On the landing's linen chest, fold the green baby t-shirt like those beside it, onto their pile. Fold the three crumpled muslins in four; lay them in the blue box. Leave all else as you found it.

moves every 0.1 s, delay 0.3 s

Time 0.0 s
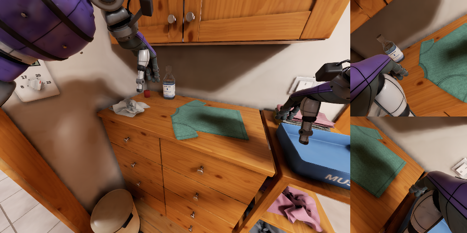C530 R585548319500600500526500596096t515488623i521606624m504606625r487607622e616542246 L482523345500600500474500404096t515512623i521394624m504394625r487393622e415513297 E515530

hold
E490502
E466507
E432515
E401522
E380526
E375527
E388524
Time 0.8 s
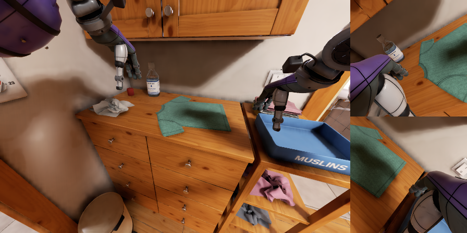C532 R568547332500600500509500600096t515488623i521606624m504606625r487607622e611541265 L462523340500600500491500400096t515512623i521394624m504394625r487393622e404512281 E505532

E414518
hold
hold
hold
hold
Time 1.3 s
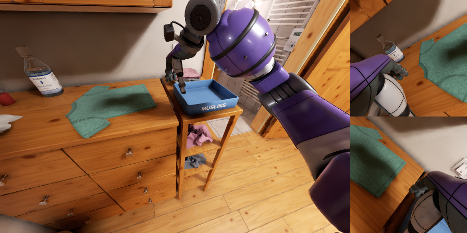C540 R499544351500600500452500588096t515488623i521606624m504606625r487607622e572539320 L407520299500600500548500412096t515512623i521394624m504394625r487393622e391509218 E471539

hold
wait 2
B502500500
B512500500
B527500500
B536500499
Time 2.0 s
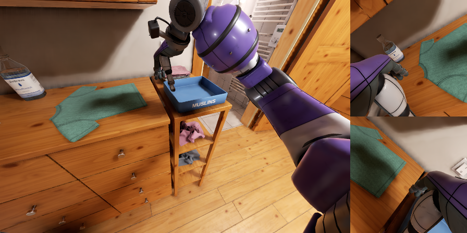C540 R494544351500600500448500585096t515488623i521606624m504606625r487607622e568538324 L404520295500600500552500414096t515512623i521394624m504394625r487393622e392509213 E469540

B536500499
B525500500
hold
hold
hold
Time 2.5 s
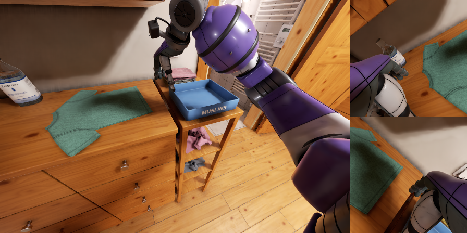C540 R494544351500600500448500585096t515488623i521606624m504606625r487607622e570538321 L404520295500600500552500414096t515512623i521394624m504394625r487393622e393509211 E469540

hold
hold
hold
hold
hold
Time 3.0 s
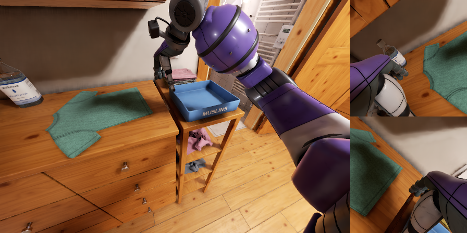C540 R494544351500600500448500585096t515488623i521606624m504606625r487607622e568538323 L404520295500600500552500414096t515512623i521394624m504394625r487393622e392509213 E469540

hold
hold
E514497
E541489
E573480
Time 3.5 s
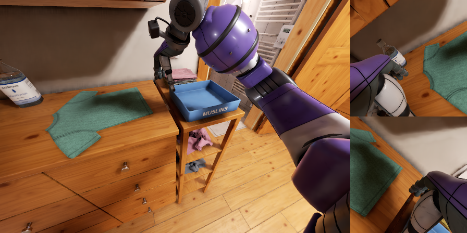C540 R494544351500600500448500585096t515488623i521606624m504606625r487607622e568538323 L404520295500600500552500414096t515512623i521394624m504394625r487393622e392509213 E469540

E596474
E601473
E583477
E552486
hold
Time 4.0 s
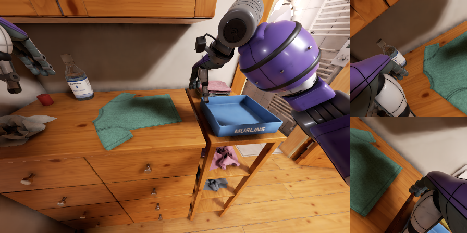C535 R531546348500600500477500597096t515488623i521606624m504606625r487607622e594540298 L429522321500600500523500403096t515512623i521394624m504394625r487393622e392511247 E486535

hold
hold
hold
hold
hold
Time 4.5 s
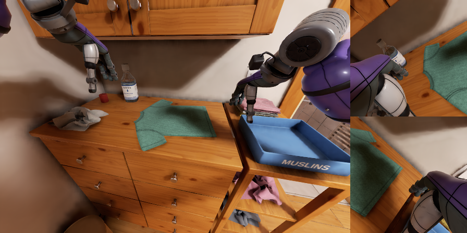C532 R559547337500600500500500600096t515488623i521606624m504606625r487607622e608541275 L452523336500600500500500400096t515512623i521394624m504394625r487393622e400512272 E500532

R499500501502499501500r500498500 L503504499500501500500t500499500r500502500
R498500502505497501500t500507502i500496501m500498500r500495500 L505509498500502500500t500493502i500504501m500502500r500505500
R497500502507496501500t500502501i500498501r500498500 L507513498500503500500t500499501i500502501r500502500
R496500503508496502500t500504501i500495501m500495500r500495500 L509514498500504500500t500491502i500502501m500502500r500505500
R496500503509495503500t500504500i500495500m500495500 L510516497500505500500t500478503i500509503m500506501
R496500503510495503500t500505500i500495500m500495500r500495500 L511518496500505500500t500496500i500505500m500505500r500504500
R495500504511494503500i500496500m500495500r500495500 L512519496500505500500i500501499m500504500r500505500
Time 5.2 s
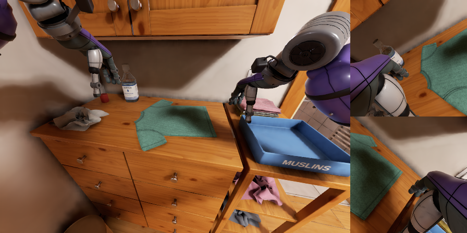C532 R558547338499600506497493600096t515492624i521603625m504605625r488603622e609543273 L454526335500600500497500400096t515508624i521397625m504395625r488397622e399514272 E500532

R495500505512494503500t500505500i500495500m500493500r500495500 L512521497500505500500t500506497i500499498m500505499r500505500
R495501505513493503500t500507499i500495500m500495500r500495500 L513522497500506500500t500500499i500502498r500505500
R494501505513493503500t500508499i500494500m500493500r500495500 L514523496500506500500t500496500i500504498m500506500r500505500
R494501505513493504500t500504500i500495500r500495500 L514523495500506500500t500494500i500508499m500506500r500505500
R494500505513493504500t500506500i500493500m500493500r500493500 L514523496500506499500t500492500i500505500m500508500r500507500e500506501
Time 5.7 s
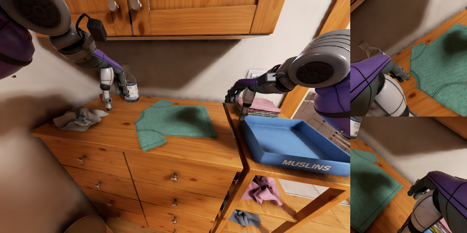C532 R555547341492596525487474596082t515498625i521595625m504596625r488595622e613547267 L461536333500600500488500401084t515502625i521404627m504402625r488404622e398519273 E500532

R495500505513493503500m500495500r500495500 L514523496499506499500t500495500i500505500m500510500
R495501505513493503500t500506500i500494500m500493500r500494500 L514523495500506500500t500494500i500505500m500507500r500507500
R495501505513493504500t500509500i500495500r500495500 L514523496500506500500i500505500m500505500
R495501505512494504500t500506500i500493500m500493500r500493500 L513521497500506500500t500494500i500507500m500505500r500505500
R495501505511494503500t500509500 L512520496500506500500m500505500r500505500
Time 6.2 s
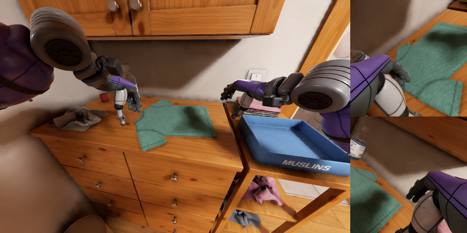C532 R551546344482587546477450584063t515508624i521585625m504586625r488586622e617552259 L468549331500600500476500403065t515493624i521413625m504414625r488413622e398523274 E500532

R495501505510494502500t500505500i500495500m500493500r500495500 L511518497500505500500t500494500i500505500m500505500r500505500
R496501504510495502500i500495500r500495500 L510517497500504500500t500496500i500505500m500505500r500505500
R497501504509496503500t500503500i500495500m500495500r500495500 L509515497500504500500t500496500i500505500m500505500r500505500
R498501503507496502500t500504500i500495500m500495500r500495500 L508513498500504500500t500496500i500505500m500505500r500505500
R497501502506497502500t500504500i500495500m500495500r500495500 L506510498500503500500t500496500i500504500m500504500r500504500
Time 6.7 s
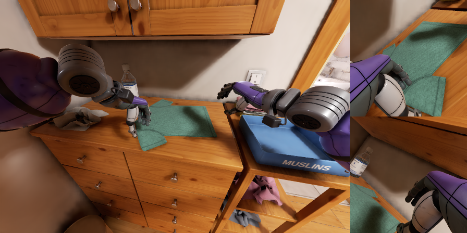C532 R548546348471574561471432568043t515519625i521577625m504577625r488578622e619556253 L475560329500600500466500406049t515486624i521422625m504422625r488422622e399529276 E500532

Rt500504499i500497499m500499499r500496500 L503506499t500496500
R500500501501499500500t501514497i500492498m500496499 Lt500496500i500503500
Rt500501500i500499500m500499500 L500500500t501488497i500507498m500503499
R500500500t500503499i500499500m500499500 Lt500499500i501500500m499500500
Rt499495501i500503501m500500501 Li500497501m500499501
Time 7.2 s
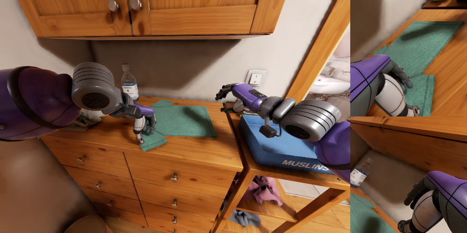C532 R546546349464564568470423557030t515524624i521569625m504570625r488570622e619560251 L479566328500600500461500408035t515479624i521429625m504429625r488429622e400532277 E500532

R499500500500500501500 Lt499504501i500496501m500499501
R498500499499500502500
R497501498497499504500
R495501496495497506500
R493501495494496508500
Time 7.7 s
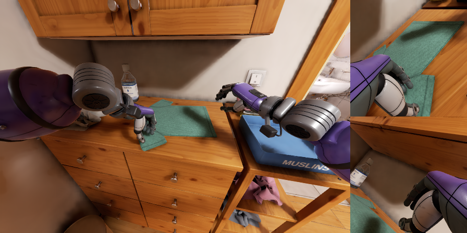C532 R546546349464564568470423557026t515527624i521567625m504568625r488569622e619559251 L479566328500600500461500408032t515476624i521430626m504429626r488429622e400532277 E500532

R491500494492496510500
R489500493490496512500
R488499491489495514500
R487498490488494516500
R486497489486493518500
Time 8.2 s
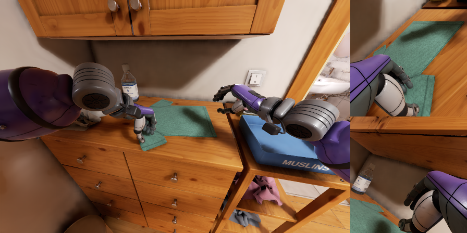C532 R543547347452565559477426563027t515526624i521568625m504568626r488569622e619559251 L479566328500600500461500408032t515476624i521430625m504430626r488429622e400532277 E500532

R486495488484493520500e501496500
R486493487482493522500e502495500
R486491486480493523500e501495501
R487489486479493524500e501498500
R489485487478493525500e501498500
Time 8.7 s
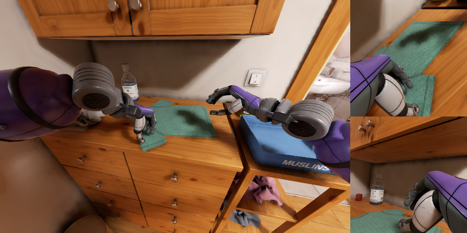C532 R534545340427558537491438578027t515526624i521568625m504568626r488569622e619559252 L479566328500600500461500408032t515476624i521430625m504430626r488429622e400532277 E500532

R491484488476492527500e501498500
R493482489474492528500e501497500
R495479491472493529500e501497500
R497478493471493529500e500497501
R500478496470492531500e500498501
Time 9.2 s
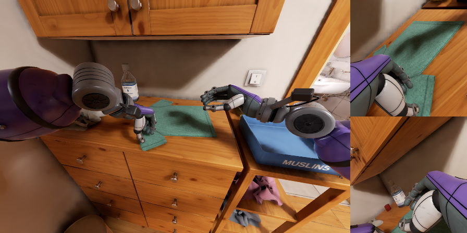C532 R527537332404525507500473596027t515526624i521568625m504568626r488569622e620557252 L479566328500600500461500408032t515476624i521430625m504430626r488429622e400532277 E500532

R503479499469493531500e500498501
R506480503467493531500e501497500
R508481506466492531500e501497500
R511483509465492531500e501497500
R512487511464493531500e501497500
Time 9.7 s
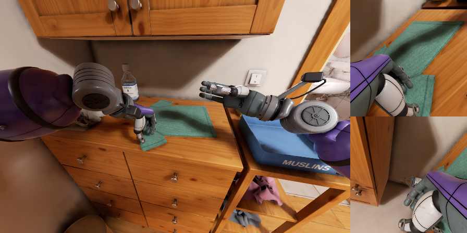C532 R526523328405468495486526595027t515526624i521568625m504568626r488569622e620555252 L479566328500600500461500408032t515476624i521430625m504430626r488429622e400532277 E500532

R514491514462493532500e501497500
R514495516463493531500e501497500
R513500517463493531500e501497500
R512504516463493530500
R511508516462493530500
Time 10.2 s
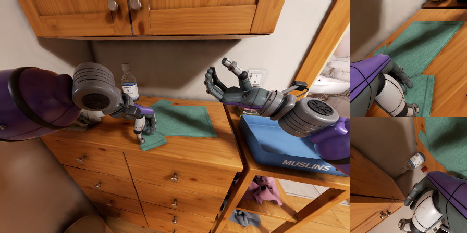C532 R534513335439424523446561558027t515526624i521568625m504568626r488569622e620553252 L479566328500600500461500408032t515476624i521430625m504430626r488429622e400532277 E500532

R510511515462493530500
R508515514462493530500
R506517511463493528500
R503519508463493528500
R501519506464493527500
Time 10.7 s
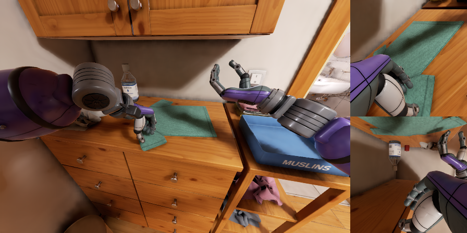C532 R542516346477434572409542509027t515526624i521568625m504568626r488569622e621552252 L479566328500600500461500408032t515476624i521430625m504430626r488429622e400532277 E500532

R499520503466493526500
R497519500467494525500e500499500
R495518498468494524500e500501500
R494517496469494523500e500499500
R494514494470494522500e501498498
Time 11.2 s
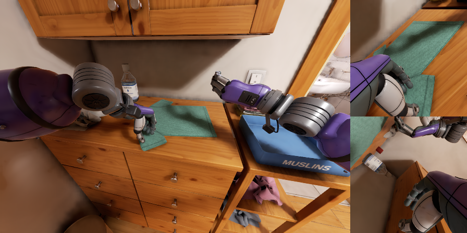C532 R543528351487486598402486485027t515526624i521568625m504568626r488569622e622549252 L479566328500600500461500408032t515476624i521430625m504430626r488429622e400532277 E500532

R493512492472494520500e501497499
R492510492474495519500e501497500
R492509492476495518500e500497501
R492506491478495516500e500499500
R493505491479496515500e500499500
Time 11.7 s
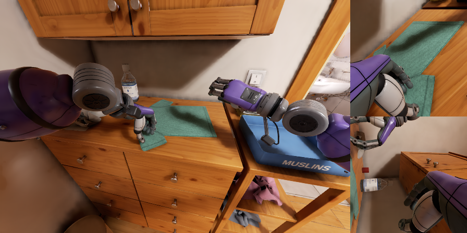C532 R540539348472534590419441497027t515526624i521568625m504568626r488569622e622549252 L479566328500600500461500408032t515476624i521430625m504430626r488429622e400532277 E500532

R493504491481496514500e500499500
R494502492483496512500
R495501493485497510500
R496501494488498508500
R497500495490498507500
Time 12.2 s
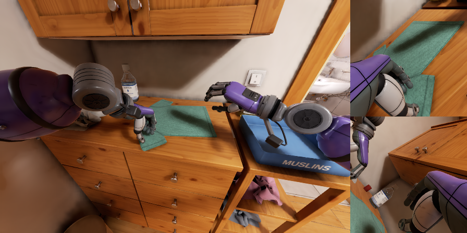C532 R535543342451555567440422520027t515526624i521568625m504568626r488569622e622548252 L479566328500600500461500408032t515476624i521430625m504430626r488429622e400532277 E500532

R497500496492498506500
R498500497495499504500e500499500
R499499498497499502500
hold
hold
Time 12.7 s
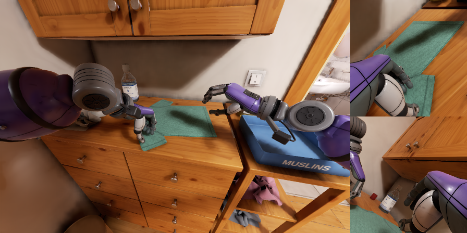C532 R532544339439560551451420536027t515526624i521568625m504568626r488569622e622548252 L479566328500600500461500408032t515476624i521430625m504430626r488429622e400532277 E500532

R500503501498501498500
R500505501496501496500
R501506501495502494500e502483501
R502507502493502493500e501481503
R502508503492503492500e500485504
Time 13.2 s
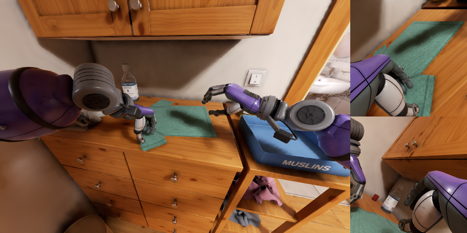C532 R532545338438562549452421539027t515526624i521568625m504568626r488569622e622547252 L479566328500600500461500408032t515476624i521430625m504430626r488429622e400532277 E500532

R502509503491503491500
R502510503491503490500
R502511503490503489500
R502511503489504489500
R502511504489504489500
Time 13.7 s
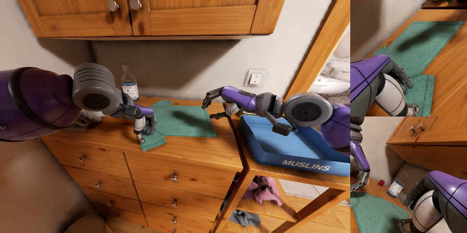C532 R533549339449575542444434551027t515526624i521568625m504568626r488569622e622539254 L479566328500600500461500408032t515476624i521430625m504430626r488429622e400532277 E500532

R502512504489504489500
R502512504489504488500
R501511503490503489500
R501511503490503490500
R502512503490503490500
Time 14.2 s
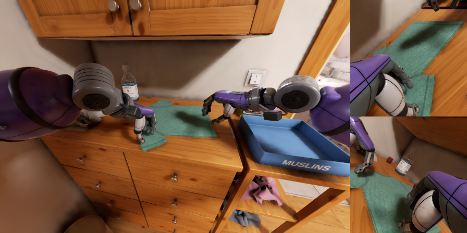C532 R535556340469591527437459566027t515526624i521568625m504568626r488569622e618536261 L479566328500600500461500408032t515476624i521430625m504430626r488429622e400532277 E500532

R502511504491503490500
R501510503492503491500e489490513
R501508503493502492500e490490511
R501507502494502494500e491495510
R500506502495502495500
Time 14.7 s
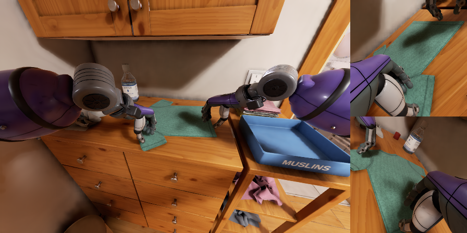C532 R537563342489599510436485575027t515526624i521568625m504568626r488569622e612533270 L479566328500600500461500408032t515476624i521430625m504430626r488429622e400532277 E500532

R500503501497501497500
hold
hold
R500502500 L500502500
R500505500 L500504500
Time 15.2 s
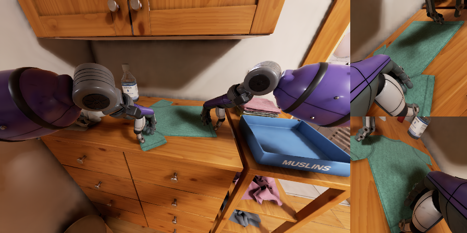C532 R538566342500600500438500578027t515526624i521568625m504568626r488569622e608530275 L479566328500600500461500408032t515476624i521430625m504430626r488429622e400532277 E500532

R500506500 L500506500
R500507500 L500507500
R500508500 L500508500
R500509500 L499509501
R499508501 L499508501
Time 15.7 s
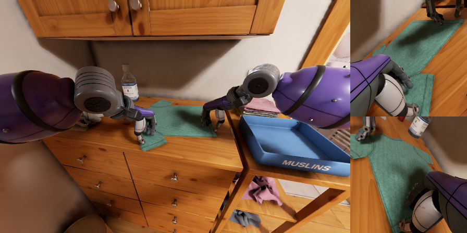C532 R538568342500600500437500578027t515526624i521568625m504568626r488569622e608531274 L479568328500600500461500408032t515476624i521430625m504430626r488429622e400532277 E500532

R499507501 L500507500
R500506500 L500506500
R500505500 L500505500
R500503500 L500503500
Rm500501500
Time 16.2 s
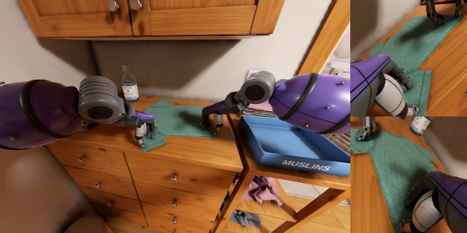C532 R537573343500600500437500578027t515526624i521568625m504568626r488569622e608533275 L479573328500600500461500408032t515476624i521430625m504430626r488429622e400535277 E500532

hold
Rt500499501 Lm500499500
Ri500501500 Lt500501501
Rt500501500i500499500m500499500r500498500 Lt500498500i500502500m500502500r500503500
R500502501t501508498i500495499m500497499r500494500 L500502501t501491498i500505499m500503499r500506500
R499502502t502518495i500490498m500495499r500494500 L501502502t502480494i500512497m500506498r500506500
R499501502t503528489i500485495m500492497 L501502503t503468488i499518494m500509497r500504500
R499501501t504530485i499482493m500490496r500497500 L501501503t504469485i499519493m500510497r500503500
R498500501t503521489i499486494m500491497r500497500 L501500502t503479490i500514495m500509498r500503500
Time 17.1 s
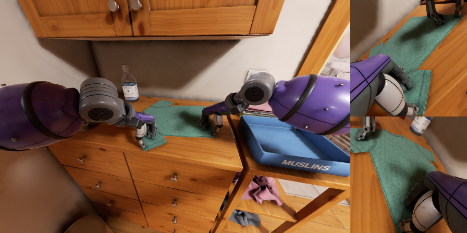C532 R537573343500600500437500578024t515528624i521566625m504567625r488566622e608533275 L479573329500600500461500408027t515474624i521432625m504431625r488432622e400535277 E500532

R498500502i499484494 L501500502t503480490i500516494r500504500
R499500502t503520489i500482493m500493498r500497500 L501500503t503480489i499518493m500506498r500504500e501496501
R499500502t504521489i500481493m501492498r500497500 L501500503t503480489i498520493m501506498r500505500
R498500502t503522488i499481492m501492497r500497500 L501500502m501506498
R498500502t503522488i498480492m501491497r500497500 L501501502t504479488i500521491m501507498r500503500
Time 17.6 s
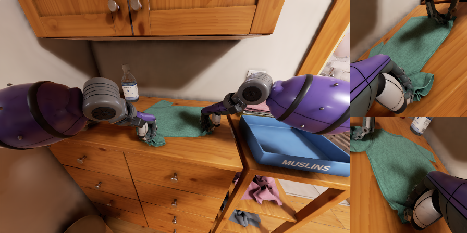C532 R536573344500600500437500578000t516547618i520559623m504559623r488560622e607534276 L479573330500600500461500408000t517452618i522440623m504442622r488438622e401535278 E500532

R499500502t503522487i498479491r500497500 L501501503t504477487i501522491m500508498r500503500
R499501502m500491496 L501501503i501523491
Rt502520489i494483492r500498500 Li498522491
Rt502516492i492488495m500492497r500498500 Lt503481490i496519492r500502500
R500500500t503518491i493486494m501491497 Lt505480490i501522491m501508497
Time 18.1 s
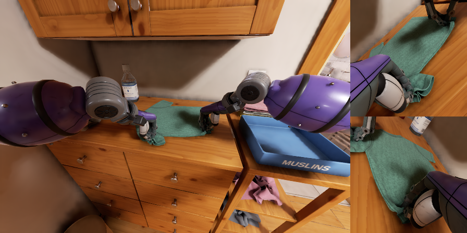C532 R536573345500600500437500578000t518549619i526556624m505556624r488555622e606534276 L480573331500600500461500408000t517452619i522441625m504444623r488444622e401534278 E500532

Rt505521488i495482492m501489496 Lt506478488i502524490m502509496
Rt505523487i495480491m501488495r500499500 Lt505477486i497524489m501511495r500501500
Rt506523486i496479490r500498500 Lt504476486r500502500
Rt507524485i498478489m502487494 Li497523489
Rm503486494r500498500
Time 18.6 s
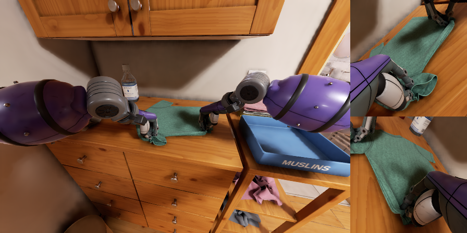C532 R535573345500600500437500578000t514551619i523555625m503557625r488553622e606534277 L480573332500600500461500408000t516450619i525443625m504444625r488447622e402534279 E500532

Ri497478489 Li497524489m502512495
Lt506476485i498525488r500501500
Lm502512494
hold
hold
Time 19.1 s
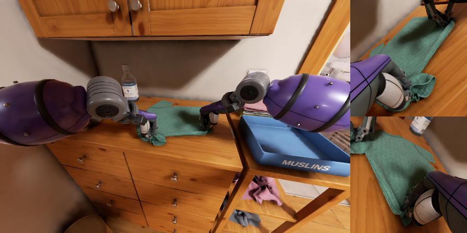C532 R535573345500600500437500578000t514551619i523555625m504558626r488550622e606533277 L480573332500600500461500408000t514449619i522442625m503444625r488449622e401534279 E500532

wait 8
Li496524489
hold
Lm502512494
Lt506475485i497525488r500501500
hold
hold
Lt506475484m502513494
hold
R500501501499500500500 L500499502
R500499502498500500500 L500496503499500500500
R500497502498500500500 L500492505
R500495503498500500500i497478489 L500489506499500500500
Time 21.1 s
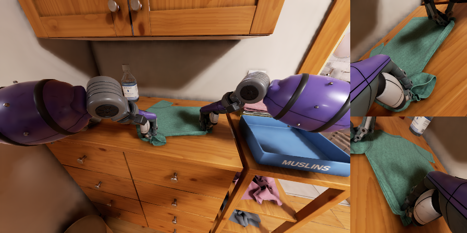C532 R536573345500600500437500578000t514551619i522555625m505558626r488550622e606533277 L480573332500600500461500408000t515449619i523443626m504445626r488450622e401534279 E500532

R500494503497500500500 L501486508498500500500
R500493504497500501500 L501485511
R501493506497500501500t506525485 L501486514498500500500
R502493506497500500500 L501487515
R501493507497500500500m500485493 L501486518498500500500
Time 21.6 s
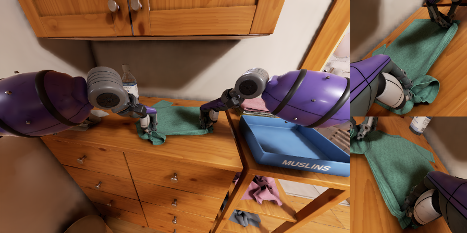C532 R536571346500600496437503578000t514551619i522555625m505558626r488550622e605532278 L480568334500600498461498408000t515449619i523443626m504444626r488451622e403532280 E500532

R501494508496500500500 L501487521
R501495509496500500500 L501489524498500500500
R501495510496500500500 L502491525498500500500
R502496511496500500500t507524484r500499500 L502494526498500500500e518493511
R502497510496500500500 L501497527498500500500
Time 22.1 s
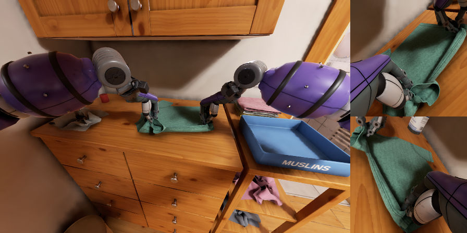C532 R536567349499599490437507578000t513552619i522555625m503558626r488550622e601531281 L481561343500600494461495408000t515449619i523443626m504444626r488451622e409529284 E500532

R502498510497500500500 L501500527499500501500
R502500510496500500500i498478489 L502502527499500500500
R501501510496500500500 L501505526498500500500
R501502509496500500500 L501508524498500500500
R501504508497500500500 L501511520499500500500
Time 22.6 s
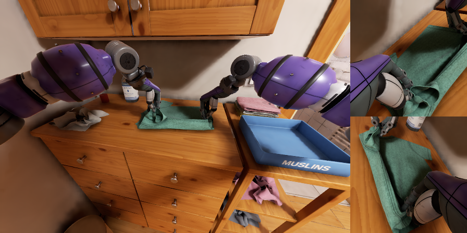C532 R537566354499598482437513577000t513552619i522554625m503558626r488549622e595530286 L482558357499599490461491409000t514449619i523443626m504444626r488451622e419527290 E500532

R501505507497500500500 L501512518499500501500
R501505506497500501500 L501512516499500501500
R501505505497500501500 L501512513499500500500
R501505504497500500500 L500512510499500500500
R500504503 L500511508499500500500
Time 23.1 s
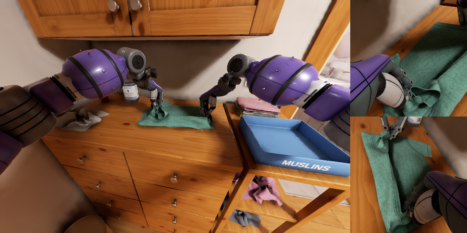C532 R538567359499597475437519575000t512552619i521554625m503558626r488549622e588530290 L482562370499599486460487409000t515449619i523443626m504444626r488451622e430528295 E500532

R501504502498501500500 L500510506499499500500
R501504502498500500500 L501508504
L500505503
R499501500499500500500
R500500500 L500501500
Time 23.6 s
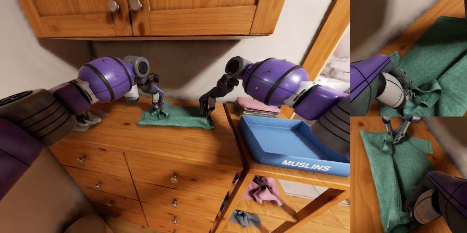C532 R538569361498596471437522575000t512552619i521554625m503558626r488549622e585531292 L483569375499599483461484409000t515449619i523443626m504444626r488451622e437531297 E500532

hold
L500500500499500500500
L500500500
R501500501
R502500503 L500500501
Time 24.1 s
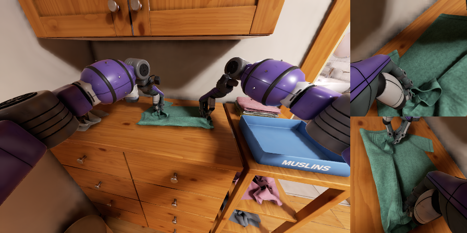C532 R538570361498595469437523574000t512552619i521554625m503558626r488549622e583531292 L483570376499599483461484409000t515449619i523443626m504444626r488451622e438531298 E500532

R503500504 L500501501
R504501505 L500501502
R504501505
R503501505 L500501501
R502500503t507519489i499481491m502486493r500501500 L500501501t504479488i497522490m500512494r500499500
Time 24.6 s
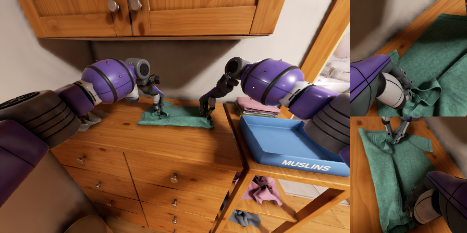C532 R539570362498595469437523574000t512552619i521554625m503558626r488549622e583531293 L483570376499598483461484409000t515449619i523443626m504444626r488451622e439531298 E500532

R501500502t505504498i499490496m502492496r500504500 L500501502t502494498i497513495m500506497r500497500
R501500502t503487505i500502500m502499499r500508500 L501500503t501513504i499500499m500498499r500492500
R501500502t504485506m501498499r500506500 L501500503t501513505i500502499m501500499r500494500
R500500502t505478506i500507500m501502498r500508500 L501500503t502522505i499497499m501495499r500491500
R500500502t503489502i500502500m500499499r500502500 L501500502t501513503i499500500m501498500r500498500
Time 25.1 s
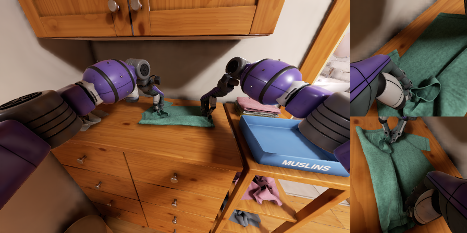C532 R540570364498595469437523574000t512552619i520554625m503558627r488551622e580531293 L483571377499598483461484409000t514449620i521442626m503444626r488449622e440531298 E500532

R501500502t500493500i500505500m500505500r500505500 L501500502t500509500i500494500m500494500r500494500
R501500502t499501499i500501500m500501500r500501500 L501500503t500499500i500499500m500499500r500499500
R500500502t499496499i500506500m500507500r500507500 L501500503t500503500i500494500m500494500r500493500
R500500502t499500500i500501500m500502500r500502500 L501501502t500499500i500499500m500499500r500498500
R500500502t500494500i500506500m500506500r500506500 L500501502t500506500i500494500m500494500r500494500
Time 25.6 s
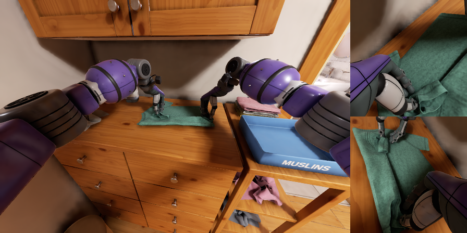C532 R541570365498595469437523574013t516532625i521560625m504559625r488560622e579531294 L483571378499598482461484409015t515469625i521440625m504440625r488440622e443531298 E500532

R500500502t500498500i500501500m500501500r500502500 L500501503t500501500i500499500m499500500r499500500
R500500502t500494500i500506500m500506500r500506500 L501500503t500506500i500495500m500495500r500495500
R501500502 L501500503t500506500i500494500m500494500r500494500
L501500502
Lr500497500
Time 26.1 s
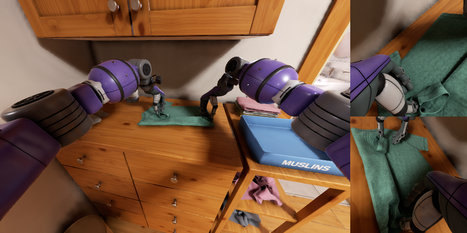C532 R541570366498595469437523574023t515528624i521566625m504566625r488566622e577530295 L483571379499598482461484409024t515472625i521434625m504434625r487433622e445531299 E500532

hold
hold
R500497500503502498500 L500495499503499500500
R500494500505503497500e514494494 L500491497505498500500
R499491499507504496500 L499489495507498500500e475496497
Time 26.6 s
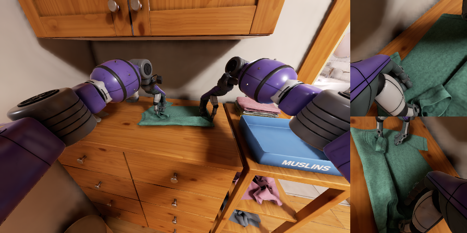C532 R541570367498595469437523574031t515524624i521570625m504570625r488571622e576530295 L484571380499598483461484409035t515478625i521428625m504428625r487427622e447530299 E500532

R499491499509504495500 L500489494508497500500
R500492500510505494500 L501490492509496499500
R500492501510506495500t500501500i500501500r500499500 L502493490511496499500
R500494501509509498500i500499500m500499500 L502496487511496498500
R501495503507512501500i500498500m500498500r500498500 L503499483511497497500
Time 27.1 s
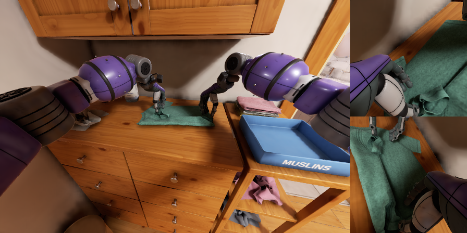C532 R541566367504598481444518581031t515524624i521570625m504570625r488571622e583527292 L484566378500600494465495406035t515478625i521428625m504428625r487427622e437529297 E500532

R501495505507514502500t501505499m500499500r500499500 L505500481511497496500
R501496507507514502500t500502500m500498500r500499500 L505500482510497496500
R502498508507513502500t500504500i500499500m500499500r500499500 L505501487509498497500
R503498509506512503500t501509498i500495499m500497499r500498500e503497498 L504502492507499498500
R503499509505511502500t500501500i501500500m500499500r500499500e501496499 L503509496503499498500
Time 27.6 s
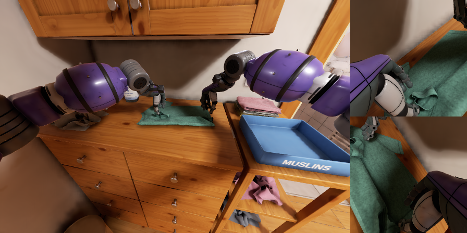C532 R541563369503600496463505593027t515527624i521569625m504569625r488569622e590525288 L486564371504599516472517405035t515478625i521428625m504428625r487427622e421531292 E500532

R502499509505510502500t500504499i500497500m500498500r500499500 L503514499e500505500
R501499509505509502500t499495501i500501501m500500501 L501511504500500500500e502502501
R502500507503507501500 L501503508
R501501503502504500500i500501500 L501502510
R500500501501501500500 L501501512
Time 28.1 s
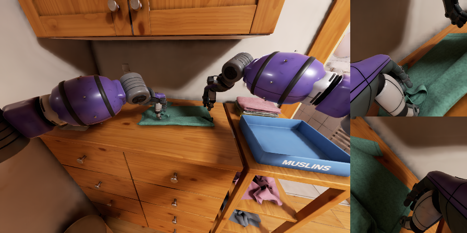C532 R542562375499600506483494598019t515532623i521566625m504566625r488567622e591524287 L488568368507597525475526407035t515478625i521428625m504428625r487427622e417535289 E500532

L501501514
L502500515
L502500516
L502501518
L502501520
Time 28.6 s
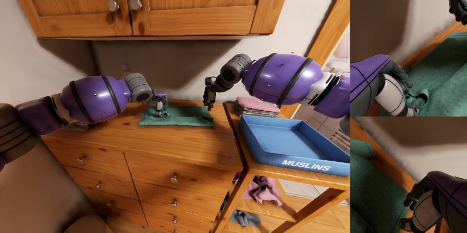C532 R543562376499600509488491599024t515528624i521566625m504567626r488567622e591524287 L488569375507597525475526407035t515478625i521428625m504428625r487427622e420535291 E500532

L502501521
L502500522
L502500521
L502500518
L501501515
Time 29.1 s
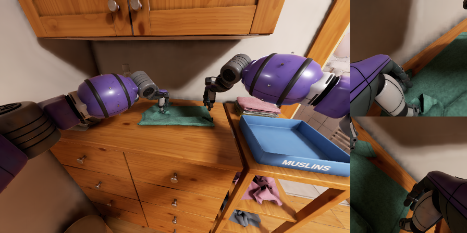C532 R543562376499600509488491599024t515528624i521566625m504567626r488567622e591524287 L489569385507597525475525407036t515478625i521428625m504428625r487427622e428536295 E500532

L501499513
L501497510
L500492507
L500489505
L500488504e505489501
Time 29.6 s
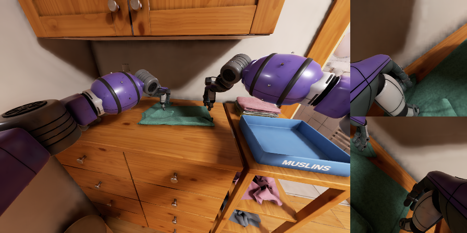C532 R543562376499600509488491599024t515528624i521566625m504567626r488567622e591524287 L490569394507597525475525407036t515478625i521428625m504428625r487427622e438536298 E500532

L501490503e505490501
L500493502e502497499
hold
L499501500
hold
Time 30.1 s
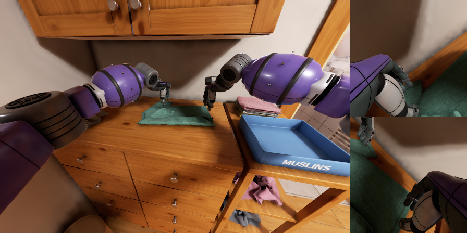C532 R543562376499600509488491599024t515528624i521566625m504567626r488567622e591524287 L491564396507597525474526407036t515478625i521428625m504428625r487427622e441532298 E500532

hold
R499500499 L499500499 B501500499
R498500498 L497500497500499500500 B502501498
R497500497500499500500 L496500496 B504502496
R495500496500498500500 L494500494500499500500 B506503494
R493500496 L493501492500498500500 B507503492
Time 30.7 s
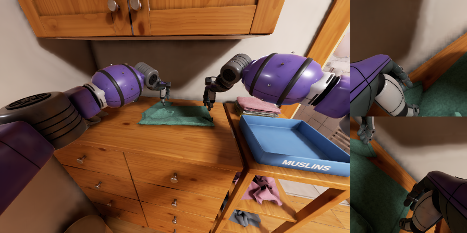C532 R542562376499600509488491599024t515528624i521566625m504567626r488567622e591524288 L490564396507597525475526407036t515478625i521428625m504428625r487427622e441532298 E500532

R492501495500498500500 L491501491 B508504491
R492500493500498500500 L490500489500498500500 B510504489
R491500492500498500500 L489500487500498500500 B511505488
R490500492499497500500 L489501487499498500500 B512505487
R489500490499497500500 L488500486499497500500 B513505486
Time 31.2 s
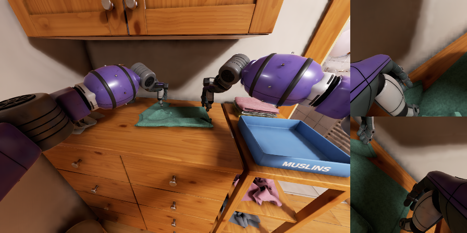C532 R540562374499600509486491599024t515528624i521566625m504567626r488567622e591524287 L487564393506596526477526406036t515478625i521428625m504428625r487427622e434532297 E500532

R489500490500497500500 L487500485500497500500 B514506486
R489500489500497500500 L487500484500497500500 B514506485
R488500489500497500500 L486501483499497500500e481498491 B515506484
R489500489500497500500 L487500482500497500500e481496490 B515506484
R489501489500497500500 L488500483500497500500 B515507484
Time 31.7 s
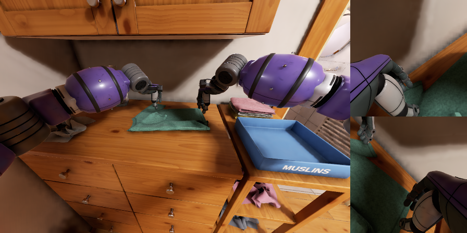C532 R534562369498600509481491598024t515528624i521566625m504567626r488567622e592524287 L480564385505596526482526405036t515478625i521428625m504428625r487427622e423533293 E500532

R489501489500497500500 L488500483499497500500 B514506485
R489500489499497500500 L488500483499497500500 B514506485
R490499489499497500500 L489500484500497500500 B514506486
R491500490500497500500 L490501486500497500500 B513505487
R492500490500497500500 L490500486 B512505487
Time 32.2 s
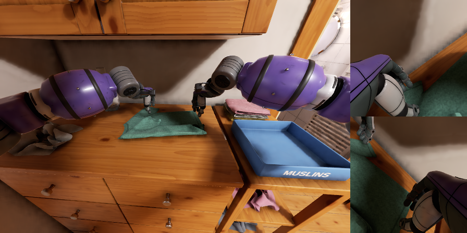C532 R528563363498600509475491596024t515528624i521566625m504567626r488567622e593525286 L473564375503597526488526404036t515478625i521428625m504428625r487427622e414532288 E500532

R493500491 L492499487499498500500 B510505489
R493500492500498500500 L493499488 B509504490
R493500493 L494500490500498500500 B508503492
R496500495500499500500 L496500492 B506503493
R498500497500499500500 L497500495 B504502495
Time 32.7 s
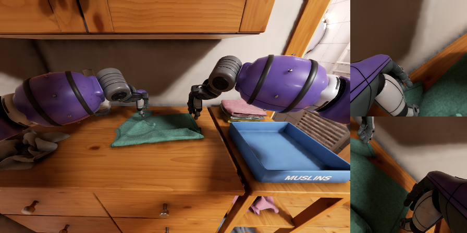C532 R523563357497600508470491595024t515528624i521566625m504567626r488567622e593524286 L467564367502597526492526404036t515478625i521428625m504428625r487427622e406533283 E500532

R498499497 L498500495 B503501496
R499499498
L500500500
L500500500500499500500
hold
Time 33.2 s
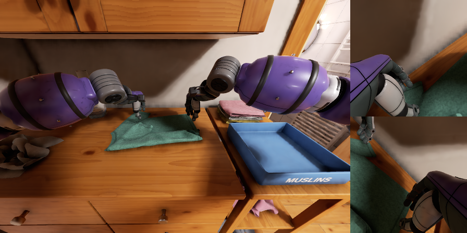C532 R521563355498600508468491594024t515528624i521566625m504567626r488567622e593524286 L465564363502597526494526404036t515478625i521428625m504428625r487427622e404533281 E500532

L500500500
hold
hold
R499500502500501500500 L497500494499498500500
R499501505499502500500 L494500488498496500500t500502500i500498500m500498500r500498500
R498501507499502500500 L493500484497495499500
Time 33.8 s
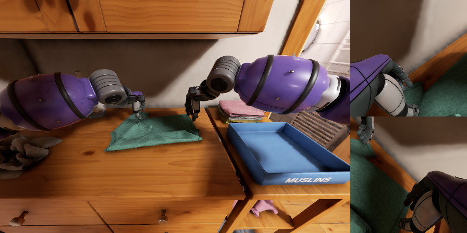C532 R521563354497600508468491594024t515528624i521566625m504567626r488567622e593524286 L465564363501597526495526404036t515478625i521428625m504428625r487427622e404533280 E500532

R498501507499503500500m500499500 L492500482497494499500
R498501508499503500500 L490500481496493500500t500503500i500498500m500498500r500498500
R497501510499503499500 L490500481495493500500t500502500
R497501511499504499500 L491501481495492499500t500503500i500497500m500497500r500497500
R497502511499504500500r500499500 L491501481495492499500r500498500
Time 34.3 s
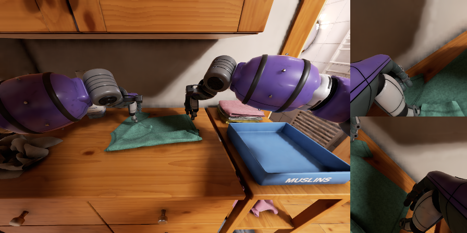C532 R520563357498600507472492596024t515528624i521566625m504566626r488567622e590524288 L462564357501597523502523403039t515480625i521426625m504426625r487425622e401533278 E500532

R497502512499504500500i500499500 L491501481495491499500t500504500i500497500m500497500r500497500
R497501512499504500500 L492501483495491499500t500502500e498494497
R496501512499505500500 L493502486495491499500t500504500i500496500m500497500r500496500
R497502512499505500500 L494502488494491500500t500502500i500498500r500498500
R497502512499504499500t500501500 L495503491494491500500t500504500i500497500m500496500r500497500
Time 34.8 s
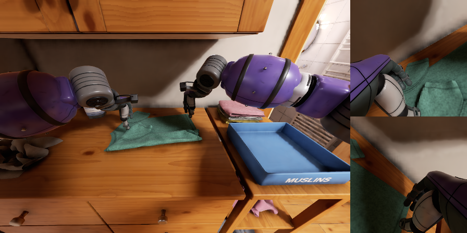C532 R518564363499600505478495597023t515528624i521566625m504566626r488566622e584524291 L457565346499599514518514403046t515484625i521423625m504422625r487422622e398532275 E500532

R497501512499504499500 L497502493495491499500t500502500m500498500
R497501511499504500500 L498502496495491499500t500503500i500497500m500497500r500497500
R497502510499504500500 L498503498496493499500
R497501509499503500500 L499508500498496500500i500498500
R498501508499503500500 L500513500r500499500
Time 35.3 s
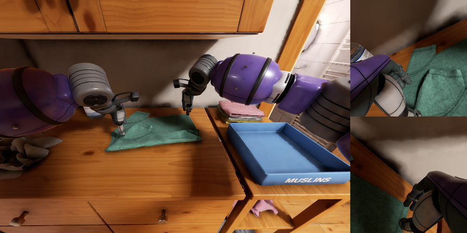C532 R517565370500600502486498599022t515528624i521566625m504566626r488566622e577524294 L454566339499600504535504406055t515488625i521418625m504418625r487418622e398531275 E500532

R498501507 L500516500
R498501506500502500500 L500515500
R499500503 L500509500
hold
L500502500499500500500t501500500
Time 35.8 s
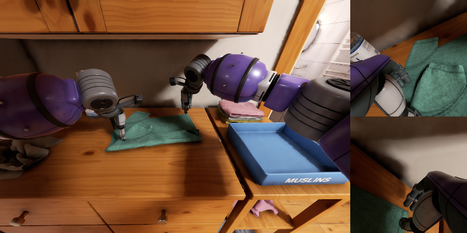C532 R515566374500600500492500600022t515528624i521566625m504566626r488566622e571525296 L453571339500600500541500409059t515490625i521416625m504416625r487416622e399533276 E500532

L500502500
hold
Lt501503500i500498500m500498500r500498500
L500502499500501500500m501497500
L500502498500502500500t502504500i500498500r500498500
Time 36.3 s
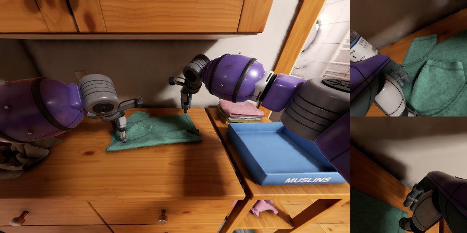C532 R515566375500600500493500600022t515528624i521566625m504566626r488566622e570525296 L453573339500600500541500409059t514490624i521416625m504416625r487415622e399534276 E500532

L500502497500502500500t502506500i500497500m500496500r500497500
L500502497500503500500i500498500r500498500
L500502497t500509499i500497500m500494500r500497500
L500502497500502500500
L500502497500502500500t499510499i500496500m500494500r500496500
L500501497500502500500m500494500
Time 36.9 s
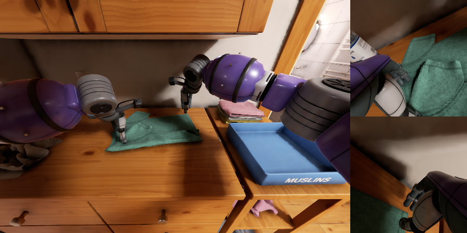C532 R515566375500600500493500600022t515528624i521566625m504566626r488566622e570525296 L453573338500600499538499408066t516493625i521412625m504412625r487412622e398534275 E500532

L500501497500502500500t499508500i500495500m500493500r500496500
L500501498500502500500t499506500i500495500m500493500r500497500
L500501498500502500500t499505500i500495500m500493500r500496500
L500501497500502500500t500505499i500495500m500493500r500496500
L500501497500502500500i500498500m500494500
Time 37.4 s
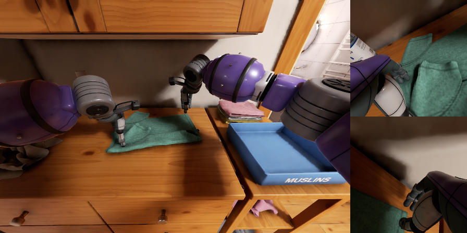C532 R515566375500600500493500600022t515528624i521566625m504566626r488566622e570525296 L453573336500600499535499406082t515504624i521407626m504406625r487407622e397534274 E500532

L500501498t500504499i500498500m500493500r500496500
L500501498500502500500
L500501498t500503500i500497500m500494500r500496500
L500501498500501500500
L500501498500501500500t500501499i500498499m499495499r500497500
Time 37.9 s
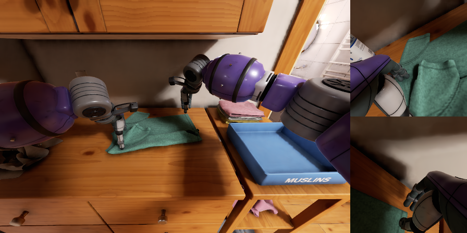C532 R515565375500600500493500600022t515528624i521566625m504566626r488566622e570525296 L454573335500600500532500405096t515510623i521401626m504398625r487401622e396534273 E500532

L500501498500501500500i500498499r500497500
L500501498500501500500
L500501498500501500500t500499500m500499500
Lt500499501i500496499m500501501
Lt500499501m500502500
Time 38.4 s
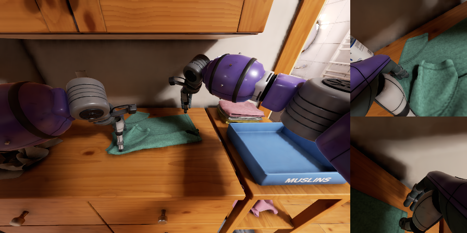C532 R515566375500600500493500600022t515528624i521566625m504566626r488566622e570525296 L454574334500600500530500404096t515513622i521399626m504392625r487396622e395534272 E500532

Lt499499501i500496499m500503501
Lm501503500
Lt499498501i500499500m501503501
L500500500t500497501i500502501m500504500r501502500e500497500
Re498496500 L500497500t500494502i500506502m500502501r501506500e500495500
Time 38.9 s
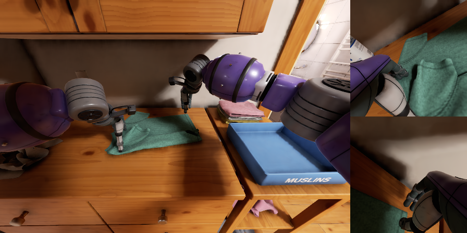C532 R515566375500600500493500600022t515528624i521566625m504566626r488566622e570525296 L454574333500600500529500404096t515512623i521395625m503392625r487395622e395534272 E500532

L499494500t500483504i500512503m500505501r500506500
L499492501t500468504i499519503m500510501r500505500
L500491501t501460500i499523501m500513500r500503500
L501491501t501466498i500519500m500511500r500503500
L500491501t500523497i501487497m500499499r500501500
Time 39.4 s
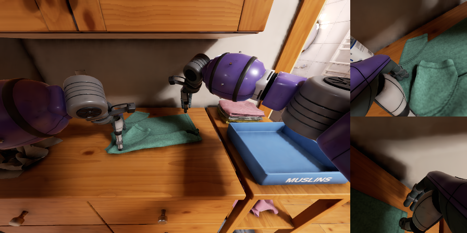C532 R515565375500600500493500600022t515528624i521566625m504566626r488566622e570524296 L454572333500600500529500404091t515505625i521401626m504396626r488400622e395532272 E500532

L500493501t499509499i501502499m500516500r500519501
L500495502t499503498i500510498m500520500r500526500
L500496506t500496498i500510499m500514500r500516499
L501498511500499500500t500513499i500490499m500491499r500492499
L501499517t500516499i500484499m500486499r500486500
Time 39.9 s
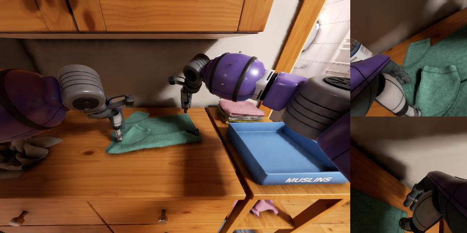C532 R515565375500600500493500600022t515528624i521566625m504566626r488566622e570524296 L454567334500600500529500404058t515486627i521415627m504411626r488408623e395531272 E500532

L501499522500499500500t500500499i500500499m500501499r500500499
L502498527500498500500t500499500i500502500m500502500r500502499
L502498532t500496500i500501500r500501500e516496515
L502499536501499500500i500501500m500501500r500501500e517496515
L502499537501499500500t500497500i500503500m500503500r500503500
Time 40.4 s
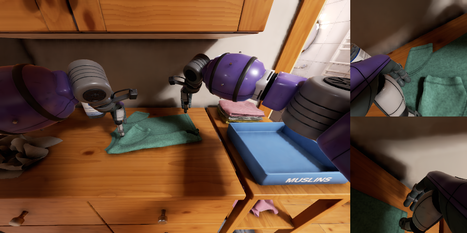C532 R515565375500600500493500600022t515528624i521566625m504566626r488566622e570524296 L454566341500600500530500405060t515491624i521415625m504415625r488415622e399530276 E500532

L502500537t500496500i500505500m500505500r500505500
L502499536501499500500t500496500i500505500m500505500r500505500
L502499533501498500500t500496500i500505500m500505500r500505500
L501500529t500496500i500505500m500505500r500505500
R500501500 L501500524501499500500t500496500i500505500m500505500r500505500
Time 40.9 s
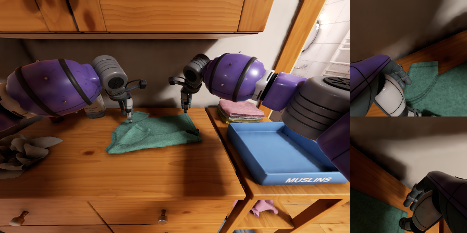C532 R515565375500600500493500600022t515528624i521566625m504566626r488566622e570524296 L455565360500600499532499405050t515485625i521421625m504421625r488420621e409530285 E500532

R500503500500499500500 L500501519t500496500i500505500m500505500r500505500
R500505500500498500500 L499504515t500496500i500504500m500504500r500504500
R500505500500498500500 L498506513t500495500i500504500m500503500r500503500e509499505
R500505500500498500500 L498508511t500499500i500501500m500501500r500502500
R500506499500497500500 L498509508t500492498i500505499m500503499r500502500
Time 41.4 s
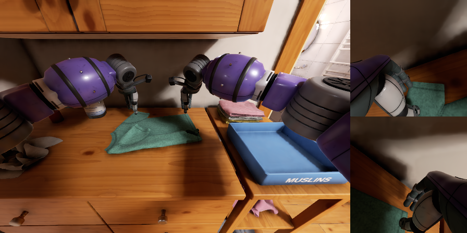C532 R515566375500600500493500600022t515528624i521566625m504566626r488566622e570525296 L456565375500600500534500406035t515479625i521429625m504429625r488429621e420530291 E500532

R500507499500497500500 L499508505t500498500i500501500m500501500
R500507500500497500500 L500508503t500495499i500503499m500502499
R500507500500497500500 L500507501t501489497i500506498m500503499
R500507499 L500506500t500501500i500499500m500500501
R500506499500498500500 L500504500m500499501
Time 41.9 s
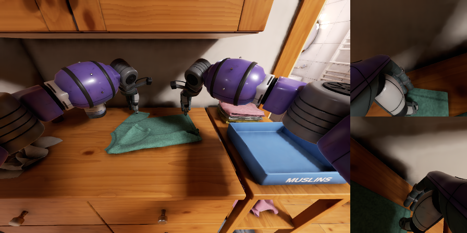C532 R515569375500600500488500599022t515528624i521566625m504566626r488566622e571526296 L455569380500600500534500406023t515472624i521434625m504433625r488433621e423531293 E500532

R500505500500498500500 L500504500t499507502
R500504500500498500500 L500504500m500499500
R500504500 L500504500
hold
Li500499501
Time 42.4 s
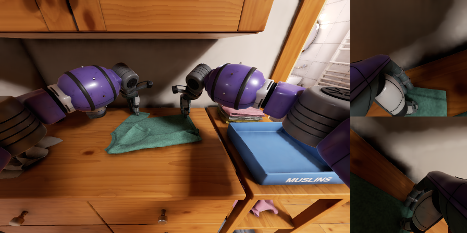C532 R515572375500600500484500599022t515528624i521566625m504566626r488566622e572529296 L455572381500600500534500406024t515472624i521434625m504434625r488433621e423532293 E500532

Rt500499500
hold
Rt500501501i500498501m500498500r500498500 Lt500498500i500501500m500502500r500502500
R500501499t501509498i500495499m500497499r500494500 L500502498t501492498i500504499r500506500
R501501497t502521493i500488496m500493497r500494500 L501502497t502483495i500509497m500505498r500506500
R501501497t504532486i499482493m500489496r500495500 L501502497t503473490i499516495m500508497
R501501497t503527487i499484494 L501501497t503470486i499518493m500509496r500502500
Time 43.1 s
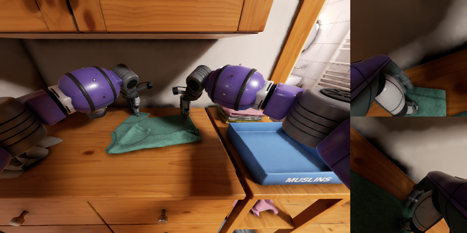C532 R515573375500600501483499598021t515529624i521565626m504565625r488566622e572529296 L455573381500600501534501406024t515473624i521434625m504434625r488433621e423533293 E500532

R500500497t503524487i499484494m501493498r500498500 L501500496t503478488i499514494m500508497r500502500
R500500497t504524487i499482493m501494498r500497500e502496499 L501500496t503481489i500516493m500506498r500503500
R501500497m500493498r500497500 L501500497t504482490i500517493m500505499r500504500
R501500497t505524487i500480492m500492498r500496500 L501501497t503485492i499516494m501504500
R501501497 L501501497t499514507i499498502m500497504r500501500
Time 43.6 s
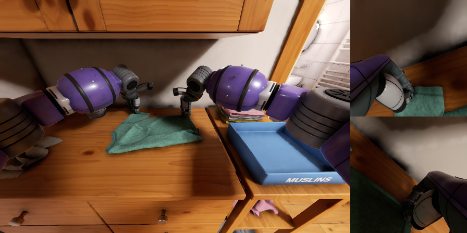C532 R515573373500600500483500598000t515546620i521558624m504556622r488559622e574529296 L455573379500600500534500406000t516450617i520443623m504444621r488440621e422533292 E500532

R500500498t504522488r500497500 L501500497i500500502
R500500499t503518491i497484494r500497500 L501501498t500508504i501499500r500502500
Rt502514494i496487495m500495498 Lt501493498i500504498m500502499r500504500
Rt501511496i497489496m500496499 Lt502488496i500506498m500503499
Rt502513494i498487495m500495498 Lt502487495i500507498m500504498
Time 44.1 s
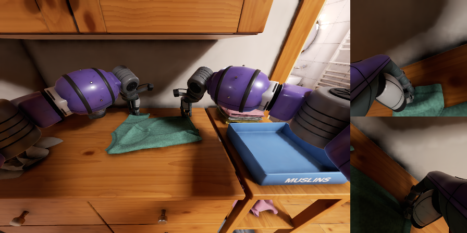C532 R516574372500600500483500598000t516547620i524556624m504554624r488554622e575529295 L456573377500600501534501406000t515458622i520443625m504444625r488443622e421533292 E500532

Rt505525486i499480491m501491496 Lt503479490i499513495m500506498
R500501500t506528483i499477489m501490495r500499500 Lt505470482i499519491m501508496
Rt507529483m501489495 Lm501508496
Li500520490r500501500
Lt506473483i502521490
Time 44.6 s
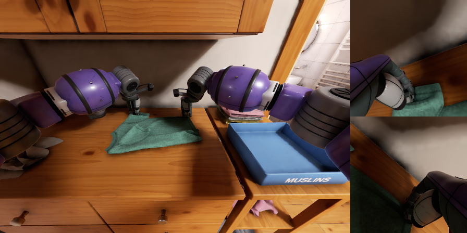C532 R516574371500600500483500598000t513547621i519557625m504554624r488551622e575529295 L456574377500600501534500406000t515452621i521444624m504447623r488447622e421533292 E500532

Rt507529482i500475488m501488494r500499500
Lm500508496
L500501500t500507505i499502501m500502502r500505500
Rt506530482i498477489
Lt500504503i499503500m500503501
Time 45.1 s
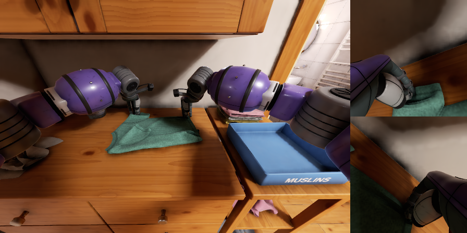C532 R516574371500600500483500598000t514547621i520556625m504555625r488550622e575529295 L456574377500600501534500406000t515448620i522445624m504448623r488448622e421533292 E500532

Rm501488494 Lt500500501i499506500m500504500
hold
Li500508498
Lt501486495i499513495m501506497
Lt504470486i497521491m501509495
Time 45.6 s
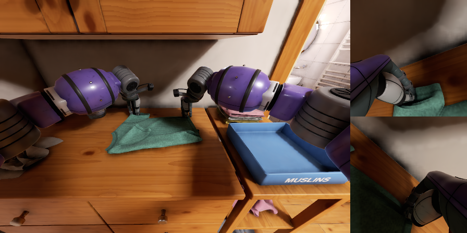C532 R516574371500600500483500598000t514547621i521555625m505554625r488550622e575529295 L456573377500600501534501406000t515454624i522445626m504451626r488453622e421533292 E500532

Lt506457474i496527485m502513492
Lt507458475i495526486
hold
hold
Lt507464477
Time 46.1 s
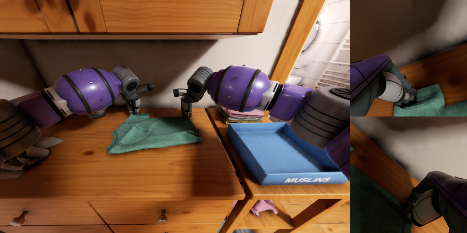C532 R516574371500600500483500598000t515547621i521555625m506554625r488550622e575529295 L456573377500600501534500406000t513452624i522450626m503454625r488453622e421533292 E500532

hold
hold
Lt507466478
hold
hold
hold
hold
hold
hold
hold
hold
hold
Lt507467479
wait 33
L500502501t507468480i495524487m503510494
L499502502t505478488i496518491m502507496r500499500
Lt503501499i498503498m501497499r499494500
L499501502t502510503i499500500m501496501r500497500
L499502503t501516503i499494500m500490501r500493500
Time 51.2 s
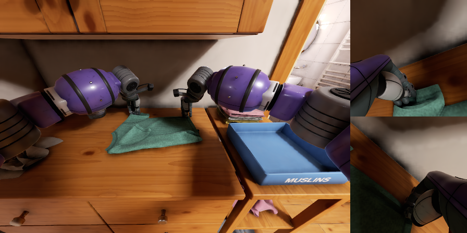C532 R516574371500600500483500598000t515547621i521555625m506554625r488550622e575529295 L456574377500600501534500406000t513446622i522451625m503455624r488453622e421533292 E500532

Lt501513503i499496500m500494501r500498500
L500502502t501518503i498490500m500490501r500493500
L499501503t501515504i498492501m500494502r500498500
L499501503t501520505i499487501m500489502r500493500
Lt501518505i498489501m500492502r500498500
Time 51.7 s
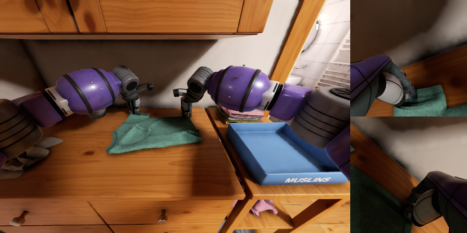C532 R516574371500600500483500598000t515547621i521555625m506554625r488550622e575529295 L456574378500600500534500406000t514447620i522449624m504451623r487446621e421533292 E500532

L500501502t501523506i498483501m500486503r500493500
L499501503t500510502i498491500m500495501r500498500
L499501503t500512501i498488500m500490501r500493500
L499501502t500516501i499488500m500487501r500491500
L499502501501500501500t500516500i500490500m501486500
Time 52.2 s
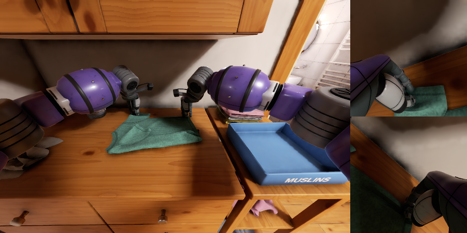C532 R516574371500600500483500598000t515547621i521555625m506554625r488550622e575529295 L455574379500600500534500406009t515463623i520436624m504442625r487440621e422533292 E500532

L500502500502500501500t500513500i502502501m501490500r500496500
L500502499502500501500t500509500i502507501m500499500
Li502507501m499504501
Lt500503501i501504500m499505500
Lm500503500
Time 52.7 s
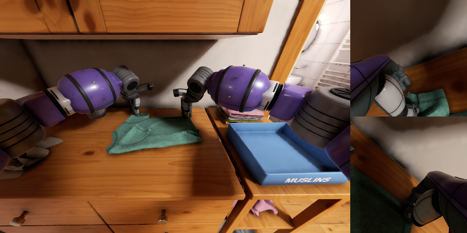C532 R516574371500600500483500598000t515547621i521555625m506554625r488550622e575529295 L455573380500600502534502406041t515479624i519422625m505425625r487429621e422533293 E500532

Lt500500501
Lt500500501
Lt500499501
L500503501t500498500
L499503502t500498500
L499503504t500497500
L498503506t500496500
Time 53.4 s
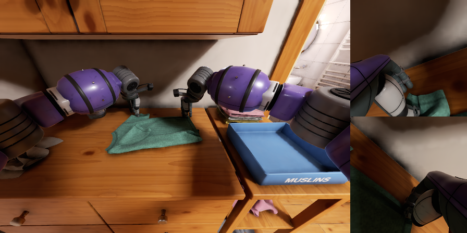C532 R516574371500600500483500598000t515547621i521555625m506554625r488550622e575529295 L455573380499600503534503406036t515481625i521430625m504430626r487429621e422533292 E500532

L498503506
L498503507t501496500
L498503508t501496500
L498503507
L498502506t501496499
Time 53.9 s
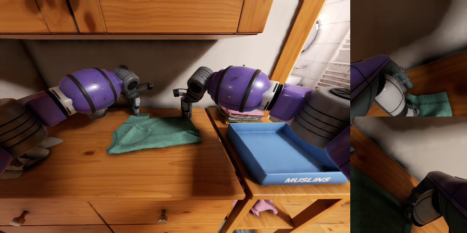C532 R516574371500600501483499598000t515547621i521555625m506554625r488550622e575529295 L455573382499600502534502406035t514479625i521430625m504430626r487429621e423533293 E500532

L498502506
L499502505
L499499503
L500496502
L500494501t500501500
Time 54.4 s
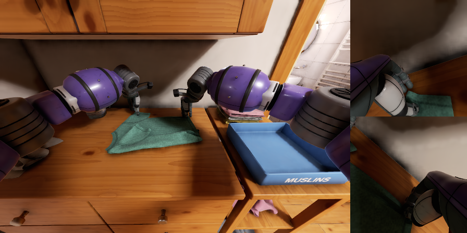C532 R516574371500600500483500598000t515547621i521555625m506554625r488550622e575529295 L454573385499600502534502406031t515475624i521430625m504430626r487429621e426533294 E500532

L500494500
L500496499t500502500
L500499497
L501500494
L502500492
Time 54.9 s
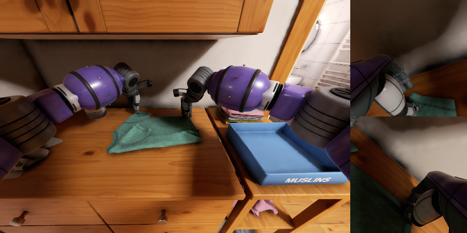C532 R516574371500600500483500598000t515547621i521555625m506554625r488550622e575529295 L454571385499600503534503406031t515475624i521430625m504430626r487429621e427532294 E500532

L503500491499500500500
L502500491
L502500491e493497497
L502500492e493496496
L501500496
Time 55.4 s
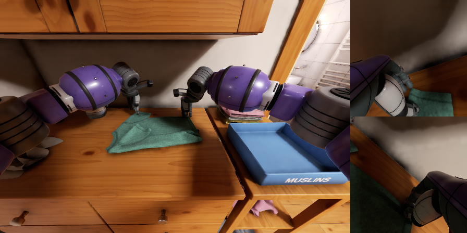C532 R516574371500600500483500598000t515547621i521555625m506554625r488550622e575529295 L455571382499600503534503406032t515476624i521430625m504430626r487429621e424532293 E500532

hold
hold
hold
hold
hold
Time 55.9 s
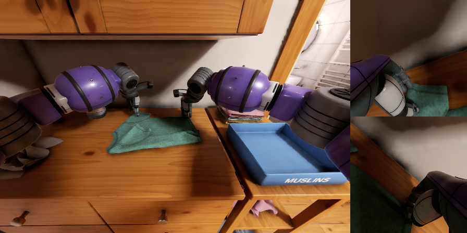C532 R516574371500600500483500598000t515547621i521555625m506554625r488550622e575529295 L455571379499600502534502406032t515476624i521430625m504430626r487429621e422532292 E500532

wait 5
L501502500
L501503500
L501504500
L501504501500501500500
L501505501
L501505500
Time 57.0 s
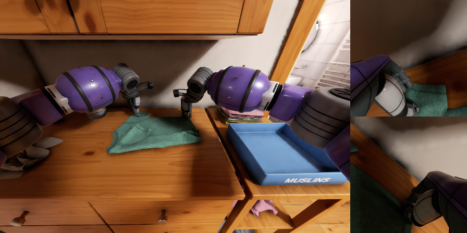C532 R516574371500600500483500598000t515547621i521555625m506554625r488550622e575529295 L456572379499600502534502406032t515476624i521430625m504430626r487429621e422532292 E500532

L501504500500501500500
L501503500t500498500i500502500m500502500r500502500
L501502499t501492499i500505499m500503499r500506500
L501502498t502480495i499511497m500506498
L501502497t503468488i499518494m500510496r500505500
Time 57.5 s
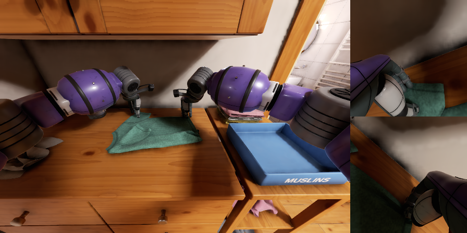C532 R516574371500600500483500598000t515547621i521555625m506554625r488550622e575529295 L456574379499600502533502406032t515476624i521430625m504430625r487429621e422533292 E500532

L501501497t504468485i499519493m500511496r500503500
L500500498t503479489i500513495m500509497r500504500
L500500498t503484492i500515495m500506499r500504500
L501500497i500517494m500505500r500505500
L502501497t502486493i499518494m501505500r500505500
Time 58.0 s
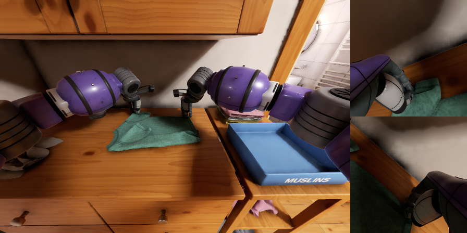C532 R516574371500600500483500598000t515547621i521555625m506554625r488550622e575529295 L457574378499600502533502406000t516449616i520441623m504442621r487437621e421534292 E500532

L501501497t502486493r500505500
L501501497t502485493i498517494m500504500r500504500
L501501497t502486493r500504500
L501501497t502488494i497514494r500503500
Lt499516507i498497502m500495503r500497500
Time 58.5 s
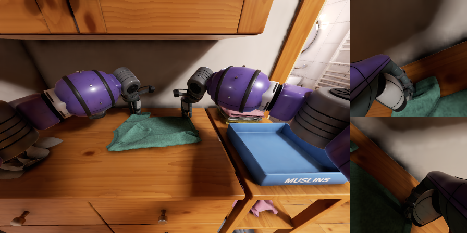C532 R516574371500600500483500598000t515547621i521555625m506554625r488550622e575529295 L457574376499600502533503406000t517449618i522444624m505448622r487444622e420534291 E500532

hold
Lt500511506i500500501m500499502r500504500
Lt501501502i500504500m500504500r500505500
Lt501496501i500505500r500506500
L500502500499500500500t500495500i500505500m500505500r500505500
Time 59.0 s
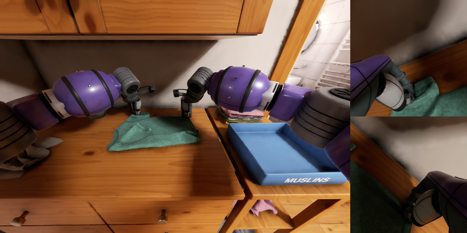C532 R516574371500600501483499598000t515547621i521555625m506554625r488550622e575529295 L458574375499600503533503406000t514459623i521444625m504444625r487444622e419534291 E500532

Lt500495500i500506499
Lt500495499m500505500
Lt502483494i499511496m501504498
Lt504466484i497521490m501509495
Lt507456475i496527486m501512493
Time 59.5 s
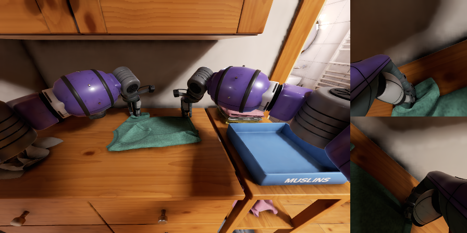C532 R516574371500600500483500598000t515547621i521555625m506554625r488550622e575529295 L458574375499600502533502406000t514457625i522448626m504451625r487453622e419533291 E500532

Li495527485
hold
hold
Li495526486
hold
hold
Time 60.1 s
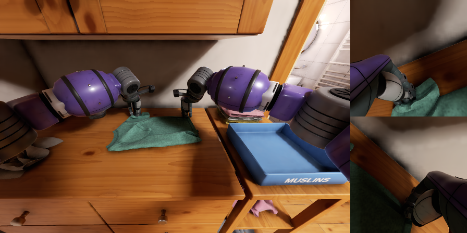C532 R516574371500600500483500598000t515547621i521555625m506554625r488550622e575529295 L458574375499600502533502406000t514450623i522451625m504452625r487453622e419534291 E500532

hold
L500500501
L500498501t507463477i495525486
L501496501t505473485i496518491m500507495r500498500
L500494501t503490495i498509496m500503498
L500494501t502510501i499496500m500493501r500492500
L500495501t502506501i498499500m501498501r500497500
L500496501t501510501i499496500m500493501r500494500
L500496500500501500500t501507501i499499499m500496500r500498500
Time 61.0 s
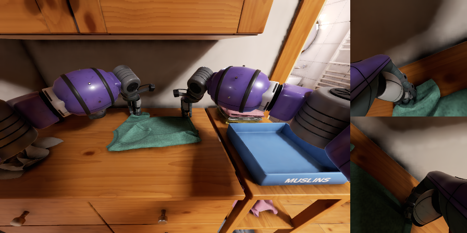C532 R516574371500600500483500598000t515547621i521555625m506554625r488550622e575529295 L458572375499600502533502406000t513451623i523450625m503452624r487452622e420533291 E500532

L500497498t501511501i500492500m500491500r500493500
L500498497500501500500t500503500i499498500m500498500r500498500
L500498496500502500500t500507500i500494500m500493500r500494500
L500498496t500503500i500498499m500497500r500497500
L500498495500501500500t500508500i500493500m500492500r500492500
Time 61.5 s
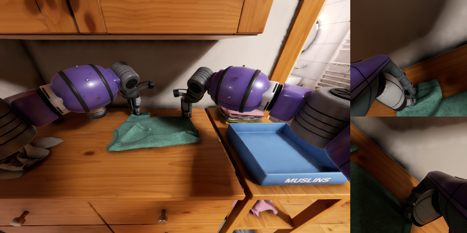C532 R516574371500600500483500598000t515547621i521555625m506554625r488550622e575529295 L458570375499600502532502405002t515462624i521444625m504445625r487444622e419532291 E500532

L500499495500501500500t500503500i500497500m500498500r500497500
L500499495t500507500i500493500m500493500r501494500
L500500495500501500500t500502500i500497500m500498500r501498500
L500500496t500507500i500493500m500493500r500493500
L500500496t500511500i500490500m500489500r500489500
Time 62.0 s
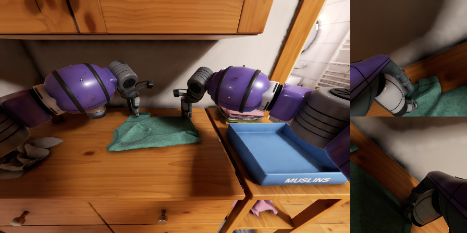C532 R516574371500600500483500598000t515547621i521555625m506554625r488550622e575529295 L458569372499600502529502404019t515470624i521437625m504436625r487436622e417532290 E500532

Li500491500
hold
hold
hold
hold
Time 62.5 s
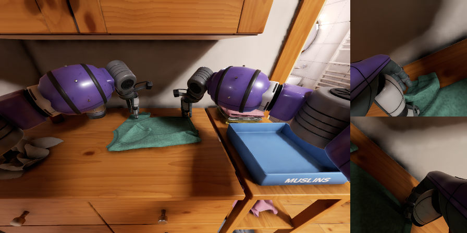C532 R516574371500600500483500598000t515547621i521555625m506554625r488550622e575529295 L458569370499600502529502404042t515481624i521425625m504424625r488424622e415532289 E500532

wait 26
L499501502t500499500i500501500m500502500r500502500
L498502503501501500500t501494500i500503500m500501500r500504500
L499503504t500498500i500502500m500501500r500502500
L498503505t500496500i500502500m500501500r500504500
L499504504501500500500t501483496i500509498m500506499
L499505503t500497500i500503500m500504500
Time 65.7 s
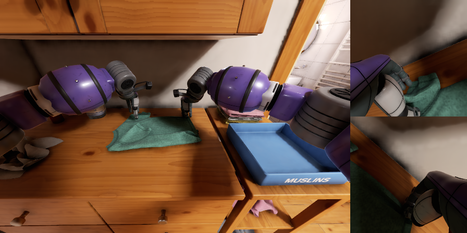C532 R516574371500600500483500598000t515547621i521555625m506554625r488550622e575529295 L457569371499600503528503404043t515482624i521425625m504424625r488424622e415532289 E500532

L499506501t500499500i500501500m500500501
L500506501t501489498i500507499m500503500
L500506500t500504501i500499501m500501501
L500505500i500497501m500501500e499500500
L500505500e499499500
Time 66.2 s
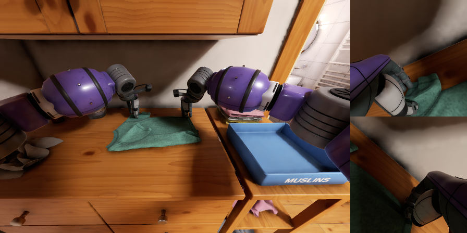C532 R516574371500600500483500598000t515547621i521555625m506554625r488550622e575529295 L457571373499600504528504404030t515474623i521430625m504427625r488428622e416534289 E500532

L500504500t500501501i500501500m500502500r500503500e499499499
L500503500501501501500t500495499i500504499r500507500e499500499
L500503499t501486497i500509498m500504499
L500503498t502474491i499514496m500507497r500505500
L500502498501500500500t504468486i499518494m501510496
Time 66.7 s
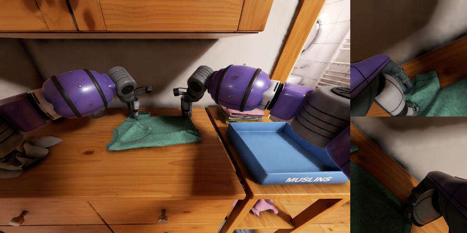C532 R516573371500600500483500598000t515547621i521555625m506554625r488550622e575528295 L457573372499600504528504404031t515475624i521430625m504429625r488429622e415533289 E500532

Lt503474487i499516494m501510497r500503500
L501500499t503480490i500515495r500503500
L501500498501500501500t503479489i500518494m500506499r500503500
Lt503478489i499519493m500507499r500503500
L500500498501500500500t503478488i498520492m500508498r500504500
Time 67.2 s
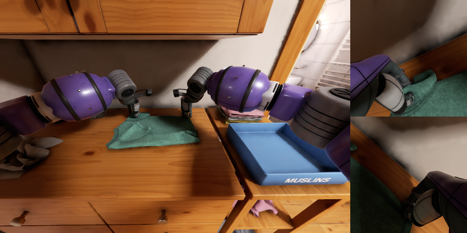C532 R516574371500600500483500598000t515547621i521555625m506554625r488550622e575529295 L457574372499600506527506404000t516454619i520440623m505439622r488437622e414534288 E500532

Lt502480489i498519492r500504500
L500501499t502484493i498517494m500507498r500504500
Lt501489496i497514496m500505499
Lt500492497i498512496m500504499
Lt500495499i499511497m500503499r500502500
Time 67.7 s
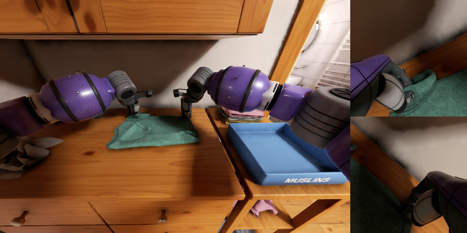C532 R516574371500600500483500598000t515547621i521555625m506554625r488550622e575529295 L457574371498600508527508404000t517453619i523440625m504441623r488442622e413534288 E500532

Lt500499501i500508498m500502500
Lt500501501i500506498m500501500
Lt500502501i500505499r500501500
Lt500502501
Lt500503501i500503499
Lr500501500
hold
L500501499t500497499i500505499m500502500
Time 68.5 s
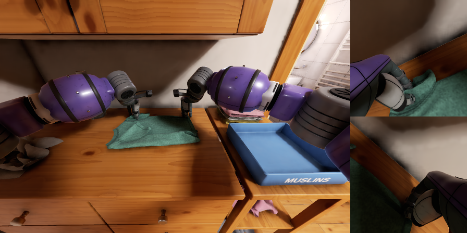C532 R516574371500600500483500598000t515547621i521555625m506554625r488550622e575529295 L457574371498600508527508404001t515458623i521443625m504442625r488447622e413534288 E500532

L501501498t501490496i499509497m500504499
L501501497t503478490i499515494m501507497
L501501497t505467481i498522489m501510495
L500501498t505467480i498523489
Lm500510495
Lt505468481r500501500
Lt505468481
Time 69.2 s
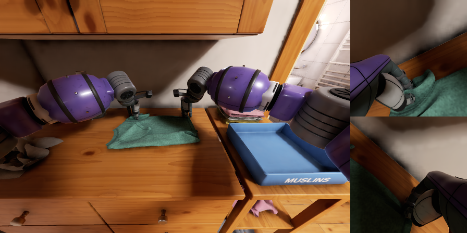C532 R516574371500600500483500598000t515547621i521555625m506554625r488550622e575529295 L457574370498600508527508404000t516456622i522443625m504444624r488448622e413534287 E500532

Li497524488m501510495
Lt505467480r500501500
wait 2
R500499499501499500500 L500498499501500500500
R500496498502499501500 L500494498502500501500
R501493497504500501500 L500491497503500501500
R501492496505500501500 L501489495504500500500
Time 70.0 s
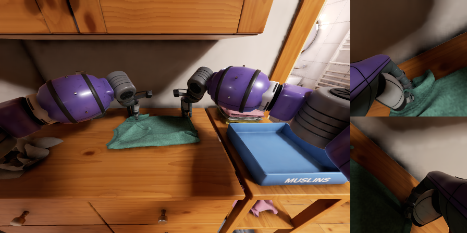C532 R516574371500600501482499598000t515547621i521555625m506554625r488550622e575529295 L457574369498600508527508404000t515455622i521443625m503445624r488449622e412534287 E500532

R501491495505500501500 L501487493505500500500
R501491494505500501500 L501487492505500501500
R503491492506500500500 L501487490505500501500
R503492490506500501500 L502488488505500501500
R502493489506500501500 L502490486505500501500
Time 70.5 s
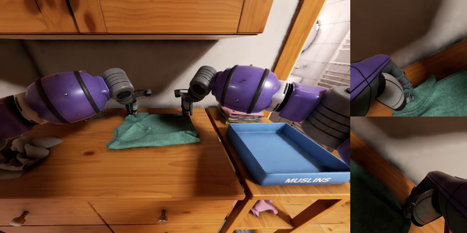C532 R516570369498600509482491598000t515547621i521555625m506554625r488550622e580528294 L458568367497599515527515405000t515455622i521443625m503445624r488449622e410533285 E500532

R502495488507500501500 L501493486505500501500
R502497488507500501500 L501495486505500501500e490497492
R503500488507500501500e513500493 L502498486506500501500
R503502489507500501500 L502501486506500501500
R502503490506500501500 L501505487505500501500
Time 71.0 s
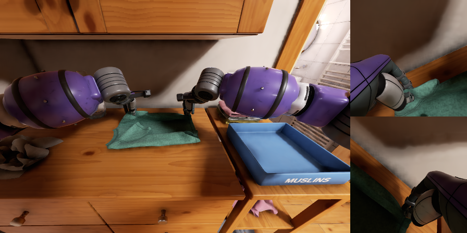C532 R517566364497598521482478596000t515547621i521555625m506554625r488550622e587527290 L458563360495597525526525407000t515455622i521443625m503445624r488449622e406532282 E500532

R502505491505500501500 L502507490504500501500
R502506492505500501500 L501508492504500500500
R501506494505500501500 L501509493504500500500
R501506496505500501500 L501508494504500501500
R501506497504500501500 L501507496503500501500
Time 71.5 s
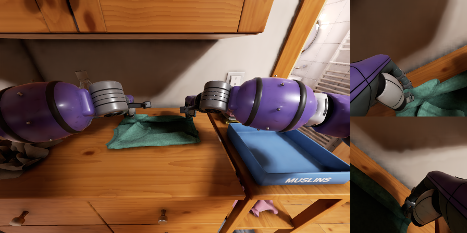C532 R519567359495594533483467593000t514547621i521555625m506554625r488550622e593529287 L459564354493594535526535410000t515455622i521443625m503445624r488449622e402533279 E500532

R500505497503500500500 L500507498503500500500
R500503499502500500500 L500504499
hold
hold
L500500500
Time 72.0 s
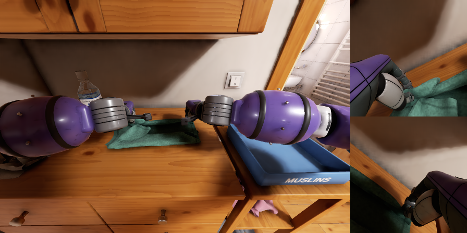C532 R519570357494591540483460590000t515547621i521555625m506554625r488550622e596533285 L459568351493591541526541413000t515455622i521443625m503445624r488449622e400536277 E500532

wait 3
R500500500498501500500 L500500500497500500500
R500500500495501499500t505525486i498480491m499489495r500501500 L500499500495500500500t505473485i499522490m501509496r500499500
R500500500494500499500t502509496i499490496m499495498r500504500 L500498500493501499500t502488495i499512496m501504499r500496500
R500500500493500499500t501493502i499501499m499501499r500507500 L500498500491501499500t501505501i500502499m501498500r500493500
R500500499491501499500t500487503i498505500m499504500r500508500 L501498499490501499500t501510503i501498500m501496501r500492500e502490502
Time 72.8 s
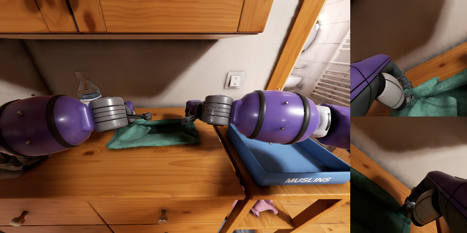C532 R519570357494592538484461591000t515547621i521555625m506554625r488550622e596533285 L459568351493592538526539411000t515455622i521443625m503445624r488449622e400536278 E500532

R500500499491501499500t501488503m499503500r500504500 L502498498490501498500t501510503i501499500m501497501r500496500
R499499498490501499500t500490502i500506501m500505501r500505500 L501498498489501498500t501511502i501495500m500495501r500495500
R500500498489501498500t500496500i500503500m500503500e492489504 L500499498488501498500t500504500i500498500m500498500r500498500
R500500497490501498500t500496500i500504500m500504500r500505500 L501498497489502498500t500504499i500495500m500496500r500496500
R500500496491500499500t500499500i500502500m500502500r500502500 L502498495490502499500t500500499i500498500m500499500r500498500
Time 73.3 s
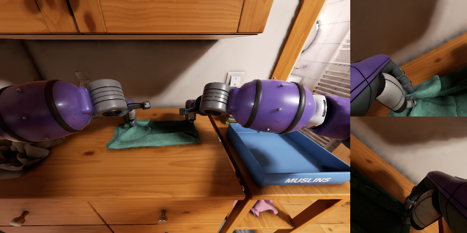C532 R519570356496597524484476596007t515535624i521558625m504558625r488558622e593530287 L460567350496598522525522406009t515465625i521441626m504441625r488441622e402533279 E500532

R501499494492500499500t500498500i500503500m500503500r500503500 L503498493493503499500t500502500i500497500m500497500r500496500
R502499493494500499500t500498500m500503500 L503498491495504499500t500502500i500498500m500497500
R501500492495500499500t500497500i500502500r500503500 L502498490497504500500t500503500i500497500r500497500
R501500493495500499500i500502500m500502500 L503498491497504500500m500498500
R501500497496500499500 L503498496497503499500
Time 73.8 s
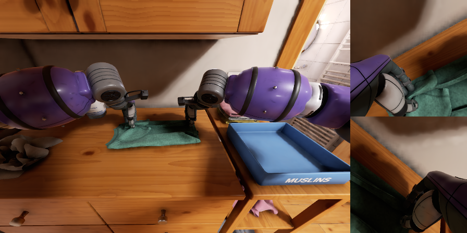C532 R519570353499600507485493599017t515531624i521563625m504563625r488563622e590526288 L461566347499600504521504402019t515470624i521436625m504436625r488435622e403531280 E500532

R500499500497500499500 L502498499497502499500
R499497502497500500500 L502497502
R498495503498500500500 L502495504498500500500
R498493504 L502495506498500500500
R497492505499500500500 L501495507
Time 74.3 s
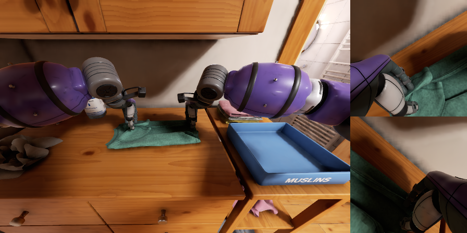C532 R519570351500600499485501599022t515528624i521565625m504565625r488566622e589525289 L462565344500600499515499401024t515472624i521434625m504434625r488433622e403530279 E500532

R497492506498500500500 L501495507499500499500
R497493507 L501495508498500499500
R498494507499500500500 L501496508
R499495506 L500496506
R499497503 L500498503
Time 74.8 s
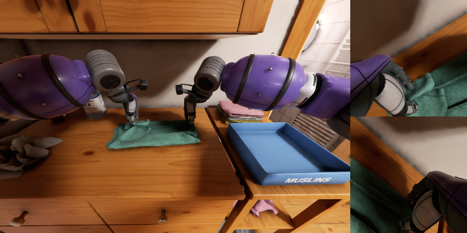C532 R518566353500600496484504599022t515528624i521565625m504565625r488566622e586523290 L463563347501600496515496401024t515472624i521434625m504434625r488433622e405529281 E500532

L500499501
hold
R500500500
L500500501t500503500i500497500m500497500r500497500
R500499499500498500500 L501501504t500504500i500496500m500496500r500496500
R501499497500496500500 L502501508501500501500t500503500i500498500m500498500r500498500
R501499496501495500500 L503502510502500501500t500506500i500494500m500494500r500494500
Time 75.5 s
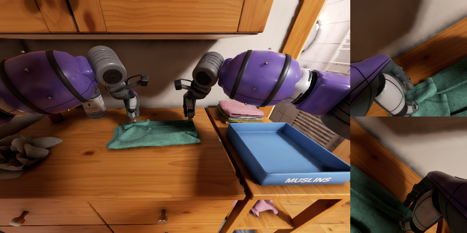C532 R518564355500600495484505599022t515528624i521565625m504565625r488566622e584522291 L463561349501600495515495401024t515472624i521434625m504434625r488433622e407528283 E500532

R501499495502494501500 L504502511502500500500t500503500i500498500m500498500r500498500e506497504
R501499494502493501500 L503503510502500500500t500507500i500493500m500493500r500493500
R501498494501492501500 L502503509502500500500t500502500i500498500m500498500r500498500
R502499494501491501500 L501505507499500500500t500507500i500493500m500493500r500493499
R502498494502490501500 L501505505496500499500t500502500i500498500m500498500r500498499
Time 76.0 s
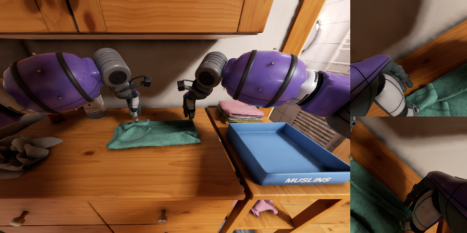C532 R518564354500600497477503597022t515528624i521565625m504565625r488566622e587523290 L464562354500600497515497401036t515479624i521428625m504427625r488427622e409528285 E500532

R502498492502490501500 L501505504495500499500t500507500i500494500m500494500r500494500
R501498492502490501500 L500505503495500499500t500502500i500498500m500499500r500499500
R501498492502490501500 L500506502494500499500t500507500i500494500m500494500r500494500
R502497493502490501500 L500506501494500499500t500509500i500491500m500491500r500491500
R502497493502490501500 L500506500495500500500
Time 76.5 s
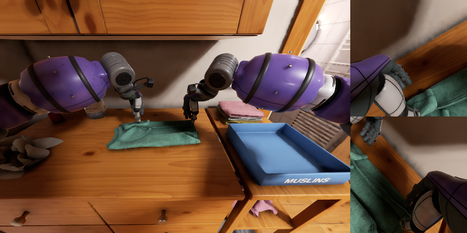C532 R519563350499600500461499592022t515528624i521565625m504565625r488566622e592525287 L465565357501600494515493401049t515485624i521421625m504421626r488420621e412529287 E500532

R502498493502490501500 L500506499496500500500
R502499493501491501500 L501505498497500500500
R501498494502491501500e507499495 L501504497497500499500
R501498495502492501500 L501502494
R501498495501494501500 L501500491
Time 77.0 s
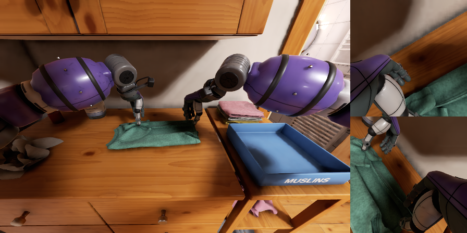C532 R519562346497600504444495583022t515528624i521565625m504565625r488566622e597527284 L465568357502599484515484402070t515495624i521411626m504411626r488410622e415530288 E500532

R501499495501494501500 L501499489
R501500497501495501500 L501500487
L502499485e494496496
R500500499 L503499483
L502499482
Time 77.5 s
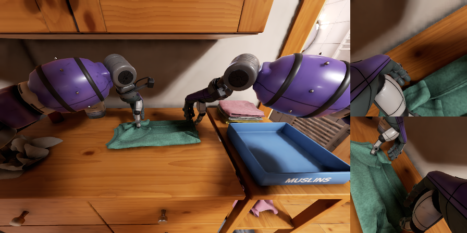C532 R520561343494600506433491574022t515528624i521565625m504565625r488566622e600527281 L466568353503598481515481403070t515496624i521411626m504411626r488410622e413530287 E500532

L502500481
L502500480
L502500478
L503500475
L503500473
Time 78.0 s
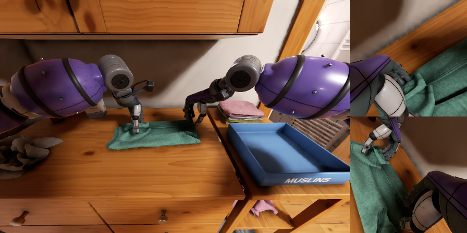C532 R520561343493600507431491572022t515528624i521565625m504565625r488566622e601527281 L467568344503598482515481403070t515496624i521411626m504410626r488410622e409530285 E500532

L503501472e492497493
L503501473
L503500475
L502500478
L501501483500501500500
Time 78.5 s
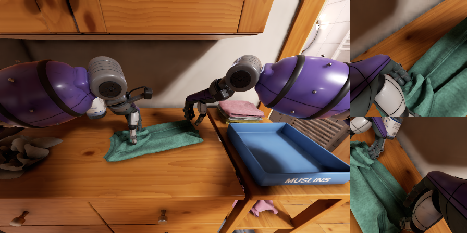C532 R520561343493600507431491572022t515528624i521565625m504565625r488566622e601527281 L469568330503598482515481403070t515496624i521411626m504410626r488410622e404530281 E500532

L501500488501502500500
L500498491503503501500
L499495493504504501500
L498493495505505500500
L497493496505505500500
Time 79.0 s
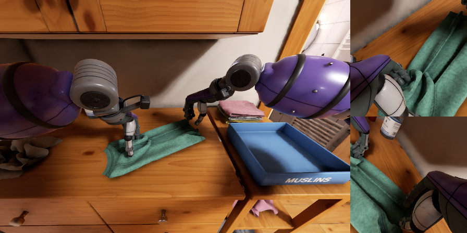C532 R520560343493600507431491572022t515528624i521565625m504565625r488566622e601527281 L470568319503598483513482402070t515496624i521410625m504410626r488410622e401529278 E500532

L497493497504504501500
L497492497503504501500
L497493498503504500500
L497494499503503500500
hold
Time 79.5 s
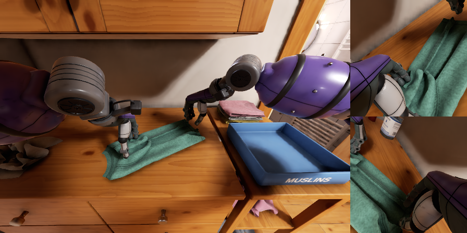C532 R520560343493600507431491572022t515528624i521565625m504565625r488566622e601527281 L468565317500600491506491401070t515496624i521410625m504410626r488410622e398529275 E500532

hold
hold
L500500500
hold
R498499498500498499500 L499500500500502500500t500499500i500501500m500501500r500501500
R495499493500496499500 L497500501500505500500
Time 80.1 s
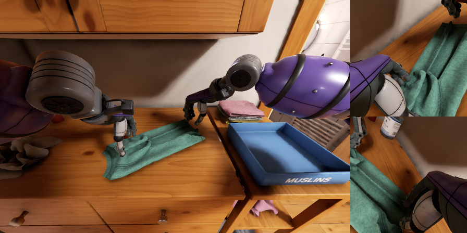C532 R520560343493600507431491572022t515528624i521565625m504565625r488566622e601527281 L467563316500600495501495400070t515496624i521410626m504410626r488410622e396528273 E500532

R493499489500494500500t500499500r500501500 L495500502500507499500t500497500r500502500
R492500488499493500500 L495501502501508499500t501490500i499504500m500502499
R490500487499492500500i500501500m500501500 L494501502501510500500t500499500i499500500m500500499r500503500
R488499485500491499500 L493501503500512500500t500490500i500506500m500504500
R488499484500490499500t500499500m500501500r500501500 L492501503500513500500t499500500i500502500m500502501
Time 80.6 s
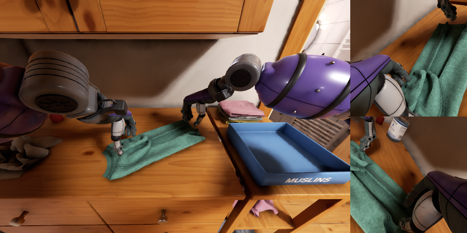C532 R518560339494600506427491567022t515528624i521565625m504565625r488566622e601527281 L466563317500600495493495400067t515493624i521411625m504411625r488412622e394529271 E500532

R487499483499489500500 L492500503501514499500t500496500i500502500r500503500e491501486
R485500482499488500500i500501500m500501500 L492500503501515499500t501486498i500507499m500505499r500505500e490502485
R484499482500488499500 L491501504501516499500t500501500i500503500m500505500r500504500e490503485
R484499482500488499500t501499500i500501500m500501500r500501500 L491502504501516500500t500492499i500506500m500504500r500504500
R483500482499487499500e492499506 L490501504501516500500t500506500i500501500m500503500
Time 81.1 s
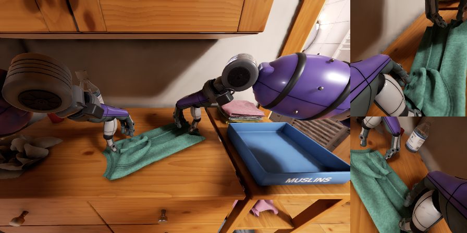C532 R511560331494600504415493552024t514527624i521566625m504567625r488568622e600528282 L462563318499600497469497405056t515486624i521416625m504414626r488416622e389531264 E500532

R482500483499486499500t500498500i500501500m500501500r500501500e488498508 L491500503501516499500t500501500i500503500m500505500r500504500
R481500483499486499500t500499500e488499508 L491500503500516499500t500498500i500502500m500502500
R480500484499486500500t500499500i500501500m500501500r500501500 L491501504500516500500t500499500m500501500
R480501485500486500500 L491502504501516500500t500497500i500503500m500502500r500503500
R479501485500486499500t500499500i500501500 L492501504501515500500t501487498i500508499m500506499r500504500
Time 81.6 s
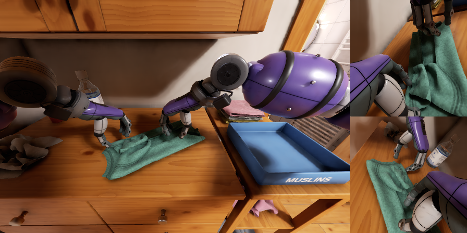C532 R502559321495600502405495530027t515526624i521568625m504568625r488569622e595528285 L457563320500600498442498419045t515482624i521423625m504422625r488422622e385532258 E500532

R479501485500485499500 L492501503501513500500t500499500i500503500m500504500
R479502486500485499500m500501500 L493501502500512500500t500500501i500501500m500501500r500503500
R479502486500486499500 L494500502500511500500t500493499i500506499m500503500
R479502487500487499500t500499500i500501500r500501500 L495500502501510500500t500502500i500499500m500500501r500502500
R479503488500487499500e479501508 L495501502501508499500t500495499i500503500m500503500
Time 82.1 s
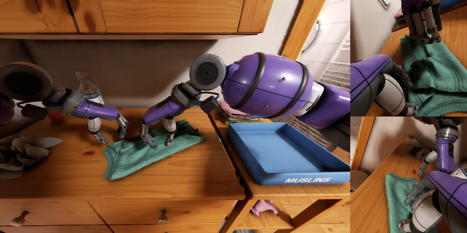C532 R490560312496600501400496503029t515525624i521569625m504569625r488569622e586529291 L452564322500600500422499438032t516475623i521429625m504427625r488426622e385534256 E500532

R480503489500486499500e476500508 L497501501500506499500t499505501i500498501
R480503489500487499500e476500507 Lm500502500
R481503490500488500500m500501500
R482503492500489500500 L500500500
R483503493500489500500t500499500r500501500
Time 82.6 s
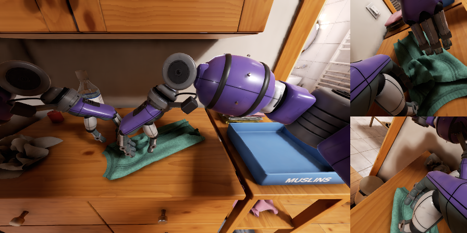C532 R479561306498600500403498477031t515524624i521570625m504570626r488570622e574529296 L450564323501600500413501450029t515474624i521431625m504430625r488429622e385535256 E500532

R484503494500490499500
R485503495500491499500
R487502495500492500500
R488502496500493500500i500501500
R489502497501493500500
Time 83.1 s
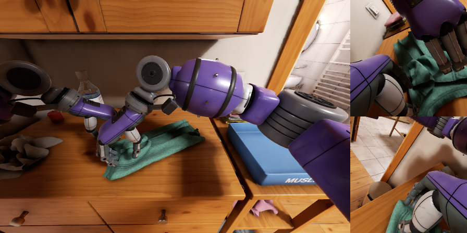C532 R469563301499600500410499457032t515523624i521570625m504571626r488571622e561531298 L450564323500600500413500450032t515477624i521430625m504430625r488429622e385535257 E500532

R492502498501495500500
hold
R500500500
hold
hold
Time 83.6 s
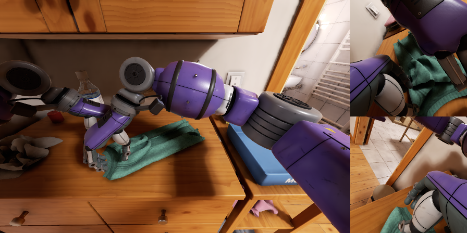C532 R464564300500600500415500447033t515523624i521571625m504571626r488571622e553532299 L450564323500600500413500450032t515477624i521430625m504430625r488429622e385535257 E500532

R500502500 L499502500
R500504500500500499500t500499500m500501500 L499504500
R500506500 L499506500501500499500
R500507500i500501500r500501500 L499507500501500498500
R500508499500501500500 L499509500501500498500
R500509499e503500500 L500509500501500498500m500499500
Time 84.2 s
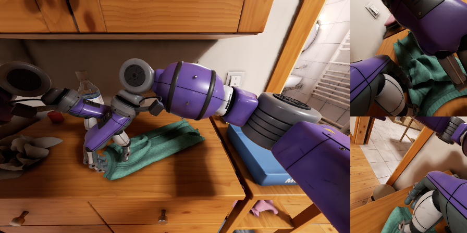C532 R464565300500600500415500447033t515523624i521571625m504571626r488571622e552533299 L450565323501600500413500450032t515477624i521430625m504430625r488429622e385535256 E500532

R500510500501501499500e502500500 L500509500502500498500
R501509500t500499500m500501500 L499509499502500498500
R500508500 L499508499501500498500
R500507500500501499500 L499507500501500498500
R500507500 L499506500
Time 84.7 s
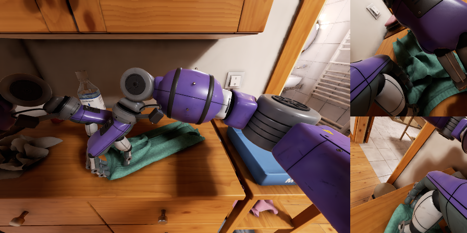C532 R464569299501600501415501448034t515522624i521572625m504572626r488572622e553534299 L450569323504600503413505450032t515477624i521430625m504429625r488429622e384537254 E500532

R500505500t500502500i500498500m500498500r500498500 L500505500500500499500t500498500i500501500m500502500r500502500
R501503500t501508499i500496499m500497499r500494500 L501504501500500499500t501493499i500504499m500502499r500507500
R503502501500499500500t502518496i500491498m500495498 L501502501501500498500t502484497i500509498m500505499
R503501502t503530490i499484496m501491497r500496500 L502502501t503474492i500515496m500508498
R503501502t504534485i499481494m501489497r500497500 L502501501501500499500t503468486i499519494m500511497r500503500
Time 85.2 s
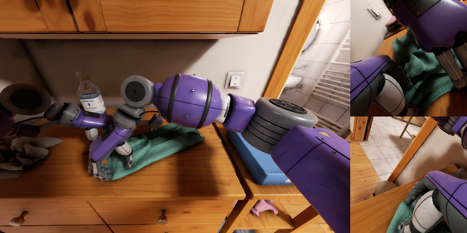C532 R464573299502600501414502449035t514522624i521571625m504572625r488572622e553535299 L449573323507600504414508450032t515476624i521430625m504429625r488429622e383538252 E500532

R503500502500499500500t503525488i499485495m500490498r500496500 L502500501501500499500t502477489i499515495m500510497r500504500
R503500501t503518491i500485495m500492498r500496500 L502500501t501483492r500504500
R502500501t503517492i500485495r500496500 L502501502500500499500t502484493r500504500
R503500502500499500500t503516493m500493499r500496500 L502501502501500498500i500515495m501506498r500503500
R503500502i499485495r500496500 Lm501506499r500503500
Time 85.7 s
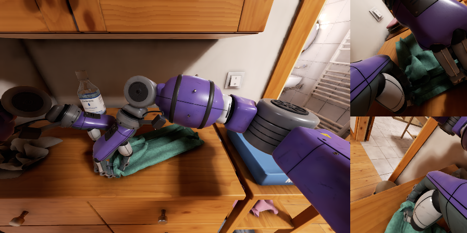C532 R466573300502600501415502447000t516546618i520560623m504561623r488564622e554536299 L451573324510599506414511451001t517456619i520440623m504439623r488437622e383538251 E500532

R503501502t503518491i499482494m501492498r500496500 L501500501501500499500t502480490i500517494m500507498
R503501502500499500500t503519491m501491497 L502500501t502477488i500519492m500509497r500502500
R503501502t503522488i499480492m501490496r500498500 L502501501500500499500t503475486i499521491m500509496r500502500
R503501502500499500500t503525486i498478491m500489496r500498500 L502501502501500498500t503473485i498522491m501510496r500502500
R503501502t503526485i498477490m500489495r500498500 L502501502r500502500
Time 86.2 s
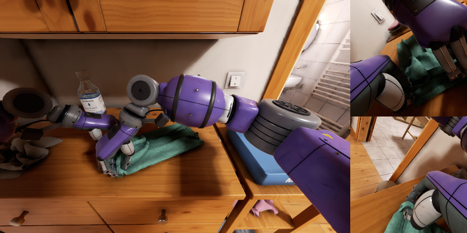C532 R467573301502600501416502447000t516546619i521560625m504559624r488558622e555536299 L452573324512599507414514451000t517456620i520441624m504441624r488443622e383539251 E500532

R503501502 L502501501t504472484i500523490m501510496
R503501502500499500500t506527484i502476489m501490495r500498500 L502501501500500499500t502471484m500510496r500502500
Ri498476489m501489495 Lt502471483i494522490m500510496
Rt504525485 Lt503471483i495523489m500511495r500502500
Lt504471483i497525489
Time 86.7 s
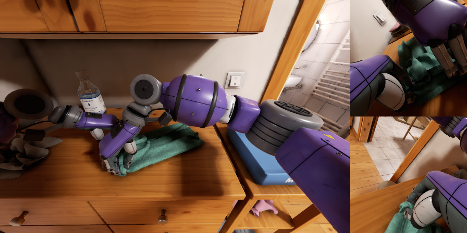C532 R469573302501600501416502445000t516547620i522560625m503557624r488555622e556536299 L453573325514599508414516451000t519456621i526442625m505443624r488445622e383539251 E500532

R500501500i499475489r500499500
Lt504470483
Rt506525485 Lr500501500
Rm502489495 Lm502511495
Lt505469482i498526488
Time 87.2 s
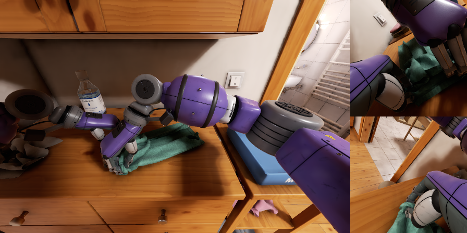C532 R469573302501600501417502445000t514549619i520560625m502557624r488553622e556537299 L453573325515599508415517451000t516456621i521442626m503444624r488448622e383539251 E500532

Rm502488495 Lm501512495
Rt505526485
R501498500499501501500r500499500 L501498500t504469481r500501500
R501495500499502501500m501488494 L501495501500501500500m501512494
R501493501499502502500t505526484i497474488 L501493502t504468481
R501491501499502502500m501487494 L501491502500501500500
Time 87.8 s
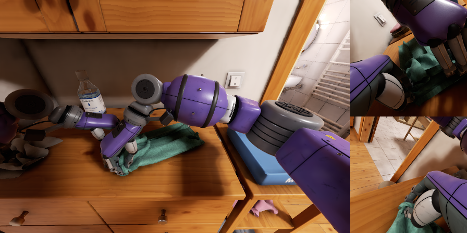C532 R469573302501600501417502445000t515549620i523559626m504556625r488552622e556537299 L453573325515598509415517451000t517455622i523442626m504444625r488449622e383539251 E500532

R502490501498503503500 L502490501i496526488
R503489502498503503500 L503490502500501500500m500513494
R504489502498503503500t506527484e509494499 L504489502
R504488502498503503500r500499500e509494499 L505488503500501500500r500501500
R505487503498503504500 L505487503501501499500t504467480i496527487e502494505
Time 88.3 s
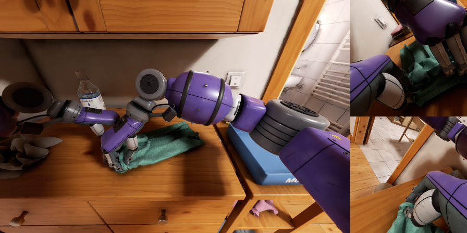C532 R469569302497600499414497448000t515549620i521559626m503557625r488552622e559536299 L454569326515598508414517452000t517455622i523442626m504444625r488450622e383539253 E500532

R506486503497503505500i498473488 L505487504501501498500
R508486504496502506500 L507486504502501496500
R510485505496502507500m502486493 L509485505503500495500m502512494
R512485506496502507500t505528483r500499500 L511485506503500494500
R513485507496501508500 L513485506504500494500
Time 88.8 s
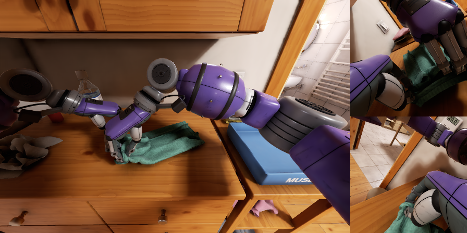C532 R472562304490599495412489454000t515549620i522560626m503557625r488551622e564535298 L456562327517598509413519454000t516456622i522442626m503445625r488450622e385536256 E500532

R514486508496501509500 L514486507504500494500
R515488507496501508500 L514487508503500494500
R516489507496502507500 L516489508502500495500
R516490508496502507500 L517490509502500496500
R517491509496501507500 L517491509502500497500
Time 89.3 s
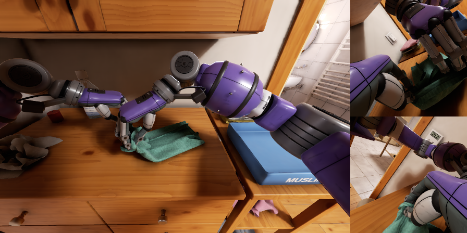C532 R478554307475596488414473457000t516549621i523559626m505557626r488550622e571538296 L463554331527595515416531456000t516455622i522442626m503445625r488450622e386536259 E500532

R518492509497501507500e514506494 L518492509502500497500
R518496509497501507500e515506493 L519494510
R518499509497502506500 L519498510
R519503509 L520502510499500502500
R518506508499501502500 L521505510497499505500
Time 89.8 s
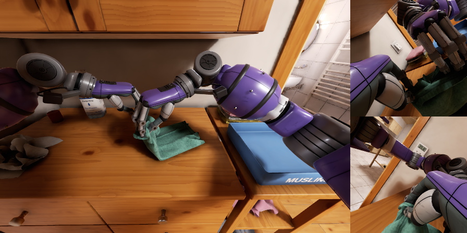C532 R486548311462591483417458462000t516549621i523559626m506557626r488550622e579543294 L473548336534592518418539457000t516455622i522442626m503445625r488450622e390536265 E500532

R518509508 L521509510497499507500
R518513509499501501500 L521512510497500507500e519493520
R517514508 L519514509497500507500e518492517
R516514507500501501500 L517513509497500507500
R514512507500501501500 L516511508497500506500
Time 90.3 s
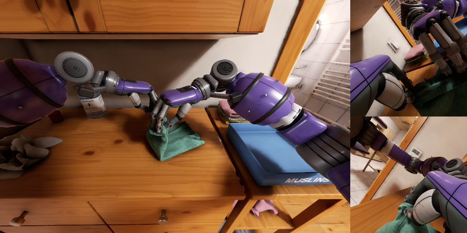C532 R496550316455587481420451466000t516549621i523559626m506557626r488550622e586547290 L484550341528595515416532456000t516455622i522442626m503445625r488450622e399535276 E500532

R512513506 L515512507496500507500
R511511506500501500500 L513511507496500508500
R512513505 L514511507496500508500
R503500501500500500500 L502499500501500500500
hold
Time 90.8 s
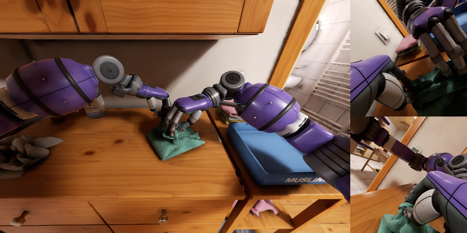C532 R504557320453587482420450467000t516549621i523559626m506557626r488550622e590551288 L493558345516598508413518454000t516455622i522442626m503445625r488450622e410532285 E500532

hold
hold
L502501501
L501501501499500500500
L499500500
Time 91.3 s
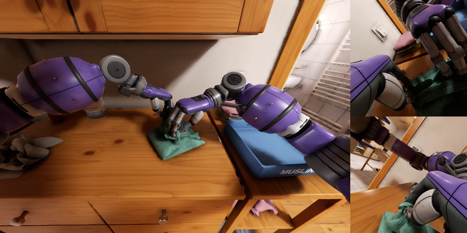C532 R505558321454587482420450467000t516549621i523559626m506557626r488550622e590551287 L494558346513599508412515454000t516455622i522442626m503445625r488450622e411531286 E500532

hold
Re503492500
Re507484499
Re508479499
Re508477499
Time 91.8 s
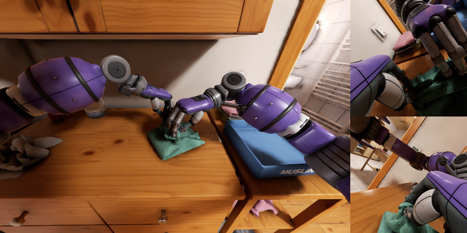C532 R505558321454587482420450467000t516549621i523559626m506557626r488550622e590551287 L494559346513599507412515454000t516455622i522442626m503445625r488450622e411531286 E500532

Re506477499
Re504479499
Re503479499
R500500500
hold
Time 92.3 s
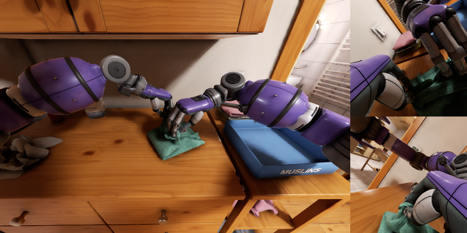C532 R505558321454587482420450467000t516549621i523559626m506557626r488550622e593540287 L494559346513599507412515454000t516455622i522442626m503445625r488450622e411532286 E500532

hold
hold
R501502500 L502502501500500501500
R503503501 L504503502499500502500
R505505502 L506505504498500503500
R505506502e501508499 L508505505498500503500
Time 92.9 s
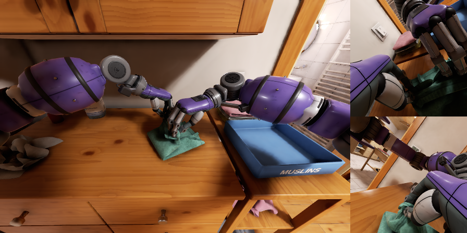C532 R505558321453587482420450468000t516549621i523559626m506557626r488550622e594535286 L494559346513599507412515454000t516455622i522442626m503445625r488450622e411532286 E500532

R505507502500500499500e500510500 L509506504498500504500
R506507502e500508500 L508507504497500505500
R506508502e501508499 L508507505497500505500
R506508503e501507499 L509507505498500505500
R506508503500501499500e501508499 L509508505498500505500
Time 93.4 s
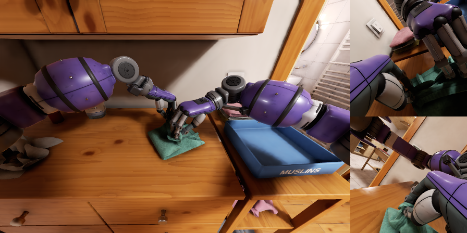C532 R507561322454587482419451467000t516549621i523559626m506557626r488550622e594538286 L497561347508600503412508454000t516456622i522442626m503445625r488450622e416531289 E500532

R505508502e501509498 L508507504498500505500
R505507502e500508499 L507507504498500505500
R504507502500501499500e500505500 L507506504498500504500
R503506502e501504499 L506505503498500503500
R503504501 L504504502499500502500
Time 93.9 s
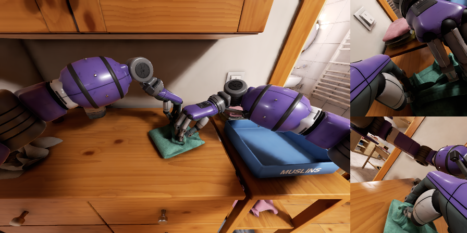C532 R511565323455587483419452468000t516549621i523559626m506557626r488550622e595543285 L501565350498600498411497454000t516456622i522442626m503445625r488450622e425529293 E500532

R502502500 L502502501
R500501500 L501501500500500501500
hold
hold
hold
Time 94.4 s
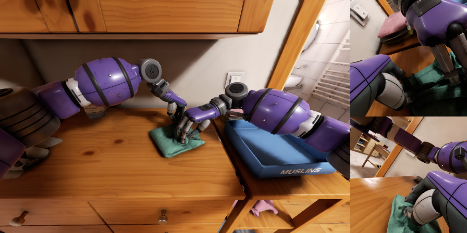C532 R512567324455588483418452469000t516549621i523559626m506557626r488550622e595545285 L504568351493600495412492454000t516456622i522442626m503445625r488450622e430529295 E500532

R500500500501500498500m499486493 L500500501500500499500
R501500500502500496500t503520490i497479491m499489495r500502500 Lt503475488i497521491m502508496r500498500
R501500500502500495500t501502499i498489496m500495498r500505500 L501500500501500499500t500493497i498510496m501502498r500495500
R501500500502500495500t500489503i498497499m501501499r500508500 L501500500501500498500t500506502i502502499m501498500r500492500
R501500501502500495500t500485504i498499499m500502499r500508500 L502501501501500498500t499510502i504500499m500496500r500492500
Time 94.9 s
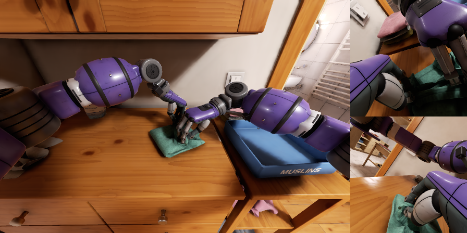C532 R512568324457589484417454468000t515549621i523559626m504557626r488550622e595544285 L504568351493600495412492454000t516456622i522442626m503445625r488450622e430529295 E500532

R502499501502500494500t500487503m500502499r500504500 L502501502501500498500i502500499r500495500
R503500502502500493500t500488501i499503499m500504500r500504500 L503501502501500498500t498509501i501496500m500495500r500496500
R503500502503500493500t500497500i500502500m500503500 L503501501501500497500t499504500i500497500m500497500
R504500502503500492500t500498500i500505500m500505500r500505500 L504501501502500497500t500503500i499495500m500496500r500496500
R504499502503500492500 L504500502502500497500i499497500m500498500
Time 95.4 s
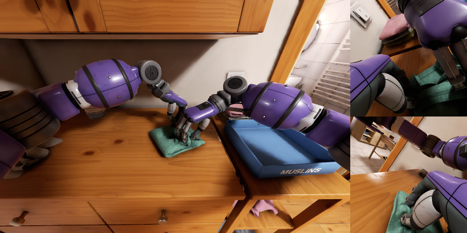C532 R514568325467593487413464467010t515534625i521558625m504558625r488559622e595541286 L505568352496600497412495454010t515466625i521442625m504441625r488441622e430530295 E500532

R505500502503500491500t500498500i500504500m500504500r500504500 L505501503502500496500t500502500i500496501m500497500r500496500
R507501503504500490500t500498500 L506501504502500495500i500498500
R508502504504500490500t500497500i500503500m500503500r500503500 L507501504502500495500t500504500i500497500m500497500r500496500
R509501505504500490500t500497500 L509502505503500495500t500502500i500499500r500498500
R510501505504500489500t500496500i500504500m500503500r500503500e498485500 L510502505503500495500t500504500i500496500m500496500r500497500
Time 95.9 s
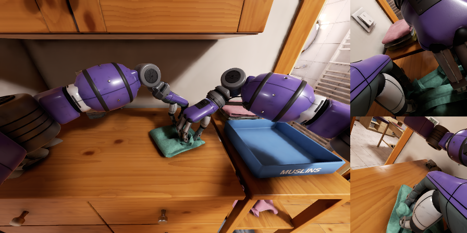C532 R517568326482598493408481465020t515529624i521564625m504565625r488565622e594536287 L507568353503600500411503454020t515470625i521436626m504436625r488435622e429532295 E500532

R511501505504500490500 L510501505503500495500t500502500i500498500m500498500
R512501505503500492500r500502500 L510501505502500496500t500503500i500497500m500498500r500498500
R513501506502500495500 L511501506501500498500i500499500
R513500507501500497500 L512500506501500498500
R513500506501500497500 L512500506
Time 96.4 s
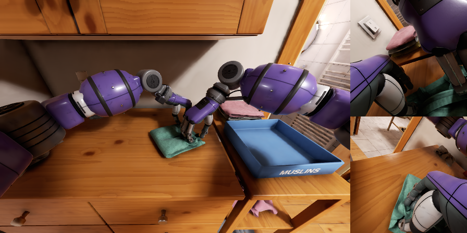C532 R523569329501600500407501464029t515525624i521569625m504569625r488569622e593530287 L513570356512599505412513454028t515475625i521432625m504432625r488431622e430535296 E500532

R512500505501500497500 L510500505501500499500
R510500504501500498500 L507500504501499499500
R506499502500501500500 L503499502501497499500
R504497501499502502500 L500497500500496499500
R503494500499502503500 L499494500500495500500e496491499
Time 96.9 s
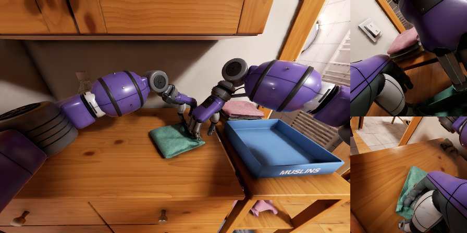C532 R530569332507600503407507465029t515525624i521569625m504569625r488570622e593529287 L519569359515599507413516454030t515476625i521431625m504431625r488430622e435537297 E500532

R503492500499502503500 L499492500500495500500
R502491499499502503500 L498490500500495500500
R501490499499501503500 L497491500500495500500
R501491499499501502500 L497491500500496500500
R501493500499501502500 L497492500500497500500
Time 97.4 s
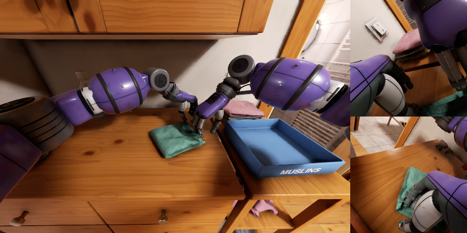C532 R532566332503600501405503468029t515525624i521569625m504569625r488570622e595529286 L519566359515599508417517447030t515476625i521431625m504431625r488430622e434533297 E500532

R500496500
hold
L500500500
hold
E499502
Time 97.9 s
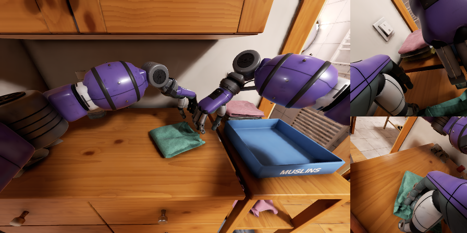C532 R532562332499600500405499469029t515525624i521569625m504569625r488570622e596528285 L518563359514599509420517443030t515476625i521431625m504431625r488430622e433531296 E500532

E490518
E474548
E456582
E443605
E439612
E447598
E464567
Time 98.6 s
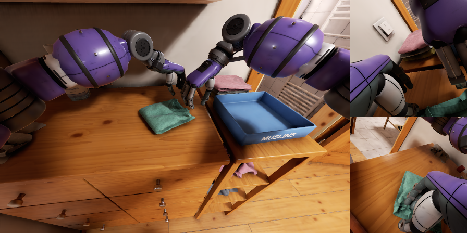C544 R520558337499600500409499458029t515525624i521569625m504569625r488570622e588524298 L502558362513599511427517433030t515476625i521431625m504431625r488430622e425526289 E493544

hold
hold
hold
hold
hold
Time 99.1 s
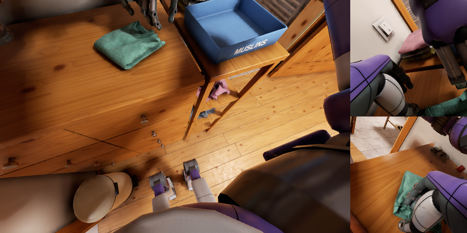C568 R495551344500600499421499439029t515525624i521569625m504569625r488570622e571517321 L472551364511599514444517419030t515476625i521431625m504431625r488430622e414519277 E480568

hold
R504498499500503501500 L499499497500499500500
R507495499500506502500e514497496 L498498494
R510493499499507502500e517495494 L497498492501499500500
R511493498498508503500 L496498491501498499500
R512493498498509503500 L495498489501498499500
R513493498498510503500 L495499488
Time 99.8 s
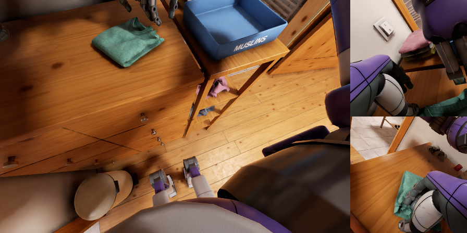C569 R496549344498600499419498442029t515525624i521569625m504569625r488570622e574516320 L471550363510599514445517418030t515476625i521431625m504431625r488430622e413518275 E480569

R514491497499511504500 L495497488501499500500
R516491496498512504500 L495497487501498499500
R517491496498513504500 L495498486501497499500
R517491496498513504500m500501500 L494498485501498499500
R518491495498514505500 L493498484501498499500
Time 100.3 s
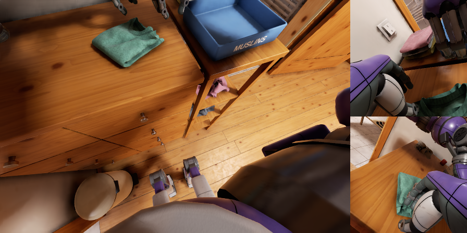C569 R503545342492600498410492458029t515525624i521569625m504569625r488570622e585516316 L469549357511598516448520417030t515476625i521431625m504431625r488430622e407518270 E480569

R519491494498514505500t500497500i500503500m500503500r500503500 L494498484501498499500
R520491494499515503500 L494499484501498499500e488496485
R520491494500515502500t500497500 L494499484501497500500t500501500i500498500m500498500r500498500e488496484
R519492493500515502500t500497500i500503500m500503500r500503500 L494499484501497500500
R519492492500516502500 L494500483501498499500t500502500i500498500m500498500r500498500
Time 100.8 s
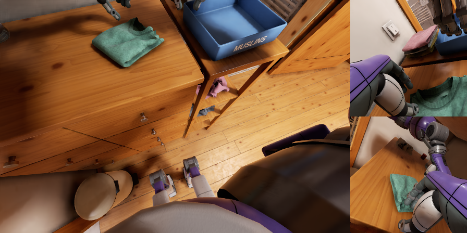C569 R512540340483598497403482483031t515524624i521570625m504570625r488570622e600517306 L466548349512597519452523415030t515476625i521431625m504431625r488430622e400518263 E480569

R519493492500516501500t500496500i500504500m500504500r500504500 L494502483500498500500t500502500i500498500m500498500r500498500
R520493492500515501500i500502500r500502500 L493501484500497500500t500502500i500498500r500498500
R519493492500514502500t500496500i500504500m500504500r500504500 L494501485t500503500i500497500m500498500r500497500
R518494492500514502500i500502500m500502500r500502500 L495501485500498499500i500498500m500498500r500498500
R517495492500514501500t500496500i500504500m500503500r500504500 L495501486501498500500t501503500i500498500m500497500r500498500
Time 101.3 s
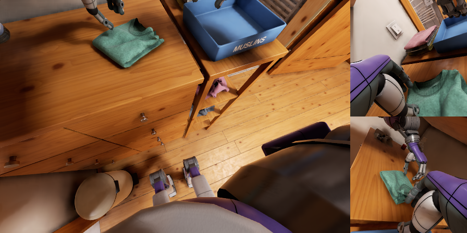C569 R523536336479598503403479512040t515519624i521575625m504575625r487575622e613518293 L462548340512597522456525413035t515478625i521428625m504428625r488428622e394518255 E480569

R517495492500513501500i500502500r500502500 L495502486501498500500
R515495492500511501500t500496500i500503500m500504500r500504500 L495502487500498500500t500502500i500498500m500498500r500498500
R514496492500510501500t500498500m500502500r500502500 L496502488500498500500t500502500i500498500m500498500r500498500
R513497493500510501500t500497500i500503500m500503500r500503500e507506483 L496502490t500502500i500498500r500498500
R511497494500509501500e505507486 L497501491500499499500t500502500i500498500m500498500r500498500e497499490
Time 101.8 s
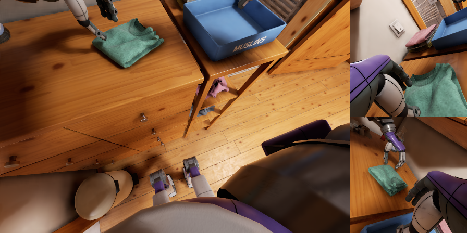C569 R533533332478597510410476538050t515514624i521580625m504579625r487580622e621520280 L459549332511596524460526412042t515481625i521425625m504425625r488425622e390519248 E480569

R510497495500508501500t501497500i500503500m500502500r500502500e505506488 L497501491500498499500
R509497495500507501500 L498501493
R506500497500504500500i500501500 L498502496
hold
hold
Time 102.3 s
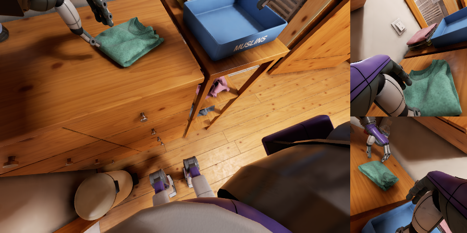C569 R539530328478597514419474553058t515510624i521583625m504583625r487584622e625522271 L457549326511596525463527411047t515484625i521422625m504422625r488422622e387519242 E480569

hold
E501498
E513482
E533452
E556418
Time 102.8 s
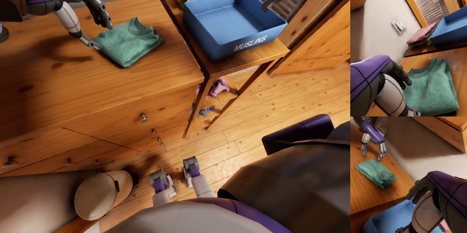C569 R541530327478597515421474556060t515509624i521584625m504584625r487584622e626522269 L457550325511596525464527411048t515484625i521422625m504422625r488422622e387519241 E480569

E573394
E578387
E569401
E547432
hold
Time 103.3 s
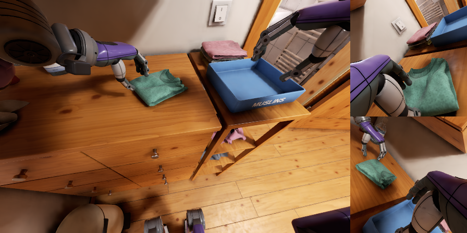C549 R562536310482597519437474573060t515509624i521584625m504584625r487584622e630528234 L479555328517596521444527422048t515484625i521422625m504422625r488422622e391525263 E494549

hold
hold
hold
hold
hold
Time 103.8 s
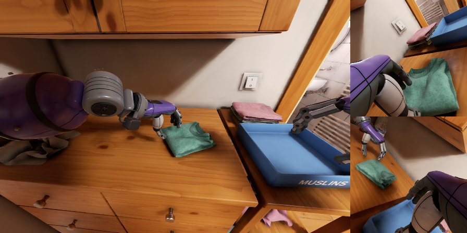C532 R577542294487597523453474584060t515509624i521584625m504584625r487584622e628534205 L499561328521596517429527435048t515484625i521422625m504422625r488422622e400531282 E506532

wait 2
L499500500 B500499500
L497500499 B501498500
R500500500 L497500499 B501497500
L496500500 B501496500
L494500499 B502494500
L493500498 B502494500
L493500499 B502493500
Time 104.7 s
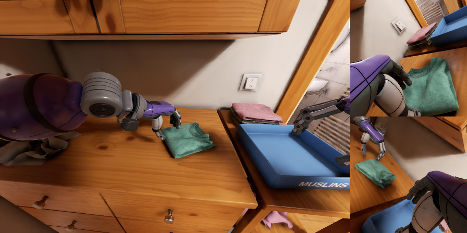C532 R577542294487597523453474584060t515509624i521584625m504584625r487584622e627534205 L499561328521596517429527435048t515484625i521422625m504422625r488422622e400531282 E506532

L492500499 B502492500
L491500498 B503491500
L491500498 B503490500
L489500499 B503489500
L488500498 B503489500
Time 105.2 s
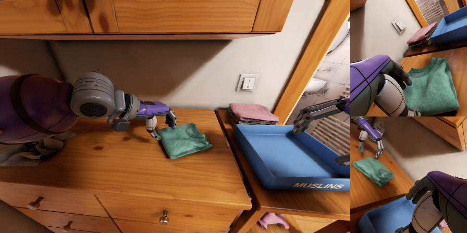C532 R577542294487597523453474584060t515509624i521584625m504584625r487584622e627534205 L494561327521596517429527435048t515484625i521422625m504422625r488422622e396531279 E506532

L487500498 B503488500
L486500498 B504487500
L486500497 B504487500
L486500498 B504487500
L485500498 B504486500
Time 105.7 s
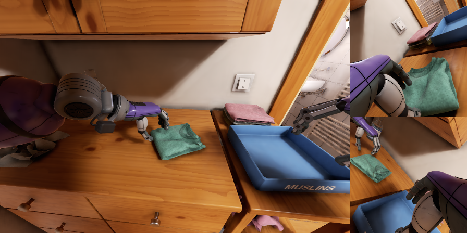C532 R577542294487597523453474584060t515509624i521584625m504584625r487584622e627534205 L488561326521596517429527435048t515484625i521422625m504422625r488422622e392532274 E506532

L484500497 B504485500
L484500497 B505485500
L484500497 B505484500
L483500498 B505484500
L484500497 B505484500
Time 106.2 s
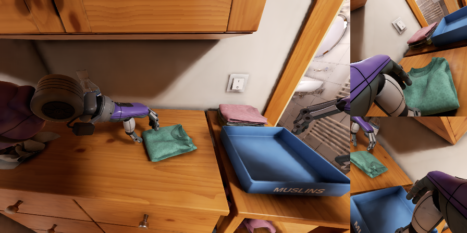C532 R577542294487597523453474584060t515509624i521584625m504584625r487584622e627534205 L479561325521596517429527435048t515484625i521422625m504422625r488422622e387533266 E506532

L482500497 B505484500
L483500498 B504484500
L483500498 B504484500
L483500497 B505483500
L483500497 B505484500
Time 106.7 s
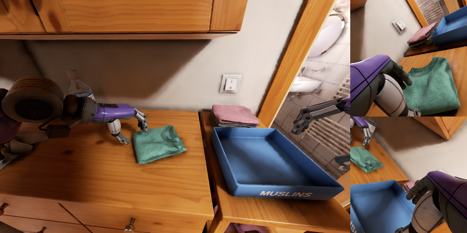C532 R577542294487597523453474584060t515509624i521584625m504584625r487584622e627534204 L470561323521596517429527435048t515484625i521422625m504422625r488422622e382533258 E506532

L483500497 B505484500
L483500497 B505484500
L484500497 B504485500
L484500497 B504485500
L484500497 B504485500
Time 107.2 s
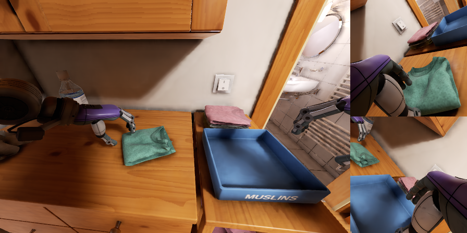C532 R577542294487597523453474584060t515509624i521584625m504584625r487584622e627534204 L461561322521596517429527435048t515484625i521422625m504422625r488422622e379534249 E506532

L485501498 B504486500
L486501498 B504486500
L486500498 B504487500
L486500498 B504487500
L487500498 B504488500
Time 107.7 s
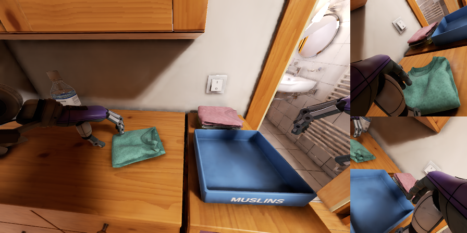C532 R577542294487597523453474584060t515509624i521584625m504584625r487584622e627534205 L452562320521596517429527435048t515484625i521422625m504422625r488422622e377534242 E506532

L488500498 B504489500
L489500498 B503490500
L490500498 B502490500
L491500498 B502491500
L492500499 B503492500
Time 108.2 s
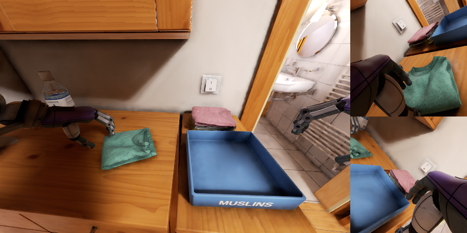C532 R577542294487597523453474584060t515509624i521584625m504584625r487584622e627534205 L445561319521596517429527435048t515484625i521422625m504422625r488422622e376533236 E506532

L493500499 B502493500
L493500499 B502494500
L495500499 B502495500
L496500499 B501496500
L496500500 B501497500
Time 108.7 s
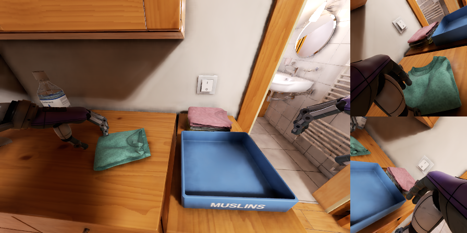C532 R577542294487597523453474584060t515509624i521584625m504584625r487584622e627534204 L441561318521596517429527435048t515484625i521422625m504422625r488422622e376533232 E506532

hold
L499500500
hold
hold
hold
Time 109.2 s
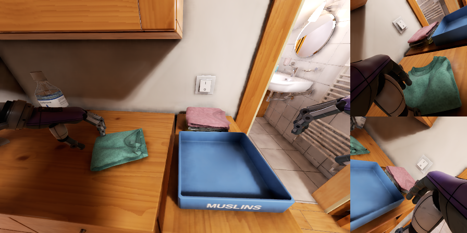C532 R577542294487597523453474584060t515509624i521584625m504584625r487584622e628534205 L439561318521596517429527435048t515484625i521422625m504422625r488422622e376533231 E506532

L500502500
L501504499
L501506499
L501507499
L501508499
L501508498501500500500m500501500
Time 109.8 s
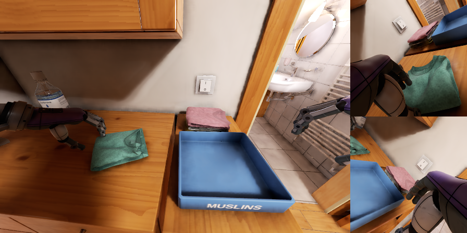C532 R577542294487597523453474584060t515509624i521584625m504584625r487584622e628534205 L439562318521596517429527435048t515484625i521422625m504422625r488422622e376533231 E506532

L501509498
L501509499
L501509499
L501508498i500501500
L501508498
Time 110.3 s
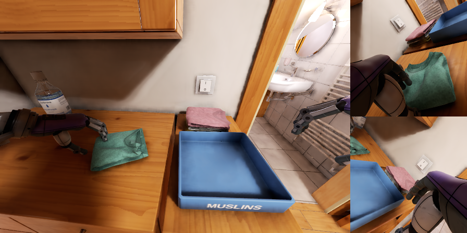C532 R577542294487597523453474584060t515509624i521584625m504584625r487584622e628534205 L440567317521596518429528435047t515484625i521422625m504422625r488422622e376533230 E506532

L501507499
L501506500
L501505500t500497500i500502500m500502500r500503500
L501503500501500500500t500493499i500503499r500507500
L502503501501500499500t501484497i500508499m500505499
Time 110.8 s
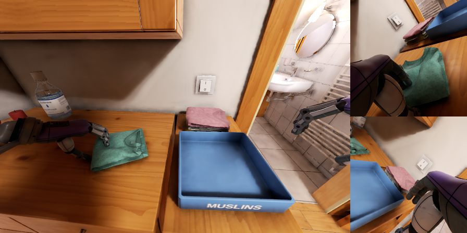C532 R577542294487597523453474584060t515509624i521584625m504584625r487584622e628534205 L440571316521596518429528436047t515484625i521423625m504422625r488422622e376533229 E506532

L503502502501500498500t502473493i500515497m501508498r500505500
L502501502502500498500t503473492i499516497m501510498r500504500
L502500501502500498500t503472488i499518495m500512497r500505500
L502500501t501485494m500509498r500506500
L502500502501500499500t501493498i500509498m500506499r500507500
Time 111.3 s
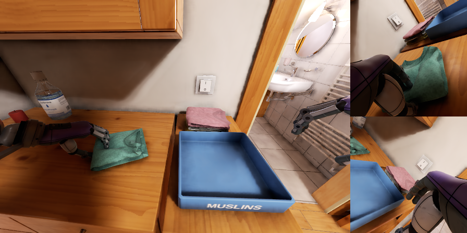C532 R577542294487597523453474584060t515509624i521584625m504584625r487584622e628534205 L441572317522596519429529436023t516468621i521432624m504428624r488429622e376533229 E506532

L502500502502500498500t500498501i500508499m500503501r500506500
L501500501502500498500t500501502i500506499m500502501
L501500501t499501502i500506499r500504500
L502500502501500499500t499503501i500504499r500504500
L502500502501500498500t500500501i500504499m500502500
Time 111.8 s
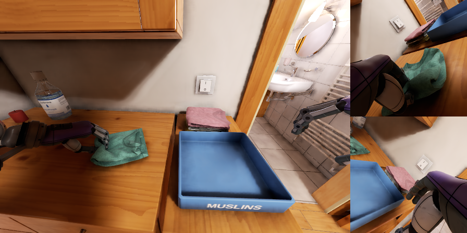C532 R577542294487597523453474584060t515509624i521584625m504584625r487584622e628534205 L442572318525594522430534437000t517454619i520439624m504439623r488438622e376533229 E506532

L502500502501500499500t500496499i500506499m500503500r500503500
L502500502501500499500t501491497i500508498m500504500
L502500502t502479490i500515494m500507497
L502500502t503474487i499518493m500509497r500502499
L502499501501500499500t504471484i499520491m501509496
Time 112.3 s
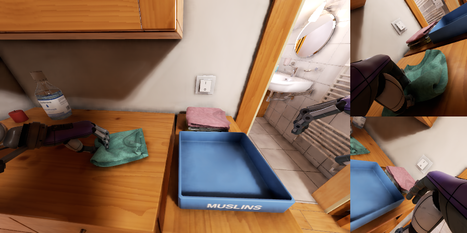C532 R577542294487597523453474584060t515509624i521584625m504584625r487584622e628534205 L443572319527593524431536438002t516458621i521442624m504441624r488442622e376534229 E506532

L501499501t504470483i499522490m501509496r500502500
L501500502t503469482m501510495r500503500
L502500502501500499500i495522490m500511495
Li501524489
Lt505469482
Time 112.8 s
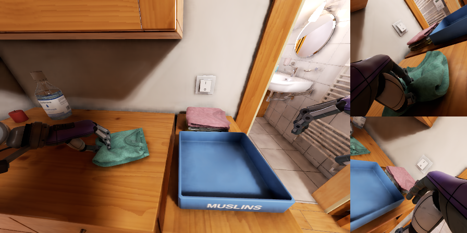C532 R577542294487597523453474584060t515509624i521584625m504584625r487584622e628534205 L444572320529592526431538438000t519457622i525442625m505443624r487445622e376534230 E506532

L500500500
Li498525489r500501500
hold
Lm501511495
Lt503468481r500501500
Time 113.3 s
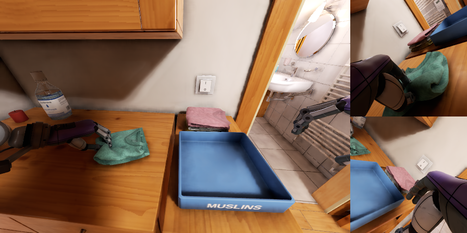C532 R577542294487597523453474584060t515509624i521584625m504584625r487584622e628534205 L445572320529592526432539438000t518457622i523441626m504444624r487447622e376534230 E506532

hold
L500499500i496525488
L501494501500500499500t502467481r500501500
L502489501501500497500
L502485502502500496500
L503483502502500496500m500511495
L504482502502500495500r500501500
L506480503502500494500
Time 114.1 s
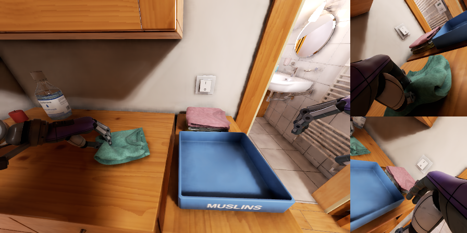C532 R577542294487597523453474584060t515509624i521584625m504584625r487584622e628534205 L445568320532591527433542439000t518457622i522441626m505444624r487448622e376534230 E506532

L507478504502500493500i498526488m500512494
L509478504503500492500
L511477504504500491500
L514477505504500490500
L515477506503500490500
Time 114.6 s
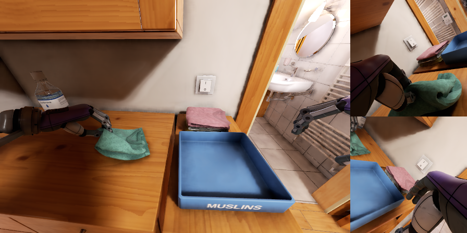C532 R577542294487597523453474584060t515509624i521584625m504584625r487584622e628534205 L449557322542586531438551441000t517457622i520441626m505445625r487449622e376534230 E506532

L517477506503500489500
L517478505504501490500
L518478505503501491500
L518479506503502492500
L519480505503502493500
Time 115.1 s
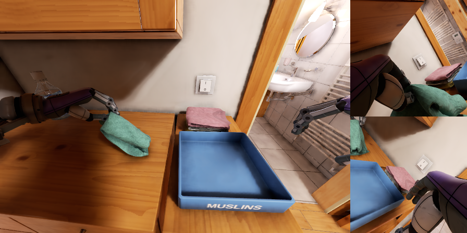C532 R577542294487597523453474584060t515509624i521584625m504584625r487584622e628534205 L457544325557574536449566445000t517457622i519441626m505445625r487449622e376534234 E506532

L519481505502502493500
L518483505502503494500
L518485507502503495500
L517487507501504497500
L515489506501504498500
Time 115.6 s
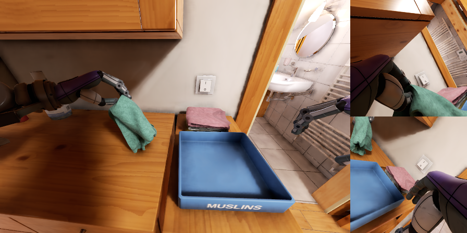C532 R577542294487597523453474584060t515509624i521584625m504584625r487584622e628534205 L468533328568564537457575450000t517456622i519441626m505445625r487449622e378534242 E506532

L514490506501504498500e505497518
L513492506500504498500e505496516
L511493505500503499500
L506497503
hold
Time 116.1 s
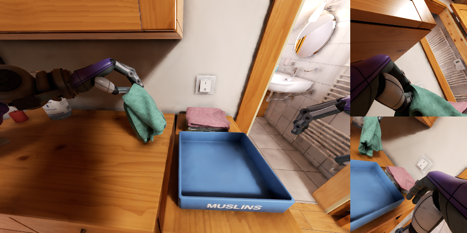C532 R577542294487597523453474584060t515509624i521584625m504584625r487584622e628534205 L477526332574559533457578455000t517456622i519441626m505445625r487449622e381533253 E506532

hold
hold
hold
hold
hold
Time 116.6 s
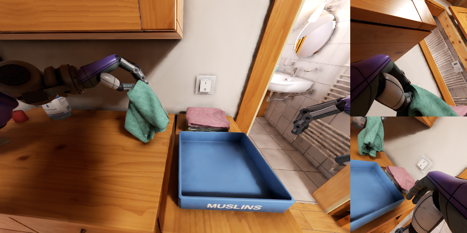C532 R577542294487597523453474584060t515509624i521584625m504584625r487584622e628534205 L479525333575559531457578455000t517456622i519441626m505445625r487449622e382532256 E506532

hold
hold
hold
hold
hold
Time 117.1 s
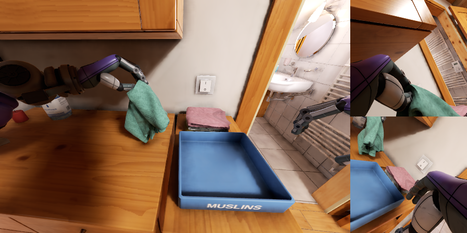C532 R577542294487597523453474584060t515509624i521584625m504584625r487584622e628534205 L479525333575559531457578455000t517456622i519441626m505445625r487449622e382532256 E506532

hold
hold
hold
hold
hold
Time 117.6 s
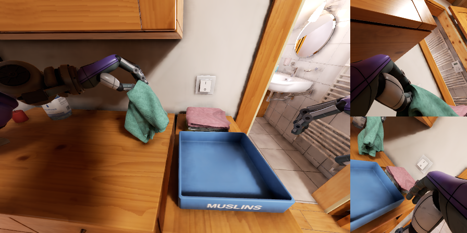C532 R577542294487597523453474584060t515509624i521584625m504584625r487584622e628534205 L479525333574559531457578455000t517456622i519441626m505445625r487449622e382532256 E506532

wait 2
B497501500
B487505500
B473511499
B460516499
B452519499
B447521499
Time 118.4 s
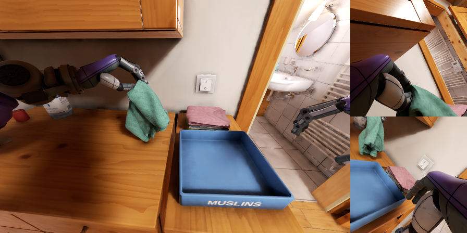C532 R576543294487597522453474584060t515509624i521584625m504584625r487584622e628534205 L479525332574559531457578455000t517456622i519441626m505445625r487449622e382532256 E506532

B448520499
B452518499
B461515499
B472512499
B486506500
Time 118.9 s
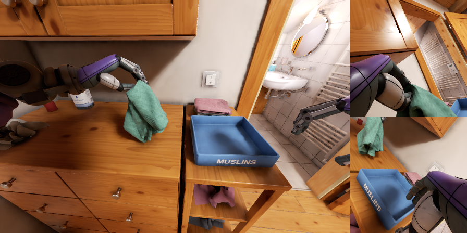C531 R577542294487597523453474584060t515509624i521584625m504584625r487584622e629534208 L479525333575559531457578455000t517456622i519441626m505445625r487449622e384532259 E506532

hold
hold
hold
hold
hold
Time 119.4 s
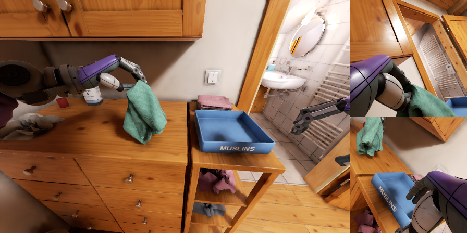C532 R577542294487597523453474584060t515509624i521584625m504584625r487584622e628534204 L479525333575559531457578455000t517456622i519441626m505445625r487449622e382532256 E506532

hold
hold
hold
hold
hold
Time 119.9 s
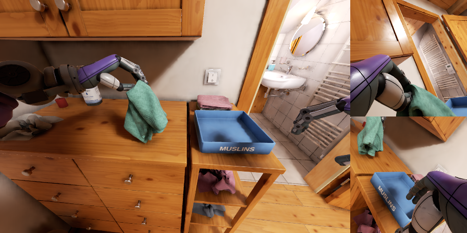C532 R577542294487597523453474584060t515509624i521584625m504584625r487584622e628534205 L479525333574559531457578455000t517456622i519441626m505445625r487449622e382532256 E506532

hold
hold
hold
hold
hold
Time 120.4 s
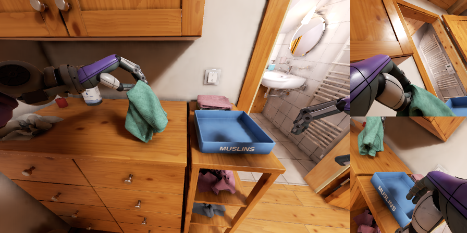C532 R577542294487597523453474584060t515509624i521584625m504584625r487584622e628534205 L479525333574559531457578455000t517456622i519441626m505445625r487449622e382532256 E506532

hold
L500500500500501500500
L500500501500503500500
L499500502500504501500
L499500502500504501500
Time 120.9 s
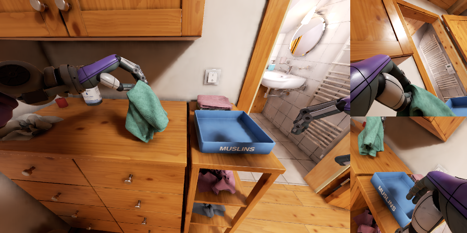C532 R577542294487597523453474584060t515509624i521584625m504584625r487584622e628534205 L479525333575559531457578455000t517456622i519441626m505445625r487449622e382532256 E506532

L499500501500504500500
L498501501500504500500
L497501501500505501500
L497502502500506501500
L497502502500506501500e503508506
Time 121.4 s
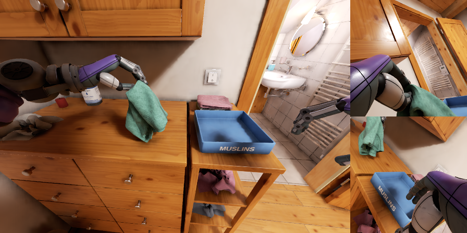C532 R577542294487597523453474584060t515509624i521584625m504584625r487584622e628534205 L478525333576560526453578459000t517456622i519441626m505445625r487449622e383534258 E506532

L496503502499506501500
L494504502499506501500
L494503502500506501500
L494504502500505501500e503507505
L492506501500504502500e502509503
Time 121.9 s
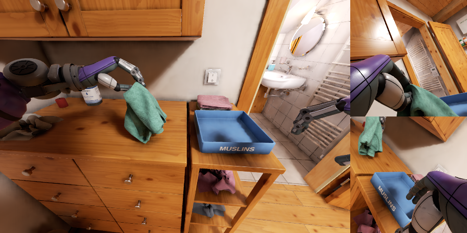C532 R577542294487597523453474584060t515509624i521584625m504584625r487584622e628534205 L476526334577561517447577464000t517456622i519441626m505445625r487449622e385537261 E506532

L490511501500504503500e501507501
L488513501500503504500e501507501
L486514502500502504500e500508499
L484517502500502504500e500508499
L484517502501503505500e500508498
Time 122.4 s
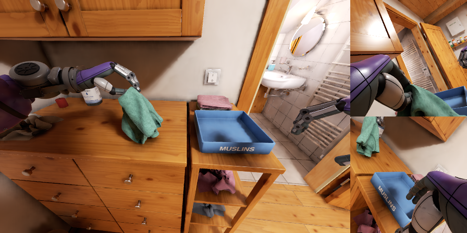C532 R577542294487597523453474584060t515509624i521584625m504584625r487584622e628534205 L472530334576564510441575469000t517456622i519441626m505445625r487449622e386540263 E506532

L485517502501503505500
L485516502500501505500t504467480
L486515501500500506500
L486515501500500506500
L486515501501500506500
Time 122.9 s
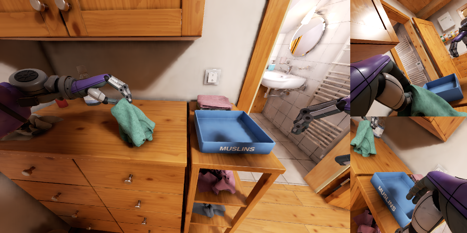C532 R577542294487597523453474584060t515509624i521584625m504584625r487584622e628534205 L463540335571570508434570472000t517456622i519441626m505445625r487449622e386544263 E506532

L487515501501500506500
L487515501500500506500
L487515502500500506500
L486515502500500506500
L487514501501500506500
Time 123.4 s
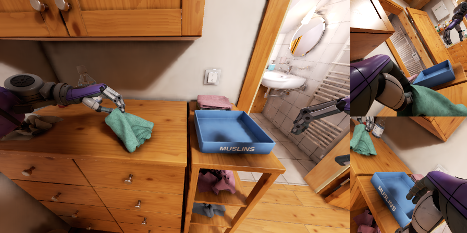C532 R577542294487597523453474584060t515509624i521584625m504584625r487584622e628534205 L455548336563577509427562473000t517457622i519441626m505445625r487449622e385544261 E506532

L487514501501500506500
L488514501500500506500
L488514501500500506500
L488513501501500505500
L488512501501500505500
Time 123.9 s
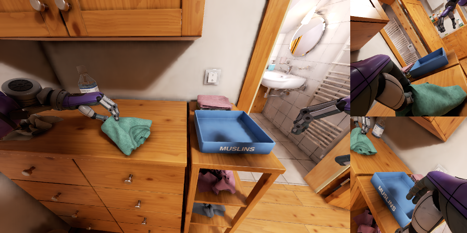C532 R577542294487597523453474584060t515509624i521584625m504584625r487584622e628534205 L448556337554584510420554473000t517457622i519441626m505445625r487449622e384544259 E506532

L489511501500500505500
L490511501500500505500
L490510502501500504500
L489509501500500504500
L490508501500500504500
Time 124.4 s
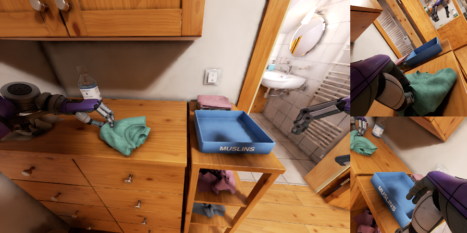C532 R577542294487597523453474584060t515509624i521584625m504584625r487584622e628534205 L441563337546588510416547473000t517457622i519441626m505445625r487449622e384544258 E506532

L491507501500500503500
L491507501500500502500
L492506501500500502500
L492505501500500502500i500526488
L493505500
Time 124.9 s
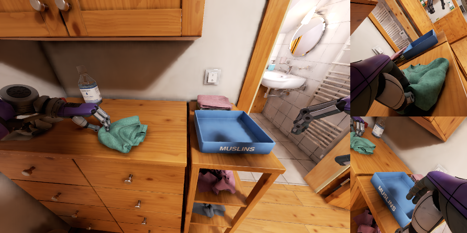C532 R577542294487597523453474584060t515509624i521584625m504584625r487584622e628534205 L436568338540591511413541474000t517457622i519441626m505445625r487449622e384544258 E506532

L496503500500500501500
hold
hold
hold
hold
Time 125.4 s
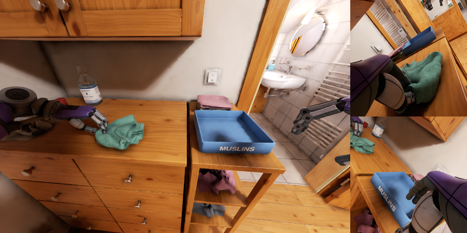C532 R577542294487597523453474584060t515509624i521584625m504584625r487584622e628534205 L432570338538592511412539474000t518457622i521442626m505445625r487449622e384544258 E506532

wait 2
R493500501500499500500t500501500i500499500
R486499502499499499500t500503500i500497500m500498500r500498500 L499500500t502473486i499522491m499509496r500499500
R481499503499498499500t500507500i500496500 L498500500t499489496i499512496m499503499r500495500
R479500504499498499500t500502500i500498500 L498500500t498505501i502503499m499497500r500492500
R476500505499497499500t500505500i500496500m500498500r500498500 L497500499t499511502i504498500m500494501r500491500
R474499506499497499500t500515498i500491499m500495499r500496500 L497500499t497509502i502500499m500497500r500496500
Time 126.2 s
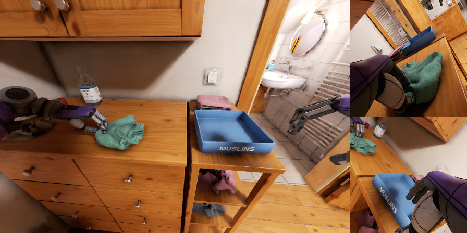C532 R573542294487597522452475584058t515510624i521583625m504583625r487584622e628533207 L432570338538592511412539474000t517457622i518442626m505445625r487449622e383544258 E506532

R472499507498497500500t500502500i500497500m500496500 L496499499t498511501i502493499m500494500r500494500
R470500507498497500500t500507499i500495500m500496500r500497500 L496499499t499503500i501497500m500498500r500498500
R469500508499497499500t500495501i500502501m500499501 L496499499500500501500t500506500i500493500m500493500r500493500
R468500508499497499500 L495498499500500503500t501501500i499498500m500497500r500497500
R466501510499496499500e491486535 L494496499499500505500t500507500i499493500m500493500r500492500
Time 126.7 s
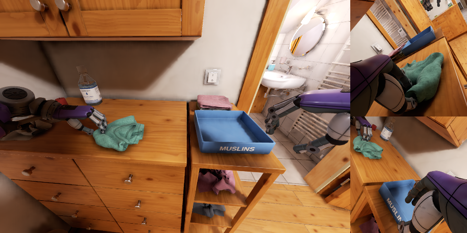C532 R560542297488598518447478582039t515522624i521575625m504578624r487579622e628529220 L431570338538592511412539474013t515468625i521440625m504439625r487439622e383544258 E506532

R466501511499496499500e488487537 L494494498498500505500t500502500i500498500m500498500r500498500
R465501513499497499500e485488539 L494492498498500506500t500507500i500494500m500494500r500494500
R465502514499497500500e483489538 L492491498498499506500t500502500i500498500m500498500r500498500e499492501
R466501514500497500500 L491491498498497505500t500506500i500494500m500494500r500494500
R467501515500497499500 L489489497499495503500t500502500i500498500m500498500r500498500
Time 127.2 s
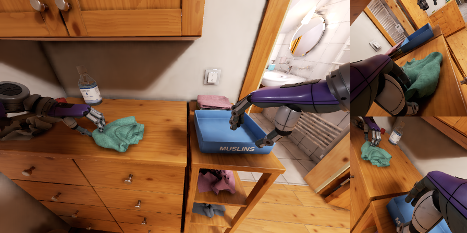C532 R542542302489598515441481579044t515518625i521577626m504577625r487578622e624523240 L427569337532594509410533473028t515475625i521432625m504432625r487431622e383543258 E506532

R467503515499497499500 L488488497499494502500t500504500i500496500m500496500r500497500
R468503516499497500500 L486486498499494503500i500498500m500498500
R471502516500497500500 L487486497499495503500i500498500m500498500r500498500
R472502516500497500500e477493523 L486485497499495502500t500502500i500499500m500499500r500498500
R474503516500498499500 L485485497499494502500
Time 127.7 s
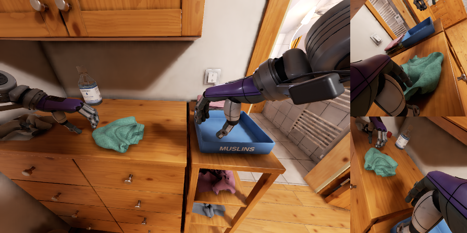C532 R523543310490599512437484576044t515518625i521577626m504577625r487578622e612518261 L422563335523597508409525466039t515480624i521426625m504426625r487426622e382539256 E506532

R476503515500498499500 L485485497499495502500i500499500m500499500
R479503513499498500500 L486486497499496502500
R481502513500498500500 L488487498499496502500
R484502511500498500500 L489489498499497502500
R486502509 L490490498500497501500
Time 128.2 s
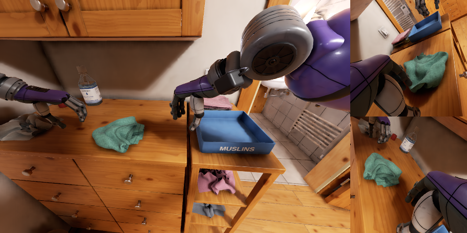C532 R508545319490599511433486573044t515517625i521577626m504577625r487578622e600516274 L414555334518598509412520457044t514483624i521424625m504424625r487423622e381537254 E506532

R492501505 L494494499
hold
R500500500
hold
hold
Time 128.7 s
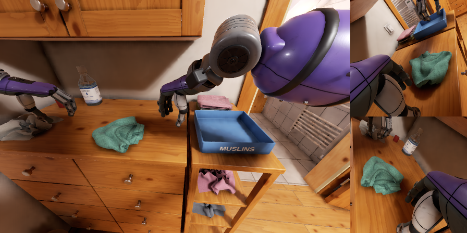C532 R500546324490599510431486571044t515517625i521577626m504577625r487578622e593516279 L408550333515598509414518452045t514483624i521423625m504423625r487423622e381535253 E506532

R501500500 L501500500
R502500499 L502500500 B501502500
R503500499 L503500499 B501503500
R503500499 L504500499 B501504500
R505500499 L505500499 B501505500
R507500498 L507500498 B501506500
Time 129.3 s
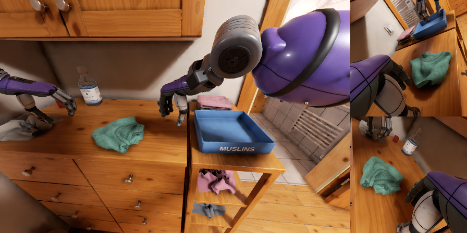C532 R501546324490599510431486571044t515517625i521577626m504577625r487578622e593516279 L408549333515598509414518452045t514483624i521423625m504423625r487423622e381535253 E506532

R508500498 L507500498 B501508500
R508500498 L508500498 B501509500
R509500498 L509501498 B501509500
R510500497 L510500498 B501510500
R512500497e509498492 L511499497 B502511500
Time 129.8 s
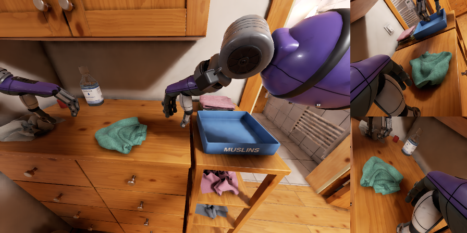C532 R504546323490599510431486571044t515517625i521577626m504577625r487578622e596517277 L412549332515598509414518452045t514483624i521423625m504423625r487423622e381535252 E506532

R512500497 L512500497 B502512500
R512500497 L513501497 B502513500
R513500497 L513500497 B502514500
R514500497 L514500496 B502514500
R515500496 L515500496 B503515500
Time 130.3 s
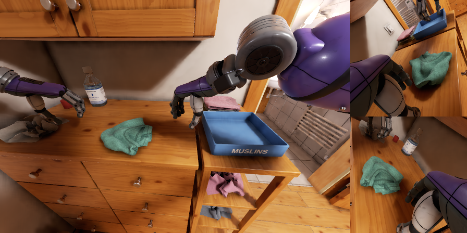C532 R510546321490599510431486571044t515517625i521577626m504577625r487578622e601517273 L418550331515598509414518452045t514483624i521423625m504423625r487423622e381535251 E506532

R516500496 L515500496 B503515501
R516500496 L515500496 B502516501
R515500496 L515500496 B502516500
R516500495 L517500495 B503517500
R516500496 L517500496 B503516500
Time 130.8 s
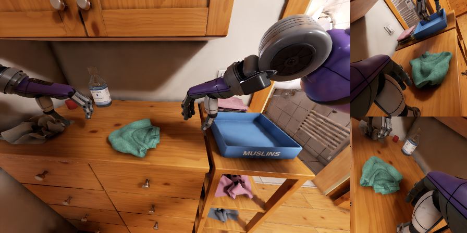C532 R518546319490599510431486571044t515517625i521577626m504577625r487578622e607519268 L426550328515598509414518452045t514483624i521423625m504423625r487423622e381535250 E506532

R517500497 L517500497 B503517500
R516500496 L516500496 B502516500
R517500495 L516500495 B502517500
R516500495 L516500496 B503516500
R516500496e509501486 L516500496 B503516500
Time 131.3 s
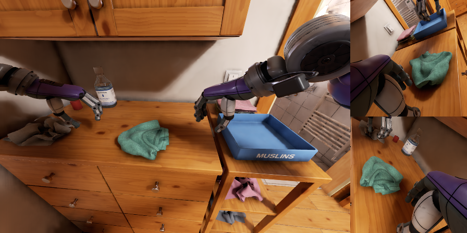C532 R527546317490599510431486571044t515517625i521577626m504577625r487578622e613522262 L435550326515598509414518452045t514483624i521423625m504423625r487423622e381535250 E506532

R516500497e508499486 L517500496 B502516500
R515500496 L515499496 B502516500
R515500495 L515499496 B502515500
R515500497 L515500497 B503515500
R514500497 L514501497e502498505 B503514500
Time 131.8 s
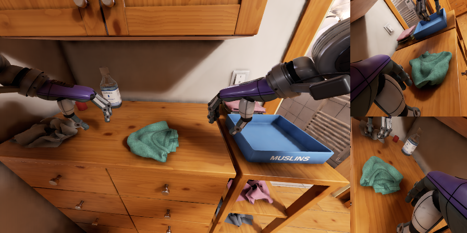C532 R536546315490599510431486571044t515517625i521577626m504577625r487578622e618523254 L444550324515598509414517452045t514483624i521423625m504423625r487423622e381536252 E506532

R513500497 L512501497e501497503 B502513500
R512500496 L512500496 B501512500
R512500496 L512499496 B502511500
R510500498 L510500497 B502511501
R509500499 L510500499 B501510501
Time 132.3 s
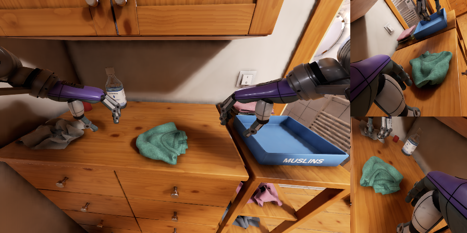C532 R544546312490599510431486571044t515517625i521577626m504577625r487578622e622524247 L452550322515598509414518452045t514483624i521423625m504423625r487423622e382535254 E506532

R508500498 L508500498 B501509500
R508500497 L508499497 B501507499
R507500498 L507500498 B501506500
R506500499 L506500499 B501506500
R504500499 L504500499 B501505500
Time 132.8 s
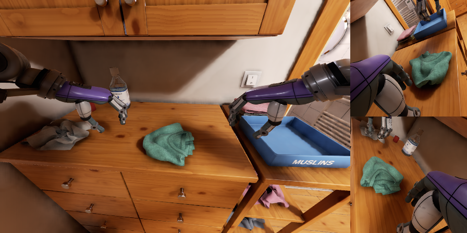C532 R549546311490599510431486571044t515517625i521577626m504577625r487578622e624526243 L457550320515598509414518452045t514483624i521423625m504423625r487423622e383536256 E506532

R503500499
L502500500 B500502500
hold
R500500500
hold
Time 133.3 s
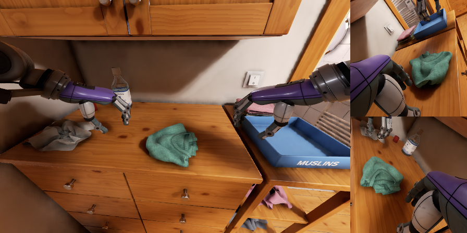C532 R552546310490599510431486571044t515517625i521577626m504577625r487578622e624527241 L459550320515598509414518452045t514483624i521423625m504423625r487423622e383536258 E506532

hold
hold
hold
hold
E495505
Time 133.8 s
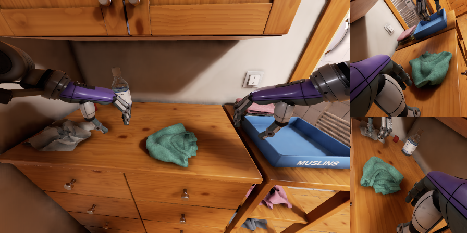C532 R552546310490599510431486571044t515517625i521577626m504577625r487578622e624527241 L459550320515598509414518452045t514483624i521423625m504423625r487423622e383536258 E506532

E489512
E488513
hold
hold
hold
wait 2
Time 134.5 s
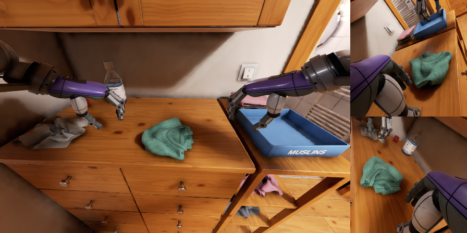C534 R548545313490599510428486568044t515517625i521577626m504577625r487578622e623526246 L456549318515598509416518448045t514483624i521423625m504423625r487423622e382535253 E503534

hold
R499500501 L501500500
R495501505501498501500 L508500498499497501500
R489503510501495502500 L517500496499494501500
R485504515502493503500 L524501494499492501500
R482505517502493503500 L526502493498491502500
R479506518502492504500 L530503492498490502500
R476507520503490504500 L534504491497488502500
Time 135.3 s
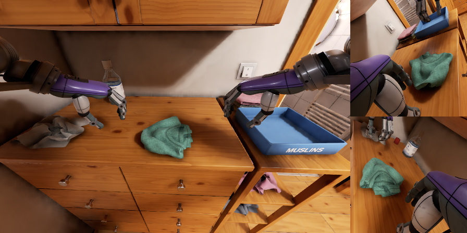C534 R545545315488599510426484565044t515517625i521577626m504577625r487578622e622526249 L459548317514599509419516444045t514483624i521423625m504423625r487423622e382535255 E503534

R474508520504489504500 L534505491497487503500
R472509520504489505500 L536506490497486503500
R472510518503489505500e484508523 L535507491497486502500e528492535
R472511517503489505500t500498500i500501500m500501500r500501500e482508523 L534509491497487502500i500499500r500499500e532490534
R472511516503491505500 L532511491497488502500
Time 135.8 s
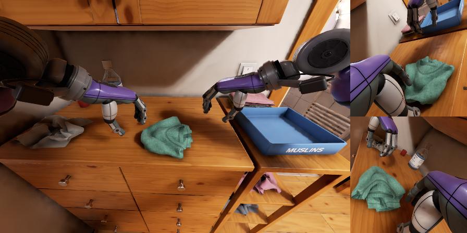C534 R533549326479597512417476550044t515517625i521577626m504577625r487578622e616529262 L475550313507599507432510428045t514483624i521423625m504423625r487423622e390534268 E503534

R473512514502493504500t500498500i500502500m500501500 L530513492498489502500t501501500m500499500
R475512511501493503500m500501500 L527514493498491501500
R478510509501494503500t500498500m500501500r500501500 L522515493498492501500r500499500
R481509508501495503500t500499500 L518515494498493501500t500501500
R485508506501496502500 L515513496498495501500
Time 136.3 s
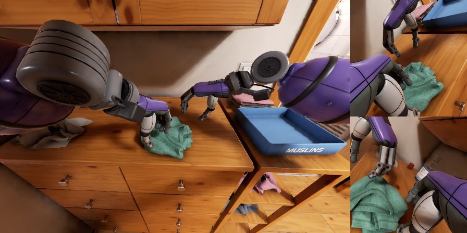C534 R517555335469594511411467533047t515516625i521578626m504578625r487579622e606534274 L493556308501600503451503413045t515483624i521423625m504423625r487422622e408531287 E503534

R492505503501498501500 L508507498499497500500
L503502499
hold
hold
R498503501 L500504500
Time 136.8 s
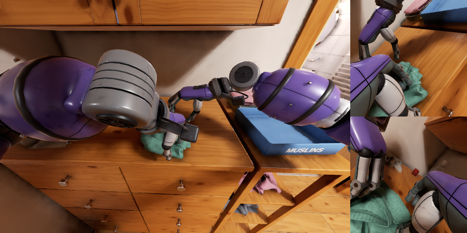C534 R508559338464593510410463524049t515515625i521579626m504579625r487579622e599539280 L502563305500600500461500408047t515484625i521423625m504422625r487422622e419532294 E503534

R495506503 L500509500
R494509503 L500513501
R493511503 L501515501
R494510503e496502503 L501514500
R496508503t500501500i500499500r500498500e497501502 L501510500t500498500i500502500m500502500r500502500
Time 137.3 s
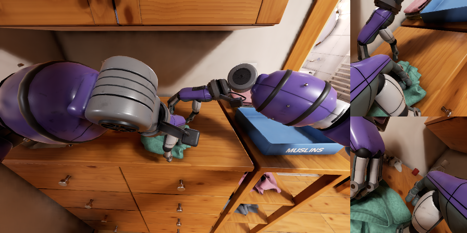C534 R507560339464593510410463525049t515515625i521579626m504579625r487579622e598540281 L502565305500600500461500408047t515484625i521423625m504422625r487422622e419533294 E503534

R497504502t500506499i500496499m500498499r500493500e497502502 L500506501t500494499i500503500r500506500
R497502501t501515498i500491499m500496499e498501501 L500502502t500498500i500502500m500502500r500502500
Rt502528493i500484497m500491498e499499501 L501500502t500495500i500503500m500502500r500505500
R499500500t503537486i499478494m501487497r500496500 L501500502t501485498i500508499m500505499r500505500
R499500501t502526490m501488498r500494500 Lt500497500i500504500m500504500r500503500
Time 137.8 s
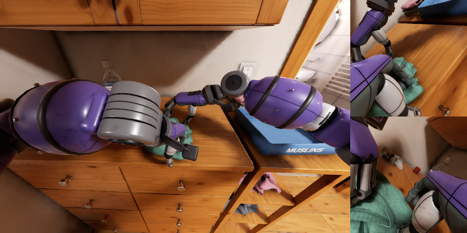C534 R504565340464593510410463524046t515516624i521577626m504578625r487577622e596541282 L503571305500600500461500408043t515482624i521424625m504424625r487424622e419537294 E503534

R498500501t501508498i500492498r500492500 L501500502t500493498i500505499m500504499r500504500
R498501500t500497503i500496500m500497501r500493499 Lt499503501i500500501m500501501r500502500
R498501500t500493505i500497501r500494499 L501501502t500499500i500501500m500501500r500504500
Rt499491505i500500502m499500502r500495500 Lt501487497i500507499m500504499r500503500
R499500501t499493503i500500501r500496500 L501500501t500498501i500504500m500504500r500504500
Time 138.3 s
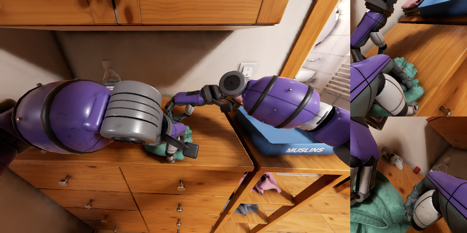C534 R503565341464593510410463524000t517549616i520560622m505563622r487567622e595541283 L503571306500600500461500408028t516473623i521431625m504429625r487430622e420537294 E503534

R498500501t499494502i500502501m500500501r500499500 L501500502t499501502i500503501m500504501
R498501500t499491503i501504502m500499501r500502500 Lt499502502i500502501m500503501r500504500
R498501500r500503500 L501500502i500503500m500505500
Rt500498502i500500501r500499500 L501500502t501484495i500509497m500505498r500505500
R498500501t501505499i500496499m500499500r500495500 Lt503469487i499517493m500509496r500505500
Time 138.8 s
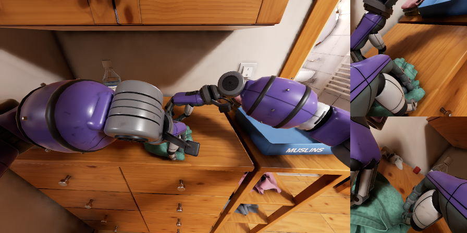C534 R502565341464593510410463524006t516539622i520558624m504562625r487560621e595541283 L504571307500600500461500408019t515469624i521436625m504434625r487435622e420537294 E503534

Rt502518494i499489496m500495498r500494500 L500501501t505464480i499520491m501510495
R498501500t503529487i499482493m501490496r500495500 L501501502t504471483
Rt503528486i499483493m501490496 L501500502i499519492m500507497r500502500
R499501500t504521488
Rt504518491i499485494r500498500 Lt504472483i499521491m500508497r500502500
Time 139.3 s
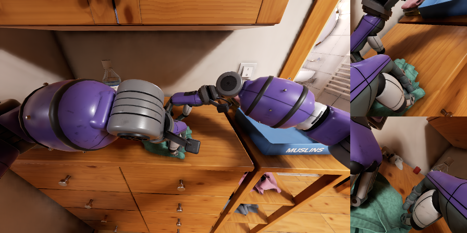C534 R501565341464593510410463524003t516540623i521556624m504560625r487557622e594541284 L504571308500600500461500408000t516456621i521442624m504442623r487442622e420537294 E503534

Rt504520489i499483492m500495498
Rt505524485i499479490m500493497r500498500 Lt504471483m501509497r500502500
Rt506525485 Li494520491
Rt501490505i502500501m499503503r500498500 L500501500t505475485m501511496r500502500
Rt501493505i500498501m500500503r500495500 Lt506476486
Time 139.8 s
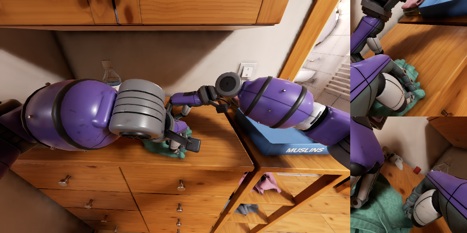C534 R501566341464593510410463524000t514549620i519555625m505554623r487553622e594541284 L504571309500600500461500408000t516454620i526443624m504442623r487444622e420538294 E503534

Rt500496504i500496501m500498502r500495500 Li496518491
Ri500494499m500495500 Li496519491r500501499
Rt500504500i500492498m500494500 Lt507476485m501513494
Rm500494500 Li497520490r500501500
Rt502516494i498489496m500496497 Lt508475485
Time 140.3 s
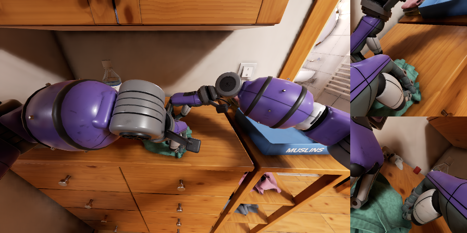C534 R501566341464593510410463524000t515543624i521554626m504553626r487548622e594541284 L504571309500600500461500408000t512450619i523445624m504441625r487446622e420538294 E503534

Rt504532485i497481491m501491494
Rt507543475i496474486m501488492 Li496518491
Lm501514494r500502499
Li497519491
Rt507537477 Lt509475485i499520490
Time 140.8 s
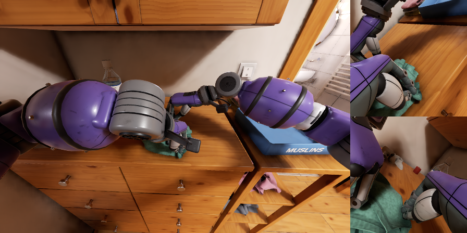C534 R501566341464593510410463524000t513545624i521550626m504550625r487547622e594541284 L504571309500600500461500408000t513449619i524447624m504440625r487447622e420538294 E503534

Lm501515493
Li499521490m501516493
Li498520490
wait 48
R502497502499498497500
R503495503499495494500t506532482i496479489m499488493r500501500
R503495503499494493500t503512494i498492496m499497497r500506500
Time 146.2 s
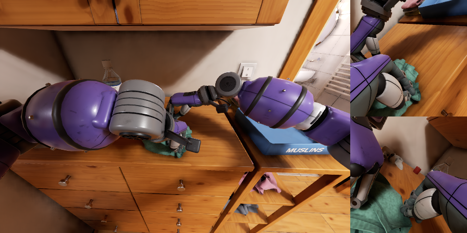C534 R501566341464593510410463524000t514548624i522550626m506550626r487547622e594541284 L504571309500600500461500408000t511449619i521447624m504439626r487447622e420538294 E503534

R503496503498495492500t501498500i498499499m498500499r500505500
R503497503498495492500t500488501i499508501m497506500r500508500
R502498503499495493500t501494501i499501500m499502500r500503500
R501499503499495493500t501491500i500505499m499506500r500506500
R501500503499495493500t500498500i500500499m500501500r500501500
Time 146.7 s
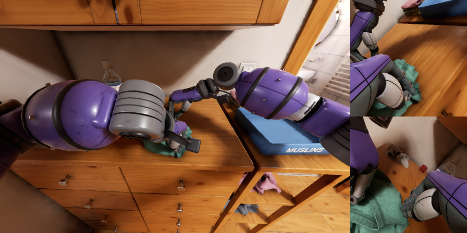C534 R503564342473596505406473518000t514546624i522552626m505552626r487551622e590538287 L504571309500600500461500408000t511449619i521447624m504439626r487447622e420538294 E503534

R501501502500495493500t500493500i500506500m500506500r500506500
R501502502500495493500t500497500i500502500m500502500r500502500
R501503503500494493500t500493500i500507500m500507500r500507500
R501504503499495493500t500489500i500511500m500511500r500511500
R500506501t500485500i500515500m500515500r500514500
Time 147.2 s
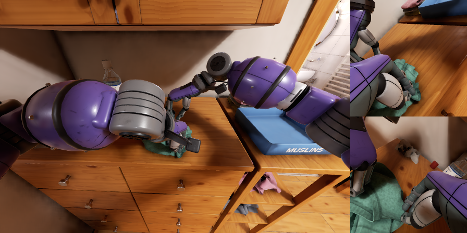C534 R504564344486599501401486509006t515536624i521558626m504558626r487558622e583534290 L504571309500600500461500408000t511449619i521447624m504439626r487447622e420538294 E503534

R500509500500499499500t500487500i500513500m500513500r500512500
R501512500r500508500e502504499
R500513500e502504499
R500513500e501505500
R500512500t500502500i500498500m500498500r500498500e501505500
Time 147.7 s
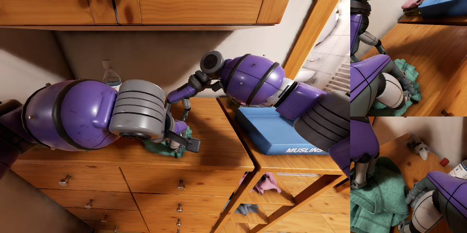C534 R505567344495600500400495502039t515520625i521574626m504574626r487574622e578533292 L504571309500600500461500408000t511449619i521447624m504439626r487447622e420538294 E503534

R499505500
R498502500t500504500i500497500m500497500
Rt500504500r500494500
R498502501t501513498i499492499m500496499
R497501500t500503500i500495500m500496500r500497500
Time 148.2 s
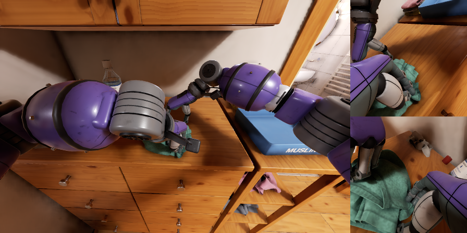C534 R504572344494600500400494502043t515518624i521577626m504576625r487576622e579535292 L504571309500600500461500408000t511449619i521447624m504439626r487447622e420538294 E503534

R497501500t501512497i500492499m500495499r500496500
Rt502525491i500484496m500491497r500495500
R498501501t504536484i499478493m500488496r500495500
R498501500t503527487i499482494m500489497r500496500
R497501500t502518492i499486495m500493499r500496500
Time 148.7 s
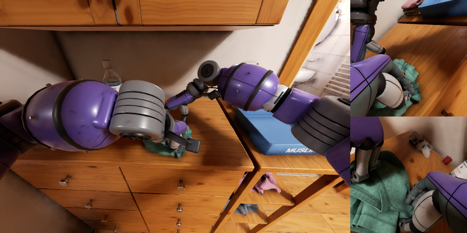C534 R503572344494600500400494502027t516528624i521570625m504570625r487570622e578535292 L504571309500600500461500408000t511449619i521447624m504439626r487447622e420538294 E503534

Ri499485495m500494499r500495500
R497500500i499483494m501494499r500495500
R497500500t502515493m501494499r500495500
R497500500t503517491i500481493m501493498
Rt503518490r500498500
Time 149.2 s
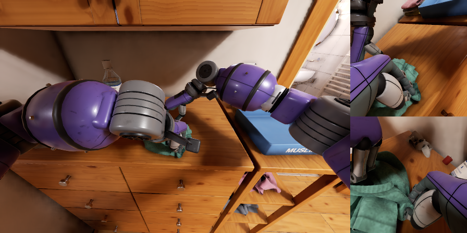C534 R502573344494600500400494502000t516548618i520562624m504559623r487562622e577535293 L504571309500600500461500408000t511449619i521447624m504439626r487447622e420538294 E503534

R498501501t503521489i500479492m500492497r500498500
R497501501t503523487i499478491m500492496
R497501500i499477491m500491497
Rt503523487r500499500
Rt502522488r500498500
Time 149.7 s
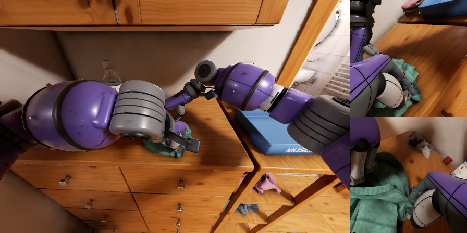C534 R501573345494600500400494502000t517548619i521561625m504557623r487557622e576535293 L504571309500600500461500408000t511449619i521447624m504439626r487447622e420538294 E503534

R500500500t502521488i489484493m501492496r500497500
Rt502523487i489482493m501491496
Ri492479491m501490496r500498500
Rt505522486i498474488
Rt505523486i500472488m501489495r500499500
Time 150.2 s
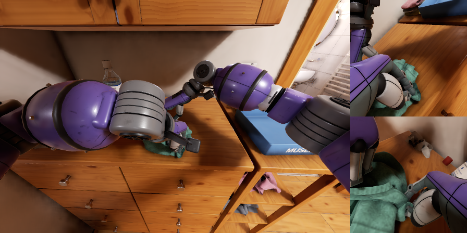C534 R500573345494600500400494502000t517551618i528557625m504556624r487554622e575535293 L504571309500600500461500408000t511449619i521447624m504439626r487447622e420538294 E503534

hold
Rr500499500
hold
hold
Rt504524485
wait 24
R507501502500501501500 L506500502
R514500503500502502500 L512500503
R520500505500502503500 L515500503e514496507
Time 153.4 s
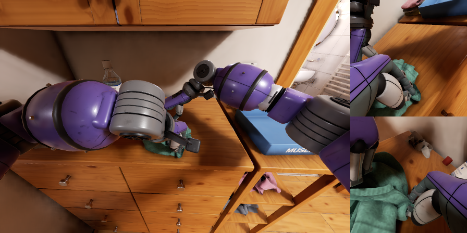C534 R500572345494600500400494502000t516552619i521562626m503556625r487551622e575535293 L504571309500600500461500408000t511449619i521447624m504439626r487447622e420538294 E503534

R521500505500502504500 L516499504e515496507
R522498505501503504500 L517498504e517498507
R523497506501503504500 L517498505e517498506
R522497506500503505500i499471487 L516498505e516498505
R519495506500504506500 L515496505e515495504
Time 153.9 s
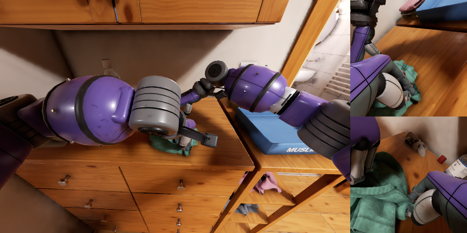C534 R508571346489599501401489506000t516552619i521562627m503556625r487551622e581536291 L511570310500600500461500408000t511449619i521447624m504439626r487447622e426536297 E503534

R517494506501504507500 L513492506501501500500e513493503
R515493505501504507500 L510487506502502499500
R512490504501504508500 L507482505502503498500
R509487504501504510500 L504479504502503499500
R508484504501504510500 L500479503502503499500
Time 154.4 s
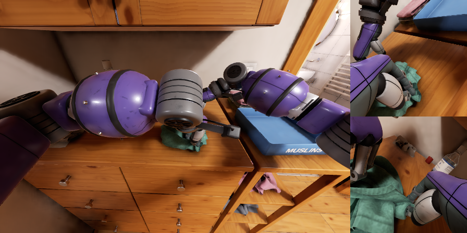C534 R519570350478598503403478512000t516552619i520562626m503556625r487551622e589539287 L519568313500600501460501408000t511449619i521447624m504439626r487447622e435535300 E503534

R504484502501503509500 L496482502502503499500
R498485502502502507500 L491484502501502500500
R493485502501502505500 L488484502501502500500
R488485502501502504500e498494503 L485486501501503499500
R484486501501501504500 L483488501501503499500
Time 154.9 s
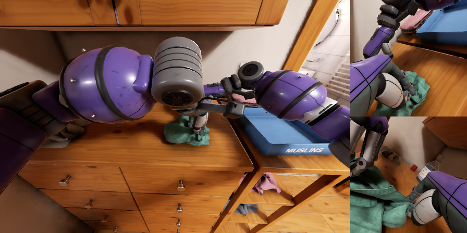C534 R522562352462592507409462518000t516552619i520562626m503556625r487551622e594542283 L520558315502600504455505411000t511449619i521447624m504439626r487447622e435530300 E503534

R481486501501501504500 L481489501500502500500
R480487501501501504500 L481490502500502500500
R479488502501501504500m502489494 L480492501500502500500
R479489501 L480493501500502500500e480496490
R481490501500501502500 L482495501
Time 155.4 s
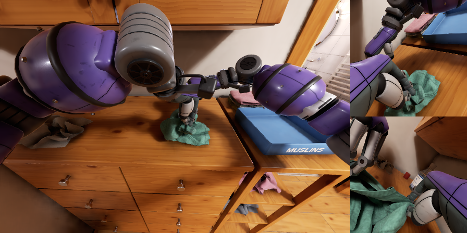C534 R514553353456589510413455520000t516552619i520562626m503556625r487551622e593540284 L511550316503600505451506413000t511449619i521447624m504439626r487447622e426528297 E503534

R483492501500500502500 L485496501501501500500
R490496501501500502500 L491498501
hold
hold
hold
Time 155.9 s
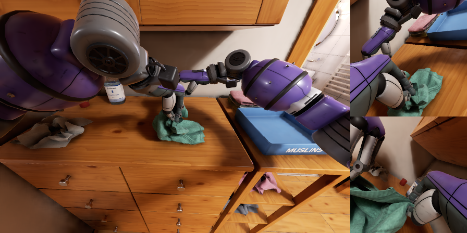C534 R504548353452587511415451520000t516552619i520562626m503556625r487551622e588539288 L501547317504600506449507415000t511449619i521447624m504439626r487447622e416527292 E503534

hold
hold
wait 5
R494500500500501500500 L494500500
R488500501500502500500 L487500501
R483500501500502500500 L482500501499500500500
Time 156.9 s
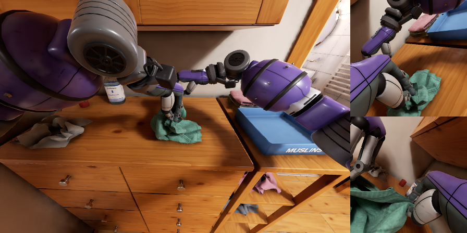C534 R504548353451587512416450519000t516552619i520562626m503556625r487551622e588539288 L501547317504600506449507415000t511449619i521447624m504439626r487448622e416527292 E503534

R481500501500502500500e492496504 L481500501
R479501501500503500500e491494505 L480501501500499500500
R477501501500503500500e490494505 L477502501
R475501501500503500500 L475502502
R474502502500504500500 L473502502499499501500
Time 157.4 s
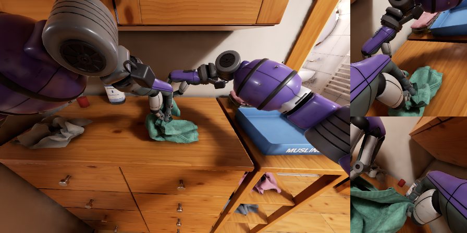C534 R496548354452587513416450522000t516552619i520562626m503556625r487551622e585538289 L493547317504600505449507414000t511449619i521447624m504439626r487448622e410529288 E503534

R472502502500504501500 L472502502
R472503502500504500500 L472503502500499500500
R471503502500504500500 L471504502500499500500
R471504502500504500500e481491506 L471505503499498501500
R471506503500504499500 L471507503499497501500
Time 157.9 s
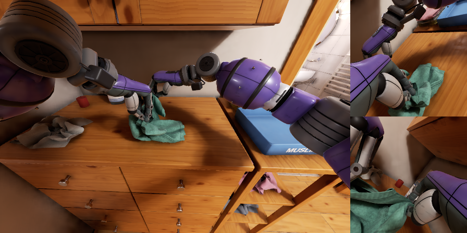C534 R482549355453587516418450528000t516552619i520562626m503556625r487551622e578535292 L479548318503600505450506413000t511449619i521447624m504439626r487447622e399531279 E503534

R472509503500504498500i499471487 L472510503500497500500
R471513503499504498500 L472514502500497500500
R472515502499504498500 L472516502499497500500
R473517503499504498500 L473517503499497501500
R474516503500504498500 L474517503499497501500
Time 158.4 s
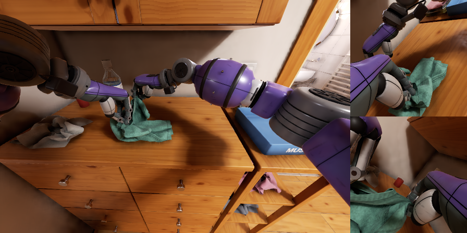C534 R466553357456588519419452534000t516552619i522562627m503556625r487551622e566532295 L463553319502600504454505411000t511449619i521447624m504439626r487447622e389534267 E503534

R475515502500504499500e475497502 L475516503500497500500
R477514502500504499500e476497501 L477515502500497500500
R478512503499504498500e475498499 L478513502499496501500
R479511503499503498500e475499498 L480511502498496501500
R481509502499503498500 L482510502498496500500
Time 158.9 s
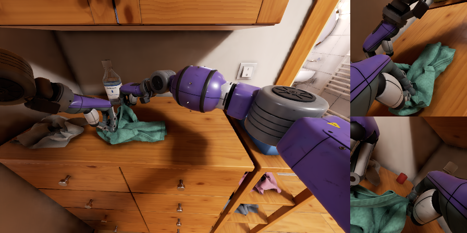C534 R452562358460589520421455541000t517552619i522562627m503556625r487551622e553531297 L449562321502600503459504409000t511449619i521447624m504439626r487447622e382536254 E503534

R484508502499503499500 L484510502499497500500r501502500
R486507502500502499500 L486508501499497501500
R488506501500502499500 L489507501499497501500
R493503500 L493504501
hold
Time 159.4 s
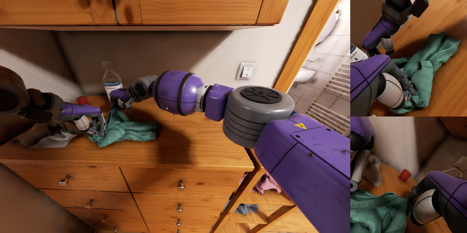C534 R441567359464591520422459546000t517552619i522562627m503556625r487551622e539531296 L439568322501600501465501406000t511449619i521447624m504439626r487447622e379535246 E503534

hold
R500500501
hold
hold
hold
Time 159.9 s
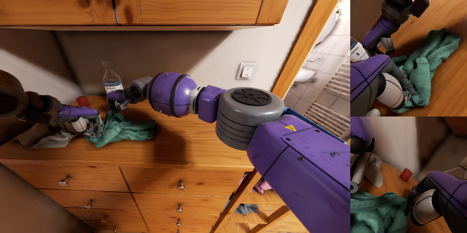C534 R439568359465591521422459547000t517552619i522562627m503556625r487551622e535532296 L436569322500600500467500406000t511449619i521447624m504439626r487447623e379535244 E503534

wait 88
R505496499500501500500 L501495499500502500500
R511491497500502500500e516495503 L502490498501504499500
R515487496501503500500e522496503 L503487498502505499500
R516487496501504501500e524496502 L503486498502506499500
R518485495501504501500 L503484497502506499500
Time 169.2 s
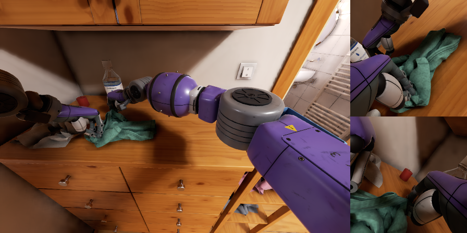C534 R440568359465591521422459548000t517552619i522562627m503556625r487551622e536531296 L437568322500600500466500406000t511449619i521447624m504439626r487447623e379535244 E503534

R520484493500504501500 L504484497502507499500
R523483492500505501500 L505484497502508499500
R525484492500505501500 L506484498502509499500
R526484490501505501500 L507484499503509499500
R528485488501506501500 L508484499503510498500
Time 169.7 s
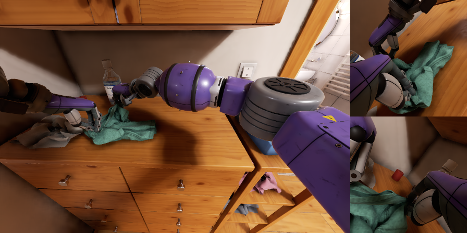C534 R449560357465590525426457552000t517552619i522562627m503556625r487551622e549527297 L438560321502600504455505411000t511449619i521447624m504439626r487447623e379534244 E503534

R529485486500506501500e532491493 L509485498502511498500
R530486485500505501500e531490492 L510486499502510498500
R531486484500505500500 L511487499502510498500
R532487483500506500500 L512488499502511498500
R532487482500506501500 L514488499502511497500
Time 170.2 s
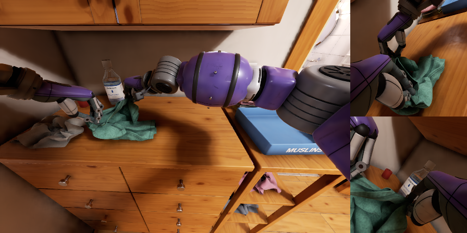C534 R464551351466589530433455559000t517552619i522562627m503556625r487551622e566522294 L443551320506599508440510421000t511449619i521447624m504439626r487447623e379533246 E503534

R531489482500506500500 L515488499502511497500
R531490482499506499500e526491485 L515489499502511498500e504498511
R531490482498507498500e524487484 L516490500502511498500
R530491482497507498500 L519490501502510498500
R528491483497507498500 L520492502501510498500
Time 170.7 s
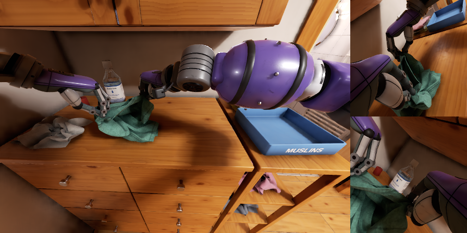C534 R481544341468588535441453566000t517552619i522561627m503556625r487551622e583519288 L450545320513599510425516435000t511449619i521448624m504439626r487447623e381534251 E503534

R527493484497507498500 L520493504501509498500
R525493484498506498500 L521493504501509497500
R523494484498506498500 L521494504501508498500
R522495485498506499500e514492485 L520495505501508498500
R521495487498505499500 L519495505501507498500
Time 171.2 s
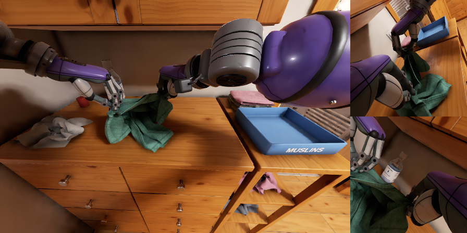C534 R497539332476591535449457575000t517552619i522561627m503556625r487551622e596514280 L461540320518598510415521452000t510449619i521448624m504439627r487446623e385533260 E503534

R518497488498504499500 L517496504501506498500
R515498489498504499500 L515497503501505499500
R513498490498504499500 L513498503501504499500
R507498494499502499500 L507499502500503499500
R502499499 L502500500500501500500
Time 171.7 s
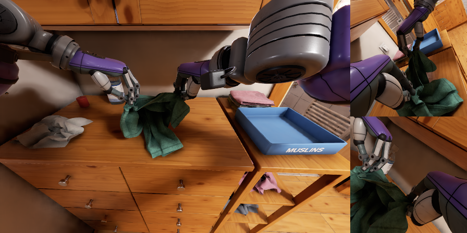C534 R509536324481592534456461581000t517552619i522561626m503556625r487551622e603511272 L472536323523597509410525465000t510449619i521448624m504439627r487446623e391534270 E503534

hold
R500500500
hold
hold
hold
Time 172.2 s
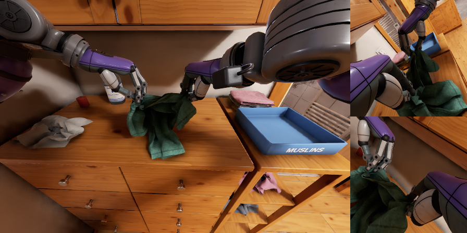C534 R513536321483593533458462583000t517552619i522561627m503556625r487551622e605511270 L475536323524597508409526469000t510449619i521448624m504439627r487446623e393534273 E503534

hold
B499500500
B491500500
B477500500
B462500501
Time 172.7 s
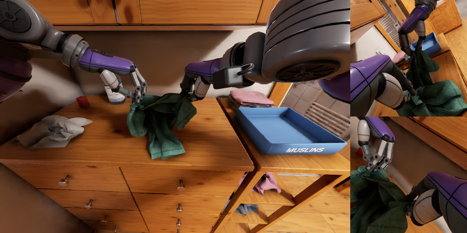C534 R513536321483593533458463583000t517552619i522561627m503556625r487551622e605511270 L475536323524597508409526469000t510449619i521448624m504439627r487446623e393534273 E503534

B451500501
B446500501
B447500500
B456500500
B468500501
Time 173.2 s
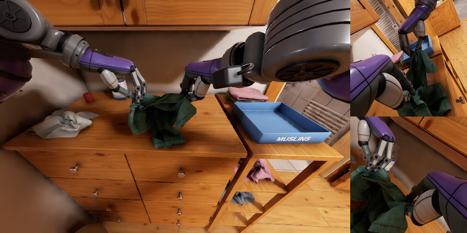C534 R513536321483593533458463583000t517552619i522561627m503556625r487551622e605511270 L475536323524597508409526469000t510449619i521448624m504439627r487446623e393534273 E503534

B483500501
hold
L500501504
hold
hold
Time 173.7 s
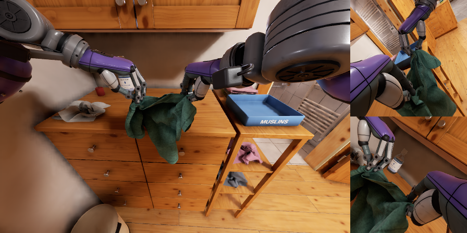C534 R513536321483593534458462583000t517552619i522561626m503556625r487551622e606511271 L475536323524597509409526469000t510449619i521448624m504439627r487446623e393534274 E503534

hold
hold
hold
hold
hold
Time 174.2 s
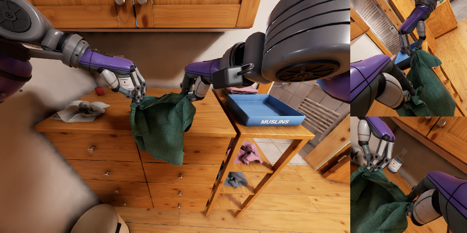C534 R513536321483593533458462583000t517552619i522561627m503556625r487551622e605511270 L475536323524597508409526469000t510449619i521448624m504439627r487446623e393534273 E503534

hold
hold
hold
hold
hold
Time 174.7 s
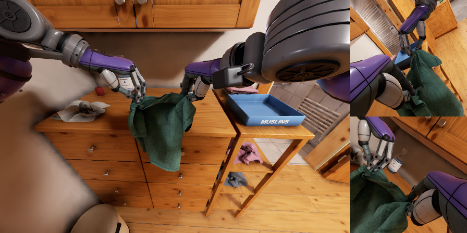C534 R513536321483593533458462583000t517552619i522561627m503556625r487551622e605511270 L475536323524597508409526469000t510449619i521448624m504439627r487446623e393534273 E503534

R500500500
L500500500
hold
hold
hold
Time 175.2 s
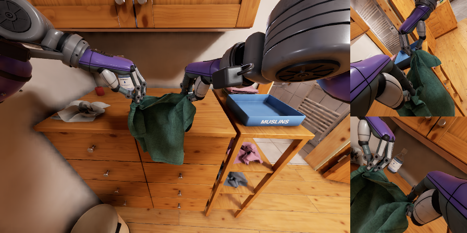C534 R513536321483593533458462583000t517552619i522561627m503556625r487551622e605511270 L475536323524597508409526469000t510449619i521448624m504439627r487446623e393534273 E503534

hold
hold
hold
hold
hold
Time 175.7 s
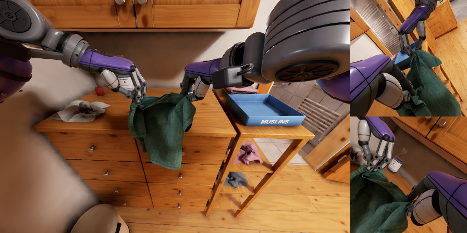C534 R513536321483593533458463583000t517552619i522561627m503556625r487551622e605511270 L475536323524597508409526469000t510449619i521448624m504439627r487446623e393534273 E503534

hold
hold
hold
hold
hold
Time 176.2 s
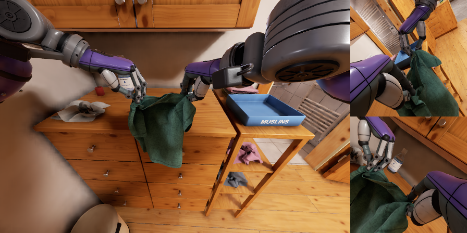C534 R513536321483593533458463583000t517552619i522561627m503556625r487551622e605511270 L475536323524597508409526469000t510449619i521448624m504439627r487446623e393534273 E503534

hold
hold
hold
hold
hold
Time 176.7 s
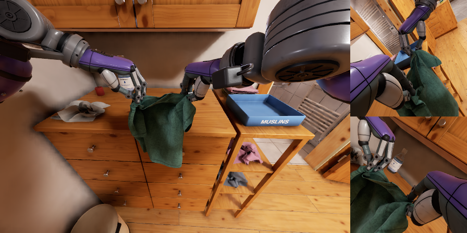C534 R513536321483593533458463583000t517552619i522561627m503556625r487551622e605511270 L475536323524597508409526469000t510449619i521448624m504439627r487446623e393534273 E503534

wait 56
R502507500499501500500 L501507500
R504514500498502499500 L503514500500499501500
R506520500497503498500 L505520500499498502500
R506523500496503498500 L506523501499497502500
R507527501496503499500 L506527501499497502500
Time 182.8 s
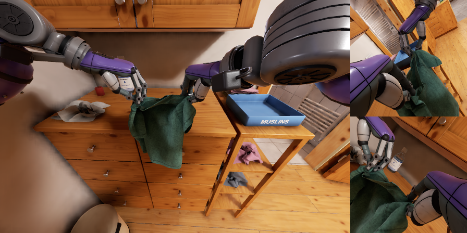C534 R513538321484593533459463584000t517552619i522561627m503556625r487551622e606511270 L476538323524597508409526469000t510449619i521448624m504439627r487446623e393535273 E503534

R508529501496504498500 L506529501499497502500
R509530501495504498500e501508501 L507530500499498502500
R508530501495504498500 L506530500499498502500r501509496
R508527500496504498500 L506528500499497502500
R507525500497504498500 L506525500500497502500r501508496
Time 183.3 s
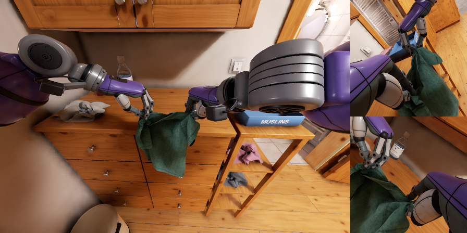C534 R517552321489596527463471588000t517552619i522561627m503556625r487551622e606517271 L479552324520598508409521464000t510449619i521448624m504439627r487446623e393539272 E503534

R506521501497503498500 L505521501500498502500r501506497e499503499
R505517501497502499500 L503516501
R503509500 L501508501500499501500
L500503500
L499500500500499500500
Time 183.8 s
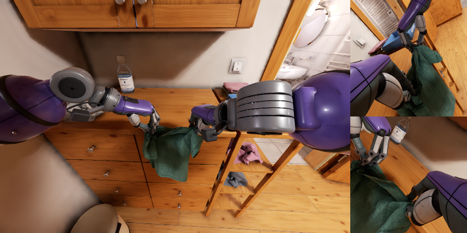C534 R521566321493598520468478592000t517552619i522561627m503556625r487551622e607522272 L482566324516598507410518460000t510449619i521448624m504439627r487447622e393543272 E503534

hold
hold
hold
hold
hold
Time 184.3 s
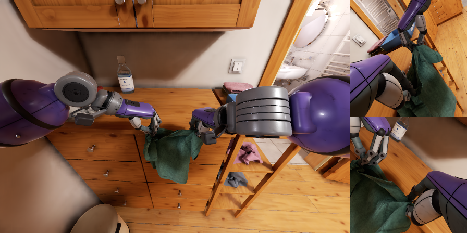C534 R521567321493598520469479593000t517552619i522562627m503556625r487551622e607523272 L482567324516598507410517459000t510449619i521448624m504439627r487447623e393543272 E503534

B504500500
B515500500
R501500502 B528500499
B541500499
B551501499
Lr501506497 B557501499
Lr500501499 B559501499
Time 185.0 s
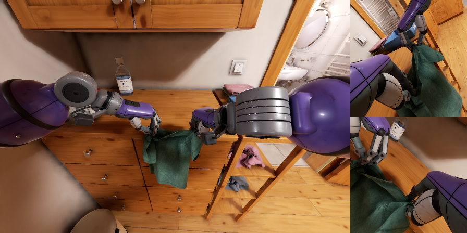C534 R521567321493598520469479593000t517552619i522562627m503556625r487551622e607523271 L482567324516598507410518460000t510449619i521448624m504439627r487447623e393544270 E503534

B560500499
B556500499
Lr500501500 B548500499
B537501499
B525501499
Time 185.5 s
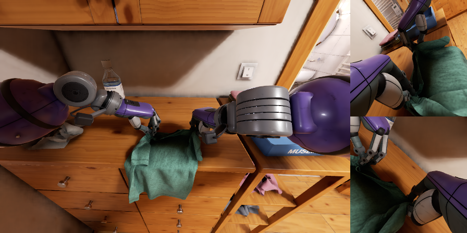C534 R522567321493598520469479593000t517552619i522561626m503556625r487551622e607523269 L482567324516598507410517459000t510449619i521448624m504439627r488453619e393543268 E503534

Lr500498501 B511500500
hold
hold
L500499499r500501500
hold
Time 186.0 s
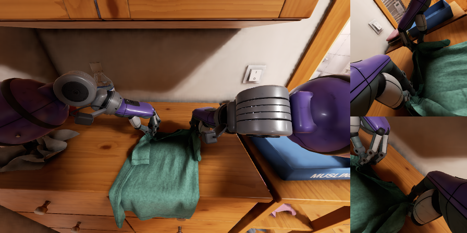C535 R521567321493598519469480593000t517552619i522561627m503556625r487551622e607523271 L482567324516599507410517459000t510449619i521448624m504439627r488453620e393543271 E503534

hold
Lr500498501
hold
hold
hold
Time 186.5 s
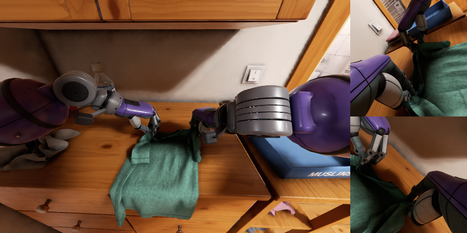C534 R521567321493598520469479593000t517552619i522561627m503556625r487551622e607523272 L482567324516598507410517459000t510449619i521448624m504439627r488453620e393543272 E503534

Lr500501499
hold
hold
Lr500501499
hold
Lr500501500
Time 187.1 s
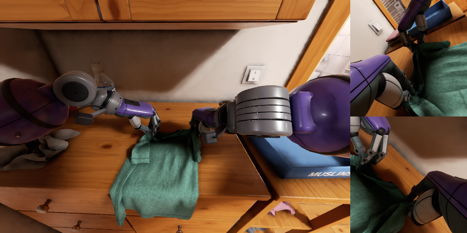C534 R521567321493598520469479593000t517552619i522561626m503556625r487551622e607523272 L482567324516598507410517459000t510449619i521448624m504439627r488453619e393543272 E503534

hold
hold
Lr500499501
Lr500498501
Lr500498501
hold
hold
Lr500501499
hold
hold
Lr500501500
hold
hold
Lr500498501
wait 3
Lr500501499
hold
hold
Lr500501499
hold
Lr500501500
hold
hold
Lr500499501
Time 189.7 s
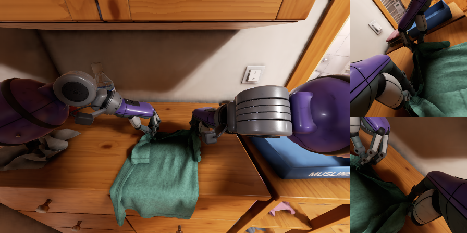C534 R521567321493598520469479593000t517552619i522561627m503556625r487551622e607523272 L482567324516598507410517459000t510449619i521448624m504439627r488454619e393543272 E503534

Lr500498501
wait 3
Lr500501499
hold
hold
Lr500501500
hold
hold
Lr500498501
hold
hold
Lr500501500
Lr500501499
hold
Lr500499500
Lr500501500
hold
hold
Lr500498501
hold
hold
Lr500500499
Lr500501499
Lr500502499
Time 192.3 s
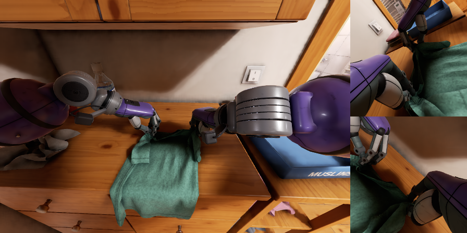C534 R521567321493598520469479593000t517552619i522561627m503556625r487551622e607523272 L482567324516598507410517459000t510449619i521448624m504439627r488452621e393543272 E503534

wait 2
R500500505 L500500505
R501501511 L501501511500499500500r500499501
R501501515 L501501515500498500500
R501501517500501500500 L501501517500498500500
R501501519501501500500 L501501519501497500500r500499500
R501501520501501500500 L501501521501497499500
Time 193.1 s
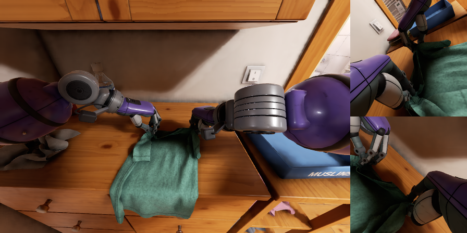C534 R522567324493598520469479593000t517552619i522561627m503556625r487551622e607523273 L482567327516598507411517458000t510449619i521448624m504439627r488453620e394544273 E503534

R501501523 L501501523500497499500
R501501524501501501500e494500506 L501501524500497500500r500502499
R502501526e493499506 L502501526501497500500
R502501527501501500500e492500507 L502501526501497500500
R501501527 L501502527501496500500r500499501
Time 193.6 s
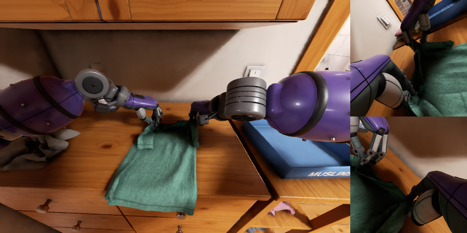C534 R522568336493598520470479593000t517552619i522561627m503556625r487551622e604525275 L483568338516598508413518454000t510449619i521448624m504439627r488452620e399545278 E503534

R501501527501501500500 L501502527501496499500
R502501527501502500500 L501501527501497499500
R502501527 L502501526501497500500r500498500e514496511
R501501527501501501500 L502501526501496500500
R501502525 L501501525501496500500r500501500
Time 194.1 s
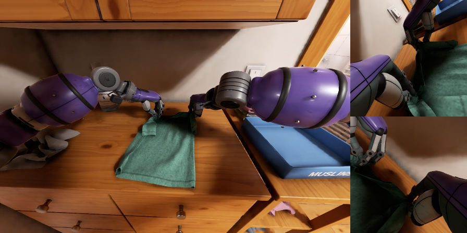C534 R523568351494597522472478593000t517552619i522561627m503556625r487551622e600525279 L484568353517598510416519449000t510449619i521448624m504439627r488453620e406545284 E503534

R501501523501501500500 L501502523500497500500r500502499
R501500521e488499508 L501501522500497500500
R501501520501501500500e490498506 L501501520501497500500r500499500
R502501518501501500500 L501501517r501500500
R501501515 L501501515501498499500r500501500
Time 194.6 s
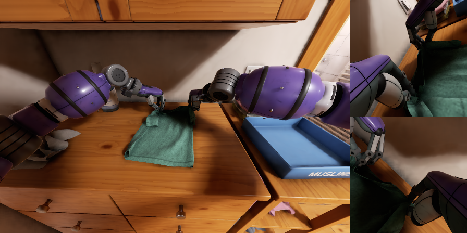C534 R523569365493597522474477594000t517552619i522561626m503556625r487551622e594527284 L485569367516598511419520444000t510449619i521448624m504439627r488453619e415545291 E503534

R501500512 L500500512t510475485
R500500507 L501500507500499500500
Lr500499501
Lt509479486i500506497m500519491r500498501
hold
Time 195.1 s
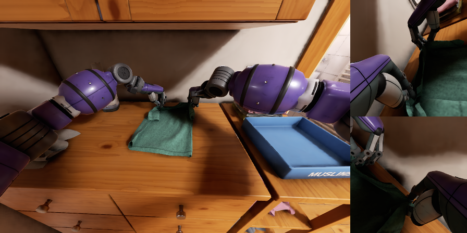C534 R524570373494597523474476594000t517552619i522561626m503556625r487551622e589527287 L485570375517598512422521442000t510446618i520457620m505437627r488454619e421544294 E503534

hold
Lr500501500
Lr500501499
hold
Lr500499500
Lr500501500
hold
hold
Lr500498501
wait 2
Lr500501500
hold
Lr500500499
Lr500498501
Lr500499500
Lr500502499
Lr500501499
Lr500501500
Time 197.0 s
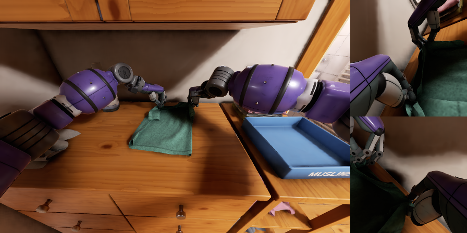C534 R524570373494597523474476594000t517552619i522561626m503556625r487551622e588527287 L485570375517598512422521441000t510445618i520460619m504437628r488452620e422544295 E503534

hold
hold
Lr500498501
hold
hold
Lr500500499
Lr500501499
Lr500502499
hold
hold
Lr500499500
hold
hold
Lr500501500
hold
hold
Lr500499500
Lr500499501
hold
Lr500501500
Lr500499500
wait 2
Lr500501499
Lr500502499
R500499499500499500500 L500498499500501500500
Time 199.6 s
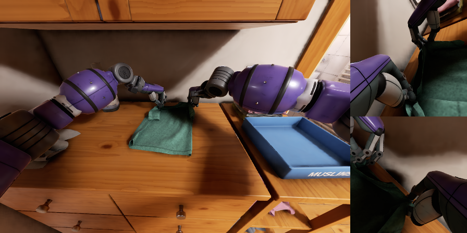C534 R524570373494597523474476594000t517552619i522561626m503556625r487551622e588527287 L485570375517598512422521441000t510445618i520460619m504437628r488453620e422544295 E503534

R500496498500495500500 L500495498500503500500
R500493497500492500500 L499493497500505500500
R501491497500491500500 L500491496500506500500r500499501
R500491496500489500500 L500490495500507500500
R500491496500487500500 L500490495500508500500
R500491495500486500500 L500491495500508500500r500499500
R500492495500486500500 L500491494500508500500
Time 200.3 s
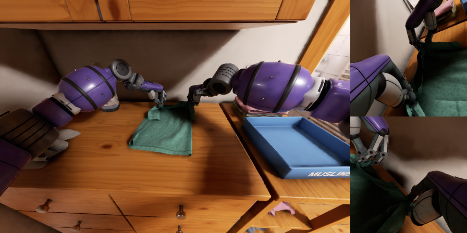C534 R524567372491597523465476591000t517552619i522561626m503556625r487551622e590526286 L485567374517598511418521447000t510445618i520460619m504437628r488454619e422543295 E503534

R500493495500485500500 L500493494500509500500
R500494495500483500500 L500495494500510500500r500502499
R500496495499483500500 L500498495500511501500
R500499495499483499500e497505502 L500500495499511502500
R500501495499482498500 L500501495499510502500r500499501
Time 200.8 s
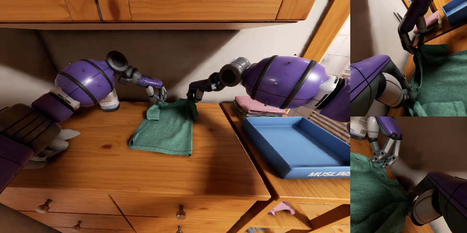C534 R524562369486597520443476578000t517552619i522561626m503556625r487551622e593527284 L485562371519598509411521460000t510445618i520460619m504437628r488453620e424541296 E503534

R499500495499482497500m501489495 L501501495500510502500
R499501495498483497500 L500501496500510502500r500498501
R499501496498483497500 L500501496499510502500
R499502496499483497500m502489495r500499500 L500502496499510502500
R499503495499484498500 L501503495500510502500r500501500
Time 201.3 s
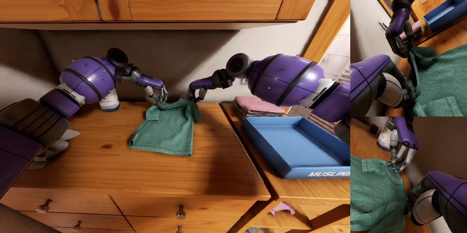C534 R523562366483598513420479556000t516552619i523561626m503555624r487551622e590530286 L485562367518598504404518479000t510445618i520460619m504437628r488454620e429539298 E503534

R500503496499486498500 L500503495500509502500
R500503496499486497500 L500503496499508501500
R499505496499488497500 L500505497499507502500r500498501
R499508496499489497500 L501509496500506503500r500497501
R499512496499491496500 L500513496501505504500
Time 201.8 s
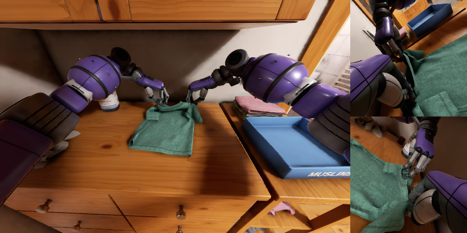C534 R523563363484599505406484529000t517552619i523561626m503555625r487551622e582532290 L485563365515599501401515497000t510445618i520459619m504437628r488454620e435537300 E503534

R499515497499492496500 L500515497500504504500r500500499
R499512498499495497500 L500510498500503502500r500503499
R500506499 Lr500503499
hold
L500500500r500498501
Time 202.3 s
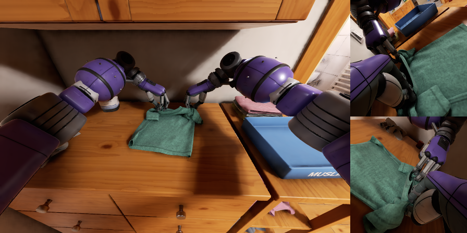C534 R523568361490599501401490510000t517552619i523561626m503554625r487550622e575533293 L485568363509600499401509508000t510445618i520459619m504437628r488452620e438537301 E503534

Lr500497501
hold
Lr500501500
Lr500502499
R501500500t503520488i497474489m501491495r500501500 Lt509483490i500504498m501518492r500501499
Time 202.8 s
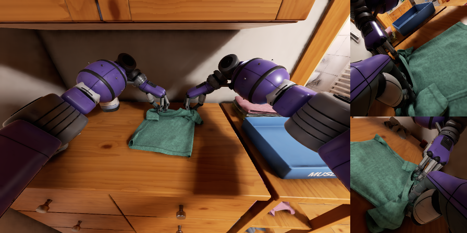C534 R523569361491600501401491509000t517552619i523561626m503554625r487550622e574534293 L485569363509600499401509509000t510445618i520459619m504437628r488452620e438538300 E503534

R502500501t501507497i498483494m501495498r500503500 L498500501500499500500t507497499i501496502m501513495r500496500
R503500501t499487504i498495498m501504500r500509500 L497500501t505516505i501484505m500505497r500490501
R502499500t498484505i498497499m501503501r500506500 L497499501500499500500t504519507i501483506m500505498r499490502
R503498500t498478505i498499498m501508500r500508500 L496499501500498500500t505525507i501479506m500502497r499489502
R504498501t499485503m500506501r500504500 L495499501t507525506i501479505m501502497
R505499501t500492501i500503499m500509500r500506500 L495499500500499500500t506521502i500483502m500499498r500491501
R504498500t500499500i500503499r500503500 L495498500500498500500t503514501i500494501m500498499r500492500
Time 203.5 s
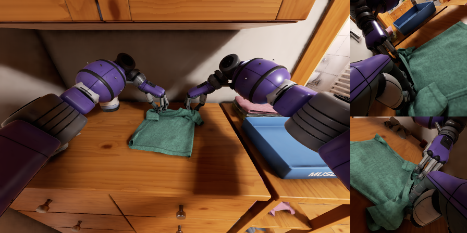C534 R524569361491600501401491509001t516542622i521560626m504557625r487557622e575533293 L484569363509600499401509508000t510450619i520453621m504438627r488445620e438538300 E503534

R505496499500502500500t500497500i500506500m500506500r500506500e509495497 L494496500500496500500t499505499i500500499m500495499r500490500e490497498
R505494499500505500500t500499500i500503501m500501501r500503500 L493494500500495500500t497495499i500504499
R507492499500506501500t500495500i500505501m500503500r500506500 L493492500500494499500t497498499i500498499m500491500r501490499
R507490499500506501500t500497500i500502501m500501500r500503500 L492490500500494499500t499498500i500498500m500494500r500498500
R508490498500507501500t500495500i500504500m500504500r500505500 L491490499500494499500t500505500i500493500m500490500r500497500
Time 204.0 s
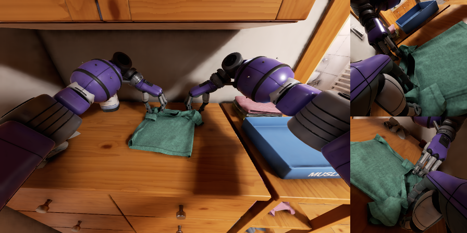C534 R526568361491600501401491510023t515529625i521565625m504567625r487565622e576532293 L482568363509600500400509503032t518480625i521431626m504435624r487432622e434537299 E503534

R508490497500508501500t500498500m500502500r500502500 L492490498500493499500t500501500i500498500m500499501r500502500
R508491495501510501500t500496500i500504500m500504500r500504500 L492491497500492499500t500504500i500496500m500498501r500498500
R509492490501512502500t500499500i500501500m500501500r500501500 L491492494500491498500t500502500i500499500m500502501r500500501
R510492484501514502500t500495500i500504500m500504500r500504500 L491492490500490498500t500504500i500497500m500499500r500497500
R510492480501514502500 L491493487500490498500
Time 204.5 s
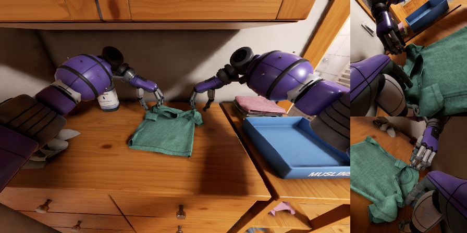C534 R530563360490599502403490523033t515523625i521571626m504571626r487572622e584530289 L477563363510599501401510491039t515479624i521427625m504424625r488426621e427537297 E503534

R507494483500510502500 L493494489501493498500
R503498492 L497498495500497499500
R500501499
R500501501500500500500
hold
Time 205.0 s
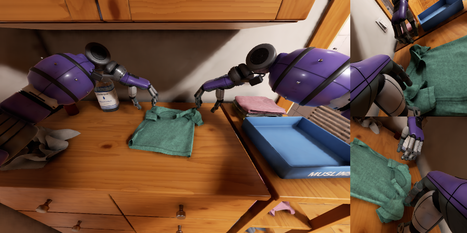C534 R535559352488599507411486544043t515518625i521576626m504576626r487576622e600530280 L473559358513599504404514475044t515483624i521424625m504424625r488423621e414540291 E503534

hold
hold
R499502499499500499500 L504500498500502501500t500498500i500501500r500502500
R498504497499500498500t500501500i500499500 L508501496500504501500t500492499i500504499m500502499r500504500
R498505496499500497500 L512501494500506502500t500497500i500502500m500502500r500502500
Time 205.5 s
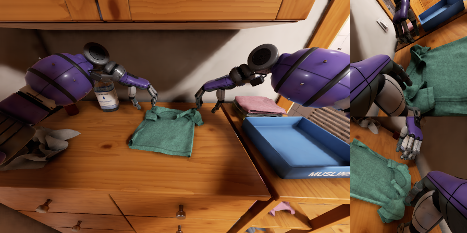C534 R535559352487599507412486545043t515518625i521576626m504576626r487576622e601530279 L473559358513599503404514475044t515483624i521424625m504424625r488423621e414540291 E503534

R498507497498500496500m500499500r500499500 L513503493500507502500t500495500i500503500r500505500
R497508497498499496500e497496502 L514504494500508503500t501484496i499510498m500505499
R497509497498500496500t500501500i500499500m500498500r500498500e497495502 L513506494499508503500t500497500i500504500m500504500r500504500e509497505
R498510497498500496500m500499500 L512507494499509503500t500500501i500503501m500504501r500505500
R498511498498500496500 L510509495500509503500t499503502i500501501m500503501
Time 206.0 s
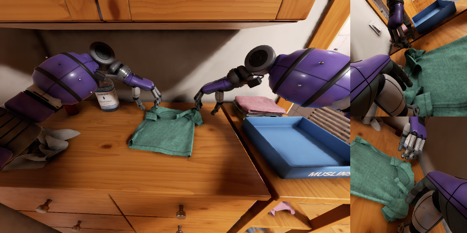C534 R534561351492600504411491545042t515519625i521575626m504576626r487576622e600529280 L477559356511599503402511482037t515478624i521427625m504426625r488427621e417539292 E503534

R499512500 L508511497500509503500t500499501i500504500m500505500r500505500
R500512500 L505512498500508503500t500496500i500505500m500505500r500504500
R500512500 L503513498500506502500m500505500
R500511500 L501514499500504501500t500491498i500504499m500502499
R500510500 L500514500t500499500i500501500m500502500
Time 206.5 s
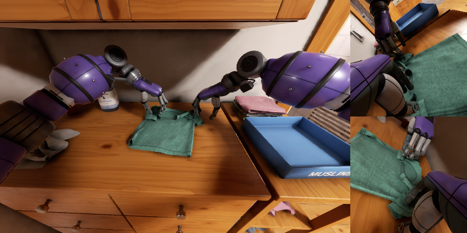C534 R533566349499600501411498545040t515519625i521574626m504574625r487574622e598529281 L483564353505600500400505499024t515472624i521434625m504432625r488434621e422539295 E503534

R500508500t500503500i500497500m500497500r500498500 L500513501t500499500i500502500m500501500r500503500
R499505501t501507499i500496499m500498499r500494500 L497508501500501502500t500503500i500499500m500499500r500501500
Rt500502500i500497500m500498500r500498500 L495503501500502503500t500504500i500498500r500498500
R499503501t500505499i500497500r500495500 L494501501500502503500t500512501i500490500m500492500r500490500
R498503501t501514497i500491499m500496500 L494501501500501502500t500507501i500495500m500497500r500496500
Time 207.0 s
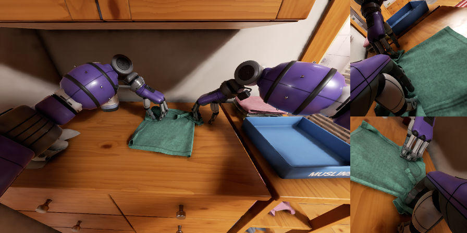C534 R533572349498600501411498545038t515520625i521573626m504573625r487574622e599531280 L484571352503600500400503506014t515466624i521439625m504437625r488438621e424542296 E503534

R498503501t500503500i500496500m500497500 L494501501500501501500t500511501i500493500m500493500r500493500
R498503501t500503499i500496499m500499500r500497500 L494500501t500507501i500498501m500496501r500498500
R498503501t501514496i500490497m500495499r500496500 L494500501500501499500t500512500i500493500m500490500r500493500
R498503501t503530487i499482494m500491497 L494501501t500507500i500498500m500495501r500498500
R498502502t504532485i499480493m500490497 L493502501499500499500t500511500i500493500m500491500r500493500
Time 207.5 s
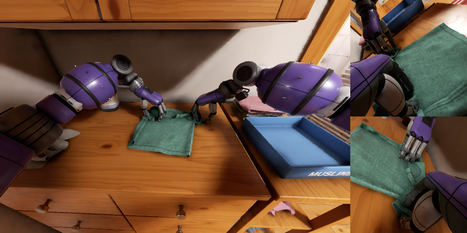C534 R532572350498600502411497545021t516532623i521567625m504568624r487567622e598532281 L481572353499600500400499509028t515474624i521432625m504431625r488431621e424541296 E503534

R498501502i499485495m500492498r500497500 L493501501499500498500t500507500i500497500m500494500r500497500
R498501501t504517491i500484494m500494498r500497500 L493502501500501498500t500511499i500492500m500490499r500492500
R498501501t504515492i500483493m500494499r500495500 L493503501500501498500t500507499i500496500m500494500r500496500
R497501501r500496500 L493502501t500511499i500492500m500491500r500492500
R497501501t504517491i497482493m501494499r500496500 L493502502t500510500m500493500
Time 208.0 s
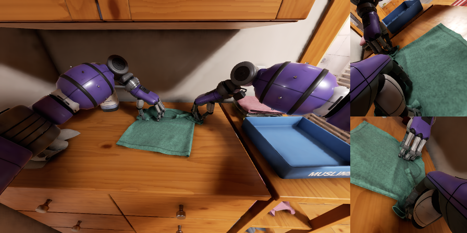C534 R531572351498600501411498545000t515553616i520557623m504558622r487562622e597532282 L477571353502600500400502510051t515487624i521424626m504419625r488423622e423542295 E503534

Rm501494498r500497500 L494502502t501515499i500490500m500488499r500490500
R499501501t504518490i497482492r500497500 L494502501t501519498i500488500m500485499r500487500
Rt505519489i499479491m500494498r500497500 Lt501522496i500488500m500481498r500487500
Rt505519488 Lt501519495i500488499m500490500r500489500
R500501500t505519488m500493498r500498500 Lt501513495i500492499m500498501r500492500
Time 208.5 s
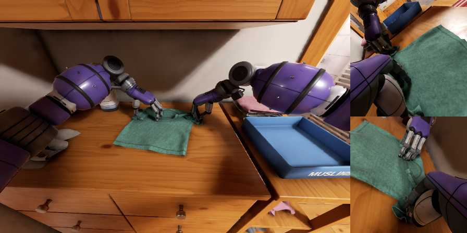C534 R530572351498600501411498545000t514554617i520556624m504554622r487556622e596532283 L474572354503600500401503511074t515498624i521413626m504407625r487412622e422542295 E503534

Ri497480490m501493497 Lt501505497i500496499m500504502r500495500
Rt505520487m501493497r500498500 Lt499495502
Rm501493497 Lt501489505m500503501
Lt501490505
Lt499493503m500502500
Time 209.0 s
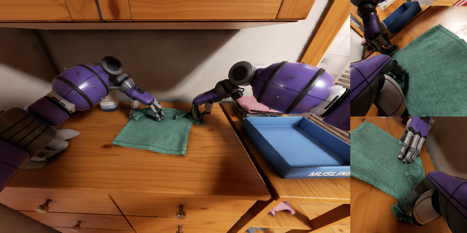C534 R530572351498600501411498545000t515554617i522554624m504553623r487553622e596532283 L473572354503600500401503511096t516524618i521395625m504392625r487395622e421542295 E503534

Rt505521487i497479490 Lm500502500
Lt498496501
Lt499497501
Rm500492497 Lt499497501
Rr500499500
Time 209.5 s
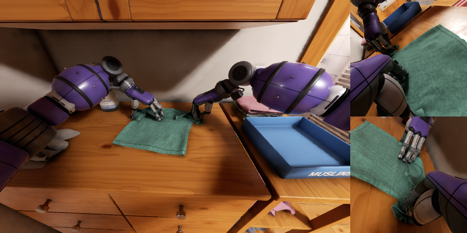C534 R530572351498600501411498545000t515554618i522554624m504553623r487551622e596532283 L473572354503600500401503511096t516513623i521396625m504395625r487394622e421542295 E503534

R500501500t505520488 L500500500t499497501m500502500
R500499500t504510495i498486494m501496498r500502500 L500497500t500497501
R501496500t502492503i499498499m500503501r500507500 L500494501i500501500r500501500
R501493500t501482506i499505501m500507502r500508500 L500491501
R500491501t500482506 L500489500i500501500m500501500r500502500
R499490500t500482504i500507500m500508501r500507500 L500490500r500502500
R500490500500501501500t500493501i500503500m501503500r500503500 L501492499t500499500i500498499m500502500r500503500
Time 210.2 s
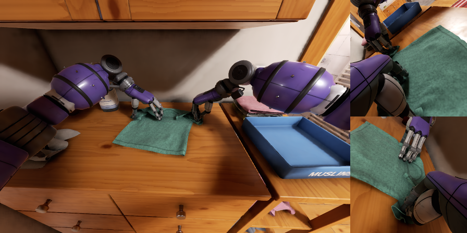C534 R530571351498600501411498545000t515552619i522555625m503553623r487553622e596531283 L473571354503600500401503511096t515509624i521397625m504397625r487395622e422541295 E503534

R500490499503504504500t500494500i500505500m501505500r500505500e508495494 L502495497500502500500t500495501
R499491497505507507500t500497500i499503500m500503500 L503497494500503501500t500499500i500494498m500501500r500500499
R497491495506509509500t500496500i500504500m500504500r500504500 L505499488500503501500t500499500i500496499m500501500r500501500
R495492493506509509500i500503500m500503500 L506500484500503501500t500491502i500499500m500503501r500502500e490501495
R493493492506509509500t500497500i500503500m500503500r500503500 L508499481500503501500t500499500i500498499m500502500
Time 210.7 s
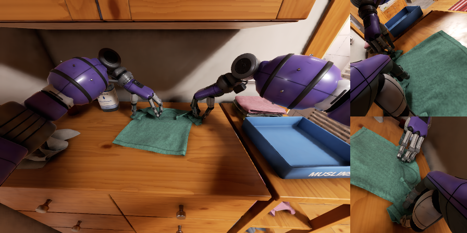C534 R529566351496600503412495548015t515532624i521562625m504562625r487562622e597529282 L473566353504600500401504512091t515506625i521403627m504398625r487398622e422539295 E503534

R492494492506508508500t500496500i500503500m500503500r500503500 L510498478500503500500t500501499i500500499m500502500r500502500
R492495492505507507500 L510500477500502500500
R492496492504506506500i500502500m500502500r500502500 L509500479500502500500t500501500m500501500r500502500
R493497493503505506500 L508500482499502500500m500501500
R494498495503504505500 L506500486t500499500
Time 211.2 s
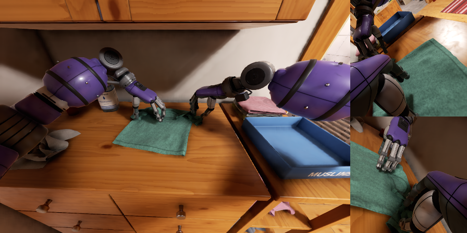C534 R526562348482597516423476560026t515527624i521567625m504567625r487568622e605530275 L477566344502600500402502518086t515503625i521403627m504401625r488400622e417541293 E503534

R497499497 L504500492500501500500t500496501i500494499m500501500
L501500498t500501500i500492498
Lt500501500i500498499
Lt500501499i500502499
R499500500500501500500t501501500i500499500r500499500 Li500503500
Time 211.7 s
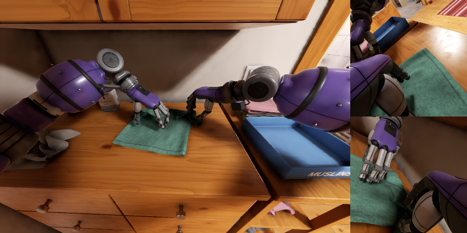C534 R522560345475594524431465564029t514525624i521569625m504569625r487570622e609531272 L481566336501600500402501520085t515503625i521403627m504402625r488402622e414543291 E503534

R496502500499502500500t501506499i500497499m500499499 Lt501488501i500505501m500504500
R493503500499503499500t500503500i500497500m500497500r500496500 Lt500501500i500501500m500499500
R491505501499505498500t501507498i500496499 Lm500499500
R490506501498506498500t500498501i500501501m500501501e493495507 Lt500506499
R489507501498506499500t500501501i500497500m500496500r500497500e490495509
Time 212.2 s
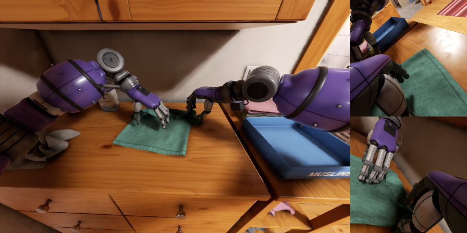C534 R522561345475594523432466565027t515527624i521568625m504569625r487569622e608531272 L481566336501600500402501520082t515501625i521403626m504404625r488402622e414543291 E503534

R489507501499507499500m500495500r500494500 L500501500i500499500m500499500
R489509501498508498500t500504500i500495500m500495500 L500504500
R489510501498508498500t500505500i500496500m500495500r500495500 L500507500t500501500m500499500r500499500
R491509502498507498500i500496500m500495500 L499508500
R493509502499507499500t500504500i500495500m500495500r500496500 L500509500t500501500i500499500m500499500r500498500
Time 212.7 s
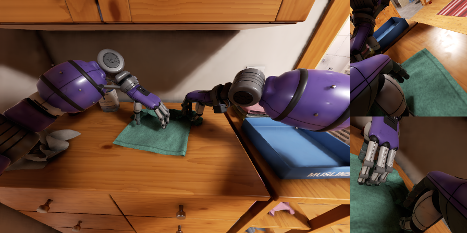C534 R516565346480595523439470573019t515530624i521564625m504564625r487563622e604530276 L481566336501600500402501520086t515504624i521403626m504403625r488402622e414543291 E503534

R494510503499507499500t500504500i500496500m500496500 L500510500t500501500r500499500
R495509503499506499500t500508498i500496499m500498499r500495500 L500510500m500499500r500499500
R496507504499504499500t499500500i500499500m500499500r500498500 L500509500
R497506504499503499500t500503500i500496500m500495500r500496500 L500506500
R499504504499503500500t500502501r500494500 L501503498
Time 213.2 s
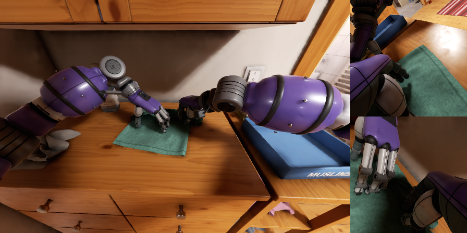C534 R512570347486597522449474582006t516536624i521557625m504557625r487556622e598531281 L481571336501600500402501520089t515505624i521401626m504401625r488401622e414545290 E503534

R501501506t500504500i500495500m500495500r501494500 L501502495499499500500
R502500508500501500500t500505500i500495500m500495500 L502502493
R501500509500502500500t500505500i500495499m500495500r500498499 L502502492500499500500
R501500511501502500500t500506500i500494499e496497503 L502502492500498500500m500499500
R502500512501502500500t501510496i499493497m500497498 L502502491e493499496
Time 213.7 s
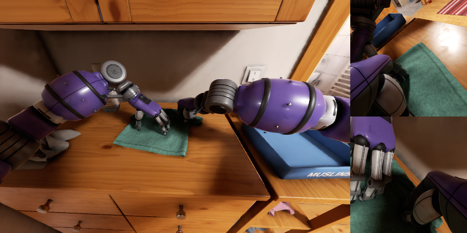C534 R511572349488597521454476585000t515541625i521553626m504551625r487549622e595533283 L481573335502600500402502520090t514506624i521401626m504401625r487400622e413547289 E503534

R502501512500502500500t502527488i497483492m501492495 L502502489499498500500t502499501
R502501514500503500500t505542478i496476487m502488493 L503502489499498500500m501500500
R502500515501503500500t506544475i495475486m502488493 L503502489500498500500
R502500515501503500500 L503502488500498500500i500501500m501501500r500503500
R502500515501503500500t507537478 L503502487499498500500t501492502i500504501m500502501r500505500
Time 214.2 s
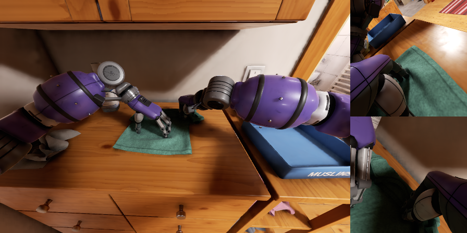C534 R512572355489597522457475587000t515543625i522549625m504547625r487547621e593531285 L482573330502600500401502517092t514507624i521401625m503400625r487400622e410546287 E503534

R502500516501503500500t507536478 L503502487499498500500t501486502i500507501m500504500r500505500
R502500516501503500500 L503502487500498500500t501484502i500508501m500504500
R502500515501503501500 L503502487499498500500t501488501i500505501
R503500515500503501500 L503503487499498499500t502495500i500502500m500502500r500502500
R502501515500503500500 L504503488499498499500t502501499i501499499m500501500r500503500
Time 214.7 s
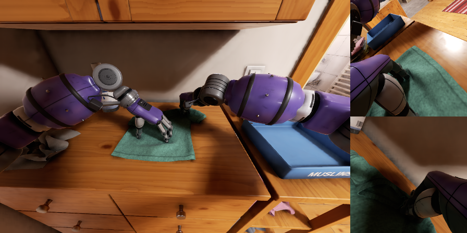C534 R513572363490597524462474589000t514551623i522548625m503547625r487547621e589532287 L484573324501600500401501513084t514502626i520405626m504402625r488405622e407547285 E503534

R502501514501503500500 L503503488499498499500t502504499i501498499
R502500513501503500500 L503503489499498500500r500503500
R502500512e494498503 L503502489500498500500m500501500r500503500
R502500512501502500500e493497503 L502502490500498499500t503501500e495499496
R501500511501502500500 L502502491t502501500
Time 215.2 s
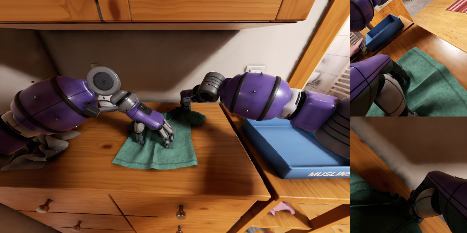C534 R514572371491596525467473591000t514551623i522548625m503547625r487547621e585533289 L485573318501600500400501509075t512497625i521408626m504406625r488408622e404547283 E503534

R501499509500502500500 L502502492499499500500
R502501508500502500500 L502502493499498500500t502501500
R501500506 L501502495
R500500503 L500502497
Rt501493501i499502500m501503500r500504500
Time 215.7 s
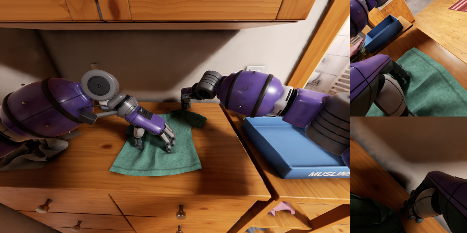C534 R515572377492596526471473592000t514551623i522548625m503547625r487547621e582532291 L487572313501600500400501506078t513500625i521408626m504406625r488411622e402547281 E503534

Rt501492501i499502501 Li500499500
Rm500503500 Lm500499500
Rt501506496i499493497m500499499
Ri500493498m499500500
Rt501501499i500497499m499501501
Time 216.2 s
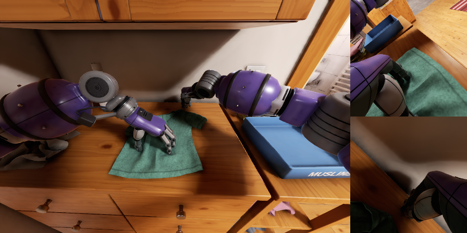C534 R516572379492596526472473592000t514548623i522552626m504548625r487550621e580532291 L487572312502600500400502505079t513501625i521407626m504407625r488411622e402547280 E503534

Rt500498500i500499500m499502501
R499496498500498500500t500498500
R497489495500495500500
R496485492500493500500t500498500i500499500
R495485489500491500500
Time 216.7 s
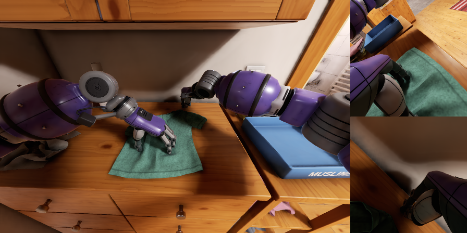C534 R516572379492596526471473592000t514547622i523551626m503548625r487551621e581532291 L487572312502600500400502505080t513501625i521407626m504406625r488411622e402547280 E503534

R494489487500490500500t500499500m499503501
R493493485499489500500i500501500
R491496482498487500500
R490497479497486500500m500501501e506497497
R488498477497486500500e507497496
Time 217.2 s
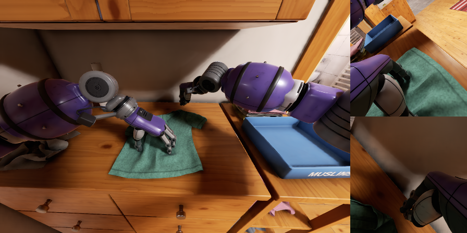C534 R513565373488596525457472586000t513545622i523550626m502550625r487551621e584530290 L487572312502600500400502505080t513501625i521407626m504406625r488411622e402547281 E503534

R486498476498486500500t501500499e504498498
R486499475497485500500i501503501
R485498474497484500500m501499499 Lt501500500
R485500473497485500500t501501500
R485499474497485500500
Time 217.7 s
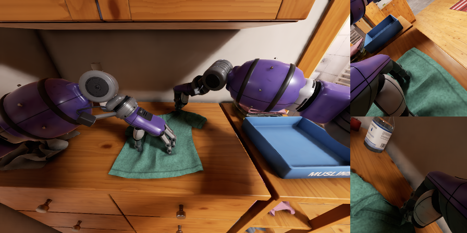C534 R506564361483597517436476573000t512544622i523548625m502552626r487551621e587529288 L487573312501600500400501505080t514501625i521407626m504406625r488411622e402547281 E503534

R484500474497485499500m500499500
R483502473497486499500
R483505474497487498500t501501500
R484507475496488498500m500498499e491501505
R486509480496489498500m501498499
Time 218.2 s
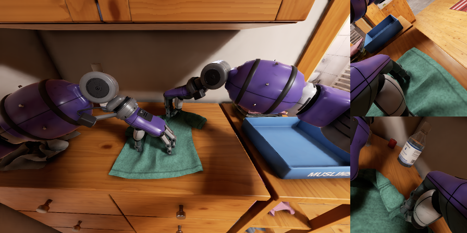C534 R497564346480598507417480553000t512544622i523549625m503551626r487551621e587531288 L487573312502600500400502505080t514501624i521407626m504406625r488411622e402547280 E503534

R492510489497491498500i500501500
R496514495498494499500
R499517498t501502500
R499513503500501500500
R498505508500503500500t502505500i500498500m500494499r500496500
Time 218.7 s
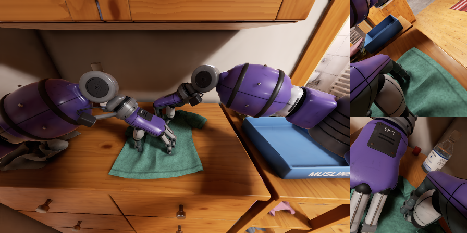C534 R491568335484599497408486536000t512544622i523548625m503551626r487551621e584533290 L487573312502600500400502505080t514501624i521407626m504406625r488411622e402547281 E503534

R496501512500504500500t504522492i498488495m501489496
R496501514500505500500t506536482i496480489m502486493
R496501516501506501500t506538478i493481489m503486492
R495500517501506501500t505531481
R494500519501507501500t506529482i496480488e490495504
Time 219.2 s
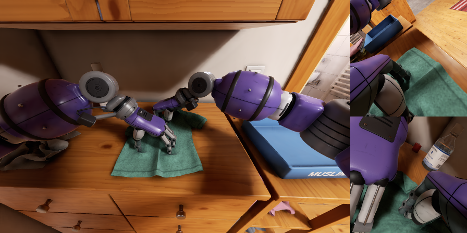C534 R489572339483599498409486539000t514550621i525545624m502547625r487547621e582536291 L487573312502600500400502505080t514501624i521407626m504406625r488411622e402547281 E503534

R493500521501508501500
R494500522501508501500t507529482i496478488
R493501523500508501500
R493501523501508501500
R493500523502508501500
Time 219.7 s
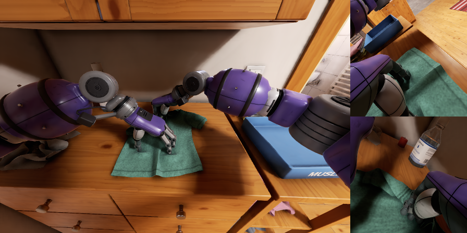C534 R486572349482598501415484551000t514556620i522546624m504546625r487547621e576534293 L487572312502600500400502505080t514501624i521407626m504406625r488411622e402547281 E503534

R493500524502508502500
R493500523501508502500
R493500522501508501500
R493500521502507501500
R494500520502507501500
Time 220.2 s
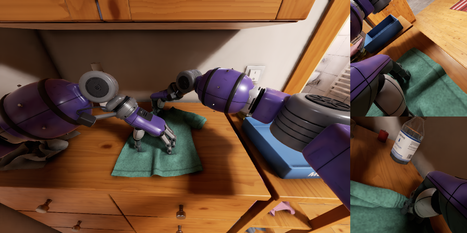C534 R483572362479598505424481563000t514556621i522547625m504546625r487547621e567534295 L487572312502600500400502505080t514501624i521407626m504406625r488411622e402547281 E503534

R495500519502507501500e484497502
R495500517502506501500e484497502
R495500516501505501500e484499500
R496501514501504501500
R497500511501504501500
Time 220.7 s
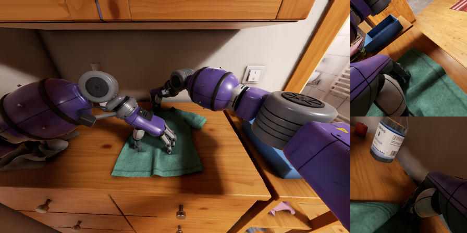C534 R479572373479597511434478572000t514556621i522547625m504546625r487547621e558534297 L487572312502600500400502505080t514501624i521407626m504406625r488411622e402546281 E503534

R498500507
hold
hold
hold
hold
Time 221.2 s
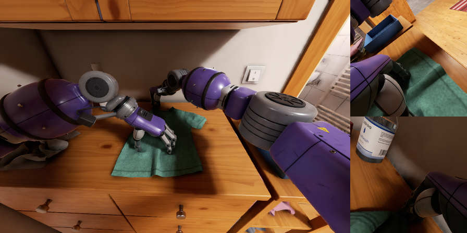C534 R478572379478597513439476575000t514557621i522547625m504546625r487547621e550534297 L487572312502600500400502505080t514501624i521407626m504406625r488411622e402547281 E503534

Rt501487504i499503500m500505500r500504500
Rt501486505i500504500
Rt500487505i500503499m500504501
Rt500494502i500498498m500500501
Rt499486504i501502501m500502501
hold
Rt498489503i501502501m500501500
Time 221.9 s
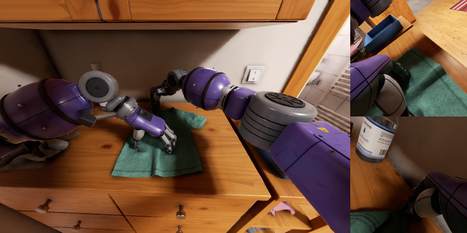C534 R478572379478597513439476575000t514556621i522549624m503549625r487551621e550534297 L487572312502600500400502505080t514501624i521407626m504406625r488411622e402547281 E503534

Rt498489503m499501501
Rt497489502i502502501
Ri502502502
Rt497490503
hold
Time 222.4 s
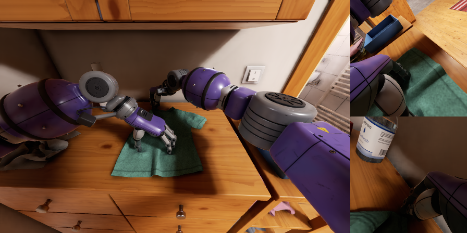C534 R478572379478597513439476575000t514555620i523548623m503548625r487551621e550534297 L487572312502600500400502505080t514501624i521407626m504406625r488411622e402547281 E503534

Rt496491503i502503501
Rt496491503
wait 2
Rt495491502
Ri501503501
Ri501502501
R500499500t495492503i502502501
R501495499t495490503i501503501m499505502r500502500 L498502500t501502500i500498500m500498500r500497500
R503491497501500499500t495486503i501505501m499507502r500503500 L496501500t501503500i500496499m500497500r500493500
R504488496501499499500t495483504i501510502m499510503r500506500 L494501500t501509499i500493500m500491500r500489500
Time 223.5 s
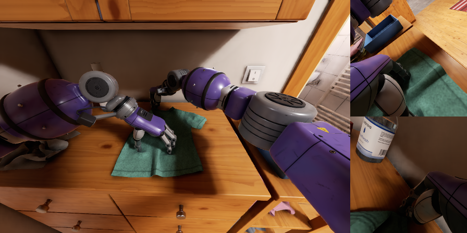C534 R478572379478597513439476575000t514553619i526549625m503546624r487551621e550534297 L487572312502600500400502505080t514501624i521407626m504406625r488411622e402547281 E503534

R505487495501499499500t495485503i501506501m499508502r500503500 L494501500t501504500i500496500m501497500r500492500
R505488493501498499500t497489501i500506500m500507501r500505500 L494501500t501507499i500494499m501493500r500492500
R507489492501498498500t500496500i499501499m501504499r500503500 L495500500i500497499
R508490491501497499500t502496501i497504500m501505500r500505500 L497495500t501506498i500496499m500494500r500495500
R508492490501497500500t502497501m501504499 L499490500t501503499i500499500m500498500r500499500
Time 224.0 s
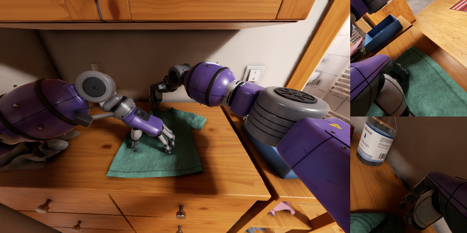C534 R479567377479597514438476574003t510538623i527557627m502555627r487556621e554531297 L485572312502600500400502505093t514507624i521400626m504399625r488401622e401547279 E503534

R509492488501496500500t502496501i497504500m501504500r500504500 L500487501t501500500m500501500
R510492486501496500500 L500488500500499500500t500494502i500505501m500504500r500503500
R511493484501496500500t502496501i498504500m500504500r500504500e521493496 L498491499500498499500m500505500r500504500
R511493483500496500500i499503499 L496493498500497499500t499492501i500505500m500505500r500504500
R510493483500496500500t501496500i499504499m500504499r500504500 L493494496500496499500i500504500m500505500r500504500
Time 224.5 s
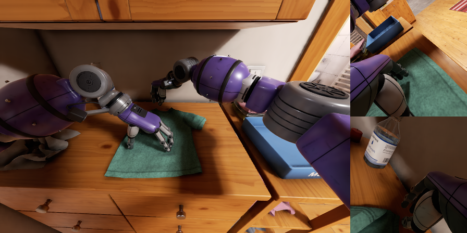C534 R483562372480597515433475570015t512532623i524562626m503562626r487562621e563529296 L484569312502600500400502505096t516513623i521396625m504394625r487395622e400545279 E503534

R511495481501496500500t501498500i499502500m500502500r500502500 L491494494500496499500i500504500m500505500r500504500
R511495481501496500500t501496500i499504500m500504500r500504500 L487494493500496499500t500497500i500505500m500505500r500504500
R512496480500496500500 L484495491500495499500t500493500m500508500r500507500
R511496480500496499500t501496501i500504500m500504500r500505500 L481496489500495499500t500496500i500504500m500505500r500510500
R511497480501496499500t501498500r500502500 L478496488500496499500t500495500i500507500m500507500r500506500
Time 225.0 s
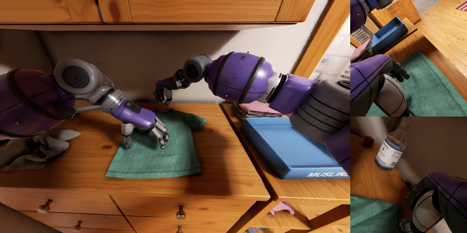C534 R489559362479596516428473565025t514527624i522567626m504567625r487567621e575527293 L481566310503600500400503499085t515503625i521404626m504402625r488402622e397544276 E503534

R511498480501497500500t501496500i500504500m500504500r500504500 L476497487500496499500t500497500i500504500r500505500
R511499481500497500500t500498500i500502500m500502500r500501500 L477498487500496499500t500494500i500506500m500507500r500505500
R509499483500497500500t500496500i500503500m500503500r500504500e515498492 L478499487500497499500t500491500
R508499485500497500500t500498500r500502500e513497492 L478499488499498499500t500490500i500504500m500505500r500505500e486492472
R507499486500498500500t500497500i500503500m501503500r500503500 L481499490499498500500t500497500i500504500m500505500r500505500
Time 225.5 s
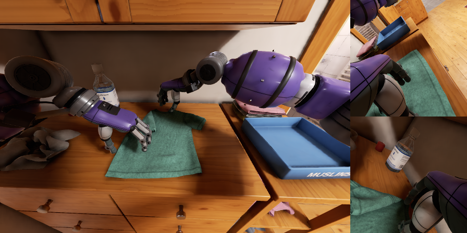C534 R496557351478596517424473559035t515522624i521572626m504572626r487572621e586527288 L470563304506600501401506490069t515496625i521413626m504412625r488412622e387541264 E503534

R506499488500498500500 L485499492500498500500t500497500i500505500m500505500r500505500
L492501495t500500499i500501500m499500500
R501500499 Lt501488498i500506499m500502499r500501500
Lt500499500i500502500m500501500
R500500500 L500500500t500492500i500506500m500504500
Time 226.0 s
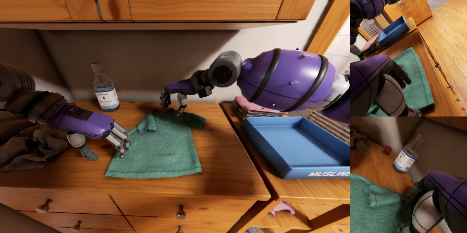C534 R500556343477596516421472555043t515518625i521576626m504576626r487576621e593526284 L459562298507600501401507485052t515487625i521419626m505420625r488420622e380537249 E503534

R498500499 Lt500504501i500499501m500501501r500501500
R492500498499498498500 L501501499500501500500t500503500i500499500
R485501498499496497500m500499500 L502503499500502500500t500503500i500499500m500501500r500502500
R480502497498494496500 L503504498500503501500
R477503496497492495500t500501500i500499500r500499500 L503505497500503501500t500498500i500502500m500503500r500503500
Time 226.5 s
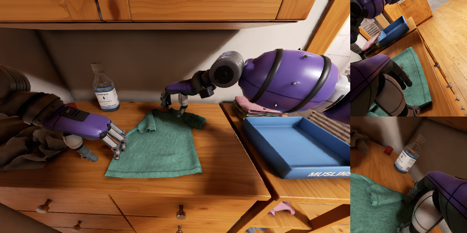C534 R500556342477596516421472555044t515517625i521576626m504577626r487577621e593526284 L459562297507600501401507485041t515480624i521425626m504423625r488421622e380537248 E503534

R476504495497491494500 L504506497500504501500t500493499i500504499
R477507495497491493500 L503507497500504501500t500498500i500503500m500502500r500503500
R479509496497490493500 L503508498500505501500t500495500i500504500m500502500
R482511497497490493500e474499509 L503509498500505500500t501487498i500508499m500505499r500503500
R487512498497491494500e478501507 L502509499500504500500t500499500i500501500m500501500
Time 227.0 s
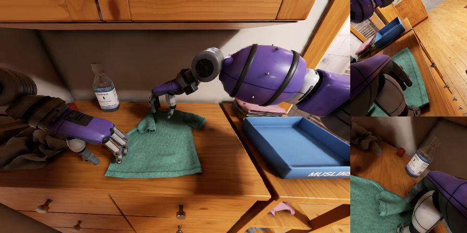C534 R490557340484598509413482546043t515518625i521576626m504576626r487576621e583525290 L460564296506600501401506490041t515480624i521425625m504425625r488425622e381538250 E503534

R492513499498491494500e481503506 L501509499500504501500t500491498i500506499m500504499
R496516500498493496500e489505503 L500509500t499506501i500497500m500500501
R498517500499496497500e493506502 L500509500
R500518500 L500508500i500496501m500499500
R500517500t500503500i500497500m500497500r500497500 L500507500t500501501i500498501m500501500r500502500
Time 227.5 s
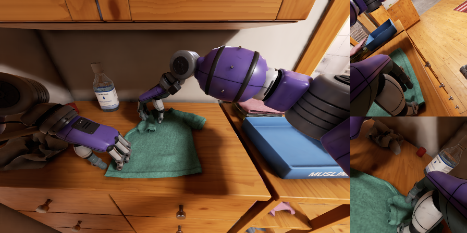C534 R482563338496600502405496530043t515518625i521575626m504576626r487576621e570525294 L462569295504600500400504499027t516472623i521431625m504429625r488428622e381539252 E503534

R500510501t500508499i500495499m500497499r500494500 L501503500t501495499i500502500m500502499r500506500
R499503501t500503500i500497500m500497500r500498500 Lt501487498i500506499m500504499
R498501501t500505499i500497499m500498499r500495500 L502502500500500499500t502476493i500512497m500507498
R498500500500500501500t501515496i499490498m500494499r500495500 L502501500t503469488i500518495m500510497r500502500
R498500500t503530490i499482495m500490497 L502500500t503473487i499517494m500511497r500503500
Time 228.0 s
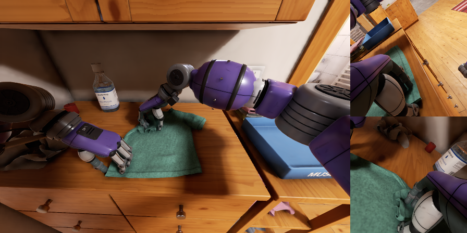C534 R481572339499600501404498526037t515521624i521573625m504573625r487573621e568530295 L462573295504600500400504499032t515476624i521429625m504430625r488431622e381540251 E503534

R498500500t504535484i499479493m500488496r500497500 L502500500t502484492r500504500
R498500500t503525488i500484494m500490497r500496500 L502500500500500499500t502487494i499513496m500506499r500504500
R498500501t503519491i500485495m500493499r500495500 Lm500506499r500504500
Rt503519491i500484495m500493499r500495500 L501500500500500499500t502488495r500503500
R498500500500500501500t502520490i499482494m500492498r500495500 L502500500t502487494m500507498r500503500
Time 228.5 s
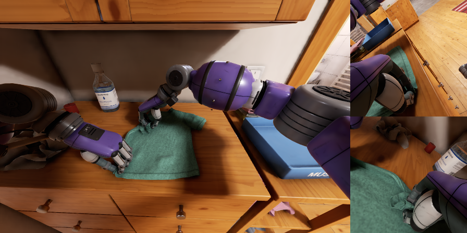C534 R480572339498600501404498526001t516545618i520559622m505563622r487567621e567530295 L463573295505600500400505499000t516454618i520439623m504439623r488437622e381540252 E503534

Rt502520490m500492498r500495500 L502500500500500499500t502487495i500513496r500503500
R499500501t502520490m500492497r500496500 L502500500500500498500t503482491i500516494m501508497
R498500501t502520490i499482493m500492497r500497500 Lt503477488i500519493m501509496
R498500500501500501500t502522488i499480492m501491497r500498500 L501501501500500499500t504476487i500520492m501510496r500501500
R499500500t503525486i498478490m501490496r500498500 L502501501500500498500t504475485i500521491m500511495
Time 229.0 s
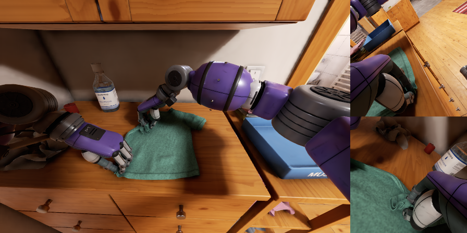C534 R479572339497600501404497526000t517545620i521559624m504559623r487559621e567531295 L464573295507600500400507500000t516454620i520440624m504441624r488442622e381541252 E503534

R499500501500500501500t502526485i497477490 L502500500500500498500t504474485i499522491r500502500
R499500501500500501500m500491497r500498500 Lm501511495
Ri492479491m501491496 Li501523490
R500500500t504525486i496477490m501490496r500498500 Lt505473484m501512495r500501500
Rt504526485
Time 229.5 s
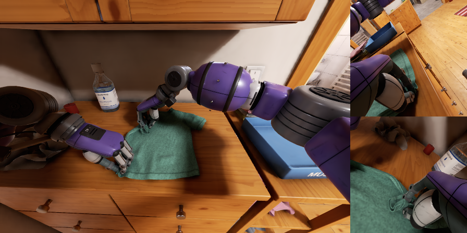C534 R478572339495600501404495526000t518547619i527558624m504556623r487555621e567531295 L465573295510599500401510499000t516454620i519440625m503442624r488444622e381541251 E503534

Ri494477490m501489495r500498500
Ri498474488
Rt505526485 Li504524490r500501500
Rt505527484m501488495
Ri496474488m500488494 Lt505472484
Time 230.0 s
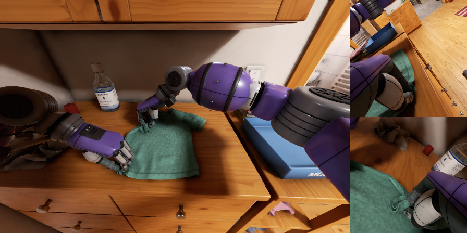C534 R478572339495600502404495526000t515548620i520560626m503556624r487552622e567531295 L465573295510599500401510499000t515454620i516440625m503442625r488446622e381541251 E503534

Rr500499500 L500501500m501512495
hold
Rm501488494 Li501525489r500501500
Lt504471483m502512494
Ri497473487
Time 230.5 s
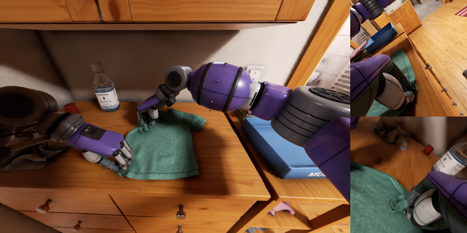C534 R478572339495600502404495526000t516548620i522559626m503556625r487551622e567531295 L465573295510599500401510499000t516453621i519440625m503443625r488447622e381541251 E503534

Lm501513494
hold
hold
Lr500501500
hold
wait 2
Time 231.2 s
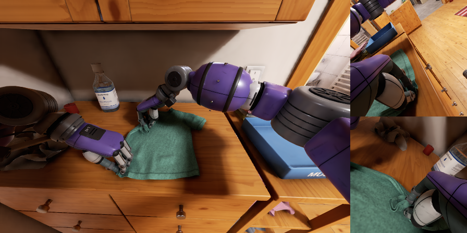C534 R478572339495600502404495526000t516548620i522559626m503556625r487551622e567531295 L465573295510599500401510499000t518453621i522440626m504443625r488448622e381541251 E503534

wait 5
Li498525489
Lt503470482
hold
Li499526489
Lm501513494
R499496501500500502500 L500500500i499526488r500501500
R499491503501499504500 L500499500t503469481
R499487504501499505500 L501497501500500501500i499526488
R498485505502499506500 L501495500
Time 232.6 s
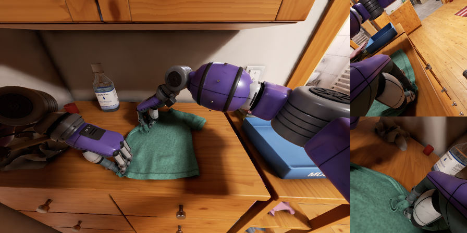C534 R478572339495600502404494526000t516548620i522559626m503556625r487551622e567531295 L465573295510599500401510500000t518454622i520440626m504444625r488448622e381541251 E503534

R497482506502498508500 L501495500500499501500
R496481508502498509500 L502495500
R496481510502498509500 L503495500500500502500
R495482511502497509500 L503495500
R495483512502496509500e493503502 L503494500
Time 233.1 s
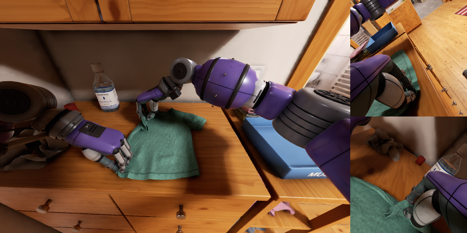C534 R476563342482598504404482523000t516548620i522559626m503556625r487551622e568532295 L465571295509600500400509499000t518454622i521441626m505445625r488449622e382541252 E503534

R494484512501495509500e490503502 L502495500500500499500
R494484513501495509500 L503496500
R494486514502496509500 L504496500500500498500
R495488515502496508500 L505496500
R495490514501496506500 L504497500
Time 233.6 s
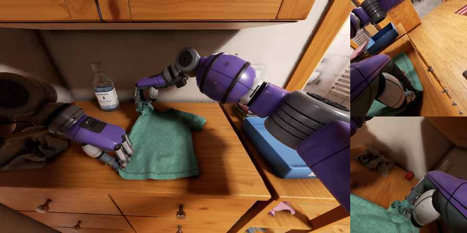C534 R473553349466594505408465516000t516548620i522559626m503556625r487551622e565534296 L467568295508600500400508499000t518454622i521441626m505445625r488449622e383540254 E503534

R495491512501497505500 L503498500500500499500
R496493510501498505500 L503499500
R498496506 L502499499t503468481
R499499503 L501500499
hold
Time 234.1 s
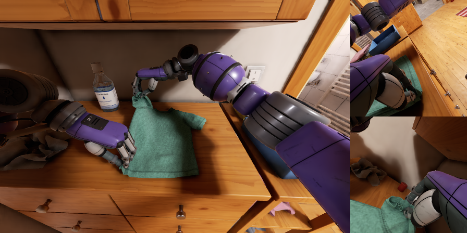C534 R470547356453588504412453508000t516548620i522559626m503556625r487551622e555535297 L469566295510599500401510499000t518454622i521441626m505445625r488449622e383541256 E503534

hold
Lm500513493
hold
hold
hold
hold
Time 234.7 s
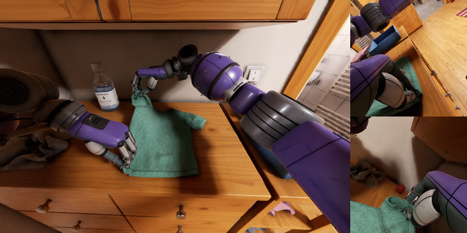C534 R469546357452588504413452508000t516548620i522559626m503556625r487551622e553535297 L469566295510599501401510499000t518454622i521440626m504445625r488449622e383541256 E503534

R500502501 L499502499
R499505500500499499500 L498503500
R498507500500499498500 L497504500
R498507500500499497500 L496504500
R499508500500499497500 L497504500
R499508500500499497500 L498503500500500501500
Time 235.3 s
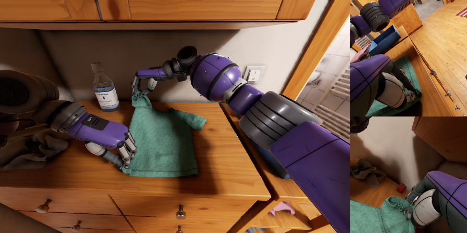C534 R469548357453588504412453507000t516548620i522559626m503556625r487551622e552535297 L469566296510599500401510499000t517454622i521440626m502445625r488449622e383541256 E503534

R499508500500499496500 L499503500
R500507500500498496500 L499502500500500501500
R504506499500497496500 L501501500
R508505498500497496500 L503500500
R514505498500497495500 L504500499
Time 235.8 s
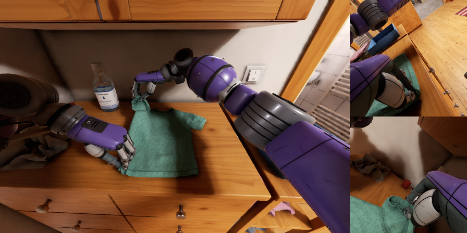C534 R468552356458591503409458505000t516548620i522559626m503556625r487551622e549535297 L467568296509600500400509499000t517454622i521440626m502445625r488449622e383541255 E503534

R518505498500497495500 L505499499
R518506498500497495500 L506499500
R517508498500497494500 L505500500
R515511498500497494500 L504502499500500501500
R515512498500498494500 L504503499
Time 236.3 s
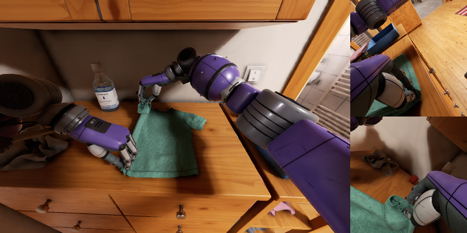C534 R475555355466594500406466500000t516548620i522559626m503556625r487551622e550534297 L469568296509600500400509499000t518454622i521440626m502445625r488449622e384541256 E503534

R514514498500498494500e507499500 L504503500
R512514498500498494500 L504503500
R510513499500499495500 L503503500500500501500
R508513499500500495500 L503503499
R507512499500500496500 L502502499
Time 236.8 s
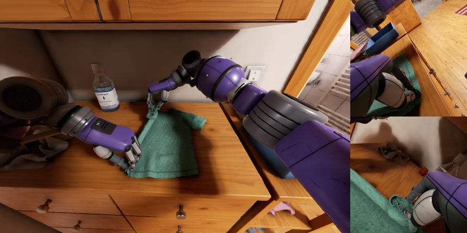C534 R483562354477597499403477496000t516548620i522559626m503556625r487551622e554534297 L472569296508600500400508499000t518454622i521440626m502445625r488449622e385542259 E503534

R505511498500500497500 L501502500
R504509499500500497500 L501502500
R503507500500500497500 L501502500
R502504500
hold
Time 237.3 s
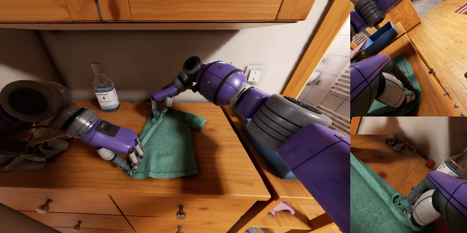C534 R488569353484599499401484495000t516548620i522559626m503556625r487551622e557536297 L473571295507600500400507499000t518454622i521440626m502445625r488449622e385543260 E503534

hold
R500500500
L500500500500499499500t503469481m502512494
R500501500 L500499500500496494500t501477487i499521491m502509495r500499500
R500502500 L499499500500493490500t499495497i500510496m502502498r500495500
R500502500 L500499500500496495500t497511502i500500499m501495500r500492499
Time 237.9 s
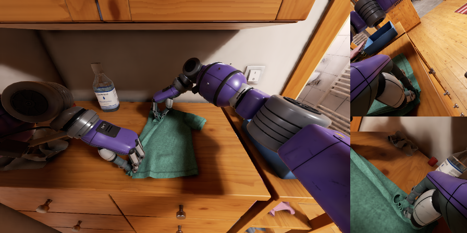C534 R488570353486599499401486495000t516548620i522559626m503556625r487551622e557536297 L473571295507600500400507499000t518454622i521440626m502445625r488449622e386543260 E503534

R500502500 L503500500500501501500i500502500m501498500
L505500501500503504500t497516502i500495500m500493500r500492500
L505501500500503504500t499508501i500498500m500497500r500497500
L507501499500503503500t500507501i500494500m500494500r500494500
L509500499500502502500t501501500i500497500m500498500r500497500
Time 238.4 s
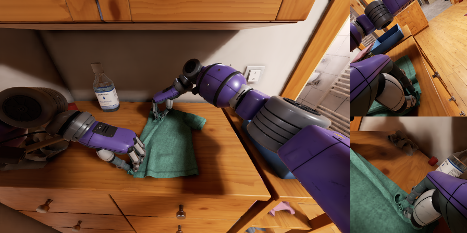C534 R488571353486599499401486495000t516548620i522559626m503556625r487551622e557537297 L474571295514599501401514494007t515463624i521441626m504441625r488441621e384543256 E503534

L510499500t501504500i500494500m500495500r500494500
L512500500500501501500t500501500i500498500m500498500r500498500e508499513
L513501499t500504500i500496500m500496500r500496500
L514500499t500502500i500498500m500498500r500498500
L514500499500501501500t500503500i500497500m500497500r500497500
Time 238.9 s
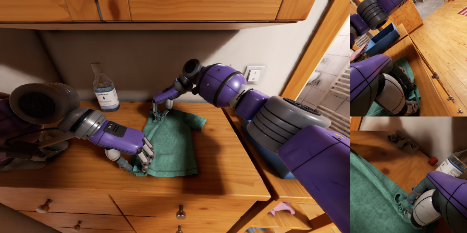C534 R488571353486599499401486495000t516548620i522559626m503556625r487551622e557537297 L478571295509600500400509498024t515473624i521434626m504434625r488433621e387545263 E503534

L513500499
L513501500500500500500
L512501499
L512500499
L511500500
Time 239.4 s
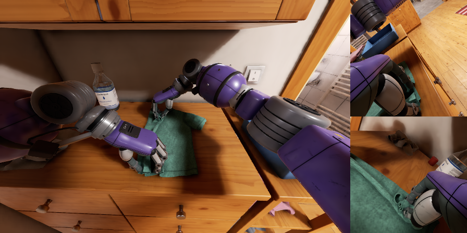C534 R488571353486599499401486495000t516548620i522559626m503556625r487551622e557537297 L486571295508600500400508499031t515476624i521430626m504430625r488430621e392545270 E503534

L510500500
L508498500
L505492500
L501488500
L500491500
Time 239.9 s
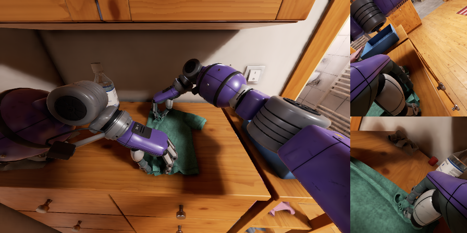C534 R488571353486599499401486495000t516548620i522559626m503556625r487551622e557537297 L492571294508600500400508499031t515476625i521430626m504430625r488429621e396547275 E503534

L500497500
hold
hold
hold
L494494501t500497500i500502500r500502500
L487487503t501490498i499506499m500502499r500506500
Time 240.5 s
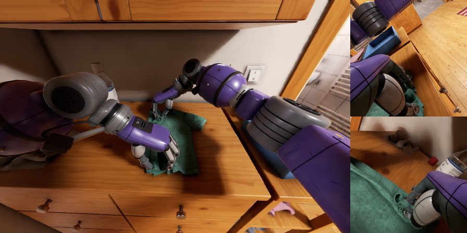C534 R488571353486599499401486495000t516548620i522559626m503556625r487551622e557537297 L493567294508600500400508499031t515476624i521430626m504430625r488429621e398545277 E503534

L481485504t500495500i500505500m500505500r500504500
L476485505500499499500t500497500i500505500r500505500
L473488506m500504500
L470493508t500496499i500503499m500501500r500504500e485493480
L470496509t501483495i499510497m500504499e487493481
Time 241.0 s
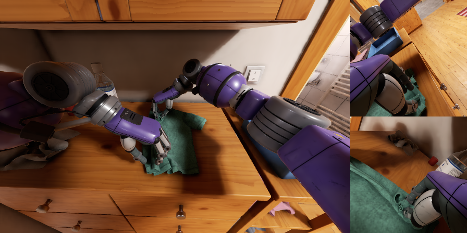C534 R488571353486599499401486495000t516548620i522559626m503556625r487551622e557537297 L486562296508600500400508499021t515470624i521435625m504433625r488434621e395543274 E503534

L471497508t500498500i500502500m500504500r500502500
L474498507t500497500i500502500m500502500
L480499506t499507503i500497502
L489500504t500497499i500502499m500502499
Lt500503501i500498500m500501500
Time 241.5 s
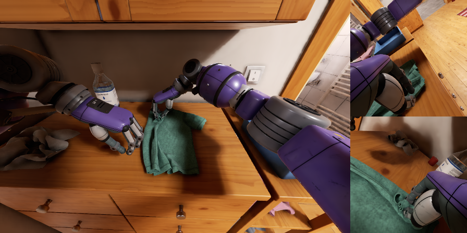C534 R488571353486599499401486495000t516548620i522559626m503556625r487551622e557537297 L470559300509600501400509498007t516462622i521442624m504439625r488439621e387540263 E503534

hold
Li500498501m500500501
Ri497473488
R501499500t503519490i497479491m501491496r500501500 Lt500501500
R502498500t501502500i498490497m501498499r500506500
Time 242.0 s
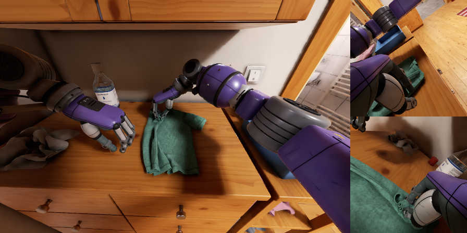C534 R488571353486599499401486495000t516548620i522559626m503556625r487551622e557537297 L466558301509600500400509498011t515466624i521440625m504439625r488439621e385540260 E503534

R504498500500501501500t500487504i500500499m501504500r501509500
R504498500500502501500t500487504i502499499m501503500r500507500
R505498500t500483503i501504499m501507500r500508500
R506497500500502501500t500493501i501502500m500503500r500502500
R507496500500502501500t500493500i500506500m500506500r500506500
R507495499500502501500t500499500i500502500m500502500r500502500
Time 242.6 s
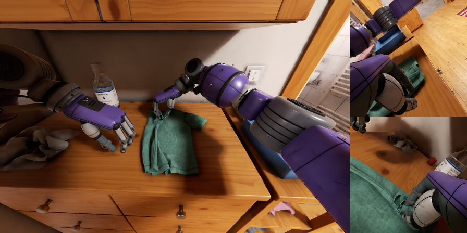C534 R490570353485599499401485497006t515538624i521559625m504558625r488559621e559537297 L466558301509600500400509498012t515467624i521440625m504440625r488439621e385540261 E503534

R507494499500503502500t500496500i500506500m500506500r500506500
R507493499500504502500t500497500i500504500m500504500
R509491500500505502500
R509489500500505503500t500501500i500499500m500499500r500499500e516495497
R509489499500505503500
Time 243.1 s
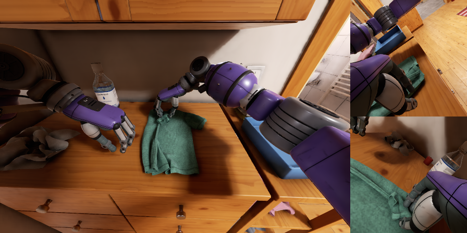C534 R493568353483599500401483501022t515528625i521565625m504565625r487566621e564537296 L466558301509600500400509498012t515467624i521440625m504440625r488439621e385540260 E503534

R508489499500506503500t500503500i500498500m500498500r500498500
R505490499500505502500t500505499r500498500
R503492500500503502500t501512497i499495499m500497499r500498500
R502496501500502501500t500502500i500499500m500499500
Rt501506498i500496499m500498499
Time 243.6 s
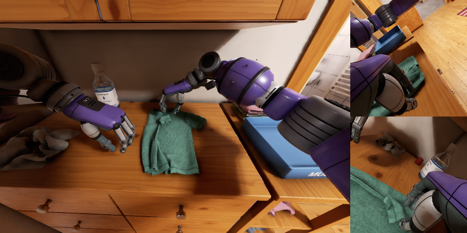C534 R498562353478598502403478510024t515528625i521566625m504567625r487567621e573536294 L466558301509600500400509498012t515467624i521440625m504440625r488439621e385540260 E503534

Rt499494501i500501500m500500501
hold
R498500499i500503501m500501501 L501500501
R494500499500499498500t500498501i500500501m500499500 L508500502500498500500
R488500499500499496500t500500501r500499500 L516501504500496500500
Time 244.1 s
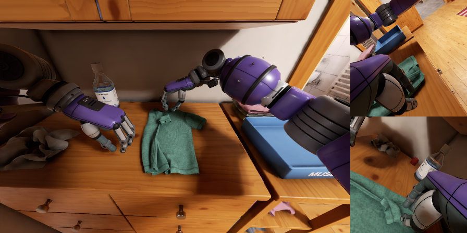C534 R499560353477597503404477514013t516535623i521562625m504564625r487565621e575535293 L466558301509600500400509498012t515467624i521440625m504440625r488439621e385540261 E503534

R484500499499499495500t501504499i500498499m500498499 L522503505500495499500
R482501499499499494500t500501500i500499500m500499500r500498500 L523505506500494499500
R480501499500499492500t500501500i500499500m500499500 L523507506500492499500
R479501498499499492500i500498500m500498500r500498500 L522509505500491499500
R481501498499499491500t501505499i500497499r500499500 L516511503501491499500
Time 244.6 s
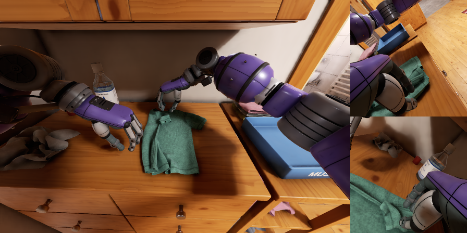C534 R494560352482598502403482513018t515531624i521563625m504564625r487564621e570533295 L473559303509600501401509494012t515467624i521440625m504440625r488439621e388541265 E503534

R482501499499499491500t500502500i500498500m500498500r500499500 L511514502501492499500e499502499
R484501500499498491500t500505499i500497500r500499500 L505515501500495499500
R487503500500498491500t500499500i500500501 L501516501500498499500
R491506500500499494500 L500516500
R493511500t500498501i500501500 L500514500
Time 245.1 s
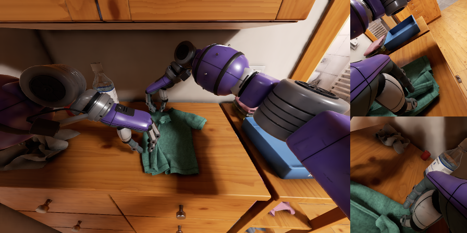C534 R484561352497600500401497511012t515534624i521560625m504561625r487562621e555528297 L483565305510599502403511478012t515467624i521440625m504440625r488439621e391543269 E503534

R495516500 L496508500500502500500
R497519501 L493503500500505500500
R498518501 L491501500500506500500
R499516500t500497500i500503500m500502500r500502500e502505501 L491500499500506501500
R501509500t500496500i500504500m500504500r500503500 L491500499500506501500
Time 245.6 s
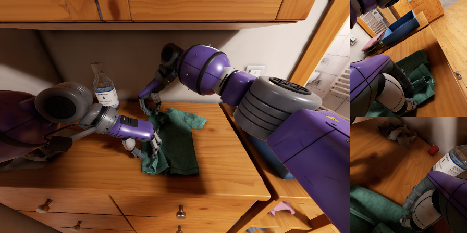C534 R480565351506600499401506509012t515533624i521560625m504561625r487561621e546528297 L482572305511599502403511478012t515466624i521440625m504440625r488439621e390545267 E503534

R504502500500501501500t500498500i500502500m500502500r500502500 L491500499500506500500
R505500499t500495500i500506500m500507500r500505500 L491501500500506500500
R504501499t500498500i500504500m500504500r500503500 L491501500500506501500
R504500500t500493500i500509500m500507500r500507500 L491500499500506501500
R504500500500500501500t500497500i500505500m500503501r500502500 L492500499500505501500t500503500i500497500m500497500r500497500
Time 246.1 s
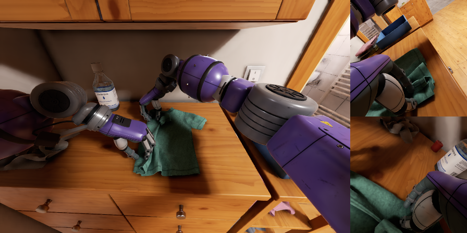C534 R480571352506600499401506510018t515530625i521563625m504563625r487564621e548530297 L478572305511599501401511489012t515466624i521440625m504440625r488439621e389545265 E503534

R504500499t500493500i500509500m500508501r500506500 L497501500500503502500t500504500i500496500m500495500
R504501499t500497500i500504500m500503500r500502500 L502501501499502502500t500503500i500497500
R505501500500501500500t500493500i500509500m500508500r500507500 L504500500499501502500t500505500i500495500m500493500r500495500
R505500500t500497500i500502500m500504500r500503500 L505500500500501502500t500503500r500497500
R504500500500500501500t500492500i500507500m500509500r500507500 L505500500500501502500t500506500i500492500m500491500r500494500
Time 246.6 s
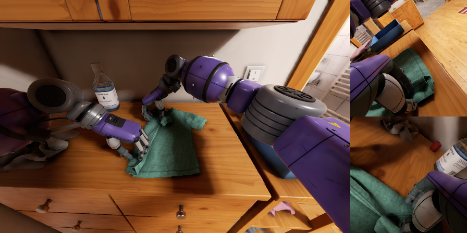C534 R482571351504600500401504510033t515524624i521573625m504571626r487570621e552531297 L474572305509600501400509498017t515469624i521438625m504437625r488437621e388545264 E503534

R504501500t500496500i500502500m500505500r500503500 L504501500500500502500t500503500i500497500m500495500r500497500
R505501500500500501500t500492500i500505500m500509499r500507500 L504501500t500507500i500494500m500491500r500493500
R504500499t500496500i500501500m500505499r500503500 L504500500500501501500t500504500i500498500m500494500r500496500
R504501499500500501500t500491500i500506500m500510499r500507500 L505500500500501501500t500508500i500492500m500490500r500493500
R504501500t501494500i500503500m500505500r500503500 L505500500t500504500i500495500m499495500r500497500
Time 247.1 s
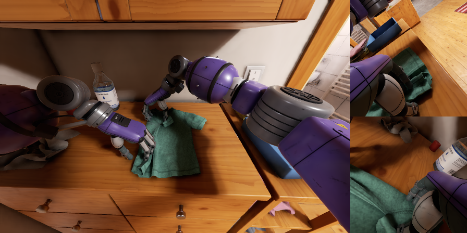C534 R484572351503600500401503510050t515516624i521581625m504581625r487579622e555532297 L476572305506600500400506500031t515475624i521430625m504428625r488430621e391545268 E503534

R505500500t501488499i500507500m500509500r500507500 L504500500500500501500t500507500i500490500m499491500r500493500
R504501500t501490499i500504500m500504500r500503500 L504500500t500504500i500494500m500495500r500496500
R504501500500500501500t500486499i500509500m500509500r500508500 L504501500t500507500i500494500m500492500r500493500
R505501500i500504500m500501501r500505500 L504501500t500504500i500499500m501500500r500496500
R505501500t500487499i500507500m500503501r500509500 L504500500t500507500i500495500m500497500r500493500
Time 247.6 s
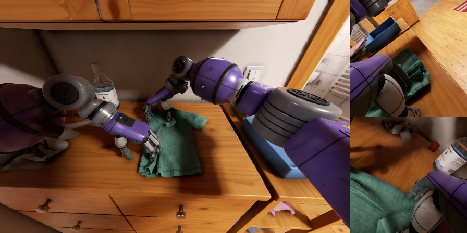C534 R487572351502600500401502511066t515508624i521587625m504591624r487586622e558532297 L478572304504600500400504500049t515483624i521421625m503417625r488422621e392546270 E503534

R504500499i500503500m500500501r500505500 L504500500t500504500i500497500m500500501r500497500
R504500499500500501500t500490497i500507500m500506500r500509500 L504501500500501501500t500508500i500492500m500494501r500493500e501496503
R504500500t500492497m500506500r500507500 L504501500e501496503
R503501500t500500501i500504499 L503500500e501499502
Rt500505502m500502500 Li500498500e501501501
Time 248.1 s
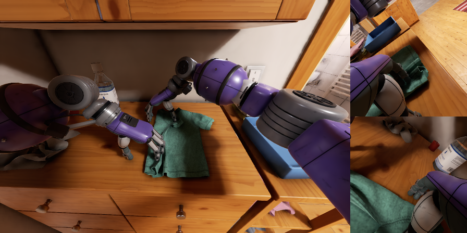C534 R489572351501600500401501511093t515489623i521597625m504598625r487597622e560533296 L480572304504600500400504500065t514492624i521414625m504412625r488413622e394546272 E503534

hold
hold
Rt500502501
R500499500t500502501i500504499m500499500 L500500500t501499500i500501500m500501500
R501496500 L501497500t501495500i500502500r500505500
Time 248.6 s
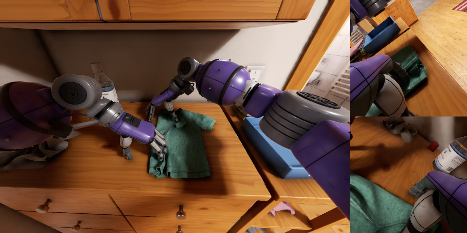C534 R490572350500600500401500511096t515488623i521599626m504603625r487604622e562533296 L481572304503600500400503501076t514498624i521408625m504407625r488408622e394545273 E503534

R502492500t500502501i500502500m500498500r500498500 L502493500t500498500m500502500r500502500
R504489500t500506501i500499500m500499500r500495500 L504490500t500495500i500503500r500504500
R505489500t500502500i500499500m500498500r500499500 L505489500t500499500m500502500r500501500
R507491500t500504501i500497501r500496500 L506491500t500496500m500501500r500503500
R509495500t500514502i500491502m500495500r500495500 L508495499t500490500i500505500m500503500r500503500
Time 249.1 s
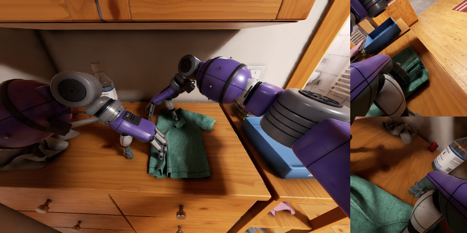C534 R491570350500600500401500511095t516492624i521602625m504602625r487603622e562533296 L482570304503600500400503501071t515495624i521410625m504409625r488411622e395545274 E503534

R512498501500499501500t499503500i500496500r500496500 L512497499500499501500t500499500i500503500m500505500r500501500
R516500503500499502500m500495500r500496500 L516499499500498502500t500492500i500505500m500504500r500502500
R519501505500499502500t500497498i500501498m500495500r500496500 L519501498500499503500t500501500i500502500r500502500
R520501506500499502500t500501499i500498499m500495500r500496500e512499497 L519501498500499503500t500499500i500504500m500505500r500504500
R518501505t500503500i500496500m500495500r500496500e510499497 L518501498500499502500t500498500i500502500m500501500
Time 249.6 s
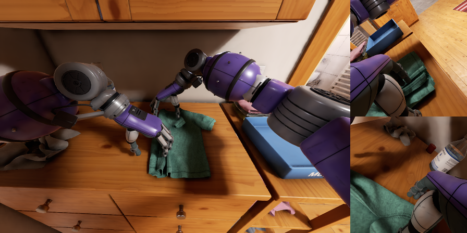C534 R496566351499600500400499510079t515501626i521595627m504597625r487596622e565531296 L487566304502600500400502500060t515489624i521415625m504414625r488415622e398543278 E503534

R516501504500499501500t500505500i500495500m500495500r500496500 L515502498500499502500t501488499i500506500m500503500r500503500
R511503502500499501500t500505500i500495500m500496500r500496500 L511502499t500499500i500502500m500504500
R508505501t500504500i500496500 L508504500500499501500t500493499i500506499m500505499
R505507500500500501500t500508500i500495500m500497500 L505507500t499506500i500499500m500502500
R504510500t500501500i500499500m500499500 L503510500
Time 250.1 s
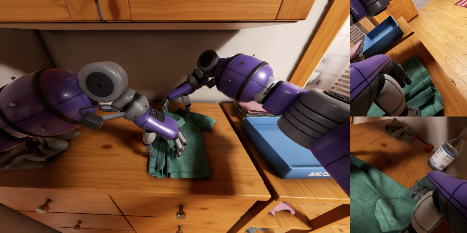C534 R505567353496600500400496508071t515503625i521590625m504589625r487590622e571532295 L496567303497600500400497498046t516480624i521421625m504417625r488419622e406543285 E503534

R502511500 L502511500
R501510500t500496500i500503500m500503500r500502500 L501510500t500504500i500498500m500498500r500499500
R499506500t500496500i500503500 L499506500t500504500i500497500m500497500r500497500
R498503500m500503500r500502500 L497502499t500503500r500498500
R498503501500500499500t500494500i500503500m500504500r500504500 L496502500500501499500t500506500i500493500m500493500r500495500
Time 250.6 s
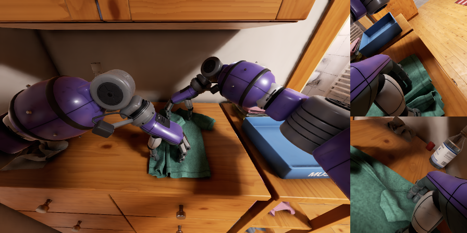C534 R507572353495600500400495508065t515507625i521587625m504587625r487588622e573535294 L498572303496600500400496498050t515486624i521421625m504420625r488420622e408545286 E503534

R498503501m500503500r500503500 L496503500t501503500i501496500m500496500r500498500
R497503500t500491500i500505500m500505500r500505500 L496502500t501508500i501491500m500491500r500494500
R498503500t500493499i500503500r500502500 L496502500t501505500i501495500m500495500r500498500
R498503500500499500500t501491499i500505500m500507500r500505500 L496502500t500511500i500491499m500490500r500494500
R497503501t501492499i500504500m500507500 L496502500t500507501i500495500m500494501r500497500
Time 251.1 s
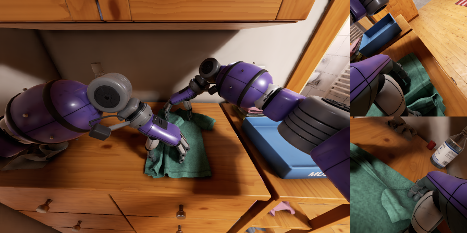C534 R506572353496600500400496508075t515502625i521592625m504591625r487593622e572536294 L497572303498600500400498498061t515490624i521415625m504415625r488415622e407546285 E503534

R497502501t501491499i500505500m500508500r500505500 L496502500t500511499i500491499m500490500r500493500
R498502500t501493499m500507500 L496503500500501500500t501507499i500497500m500493500r500496500
R498502500t500493498i500504500m500507499r500504500 L496503500t501510499i500497501m500491500r500493500
R498502501t500494498i500504500m500507499r500505500 L496502500499500500500m500492500
R497502501t500495498i500504499m500506499 L496502500499500500500t500507499i500497501m500491500r500494500
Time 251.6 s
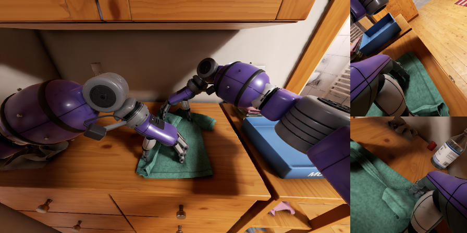C534 R505572353496600500400496507095t515491624i521599626m504601625r487599622e571536295 L495572303498600500400498499085t515503624i521403625m504404625r488407622e405546284 E503534

Ri500503499 L496502500m500493500
R498501500 Lt500497501
Rt500501500m500500501 Lt500488504i499507502m500504501r500504500
Rm500499500 Lt500471505i499517503m500512501
Rt500503500i500499500m500498500 Lt501458502i499526502m500518501r500505500
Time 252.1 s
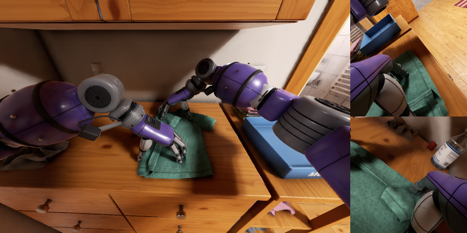C534 R503573354496600500400496507096t515484622i521605624m504609624r487605622e570536295 L493572303499600500400499499096t515513623i521398625m504394625r488399622e403546282 E503534

Rm500497500 Lt501470500i500519500m500513500r500503500
Rt500504501 Lt500490500i500509499r500504500
Rt501505501m500497501 Lt500493496i500523495m500523498r500508500
Rt501507502 Lt500494495i500519497m500521499r500512500
Rt501507502m500497501 Lt500492495i501518497m500520499r500515500
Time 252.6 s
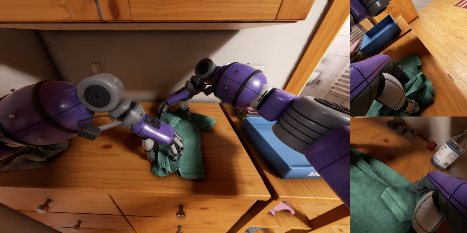C534 R503573353496600500400496507096t515487621i521605624m504608625r487605622e570536295 L493572303499600500400499499043t516472627i520419627m504410626r488405622e403546282 E503534

Lt500500499i501505500m500508500r500516500
Rt500503501 Lt499504500i500501500r500517500
Lt499504501r500517500
Rm500498500 Lt500503501r500512500
Rt499502500 Lt500502501i500499501
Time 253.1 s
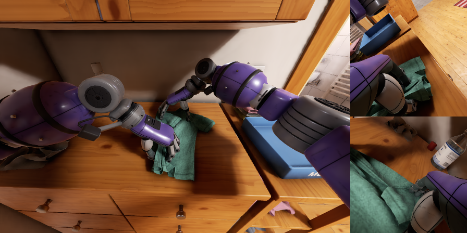C534 R503572353496600500400496507096t516492623i521605624m504605625r487605622e570536295 L493573303499600500400499499015t516467623i521439624m504435624r488426622e403546282 E503534

hold
Lr500502499
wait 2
Lr500501500
hold
Rm501500500
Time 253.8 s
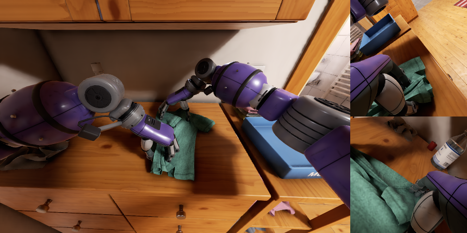C534 R503573353496600500400496507096t516492623i521605624m504604625r487605622e570536295 L493572303499600500400499499020t515472624i521439625m504436624r488442621e403546282 E503534

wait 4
Lt500501500
Rm500500501
hold
Rm499500500
Lm500501501
hold
hold
hold
Lt500499500
hold
Lr500501500
hold
Li500500501
hold
hold
Lt500499500m500501500r500501500
hold
Li501500500
Rm501500500 Lt500499500m500501500r500501500
hold
hold
Lt500499500r500501500
hold
Li500501500
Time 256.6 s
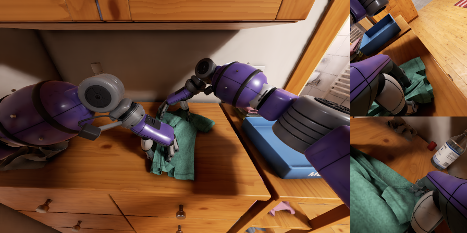C534 R503573353496600500400496507096t516492623i521605624m504605625r487605622e570536295 L493572303499600500400499499017t515471624i521440625m504438625r488444622e403546282 E503534

hold
Rm499500500
Lm500501500
hold
Lt500499500
hold
Lr500501500
hold
Rm500499500
Lt500499500
hold
Rm501500500
Lm500501500
hold
Lt500499500
Li500501500
Lr500501500
Rt499502500
Lt500498500m500501500
Rm499500500
Rt499501500 Li500501500
Lm500501500r500501500
Li500502500
hold
Lm500501500r500501500
Rm500500501 Lt500498500
Lm500502500
Lr500501499
Rt500501501m501499500 Lt500497499i500502500r500502499
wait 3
Lm500501500
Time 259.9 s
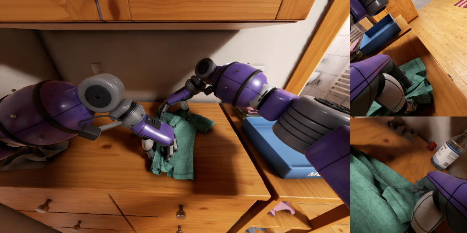C534 R503573353496600500400496507096t515493623i521605624m504605626r487605622e570536295 L493572303499600500400499499013t515469625i521442626m504441625r487447622e403546282 E503534

hold
hold
Rm500500499
hold
hold
hold
hold
hold
Rm499500501
hold
hold
hold
Rt501500500
hold
Rm501500500
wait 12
Rm499500500
Rt500502500i500498501m499498499r500499500
Rt500499499i500501500m500501499r500502500 Lt499500500i500498500m500498500r500496501
Lt500504500i500492500m500492500r500488501
Rt500499500m500502500 Lt500506500i500489500m500490500r500484500
Rm500502501 Lt500506500i500488500m500491500
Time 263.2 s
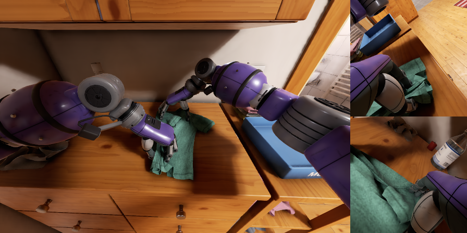C534 R503572354496600501400496507096t516493623i521604624m504605625r487604622e570536295 L493572303499600500400499499012t515469625i521443626m504442626r487448621e403546282 E503534

Li499490500m500493500r500493499
Lt500501500i499492500m500495500
Li500494500m500496501r500499500
hold
Rt501500500
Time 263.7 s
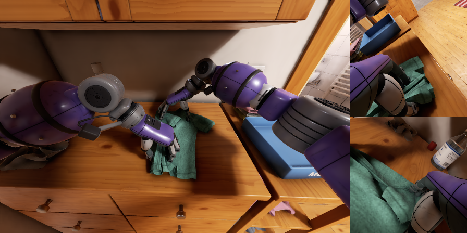C534 R503573353496600500400496507096t515492623i521606624m504607625r487607622e570536295 L493572303499600500400499499029t515476625i521432625m504431625r487431622e403546282 E503534

hold
Lt500494499i500499500m500499500r500503500
Rm501499500 Lt501490498i500503500m500501500
Lt501486496i500506499m500503499
hold
Rt501499500 Lt500496499i500503500m500502500r500501500
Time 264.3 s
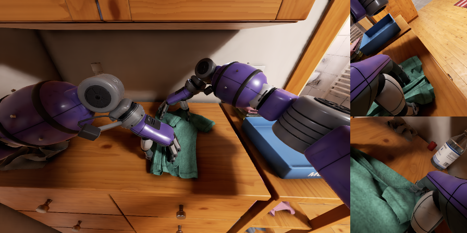C534 R503573353496600500400496507096t516493623i521606624m504607625r487607622e570536295 L493572303499600500400499499031t515474624i521428625m504429625r487431622e403546282 E503534

Lt500503502i500499501
Lt500505502m500500501r500501500
Rt501500500 Lr500502500
Rm500499500
Lt499502501i500498501
Rm499500500
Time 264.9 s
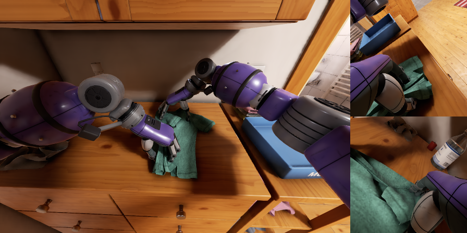C534 R503573354496600501400496507096t516492623i521606624m504607625r487607622e570536295 L493573303499600500400499499018t516465623i521433624m504432624r487434621e403546282 E503534

Lt500502501
Rt500501500 Lt500501500m500501500r500501500
hold
hold
hold
hold
Rm500499500
hold
hold
hold
hold
hold
hold
hold
Rm501500500
hold
hold
Rm500499500
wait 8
Rm500500501
hold
Lt500501500
Lt500504501i500496501m500498501r500497500
Lt500509501i500494501m500494501r500491500
Rm499499500 Lt500511500i500492500m500492500r500489500
Li500492500m500493500
Li500493500m500494500r500496500
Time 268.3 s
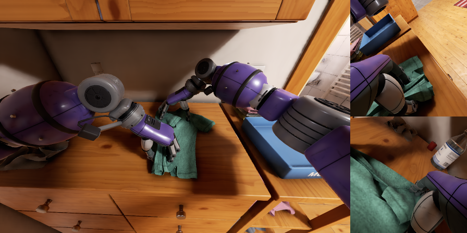C534 R503573354496600501400496507096t516492623i521606624m504607626r487607622e570536295 L493572303499600500400499499024t515472624i521432625m504432625r487435621e403546282 E503534

Lt500502500
Li501496501m500497501
Lt500504500i501493500m500495501r500497500
Rm500500499 Lt500506500i501490500m499491501r500494500
Li500490500m499491500
Lm500493500
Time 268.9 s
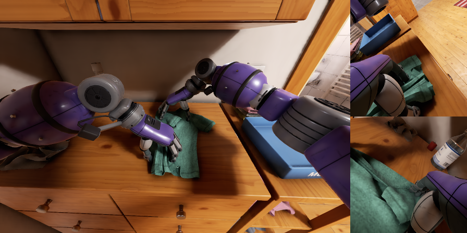C534 R503573353496600500400496507096t516492623i521606624m504606626r487607622e570536295 L493572303499600500400499499043t515482624i521425625m504424625r487424622e403546282 E503534

Rm501500500 Lt500503500i500495500m500493500r500497500
Lt500507500i500492500m500490501r500493500
Lt500506500
Rm500499501
Lt500504500i499496499m500493500r500496500
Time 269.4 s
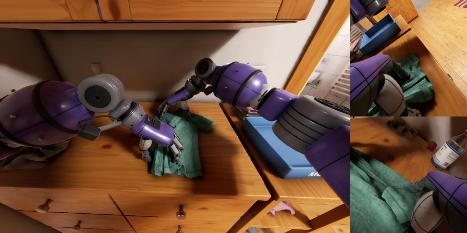C534 R503573353496600500400496507096t516492623i521606624m504606625r487607622e570536295 L493572303499600500400499499059t515488624i521414625m504415625r487418622e403546282 E503534

Lt500505500i499495499m500491500r500495500
Rt501501500 Li500499500
Lt500503500i500503501
Lt500505500i500501501m501495500r500496500
Li500498500m501495500r500496500
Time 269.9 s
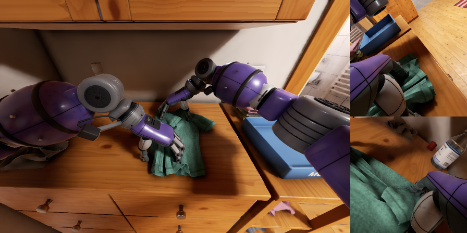C534 R503573353496600500400496507096t516492623i521606624m504606625r487607622e570536295 L493572303499600500400499499076t515496624i521405625m504405625r487409622e403546282 E503534

hold
Lm500498501
Lt500503500i501496500m500497500r500496500
Lm500497500
Li500498500m500498500
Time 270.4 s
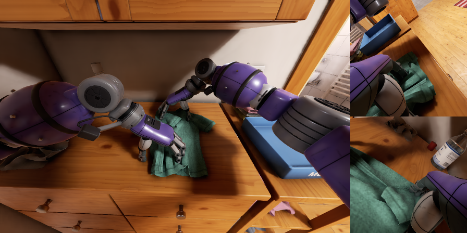C534 R503573353496600500400496507096t516492622i521606624m504606625r487607622e570536295 L493572303499600500400499499086t515502624i521403625m504399625r487404622e403546282 E503534

Li500501500m499499501
Lt500503500i500499500m499498501r500498500
hold
Li500498501m500498501r500497500
hold
Lt501501500i500499500m500498501
Rm499500500 Li500499500m500498500
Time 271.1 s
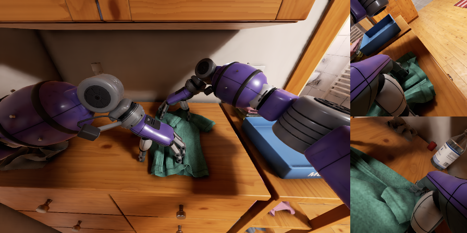C534 R503573354496600501400496507096t516492622i521606624m504606625r487607622e570536295 L493572303499600500400499499095t514508624i521399625m504397625r487399622e403546282 E503534

Lt500502500i500498500m500497500r501498500
hold
Rm500499500 Lt500502500i500499500r500498500
R500499501 L500499500i500498499m500498500
R500496501 L500497500t500502500i500497499m500497500r500498500
R500492500t500500501 L500493500
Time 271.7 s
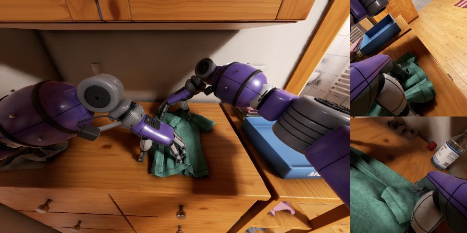C534 R503573353496600500400496507096t516492622i521606624m504607625r487607622e570536295 L493572303499600500400499499096t515510623i521397625m504394626r488395622e403546282 E503534

R502490499t499500502i500498501m500498500r500497500 L499490500500500500500t500499501i500501501m500503500r500501500
R508490498500503501500t499499501r500498500 L496490501500500499500m500504500r500502500
R514490497501506503500t499502501i500498501m500497500r500498500 L491489502500500498500t500495501i500502501m500505500r500503500
R520489495501507505500t499503501m500499500r500496500e531498490 L487487502500500497500i500504501m500504500r500504500e488493490
R524487493501508506500t500511502i500496501m500498500r500494500 L485486502500500496500t500494501i500507501m500504500r500504500
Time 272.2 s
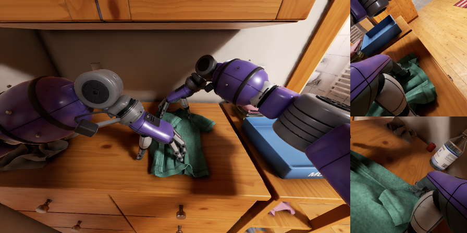C534 R503570353496600500400496507096t516492624i521605624m504605625r487606622e570535295 L493570303499600500400499499096t515512623i521395624m504392626r488394622e403545282 E503534

R525485493501509505500t500502500i500498500m500497500r500499500 L484485503500500496500t500496500i500503500m500504500r500504500
R524487494500509505500t500501499i500495500m500495500r500496500 L484485503500499496500t500495500i500501499m500504500r500505500
R520489495500507505500t500499499m500495500 L487487503500499497500i500500498m500504500r500505500
R516492496500506504500t500502499i500496500m500495500 L490491502500500498500m500505500r500504500
R509495498t500507501i500496501m500497500r500497500 L494495501t500494501i500494499m500502500
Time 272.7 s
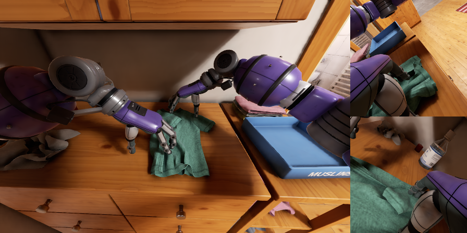C534 R514563351488599503403488521086t515499626i521600626m504602625r487600622e586534289 L486562304505600500400505499086t515504625i521406627m504400626r488400622e398542277 E503534

Rt500519501i500489501m500494500 L498499500t500481501i500502501m500505500
Rt500503500i500499500m500499500 Lt500497501i500501500m500501500
Rt500508500i500496500m500496500 Lt500492500i500508500m500503500
R501500498t500491499i500503499m500499500r500498500 Lt500508499i500490498m500502500r500503500
R503500493500499499500 Li500496498
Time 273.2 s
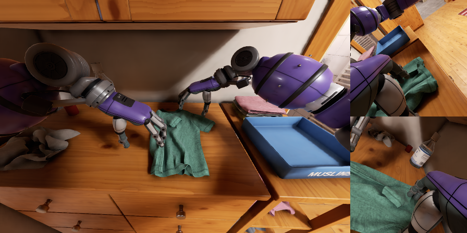C534 R521559349483598505406482529072t515506626i521591626m504594625r487595622e593534284 L481558305508600500400508498075t515494625i521403627m504406626r488405622e395541274 E503534

R506500486t500495499i500501499m500498500 Lt500503499i500503498m500505500r500505500
R508500481500498499500t500501500m500499500r500496500 Li500505499r500505500
R509501478500497498500t500513500i500494501m500496500r500494500e516497488 Lt500497500i500503498m500505500r500505500
R509501475499497498500t500504500i500495500m500495500r500497500 Lt500497500i500505499m500504500r500505500
R508500471499497498500t500502500i500496500m500495500r500496500 Lt500497500i500509500m500505500r500505500
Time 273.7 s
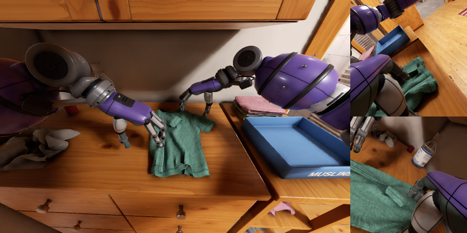C534 R522559346484599505406483528073t515503625i521591625m504591625r487593622e596534283 L482558305508600500400508499073t515496625i521407628m504410626r488409622e395541274 E503534

R507500470499497498500t500502499i500497499m500495500r500496500 Lt500497500i500509500m500505500r500505500
R506500468499497498500t500503500i500496500m500495500r500493500 Lt500494500i500505500m500505500r500505500
R503500467499496498500t500503500i500495500m500495500 Lt500496500i500504500m500505500r500505500
R501501465499496498500t500504500i500495500m500495500r500493500e513498486 Lt500494500i500505500m500505500r500505500
R498503462499497498500i500495500m500495500e513497485 Lt500497500i500505500m500505500r500505500
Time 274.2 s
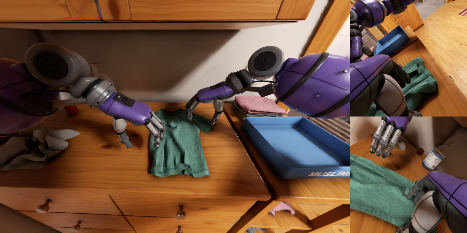C534 R527559331488599504404487523059t515510625i521585625m504585625r487586622e605534275 L482558305508600500400508499059t515491625i521418626m504418626r488417622e395541274 E503534

R495505460499497498500t500506500i500495500m500495500r500495500e510497487 Lt500494500i500506500m500505500r500505500
R493507459499497497500t500504500i500495500m500495500r500494500e508498489 Li500506500m500506500r500505500
R492510462499497497500t500506500i500495500m500495500r500494500e507500491 Lt500493500i500507500m500506500r500505500
R493512469499498498500i500495500m500495500r500494500e505501493 Li500506500m500506500r500505500
R494512477499498498500t500504500i500495500m500495500r500495500 Lt500493500i500507500m500506500r500505500
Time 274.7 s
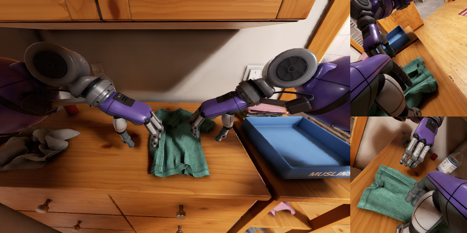C534 R527561311491600502402491517045t515516624i521577625m504576625r487577622e613533267 L482558305508600500400508499043t515484625i521425626m504426626r488425622e395541274 E503534

R497514486t500504500i500495500m500495500 Li500506500m500506500r500505500
R498515494499499499500t500504500m500497500 Lt500493500i500507500m500506500r500505500
R499516498t500508498i500496499m500498499 Lm500505500r500505500
R500516500t501517496i500491498m500495499r500498500 L500500500500499499500t500494500i500506500m500506500r500505500
R500510501t499500500i500501500m500501500 L500500499500497499500t499494500m500505500r500505500
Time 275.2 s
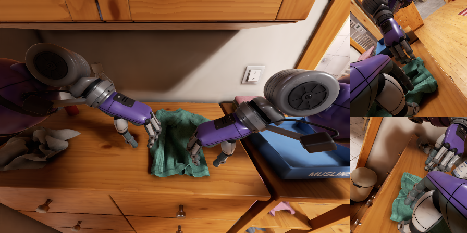C534 R523567296496600501401496514030t515523624i521569625m504568625r487568622e615534263 L482558305508600500400508499024t515474625i521436626m504436626r488433622e395541274 E503534

R499503500t500505499i500497500m500498500r500494500 L501500498499495500500t499494499i500507499m500506499r500505500
R498500500t502518493i500489496m500494498r500494500 L502501498499492501500t500494499i500507499m500506499r500505500
R498501501500499501500t504533484i499480492m500489496 L503501499498490501500t500495500m500505500r500505500
R498501501t504528486i499483493m500490497r500497499 L503502498498490500500r500505500
Ri499484494r500498500 L504503497498489500500t500496500r500505500
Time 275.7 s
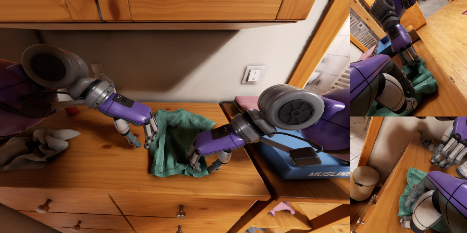C534 R523573296496600500401496513016t515533623i521563624m504565624r487565622e615537263 L482558304509600500401509495006t515465625i521445626m504444625r488441622e394541273 E503534

R498500500500500501500i500482493m501494498r500497500 L504503497498488500500t500498500
Rt505518490i499481493m501492498r500496500 L505504497498487500500t501487495i500508497m500504498
R499500500500501501500r500496500 L506506497498486500500t503474488i499516493m500508496
R498500500501501501500t504519490i498482492m500491497r500496500 L506507498498486501500t504472486i498517492
R498501501501500501500 L507508498498486501500t503483493i500512495m501504498
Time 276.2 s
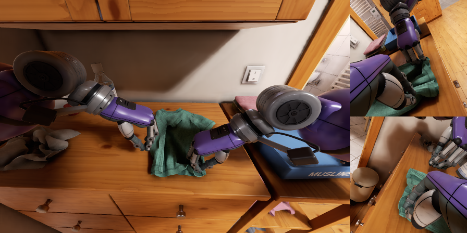C534 R522573296495600500401495512000t515550617i522557624m504557623r487559622e615537264 L484560303508600498404507474000t515460625i521449625m504449625r488449622e393540272 E503534

R499501500500500501500t506520489i502480491m501490496r500498500 L507508498498487500500t503493497i502507498m501501500e503497503
R500501500500500501500t507522487i501479490r500498500 L506509499499488500500t501501499i500502499m500499500
Rt507523487i501478490m501489495 L506509500499488500500t500501499i500502499
Rm501488495 L506510500498491500500
Rr500499500 L506512499499494500500t501490497i499507498m500503499r500504500
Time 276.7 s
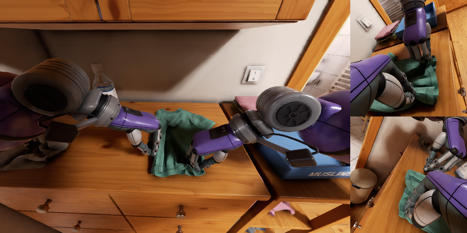C534 R521573296493600501401493513000t513550618i519556624m503556624r487553622e615537263 L487563302508600496414505450000t514456623i521449626m504451625r488449622e394540273 E503534

Rt507523486r500499500 L505516499t503475489i498515493m501507497
Rm502487495 L504516500t506464479i497523488m501511494
Rr500499500 L502510500i497523487
Ri499481491
R500501500t507524485 Lt505467480
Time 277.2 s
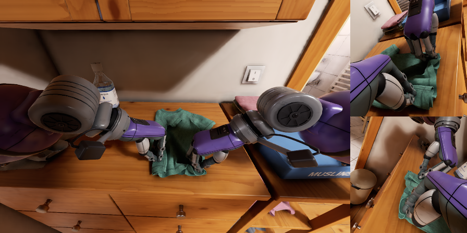C534 R521573296492600501401492513000t512551619i520552624m502556624r487551622e615538263 L490570301509600496422504437000t514456622i521450625m504451625r488452622e395542275 E503534

Rr500499500
Rt507525485m502487494 L500502500499500501500
hold
hold
Rm502486494r500499500
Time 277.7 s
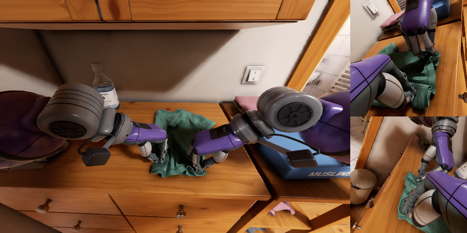C534 R521573296492600502401492513000t513550619i522549623m503556625r487551622e615538263 L491572301509600496422504437000t515454622i522450625m508451625r488453622e396543275 E503534

L498502500500501500500
Rt508525484i498483491m503486494 L495502500500502500500t505468480
L492502500500503500500
L490502500500503500500
L489502500500503500500
Rt508525485 L489502500499504500500
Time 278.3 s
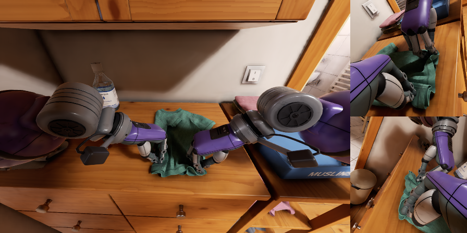C534 R521573296492600502401492513000t512551619i521547623m502556625r487549622e615538263 L490572302508600496421504438000t515453622i522450625m508451625r488453622e395543274 E503534

Ri499486492 L488502500499504501500
L488502500500504501500
L489502500500504500500
L490502500500503500500
Rr500499499 L491502500500503501500
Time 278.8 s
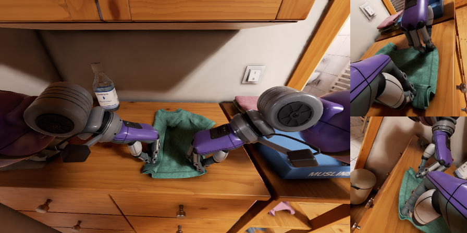C534 R521572296492600502401492513000t512552619i520546622m504557626r487549622e615537263 L485572301508600495418504444000t515453622i522450625m508451625r488453622e391542269 E503534

L492502500
L495502500499501500500
hold
hold
hold
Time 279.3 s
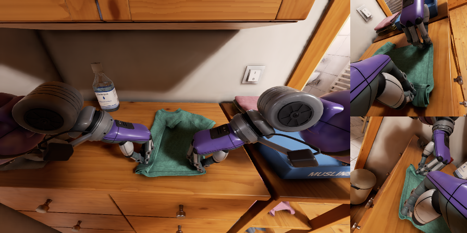C534 R521572296492600502401492513000t512552619i521545622m504557626r487549621e615537263 L480572301508600495415504448000t515453622i522449625m508451625r488453622e388542265 E503534

R500500500 L499499500
R500497500t508523485 L499497500t505469482i496524488
R500494500t506516491i499492496m500488494r500502500 L499495501t503477488i497517492m497508496r499498500
R500493500t504499501i500503501m500494497r500506500 L500493500t501494498i499505497m497500498r499494500
R500492500t503485505i500512503m500500499r500509500 L500492500t500508502i500495499m498493500r500493499
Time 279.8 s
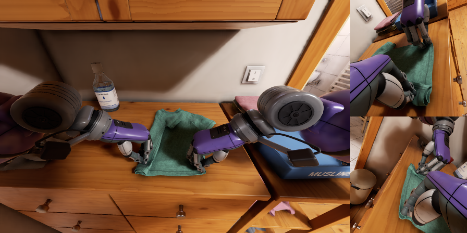C534 R521572296492600502401492513000t512552619i521545622m505558626r487549621e615537263 L480571301508600494414504448000t515453622i522450625m508451625r488453622e388542264 E503534

R500492500t503484505 L500492500t501508503i499496500m499494501r500494500
R500493500t504478505i500511502m500502498r500506500 L500492501501502500500t500511502i499495500m500494501r500493500
R500494500500501500500t506479505i500508502m500500498r500503500 L502492502501503500500t500506501i499497500
R502494500500502500500t502491501i500506501m500504500r500505500 L506492506502505500500t500505500i500496500m500496500r500495500
R505494500500502500500t499499500e504494495 L511492512503507499500r500498500e511498515
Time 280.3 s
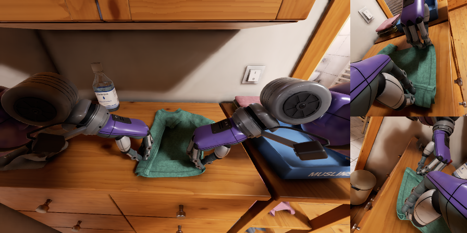C534 R521568296492600501401492513000t513543622i521554624m504558626r487558621e615536264 L480568301508600494414504449000t515460624i522445625m504445625r487446621e388541265 E503534

R508495499499503500500t499500499i500505500m500505500r500504500 L517492518503507499500t500504500i500496500m500496500r500496500e515498521
R510496498499503500500t499500500i500503500m500503500 L522492523503507499500r500498500
R512496499500503500500t500497500i500504500m500504500r500504500 L526492527503508499500t500505500i500496500m500496500r500496500
R512496499500503499500 L528494528503508499500t500503500
R512497499500503499500t500496500i500504500m500504500r500505500 L530495528504509499500t500504500i500496500m500496500r500495500
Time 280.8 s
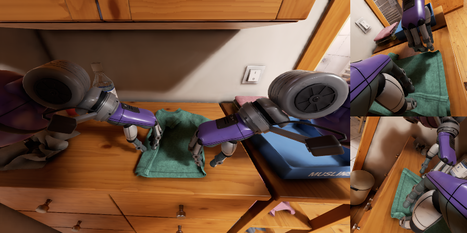C534 R524565295492600501402492517019t515530624i521563625m504564625r487564621e616534262 L486563308508600498409507459013t515467624i521439625m504439625r487439621e393540272 E503534

R511497499500503500500t500498500i500502500m500502500r500502500 L529497525504508499500r500497500
R510498498500503500500t500496500i500504500m500504500r500503500 L528499522503507500500t501503500i500497500m500497500r500497500
R509498498500503501500t500498500i500502500m500502500 L527500520501506501500i500498500m500498500
R509498499500503501500t500496500i500503500m500503500r500503500 L528501518500505502500t500502500i500498500m500498500r500498500
R509499499500504501500t500498500 L528501517500505502500t500503500i500498500m500498500r500498500e531493516
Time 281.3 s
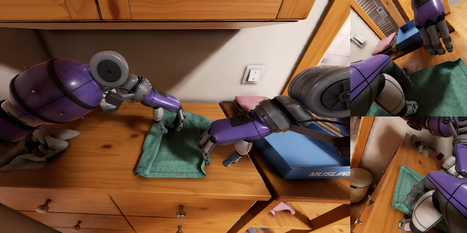C534 R530563295493600502403493523028t515526624i521568626m504568625r487569621e620533256 L501560322510600502404510474023t514472624i521434625m504434625r487433621e409541287 E503534

R508499499500504501500t500497500i500503500m500503500r500503500 L528502516500505502500t500502500
R508499499500503501500 L527503515500504502500t500502500i500498500m500498500r500498500
R508499499500503500500t500497500i500502500m500502500r500502500 L527504513501504502500
R507499499501503500500i500502500m500502500r500502500 L526503512501504502500t500502500
R506499499501502501500t500498500 L524504511500504501500t500501500
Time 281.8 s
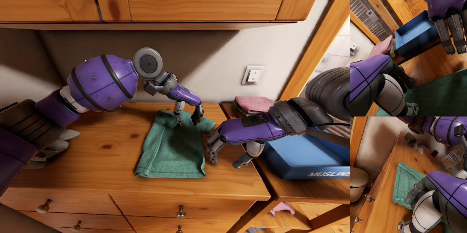C534 R535563294491600502405491529036t515521624i521573626m504573625r487573621e623533250 L516561332506600500401506484029t515475624i521431625m504431625r487430621e426539297 E503534

R506500499500502501500t500498500i500502500m500502500r500502500 L522504510500503501500t500501500i500499500m500499500r500499500
R505500499500502500500 L521504509500503501500
R505500499500502500500t500498500i500502500m500502500r500502500 L519504508500503501500t500501500m500499500
R505500499500502501500m500501500 L517504506500503501500
R503500499 L514504505501502501500
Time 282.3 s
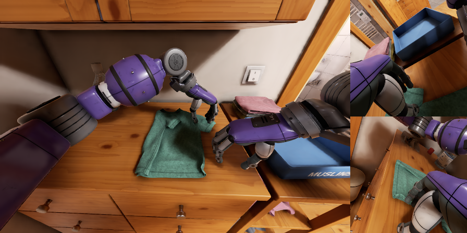C534 R538562294491599503406490533042t515518624i521576626m504576625r487576621e625533245 L530563338503600500400503492033t515477624i521429625m504429625r487429621e443538301 E503534

R502500499500501500500 L509502503
hold
L500500500
hold
L500501500
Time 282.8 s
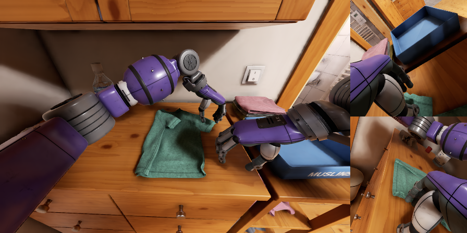C534 R540562293490599504407489536045t515517624i521577626m504577625r487577621e626533242 L537565341501600500400501495034t515478624i521429625m504429625r487428621e454537302 E503534

L500505502
L499509503500501500500
L499513504
L500514504500501500500
L500513504500501500500
L500511503500501500500t500498500i500501500m500502500r500502500
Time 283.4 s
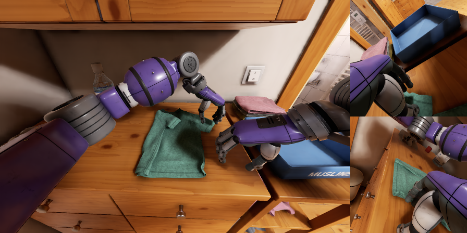C534 R540562293490599504407489536045t515517624i521577626m504577625r487577621e626533242 L537567341501600500400501496034t515478624i521429625m504429625r487428621e454538302 E503534

L500506502t501494499i499503499m500502499r500506500
L499502501t501484496i499509498m500505498
L499502500t503472491i499515496m500508498
Lt504467486i500519494m500510497r500502500
L499501500i500515495m500509498r500503500
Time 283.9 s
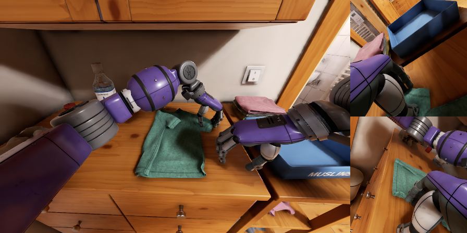C534 R540562293490599504407489536045t515517624i521577626m504577625r487577621e626533242 L537573343502600500400502497031t515476624i521430625m504430625r487431622e455541302 E503534

Lt502483493m500507499r500504500
L499500500t501487495i499514496r500505500
L499500500500500499500t501488495m500504500r500505500
L499500500t501491497i499514496r500505500
L499500500t500493498i499512497
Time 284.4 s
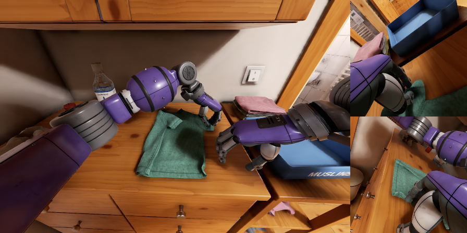C534 R540562293490599504407489536045t515517624i521577626m504577625r487577621e626533242 L536573343501600500400501497000t517454618i521439623m504441622r487437621e455542302 E503534

L499500500t500493498m500503500r500503500e497497500
L498501500t501490496i499513495m500504499
Lt501488495i499514495r500502500
L499501500500500499500t501485493i499516494m501505498
L499501500t502478488i499521491m501507497
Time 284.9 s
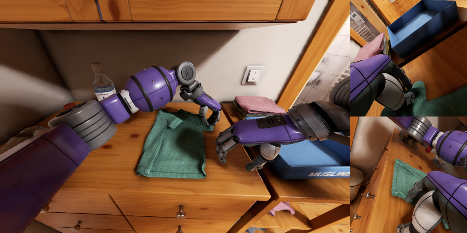C534 R540562293490599504407489536045t515517624i521577626m504577625r487577621e626533242 L536573343502600500400502497000t517455620i521440625m504443623r487444622e453541302 E503534

Lm501508497r500501500
hold
Lt503476487i496522491m500508497r500501500
Lt503474485i496523490m500509496r500501500
Lt503473484i496524489r500502500
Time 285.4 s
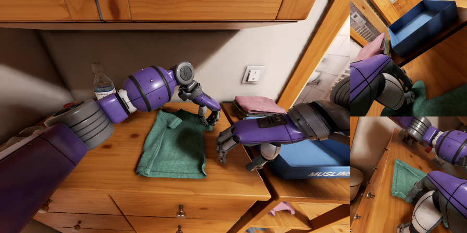C534 R540562293490599504407489536045t515517624i521577626m504577625r487577621e626533242 L535573343503600500400503497000t517454620i523441625m504445623r487446622e452541302 E503534

Lt504472484i497525489m501510496
hold
hold
Lt504471483i498526488m501511495r500501500
hold
Lr500501500
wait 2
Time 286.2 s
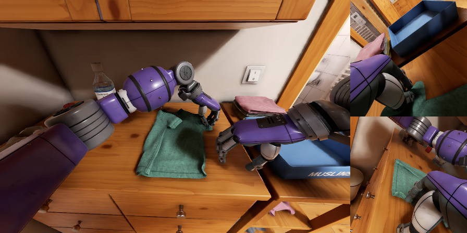C534 R540562293490599504407489536045t515517624i521577626m504577625r487577621e626533242 L535573343504600500400504497000t516454621i521441626m505445624r487449622e452541302 E503534

L498495500500500498500
L495488501500501496500
L493483502500501494500
L491480501500501492500
L488481501500500491500
L484482502500500490500
L481484502500500489500
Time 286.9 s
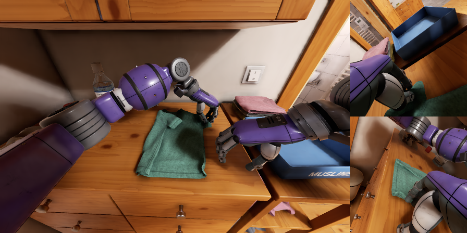C534 R540562293490599504407489536045t515517624i521577626m504577625r487577621e626533242 L534568344509600500400509498000t516453621i521441626m505445624r487449622e450541302 E503534

L479486502500500489500
L479491501500500489500
L479494501500500489500e476511492
L479497501500500490500i498527487
L481498501500500492500
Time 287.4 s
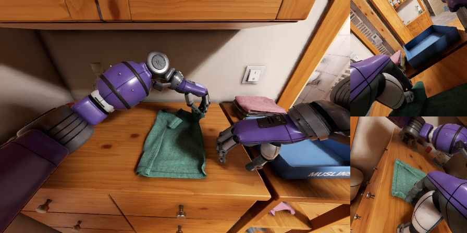C534 R540562293490599504407489536045t515517624i521577626m504577625r487577621e626533241 L525559344528596501404528498000t516453621i521441626m505445624r487449622e438545300 E503534

L484499501500500493500
L487500501500500494500
L493501500
Lr500501500
L500500500
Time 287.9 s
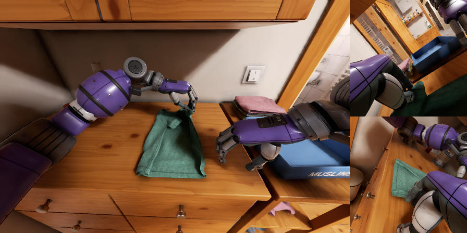C534 R540562293490599504407489536045t515517624i521577626m504577625r487577621e626533242 L515556345544590501410544499000t516453621i522441626m505445625r487449622e428551296 E503534

hold
hold
R490500502500498500500i500499500r500499500
R481500505500495499500t500501500
R475500506499493498500m500499500e488498532
R472500506499492498500t500502500i500498500m500498500r500498500e484497535
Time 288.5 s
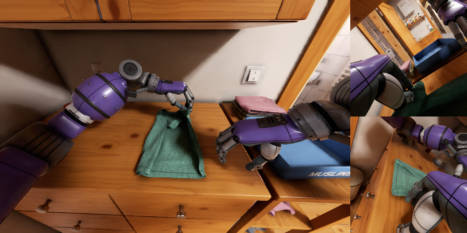C534 R540562293490599504407489536045t515517624i521577626m504577625r487577621e626533242 L513556345547588501412547499000t516453621i522441626m505445625r487450622e426552295 E503534

R472500506500491498500t501505500i500496500e482497534
R474501505500491498500t500502500i500498500m500498500
R480502504500491498500t500505499i500497499m500498500
R486504503500492499500t500499500i500501500m500499500
R492511501
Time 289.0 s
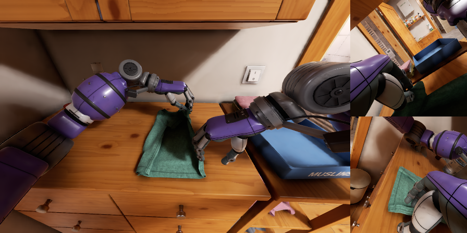C534 R526562296493600502403493522039t515520624i521574626m504575625r487575621e618532259 L514556345547588501412547499000t516453621i522441626m505445625r487450622e426552295 E503534

R495518500500499500500
R497520500
R498518500t500502500i500497500m500498500r500498500
R499511500t500506499i500496499r500497500
Rt500502500i500498500r500498500
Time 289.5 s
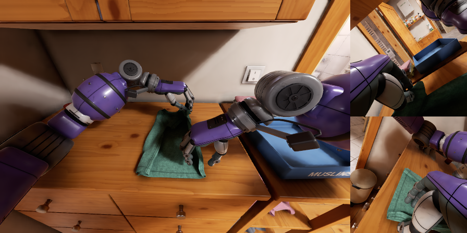C534 R520568297495600501401495513039t515520624i521574626m504574625r487575621e613534267 L513556345547588501412547499000t516453621i522441626m505445625r487450622e426552295 E503534

Rt500504500i500497500m500499500r500494500
R501500500t501514497i499491498m500496499r500494500
R501500500500500501500t500503500i500496500m500496500r500497500
Rt500501501i500497501m500496501r500496500
Rm500496501
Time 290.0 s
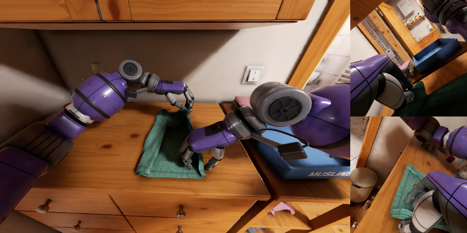C534 R519572297495600501401495513030t515525624i521569625m504571625r487570621e613537267 L514556345547588501412547499000t516453621i522441626m505445625r487450622e426552295 E503534

Rt500505499i500496499m500498499r500495500
R500500500500500501500t502523492i499487495m500493497r500495500
Rt504535484i499479492m500489496r500495500
R500500500500500501500t504531483i499482492m501489496
R500500500500500501500t504524487i500484494r500498500
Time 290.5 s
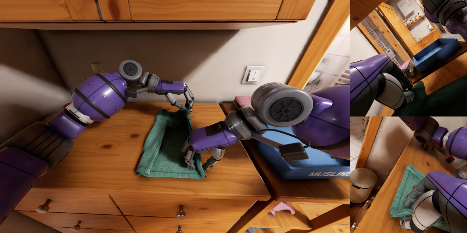C534 R520572297494600501401494513016t515532623i521562625m504565625r487563621e613537266 L514556345547588501412547499000t516453621i522441626m505445625r487450622e426552295 E503534

R500500500500500501500i500482493m500495498r500498500
R501500500500500501500t504523487i499481492m500494498r500497500
Rt503524486i497480491m500493498r500497500
R500500500t504525486i499479491m500493498r500497500
hold
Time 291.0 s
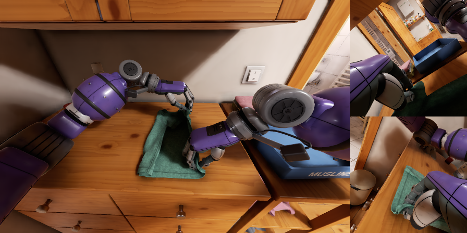C534 R519572297492600501401492513000t517547619i522558624m504557622r487558621e614537265 L514556345547588501412547499000t516453621i522441626m505445625r487450622e426552295 E503534

Rt503525485i495479491m500492497r500498500
Rt503526485i495478491r500498500
Ri495478490m501492497
Rt503527484i494478490m501492497r500498500
Ri496477489
Ri496476489
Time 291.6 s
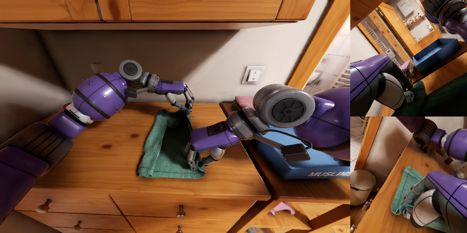C534 R520572297491600501401491513000t518547620i525556625m504554623r487554621e614538265 L514556345547588501412547499000t516453621i522441626m505445625r487450622e426552295 E503534

Rt504528483m501492496r500499500
hold
Ri498475488
R499498500m500491496r500499500 L499500500
R497496500500499499500 L498501500500500501500
R496494500500499497500 L497501500500500502500
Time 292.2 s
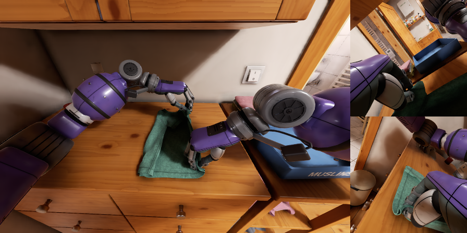C534 R520572297491600501401491513000t516548620i521557626m504554623r487552622e614538265 L514556345547588501412547499000t516453621i522441626m505445625r487450622e426552295 E503534

R496493500500499497500 L496501500500500502500
R495493501500499497500 L495502501500500502500
R493493501500498497500 L495503501500500503500
R492495500499498496500 L494504500500500503500
R491497500499499496500 L493504500500500503500
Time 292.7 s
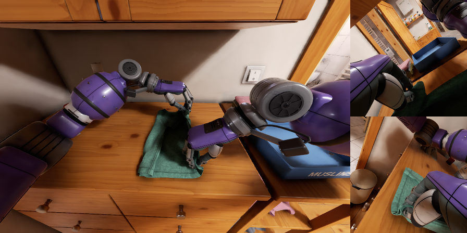C534 R518570297495600501401494511000t516548620i522557626m503553623r487551622e612536268 L512557345545589501411545498000t516453621i522441626m505445625r487450622e426552295 E503534

R489499501500498495500e488490513 L491506500500500504500
R488500501500498494500 L490507501500500504500
R488501500500498494500 L490508500499500504500
R488502500500499495500 L490509500499500504500
R489502501500499496500 L492509500500500504500
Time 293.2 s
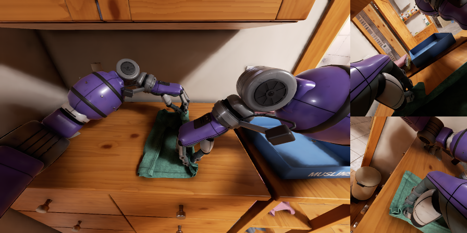C534 R514567298502600500400502508000t516548620i521557626m503553623r487551622e606532275 L508559345539592501408539498000t516453621i522441626m505445625r487450622e424551294 E503534

R491503501500499495500 L493510500500500504500
R493504501500500496500t505528483 L494510500500500505500
R493505500500500497500 L494509500500500505500
R495505500500500497500 L496507500500500504500
R496504500500500497500 L497507500500500503500
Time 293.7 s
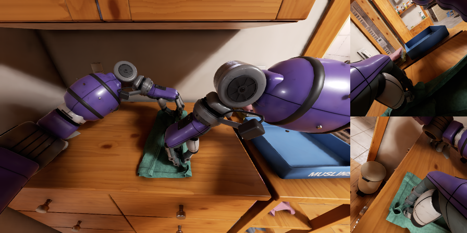C534 R508568298512599500401512505000t516548620i521557626m503553623r487551622e597529282 L503564345532595500405532498000t516453621i522441626m505445625r487450622e422551293 E503534

Rt505528483 L498504500
R499501500
Ri498474488 L500500499
R500500500
Rr500499500
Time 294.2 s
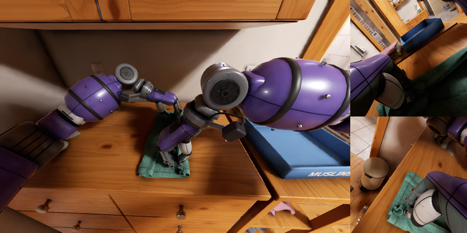C534 R506570298517598499402517505000t516548620i522557626m503554624r487551622e593528284 L501568345526597500403526498000t516453621i522441626m505445625r487450622e422551293 E503534

Rt505529482i498474487
R502500500 L502500500
R504500500500500501500 L504500500
R505501500500500502500m501490495 L505501500
R505501500500500502500 L505501500
R505500499500500502500 L504501500
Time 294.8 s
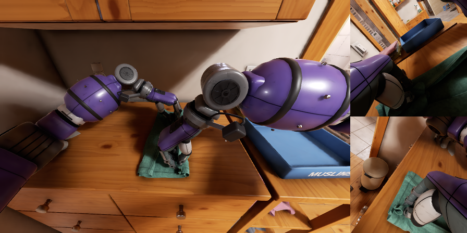C534 R506570298517598499402517505000t516548621i522557626m503554624r487550622e593528284 L501568345526597500403526498000t516453621i522441626m505445625r487450622e422551293 E503534

R504500499t504529483m502491496 L503500500i497526488
Rt503520489i497480491m502494497r500502500 Lt502479489i498521491m500508496r500498500
R499500500t500503499i498491497m502500500r500506500 L499500500t500497499i498510496m499502499r500494500
R498500501t499486503i499503499m501507501r501508500 L497500500t498513503i497499499m499495500r501492500
R498499501500500501500t499488503i500500499m500504501r500506500 L496499500i497500499m499496500r500493500
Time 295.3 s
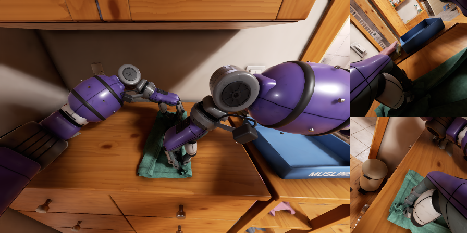C534 R508571298514599500401514506000t516548621i522557626m503553624r487550622e597530282 L503568345526597500403526498000t516453621i522441626m505445625r487450622e423551294 E503534

R498498500t500483503i500506499m500509501r500509500 L495498500t499518503i498494500m500491501r500491500
R498498500500500502500t500493501i500503500m500503500r500504500 L495497500500500501500t500507501i499497500m500497500r500496500
R497496500500500502500t500492500i500507500m500507500r500508500 L495496500t500507500i500493500m500494500r500492500
R498495500500500503500t500499500i500503500m500502500r500503500 L496495501500500501500t500501500i501498500m500498500r500497500e497493500
R498493500500500504500t500494500i500507500m500506500r500507500 L496493501500500502500t500505500i500494500m500494500r500494500
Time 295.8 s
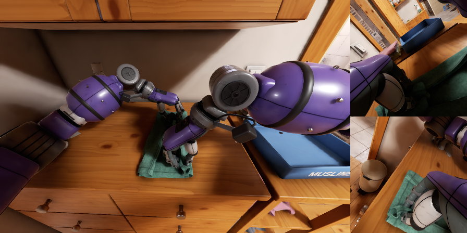C534 R508570298513599499401513506010t515534624i521559625m504560625r487559621e596530282 L502568345526597500403526498013t515467624i521440625m504439625r487440621e422551293 E503534

R499492500500500505500 L496492500i500496500
R499490500501500506500 L496490500500500502500m500497500
R499489500501500507500 L495489500500500502500
R504490500500502505500 L490490497500498501500
R509491500500504504500 L484492494500496501500
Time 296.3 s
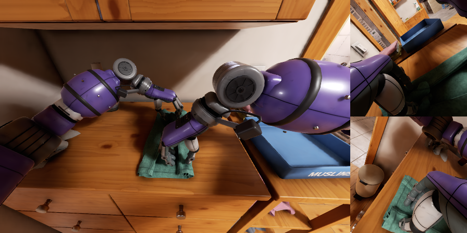C534 R506567298507600499400507506027t515526624i521568625m504568625r487569621e598530281 L499565345524597500403524498028t515475624i521432625m504432625r487431622e421548294 E503534

R512490501500505504500 L478492492500494501500
R516489501500507504500e518495483 L474490489500492500500
R520489501501508504500 L471490487500491500500
R522490502501508505500t500499500i500501500m500502500r500501500 L468490485499491500500t500502500i500498500m500498500r500498500
R524492503500509504500 L466492483499490501500
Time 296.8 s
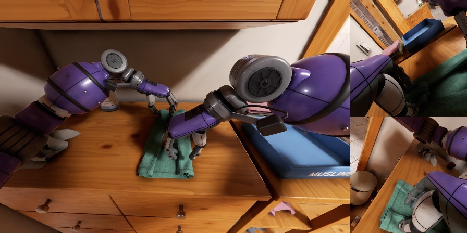C534 R509561298497600501401497511030t515524624i521569625m504569625r487570621e604531276 L492560343521598502402521493030t515476624i521431625m504431625r487430622e415545291 E503534

R525493503500510503500t500497500i500503500m500503500r500503500 L466494482499490502500t500503500i500497500m500497500r500497500
R525494503501510502500i500502500r500502500 L467495482499491503500e472490473
R525496503501510501500t500497500i500503500m500502500r500503500 L468495481499491503500t500502500i500498500m500498500r500498500
R524497504500510501500 L470496482499492503500
R521497504500508501500t500498500i500502500m500502500r500502500 L474498484498493502500t500502500i500498500m500498500r500498500
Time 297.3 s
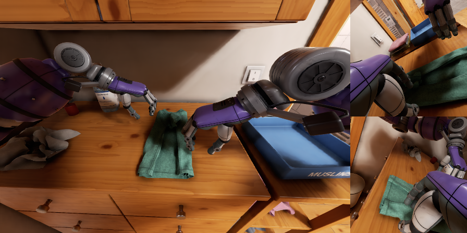C534 R521557300489599503404489527033t515523624i521571625m504571625r487571622e615531264 L474555335519598505405520475034t515477624i521429625m504429625r487428622e399544278 E503534

R519499504500507501500 L478499486498494502500
R515500502500506500500 L483499488499495502500
R509500501 L490500493
hold
R500500501
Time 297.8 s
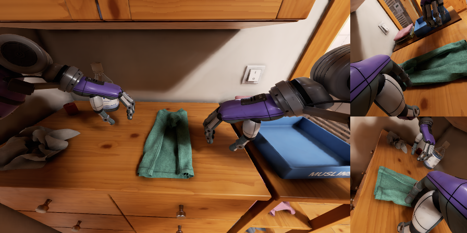C534 R533554301487599506411486543039t515520624i521574625m504574625r487575622e622531252 L459553325514599506409515461039t514480624i521426625m504426625r487425622e387540264 E503534

hold
hold
R500500501 L501500501 B499500500
R501500503 L502500503 B497501500
R502500504 L502500505 B495502500
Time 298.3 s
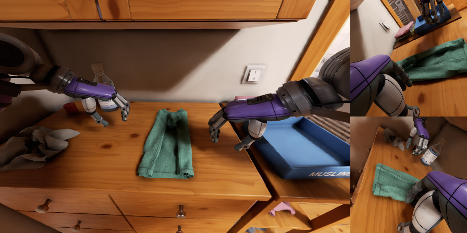C534 R536554302488599506412486545040t515520624i521574625m504574625r487575622e622531250 L456553324512599506410514459040t514480624i521426625m504425625r487425622e386539261 E503534

R503499506 L502500506 B494503500
R504500508 L503500507 B492504500
R504500509e500499501 L505500509 B491504500
R505500510e500498501 L506500510 B489504500
R506500511e499499502 L506500512 B488505500
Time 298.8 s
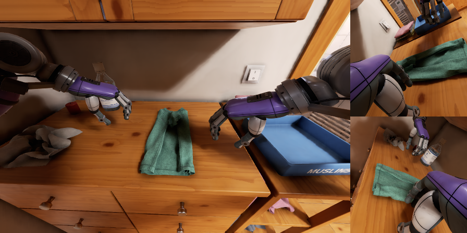C534 R537554304488599506412486545040t515520624i521574625m504574625r487575622e622531251 L457553326512599506410514459040t514480624i521426625m504425625r487425622e387539264 E503534

R506500512 L506499512 B487506500
R506500514 L506499514 B486506500
R506500514 L506501514 B486506500
R507500513 L508500513 B486506500
R508501514 L508500514 B486506500
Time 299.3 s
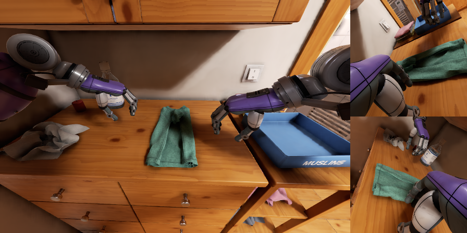C534 R540555311488599506412486545040t515520624i521574625m504574625r487575622e622532253 L461553332512599505410514459040t514480624i521426625m504425625r487425622e391540270 E503534

R507500514 L507500514 B486507500
R507499514 L506500514 B486507500
R506500513 L506500513 B486506500
R506500513 L506500513 B487505500
R506500511 L506500511 B488505500
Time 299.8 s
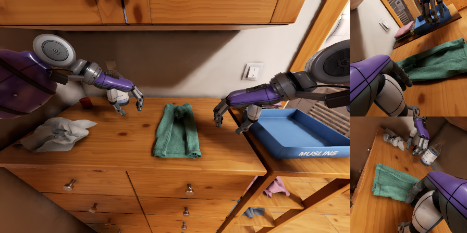C534 R543555318488599506412486545040t515520624i521574625m504574625r487575622e620532256 L465553340512599505410513459040t514480624i521426625m504425625r487425622e397541277 E503534

R505500510 L505500510 B490504500
R504500509 L504500509 B491504499
R504500507 L504500507 B493503500
R503500505 L503500505 B494502500
R502500504 L502500504 B496502500
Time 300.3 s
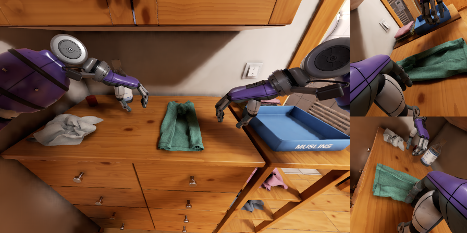C534 R547555324488599506412486545040t515520624i521574625m504574625r487575622e619533258 L467553346512599506410514459040t514480624i521426625m504425625r487425622e401541281 E503534

hold
hold
hold
hold
hold
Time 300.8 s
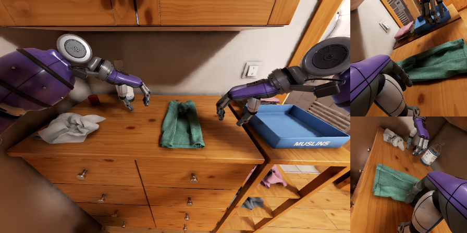C534 R548555326488599506412486545040t515520624i521574625m504574625r487575622e618533259 L469553348512599506410514459040t514480624i521426625m504425625r487425622e403541283 E503534

hold
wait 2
R497500506500502500500 L504500504500498500500
R493500513500504501500 L508501508500496499500
R490501518501506501500 L510502512501495499500
R489501521501507501500 L512502514501494499500
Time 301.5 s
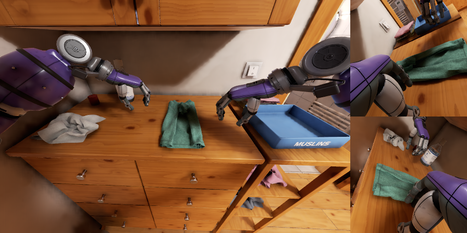C534 R548555326488599506412486545040t515520624i521574625m504574625r487575622e618533259 L469553348512599506410514459040t514480624i521426625m504425625r487425622e403541283 E503534

R488501523501507501500 L514502515501493499500
R487502525501508501500 L514503517501492499500
R486502527502509501500 L515504518501492499500
R486502529502510501500 L516504520502492498500
R486503532502511501500e484496517 L516504522502490498500
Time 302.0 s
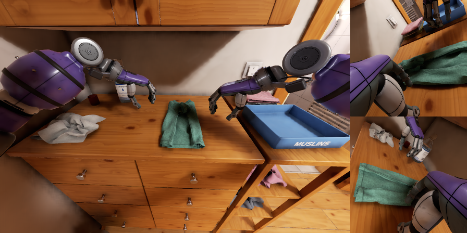C534 R543555336487599508417485554040t515519624i521574625m504574625r487575622e613533266 L474554355513599508415515450040t514480624i521426625m504425625r487425622e408541286 E503534

R486504533501510501500e481496519 L516505522501490498500
R486503534502511502500e481498517 L517505522501490499500
R487504534502511502500 L516506523502490499500
R488505534501511501500 L516506523501490500500
R489507534500511499500t500501500r500499500 L515508523499491501500
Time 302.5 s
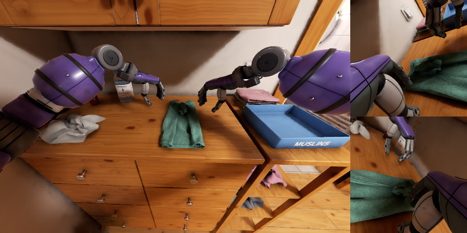C534 R535557353487598512429482568040t515519624i521574625m504574625r487575622e604532276 L483556366515598512425519436040t514480624i521426625m504425625r487425622e416541292 E503534

R490506534499510499500t501500500i500499500 L515506523499491501500
R490506532498510499500i500501500 L514507522499491501500t501499500r500501500
R492507530499509499500i500499500m500499500 L512507521499492501500i500501500m500501500
R493507529499509498500 L512506520499493502500
R494508526499508498500 L510506518499493502500
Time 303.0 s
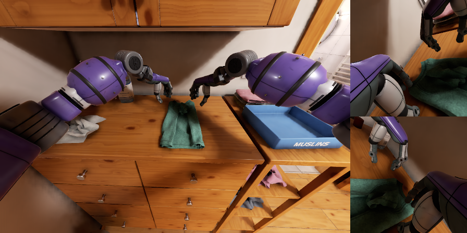C534 R528560372489598515444481581039t515520624i521574625m504574625r487574622e590532287 L492561379512598514438518424040t514480624i521426625m504425625r487425622e429540298 E503534

R495507523499507499500i500501500 L509505516499494501500
R496506520499506499500t500501500i500500501 L508504514500495501500
R497504516500505499500i500499500 L506504511500496501500
R498503509i500499500 L503503507500497500500
R499501503
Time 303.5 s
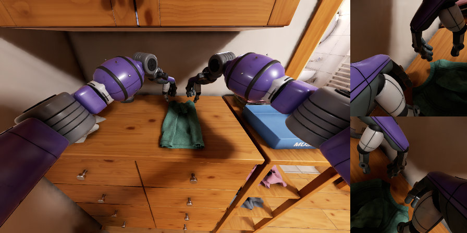C534 R525564387493599513458486589039t515520624i521574625m504574625r487574622e572531294 L498564390508599512448514415038t515480624i521426625m504426625r487426622e444537302 E503534

hold
hold
R500503500499500500500t499500500 L501503500499500501500
R500506501498499499500t499499500i500501500 L501506501498501501500t500501500
R499509502498499499500t500499500 L502508502498501501500
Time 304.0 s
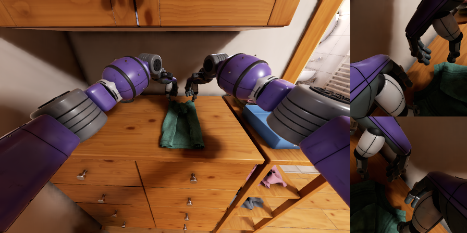C534 R524565392495599513461486591038t516520624i521573625m504574625r487574622e565531296 L499565393507599512452514413038t515480624i521426625m504426625r487426622e450536302 E503534

R499510502497499499500m500501500r500501500 L502510502498501501500i500499500m500499500r500499500
R499511502497499499500 L503511502497501502500
R499510502497499499500 L503511501497501502500
R499509502498499499500 L502508501498501501500
R499507501498500498500t500502500i500498500m500498500r500498500 L501506501499501501500t500499500i500502500m500502500r500502500
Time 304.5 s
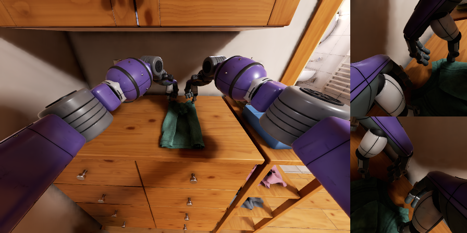C534 R524569392496599509460490591039t515520624i521574625m504574625r487574622e561532296 L500569393505599509451511414039t515480624i521426625m504426625r487426622e454535302 E503534

Rt500505500i500497500m500499500r500494500 L501504500499500501500t500491499i500505500r500506500
R500502499499500499500t500502500m500498500r500498500 L500503500498500501500t501481496i500510498m500505499
Rt501505499i500497499r500495500 L500503500498500501500t503468490i499517495m500509497r500504500
R501503500498500500500t502516496i500491498m500495499r500496500 L500502500499500501500t504468487i499519494m501512497r500504500
R501502499498500499500t503529491i499483496m500491498r500496500 L499501499499500501500t502481493i500512497r500505500
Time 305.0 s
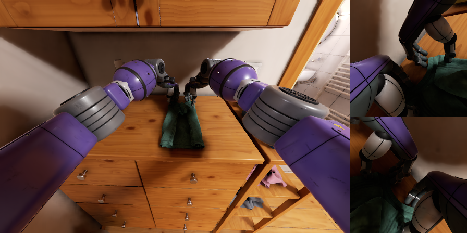C534 R523572393498600505459494591037t515521624i521572625m504573625r487572622e553532297 L501572394503600505449506414036t515479624i521428625m504427625r487428622e461534302 E503534

Rt504535485i499479493m500488496r500497500 Lt501492498i500508499m500505500r500506500
R501501500499500500500t503526488i499484494m500489497r500496500 L499500499499500501500t500496500i500507499r500505500
R501501499499500500500t502515494i500487496r500494500 Lt500500501i500506499m500502501r500505500
R500500498499500499500t502511496i500487496r500494500 L499501499499500501500t499503502i500504500r500504500
Rt502508497i500487496m501496500r500495500 L499501499t499504502r500503500
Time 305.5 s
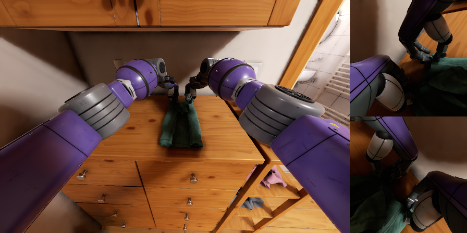C534 R524573392499600503459497591001t517545618i520559623m504564623r487567622e550531297 L500573393502600503449503414000t517454619i521439623m504438623r487436622e464533302 E503534

R501500499t501505499i499489497r500496500 L499501498499500500500t499505502i500501500r500501500
R501500499t500503499i499490497m500497500r500497500 Lt499510503i500498501m500500501r500498500
R501501499t500503500i499491497r500497500 L499501499t499505502i500499500m500499501r500502500
R501501498t501506498i500489496m500496499 L499501499t500496499i500503499m500501500
Rt501512495i500487495m500495499r500498500 L498502499t502484494i499510496m500504498
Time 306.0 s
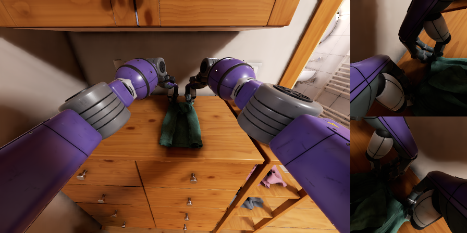C534 R524573391500600501459499591000t517547619i521559624m504559623r487558622e550531297 L500573392500600501449501414002t516458621i521442624m504440624r487441622e464532302 E503534

R501500498t502516492i499484494m500493498 L499501498t503475488i499515494m500508497
Rt503523487i498480491m501492496r500499500 L499501498501500500500t504471484i499518492m500509496
R501501499501500501500t503524486i498479490m501491496r500498500 L499501499501500499500t505471483i499519491
R500500499t504525485i499478490 Li499521491m500507497r500501500
Rt504525485i499477490m500491496 Lt505472483m501508497r500502500
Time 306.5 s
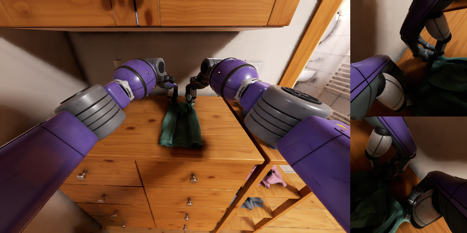C534 R524573390500600501459499591000t517547620i522558625m504556624r487555622e554532297 L499573391500600501449501414000t515456621i521443624m504442624r487443622e460534302 E503534

Rt503525485i497477490m500491496r500499500 Li502522491
Rt504526484m501490496r500498500 Lt507471483i502522490r500502500
Ri499476489 Li500523490m500509496
Rt504526484
Rm500490495r500499500 Lt505474484m500510495r500501500
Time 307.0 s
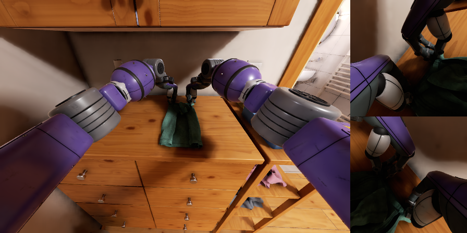C534 R524573390499600502459498591000t516548620i520556625m503555624r487553622e557532297 L499573391501600502449502414000t515454621i520442625m505443624r487445622e458535302 E503534

Rt504527484m500489495r500499500
Ri498476488 Li498523489r500501500
Rr500499500 Lt506474484m501511495
R500500500501500500500t504528483i498475488r500499500 L499500500501500500500r500501500
R501498500502500501500m501489495 L500497500502500499500
R501494499504500502500r500499500e519498499 L500494499504500498500t505473483
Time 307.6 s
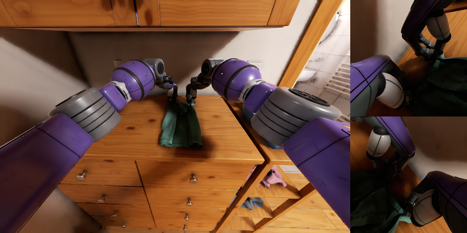C534 R524573390499600502459498591000t516549620i521556626m504554624r487550622e557532297 L499573391501600502449502414000t515451620i522444625m504443624r487447622e458535302 E503534

R501490498506500503500m501488494 L499490497506500497500e473505500
R501488496507500503500 L499488495507500496500
R501485494508499504500 L499485494507501495500
R501484492508499504500 L499485493508501495500
R501483491508500504500 L499482491508500495500
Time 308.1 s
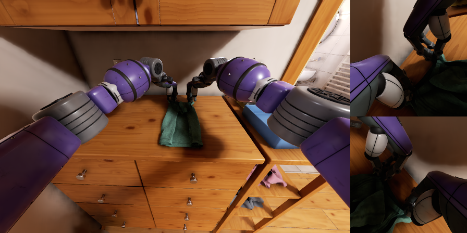C534 R524569389496599509459490591000t516550620i521555626m504555625r487549622e565531296 L499569390505599509449510414000t515450620i523444625m504443624r487448622e450537302 E503534

R500481489509499504500 L499481489508500494500
R500481486509499505500 L499481487508501495500
R500482485508499504500 L499481485508501495500
R500483484507499504500i498476488 L498483484506501496500
R499483484506499504500 L498485484506501496500
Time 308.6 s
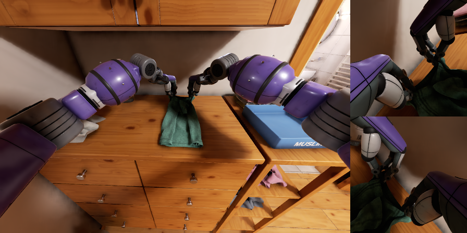C534 R524560385488596526459472587000t515550620i521554626m504555625r487549622e581531291 L499560386514596524451528418000t515450620i523444625m504443624r487448622e435540300 E503534

R500486486505499503500 L499486486505501496500
R500490488504500502500 L499489488504501497500e487498495
R500495493502500501500 L500494493
hold
hold
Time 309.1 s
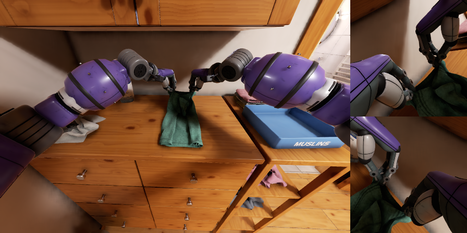C534 R524551377482591537460459582000t515550620i521554626m504555625r487549622e592531285 L498551378522591535452541423000t515450620i523443625m504443624r487448622e424542296 E503534

hold
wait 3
R500499500
R500497496501500500500e503496498 L499497496501500499500
R500494492502500501500 L499494492502500499500
R500492490503499501500 L498492490502500499500
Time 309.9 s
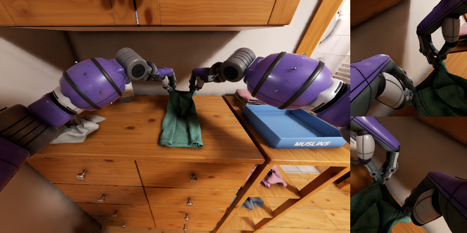C534 R524550376481591538461458582000t515550620i521554626m504555625r487549622e593531284 L499550377522591536452542423000t515450620i523443625m504443624r487448622e422541295 E503534

R499492489503499502500 L498492489502501498500
R499492487503499502500 L498493487503501498500
R499492484503499502500 L498493485504501498500
R500493483503499502500 L499493483503501498500
R500495482503499502500 L499494481503501498500
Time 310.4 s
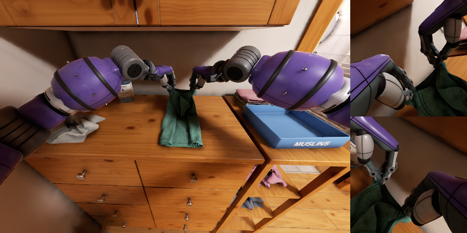C534 R524547372479589541461454580000t515550620i521554626m504555625r487549622e597530282 L498547373525589539452546425000t515450620i523443625m504443624r487448622e419541293 E503534

R499496480502499501500 L499496480
R499496478 L498497479501501499500
R499497477501499500500e511498490 L499497477
R499499477501499500500e511498490 L499498476500501499500e487499491
R499500476500499500500e510499490 L499500476500501500500
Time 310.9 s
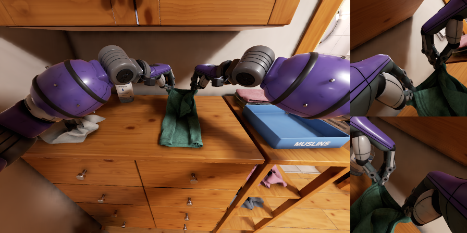C534 R523543362476586546461448576000t515550620i521554626m504555625r487549622e603532277 L497543364528586543453552428000t515450620i523443625m504443624r487448622e412543289 E503534

R498502476e510500490 L498502476
R498507476499499500500 L498508476499501501500
R498509477499498500500 L498509477
R498511477498499499500 L499511478499501500500
R499512478498499499500 L499512478499502501500
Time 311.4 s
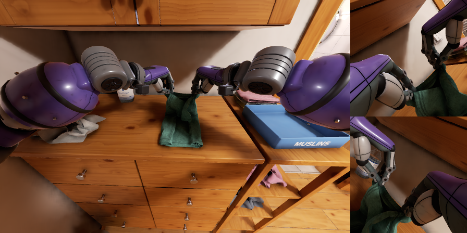C534 R523543349475585547460447575000t515550620i521554626m504555625r487549622e608531272 L497543351529585544452553430000t515450620i523443625m504443624r487448622e406543285 E503534

R499513479 L499513479
R499515481499499500500 L499514481499501500500
R499516483 L499515483498501500500
R499516484499499499500 L499516484
R499516486499499499500 L499516486499501501500
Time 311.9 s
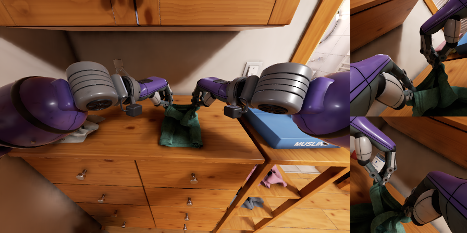C534 R522549337475586545458449575000t515550620i521554626m504555625r487549622e612534267 L496549338529586542450551430000t515450620i523443625m504443624r487448622e401546280 E503534

R499516489 L500516488
R499516491500499500500 L500515491500501500500
R500515492e503505495 L499515493
R500514493500499500500e503504495 L499515493
R499513494 L500513494
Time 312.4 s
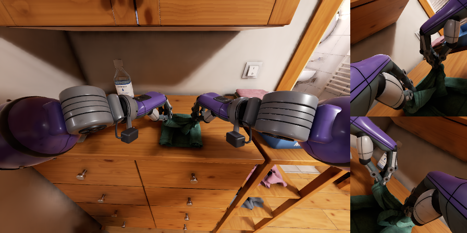C534 R521557329475587543457450575000t515550620i521554626m504555625r487549622e614539264 L495557330529587540449550430000t515450620i523444625m504443624r487448622e398550276 E503534

R499513495 L500512496500501500500
R500510497 L500510497
R500506498 L499507498
hold
L500500500
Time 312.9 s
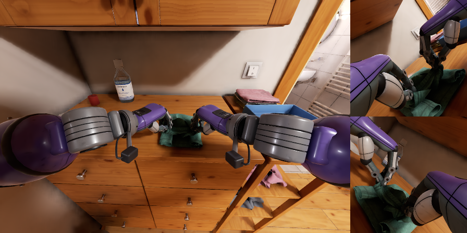C534 R521565325474587543456450574000t515550620i521554626m504555625r487549622e616542262 L495565327530587540448550431000t515450620i523444625m504443624r487448622e396554273 E503534

hold
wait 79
R500500501 L500500501
R500500502 L500500502 B499500500
R500500503 L501500503e500496502 B497500500
R501500504 L501500504 B495500500
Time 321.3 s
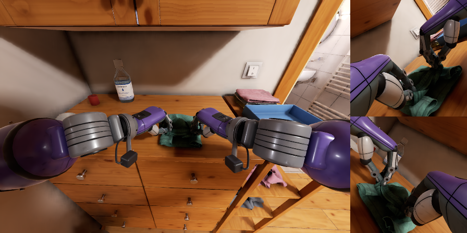C534 R521566325474587543456450574000t515550620i521554626m504555625r487549622e616543261 L495566326530587540448550431000t515450620i523444625m504443624r487448622e396555272 E503534

R501500505 L501500505 B494501500
R501500506 L501500506 B493501500
R500500508 L500500508 B492501500
R501500509 L501500509 B491500500
R501500510 L502500510 B490500500
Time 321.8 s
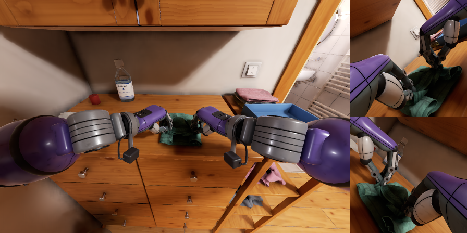C534 R521566327474587543456450574000t515550620i521554626m504555625r487549622e615543262 L495566328530587540448550431000t515450620i523444625m504443624r487448622e396554273 E503534

R502500511 L502500510 B489501500
R502500512 L501500512 B488501500
R501499512 L501500513 B487501500
R502500514 L502500514 B486501500
R502500514 L502500514 B485501500
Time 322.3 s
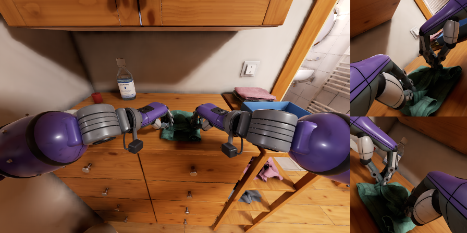C534 R522567332474587543456450574000t515550620i521554626m504555625r487549622e614543264 L496566334530587540448550431000t515450620i523444625m504443624r487448622e398554275 E503534

R502500515e498496504 L502500514 B485501500
R502499515 L502500515 B485501500
R503500516 L502500516 B484501500
R502500515 L502500515 B484501500
R502500515 L502500516 B483501500
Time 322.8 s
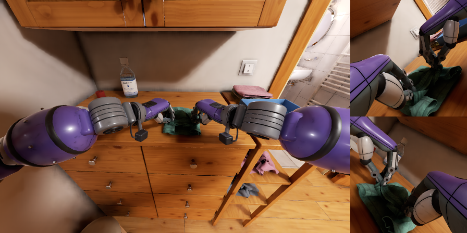C534 R523566340474587543456450574000t515550620i521554626m504555625r487549622e613543267 L497566342530587540448550431000t515450620i523444625m504443624r487448622e401554278 E503534

R502500516 L502500516 B483502500
R503500517 L502500516 B483502500
R502500516 L502500516 B484501500
R502501515 L503500516 B484501500
R502500515 L503500515e507495507 B485501500
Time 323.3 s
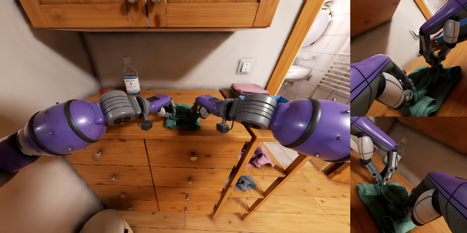C534 R524566349474587543456450574000t515550620i521554626m504555625r487549622e611542270 L498566350530587540448550431000t515450620i523444625m504443624r487448622e405554282 E503534

R502500515 L502500515 B485501500
R502500514 L501500514 B485501500
R502500513 L502500513 B486501500
R502500512e496494505 L502500512 B487501500
R502500512 L501500512 B488501500
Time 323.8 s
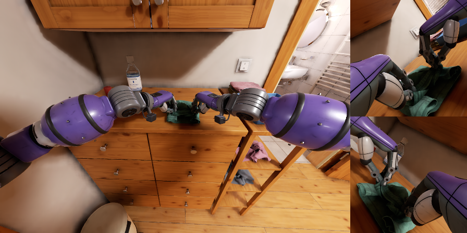C534 R525567358474587543456450575000t515550620i521554626m504555625r487549622e608541273 L500567359530587540448550431000t515450620i523444625m504443624r487448622e409553286 E503534

R501499511 L501500510 B489501500
R501500510 L501500510 B490501500
R502500509 L501500509 B491500500
R501500507 L501500507 B493500500
R501500506 L502501506 B494500500
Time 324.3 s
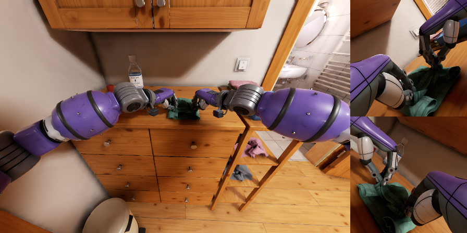C534 R526566364474587543456450574000t515550620i521554626m504555625r487549622e605539275 L500566365530587540448550431000t515450620i523444625m504443624r487448622e412552288 E503534

R501500505 L501501505 B495501500
R500500503 L500500503 B496501500
R500500502 L499500502
hold
hold
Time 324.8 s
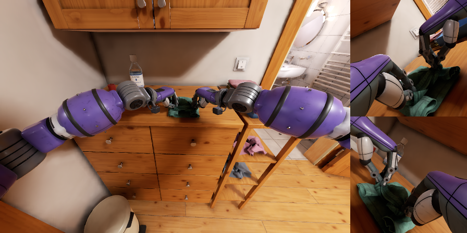C534 R527566367474587543456450574000t515550620i521554626m504555625r487549622e604538276 L501566369530587540448550431000t515450620i523444625m504443624r487448622e414552289 E503534

L500500501
hold
hold
hold
R500501500 L500501499
R500502499499500499500 L499502498499500501500
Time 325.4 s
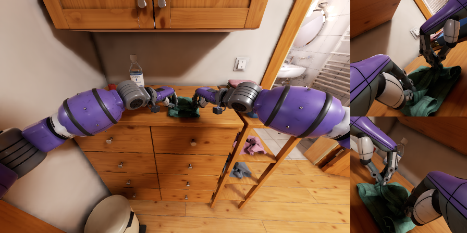C534 R527566368474587543456450574000t515550620i521554626m504555625r487549622e603538277 L501566369530587540448550431000t515450620i523444625m504443624r487448622e415552289 E503534

R501503498498500499500 L498503497
R501503498 L499503497498500501500
R501503499499499499500 L499503497498500501500
R500503499499499499500t505526484 L499502497499500501500t505474484i496523489
R500501499499500499500t503518490i499482491m500491495r500502500 Lt503482491i497517493m501508497r500499500
R500500499t501501500i499493497m500497498r500506500 L499500499t501500500i497506497m500502499r500495500
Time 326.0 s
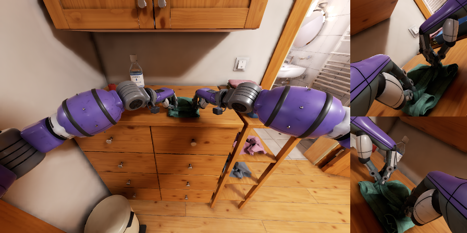C534 R527568367475588541455452575000t515550620i521554626m504555625r487549622e604538276 L500568368529588538447548430000t515450620i523444625m504443624r487448622e414551289 E503534

R501498499499500500500t500484504i501505499m500506500r500511500 L499498498499500501500t500516504i498496500m500496501r500491500
R501498498t501486504i504501499m501503500r500507500 L499497498t500516504i498498500m500499500r500495500
R502497498499500499500t501480504i502508500m501507500r500508500 L499497498499500501500t501521504i499493500m500494500r500492500
R502496497t500492501i501504500m501503500r500503500 L498497498t500508501i500497500m500498500r500498500
R502495496499500499500t500492500i500507500m500507500r500507500 L497496497499500501500t500507500i500494500m500493500r500493500
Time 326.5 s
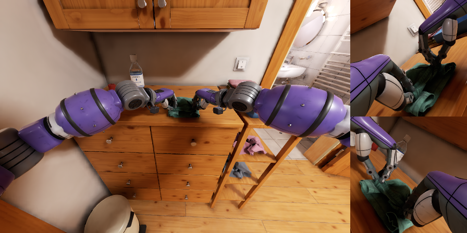C534 R527568366476589540454454576000t515543622i520557625m504558625r487557622e604537276 L500568367528589537447546429002t515458622i521442625m504441625r487441622e414551289 E503534

R502495495498500499500t500499499i500502500m500502500r500503500 L497495496498500501500t500500499i500498500m500498500r500498500
R503494495498500499500t500494500i500507501m500506500r500507500 L497494495498500501500t500505500i500493500m500493500r500493500
R504494495498500499500t500498500i500503500m500503500r500503500 L496493495498500502500t500502500i500497500m500498500r500497500
R503492495497500498500t500493500i500507500m500508500r500508500 L496491495497500502500t500507500i500493500m500493500r500493500
R502491495496501498500t500498500i500502500m500502500r500502500 L497491496497501502500t500503500i500498500m500498500r500498500
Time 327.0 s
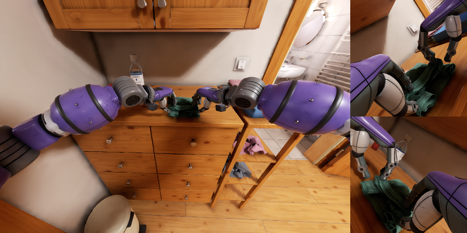C534 R529565364478590537454456577021t515529624i521564625m504565625r487565622e605535276 L498565365526590535446544428022t515472624i521435625m504435625r487435622e413549288 E503534

R499493496496504499500t500493500i500506500m500506500r500506500 L497494498497502503500t500507500i500494500m500493500r500494500
R497496498496508499500t500497500i500502500m500502500r500502500 L497497501497503503500t500502500i500498500m500498500r500498500
R496497499496511499500t500492500i500507500m500507500r500507500 L498498502497503503500t500507500i500493500m500493500r500493500
R495498499496511499500t500498500i500502500m500502500r500502500 L498498502497503503500t500502500i500498500m500498500r500498500
R495498499495510499500t500493500i500507500m500506500r500507500 L498498501497504503500t500507500i500494500m500494500r500493500
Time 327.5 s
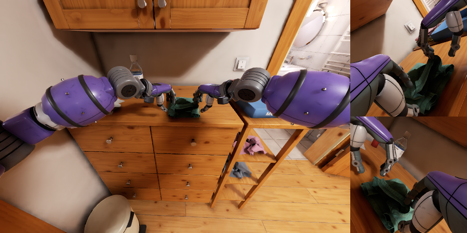C534 R530562362481593533456462582036t515521624i521572625m504573625r487573622e605532275 L496562363523593530443537427038t515479624i521427625m504427625r487426622e412545289 E503534

R495498499495511499500t500498500i500502500m500502500r500502500e491491507 L498498502496504503500t500502500i500498500m500498500r500498500
R495498499496511499500t500493500i500507500m500507500r500507500 L498497502497503503500t500507500i500493500m500494500r500493500
R495498499496511499500t500498500i500502500m500502500r500502500 L498497501497503503500t500502500i500498500m500498500r500499500
R496498499496510499500t500493500i500507500m500506500r500506500 L498498502497504503500t500507500i500494500m500494500r500494500
R495498499496510499500t500498500i500502500m500502500r500502500 L498498502497504503500t500502500i500499500m500498500r500498500
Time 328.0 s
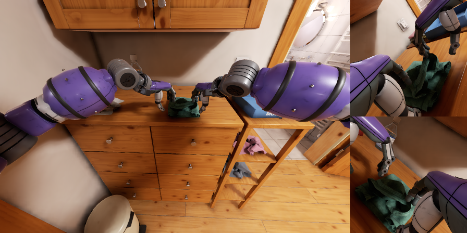C534 R527561361489595528474470592049t515515624i521579625m504579625r487580622e600529279 L495561364519596522436529429050t515485624i521421625m504421625r487420622e414542290 E503534

R496498499495511499500t500493500i500506500m500507500r500506500 L498498502497503503500t500507500i500494500m500493500r500493500
R496498499495511499500t500498500i500502500m500502500r500502500 L498498501497503503500t500502500i500498500m500498500r500498500
R495498499496510499500t500493500i500507500m500506500r500507500 L498498502497503503500t500507500i500493500m500494500r500494500
R495498499496510499500t500498500i500502500m500502500r500502500 L498498502497504503500t500502500i500498500m500498500r500498500
R496498499496511499500t500493500i499507500m500507500r500507500 L498498501497504503500t500507500i500493500m500493500r500493500
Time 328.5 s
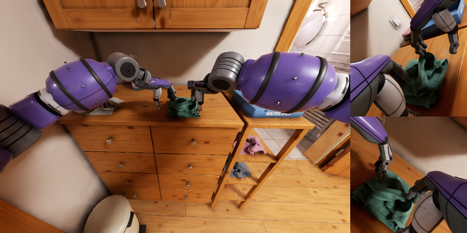C534 R525560360496598521493479597065t515507624i521587625m504587625r487587622e594525284 L494560364515598516430522432065t515493624i521414626m504413625r487412622e416539292 E503534

R495498499496511499500t500498500i499502500m500503500r500502500 L498498501497503503500t500503500i500497500m500497500r500497500
R495498499495510499500t500493500i500507500m500507500r500507500e484492506 L498498502497503503500t500507500i500493500m500493500r500493500
R496498499496509499500t500490500i500509500m500510500r500510500e485490505 L499499502497503503500t500510499i500490499m500489500r500490500
R498499499498506500500t501490499i500507500m500510500r500510499e491494503 L499499501498502502500t500510499r500490499
R500501499499502500500i500505499 Li500495499
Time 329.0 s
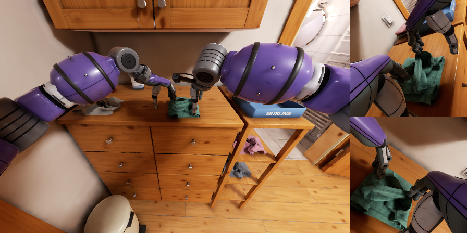C534 R523559359501599514512487598078t515501624i521593626m504593625r487594622e585523288 L492559365510599509424514436079t515500624i521406626m504407625r487406622e420537294 E503534

hold
Rt500499500
hold
hold
hold
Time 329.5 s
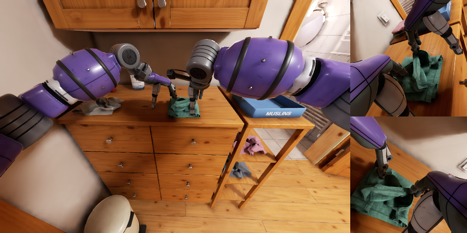C534 R522558359502599510519490598096t515490624i521604625m504604625r487604621e581520290 L492558365508599507423510438096t515511623i521396625m504396625r487395621e422536295 E503534

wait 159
R500502494499500500500i500501500m500501500r501501500 L500502502499500501500i500499500m500499500r500499500
R500505487t500498500i500502500m500502500r501502500 L500504504
R501508482498500500500 L500506504498500502500t501501500i500499500m500498500r501498500
R501511480497500501500 L499508503498500503500
R501515481497500501500 L500509502t500501500
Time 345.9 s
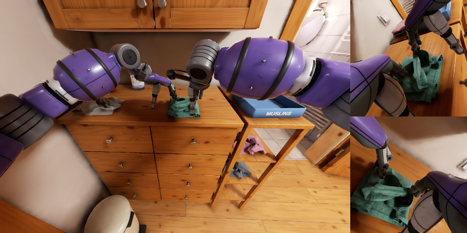C534 R522559357502600510519490598096t515489624i521604625m504605625r487605621e582520289 L492559365507600506423510437096t515511623i521395624m504396625r487395621e423535296 E503534

R501517484497500500500 L501509501499500502500e502498501
R500517487497500500500 L502509500
R500514491 L502506500499500501500
R501508496 L501504500
R501502499499500500500
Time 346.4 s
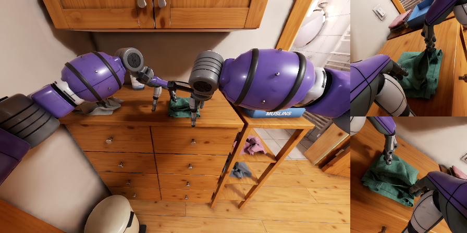C534 R523565347501600506519494598096t515488623i521605624m504606625r488607621e586523288 L492563367503600503422505437096t515512623i521395624m504394626r488393621e425535297 E503534

hold
hold
hold
R500500500
hold
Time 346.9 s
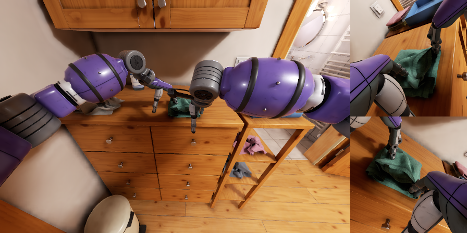C534 R523569345501600503519496598096t515488623i521605624m504606625r488607621e587525288 L492565367503600502422503437096t515512623i521395624m504394626r488393621e426536297 E503534

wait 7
L503499500500502500500
L506498501500503500500
L509498501500504500500
L512498500500506500500
L514499501500507501500
L515501501500506500500
L517505501500506500500
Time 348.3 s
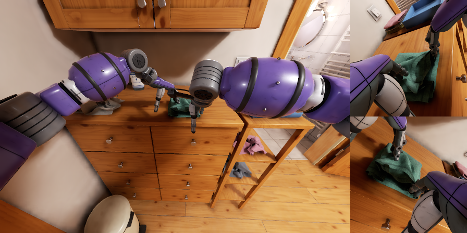C534 R523569345501600503519496598096t515488623i521605624m504606625r488607621e587525288 L495564367503600502419504441096t515512623i521395624m504394626r488393621e428535298 E503534

L516509501500506500500
L511511501500504500500
L505513500
L501513500
L500511500
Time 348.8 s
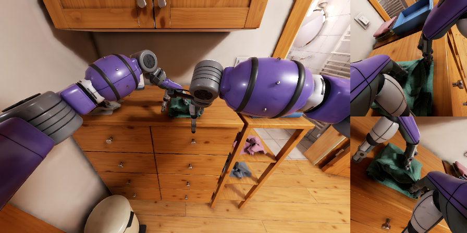C534 R523569345501600503519496598096t515488623i521605624m504606625r488607621e587525288 L503566367503600502413503451096t515512623i521395624m504394626r488393621e436536300 E503534

L500506500
L500503500
R500500496 L500502500499500501500
R500500492 Lm501500500
R500499489 L500502500
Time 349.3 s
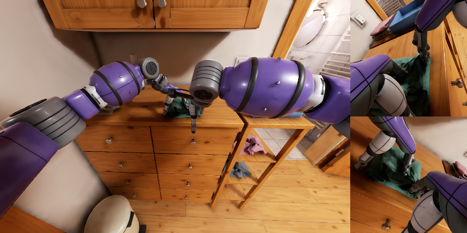C534 R523569345501600503519496598096t515488623i521605624m504606625r488607621e587525288 L504571367503600502413504452096t515512623i521394624m504393625r488393621e436539300 E503534

R499497487
R499496486e504493497
R500495485
R500495486 Li499500500
R500495487
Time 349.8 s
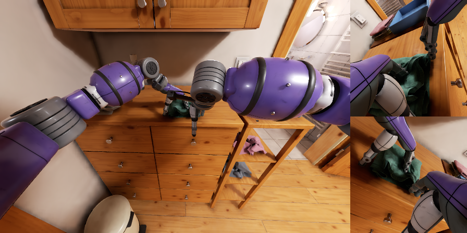C534 R522568339501600504519496598096t515488623i521606624m504606625r488607621e588525287 L504571367503600502413503452096t515512623i521394624m504393625r488393621e437539300 E503534

R500494489 Lm500501500
R500494492
R500497496
R500499499
hold
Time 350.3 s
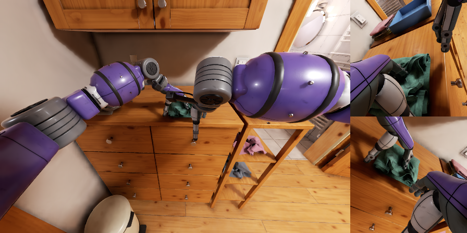C534 R522566332501600504519496598096t515488623i521606624m504606625r488607621e590523285 L504571367503600502413503452096t515512623i521394624m504394625r488393621e437539300 E503534

Li501500500
Lm500501501
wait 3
R500498501 L499498500
R500496502 L499494500
R500495505 L499490500i500498499m501500500
R501494507 L498487500500500500500i500499499
R501493511 L496486500501499499500
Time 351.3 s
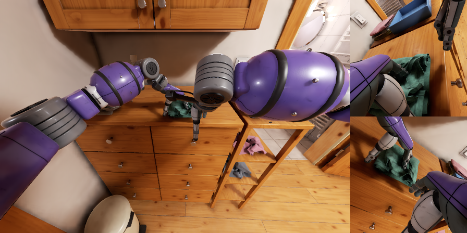C534 R522565332501600503519496598096t515488623i521606624m504606625r488607621e590522285 L504571367503600502413503452096t515512623i521395624m504394625r488393621e437539300 E503534

R500493516 L493487499501497499500m499500500
R500494522501500500500 L488488497500495499500
R500495527502500500500 L484490496500494499500
R500497529e491498505 L483493496501494499500e480498494
R499500527501500500500 L485497496501495499500e481499493
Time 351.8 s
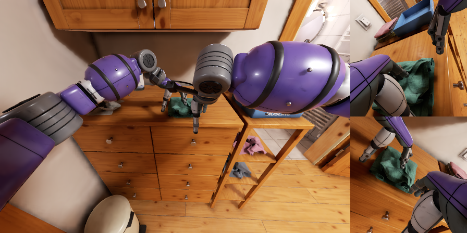C534 R523561337501600503519497598096t515488623i521606624m504606625r488607621e589521286 L502564367503600502414504450096t515512623i521398625m505394626r488393621e435536300 E503534

R500501524502500500500 L487499496500495499500e484499494
R500502522 L489500496500495499500
R499503517 L491500497500496499500
R499503513501500500500 L493499498500497500500
R500502508 L495500499
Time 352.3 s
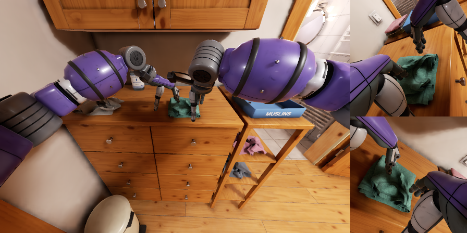C534 R523560352501600506519494598096t515488623i521606624m504606625r488607621e584521288 L494561365505600504420506441096t515512623i521398626m504394626r488393621e425535297 E503534

L499500500500500500500
hold
hold
R501504499 L500504499
R502508499499500500500 L500508498499500501500
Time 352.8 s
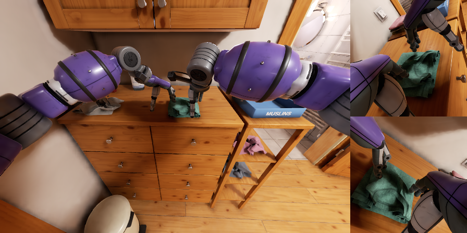C534 R522561358501600506519493598096t515488623i521606624m504606625r488607621e581522290 L491561364505600504422507437096t515512623i521398626m504394626r488393621e422535295 E503534

R502512498497500500500 L499512498498500502500
R502514498497500501500 L499514498498500503500
R501516498497500501500 L499516498
R501515499 L500516498499500501500
R500512499 L500513499
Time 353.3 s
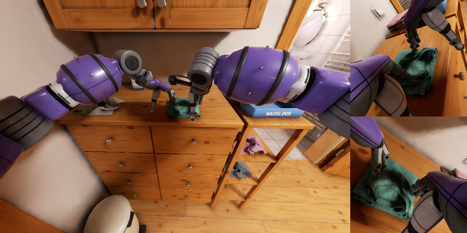C534 R523565357501600504519496598096t515488623i521606624m504606625r488607621e582523290 L491565363503600502422504437096t515512623i521398626m504394626r488393621e422536295 E503534

R500510498 L500510499
R500506496e502499499 L500506496
R500503493 L500503492i500495498
R499501489 L499503488499500501500i501495498m501500500
R499502486500501500500m500498500 L499503486500500500500i501495498
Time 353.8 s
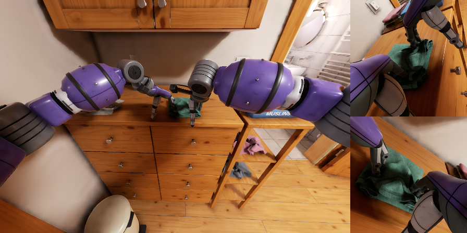C534 R523571356500600502519498598096t515488623i521606624m504607625r488607621e583527290 L491571363502600502422503437096t515512623i521398625m503394625r488393621e421540295 E503534

R499504485505501499500 L498505485503500497500i501495498
R499507484510500498500m500497500 L497508485506500492500
R499509485513500497500m500497501 L497510485508500489500
R499510486515500496500i500499500 L498511485509501488500m500501500e472516477
R499511486516500497500 L498511486510501487500e474514476
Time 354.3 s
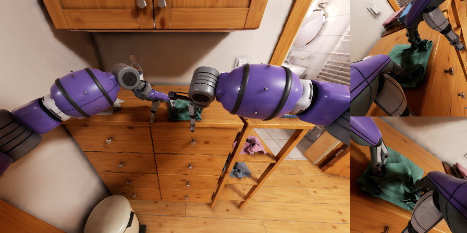C534 R523573350501600509520491598096t515488623i521606624m504607625r488607621e586527289 L490572356506600506423509437096t515512623i521394624m504393625r488393621e416542292 E503534

R499511487516500497500 L499511487510500487500i501498499m500502500e478517476
R499510489516500497500i500497501 L500511488510500487500i501499500e482517477
R499511490516500497500i499495501 L500511489510500488500
R499510492515500497500i499494502m500497501e495510503 L500510491510500488500i501500500
R499510493514500497500i499494502e495511503 L501510492509501488500
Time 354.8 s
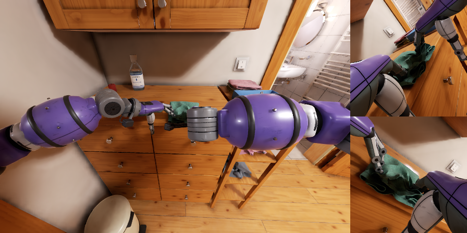C534 R523577343508592538518462591096t515488623i521606624m504607625r488607621e589531287 L490577350530592524428538442096t515512623i521393624m504394625r488393621e402550280 E503534

R499508494512500498500i500493502e494510503 L501508493508501490500i500503501
R500507496510500498500i500492502 L500506495506500492500
R500505497i500492502 L501504497503500495500i500504501
R500503499501500499500i500492502m501498500 Lm500500501
Ri500491502 Li500504501m500499500
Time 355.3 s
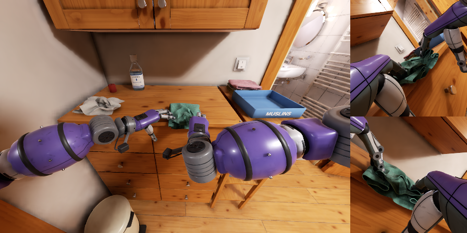C534 R523580340512579561516438577096t515488623i521602625m504606626r488607621e586537289 L491581346548579539439562451096t515512623i521391623m504394625r488393621e396558269 E503534

Li500503502
Ri500491502 Li500504502
Rm500499500
Ri500491502
hold
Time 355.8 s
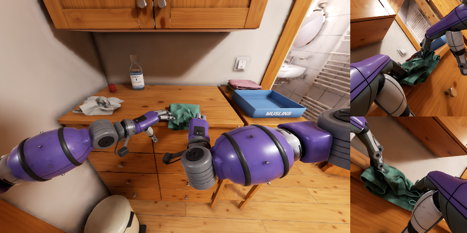C534 R523581340513576564515435575096t515488623i521601625m505605626r488607621e585538289 L492581345550577540441564452096t515512623i521393623m504393625r488393621e395561268 E503534

Rm499500500 Li500504501
hold
hold
hold
Ri499491502
Rm500501500
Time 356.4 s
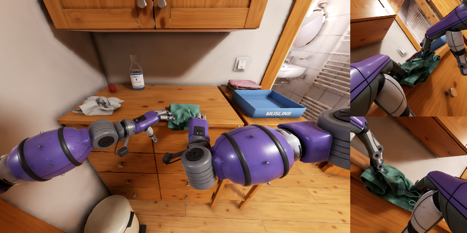C534 R523580340513576564515435574096t515488623i521600626m504606625r488607621e585538289 L492581345550576540441564452096t515512623i521394624m504393625r488393621e395560268 E503534

hold
Li500504501
hold
Li500505501
Li500506502
Ri500491502 Li500507502
Li500509502
Li500510503
Ri500492501 Li500510503
L500502500500500501500i500510503
Li500511502
Ri500492502
Ri500491502
hold
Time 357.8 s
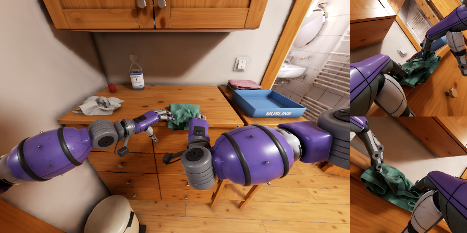C534 R523581340513576564515435574096t515488623i521600625m504606625r488607621e585538289 L492581345551576541441565452096t515512623i521398625m504393625r488393621e395561268 E503534

Rm501499500 Li500508502
hold
hold
hold
hold
hold
Rm499500500
hold
Li501508502
hold
hold
hold
Li501507501
Li501506501
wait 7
Li500507501
Li500508502
hold
Rm501500500
hold
hold
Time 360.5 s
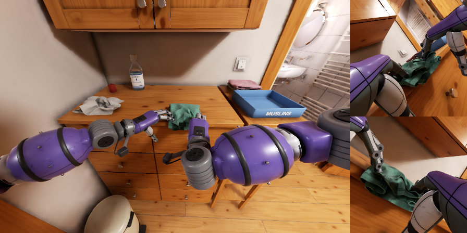C534 R523580340513576564515435574096t515488623i521600626m504606625r488607621e585538289 L491580345551576541441565452096t515512623i521400626m504393625r488393621e395561268 E503534

hold
Li500507501
Rm499500500
Li500506501
hold
Li501507502
hold
Li501508502
hold
hold
Li500507501
Rm500499501
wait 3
Li501508502
hold
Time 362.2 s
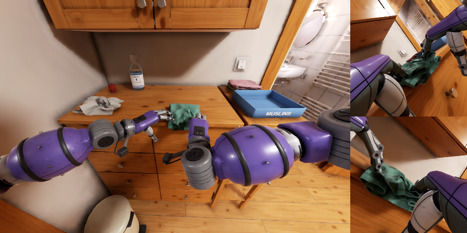C534 R523580340513576564515435574096t515488623i521600626m504606626r488607621e585538289 L491580345551576541441565452096t515512623i521400626m504393625r488393621e395561268 E503534

Rm500500499 Li500509502
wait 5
Li501508502
hold
Rm500500501
hold
hold
Li500507501
hold
Rt500502501i500491503m500498500r500498500 Lt500499501i500506502m500502500r500503500
R500503501500500500500i500498501m500497500 L501503501t500498501i500499500m500503500
R500504503502500500500i500497501r500497500 L501503502500500500500i500501500m500502500
R501504504503500499500t500503501i500499500m500499500r500495500 L502502503501500499500t500496501i500501500r499505500
R501503504504500499500t500511503i500495501m500497500r500494500 L503501503t500491502i500505501m500502500r499507500
R501502504504500499500t500504501i500498500r499497500 L503500502500500500500t500496501i500502500m500504500r500503500
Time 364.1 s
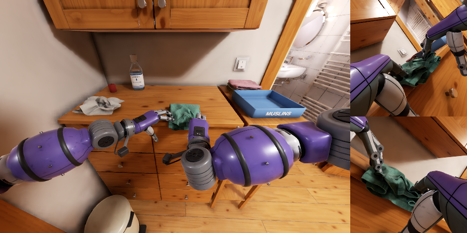C534 R523581340513575565515434574096t515489623i521601626m504605626r488605621e585538289 L492581345551576541441565452096t515511623i521398626m504395625r488396621e395561268 E503534

R501502504504500499500t500503500i500497500m500495500r499498500 L502500502500500499500t500492502i500505501r500503500
R501502504504500499500m500495500 L502500502501500499500t500503499i500501500r500501500
R501501504504500499500t500502499i500496500m500495500r500497500 L502500502501500499500t500500499i500505500m500506500r500503500
R500501504504500499500t500503500i500496500m500495500r500497500 L502500502r500503500
R500501503504500499500t500504500i500496500m500495500r500496500 L502499502501500499500t500498499i500505500m500505500r500504500
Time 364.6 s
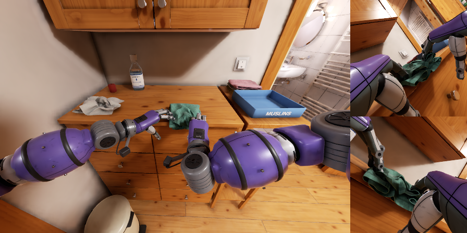C534 R523581342514569571514428568089t515496625i521599626m504601625r487599621e584540289 L493580346552574542442567453088t515502626i521401626m504399625r487402621e396562268 E503534

R501500503504500499500i500496500m500495500r500496500 L502499502t500498499i500505500m500504500
R501500503504500499500t500503500i500498500m500498500r500496501e497500501 L501500502501500499500t500496500i500506500m500505500r500504500
R500500503504500499500t500516500i500491501m500495500r500496501e496499502 L501499502t500494500m500504500
R500500503504500499500t500502500i500496500r500496500e498501501 L502499501501500499500t500487501i500507501m500503500r500506500
R501500503504500499500t500501499i500496499m500495500r500497500e497501501 L502499501t500499500i500503500r500502500
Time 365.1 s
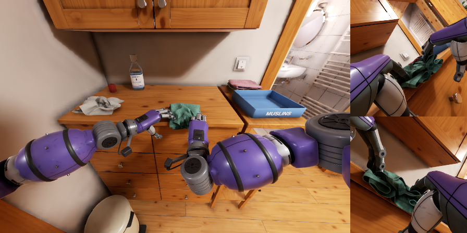C534 R524581344515563576512422562079t515501625i521594625m504595625r487593621e583542290 L494580347554572543444569455080t515501624i521406625m504407625r487407621e397563269 E503534

R501500503505500499500t500498499i500497499m500495500r500496500 L502499502501500499500t500497500i500505500m500505500r500504500
R500500503504500500500t500502499i500495500m500495500 L502499502501500499500i500505500
R500500502504500500500t500503500i500495500m500495500r500496500e500508499 L502499501501500499500t500489500i500506501m500503500r500504500
R500499502503500499500t500503500i500495500m500495500r500497500e502508498 L502499501t500501500i500502500r500501500
R501499502t500504500i500497500m500499500r500496500e501502499 L502499501t500497500i500505500m500505500r500504500
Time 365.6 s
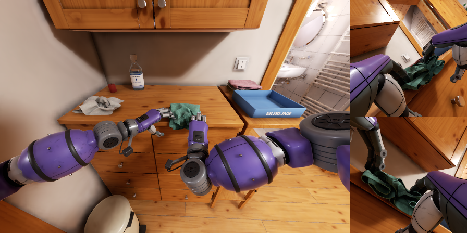C534 R524580345516556582511417555067t515507624i521588625m504589625r487587622e582542290 L495579348555570545445571456067t515494625i521411625m504413625r487413621e398564269 E503534

R501499502t501516499i500491500m500496500r500496500 L501499502r500504500
R500498502t500503500i500496500m500496500 L501499502t500497500i500505500m500505500r500505500
Rt499501500i500495500m500495500r500497500 L501499501t500496500i500505500m500504500r500504500
R500498501t499498500i500495500m500495500r500496500 L502499501i500505500m500505500r500504500
R500498502t500501500m500495500r500496500 L502499502t500496500i500505500r500504500
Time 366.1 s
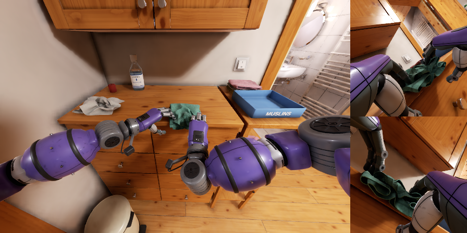C534 R524579346517553583510415552050t516518624i521582625m504584625r487581622e582544290 L495578349556570545446572457056t515488625i521417625m504418625r488418621e398564269 E503534

R500498502t500503500i500495500m500495500r500496500 L501498502t500496500i500505500m500504500r500504500
R500498501t500504500i500495500m500495500r500496500 L501498501t500496500i500505500m500504500r500503500
R500498501m500495500r500496500 L502499501t500496500i500505500m500504500r500504500
R501498502t500503500i500495500m500495500r500496500 L502499502t500495500i500505500m500504500
Rt500501500i500499500m500499500r500496500 L502499502t500495499i500503500m500501500r500505500
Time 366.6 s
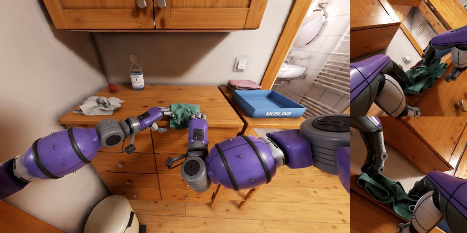C534 R524578347517553583510415552044t515518624i521577625m504578625r487576622e582543290 L496577349556570545446572457044t515483625i521422626m504425625r488424621e399564270 E503534

R500499501t501514498i500492499m500496499r500497500 L502499501t501483496i500510498m500505499r500505500
R500498502t503530491i500483496m501491497r500497500 L501498501t500497500i500504500m500504500r500502500
R500498502t504538484i500476493m501486496r500497500 L501498501t499500501i500505500m500504500r500503500
R501499501t503528487i499479493m500487497r500495500 L501499501t499502501i500504500m500504500r500503500
R501500501t502517492i499481494m500490498r500495500 L502499501t500498500i500505500r500504500
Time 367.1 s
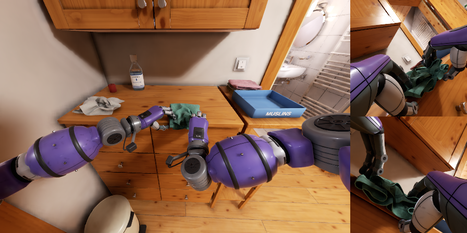C534 R524577348516553583510415552028t516529623i521570625m504573625r487570622e583542290 L497576350556570545446572457025t516470623i521429625m504431625r488431621e400564271 E503534

R500500501t501512495i499483495m500492498r500495500 L502499501t501495499i500504499m500501500r500504500
R501500501t501509497i500485496m500493498r500496500 L502499501t502483495i500510497m500504499r500504500
R501500501t500505499i500487497m500493499r500496500 L502498501t500499501i500504500m500503501
R501499502t500501501i500490498m500495500r500497500 Lt499501502m500503501r500503500
R501499502t499497502i500493499m501496500r500497500 L501499501t498502502i500502501m500504501r500504500
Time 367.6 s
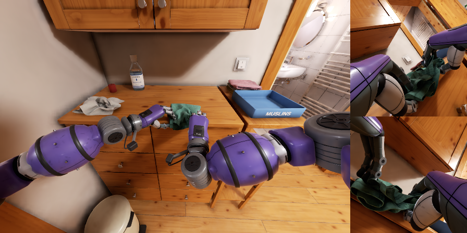C534 R524575348516553583510415552004t517545618i520564624m504565624r487563622e583542290 L498575350556570545446572457019t516469623i521434625m504435625r488436621e400564272 E503534

R501500500t499494503i500496499m501498500 L501499499t499497500i500504500m500505500r500504500
R500500497t499497501i500496499m500498499r500498500 L501499497t499495500i500505500m500506500r500504500
R500500496t500501500i500496499m500498499r500498500 L501500496t499495500i500505500m500506500r500504500
R500500497t500504499i500496499m500497499 L500500497t500495500i500506500m500506500r500504500
Rt500505499i500495499 L500500498t500494499i500507499m500506499r500504500
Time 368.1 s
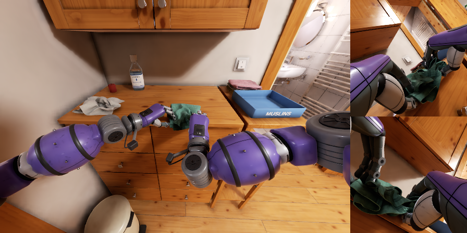C534 R524575348516553583510415552009t516538623i521561625m504562625r487558622e583541290 L498574350556570545446572456010t515465625i521439626m504442626r488442621e401565272 E503534

R500500500t500505499 Lt500494500i500508499m500507499r500504500
R500500500t500506498i499494498m500496499 Lt500494500i500508499m500507499r500504500
Rt501507498i499492498r500499500 Lt500493499m500503498r500505500
Rt501508497i499492497m500495499 Lt500491497i500507498m500505497r500504500
Rt501509497i500491497 Lt502474490i499516494m500511495
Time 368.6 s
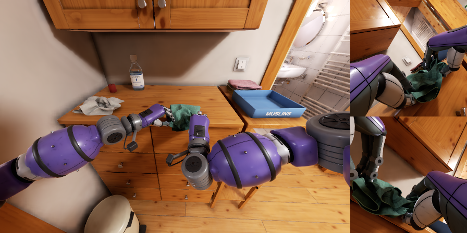C534 R524574347516553583510415552007t516539623i521560625m504561625r487556622e583541290 L499573349556569545446572457000t515461626i521445627m504447627r488448621e400565271 E503534

Rt501511496i500490497m500495498r500499500 Lt504461480i498524489m501515493
Rt501512496m500494498 Lt506456474i497528485m502516491
Rt501513495i499489496 Lt506456474
Rt501514495i499488496m501493498r500499500
Rt501515494i499487495m501492497
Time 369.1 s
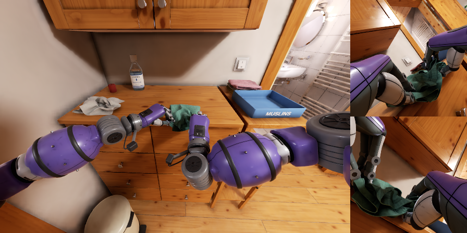C534 R524574347517553583510415552005t516541622i522560625m503561625r487555622e583541290 L499573349556569545446572457000t515458625i521446627m504450627r488453621e400565271 E503534

Rt502516493i499486495
Rt502517493i499485495r500499500
R500498500499500500500t502518492i499485494m500491496e499495501 L500499501
R500493500498500501500t502519491i499484494 L500495501
R500489501497500501500t502520491i499483494m501490496 L499490501
R501486502497500501500i499484494 L499486501t506458475
R501484503497500501500t501513495i499488495m501493497 L500485501
R501483504496500500500i498488495m500493497r500499500 L500484502
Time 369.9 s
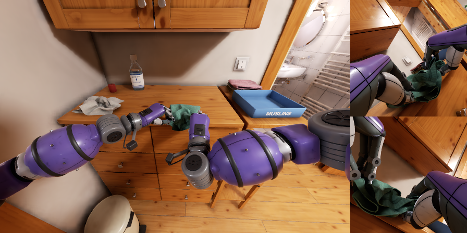C534 R524573347516554583510416553003t516542622i521559626m503560626r487553622e584539290 L499572349556570545446572457000t515458625i521445627m504450626r488453621e400565271 E503534

R501482505496500500500e504485498 L500483504
R501483506497500501500e504485498 L500484506
R501484508497500501500e503488498 L500486508499500501500
R501487509497500501500e504489498 L500488509
R501488508497500501500e503491498 L500489508
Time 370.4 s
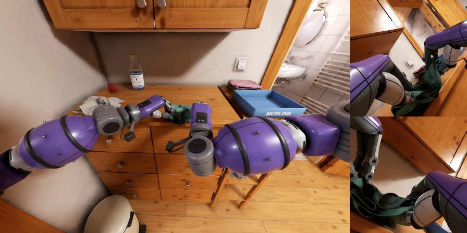C534 R525565348516560579511420559003t516541623i521559625m504559626r487553622e586534288 L498564350556570545446572456000t515458625i521445627m504450626r488453621e400561273 E503534

R500491506 L500491507
R500494504 L500494504
L500499502
hold
hold
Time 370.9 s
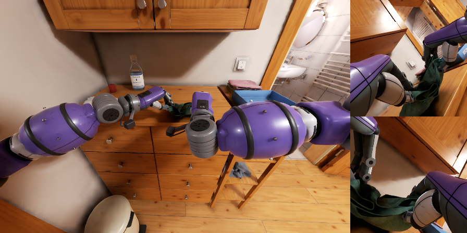C534 R525558353515564575513423563003t516541623i521559625m504559626r487552622e588529288 L498558354555571544445571456000t515458625i521445627m504450626r488453621e401556277 E503534

hold
R501497503499500500500 L500497503
R501494507 L501494506500499500500
R502491509499500500500 L501492508
R501490509498500500500 L500491509500499500500
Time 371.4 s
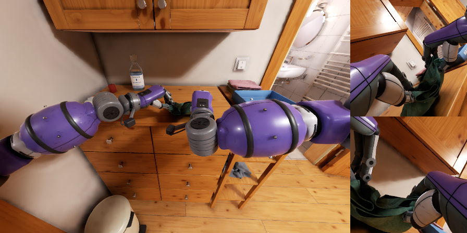C534 R525558353515564575513423563003t516541623i521559625m504559626r487552622e588529288 L498558355555571544445571456000t515458625i521445627m504450626r488453621e402556277 E503534

R502488510498500501500 L500489510500499500500
R502487512498499501500 L501488510500498500500
R503485512498499500500e502489498 L501486511
R503485512498499500500e501488498 L501485510500498500500e503496505
R503484511498499501500 L501484508500497500500e505492507
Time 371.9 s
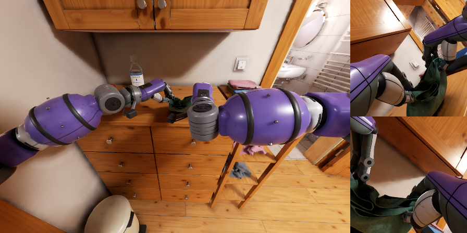C534 R526552358514567573513425565003t516541623i521559625m504559626r487552622e588526287 L499552360554571545446571455000t515458625i521445627m504450626r488453621e404554280 E503534

R503483510498498501500 L501483507500496501500e506493507
R504483510498497500500 L502484507500496501500
R504485510498497500500 L503485506500496500500
R503485509 L503485505500496500500
R502487507499498500500 L502486504500496500500
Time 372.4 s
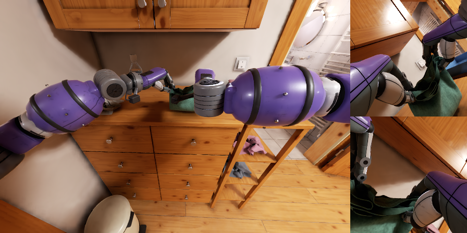C534 R528543364512570571512428569003t516541623i521559625m504559626r487552622e589520285 L499543364551571548448570452000t515458625i521445627m504450626r488453621e407550284 E503534

R502489505499498500500 L502488502500497501500
R502490504 L502490501500498501500
R501494502500499500500
L500498501
hold
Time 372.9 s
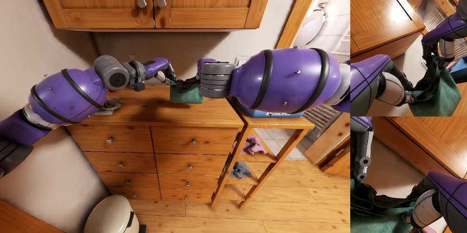C534 R529536368509571569509430571003t516541623i521559625m504559626r487552622e591517284 L500536367548572551451570448000t515458625i521445627m504450626r488453621e411548287 E503534

L500500500
hold
hold
hold
hold
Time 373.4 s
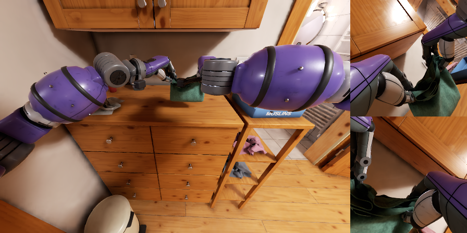C534 R529535369509571569508430571003t516541623i521559625m504559626r487552622e591517283 L501535367547572551451570448000t515458625i521445627m504450626r488453621e411547288 E503534

hold
hold
hold
hold
hold
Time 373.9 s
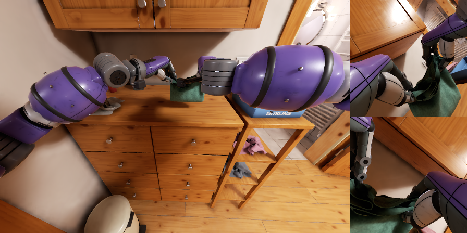C534 R529535369509571569508430571003t516541623i521559625m504559626r487552622e591517283 L501535367547572551451570448000t515458625i521445627m504450626r488453621e411547288 E503534

hold
hold
hold
hold
hold
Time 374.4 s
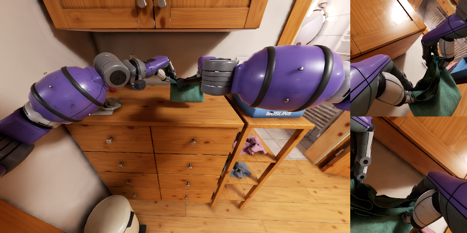C534 R529535369509571569508430571003t516541623i521559625m504559626r487552622e591517283 L500535367547572551451570448000t515458625i521445627m504450626r488453621e411547288 E503534

hold
hold
hold
hold
hold
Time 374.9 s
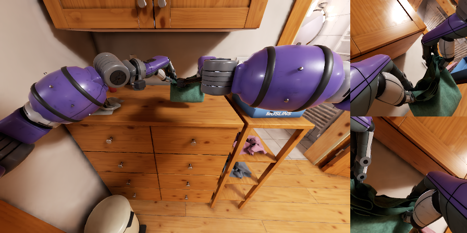C534 R529535369509571569508430571003t516541623i521559625m504559626r487552622e591517283 L500535367547572551451570448000t515458625i521445627m504450626r488453621e411547288 E503534

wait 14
R504499499499499500500 L505499496499498500500
R509497498499497500500 L509497493499496500500
R513496498500495500500e516496488 L513496490500494500500
R514496498500494501500e518497486 L516496489500493500500
R515495497499493501500 L518495487499492500500
R517494496499493500500 L519494486499491501500
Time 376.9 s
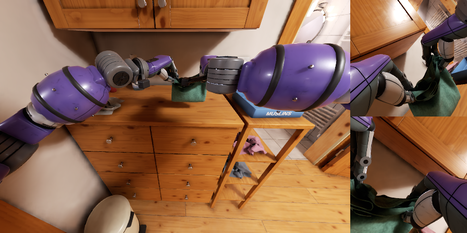C534 R532534368507572569506431572003t516541623i521559625m504559625r487552622e594517282 L503535365545572552453569445000t515458625i521445627m504450626r488453621e412548289 E503534

R518492496500493500500 L521493485500490501500
R519493496500492500500 L522493485500490500500
R519493496499491500500 L523493484499489500500e527495512
R519493496499491500500 L524493484499489501500e531490513
R519493496499492500500 L524492484500489501500e534490512
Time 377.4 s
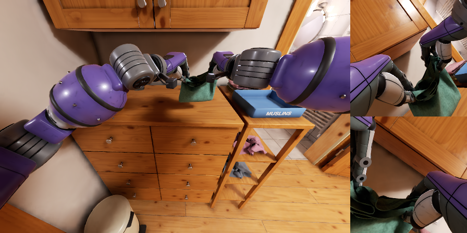C534 R540531366497573569497431572003t516541623i521559625m504559625r487552622e604516273 L513531358535573559463569438000t515457625i521445627m504450626r488453621e422550293 E503534

R518494496499492500500 L524494484499489501500e536490511
R517493496500492500500 L523494485499490500500
R516494496499493500500 L522494486500491501500
R514494497499494500500 L520494488500492501500
R512495497500494500500 L518495490500492500500
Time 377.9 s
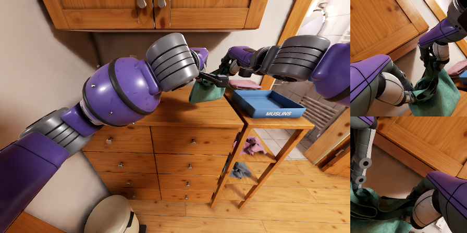C534 R550528364486574566485432572003t516541623i521559625m504559625r487552622e613517263 L525528349523574564476567430000t515457625i521445627m504450626r488453621e439546300 E503534

R511496497500495500500 L515496492499493500500
R509497497499496500500 L512496493499495501500
L506498496
R501499500500499500500
hold
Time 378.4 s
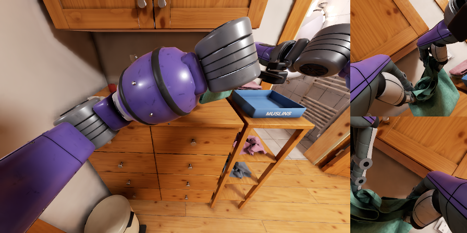C534 R557525362479574564477433571003t516541623i521559625m504559625r487552622e617516256 L535525343513574566486567427000t515457625i521445627m504450626r488453621e457540302 E503534

hold
hold
hold
L500500500
hold
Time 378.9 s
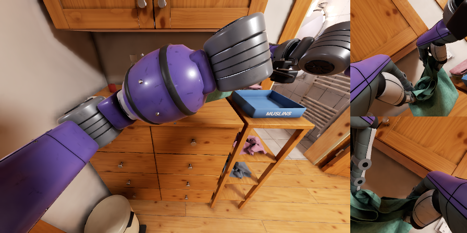C534 R557525362478574563476433570003t516541623i521559625m504559625r487552622e618516255 L536525343512575566486567427000t515457625i521445627m504450626r488453621e459539302 E503534

hold
B500498500
B500496501
B500494502
B500491503
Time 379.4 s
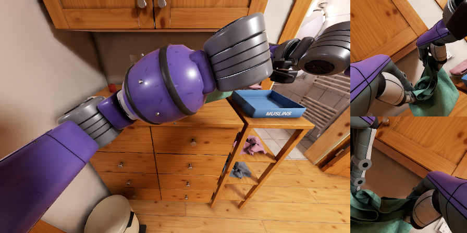C534 R557525362478574563476433570003t516541623i521559625m504559625r487552622e618516255 L536525343512575566486567427000t515457625i521445627m504450626r488453621e459539302 E503534

B500489503
B500487504
B500485505
B500483505
B500480506
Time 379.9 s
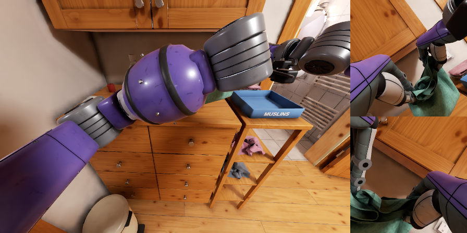C534 R557525362478574563476433570003t516541623i521559625m504559625r487552622e617516254 L536525343512575566486567427000t515457625i521445627m504450626r488453621e459539302 E503534

B500478506
B500477507
B500475508
B500473508
B500471508
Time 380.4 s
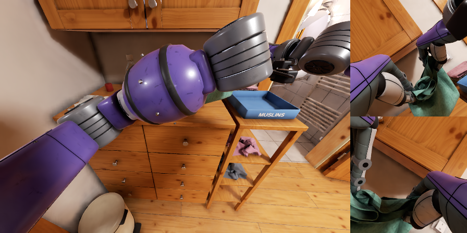C534 R557525362478574563476433570003t516541623i521559625m504559625r487552622e617516254 L536525343512575566486567427000t515457625i521445627m504450626r488453621e458539302 E503534

B500470509
B500469510
B500467510
B500465510
B500464510
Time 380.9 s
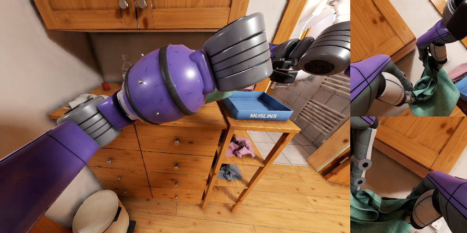C534 R557525362478574563476433570003t516541623i521559625m504559625r487552622e616516254 L536525343512575566486567427000t515457625i521445627m504450626r488453621e458539302 E503534

B500463511
B500464511
B500463511
B500461512
B500460512
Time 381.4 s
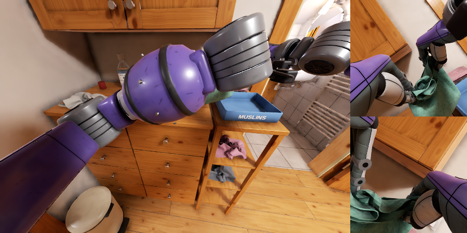C534 R557525362478574563476433570003t517541623i521559625m504559625r487552622e616516254 L536525343512575566486567427000t515457625i521445627m504450626r488453621e458539302 E503534

B500461512
B501460512
B501461512
B500459512
B500460511
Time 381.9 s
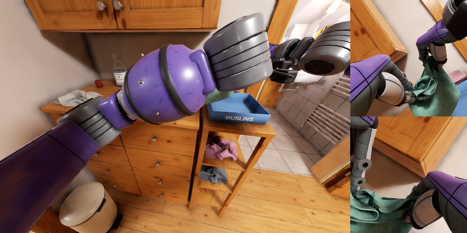C534 R557525362478574563476433570003t517541623i521559625m504559625r487552622e616516254 L536525343512575566486567427000t515457625i522445627m504450626r488453621e458539302 E503534

B500461511
B500462512
B500461512
B500462511
B500463511
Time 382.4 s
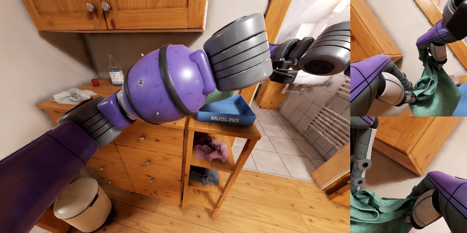C534 R557525362478574563476433570003t517541623i521559625m504559625r487552622e616516254 L536525343512575566486567427000t515457625i522445627m504450626r488453621e458539302 E503534

B500464511
B500465511
B500466510
B500467510
B500469509
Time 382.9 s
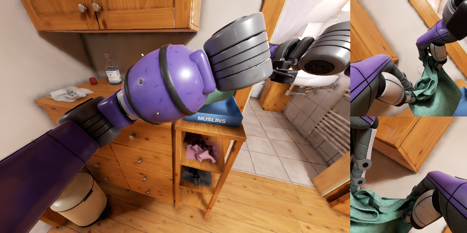C534 R557525362478574563476433570003t517541623i521559625m504559625r487552622e616516254 L536525343512575566486567427000t515457625i522445627m504450626r488453621e458539302 E503534

B500470509
B500472508
B500474508
B500476507
B500478507
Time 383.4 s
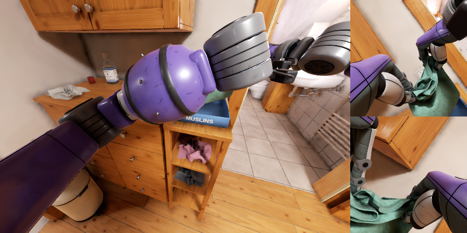C534 R557525362478574563476433570003t517541623i521559625m504559625r487552622e617516254 L536525343512575566486567427000t515457625i522445627m504450626r488453621e458539302 E503534

B500480506
B500481506
B500483505
B500486504
B500488503
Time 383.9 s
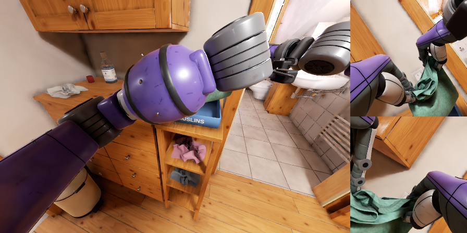C534 R557525362478574563476433570003t517541623i521559625m504558625r487552622e617516254 L536525343512575566486567427000t515457625i522445627m504451626r488453621e459539302 E503534

B500490503
B500492503
B500495502
R499500500 B500497501
hold
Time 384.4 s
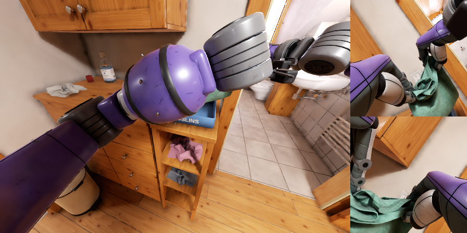C534 R557525362478574563476433570003t517541623i521559625m504558625r487552622e618516254 L536525343512575566486567427000t515457625i522445627m504451626r488453621e459539302 E503534

hold
hold
hold
hold
hold
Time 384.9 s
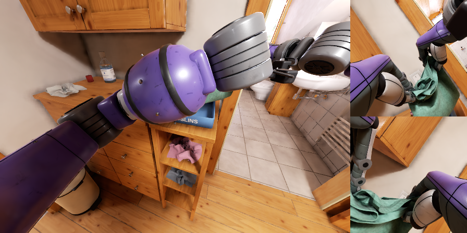C534 R557525362478574563476433570003t517541623i521559625m504558625r487552622e618516255 L536525343512575566486567427000t515457625i522445627m504451626r488453621e459539302 E503534

hold
hold
hold
hold
hold
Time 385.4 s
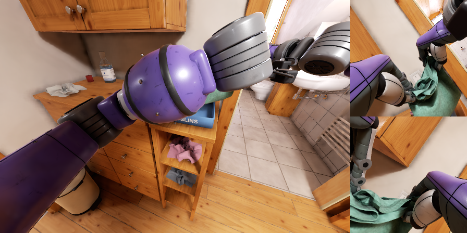C534 R557525362478574563476433570003t517541623i521559625m504558625r487552622e618516255 L536525343512575566486567427000t515457625i522445627m504451626r488453621e459539302 E503534

hold
hold
hold
B501498501
B502495504
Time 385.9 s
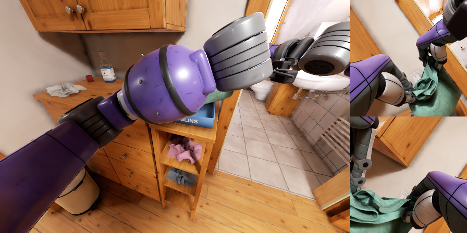C534 R557525362478574563476433570003t517541623i521559625m504558625r487552622e618516255 L536525343512575566486567427000t515457625i522445627m504451626r488453621e459539302 E503534

B503492507
B504488509
B505485511
B507482514
B508478517
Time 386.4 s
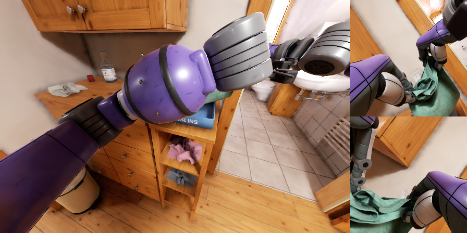C534 R557525362478574563476433570003t517541623i521559625m504558625r487552622e618516254 L536525343512575566486567427000t515457625i522445627m504451626r488453621e459539302 E503534

B509476519
B510473521
B511470523
B512468525
B513467526
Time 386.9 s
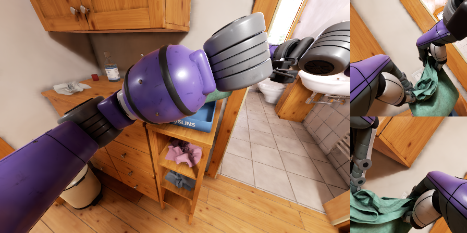C534 R557525362478574563476433570003t517541623i521559625m504558625r487552622e617516253 L536525343512575566486567427000t515457625i522445627m504451626r488453621e459539302 E503534

B513465527
B513464528
B514464529
B515462530
B515462530
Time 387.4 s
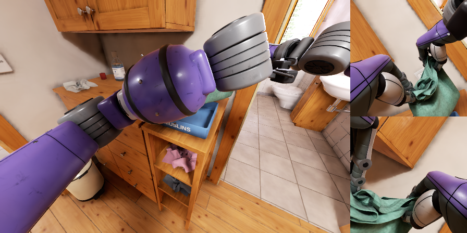C534 R557525362478574563476433570003t517541623i521559625m504558625r487552622e617516253 L536525343512575566486567427000t516457625i522445627m504451626r488453621e458539302 E503534

B515462529
B515462530
B514463529
B513464528
B513466527
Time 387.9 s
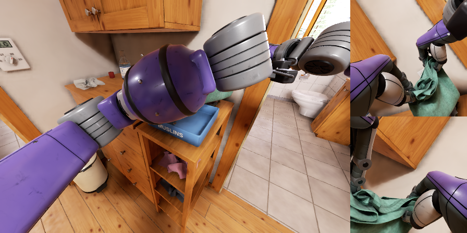C534 R557525362478574563476433570003t517541623i521559625m504558625r487552622e616516253 L536525343512575566486567427000t516457625i522445627m504451626r488453621e458539302 E503534

B512467526
B512468525
B511471523
B510473521
B509476518
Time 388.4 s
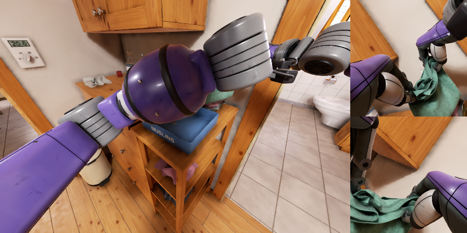C534 R557525362478574563476433570003t517541623i521559625m504558625r487552622e617516253 L536525343512575566486567427000t516457625i522445627m504451626r488453621e459539302 E503534

B508479516
B507482514
B505485512
B504488509
B503492506
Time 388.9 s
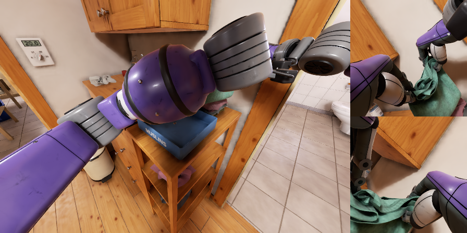C534 R557525362478574563476433570003t517541623i521559625m504558625r487552622e617516254 L536525343512575566486567427000t516457625i522445627m504451626r488453621e459539302 E503534

B502496504
hold
hold
hold
hold
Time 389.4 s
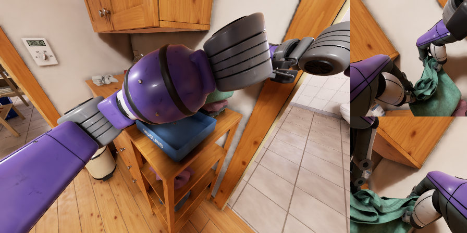C534 R557525362478574563476433570003t517541623i521559625m504558625r487552622e618516254 L536525343512575566486567427000t516457625i522445627m504451626r488453621e459539302 E503534

hold
hold
hold
hold
hold
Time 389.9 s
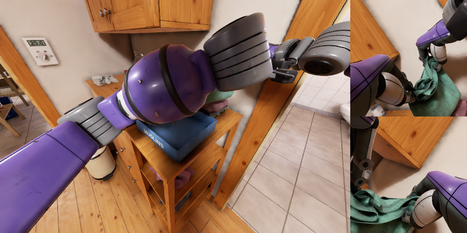C534 R557525362478574563476433570003t517541623i521559625m504558625r487552622e618516255 L536525343512575566486567427000t516457625i522445627m504451626r488453621e459539302 E503534

hold
hold
Le494486501
Le489473501
Le488471500
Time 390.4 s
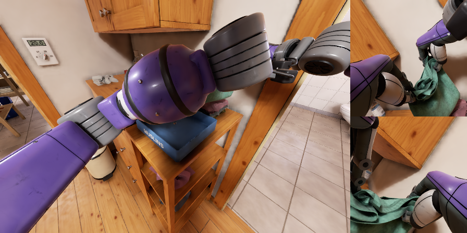C534 R557525362478574563476433570003t517541623i521559625m504558625r487552622e618516255 L536525343512575566486567427000t516457625i522445627m504451626r488453621e459539302 E503534

Le491476499
hold
hold
hold
hold
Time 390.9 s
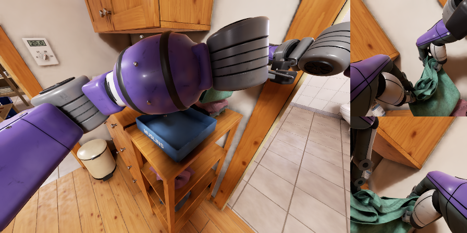C534 R557525362478574563476433570003t517541623i521559625m504558625r487552622e618516255 L536525343512574566486567427000t516457625i522445627m504451626r488453621e455529302 E503534

hold
hold
hold
hold
hold
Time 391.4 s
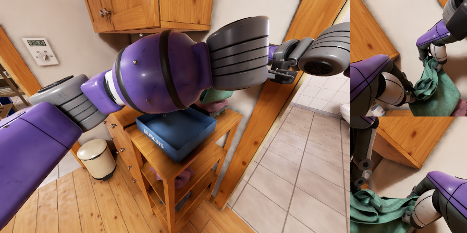C534 R557525362478574563476433570003t517541623i521559625m504558625r487552622e618516255 L536525343512575566486567427000t516457625i522445627m504451626r488453621e455528302 E503534

hold
R497500505 L497500505
R493500511 L493500511
R489501516500501500500 L490501517
R489501518 L489501519500501500500e486500499
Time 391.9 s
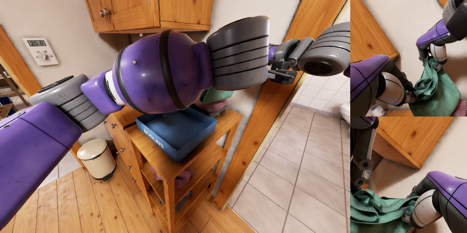C534 R557525362478574563476433570003t517541623i521559625m504558625r487552622e618516255 L536525343512575566486567427000t516457625i522445627m504451626r488453621e454528302 E503534

R488501521 L487501522
R486501522500501500500 L487502523500501499500
R486503523 L486503524500501499500
R486503524501501500500 L485502525
R486505523 L486504524
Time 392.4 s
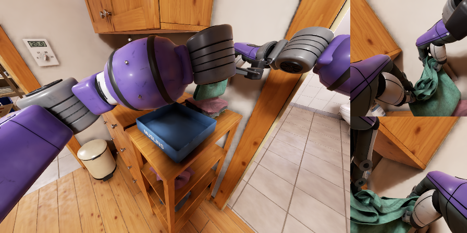C534 R551526372479574563477433571003t517541623i521559625m504558625r487552622e612515263 L530526353512575565486567427000t516457625i522445627m504451626r488453621e448529302 E503534

R487506522 L487506522
R489507520 L489507520e490503499
R490508518e484502514 L490508518
R492508515 L491508515
R494504511t500516493i500486495m501494497 L493506511
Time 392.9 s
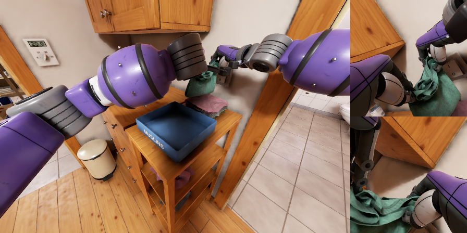C534 R544529384480574564477433571003t517541623i521559625m504558625r487552622e603516274 L523529366513575565485567427000t516457625i522445627m504451626r488453621e442533301 E503534

R497505506t500514495i500488496m501494498 L496505507
R499501502
hold
Ri499487495
Rt499515494
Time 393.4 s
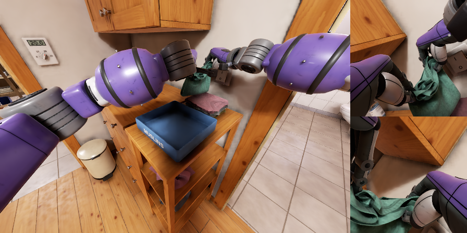C534 R541531390480574564478433571003t518541623i522559626m504558625r487552622e597516280 L519531372513575565485567427000t516457625i522445627m504451626r488453621e439534301 E503534

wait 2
R501504500 L502502499
R502507501 L504505498
R502509502 L505508498
R502510501 L505509498
R503511499 L506509497
R504509497499500500500 L506509495
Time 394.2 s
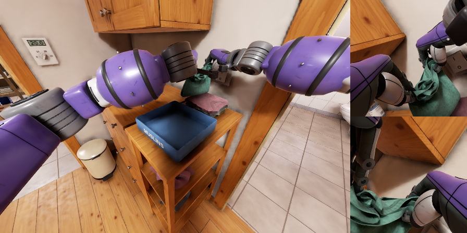C534 R541532391480574564478433571003t518541623i522559626m504558626r487552622e597517280 L520532372513574565485567427000t516457625i522445627m504451626r488453621e440534301 E503534

R506509494 L507509493
R508510490499500499500 L508510492499500500500
R510510489 L508511492
R511510489499500500500 L508511492498500501500
R510511489498500500500 L508512491
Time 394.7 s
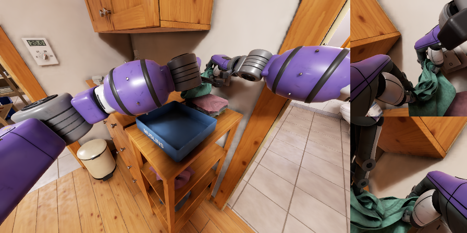C534 R543538389480575563478433571003t518541623i522559626m504558626r487552622e599521279 L523537370513574566486567427000t516457625i522445627m504451626r488453621e442537301 E503534

R510511490498500499500 L509512491498500500500e504503500
R509512490498500499500 L508513492498500500500e504503500
R510512490 L508512492e504505500
R509513491498500500500 L509513492498500501500e505506500
R509512492498500500500 L509512493498500501500e506505500
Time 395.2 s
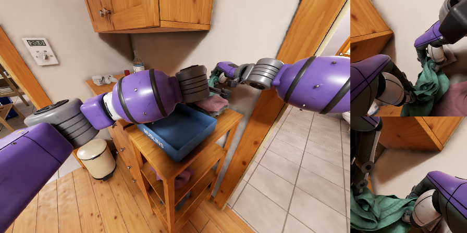C534 R548544384481576562477436573003t518541623i522559626m504558626r487552622e605524274 L527543365513576563485564425000t516457625i522445627m504451626r488453621e445540301 E503534

R509511492498499499500 L508511494498500500500e506504500
R509511493498499499500 L507511494498500500500
R508510494498500499500 L507511494498500501500
R508510494 L507510495498500501500
R507509495498500500500 L505508496
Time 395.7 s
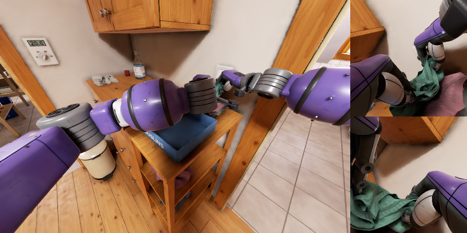C534 R554551378481579559476438575003t518541623i522559626m504558626r487552622e610526269 L532550361512579561484562423000t516457625i522445627m504451626r488453621e448543302 E503534

R506508495 L505508496499500500500
R504507496499500499500i499487496 L504508496
R504507497 L504507497499500500500
Rr500499500
Rt500518493i498486495m500493497
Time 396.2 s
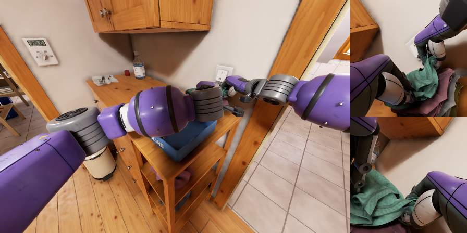C534 R557555375482580557476441577003t518541623i522559626m504558626r487552622e613527266 L535555358512580558484560421000t516457625i522445627m504451626r488453621e451545301 E503534

R501502500t500522490i498483493m500492496
Rt501526488i499481492m500490496
Rt502529485i499478491m500489495
Rt502532482i498476489m501488494
Rt503536479i497474488m501487494r500499500
hold
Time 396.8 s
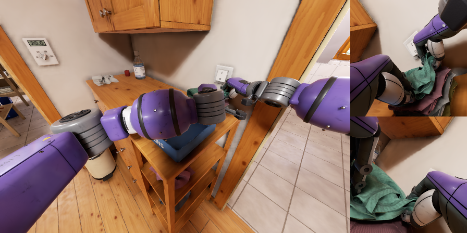C534 R558557374482581556475441577002t518541623i522559626m504557626r487551622e613528266 L536557357512581558484559421000t516457625i522445627m504451626r488453621e452546301 E503534

hold
Ri497473488m502487494r500499500
hold
Rt502536478i497472487m501486493
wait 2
R498500501 L501499502
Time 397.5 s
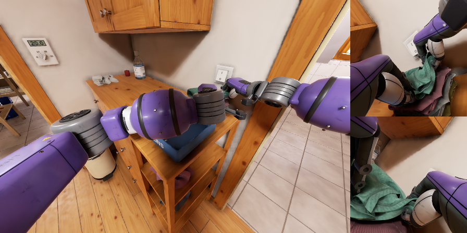C534 R558557374482581556475441577001t518541623i521559626m505556625r487550622e613528266 L536557357512581558484559421000t516457625i522445627m504451626r488453621e452546301 E503534

R496498502t501531483i498476489m501489495r500501500 L501496504t504463480i497526488m501511494
R496497502t499514494i498487495m501496498r500505500 L501496505t502483492i499513494m501502497r500494500
R498497502t497499500i500496498m501500499r500507500 L501497504t499497498i499505498m499499499r500495500
R499498503t498490501i502503499m501506500r500508499 L501498502t498507499i498497498m497492499r500492500
R499498503t497494501i501499499m501502500r500505500 L501498502t498504500i498502499m499496500r500497500
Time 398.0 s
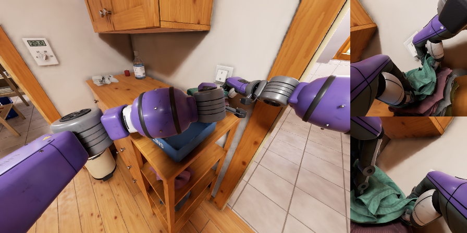C534 R557556375482581556475441577001t518541623i519559626m503556625r487550622e613528266 L536556358512581558484559421000t517457625i522445627m506450626r488453621e452546301 E503534

R499498502t497490501i501505500m500507500r500508500 L501498502t499508500i499496499m499491500r500493500
R499497501i500502500m500503500r500504500 L500498501t500504500i500497500m500496500r500496500
R500498500t499491500i500507500m500506500r500507500 L500498500t500507500i500492500m500493500r500491500
R501498499t501499500i500502500m500501500r500502500 L500498499t500502500i500497500m500498500r500497500
R501498498t501497500i500506500m500506500r500506500 L500498497t500506500i500493500m500494500r500493500
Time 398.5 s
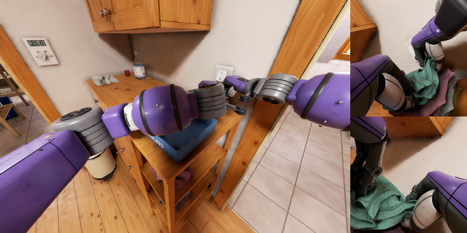C534 R557555376482581556475441577016t515531625i521562625m504563625r487562621e612527267 L537555359512581558484559421007t515464624i521443625m504441625r488443621e453545302 E503534

R501498496t501500500i500502500m500502500r500503500 L499498496t500502500i500498500m500498500r500498500
R501499495t500495500i500506500m500506500r500506500e503496496 L498498495t500507500i500493500m500493500r500493500e499501500
R502499494t500499500i500502500m500501500r500502500 L498498494t500503500i500498500m500498500r500498500e499495501
R503498492t500494500i500506500m500506500r500506500 L498499492t500507500i500493500m500494500r500494500
R503498491t500498500i500501500m500501500r500501500 L498498491t500502500i500498500m500498500r500498500
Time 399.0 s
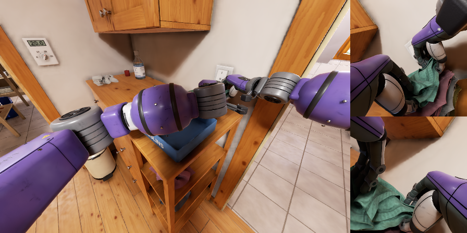C534 R557554375482581556475441577028t515526625i521568625m504568625r487569621e612526266 L537554358512581558484559421021t515471624i521435625m504435625r487435621e453545302 E503534

R503497491t500493500i500506500m500506500r500506500 L499499490t500507500i500493500m500493500r500493500
R503498490t500498500i500501500m500501500r500501500 L498498490t500502500i500498500m500498500r500498500
R504498489t500494500i500506500m500506500r500506500 L498498489t500507500i500494500m500494500r500494500
R503497488t500499500i500501500m500501500r500501500 L497497488t501502500i500498500m500498500r500498500
R504495487t500494500i500506500m500506500r500506500 L498495487t501507500i500493500m500493500r500493500
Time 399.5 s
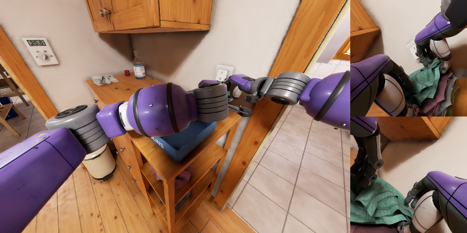C534 R559553370483581556476441577041t515519625i521575625m504575626r487575622e615525263 L536553353512581558484559421037t515479624i521427625m504427625r487427621e451543302 E503534

R504493487t500499500i500501500m500501500r500501500 L498493487t500502500i500498500m500498500r500498500
R504490487t500494500i500506500m500506500r500506500 L498490487t500507500i500494500m500494500r500494500
R504489488 L497488488t500506500i500494500m501494500r500494500
R504488489 L497487488i500495500r500495500e499490501
R503487490 L498487489m500498500
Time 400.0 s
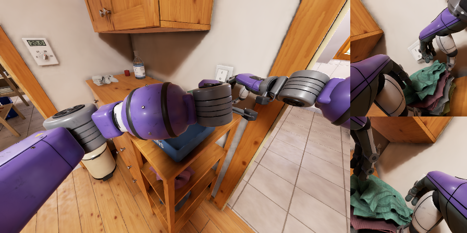C534 R561550363483581556475441577050t514514625i521579625m504580626r487580622e619525257 L534550346512581558484559421049t515485624i521421625m503421625r487421621e450543302 E503534

R502492494 L499492493
R501497498
R500500500 L500500501
hold
hold
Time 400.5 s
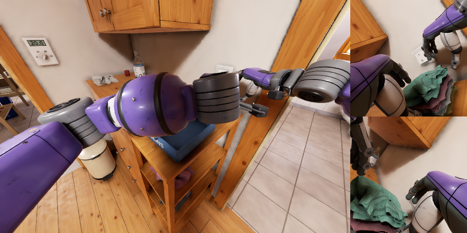C534 R563544358483581556475441577059t514510625i522584625m504584626r487584622e621523252 L533544341512581558484559421060t515490624i521416625m504416625r487415621e450539302 E503534

Lt516494501i501490499m500496501r500499500
Lt543470494i502477496m500481501r499489500
Lt553446477i504457484m500457495r498473498
Lt534431460i504457478m501448485r497458488
Lt500435456i503472482m501460481r496455478
Lt484459472r497471481
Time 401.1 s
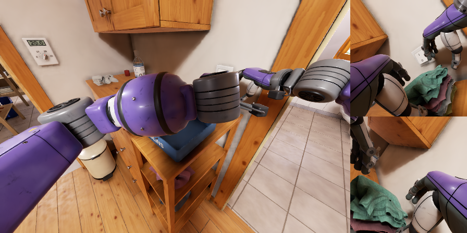C534 R562544358483581556475441577059t514510625i522584625m504584626r487584622e621523252 L533544342512581558484559421060t536481625i522404624m504408626r487412622e450539302 E503534

Lt484480487i501494493m500490491
Lt491495498i501495494m500493494r500496495
Rt501498500i499502500m500502500r500502500 Lt496498501m500495495
R502497496 L501501505499499500500t498499500
R504495491t500498500i500502500m500502500r500502500 L503503511498498500500
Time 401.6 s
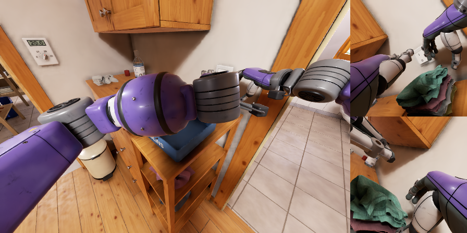C534 R562544358482581556475441577059t514510625i522584625m504584626r487584622e621523252 L533544342512581558484559421027t560398575i526361601m505352607r482358600e450539302 E503534

R506493488t500498500i500502500m500502500r500502500 L504504514498498500500
R507491486501499501500t500497500i500503500m500503500r500503500 L504504516499498500500
R507491486t500497500i500503500m500503500r500503500 L504504517498497500500
R507491485t500497500i500503500m500503500r500503500 L504506518498496500500
R507491485501500500500t500496500i500503500m500503500r500503500 L504507519498496501500e510497500
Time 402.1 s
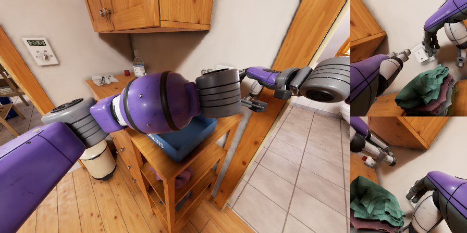C534 R564542355483581556475441577064t515508625i521586626m504586626r487587622e622523249 L534545345510582556485557419029t556396574i527357597m505347602r483355598e452540302 E503534

R506491485t500496500i500503500m500503500r500503500 L504507519498497501500
R506492486501499501500t500495500i500504500m500504500r500504500 L504507519497496500500
R505493487501499501500i500504500m500504500r500504500 L504509519497496500500
R504494489501500500500t500495500i500505500m500505500r500505500 L504509519498497500500
R503495490501501500500 L502510519499497500500
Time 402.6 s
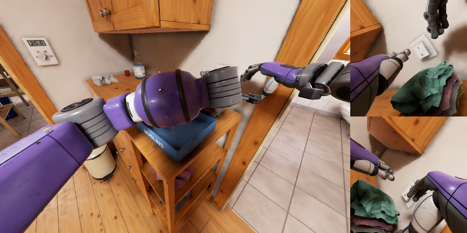C534 R568537347481580558476439576074t515502625i521591626m504591626r487592622e625524240 L536549355506584553490554416029t556396574i527357597m505347602r483355598e457539302 E503534

R502496491501501501500t500495500i500505500m500505500r500505500 L502511518499498500500
R502496492501501501500m500504500 L502512516499498500500
R501497493502501500500t500495499i500505500m500506500r500505500 L502512513499498500500
R501498494502502500500r500504500 L501512510499498500500
R501499495t500497499i500502499m500504499r500504500 L500513506e503501500
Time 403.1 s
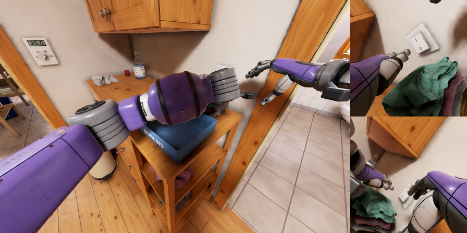C534 R570534341481578560477437574088t515495625i521599626m504598626r487599622e627526234 L538554366503587550495550413029t556396574i527357597m505347602r483355598e463541302 E503534

R501499497t500498499i500502499 L500513503e500503500
R501499498i500503499m500501500 L500511501
R500499498 L500511500
Rt500499500i500504499m500501501r501501500 L500510500
R500499499m501500500r501500500 L500509500
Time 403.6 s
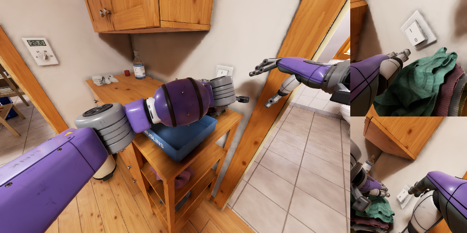C534 R571533338482577562478436573096t515490624i521601626m504605625r487605622e628527231 L538561370501588548497548412029t556396574i527357597m505347602r483355598e466543301 E503534

Rt500499500i500502499m500501500r500501500 L500509499
L500508500
L500507500
L500506500
hold
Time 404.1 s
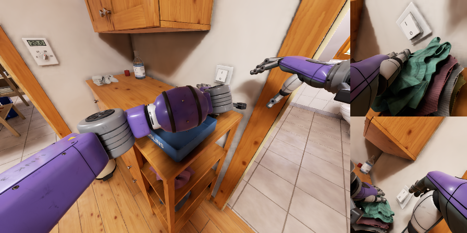C534 R571532337482577562478436573096t515488623i521605624m504606625r488606622e628527230 L538566370501588548497548412029t556396574i527357597m505347602r483355598e466546301 E503534

hold
L500496500
L500492500
L501486500
L500481499
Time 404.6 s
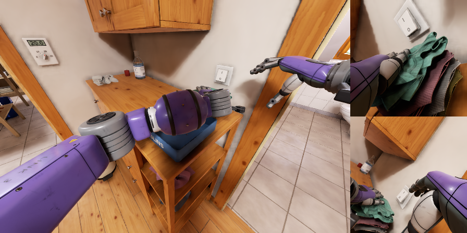C534 R571532337482577562478436573096t515488623i521605624m504606626r487607622e628527230 L538569370501587548497548413029t556396574i527357597m505347602r483355598e465547300 E503534

L499476495501500500500e497486502
L499472490502502500500e495484503
L498470483503503500500
L497473477504504499500
L496477475504505499500
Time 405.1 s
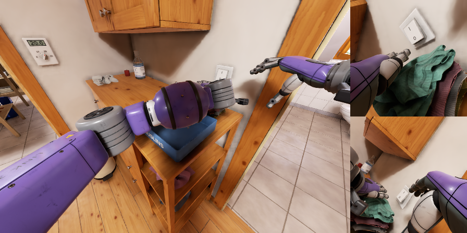C534 R571532337482577562478436573096t515488623i521605624m504606626r487607622e628527230 L538560369501587549497549413029t556396574i527357597m505347602r483355598e465543301 E503534

L496483477504504500500
L498491486
L500497495
hold
hold
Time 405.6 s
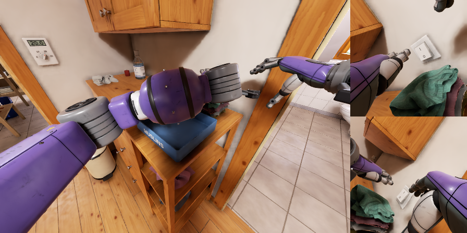C534 R571532337482577562478436573096t515488623i521605624m504606626r487607622e628527230 L537547358506583555491555417029t556396574i527357597m505347602r483355598e459539302 E503534

L500500500
Lt510508504i499504505m500502502
Lt523533521i497511512m500513511r501505506
Lt514562538i496525521m499526518r502517515
Lt479584545i496527520m499534517r503523517
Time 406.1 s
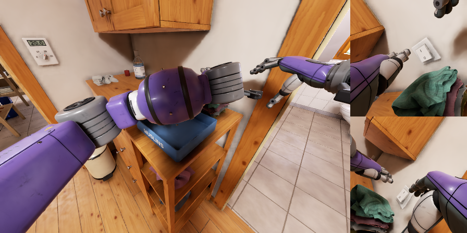C534 R571532337482577562478436573096t515488623i521605624m504606626r487607622e628527230 L537546357506583555491556417029t556396574i527357597m505347602r483355598e458539302 E503534

Lt441584529m500529512r504528516
Lt447553511i498514507m500520505r503519509
Lt469527498r501513505
Lt489510497
hold
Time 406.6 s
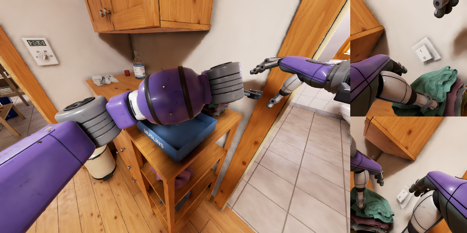C534 R571532337482577562478436573096t515488623i521605624m504606626r487607622e628527230 L537546357506583555491556417093t535496626i522389622m504387625r487385619e458539302 E503534

B500501499
B499504497
B498506495
B498509493
B497511492
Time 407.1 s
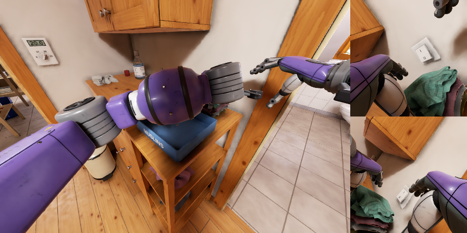C534 R571532337482577562478436573096t515488623i521605624m504606626r487607622e628527231 L537546357506583555491555417096t516512623i521394624m504393625r487393622e458539302 E503534

B496513490
B496515488
R500500499 B496518485
B495520484
B494522482
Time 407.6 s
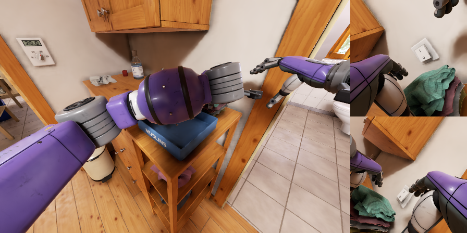C534 R571532337482577562478436573096t515488623i521605624m504606626r487607622e628527231 L537546357506583555491555417096t516512623i521394624m504393625r487393622e459539302 E503534

B494524481
B494526480
B493528478
B493530476
B492531475
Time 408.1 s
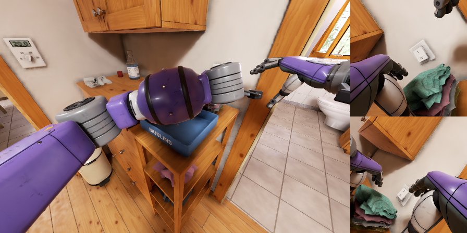C534 R571532337482577562478436573096t515488623i521605624m504606626r487607622e629528232 L537546357506583555491556417096t516512623i521394624m504393625r487393622e459539302 E503534

B492532474
B492534473
B492536472
B491536472
B491537470
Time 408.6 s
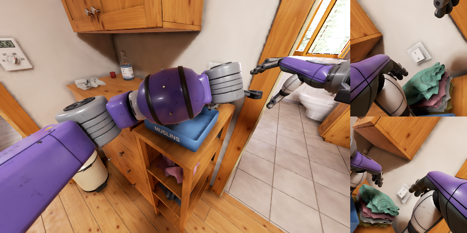C534 R571533337481577562478436573096t515488623i521605624m504606626r487607622e629528232 L537546357506583555491555417096t516512623i521394624m504393625r487393622e459539302 E503534

B491538469
B491538469
B491540469
B490540468
B490540468
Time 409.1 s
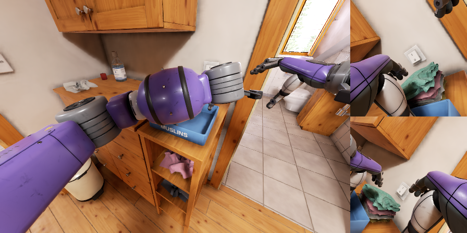C534 R571532337482577562478436573096t515488623i521605624m504606626r487607622e630528232 L537546357506583555491556417096t516512623i521394624m504393625r487393622e459539302 E503534

B490540468
B491540469
B491540468
B491540468
B491539470
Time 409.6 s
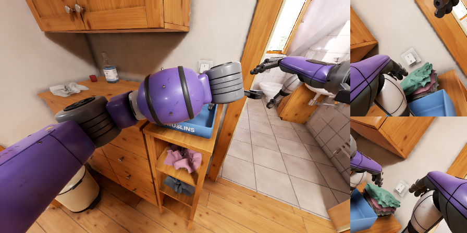C534 R571532337482577562478436573096t515488623i521605624m504606626r487607622e630528232 L537546357506583555491556417096t516512623i521394624m504393625r487393622e459539302 E503534

B491538470
B491538470
B491536471
B491535472
B492534473
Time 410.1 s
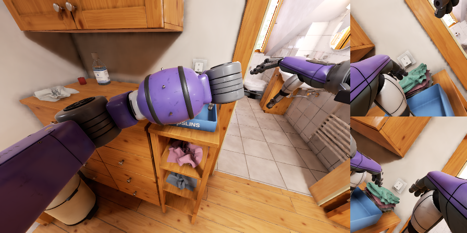C534 R571532337482577562478436573096t515488623i521605624m504606626r487607622e630528232 L537546357506583555491556417096t516512623i521394624m504393625r487393622e459539302 E503534

B492533474
B492531475
B493530476
B493528478
B493526479
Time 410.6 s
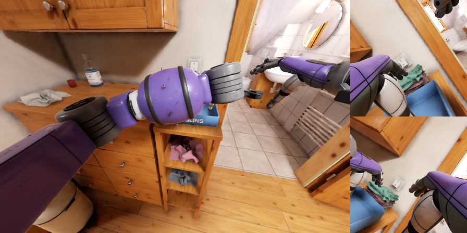C534 R571532337482577562478436573096t515488623i521605624m504606626r487607622e629528232 L537546357506583555491555417096t516512623i521394624m504393625r487393622e459539302 E503534

B494524480
B495522483
B495520484
B496517486
B496515488
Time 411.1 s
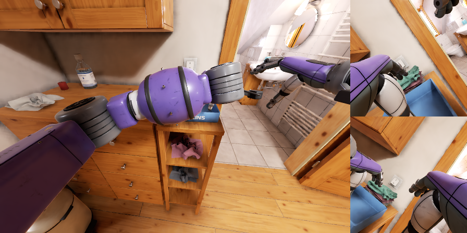C534 R571532337482577562478436573096t515488623i521605624m504606626r487607622e629528232 L537546357506583555491556417096t516512623i521394624m504393625r487393622e459539302 E503534

B496513490
B497511492
B498508493
B499506495
hold
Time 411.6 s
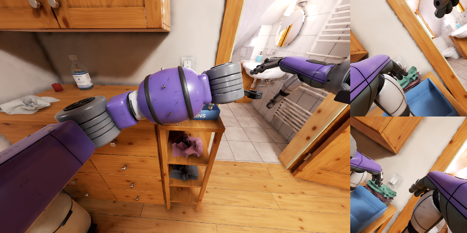C534 R571532337482577562478436573096t515488623i521605624m504606626r487607622e629528231 L537546357506583555491556417096t516512623i521394624m504393625r487393622e459539302 E503534

hold
hold
hold
hold
hold
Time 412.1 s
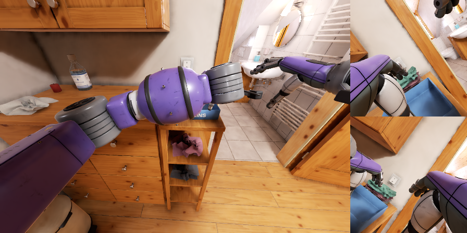C534 R571532337482577562478436573096t515488623i521605624m504606626r487607622e628528230 L537546357506583555491555417096t516512623i521394624m504393625r487393622e458539302 E503534

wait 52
R503506502 L497500492
R506513504499501500500 L493501484
R508517504498501500500 L491502480
R510518504498501499500 L490502478
R510521505498502499500 L489503476
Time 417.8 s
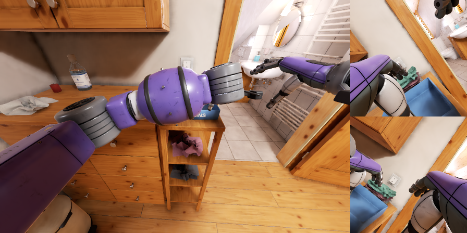C534 R571533338482577562478436573096t515488623i521606624m504606626r487607622e628528230 L536546355506583555491556417096t516512623i521394624m504393625r487393622e458539302 E503534

R509523504498502499500 L488505475e488501500
R508525503498502499500 L487506475
R507528503497502499500 L486507474
R503529502 L486509477
R501531500498501500500 L485512479
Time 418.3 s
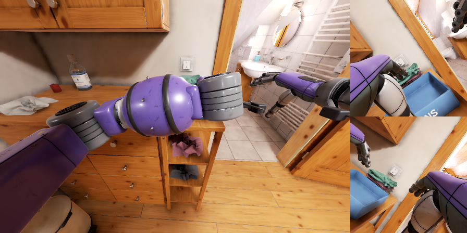C534 R576544340484579559480439576096t515488623i521606624m504606626r487607622e628530230 L531547343506583555491556417096t516512623i521394624m504393625r487393622e452541302 E503534

R500534498498501500500 L484517480
R499535496498501499500 L483522481
R498536495499501499500 L483529482e484515495
R497538494499501500500 L483535482e483517493
R497537493498501500500 L483538485e483520491
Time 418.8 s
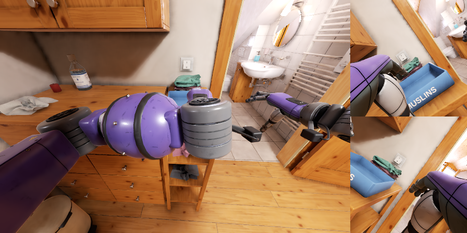C534 R578561340486582556481442579096t515488623i521606624m504606626r487607622e628533230 L522553330506583555491556418096t516512623i521394624m504393625r487393622e446546301 E503534

R497537492498502500500 L484540488500500500500e482522490
R497535492 L486539492e483520490
R496533492499501499500 L488538496e484518489
R493531491 L490537499e486516489
R490531491 L490537501e487514489
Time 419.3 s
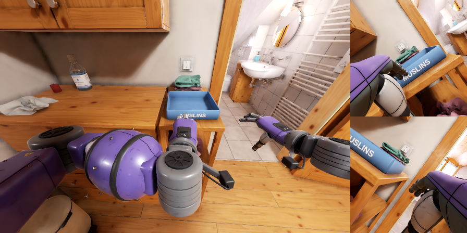C534 R577582336488583554483445582096t515488623i521606624m504606626r487607622e628537231 L513573321506583556491556418096t516512623i521394624m504394625r487393622e436556297 E503534

R487530490500501500500 L491535502e488513490
R484528490e496509513 L492534503e490512490
R483525490500501500500e496509514 L493533503e492512490
R482524490e495511514 L494532505e493511491
R482522490 L495529506e495509493
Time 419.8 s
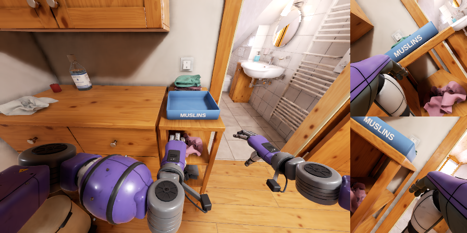C534 R572599331490584554484445582096t515488623i521606624m504606626r487607622e627542234 L507593321506583556491556418096t516512623i521394624m504394625r487393622e428565291 E503534

R482520491500501500500 L496528507e497508494
R483517491 L496525507e498507495
R484516491 L497523507e499507495
R486513493 L498520507e500506496
R488511494 L499517506e501504498
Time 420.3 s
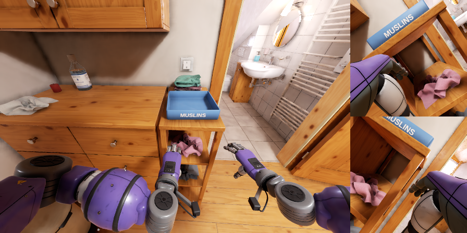C534 R563612326490584554485445582096t515488623i521606624m504606626r487607622e624548242 L504610323506583556491556418096t516512623i521394624m504394625r487393622e425571287 E503534

R493507497 L499510504
R497502499
hold
hold
hold
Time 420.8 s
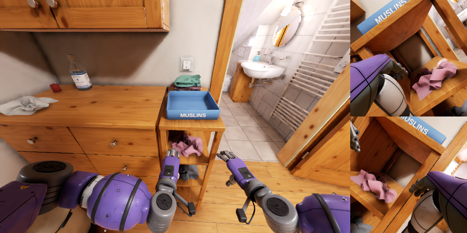C534 R556618323491584554485445582096t515488623i521606624m504606626r487607622e621553246 L503619327506583556491556418096t516512623i521394624m504394625r487393622e425573285 E503534

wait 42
L502504503501499500500
L504508506501497500500
L505510508501496500500
L505512509501495500500
L504514511502494500500
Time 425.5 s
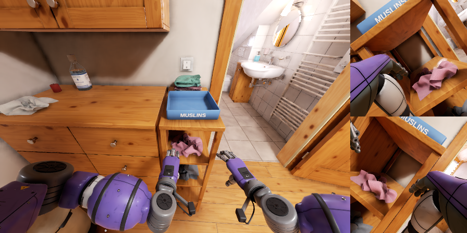C534 R556618323491584554485445582096t515488623i521606624m504606626r487607622e621553247 L503620327506583556492556418096t516512623i521394624m504394625r487393622e426574285 E503534

L504515513502494500500
L505516514502494500500
L504517515502493500500e521508500
L503518515502492500500
L503517516503493500500
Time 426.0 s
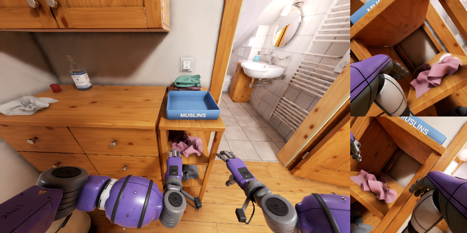C534 R556618323491584554485445582096t515488623i521606624m504606626r487607622e621553247 L506627333500581559500559419096t516512623i521394624m504394625r487393622e433579284 E503534

L501517518503494500500
L500517519502494501500
L499515517502495501500
L498515514502496500500
L498515509501497500500
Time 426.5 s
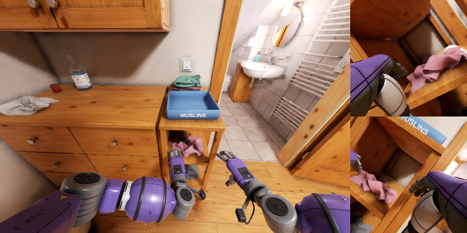C534 R556618323491584554485445582096t515488623i521606624m504606626r487607622e621553247 L507637342492578562510562422096t516512623i521394624m504394625r487393622e445584283 E503534

L499514504501498500500e512503498
L499513501
L500511500
L500507500
L500502500
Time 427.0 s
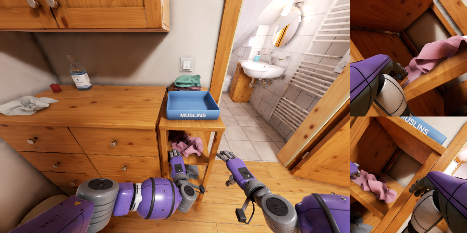C534 R556618323491584554485445582096t515488623i521606624m504606626r487607622e621553247 L506645349487577563515564425096t516512623i521394624m504394625r487393622e453587281 E503534

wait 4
Lm501502500
Lm501502501
Li501501500m500503501
hold
Li500501500
hold
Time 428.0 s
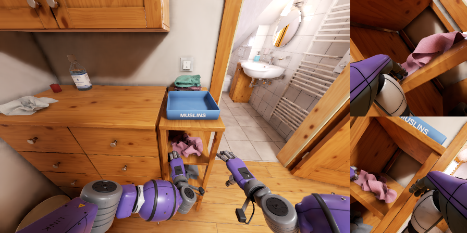C534 R556618323491584554485445582096t515488623i521606624m504606626r487607622e621553247 L506648349487576563515565425096t516513623i521394624m504393625r487393622e454589280 E503534

Li500501500
Li500502500
Li500503501
Li500504502m500503501
Li500506502
Li500508502
Li500508502m500503500
Li500508502
Li499509502
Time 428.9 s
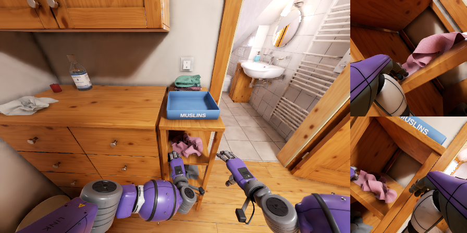C534 R556618323491584554485445582096t515488623i521606624m504606626r487607622e621553247 L506648349487576564515565426096t516513623i521396624m504394626r487393622e454589280 E503534

Li499510502
Li499511503m500501500
hold
hold
Lm500499500
Li500510502m500498500
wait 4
L500503500
L500501502
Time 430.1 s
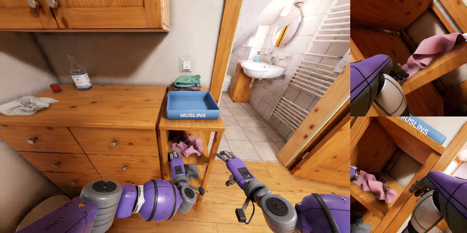C534 R556618323491584554485445582096t515488623i521606624m504606626r487607622e621553247 L506647349487576564515565426096t516513623i521399625m504394625r487393622e454588280 E503534

L500500503
L500502504
L499504503
L499505502
L499506501t499498501i501510502m500502500r500502500
hold
L499504501t500496501i500506502m500502500r500502500
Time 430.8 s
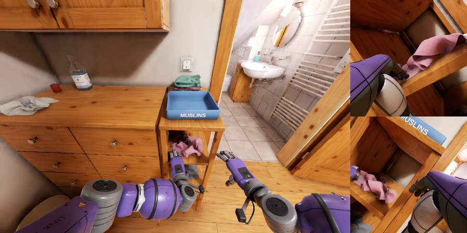C534 R556618323491584554485445582096t515488623i521606624m504606626r487607622e621553247 L506647350487576564515566426096t516513623i520401626m504394625r487393622e455588281 E503534

L499504500499501500500i500503501r500506500
L498503499t500492502i500506501m500503500r500508500
L498502498500502500500i500506501
L498502497501502501500
L498502495501502501500i500505500
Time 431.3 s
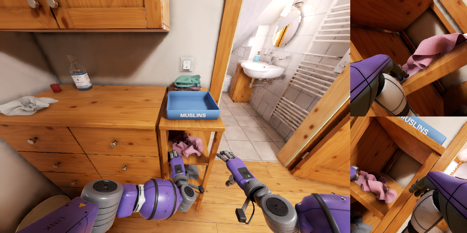C534 R556618323491584554485445582096t515488623i521606624m504606626r487607622e621553247 L506647350487575565515566426096t515509624i521399626m504396625r487397622e455588280 E503534

L499502494501502500500i500504500
L499502493501503500500i500503500
L499502493502503501500t500499500i500503500r500501500
L498502493502503501500i500503499m500501500
L498502493502503500500i500502499r500501500
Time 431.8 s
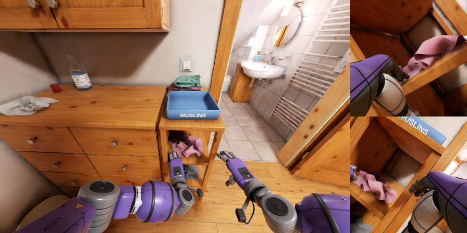C534 R556618323491584554485445582096t515488623i521606624m504606626r487607622e621553247 L505647349489573568512569428087t515502626i521403627m504398625r487403622e453589280 E503534

L499501493503502500500i500503499m500501500r500501500
L499500493503502500500t500498500i500504500m500502500r500502500
L499499494503503500500t500496500i500505500m500503500r500502500
L499499495502503501500t500504499i500500499m500502500
L500499495502502501500t500500499i500504500m500506500r500505500
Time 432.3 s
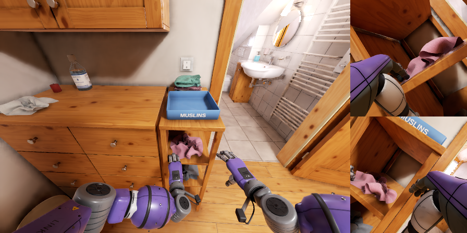C534 R556618323491584554485445582096t515488623i521606624m504606626r487607622e621553247 L505647345492569572508572431084t515501626i521404626m504399625r487404622e450590279 E503534

L500499496502502500500t500494499i500506500m500511500r500507500
L499499497502502500500t500492499i500511500m500512500r500510500
L499498498502501500500t500492499i500506500m500512500r500505500
L500499499501501500500t500491500i500505500m500505500r500505500
L500499499t500496500i500505500m500505500r500504500e500497503
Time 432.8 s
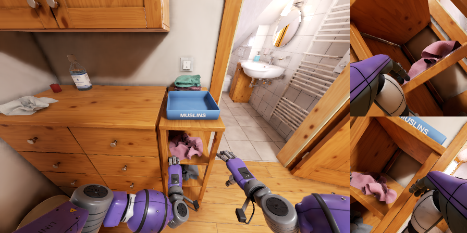C534 R556618323491584554485445582096t515488623i521606624m504606626r487607622e621553247 L505646342495566575504575434074t515498625i521410626m504407625r487410622e448590278 E503534

Lt500496500m500505500
Li500505500r500502500
Lt500491499i500505500m500503499r500503500
Lt500499500i500502500m500503500r500501500
Lt500494500i500505500m500504500r500504500
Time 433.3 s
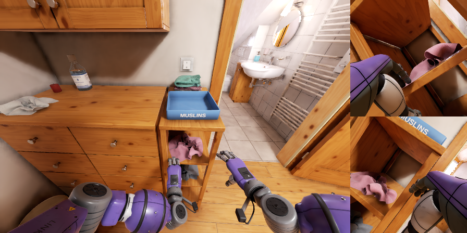C534 R556618323491584554485445582096t515488623i521606624m504606626r487607622e621553247 L504645342496564577503577436055t515487624i521417625m504417626r487419622e447589279 E503534

Lt500504500i500503500m500502500r500499500
Lt500501500m500503500r500501500
L500501501t500499500i500501500m500501500r500502500
L500500502t501489499i500506499m500504499
L500499502t500498500i500505500m500505500r500502500
L500499502t500499500i500505500m500505500r500504500
L500499502i500505500m500505500
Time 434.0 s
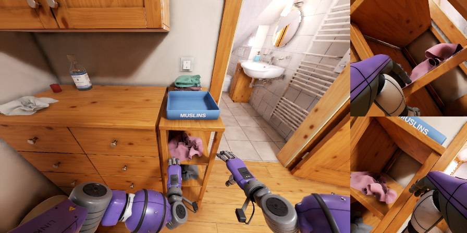C534 R556618323491584554485445582096t515488623i521606624m504606626r487607622e621553247 L504645342496564577503577436050t515483624i521419626m504419626r487423622e447589279 E503534

L500499502t500497500i500505500m500506500r500505500
L500499502i500505500
L500499502i500505500m500506500r500504500
L500499502t500497501i500505500m500506500r500503500
L500499502i500506500m500506500r500505500
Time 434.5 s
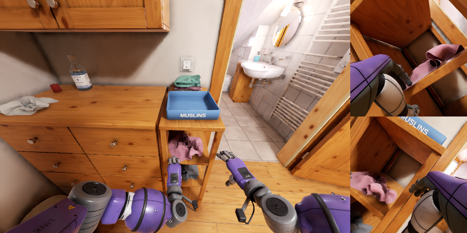C534 R556618323491584554485445582096t515488623i521606624m504606626r487607622e621553247 L504644343496564577503577436040t515478624i521424625m504424626r488428622e447589279 E503534

L500499502t499496500i500506500m500507499
L500499503t499494499i500507499m500507499r500505500
L500499502i500507499m500507499
L500499502t500496500i500506500m500506500r500504500
L500499502t500497500i500505500m500506499
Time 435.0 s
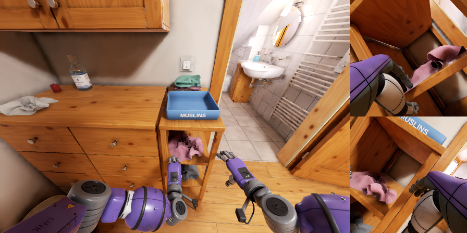C534 R556618323491584554485445582096t515488623i521606624m504606626r487607622e621553247 L504643344496564577503577436029t515474625i521430626m504430626r488434622e446588280 E503534

L500499502t500497500i500506500m500507499r500504500
L499499502t500496500i500507499m500507499
L499499502i500507499r500505500
L500500500t500496500i500507499m500506499r500506500
L500500499t500496500i500506500m500506500r500506500
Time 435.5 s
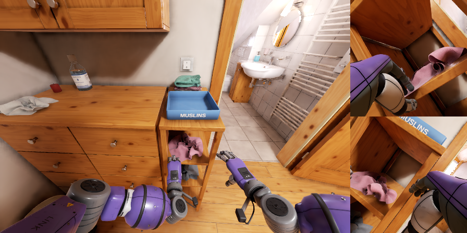C534 R556618323491584554485445582096t515488623i521606624m504606626r487607622e621553247 L504642345496564577503577436016t515467624i521437626m504437626r488440622e446588281 E503534

L499500498t500496500i500506500m500506500r500506499
L499500498t500496500i500508499m500507499r500501499
Lt500496500i500509498m500508498
Lt500495500i500507498m501508498
Lt500494500i499503499m501503499
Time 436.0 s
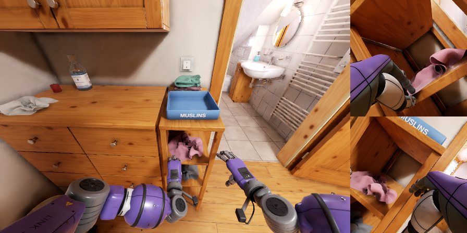C534 R556618323491584554485445582096t515488623i521606624m504606626r487607622e621553247 L504640345496564577503577436004t515461624i521443627m504443627r487448622e445587281 E503534

Lt500493499i499503499
Lt501490496i499508497m500506497
hold
hold
Li499509497
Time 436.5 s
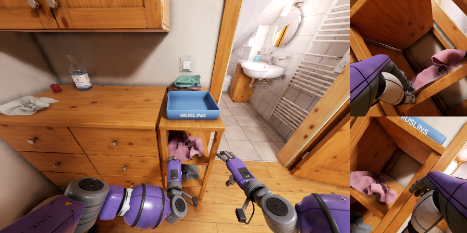C534 R556618323491584554485445582096t515488623i521606624m504606626r487607622e621553247 L504640345496564577503577436000t515458626i521444627m504444627r487447621e445587281 E503534

R499501501500502500500 L499501498
R496502501500503500500 L498499493500502500500
R491504502501504500500 L497497490500503500500t501490497i499509497m501506498
R489505503501505500500 L495495488500504500500t501489497i499510497r500501500
R488505504501506500500 L494494487500505500500t501488496e484494502
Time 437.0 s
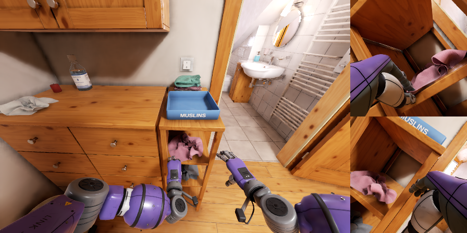C534 R555618323491584554486445583096t515488623i521606624m504606626r487607622e621553247 L504640344496564577503577436000t515459625i521445626m503446626r487447621e445587281 E503534

R486506504502507500500 L492495486500506500500t501486495i499511496m500504498e482492502
R484507505502508500500 L490496486500507500500t501485495i499511496r500501500e479492500
R483507506501508500500 L487497485500508500500t502484494i499512496e476492499
R484508506501508500500 L485497487500508500500t502483493i499513495m501504498r500501499e476491498
R484508506502508500500 L484497488500508500500t502481493i499514495m501505498r500502499e476489497
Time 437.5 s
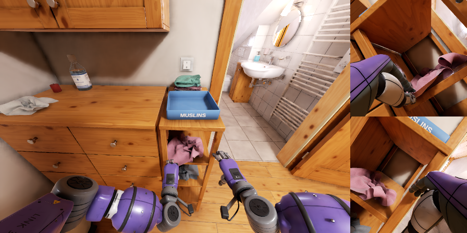C534 R550621325496582557494443582096t515488623i521606624m504606626r487607622e616560254 L502637337503564577498577436000t515459625i521446627m504450625r487448621e437584281 E503534

R484507506502507500500 L483498489500508500500t502480492
R486506507501507500500 L483499491500507500500t502479492i499515494m501505497
R488506506501506500500 L484500493500506500500t503478491i499515494m501506497
R489505505501505499500e483509511 L486500494500505500500t503477491
R493504503501503499500 L491500496t503476490i498515494
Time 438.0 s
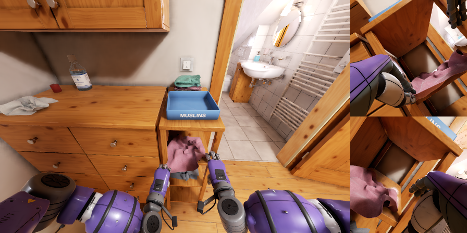C534 R541625328505581559507441580096t515488623i521606624m504606626r487607622e604570263 L494636330514564575488577437000t515459625i521447626m504450625r487450620e424579280 E503534

L496500499500501500500t503475489i497516493m500507496
R499500500 Lt503475489m500508496r501501500
L500500500t504474488i498517493
Lt505473488i499518492m501508496
Lt506472487i501520492
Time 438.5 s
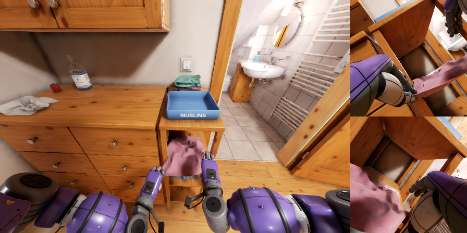C534 R537627330510580560513440579096t515488623i521606624m504606626r487607622e597574267 L488635327520564574483577438000t514457625i522448626m504450626r487451620e417576278 E503534

Lt506471486i500520491m501509495r500501500
Lt505471486i497519491
Lt506470485i499520490m501510494
Lt506470484i499521490r500501499
Lt506469484i498522490m500511494
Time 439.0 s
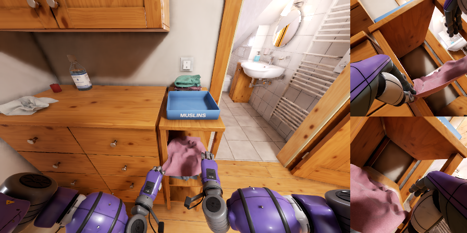C534 R537627330510580560512440579096t515488623i521606624m504606626r487607622e597574268 L488635327520564574483577438000t513455624i520448626m504450626r488452620e416576278 E503534

Lt506468483
Lt506468482i497523489m500512493
Lt506468481i497524488
Lt506467481m500513493
Lt505467480i496525488
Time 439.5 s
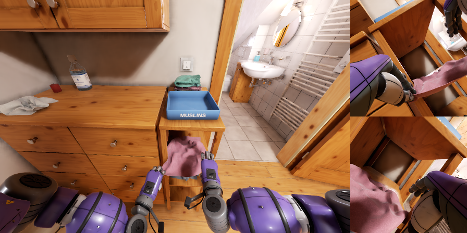C534 R537627330510580560512440579096t515488623i521606624m504606626r487607622e597574267 L488635327520564574483577438000t513453624i522448626m503449626r488453619e416576278 E503534

Lt505466480m497515492
Lt505465479i495526487r500501500
Lt506464478i496527486m499515491
Lm502515491
Lr500501500
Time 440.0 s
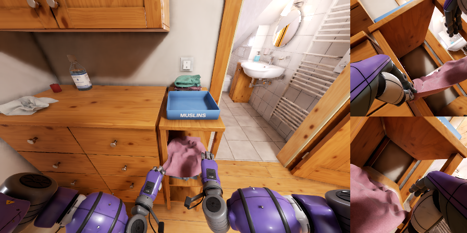C534 R537627330510580560512440579096t515488623i521606624m504606626r487607622e597574268 L488635327520564574483576438000t514452623i522447626m507448627r488453619e416576278 E503534

Li496528486
hold
L498500500500501499500r500501500
L495499499t507464478
L492499499500502500500
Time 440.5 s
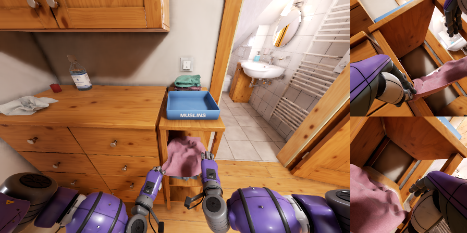C534 R537627330510580560512440579096t515488623i521606624m504606626r487607622e597574267 L488635327520564574483577438000t513451623i522448626m503450626r488455619e416576278 E503534

L490499499500503500500r500501500
L488498498500504500500e485495492
L486498498500504500500e483495490
L485498498500504500500r500501500
L485498498500504500500
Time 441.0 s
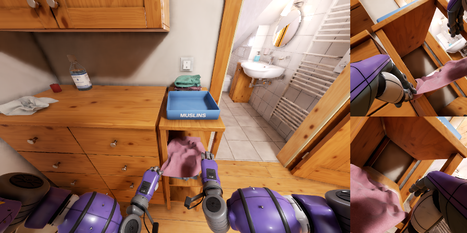C534 R537627330510580560512440579096t515488623i521606624m504606626r487607622e597574267 L484635327523564573481577439000t513451623i522448626m503450626r488456619e413574277 E503534

L485498498500504500500r500501500
L486498498500504500500r500501499e485494488
L486498498500504499500e485495487
L487499498500504500500
L489498499500503500500
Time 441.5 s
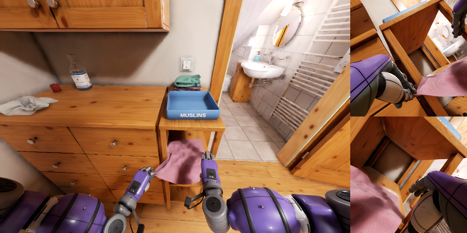C534 R537627330510580560512440579096t515488623i521606624m504606626r487607622e597574267 L476634326528564571476577440000t513451623i522448626m503450626r488457619e405570272 E503534

L491498499500502500500
L493499499500502500500
hold
hold
hold
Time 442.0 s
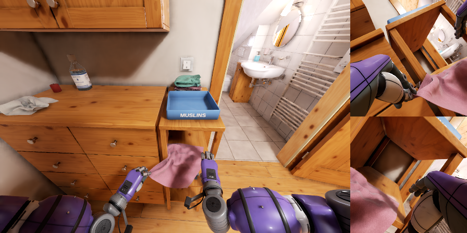C534 R537627330510580560512440579096t515488623i521606624m504606626r487607622e597574267 L471633325532564570473577442000t513451623i522448626m503450626r488458618e399567268 E503534

hold
hold
hold
hold
hold
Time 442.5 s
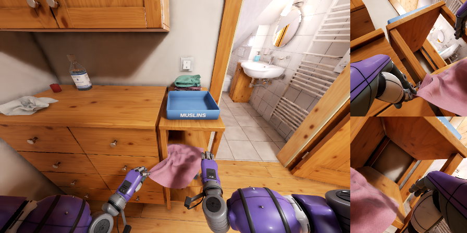C534 R537627330510580560512440579096t515488623i521606624m504606626r487607622e597574267 L470633325533564569472577442000t513451623i522448626m503450626r488458618e398566268 E503534

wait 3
R500500501t500503501i500498501m500497500r500497500
R499500503499500500500t500507502i500492502m500498500r500494500
R499500504t500502500i500495501r500499500
R499500503499500501500t500505500i500495500m500496500r500496500
R498500503t500504500r500496500
R498500504499500500500t500506500i500495500m500496500
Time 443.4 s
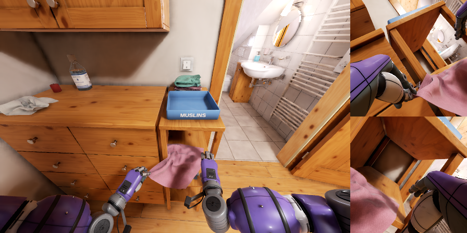C534 R536627331510580559512440579096t515491624i521602625m504604625r487603622e597574268 L470633325533564569472577442000t513451623i522448626m503450626r488458618e398566268 E503534

R498500505m500495500r500496500
R498499505499500500500t500505500i500495500r500495500
R498499504t500504500i500496500m500495500
R498500505498500500500t500506500i500495500m500495500r500495500
R498500505i500496500m500495500r500495500
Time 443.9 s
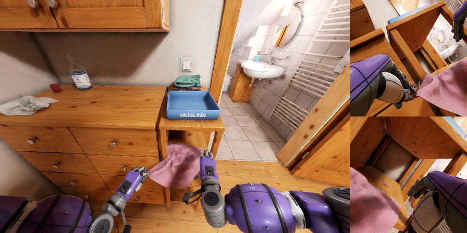C534 R536627333509581558513441580083t515499624i521595625m504599625r487598622e596574269 L470633325533564569472577442000t513451623i522448626m503450626r488458618e398566268 E503534

R498500505499500501500t500506500i500495500m500495500r500495500
R498500505498500501500i500496500m500495500r500495500
R498500506t500505500i500495500m500495500r500495500
R498500506499500500500t500504500i500496500m500495500r500495500
R499500506499500500500t500505500i500495500m500495500r500495500
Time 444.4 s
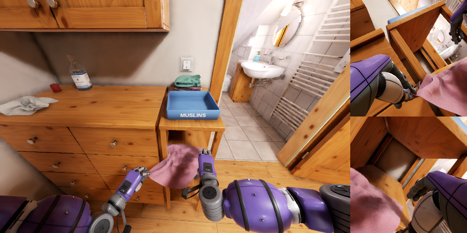C534 R534627336509583556513444582068t515506624i521587625m504591625r487590622e595573270 L470633325533564569472577442000t513451623i522448626m503450626r488458618e398566268 E503534

R500500506499500500500t500504500i500495500m500495500r500495500
R499501506499500500500t500504500i500495500m500495500r500495500e498496505
R499501506499500500500t500504500i500496500m500495500r500495500
R499501506499500500500t500504500i500495500m500495500r500495500
R499502505t500504500i500495500m500495500r500495500
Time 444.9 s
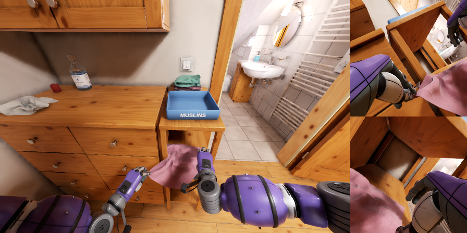C534 R534627339509584554513446583053t515513624i521580625m504583625r488582622e594573271 L470633325533564569472577442000t513451623i522448626m503450626r488458618e398566268 E503534

R500503505499500501500t500504500i500495500m500495500r500495500
R500503505t500504500i500496500m500495500r500495500
R500503505499500500500t500506500i500495500m500495500r500495500
R499503505t500504500i500495500m500495500r500495500
R499503505t500505500i500495500m500495500r500495500
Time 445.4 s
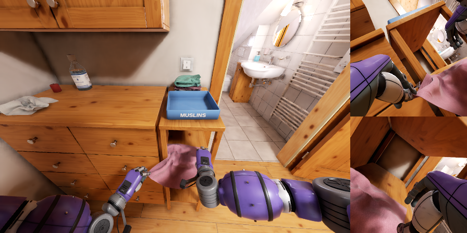C534 R533628342508585552514447584039t515519624i521572625m504575626r488574622e593572273 L470633325533564569472577442000t513451623i522448626m503450626r488458618e398566268 E503534

R500504504499500500500i500495500m500495500r500495500
R500503504t500504500m500495500r500496500
R500502502t500504500
Rm500499500
R500500500t501508498i500495499m500497499
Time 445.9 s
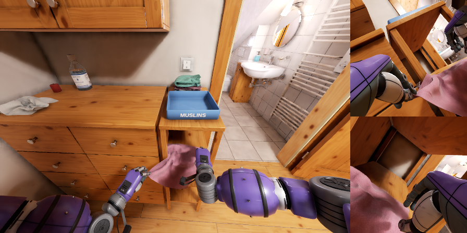C534 R533630344508586551514449585025t515526624i521564625m504567626r488566622e591572274 L470633325533564569472577442000t513451623i522448626m503450626r488458618e398566268 E503534

Rt500501500i501500500m500499500
Rt500501500i500498500m500497500r500497500
R500501501t499500500i500499500m500499500
R500503503t501512497i499492498m500496499r500495500
R500503503499500500500t500503501i500497500m500496500r500496500
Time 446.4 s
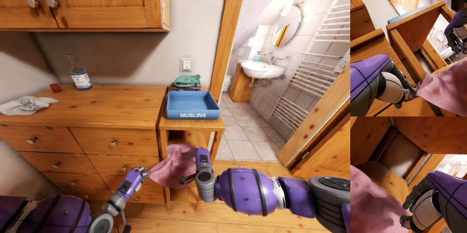C534 R533630345508586550514449585013t516533623i521560625m504562625r488563622e591573274 L470633325533564569472577442000t513451623i522448626m503450626r488458618e398566268 E503534

R500503503i500497501m500496500r500495500
R500502503t499499501i500498501m500496500r500495500
R500503502t500504500i500495500m500495500r500494500
R500507502t500505500i500495500m500495500
R500513502t500504500m500496500
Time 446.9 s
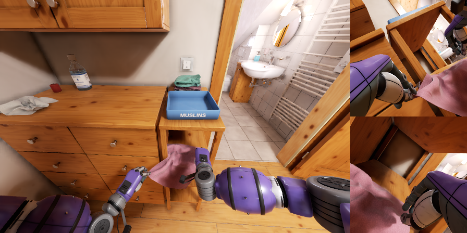C534 R533632346508586550514450585006t515536624i521556625m504557625r488557622e590573274 L470633325533564569472577442000t513451623i522448626m503450626r488458618e398566268 E503534

R500515502t500504500e494504501
R500513502t501510497i500493497m500497499
R500508505t503523490i499484493m500493497r500496500 L501501500
R500506508t505533481i497475488m501489494 L503501501500499500500
R500504513t506535478i496473486m501489493 L504500503
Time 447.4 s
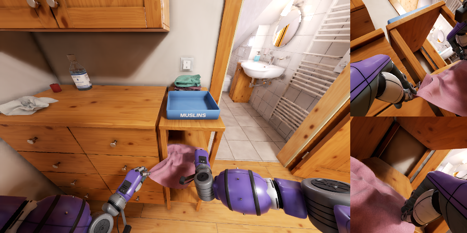C534 R533637347508586550514450585000t515540624i521552626m504551625r488551622e588575274 L470633325533564569472577442000t513451623i522448626m503450626r488458618e398566268 E503534

R500502515500500500500t506532480 L505500502500499500500
R499502516m499491495 L506501502500499500500
R499502518501500500500 L506501502500499500500
R499502520e489498507 L506500503500498500500
R500502521e488497508 L506500503
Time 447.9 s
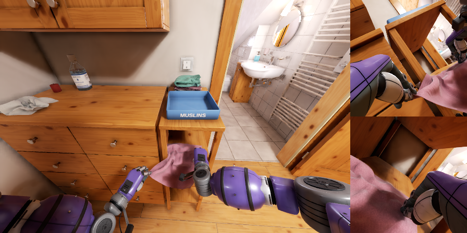C534 R533638353508586550514449585000t516548622i522551626m507548624r488547622e585575276 L472633325531564570473577442000t513451623i522448626m503450626r488458618e399567268 E503534

R499502521e488498507 L507501504500499500500
R499502522501500500500e486500507 L507501504500498500500
R499502523 L507501503
R499502523 L507501503500498500500
R499502523501500500500 L507501503500498500500
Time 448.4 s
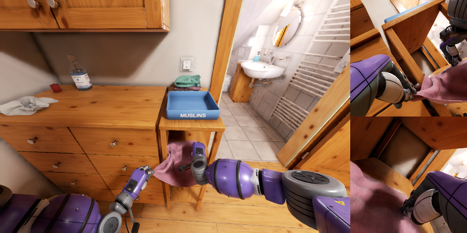C534 R532638363508586551514448585000t515548622i522551626m506548624r488547622e580575279 L475633327530564571475577441000t513451623i522448626m503450626r488458618e402569270 E503534

R499502521 L506501503
R499502519 L506500503500499500500
R499502519501500500500 L506500503500498500500
R499502517 L505501502
R499502515 L505501502500499500500
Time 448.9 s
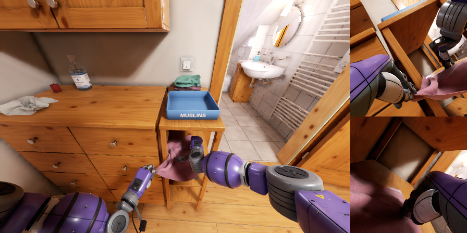C534 R532638375509585553514447583000t515548622i522551626m506548624r488547622e571575283 L479634329527564572477577440000t513451623i522448626m503450626r488458618e405572272 E503534

R500502513 L505500502500499500500
R500502510 L503500502
R500502506
hold
L501500500
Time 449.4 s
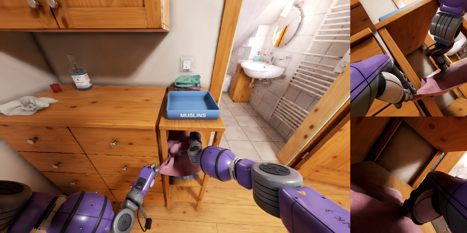C534 R531638384509584553513446583000t515548622i522551626m506548624r488547622e563575285 L482634330525564572478577440000t513451623i522448626m503450626r488458618e407574273 E503534

hold
hold
R500502500500500500500
hold
hold
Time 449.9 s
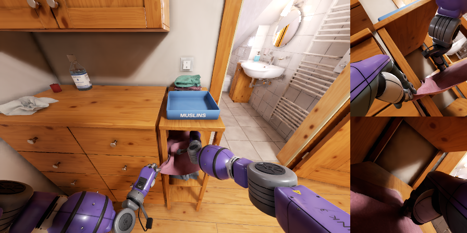C534 R531638386509584554513446583000t515548622i522551626m506548624r488547622e561575285 L482634330525564572478577440000t513451623i522448626m503450626r488458618e408574273 E503534

hold
hold
hold
hold
hold
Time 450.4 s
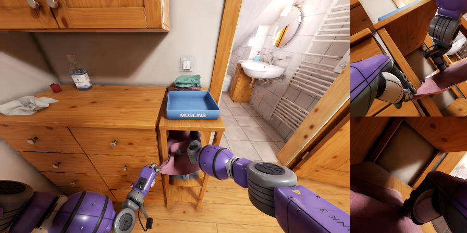C534 R531638386509584554513446583000t515548622i522551626m506548624r488547622e561575285 L482634330525564572478577440000t513451623i522448626m503450626r488458618e408574273 E503534

hold
hold
hold
hold
hold
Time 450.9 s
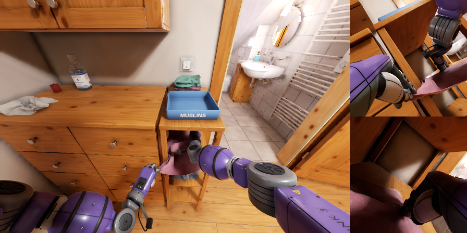C534 R531638386509584554513445583000t515548622i522551626m506548624r488547622e561575285 L482634330525564572478577440000t513451623i522448626m503450626r488458618e408574273 E503534

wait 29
R500496499t505528483i496477488m498491495r500501500e506495502
R500490498t502515493i498487495m498496498r500503500e511492503
R501486497t501495501i499504500m500507501r500508500e514491502
R500486494t502492503i499503500m501506502r500505500
R500488492501500500500t501487503i499506500m500510502r500509500
R500490491501499500500t501495502i500506501m500503501r500502500
R500492487501499500500t501493500i500509500m500506500r500506500
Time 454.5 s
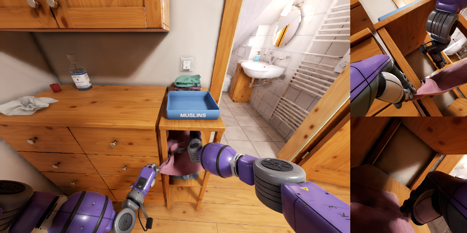C534 R531634384509584554513446583000t514546622i523552626m504550624r488552622e564572286 L482634330525564572478577440000t513451623i522448626m503450626r488458618e408574273 E503534

R500493483502499500500t501500500i500507501m501500500r500500499
R500494478502499500500t500494500i499507499m500505500r500505500
R500494475502498500500t500499500i500502499m500501500r500501500e521498493
R501495472502498499500t500494500i500506499m500506500r500506500e520498492
R501496470503499499500t500499500i500501500m500501500r500501500e519501490
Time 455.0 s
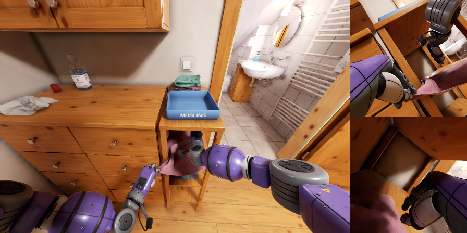C534 R531629377508582556512443581007t515536624i521558627m504558625r488558621e573571284 L482634330525564572478577440000t513451623i522448626m503450626r488458618e408574273 E503534

R501498467503499500500t500494500i500506500m500506500r500506500e519503489
R501499468502498500500t500498500i500501500m500502500r500502500e517503489
R502499469503497500500t500493500i500507500m500507500r500507500e516503488
R503500470504497500500t500498500i500501500m500501500r500501500e515503488
R504502470504496500500t500494500i500506500m500506500r500506500
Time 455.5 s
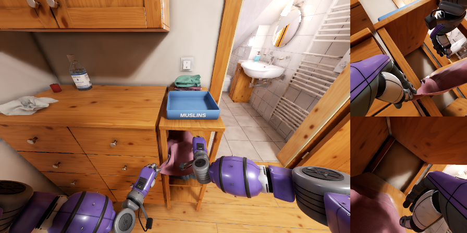C534 R531626361507579560509439579019t515530625i521564626m504564625r488565621e584571279 L482634330525564572478577440000t513451623i522448626m503450626r488458618e408574273 E503534

R505502471505496499500t500498500i500501500m500501500r500501500
R507502471505496500500t500493500i500506500m500506500r500506500
R508503471505495500500t500498500i500501500m500501500r500501500e516501485
R508503473505495500500t500494500i500506500m500506500r500506500e514500487
R508502476504496500500t500499500i500502500m500501500r500501500
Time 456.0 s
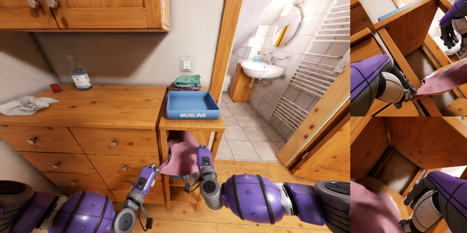C534 R533626344503574567504433574030t515524625i521569626m504570625r488570621e593573272 L482634330525564572478577440000t513451623i522448626m503450626r488458618e408574273 E503534

R508503478504496500500t501494500i500506500m500506500r500506500
R508504480505496500500t501499500i500501500m500501500r500501500
R507505484505496500500t500494500i500506500m500506500r500506500
R507508486505496500500t500498500i500501500m500501500r500501500
R507511488505497500500t500493500i500506500m500506500r500506500
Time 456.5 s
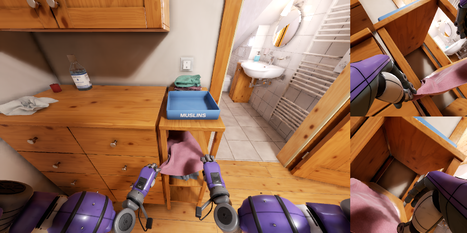C534 R538628331497568573498427568044t515518625i521576626m504576626r487577622e601574263 L482634330525564572478577440000t513451623i522448626m503450626r488458618e408574273 E503534

R506513490505497501500t500498500i500501500m500501500r500502500e499505496
R506513492505497501500t500494500i500506500m500506500r500506500
R504511494503498500500t500492500i500508500m500508500r500508500
R502507496502499500500
hold
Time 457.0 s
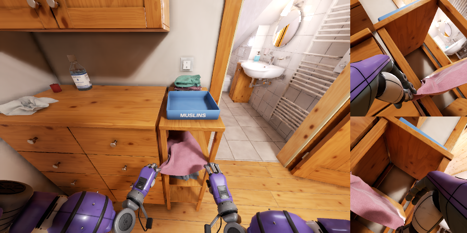C534 R541632324492561579494420560054t515512625i521581626m504581626r487582622e604576258 L482634330525564572478577440000t513451623i522448626m503450626r488458618e408574273 E503534

hold
hold
R499500501499501500500
R497501502499503500500t500501500
R495502504500505500500t500504500i500499500m500499500
R495503505500506500500t500501500i500500499r500499500
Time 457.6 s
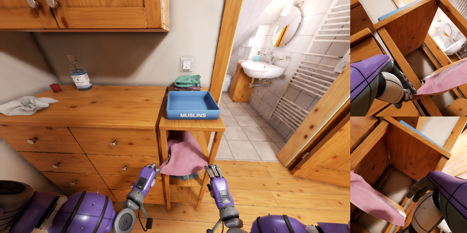C534 R542635323490558581493419558070t515504625i521589626m504589626r487590622e603578257 L482634330525564572478577440000t513451623i522448626m503450626r488458618e408574273 E503534

R494504507500506500500t500503500
R495504509500507499500t500508500i499496500m500497500
R494505510500508499500t500499500i500499501m500499500
R494505511500509500500t500499500i500499501r500499500
R494506512500508500500t500496500
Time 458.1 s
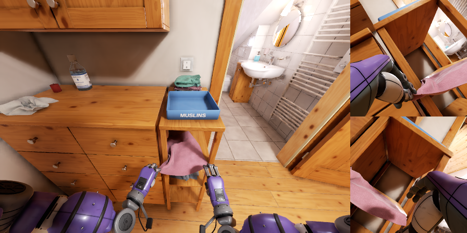C534 R540636325497559581499419559067t515507625i521588625m504588626r487589622e599581259 L482634330525564572478577440000t513451623i522448626m503450626r488458618e408574273 E503534

R495506512500508500500t500501500i500499500m500497500r500497500
R496507513500508500500i500498500r500496500e482507508
R497507514499507500500t500503500m500495500r500495500
R497507515499507500500t500503500i500498500m500497500
R498507513499506500500t500504500i500498500m500497500r500497500
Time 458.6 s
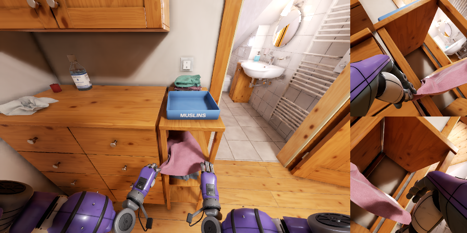C534 R537639331510559580507419558064t515508625i521587626m504586626r487587622e589587261 L482634330525564572478577439000t513451623i522448626m503450626r488458618e408574273 E503534

R499505512499505500500i500498500r500498500
R499505510499504500500t500504500i500498500m500496500r500496500
R499505506500502500500i500497500
R500504503t500504500m500495500r500495500
Rt500504500i500496500
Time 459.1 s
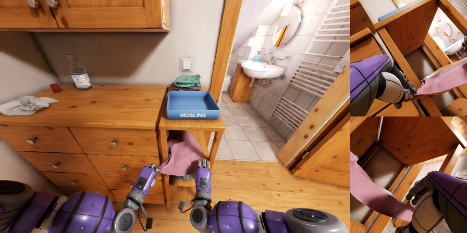C534 R536643339520560578514420558055t515512625i521584626m504581626r487582622e580590264 L482634330525564572478577440000t513451623i522448626m503450626r488458618e408574273 E503534

R500501501t500504500i500495500m500496500r500496500
R500500501t500504500i500494500
R500499502t500505500i500493500m500495500r500496500
R501498502t500504499i500496499m500497499r500494500
Rt500511498i500492498m500495499r500494500
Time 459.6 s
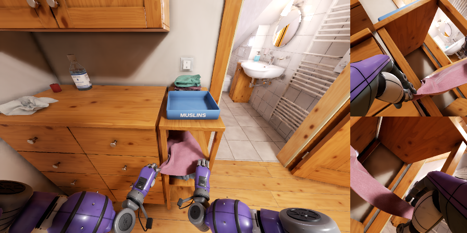C534 R536644341521560577515420558044t515518625i521578626m504576626r488576622e578591265 L482634330525564572478577440000t513451623i522448626m503450626r488458618e408574273 E503534

R500499501t500503500i500495500m500495500r500498500
R500498501t500504499i500495499m500498499r500498500
R501498501t500498501i500499500m500498500
R501498502t500502501i500495500m500495500r500496500
R501498502
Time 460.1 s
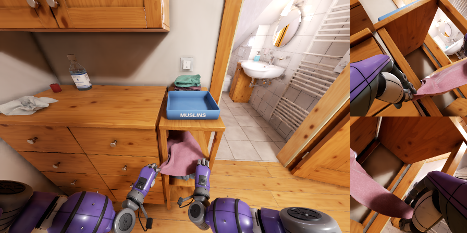C534 R537643341521560577515420558029t515527624i521571625m504571625r488568622e578591265 L482634330525564572478577440000t513451623i522448626m503450626r488458618e408574273 E503534

R500498502t500505500i500495500m500495500r500496500
R500498501t500502500m500497500r500497500
R501498501t501511497i500493498m500496499r500496500
R501498502t502520493i499488496m500494497r500496500
R500498502t502524490i499486495m500493497
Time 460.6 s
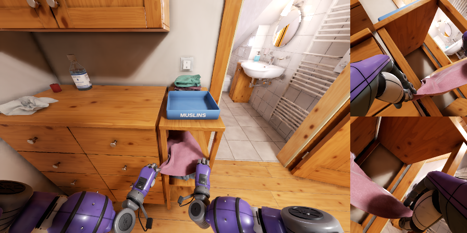C534 R537642342521560577515420558022t515529625i521566626m504566625r488564622e579590265 L482634330525564572478577440000t513451623i522448626m503450626r488458618e408574273 E503534

R500499501t501516493r500498500
R501499501t501510496
R500499499t501510496i500490497r500499500
R499498498t501506498i500492498m500499500r500498500
R499498497t500503499i500493498m500499501
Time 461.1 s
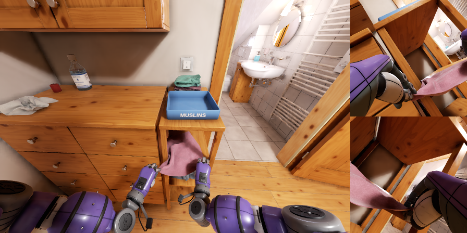C534 R537641343521560577516420558000t516546620i520559624m504558623r488559622e580590266 L482634330525564572478577440000t513451623i522448626m503450626r488458618e408574273 E503534

Rt500505499i500492498r500498500
R500499499t500506498i500492498m501498500
Rt501508497i500491497m501497499r500498500
Ri499490496
Rt500509496
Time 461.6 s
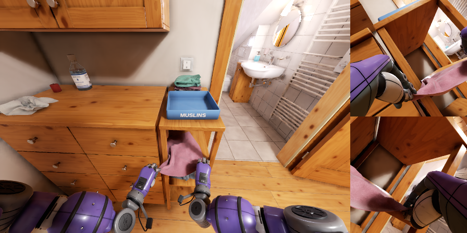C534 R537640342521560577515420558000t516546620i521558624m504558624r488557622e580589266 L482634330525564572478577440000t513451623i522448626m503450626r488458618e408574273 E503534

Rt500510496m500498499r500499500
Rt501510496
Rt501511495i500489496m500497499
hold
R500500499t501512495i500488496
R500499497499499500500m500497499e502497502 L500499500500499500500
R500499494t501513494i499487495r500499500 L500498500499499500500
R500497492499498501500t501514494m500496499 L500497499499499500500
R500496491499497501500t501515493i498487495r500499500 L500496499e500496503
R500495490499497500500i499486495m500496498r500499500 L501494500499499500500
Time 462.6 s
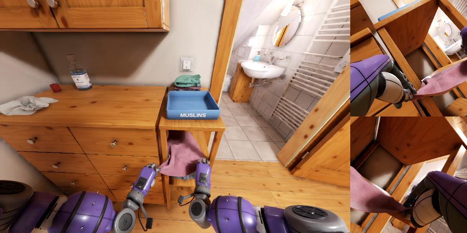C534 R537640341521560577515420559000t517546621i522557625m505556623r488554622e581589266 L482634330525564572479577439000t513451623i522448626m503450626r488458618e408574273 E503534

R501495490498497500500m500496498 L501494500
R501493489498496500500 L501493499499499500500
R501492489498496500500t502515493m500495499r500499500 L500492499499498501500
R500491490498497501500t502515493 L501491499499498501500
R500489491499497501500i498487494m500495498 L501491499499499500500
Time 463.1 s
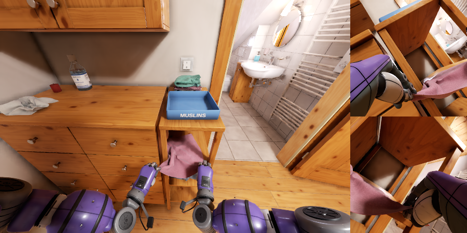C534 R537638336516563576513422561000t516547621i522556625m504555624r488553622e586587264 L482631329524566572479575438000t513451623i522448626m503450626r488458618e407572273 E503534

R501488491499497500500t502515493i498486494r500499500e512491500 L501489499498499500500
R502487491498498500500 L501488499
R502485491498498500500 L501487499
R502483491498498500500 L501486498499500500500
R502483491498498500500 L501486498498499501500
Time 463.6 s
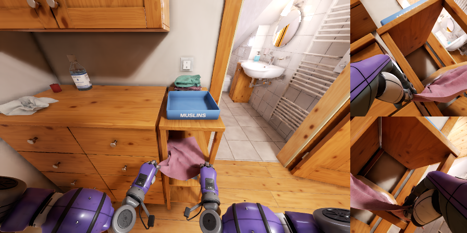C534 R537632330511565575509424564000t515548621i522556625m504554624r488552622e593583263 L483626329521568571480574435000t513451623i522448626m503450626r488458618e405570273 E503534

R502481492498498500500 L501485499e497491503
R502480493 L501484499499499500500e497490503
R503480494498499501500 L501484499
R503480494498498501500e512486499 L501484498499499500500
R503480494498498500500 L501484498
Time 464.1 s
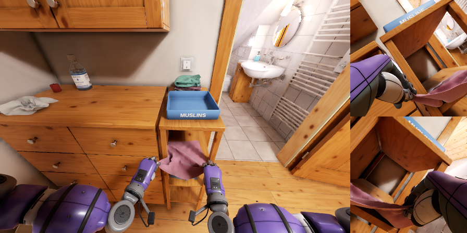C534 R538623325508568573507427568000t515548621i522556625m504554624r488551622e600578261 L483619328520569569480572433000t513451623i522448626m503450626r488458618e403566274 E503534

R503481496 L501485499499500501500
R503481497499499500500 L501485499499500501500
R502483497499498500500 L501487499499499500500
R502484498499498500500 L500489499499499500500
R503485499 L500489499
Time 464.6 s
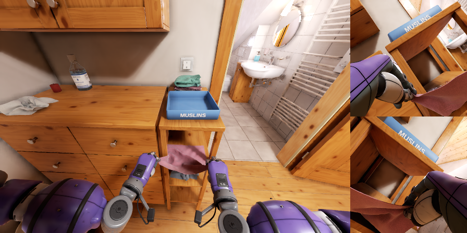C534 R539612322506570571506429570000t515548621i522556625m504555624r488551622e606571260 L484610327519571568481571432000t513451623i522448626m503450626r488458618e401562274 E503534

R502488499499500500500e504491501 L500491500e499493502
R501494499 L501495500
R500498500 L501499500499500500500
L500500500
hold
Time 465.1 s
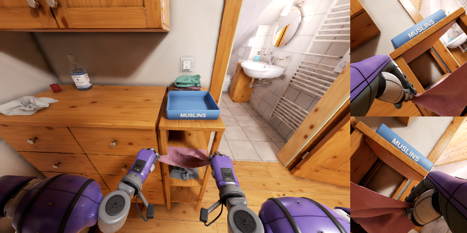C534 R540604321504572569504430572000t515548621i522556625m504555624r488551622e610567259 L484604327518572567481570431000t513451623i522448626m503450626r488458618e400559274 E503534

hold
hold
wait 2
R500498500e502502496 L500498500e499504496
R500494500e502507486 L500494500e496509487
R500487500e502507479 L500488500e495509480
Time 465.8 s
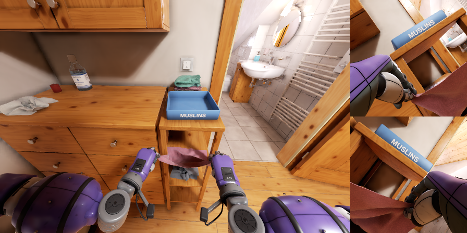C534 R540604321504572569504431572000t515548621i522556625m504555624r488551622e610566259 L484604327518572567481569430000t513451623i522448626m503450626r488458618e400559274 E503534

R500481500501499500500e500501477 L500481500501500500500e496504478
R500477500e499496479 L500477500e497499479
R501473501501500500500e498495480 L500472500e498496480
R500474501e497493484 L500475500e499493484
R500478500e497490487 L500479500501500500500e501491487
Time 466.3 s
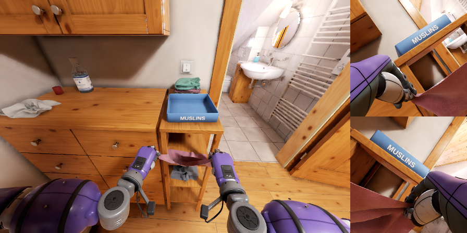C534 R540602322504572570503430572000t515548621i522556625m504555624r488551622e610574253 L484602328518572567481570431000t513451623i522448626m503450626r488458618e398567268 E503534

R500480500e496489488 L500479501e502490488
R500478500e496487488 L500477501e502488488
R500479500e496487489 L500479500e502487489
R500480500501500500500e495486489 L500480500e503487489
R500480500e495486488 L500480500e503487488
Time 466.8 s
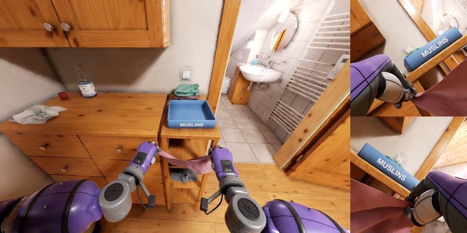C534 R541600326504571570504430571000t515548621i522556625m504555624r488551622e609581247 L484600332518571568481570432000t513451623i522448626m503450626r488458618e398574263 E503534

R500478500e494485488 L500479500501500499500e504486488
R500480500e494486487 L500480499e504486487
R500480500e493486486 L500480500e505487486
R499480500e492487485 L500480500e506488485
R500481499e490488484 L500481499e507489484
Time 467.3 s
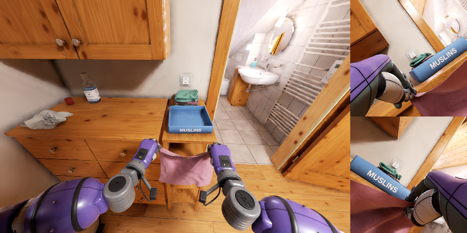C534 R541601331504571571504429570000t515548621i522556625m504555624r488551622e607586246 L484601337519570569481571432000t513451623i522448626m503450626r488458618e399580262 E503534

R500483499e489490482 L500483499e509491482
R500489499499500500500e487492480 L500489499499500500500e511494480
Re485497479 L500495499498500501500e512499479
R500502499499500500500e486505482 L500502499e511507483
R500504498e492508490 L500505499499499500500e506508490
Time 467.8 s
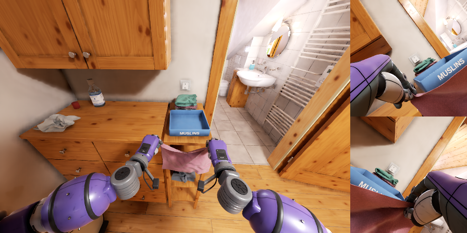C534 R541604340504571571504429571000t515548621i522556625m504555624r488551622e602592246 L485604345519570569481571432000t513451623i522448626m503450626r488458618e403586262 E503534

R500501499e498504498 Le502505498
Re500501501
R500497501500500500500 L500497500500500500500
hold
hold
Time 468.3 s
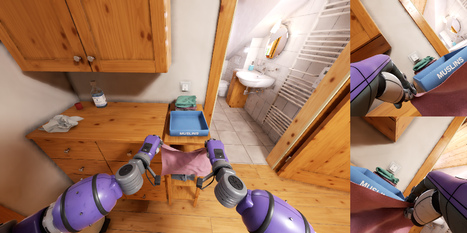C534 R542608343504572570504430572000t515548621i522556625m504555624r488551622e597596243 L485608349518572567481570431000t513451623i522448626m503450626r488458618e408591258 E503534

hold
hold
hold
hold
hold
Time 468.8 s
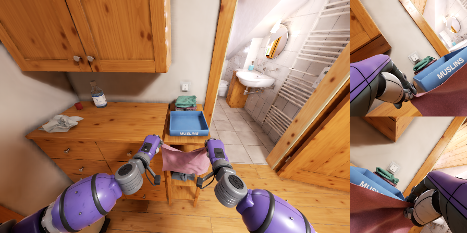C534 R542608343504572569504431572000t515548621i522556625m504555624r488551622e597596243 L485608348518572567481569430000t513451623i522448626m503450626r488458618e408591258 E503534

hold
hold
hold
hold
hold
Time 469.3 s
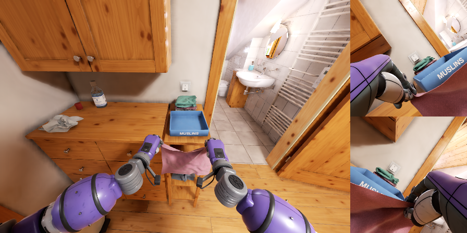C534 R542608343504572569504431572000t515548621i522556625m504555624r488551622e597596243 L485608348518572567481569431000t513451623i522448626m503450626r488458618e407591258 E503534

R500500500
hold
hold
hold
hold
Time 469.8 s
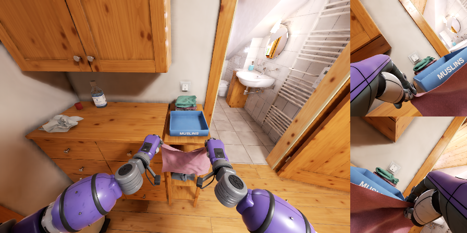C534 R542608343504572569504430572000t515548621i522556625m504555624r488551622e597596243 L485608348518572567481569431000t513451623i522448626m503450626r488458618e407591259 E503534

hold
hold
hold
hold
hold
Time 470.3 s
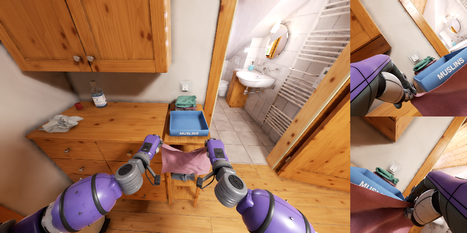C534 R542608343504572569504430572000t515548621i522556625m504555624r488551622e597596243 L485607348518572567481569431000t513451623i522448626m503450626r488458618e407591259 E503534

hold
hold
R501497500 L500496500
R501495500499499500500 L499492500499501500500
R501493500 L499489500
R501492500499499500500 L499487500
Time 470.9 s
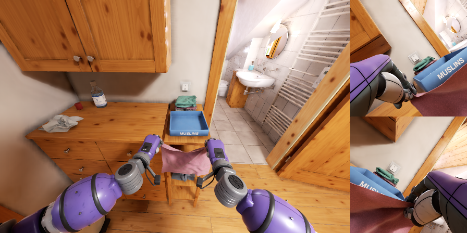C534 R542608343504572569504430572000t515548621i522556625m504555624r488551622e597596243 L485607348518572567481569431000t513451623i522448626m503450626r488458618e407591259 E503534

R501491500499498500500 L499485500499501500500
R502489500499498501500 L499484500
R502489500499498501500 L499483500499501500500
R501490500499498500500 L498484500499501501500
R501491500499498500500 L498485500
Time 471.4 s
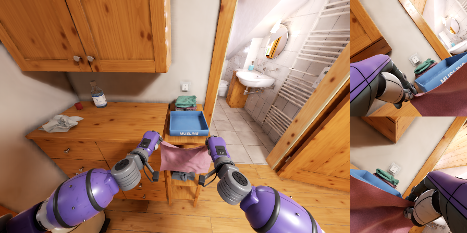C534 R542604343503573568502432573000t515548621i522556625m504555624r488551622e599594244 L485601348519573566480569430000t513451623i522448626m503450626r488458618e405588261 E503534

R502491500499498500500 L499486500499501500500
R502492500 L500488499
R501494500500499500500 L499491499
R500497500 L499496500
hold
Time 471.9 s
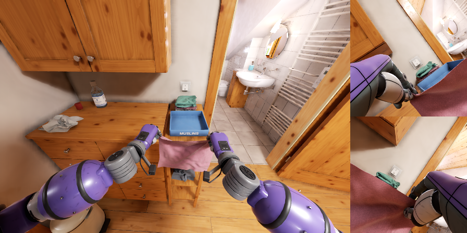C534 R543599343499574567500433574000t515548621i522556625m504555624r488551622e603591246 L484593348520574564478567429000t513451623i522448626m503450626r488458618e403584264 E503534

hold
hold
hold
hold
hold
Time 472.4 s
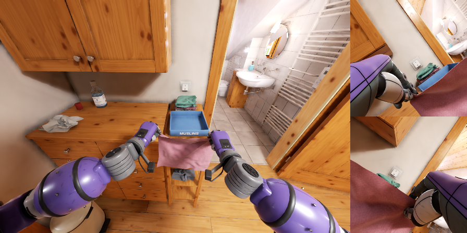C534 R543597343499574567499433574000t515548621i522556625m504555624r488551622e603590246 L484591348520574564478567429000t513451623i522448626m503450626r488458618e402582264 E503534

hold
B500502500
B500505500
R499500500 B500509500
B500514500
B500518501
B500521501
B500525500
B500527500
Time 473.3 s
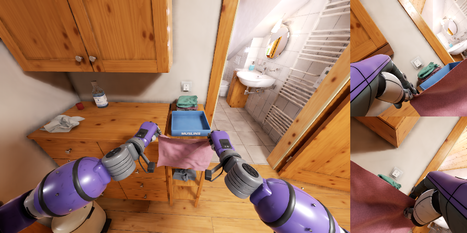C534 R543597343499574567499433574000t515548621i522556625m504555624r488551622e603590246 L484591348520574564478567429000t513451623i522448626m503450626r488458618e402583264 E503534

B500530501
B500532501
B500534500
B500536500
B500537501
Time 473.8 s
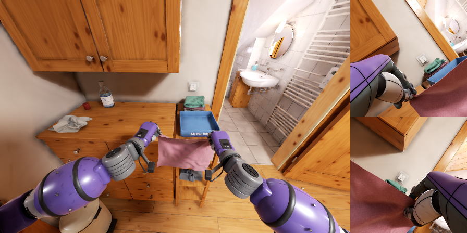C534 R543597343499574567499433574000t515548621i522556625m504555624r488551622e603590246 L484591348520574564478567429000t513451623i522448626m503450626r488458618e402583264 E503534

B500539501
B500538501
B500538501
B500537501
B500535500
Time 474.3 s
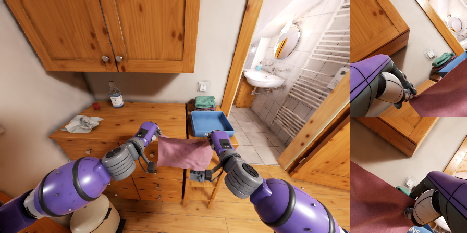C534 R543597343499574567499433574000t515548621i522556625m504555624r488551622e603590246 L484591348520574564478567429000t513451623i522448626m503450626r488458618e402583264 E503534

B500534500
B500532501
B500529501
B500526500
B500523500
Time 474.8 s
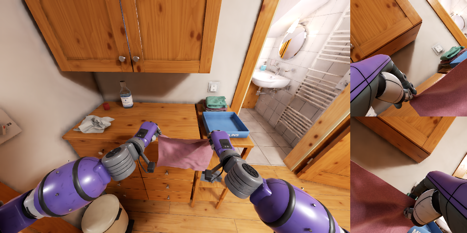C534 R543597343499574567499433574000t515548621i522556625m504555624r488551622e603590246 L484591348520574564478567429000t513451623i522448626m503450626r488458618e402582264 E503534

B500520501
B500517501
B500513500
B500508500
hold
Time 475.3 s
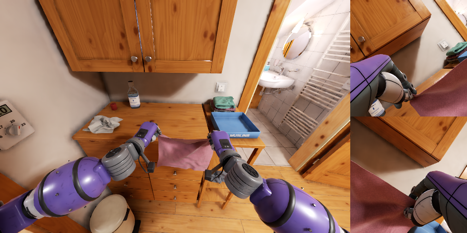C534 R543597343499574567499433574000t515548621i522555625m504555624r488551622e603590246 L484591348520574564478567429000t513451623i522448626m503450626r488458618e402582264 E503534

B504501500
B517500500
B533500500
B546500500
B551500500
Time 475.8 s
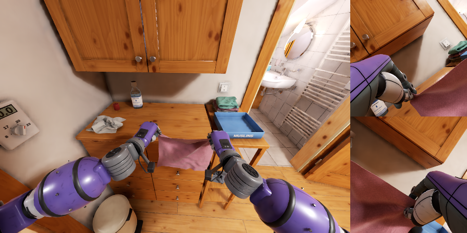C534 R543597343499574567499433574000t515548621i522555625m504555624r488551622e603590247 L484591348520574564478567429000t513451623i522448626m503450626r488458618e402583265 E503534

B550500500
B542500500
B528500500
B513500500
hold
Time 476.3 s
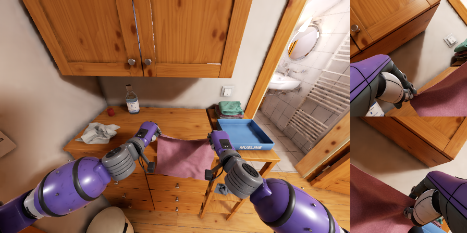C535 R543597343499574567499433574000t515548621i522555625m504555624r488551622e603590245 L484591348520574564478567429000t513451623i522448626m503450626r488458618e402582264 E503534

hold
hold
hold
hold
hold
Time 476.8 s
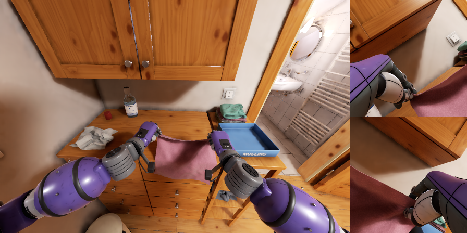C534 R543597343499574567499433574000t515548621i522555625m504555624r488551622e603590247 L484591348520574564478567429000t513451623i522448626m503450626r488458618e402583265 E503534

hold
hold
hold
hold
hold
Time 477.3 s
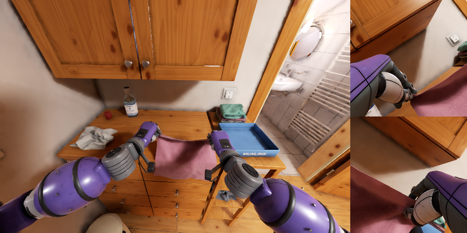C534 R543597343499574567499433574000t515548621i522555625m504555624r488551622e603590246 L484591348520574564478567429000t513451623i522448626m503450626r488458618e402582264 E503534

hold
hold
hold
hold
hold
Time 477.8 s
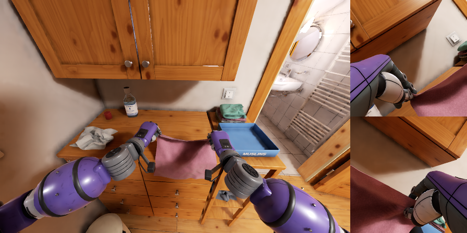C534 R543597343499574567499433574000t515548621i522555625m504555624r488551622e603590246 L484591348520574564478567429000t513451623i522448626m503450626r488458618e402582264 E503534

hold
hold
hold
hold
hold
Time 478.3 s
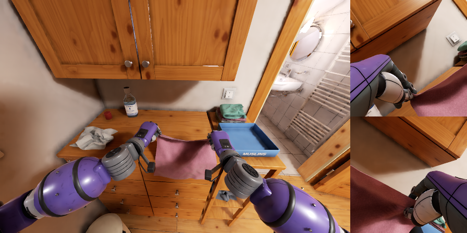C534 R543597343499574567499433574000t515548621i522555625m504555624r488551622e603590246 L484591348520574564478567429000t513451623i522448626m503450626r488458618e402582264 E503534

hold
hold
hold
hold
hold
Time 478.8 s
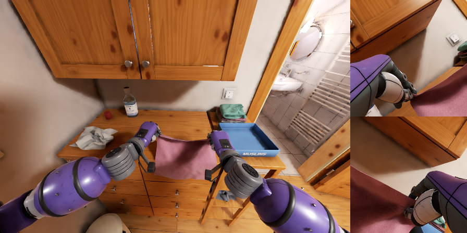C534 R543597343499574567499433574000t515548621i522555625m504555624r488551622e603590246 L484591348520574564478567429000t513451623i522448626m503450626r488458618e402582264 E503534

hold
hold
R500500505 L500500505
R500500511 L500500511
R500500515 L500500516
R500500518 L500501518
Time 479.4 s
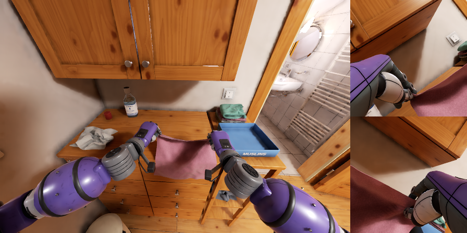C534 R543597343499574567499433574000t515548621i522555625m504555624r488551622e603590246 L484591348520574564478567429000t513451623i522448626m503450626r488458618e402582264 E503534

R499500520 L499500521
R499500522 L499500523
R499501524 L499500525
R500501525 L500501526
R500500526500501500500e492497518 L500500527500501500500e507494515
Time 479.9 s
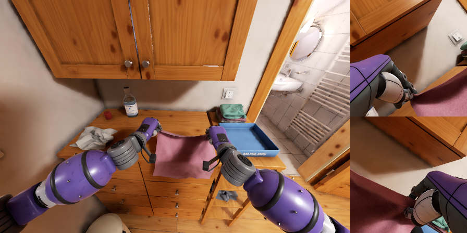C534 R543597351499574567499433574000t515548621i522555625m504555624r488551622e600590252 L484591357520574564478567429000t513451623i522448626m503450626r488458618e405582268 E503534

R500500527 L500500527e507493515
R499500527 L499500528
R499500525 L499500526
R499500524 L499500525
R500500523 L499500524
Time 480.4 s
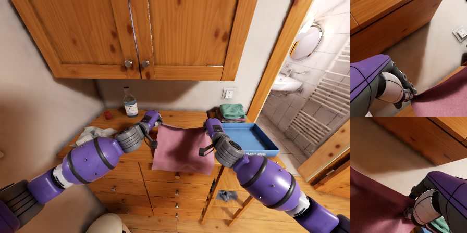C534 R543597365500575567500433575000t515548621i522556625m504555624r488551622e595589261 L484591371521574564478567429000t513451623i522448626m503450626r488458618e409580276 E503534

R500500521 L499500522
R500500518 L500500519
R500500515 L500500515
R499500512 L500500512
R500500506 L500501507
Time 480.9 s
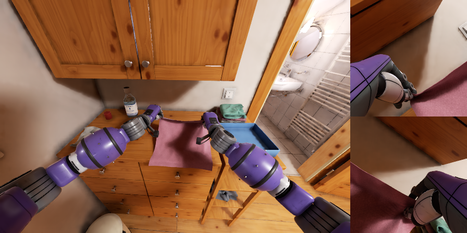C534 R542597378500575567500433575000t515548621i522556625m504555624r488551622e589588269 L483591385521574564478567429000t513451623i522448626m503449626r488458618e415578283 E503534

L499500502
R500499500
hold
hold
hold
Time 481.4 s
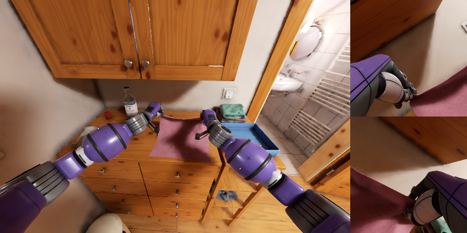C534 R542598383500575567500433575000t515548621i522556625m504555624r488551622e587587272 L483591390521574564478567429000t513451623i522448626m503449626r488458618e418577286 E503534

hold
R499499497 L499499497
R498497494 L498497493
R498496492 L498496490
R498496491e505498498 L497496489
R497496490 L497496488
R497496489 L496496487e488495494
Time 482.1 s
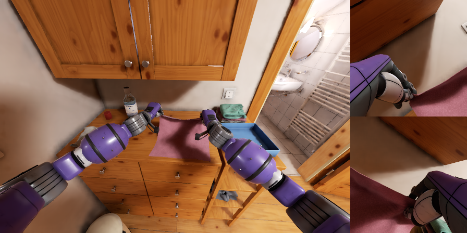C534 R542597382499574567500433574000t515548621i522555625m504555624r488551622e587587271 L483591389520574564478567429000t513451623i522448626m503450626r488458618e417577285 E503534

R496498487 L496498485e488496493
R496499486 L496499484e489500491
R496501485 L496501482e489502489
R496503484 L496503480e489503487
R496505482 L495505479e489504485
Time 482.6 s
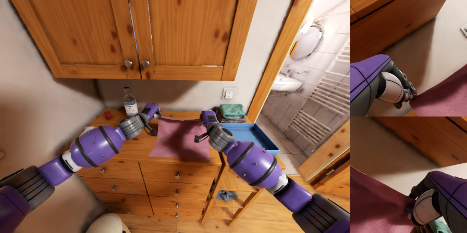C534 R540595376500574567500433574000t515548621i522555625m504555624r488551622e590587269 L481589382520574564478567429000t513451623i522448626m503450626r488458618e411576281 E503534

R496507482 L495508479e490505485
R496508483 L495509479e490505484
R496509483 L496509480
R497509484 L496510481
R497509485 L497511483
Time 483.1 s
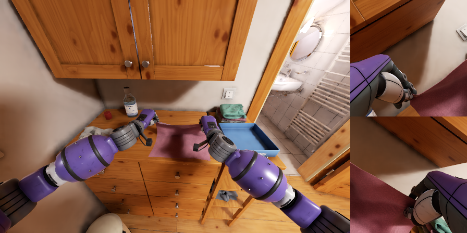C534 R538597367499574567500433574000t515548621i522555625m504555624r488551622e591590264 L478591370520574564478567429000t513451623i522448626m503449626r488458618e405578274 E503534

R497509486 L497512484
R497510487 L497512485
R497511488 L497513486
R498510489 L497513488
R498509490 L498512489
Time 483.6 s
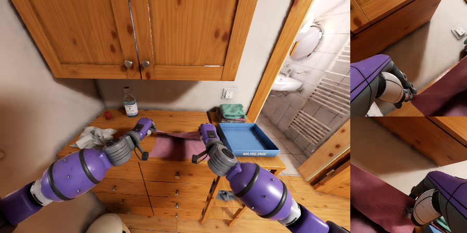C534 R536601358500574567500433574000t515548621i522555625m504555624r488551622e592594257 L476596360521574564478567429000t513451623i522448626m503449626r488458618e402581265 E503534

R498508491 L499512490
R499508493e501501495 L499510492
R499507494e501500496 L499509494
Re500501498 L499505497
hold
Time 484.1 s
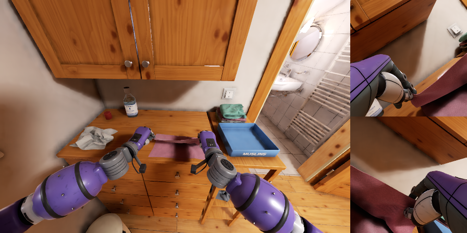C534 R535607352500574567500433574000t515548621i522555625m504555624r488551622e592597252 L475603354521574564478567429000t513451623i522448626m503449626r488458618e400584259 E503534

hold
hold
hold
hold
hold
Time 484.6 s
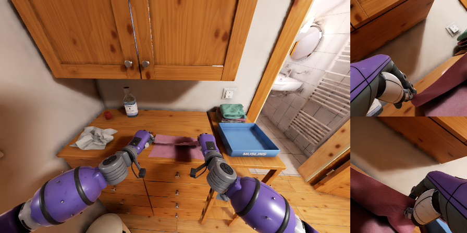C534 R535608351500574567500433574000t515548621i522556625m504555624r488551622e592597251 L475605352521574564478567429000t513451623i522448626m503449626r488458618e400585257 E503534

R500503498 L499503498
R500505496 L499506495
R499507494 L498509493
R499507493 L498510492
R499509492 L498512491
R500509492 L498512490
R500510492 L498513490
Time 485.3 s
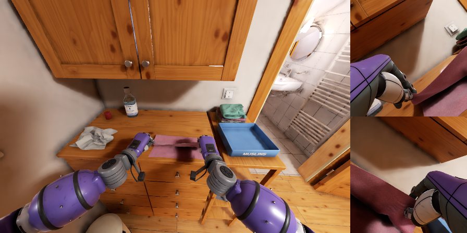C534 R534611349500574567500433574000t515548621i522556625m504555624r488551622e592598249 L474608350521574564478567429000t513451623i522448626m503449626r488458618e400586255 E503534

R499510492 L498513491
R499510493 L498513492e499501492
R500509493 L498512493e499501494
R500507495 L499510494e500502493
R500506496 L500508495t507465478i496527486r500500501e501503494
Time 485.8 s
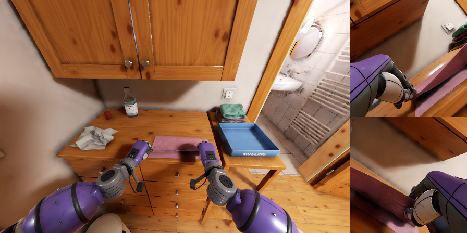C534 R534616345500574567500433574000t515548621i522556625m504555624r488551622e592599245 L473615345521574564478567429000t513451623i522448626m503449626r488458618e400588248 E503534

R500501500t502508496i498490496m501497498r500502500 L500501499t505475486i497520490m502509494r500496502e501501499
R500498504t501496501i499498499m501501500r500506500 L501498503t503492496i498510496m501504497r499493502e500500503
R500495506t500487503i499503500m500505501r500509500 L501495506t502512501i500495500m500493500r499490501e500498506
R500495505t501486504i500503500r500506500 L502496505t502509502i499501499m500498499r499493501e500498505
R500496503t500485503i500507501m500506501r500506500 L501497503t503516502i499495499m500494499r500490501e500499504
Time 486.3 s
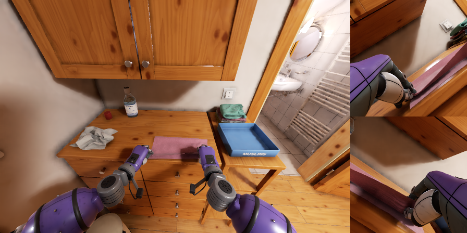C534 R534619343500574567500433574000t515548621i521556625m504555624r488552622e591600242 L472619343521574564478567429000t513450623i522447626m504449626r488456620e400589246 E503534

Rt500494501i500504500m500503500r500503500 L500497501t502509501i499498498m501499499r500495501e499499502
R500498500t500495500i500505500m500505500r500505500 L500497499t500509500i500493499m500494500r500492500e499499500
R500497498t500499500i500501500m500502500r500502500 L500497498t499502500i500497500m500497500r500497500e498498499
R500498495t500496500i500505500m500505500r500505500 L499499496t500505500i500493501m500493500r500492500e497498497
R500499493t500498500i500502500m500502500r500503500 L498499494t500502500i500496501m500496500r500496500e496498495
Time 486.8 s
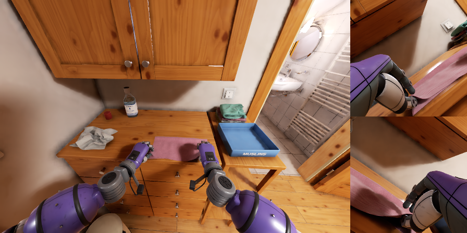C534 R534617345500574567500433574016t515531625i521562625m504562625r488562622e591600244 L473616344521574564478567429008t516466624i521443624m504443625r487443622e400589248 E503534

R500498491t500495500i500506500m500505500r500506500 L497498492t500507500i500492500m500492500r500492500e495497494
R500498489t500498500i500502500m500502500r500502500 L496497490t500502500i500498500m500498500r500498500e494496493
R500497488t500494500i500505500m500505500r500505500 L496496488t500506500i500494500m500494500r500494500e493495491
R501496487t500498500i500502500m500502500r500501500 L496496487t500502500i500498500m500498500r500498500e493494491
R500493487t500494500i500506500m500506500r500505500 L496493487t500507500i500493500m500493500r500493500e492492492
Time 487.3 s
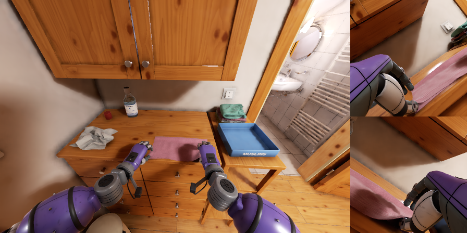C534 R534615341499574567500433574027t515526625i521568625m504568625r488569622e592600242 L472615341520574564478567429024t515473624i521434625m504433625r487433621e399587246 E503534

R500491487t500498500i500502500m500502500r500502500 L496491488t500502500i500498500m500498500r500498500e491491494
R500487490t500494500i500506500m500506500r500506500 L497488491t500507500i500494500m500494500r500494500e491490497
R500483493t500498500i500502500m500502500r500502500 L498484493t500502500i500498500m500498500r500498500e491489500
R500480496t500494500i500505500m500505500r500505500 L499480496t500507500i500494500m500494500r500494500e492489502
R500482497r500504500 L499481498
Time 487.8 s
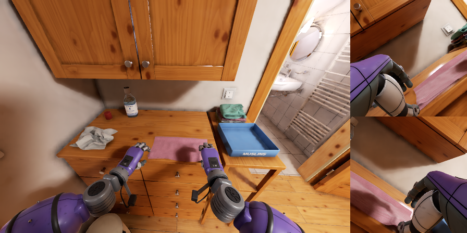C534 R534612334500575567500433575038t515521624i521573625m504573625r487574622e595599239 L470612335520574564478567429036t515478624i521428625m504428625r487427622e394584242 E503534

R500488499 L500487499i500496500
R500496500
hold
hold
R500499503499498499500 L501499501499503501500
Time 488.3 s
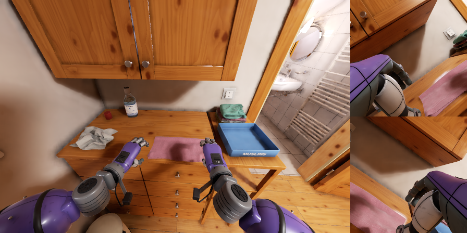C534 R534604333500575567500433575049t515515624i521579625m504579625r487580622e597597240 L469603333521574564478567429050t515486624i521421625m504421625r487421622e391579243 E503534

R500498505498495499500e510490509 L503498502498505502500
R500497507497493499500 L504497502497506502500
R500497507496492499500 L505497501496507502500
R499496507496492499500 L505496501496508502500
R499497508496491498500t500501500r500499500 L505497502496508503500t500499500i500501500
R498497509495490498500 L506497503496509503500
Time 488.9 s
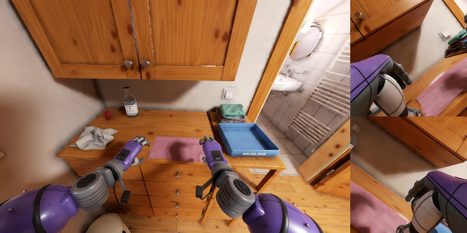C534 R534603334497576565494435576050t515514624i521579625m504579625r487580622e600594243 L470603333523576560472565429050t515486624i521421625m504421625r487420621e389576245 E503534

R498497510494489498500 L507497503495510503500
R497497510494488498500 L508497503494510504500
R497497511494488498500i500499500m500499500 L509498503494510504500m500501500r500501500
R496497511494487498500 L510498503495511504500
R496498512494487498500 L510498503494512503500t500499500m501500500
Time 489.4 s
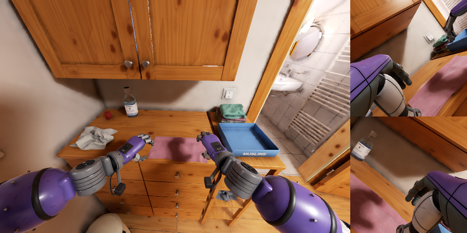C534 R533601339489582556478443579049t515515624i521579625m504579625r487579622e606586250 L474601334527582550457557430049t515485624i521421625m504421625r487420621e387568252 E503534

R496498512494486498500 L510498504494512504500m500501500
R495499512493486498500r500499500 L511498504494512504500
R494499512493485498500 L512498503493513504500
R493499513493485498500 L512498504493513504500
R493499513493485497500 L514499504495513505500
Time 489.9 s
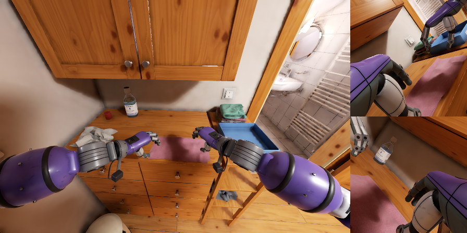C534 R530600344480588543456453577048t515515624i521578625m504578625r487579622e610574259 L479600335529589535439546436048t515484624i521422625m504422625r487421622e388560262 E503534

R492499513494485495500 L516500504497514507500m500499500
R489500514496485494500e486479527 L518500505498514507500
R486501515497485494500 L519501505498514507500
R485501515497485493500 L519503505498514507500e520495525
R484502514496485493500 L520503505498513507500e523496525
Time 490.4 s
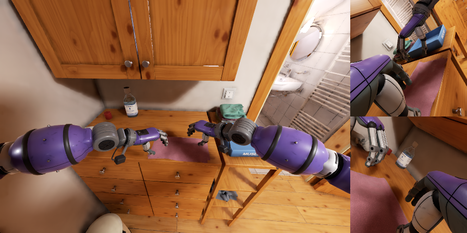C534 R526600351477594525433466566048t515515624i521578625m504578625r487578622e608560272 L487600337527594519420533449047t515484624i521422625m504422625r487421622e393551275 E503534

R484503514496485494500 L520503505498513506500e524499523
R484503514497486494500 L519503505498513506500
R484506512497486494500 L518505505498513506500
R486505512498486494500 L516505505498512506500
R488505510498487494500 L513506503498511506500
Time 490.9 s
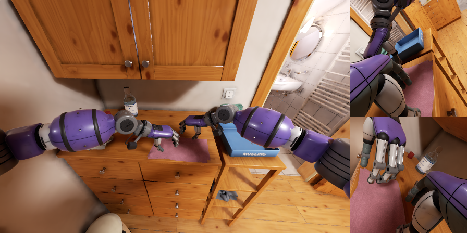C534 R519601359483598513414479546048t515515624i521578625m504578625r487578622e595556286 L497601339518598510407520471048t515484624i521422625m504422625r487421622e404549289 E503534

R489506508498488494500 L511506502499511505500
R491507506498488495500 L509506502499511505500
R493507505498489495500 L507507502498510505500
R496506504498490495500 L504507502499508505500
R498506502498492496500 L502506501499506504500
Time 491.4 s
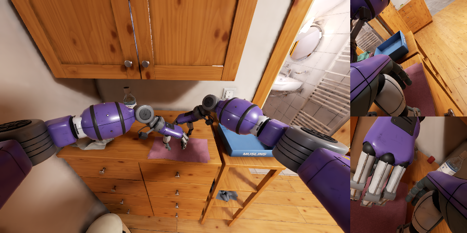C534 R511604364492600504403491523048t515515624i521578625m504578625r487578622e577555296 L505605341509600503401509493048t515484624i521422625m504422625r487421622e417550297 E503534

R499504500499495497500 L501503500499504502500
hold
hold
R500500500
R500501500 L500502500
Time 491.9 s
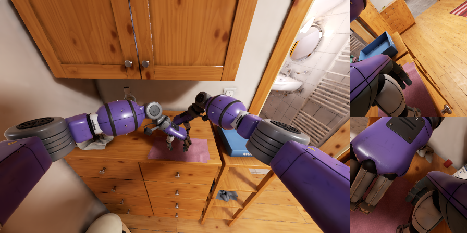C534 R510608365499600500400499507048t515515624i521578625m504578625r487578622e563553300 L507608342501600499400501507048t515484624i521422625m504422625r487421622e425551301 E503534

R500508500 L500509500
R500516500 L500516500
R500521500 L500520500
R500520501 L500519501
R500517500 L500516500e502505499
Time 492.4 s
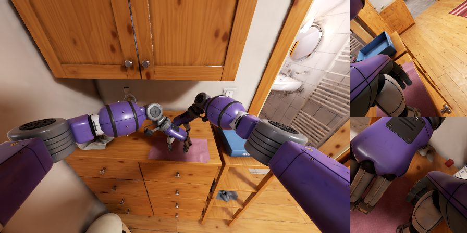C534 R510610366499600500400499506048t515515624i521578625m504578625r487578622e562554300 L507610341501600499400501507048t515484624i521422625m504422625r487421622e426552301 E503534

R500511500 L500511500
R500508500 L500507500
R500505500 L500505500
L500502500
Rt501501500
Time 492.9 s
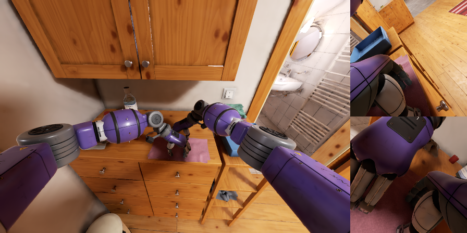C534 R510619366499600500400499507048t515515624i521578625m504578625r487578622e558558300 L507619342501600499400501507048t515484624i521422625m504422625r487421622e427556301 E503534

hold
Rt501503500i500497500m500498500r500498500 Lt500498500i500503500m500503500r500502500
Rt501510499i500494500m500497500r500494500 Lt501490499i500505500r500506500
Rt502521496i499489498m500494499 Lt502479496i500511498m500506499
Rt502527493i499486497m500492498r500495500 Lt502473493i500514497m500507498r500505500
Rt501516496i500490498m500493499r500495500 Lt501483496i500511498m500507499r500505500
Rt500502500i500497500m500495500r500494500 Lt500497500i500504500r500506500
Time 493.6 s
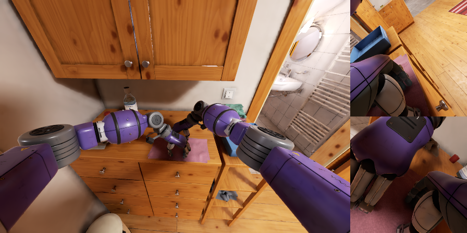C534 R510619366499600500400499507043t515518624i521575625m504577625r487576622e558558300 L507619342501600500400501507044t515482624i521424625m504424625r487424622e427557301 E503534

Rt499495503r500495500 Lt499505503i500500501m500502501
Rt499492503i500503501m500500501r500499500 Lt499508503i500497501m500500501r500501500
Rt499490503i500504502m500501501r500502500 Lt499510503i500496501m500499501r500499500
R500500500500500501500t500489503i501505502m500502501r500503500 Lt499511503i500495502r500497500
Rt500494502i500502501m500499501r500500499 Lt500507502i500498501m500501501r501500500
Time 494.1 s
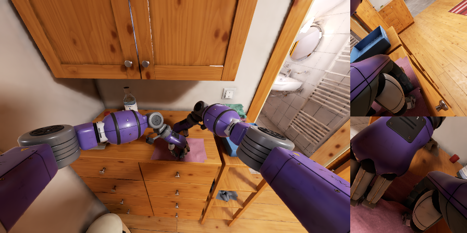C534 R510619366499600500400499507013t516538621i520563623m504567624r487567622e558558300 L507619342501600499400501507012t516461621i521437624m504432624r487433622e427557300 E503534

Rm500499500r500499500 Lt500506502i500500501r500501500
Rt500501500i500497500m500497500r500497500 Lt500502501i500502500r500503500
Rt500505499i500497499r500494500 L499502500500500499500t500496500r500506500
Rt501515496i500492498m500496499 Lt501486496i500508498m500504499
Rt502524492i500487496m500494497 Lt502476491i500513496m500507497r500504500
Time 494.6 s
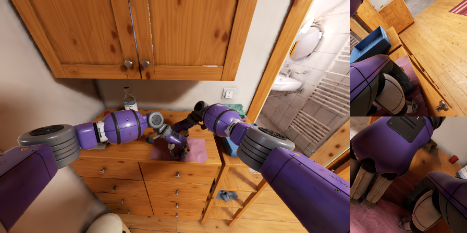C534 R510619366498600500400498507025t515528624i521568625m504567625r487568622e558558300 L507619342501600499400501507023t515471624i521433625m504432625r487432622e427557301 E503534

Rt503523491i500487496m500493497r500498500 Lt503476490i499514495m500508497r500503500
R500500500500500501500t502515494m500494498r500498500 Lt502485494
R500500500i499491497r500497500 Lm500504499r500502500
Rt501514494i499490497m500496499 L500500500500500499500t502486494i500511496m501504499r500502500
Ri499489497m500495499r500497500 Li500512496r500502500
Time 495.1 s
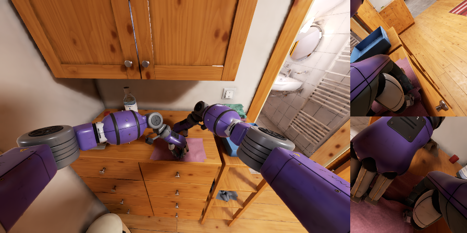C534 R510619366498600500400498507000t516544620i521558623m504561623r488561621e558558300 L507619341502600500400502507001t515456620i521440624m504439623r488439622e427557300 E503534

R500501500500500501500t502515493i500488496 Lt503485493i500513496m500504499r500502500
Ri500487496m501494499r500498500 Lm500505499r500502500
Rt502516492m501494498r500498500 L500501500500500499500i499514496r500502500
Rt502517492i499487495r500498500 Lt502484493i499514495r500502500
R500501500m500494498r500498500 Li499514495m500505498r500502500
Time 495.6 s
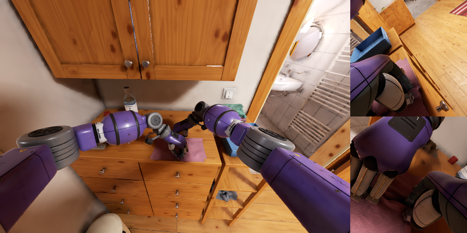C534 R510619366497600500400497506000t516544621i521558624m504559624r487558621e558559300 L507619342503600500400503507000t516455620i521440624m504441623r488441622e427558300 E503534

Rt502518492i498487495 Lt502483492
Li500515494m500505498r500502499
Ri499486495m500494498
Rm500493497r500499500
Rt502519491 Lr500501500
Ri499485494
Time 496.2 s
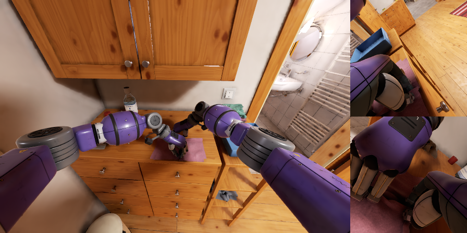C534 R509619366496600500400496506000t516544621i520558625m504558624r487555621e558559300 L507619342504600500400504507000t516455621i521440625m504442624r487444621e426558300 E503534

Rr500499500
hold
R500499501 L500499500
R500495500501500499500 L500496499501500501500m500505498
R500491500502500499500 L500491499502500501500
R500488500503501499500 L500488499503500501500
R499487499503501499500m501493497e514492500 L500487499503500502500
R499486498503500498500 L501486498503500502500
R499484498503500498500 L501484498503500501500t502482491m501505498
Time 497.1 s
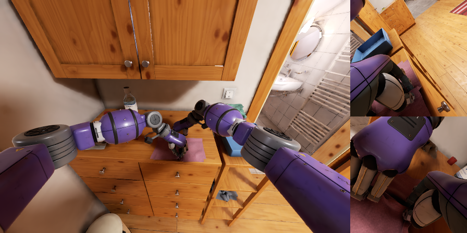C534 R510617366498600502400498507000t516544621i520558625m504558624r487554622e561558299 L507616341503600502400503507000t516455621i521440625m504443624r487445622e426557300 E503534

R500485498503500499500 L501484498503500501500
R500483498504500499500 L501482498504500500500t502482492
R500481497504500500500 L501481497504500500500e493487499
R501480497504500500500 L501481497505500500500e493486500
R501480497505500500500 L502480496505500500500t502482491i499516494m500506498r500501500e493487499
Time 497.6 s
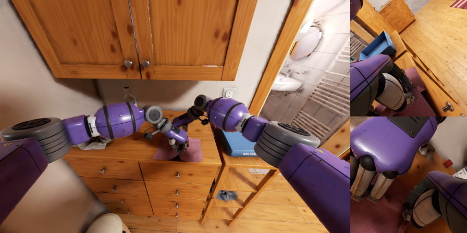C534 R509608365501600508400500507000t516544621i520558625m504557624r487554622e568554299 L507608341501600508400500507000t516455621i521440625m504443624r487445622e423551300 E503534

R501482496505500500500 L502481496504500499500e494490499
R501480497504500500500 L502480497504500499500
R502483498503500500500 L502483497503500500500t502481491i499517494r500501500
R502482498503500500500 L502482498503500500500
R502483498502500500500 L502483498502500500500m500506497
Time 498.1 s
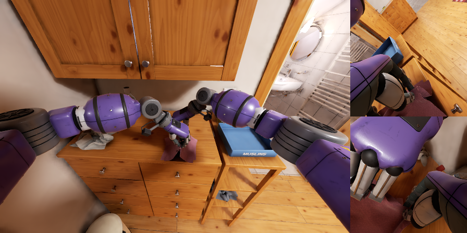C534 R510597363501598517400500507000t516544621i520558625m504557624r487554622e576550298 L508597339501599517400500507000t516455621i521440625m504443625r487445622e420545300 E503534

R502484498502499500500 L503483498502500500500m500507497r500501500
R503486499502500499500 L503486498502500500500i498517493
R503487499 L503488498t502480490
R502489499501500500500 L502488499501500500500
R501491499e504493499 L502490499501500500500
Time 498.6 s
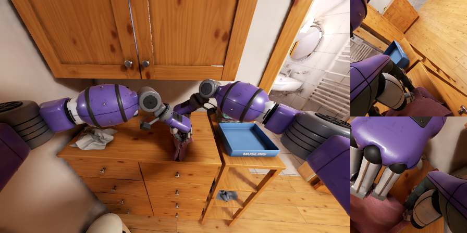C534 R511588362501598522400500507000t516544621i520558625m504557624r487554622e581546297 L509588338501598522400500507000t516455622i522440625m504443624r487446622e419540300 E503534

R501493500501500500500e503493499 L502493499501500500500
R501497500
hold
hold
hold
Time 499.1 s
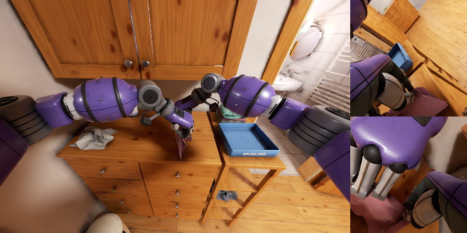C534 R512583362502597524400500507000t516544621i520558625m504557624r487554622e583542296 L510583338501597524400500507000t516455622i520440625m504444624r487447622e419537300 E503534

hold
hold
hold
hold
hold
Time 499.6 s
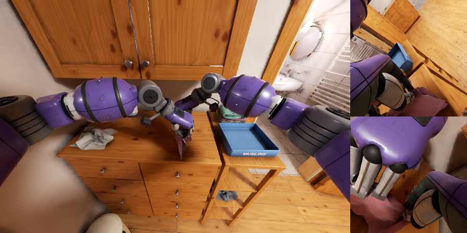C534 R512583362502597524400500507000t516544621i520558625m504557624r487554622e583542296 L510583338501597524400500507000t516455622i520440625m504444624r487447622e419537300 E503534

hold
hold
hold
hold
hold
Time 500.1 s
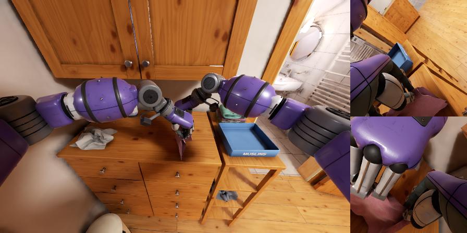C534 R512583362502597524400500507000t516544621i520558625m504557624r487554622e583542296 L510583338501597524400500507000t516455622i520440625m504444624r487447622e419537300 E503534

hold
hold
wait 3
R501500501500500503500
R501500501499499506500 L500500500500500501500
R502501500498499508500 L501500500500500502500
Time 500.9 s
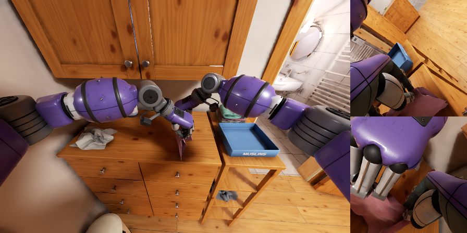C534 R512583362502597524400500507000t516544621i520558625m504557624r487554622e583542296 L510583338501597524400500507000t516455622i520440625m504444624r487447622e419537300 E503534

R502501500498499509500 L501500499500500502500
R502501500498499510500 L501500499501500502500
R502501501498499512500 L501501499501500503500
R503502501498499513500 L501501500500500503500
R503502500498499513500 L501501500500500503500
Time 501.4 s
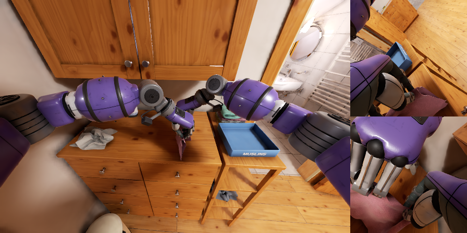C534 R512583362491597521401489506000t516544621i520558625m504557624r487554622e584546295 L510583338499597524400498507000t516455622i520440625m504444624r487447622e420537300 E503534

R503501500497499513500 L501500500500500503500
R502501500497499513500 L501500499500500503500
R502502501498499513500 L501501499500500503500
R502502501498499512500 L501501500500500503500
R502502500497499511500 L501501500500500502500
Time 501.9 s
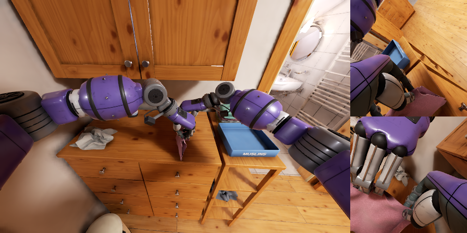C534 R513583362467593517406466505000t516544621i520558625m504557624r487554622e587554292 L511583338494597524401492507000t516455622i520440625m504445624r487447622e422535301 E503534

R501502500498499510500 L501500499501500502500
R501502500498499508500
R501501500499500507500 L500500500500500501500
hold
R500500500500500501500
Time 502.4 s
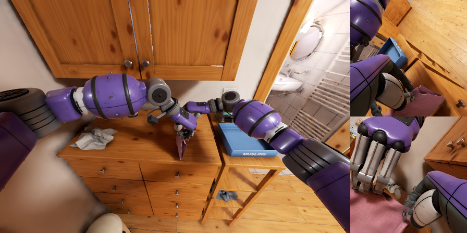C534 R513584362447584512416446505000t516544621i520558625m504557625r487554622e585562290 L511584337489596525401487507000t516455622i520440625m504445624r487447622e424534302 E503534

hold
hold
hold
hold
hold
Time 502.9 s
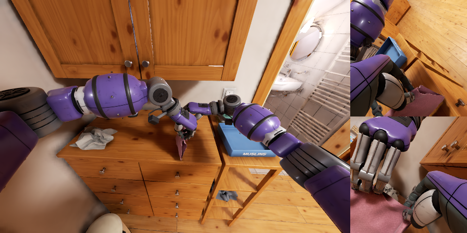C534 R513584362442581511419441505000t516544621i520558625m504557625r487554622e585564290 L511584338489596525401487507000t516455622i520440625m504445624r487447622e425534302 E503534

hold
B500499500
B501495500
B503490500
L502500500500500501500 B506486500
B507481499
B509476499
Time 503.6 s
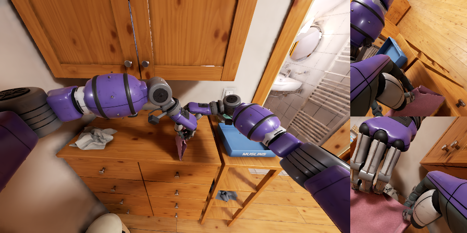C534 R513584362442581511419441505000t516544621i520558625m504557625r487554622e585564290 L511584338489596525401487507000t516455622i520440625m504445624r487447622e425534303 E503534

B510473499
B511470500
B511467500
B513464499
B513464499
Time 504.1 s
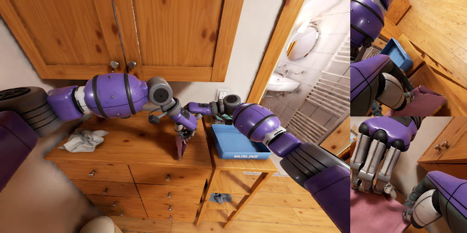C534 R513584362442581511419441505000t516544621i520558625m504557625r487554622e583564289 L511584337488596525401486507000t516455622i520440625m504445624r487447622e423534302 E503534

B513464499
B513464499
B513464499
B512467499
B511468499
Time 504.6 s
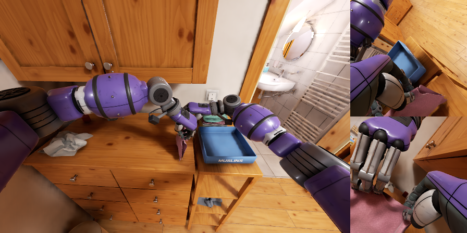C534 R513584362442581511419441505000t516544621i520558625m504557625r487554622e582564289 L511584337488596525401486507000t516455622i520440625m504445624r487447622e423534302 E503534

B510471500
B509475500
B508478500
B507483499
L499500500 B505488499
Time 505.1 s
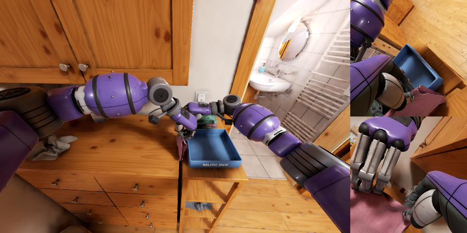C534 R513584362442581511419441505000t516544621i520558625m504557625r487554622e583564289 L511584337488596525401486507000t516455622i520440625m504445624r487447622e423534302 E503534

B502493500
hold
hold
hold
hold
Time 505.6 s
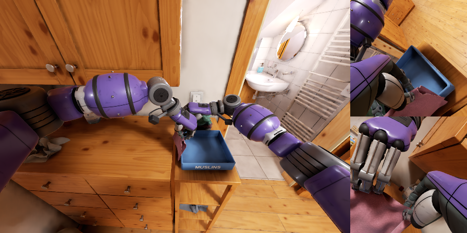C534 R513584362442581511419441505000t516544621i520558625m504557625r487554622e584564290 L511584337488596525401486507000t516455622i520440625m504445624r487447622e424534302 E503534

hold
hold
hold
L500500500
R503502500 L503502500
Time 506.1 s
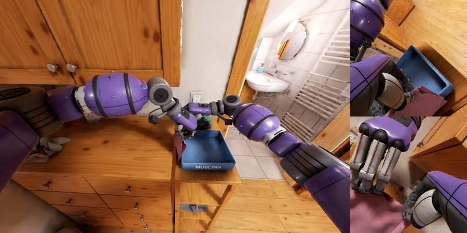C534 R513584362442581511419441505000t516544621i520558625m504557625r487554622e585564290 L511584338488596525401486507000t516455622i520440625m504445624r487447622e425534303 E503534

R507504500 L507504500
R509505500499500499500 L509505500499500500500
R510506501499499499500 L510506500
R511507501 L511507500499499500500
R511508500500499499500 L512507500
R513508501499500498500 L512507500499500500500
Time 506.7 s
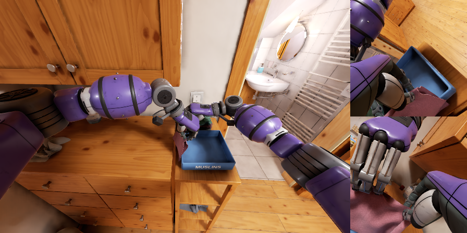C534 R516586362443581511419442506000t516544621i520558625m504557625r487554622e585564289 L514585338488596524401486507000t516455622i520440625m504445624r487447622e427534303 E503534

R514509501 L514509500499500500500
R514510500500499498500 L514510500499500500500
R514511500499499498500 L515510500499500500500
R514511501499500498500 L515511500498499501500
R515512500499500497500 L516512500498499501500
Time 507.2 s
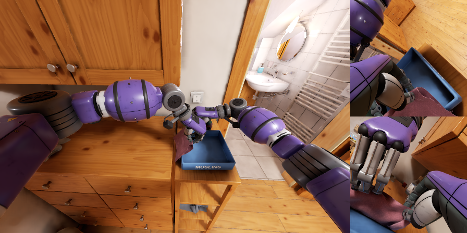C534 R523590362444582509418444505000t516544621i520558625m504557625r487554622e586565289 L521590338488597522401486506000t516455622i520440625m504445624r487447622e433537306 E503534

R516513500500500496500 L516512500498500501500
R515514500500499496500 L516513500498500501500
R515514500499499497500 L516514500
R515514500499500497500 L516514500499500501500e519504502
R515514500499500496500 L516514500498499501500e520503501
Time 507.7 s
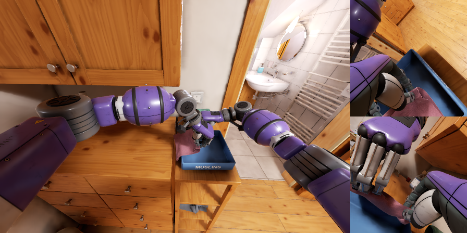C534 R531597362449585508415448505000t516544621i520558625m504557625r487554622e586565289 L529596338486597518401484506000t516455622i520440625m504445624r487447622e442540307 E503534

R515514500499500495500 L516513500498499501500
R514512501499500494500 L515513500498500501500
R514513500499500493500 L515513500498500502500
R513512500499499492500 L515513500
R513512500499500492500 L514512500499500501500
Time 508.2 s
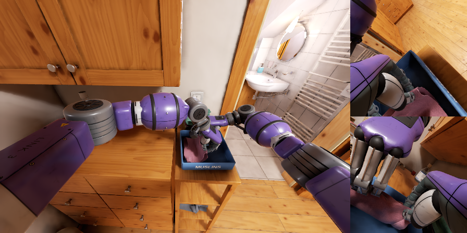C534 R540605362455589506411455506000t516544621i520558625m504557625r487554622e585564289 L538604338484598515402483506000t516455622i520440625m504445624r487447622e453543308 E503534

R511510500499500493500 L513511500498499501500
R511510500499500493500 L513510500498499501500
R509509501499500494500 L512510500499500501500
R509508501499500495500 L511509500499500501500
R508506500499499495500 L510508500
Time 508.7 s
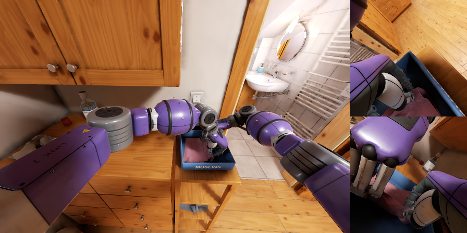C534 R547612362468595504406468506000t516544621i520558625m504557624r487554622e585563290 L546611338481598511402480506000t516455622i520440625m504445624r487447622e464548307 E503534

R507506500499499495500 L509507499499500500500
R506505501499500496500 L508507500
R504504500499500497500 L507506500
R502503500
R501501500500500499500 L501501500
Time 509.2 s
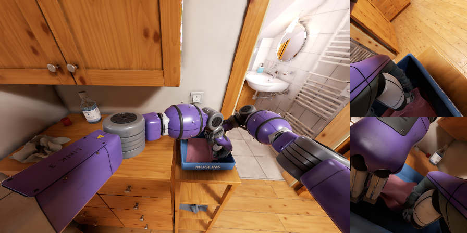C534 R552616362477597502403477506000t516544621i520558625m504557625r487554622e582561292 L551615337480597509402479506000t516455622i520440625m504445624r487447622e472551305 E503534

hold
hold
hold
Rt502516493i500486495m500494498 L500500500499500500500
R499500501t502514495i500488496m500495498 L499500500t501487494i500513495m501503498r500499500
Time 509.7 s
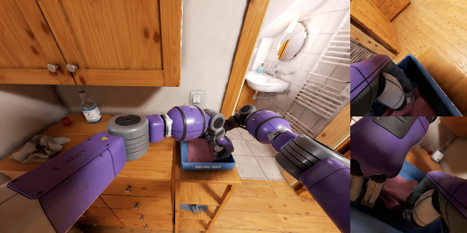C534 R553616362479598501402479506000t516544621i520558625m504557625r487554622e582560293 L553617337480598509402479506000t516455622i520440625m504445624r487447622e475552304 E503534

R498500501t501508497i500491497m500497499r500501500 L498500500t500501500i500506498m501499500r500495500
R497500500t499498501i499497499m500500499r500505500 L497500500t499510502i501501500m500496501r500493500
R497500500t499488502i500504500m500504500r500509500 L497500500t498514503i501497500m500493501r500492500
R497500500t499489502i500502500m500502500r500505500 L497499501t499512502i500497500m500496501r500496500
R497499500t499486502i500507501m500506501r500507500 L498498501t500509501i500494500m500494500r500495500
R497498500t500495500i500503500m500503500r500502500 L498497500t500502500i500498500m500498500r500498500
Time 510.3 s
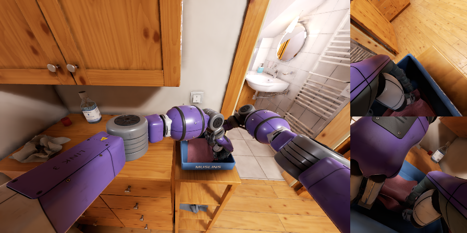C534 R552616362479598501402479506000t516543622i521558625m504558625r487555622e582560293 L552617337480598508402479506001t516458623i521442625m504443625r487442622e474552304 E503534

R497496500t500494500i500506500m500506500r500506500 L497496500t500504500i500495500m500495500r500495500
R497494500t500499500i500502500m500502500r500502500 L497495500t500502500i500498500m500498500r500497500
R498492500t500495500i500506500m500506500r500506500 L497492500t500505500i500495500m500495500r500494500
R497489500t500498500i500502500m500502500r500502500e507494499 L497489500t500502500i500498500m500498500r500498500
R497486500t500494500i500506500m500506500r500506500e508492499 L497485501t500505500i500494500m500495500r500495500
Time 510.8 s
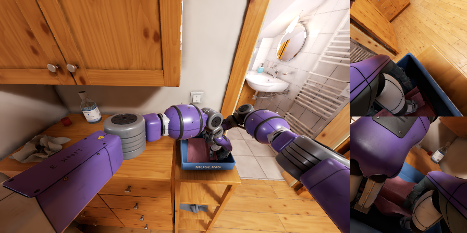C534 R550615362479598501402479506020t515529624i521564625m504564625r487564622e582561292 L550615338480598508402479507021t515471624i521436625m504435625r487435622e472551305 E503534

R498483501t500498500i500502500m500502500r500502500e507493499 L497483501t500502500i500498500m500498500r500498500
R497480501t500494500i500506500m500506500r500506500 L497480500t500506500i500494500m500494500r500495500e494486504
R497477500t500498500i500502500m500502500r500502500 L497478500t500502500i500498500m500498500r500498500e495484503
R497474500t500494500i500506500m500506500r500506500 L498475500t500506500i500494500m500494500r500494500
R498475500t500498500i500502500m500502500r500502500 L498475500t500502500i500498500m500498500r500498500
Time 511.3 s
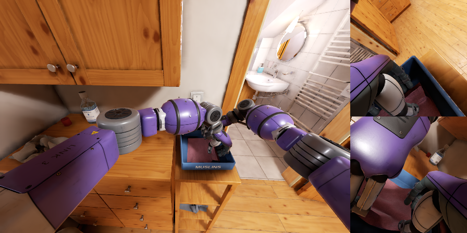C534 R549609362479598501402479506033t515523624i521571625m504571625r487571622e586558292 L549609338480598508402479506033t515477624i521429625m504429625r487428622e469548306 E503534

R498477500t500494500i500505500m500505500r500505500 L497477500t500506500i500495500m500495500r500495500
R498481500 L497481500
R498489500 L498489501
L500496500
hold
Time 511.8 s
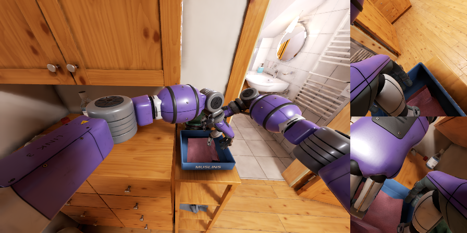C534 R548595362479598501402479506044t515517624i521577626m504577625r487577622e589553291 L547596338480598508402479506044t515482624i521423625m504423625r487423622e467540308 E503534

hold
B499500500
B493498500
B482493500
B470488499
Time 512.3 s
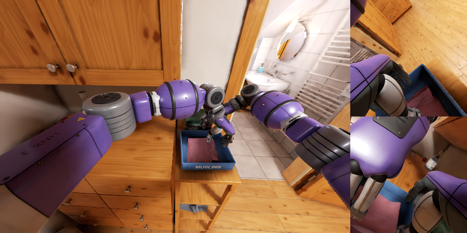C534 R547593362479598501402479506050t514514624i521579626m504579625r487580622e589552291 L547593338480598508402479506050t515486624i521421625m504421625r487420622e466539308 E503534

B458483498
B450480498
B445479499
B443478499
B445479499
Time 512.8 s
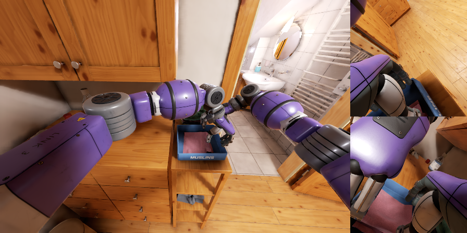C534 R547593362479598501402479506050t514514624i521579626m504579625r487580622e588552294 L547593338480598508402479506050t515486624i521421625m504421625r487420622e466539310 E503534

B449480499
B458484499
B468488499
B480492499
B492497500
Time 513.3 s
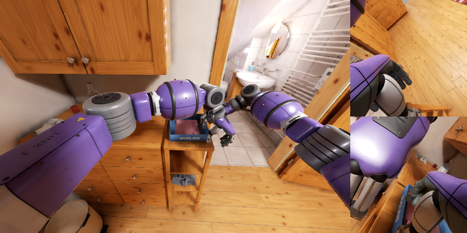C534 R547592362479598502402479506050t514514624i521579626m504579625r487580622e588552295 L547592338480598508402479506050t515486624i521421625m504421625r487420622e465539311 E503534

hold
hold
hold
hold
hold
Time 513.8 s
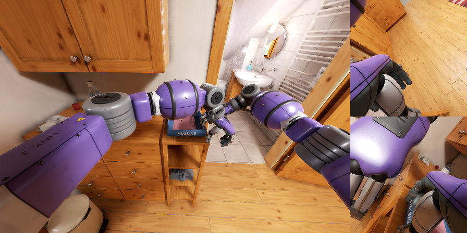C534 R547593362479598501402479506050t514514624i521579626m504579625r487580622e589552291 L547593338480598508402479506050t515486624i521421625m504421625r487420622e467539307 E503534

hold
hold
R503500499500502501500i500501500m500501500r500501500 L496500499500498498500t500501500i500499500m500499500r500499500
R506500496501505501500t501498500i500502500m500502500r500502500 L493500498501495497500t500502500i500498500m500498500r500498500
R507500495501506501500 L491500498501493496500
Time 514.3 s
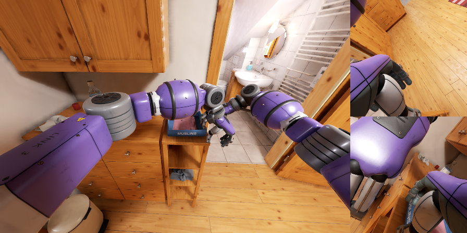C534 R547593362479598501402479506050t514514624i521579626m504579625r487580622e589552291 L547593338480598508402479506050t515486624i521421625m504421625r487420622e467539308 E503534

R507501494500507502500t500498500i500502500m500502500r500502500 L491500497500493495500t501502500i500498500m500498500r500498500
R508501494500508502500t500498500i500502500m500502500r500502500 L489501497500493495500t501502500i500498500m500498500r500498500
R508501494501508502500t500498500i500502500m500502500r500502500 L488501496501492495500t500502500i500498500m500498500r500498500
R508501493501509502500t500497500i500503500m500502500r500503500 L487501496501490494500t500503500i500498500m500498500r500497500
R509502492501509503500m500502500 L486502497501490493500i500498500m500498500
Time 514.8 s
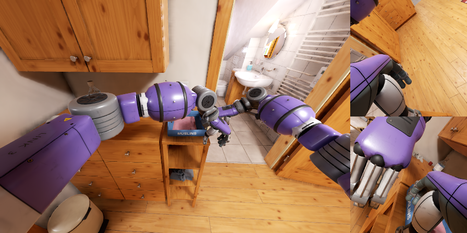C534 R550593360477597504404477516054t515512624i521581626m504582625r487582622e596554287 L543593336486599507401486496054t515488624i521419625m504418625r487418622e458539308 E503534

R509501492501510503500t500497500i500503500m500503500r500503500 L486502497501490493500t500503500i500497500m500497500r500497500
R508502492501511503500 L485502497501489493500
R508503492501511503500t500496500i500503500m500504500r500503500 L484502498501488492500t500503500i500497500m500496500r500497500
R508504492501512503500t500498500m500502500 L484503498501488492500m500498500e473504493
R507504492501512503500t500496500i500504500m501504500r500504500 L484504498501487492500t500504500i500496500m500496500r500496500
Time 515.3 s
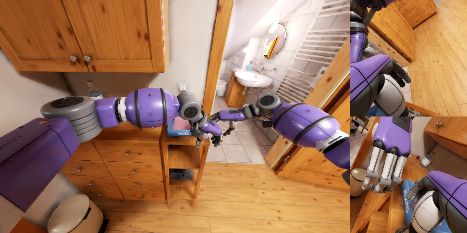C534 R555593356474596511409472532062t515508624i521585626m504585625r487586622e606557276 L536594335496600508403498477062t515491624i521415625m504415625r487414622e444541308 E503534

R506504491502512503500m501502500r500502500 L484504498501487491500i500498500m500498500r500498500
R505505491501513503500t500495500i500504500m500504500r500504500 L483505498501487491500t500504500i500496500m500496500r500496500
R504505491501514503500t500497500 L483505499502486491500r500498500
R502505492502513503500t500496500i500504500m500505500r500505500e513493481 L483505499502486491500t500504500i500495500m500496500r500496500
R501506492502513503500m500503500r500503500 L484506499502486492500i500498500
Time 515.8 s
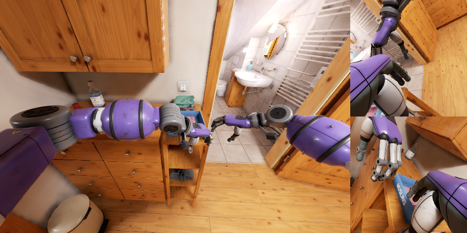C534 R558596352473594519421467551071t515504624i521590626m504590625r487590622e615558265 L528595334511599511412514455070t515496625i521411625m504410625r487410622e429545304 E503534

R500507492502514502500t500496500i500504500m500504500r500503500 L485507500503485494500t500504500i500497500m500496500r501496500
R499508492503513502500r500502500 L486508501505485496500
R498510492504513502500t500497500i500503500m500503500r500503500 L486510501506485498500t500503500i500496500m500497500r500497500
R496511492503512502500m500502500r500503500 L487510502506485498500t500502500m500498500e497518490
R495512493503512502500t500497500i499502500m500503500r500503500 L487512503505485497500t500503500i500497500m500497500r500497500
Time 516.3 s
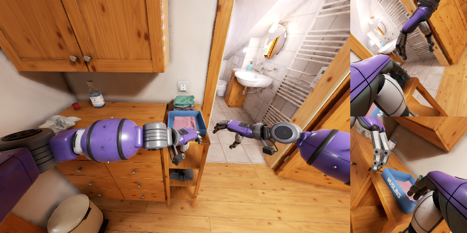C534 R559599348475592530438461568083t515498624i521596626m504596625r487596622e621555254 L519598334520596520430529434082t515502625i521405625m504405625r488404622e418556296 E503534

R495514494503512502500i499502500 L488514503505486497500
R495515494504512501500t500498500i500502500m500503500r500503500 L488516503505486498500t500503500i500498500m500497500r500497500
R495514494504513501500t500498500i500502500 L489515504506486498500i500498500
R494515495503513501500t500498500i500502500m500502500r501503500 L489516504506486498500t500502500i499497500m500497500r500497500
R494516496503511501500t500498500i500502500m500502500 L490516504505487498500t500502500m500497500r500497500
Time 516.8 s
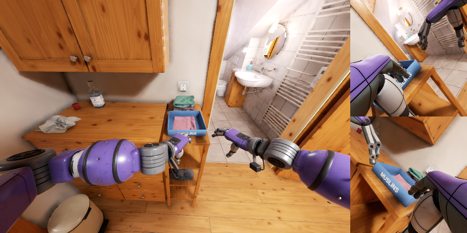C534 R557605344479589540456455578091t515494624i521600626m504600625r487600622e622560248 L512605336518592535452539421090t515506624i521401625m504401625r488400622e416568290 E503534

R494516496503511501500m500502500r500502500 L491516505504488498500i500499500
R494515495503510501500t500498499i500502499m500503500r500502500 L492516505504489498500t500502500i500499500m500498500r500498500e507513494
R493515496503509501500 L492515505504489498500
R493514497503509501500t500499500i500501500m500501500 L493514505504490499500t500502500i500498500m500498500r500498500
R493513497502508501500t500498500i500501500m500501500r500501500 L494514505504491499500
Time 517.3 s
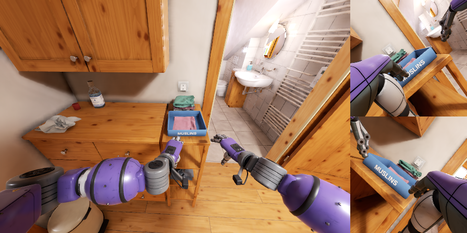C534 R554613342487586549476449583096t515491624i521603625m504603625r488604622e615578240 L506613339511588547475548416096t515509624i521397625m504397625r487396622e419579284 E503534

R493512497502507500500t500501500i500499500m500499500r500499500 L494513504503492499500
R493511497502507500500t501499500i500501500m500502500r500502500 L495511504503493499500t500502500i500498500m500499500r500499500
R494509498502506500500 L496509503502494499500
R496506499501503500500t500499500 L497505502501496499500
hold
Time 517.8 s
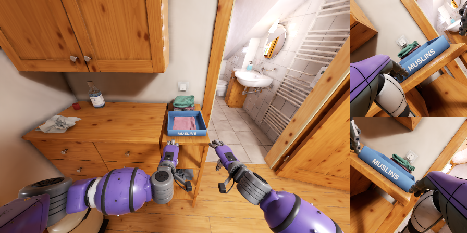C534 R551620340493584555489445583096t515489623i521604625m504605625r488605622e604592234 L502621341505584554491554416096t515511623i521395624m504395625r487394622e423585281 E503534

hold
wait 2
R500502499 L500503500
R500506499499500500500e496508497 L501507499e501512496
R500511499e494515496 L501511499499500500500e501523492
R500514499e495518496 L499514499e501528492
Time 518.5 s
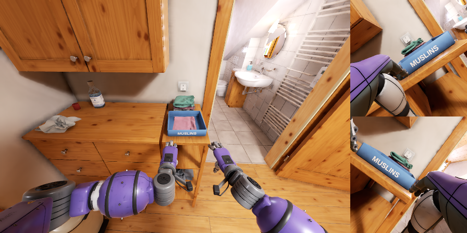C534 R549623340496583556493444583096t515488623i521606624m504607625r488607622e599597232 L501622342503583556495556417096t515512623i521396625m504394626r487393622e424588280 E503534

R500514500500500500500e496519497 L499515500e501529492
R500518500e496522498 L500518500500500500500e501532493
R500520500e496525497 L500519500e502535493
R500522500500500500500e495527497 L500522499e502537491
R500524500e494528496 L500525500e504537490
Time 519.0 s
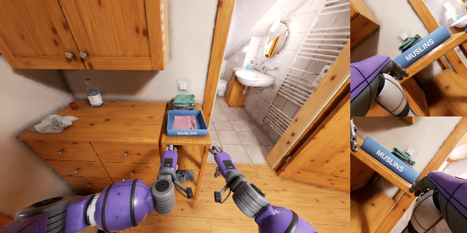C534 R549624334495584554493446584096t515488623i521606624m504607625r488607622e596599225 L501624337503584554495554416096t515512623i521396625m504394626r487393622e424594271 E503534

R500523500e494527497 L501522501e504534491
R500521500e495525497 L500521500e503532493
R500518501e497524499 L500519500e503529494
R500518501e498523499 L500518500e503528495
R500518500e498522499 L500518501e503527495
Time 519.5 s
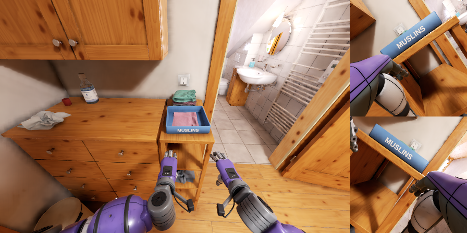C534 R549624326495584554493446584096t515488623i521606624m504607625r488607622e593601215 L501624328503584554495554416096t515512623i521396625m504394626r487393622e425600258 E503534

R500520500e497523498 L500521500e503528494
R500520500e496523498 L500520500e504527493
R500519500501500500500e497522498 L500518500e503526494
R500519501e497521499 L500518501e503525495
R500520501e497522499 L500520500e503525494
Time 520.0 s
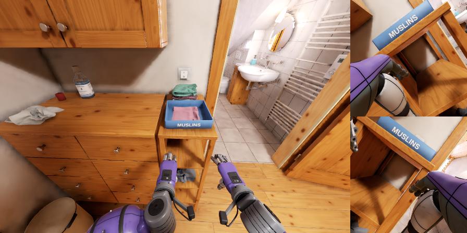C534 R549622321495584554493446584096t515488623i521606624m504607625r488607622e591601210 L500622324503584554495554416096t515512623i521396625m504394626r487393622e426603250 E503534

R500518500e498521499 L500518500501500500500e503524494
R500519500e497521498 L500520500e504524494
R500520500e497521499 L500520500e504523494
R500521500e496521498 L500521501e504523494
R500521501e496521498 L500521501e504523494
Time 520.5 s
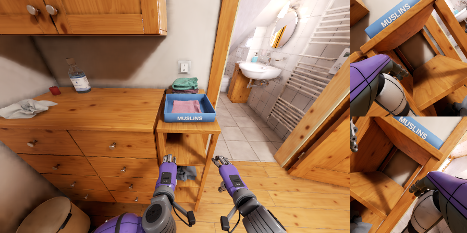C534 R548621318495584555493445583096t515488623i521606624m504607625r488607622e589601206 L500621320503584555495555416096t515512623i521396625m504394626r487393622e428605244 E503534

R500520501e497520499 L500520500e504522494
R500519500e497519499 L500519500e504522494
R500519500e497519498 L500519500e504522494
R499521500e496520498 L500522500e504522494
R500521500e496520498 L500521500e504522494
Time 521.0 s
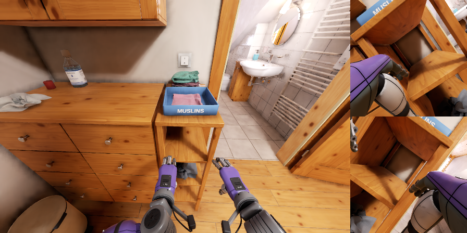C534 R548621316495584555493445583096t515488623i521606624m504607625r488607622e587601203 L500621318503584555495555417096t515512623i521396625m504394626r487393622e430607238 E503534

R500520500e497520498 L500520500e504522495
R500521500e497520498 L500520500e504522494
R500521501e497520499 L500521500e504522494
R500520500e497519498 L500520500e504522494
R500520500e498520499 L500520501e504522495
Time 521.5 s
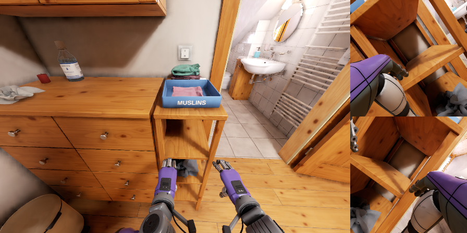C534 R548621313495584555493445583096t515488623i521606624m504607625r488607622e586601200 L500621316503584555495555417096t515512623i521396625m504394626r487393622e432608232 E503534

R500520500e498520499 L500519501e505522495
R500520500e497520499 L500520500e505522494
R500522500e496521498 L500523500e505523493
R500520501e497521499 L500521500e505523494
R500520500e497521499 L500520500e505523494
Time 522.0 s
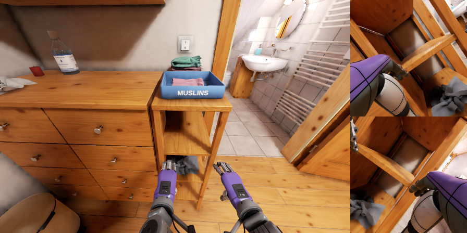C534 R548621311495584555493445583096t515488623i521606624m504607625r488607622e584601196 L500621313503584555495555417096t515512623i521396625m504394626r487393622e434609226 E503534

R500520500e497521498 L500519500e506523494
R500521500e497521498 L500520500e506524493
R500521501e497522499 L500521500e507523492
R500520500e497521499 L500520500e508523491
R500519500501500500500e497521498 L500519500e508523491
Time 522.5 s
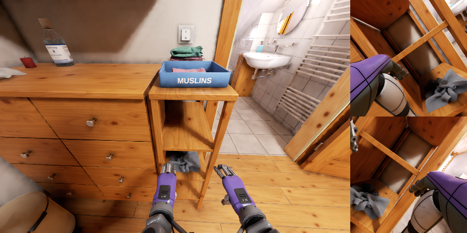C534 R548620307495584555493445583096t515488623i521606624m504607625r488607622e582600192 L500620309503584555495555417096t515512623i521396625m504394626r487393622e436609219 E503534

R500517500e497521499 L500517500e508523492
R500514500e498521500 L500515500501500500500e509523493
R500510500e498517500 L500510500e509517493
R500507500e497510499 L500507500e510510491
R500504500e496505499 L500505500e510504491
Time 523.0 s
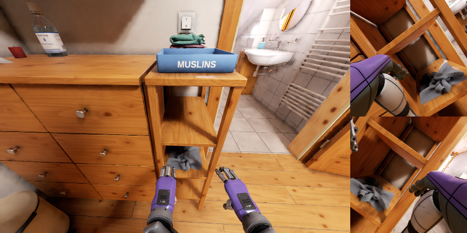C534 R547618303495583555493444583096t515488623i521606624m504607625r488607622e580599187 L499618305503584555495555417096t515512623i521396625m504394626r487393622e440609210 E503534

L500502500e507501493
hold
hold
R498505502500501500500 L498501500500499500500e496500502
R495508505501502500500 L495500500e492499504
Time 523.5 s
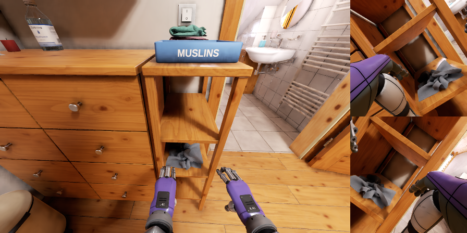C534 R547615301495583556493444583096t515488623i521606624m504607625r488607622e579598185 L499615303503583556495556417096t515512623i521396625m504394626r487393622e445608204 E503534

R493510507501503500500 L492500500500499500500e492499502
R492512508501503500500 L492500499500499500500e494499499
R491513510502504500500 L491500499500498500500e495499498
R491514511502504500500 L491500499500498500500
R491515512502504500500e474507506 L491500500500498500500
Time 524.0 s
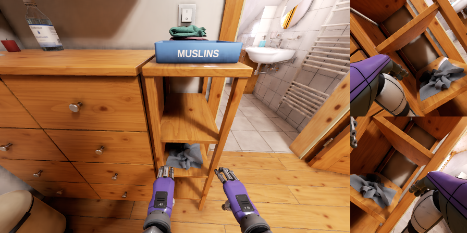C534 R546618303497583556495444582096t515488623i521606624m504607625r488607622e574601185 L497615303503583556496556417096t515512623i521396625m504394626r487393622e442608205 E503534

R490515513502505500500e476507508 L492499500500498500500
R489516514502505500500e476507510 L493499500500498500500
R489517515502505500500e474506512 L494500500500498500500
R490516516502505500500e474505513 L496500500500498501500
R489516518502505500500e475504516
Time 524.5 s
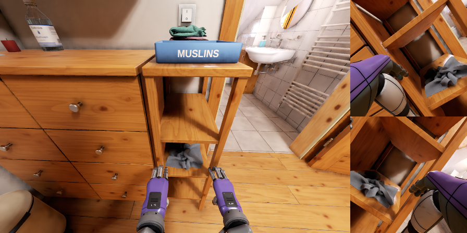C534 R541625309502580559502441580096t515488623i521606624m504607625r488607622e559605189 L492614303501583556499556417096t515512623i521396625m504394626r487393622e440607203 E503534

R489517522501504500500e481505522 L500501500
R489518526500503501500r500513497e487506527
R490518529499502501500r501518497e493506530
R491516526499502500500r500509498e494504528
R491513519500503500500r500501500e492502522
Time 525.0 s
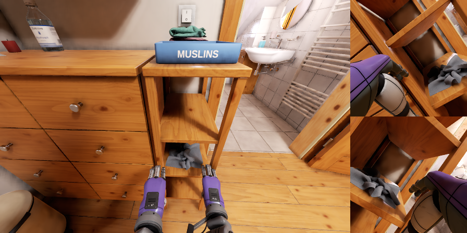C534 R535633318508577563509436577096t515488623i521606624m504607625r487589624e544607195 L490614303499583556501556417096t515512623i521396625m504394626r487393622e440607203 E503534

R493513516501503500500e495502519
R495513513e502502517
R496512510500501500500r500499500e507502515
R498511507e508502512
R499510506e508501510
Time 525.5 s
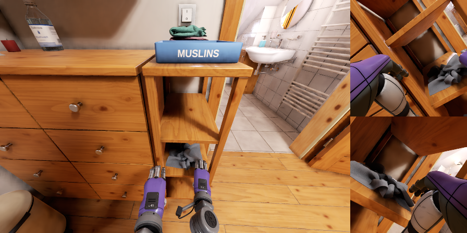C534 R530641330512577563514436575096t515488623i521606624m504607625r488608621e538609209 L490614303499583556501556417096t515512623i521396625m504394626r487393622e440607203 E503534

R499509504e508501509
R499507503e508501507
R500505501
hold
hold
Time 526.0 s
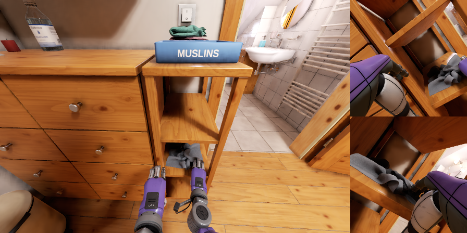C534 R529647334512577563515436575096t515488623i521606624m504607625r488607621e542610215 L490614303499583556501556417096t515512623i521396625m504394626r487393622e440607203 E503534

R500503501
R500507501e507500505
R500507500e510500506
R501506500e509500504
Re505501503
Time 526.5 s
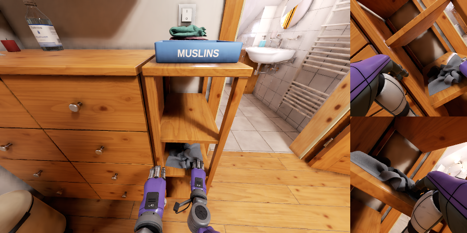C534 R529648335512577563515436575096t515488623i521606624m504607625r488607621e543610216 L490614303499583556501556417096t515512623i521396625m504394626r487393622e440607203 E503534

Rm500497501
hold
Ri500498501m500496501
Rt500502501i500496502m500494501r500497500
R501501500t500505502i500492503m500496501r500492500
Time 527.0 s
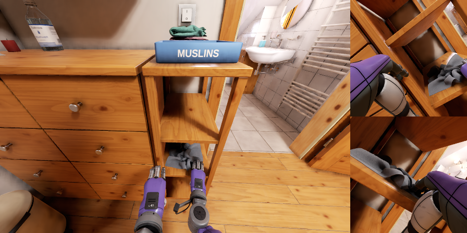C534 R529650335512576564514435575096t515488623i521607624m504609625r488607621e547610218 L490614303499583556501556417096t515512623i521396625m504394626r487393622e440607203 E503534

R501500500t500502500i500497501r500497500e505500502
R501501499500500500500t500503501i500495502r500496500e509500502
R500501497501500500500t500510502i500490502m500495500r500496500e510500501
R500500496501500500500t500503501i500494501m500495500r500497500e510500500
R500501495502499500500t500503500i500501500m500495500r500497500e511500499
R501502493502499500500t500500499m500495500e511500498
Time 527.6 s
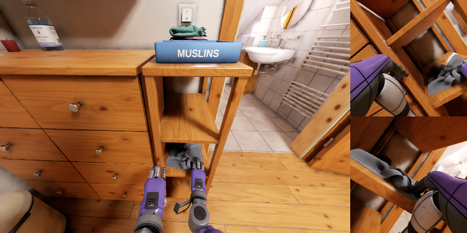C534 R529649335512575564514434574096t515492624i521604625m504606625r488601621e549610219 L490614303499583556501556417096t515512623i521396625m504394626r487393622e440607203 E503534

R501501492502499499500m500495500r500496500e511499497
R500500492502499499500t500502499e512499497
R500500492503498500500t500503499m500495500r500495500e512499498
R500500492503498500500t500504500m500495500e512499498
R500500492503499500500t500506500m500495500r500495500e512499498
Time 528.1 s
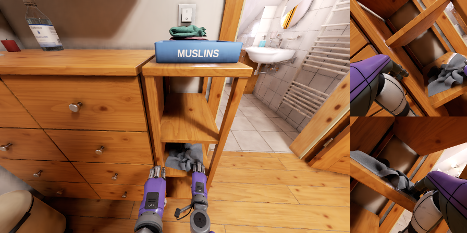C534 R530649332512572568512431571088t515498625i521603625m504599625r488595621e555610218 L491614303499583556501556417096t515512623i521396625m504394626r487393622e440607203 E503534

R500500492503499499500m500495500
R501500492503499499500t500505500m500495500r500495500
R500499492503499500500m500495500
R501499493503499500500t500505500m500493500r500495501
R501499494503499500500
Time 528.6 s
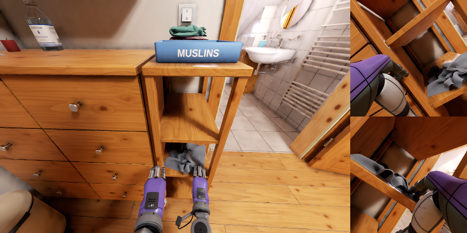C534 R530648327511568572510427567078t515505624i521603625m504594625r488590621e561610217 L490614303499583556501556417096t515512623i521396625m504394626r487393622e440607203 E503534

R500499495503499500500t500504500m500495500r500495500
R500499495t500504500m500495500
R500499497501499499500t500504500m500495500r500495500
R500499498t500503500m500495500
R501499500501500500500t500503500m500493500r500495500
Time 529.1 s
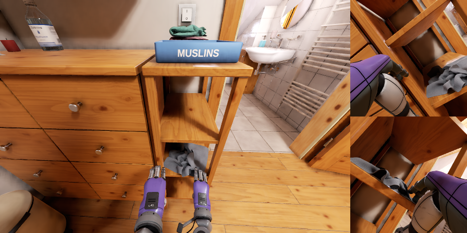C534 R530648324510564576509423563069t515511624i521603625m504587625r488583622e564609215 L490614303499583556501556417096t515512623i521396625m504394626r487393622e440607203 E503534

R501498501t500503500m500495500
R500498502m500493500r500495500
R500498502t500503500r500496500
R500498502m500495500r500495500
R500498502t500502500m500495500
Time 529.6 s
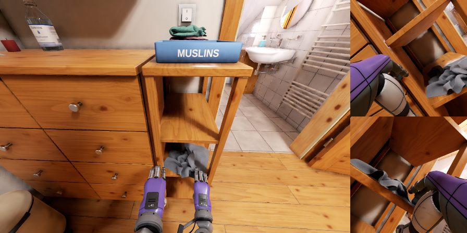C534 R530646324510563577508422562061t515516624i521603625m504581625r488577622e565609214 L490614303499583556501556417096t515512623i521396625m504394626r487393622e440607203 E503534

R500498502t500505500m500494500r500495500
R500498502t500508500m500494500
R500498502t500504500m500494499r500495500
R500498501t500502500m500494499r500496500
R500498502t500504500m500494500r500495500
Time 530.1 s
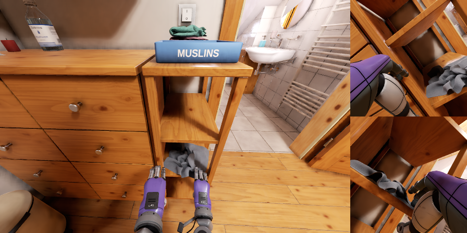C534 R530645325510563577508422562053t515521624i521603625m504575626r488570622e565609215 L490614303499583556501556417096t515512623i521396625m504394626r487393622e440607203 E503534

R501498502t500502500m500495500
R501498502t500505500m500494500r500495500
R500499502t499503500m500494500
R500499502t499505500m500494500r499495500
R500499502t500503500m500493499
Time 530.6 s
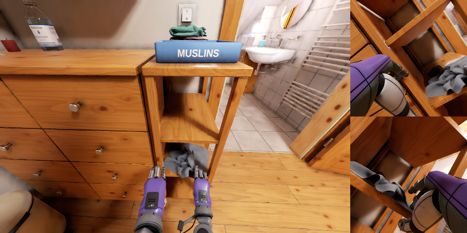C534 R530644326510563577508422562044t516526624i521603625m504568626r488564622e565609215 L490614303499583556501556417096t515512623i521396625m504394626r487393622e440607203 E503534

R501499501t500503500m500493499r500494500
R500499499t500503500m500493499r500494500
R500499497t500503500m500493499r500494500
R500499496t500503500m500493499r500493499
R500499497t500503500m500493499r500493499
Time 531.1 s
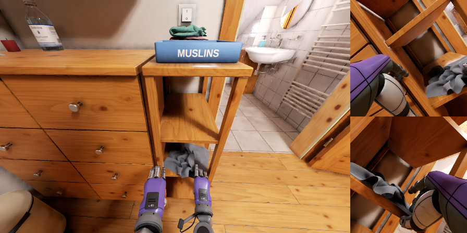C534 R530643326510563577508422562035t515532624i521603625m504561626r487557622e565609215 L490614303499583556501556417096t515512623i521396625m504394626r487393622e440607203 E503534

R500500498t500503500m500493499r501494499
Rt500504500m500493499
Rm500497499
Rt500504500
Rt500504500
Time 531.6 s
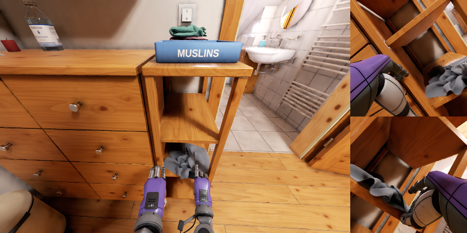C534 R530641325510563577508422562028t515537624i521603625m504556627r487550622e565609214 L490614303499583556501556417096t515512623i521396625m504394626r487393622e440607203 E503534

Rt500504500
Rt500505500
Rt500504500
Rt500503500
Rt500503498i500498500m501495497r499511501
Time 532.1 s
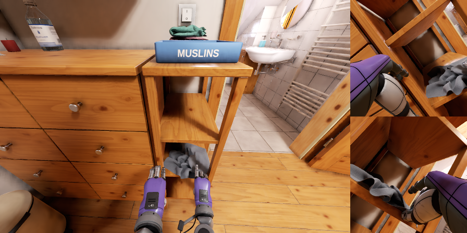C534 R530641325510563577508422562022t515543625i521603625m503556627r488549622e565609214 L490614303499583556501556417096t515512623i521396625m504394626r487393622e440607203 E503534

Rt501514494i499490502m501489496r500522499
R501501497499498500500t503526487i499483503m501486494r500519499 L501502500500499500500
R503500495499495500500t503531483i499482502m501483493 L502505501501498501500
R505501493499493500500t502522487m501485492 L504508501501498502500e504501501
R505499493499492501500t500512492m501492495 L504509502501498502500e501501506
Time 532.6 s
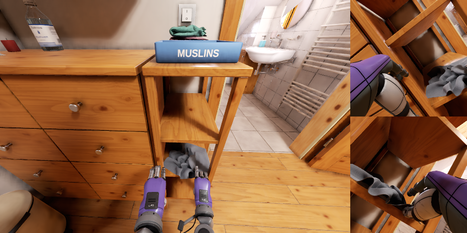C534 R530641325510563577508422562007t517552622i520592628m504555627r487564622e565609214 L490614303499583556501556417096t515512623i521396625m504394626r487393622e440607203 E503534

R506497492499491501500m501498499 L504510505501498502500e499502510
R508498492499490500500 L505512507502497502500e502502511
R509498494500489500500 L506514508502497503500e503503513
R510498495500489500500 L507515509501497503500e502503518
R511498495500489500500 L507516511501497503500e502503521
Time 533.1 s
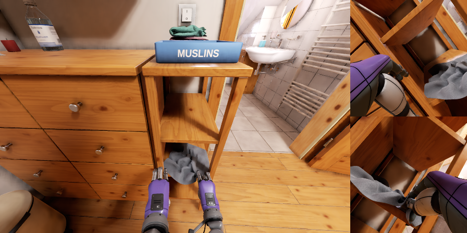C534 R533641321498564577499423564000t519567616i520582629m505542621r487570621e575606211 L492619305494582558503558418096t515512623i521396625m504394626r487393622e442608205 E503534

R511498496500489500500 L507517512502497503500e503503522
R510499497500490500500 L508518515502496504500e510503520
R510499498500492500500 L507518517501495504500e517503517
R509499498500493500500 L508518519501495504500
R507500499500494500500 L507518521501496504500
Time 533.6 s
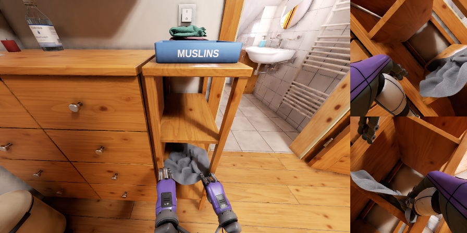C534 R537640318483564575485424563000t520567616i520582629m505542621r487570621e590599212 L496628311485579560504561421096t515512623i521396625m504394626r487393622e443609214 E503534

R504500500 L507516521501496504500
L506515521501497503500
L506513517501498502500
L505510513501498502500
L502506508
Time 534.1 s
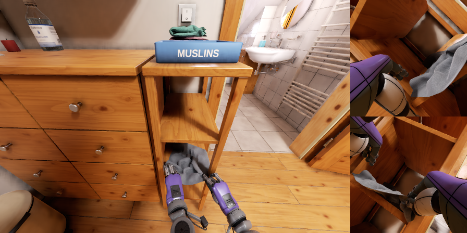C534 R541640317476564572479424561000t520567616i520582629m505543621r487570621e599594216 L499637321474576560506563423096t515512623i521396625m504394626r487393622e454610224 E503534

hold
hold
hold
L500503498
L501507497500501499500
L501511496500503498500
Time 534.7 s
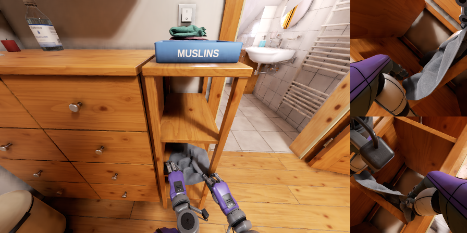C534 R541640317476564572479424561000t520567616i520582629m505543621r487570621e599594216 L501641327471574560507564424096t515512623i521396625m504394626r487393622e459610230 E503534

L500512496500504498500
L500513496500503498500
L501512497500503498500
L501511497500503498500
L500509497500502498500t500498501i500501500m500502500r500502499
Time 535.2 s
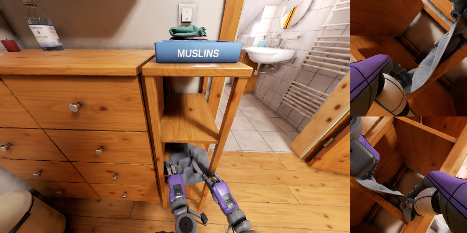C534 R541640317476564572479424561000t520567616i520582629m505543621r487570621e599594216 L501645325474575561505564424096t515512623i521396625m504394626r487393622e457610229 E503534

L500504499i500501500
L500501501500501500500t500496501i500503501r500502500
L500500501501501500500t500496501i500501501r500505500
L500500501501501500500t500491502i500504501m500502500r500506500
L500500501501502500500t500491502i500505501m500503500
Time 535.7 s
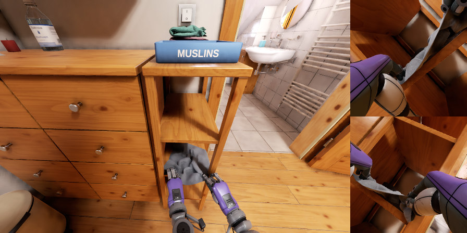C534 R541640317476564573479423561000t520567616i520582629m505543621r487570621e599594216 L501649324479575562504565424096t515511624i521396625m504396625r487395621e455610228 E503534

L501499500502502500500t500491502i500507502m500503500r500503500
L501500500502503500500t500501499i501506500m500504500
L500500500502503500500t500503498m500505500r500504500
L500500500503503500500t500503498m500505500
L500500499503503500500t500499499i500506500m500505500r500504500
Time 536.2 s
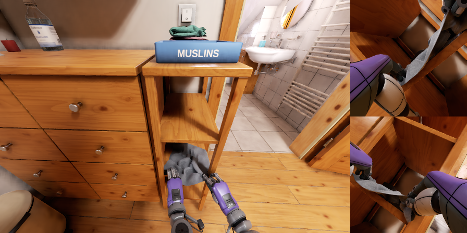C534 R541640317476564573479423561000t520567616i520582629m505543621r487570621e599594216 L502649324481573565502567426086t515499626i520399626m504399625r487402621e454610229 E503534

L500500499503503500500t500496500i500506501m500505500r500503500
L500500499503503500500t500494501m500501500r500504500
L500499500503504500500t500486501i500509501m500503500r500505500
L500499500502504500500t500496500i500505500m500505500r500505500
L500500499502504500500t500499499i500504500r500503500
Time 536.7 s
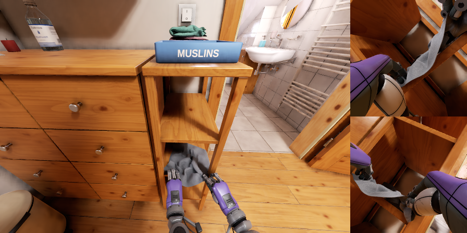C534 R541640317476564573479423561000t520567616i520582629m505543621r487570621e599594216 L502649324485570570498571429080t515500624i521405625m504406625r488407621e451610229 E503534

L501500499503504499500t500500499i500504500m500505500r500504500
L501499500502505499500i500505500m500505500
L500499500502505499500t500496500i500505500m500505500r500504500
L499499500502505498500i500505500m500504500
L499499500501504498500i500505500m500503500
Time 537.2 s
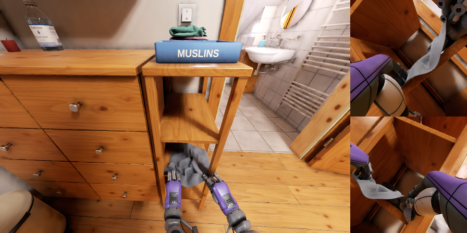C534 R541640317476564573479423561000t520567616i520582629m505543621r487570621e599594216 L502648324491566575494574433066t515492624i521410625m504412625r488413621e447610230 E503534

L500500501500503499500t500496500i500502500m500501500r500504500
L500500501500501500500t500488499i500506500m500504499
Lt500499500i500502500m500501500r500501500
Lt500504500i500503500r500498500
hold
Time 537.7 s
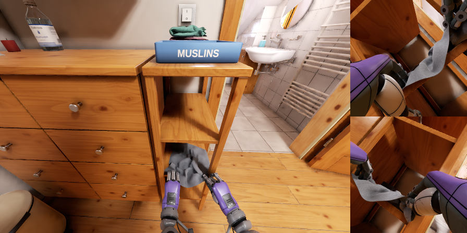C534 R541640317476564573479423561000t520567616i520582629m505543621r487570621e599594216 L503647324498564577490576436057t515488624i521415625m504417626r488418621e443609231 E503534

Lt500501500i500503500m500503500r500501500
L500500500500502499500t500497500i500502500m500501500r500504500
L499499501500504498500t500489499i500505500m500503499
L499499502500505498500t500497500m500505500
L499498503500505498500t500498500i500505500m500505500r500503500
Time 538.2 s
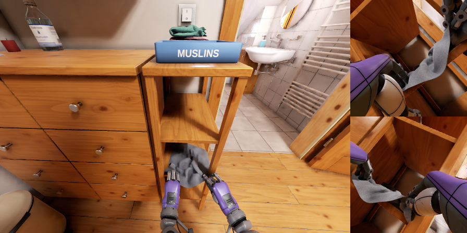C534 R541640317476564573479423561000t520567616i520582629m505543621r487570621e599594216 L502647324498564577490576436055t515487624i521416625m504418625r488419621e443609231 E503534

L499498502500504498500i500505500m500505500
L499498502499504498500t500497500i500505500m500505500r500505500
L500498502499504499500i500505500m500505500
L500499503500503499500t500497500i500505500m500505500r500505500
L500499502500502498500t500497500i500506500m500505500r500503500
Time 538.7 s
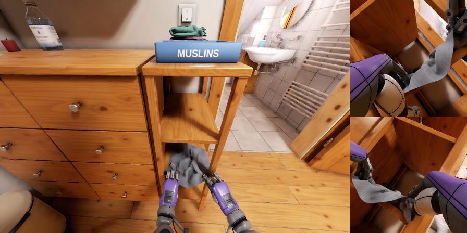C534 R541640317476564573479423561000t520567615i520582629m505543621r487570621e599594216 L502646325506564577488577437044t515481624i521421626m504423625r488424621e438608232 E503534

L500499502499502498500t500497500i500506500m500505500r500504500
L500499502499502498500t500497500i500506500m500505500
L500499502t500497501i500506500m500506500r500504500
L500499502499501499500t500497501i500506500e496498505
L500499502499501499500t500496500i500507499m501506499r500504500
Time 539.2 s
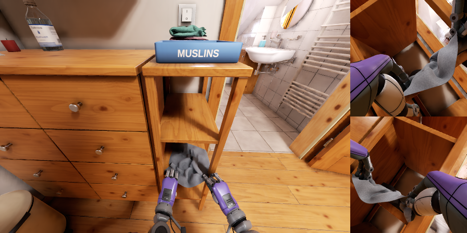C534 R541640317476564573479423561000t520567615i520582629m505543621r487570621e599594216 L502645326513564576487577437033t515477624i521428626m504429626r488430621e435607233 E503534

L500500502500501499500i500504499m501502499r500505500
L500500502t500491498i500507498m500503499r500506500
L501499502t500498500i500504500m500502500r500501500
L501498502t500497500i500505500m500504500r500504500
Lt500498501i500505500m500504501
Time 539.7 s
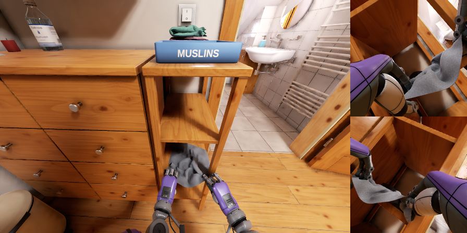C534 R541640317476564573479423561000t520567615i520582629m505543621r487570621e599594216 L502644327515564575487577437022t515472625i521434626m504435625r488437621e434606235 E503534

L500499502t500496500i500506499m500504500r500505500
L500498501t500495500i500507500m500505500r500505500
L500498499t500495500m500505500r500505500
L500499498t500496500i500507499m500505500r500505500
L500500498t500495500i500509499m500506500r500505500
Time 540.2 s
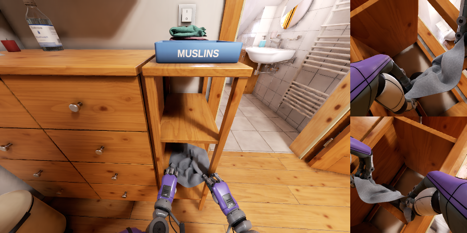C534 R541640317476564573479423561000t520567615i520582629m505543621r487570621e599594216 L503643328516564575487577437011t515466625i521440626m504439625r488442622e434606235 E503534

L500500499t500495500m500506500r500506500
Lt500494500i500507498m500507499
Lt500493499i500503499m500508499
Lt501489496i499510497m500505497
Lt502487496m501505497
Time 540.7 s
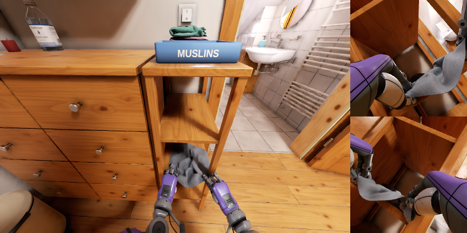C534 R541640317476564573479423561000t520567615i520582629m505543621r487570621e599594216 L503641328516564575487577438000t515461625i521446627m504446627r487450622e433606235 E503534

Li499510497
hold
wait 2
R500499498 L500500497
R500498496 L499497494
R499497494500501500500 L499493493499499500500t502489496m500505498
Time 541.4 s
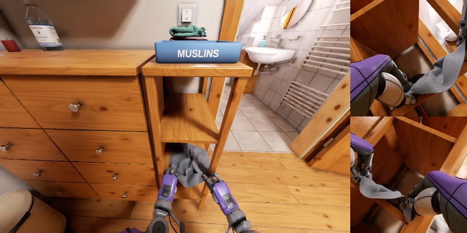C534 R541640317476564573479423561000t520567615i520582629m505543621r487570621e599594216 L503641328516564576487577438000t514460625i522447626m504448626r487451623e433606235 E503534

R499497493 L499490492500498500500t502488496i498510497
R500495493500502500500i500495499 L499489491t502487495i498510496
R500494492 L498488490500498500500t503485495i498510496m500505497
R499493491500502500500 L497486489t503484494i498510496
R499492491500502500500 L497486488499498500500t503482494i498510496m501505497
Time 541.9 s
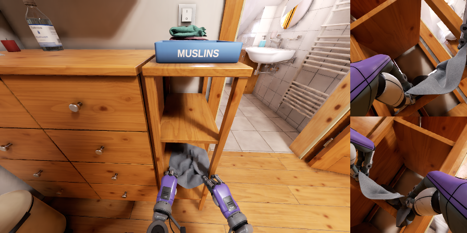C534 R540638315476564573480424561000t520567615i520582629m505543621r487570621e599594213 L502638324514564575488577437000t513460625i522450626m504449626r488453622e432606232 E503534

R498490491499502500500 L495485487499497500500t504481494i498511496
R497488491499503500500 L493485487499497500500t504480493i499512495m501506497
R496486491499503500500 L493484487499497500500t504479492
R496485491499503499500 L493484488499497500500i499514494
R496484492498503499500 L494483489498497501500t504478491e493498494
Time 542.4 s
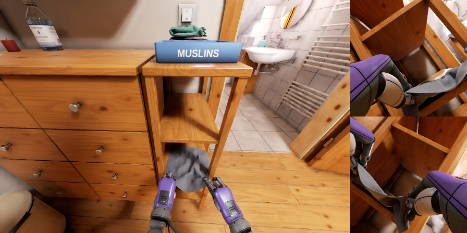C534 R540634310480565573483424563000t520567615i521582629m505543621r487570621e599593207 L500630317511565575491576435000t513459625i520449626m504449626r488453622e429606226 E503534

R497484494 L495482492t504477490i496512494m501508496
R497484494499501500500 L496482494498499500500t504477490i495512495
R498483494498502500500 L497481494498499500500t504476490i496513494
R499484495 L497482495499499500500t506475489i500516493m500509496
R498484496498501499500 L498482496499499500500t505474488m500510495
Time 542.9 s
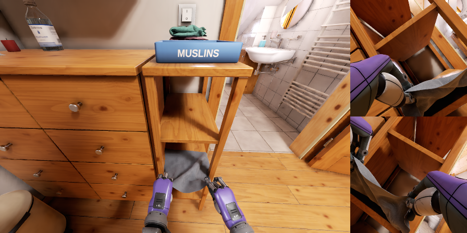C534 R538625305483567572485426566000t521567615i521582629m505543621r487570621e599592201 L497621312508568573493574433000t512458624i521451625m504448626r488453622e426605222 E503534

R498484497 L498483497t505474488i496515493
R499486498499501500500 L498485498499500500500i499517492
R499488498499501500500 L499487498i499517492
R498490498 L499489499499499500500
R499494499 L500493499
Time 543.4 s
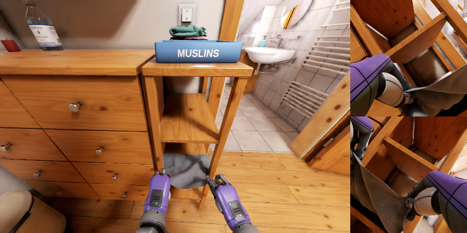C534 R537616303486570570486428568000t521567615i521582629m505543621r487570621e602589201 L495611309507570572494572431000t511457624i520450625m504448626r488453622e425605220 E503534

hold
hold
hold
hold
hold
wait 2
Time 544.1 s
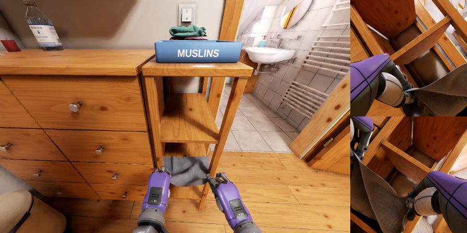C534 R537613302486570570486429569000t521567615i521582629m505543621r487570621e603588202 L495607309506570571494571430000t512457624i522451625m504448626r488453622e425605220 E503534

hold
R500499500 L500499500
R500497500e498499498 L500497500
R500494500e494498494 L500493501e504495494
R500491500e491496490 L500490501e508492488
R501487500e490492490 L500488499e508489486
R500484500e491489491 L500485499e507485488
R500482500e490486492 L500481500e508482488
R500479500e491484492 L500478500e508480489
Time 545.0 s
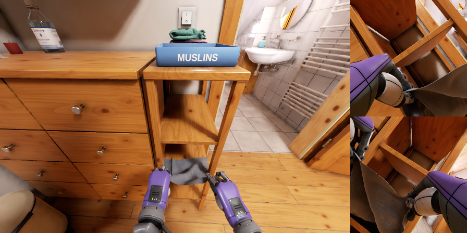C534 R537613304486570570486429569000t521567615i521582629m505543621r487570621e601591201 L495607310506570571494571430000t512457624i522451625m504448626r488453622e427606219 E503534

R500477500e492483493 L500477500e508480490
R500473500e494482495 L500474500e509480491
R500477500e494482495 L500477500e507480492
R500479500e494483495 L500479500e506479493
R500480500e494482496 L500480500e505479493
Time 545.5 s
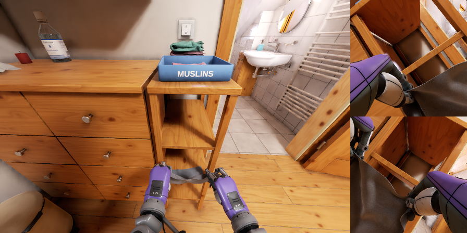C534 R537613308486570570486429569000t521567615i521582629m505543621r487570621e597595200 L495607314506570571494571430000t512457624i522451625m504448626r488453622e432609217 E503534

R500481500e495483496 L500481500e505480494
R500480500e495482497 L500480501e505480495
R500480500e496482497 L500480500e504480495
R500479500e496482498 L500479500e504480495
R500480500e496482498 L500480500e504480495
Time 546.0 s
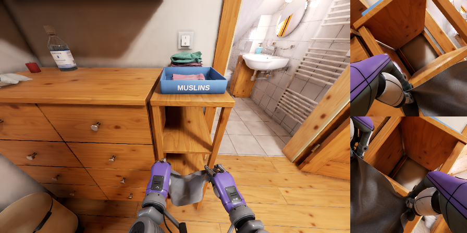C534 R537614311486570570487429569000t521567615i521582629m505543621r487570621e594598202 L496608318506570571494571430000t512457624i522451625m504448626r488453622e436610217 E503534

R500480500e496482498 L500480500e504481495
R500480500e496483498 L500480500e504481496
R500481500e497483498 L500481500e504482496
R500480500e498483499 L500480500e504482496
R500479500e498482499 L500479501e504481497
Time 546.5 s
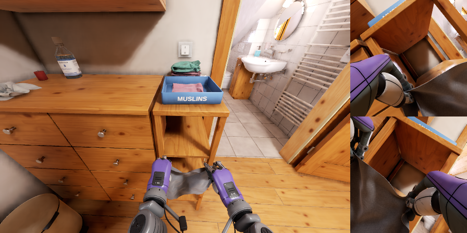C534 R538614315486570570486429569000t521567615i521582629m505543621r487570621e592599204 L496608321506570571494571430000t512457624i522451625m504448626r488453622e438611218 E503534

R500480500e497482499 L500479501e504481497
R500478501e497482499 L500478500e504481496
R500479501e497482499 L500479500e504481496
R500478500e498482499 L500478500e504481497
R500479500e498482499 L500479500e503481497
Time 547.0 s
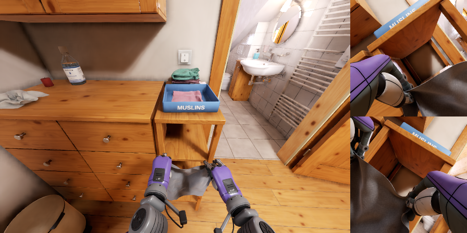C534 R538614317486570570486429569000t521567615i521582629m505543621r487570621e591601205 L496608324506570571494571430000t512457624i522451625m504448626r488453622e441612219 E503534

R500479500e498482499 L500480500e503481497
R500479500e498482499 L500479500e504481497
R500479500e498482499 L500479500501500500500e504481497
R500478500501501500500e498482499 L500478501e504481497
R500479500e498481499 L500479501e504480498
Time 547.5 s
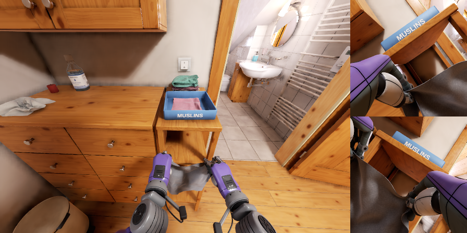C534 R538614320486570570487429569000t521567615i521582629m505543621r487570621e590602207 L496608326506570571494571430000t512457624i522451625m504448626r488453622e443612220 E503534

R500480500500500500500e497481499 L500480500e503480497
R500479500e497481498 L500479500e504479497
R500478500e497480499 L500478500e504479497
R500479501e497481499 L500479500e504479497
R500479501e496480498 L500479500e504479497
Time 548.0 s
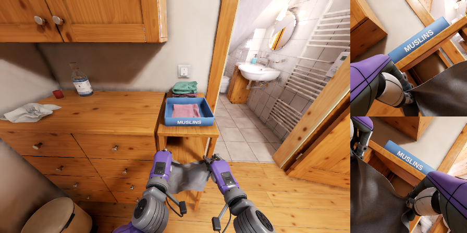C534 R538613323487570570487428569000t521567615i521582629m505543621r487570621e589603209 L496608329506570571494572431000t512457624i522451625m504448626r488453622e445613222 E503534

R500479500e496480498 L500479500e504478496
R500479500e496480497 L500479500e505478496
R500479500e496479497 L500479500e505477496
R500480500e496479497 L500480500e505477495
R500479500e496479497 L500478500e505477496
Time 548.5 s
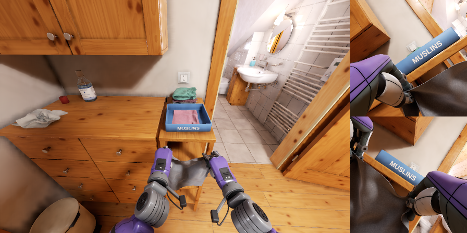C534 R538614327487570570487428568000t521567615i521582629m505543621r487570621e587605213 L496608334506570571494572430000t512457624i522451625m504448626r488453622e448614224 E503534

R500481499e495480497 L500480499e505477495
R500481499e494480496 L500482499e506477494
R500485499e493481496 L500486499e507477493
R500489500e493483496 L500489500e507480493
R500494499499500500500e495489497 L500494500499500500500e507486494
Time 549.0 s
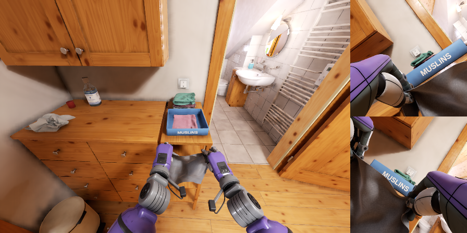C534 R539616335487570571487428568000t521567615i521582629m505543621r487570621e585607219 L497610341506570572494572431000t512457624i522451625m504448626r488453622e451615229 E503534

R500498499e497495498 L500498499e506493495
R500500499499500500500e498499499 L500500499499500501500e505498497
R500499500e499500499 L500499499e503500498
R500499500 L500499500500500500500
hold
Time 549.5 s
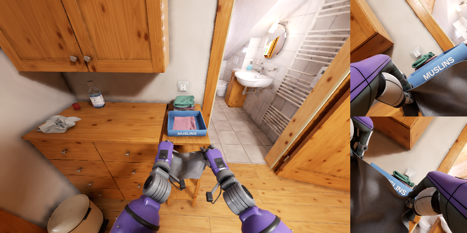C534 R539621341487571570487429569000t521567615i521582629m505543621r487570621e582608224 L497615348506571571494571430000t512457624i522451625m504448626r488453622e455614233 E503534

hold
hold
Ri500495499
hold
hold
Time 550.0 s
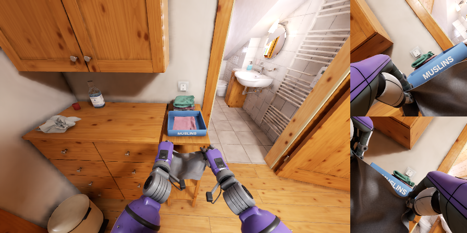C534 R539621341487571569487429570000t521567615i521582629m505543621r487570621e581608223 L497615347506571570494570429000t512457624i522451625m504448626r488453622e456614232 E503534

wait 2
R500493500500499500500 L501493500500499501500
R501488500499499501500 L501488500500498503500e497500508
R501484500499499501500 L501484500500497504500e492500513
R501480500499498501500 L501481500499497504500e492499516
R501476500499498502500 L501477499499496505500e494498519
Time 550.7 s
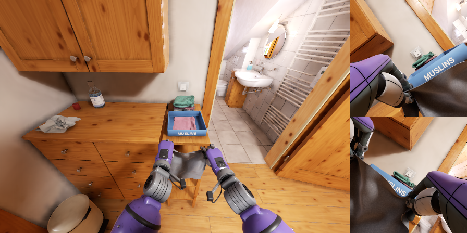C534 R539619341486571569487429570000t521567615i521582629m505543621r487570621e582607224 L497613347504571570494570429000t512457624i522451625m504448626r488453622e456614233 E503534

R502475500498498502500 L502475499499496506500e495497522
R502476500498498502500 L502476500499496506500e497496523
R501476500498498502500 L502476500499496505500e498495524
R501477499498498501500 L502477500500496505500e498495524
R501478499499498501500 L501479500500497505500e498494524
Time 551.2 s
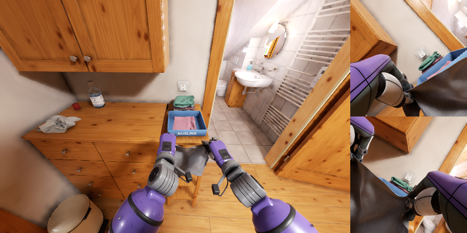C534 R540607341482572566486431571000t521567615i521582629m505543621r487570621e591602229 L497602347493572569492569428000t512457624i522451625m504448626r488453622e453613242 E503534

R501482500499498501500 L501483500499497504500e499494520
R501486500 L501487500499498503500e501495515
R501493500500499501500 L501493500e501497508
R500498500 L500498500500499501500e500499503
R500499500500500500500 Le500500501
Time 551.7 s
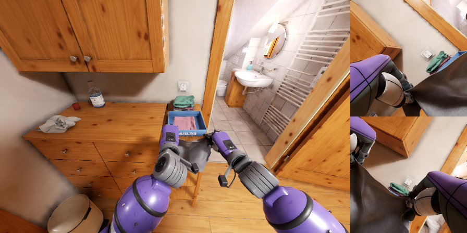C534 R540596341478574564485433573000t521567615i521583629m505543621r487570621e599596235 L498591347482571568491567427000t513457624i522451625m504448626r488453622e452610254 E503534

hold
hold
L500499500
hold
L500499500
R500499501
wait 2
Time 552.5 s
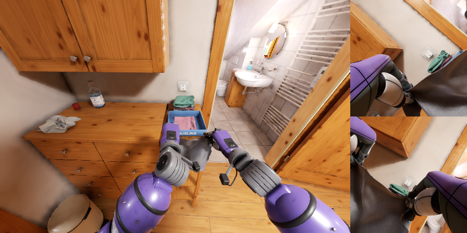C534 R540595340477574564485433573000t521567615i521583629m505543621r487570621e601595235 L498590347481571567491567426000t513457624i522451625m504448626r488453622e452609256 E503534

hold
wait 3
B500501500
B500504500
B501508500
B501512500
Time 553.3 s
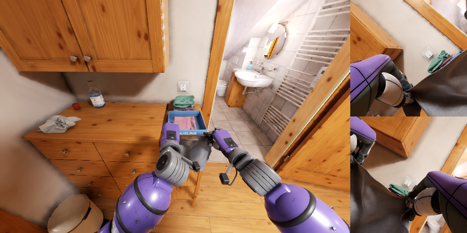C534 R540595341477574564485433573000t521567615i521583629m505543621r487570621e601595236 L498590347481571567491567426000t513457624i522451625m504448626r488453622e452609257 E503534

L499500501 B501516500
B501520500
B501523500
B501526500
B501529500
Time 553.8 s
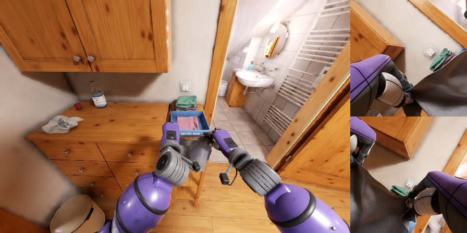C534 R540595341477574564485433573000t521567615i521583629m505543621r487570621e601595236 L498590347480571567491567426000t513457624i522451625m504448626r488453622e453609256 E503534

B501532500
B501533500
B501535500
B501537500
B502537500
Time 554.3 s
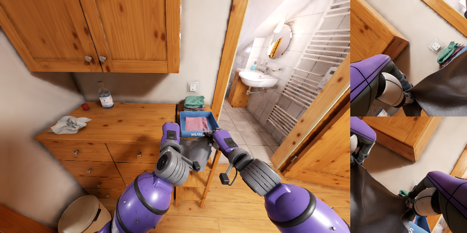C534 R540595341477574564485433573000t521567615i521583629m505543621r487570621e603595236 L498590347481571567491567426000t513457624i522451625m504448626r488453622e454609256 E503534

B502538500
B501537500
B501538500
B501536500
B502535500
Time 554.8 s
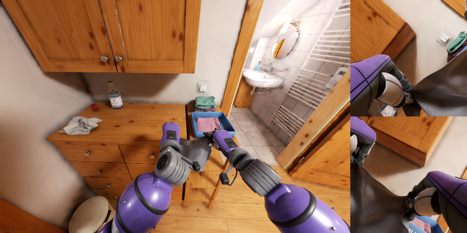C534 R540595341477574564485433573000t521567615i521583629m505543621r487570621e603595235 L498590347481571567491567426000t513457624i522451625m504448626r488453622e454609256 E503534

B502533500
B501531500
B501528500
B501526500
B501523500
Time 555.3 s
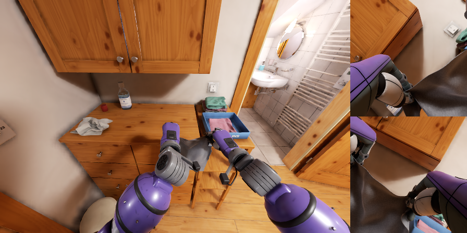C534 R540595341477574564485433573000t521567615i521583629m505543621r487570621e602595235 L498590347481571567491567426000t513457624i522451625m504448626r488453622e454609256 E503534

B501518500
B500514500
B500511500
B500508500
B501503500
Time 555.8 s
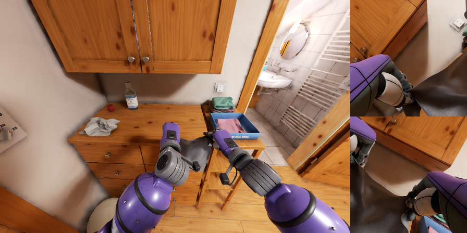C534 R540595341477574564485433573000t521567615i521583629m505543621r487570621e602595236 L498590347481571567491567426000t513457624i522451625m504448626r488453622e453609256 E503534

B509500500
B523500500
B538500500
B548500501
B550500501
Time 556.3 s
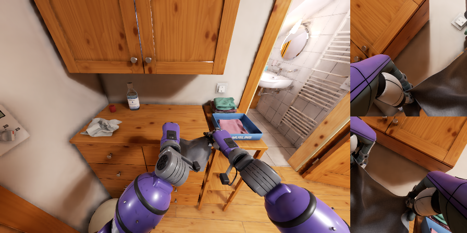C534 R540594341477573564485433572000t521567615i521582629m505543621r487570621e601595236 L498589347481571568491567427000t513457624i522451625m504448626r488453622e452609257 E503534

B543500500
B529500500
B512500500
hold
hold
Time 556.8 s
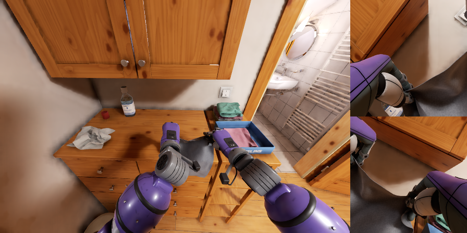C535 R540595340477574563485433573000t521567615i521582629m505543621r487570621e600595233 L498590347481572567491567426000t513457624i522451625m504448626r488453622e452609254 E503534

L500499499
hold
hold
hold
hold
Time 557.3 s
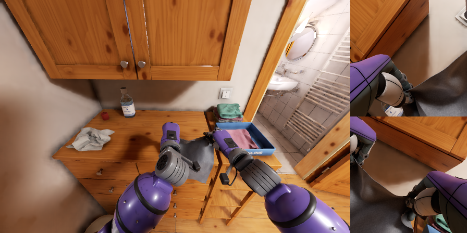C534 R540595341477574564485433573000t521567615i521582629m505543621r487570621e601595236 L498590347481571567491567426000t513457624i522451625m504448626r488453622e452609257 E503534

hold
hold
hold
hold
hold
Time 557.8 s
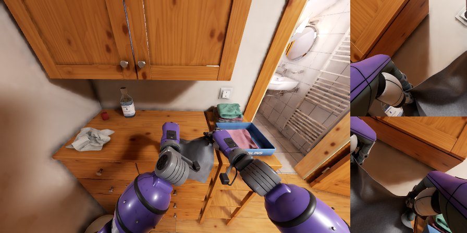C534 R540595341477574564485433573000t521567615i521582629m505543621r487570621e601595236 L498590347481571567491567426000t513457624i522451625m504448626r488453622e452609257 E503534

hold
hold
R500500505 L500500505e498498506
R501500511 L501500511e495495513
R501500516 L501500516e493492518
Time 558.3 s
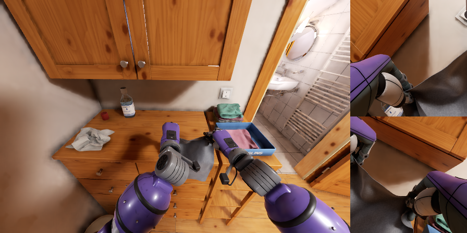C534 R540595341477574564485433573000t521567615i521582629m505543621r487570621e601595236 L498590347481571567491567426000t513457624i522451625m504448626r488453622e452609257 E503534

R501500518 L501500518e491489522
R501501520 L501501520e490488523
R501501522 L501500523e491486525
R501500524 L501500524e493486523
R502500526 L501500525e498488519
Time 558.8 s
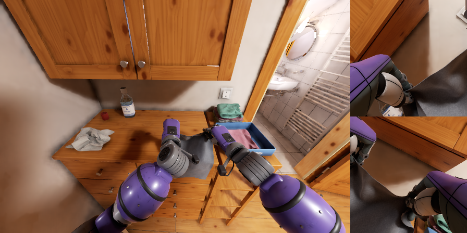C534 R541595348477574564485433573000t521567615i521582629m505543621r487570621e600595241 L498590354480571567491567426000t513457624i522451625m504448626r488453622e449606264 E503534

R502500525 L501500525e503490515
R502500524 L502500525
R501500524 L502500524
R501500523 L501501523
R501500521 L501500521
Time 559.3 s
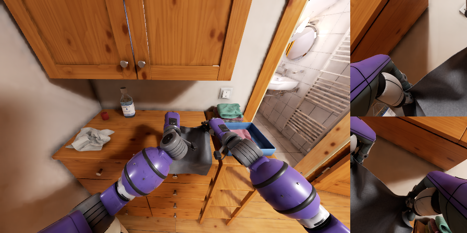C534 R541595362477574564485433573000t521567615i521582629m505543621r487570621e597593252 L499590368480571567491567426000t513457624i522451625m504448626r488453622e447599275 E503534

R501501519 L501500519
R501500516 L501500516
R501500512 L501500512
R500499506 L500500506
R500500502 L500500502
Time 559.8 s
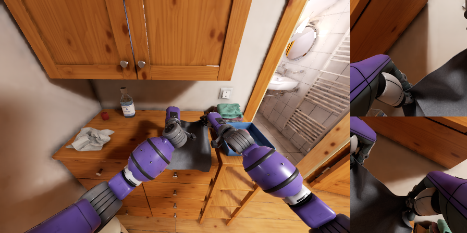C534 R542596373477574563485433573000t521567615i521582629m505543621r487570621e594590261 L500590380480571567491567426000t513457624i522451625m504448626r488453622e451595281 E503534

hold
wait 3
R500500499 L500500499
R500501499 L500501499
R500501499
hold
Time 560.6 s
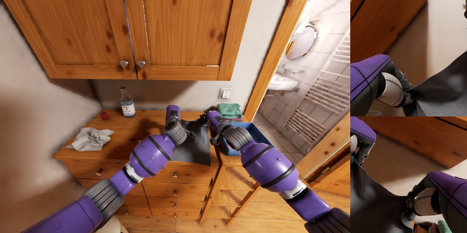C534 R542595376477574564485433573000t521567615i521582629m505543621r487570621e593589263 L500590382481571567491567426000t513457624i522451625m504448626r488453622e452593283 E503534

hold
L498500500500501500500t505477490i497514494m501509496
L497500500t504482493i498511495m501508496
L495500500500501499500t504485495i497509496m500507497
L493499500500501499500t503488496i496507497m500506497
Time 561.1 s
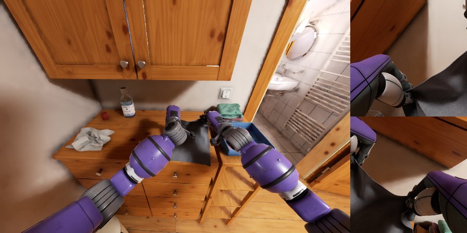C534 R542596376477574564485433573000t521567615i521582629m505543621r487570621e593589263 L500591382481571567491567426000t513457624i522451625m504448626r488453622e452594283 E503534

L493499500500502499500t503490497i497506498m500505498
L493500500499502498500t504491497
L492500501t504492498i499506498
L493500501500501499500t504493498m501505498
L495500500500502499500m501504498e490499500
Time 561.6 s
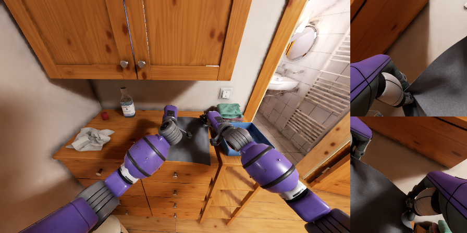C534 R542596376477574564485433573000t521567615i521582629m505543621r487570621e593589263 L497591382484572568490567427000t512457624i521451625m503448627r488453622e449594282 E503534

L495501500i499505498e491498500
Lt504494498
hold
hold
hold
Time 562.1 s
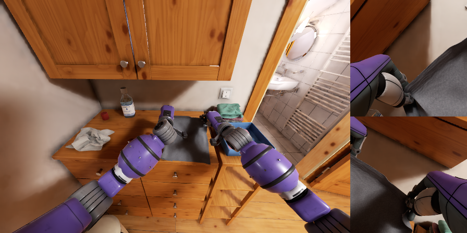C534 R542596376477574564485433573000t521567615i521582629m505543621r487570621e593590263 L494591382487572568489567426000t512458625i521451625m503447627r488453622e445594282 E503534

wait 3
L498499500t504494499i500504499
L497499500t504495499
L496500500
L496501500t503495499
L496500500i499503499
L496500500
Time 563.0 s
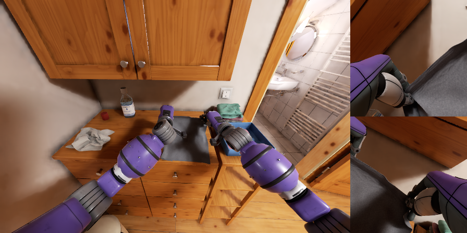C534 R542596376477574564485433573000t521567615i521582629m505543621r487570621e593589263 L493590382487572568489567426000t512459625i522451625m503448627r488453622e444594282 E503534

hold
Lt503494498
hold
R501500500500501501500
Lm500502499
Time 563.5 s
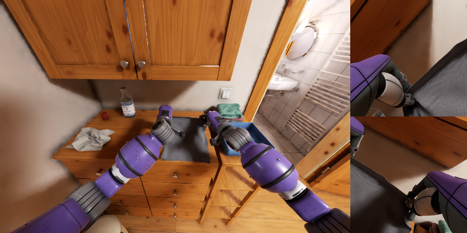C534 R542596376477574564485433573000t521567615i521582629m505543621r487570621e593589263 L492591382487572568489567426000t513460625i522450626m504448626r488453622e443594281 E503534

hold
R501500501t498510493i499495499 L500500501t503491498i499505498m501503499
R501500503i499496499 L502500503t504481493i498511495m501506497
R500499505499501499500t498509494 L505499505t505470487i497518492m501509495
R499499505 L506499506t506463481i497522489m501512493
R498498504499501499500 L506498505
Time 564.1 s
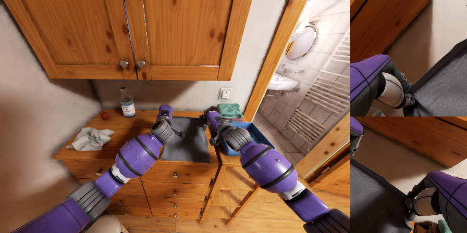C534 R542596376477574564486433573000t521567615i521583629m505543621r487570621e593590263 L492591383487572568489567426000t513460625i521450626m504449626r488453622e443594281 E503534

R498498502499502499500 L505497503
R498497500499502499500 L504497500
R497496495499502499500 L501497495
R496495489498502499500i500496500 L499496490
R496495482497502499500 L496496485500499501500
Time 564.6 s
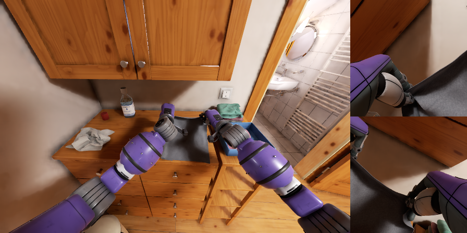C534 R541595378480575563487434574000t521567615i521583629m505543621r487570621e591589266 L495590385487572568489567426000t513458625i522451625m506448626r488453622e446592283 E503534

R496495478497501499500 L496496482
R496498478496501499500 L496499480
R495502479496501499500 L496502480500499501500
R495504479496500499500 L495505480e491507490
R495505478496500498500e507501492 L496507479500499501500e490507488
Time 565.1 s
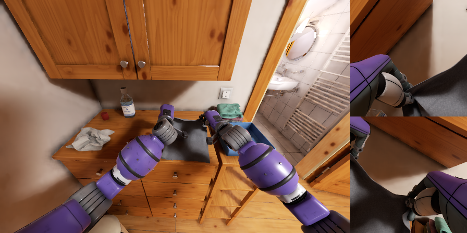C534 R540593369484578560488438578000t521567615i521583629m505542621r487570621e591591263 L493588378486572568489567426000t513458625i522451625m506448626r488453622e444594281 E503534

R495506479496500498500 L495509480500499501500
R495508479495500499500 L496508480501499501500
R495509481495500499500 L496510481500499501500
R496509482496500499500 L496511483500498501500
R496509483497501499500 L497511484
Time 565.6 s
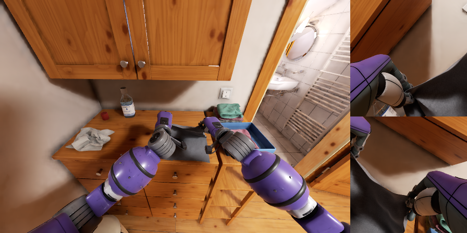C534 R537595357486583554487444582000t521567615i521583629m505542621r487570621e594592258 L491591367483572568489567426000t513458625i522451625m506448626r488453622e439599274 E503534

R496511484497501499500 L497512485500499501500
R497511486497500499500 L497512487t506465482
R497511488497500499500 L497512488500499501500
R498510490498500499500 L498512489
R498509490498500499500 L498511491500499501500e495502493
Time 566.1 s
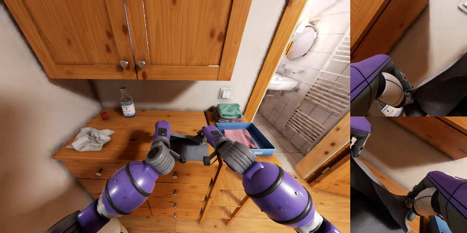C534 R535601348488587548487450586000t521567615i521583629m505542621r487570621e594595253 L489597357481571568490567427000t513458625i522451625m506448626r488453622e437603266 E503534

R498508492498500499500 L499510492
R498508493498500500500 L499508494
R499505496499500500500 L500505496
R500501499 L500501499500500501500
hold
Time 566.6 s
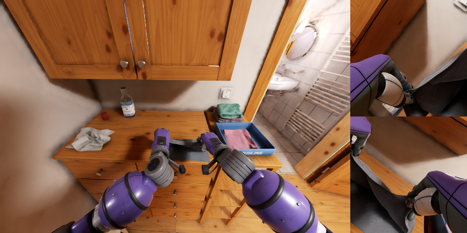C534 R534606342490589545486454588000t521567615i521583629m505542621r487570621e594596249 L488603352479571567490567427000t513458625i522451625m506448626r488453622e434605261 E503534

hold
hold
R499500497 L499501497
R499501494 L499501494
R499502492 L498501491
R500502492 L498502491500499501500
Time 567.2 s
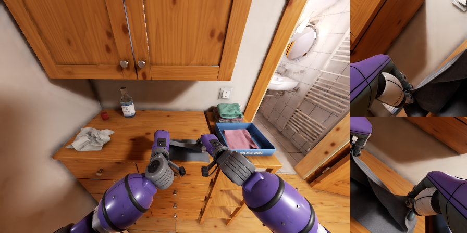C534 R534607341490589544486455588000t521567615i521583629m505542621r487570621e594597248 L488603352478571567489567427000t513458625i522451625m506448626r488453622e434605260 E503534

R499503492499500499500 L499504490
R499504491 L500504490500499501500
R499504490499501499500 L499504491
R499504491 L499506491500499501500
R499505493 L500507493
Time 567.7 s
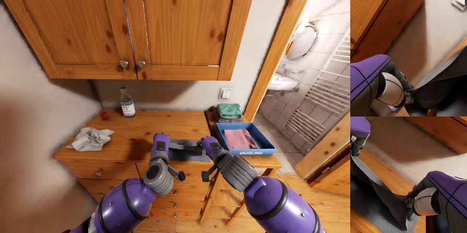C534 R533608338490589544486455588000t521567615i521583629m505542621r487570621e594597245 L487604347477570567489567426000t513458625i522451625m506448626r488453622e433606256 E503534

R500507493499500499500 L501508494500501499500
R502508494e504498497 L501509495500502497500
R503508495498500499500e505497497 L502511495499503496500
R505508496498501499500 L503512496499503496500
R506508497498501499500 L504512497499504496500
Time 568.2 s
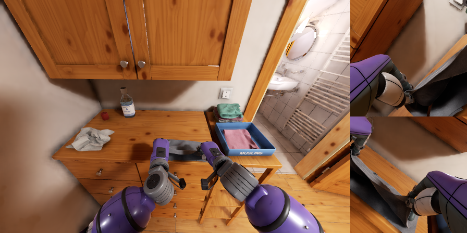C534 R533611333492590543486456589000t521567615i521583629m505542621r487570621e594599241 L487608343477570567489567426000t513458625i522451625m506448626r488453622e432607252 E503534

R505509498 L504511498499504496500
R505507499499500499500 L504508499500504495500e492498499
R505506498 L504508499500505494500
R505505499499500500500 L504507500499505495500
R504503499499500500500 L503505500499504495500
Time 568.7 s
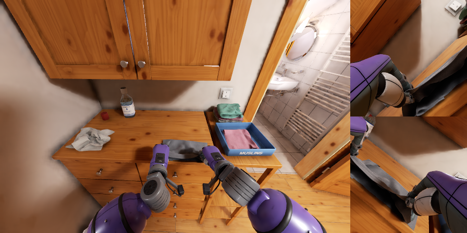C534 R535615331493591540486459590000t521567615i521583629m505542621r487570621e596598239 L489614341486573567489567426000t513458625i522451625m506448626r488453622e430607249 E503534

R504503500 L503505500499504496500
R502502500
hold
hold
hold
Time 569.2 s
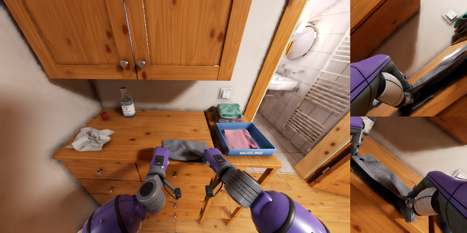C534 R538618330494592539486461591000t521567615i521583629m505542621r487570621e598597238 L491617340499574567489567426000t513458625i522451625m506448626r488453622e426606248 E503534

L499498502500504496500t506466482
L499496505499507492500t505473488i497515493m498509495r500499500
L499495506499505494500t503492496i499499499m498500497r500493500
L500495505t502499499i499497500m499500499r500495500
L501496503t502507500i499490500m500495499r500492500
L501497501t503505501i499494500m500498500r500497500
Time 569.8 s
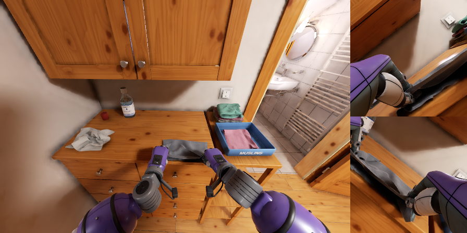C534 R538618330494592539486461591000t521567615i521583629m505542621r487570621e598597237 L491617341507574566489567426000t513458625i522452625m505448626r488452622e423604249 E503534

L500498500t502510500i499490499m500493500r500493500
L499498498t500504500i500497500m500497500r500497500
L499498496t500507500i500494500m500493500r500492500
L499498494t500503500i500498501m500497500r500496500
L499498491t500507500i500493500m500492500r500491500
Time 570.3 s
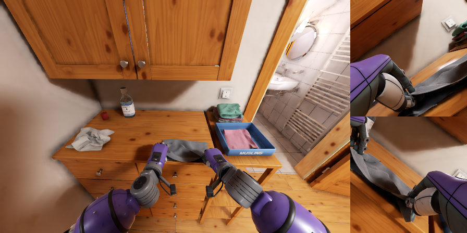C534 R538618330494592539486461591000t521567615i521583629m505542621r487570621e598597237 L492615343509575566489567426007t515464625i521442625m504443625r488443622e422604250 E503534

L498497489t500502500i500498500m500498500r500497500
L498497487t500506500i500494500m500493500r500494500
L498496487t500502500i500498500m500498500r500498500
L499494487t500507500i500493500m500493500r500493500e493498494
L499491488t500502500i500498500m500498500r500498500e493497497
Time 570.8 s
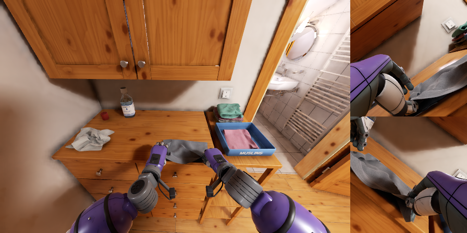C534 R538618330494592539486461591000t521567615i521583629m505542621r487570621e598597237 L491614339509574566489567426023t515472624i521434625m504434625r487433622e421604247 E503534

L498487490t500507500i500494500m500494500r500494500
L499484492t500503500i500498500m500498500r500498500
L499481495t500507500i500493500m500493500r500493500
L499480498
L500487500t500504500
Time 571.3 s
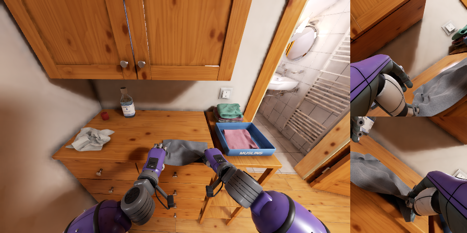C534 R538618330494592539486461591000t521567615i521583629m505542621r487570621e598597237 L490609332509574566489567426036t515478624i521428625m504428625r487427622e418603245 E503534

Lt500502500
hold
hold
L497505500500503499500t500502500i500498500m500498500r500498500
L494510500500506498500t500503500
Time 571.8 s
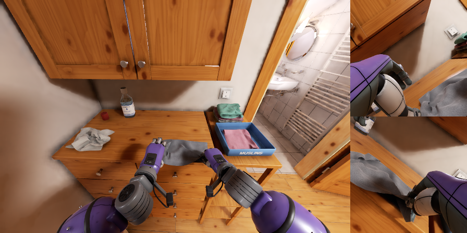C534 R538618330494592539486461591000t521567615i521583629m505542621r487570621e598597237 L490602331509574566489567426050t515485624i521421625m504421625r487420622e418602247 E503534

L491515499500509497500t500504500i500496500m500496500r500496500
L490518500499511497500t500502500i500498500m500498500r500498500
L489520500499512497500t500505500i500495500m500495500r500495500
L488521500499513497500t500502500i500498500m500498500r500498500
L488521499499512497500t500506500i500494500m500494500r500494500e480483494
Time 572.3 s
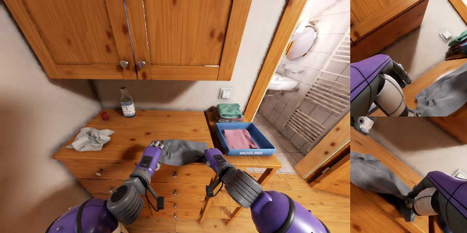C534 R538618330494592539486461591000t521567615i521583629m505542621r487570621e598597237 L487607331518574565484567428056t515489624i521418625m504417625r487417622e411599244 E503534

L489519500499511497500t500502500i500498500m500498500r500498500
L492516500499510498500t500506500i500495500m500495500r500495500
L494512500500508499500
L496507500500504499500
hold
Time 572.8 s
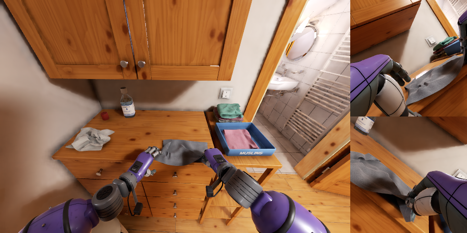C534 R538618330494592539486461591000t521567615i521583629m505542621r487570621e598597237 L482618330535574557471567431067t515494624i521412625m504412625r487412622e400590240 E503534

L500500500
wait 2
L500502500
L500505501500501500500
L500509501
L500510501500501501500
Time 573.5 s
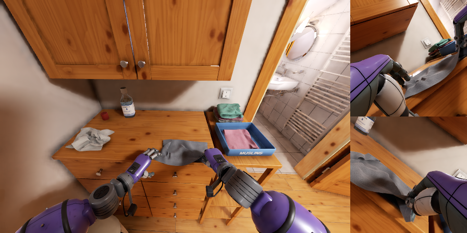C534 R538618330494592539486461591000t521567615i521583629m505542621r487570621e598597237 L481620330539574555468567433074t515498625i521409625m504409625r487409622e399589239 E503534

L500510501
L500510502
L500509501500501500500
L500506501t500498500i500502500m500502500r500502500
L500503501501500500500t500494500i500504500r500506500
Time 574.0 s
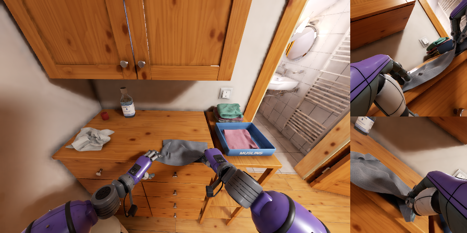C534 R538618330494592539486461591000t521567615i521583629m505542621r487570621e598597237 L481624331540574555467567433074t515498625i521409625m504409625r487408622e401592237 E503534

Lt500498500i500502500r500501500
L500500500501500500500t500499500m500501500r500504500
L499500499502499499500t501493500i500506500m500504500r500505500
L498500499503499498500t500499500i500503500m500502500r500501500
L498500498503499499500t500496500i500505500m500505500r500504500
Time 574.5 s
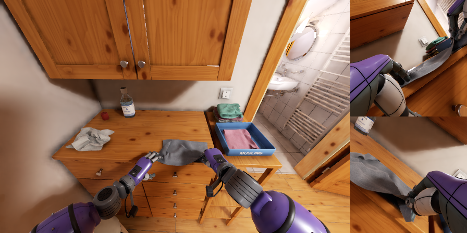C534 R538618330494592539486461591000t521567615i521583629m505543621r487570621e598597238 L481627331540573555466568435069t515494625i521411625m504409625r487412622e403594236 E503534

L498499498503499499500t500497500i500505500m500505500
L498499498503499498500i500505500m500505500r500505500
L498500498503499498500t500496500i500505500m500505500r500504500
L498500497503499499500t500496500i500505500m500505500r500505500
L498499498503499499500m500505500
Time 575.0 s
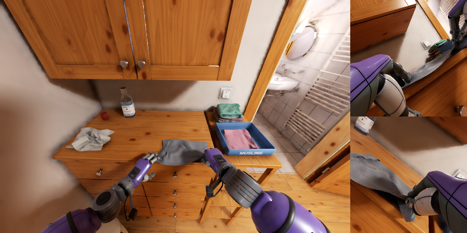C534 R538618330494592539486461591000t521567615i521583629m505543621r487570621e598597237 L480626331541569559469572438059t515490625i521416625m504415625r487416622e408598229 E503534

L499499499503499499500t500496500i500505500m500505500r500505499
L499499500t500496500i500504500m500505500
L500499500501500499500t500496500i500505500m500505500r500505500
L500499501t500496500m500505500
L500498501500499500500t500496500i500505500m500505500r500505500
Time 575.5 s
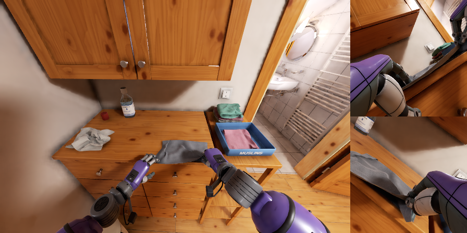C534 R538618330494592539486461591000t521567615i521583629m505543621r487570621e598597237 L479626330541565564472576441048t515484625i521423625m504421625r487423622e416603221 E503534

L501498502500498501500t500496500m500506500
L501498502501498502500t500495500i500505500m500506500r500505500
L501498502501498502500t500495500i500503500m500506500r500503500
L502499501501498502500t500494499i500503500m500503499r500505500
L502499501501497502500t501486496i500508498m500505498r500505500
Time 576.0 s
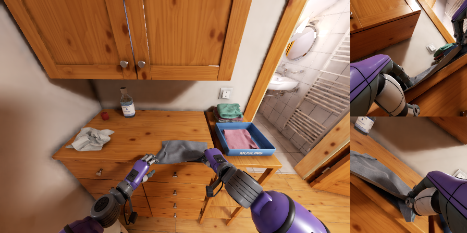C534 R538618330494592539486461591000t521567615i521583629m505543621r487570621e598597237 L479625330541564565473577442035t515478625i521430625m504426626r487429622e417603221 E503534

L502499502500497502500t500496500i500505500m500506499
L501498502500498501500
L501498502501498501500t499502502i500502501m500504501r500504500
L501499502t499498500i500502500m500505500
L501498502500499501500t500496500i500504500m500505500r500505500
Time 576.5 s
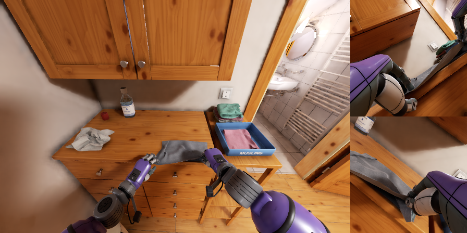C534 R538618330494592539486461591000t521567615i521583629m505543621r487570621e598597238 L480624331535564568473577442016t516466623i521438625m504433625r487436622e417603222 E503534

L501498502t500496500m500506500r500503500
L501499502t500496500i500505500m500506500r500505500
L501499500t500496500i500505500m500506500r500505500
L501499499t500496500i500505500m500506499r500506500e495497503
L500499499t500496500i500506500m500507499r500506500
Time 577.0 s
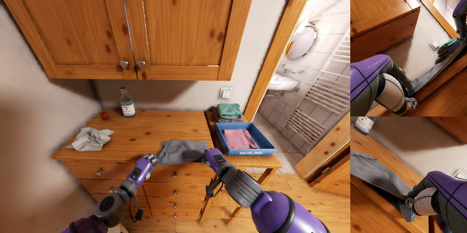C534 R538618330494592539486461591000t521567615i521583629m505543621r487570621e598597237 L480622332533564569473577442010t515465624i521442625m504439626r487442622e416603223 E503534

L500499499t500496500i500506499m500507499r500506500
Lt500495500i500506498m500507499
Lt500493499m500503498r501501499
Lt500492497m501505497r501503499
Lt501490496i499507498m501506497
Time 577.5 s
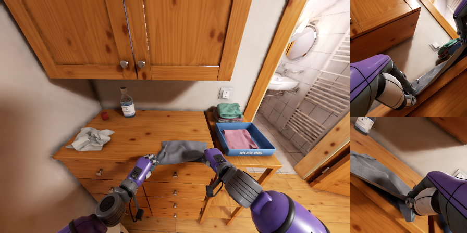C534 R538618330494592539486461591000t521567615i521583629m505543621r487570621e598597238 L481621332533564569473577442000t515462625i521448626m504444627r487449623e415602224 E503534

Lr500502499
Lr500503499
hold
hold
R500499500 L500499500
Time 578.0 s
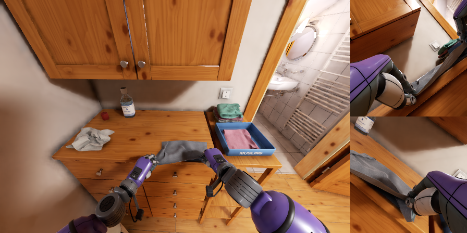C534 R538618330494592539486461591000t521567615i521583629m505543621r487570621e598597238 L481621332532564570473577442000t515461625i522449626m504446626r487451622e414602225 E503534

R500497500 L500496501499499500500
R500495500501500500500 L500493502
R499495500502501500500 L500491502499499500500t501489497
R499494500 L500489502499499501500t501488496i499507497r500501499
R499493501501501500500 L500489502499499501500t501486496i499508497m500503499
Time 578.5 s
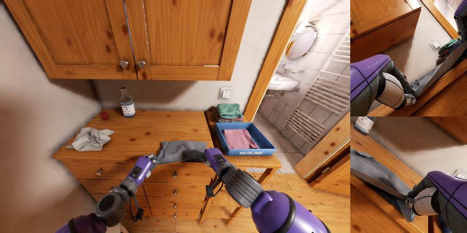C534 R538617330494592539486461591000t521567615i521583629m505543621r487570621e598597238 L481620332532565569473576441000t515461625i522449626m504449625r487453622e413601226 E503534

R499492501 L499486504498499500500t502486495
R499490501501501501500 L499485504498498500500t502485495i498510496m500504498
R499488502 L500483505498498501500t502484494
R499487502501501500500 L499481507497499502500t502483494i498511496
R499484503 L499479508497499502500t503482493i499512495m501505498
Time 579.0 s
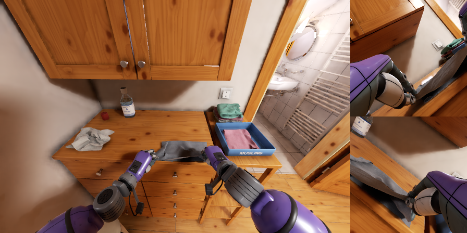C534 R537613330495591541488458590000t521567615i521583629m505543621r487570621e597597238 L480614334530567568474575439000t515459625i522449626m504449625r487455621e406597232 E503534

R498482505501501500500 L498478509497498501500t503481493i499513495r501501500
R498481505501501500500 L498476510496498501500t503480492i498513495m500506497
R498480505501501500500 L498476510496498501500t503479492i498513495m500506497e491484525
R499479505e498496516 L499476509497498501500t503478491i498514494m500507497
R499480505500501500500e498495516 L498476509497499501500t504477490i498515494
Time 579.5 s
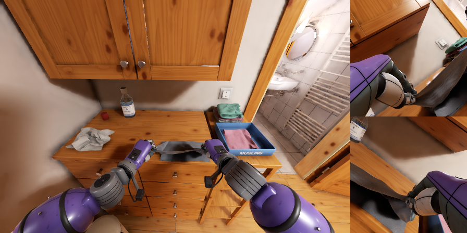C534 R537605332495590543489457589000t521567615i521583629m505543621r487570621e596597242 L480603337526571566474570434000t514458625i522449626m504449626r488455621e401590243 E503534

R499480504501501500500e497496515 L498476509497499501500t504476489i497515493m501508496
R498480504501501500500e496497514 L498477508497499502500t505475489i499517493
R499481505501501500500e496496514 L499480507497499502500r500501499
R499481505e497495514 L499479507497499501500t505475489m501509496
R500483504501501500500 L499482507497499501500t506475488i500518492
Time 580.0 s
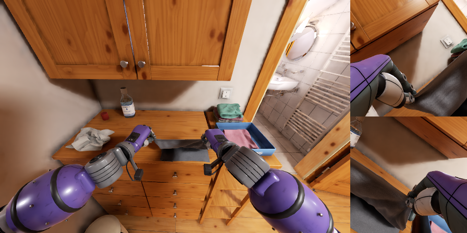C534 R536593335496590544491455589000t521567615i521583629m505542621r487570621e595595250 L479590342522576561474565429000t514457624i523450626m504449626r488455621e397582255 E503534

R500482504 L498482506498499501500
R499484504 L498483505498499500500
R499486504501500500500 L499484505498499500500m501509495
R500487503 L500487505498499501500
R500489502 L500490503
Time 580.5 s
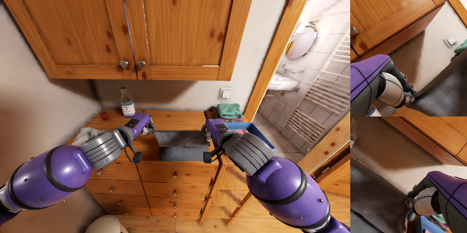C534 R535583337496589546492454588000t521567615i521583629m505542621r487570621e593593258 L478580346520579558474561425000t514456624i522450626m504449626r488457620e398577264 E503534

L499494501499500500500
R500498500
R500500500
hold
hold
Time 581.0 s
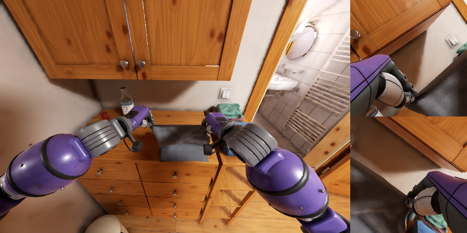C534 R535578339496588547492453588000t521567615i521583629m505542621r487570621e591591262 L478574347519581556475559423000t514456624i522450626m504449626r488457620e398574269 E503534

hold
R500495500500501500500 L500495501
R500489501 L501489501499500501500
R499484502 L501484502498499501500
R499482502499501500500 L501482502497499501500
R499479502 L501479502497499501500
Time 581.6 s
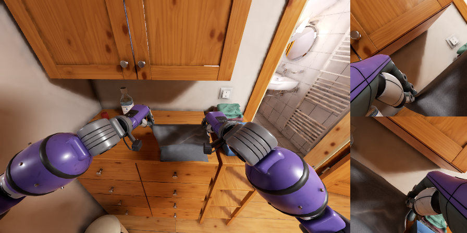C534 R535576339496588547492453588000t521567615i521583629m505542621r487570621e591591263 L478573348518581556475559423000t514456624i522450626m504449626r488457620e398574269 E503534

R499477501 L501476501497500501500
R499476501499501500500 L501475501497500501500
R499475501 L500475501497499501500
R499475500499501500500 L500476501497499501500e504483515
R499476500 L500476500497500501500
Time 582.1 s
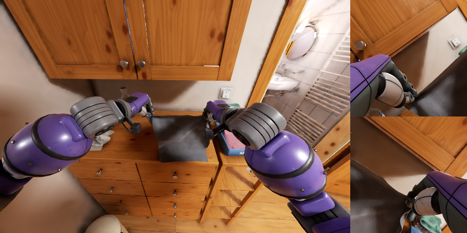C534 R534566339497589546493454589000t521567615i521583629m505542621r487570621e588586272 L478562348516584551474554420000t514456624i522450626m504448626r488457620e401569276 E503534

R499478500499501500500 L500478500497500501500
R499480500 L500481501497500501500
R500484500 L500484501
R500487500 L500487500499500500500
R500493499 L500493500499500500500
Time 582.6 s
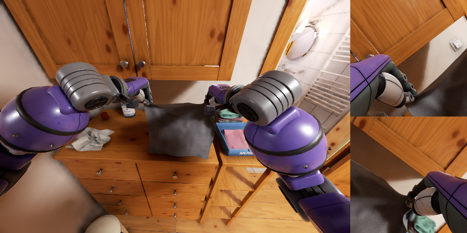C534 R534553340498590544495456590000t521567615i521583629m505542621r487570621e583578282 L478549348514587547474549417000t514456624i522450626m504448626r488457620e404560284 E503534

hold
R500500500
hold
hold
hold
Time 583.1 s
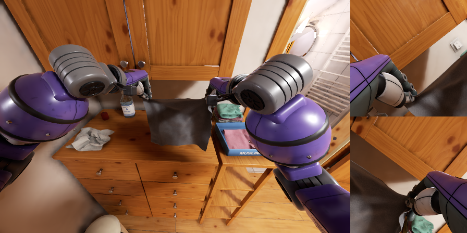C534 R534548339498590544495456590000t521567615i521583629m505542621r487570621e582574286 L478545348514588545474547416000t514456624i522450626m504448626r488457620e406557287 E503534

hold
hold
hold
hold
hold
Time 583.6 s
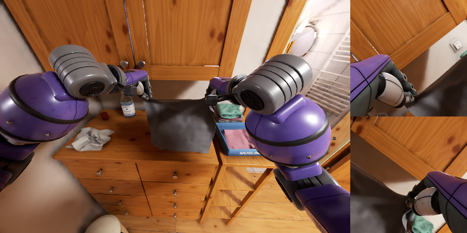C534 R534548339498590544495456590000t521567615i521583629m505542621r487570621e582574286 L478545348514588545474547416000t514456624i522450626m504448626r488457620e406557287 E503534

hold
hold
hold
hold
hold
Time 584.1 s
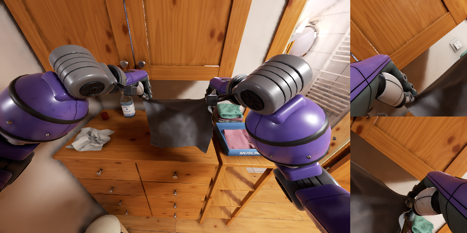C534 R534548339498590544495456590000t521567615i521583629m505542621r487570621e582574286 L478545348514588545474547416000t514456624i522450626m504448626r488457620e405557287 E503534

hold
hold
hold
hold
hold
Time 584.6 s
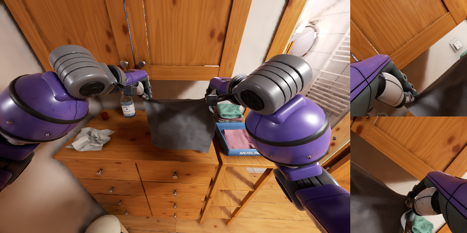C534 R534548339498590544495456590000t521567615i521583629m505542621r487570621e582574286 L478545348514588545474547416000t514456624i522450626m504448626r488457620e405557287 E503534

hold
hold
hold
hold
hold
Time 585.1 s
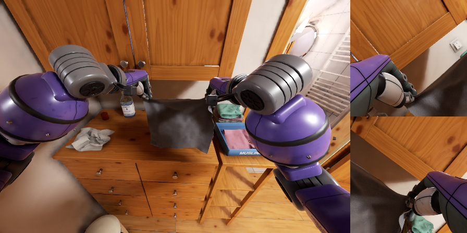C534 R534548339498590544495456590000t521567615i521583629m505542621r487570621e582574286 L478545348514588545474547416000t514456624i522450626m504448626r488457620e405557287 E503534

hold
hold
hold
hold
hold
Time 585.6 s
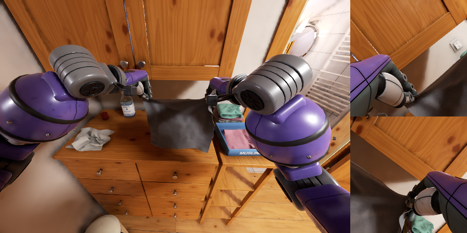C534 R534548339498590544495456590000t521567615i521583629m505542621r487570621e582574286 L478545348514588545474547416000t514456624i522450626m504448626r488457620e405557287 E503534

hold
hold
R500504502e504500498 L500504501
R500508504 L500508503501500500500
R501511505 L500511505502500499500
R501512506501500500500 L500513506
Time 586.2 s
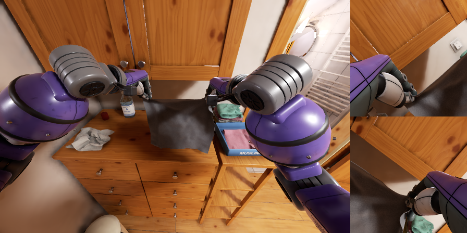C534 R534548340498590544495456590000t521567615i521583629m505542621r487570621e582574286 L478545348514588545474547416000t514456624i522450626m504448626r488457620e405557287 E503534

R501513507 L500513507502500500500
R501514508501500500500 L501513508502500500500
R502514510502500500500 L502514510502500499500
R502514511502500500500 L502515512502500499500
R502515513502500501500 L502515514502500499500
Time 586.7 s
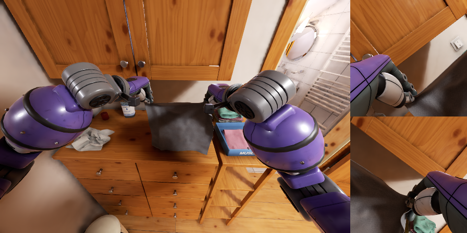C534 R534555343498589545495455589000t521567615i521583629m505542621r487570621e584578282 L478551352515587548474550417000t514456624i522450626m504448626r488457620e405561285 E503534

R503515515502500501500 L502514515503500499500
R503516517502500500500 L503515516503500499500
R502515517503500500500 L503515517503500499500i497516493
R503515517 L502516518503500499500
R503516518502500500500 L502515518
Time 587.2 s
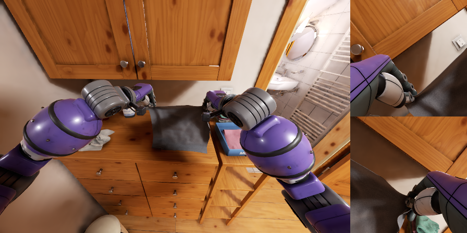C534 R536563350497588548496452588000t521567615i521583629m505542621r487570621e586583277 L480559359516584551475554420000t514456624i522450626m504448626r488457620e406566283 E503534

R502516519503500500500 L502515519502500499500
R502515518 L502515519503500499500
R502515518502500500500 L502516519503499500500e507506501
R502515519502500500500 L502515519503499500500
R502515519502500500500 L502514519503500499500
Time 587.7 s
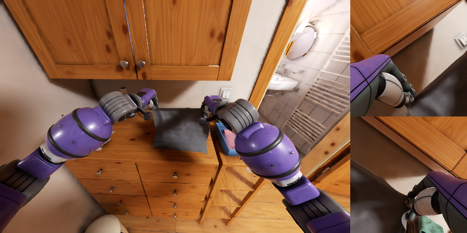C534 R537571360497586552495448585000t521567615i521583629m505542621r487570621e586586274 L481567369518582555476558422000t513456624i521450625m504449626r488457620e409571283 E503534

R501515518502500500500 L502515518502500499500
R501514518502500501500 L501513518502500499500
R501513517502500501500 L501513517503500499500
R501512516502500500500 L500513516503500499500
R501512515502500500500e497500503 L500511515502500499500
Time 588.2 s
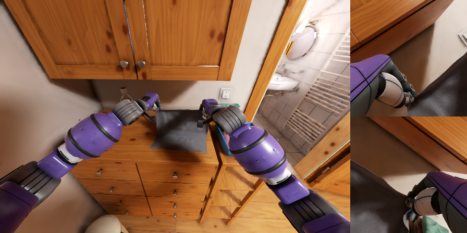C534 R538579371497584554495446584000t521567615i521583629m505542621r487570621e584588273 L482575380518579559477561424000t513456624i521450625m504449626r488457620e414575284 E503534

R501511514502501500500e497500503 L500510515502500499500
R501510513502501500500 L501510514502500500500
R500508512502500500500 L501509512502500500500
R500507510i500496499 L500508510502500499500
R501507509501500500500 L500507509
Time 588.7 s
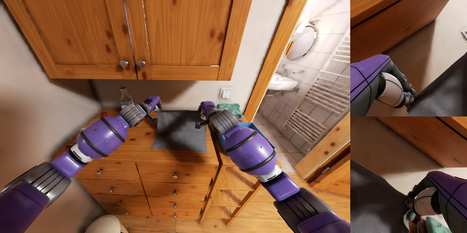C534 R538586379497582557496443582000t521567615i521583629m505542621r487570621e581588274 L482582389519576562477565427000t513456624i521450625m504449626r488457620e419577286 E503534

R501506508 L500506508501499500500
R501504505501500500500 L501503505
hold
hold
hold
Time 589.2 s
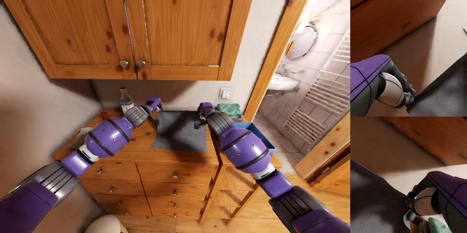C534 R539590384497581559496441581000t521567616i521583629m505542621r487570621e579589275 L483585394519575564478567429000t513456624i521450625m504449626r488457620e423579287 E503534

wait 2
R499502497499500500500 L499503497
R498505493 L498506493
R497507490498500500500 L498508490
R497507489498500500500 L498508488
R497508487497500500500 L498509486
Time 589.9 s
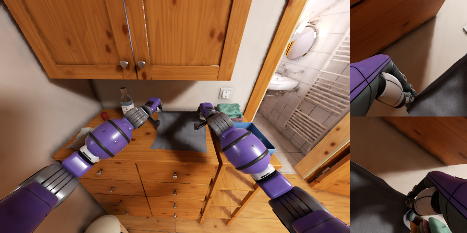C534 R538590384497581558496442581000t521567616i521583629m505542621r487570621e579589275 L482586393519575564478567429000t513456624i521450625m504449626r488457620e423580287 E503534

R497507485497500500500 L497509484
R497506482497500500500 L497508482
R497506481497500500500 L497508480
R497507480496500500500 L497509479e489507484
R497507480496500500500 L496510479
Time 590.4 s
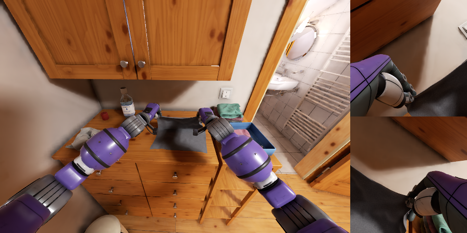C534 R537595376497584555496445584000t521567616i521583629m505542621r487570621e580592271 L481591385519575564478567429000t513456624i521450625m504449626r488457620e420584281 E503534

R497509480496500500500 L497512480
R497510481496500499500 L497514481
R497513482496500499500 L497516482
R497513483496500500500e505504490 L497516483
R498514484496500500500 L498516484
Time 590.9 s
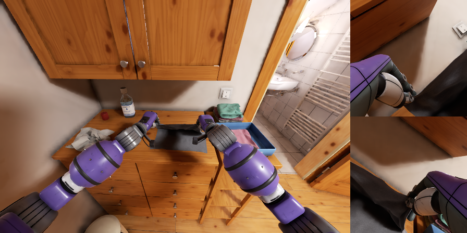C534 R535599365497587549496451587000t521567616i521583629m505542621r487570621e582595265 L479597374519575564478567429000t513456624i521450625m504449626r488457620e415589272 E503534

R498514485497500500500 L498516485
R498514486497500500500 L498516486
R498513488497500500500 L498515487
R499512490 L499514489
R499512491498500500500 L499513490
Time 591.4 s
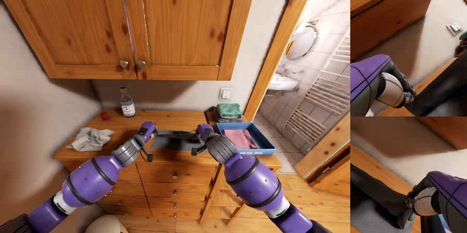C534 R534606356498590543496457590000t521567616i521583629m505542621r487570621e583598260 L478605365519575564478567429000t513456624i521450625m504449626r488457620e413594262 E503534

R499510492498500500500 L500511492
R499508494498500500500 L500508494
L499505496
R500501499
hold
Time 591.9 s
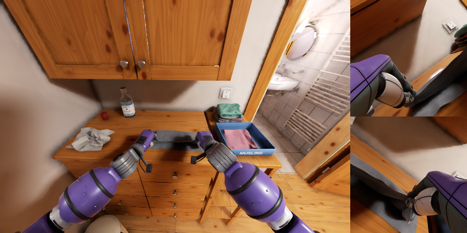C534 R533612350498592540496460592000t521567615i521583629m505542621r487570621e584600255 L477612360519575564478567429000t513456624i521450625m504449626r488457620e414598255 E503534

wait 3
R500502499 L500502499
R500504497 L500504497
R500505495 L500506495
R500505495 L500507494
R499506494 L499508494
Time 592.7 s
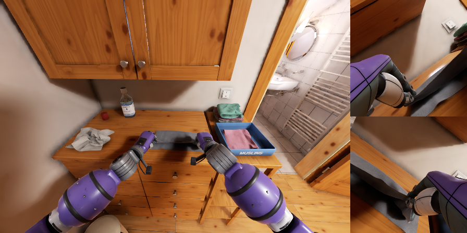C534 R533613350498592539496461592000t521567615i521583629m505542621r487570621e584600254 L477613359519575564478567429000t513456624i521450625m504449626r488457620e414598253 E503534

R499506494 L499508495
R500505496 L499506495
R500504497 L500505496
R500502498 L500502498
hold
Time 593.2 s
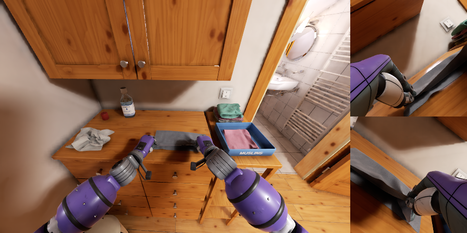C534 R533616347498592539496461592000t521567615i521583629m505542621r487570621e584602251 L477617356519575564478567429000t513456624i521450625m504449626r488457620e415600249 E503534

hold
hold
Rt497505497i500495500m500501500 L500498502t505478490i499515494m500508496r500498501
Rt496488504i500490498m499510502r500499500 L501496505t504487495i500507497m500504497r499495501
R500500500t495470508m499520504 L502496505t503504500i501494501m500495499r499489501
Rt495465508i500488497m499517503r500497500 L502496504t504503501i501497500m501499499r499492501
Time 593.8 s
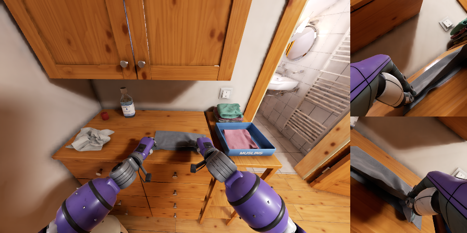C534 R533617346498592539496461592000t521567615i521583629m505542621r487570621e584602250 L477618355519575564478567429000t513456624i521450625m504449626r488457620e415601248 E503534

Rt495461505i500496497m499519502r500502500 L501496503t503510501i500492499m501494499r500490501
R500499500t497486502i500489498m500505501r500493500 L500497502t502507501i501496499m500497500r500496501
R500498499t499495500i500497499m500505501r500499500 L500498500t501509500i501492499m500493500r500493500
R500498499t500497500i500502500m500503500r500502500 L500498498t500503500i500497500m500498500r500497500
R500498498t500491500i500511500m500509500r500510500 L499498495t500506500i500494501m500493501r500492500
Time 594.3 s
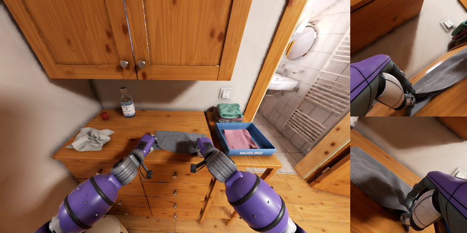C534 R533617346498592539496461592020t516531624i521569626m504563624r487569621e584602250 L477616357519575564478567429001t515461624i520445626m504445625r487445621e415600251 E503534

R500498497t500498500i500503500m500502500r500503500 L498498493t500502500i500498501m500497501r500496500e494497496
R500497496t500495500i500505500m500505500r500505500 L497498492t500507500i500493500m500492500r500492500
R500495496t500498500m500503500r500502500 L497497490t500502500i500499500m500499500r500499500
R500494495t500493500i500508500m500508500r500507500 L496497488t500506500i500494500m500494500r500495500
R500492495 L496496487t500502500i500498500m500498500r500499500
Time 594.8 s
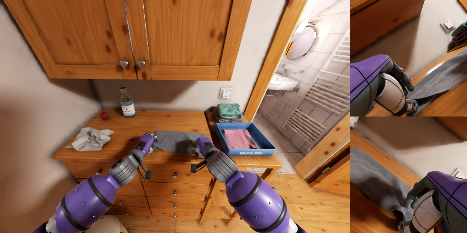C534 R533616345498592539496461592036t515521624i521572625m504572625r487573622e584602250 L477615355519575564478567429019t515470625i521436626m504436626r487436622e414599250 E503534

R500489496 L496494487t500507500i500493500m500493500r500493500
R499487497i500501500m500501500 L496491488t500502500i500499500m500499500r500498500
R500485497e504496506 L497487490t500506500i500494500m500494500r500494500
R500484498 L498483493t500502500i500499500m500499500r500499500
R500485498 L499481496t500507500i500493500m500493500r500494500
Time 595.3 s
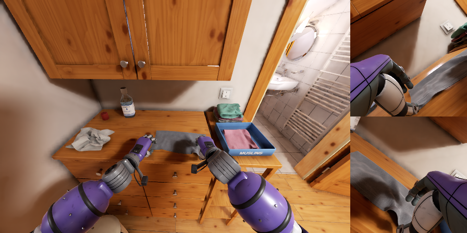C534 R533612343498592539496461592049t515515624i521579625m504579625r487579622e585602250 L475613349519575564478567429031t515476624i521430626m504430626r487430622e410598245 E503534

R499486499 L499480498r500494500
R499492500 L500488499r500495500
R500497500 L500496500t500502500
hold
hold
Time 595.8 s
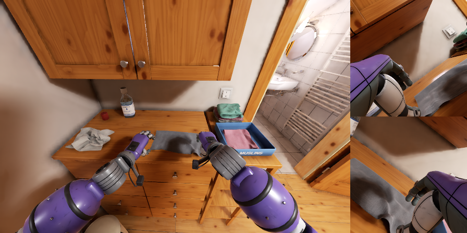C534 R532604341498592539496461592050t515515624i521579625m504580625r487579621e586600253 L474604345519575564478567429047t515484625i521422626m504422626r487422622e405594245 E503534

hold
B509501500
B524502499
B536503498
B537503498
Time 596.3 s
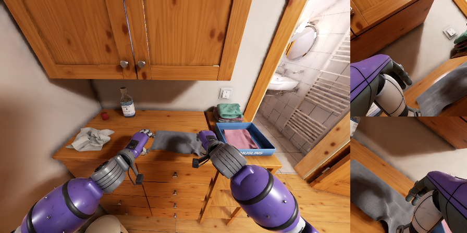C534 R532603341498592539496461592050t515515624i521579625m504580625r487579621e586600254 L474602345519574564478567429050t515485625i521421626m504421626r487420622e405594246 E503534

B528503499
hold
hold
R500498495
hold
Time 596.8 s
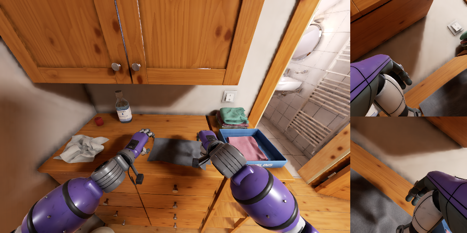C535 R532604341498592538496462592050t515515624i521579625m504580625r487579621e586599251 L474603345519575563478566428050t515485625i521421626m504421626r487420622e405594243 E503534

hold
hold
hold
hold
R500499502499497500500 L501499499499502501500
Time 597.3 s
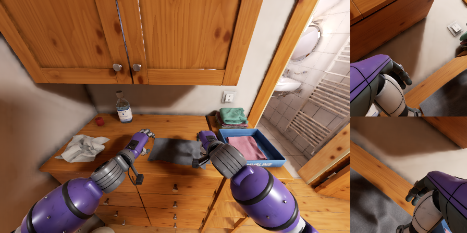C534 R532604341498592539496461592050t515515624i521579625m504580625r487579621e586600253 L474603345519575564478567429050t515485625i521421626m504421626r487420622e405594245 E503534

R499499504499494499500 L501498498498505502500
R498499504499493499500 L502497497497507502500
R497499504498492499500 L502497497496508502500
R498498505497491499500 L502497497496508502500
R498498506497490499500i500499500m500499500 L503498496496509503500r500501500
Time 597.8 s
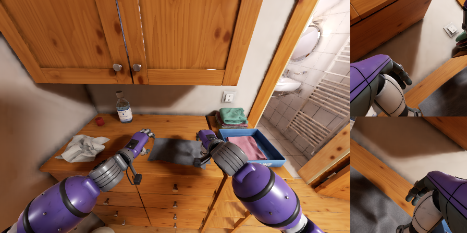C534 R532603342496593538490462592050t515515624i521579625m504580625r487579621e587598254 L474602344521576561473565429050t515486625i521421626m504421626r487420622e403591247 E503534

R497498506497489500500 L504498496495510503500
R496498506498488500500 L505497496495511503500
R496499507497487499500 L505498496495511504500
R496500508497486498500t500501500r500499500 L506498496494512504500t500498500i500501500m500501500
R495499508497486499500 L507498497494512504500t500499500
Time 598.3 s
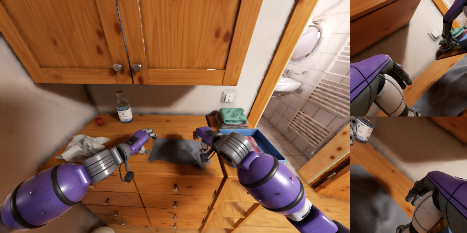C534 R530602345491594532473467590049t515514624i521579625m504579625r487579621e591594259 L476601342526582551458557430050t515486625i521421626m504421626r487421622e395581253 E503534

R495499508496486499500 L507498498494513504500t500499500
R494499508496486499500i500499500 L508499498493513504500
R494500508497485498500 L509499498493513504500
R493500508497484498500 L510499499494514504500
R493500508497485498500 L511500500494514505500
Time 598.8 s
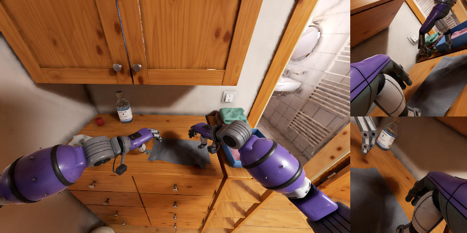C534 R527602349487596523449474582048t515515624i521579625m504579625r487579622e595586265 L480600340529589536438546436048t515485625i521422626m504422626r487421622e391567262 E503534

R492501509497485497500 L512501500495514506500
R491502509498484496500 L513502500497515507500
R491503508498484496500 L514503500498515507500
R490504507498485496500 L515504500498514507500
R490505508499486497500 L515506501498513507500
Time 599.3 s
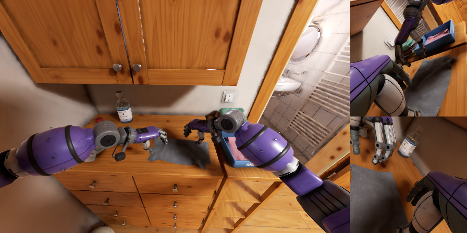C534 R523603353486598513426481564048t515515624i521578625m504579625r487579622e592580274 L486601339527594519419533451048t515485625i521422626m504422626r487421622e393559273 E503534

R490507508499486497500 L516508500497513507500e519499520
R490507507498486496500 L516508500498513507500
R491507507498486496500 L515508501498512506500
R491508506499487497500 L515509501498511506500
R491507506499488497500 L515509501498510506500
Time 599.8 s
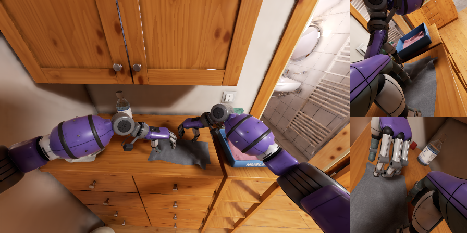C534 R518606357490599507410488541048t515515624i521578625m504579625r487579622e584575284 L494604339517598509406519473048t515485625i521422626m504422626r487421622e403559284 E503534

R491507506499489497500 L514509501499510505500
R491507505499490497500 L513509501499509505500
R492507505499491497500 L512508501499508505500
R493506505499492498500 L512507501499507504500
R494505504499493498500 L511507501499507503500
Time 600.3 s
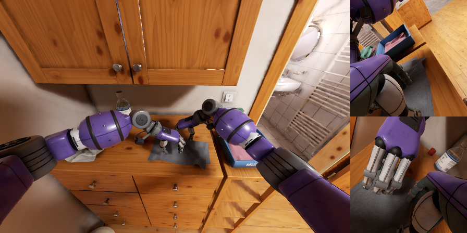C534 R513610360495600502402495519048t515515624i521578625m504579625r487579622e572570292 L501609339508600503401508492048t515485625i521422626m504422626r487421622e414560293 E503534

R495505503499494498500 L508505501499506503500
R497503502500496499500 L505503500
R499501500
L500500500500500500500
L500500500
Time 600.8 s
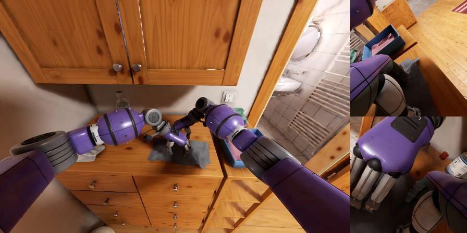C534 R510613362499600500400499505048t515515624i521578625m504579625r487579622e562565296 L507613339501600500400501505048t515485625i521422626m504422626r487421622e424561298 E503534

hold
R500502501 L500503500
R500505501 L500505500
R500507500 L500507501
R500509500 L500509501
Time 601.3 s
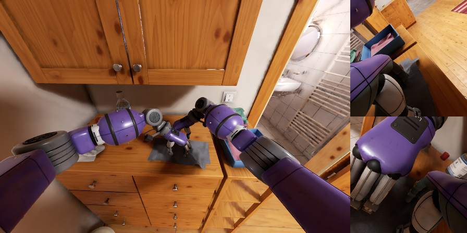C534 R510613362499600500400499505048t515515624i521578625m504579625r487579622e562565297 L507613339501600500400501505048t515485625i521422626m504422626r487421622e425561298 E503534

R500509501 L500509501
R500509501 L500508501
R500508501 L500508501
R500506500 L500506500
R500503500 L500503500
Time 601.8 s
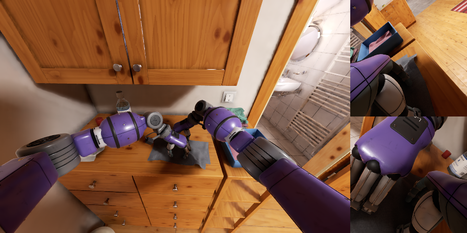C534 R510617363499600500400499505048t515515624i521578625m504579625r487579622e560566297 L507617340501600500400501505048t515485625i521422626m504422626r487421622e426563298 E503534

R500501500
hold
Rt501503500i500498500m500497500r500498500 Lt500497500i500502500m500502500r500503500
Rt501510499i500495499r500494500 Lt500491499i500505499m500503499r500507500
Rt502521496i500489498m500494498 Lt501482497i500510499m500506499
Rt502526494i500485497m500492498r500495500 Lt502477495i499513498m500507498r500505500
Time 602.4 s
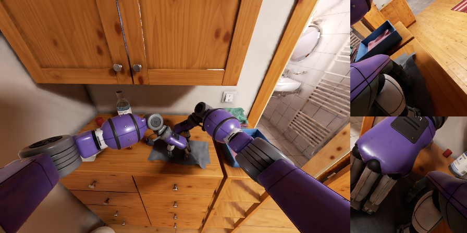C534 R510619363499600500400499505048t515515624i521578625m504578625r487578621e559567297 L507619340501600500400501505048t515485625i521422626m504422626r487421622e426564298 E503534

Rt501517496i500489498r500496500 L500501500t501485497m500506499r500505500
Rt500504500i500496500m500495500r500494500 Lt500496500m500505500r500506500
Rt499496502r500495500 Lt500503501i500501500r500505500
Rt499493503i500503502m500500501r500498500 Lt499506502i501498501m500501501r500501500
Rt499490503i500505502m500501501r500501500 Lt499509502i501496501m500499500r500498500
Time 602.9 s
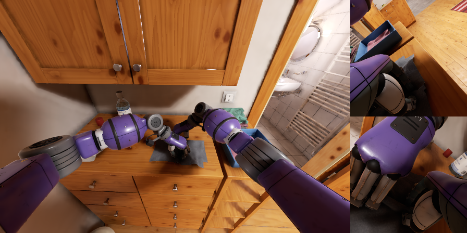C534 R510619363499600500400499505009t517541619i521562623m504569623r487570621e559567296 L507619340501600500400501505014t516462621i520436624m504431624r487431622e426564297 E503534

Rt499488503i500506501m500502501r500503500 Lt499510503i500495502m500498501r500497500
Rt500493502i500502501m500499501r500501500 Lt500505501i500496501r501500500
Rt500496501 Lt500497500i500501500m500501500r500505500
Rt500500501r500497500 Lt501489498i500505499m500504499
Rt500504499i500497499r500494500 L500501500500500499500t502481494i500510497m500506498
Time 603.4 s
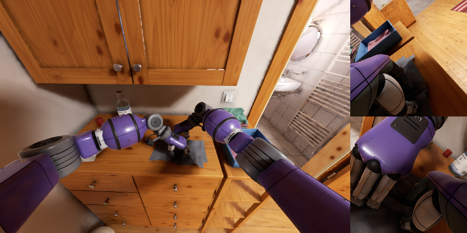C534 R510619363499600500400499505025t515529624i521568625m504569625r487569622e559567296 L507619340501600500400501505026t515472624i521433625m504431625r487431622e426564298 E503534

Rt501515496i500492497m500496498r500494500 Lt503476491i500513496m500508498r500502500
R500501500500500501500t502524492i500487496m500493498 Li500511497r500502500
Rt503523491i499487496m500493497 Lm500505499r500502500
Rm500494499r500498500 Lt501488495i499510497r500503500
Rt502512495i499491497m500495499r500498500 Lt501487495i499511497m500505499
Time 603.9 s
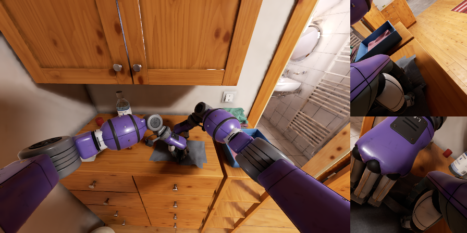C534 R510619363499600500400499505011t516537622i521561623m504565624r487563622e559567296 L507619340502600500400502505001t517455619i521440623m504438623r487437622e426564297 E503534

Rt502512495i500490497r500498500 Li499512496r500503500
R501501500500500501500t502513495i500489497m500495499r500498500 L499500500500500499500t502486494i499513496m501506498r500503500
Rt502514494i500488496r500497500 Lt502485493m501507498
Ri500487496m501494498 L500501500500500499500i500514495r500502500
Rt502515493m501494498r500498500 Lt502484493i500514495r500502499
Lr500502499
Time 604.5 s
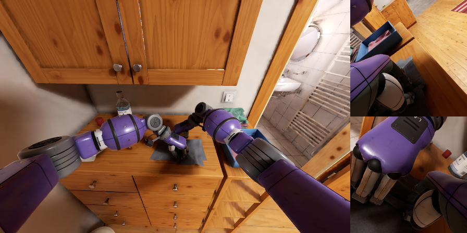C534 R510619363497600500400497505000t516545620i521559624m504560624r487559622e559567296 L507619340503600500400503505000t516455620i521440624m504440624r487441622e426564297 E503534

Rt501516493i499486495m500493498r500499500 Lt501483492m500507497
Rr500499500 Li499515494r500502500
Rt501517492m500493497r500498500
R500501501i498485495
hold
Rt502518492i499485494m500493497
hold
Rr500499500
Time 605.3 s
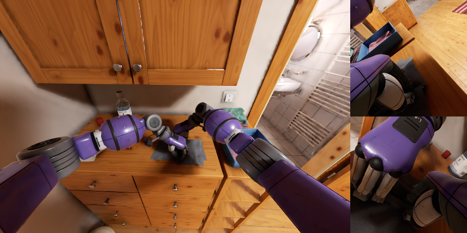C534 R510619363497600500400497505000t517545621i521559625m504559625r487555622e559567296 L507619340504600500400504505000t517455621i521440625m504441625r487443622e426565297 E503534

Ri499484494m501492497
hold
R500499500500500501500t502518491 L500499500
R500497500501500501500t502519491 L500496499501500501500
R500494499502500502500 L500493499502500501500
R500491498 L501491498503500501500e496491502
R500490498501501502500i500483493r500499500 L501491497503500502500
R500489498502501503500 L500489497503500502500
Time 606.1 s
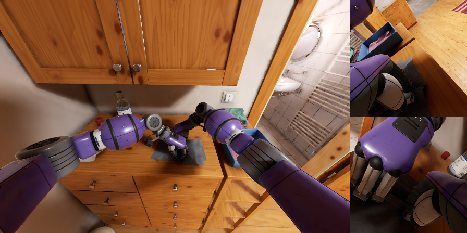C534 R510618363496600501400496505000t516545621i520559625m504558625r487554622e560567296 L507618340503600501400503505000t517455621i521440625m504441624r487443622e425564297 E503534

R500488498502500504500 L500488497504500502500
R500487497502500504500 L501486497504500502500
R500485497502500506500 L501485497504500502500
R501485497502500509500 L501484497504500503500
R501484497501500510500e513504495 L500483497504500503500
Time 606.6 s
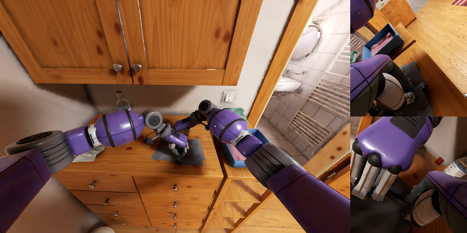C534 R510612362490599505401490505000t517545622i521559625m505558625r487553622e565569294 L507612338500600508400499505000t517455621i521440625m504441624r487443622e423560297 E503534

R501482497501500511500e512503495 L500482496504500502500
R501482497501500512500 L500482496504500502500
R501482497501500512500 L501481496503501503500
R501484497501500511500 L501482497503501503500
R501484497501500510500 L501482497503500502500
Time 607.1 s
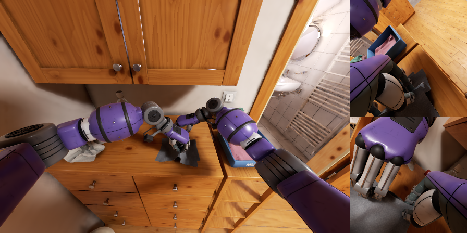C534 R509602360473596508404473505000t517545622i521559625m505558625r487553622e572572291 L507603337495599516400494505000t517455621i521440625m504441624r487444622e421555298 E503534

R500484497500500510500 L501483497502500502500
R500484498500500510500 L501484496502500502500
R500486498500500509500 L501485497502500501500
R501487498501500508500 L500486497502500501500
R501488498501500507500 L500488497501500502500e500489502
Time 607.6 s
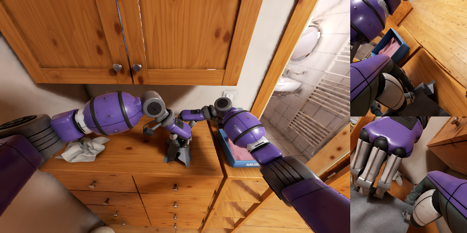C534 R509593359454588509411454505000t517545622i521559625m505558625r487553622e575575289 L507593335491597521401489505000t517455621i521440625m504441624r487444622e421549299 E503534

R500490498500500506500 L500488498501500502500
R500491499500500506500 L500490498501501501500
R500492499500500505500 L500491498
R500494499500500503500 L500494499501500501500
R500497500500500502500
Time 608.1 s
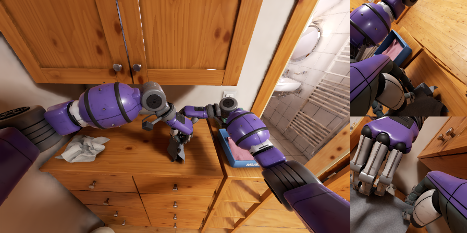C534 R509586357443581510419442504000t517545621i521559625m505558625r487553622e576577287 L507586334488596524401487505000t517455621i521440625m504441624r487444622e421544300 E503534

R500500500 L501500500500500500500
hold
L500500500
hold
hold
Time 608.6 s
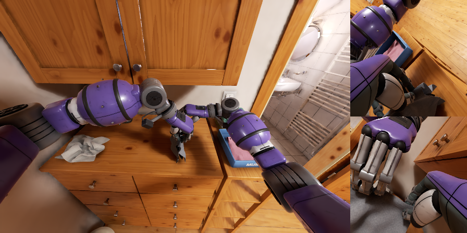C534 R509584357439578510421438504000t517545621i521559625m505558625r487553622e576578286 L507584334488596525401486505000t517455621i521440625m504441624r487444622e421542300 E503534

hold
hold
hold
hold
hold
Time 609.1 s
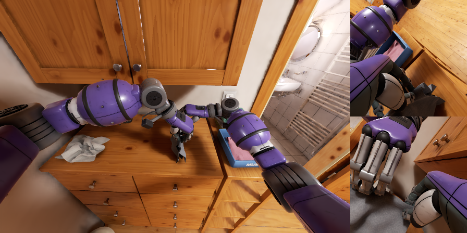C534 R509584357439578510421438504000t517545621i521559625m505558625r487553622e576578286 L507584334488596525401486505000t517455621i521440625m504441624r487444622e421542300 E503534

hold
B500496500
B501491500
B502487500
B502482500
B502478500
B503474500
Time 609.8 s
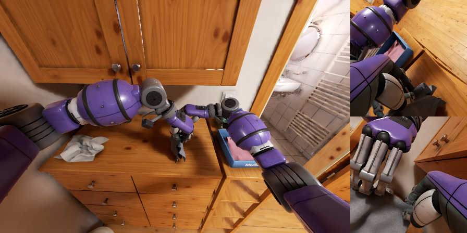C534 R509584357439579510421438504000t517545621i521559625m505558625r487553622e575578286 L507584334488596525401486505000t517455621i521440625m504441624r487444622e421542301 E503534

B503471500
B504469501
B504466501
B504465500
B504463500
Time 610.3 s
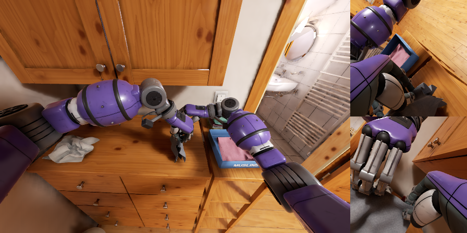C534 R509584357439579510421438504000t517545621i521559625m505558625r487553622e574578286 L507584334488596525401486505000t517455621i521440625m504441624r487444622e419542300 E503534

B504463500
B504463500
B504464500
B504467501
B504469501
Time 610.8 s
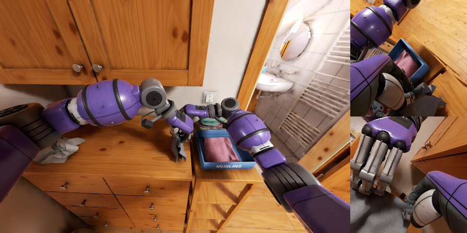C534 R509584357439579510421438504000t517545621i521559625m505558625r487553622e574578286 L507584334488596525401486505000t517455621i521440625m504441624r487444622e419542300 E503534

B503472500
B503475500
B502480500
B502483500
B501488500
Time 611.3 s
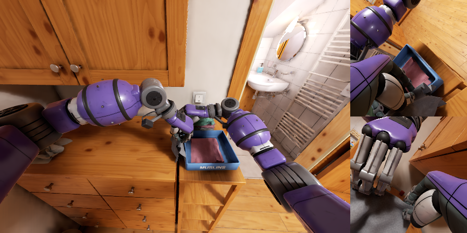C534 R509584357439578510421438504000t517545621i521559625m505558625r487553622e574578286 L507584334488596525401486505000t517455621i521440625m504441624r487444622e419542300 E503534

B501493500
hold
hold
hold
hold
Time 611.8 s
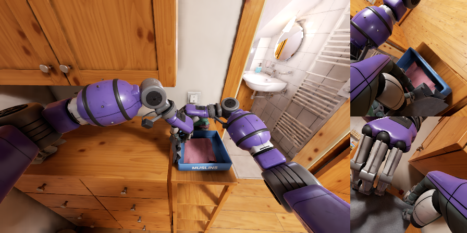C534 R509584357439578510422438504000t517545621i521559625m505558625r487553622e575578286 L507584334488596525401486505000t517455621i521440625m504441624r487444622e420542300 E503534

hold
hold
hold
R503502501 L503502501
R507503501500500499500 L507503501
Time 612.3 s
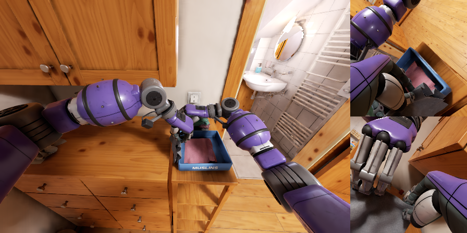C534 R509584357439578510421438504000t517545621i521559625m505558625r487553622e576578286 L507584334488596525401486505000t517455621i521440625m504441624r487444622e421542300 E503534

R510505501 L510505501
R511505502500500499500 L511505502
R512506502500500498500 L512506502499500500500
R513507502500500498500 L513506502
R514508502500500498500 L514508501
R514508502500501498500 L515509501
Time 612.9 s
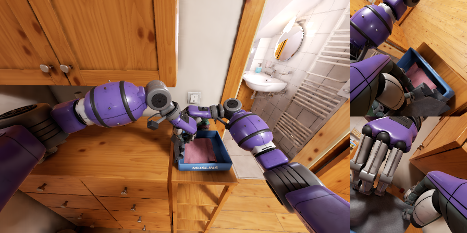C534 R512586358440579510421439504000t517545621i521559625m505558625r487553622e577577286 L511586334488596525401486505000t517455621i521440625m504441624r487444622e424543302 E503534

R515509502499501497500 L515509502499500500500
R516511501499500496500 L516510501
R516512501500499495500 L517512501499500500500
R515513501499499495500 L517513501498500501500
R515513501499500495500 L517513501
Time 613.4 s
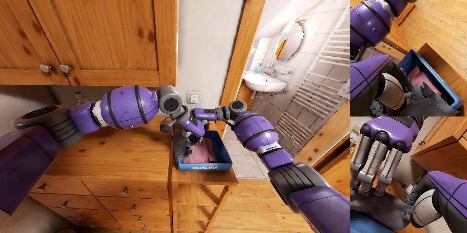C534 R520590359443582510418443505000t517545621i521559625m505558625r487553622e579577285 L519590335488596523401486505000t517455621i521440625m504441624r487444622e432546304 E503534

R516514501499500494500 L517514500499500500500
R517515500499500494500 L517514500498500500500
R516514500499500495500 L516513501498499501500
R516514501499500494500 L516514500498499501500
R515513501499499493500 L516514500498500501500
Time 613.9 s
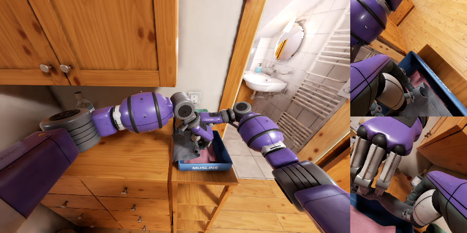C534 R529598359452587508413451505000t517545622i521559625m505558625r487553622e581575286 L528597335487597520401485506000t517455621i521440625m504441624r487444622e441549306 E503534

R515512501499499493500 L516513501498500501500e520502501
R515513501498500493500 L516512501498500501500
R514512500498500493500 L515511501498500501500
R513511500498499494500 L514511500498499502500
R511509501499499494500 L513510500498499502500
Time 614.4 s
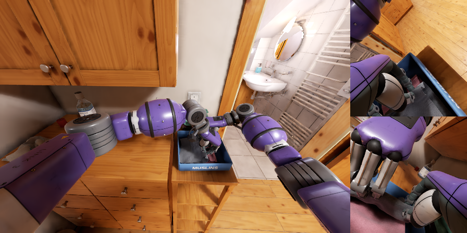C534 R538605359462592506408461505000t517545622i522559625m505558625r487553622e583572286 L537605336484597516402483506000t517455621i521440625m504441624r487444622e452552307 E503534

R510508501499500494500 L513510500498500501500
R509507500499500495500 L511508501498500501500
R507506500499500495500 L510507500498499501500
R506505501499500495500 L509506500498499501500
R505504501499500496500 L507506500
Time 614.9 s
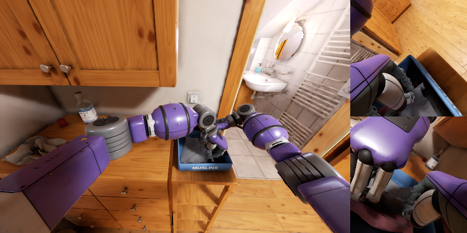C534 R546611359473596503404473505000t517545622i522559625m505558625r487553622e583570288 L544611336481598511402481506000t517455621i521440625m504441624r487444622e462554306 E503534

R503502500 L504503500
L502501500
R500500500
L500500500
hold
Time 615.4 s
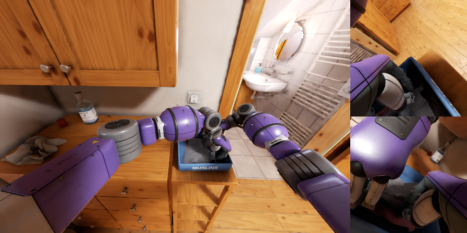C534 R549614359479598501402479506000t517545622i522559625m505558625r487553622e582568289 L548614336480598509402479505000t517455621i521440625m504441624r487444622e468556305 E503534

hold
hold
R499500500 L499500501
hold
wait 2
R499500501t501517492i499485494m500493497r500501500 L499500500t501485493i499514495m500506498
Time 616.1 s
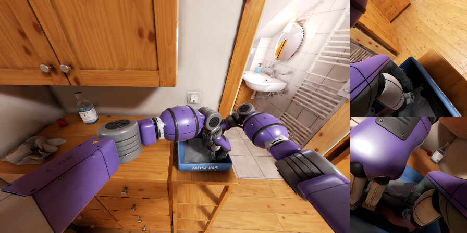C534 R549614359479598501402479506000t517545622i522559625m505558625r487553622e582568289 L548614336480598509402479505000t517455621i521440625m504441624r487444622e468556305 E503534

R497500501t500506498i499491497m500497499r500504500 L497500500t500496499i499508498m500502499r500497500
R496499500t498492502i499500499m500502500r500508500 L496499500t499509503i499500500m500498501r500494500
R496499500t498489503i499502500 L497499500499500500500t498513503i500498500m500497500
R497499500t498483502i500508500m500507500r500508500 L497498500t499517503i500493501m500494501r500494500
R498498500t499492501i500504500m500503500r500503500 L497498500t499507501i500497500m500498500r500498500
R498496500t500493500i500506500m500506500r500506500 L497496501t500506500i500495500m500495500r500495500
R497494500t500498500i500502500m500502500r500503500 L497495501t500501500i500498500m500498500r500498500
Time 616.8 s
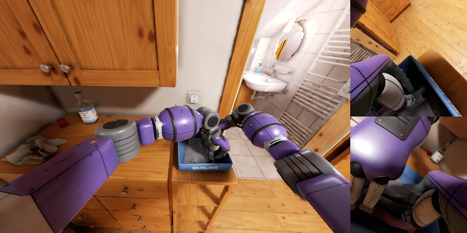C534 R547613360480598501402479506006t516538623i521559625m504560625r487560621e582569289 L547613336480598508402479506008t516462623i521441625m504440625r487439622e467556305 E503534

R497492500t500495500i500506500m500506500r500506500 L497492500t500505500i500494500m500494500r500494500
R497490500t500497500i500502500m500502500r500503500 L497489500t500502500i500498500m500498500r500498500
R497486501t500494500i500505500m500505500r500506500 L497486500t500506500i500494500m500494500r500494500
R497482501t500497500i500502500m500502500r500502500 L497483500t500502500i500498500m500498500r500498500
R497479500t500494500i500506500m500506500r500505500 L497480500t500506500i500494500m500494500r500494500
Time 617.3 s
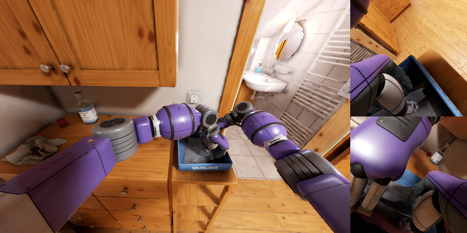C534 R546611360480598501402480506025t515527624i521567625m504567625r487567621e582568289 L546611336480598508402479506025t515473624i521433625m504433625r487433622e465555305 E503534

R498477499t501498500i500503500m500503500r500502500e506491502 L498477500t500502500i500498500m500498500r500498500e497485503
R498476500t501495500i500506500m500506500r500506500e505489502 L498475500t500506500i500494500m500495500r500494500
R497475500t500497500i500502500m500502500r500503500e503490503 L497475500t500502500i500498500m500498500r500498500
R497477500t500495500i500505500m500505500r500505500 L497477500t500506500i500495500m500495500r500495500
R498481500t500496500 L497481501
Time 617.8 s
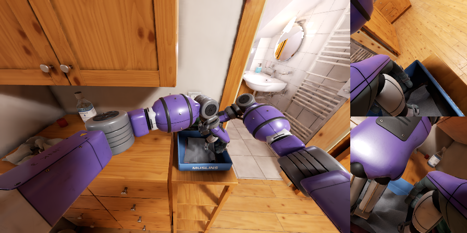C534 R544601360480598502402480506038t515520624i521574625m504574625r487574622e584565289 L544601336480598508402480506038t515479624i521427625m504426625r487426622e463549307 E503534

R499489500 L499489500
L500497500
hold
hold
hold
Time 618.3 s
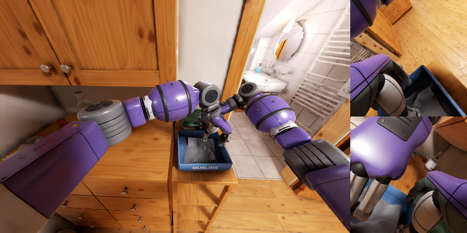C534 R543590360480598502402480506050t515515624i521579625m504579625r487580622e585561291 L543590336480598508402479506050t514485624i521421625m504421625r487421622e462544308 E503534

B499503500
B498507500
B496512500
R498499500 B494516500
B492521500
B492524500
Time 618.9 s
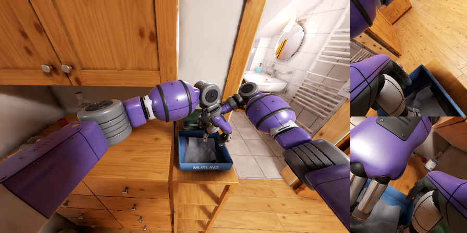C534 R543590360479598501402479506050t515514624i521579625m504580625r487580622e585561291 L543590336480598508402479506050t514486624i521421625m504421625r487420622e462544308 E503534

B491528500
B489531500
B488533500
B488534500
B487536500
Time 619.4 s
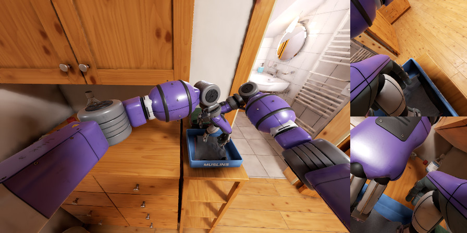C534 R543590360479598501402479506050t515514624i521579625m504580625r487580622e586561291 L543590336480598508402479506050t514486624i521421625m504421625r487420622e463544308 E503534

B487537500
B487537500
B487536500
B488535500
B489532500
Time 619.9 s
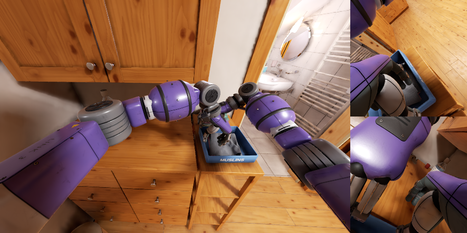C534 R543590360480598501402479506050t515514624i521579625m504580625r487580622e587561291 L543590336480598508402479506050t514486624i521421625m504421625r487420622e464544308 E503534

B489531500
L500500500 B490527500
B492524500
B493520500
B494516500
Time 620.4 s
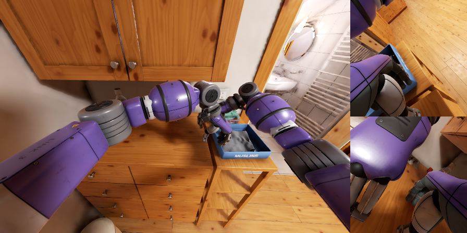C534 R543590360480598501402479506050t515514624i521579625m504580625r487580622e587561291 L543590336480598508402479506050t514486624i521421625m504421625r487420622e464544308 E503534

B496511500
B498507500
hold
hold
hold
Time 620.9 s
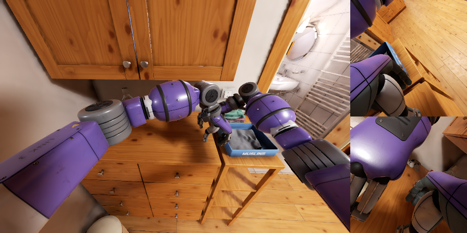C534 R543590360480598502402480506050t515514624i521579625m504580625r487580622e586561291 L543590336480598508402480506050t514486624i521421625m504421625r487420622e462544308 E503534

hold
hold
hold
hold
R502500499500502501500 L495500500500498499500
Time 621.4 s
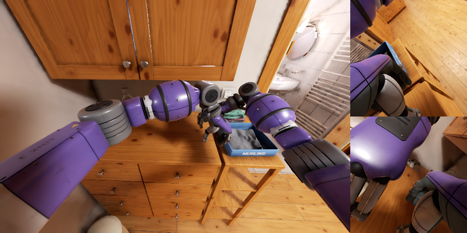C534 R543590360479598501402479506050t515514624i521579625m504580625r487580622e585561291 L543590336480598508402479506050t514486624i521421625m504421625r487420622e462544308 E503534

R503500497500504501500 L489500499500496498500t501502500i500498500m500498500r500498500
R504500496501505502500 L486500499501494498500
R504501496501505502500t500499500r500501500 L485500499501493497500
R506501496501506502500 L483501500500493497500t500503500i500497500m500497500r501497500
R506500496500507502500i500501500m500501500 L481501500500493497500
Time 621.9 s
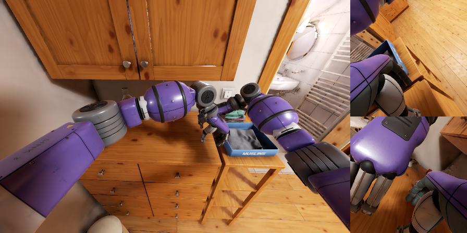C534 R544590359478598502403478509050t515514624i521579625m504580625r487580622e587562289 L540590336481598507402481502052t515487624i521420625m504420625r487419622e458544308 E503534

R506500495500507503500 L480500500501492497500t500503500i500497500m500497500r500497500
R506501494501507503500t500499500r500501500 L478500500501492496500
R506501493501508503500 L476501500501491496500t500504500i500497500m500497500r500496500
R506501493501508503500t500499500i500501500m500501500 L475501500501490496500t500502500r500498500
R507501492501509503500 L473501501500490496500t500504500i500496500m500496500r500496500e468501491
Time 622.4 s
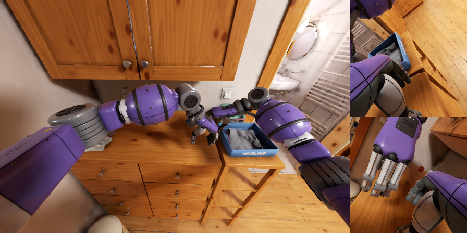C534 R547590357475597507406474521052t515514624i521580625m504580625r487581622e593567283 L530590336486599507402487487059t515490624i521416625m504416625r488416622e445546307 E503534

R507501491501509503500t500499500r500501500 L471502501500490496500t500502500i500498500r500498500
R507501491501509504500 L469502501501489495500t500505500i500495500m500495500r500495500
R507502491501509504500t500499500i500501500m500501500 L469502502501489495500t500503500i500498500m500498500r500498500
R507502491501510504500 L467502502501489496500t500505500i500495500m500495500r500495500
R507502490501511504500t500498500i500502500m500502500r500502500 L465502502501488496500t500503500i500497500m500497500r500497500
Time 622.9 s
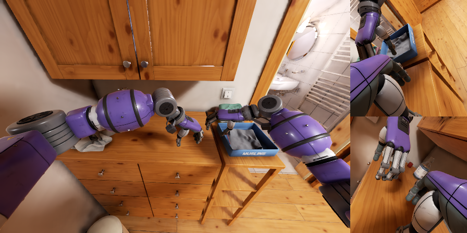C534 R550590353471595513412468536054t515512624i521581625m504581625r487582622e600572273 L515591336493600507405496469068t515494624i521412625m504411625r487411622e428548303 E503534

R507502489501511503500m500501500 L463502503500487496500t500505500i500495500m500495500r500495500
R507503489502510503500i500502500m500501500 L461502504500486498500t500503500i500497500m500497500
R506504488502510503500m500501500 L459503506499486499500t500504500i500496500m500496500r500496499
R506505486502511502500t500498500m500502500r500501500 L458503509499486499500t500503500e475495479
R506505486503511502500 L457504511499486499500t500503500i500497500m500497500r500497500e477494479
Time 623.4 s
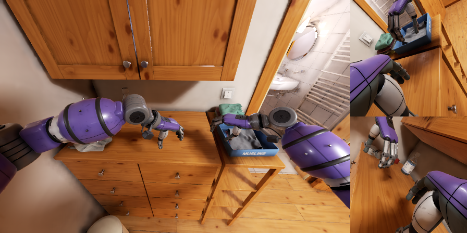C534 R554591348468592522423462551057t515511624i521583625m504583625r487584621e607576261 L497592338500600507415504448082t515501625i521405625m504405625r487404622e410551292 E503534

R507507485503511503500i500502500r500502500 L455504512499485499500t500503500i500497500m500497500r500497500e479495478
R506507485503511503500m500501500 L454504513499485499500t500503500i500497500m500497500r500497500
R506507485503511502500t500498500m500502500r500502500e511495472 L454504514499486499500t500502500i500498500m500497500r500497500
R505509485502511502500e509495473 L455505514498486499500t500502500i500498500m500497500r500497500
R505509485502510503500i500501500r501502500 L457505515499485499500t500503499i500498499m500497500r500497500
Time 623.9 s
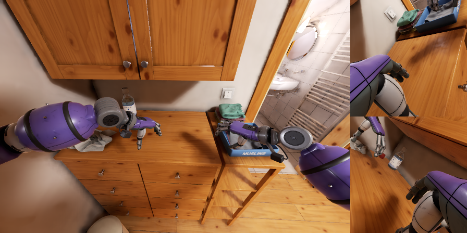C534 R558594341469589533437455564061t515509624i521585625m504585625r487585621e614578245 L473594343501600506433505426092t515507624i521399625m504400625r487399622e396549281 E503534

R504508486503510503500 L457504515499485500500i500498499m500497500r500497500
R504509487503510502500t500499500i500502500m500501500r500501500 L459506513499486500500t500503499i500497499
R503508488502510502500 L462505512499487500500m500498500r500498500
R503509489502510502500t500498500i500502500m500502500r500501500 L463505512500488500500
R502509490503509501500 L466505512500490500500
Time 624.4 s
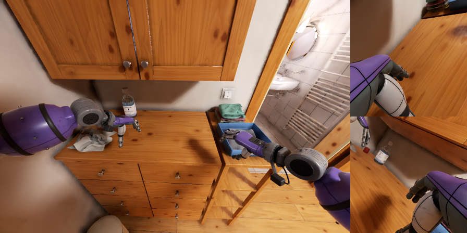C534 R560598333473586543453449572064t515507624i521586625m504587625r488588621e617577230 L449596351501600503455504411096t515511623i521399626m504395625r487394622e389547271 E503534

R502509490502508500500t500498500r500502500 L468506511500491500500
R503510491502509501500r500501500 L469507511499492500500
R503510492502508501500i500501500m500501500r500501500 L471507510499492500500
R502510492502508500500 L473507510500492501500
R502510492502508500500t500499500i500501500m500502500r500501500 L474507510500492501500e500498501
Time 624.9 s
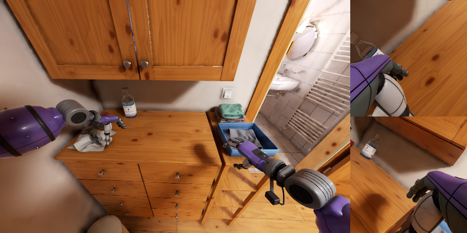C534 R562603328479583551468444577068t515505624i521588625m504588625r488589622e610587218 L430600357501600503474503403096t515512623i521395625m504394626r487393621e387547267 E503534

R501510493502507500500m500501500 L476507509500493500500
R501509493502506500500t500498500i500501500m500501500r500501500 L477506509500493500500
R501509494501506501500r500501500 L479506508500494501500
R501509495501506501500i500501500m500501500r500501500 L482506508500494501500
R501508495501506500500 L483506507500494500500
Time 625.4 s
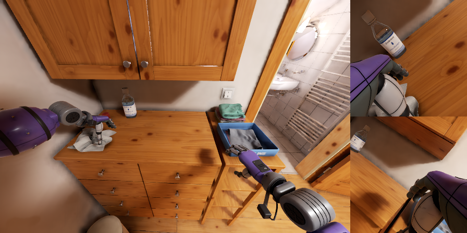C534 R563608323486581557480441578071t515504624i521590625m504590625r488590622e597596208 L415603362501600502488502401096t515512623i521395625m504394626r487393622e387547267 E503534

R501508495501505500500i500501500r500501500 L484506506500495500500
R500507496501504500500 L485505506500496500500
R500506497501504500500 L488504505500496500500
L493502503
R500501499
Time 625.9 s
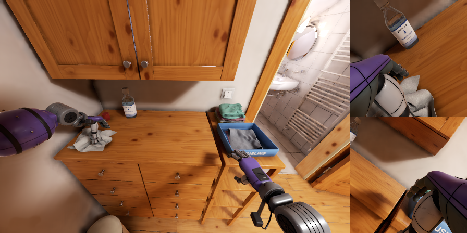C534 R564612321491579560488439579073t515503624i521591625m504591625r487591622e586601201 L405606366500600501499501400096t515512623i521395625m504394626r487393622e388548269 E503534

hold
hold
hold
hold
L500504500
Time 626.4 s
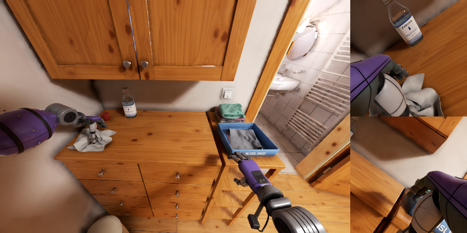C534 R564614320493579561491439578073t515503624i521591625m504591625r487592622e582603199 L403607367500600501502501400096t515512623i521395625m504394626r487393622e389549270 E503534

L500508501
L500511501
L500512500
L500514500
L501515500
L501515500
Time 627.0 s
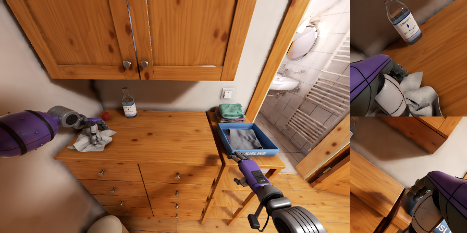C534 R564614320493579561491439578073t515503624i521591625m504591625r487592622e582603199 L403611368500600501502501400096t515512623i521395625m504394626r487393622e389550270 E503534

L500514500
L499511501
L501508501
L507505500
L513503498t501500500m501500500
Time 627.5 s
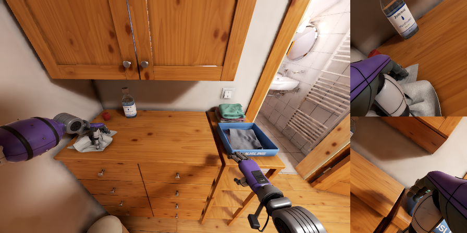C534 R564614320493579561491439578073t515503624i521591625m504591625r487592622e582603199 L403618368500600501502501400096t515512623i521395625m504394626r487393622e390553271 E503534

L518503498
L520503498
L523503498e502499504
L524503497t503498501
L526503497
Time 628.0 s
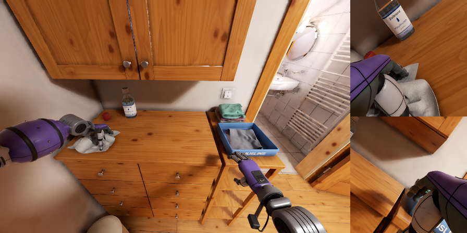C534 R564614320493579561491439578073t515503624i521591625m504591625r487592622e582603199 L408619368500600502502502400096t514513622i521395625m504393625r487393622e391554272 E503534

L528503497t503497501m501502501
L531503497
L532503497
L532503497
L534503497t502498501m501503501
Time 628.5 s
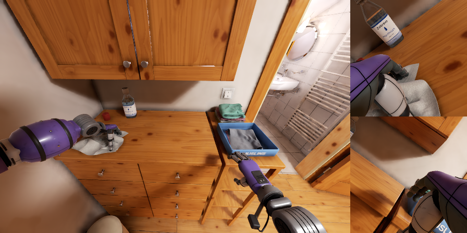C534 R564614320493579561491439578073t515503624i521591625m504591625r487592622e582603199 L422619367500600502502502400096t515513623i521395625m504393625r487393622e392554274 E503534

L535503496m501503500
L537503496t502498500
L539503496e514505513
L539503496e515505514
L539503496m500501501e517507514
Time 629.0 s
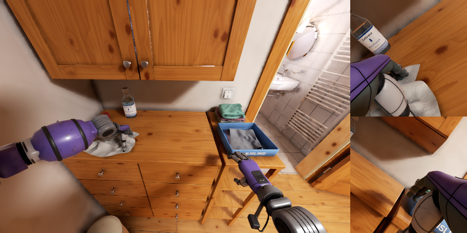C534 R564614320493579561491439578073t515503624i521591625m504591625r487592622e582603199 L440619365500600502502502400096t515512623i521395625m504394625r487393622e397558278 E503534

L540503496m500500501e519508515
L540503496t501498501
L540503496t501498500
L540503496
L540503496
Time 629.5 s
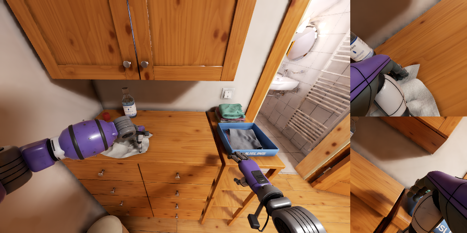C534 R564614320493579561491439578073t515503624i521591625m504591625r487592622e582603200 L460619363500600502502502400096t516511623i521395625m504393625r487393622e405561285 E503534

L539503496
L539503496e527504514
L538503496t500499500m501502500
L536503496t500499501
L536503496t500499500
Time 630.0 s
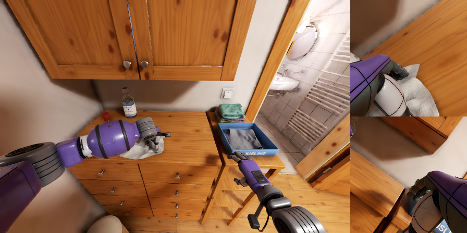C534 R564614320493579561491439578073t515503624i521591625m504591625r487592622e582603199 L482619362500600502502502400096t516509623i521395625m504393625r487393622e418565292 E503534

L534503497
L533503497m501502501
L533502496e527501508
L530502496e526499507
L528503497
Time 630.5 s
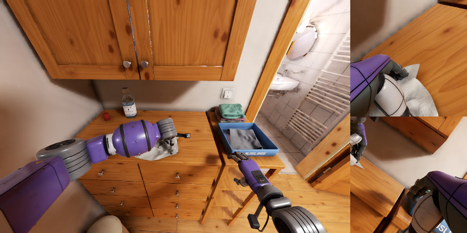C534 R564614320493579561491439578073t515503624i521591625m504591625r487592622e582603200 L500620360500600502502502400096t515508623i521395625m504393625r487393622e432567298 E503534

L527503497
L524503497
L523503498m500502501
L521503498
L519503498
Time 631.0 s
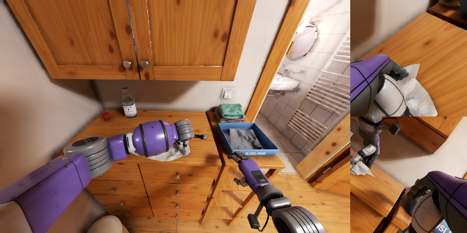C534 R564614320493579561491439578073t515503624i521591625m504591625r487592622e582603200 L516620359500600502502502400096t516508623i521395625m504394625r487393622e445568301 E503534

L516503498
L510502498m501503500
hold
hold
Lt501500501
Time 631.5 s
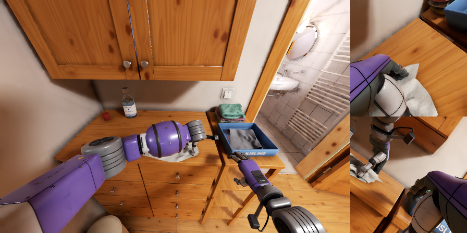C534 R564614320493579561491439578073t515503624i521591625m504591625r487592622e582603200 L525620358500600502502502400096t516508623i521395625m504393625r487393622e455568302 E503534

hold
hold
hold
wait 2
Lm500501501
hold
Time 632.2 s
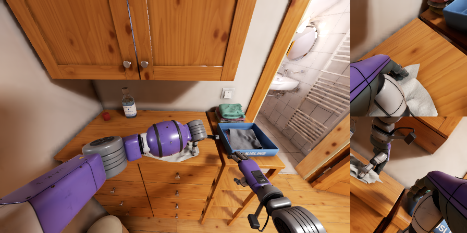C534 R564614320493579561491439578073t515503624i521591625m504591625r487592622e582603199 L526619358500600501502501400096t516507624i521395625m504394625r487393622e456568302 E503534

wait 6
Lm500501500
Lm500501500
Lm501500500
Lm500500501
Lm500500501
Lm499500500
Lm500500499
hold
hold
hold
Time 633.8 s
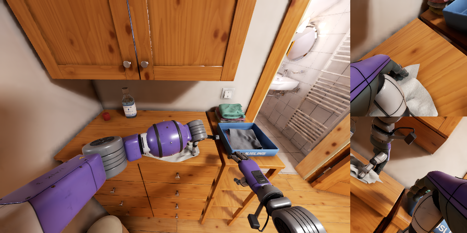C534 R564614320493579561491439578073t515503624i521591625m504591625r487592622e582603200 L526619358500600502502502400096t516507624i521395625m504394626r487393622e456568302 E503534

hold
Lm500500501
hold
hold
Lt501501499
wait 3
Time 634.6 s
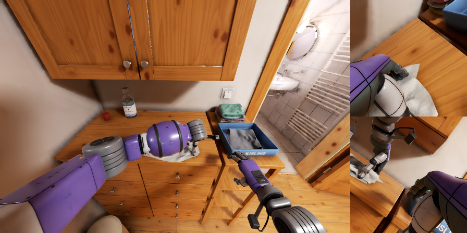C534 R564614320493579561491439578073t515503624i521591625m504591625r487592622e582603200 L526619358500600502502502400096t516507624i521395625m504394625r487393622e456568302 E503534

Lt499503501
Lt499503500
Lt499503500
hold
Lt499500500m501500500
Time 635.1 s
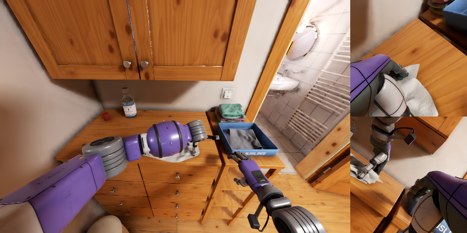C534 R564614320493579561491439578073t515503624i521591625m504591625r487592622e582603200 L526619358500600502502502400096t516510623i521395625m504394626r487393622e456568302 E503534

hold
hold
L500502500501500500500t499498500
L500501499503500500500
L499499498505501501500
L499498496507501501500t500497501m499500500
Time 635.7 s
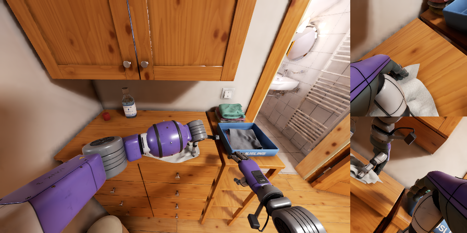C534 R564614320493579561491439578073t515503624i521591625m504591625r487592622e582603200 L526619358500600502502502400096t515512623i521395625m504393625r487393622e456568302 E503534

L500498494509501500500t501497501e493501500
L500497491509501500500
L500498488508501500500t501499500
L501498487508501500500
L501498488507501500500
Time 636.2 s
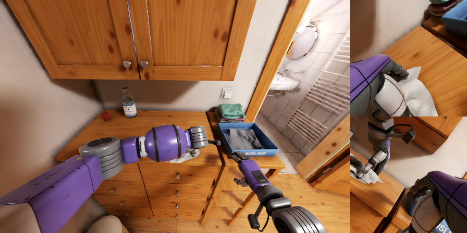C534 R564614320493579561491439578073t515503624i521591625m504591625r487592622e582603199 L526618356500599514500514401096t515509623i521395625m504394625r487393622e454569301 E503534

L501499490505501500500
L501500491503501500500
L501500493503501500500t501497501i500502501m500504500r500503500
L500497496t501500500i500499500m500501500r500501500
L499493498502500500500t501498501i500501501m500503500r500503500
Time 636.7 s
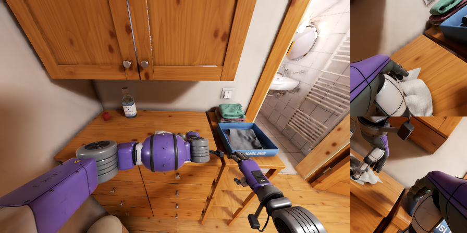C534 R564613320493579561491439578073t515503624i521591625m504591625r487592622e582603199 L527616350501597525498525403096t515507623i521395625m504394625r487393622e451571300 E503534

L498488499503500500500t500503500i499500500m500499500r501500500
L497485498503501500500t499501501i500501501m500502500r500503500
L495486497502501500500t499503500m500501500r500501500e493492503
L493488496503501500500t499500500i500502501m500500499
R496501500 L489492494504502500500m500501500r500501500
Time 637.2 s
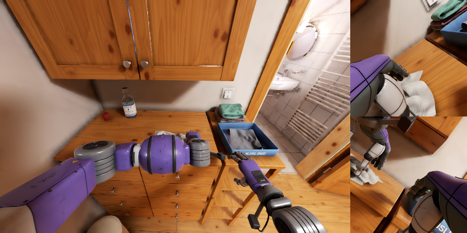C534 R564613320493579561491439578073t515503624i521591625m504591625r487592622e582603199 L526612348501595530497530405096t516507624i521396625m504396625r488396622e450571300 E503534

R490501501500501500500 L483495492505503500500t500499500r500501500
R484499501 L474497491506503500500t500497501i500502501r500502500
R480499501501501500500 L466497489507503500500t500489502i500506501m500503500r500504500e462498491
R477500501 L461498488507503499500t500498500i500503500m500504500r500503500e456496488
R475501502501501500500 L458499487507503499500t500500499i500499499r500502500e453496483
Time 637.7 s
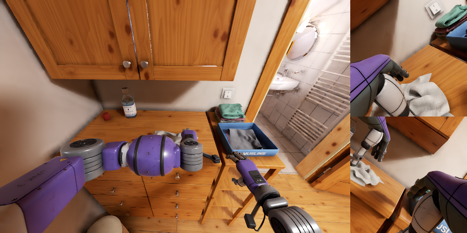C534 R561614320494579561491439578073t515503624i521591625m504591625r487592622e579604200 L520607346503593537494537407095t515507624i521398626m504398625r487398622e442569300 E503534

R473501502e474507503 L457501487506503500500t500502499i500495498m500503500r500502500e454496479
R471500503500501500500e480505504 L460501489507503499500t500499499i500495498m500503500r500502500e458495477
R471500503500502501500e483505505 L462505490507503499500t500498500i500495498m500503500r500503500e461496475
R472501503501502501500e485504505 L465508491506502499500t500498500i500494498r500503500e465497474
R473502505501501500500e485504507 L467510492505502499500t500495501e469497474
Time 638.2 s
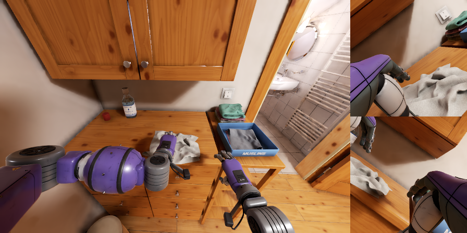C534 R548614321495578562492437578073t515503624i521591625m504591625r487592622e566609201 L498606340506587549489549414084t515503625i521406627m504403625r488402621e419567292 E503534

R473503508501501500500e483504509 L468513492505502499500t500486501i500499500m500504500e472496473
R476504508e485503510 L470515494505502499500t500498500i501497498m500503500r500502500e477497475
R479503509501501500500e488503510 L473514495505502500500i501503498e481497477
R485503506e500503510 L481511496503502500500t500500499i500495499m500501500e487498484
R494502502e518501510 L492504498t501486500i500501500m500505500e495499494
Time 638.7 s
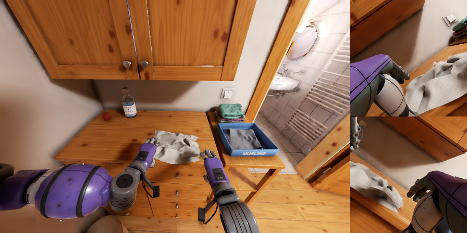C534 R533615324496577564495436577073t515503624i521591625m504591625r487592622e556611205 L479611335511581558486559420073t515493625i520404627m504407625r488405621e400565278 E503534

Re530500511 Lt500502500i500499499m500499500e499500499
R501500500e533498513 Li500504499m500498500
Re532497515 Li500495498m500498500r500501500
R496501502e518498513 L494504499501500500500i500496498
R491502505500501500500e499501509 L487508497503500500500i500500499m500501500
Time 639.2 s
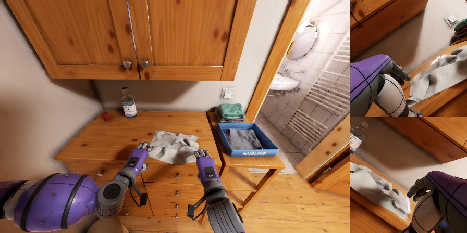C534 R528615326497577564496436576073t515503624i521591625m504591625r487592622e560612210 L473614334512578561485562423069t515492625i521407628m504409625r488407621e394564271 E503534

R491501504 L488506497
L495503499i500504500
L499501500500501500500i500499500
Lt500493500i500503500m500503500
Lt500500499m500499500
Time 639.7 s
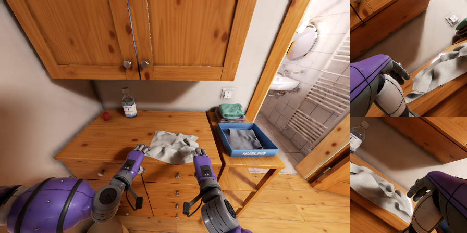C534 R525616328497577564497436576073t515503624i521591625m504591625r487592622e566612215 L469616333512577563485564425076t515498625i521406626m504409625r488408621e393564268 E503534

Lt500495500i500504500m500502500
Lt500503500i500501500m500499500
L501500500m500499500
R501501500 L501500501i500499500
hold
hold
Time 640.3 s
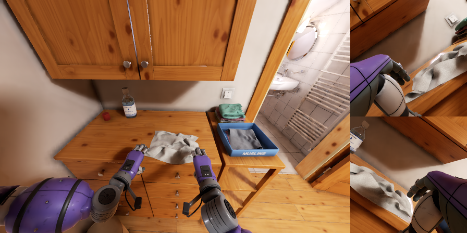C534 R525616328497577564497436576073t515503624i521591625m504591625r487592622e566612215 L469616333513577563484564425070t515494625i521410626m504410625r488408621e392563268 E503534

hold
L496502499501499500500
L491504499501498501500
L487508499501497503500
L486510500502497503500
L489512500503497503500
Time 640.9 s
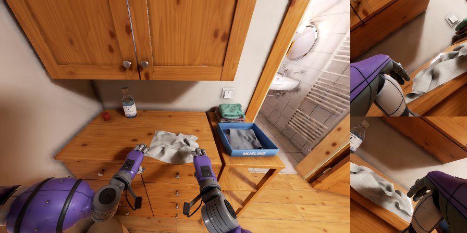C534 R526616328497577564497436576073t515503624i521591625m504591625r487592622e566612215 L468616333512576564485565425074t515497625i521409626m504409625r488408621e392564268 E503534

L492513500503496504500
L496513502
L498512504
L499512506
L500510506e505503506
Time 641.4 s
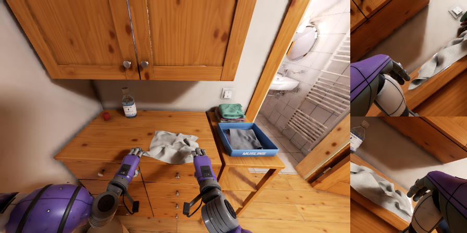C534 R526616328497577564496436577073t515503624i521591625m504591625r487592622e566612215 L462622333504574567485567427074t515497625i521409626m504409625r488408621e392566266 E503534

L500505502
L500501497
L499501493
L498501492
L498500491i500502500
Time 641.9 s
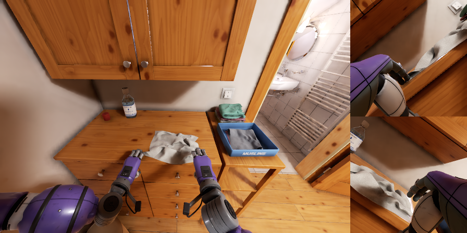C534 R526616328497577564497436577073t515503624i521591625m504591625r487592622e566612215 L461627336503574567485567427074t515497625i521408625m504409625r488408621e394568268 E503534

L498500491
L498500491
L499500492i501503500
L499501494
L499500495
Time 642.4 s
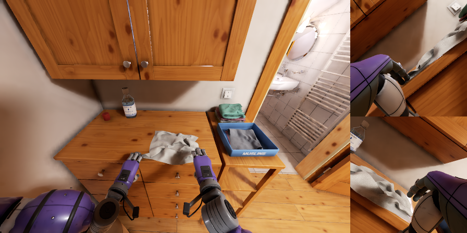C534 R526616328497577564497436576073t515503624i521591625m504591625r487592622e566612215 L460627331503574567485567427074t515497625i521408625m504409625r488408621e393568266 E503534

L500497496i500502500
L501493498500501499500
L502490500500502498500
L504488501499503497500i499499500
L506489502499503497500
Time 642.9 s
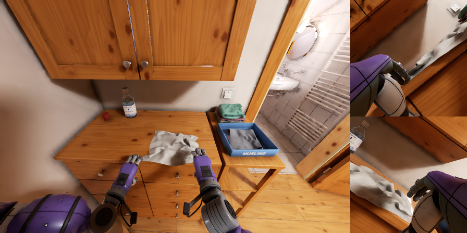C534 R526616328497577564497436577073t515503624i521591625m504591625r487592622e566612215 L460627328503574567485567427073t515497625i522409625m504409625r488408621e392568264 E503534

L508491504499503497500
L509493505500503497500
L508496504500502497500
L504498503
L501499501
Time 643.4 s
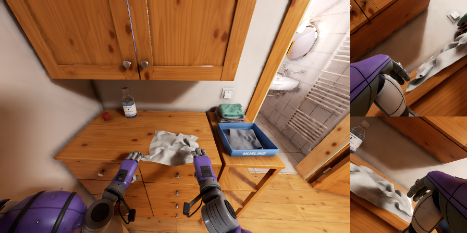C534 R526616328497577564497436576073t515503624i521591625m504591625r487592622e566612215 L463621329510574566485567427074t515497625i521409625m504409625r488408621e390565263 E503534

L500500500e500497503
hold
hold
R500504500 L500503498
R500507499501500500500 L500505497501500500500
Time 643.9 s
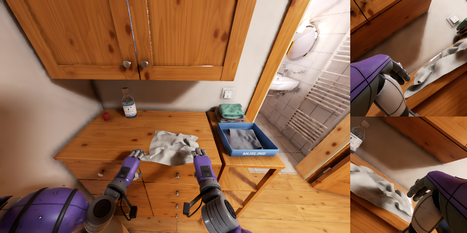C534 R526616328497577564497436576073t515503624i521591625m504591625r487592622e566612215 L465620330513574566486567427074t515497625i521409625m504409625r488408621e391565265 E503534

R500509499502500500500 L500506497503500499500
R500510500502500500500 L501507497503500499500
R500512500502500500500e497500494 L501508498503500500500
R500512500502500500500e499499495 L500509499503500500500
R500512500502500500500e499499496 L500508501503500499500
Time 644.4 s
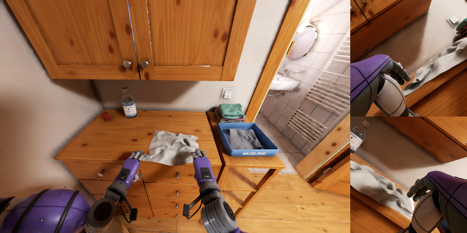C534 R526619328497576565497435576073t515503624i521591625m504591625r487592622e565612213 L465622329514573567486569429074t515497625i521409625m504409625r488408621e391566265 E503534

R500511501502500501500e499500498 L500507502
R500510503e500501501 L500508503501500500500
R500508505501500500500e502501504 L500506505
R500505505e503500506 L501504506501500500500
R500504504501500500500t500501500i500499500r500497500e503500505 L501503506t500499500i500502500m500502500r500503500
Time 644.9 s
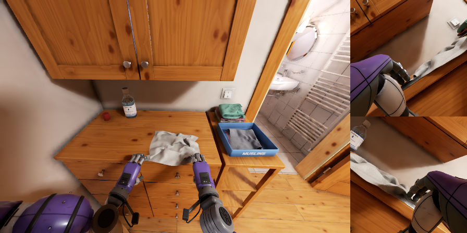C534 R526625328497573568497432573073t515503624i521591625m504591625r487592622e564611211 L466626329514569571487572432074t515497625i521409625m504409625r488408621e394569265 E503534

R500502503t501506500i500496500m500498500r500493500 L500501504t500497500i500503500m500501500r500507500
R500500501501500500500t500502500r500498500 L500500502t500490501i500507501m500503500
R501499500501500500500t500503500r500496500 L500499500501500500500t500497500i500504500m500504500r500502500
R500500498501500500500t500511500i499492500m500496500r500496500 L500499500t500498500i500504500m500502500r500503500
R500500497502500500500t500503500i500495500m500495500r500497500 L500499499t500491499i500508500m500503500r500503500
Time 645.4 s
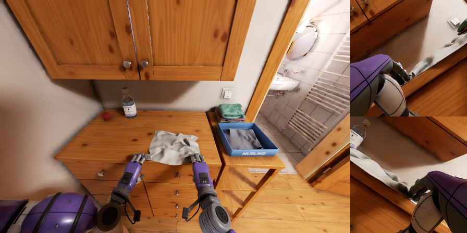C534 R526628330497572570497430572071t515505624i521591625m504591625r488588622e565612214 L466628332514568572487573433072t515496625i521410625m504409625r488411621e395571266 E503534

R500499496503500500500t500503500i500493500m500495500r500497500e501499495 L500499498501500500500t500499499i500505500m500505500r500504500
R500500495503500500500m500495500e504499496 L499499498t500499500i500505500m500505500r500502500
R500500495502500500500t500505499i500497500m500499500r500497500e502499496 L500499498501500499500t500499500i500505500m500505500r500503500
R500499496502500500500t501514499i500492500m500497500r500497500e498499494 L500499498502500499500i500505500m500505500
R500499496503500500500t500503500i500494500m500495500r500496500e496499493 L500499498i500502500m500501500r500504500
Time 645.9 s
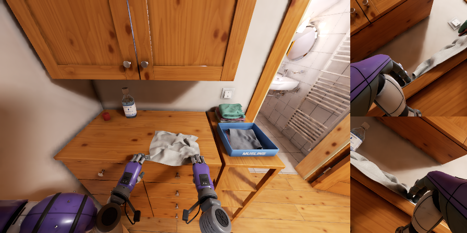C534 R526627329497569572497428569059t515511624i521585625m504586625r488584622e564612211 L466627331514567573487574435057t515487624i521415625m504414625r488417621e395571266 E503534

R500499497t500499500i500495500e498499495 L500499499t501489499i500506500m500503500r500504500
R500499497502500500500t499499500i500495500m500495500r500495500e502499498 L500498499501500500500t500496500i500505500m500505500r500504500
Rt500501500m500495500 L500498500t500497500i500505500m500505500r500503500
R500499500501500500500t500503500i500495500m500495500r500495500 L500498501t499498500i500505500m500505500r500505500
R500498501t500503500m500495500 Li500505500m500506500
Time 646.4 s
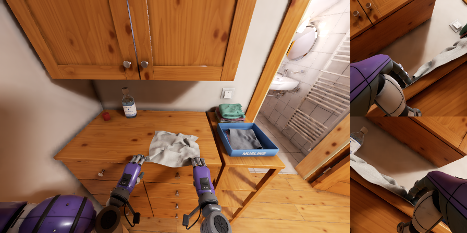C534 R526626327497566575497425566047t515518624i521580625m504581625r488579622e563611209 L466626330515565574487576436050t515483624i521419625m504418626r488422621e395571266 E503534

R500498502t500503500i500495500m500495500r500496500 L501498502t500497500i500505500m500506500r500505500
R500498502t500503500i500496500m500495500r500497500 L501498502t500497500i500505500m500506500
R500498502t500503500i500495500m500495500r500496500 L501498502t500496499m500502499r500504500
R500498502t500503500i500495500m500495500r500497500 L500498502t501488497i500508498m500505498r500504500
R500498502t500503500i500495500m500494500r500495500 L500498502t500497501i500505500m500506500r500504500
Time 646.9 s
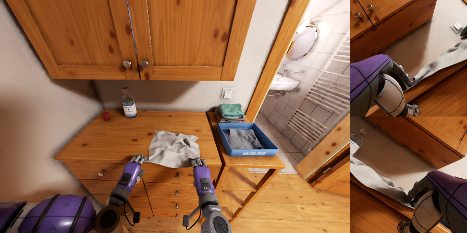C534 R526625327497564577497423564038t515521624i521574625m504574625r488572622e564611209 L466625331515564575487577437037t515478624i521426626m504426626r488428621e395571266 E503534

R499498502t500503500i500495500m500494499 L500498502t500500501i500504500m500504500
R499499502t500503500i500495500m500494499r500496500 L500498502t499501501i500503500m500504500r500504500
R500499502t500503500i500495500m500495500r500497500 L500498502t500497500i500505500m500505500
R500499502t500503500i500495500m500495500r500496500 L501498502m500505500r500505500
R500499502t500504500i500495500m500495500 L501498502t500496500i500505500m500505500
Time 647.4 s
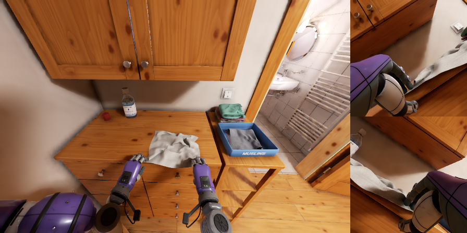C534 R526624328497564577497423564027t515525624i521567625m504567626r488566622e564611210 L466624332515564575487577437025t515472624i521433625m504432625r488434621e394570266 E503534

R500499502i500494500m500494500r500496500 L500499502t500497500i500505500m500506500r500504500
R500499502t500504500r500497500 L500499502t500496500i500505500m500505500
R500499502t500504500i500494499m500494499r500495500 L500499502i500506500m500506500r500505500
R500499501t500504500i500493499m500493499r500495500 L500499501t500496500i500506499m500506499r500505500
R500499500t499504500i500493499m500493499r500495500 L500499499t500496500i500506499m500507499r500505500
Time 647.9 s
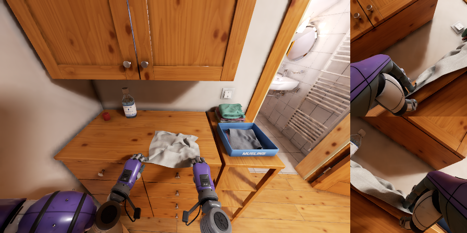C534 R525623329497564577497423564016t515530624i521561626m504561626r488560622e565611211 L466623333515564575488577437014t515468624i521439626m504439626r488440622e394570266 E503534

R500499499t499504500i500494500m500493499r500495500 L500499498t500496500i500506499m500507499r500505500
R500499498t500504500i500495500m500495499r500495500 Lt500496500i500505500m500506499r500505500
Rt500504500i500494499m500498499r500495500 Lt500495500i500505500m500507499r500505500
Rt500504500r500496500 L500501499t500494500i500507499m500507499r500504500
Rt500505500 Lt500493500m501502499
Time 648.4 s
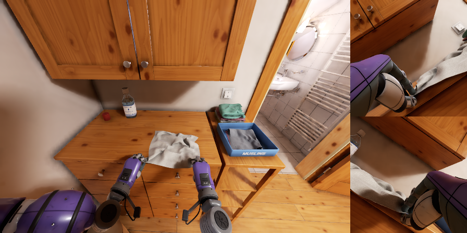C534 R525622329497564577497423564003t515536624i521552626m504556627r488553622e565611211 L466621333515564575488577437002t515463624i521446626m504445626r488448622e394569266 E503534

Rt500507500 Lt500492499i500504499
Rt501508499 Lt501489496i499507497m501507497
Rt502508497i499496498m500498499 Lt502479492i498513495m500511496
Rt503517493i498491496m500495498 Lt504471487i498519491m501513494
Rt504526489i498486494m501492497 Lm501513494
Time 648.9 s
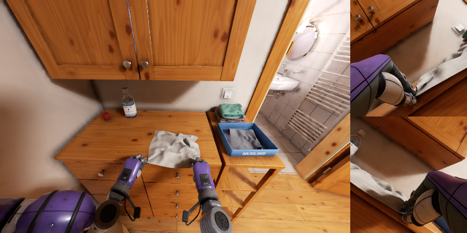C534 R525622329497564576497424564000t514538626i522548625m504554626r488547622e565611211 L466621333515564575487577437000t515461626i521449626m504447627r488452622e394569266 E503534

Rt505529487i498485493m501493497 Li499518492
hold
Lt507478490
hold
hold
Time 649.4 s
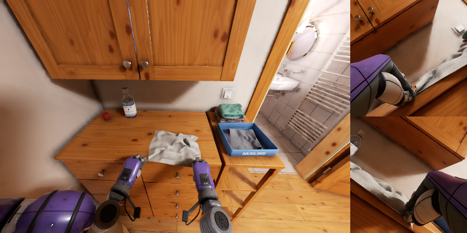C534 R525622329497564576497423564000t511541624i519546624m504552625r488547622e565611211 L467620333515564575487577437000t511452623i520451625m501449627r488453622e394569266 E503534

R501498500 L499501500
R501495501499500500500 L499498500498500500500
R500492501 L500495501498501500500
R500491501499501500500 L502492501
R500490501498501500500 L502490501499501501500
R500490501 L502489501498501501500
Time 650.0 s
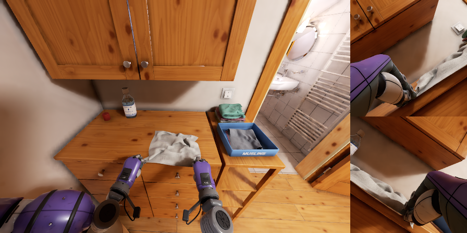C534 R526620329497565576497424565000t511541624i520545624m504552625r488547622e566611212 L467620333515565574487576436000t511451623i521454624m502451627r488453622e393569266 E503534

R501489501498500500500 L502489501498501500500
R501491500 L501491501498501500500
R500493500499501500500 L501492501t504506502i500496501m502499499r500496500
R499494501499501500500 L501494500499501500500
R500496501499500500500 Lt503506501i501497501m502499499
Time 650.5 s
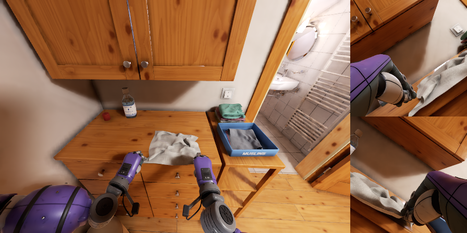C534 R526614329497567574498426567000t511541624i520545624m504552625r488547622e569611215 L468614333516567572485574434000t511451623i521454624m502451627r488453622e392566265 E503534

L500499500t502505501
Lt502504500i501500500m500501499
L500500500t501503500
hold
Lt501501500i501500500
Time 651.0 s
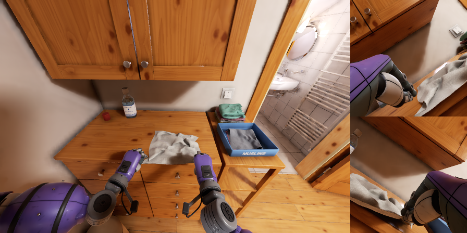C534 R526612330498568573498427568000t511541624i520545624m504552625r488547622e570611217 L468612333517568571484573434000t512453622i522450626m503448627r488449622e391564265 E503534

L500501500
Le500498503
Lt500502500i500499500
L500500500
Li500498501
hold
Lt500503501m500499500r500499500
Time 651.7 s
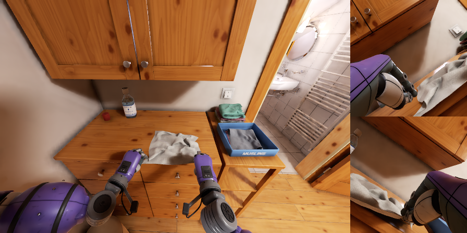C534 R526613329498568573498427568000t511541624i520545624m504552625r488547622e570611217 L468612333517568571484573434000t512453621i523451625m503449626r488449622e391563266 E503534

L499501498t500507501i501496501m499496500r500497500
L499502498499500501500t500511502i501493501m499493501r500494500
L499502498t500513502i501491501m499490501r500492500
L499502498499499500500t500507501i500491501m501495500r500495500
L499502497499499500500t501506500i500489500m501495499r500494500
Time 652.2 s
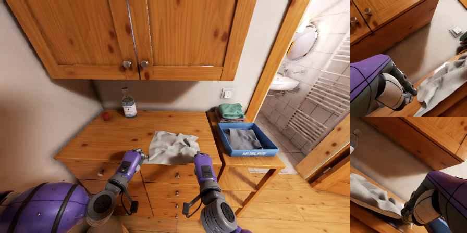C534 R526612329498568573498427568000t511541624i520545624m504552625r488547622e570611217 L468612333517568571484573434000t512455621i523449626m503447626r488448622e391563265 E503534

L499502497t501503500i500491500m501498499r500497500
L499503498499500500500t501505501i499493499m501495500r500494500
L499503498t501503501i499497499m500497500r500496500
L500503498499499500500t501505501i499496499m500496500r500495500
L499504499m500497499r500496500
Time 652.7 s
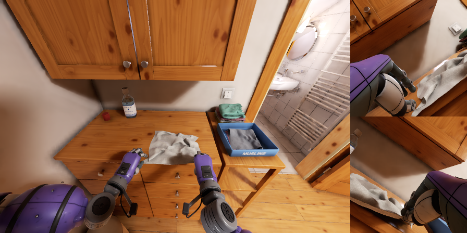C534 R526612329498568573498427568000t511541624i520545624m504552625r488547622e570611217 L467614331516570570485572432016t513469623i523438627m503438626r488439622e390563265 E503534

L499504499499500500500t501504500i499495499m501496499r500495500
L499504498499500501500t501503500
L499504498499499501500t501504500i499496500m500496500r500496500
L500505498499499500500t500504500i500496500m500496500r500496500
L500506499499500500500t500505500i500495500m500495500r500495500
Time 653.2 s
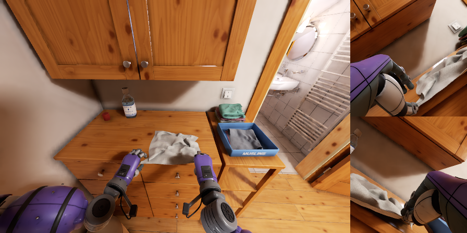C534 R526612329498568573498427568000t511541624i520545624m504552625r488547622e570611217 L467616330515571569485571431028t514475624i522432626m504432625r488431622e390564265 E503534

L499506499499500500500t500504500i500496500m500496500r500496500
L499506499499499500500t500505500i500496500m500496500r500496500
L499507499499499500500t500504500i500496500m500496500r500496500
L499507499t500505500i500496500m500495500r500496500
L500505499499500500500i500497500m500497500
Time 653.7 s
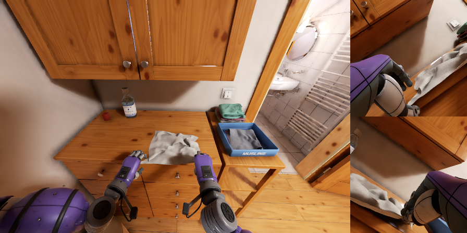C534 R526612329498568573498427568000t511541624i520545624m504552625r488547622e570611217 L466618329514572568485569429041t515481624i521425625m504425625r488424622e391565265 E503534

hold
hold
L500500500
hold
L500501500501499500500
L501502501502497500500
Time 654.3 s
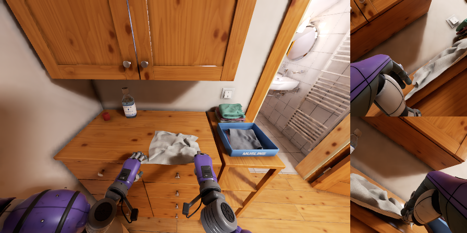C534 R526612329498568573498427568000t511541624i520545624m504552625r488547622e570611217 L466621329514573567486568428052t515487624i521420625m504420625r488420622e392566265 E503534

L502502502504495500500
L502503504506493500500
L503505503506492499500
L502506503506492499500e515516508
L502507502506493499500
L502507502504495500500
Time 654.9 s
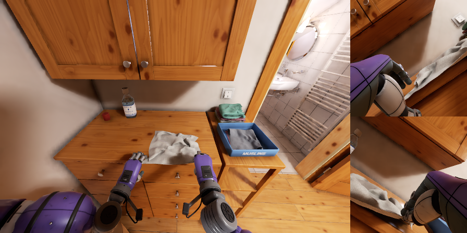C534 R526612329498568573498427568000t511541624i520545624m504552625r488547622e570611217 L466622330509569572491572431052t515487624i521420625m504420625r488420622e395571266 E503534

L501507501502497500500
L500507501502498500500
L500505500t500497500i500501500r500505500
L500501500501499500500t501490500i500505500m500502500r500506500
Lt500496500i500505500m500504500r500503500
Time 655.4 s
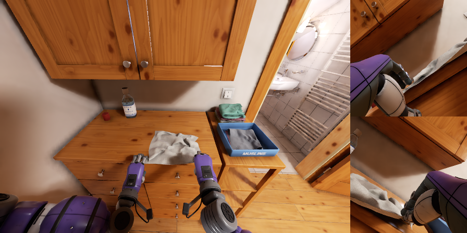C534 R526612329498568573498427568000t511541624i520545624m504552625r488547622e570611217 L467626331502563578499578437052t515487624i521420625m504420625r488420622e401578268 E503534

L500500500501500500500i500501500m500501500r500502500
L500499499502500500500t500494499i500505500m500503500r500503500
L500499499502500501500
L500499499t500493499i500505499
L500499499502500500500t500494499i500506499m500503499r500503500
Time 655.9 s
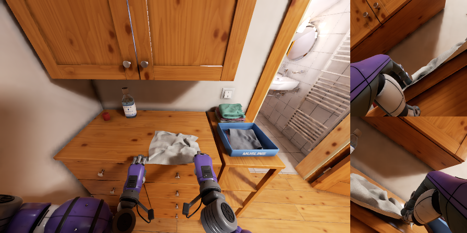C534 R526612329498568573498427568000t511541624i520545624m504552625r488547622e570611217 L467626332501561580500580439045t515481624i521421625m504422625r488424622e402579268 E503534

Lt500500501i500505500m500504500r500504500
L500498500m500504500r500503500
L500498501t500500501i500504500m500504500r500504500
L500498502i500505500m500504500
L499498502t500496500i500505500m500504500r500504500
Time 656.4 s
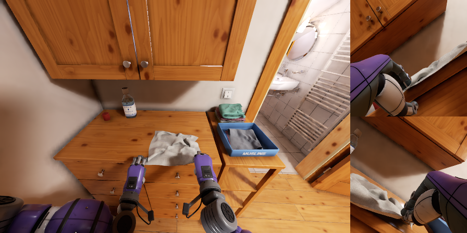C534 R526612329498568573498427568000t511541624i520545624m504552625r488547622e570611217 L467625331500558582500582442032t515473623i521426625m504427625r488429622e403580268 E503534

L500498501i500505500m500504500
L500498501t500496500i500506500m500504500r500504500
L500498502i500506500m500504500
L500498502t500497500i500507499m500504500r500504500
L500498501t500497500i500506499m500504500
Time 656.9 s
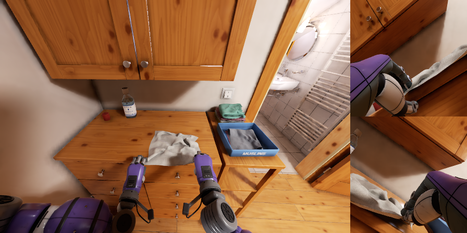C534 R526612329498568573498427568000t511541624i520545624m504552625r488547622e570611217 L467624332500558582500582442024t515471624i521431626m504433625r488435622e402579268 E503534

L500498501t499496500i500507499m500504500r500504500
L500498502m500504500
L500498502t500496500i499506500m500505500r500505500
L500498501t500496500i499505500m500505500r500505500
L500498501t500496500i500506500m500505500r500506500
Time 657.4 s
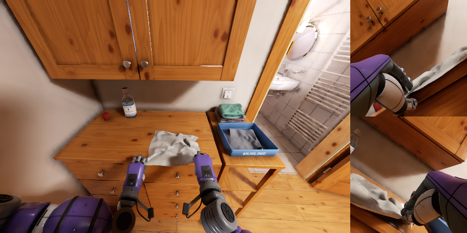C534 R526612329498568573498427568000t511541624i520545624m504552625r488547622e570611217 L467623332500558582500582442013t515466624i522438626m504439625r488440622e402579268 E503534

L500498501t500496500i500507499m500505500r500506500
L500499501t500496500i500508499m500499500r500506500
Lt500495500i500508499r500505500
Lt500494500i500503499
Lt500493499
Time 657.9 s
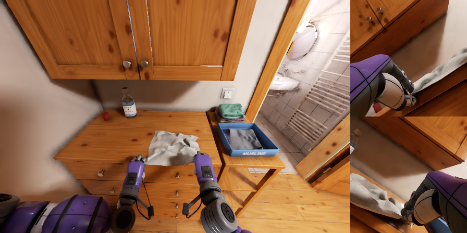C534 R526612329498568573498427568000t511541624i520545624m504552625r488547622e570611217 L467622333500558582500582442001t515461625i521444626m504446626r488448622e401578269 E503534

Lt500492497i499509497m500502499
Lt501490496i499511497m500503499
Lm500503499
hold
hold
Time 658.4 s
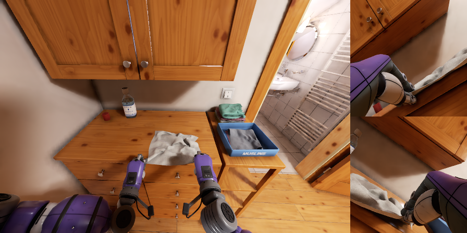C534 R526612329498568573498427568000t511541624i520545624m504552625r488547622e570611217 L467621333500558582500582442000t515460626i522446627m504444625r488453622e401578269 E503534

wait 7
R500499500 L500498500499501500500
R500499500499500500500 L500495500499502500500
R500498501 L500492501498503500500
R499496501499500500500 L500490501498503500500t501491497e494488502
R499495502 L500489501497503500500t501489496i498511496
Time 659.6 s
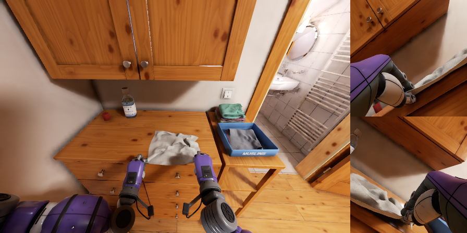C534 R526612329498568573498427568000t511541624i520545624m504552625r488547622e570611217 L467621333501558581500581442000t515458625i522446627m504446625r488453622e401578269 E503534

R500495502499500500500 L500488502497503500500t501488496m500502499
R500494502498500500500 L501487502497503500500t501487495i498512495
R500492503498500500500 L501484502497503501500t501486495i498513495
R501490504498500500500 L501482503496504501500t502485494m500502499
R502487505498500500500 L502481504496504500500t502485494i499514495
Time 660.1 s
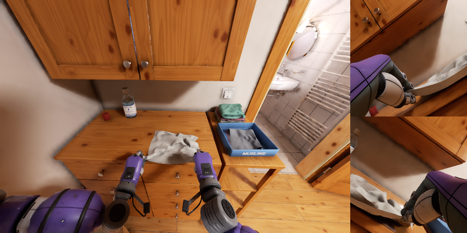C534 R526611330498570572498428570000t511541624i520545624m504552625r488547622e571611219 L467616334505562579496579438000t515458625i522447627m504446624r488453622e397572269 E503534

R502485507497500500500 L502480507496504500500t503483494m501503499
R503481509497500500500 L502478509495504501500t503482493i498515494
R504478511497500500500e507497527 L503475510495504501500
R505476511497500500500e506496528 L503475510495504501500t504481492i497515494m500504498
R504475510497500500500e503495527 L503474510495504501500t505480492i499516494
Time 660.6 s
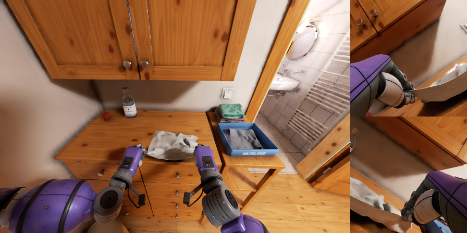C534 R526604333498573569498431573000t511541624i520545624m504552625r488547622e573611226 L468606336510567573491574433000t514457624i523448626m504447624r488453622e393564268 E503534

R504474509497500500500e501494528 L503472510495504500500t506479491i500517493
R504475508497500499500e501494527 L502473509496504500500t506477490i499517493m500505497
R503476508497500499500e500493526 L502475508496503501500t506476489i498517493m500506497
R503473507498500500500e499492527 L503473507496502501500t506475489
R503474507498499500500 L503473507496502501500t506475488i497517492
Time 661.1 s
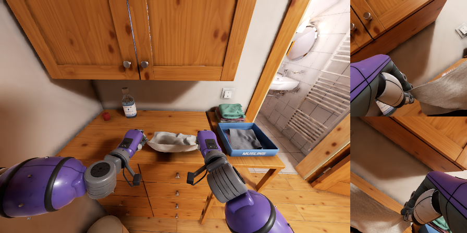C534 R529591338498576564498435576000t511542624i520545624m504552625r488547622e575608241 L470592341514574566485567427000t512457624i521449626m504446625r488453622e389554269 E503534

R503475506497499500500 L502474507496503501500
R502473506 L502472506496503501500e499481503
R502474504498500500500 L502474505496502501500m501507497e500481504
R502474503498500500500 L502474504497501501500i496516493
R502475503 L502475503497501501500
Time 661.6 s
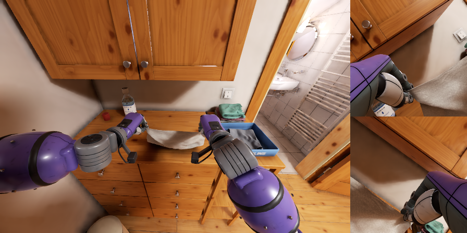C534 R530577342498580561497439579000t511542624i520545624m504552625r488547622e575604255 L472578345516579559479561424000t511455623i523450625m503446625r488453622e388546270 E503534

R502476502499500500500 L502475502496501501500
R502476502499500500500 L502476501497501501500
R502477501499500500500 L501477501497500501500
R501478501 L501477502497500501500
R501480501499500500500 L501480502497500501500
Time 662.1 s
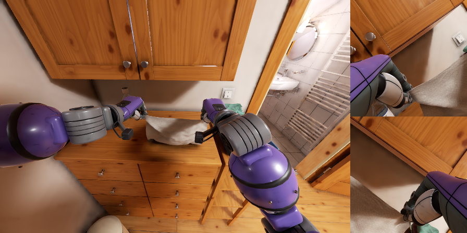C534 R531563343498581558496442581000t511542624i520545624m504552625r488547622e572597268 L473564346516584553476555420000t510455623i520450626m504446625r488453622e389537272 E503534

R501481501 L501481501
R501481501499500500500 L501481500498500501500e502487502
R501484501m500493496 L501483501498501501500e503487502
R502485500 L501485501498501500500
R501487500 L501487500498500500500
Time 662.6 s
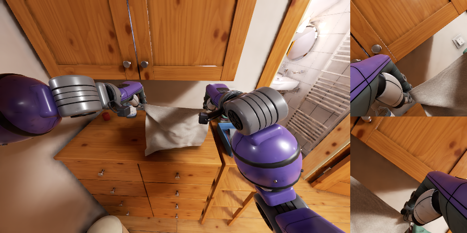C534 R532552344497582557496443582000t511542624i520545624m504552625r488547622e570590278 L474552347515586548475551418000t509455623i520450626m504446625r488453622e390531274 E503534

R500488500499500500500 L500488500
R500493500 L500493500499500500500
hold
hold
hold
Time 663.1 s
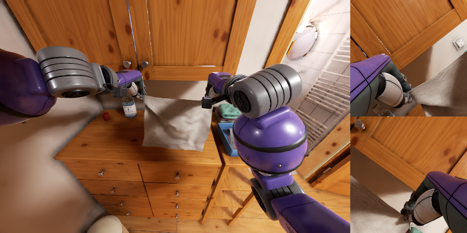C534 R532544344497583556496444583000t511542624i520545624m504552625r488547622e568583285 L474544347514588545474547416000t509455623i520450626m504446625r488453622e391526275 E503534

hold
hold
hold
hold
hold
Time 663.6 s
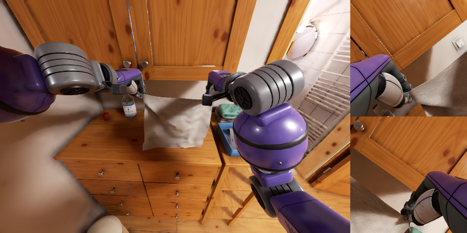C534 R532543344497583556496444583000t511542624i520545624m504552625r488547622e568583285 L474543347514588545474547416000t509455623i520450626m504446625r488453622e392526275 E503534

hold
hold
hold
hold
hold
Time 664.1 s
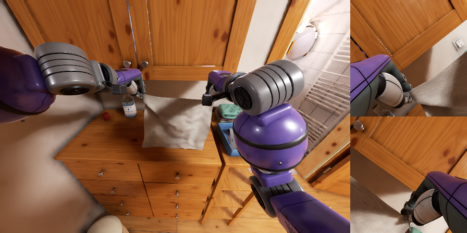C534 R532543344497583556496444583000t511542624i520545624m504552625r488547622e568583285 L474544347514588545474547416000t509455623i520450626m504446625r488453622e391526275 E503534

hold
hold
hold
hold
hold
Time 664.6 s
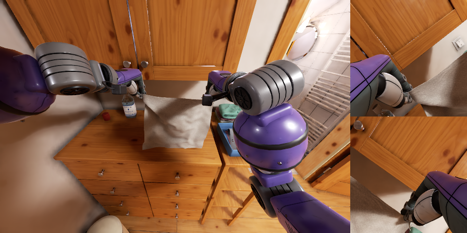C534 R532543344497583556496444583000t511542624i520545624m504552625r488547622e568583285 L474544347514588545474547416000t509455623i520450626m504446625r488453622e391526275 E503534

hold
hold
hold
hold
hold
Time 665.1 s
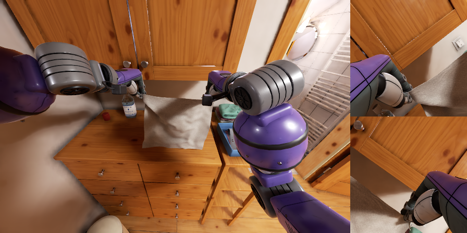C534 R532543344497583556496444583000t511542624i520545624m504552625r488547622e568583285 L474544347514588545474547416000t509455623i520450626m504446625r488453622e391526275 E503534

hold
hold
hold
hold
R500503500 L500507500
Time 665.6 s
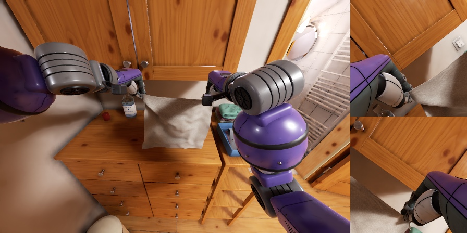C534 R532543344497583556496444583000t511542624i520545624m504552625r488547622e568583285 L474544347514588545474547416000t509455623i520450626m504446625r488453622e391526275 E503534

R500507500 L501515500501500500500
R500509501501500500500 L501520500
R500509501 L501520500501500500500
R500511501 L501521501502500499500
R500512501 L502523501
R500513502 L502523501501500500500
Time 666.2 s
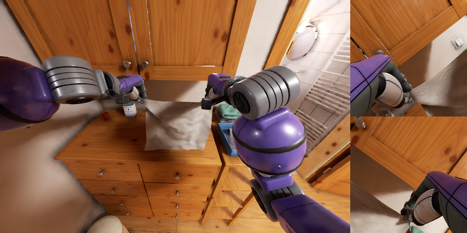C534 R533546344497583556496444583000t511542624i520545624m504552625r488547622e568585283 L474549347514588545474548416000t509455623i520450626m504446625r488453622e391528275 E503534

R501513503501500500500 L502523501502500500500
R501514504 L501522502502500499500e500508500
R500514505501500500500 L501520503502500499500
R500515509 L501518507502500499500
R501515513501500500500 L501516512502500499500
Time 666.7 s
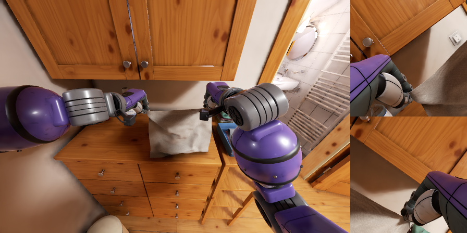C534 R533552345497582557496443582000t511542624i520545624m504552625r488547622e570590278 L475561348515586548474550418000t509455623i520450626m504446625r488453622e391535276 E503534

R502515517502500500500e507505491 L501515517503500499500
R503515520 L502515520503500499500
R502515520502500500500 L502514521503500499500
R502516521 L501515522503500499500
R502516521502500500500 L501515522503500499500
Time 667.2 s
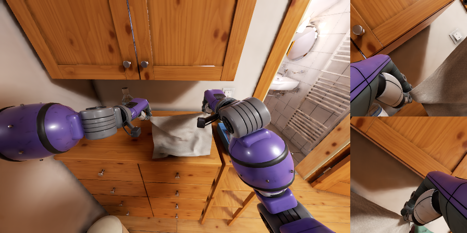C534 R533560351498581559496441581000t511542624i520545624m504552625r488547622e572594273 L476571353517584552475554420000t509455623i520450625m504446625r488453622e392540277 E503534

R502515521502500500500 L502515521503500499500
R502515521503500501500 L502515520503500499500
R502515521 L502515521503499499500e510509509
R502515521502500500500 L502515521503500500500
R502513521503500500500 L502514520503500500500
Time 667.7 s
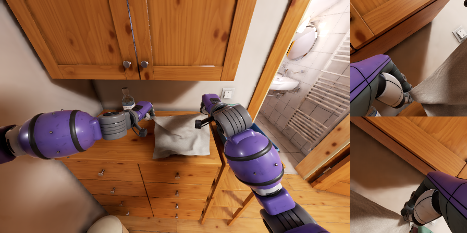C534 R534569363498579561496439579000t511542624i520545624m504552625r488547622e573595271 L477579365518581556476559423000t509455623i520450625m504446625r488453622e397546282 E503534

R502513519 L501514519502500499500
R502513519502500500500 L501513519502500499500
R501512518 L501511518502500499500
R501512517501500500500 L501512518502500499500
R501510516 L501511516502499499500
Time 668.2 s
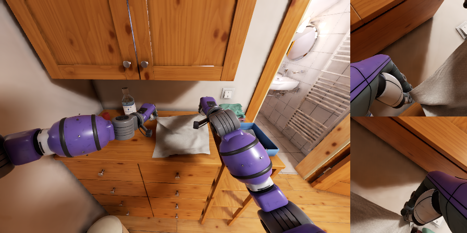C534 R535577374497577564497436577000t511542624i520545624m504552625r488547622e571596271 L478587376519578560476563426000t509455623i520450625m504446625r488453622e402552286 E503534

R501509515502500500500 L501510515502499500500
R501508514 L501508514502500500500e510505506
R501508512 L501508512
R501507511 L501507511501500499500
R501507509501500500500 L501506509501500499500
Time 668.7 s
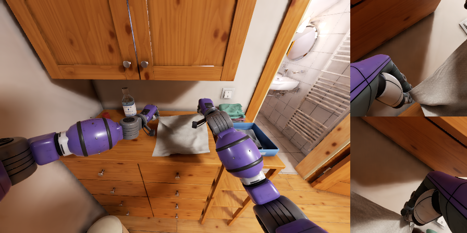C534 R536583384497575566496434575000t511542624i520545624m504552625r488547622e569595273 L478593386519576562477565428000t509455623i520450625m504446625r488453622e408557289 E503534

R500503505 L500503506
hold
hold
R501500500
hold
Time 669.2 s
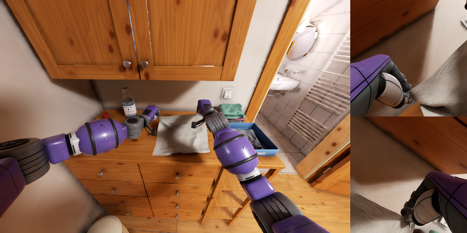C534 R536586389497574567496433574000t511542624i520545624m504552625r488547622e567594275 L479596391520575563478567429000t509455623i520450625m504446625r488453622e412560291 E503534

hold
L500500503
R500501500 L501500507
R501501500 L501500509
R501502500 L501500509
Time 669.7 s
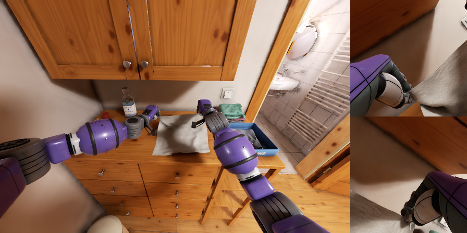C534 R537586389497574567496433574000t511542624i520545624m504552625r488547622e567594275 L479596391520574564478567429000t509455623i520450625m504446625r488453622e412560291 E503534

R501501500 L502500508
R501502500 L501500506
R502502500 L501501505
R502503500 L501501503
R501503499 L501502500
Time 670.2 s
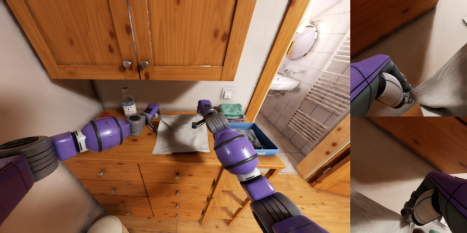C534 R537587389497574567496433574000t511542624i520545624m504552625r488547622e567594274 L480596396520574564478567429000t509455623i520450625m504446625r488453622e415560293 E503534

R501503497 L501502496
R501504493 L501503491
R501505491 L500505488
R501506489 L501506485
R502506488 L500507483e491503493
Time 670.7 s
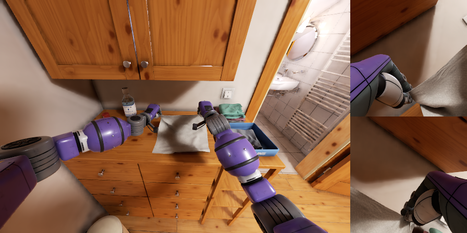C534 R538588388497574567496433574000t511542624i520545624m504552625r488547622e568595273 L480597396520574564478567429000t509455623i520450625m504446625r488453622e416561294 E503534

R502506487 L500507484e492502494
R502506487 L501506484
R501507487 L501506484
R501507486 L501507484
R501507485 L501507484
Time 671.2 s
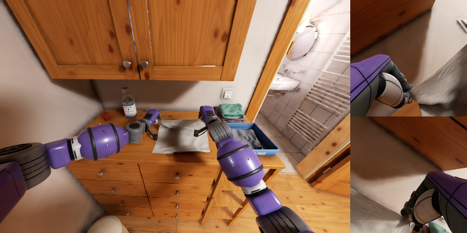C534 R539591382497574567496433574000t511542624i520545624m504552625r488547622e569598268 L481600387520574564478567429000t509455623i520450625m504446625r488453622e412563290 E503534

R502507485 L501507484
R502509486 L501507485
R501510485 L500508485
R501511485e506505485 L500508486
R501513485e506505484 L500508487
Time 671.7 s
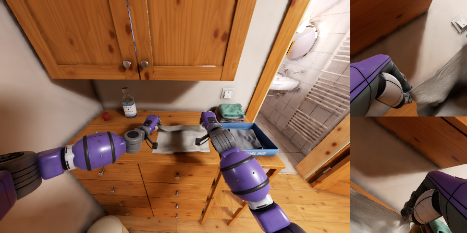C534 R539595374497574567496433574000t511542624i520545624m504552625r488547622e571602260 L481604378520574564478567429000t509455623i520450625m504446625r488453622e409566286 E503534

R501513486e502506484 L501507488
R502514486e501506483 L501508488
R501512487e500505484 L500507489
R501512488e500505485 L500507489
R501510490e499504488 L501506491
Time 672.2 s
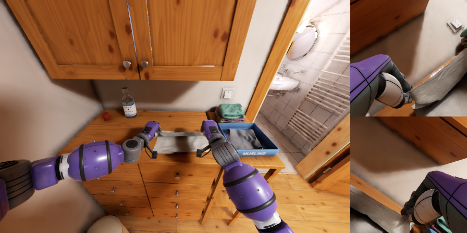C534 R540602366497574567497433574000t511542624i520545624m504552625r488547622e573606252 L482608371520574564478567429000t509455623i520450625m504446625r488453622e406569282 E503534

R501510491 L500506492
R500509492 L500504493
R500510492 L500505493e499500499
R500508493 L500505494
R500507494 L500504495
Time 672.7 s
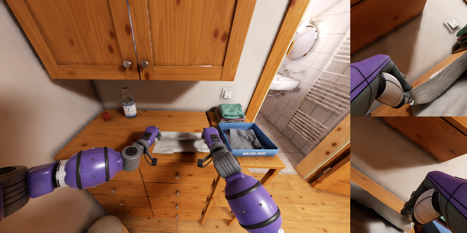C534 R540608360497574567497433574000t511542624i520545624m504552625r488547622e573608244 L482612366520574564478567429000t509455623i520450625m504446625r488453622e405571280 E503534

R501507494 L500504495
R501505496 L500503496
R500503498
hold
hold
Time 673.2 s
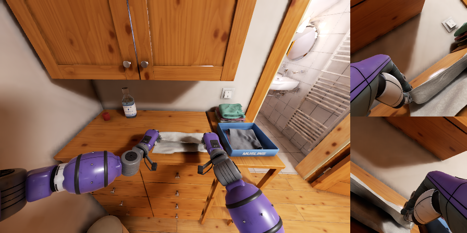C534 R540612356497574567496433574000t511542624i520545624m504552625r488547622e572610239 L482614363520574564478567429000t509455623i520450625m504446625r488453622e405571278 E503534

hold
R500501498 L500501498
R500502495 L500502496
R500503493 L500503494
R500504492 L500504493
R500505491 L499505493
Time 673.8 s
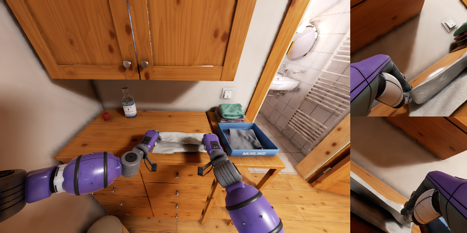C534 R540613355497574567497433574000t511542624i520545624m504552625r488547622e572610238 L482615362520574564478567429000t509455623i520450625m504446625r488453622e404572278 E503534

R500505490 L499505492
R500504490 L499504492
R500504490 L499503491
R500505490 L500503491
R500504491 L500504493
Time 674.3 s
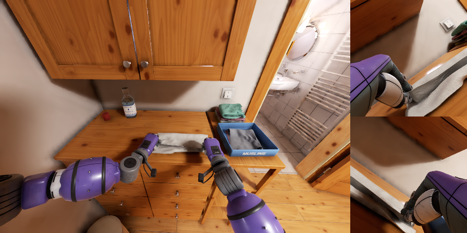C534 R540615350497574567497433574000t511542624i520545624m504552625r488547622e571611233 L482617358520574564478567429000t509455623i520450625m504446625r488453622e404573276 E503534

R499503493 L499503494
R499502495 L499502495
R500501497
L500501499
hold
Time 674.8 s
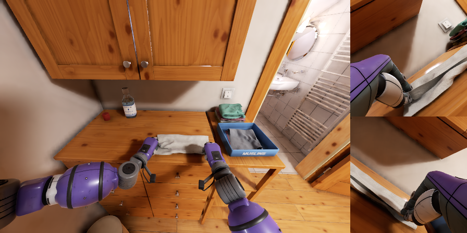C534 R540617346497574567497433574000t511542624i520545624m504552625r488547622e571611227 L481618354520574564478567429000t509455623i520450625m504446625r488453622e402574274 E503534

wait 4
R500498502t507526489 L500498503t508477490
R500496504t506520492i499492496m501495497r500501500 L501496505t508483493i500512495m501505498r500498500
R500495505t505504498i501505501m501502500r500508500 L502495505t506499499i501499499m500498500r500493499
R500496505t505498500i501510502m500501500r500507500 L501496504t506504501i501494501m501500500r500492500
R500497503t505491500i501512501m500506500r500511500 L501496503t506511501i499489500m500495500r500492500
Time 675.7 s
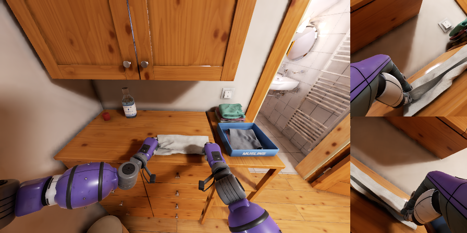C534 R540617346497574567497433574000t511542624i520545624m504552625r488547622e570611227 L481618354520574564478567429000t509455623i520450625m504446625r488453622e402574274 E503534

R500498501t505494501i501509501m500503500r500503500 L501497502t506508502i499494500m500500499r500496500
R500497500t502491501i500509500m500507501r500506500 L500497500t502509501i499493499m500494500r500493500
R500498498t500497500i500504500m500503500r500503500 L499498498t500503500i500498500m500498500r500496500e498496502
R500498496t499493500i500506500m500507500r500508500 L499498496t499507500i500494500m500493500r500492500
R500498493t499498500i500501500m500502500r500503500 L498498494t499502500i500499500m500498500r500497500
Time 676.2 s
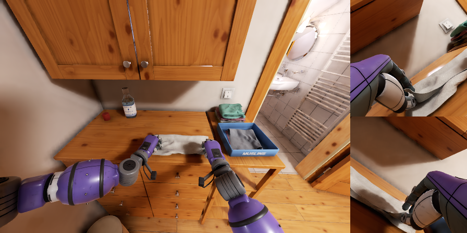C534 R540615347497574567497433574007t516536624i521558625m504558625r488558622e571611229 L482616356520574564478567429008t516464625i521441626m504442625r488443621e403573275 E503534

R500497491t500494500i500506500m500506500r500507500 L497497491t499506500i500494500m500493500r500493500
R501498489t500498500i500502500m500502500r500502500 L497498489t500502500i500498500m500498500r500498500
R501497488t500493500i500507500m500507500r500507500 L497497488t500507500i500493500m500493500r500494500
R501496487t500498500i500501500m500502500r500502500 L496496488t500502500i500498500m500499500r500499500
R500493487t500493500i500506500m500506500r500506500 L496494488t500506500i500494500m500494500r500494500
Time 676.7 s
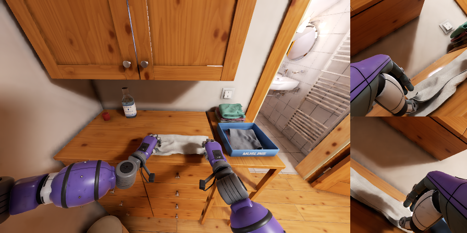C534 R540614344497574567497433574022t515528624i521566625m504565625r488566622e572611227 L481615352520574564478567429022t515472625i521435625m504434625r488434622e401572274 E503534

R500491487t500498500i500502500m500502500r500502500 L496491488t500502500i500499500m500499500r500498500
R501488490t500493500i500507500m500507500r500506500 L497487490t500507500i500494500m500493500r500493500
R501484493t500498500i500502500m500502500r500502500 L498484493t500502500i500498500m500498500r500498500
R500480495t500493500i500506500m500506500r500506500e510496506 L499480496t500506500i500494500m500494500r500494500
R499481497i500505500m500505500r500505500e509497508 L499481498t500505500i500494500m500495500r500495500
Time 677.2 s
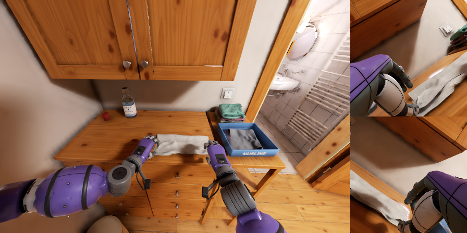C534 R540610337497574567497433574034t515522624i521572625m504572625r487572622e573610221 L479611346520574564478567429034t515478625i521429625m504429625r488428622e397570270 E503534

R500487499i500504500e505498506 L500487499t500505500
Re501500502 Lm500498500
hold
hold
B501500500
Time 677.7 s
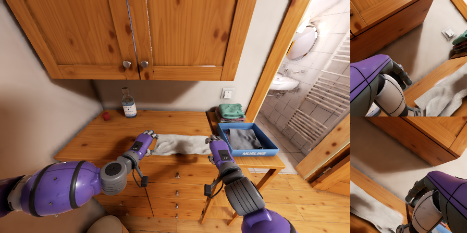C534 R540602335497574567496433574049t515515624i521579626m504579625r487579622e577609223 L478603344520574564478567429049t515485625i521421625m504421625r488421622e394566269 E503534

B509499500
B522497499
B531496499
B529496499
B516498500
hold
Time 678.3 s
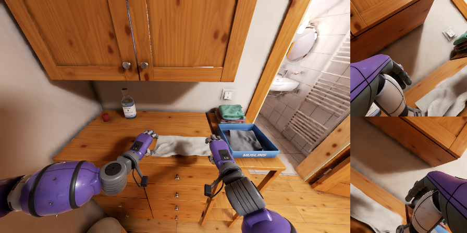C534 R541601335497574567496433574050t515515624i521579626m504579625r487580622e577610225 L478602344520574564478567429050t515486625i521421625m504421625r488421622e395566271 E503534

hold
hold
hold
hold
hold
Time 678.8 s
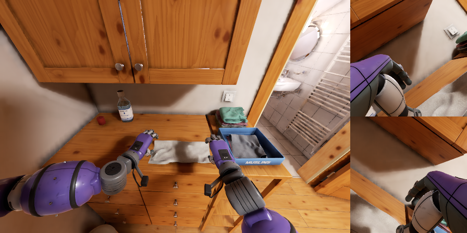C534 R540602335497574567496433574050t515515624i521579626m504580625r487580622e577609224 L478603344520574564478567429050t515486625i521421625m504421625r488421622e394566270 E503534

hold
hold
Le501511492
Le502520485
Le503522484
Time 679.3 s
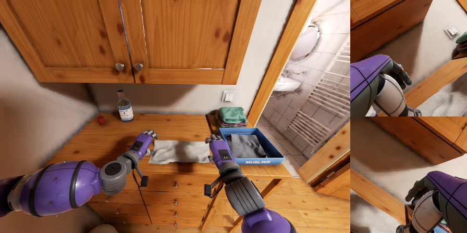C534 R540602335497574567496433574050t515515624i521579626m504580625r487580622e577609223 L478603344520574564478567429050t515486625i521421625m504421625r488421622e394566270 E503534

Le504521484
Le506522483
Le507522483
Le509523483
Le511523482
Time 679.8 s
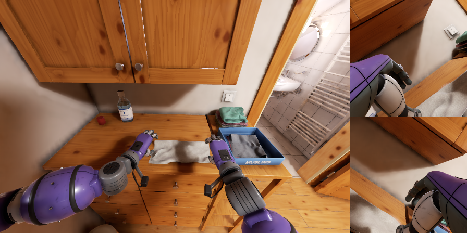C534 R540602335497574567497433574050t515515624i521579626m504580625r487580622e577609223 L478603344520575563478567429050t515486625i521421625m504421625r488421622e395575263 E503534

Le513523482
Le515523482
Le511516488
hold
hold
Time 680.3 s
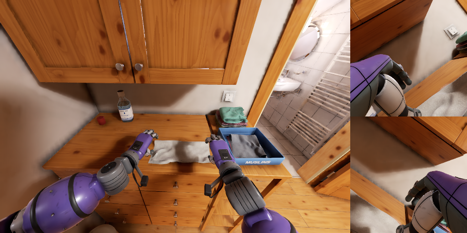C534 R540602335497574567496433574050t515515624i521579626m504580625r487580622e577609223 L478603344520574564478567429050t515486625i521421625m504421625r488421622e401587253 E503534

hold
R499500502499498500500 L500499499499502501500
R498500504497495499500 L500498498498505502500
R497500505496493498500 L500497497497506502500
R497500506496493498500 L501497496497507502500
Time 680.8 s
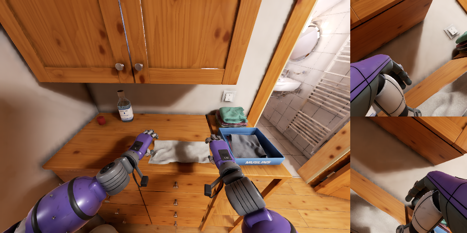C534 R540602335497574567496433574050t515515624i521579626m504580625r487580622e577609223 L478603344520574564478567429050t515486625i521421625m504421625r488421622e403591250 E503534

R497499506496492498500 L501497496497508502500
R496499506495491498500m500499500 L500497496496508502500i500501500
R495500507495490498500 L501498496495509503500
R495499509494489498500 L502498496495510503500t500499500
R495499509494489498500 L503498496495510503500
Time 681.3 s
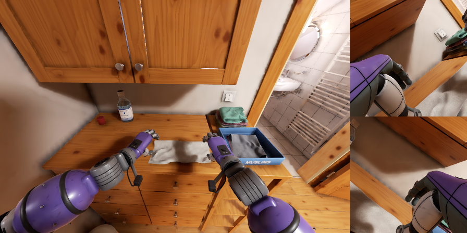C534 R539602338492579561485438577050t515515624i521579626m504580625r487580622e586605231 L479601342524578557467562429050t515486625i521421625m504421625r488421622e397583253 E503534

R494499508494489498500t500501500i500499500r500499500 L504498496495510504500r500501500
R493499509493487498500 L504498496495512504500m500501500
R493499510493487498500 L505498496494512504500t500499500m500501500
R493500510493487497500 L505499497494512504500
R492500510492487497500t500501500i500499500 L506499498494513504500
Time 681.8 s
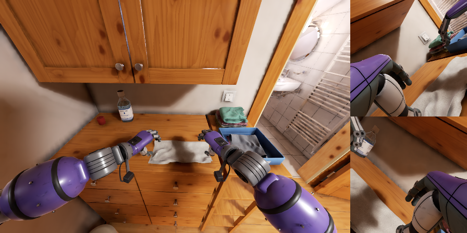C534 R535602341484585550467448579049t515514624i521579626m504579625r487580622e597596243 L480601339528585545451553431049t515485625i521421625m504421625r488421622e392572259 E503534

R491499510492486498500m500499500 L506499499494513504500
R491499510493486497500 L507499499494513504500i500501500
R490499510494485496500 L509500500495513505500
R489500510495485495500 L509500500496513506500
R489502510496485495500 L510502500497513506500
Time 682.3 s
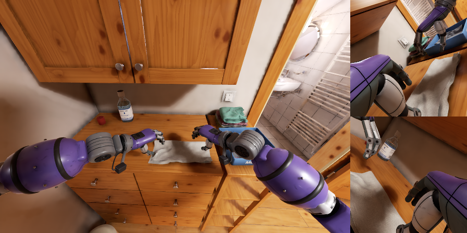C534 R531602346478592533445461574048t515515624i521578626m504578625r487579622e602585258 L483600337530591529431542440048t515484625i521421625m504422625r488421622e390560267 E503534

R488503509497485495500 L512503500497513507500
R488504509497486494500 L513504500497513507500e515495520
R489505509497486494500 L514505501498513506500e516496519
R489506508497486494500 L514507501498513506500
R488507508498487495500 L515508501498512506500
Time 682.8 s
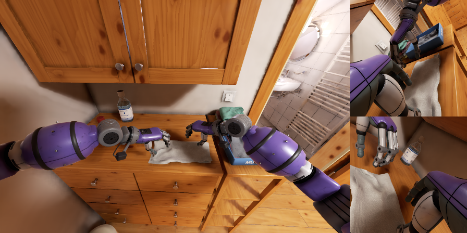C534 R525603351480596518423473558047t515516624i521578626m504578625r487579622e597577272 L488601337525596515415529457047t515484625i521422625m504422625r488421622e395554278 E503534

R488507508498487495500 L515508501498511506500
R489507507498488495500 L515508501499511506500
R490507506498489495500 L514508501499510506500
R489507506498489495500 L514508502499510505500
R490507506498489496500 L514508502498509505500
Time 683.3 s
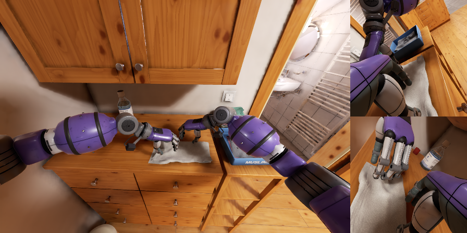C534 R519606356487599509408485537047t515516624i521578626m504578625r487579622e586573284 L496605337516599507404517478047t515484625i521422625m504422625r488421622e405554288 E503534

R490507506498490496500 L514508502498508505500
R492506506498492496500 L513508502499508504500
R492506504499492497500 L511507503500507503500
R493505504499493497500 L510506502499506503500
R494504503499494497500 L509505501499505503500
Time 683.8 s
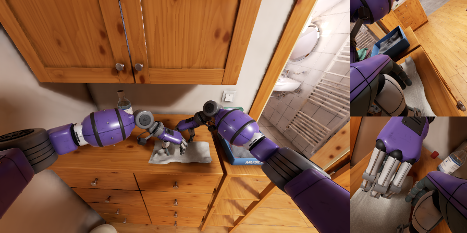C534 R514610359494600503402494517047t515516624i521578626m504578625r487579622e574569292 L503610338506600502400507495047t515484625i521422625m504422625r488421622e417556296 E503534

R496502502 L505503501500503502500
hold
R500500500500500500500
hold
hold
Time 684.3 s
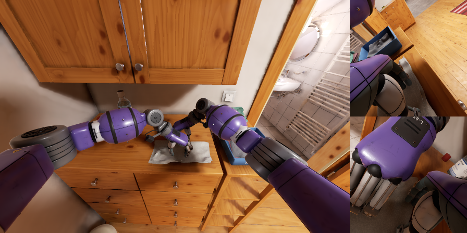C534 R510613361499600500400499506047t515516624i521578626m504578625r487579622e565566296 L508613338501600500400501506047t515484625i521422625m504422625r488421622e425557299 E503534

R501502501 L500502501
R501505501 L500505501
R500508501 L501507501
R499509501 L500508501
R500509501 L500509501
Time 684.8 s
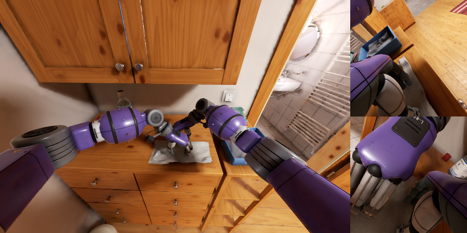C534 R510614361499600500400499506047t515516624i521578626m504578625r487579622e565566296 L508614339501600500400501506047t515484625i521422625m504422625r488421622e425557299 E503534

R500509500 L500509502
R500507501 L500508502
R500506501 L500506501
L500503500
hold
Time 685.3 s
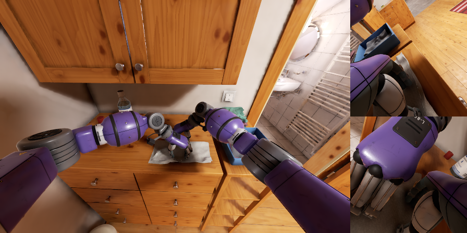C534 R510618361499600500400499506047t515516624i521578626m504578625r487579622e563567296 L508618340501600500400501506047t515484625i521422625m504422625r488421622e426559299 E503534

Rt500502500i500498500m500498500r500497500 Lt500498500i500502500m500502500r500502500
Rt501508499i500495499m500497499r500493500 Lt501491499i500505500r500506500
Rt501517497i500490498m500495499 Lt501482497i500510499m500505499
Rt502522496i500488498m500494499r500495500 Lt502478495i500513498m500507499r500505500
Rt501515497m500494499r500496500 Lt501486497m500506499r500505500
Rt500505500m500495500r500495500 Lt500497500i500504500m500505500r500506500
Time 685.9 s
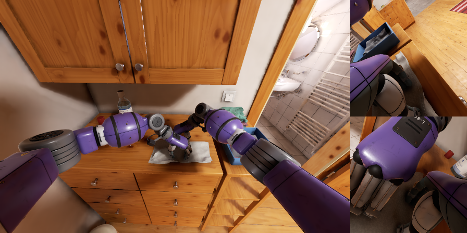C534 R510619362499600500400499506043t515518624i521575625m504576625r487576622e562567296 L508619340501600500400501506043t515482625i521424625m504423625r488424622e427560299 E503534

Rt499498501i500499500r500495500 Lt499503501r500505500
Rt499495502i500502501r500498500 Lt499506502i500498501m500501501r500502500
Rt499492502i500504502m500501501r500501500 Lt499508502i500497501r500499500
Rt499490502i500505502r500503500 Lt499509502i500495501m500499500r500497500
Rt500494502i500501501m500499501r500501500 Lt499505501i500497500r500500499
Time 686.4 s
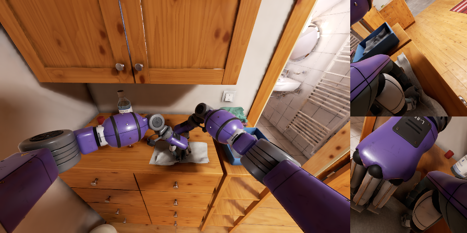C534 R510619361499600500400499506015t516536622i521564623m504568624r487567622e562567296 L508619340501600500400501506016t516464622i521436624m504432624r488433622e427560299 E503534

Lt500502501i500498501m500501500r500501500
Rt500502501i500497500m500497500r500497500 L500501500500500499500t500496500i500501500m500501500r500505500
Rt500506499i500496499m500498499r500493500 Lt501487497i500506499m500503499
R500501500500500501500t501516495i500491497m500495498r500493500 Lt502477492i500512496m500506498r500504500
Rt502525491i499486496m500492497r500495500 Lt503476491i500514496m500508498
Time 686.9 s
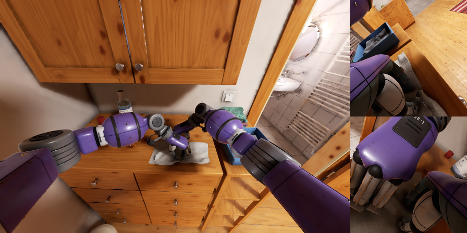C534 R510619362499600500400499506025t515527624i521567626m504568626r487568622e562567296 L508619340501600500400501506026t515473624i521433625m504431625r488432621e427560299 E503534

Rt503523491i499487496 Lr500502500
Rt502514494m500495499r500498500 Li500509497m500504499r500502500
Rt502514494i500490497m501496499r500498500 Lt501488495i499511497m500504499r500503500
Rm501495499r500497500 L500500500500500499500r500503500
R501501500500500501500t502515494i500488496m500494499 Lt501487494i499512496m500505499r500503500
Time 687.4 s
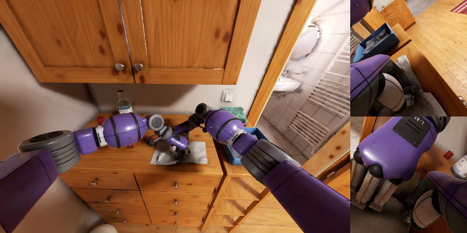C534 R510619361498600500400498506000t516544620i520558623m504560623r487560622e562567296 L508619340502600500400502506000t516455619i521441623m504439623r488438622e426561299 E503534

Rt502516493r500497500 Lt502486494i500513496r500503500
Ri499487495m500494498 L500500501500500499500t502485494
R500501500t502517492i498486495m501493497r500498500 Lm501505498
L499501500t502483493i499514495r500502500
Ri499486495 Lm500506498
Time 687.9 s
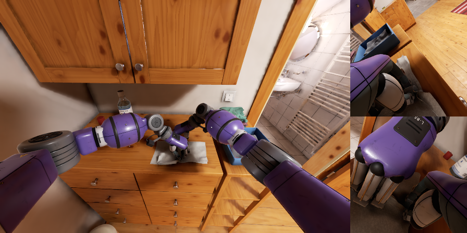C534 R510619362497600500400497506000t516544621i522558624m504559624r487557622e563568296 L508619340503600500400503506000t516456620i521442624m504441623r488442622e426561299 E503534

Rt502518492r500499500 Lr500502500
Lt502483492i498516494m500507498
Ri500486494m500493497 Lr500502500
Ri500485494r500499500 Lt502482492
Rt502519491 Lt502481491m501507497
Li500517493
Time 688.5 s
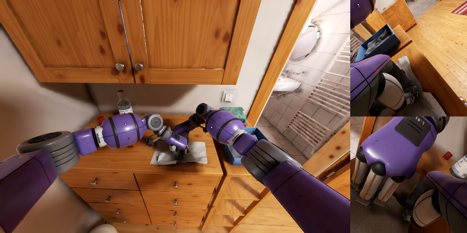C534 R510619362497600500400497506000t516544621i521558625m505558624r487554622e563567296 L508619340504600500400504506000t516455621i520442625m504442624r488445622e426561299 E503534

Lr500501500
Rm500492497
hold
R500500500500500501500 L500500500
R500497500501500501500 L500497499501500501500
R500494499502500502500 L500494499502500502500e497491502
R500491499502500502500i498484494r500499500 L501491499503500502500
R500490499502500502500 L501490499503500501500
R500489499502500502500 L500489499503500502500
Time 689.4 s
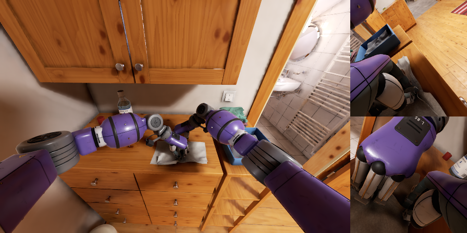C534 R510619361496600501400496506000t517544622i522558625m504557625r487553622e564568295 L508619339504600501400504506000t516455621i521442625m505442624r487446622e426561298 E503534

R500489499502500503500t502520491 L500488498504500502500
R501487499502500505500m500492497 L501487498504500502500
R501485498502500507500i499484493 L500486498504500502500
R501484499501500509500t502520490 L500484498504500502500
R501484499501500510500t502521490i499483493r500499500e511502496 L500483498504500503500
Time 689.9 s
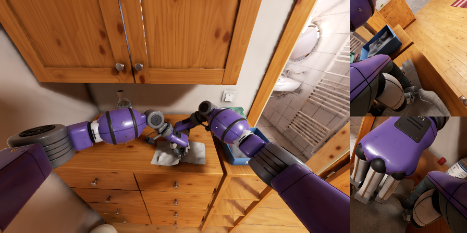C534 R510613361492600505401491506000t516544622i521557625m504557625r487552622e568569294 L508613339500600507400500506000t516455621i521442625m505442624r487446622e424556299 E503534

R500483499501500511500 L501482498504500503500
R501483499501500511500 L501482497504500502500
R501482498501500512500 L500481497504500502500
R501483498501501511500 L500482498503500503500e499485502
R501484499501501510500 L501482498502501502500e500485502
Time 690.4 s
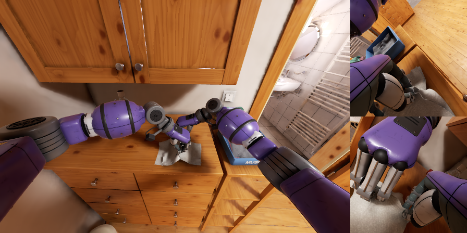C534 R510604360475596508403474505000t516544622i521558625m503557625r487552622e574570291 L508604338495599515400494506000t516455621i521442625m505442624r487446622e422550300 E503534

R501483500501500510500 L501483498502501502500
R501484499500500510500 L500484499502500502500m500507497
R500486499500500509500 L500485498502500502500
R501486499501500508500 L500485498r500501499
R501487499501500507500 L500486499501500501500
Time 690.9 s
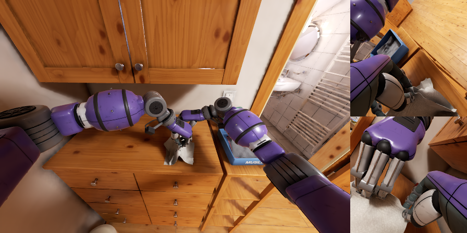C534 R510593360456589510411455505000t516544622i521558626m503557625r487552622e577573289 L508594337491597521401490506000t516455621i521442625m505442625r487446622e422543301 E503534

R501489500500500506500 L500488499501500501500
R500491500500500506500 L500489499502500501500
R500492500500500505500 L500491499
R500495500500500503500 L500494499500500501500
R500497500
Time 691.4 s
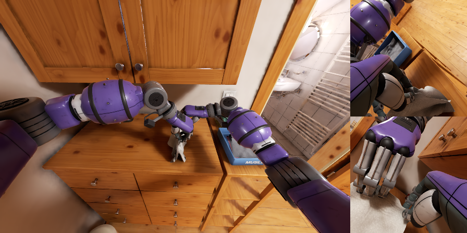C534 R510586359444582511418443505000t516544622i521558626m503557625r487552622e578574288 L508586337489597524401487506000t516455621i521442625m504443625r487447621e422539301 E503534

hold
L500500500
hold
hold
hold
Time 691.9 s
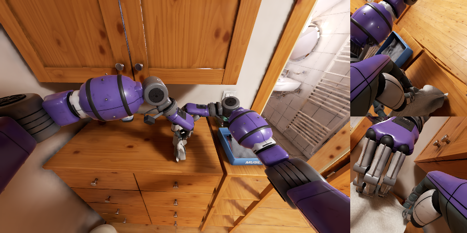C534 R510583359439579511421439505000t516544622i520558626m503557625r487552622e577575287 L508583337488596525401486505000t516455621i521442625m504443625r487447621e422537301 E503534

hold
hold
hold
hold
hold
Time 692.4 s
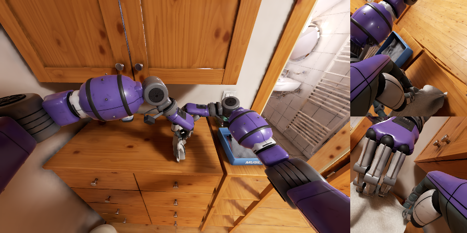C534 R510583359439579511421439505000t516544622i520558626m503557625r487552622e578575287 L508583337488596525401486505000t516455621i521442625m504443625r487447621e422537301 E503534

hold
hold
hold
hold
hold
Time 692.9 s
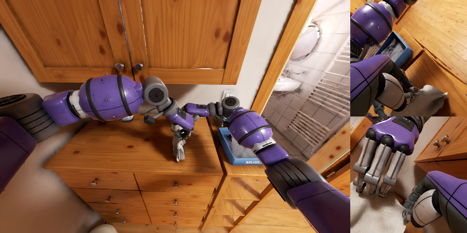C534 R510583359439579511421439505000t516544622i520558626m503557625r487552622e578575287 L508583337488596525401486505000t516455621i521442625m504443625r487447621e422537301 E503534

hold
B500499500
B501495500
B501490500
B502485500
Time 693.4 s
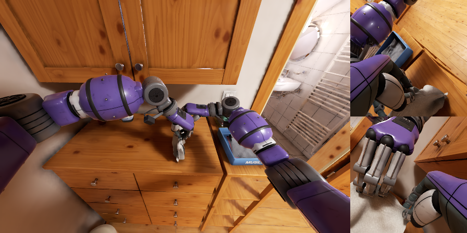C534 R510583359439579511421439505000t516544622i520558626m503557625r487552622e578575287 L508583337488596525401486505000t516455621i521442625m504443625r487447621e422537301 E503534

B503480500
B503476499
B504473499
B504470500
B505467500
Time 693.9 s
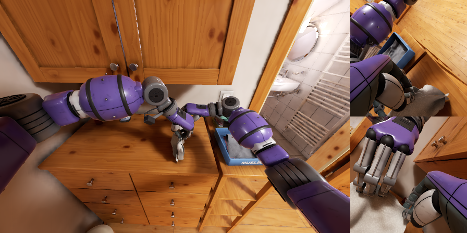C534 R510583359440579511421439505000t516544622i520558626m503557625r487552622e578575287 L508583337488596525401486505000t516455621i521442625m504443625r487447621e422537302 E503534

B505466499
B505465499
B505464500
B505463500
B505463499
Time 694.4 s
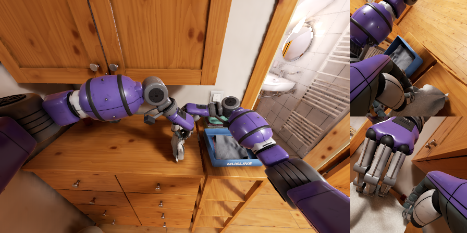C534 R510583359439579511421439505000t516544622i520558626m503557625r487552622e577575287 L508583337488596525401486505000t516455621i521442625m504443625r487447621e422537301 E503534

B505466499
B504468500
B504471500
B504474499
B503478499
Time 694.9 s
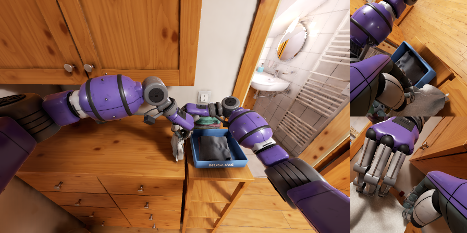C534 R510583359439579511421439505000t516544622i520558626m503557625r487552622e577575287 L508583337488596525401486505000t516455621i521442625m504443625r487447621e422537301 E503534

B502482500
B502487500
B501491500
hold
hold
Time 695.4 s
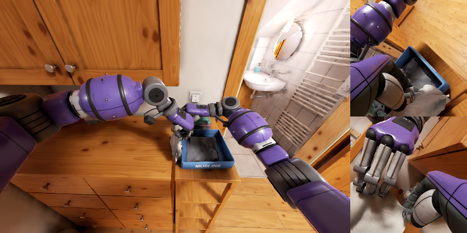C534 R510583359439579511421439505000t516544622i520558626m503557625r487552622e577575287 L508583337488596525401486505000t516455621i521442625m504443625r487447621e422537301 E503534

hold
hold
hold
hold
hold
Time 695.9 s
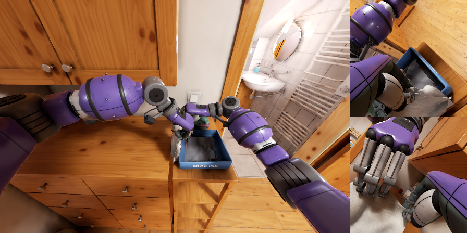C534 R510583359439579511421439505000t516544622i520558626m503557625r487552622e578575287 L508583337488596525401486505000t516455622i521442625m504443625r487447621e422537301 E503534

hold
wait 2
R504502501 L504501501
R507503502500500499500 L507503501
R509504502 L510505502
R510504503500500499500 L511505502
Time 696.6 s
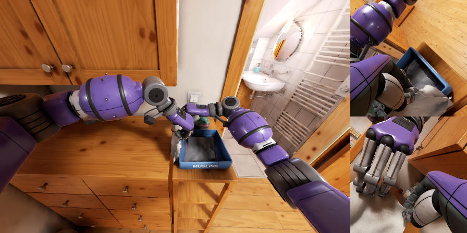C534 R510583359439579511421439505000t516544622i520558626m503557625r487552622e578575287 L508583337488596525401486505000t516455622i521442625m504443625r487447621e422537301 E503534

R512506503500500498500 L511505502499500500500
R513506503500499498500 L512506503
R514507503 L514507503
R514508502500500498500 L515508502
R515509502500500497500 L515509502
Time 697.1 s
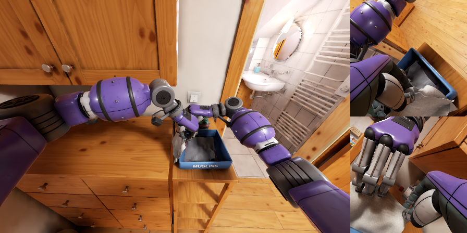C534 R515586360441580511420440505000t516544622i520558626m503557625r487552622e579574287 L513585338488596524401486506000t516455622i521442625m504443625r487447621e427538303 E503534

R515510502499500496500 L515509502499499500500
R515511502499500495500 L516510501
R515512502499499495500 L517512501498500501500
R515513501499499495500 L516513501498500501500
R516514501499500494500 L516513501
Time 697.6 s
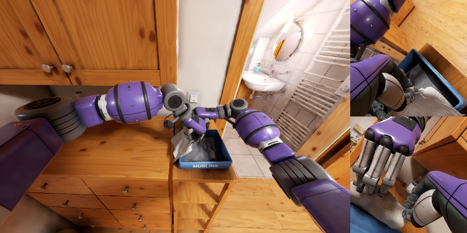C534 R523590361445583510417444505000t516544622i520558626m503557625r487552622e580573288 L521590339487597523401486505000t516455622i521442625m504443625r487447621e435541306 E503534

R516513501499500494500 L516513501499500500500
R515513501500500494500 L517513500498500501500e519504502
R515513501499500494500 L517513501498499501500e520503502
R516513501498499493500 L517513501498499501500e519504501
R515513501498499493500 L515512501498500501500
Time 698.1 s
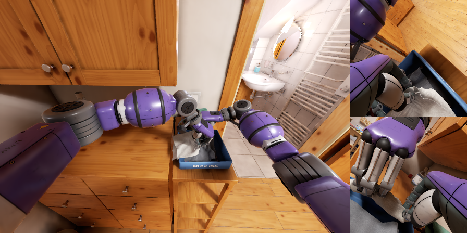C534 R532597362453588508412453505000t516544622i520558626m503557625r487552622e581570288 L530597339486597520401485505000t516455622i521442625m504443625r487447621e444544307 E503534

R513512501499500493500 L514511501498500501500
R512511501499500494500 L514511500497499501500
R512511501498499494500 L514511500497499501500
R511509501498499494500 L513510500498500501500
R509507500499500494500 L512509501498500502500
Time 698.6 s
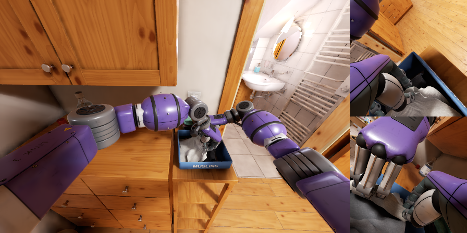C534 R540605362464593505407464505000t516544622i520558626m503557625r487552622e582568289 L539604340484597515402483505000t516455622i521442625m504443625r487447621e455547308 E503534

R508507500499500495500 L511508500
R507506500499500495500 L510508500498500501500
R505505501499500495500 L508507500498499501500
R504504501499500497500 L506505500
L504503500
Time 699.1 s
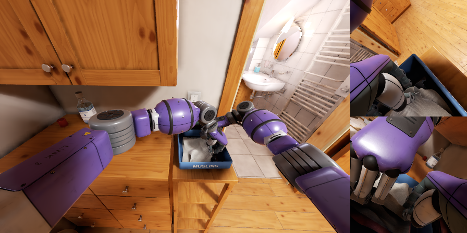C534 R546610362474597502404474505000t516544622i520558626m503557625r487551622e581565291 L545609340481598510402480505000t516455622i521442625m504443625r487447621e466550307 E503534

R501501500500500499500 L502501500500500500500
hold
hold
hold
R502500502 L501501502
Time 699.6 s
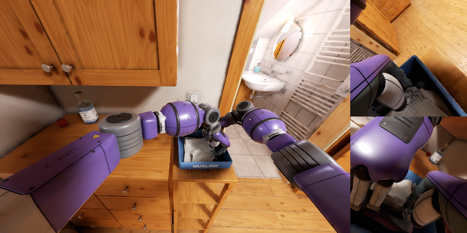C534 R548612362479598501402479505000t516544622i520558626m503557625r487551622e580564292 L548612340480598508402479505000t516455622i521442625m504443625r487447621e470551305 E503534

R503501503 L502501503
R503502504 L503502504
R502502504 L503502504
hold
hold
hold
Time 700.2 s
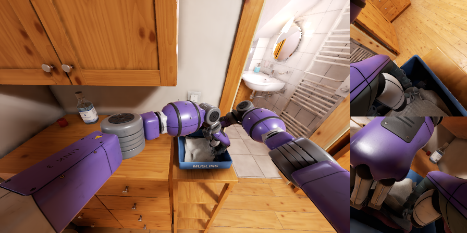C534 R550612363479598501402479505000t516544622i520558626m503557625r487551622e578562294 L549612341480598508402479505000t516455622i521442625m504443625r487447621e472551305 E503534

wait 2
Rt502518492i500484494 Lt502483492i499516494
R499500501t501507497i500491497m501496498r500504500 L499500500t500494498i500509497m500503499r500497500
R498500501t499494501i500499499m501501499r500508500 L498500500t499506502i500501499m500499500r500494500
R497500500t498491502i499501500m501502500 L498500500t499511503i500498500m500497501r500493500
R497500500t498486502i500506500m500506500r500507500 L497500500t499514502i500494500m500494500r500493500
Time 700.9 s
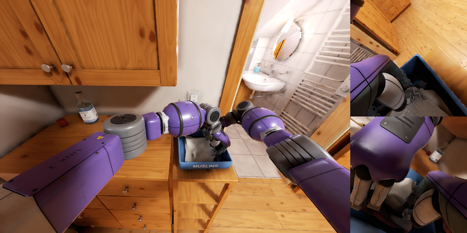C534 R550612364479598501402479505000t516544622i522558626m503557625r487552622e577561294 L549612341480598508402479505000t516455622i521442625m504443625r487447621e473551305 E503534

R498499500t499492502i500504501m500504501r500503500 L497499501t500508501i500496500m500497500r500497500
R497498500t500493501i500506500m500505501r500506500 L497498501t500506500i500495500m500496500r500495500
R497498500t501498500i500502500m500502500r500503500 L497497500t500502500i500497500r500497500
R497496500t501496500i500505500m500505500r500505500 L497496500t500505500i500495500m500495500r500495500
R497494500t500499500i500501500m500501500r500501500 L497495500t500503500i500498500m500497500
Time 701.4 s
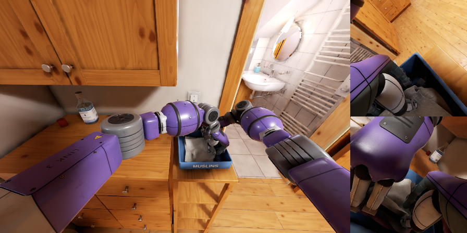C534 R548612364479598501402479505015t514531625i521562626m504562625r487562622e577561294 L548612342480598508402479505016t515469624i521438625m504438625r487438621e471551305 E503534

R498492500t500495500i500505500m500505500r500505500 L497492500t500505500i500495500m500495500r500495500
R498490500t500498500i500502500m500501500r500502500 L497489500t500503500i500497500m500497500r500497500
R497486500t500494500i500506500m500506500r500506500 L497485500t500505500i500495500m500495500r500495500
R497483500t500499500i500501500m500501500r500501500 L498483500t500503500i500498500m500498500r500497500
R497479500t500494500i500506500m500506500r500506500 L498480500t500505500i500495500m500495500r500495500e497486502
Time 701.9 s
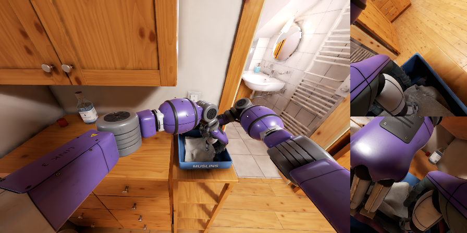C534 R547609364479598501402479505026t515526625i521567626m504567625r487568622e578562294 L546609342480598508402479505028t515474624i521432625m504432625r487431621e469550306 E503534

R497477500t500499500i500501500m500501500r500501500 L497478500t500503500i500497500m500497500r500498500
R497475500t500494500i500506500m500506500r500506500 L496475501t500505500i500495500m500495500r500495500
R497476500t500499500i500501500m500501500r500501499 L497475500t500503500i500498500m500498500r500498500
R498477500t500494500i500506500m500506500r500506499e505489502 L498477500t500505500i500496500m500496500r500495500
R498480500t500495500e504490502 L498480500m500497500
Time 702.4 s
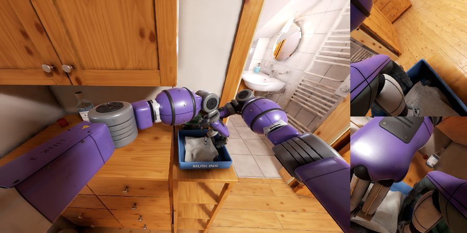C534 R545598364479598501402479505036t515521625i521572626m504572626r487573622e580560294 L545598342480598509402479505040t515480624i521426625m504426625r487426621e467544307 E503534

R499489500r500504500e502495501 L499489500
hold
R500500501
hold
L499500499t501499500r500502500
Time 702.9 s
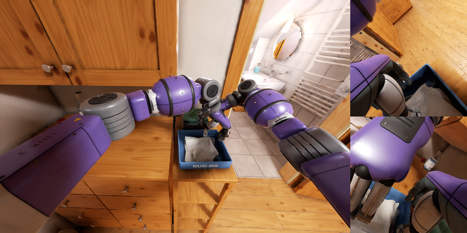C534 R544589364479598501402479505049t515515625i521579626m504579626r487580621e582555294 L544589342480598508402479505049t515485624i521421625m504421625r487420621e465539308 E503534

L493502498499500498500t501494500i500502500m500501500
L486505496498500496500t500497500m500502500
L480508494498500495500t500497500m500501500r500504500
L477510493498500494500t500489499i500506500m500504500r500506500
L478514493497500493500t500496500i500504500m500505500r500504500
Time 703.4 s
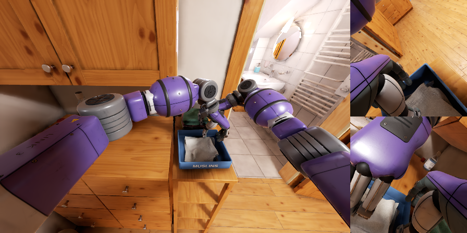C534 R544589364479598501402479505049t515515625i521579626m504579626r487580621e581555294 L542589341482598507402481505046t515482624i521422625m504421625r487422621e463540308 E503534

L479517494497500493500t500497500i500504500m500505500r500505500e469515496
L481519495497500494500i500504500m500505500
L485520496497499494500t500496500i500502500m500501500r500504500
L489519497498500495500t501486497i500506499m500503499r500502500
L492516498498500497500t500501500i500499500m500501500
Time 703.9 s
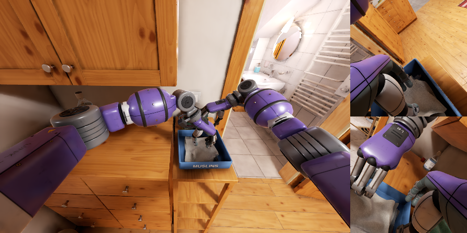C534 R544589364479598501402479505049t515515625i521579626m504579626r487580621e582555294 L531597338494600503400493506034t515476624i521428625m504428625r487429621e446547307 E503534

L495509499t500494498i500505499m500504499
Lt499506502i500500501m500501501
Lt500497500i500501500m500501500
Lt500505502i500498501m500500501
L500501500t500504500
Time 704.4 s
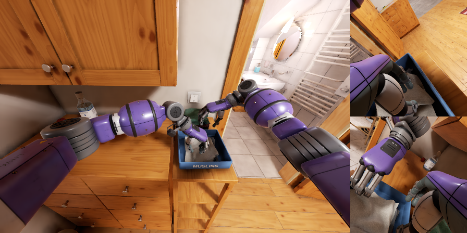C534 R544589364479598501402479505049t515515625i521579626m504579626r487580621e582555294 L526604336500600500400500505022t515469623i521433624m504432625r487431621e438554304 E503534

L500504501500500499500
L500508502
L500512502500500499500
L500514502500500499500
L500516502500500499500
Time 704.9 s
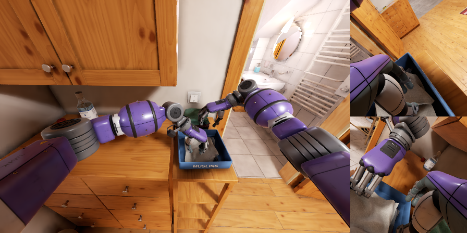C534 R544589364479598501402479505049t515515625i521579626m504579626r487580621e582555294 L526605336501600500400501505028t515475624i521431626m504432626r487431621e438555304 E503534

L500516502500500498500
L499513502
L499510501
hold
L500502500
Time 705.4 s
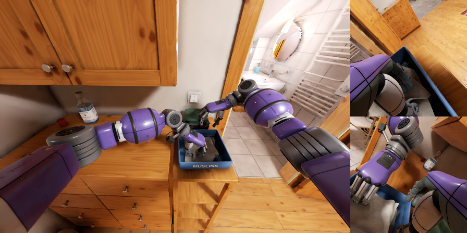C534 R544589364479598501402479505049t515515625i521579626m504579626r487580621e582555294 L526613338503600500400503505029t515475624i521431626m504432626r487431621e439560303 E503534

Lt500498501i500504500m500504500r500502500
Lt500496501i500505500m500505500r500504500
Lt500495500r500504500
Lt501493498i500505499m500503499r500507500
Lt502483495i499510497m500506498r500508500
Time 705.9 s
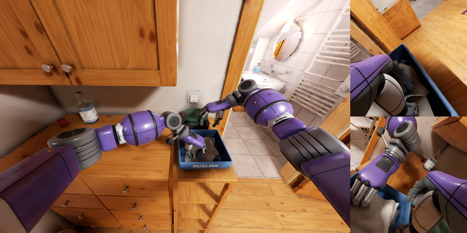C534 R544589364479598501402479505049t515515625i521579626m504579626r487580621e582555294 L526615338503600500400503505026t515474625i521434626m504434626r487432621e439561303 E503534

L499500500t502476491i499514495m500508497
Lt502478491i499512495m500507497
L498500500i500510496m500505498r500502500
Lr500502500
Lt502485493i500512496m500503499r500502500
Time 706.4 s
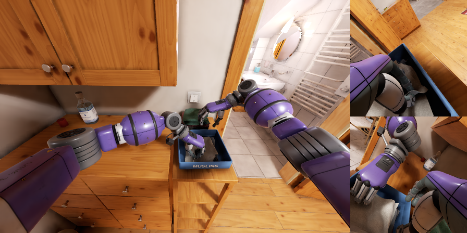C534 R544589364479598501402479505049t515515625i521579626m504579626r487580621e582555294 L526615338503600500400503505000t516458621i520444623m504443623r487442621e439561303 E503534

Lt501485493r500502500
Lm501503500r500502500
Lt501483493i499513496m501504500
Lr500502500
Li498514495m500504499r500502500
Lt502481492i498515494m500505498r500503500
Li498515494m500506498
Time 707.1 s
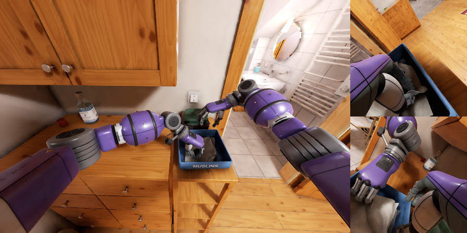C534 R544589364479598501402479505049t515515625i521579626m504579626r487580621e582555294 L525615338503600500400503505000t517457621i522444624m505446623r487446621e439561302 E503534

hold
Lt503482491i498516493m500507497r500501500
Lt504481491i499517493r500501500
Lt504481491
hold
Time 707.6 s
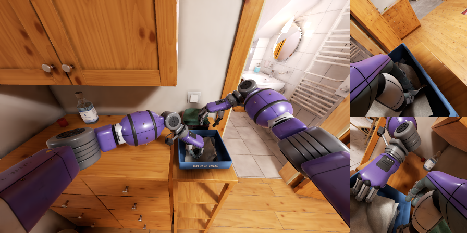C534 R544589364479598501402479505049t515515625i521579626m504579626r487580621e582555294 L525615338503600500400503505000t515455621i521444625m504447624r487449621e439561302 E503534

Lr500501500
hold
hold
hold
hold
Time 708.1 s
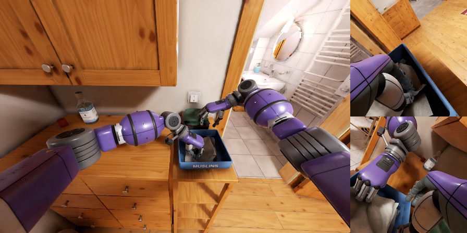C534 R544589364479598501402479505049t515515625i521579626m504579626r487580621e582555294 L526615338503600500400503505000t514455622i521445625m504447624r487450621e439561302 E503534

L498500500500500496500
L496500500500500493500
L494500500499500492500e488506495
L495500501499500492500
L495500501500500492500
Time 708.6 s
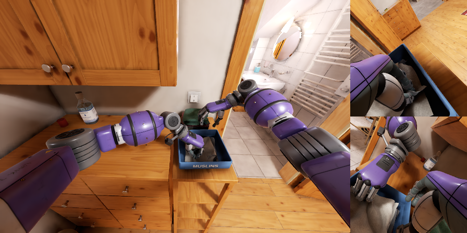C534 R544589364479598501402479505049t515515625i521579626m504579626r487580621e582555294 L525615338505600500400506505000t514455622i522445625m504447624r487451621e437562302 E503534

L495500500500500492500
L495501500499500492500
L495500501500500492500
L497500501500500495500
hold
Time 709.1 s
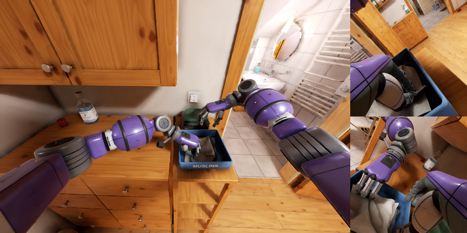C534 R544589364479598501402479505049t515515625i521579626m504579626r487580621e582555294 L523615338520598499402520505000t514455622i522446625m504447624r487451621e431566298 E503534

hold
hold
L499500500500500501500
L498499500500500502500t503487494i499511495m501504498r500498500
L498498500500500503500t502503500i499499499m500495500r500491500
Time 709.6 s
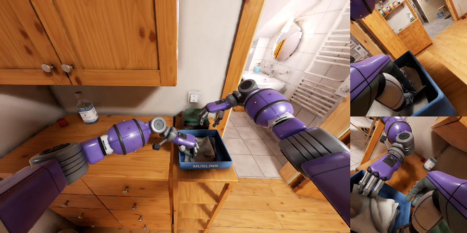C534 R544589364479598501402479505049t515515625i521579626m504579626r487580621e582555294 L522615338528596498404528505000t514455622i522446625m504447624r487451621e430569296 E503534

L498498500t501508502i499497500m500495501
L499498500500500502500t501516503i499490501m500490501r501491500
L499497500500500502500t500511503i500494501m500495501r500495500
L498493499500500503500t500510501i500492500m500493500r500491500
L496489499500500503500t500502500i500498500m500498500r500496500
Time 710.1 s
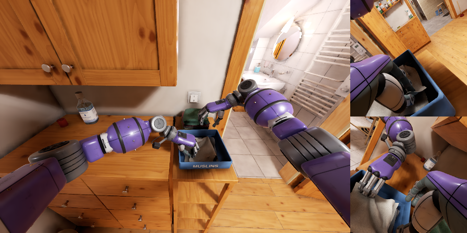C534 R544589364479598501402479505049t515515625i521579626m504579626r487580621e582555294 L521615338524597498403524505003t515461623i521443625m504442625r487443621e429568297 E503534

L497484499500499503500t500506500i500494500m500494500r500493500
L499480498500498503500t500502500i500498500m500498500r500498500
L500479496500498503500t500507500i500494500m500493500r500493500e495483504
L502478495500498502500t500502500i500499500m500498500r500498500
L503479494500497502500t500506500i500494500m500494500r500494500
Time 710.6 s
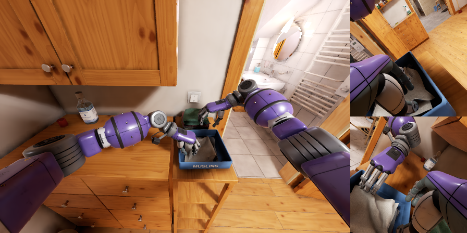C534 R544589364479598501402479505049t515515625i521579626m504579626r487580621e582555294 L520608338519598499402519504025t515473624i521433625m504433625r488433621e428564298 E503534

L504481493500497502500t500502500i500498500m500498500r500498500
L505483493500498502500t500506500i500494500m500495500r500495500
L505487494t500504500r500496500
L503493496500499500500
hold
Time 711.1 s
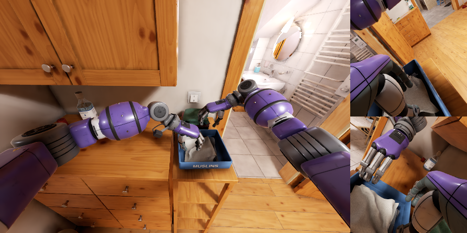C534 R544589364479598501402479505049t515515625i521579626m504579626r487580621e582555294 L521597335515599500401515499037t515479624i521427625m504427625r488427621e426556300 E503534

L500500500500500500500
L500500501
hold
R501500499t500498500i500502500m500502500r500501500 Lt500502500i500498500m500498500r500498500
R502499496500501500500r500502500 L498499499500499500500t500503500m500497500
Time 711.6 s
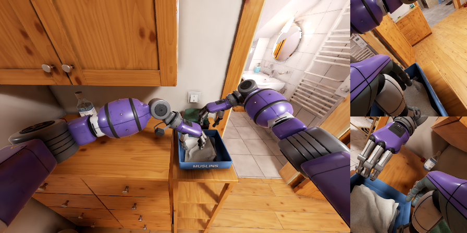C534 R544589364479598501402479505049t515515625i521579626m504579626r487580621e582555294 L522595333514599500401514498044t515482624i521424625m504424625r488423621e426554301 E503534

R504499493500503501500 L497498498500498500500t500502500m500498500
R507498490500504501500t500496500i500504500m500504500r500504500 L496496497500497499500t500505500i500496500m500496500r500496500
R508498488500504501500t500498500i500502500m500502500r500502500 L496496496500496499500t500502500i500498500m500498500r500498500
R508496487501505501500t500493500i500507500m500507500r500507500 L495496496500496499500t500507500i500493500m500493500r500493500
R509496485500506502500t500497500i500502500m500502500r500502500 L494496496500496498500t500502500i500498500m500498500r500498500
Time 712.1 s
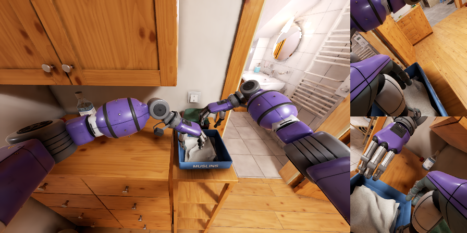C534 R545588362479598502403479508053t515513625i521581626m504581626r487582621e585557292 L521594333514599501401514496049t515485624i521422625m504421625r488421621e425553300 E503534

R511497484500506502500t500493500i500506500m500507500r500506500 L494495496500495498500t500506500i500494500m500494500r500494500
R512497483500506502500t500496500i500503500m500503500r500503500 L493494496500495499500t501502500i500498500m500498500r500498500
R511496483500506502500t501492500i500508500m500508500r500508500 L493494495500495499500t501507500i500493500m500493500r500493500
R511496483500507502500t501496500i500504500m500503500r500504500 L493495495501495499500t500503500i500498500m500498500r500498500
R510497484500506501500t500493500i500507500m500508500r500508500 L493495496501495498500t500507500i500493500m500493500r500493500
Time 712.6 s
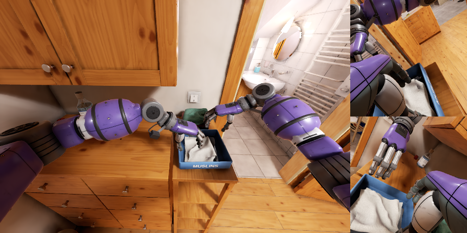C534 R550586354477597505404477518068t514505625i521588626m504589626r487589621e596563283 L518591331517599502402517488063t514492625i521414626m504414625r487414622e420553298 E503534

R510497484500506501500t500496500m500504500r500504500 L494495496500495498500t500503500i500497500m500497500r500497500e490494495
R509497486500505501500t500492499i500507499m500509499r500508500 L495496496499496499500t500508500i500493500m500492500r500492500
R509497487500505501500t500496500i500504500m500504500r500504500 L495496497500497499500t500504500i500497500m500497500r500497500
R507498490500504502500t500493499i500507499m500508500r500507500 L495497498500497499500t500507500i500493500m500493500r500493500
R505498492500503501500m500505500 L496497498500497500500t500509499i500490499m500490500r500490500
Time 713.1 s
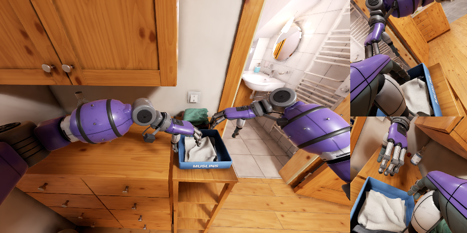C534 R556584346475597508408474529087t515496625i521598626m504597626r487598622e607566271 L515589329519598504404520479077t515499625i521407626m504407625r487407622e414551295 E503534

R502499496 Lt500508498
R501500498
hold
hold
hold
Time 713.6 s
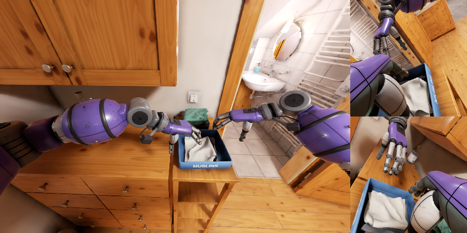C534 R559583341475596510410473534096t515488623i521604625m504606625r487606622e612566264 L513587328520598505405521475096t515511623i521396625m504395626r487394622e411550294 E503534

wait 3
B497499500
B487497500
B473493500
B461489500
B451487500
B444485500
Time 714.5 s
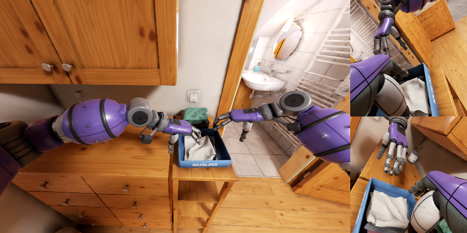C535 R559584341475596509410473534096t515488623i521604625m504606625r487606622e612566264 L513588327520598505405520475096t515512623i521396625m504394626r487393622e411549293 E503534

B443485500
B444485500
R500500501 B450487499
B458489499
B469492500
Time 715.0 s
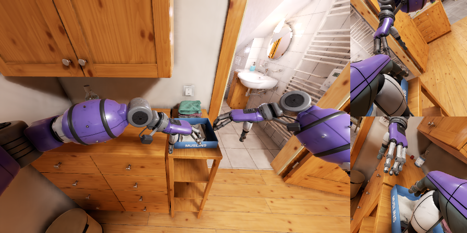C534 R559583341475596510410473534096t515488623i521604625m504606625r487606622e611566268 L513587328520598505405520475096t515512623i521396625m504394626r487393622e411550297 E503534

B484495500
hold
hold
hold
hold
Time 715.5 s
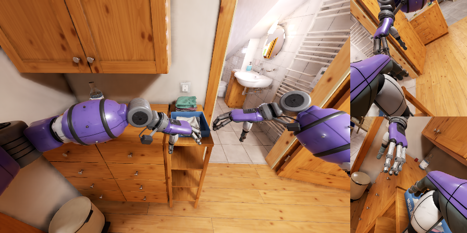C534 R559583342475596510410473534096t515488623i521604625m504606625r487606622e611566266 L513587328520598506405521475096t515512623i521396625m504394626r487393622e411550295 E503534

hold
hold
hold
hold
hold
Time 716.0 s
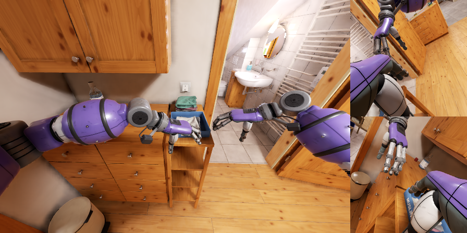C534 R559583342475596510410473534096t515488623i521604625m504606625r487606622e611566265 L513587328520598505405520475096t515512623i521396625m504394626r487393622e411550294 E503534

hold
hold
hold
hold
hold
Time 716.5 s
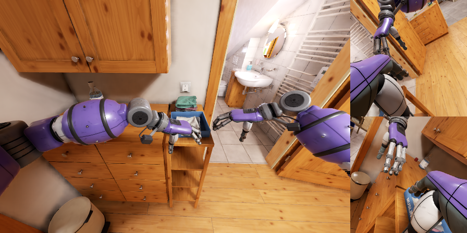C534 R559583341475596510410473534096t515488623i521604625m504606625r487606622e611566264 L513587328520598505405520475096t515512623i521396625m504394626r487393622e411550294 E503534

hold
hold
hold
hold
hold
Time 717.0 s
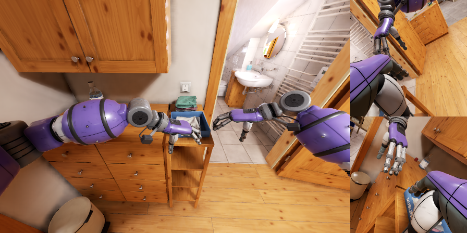C534 R559584341475596510410473534096t515488623i521604625m504606625r487606622e611566264 L513587328520598505405520475096t515512623i521396625m504394626r487393622e411550294 E503534

hold
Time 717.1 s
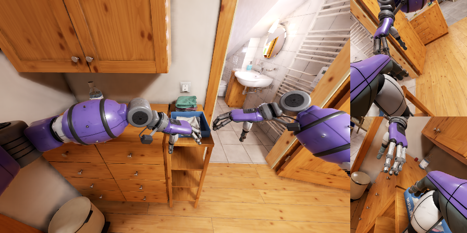C534 R559584341475596510410473534096t515488623i521604625m504606625r487606622e611566264 L513587328520598505405520475096t515512623i521396625m504394626r487393622e411550294 E503534

hold
hold
hold
hold
hold
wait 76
done
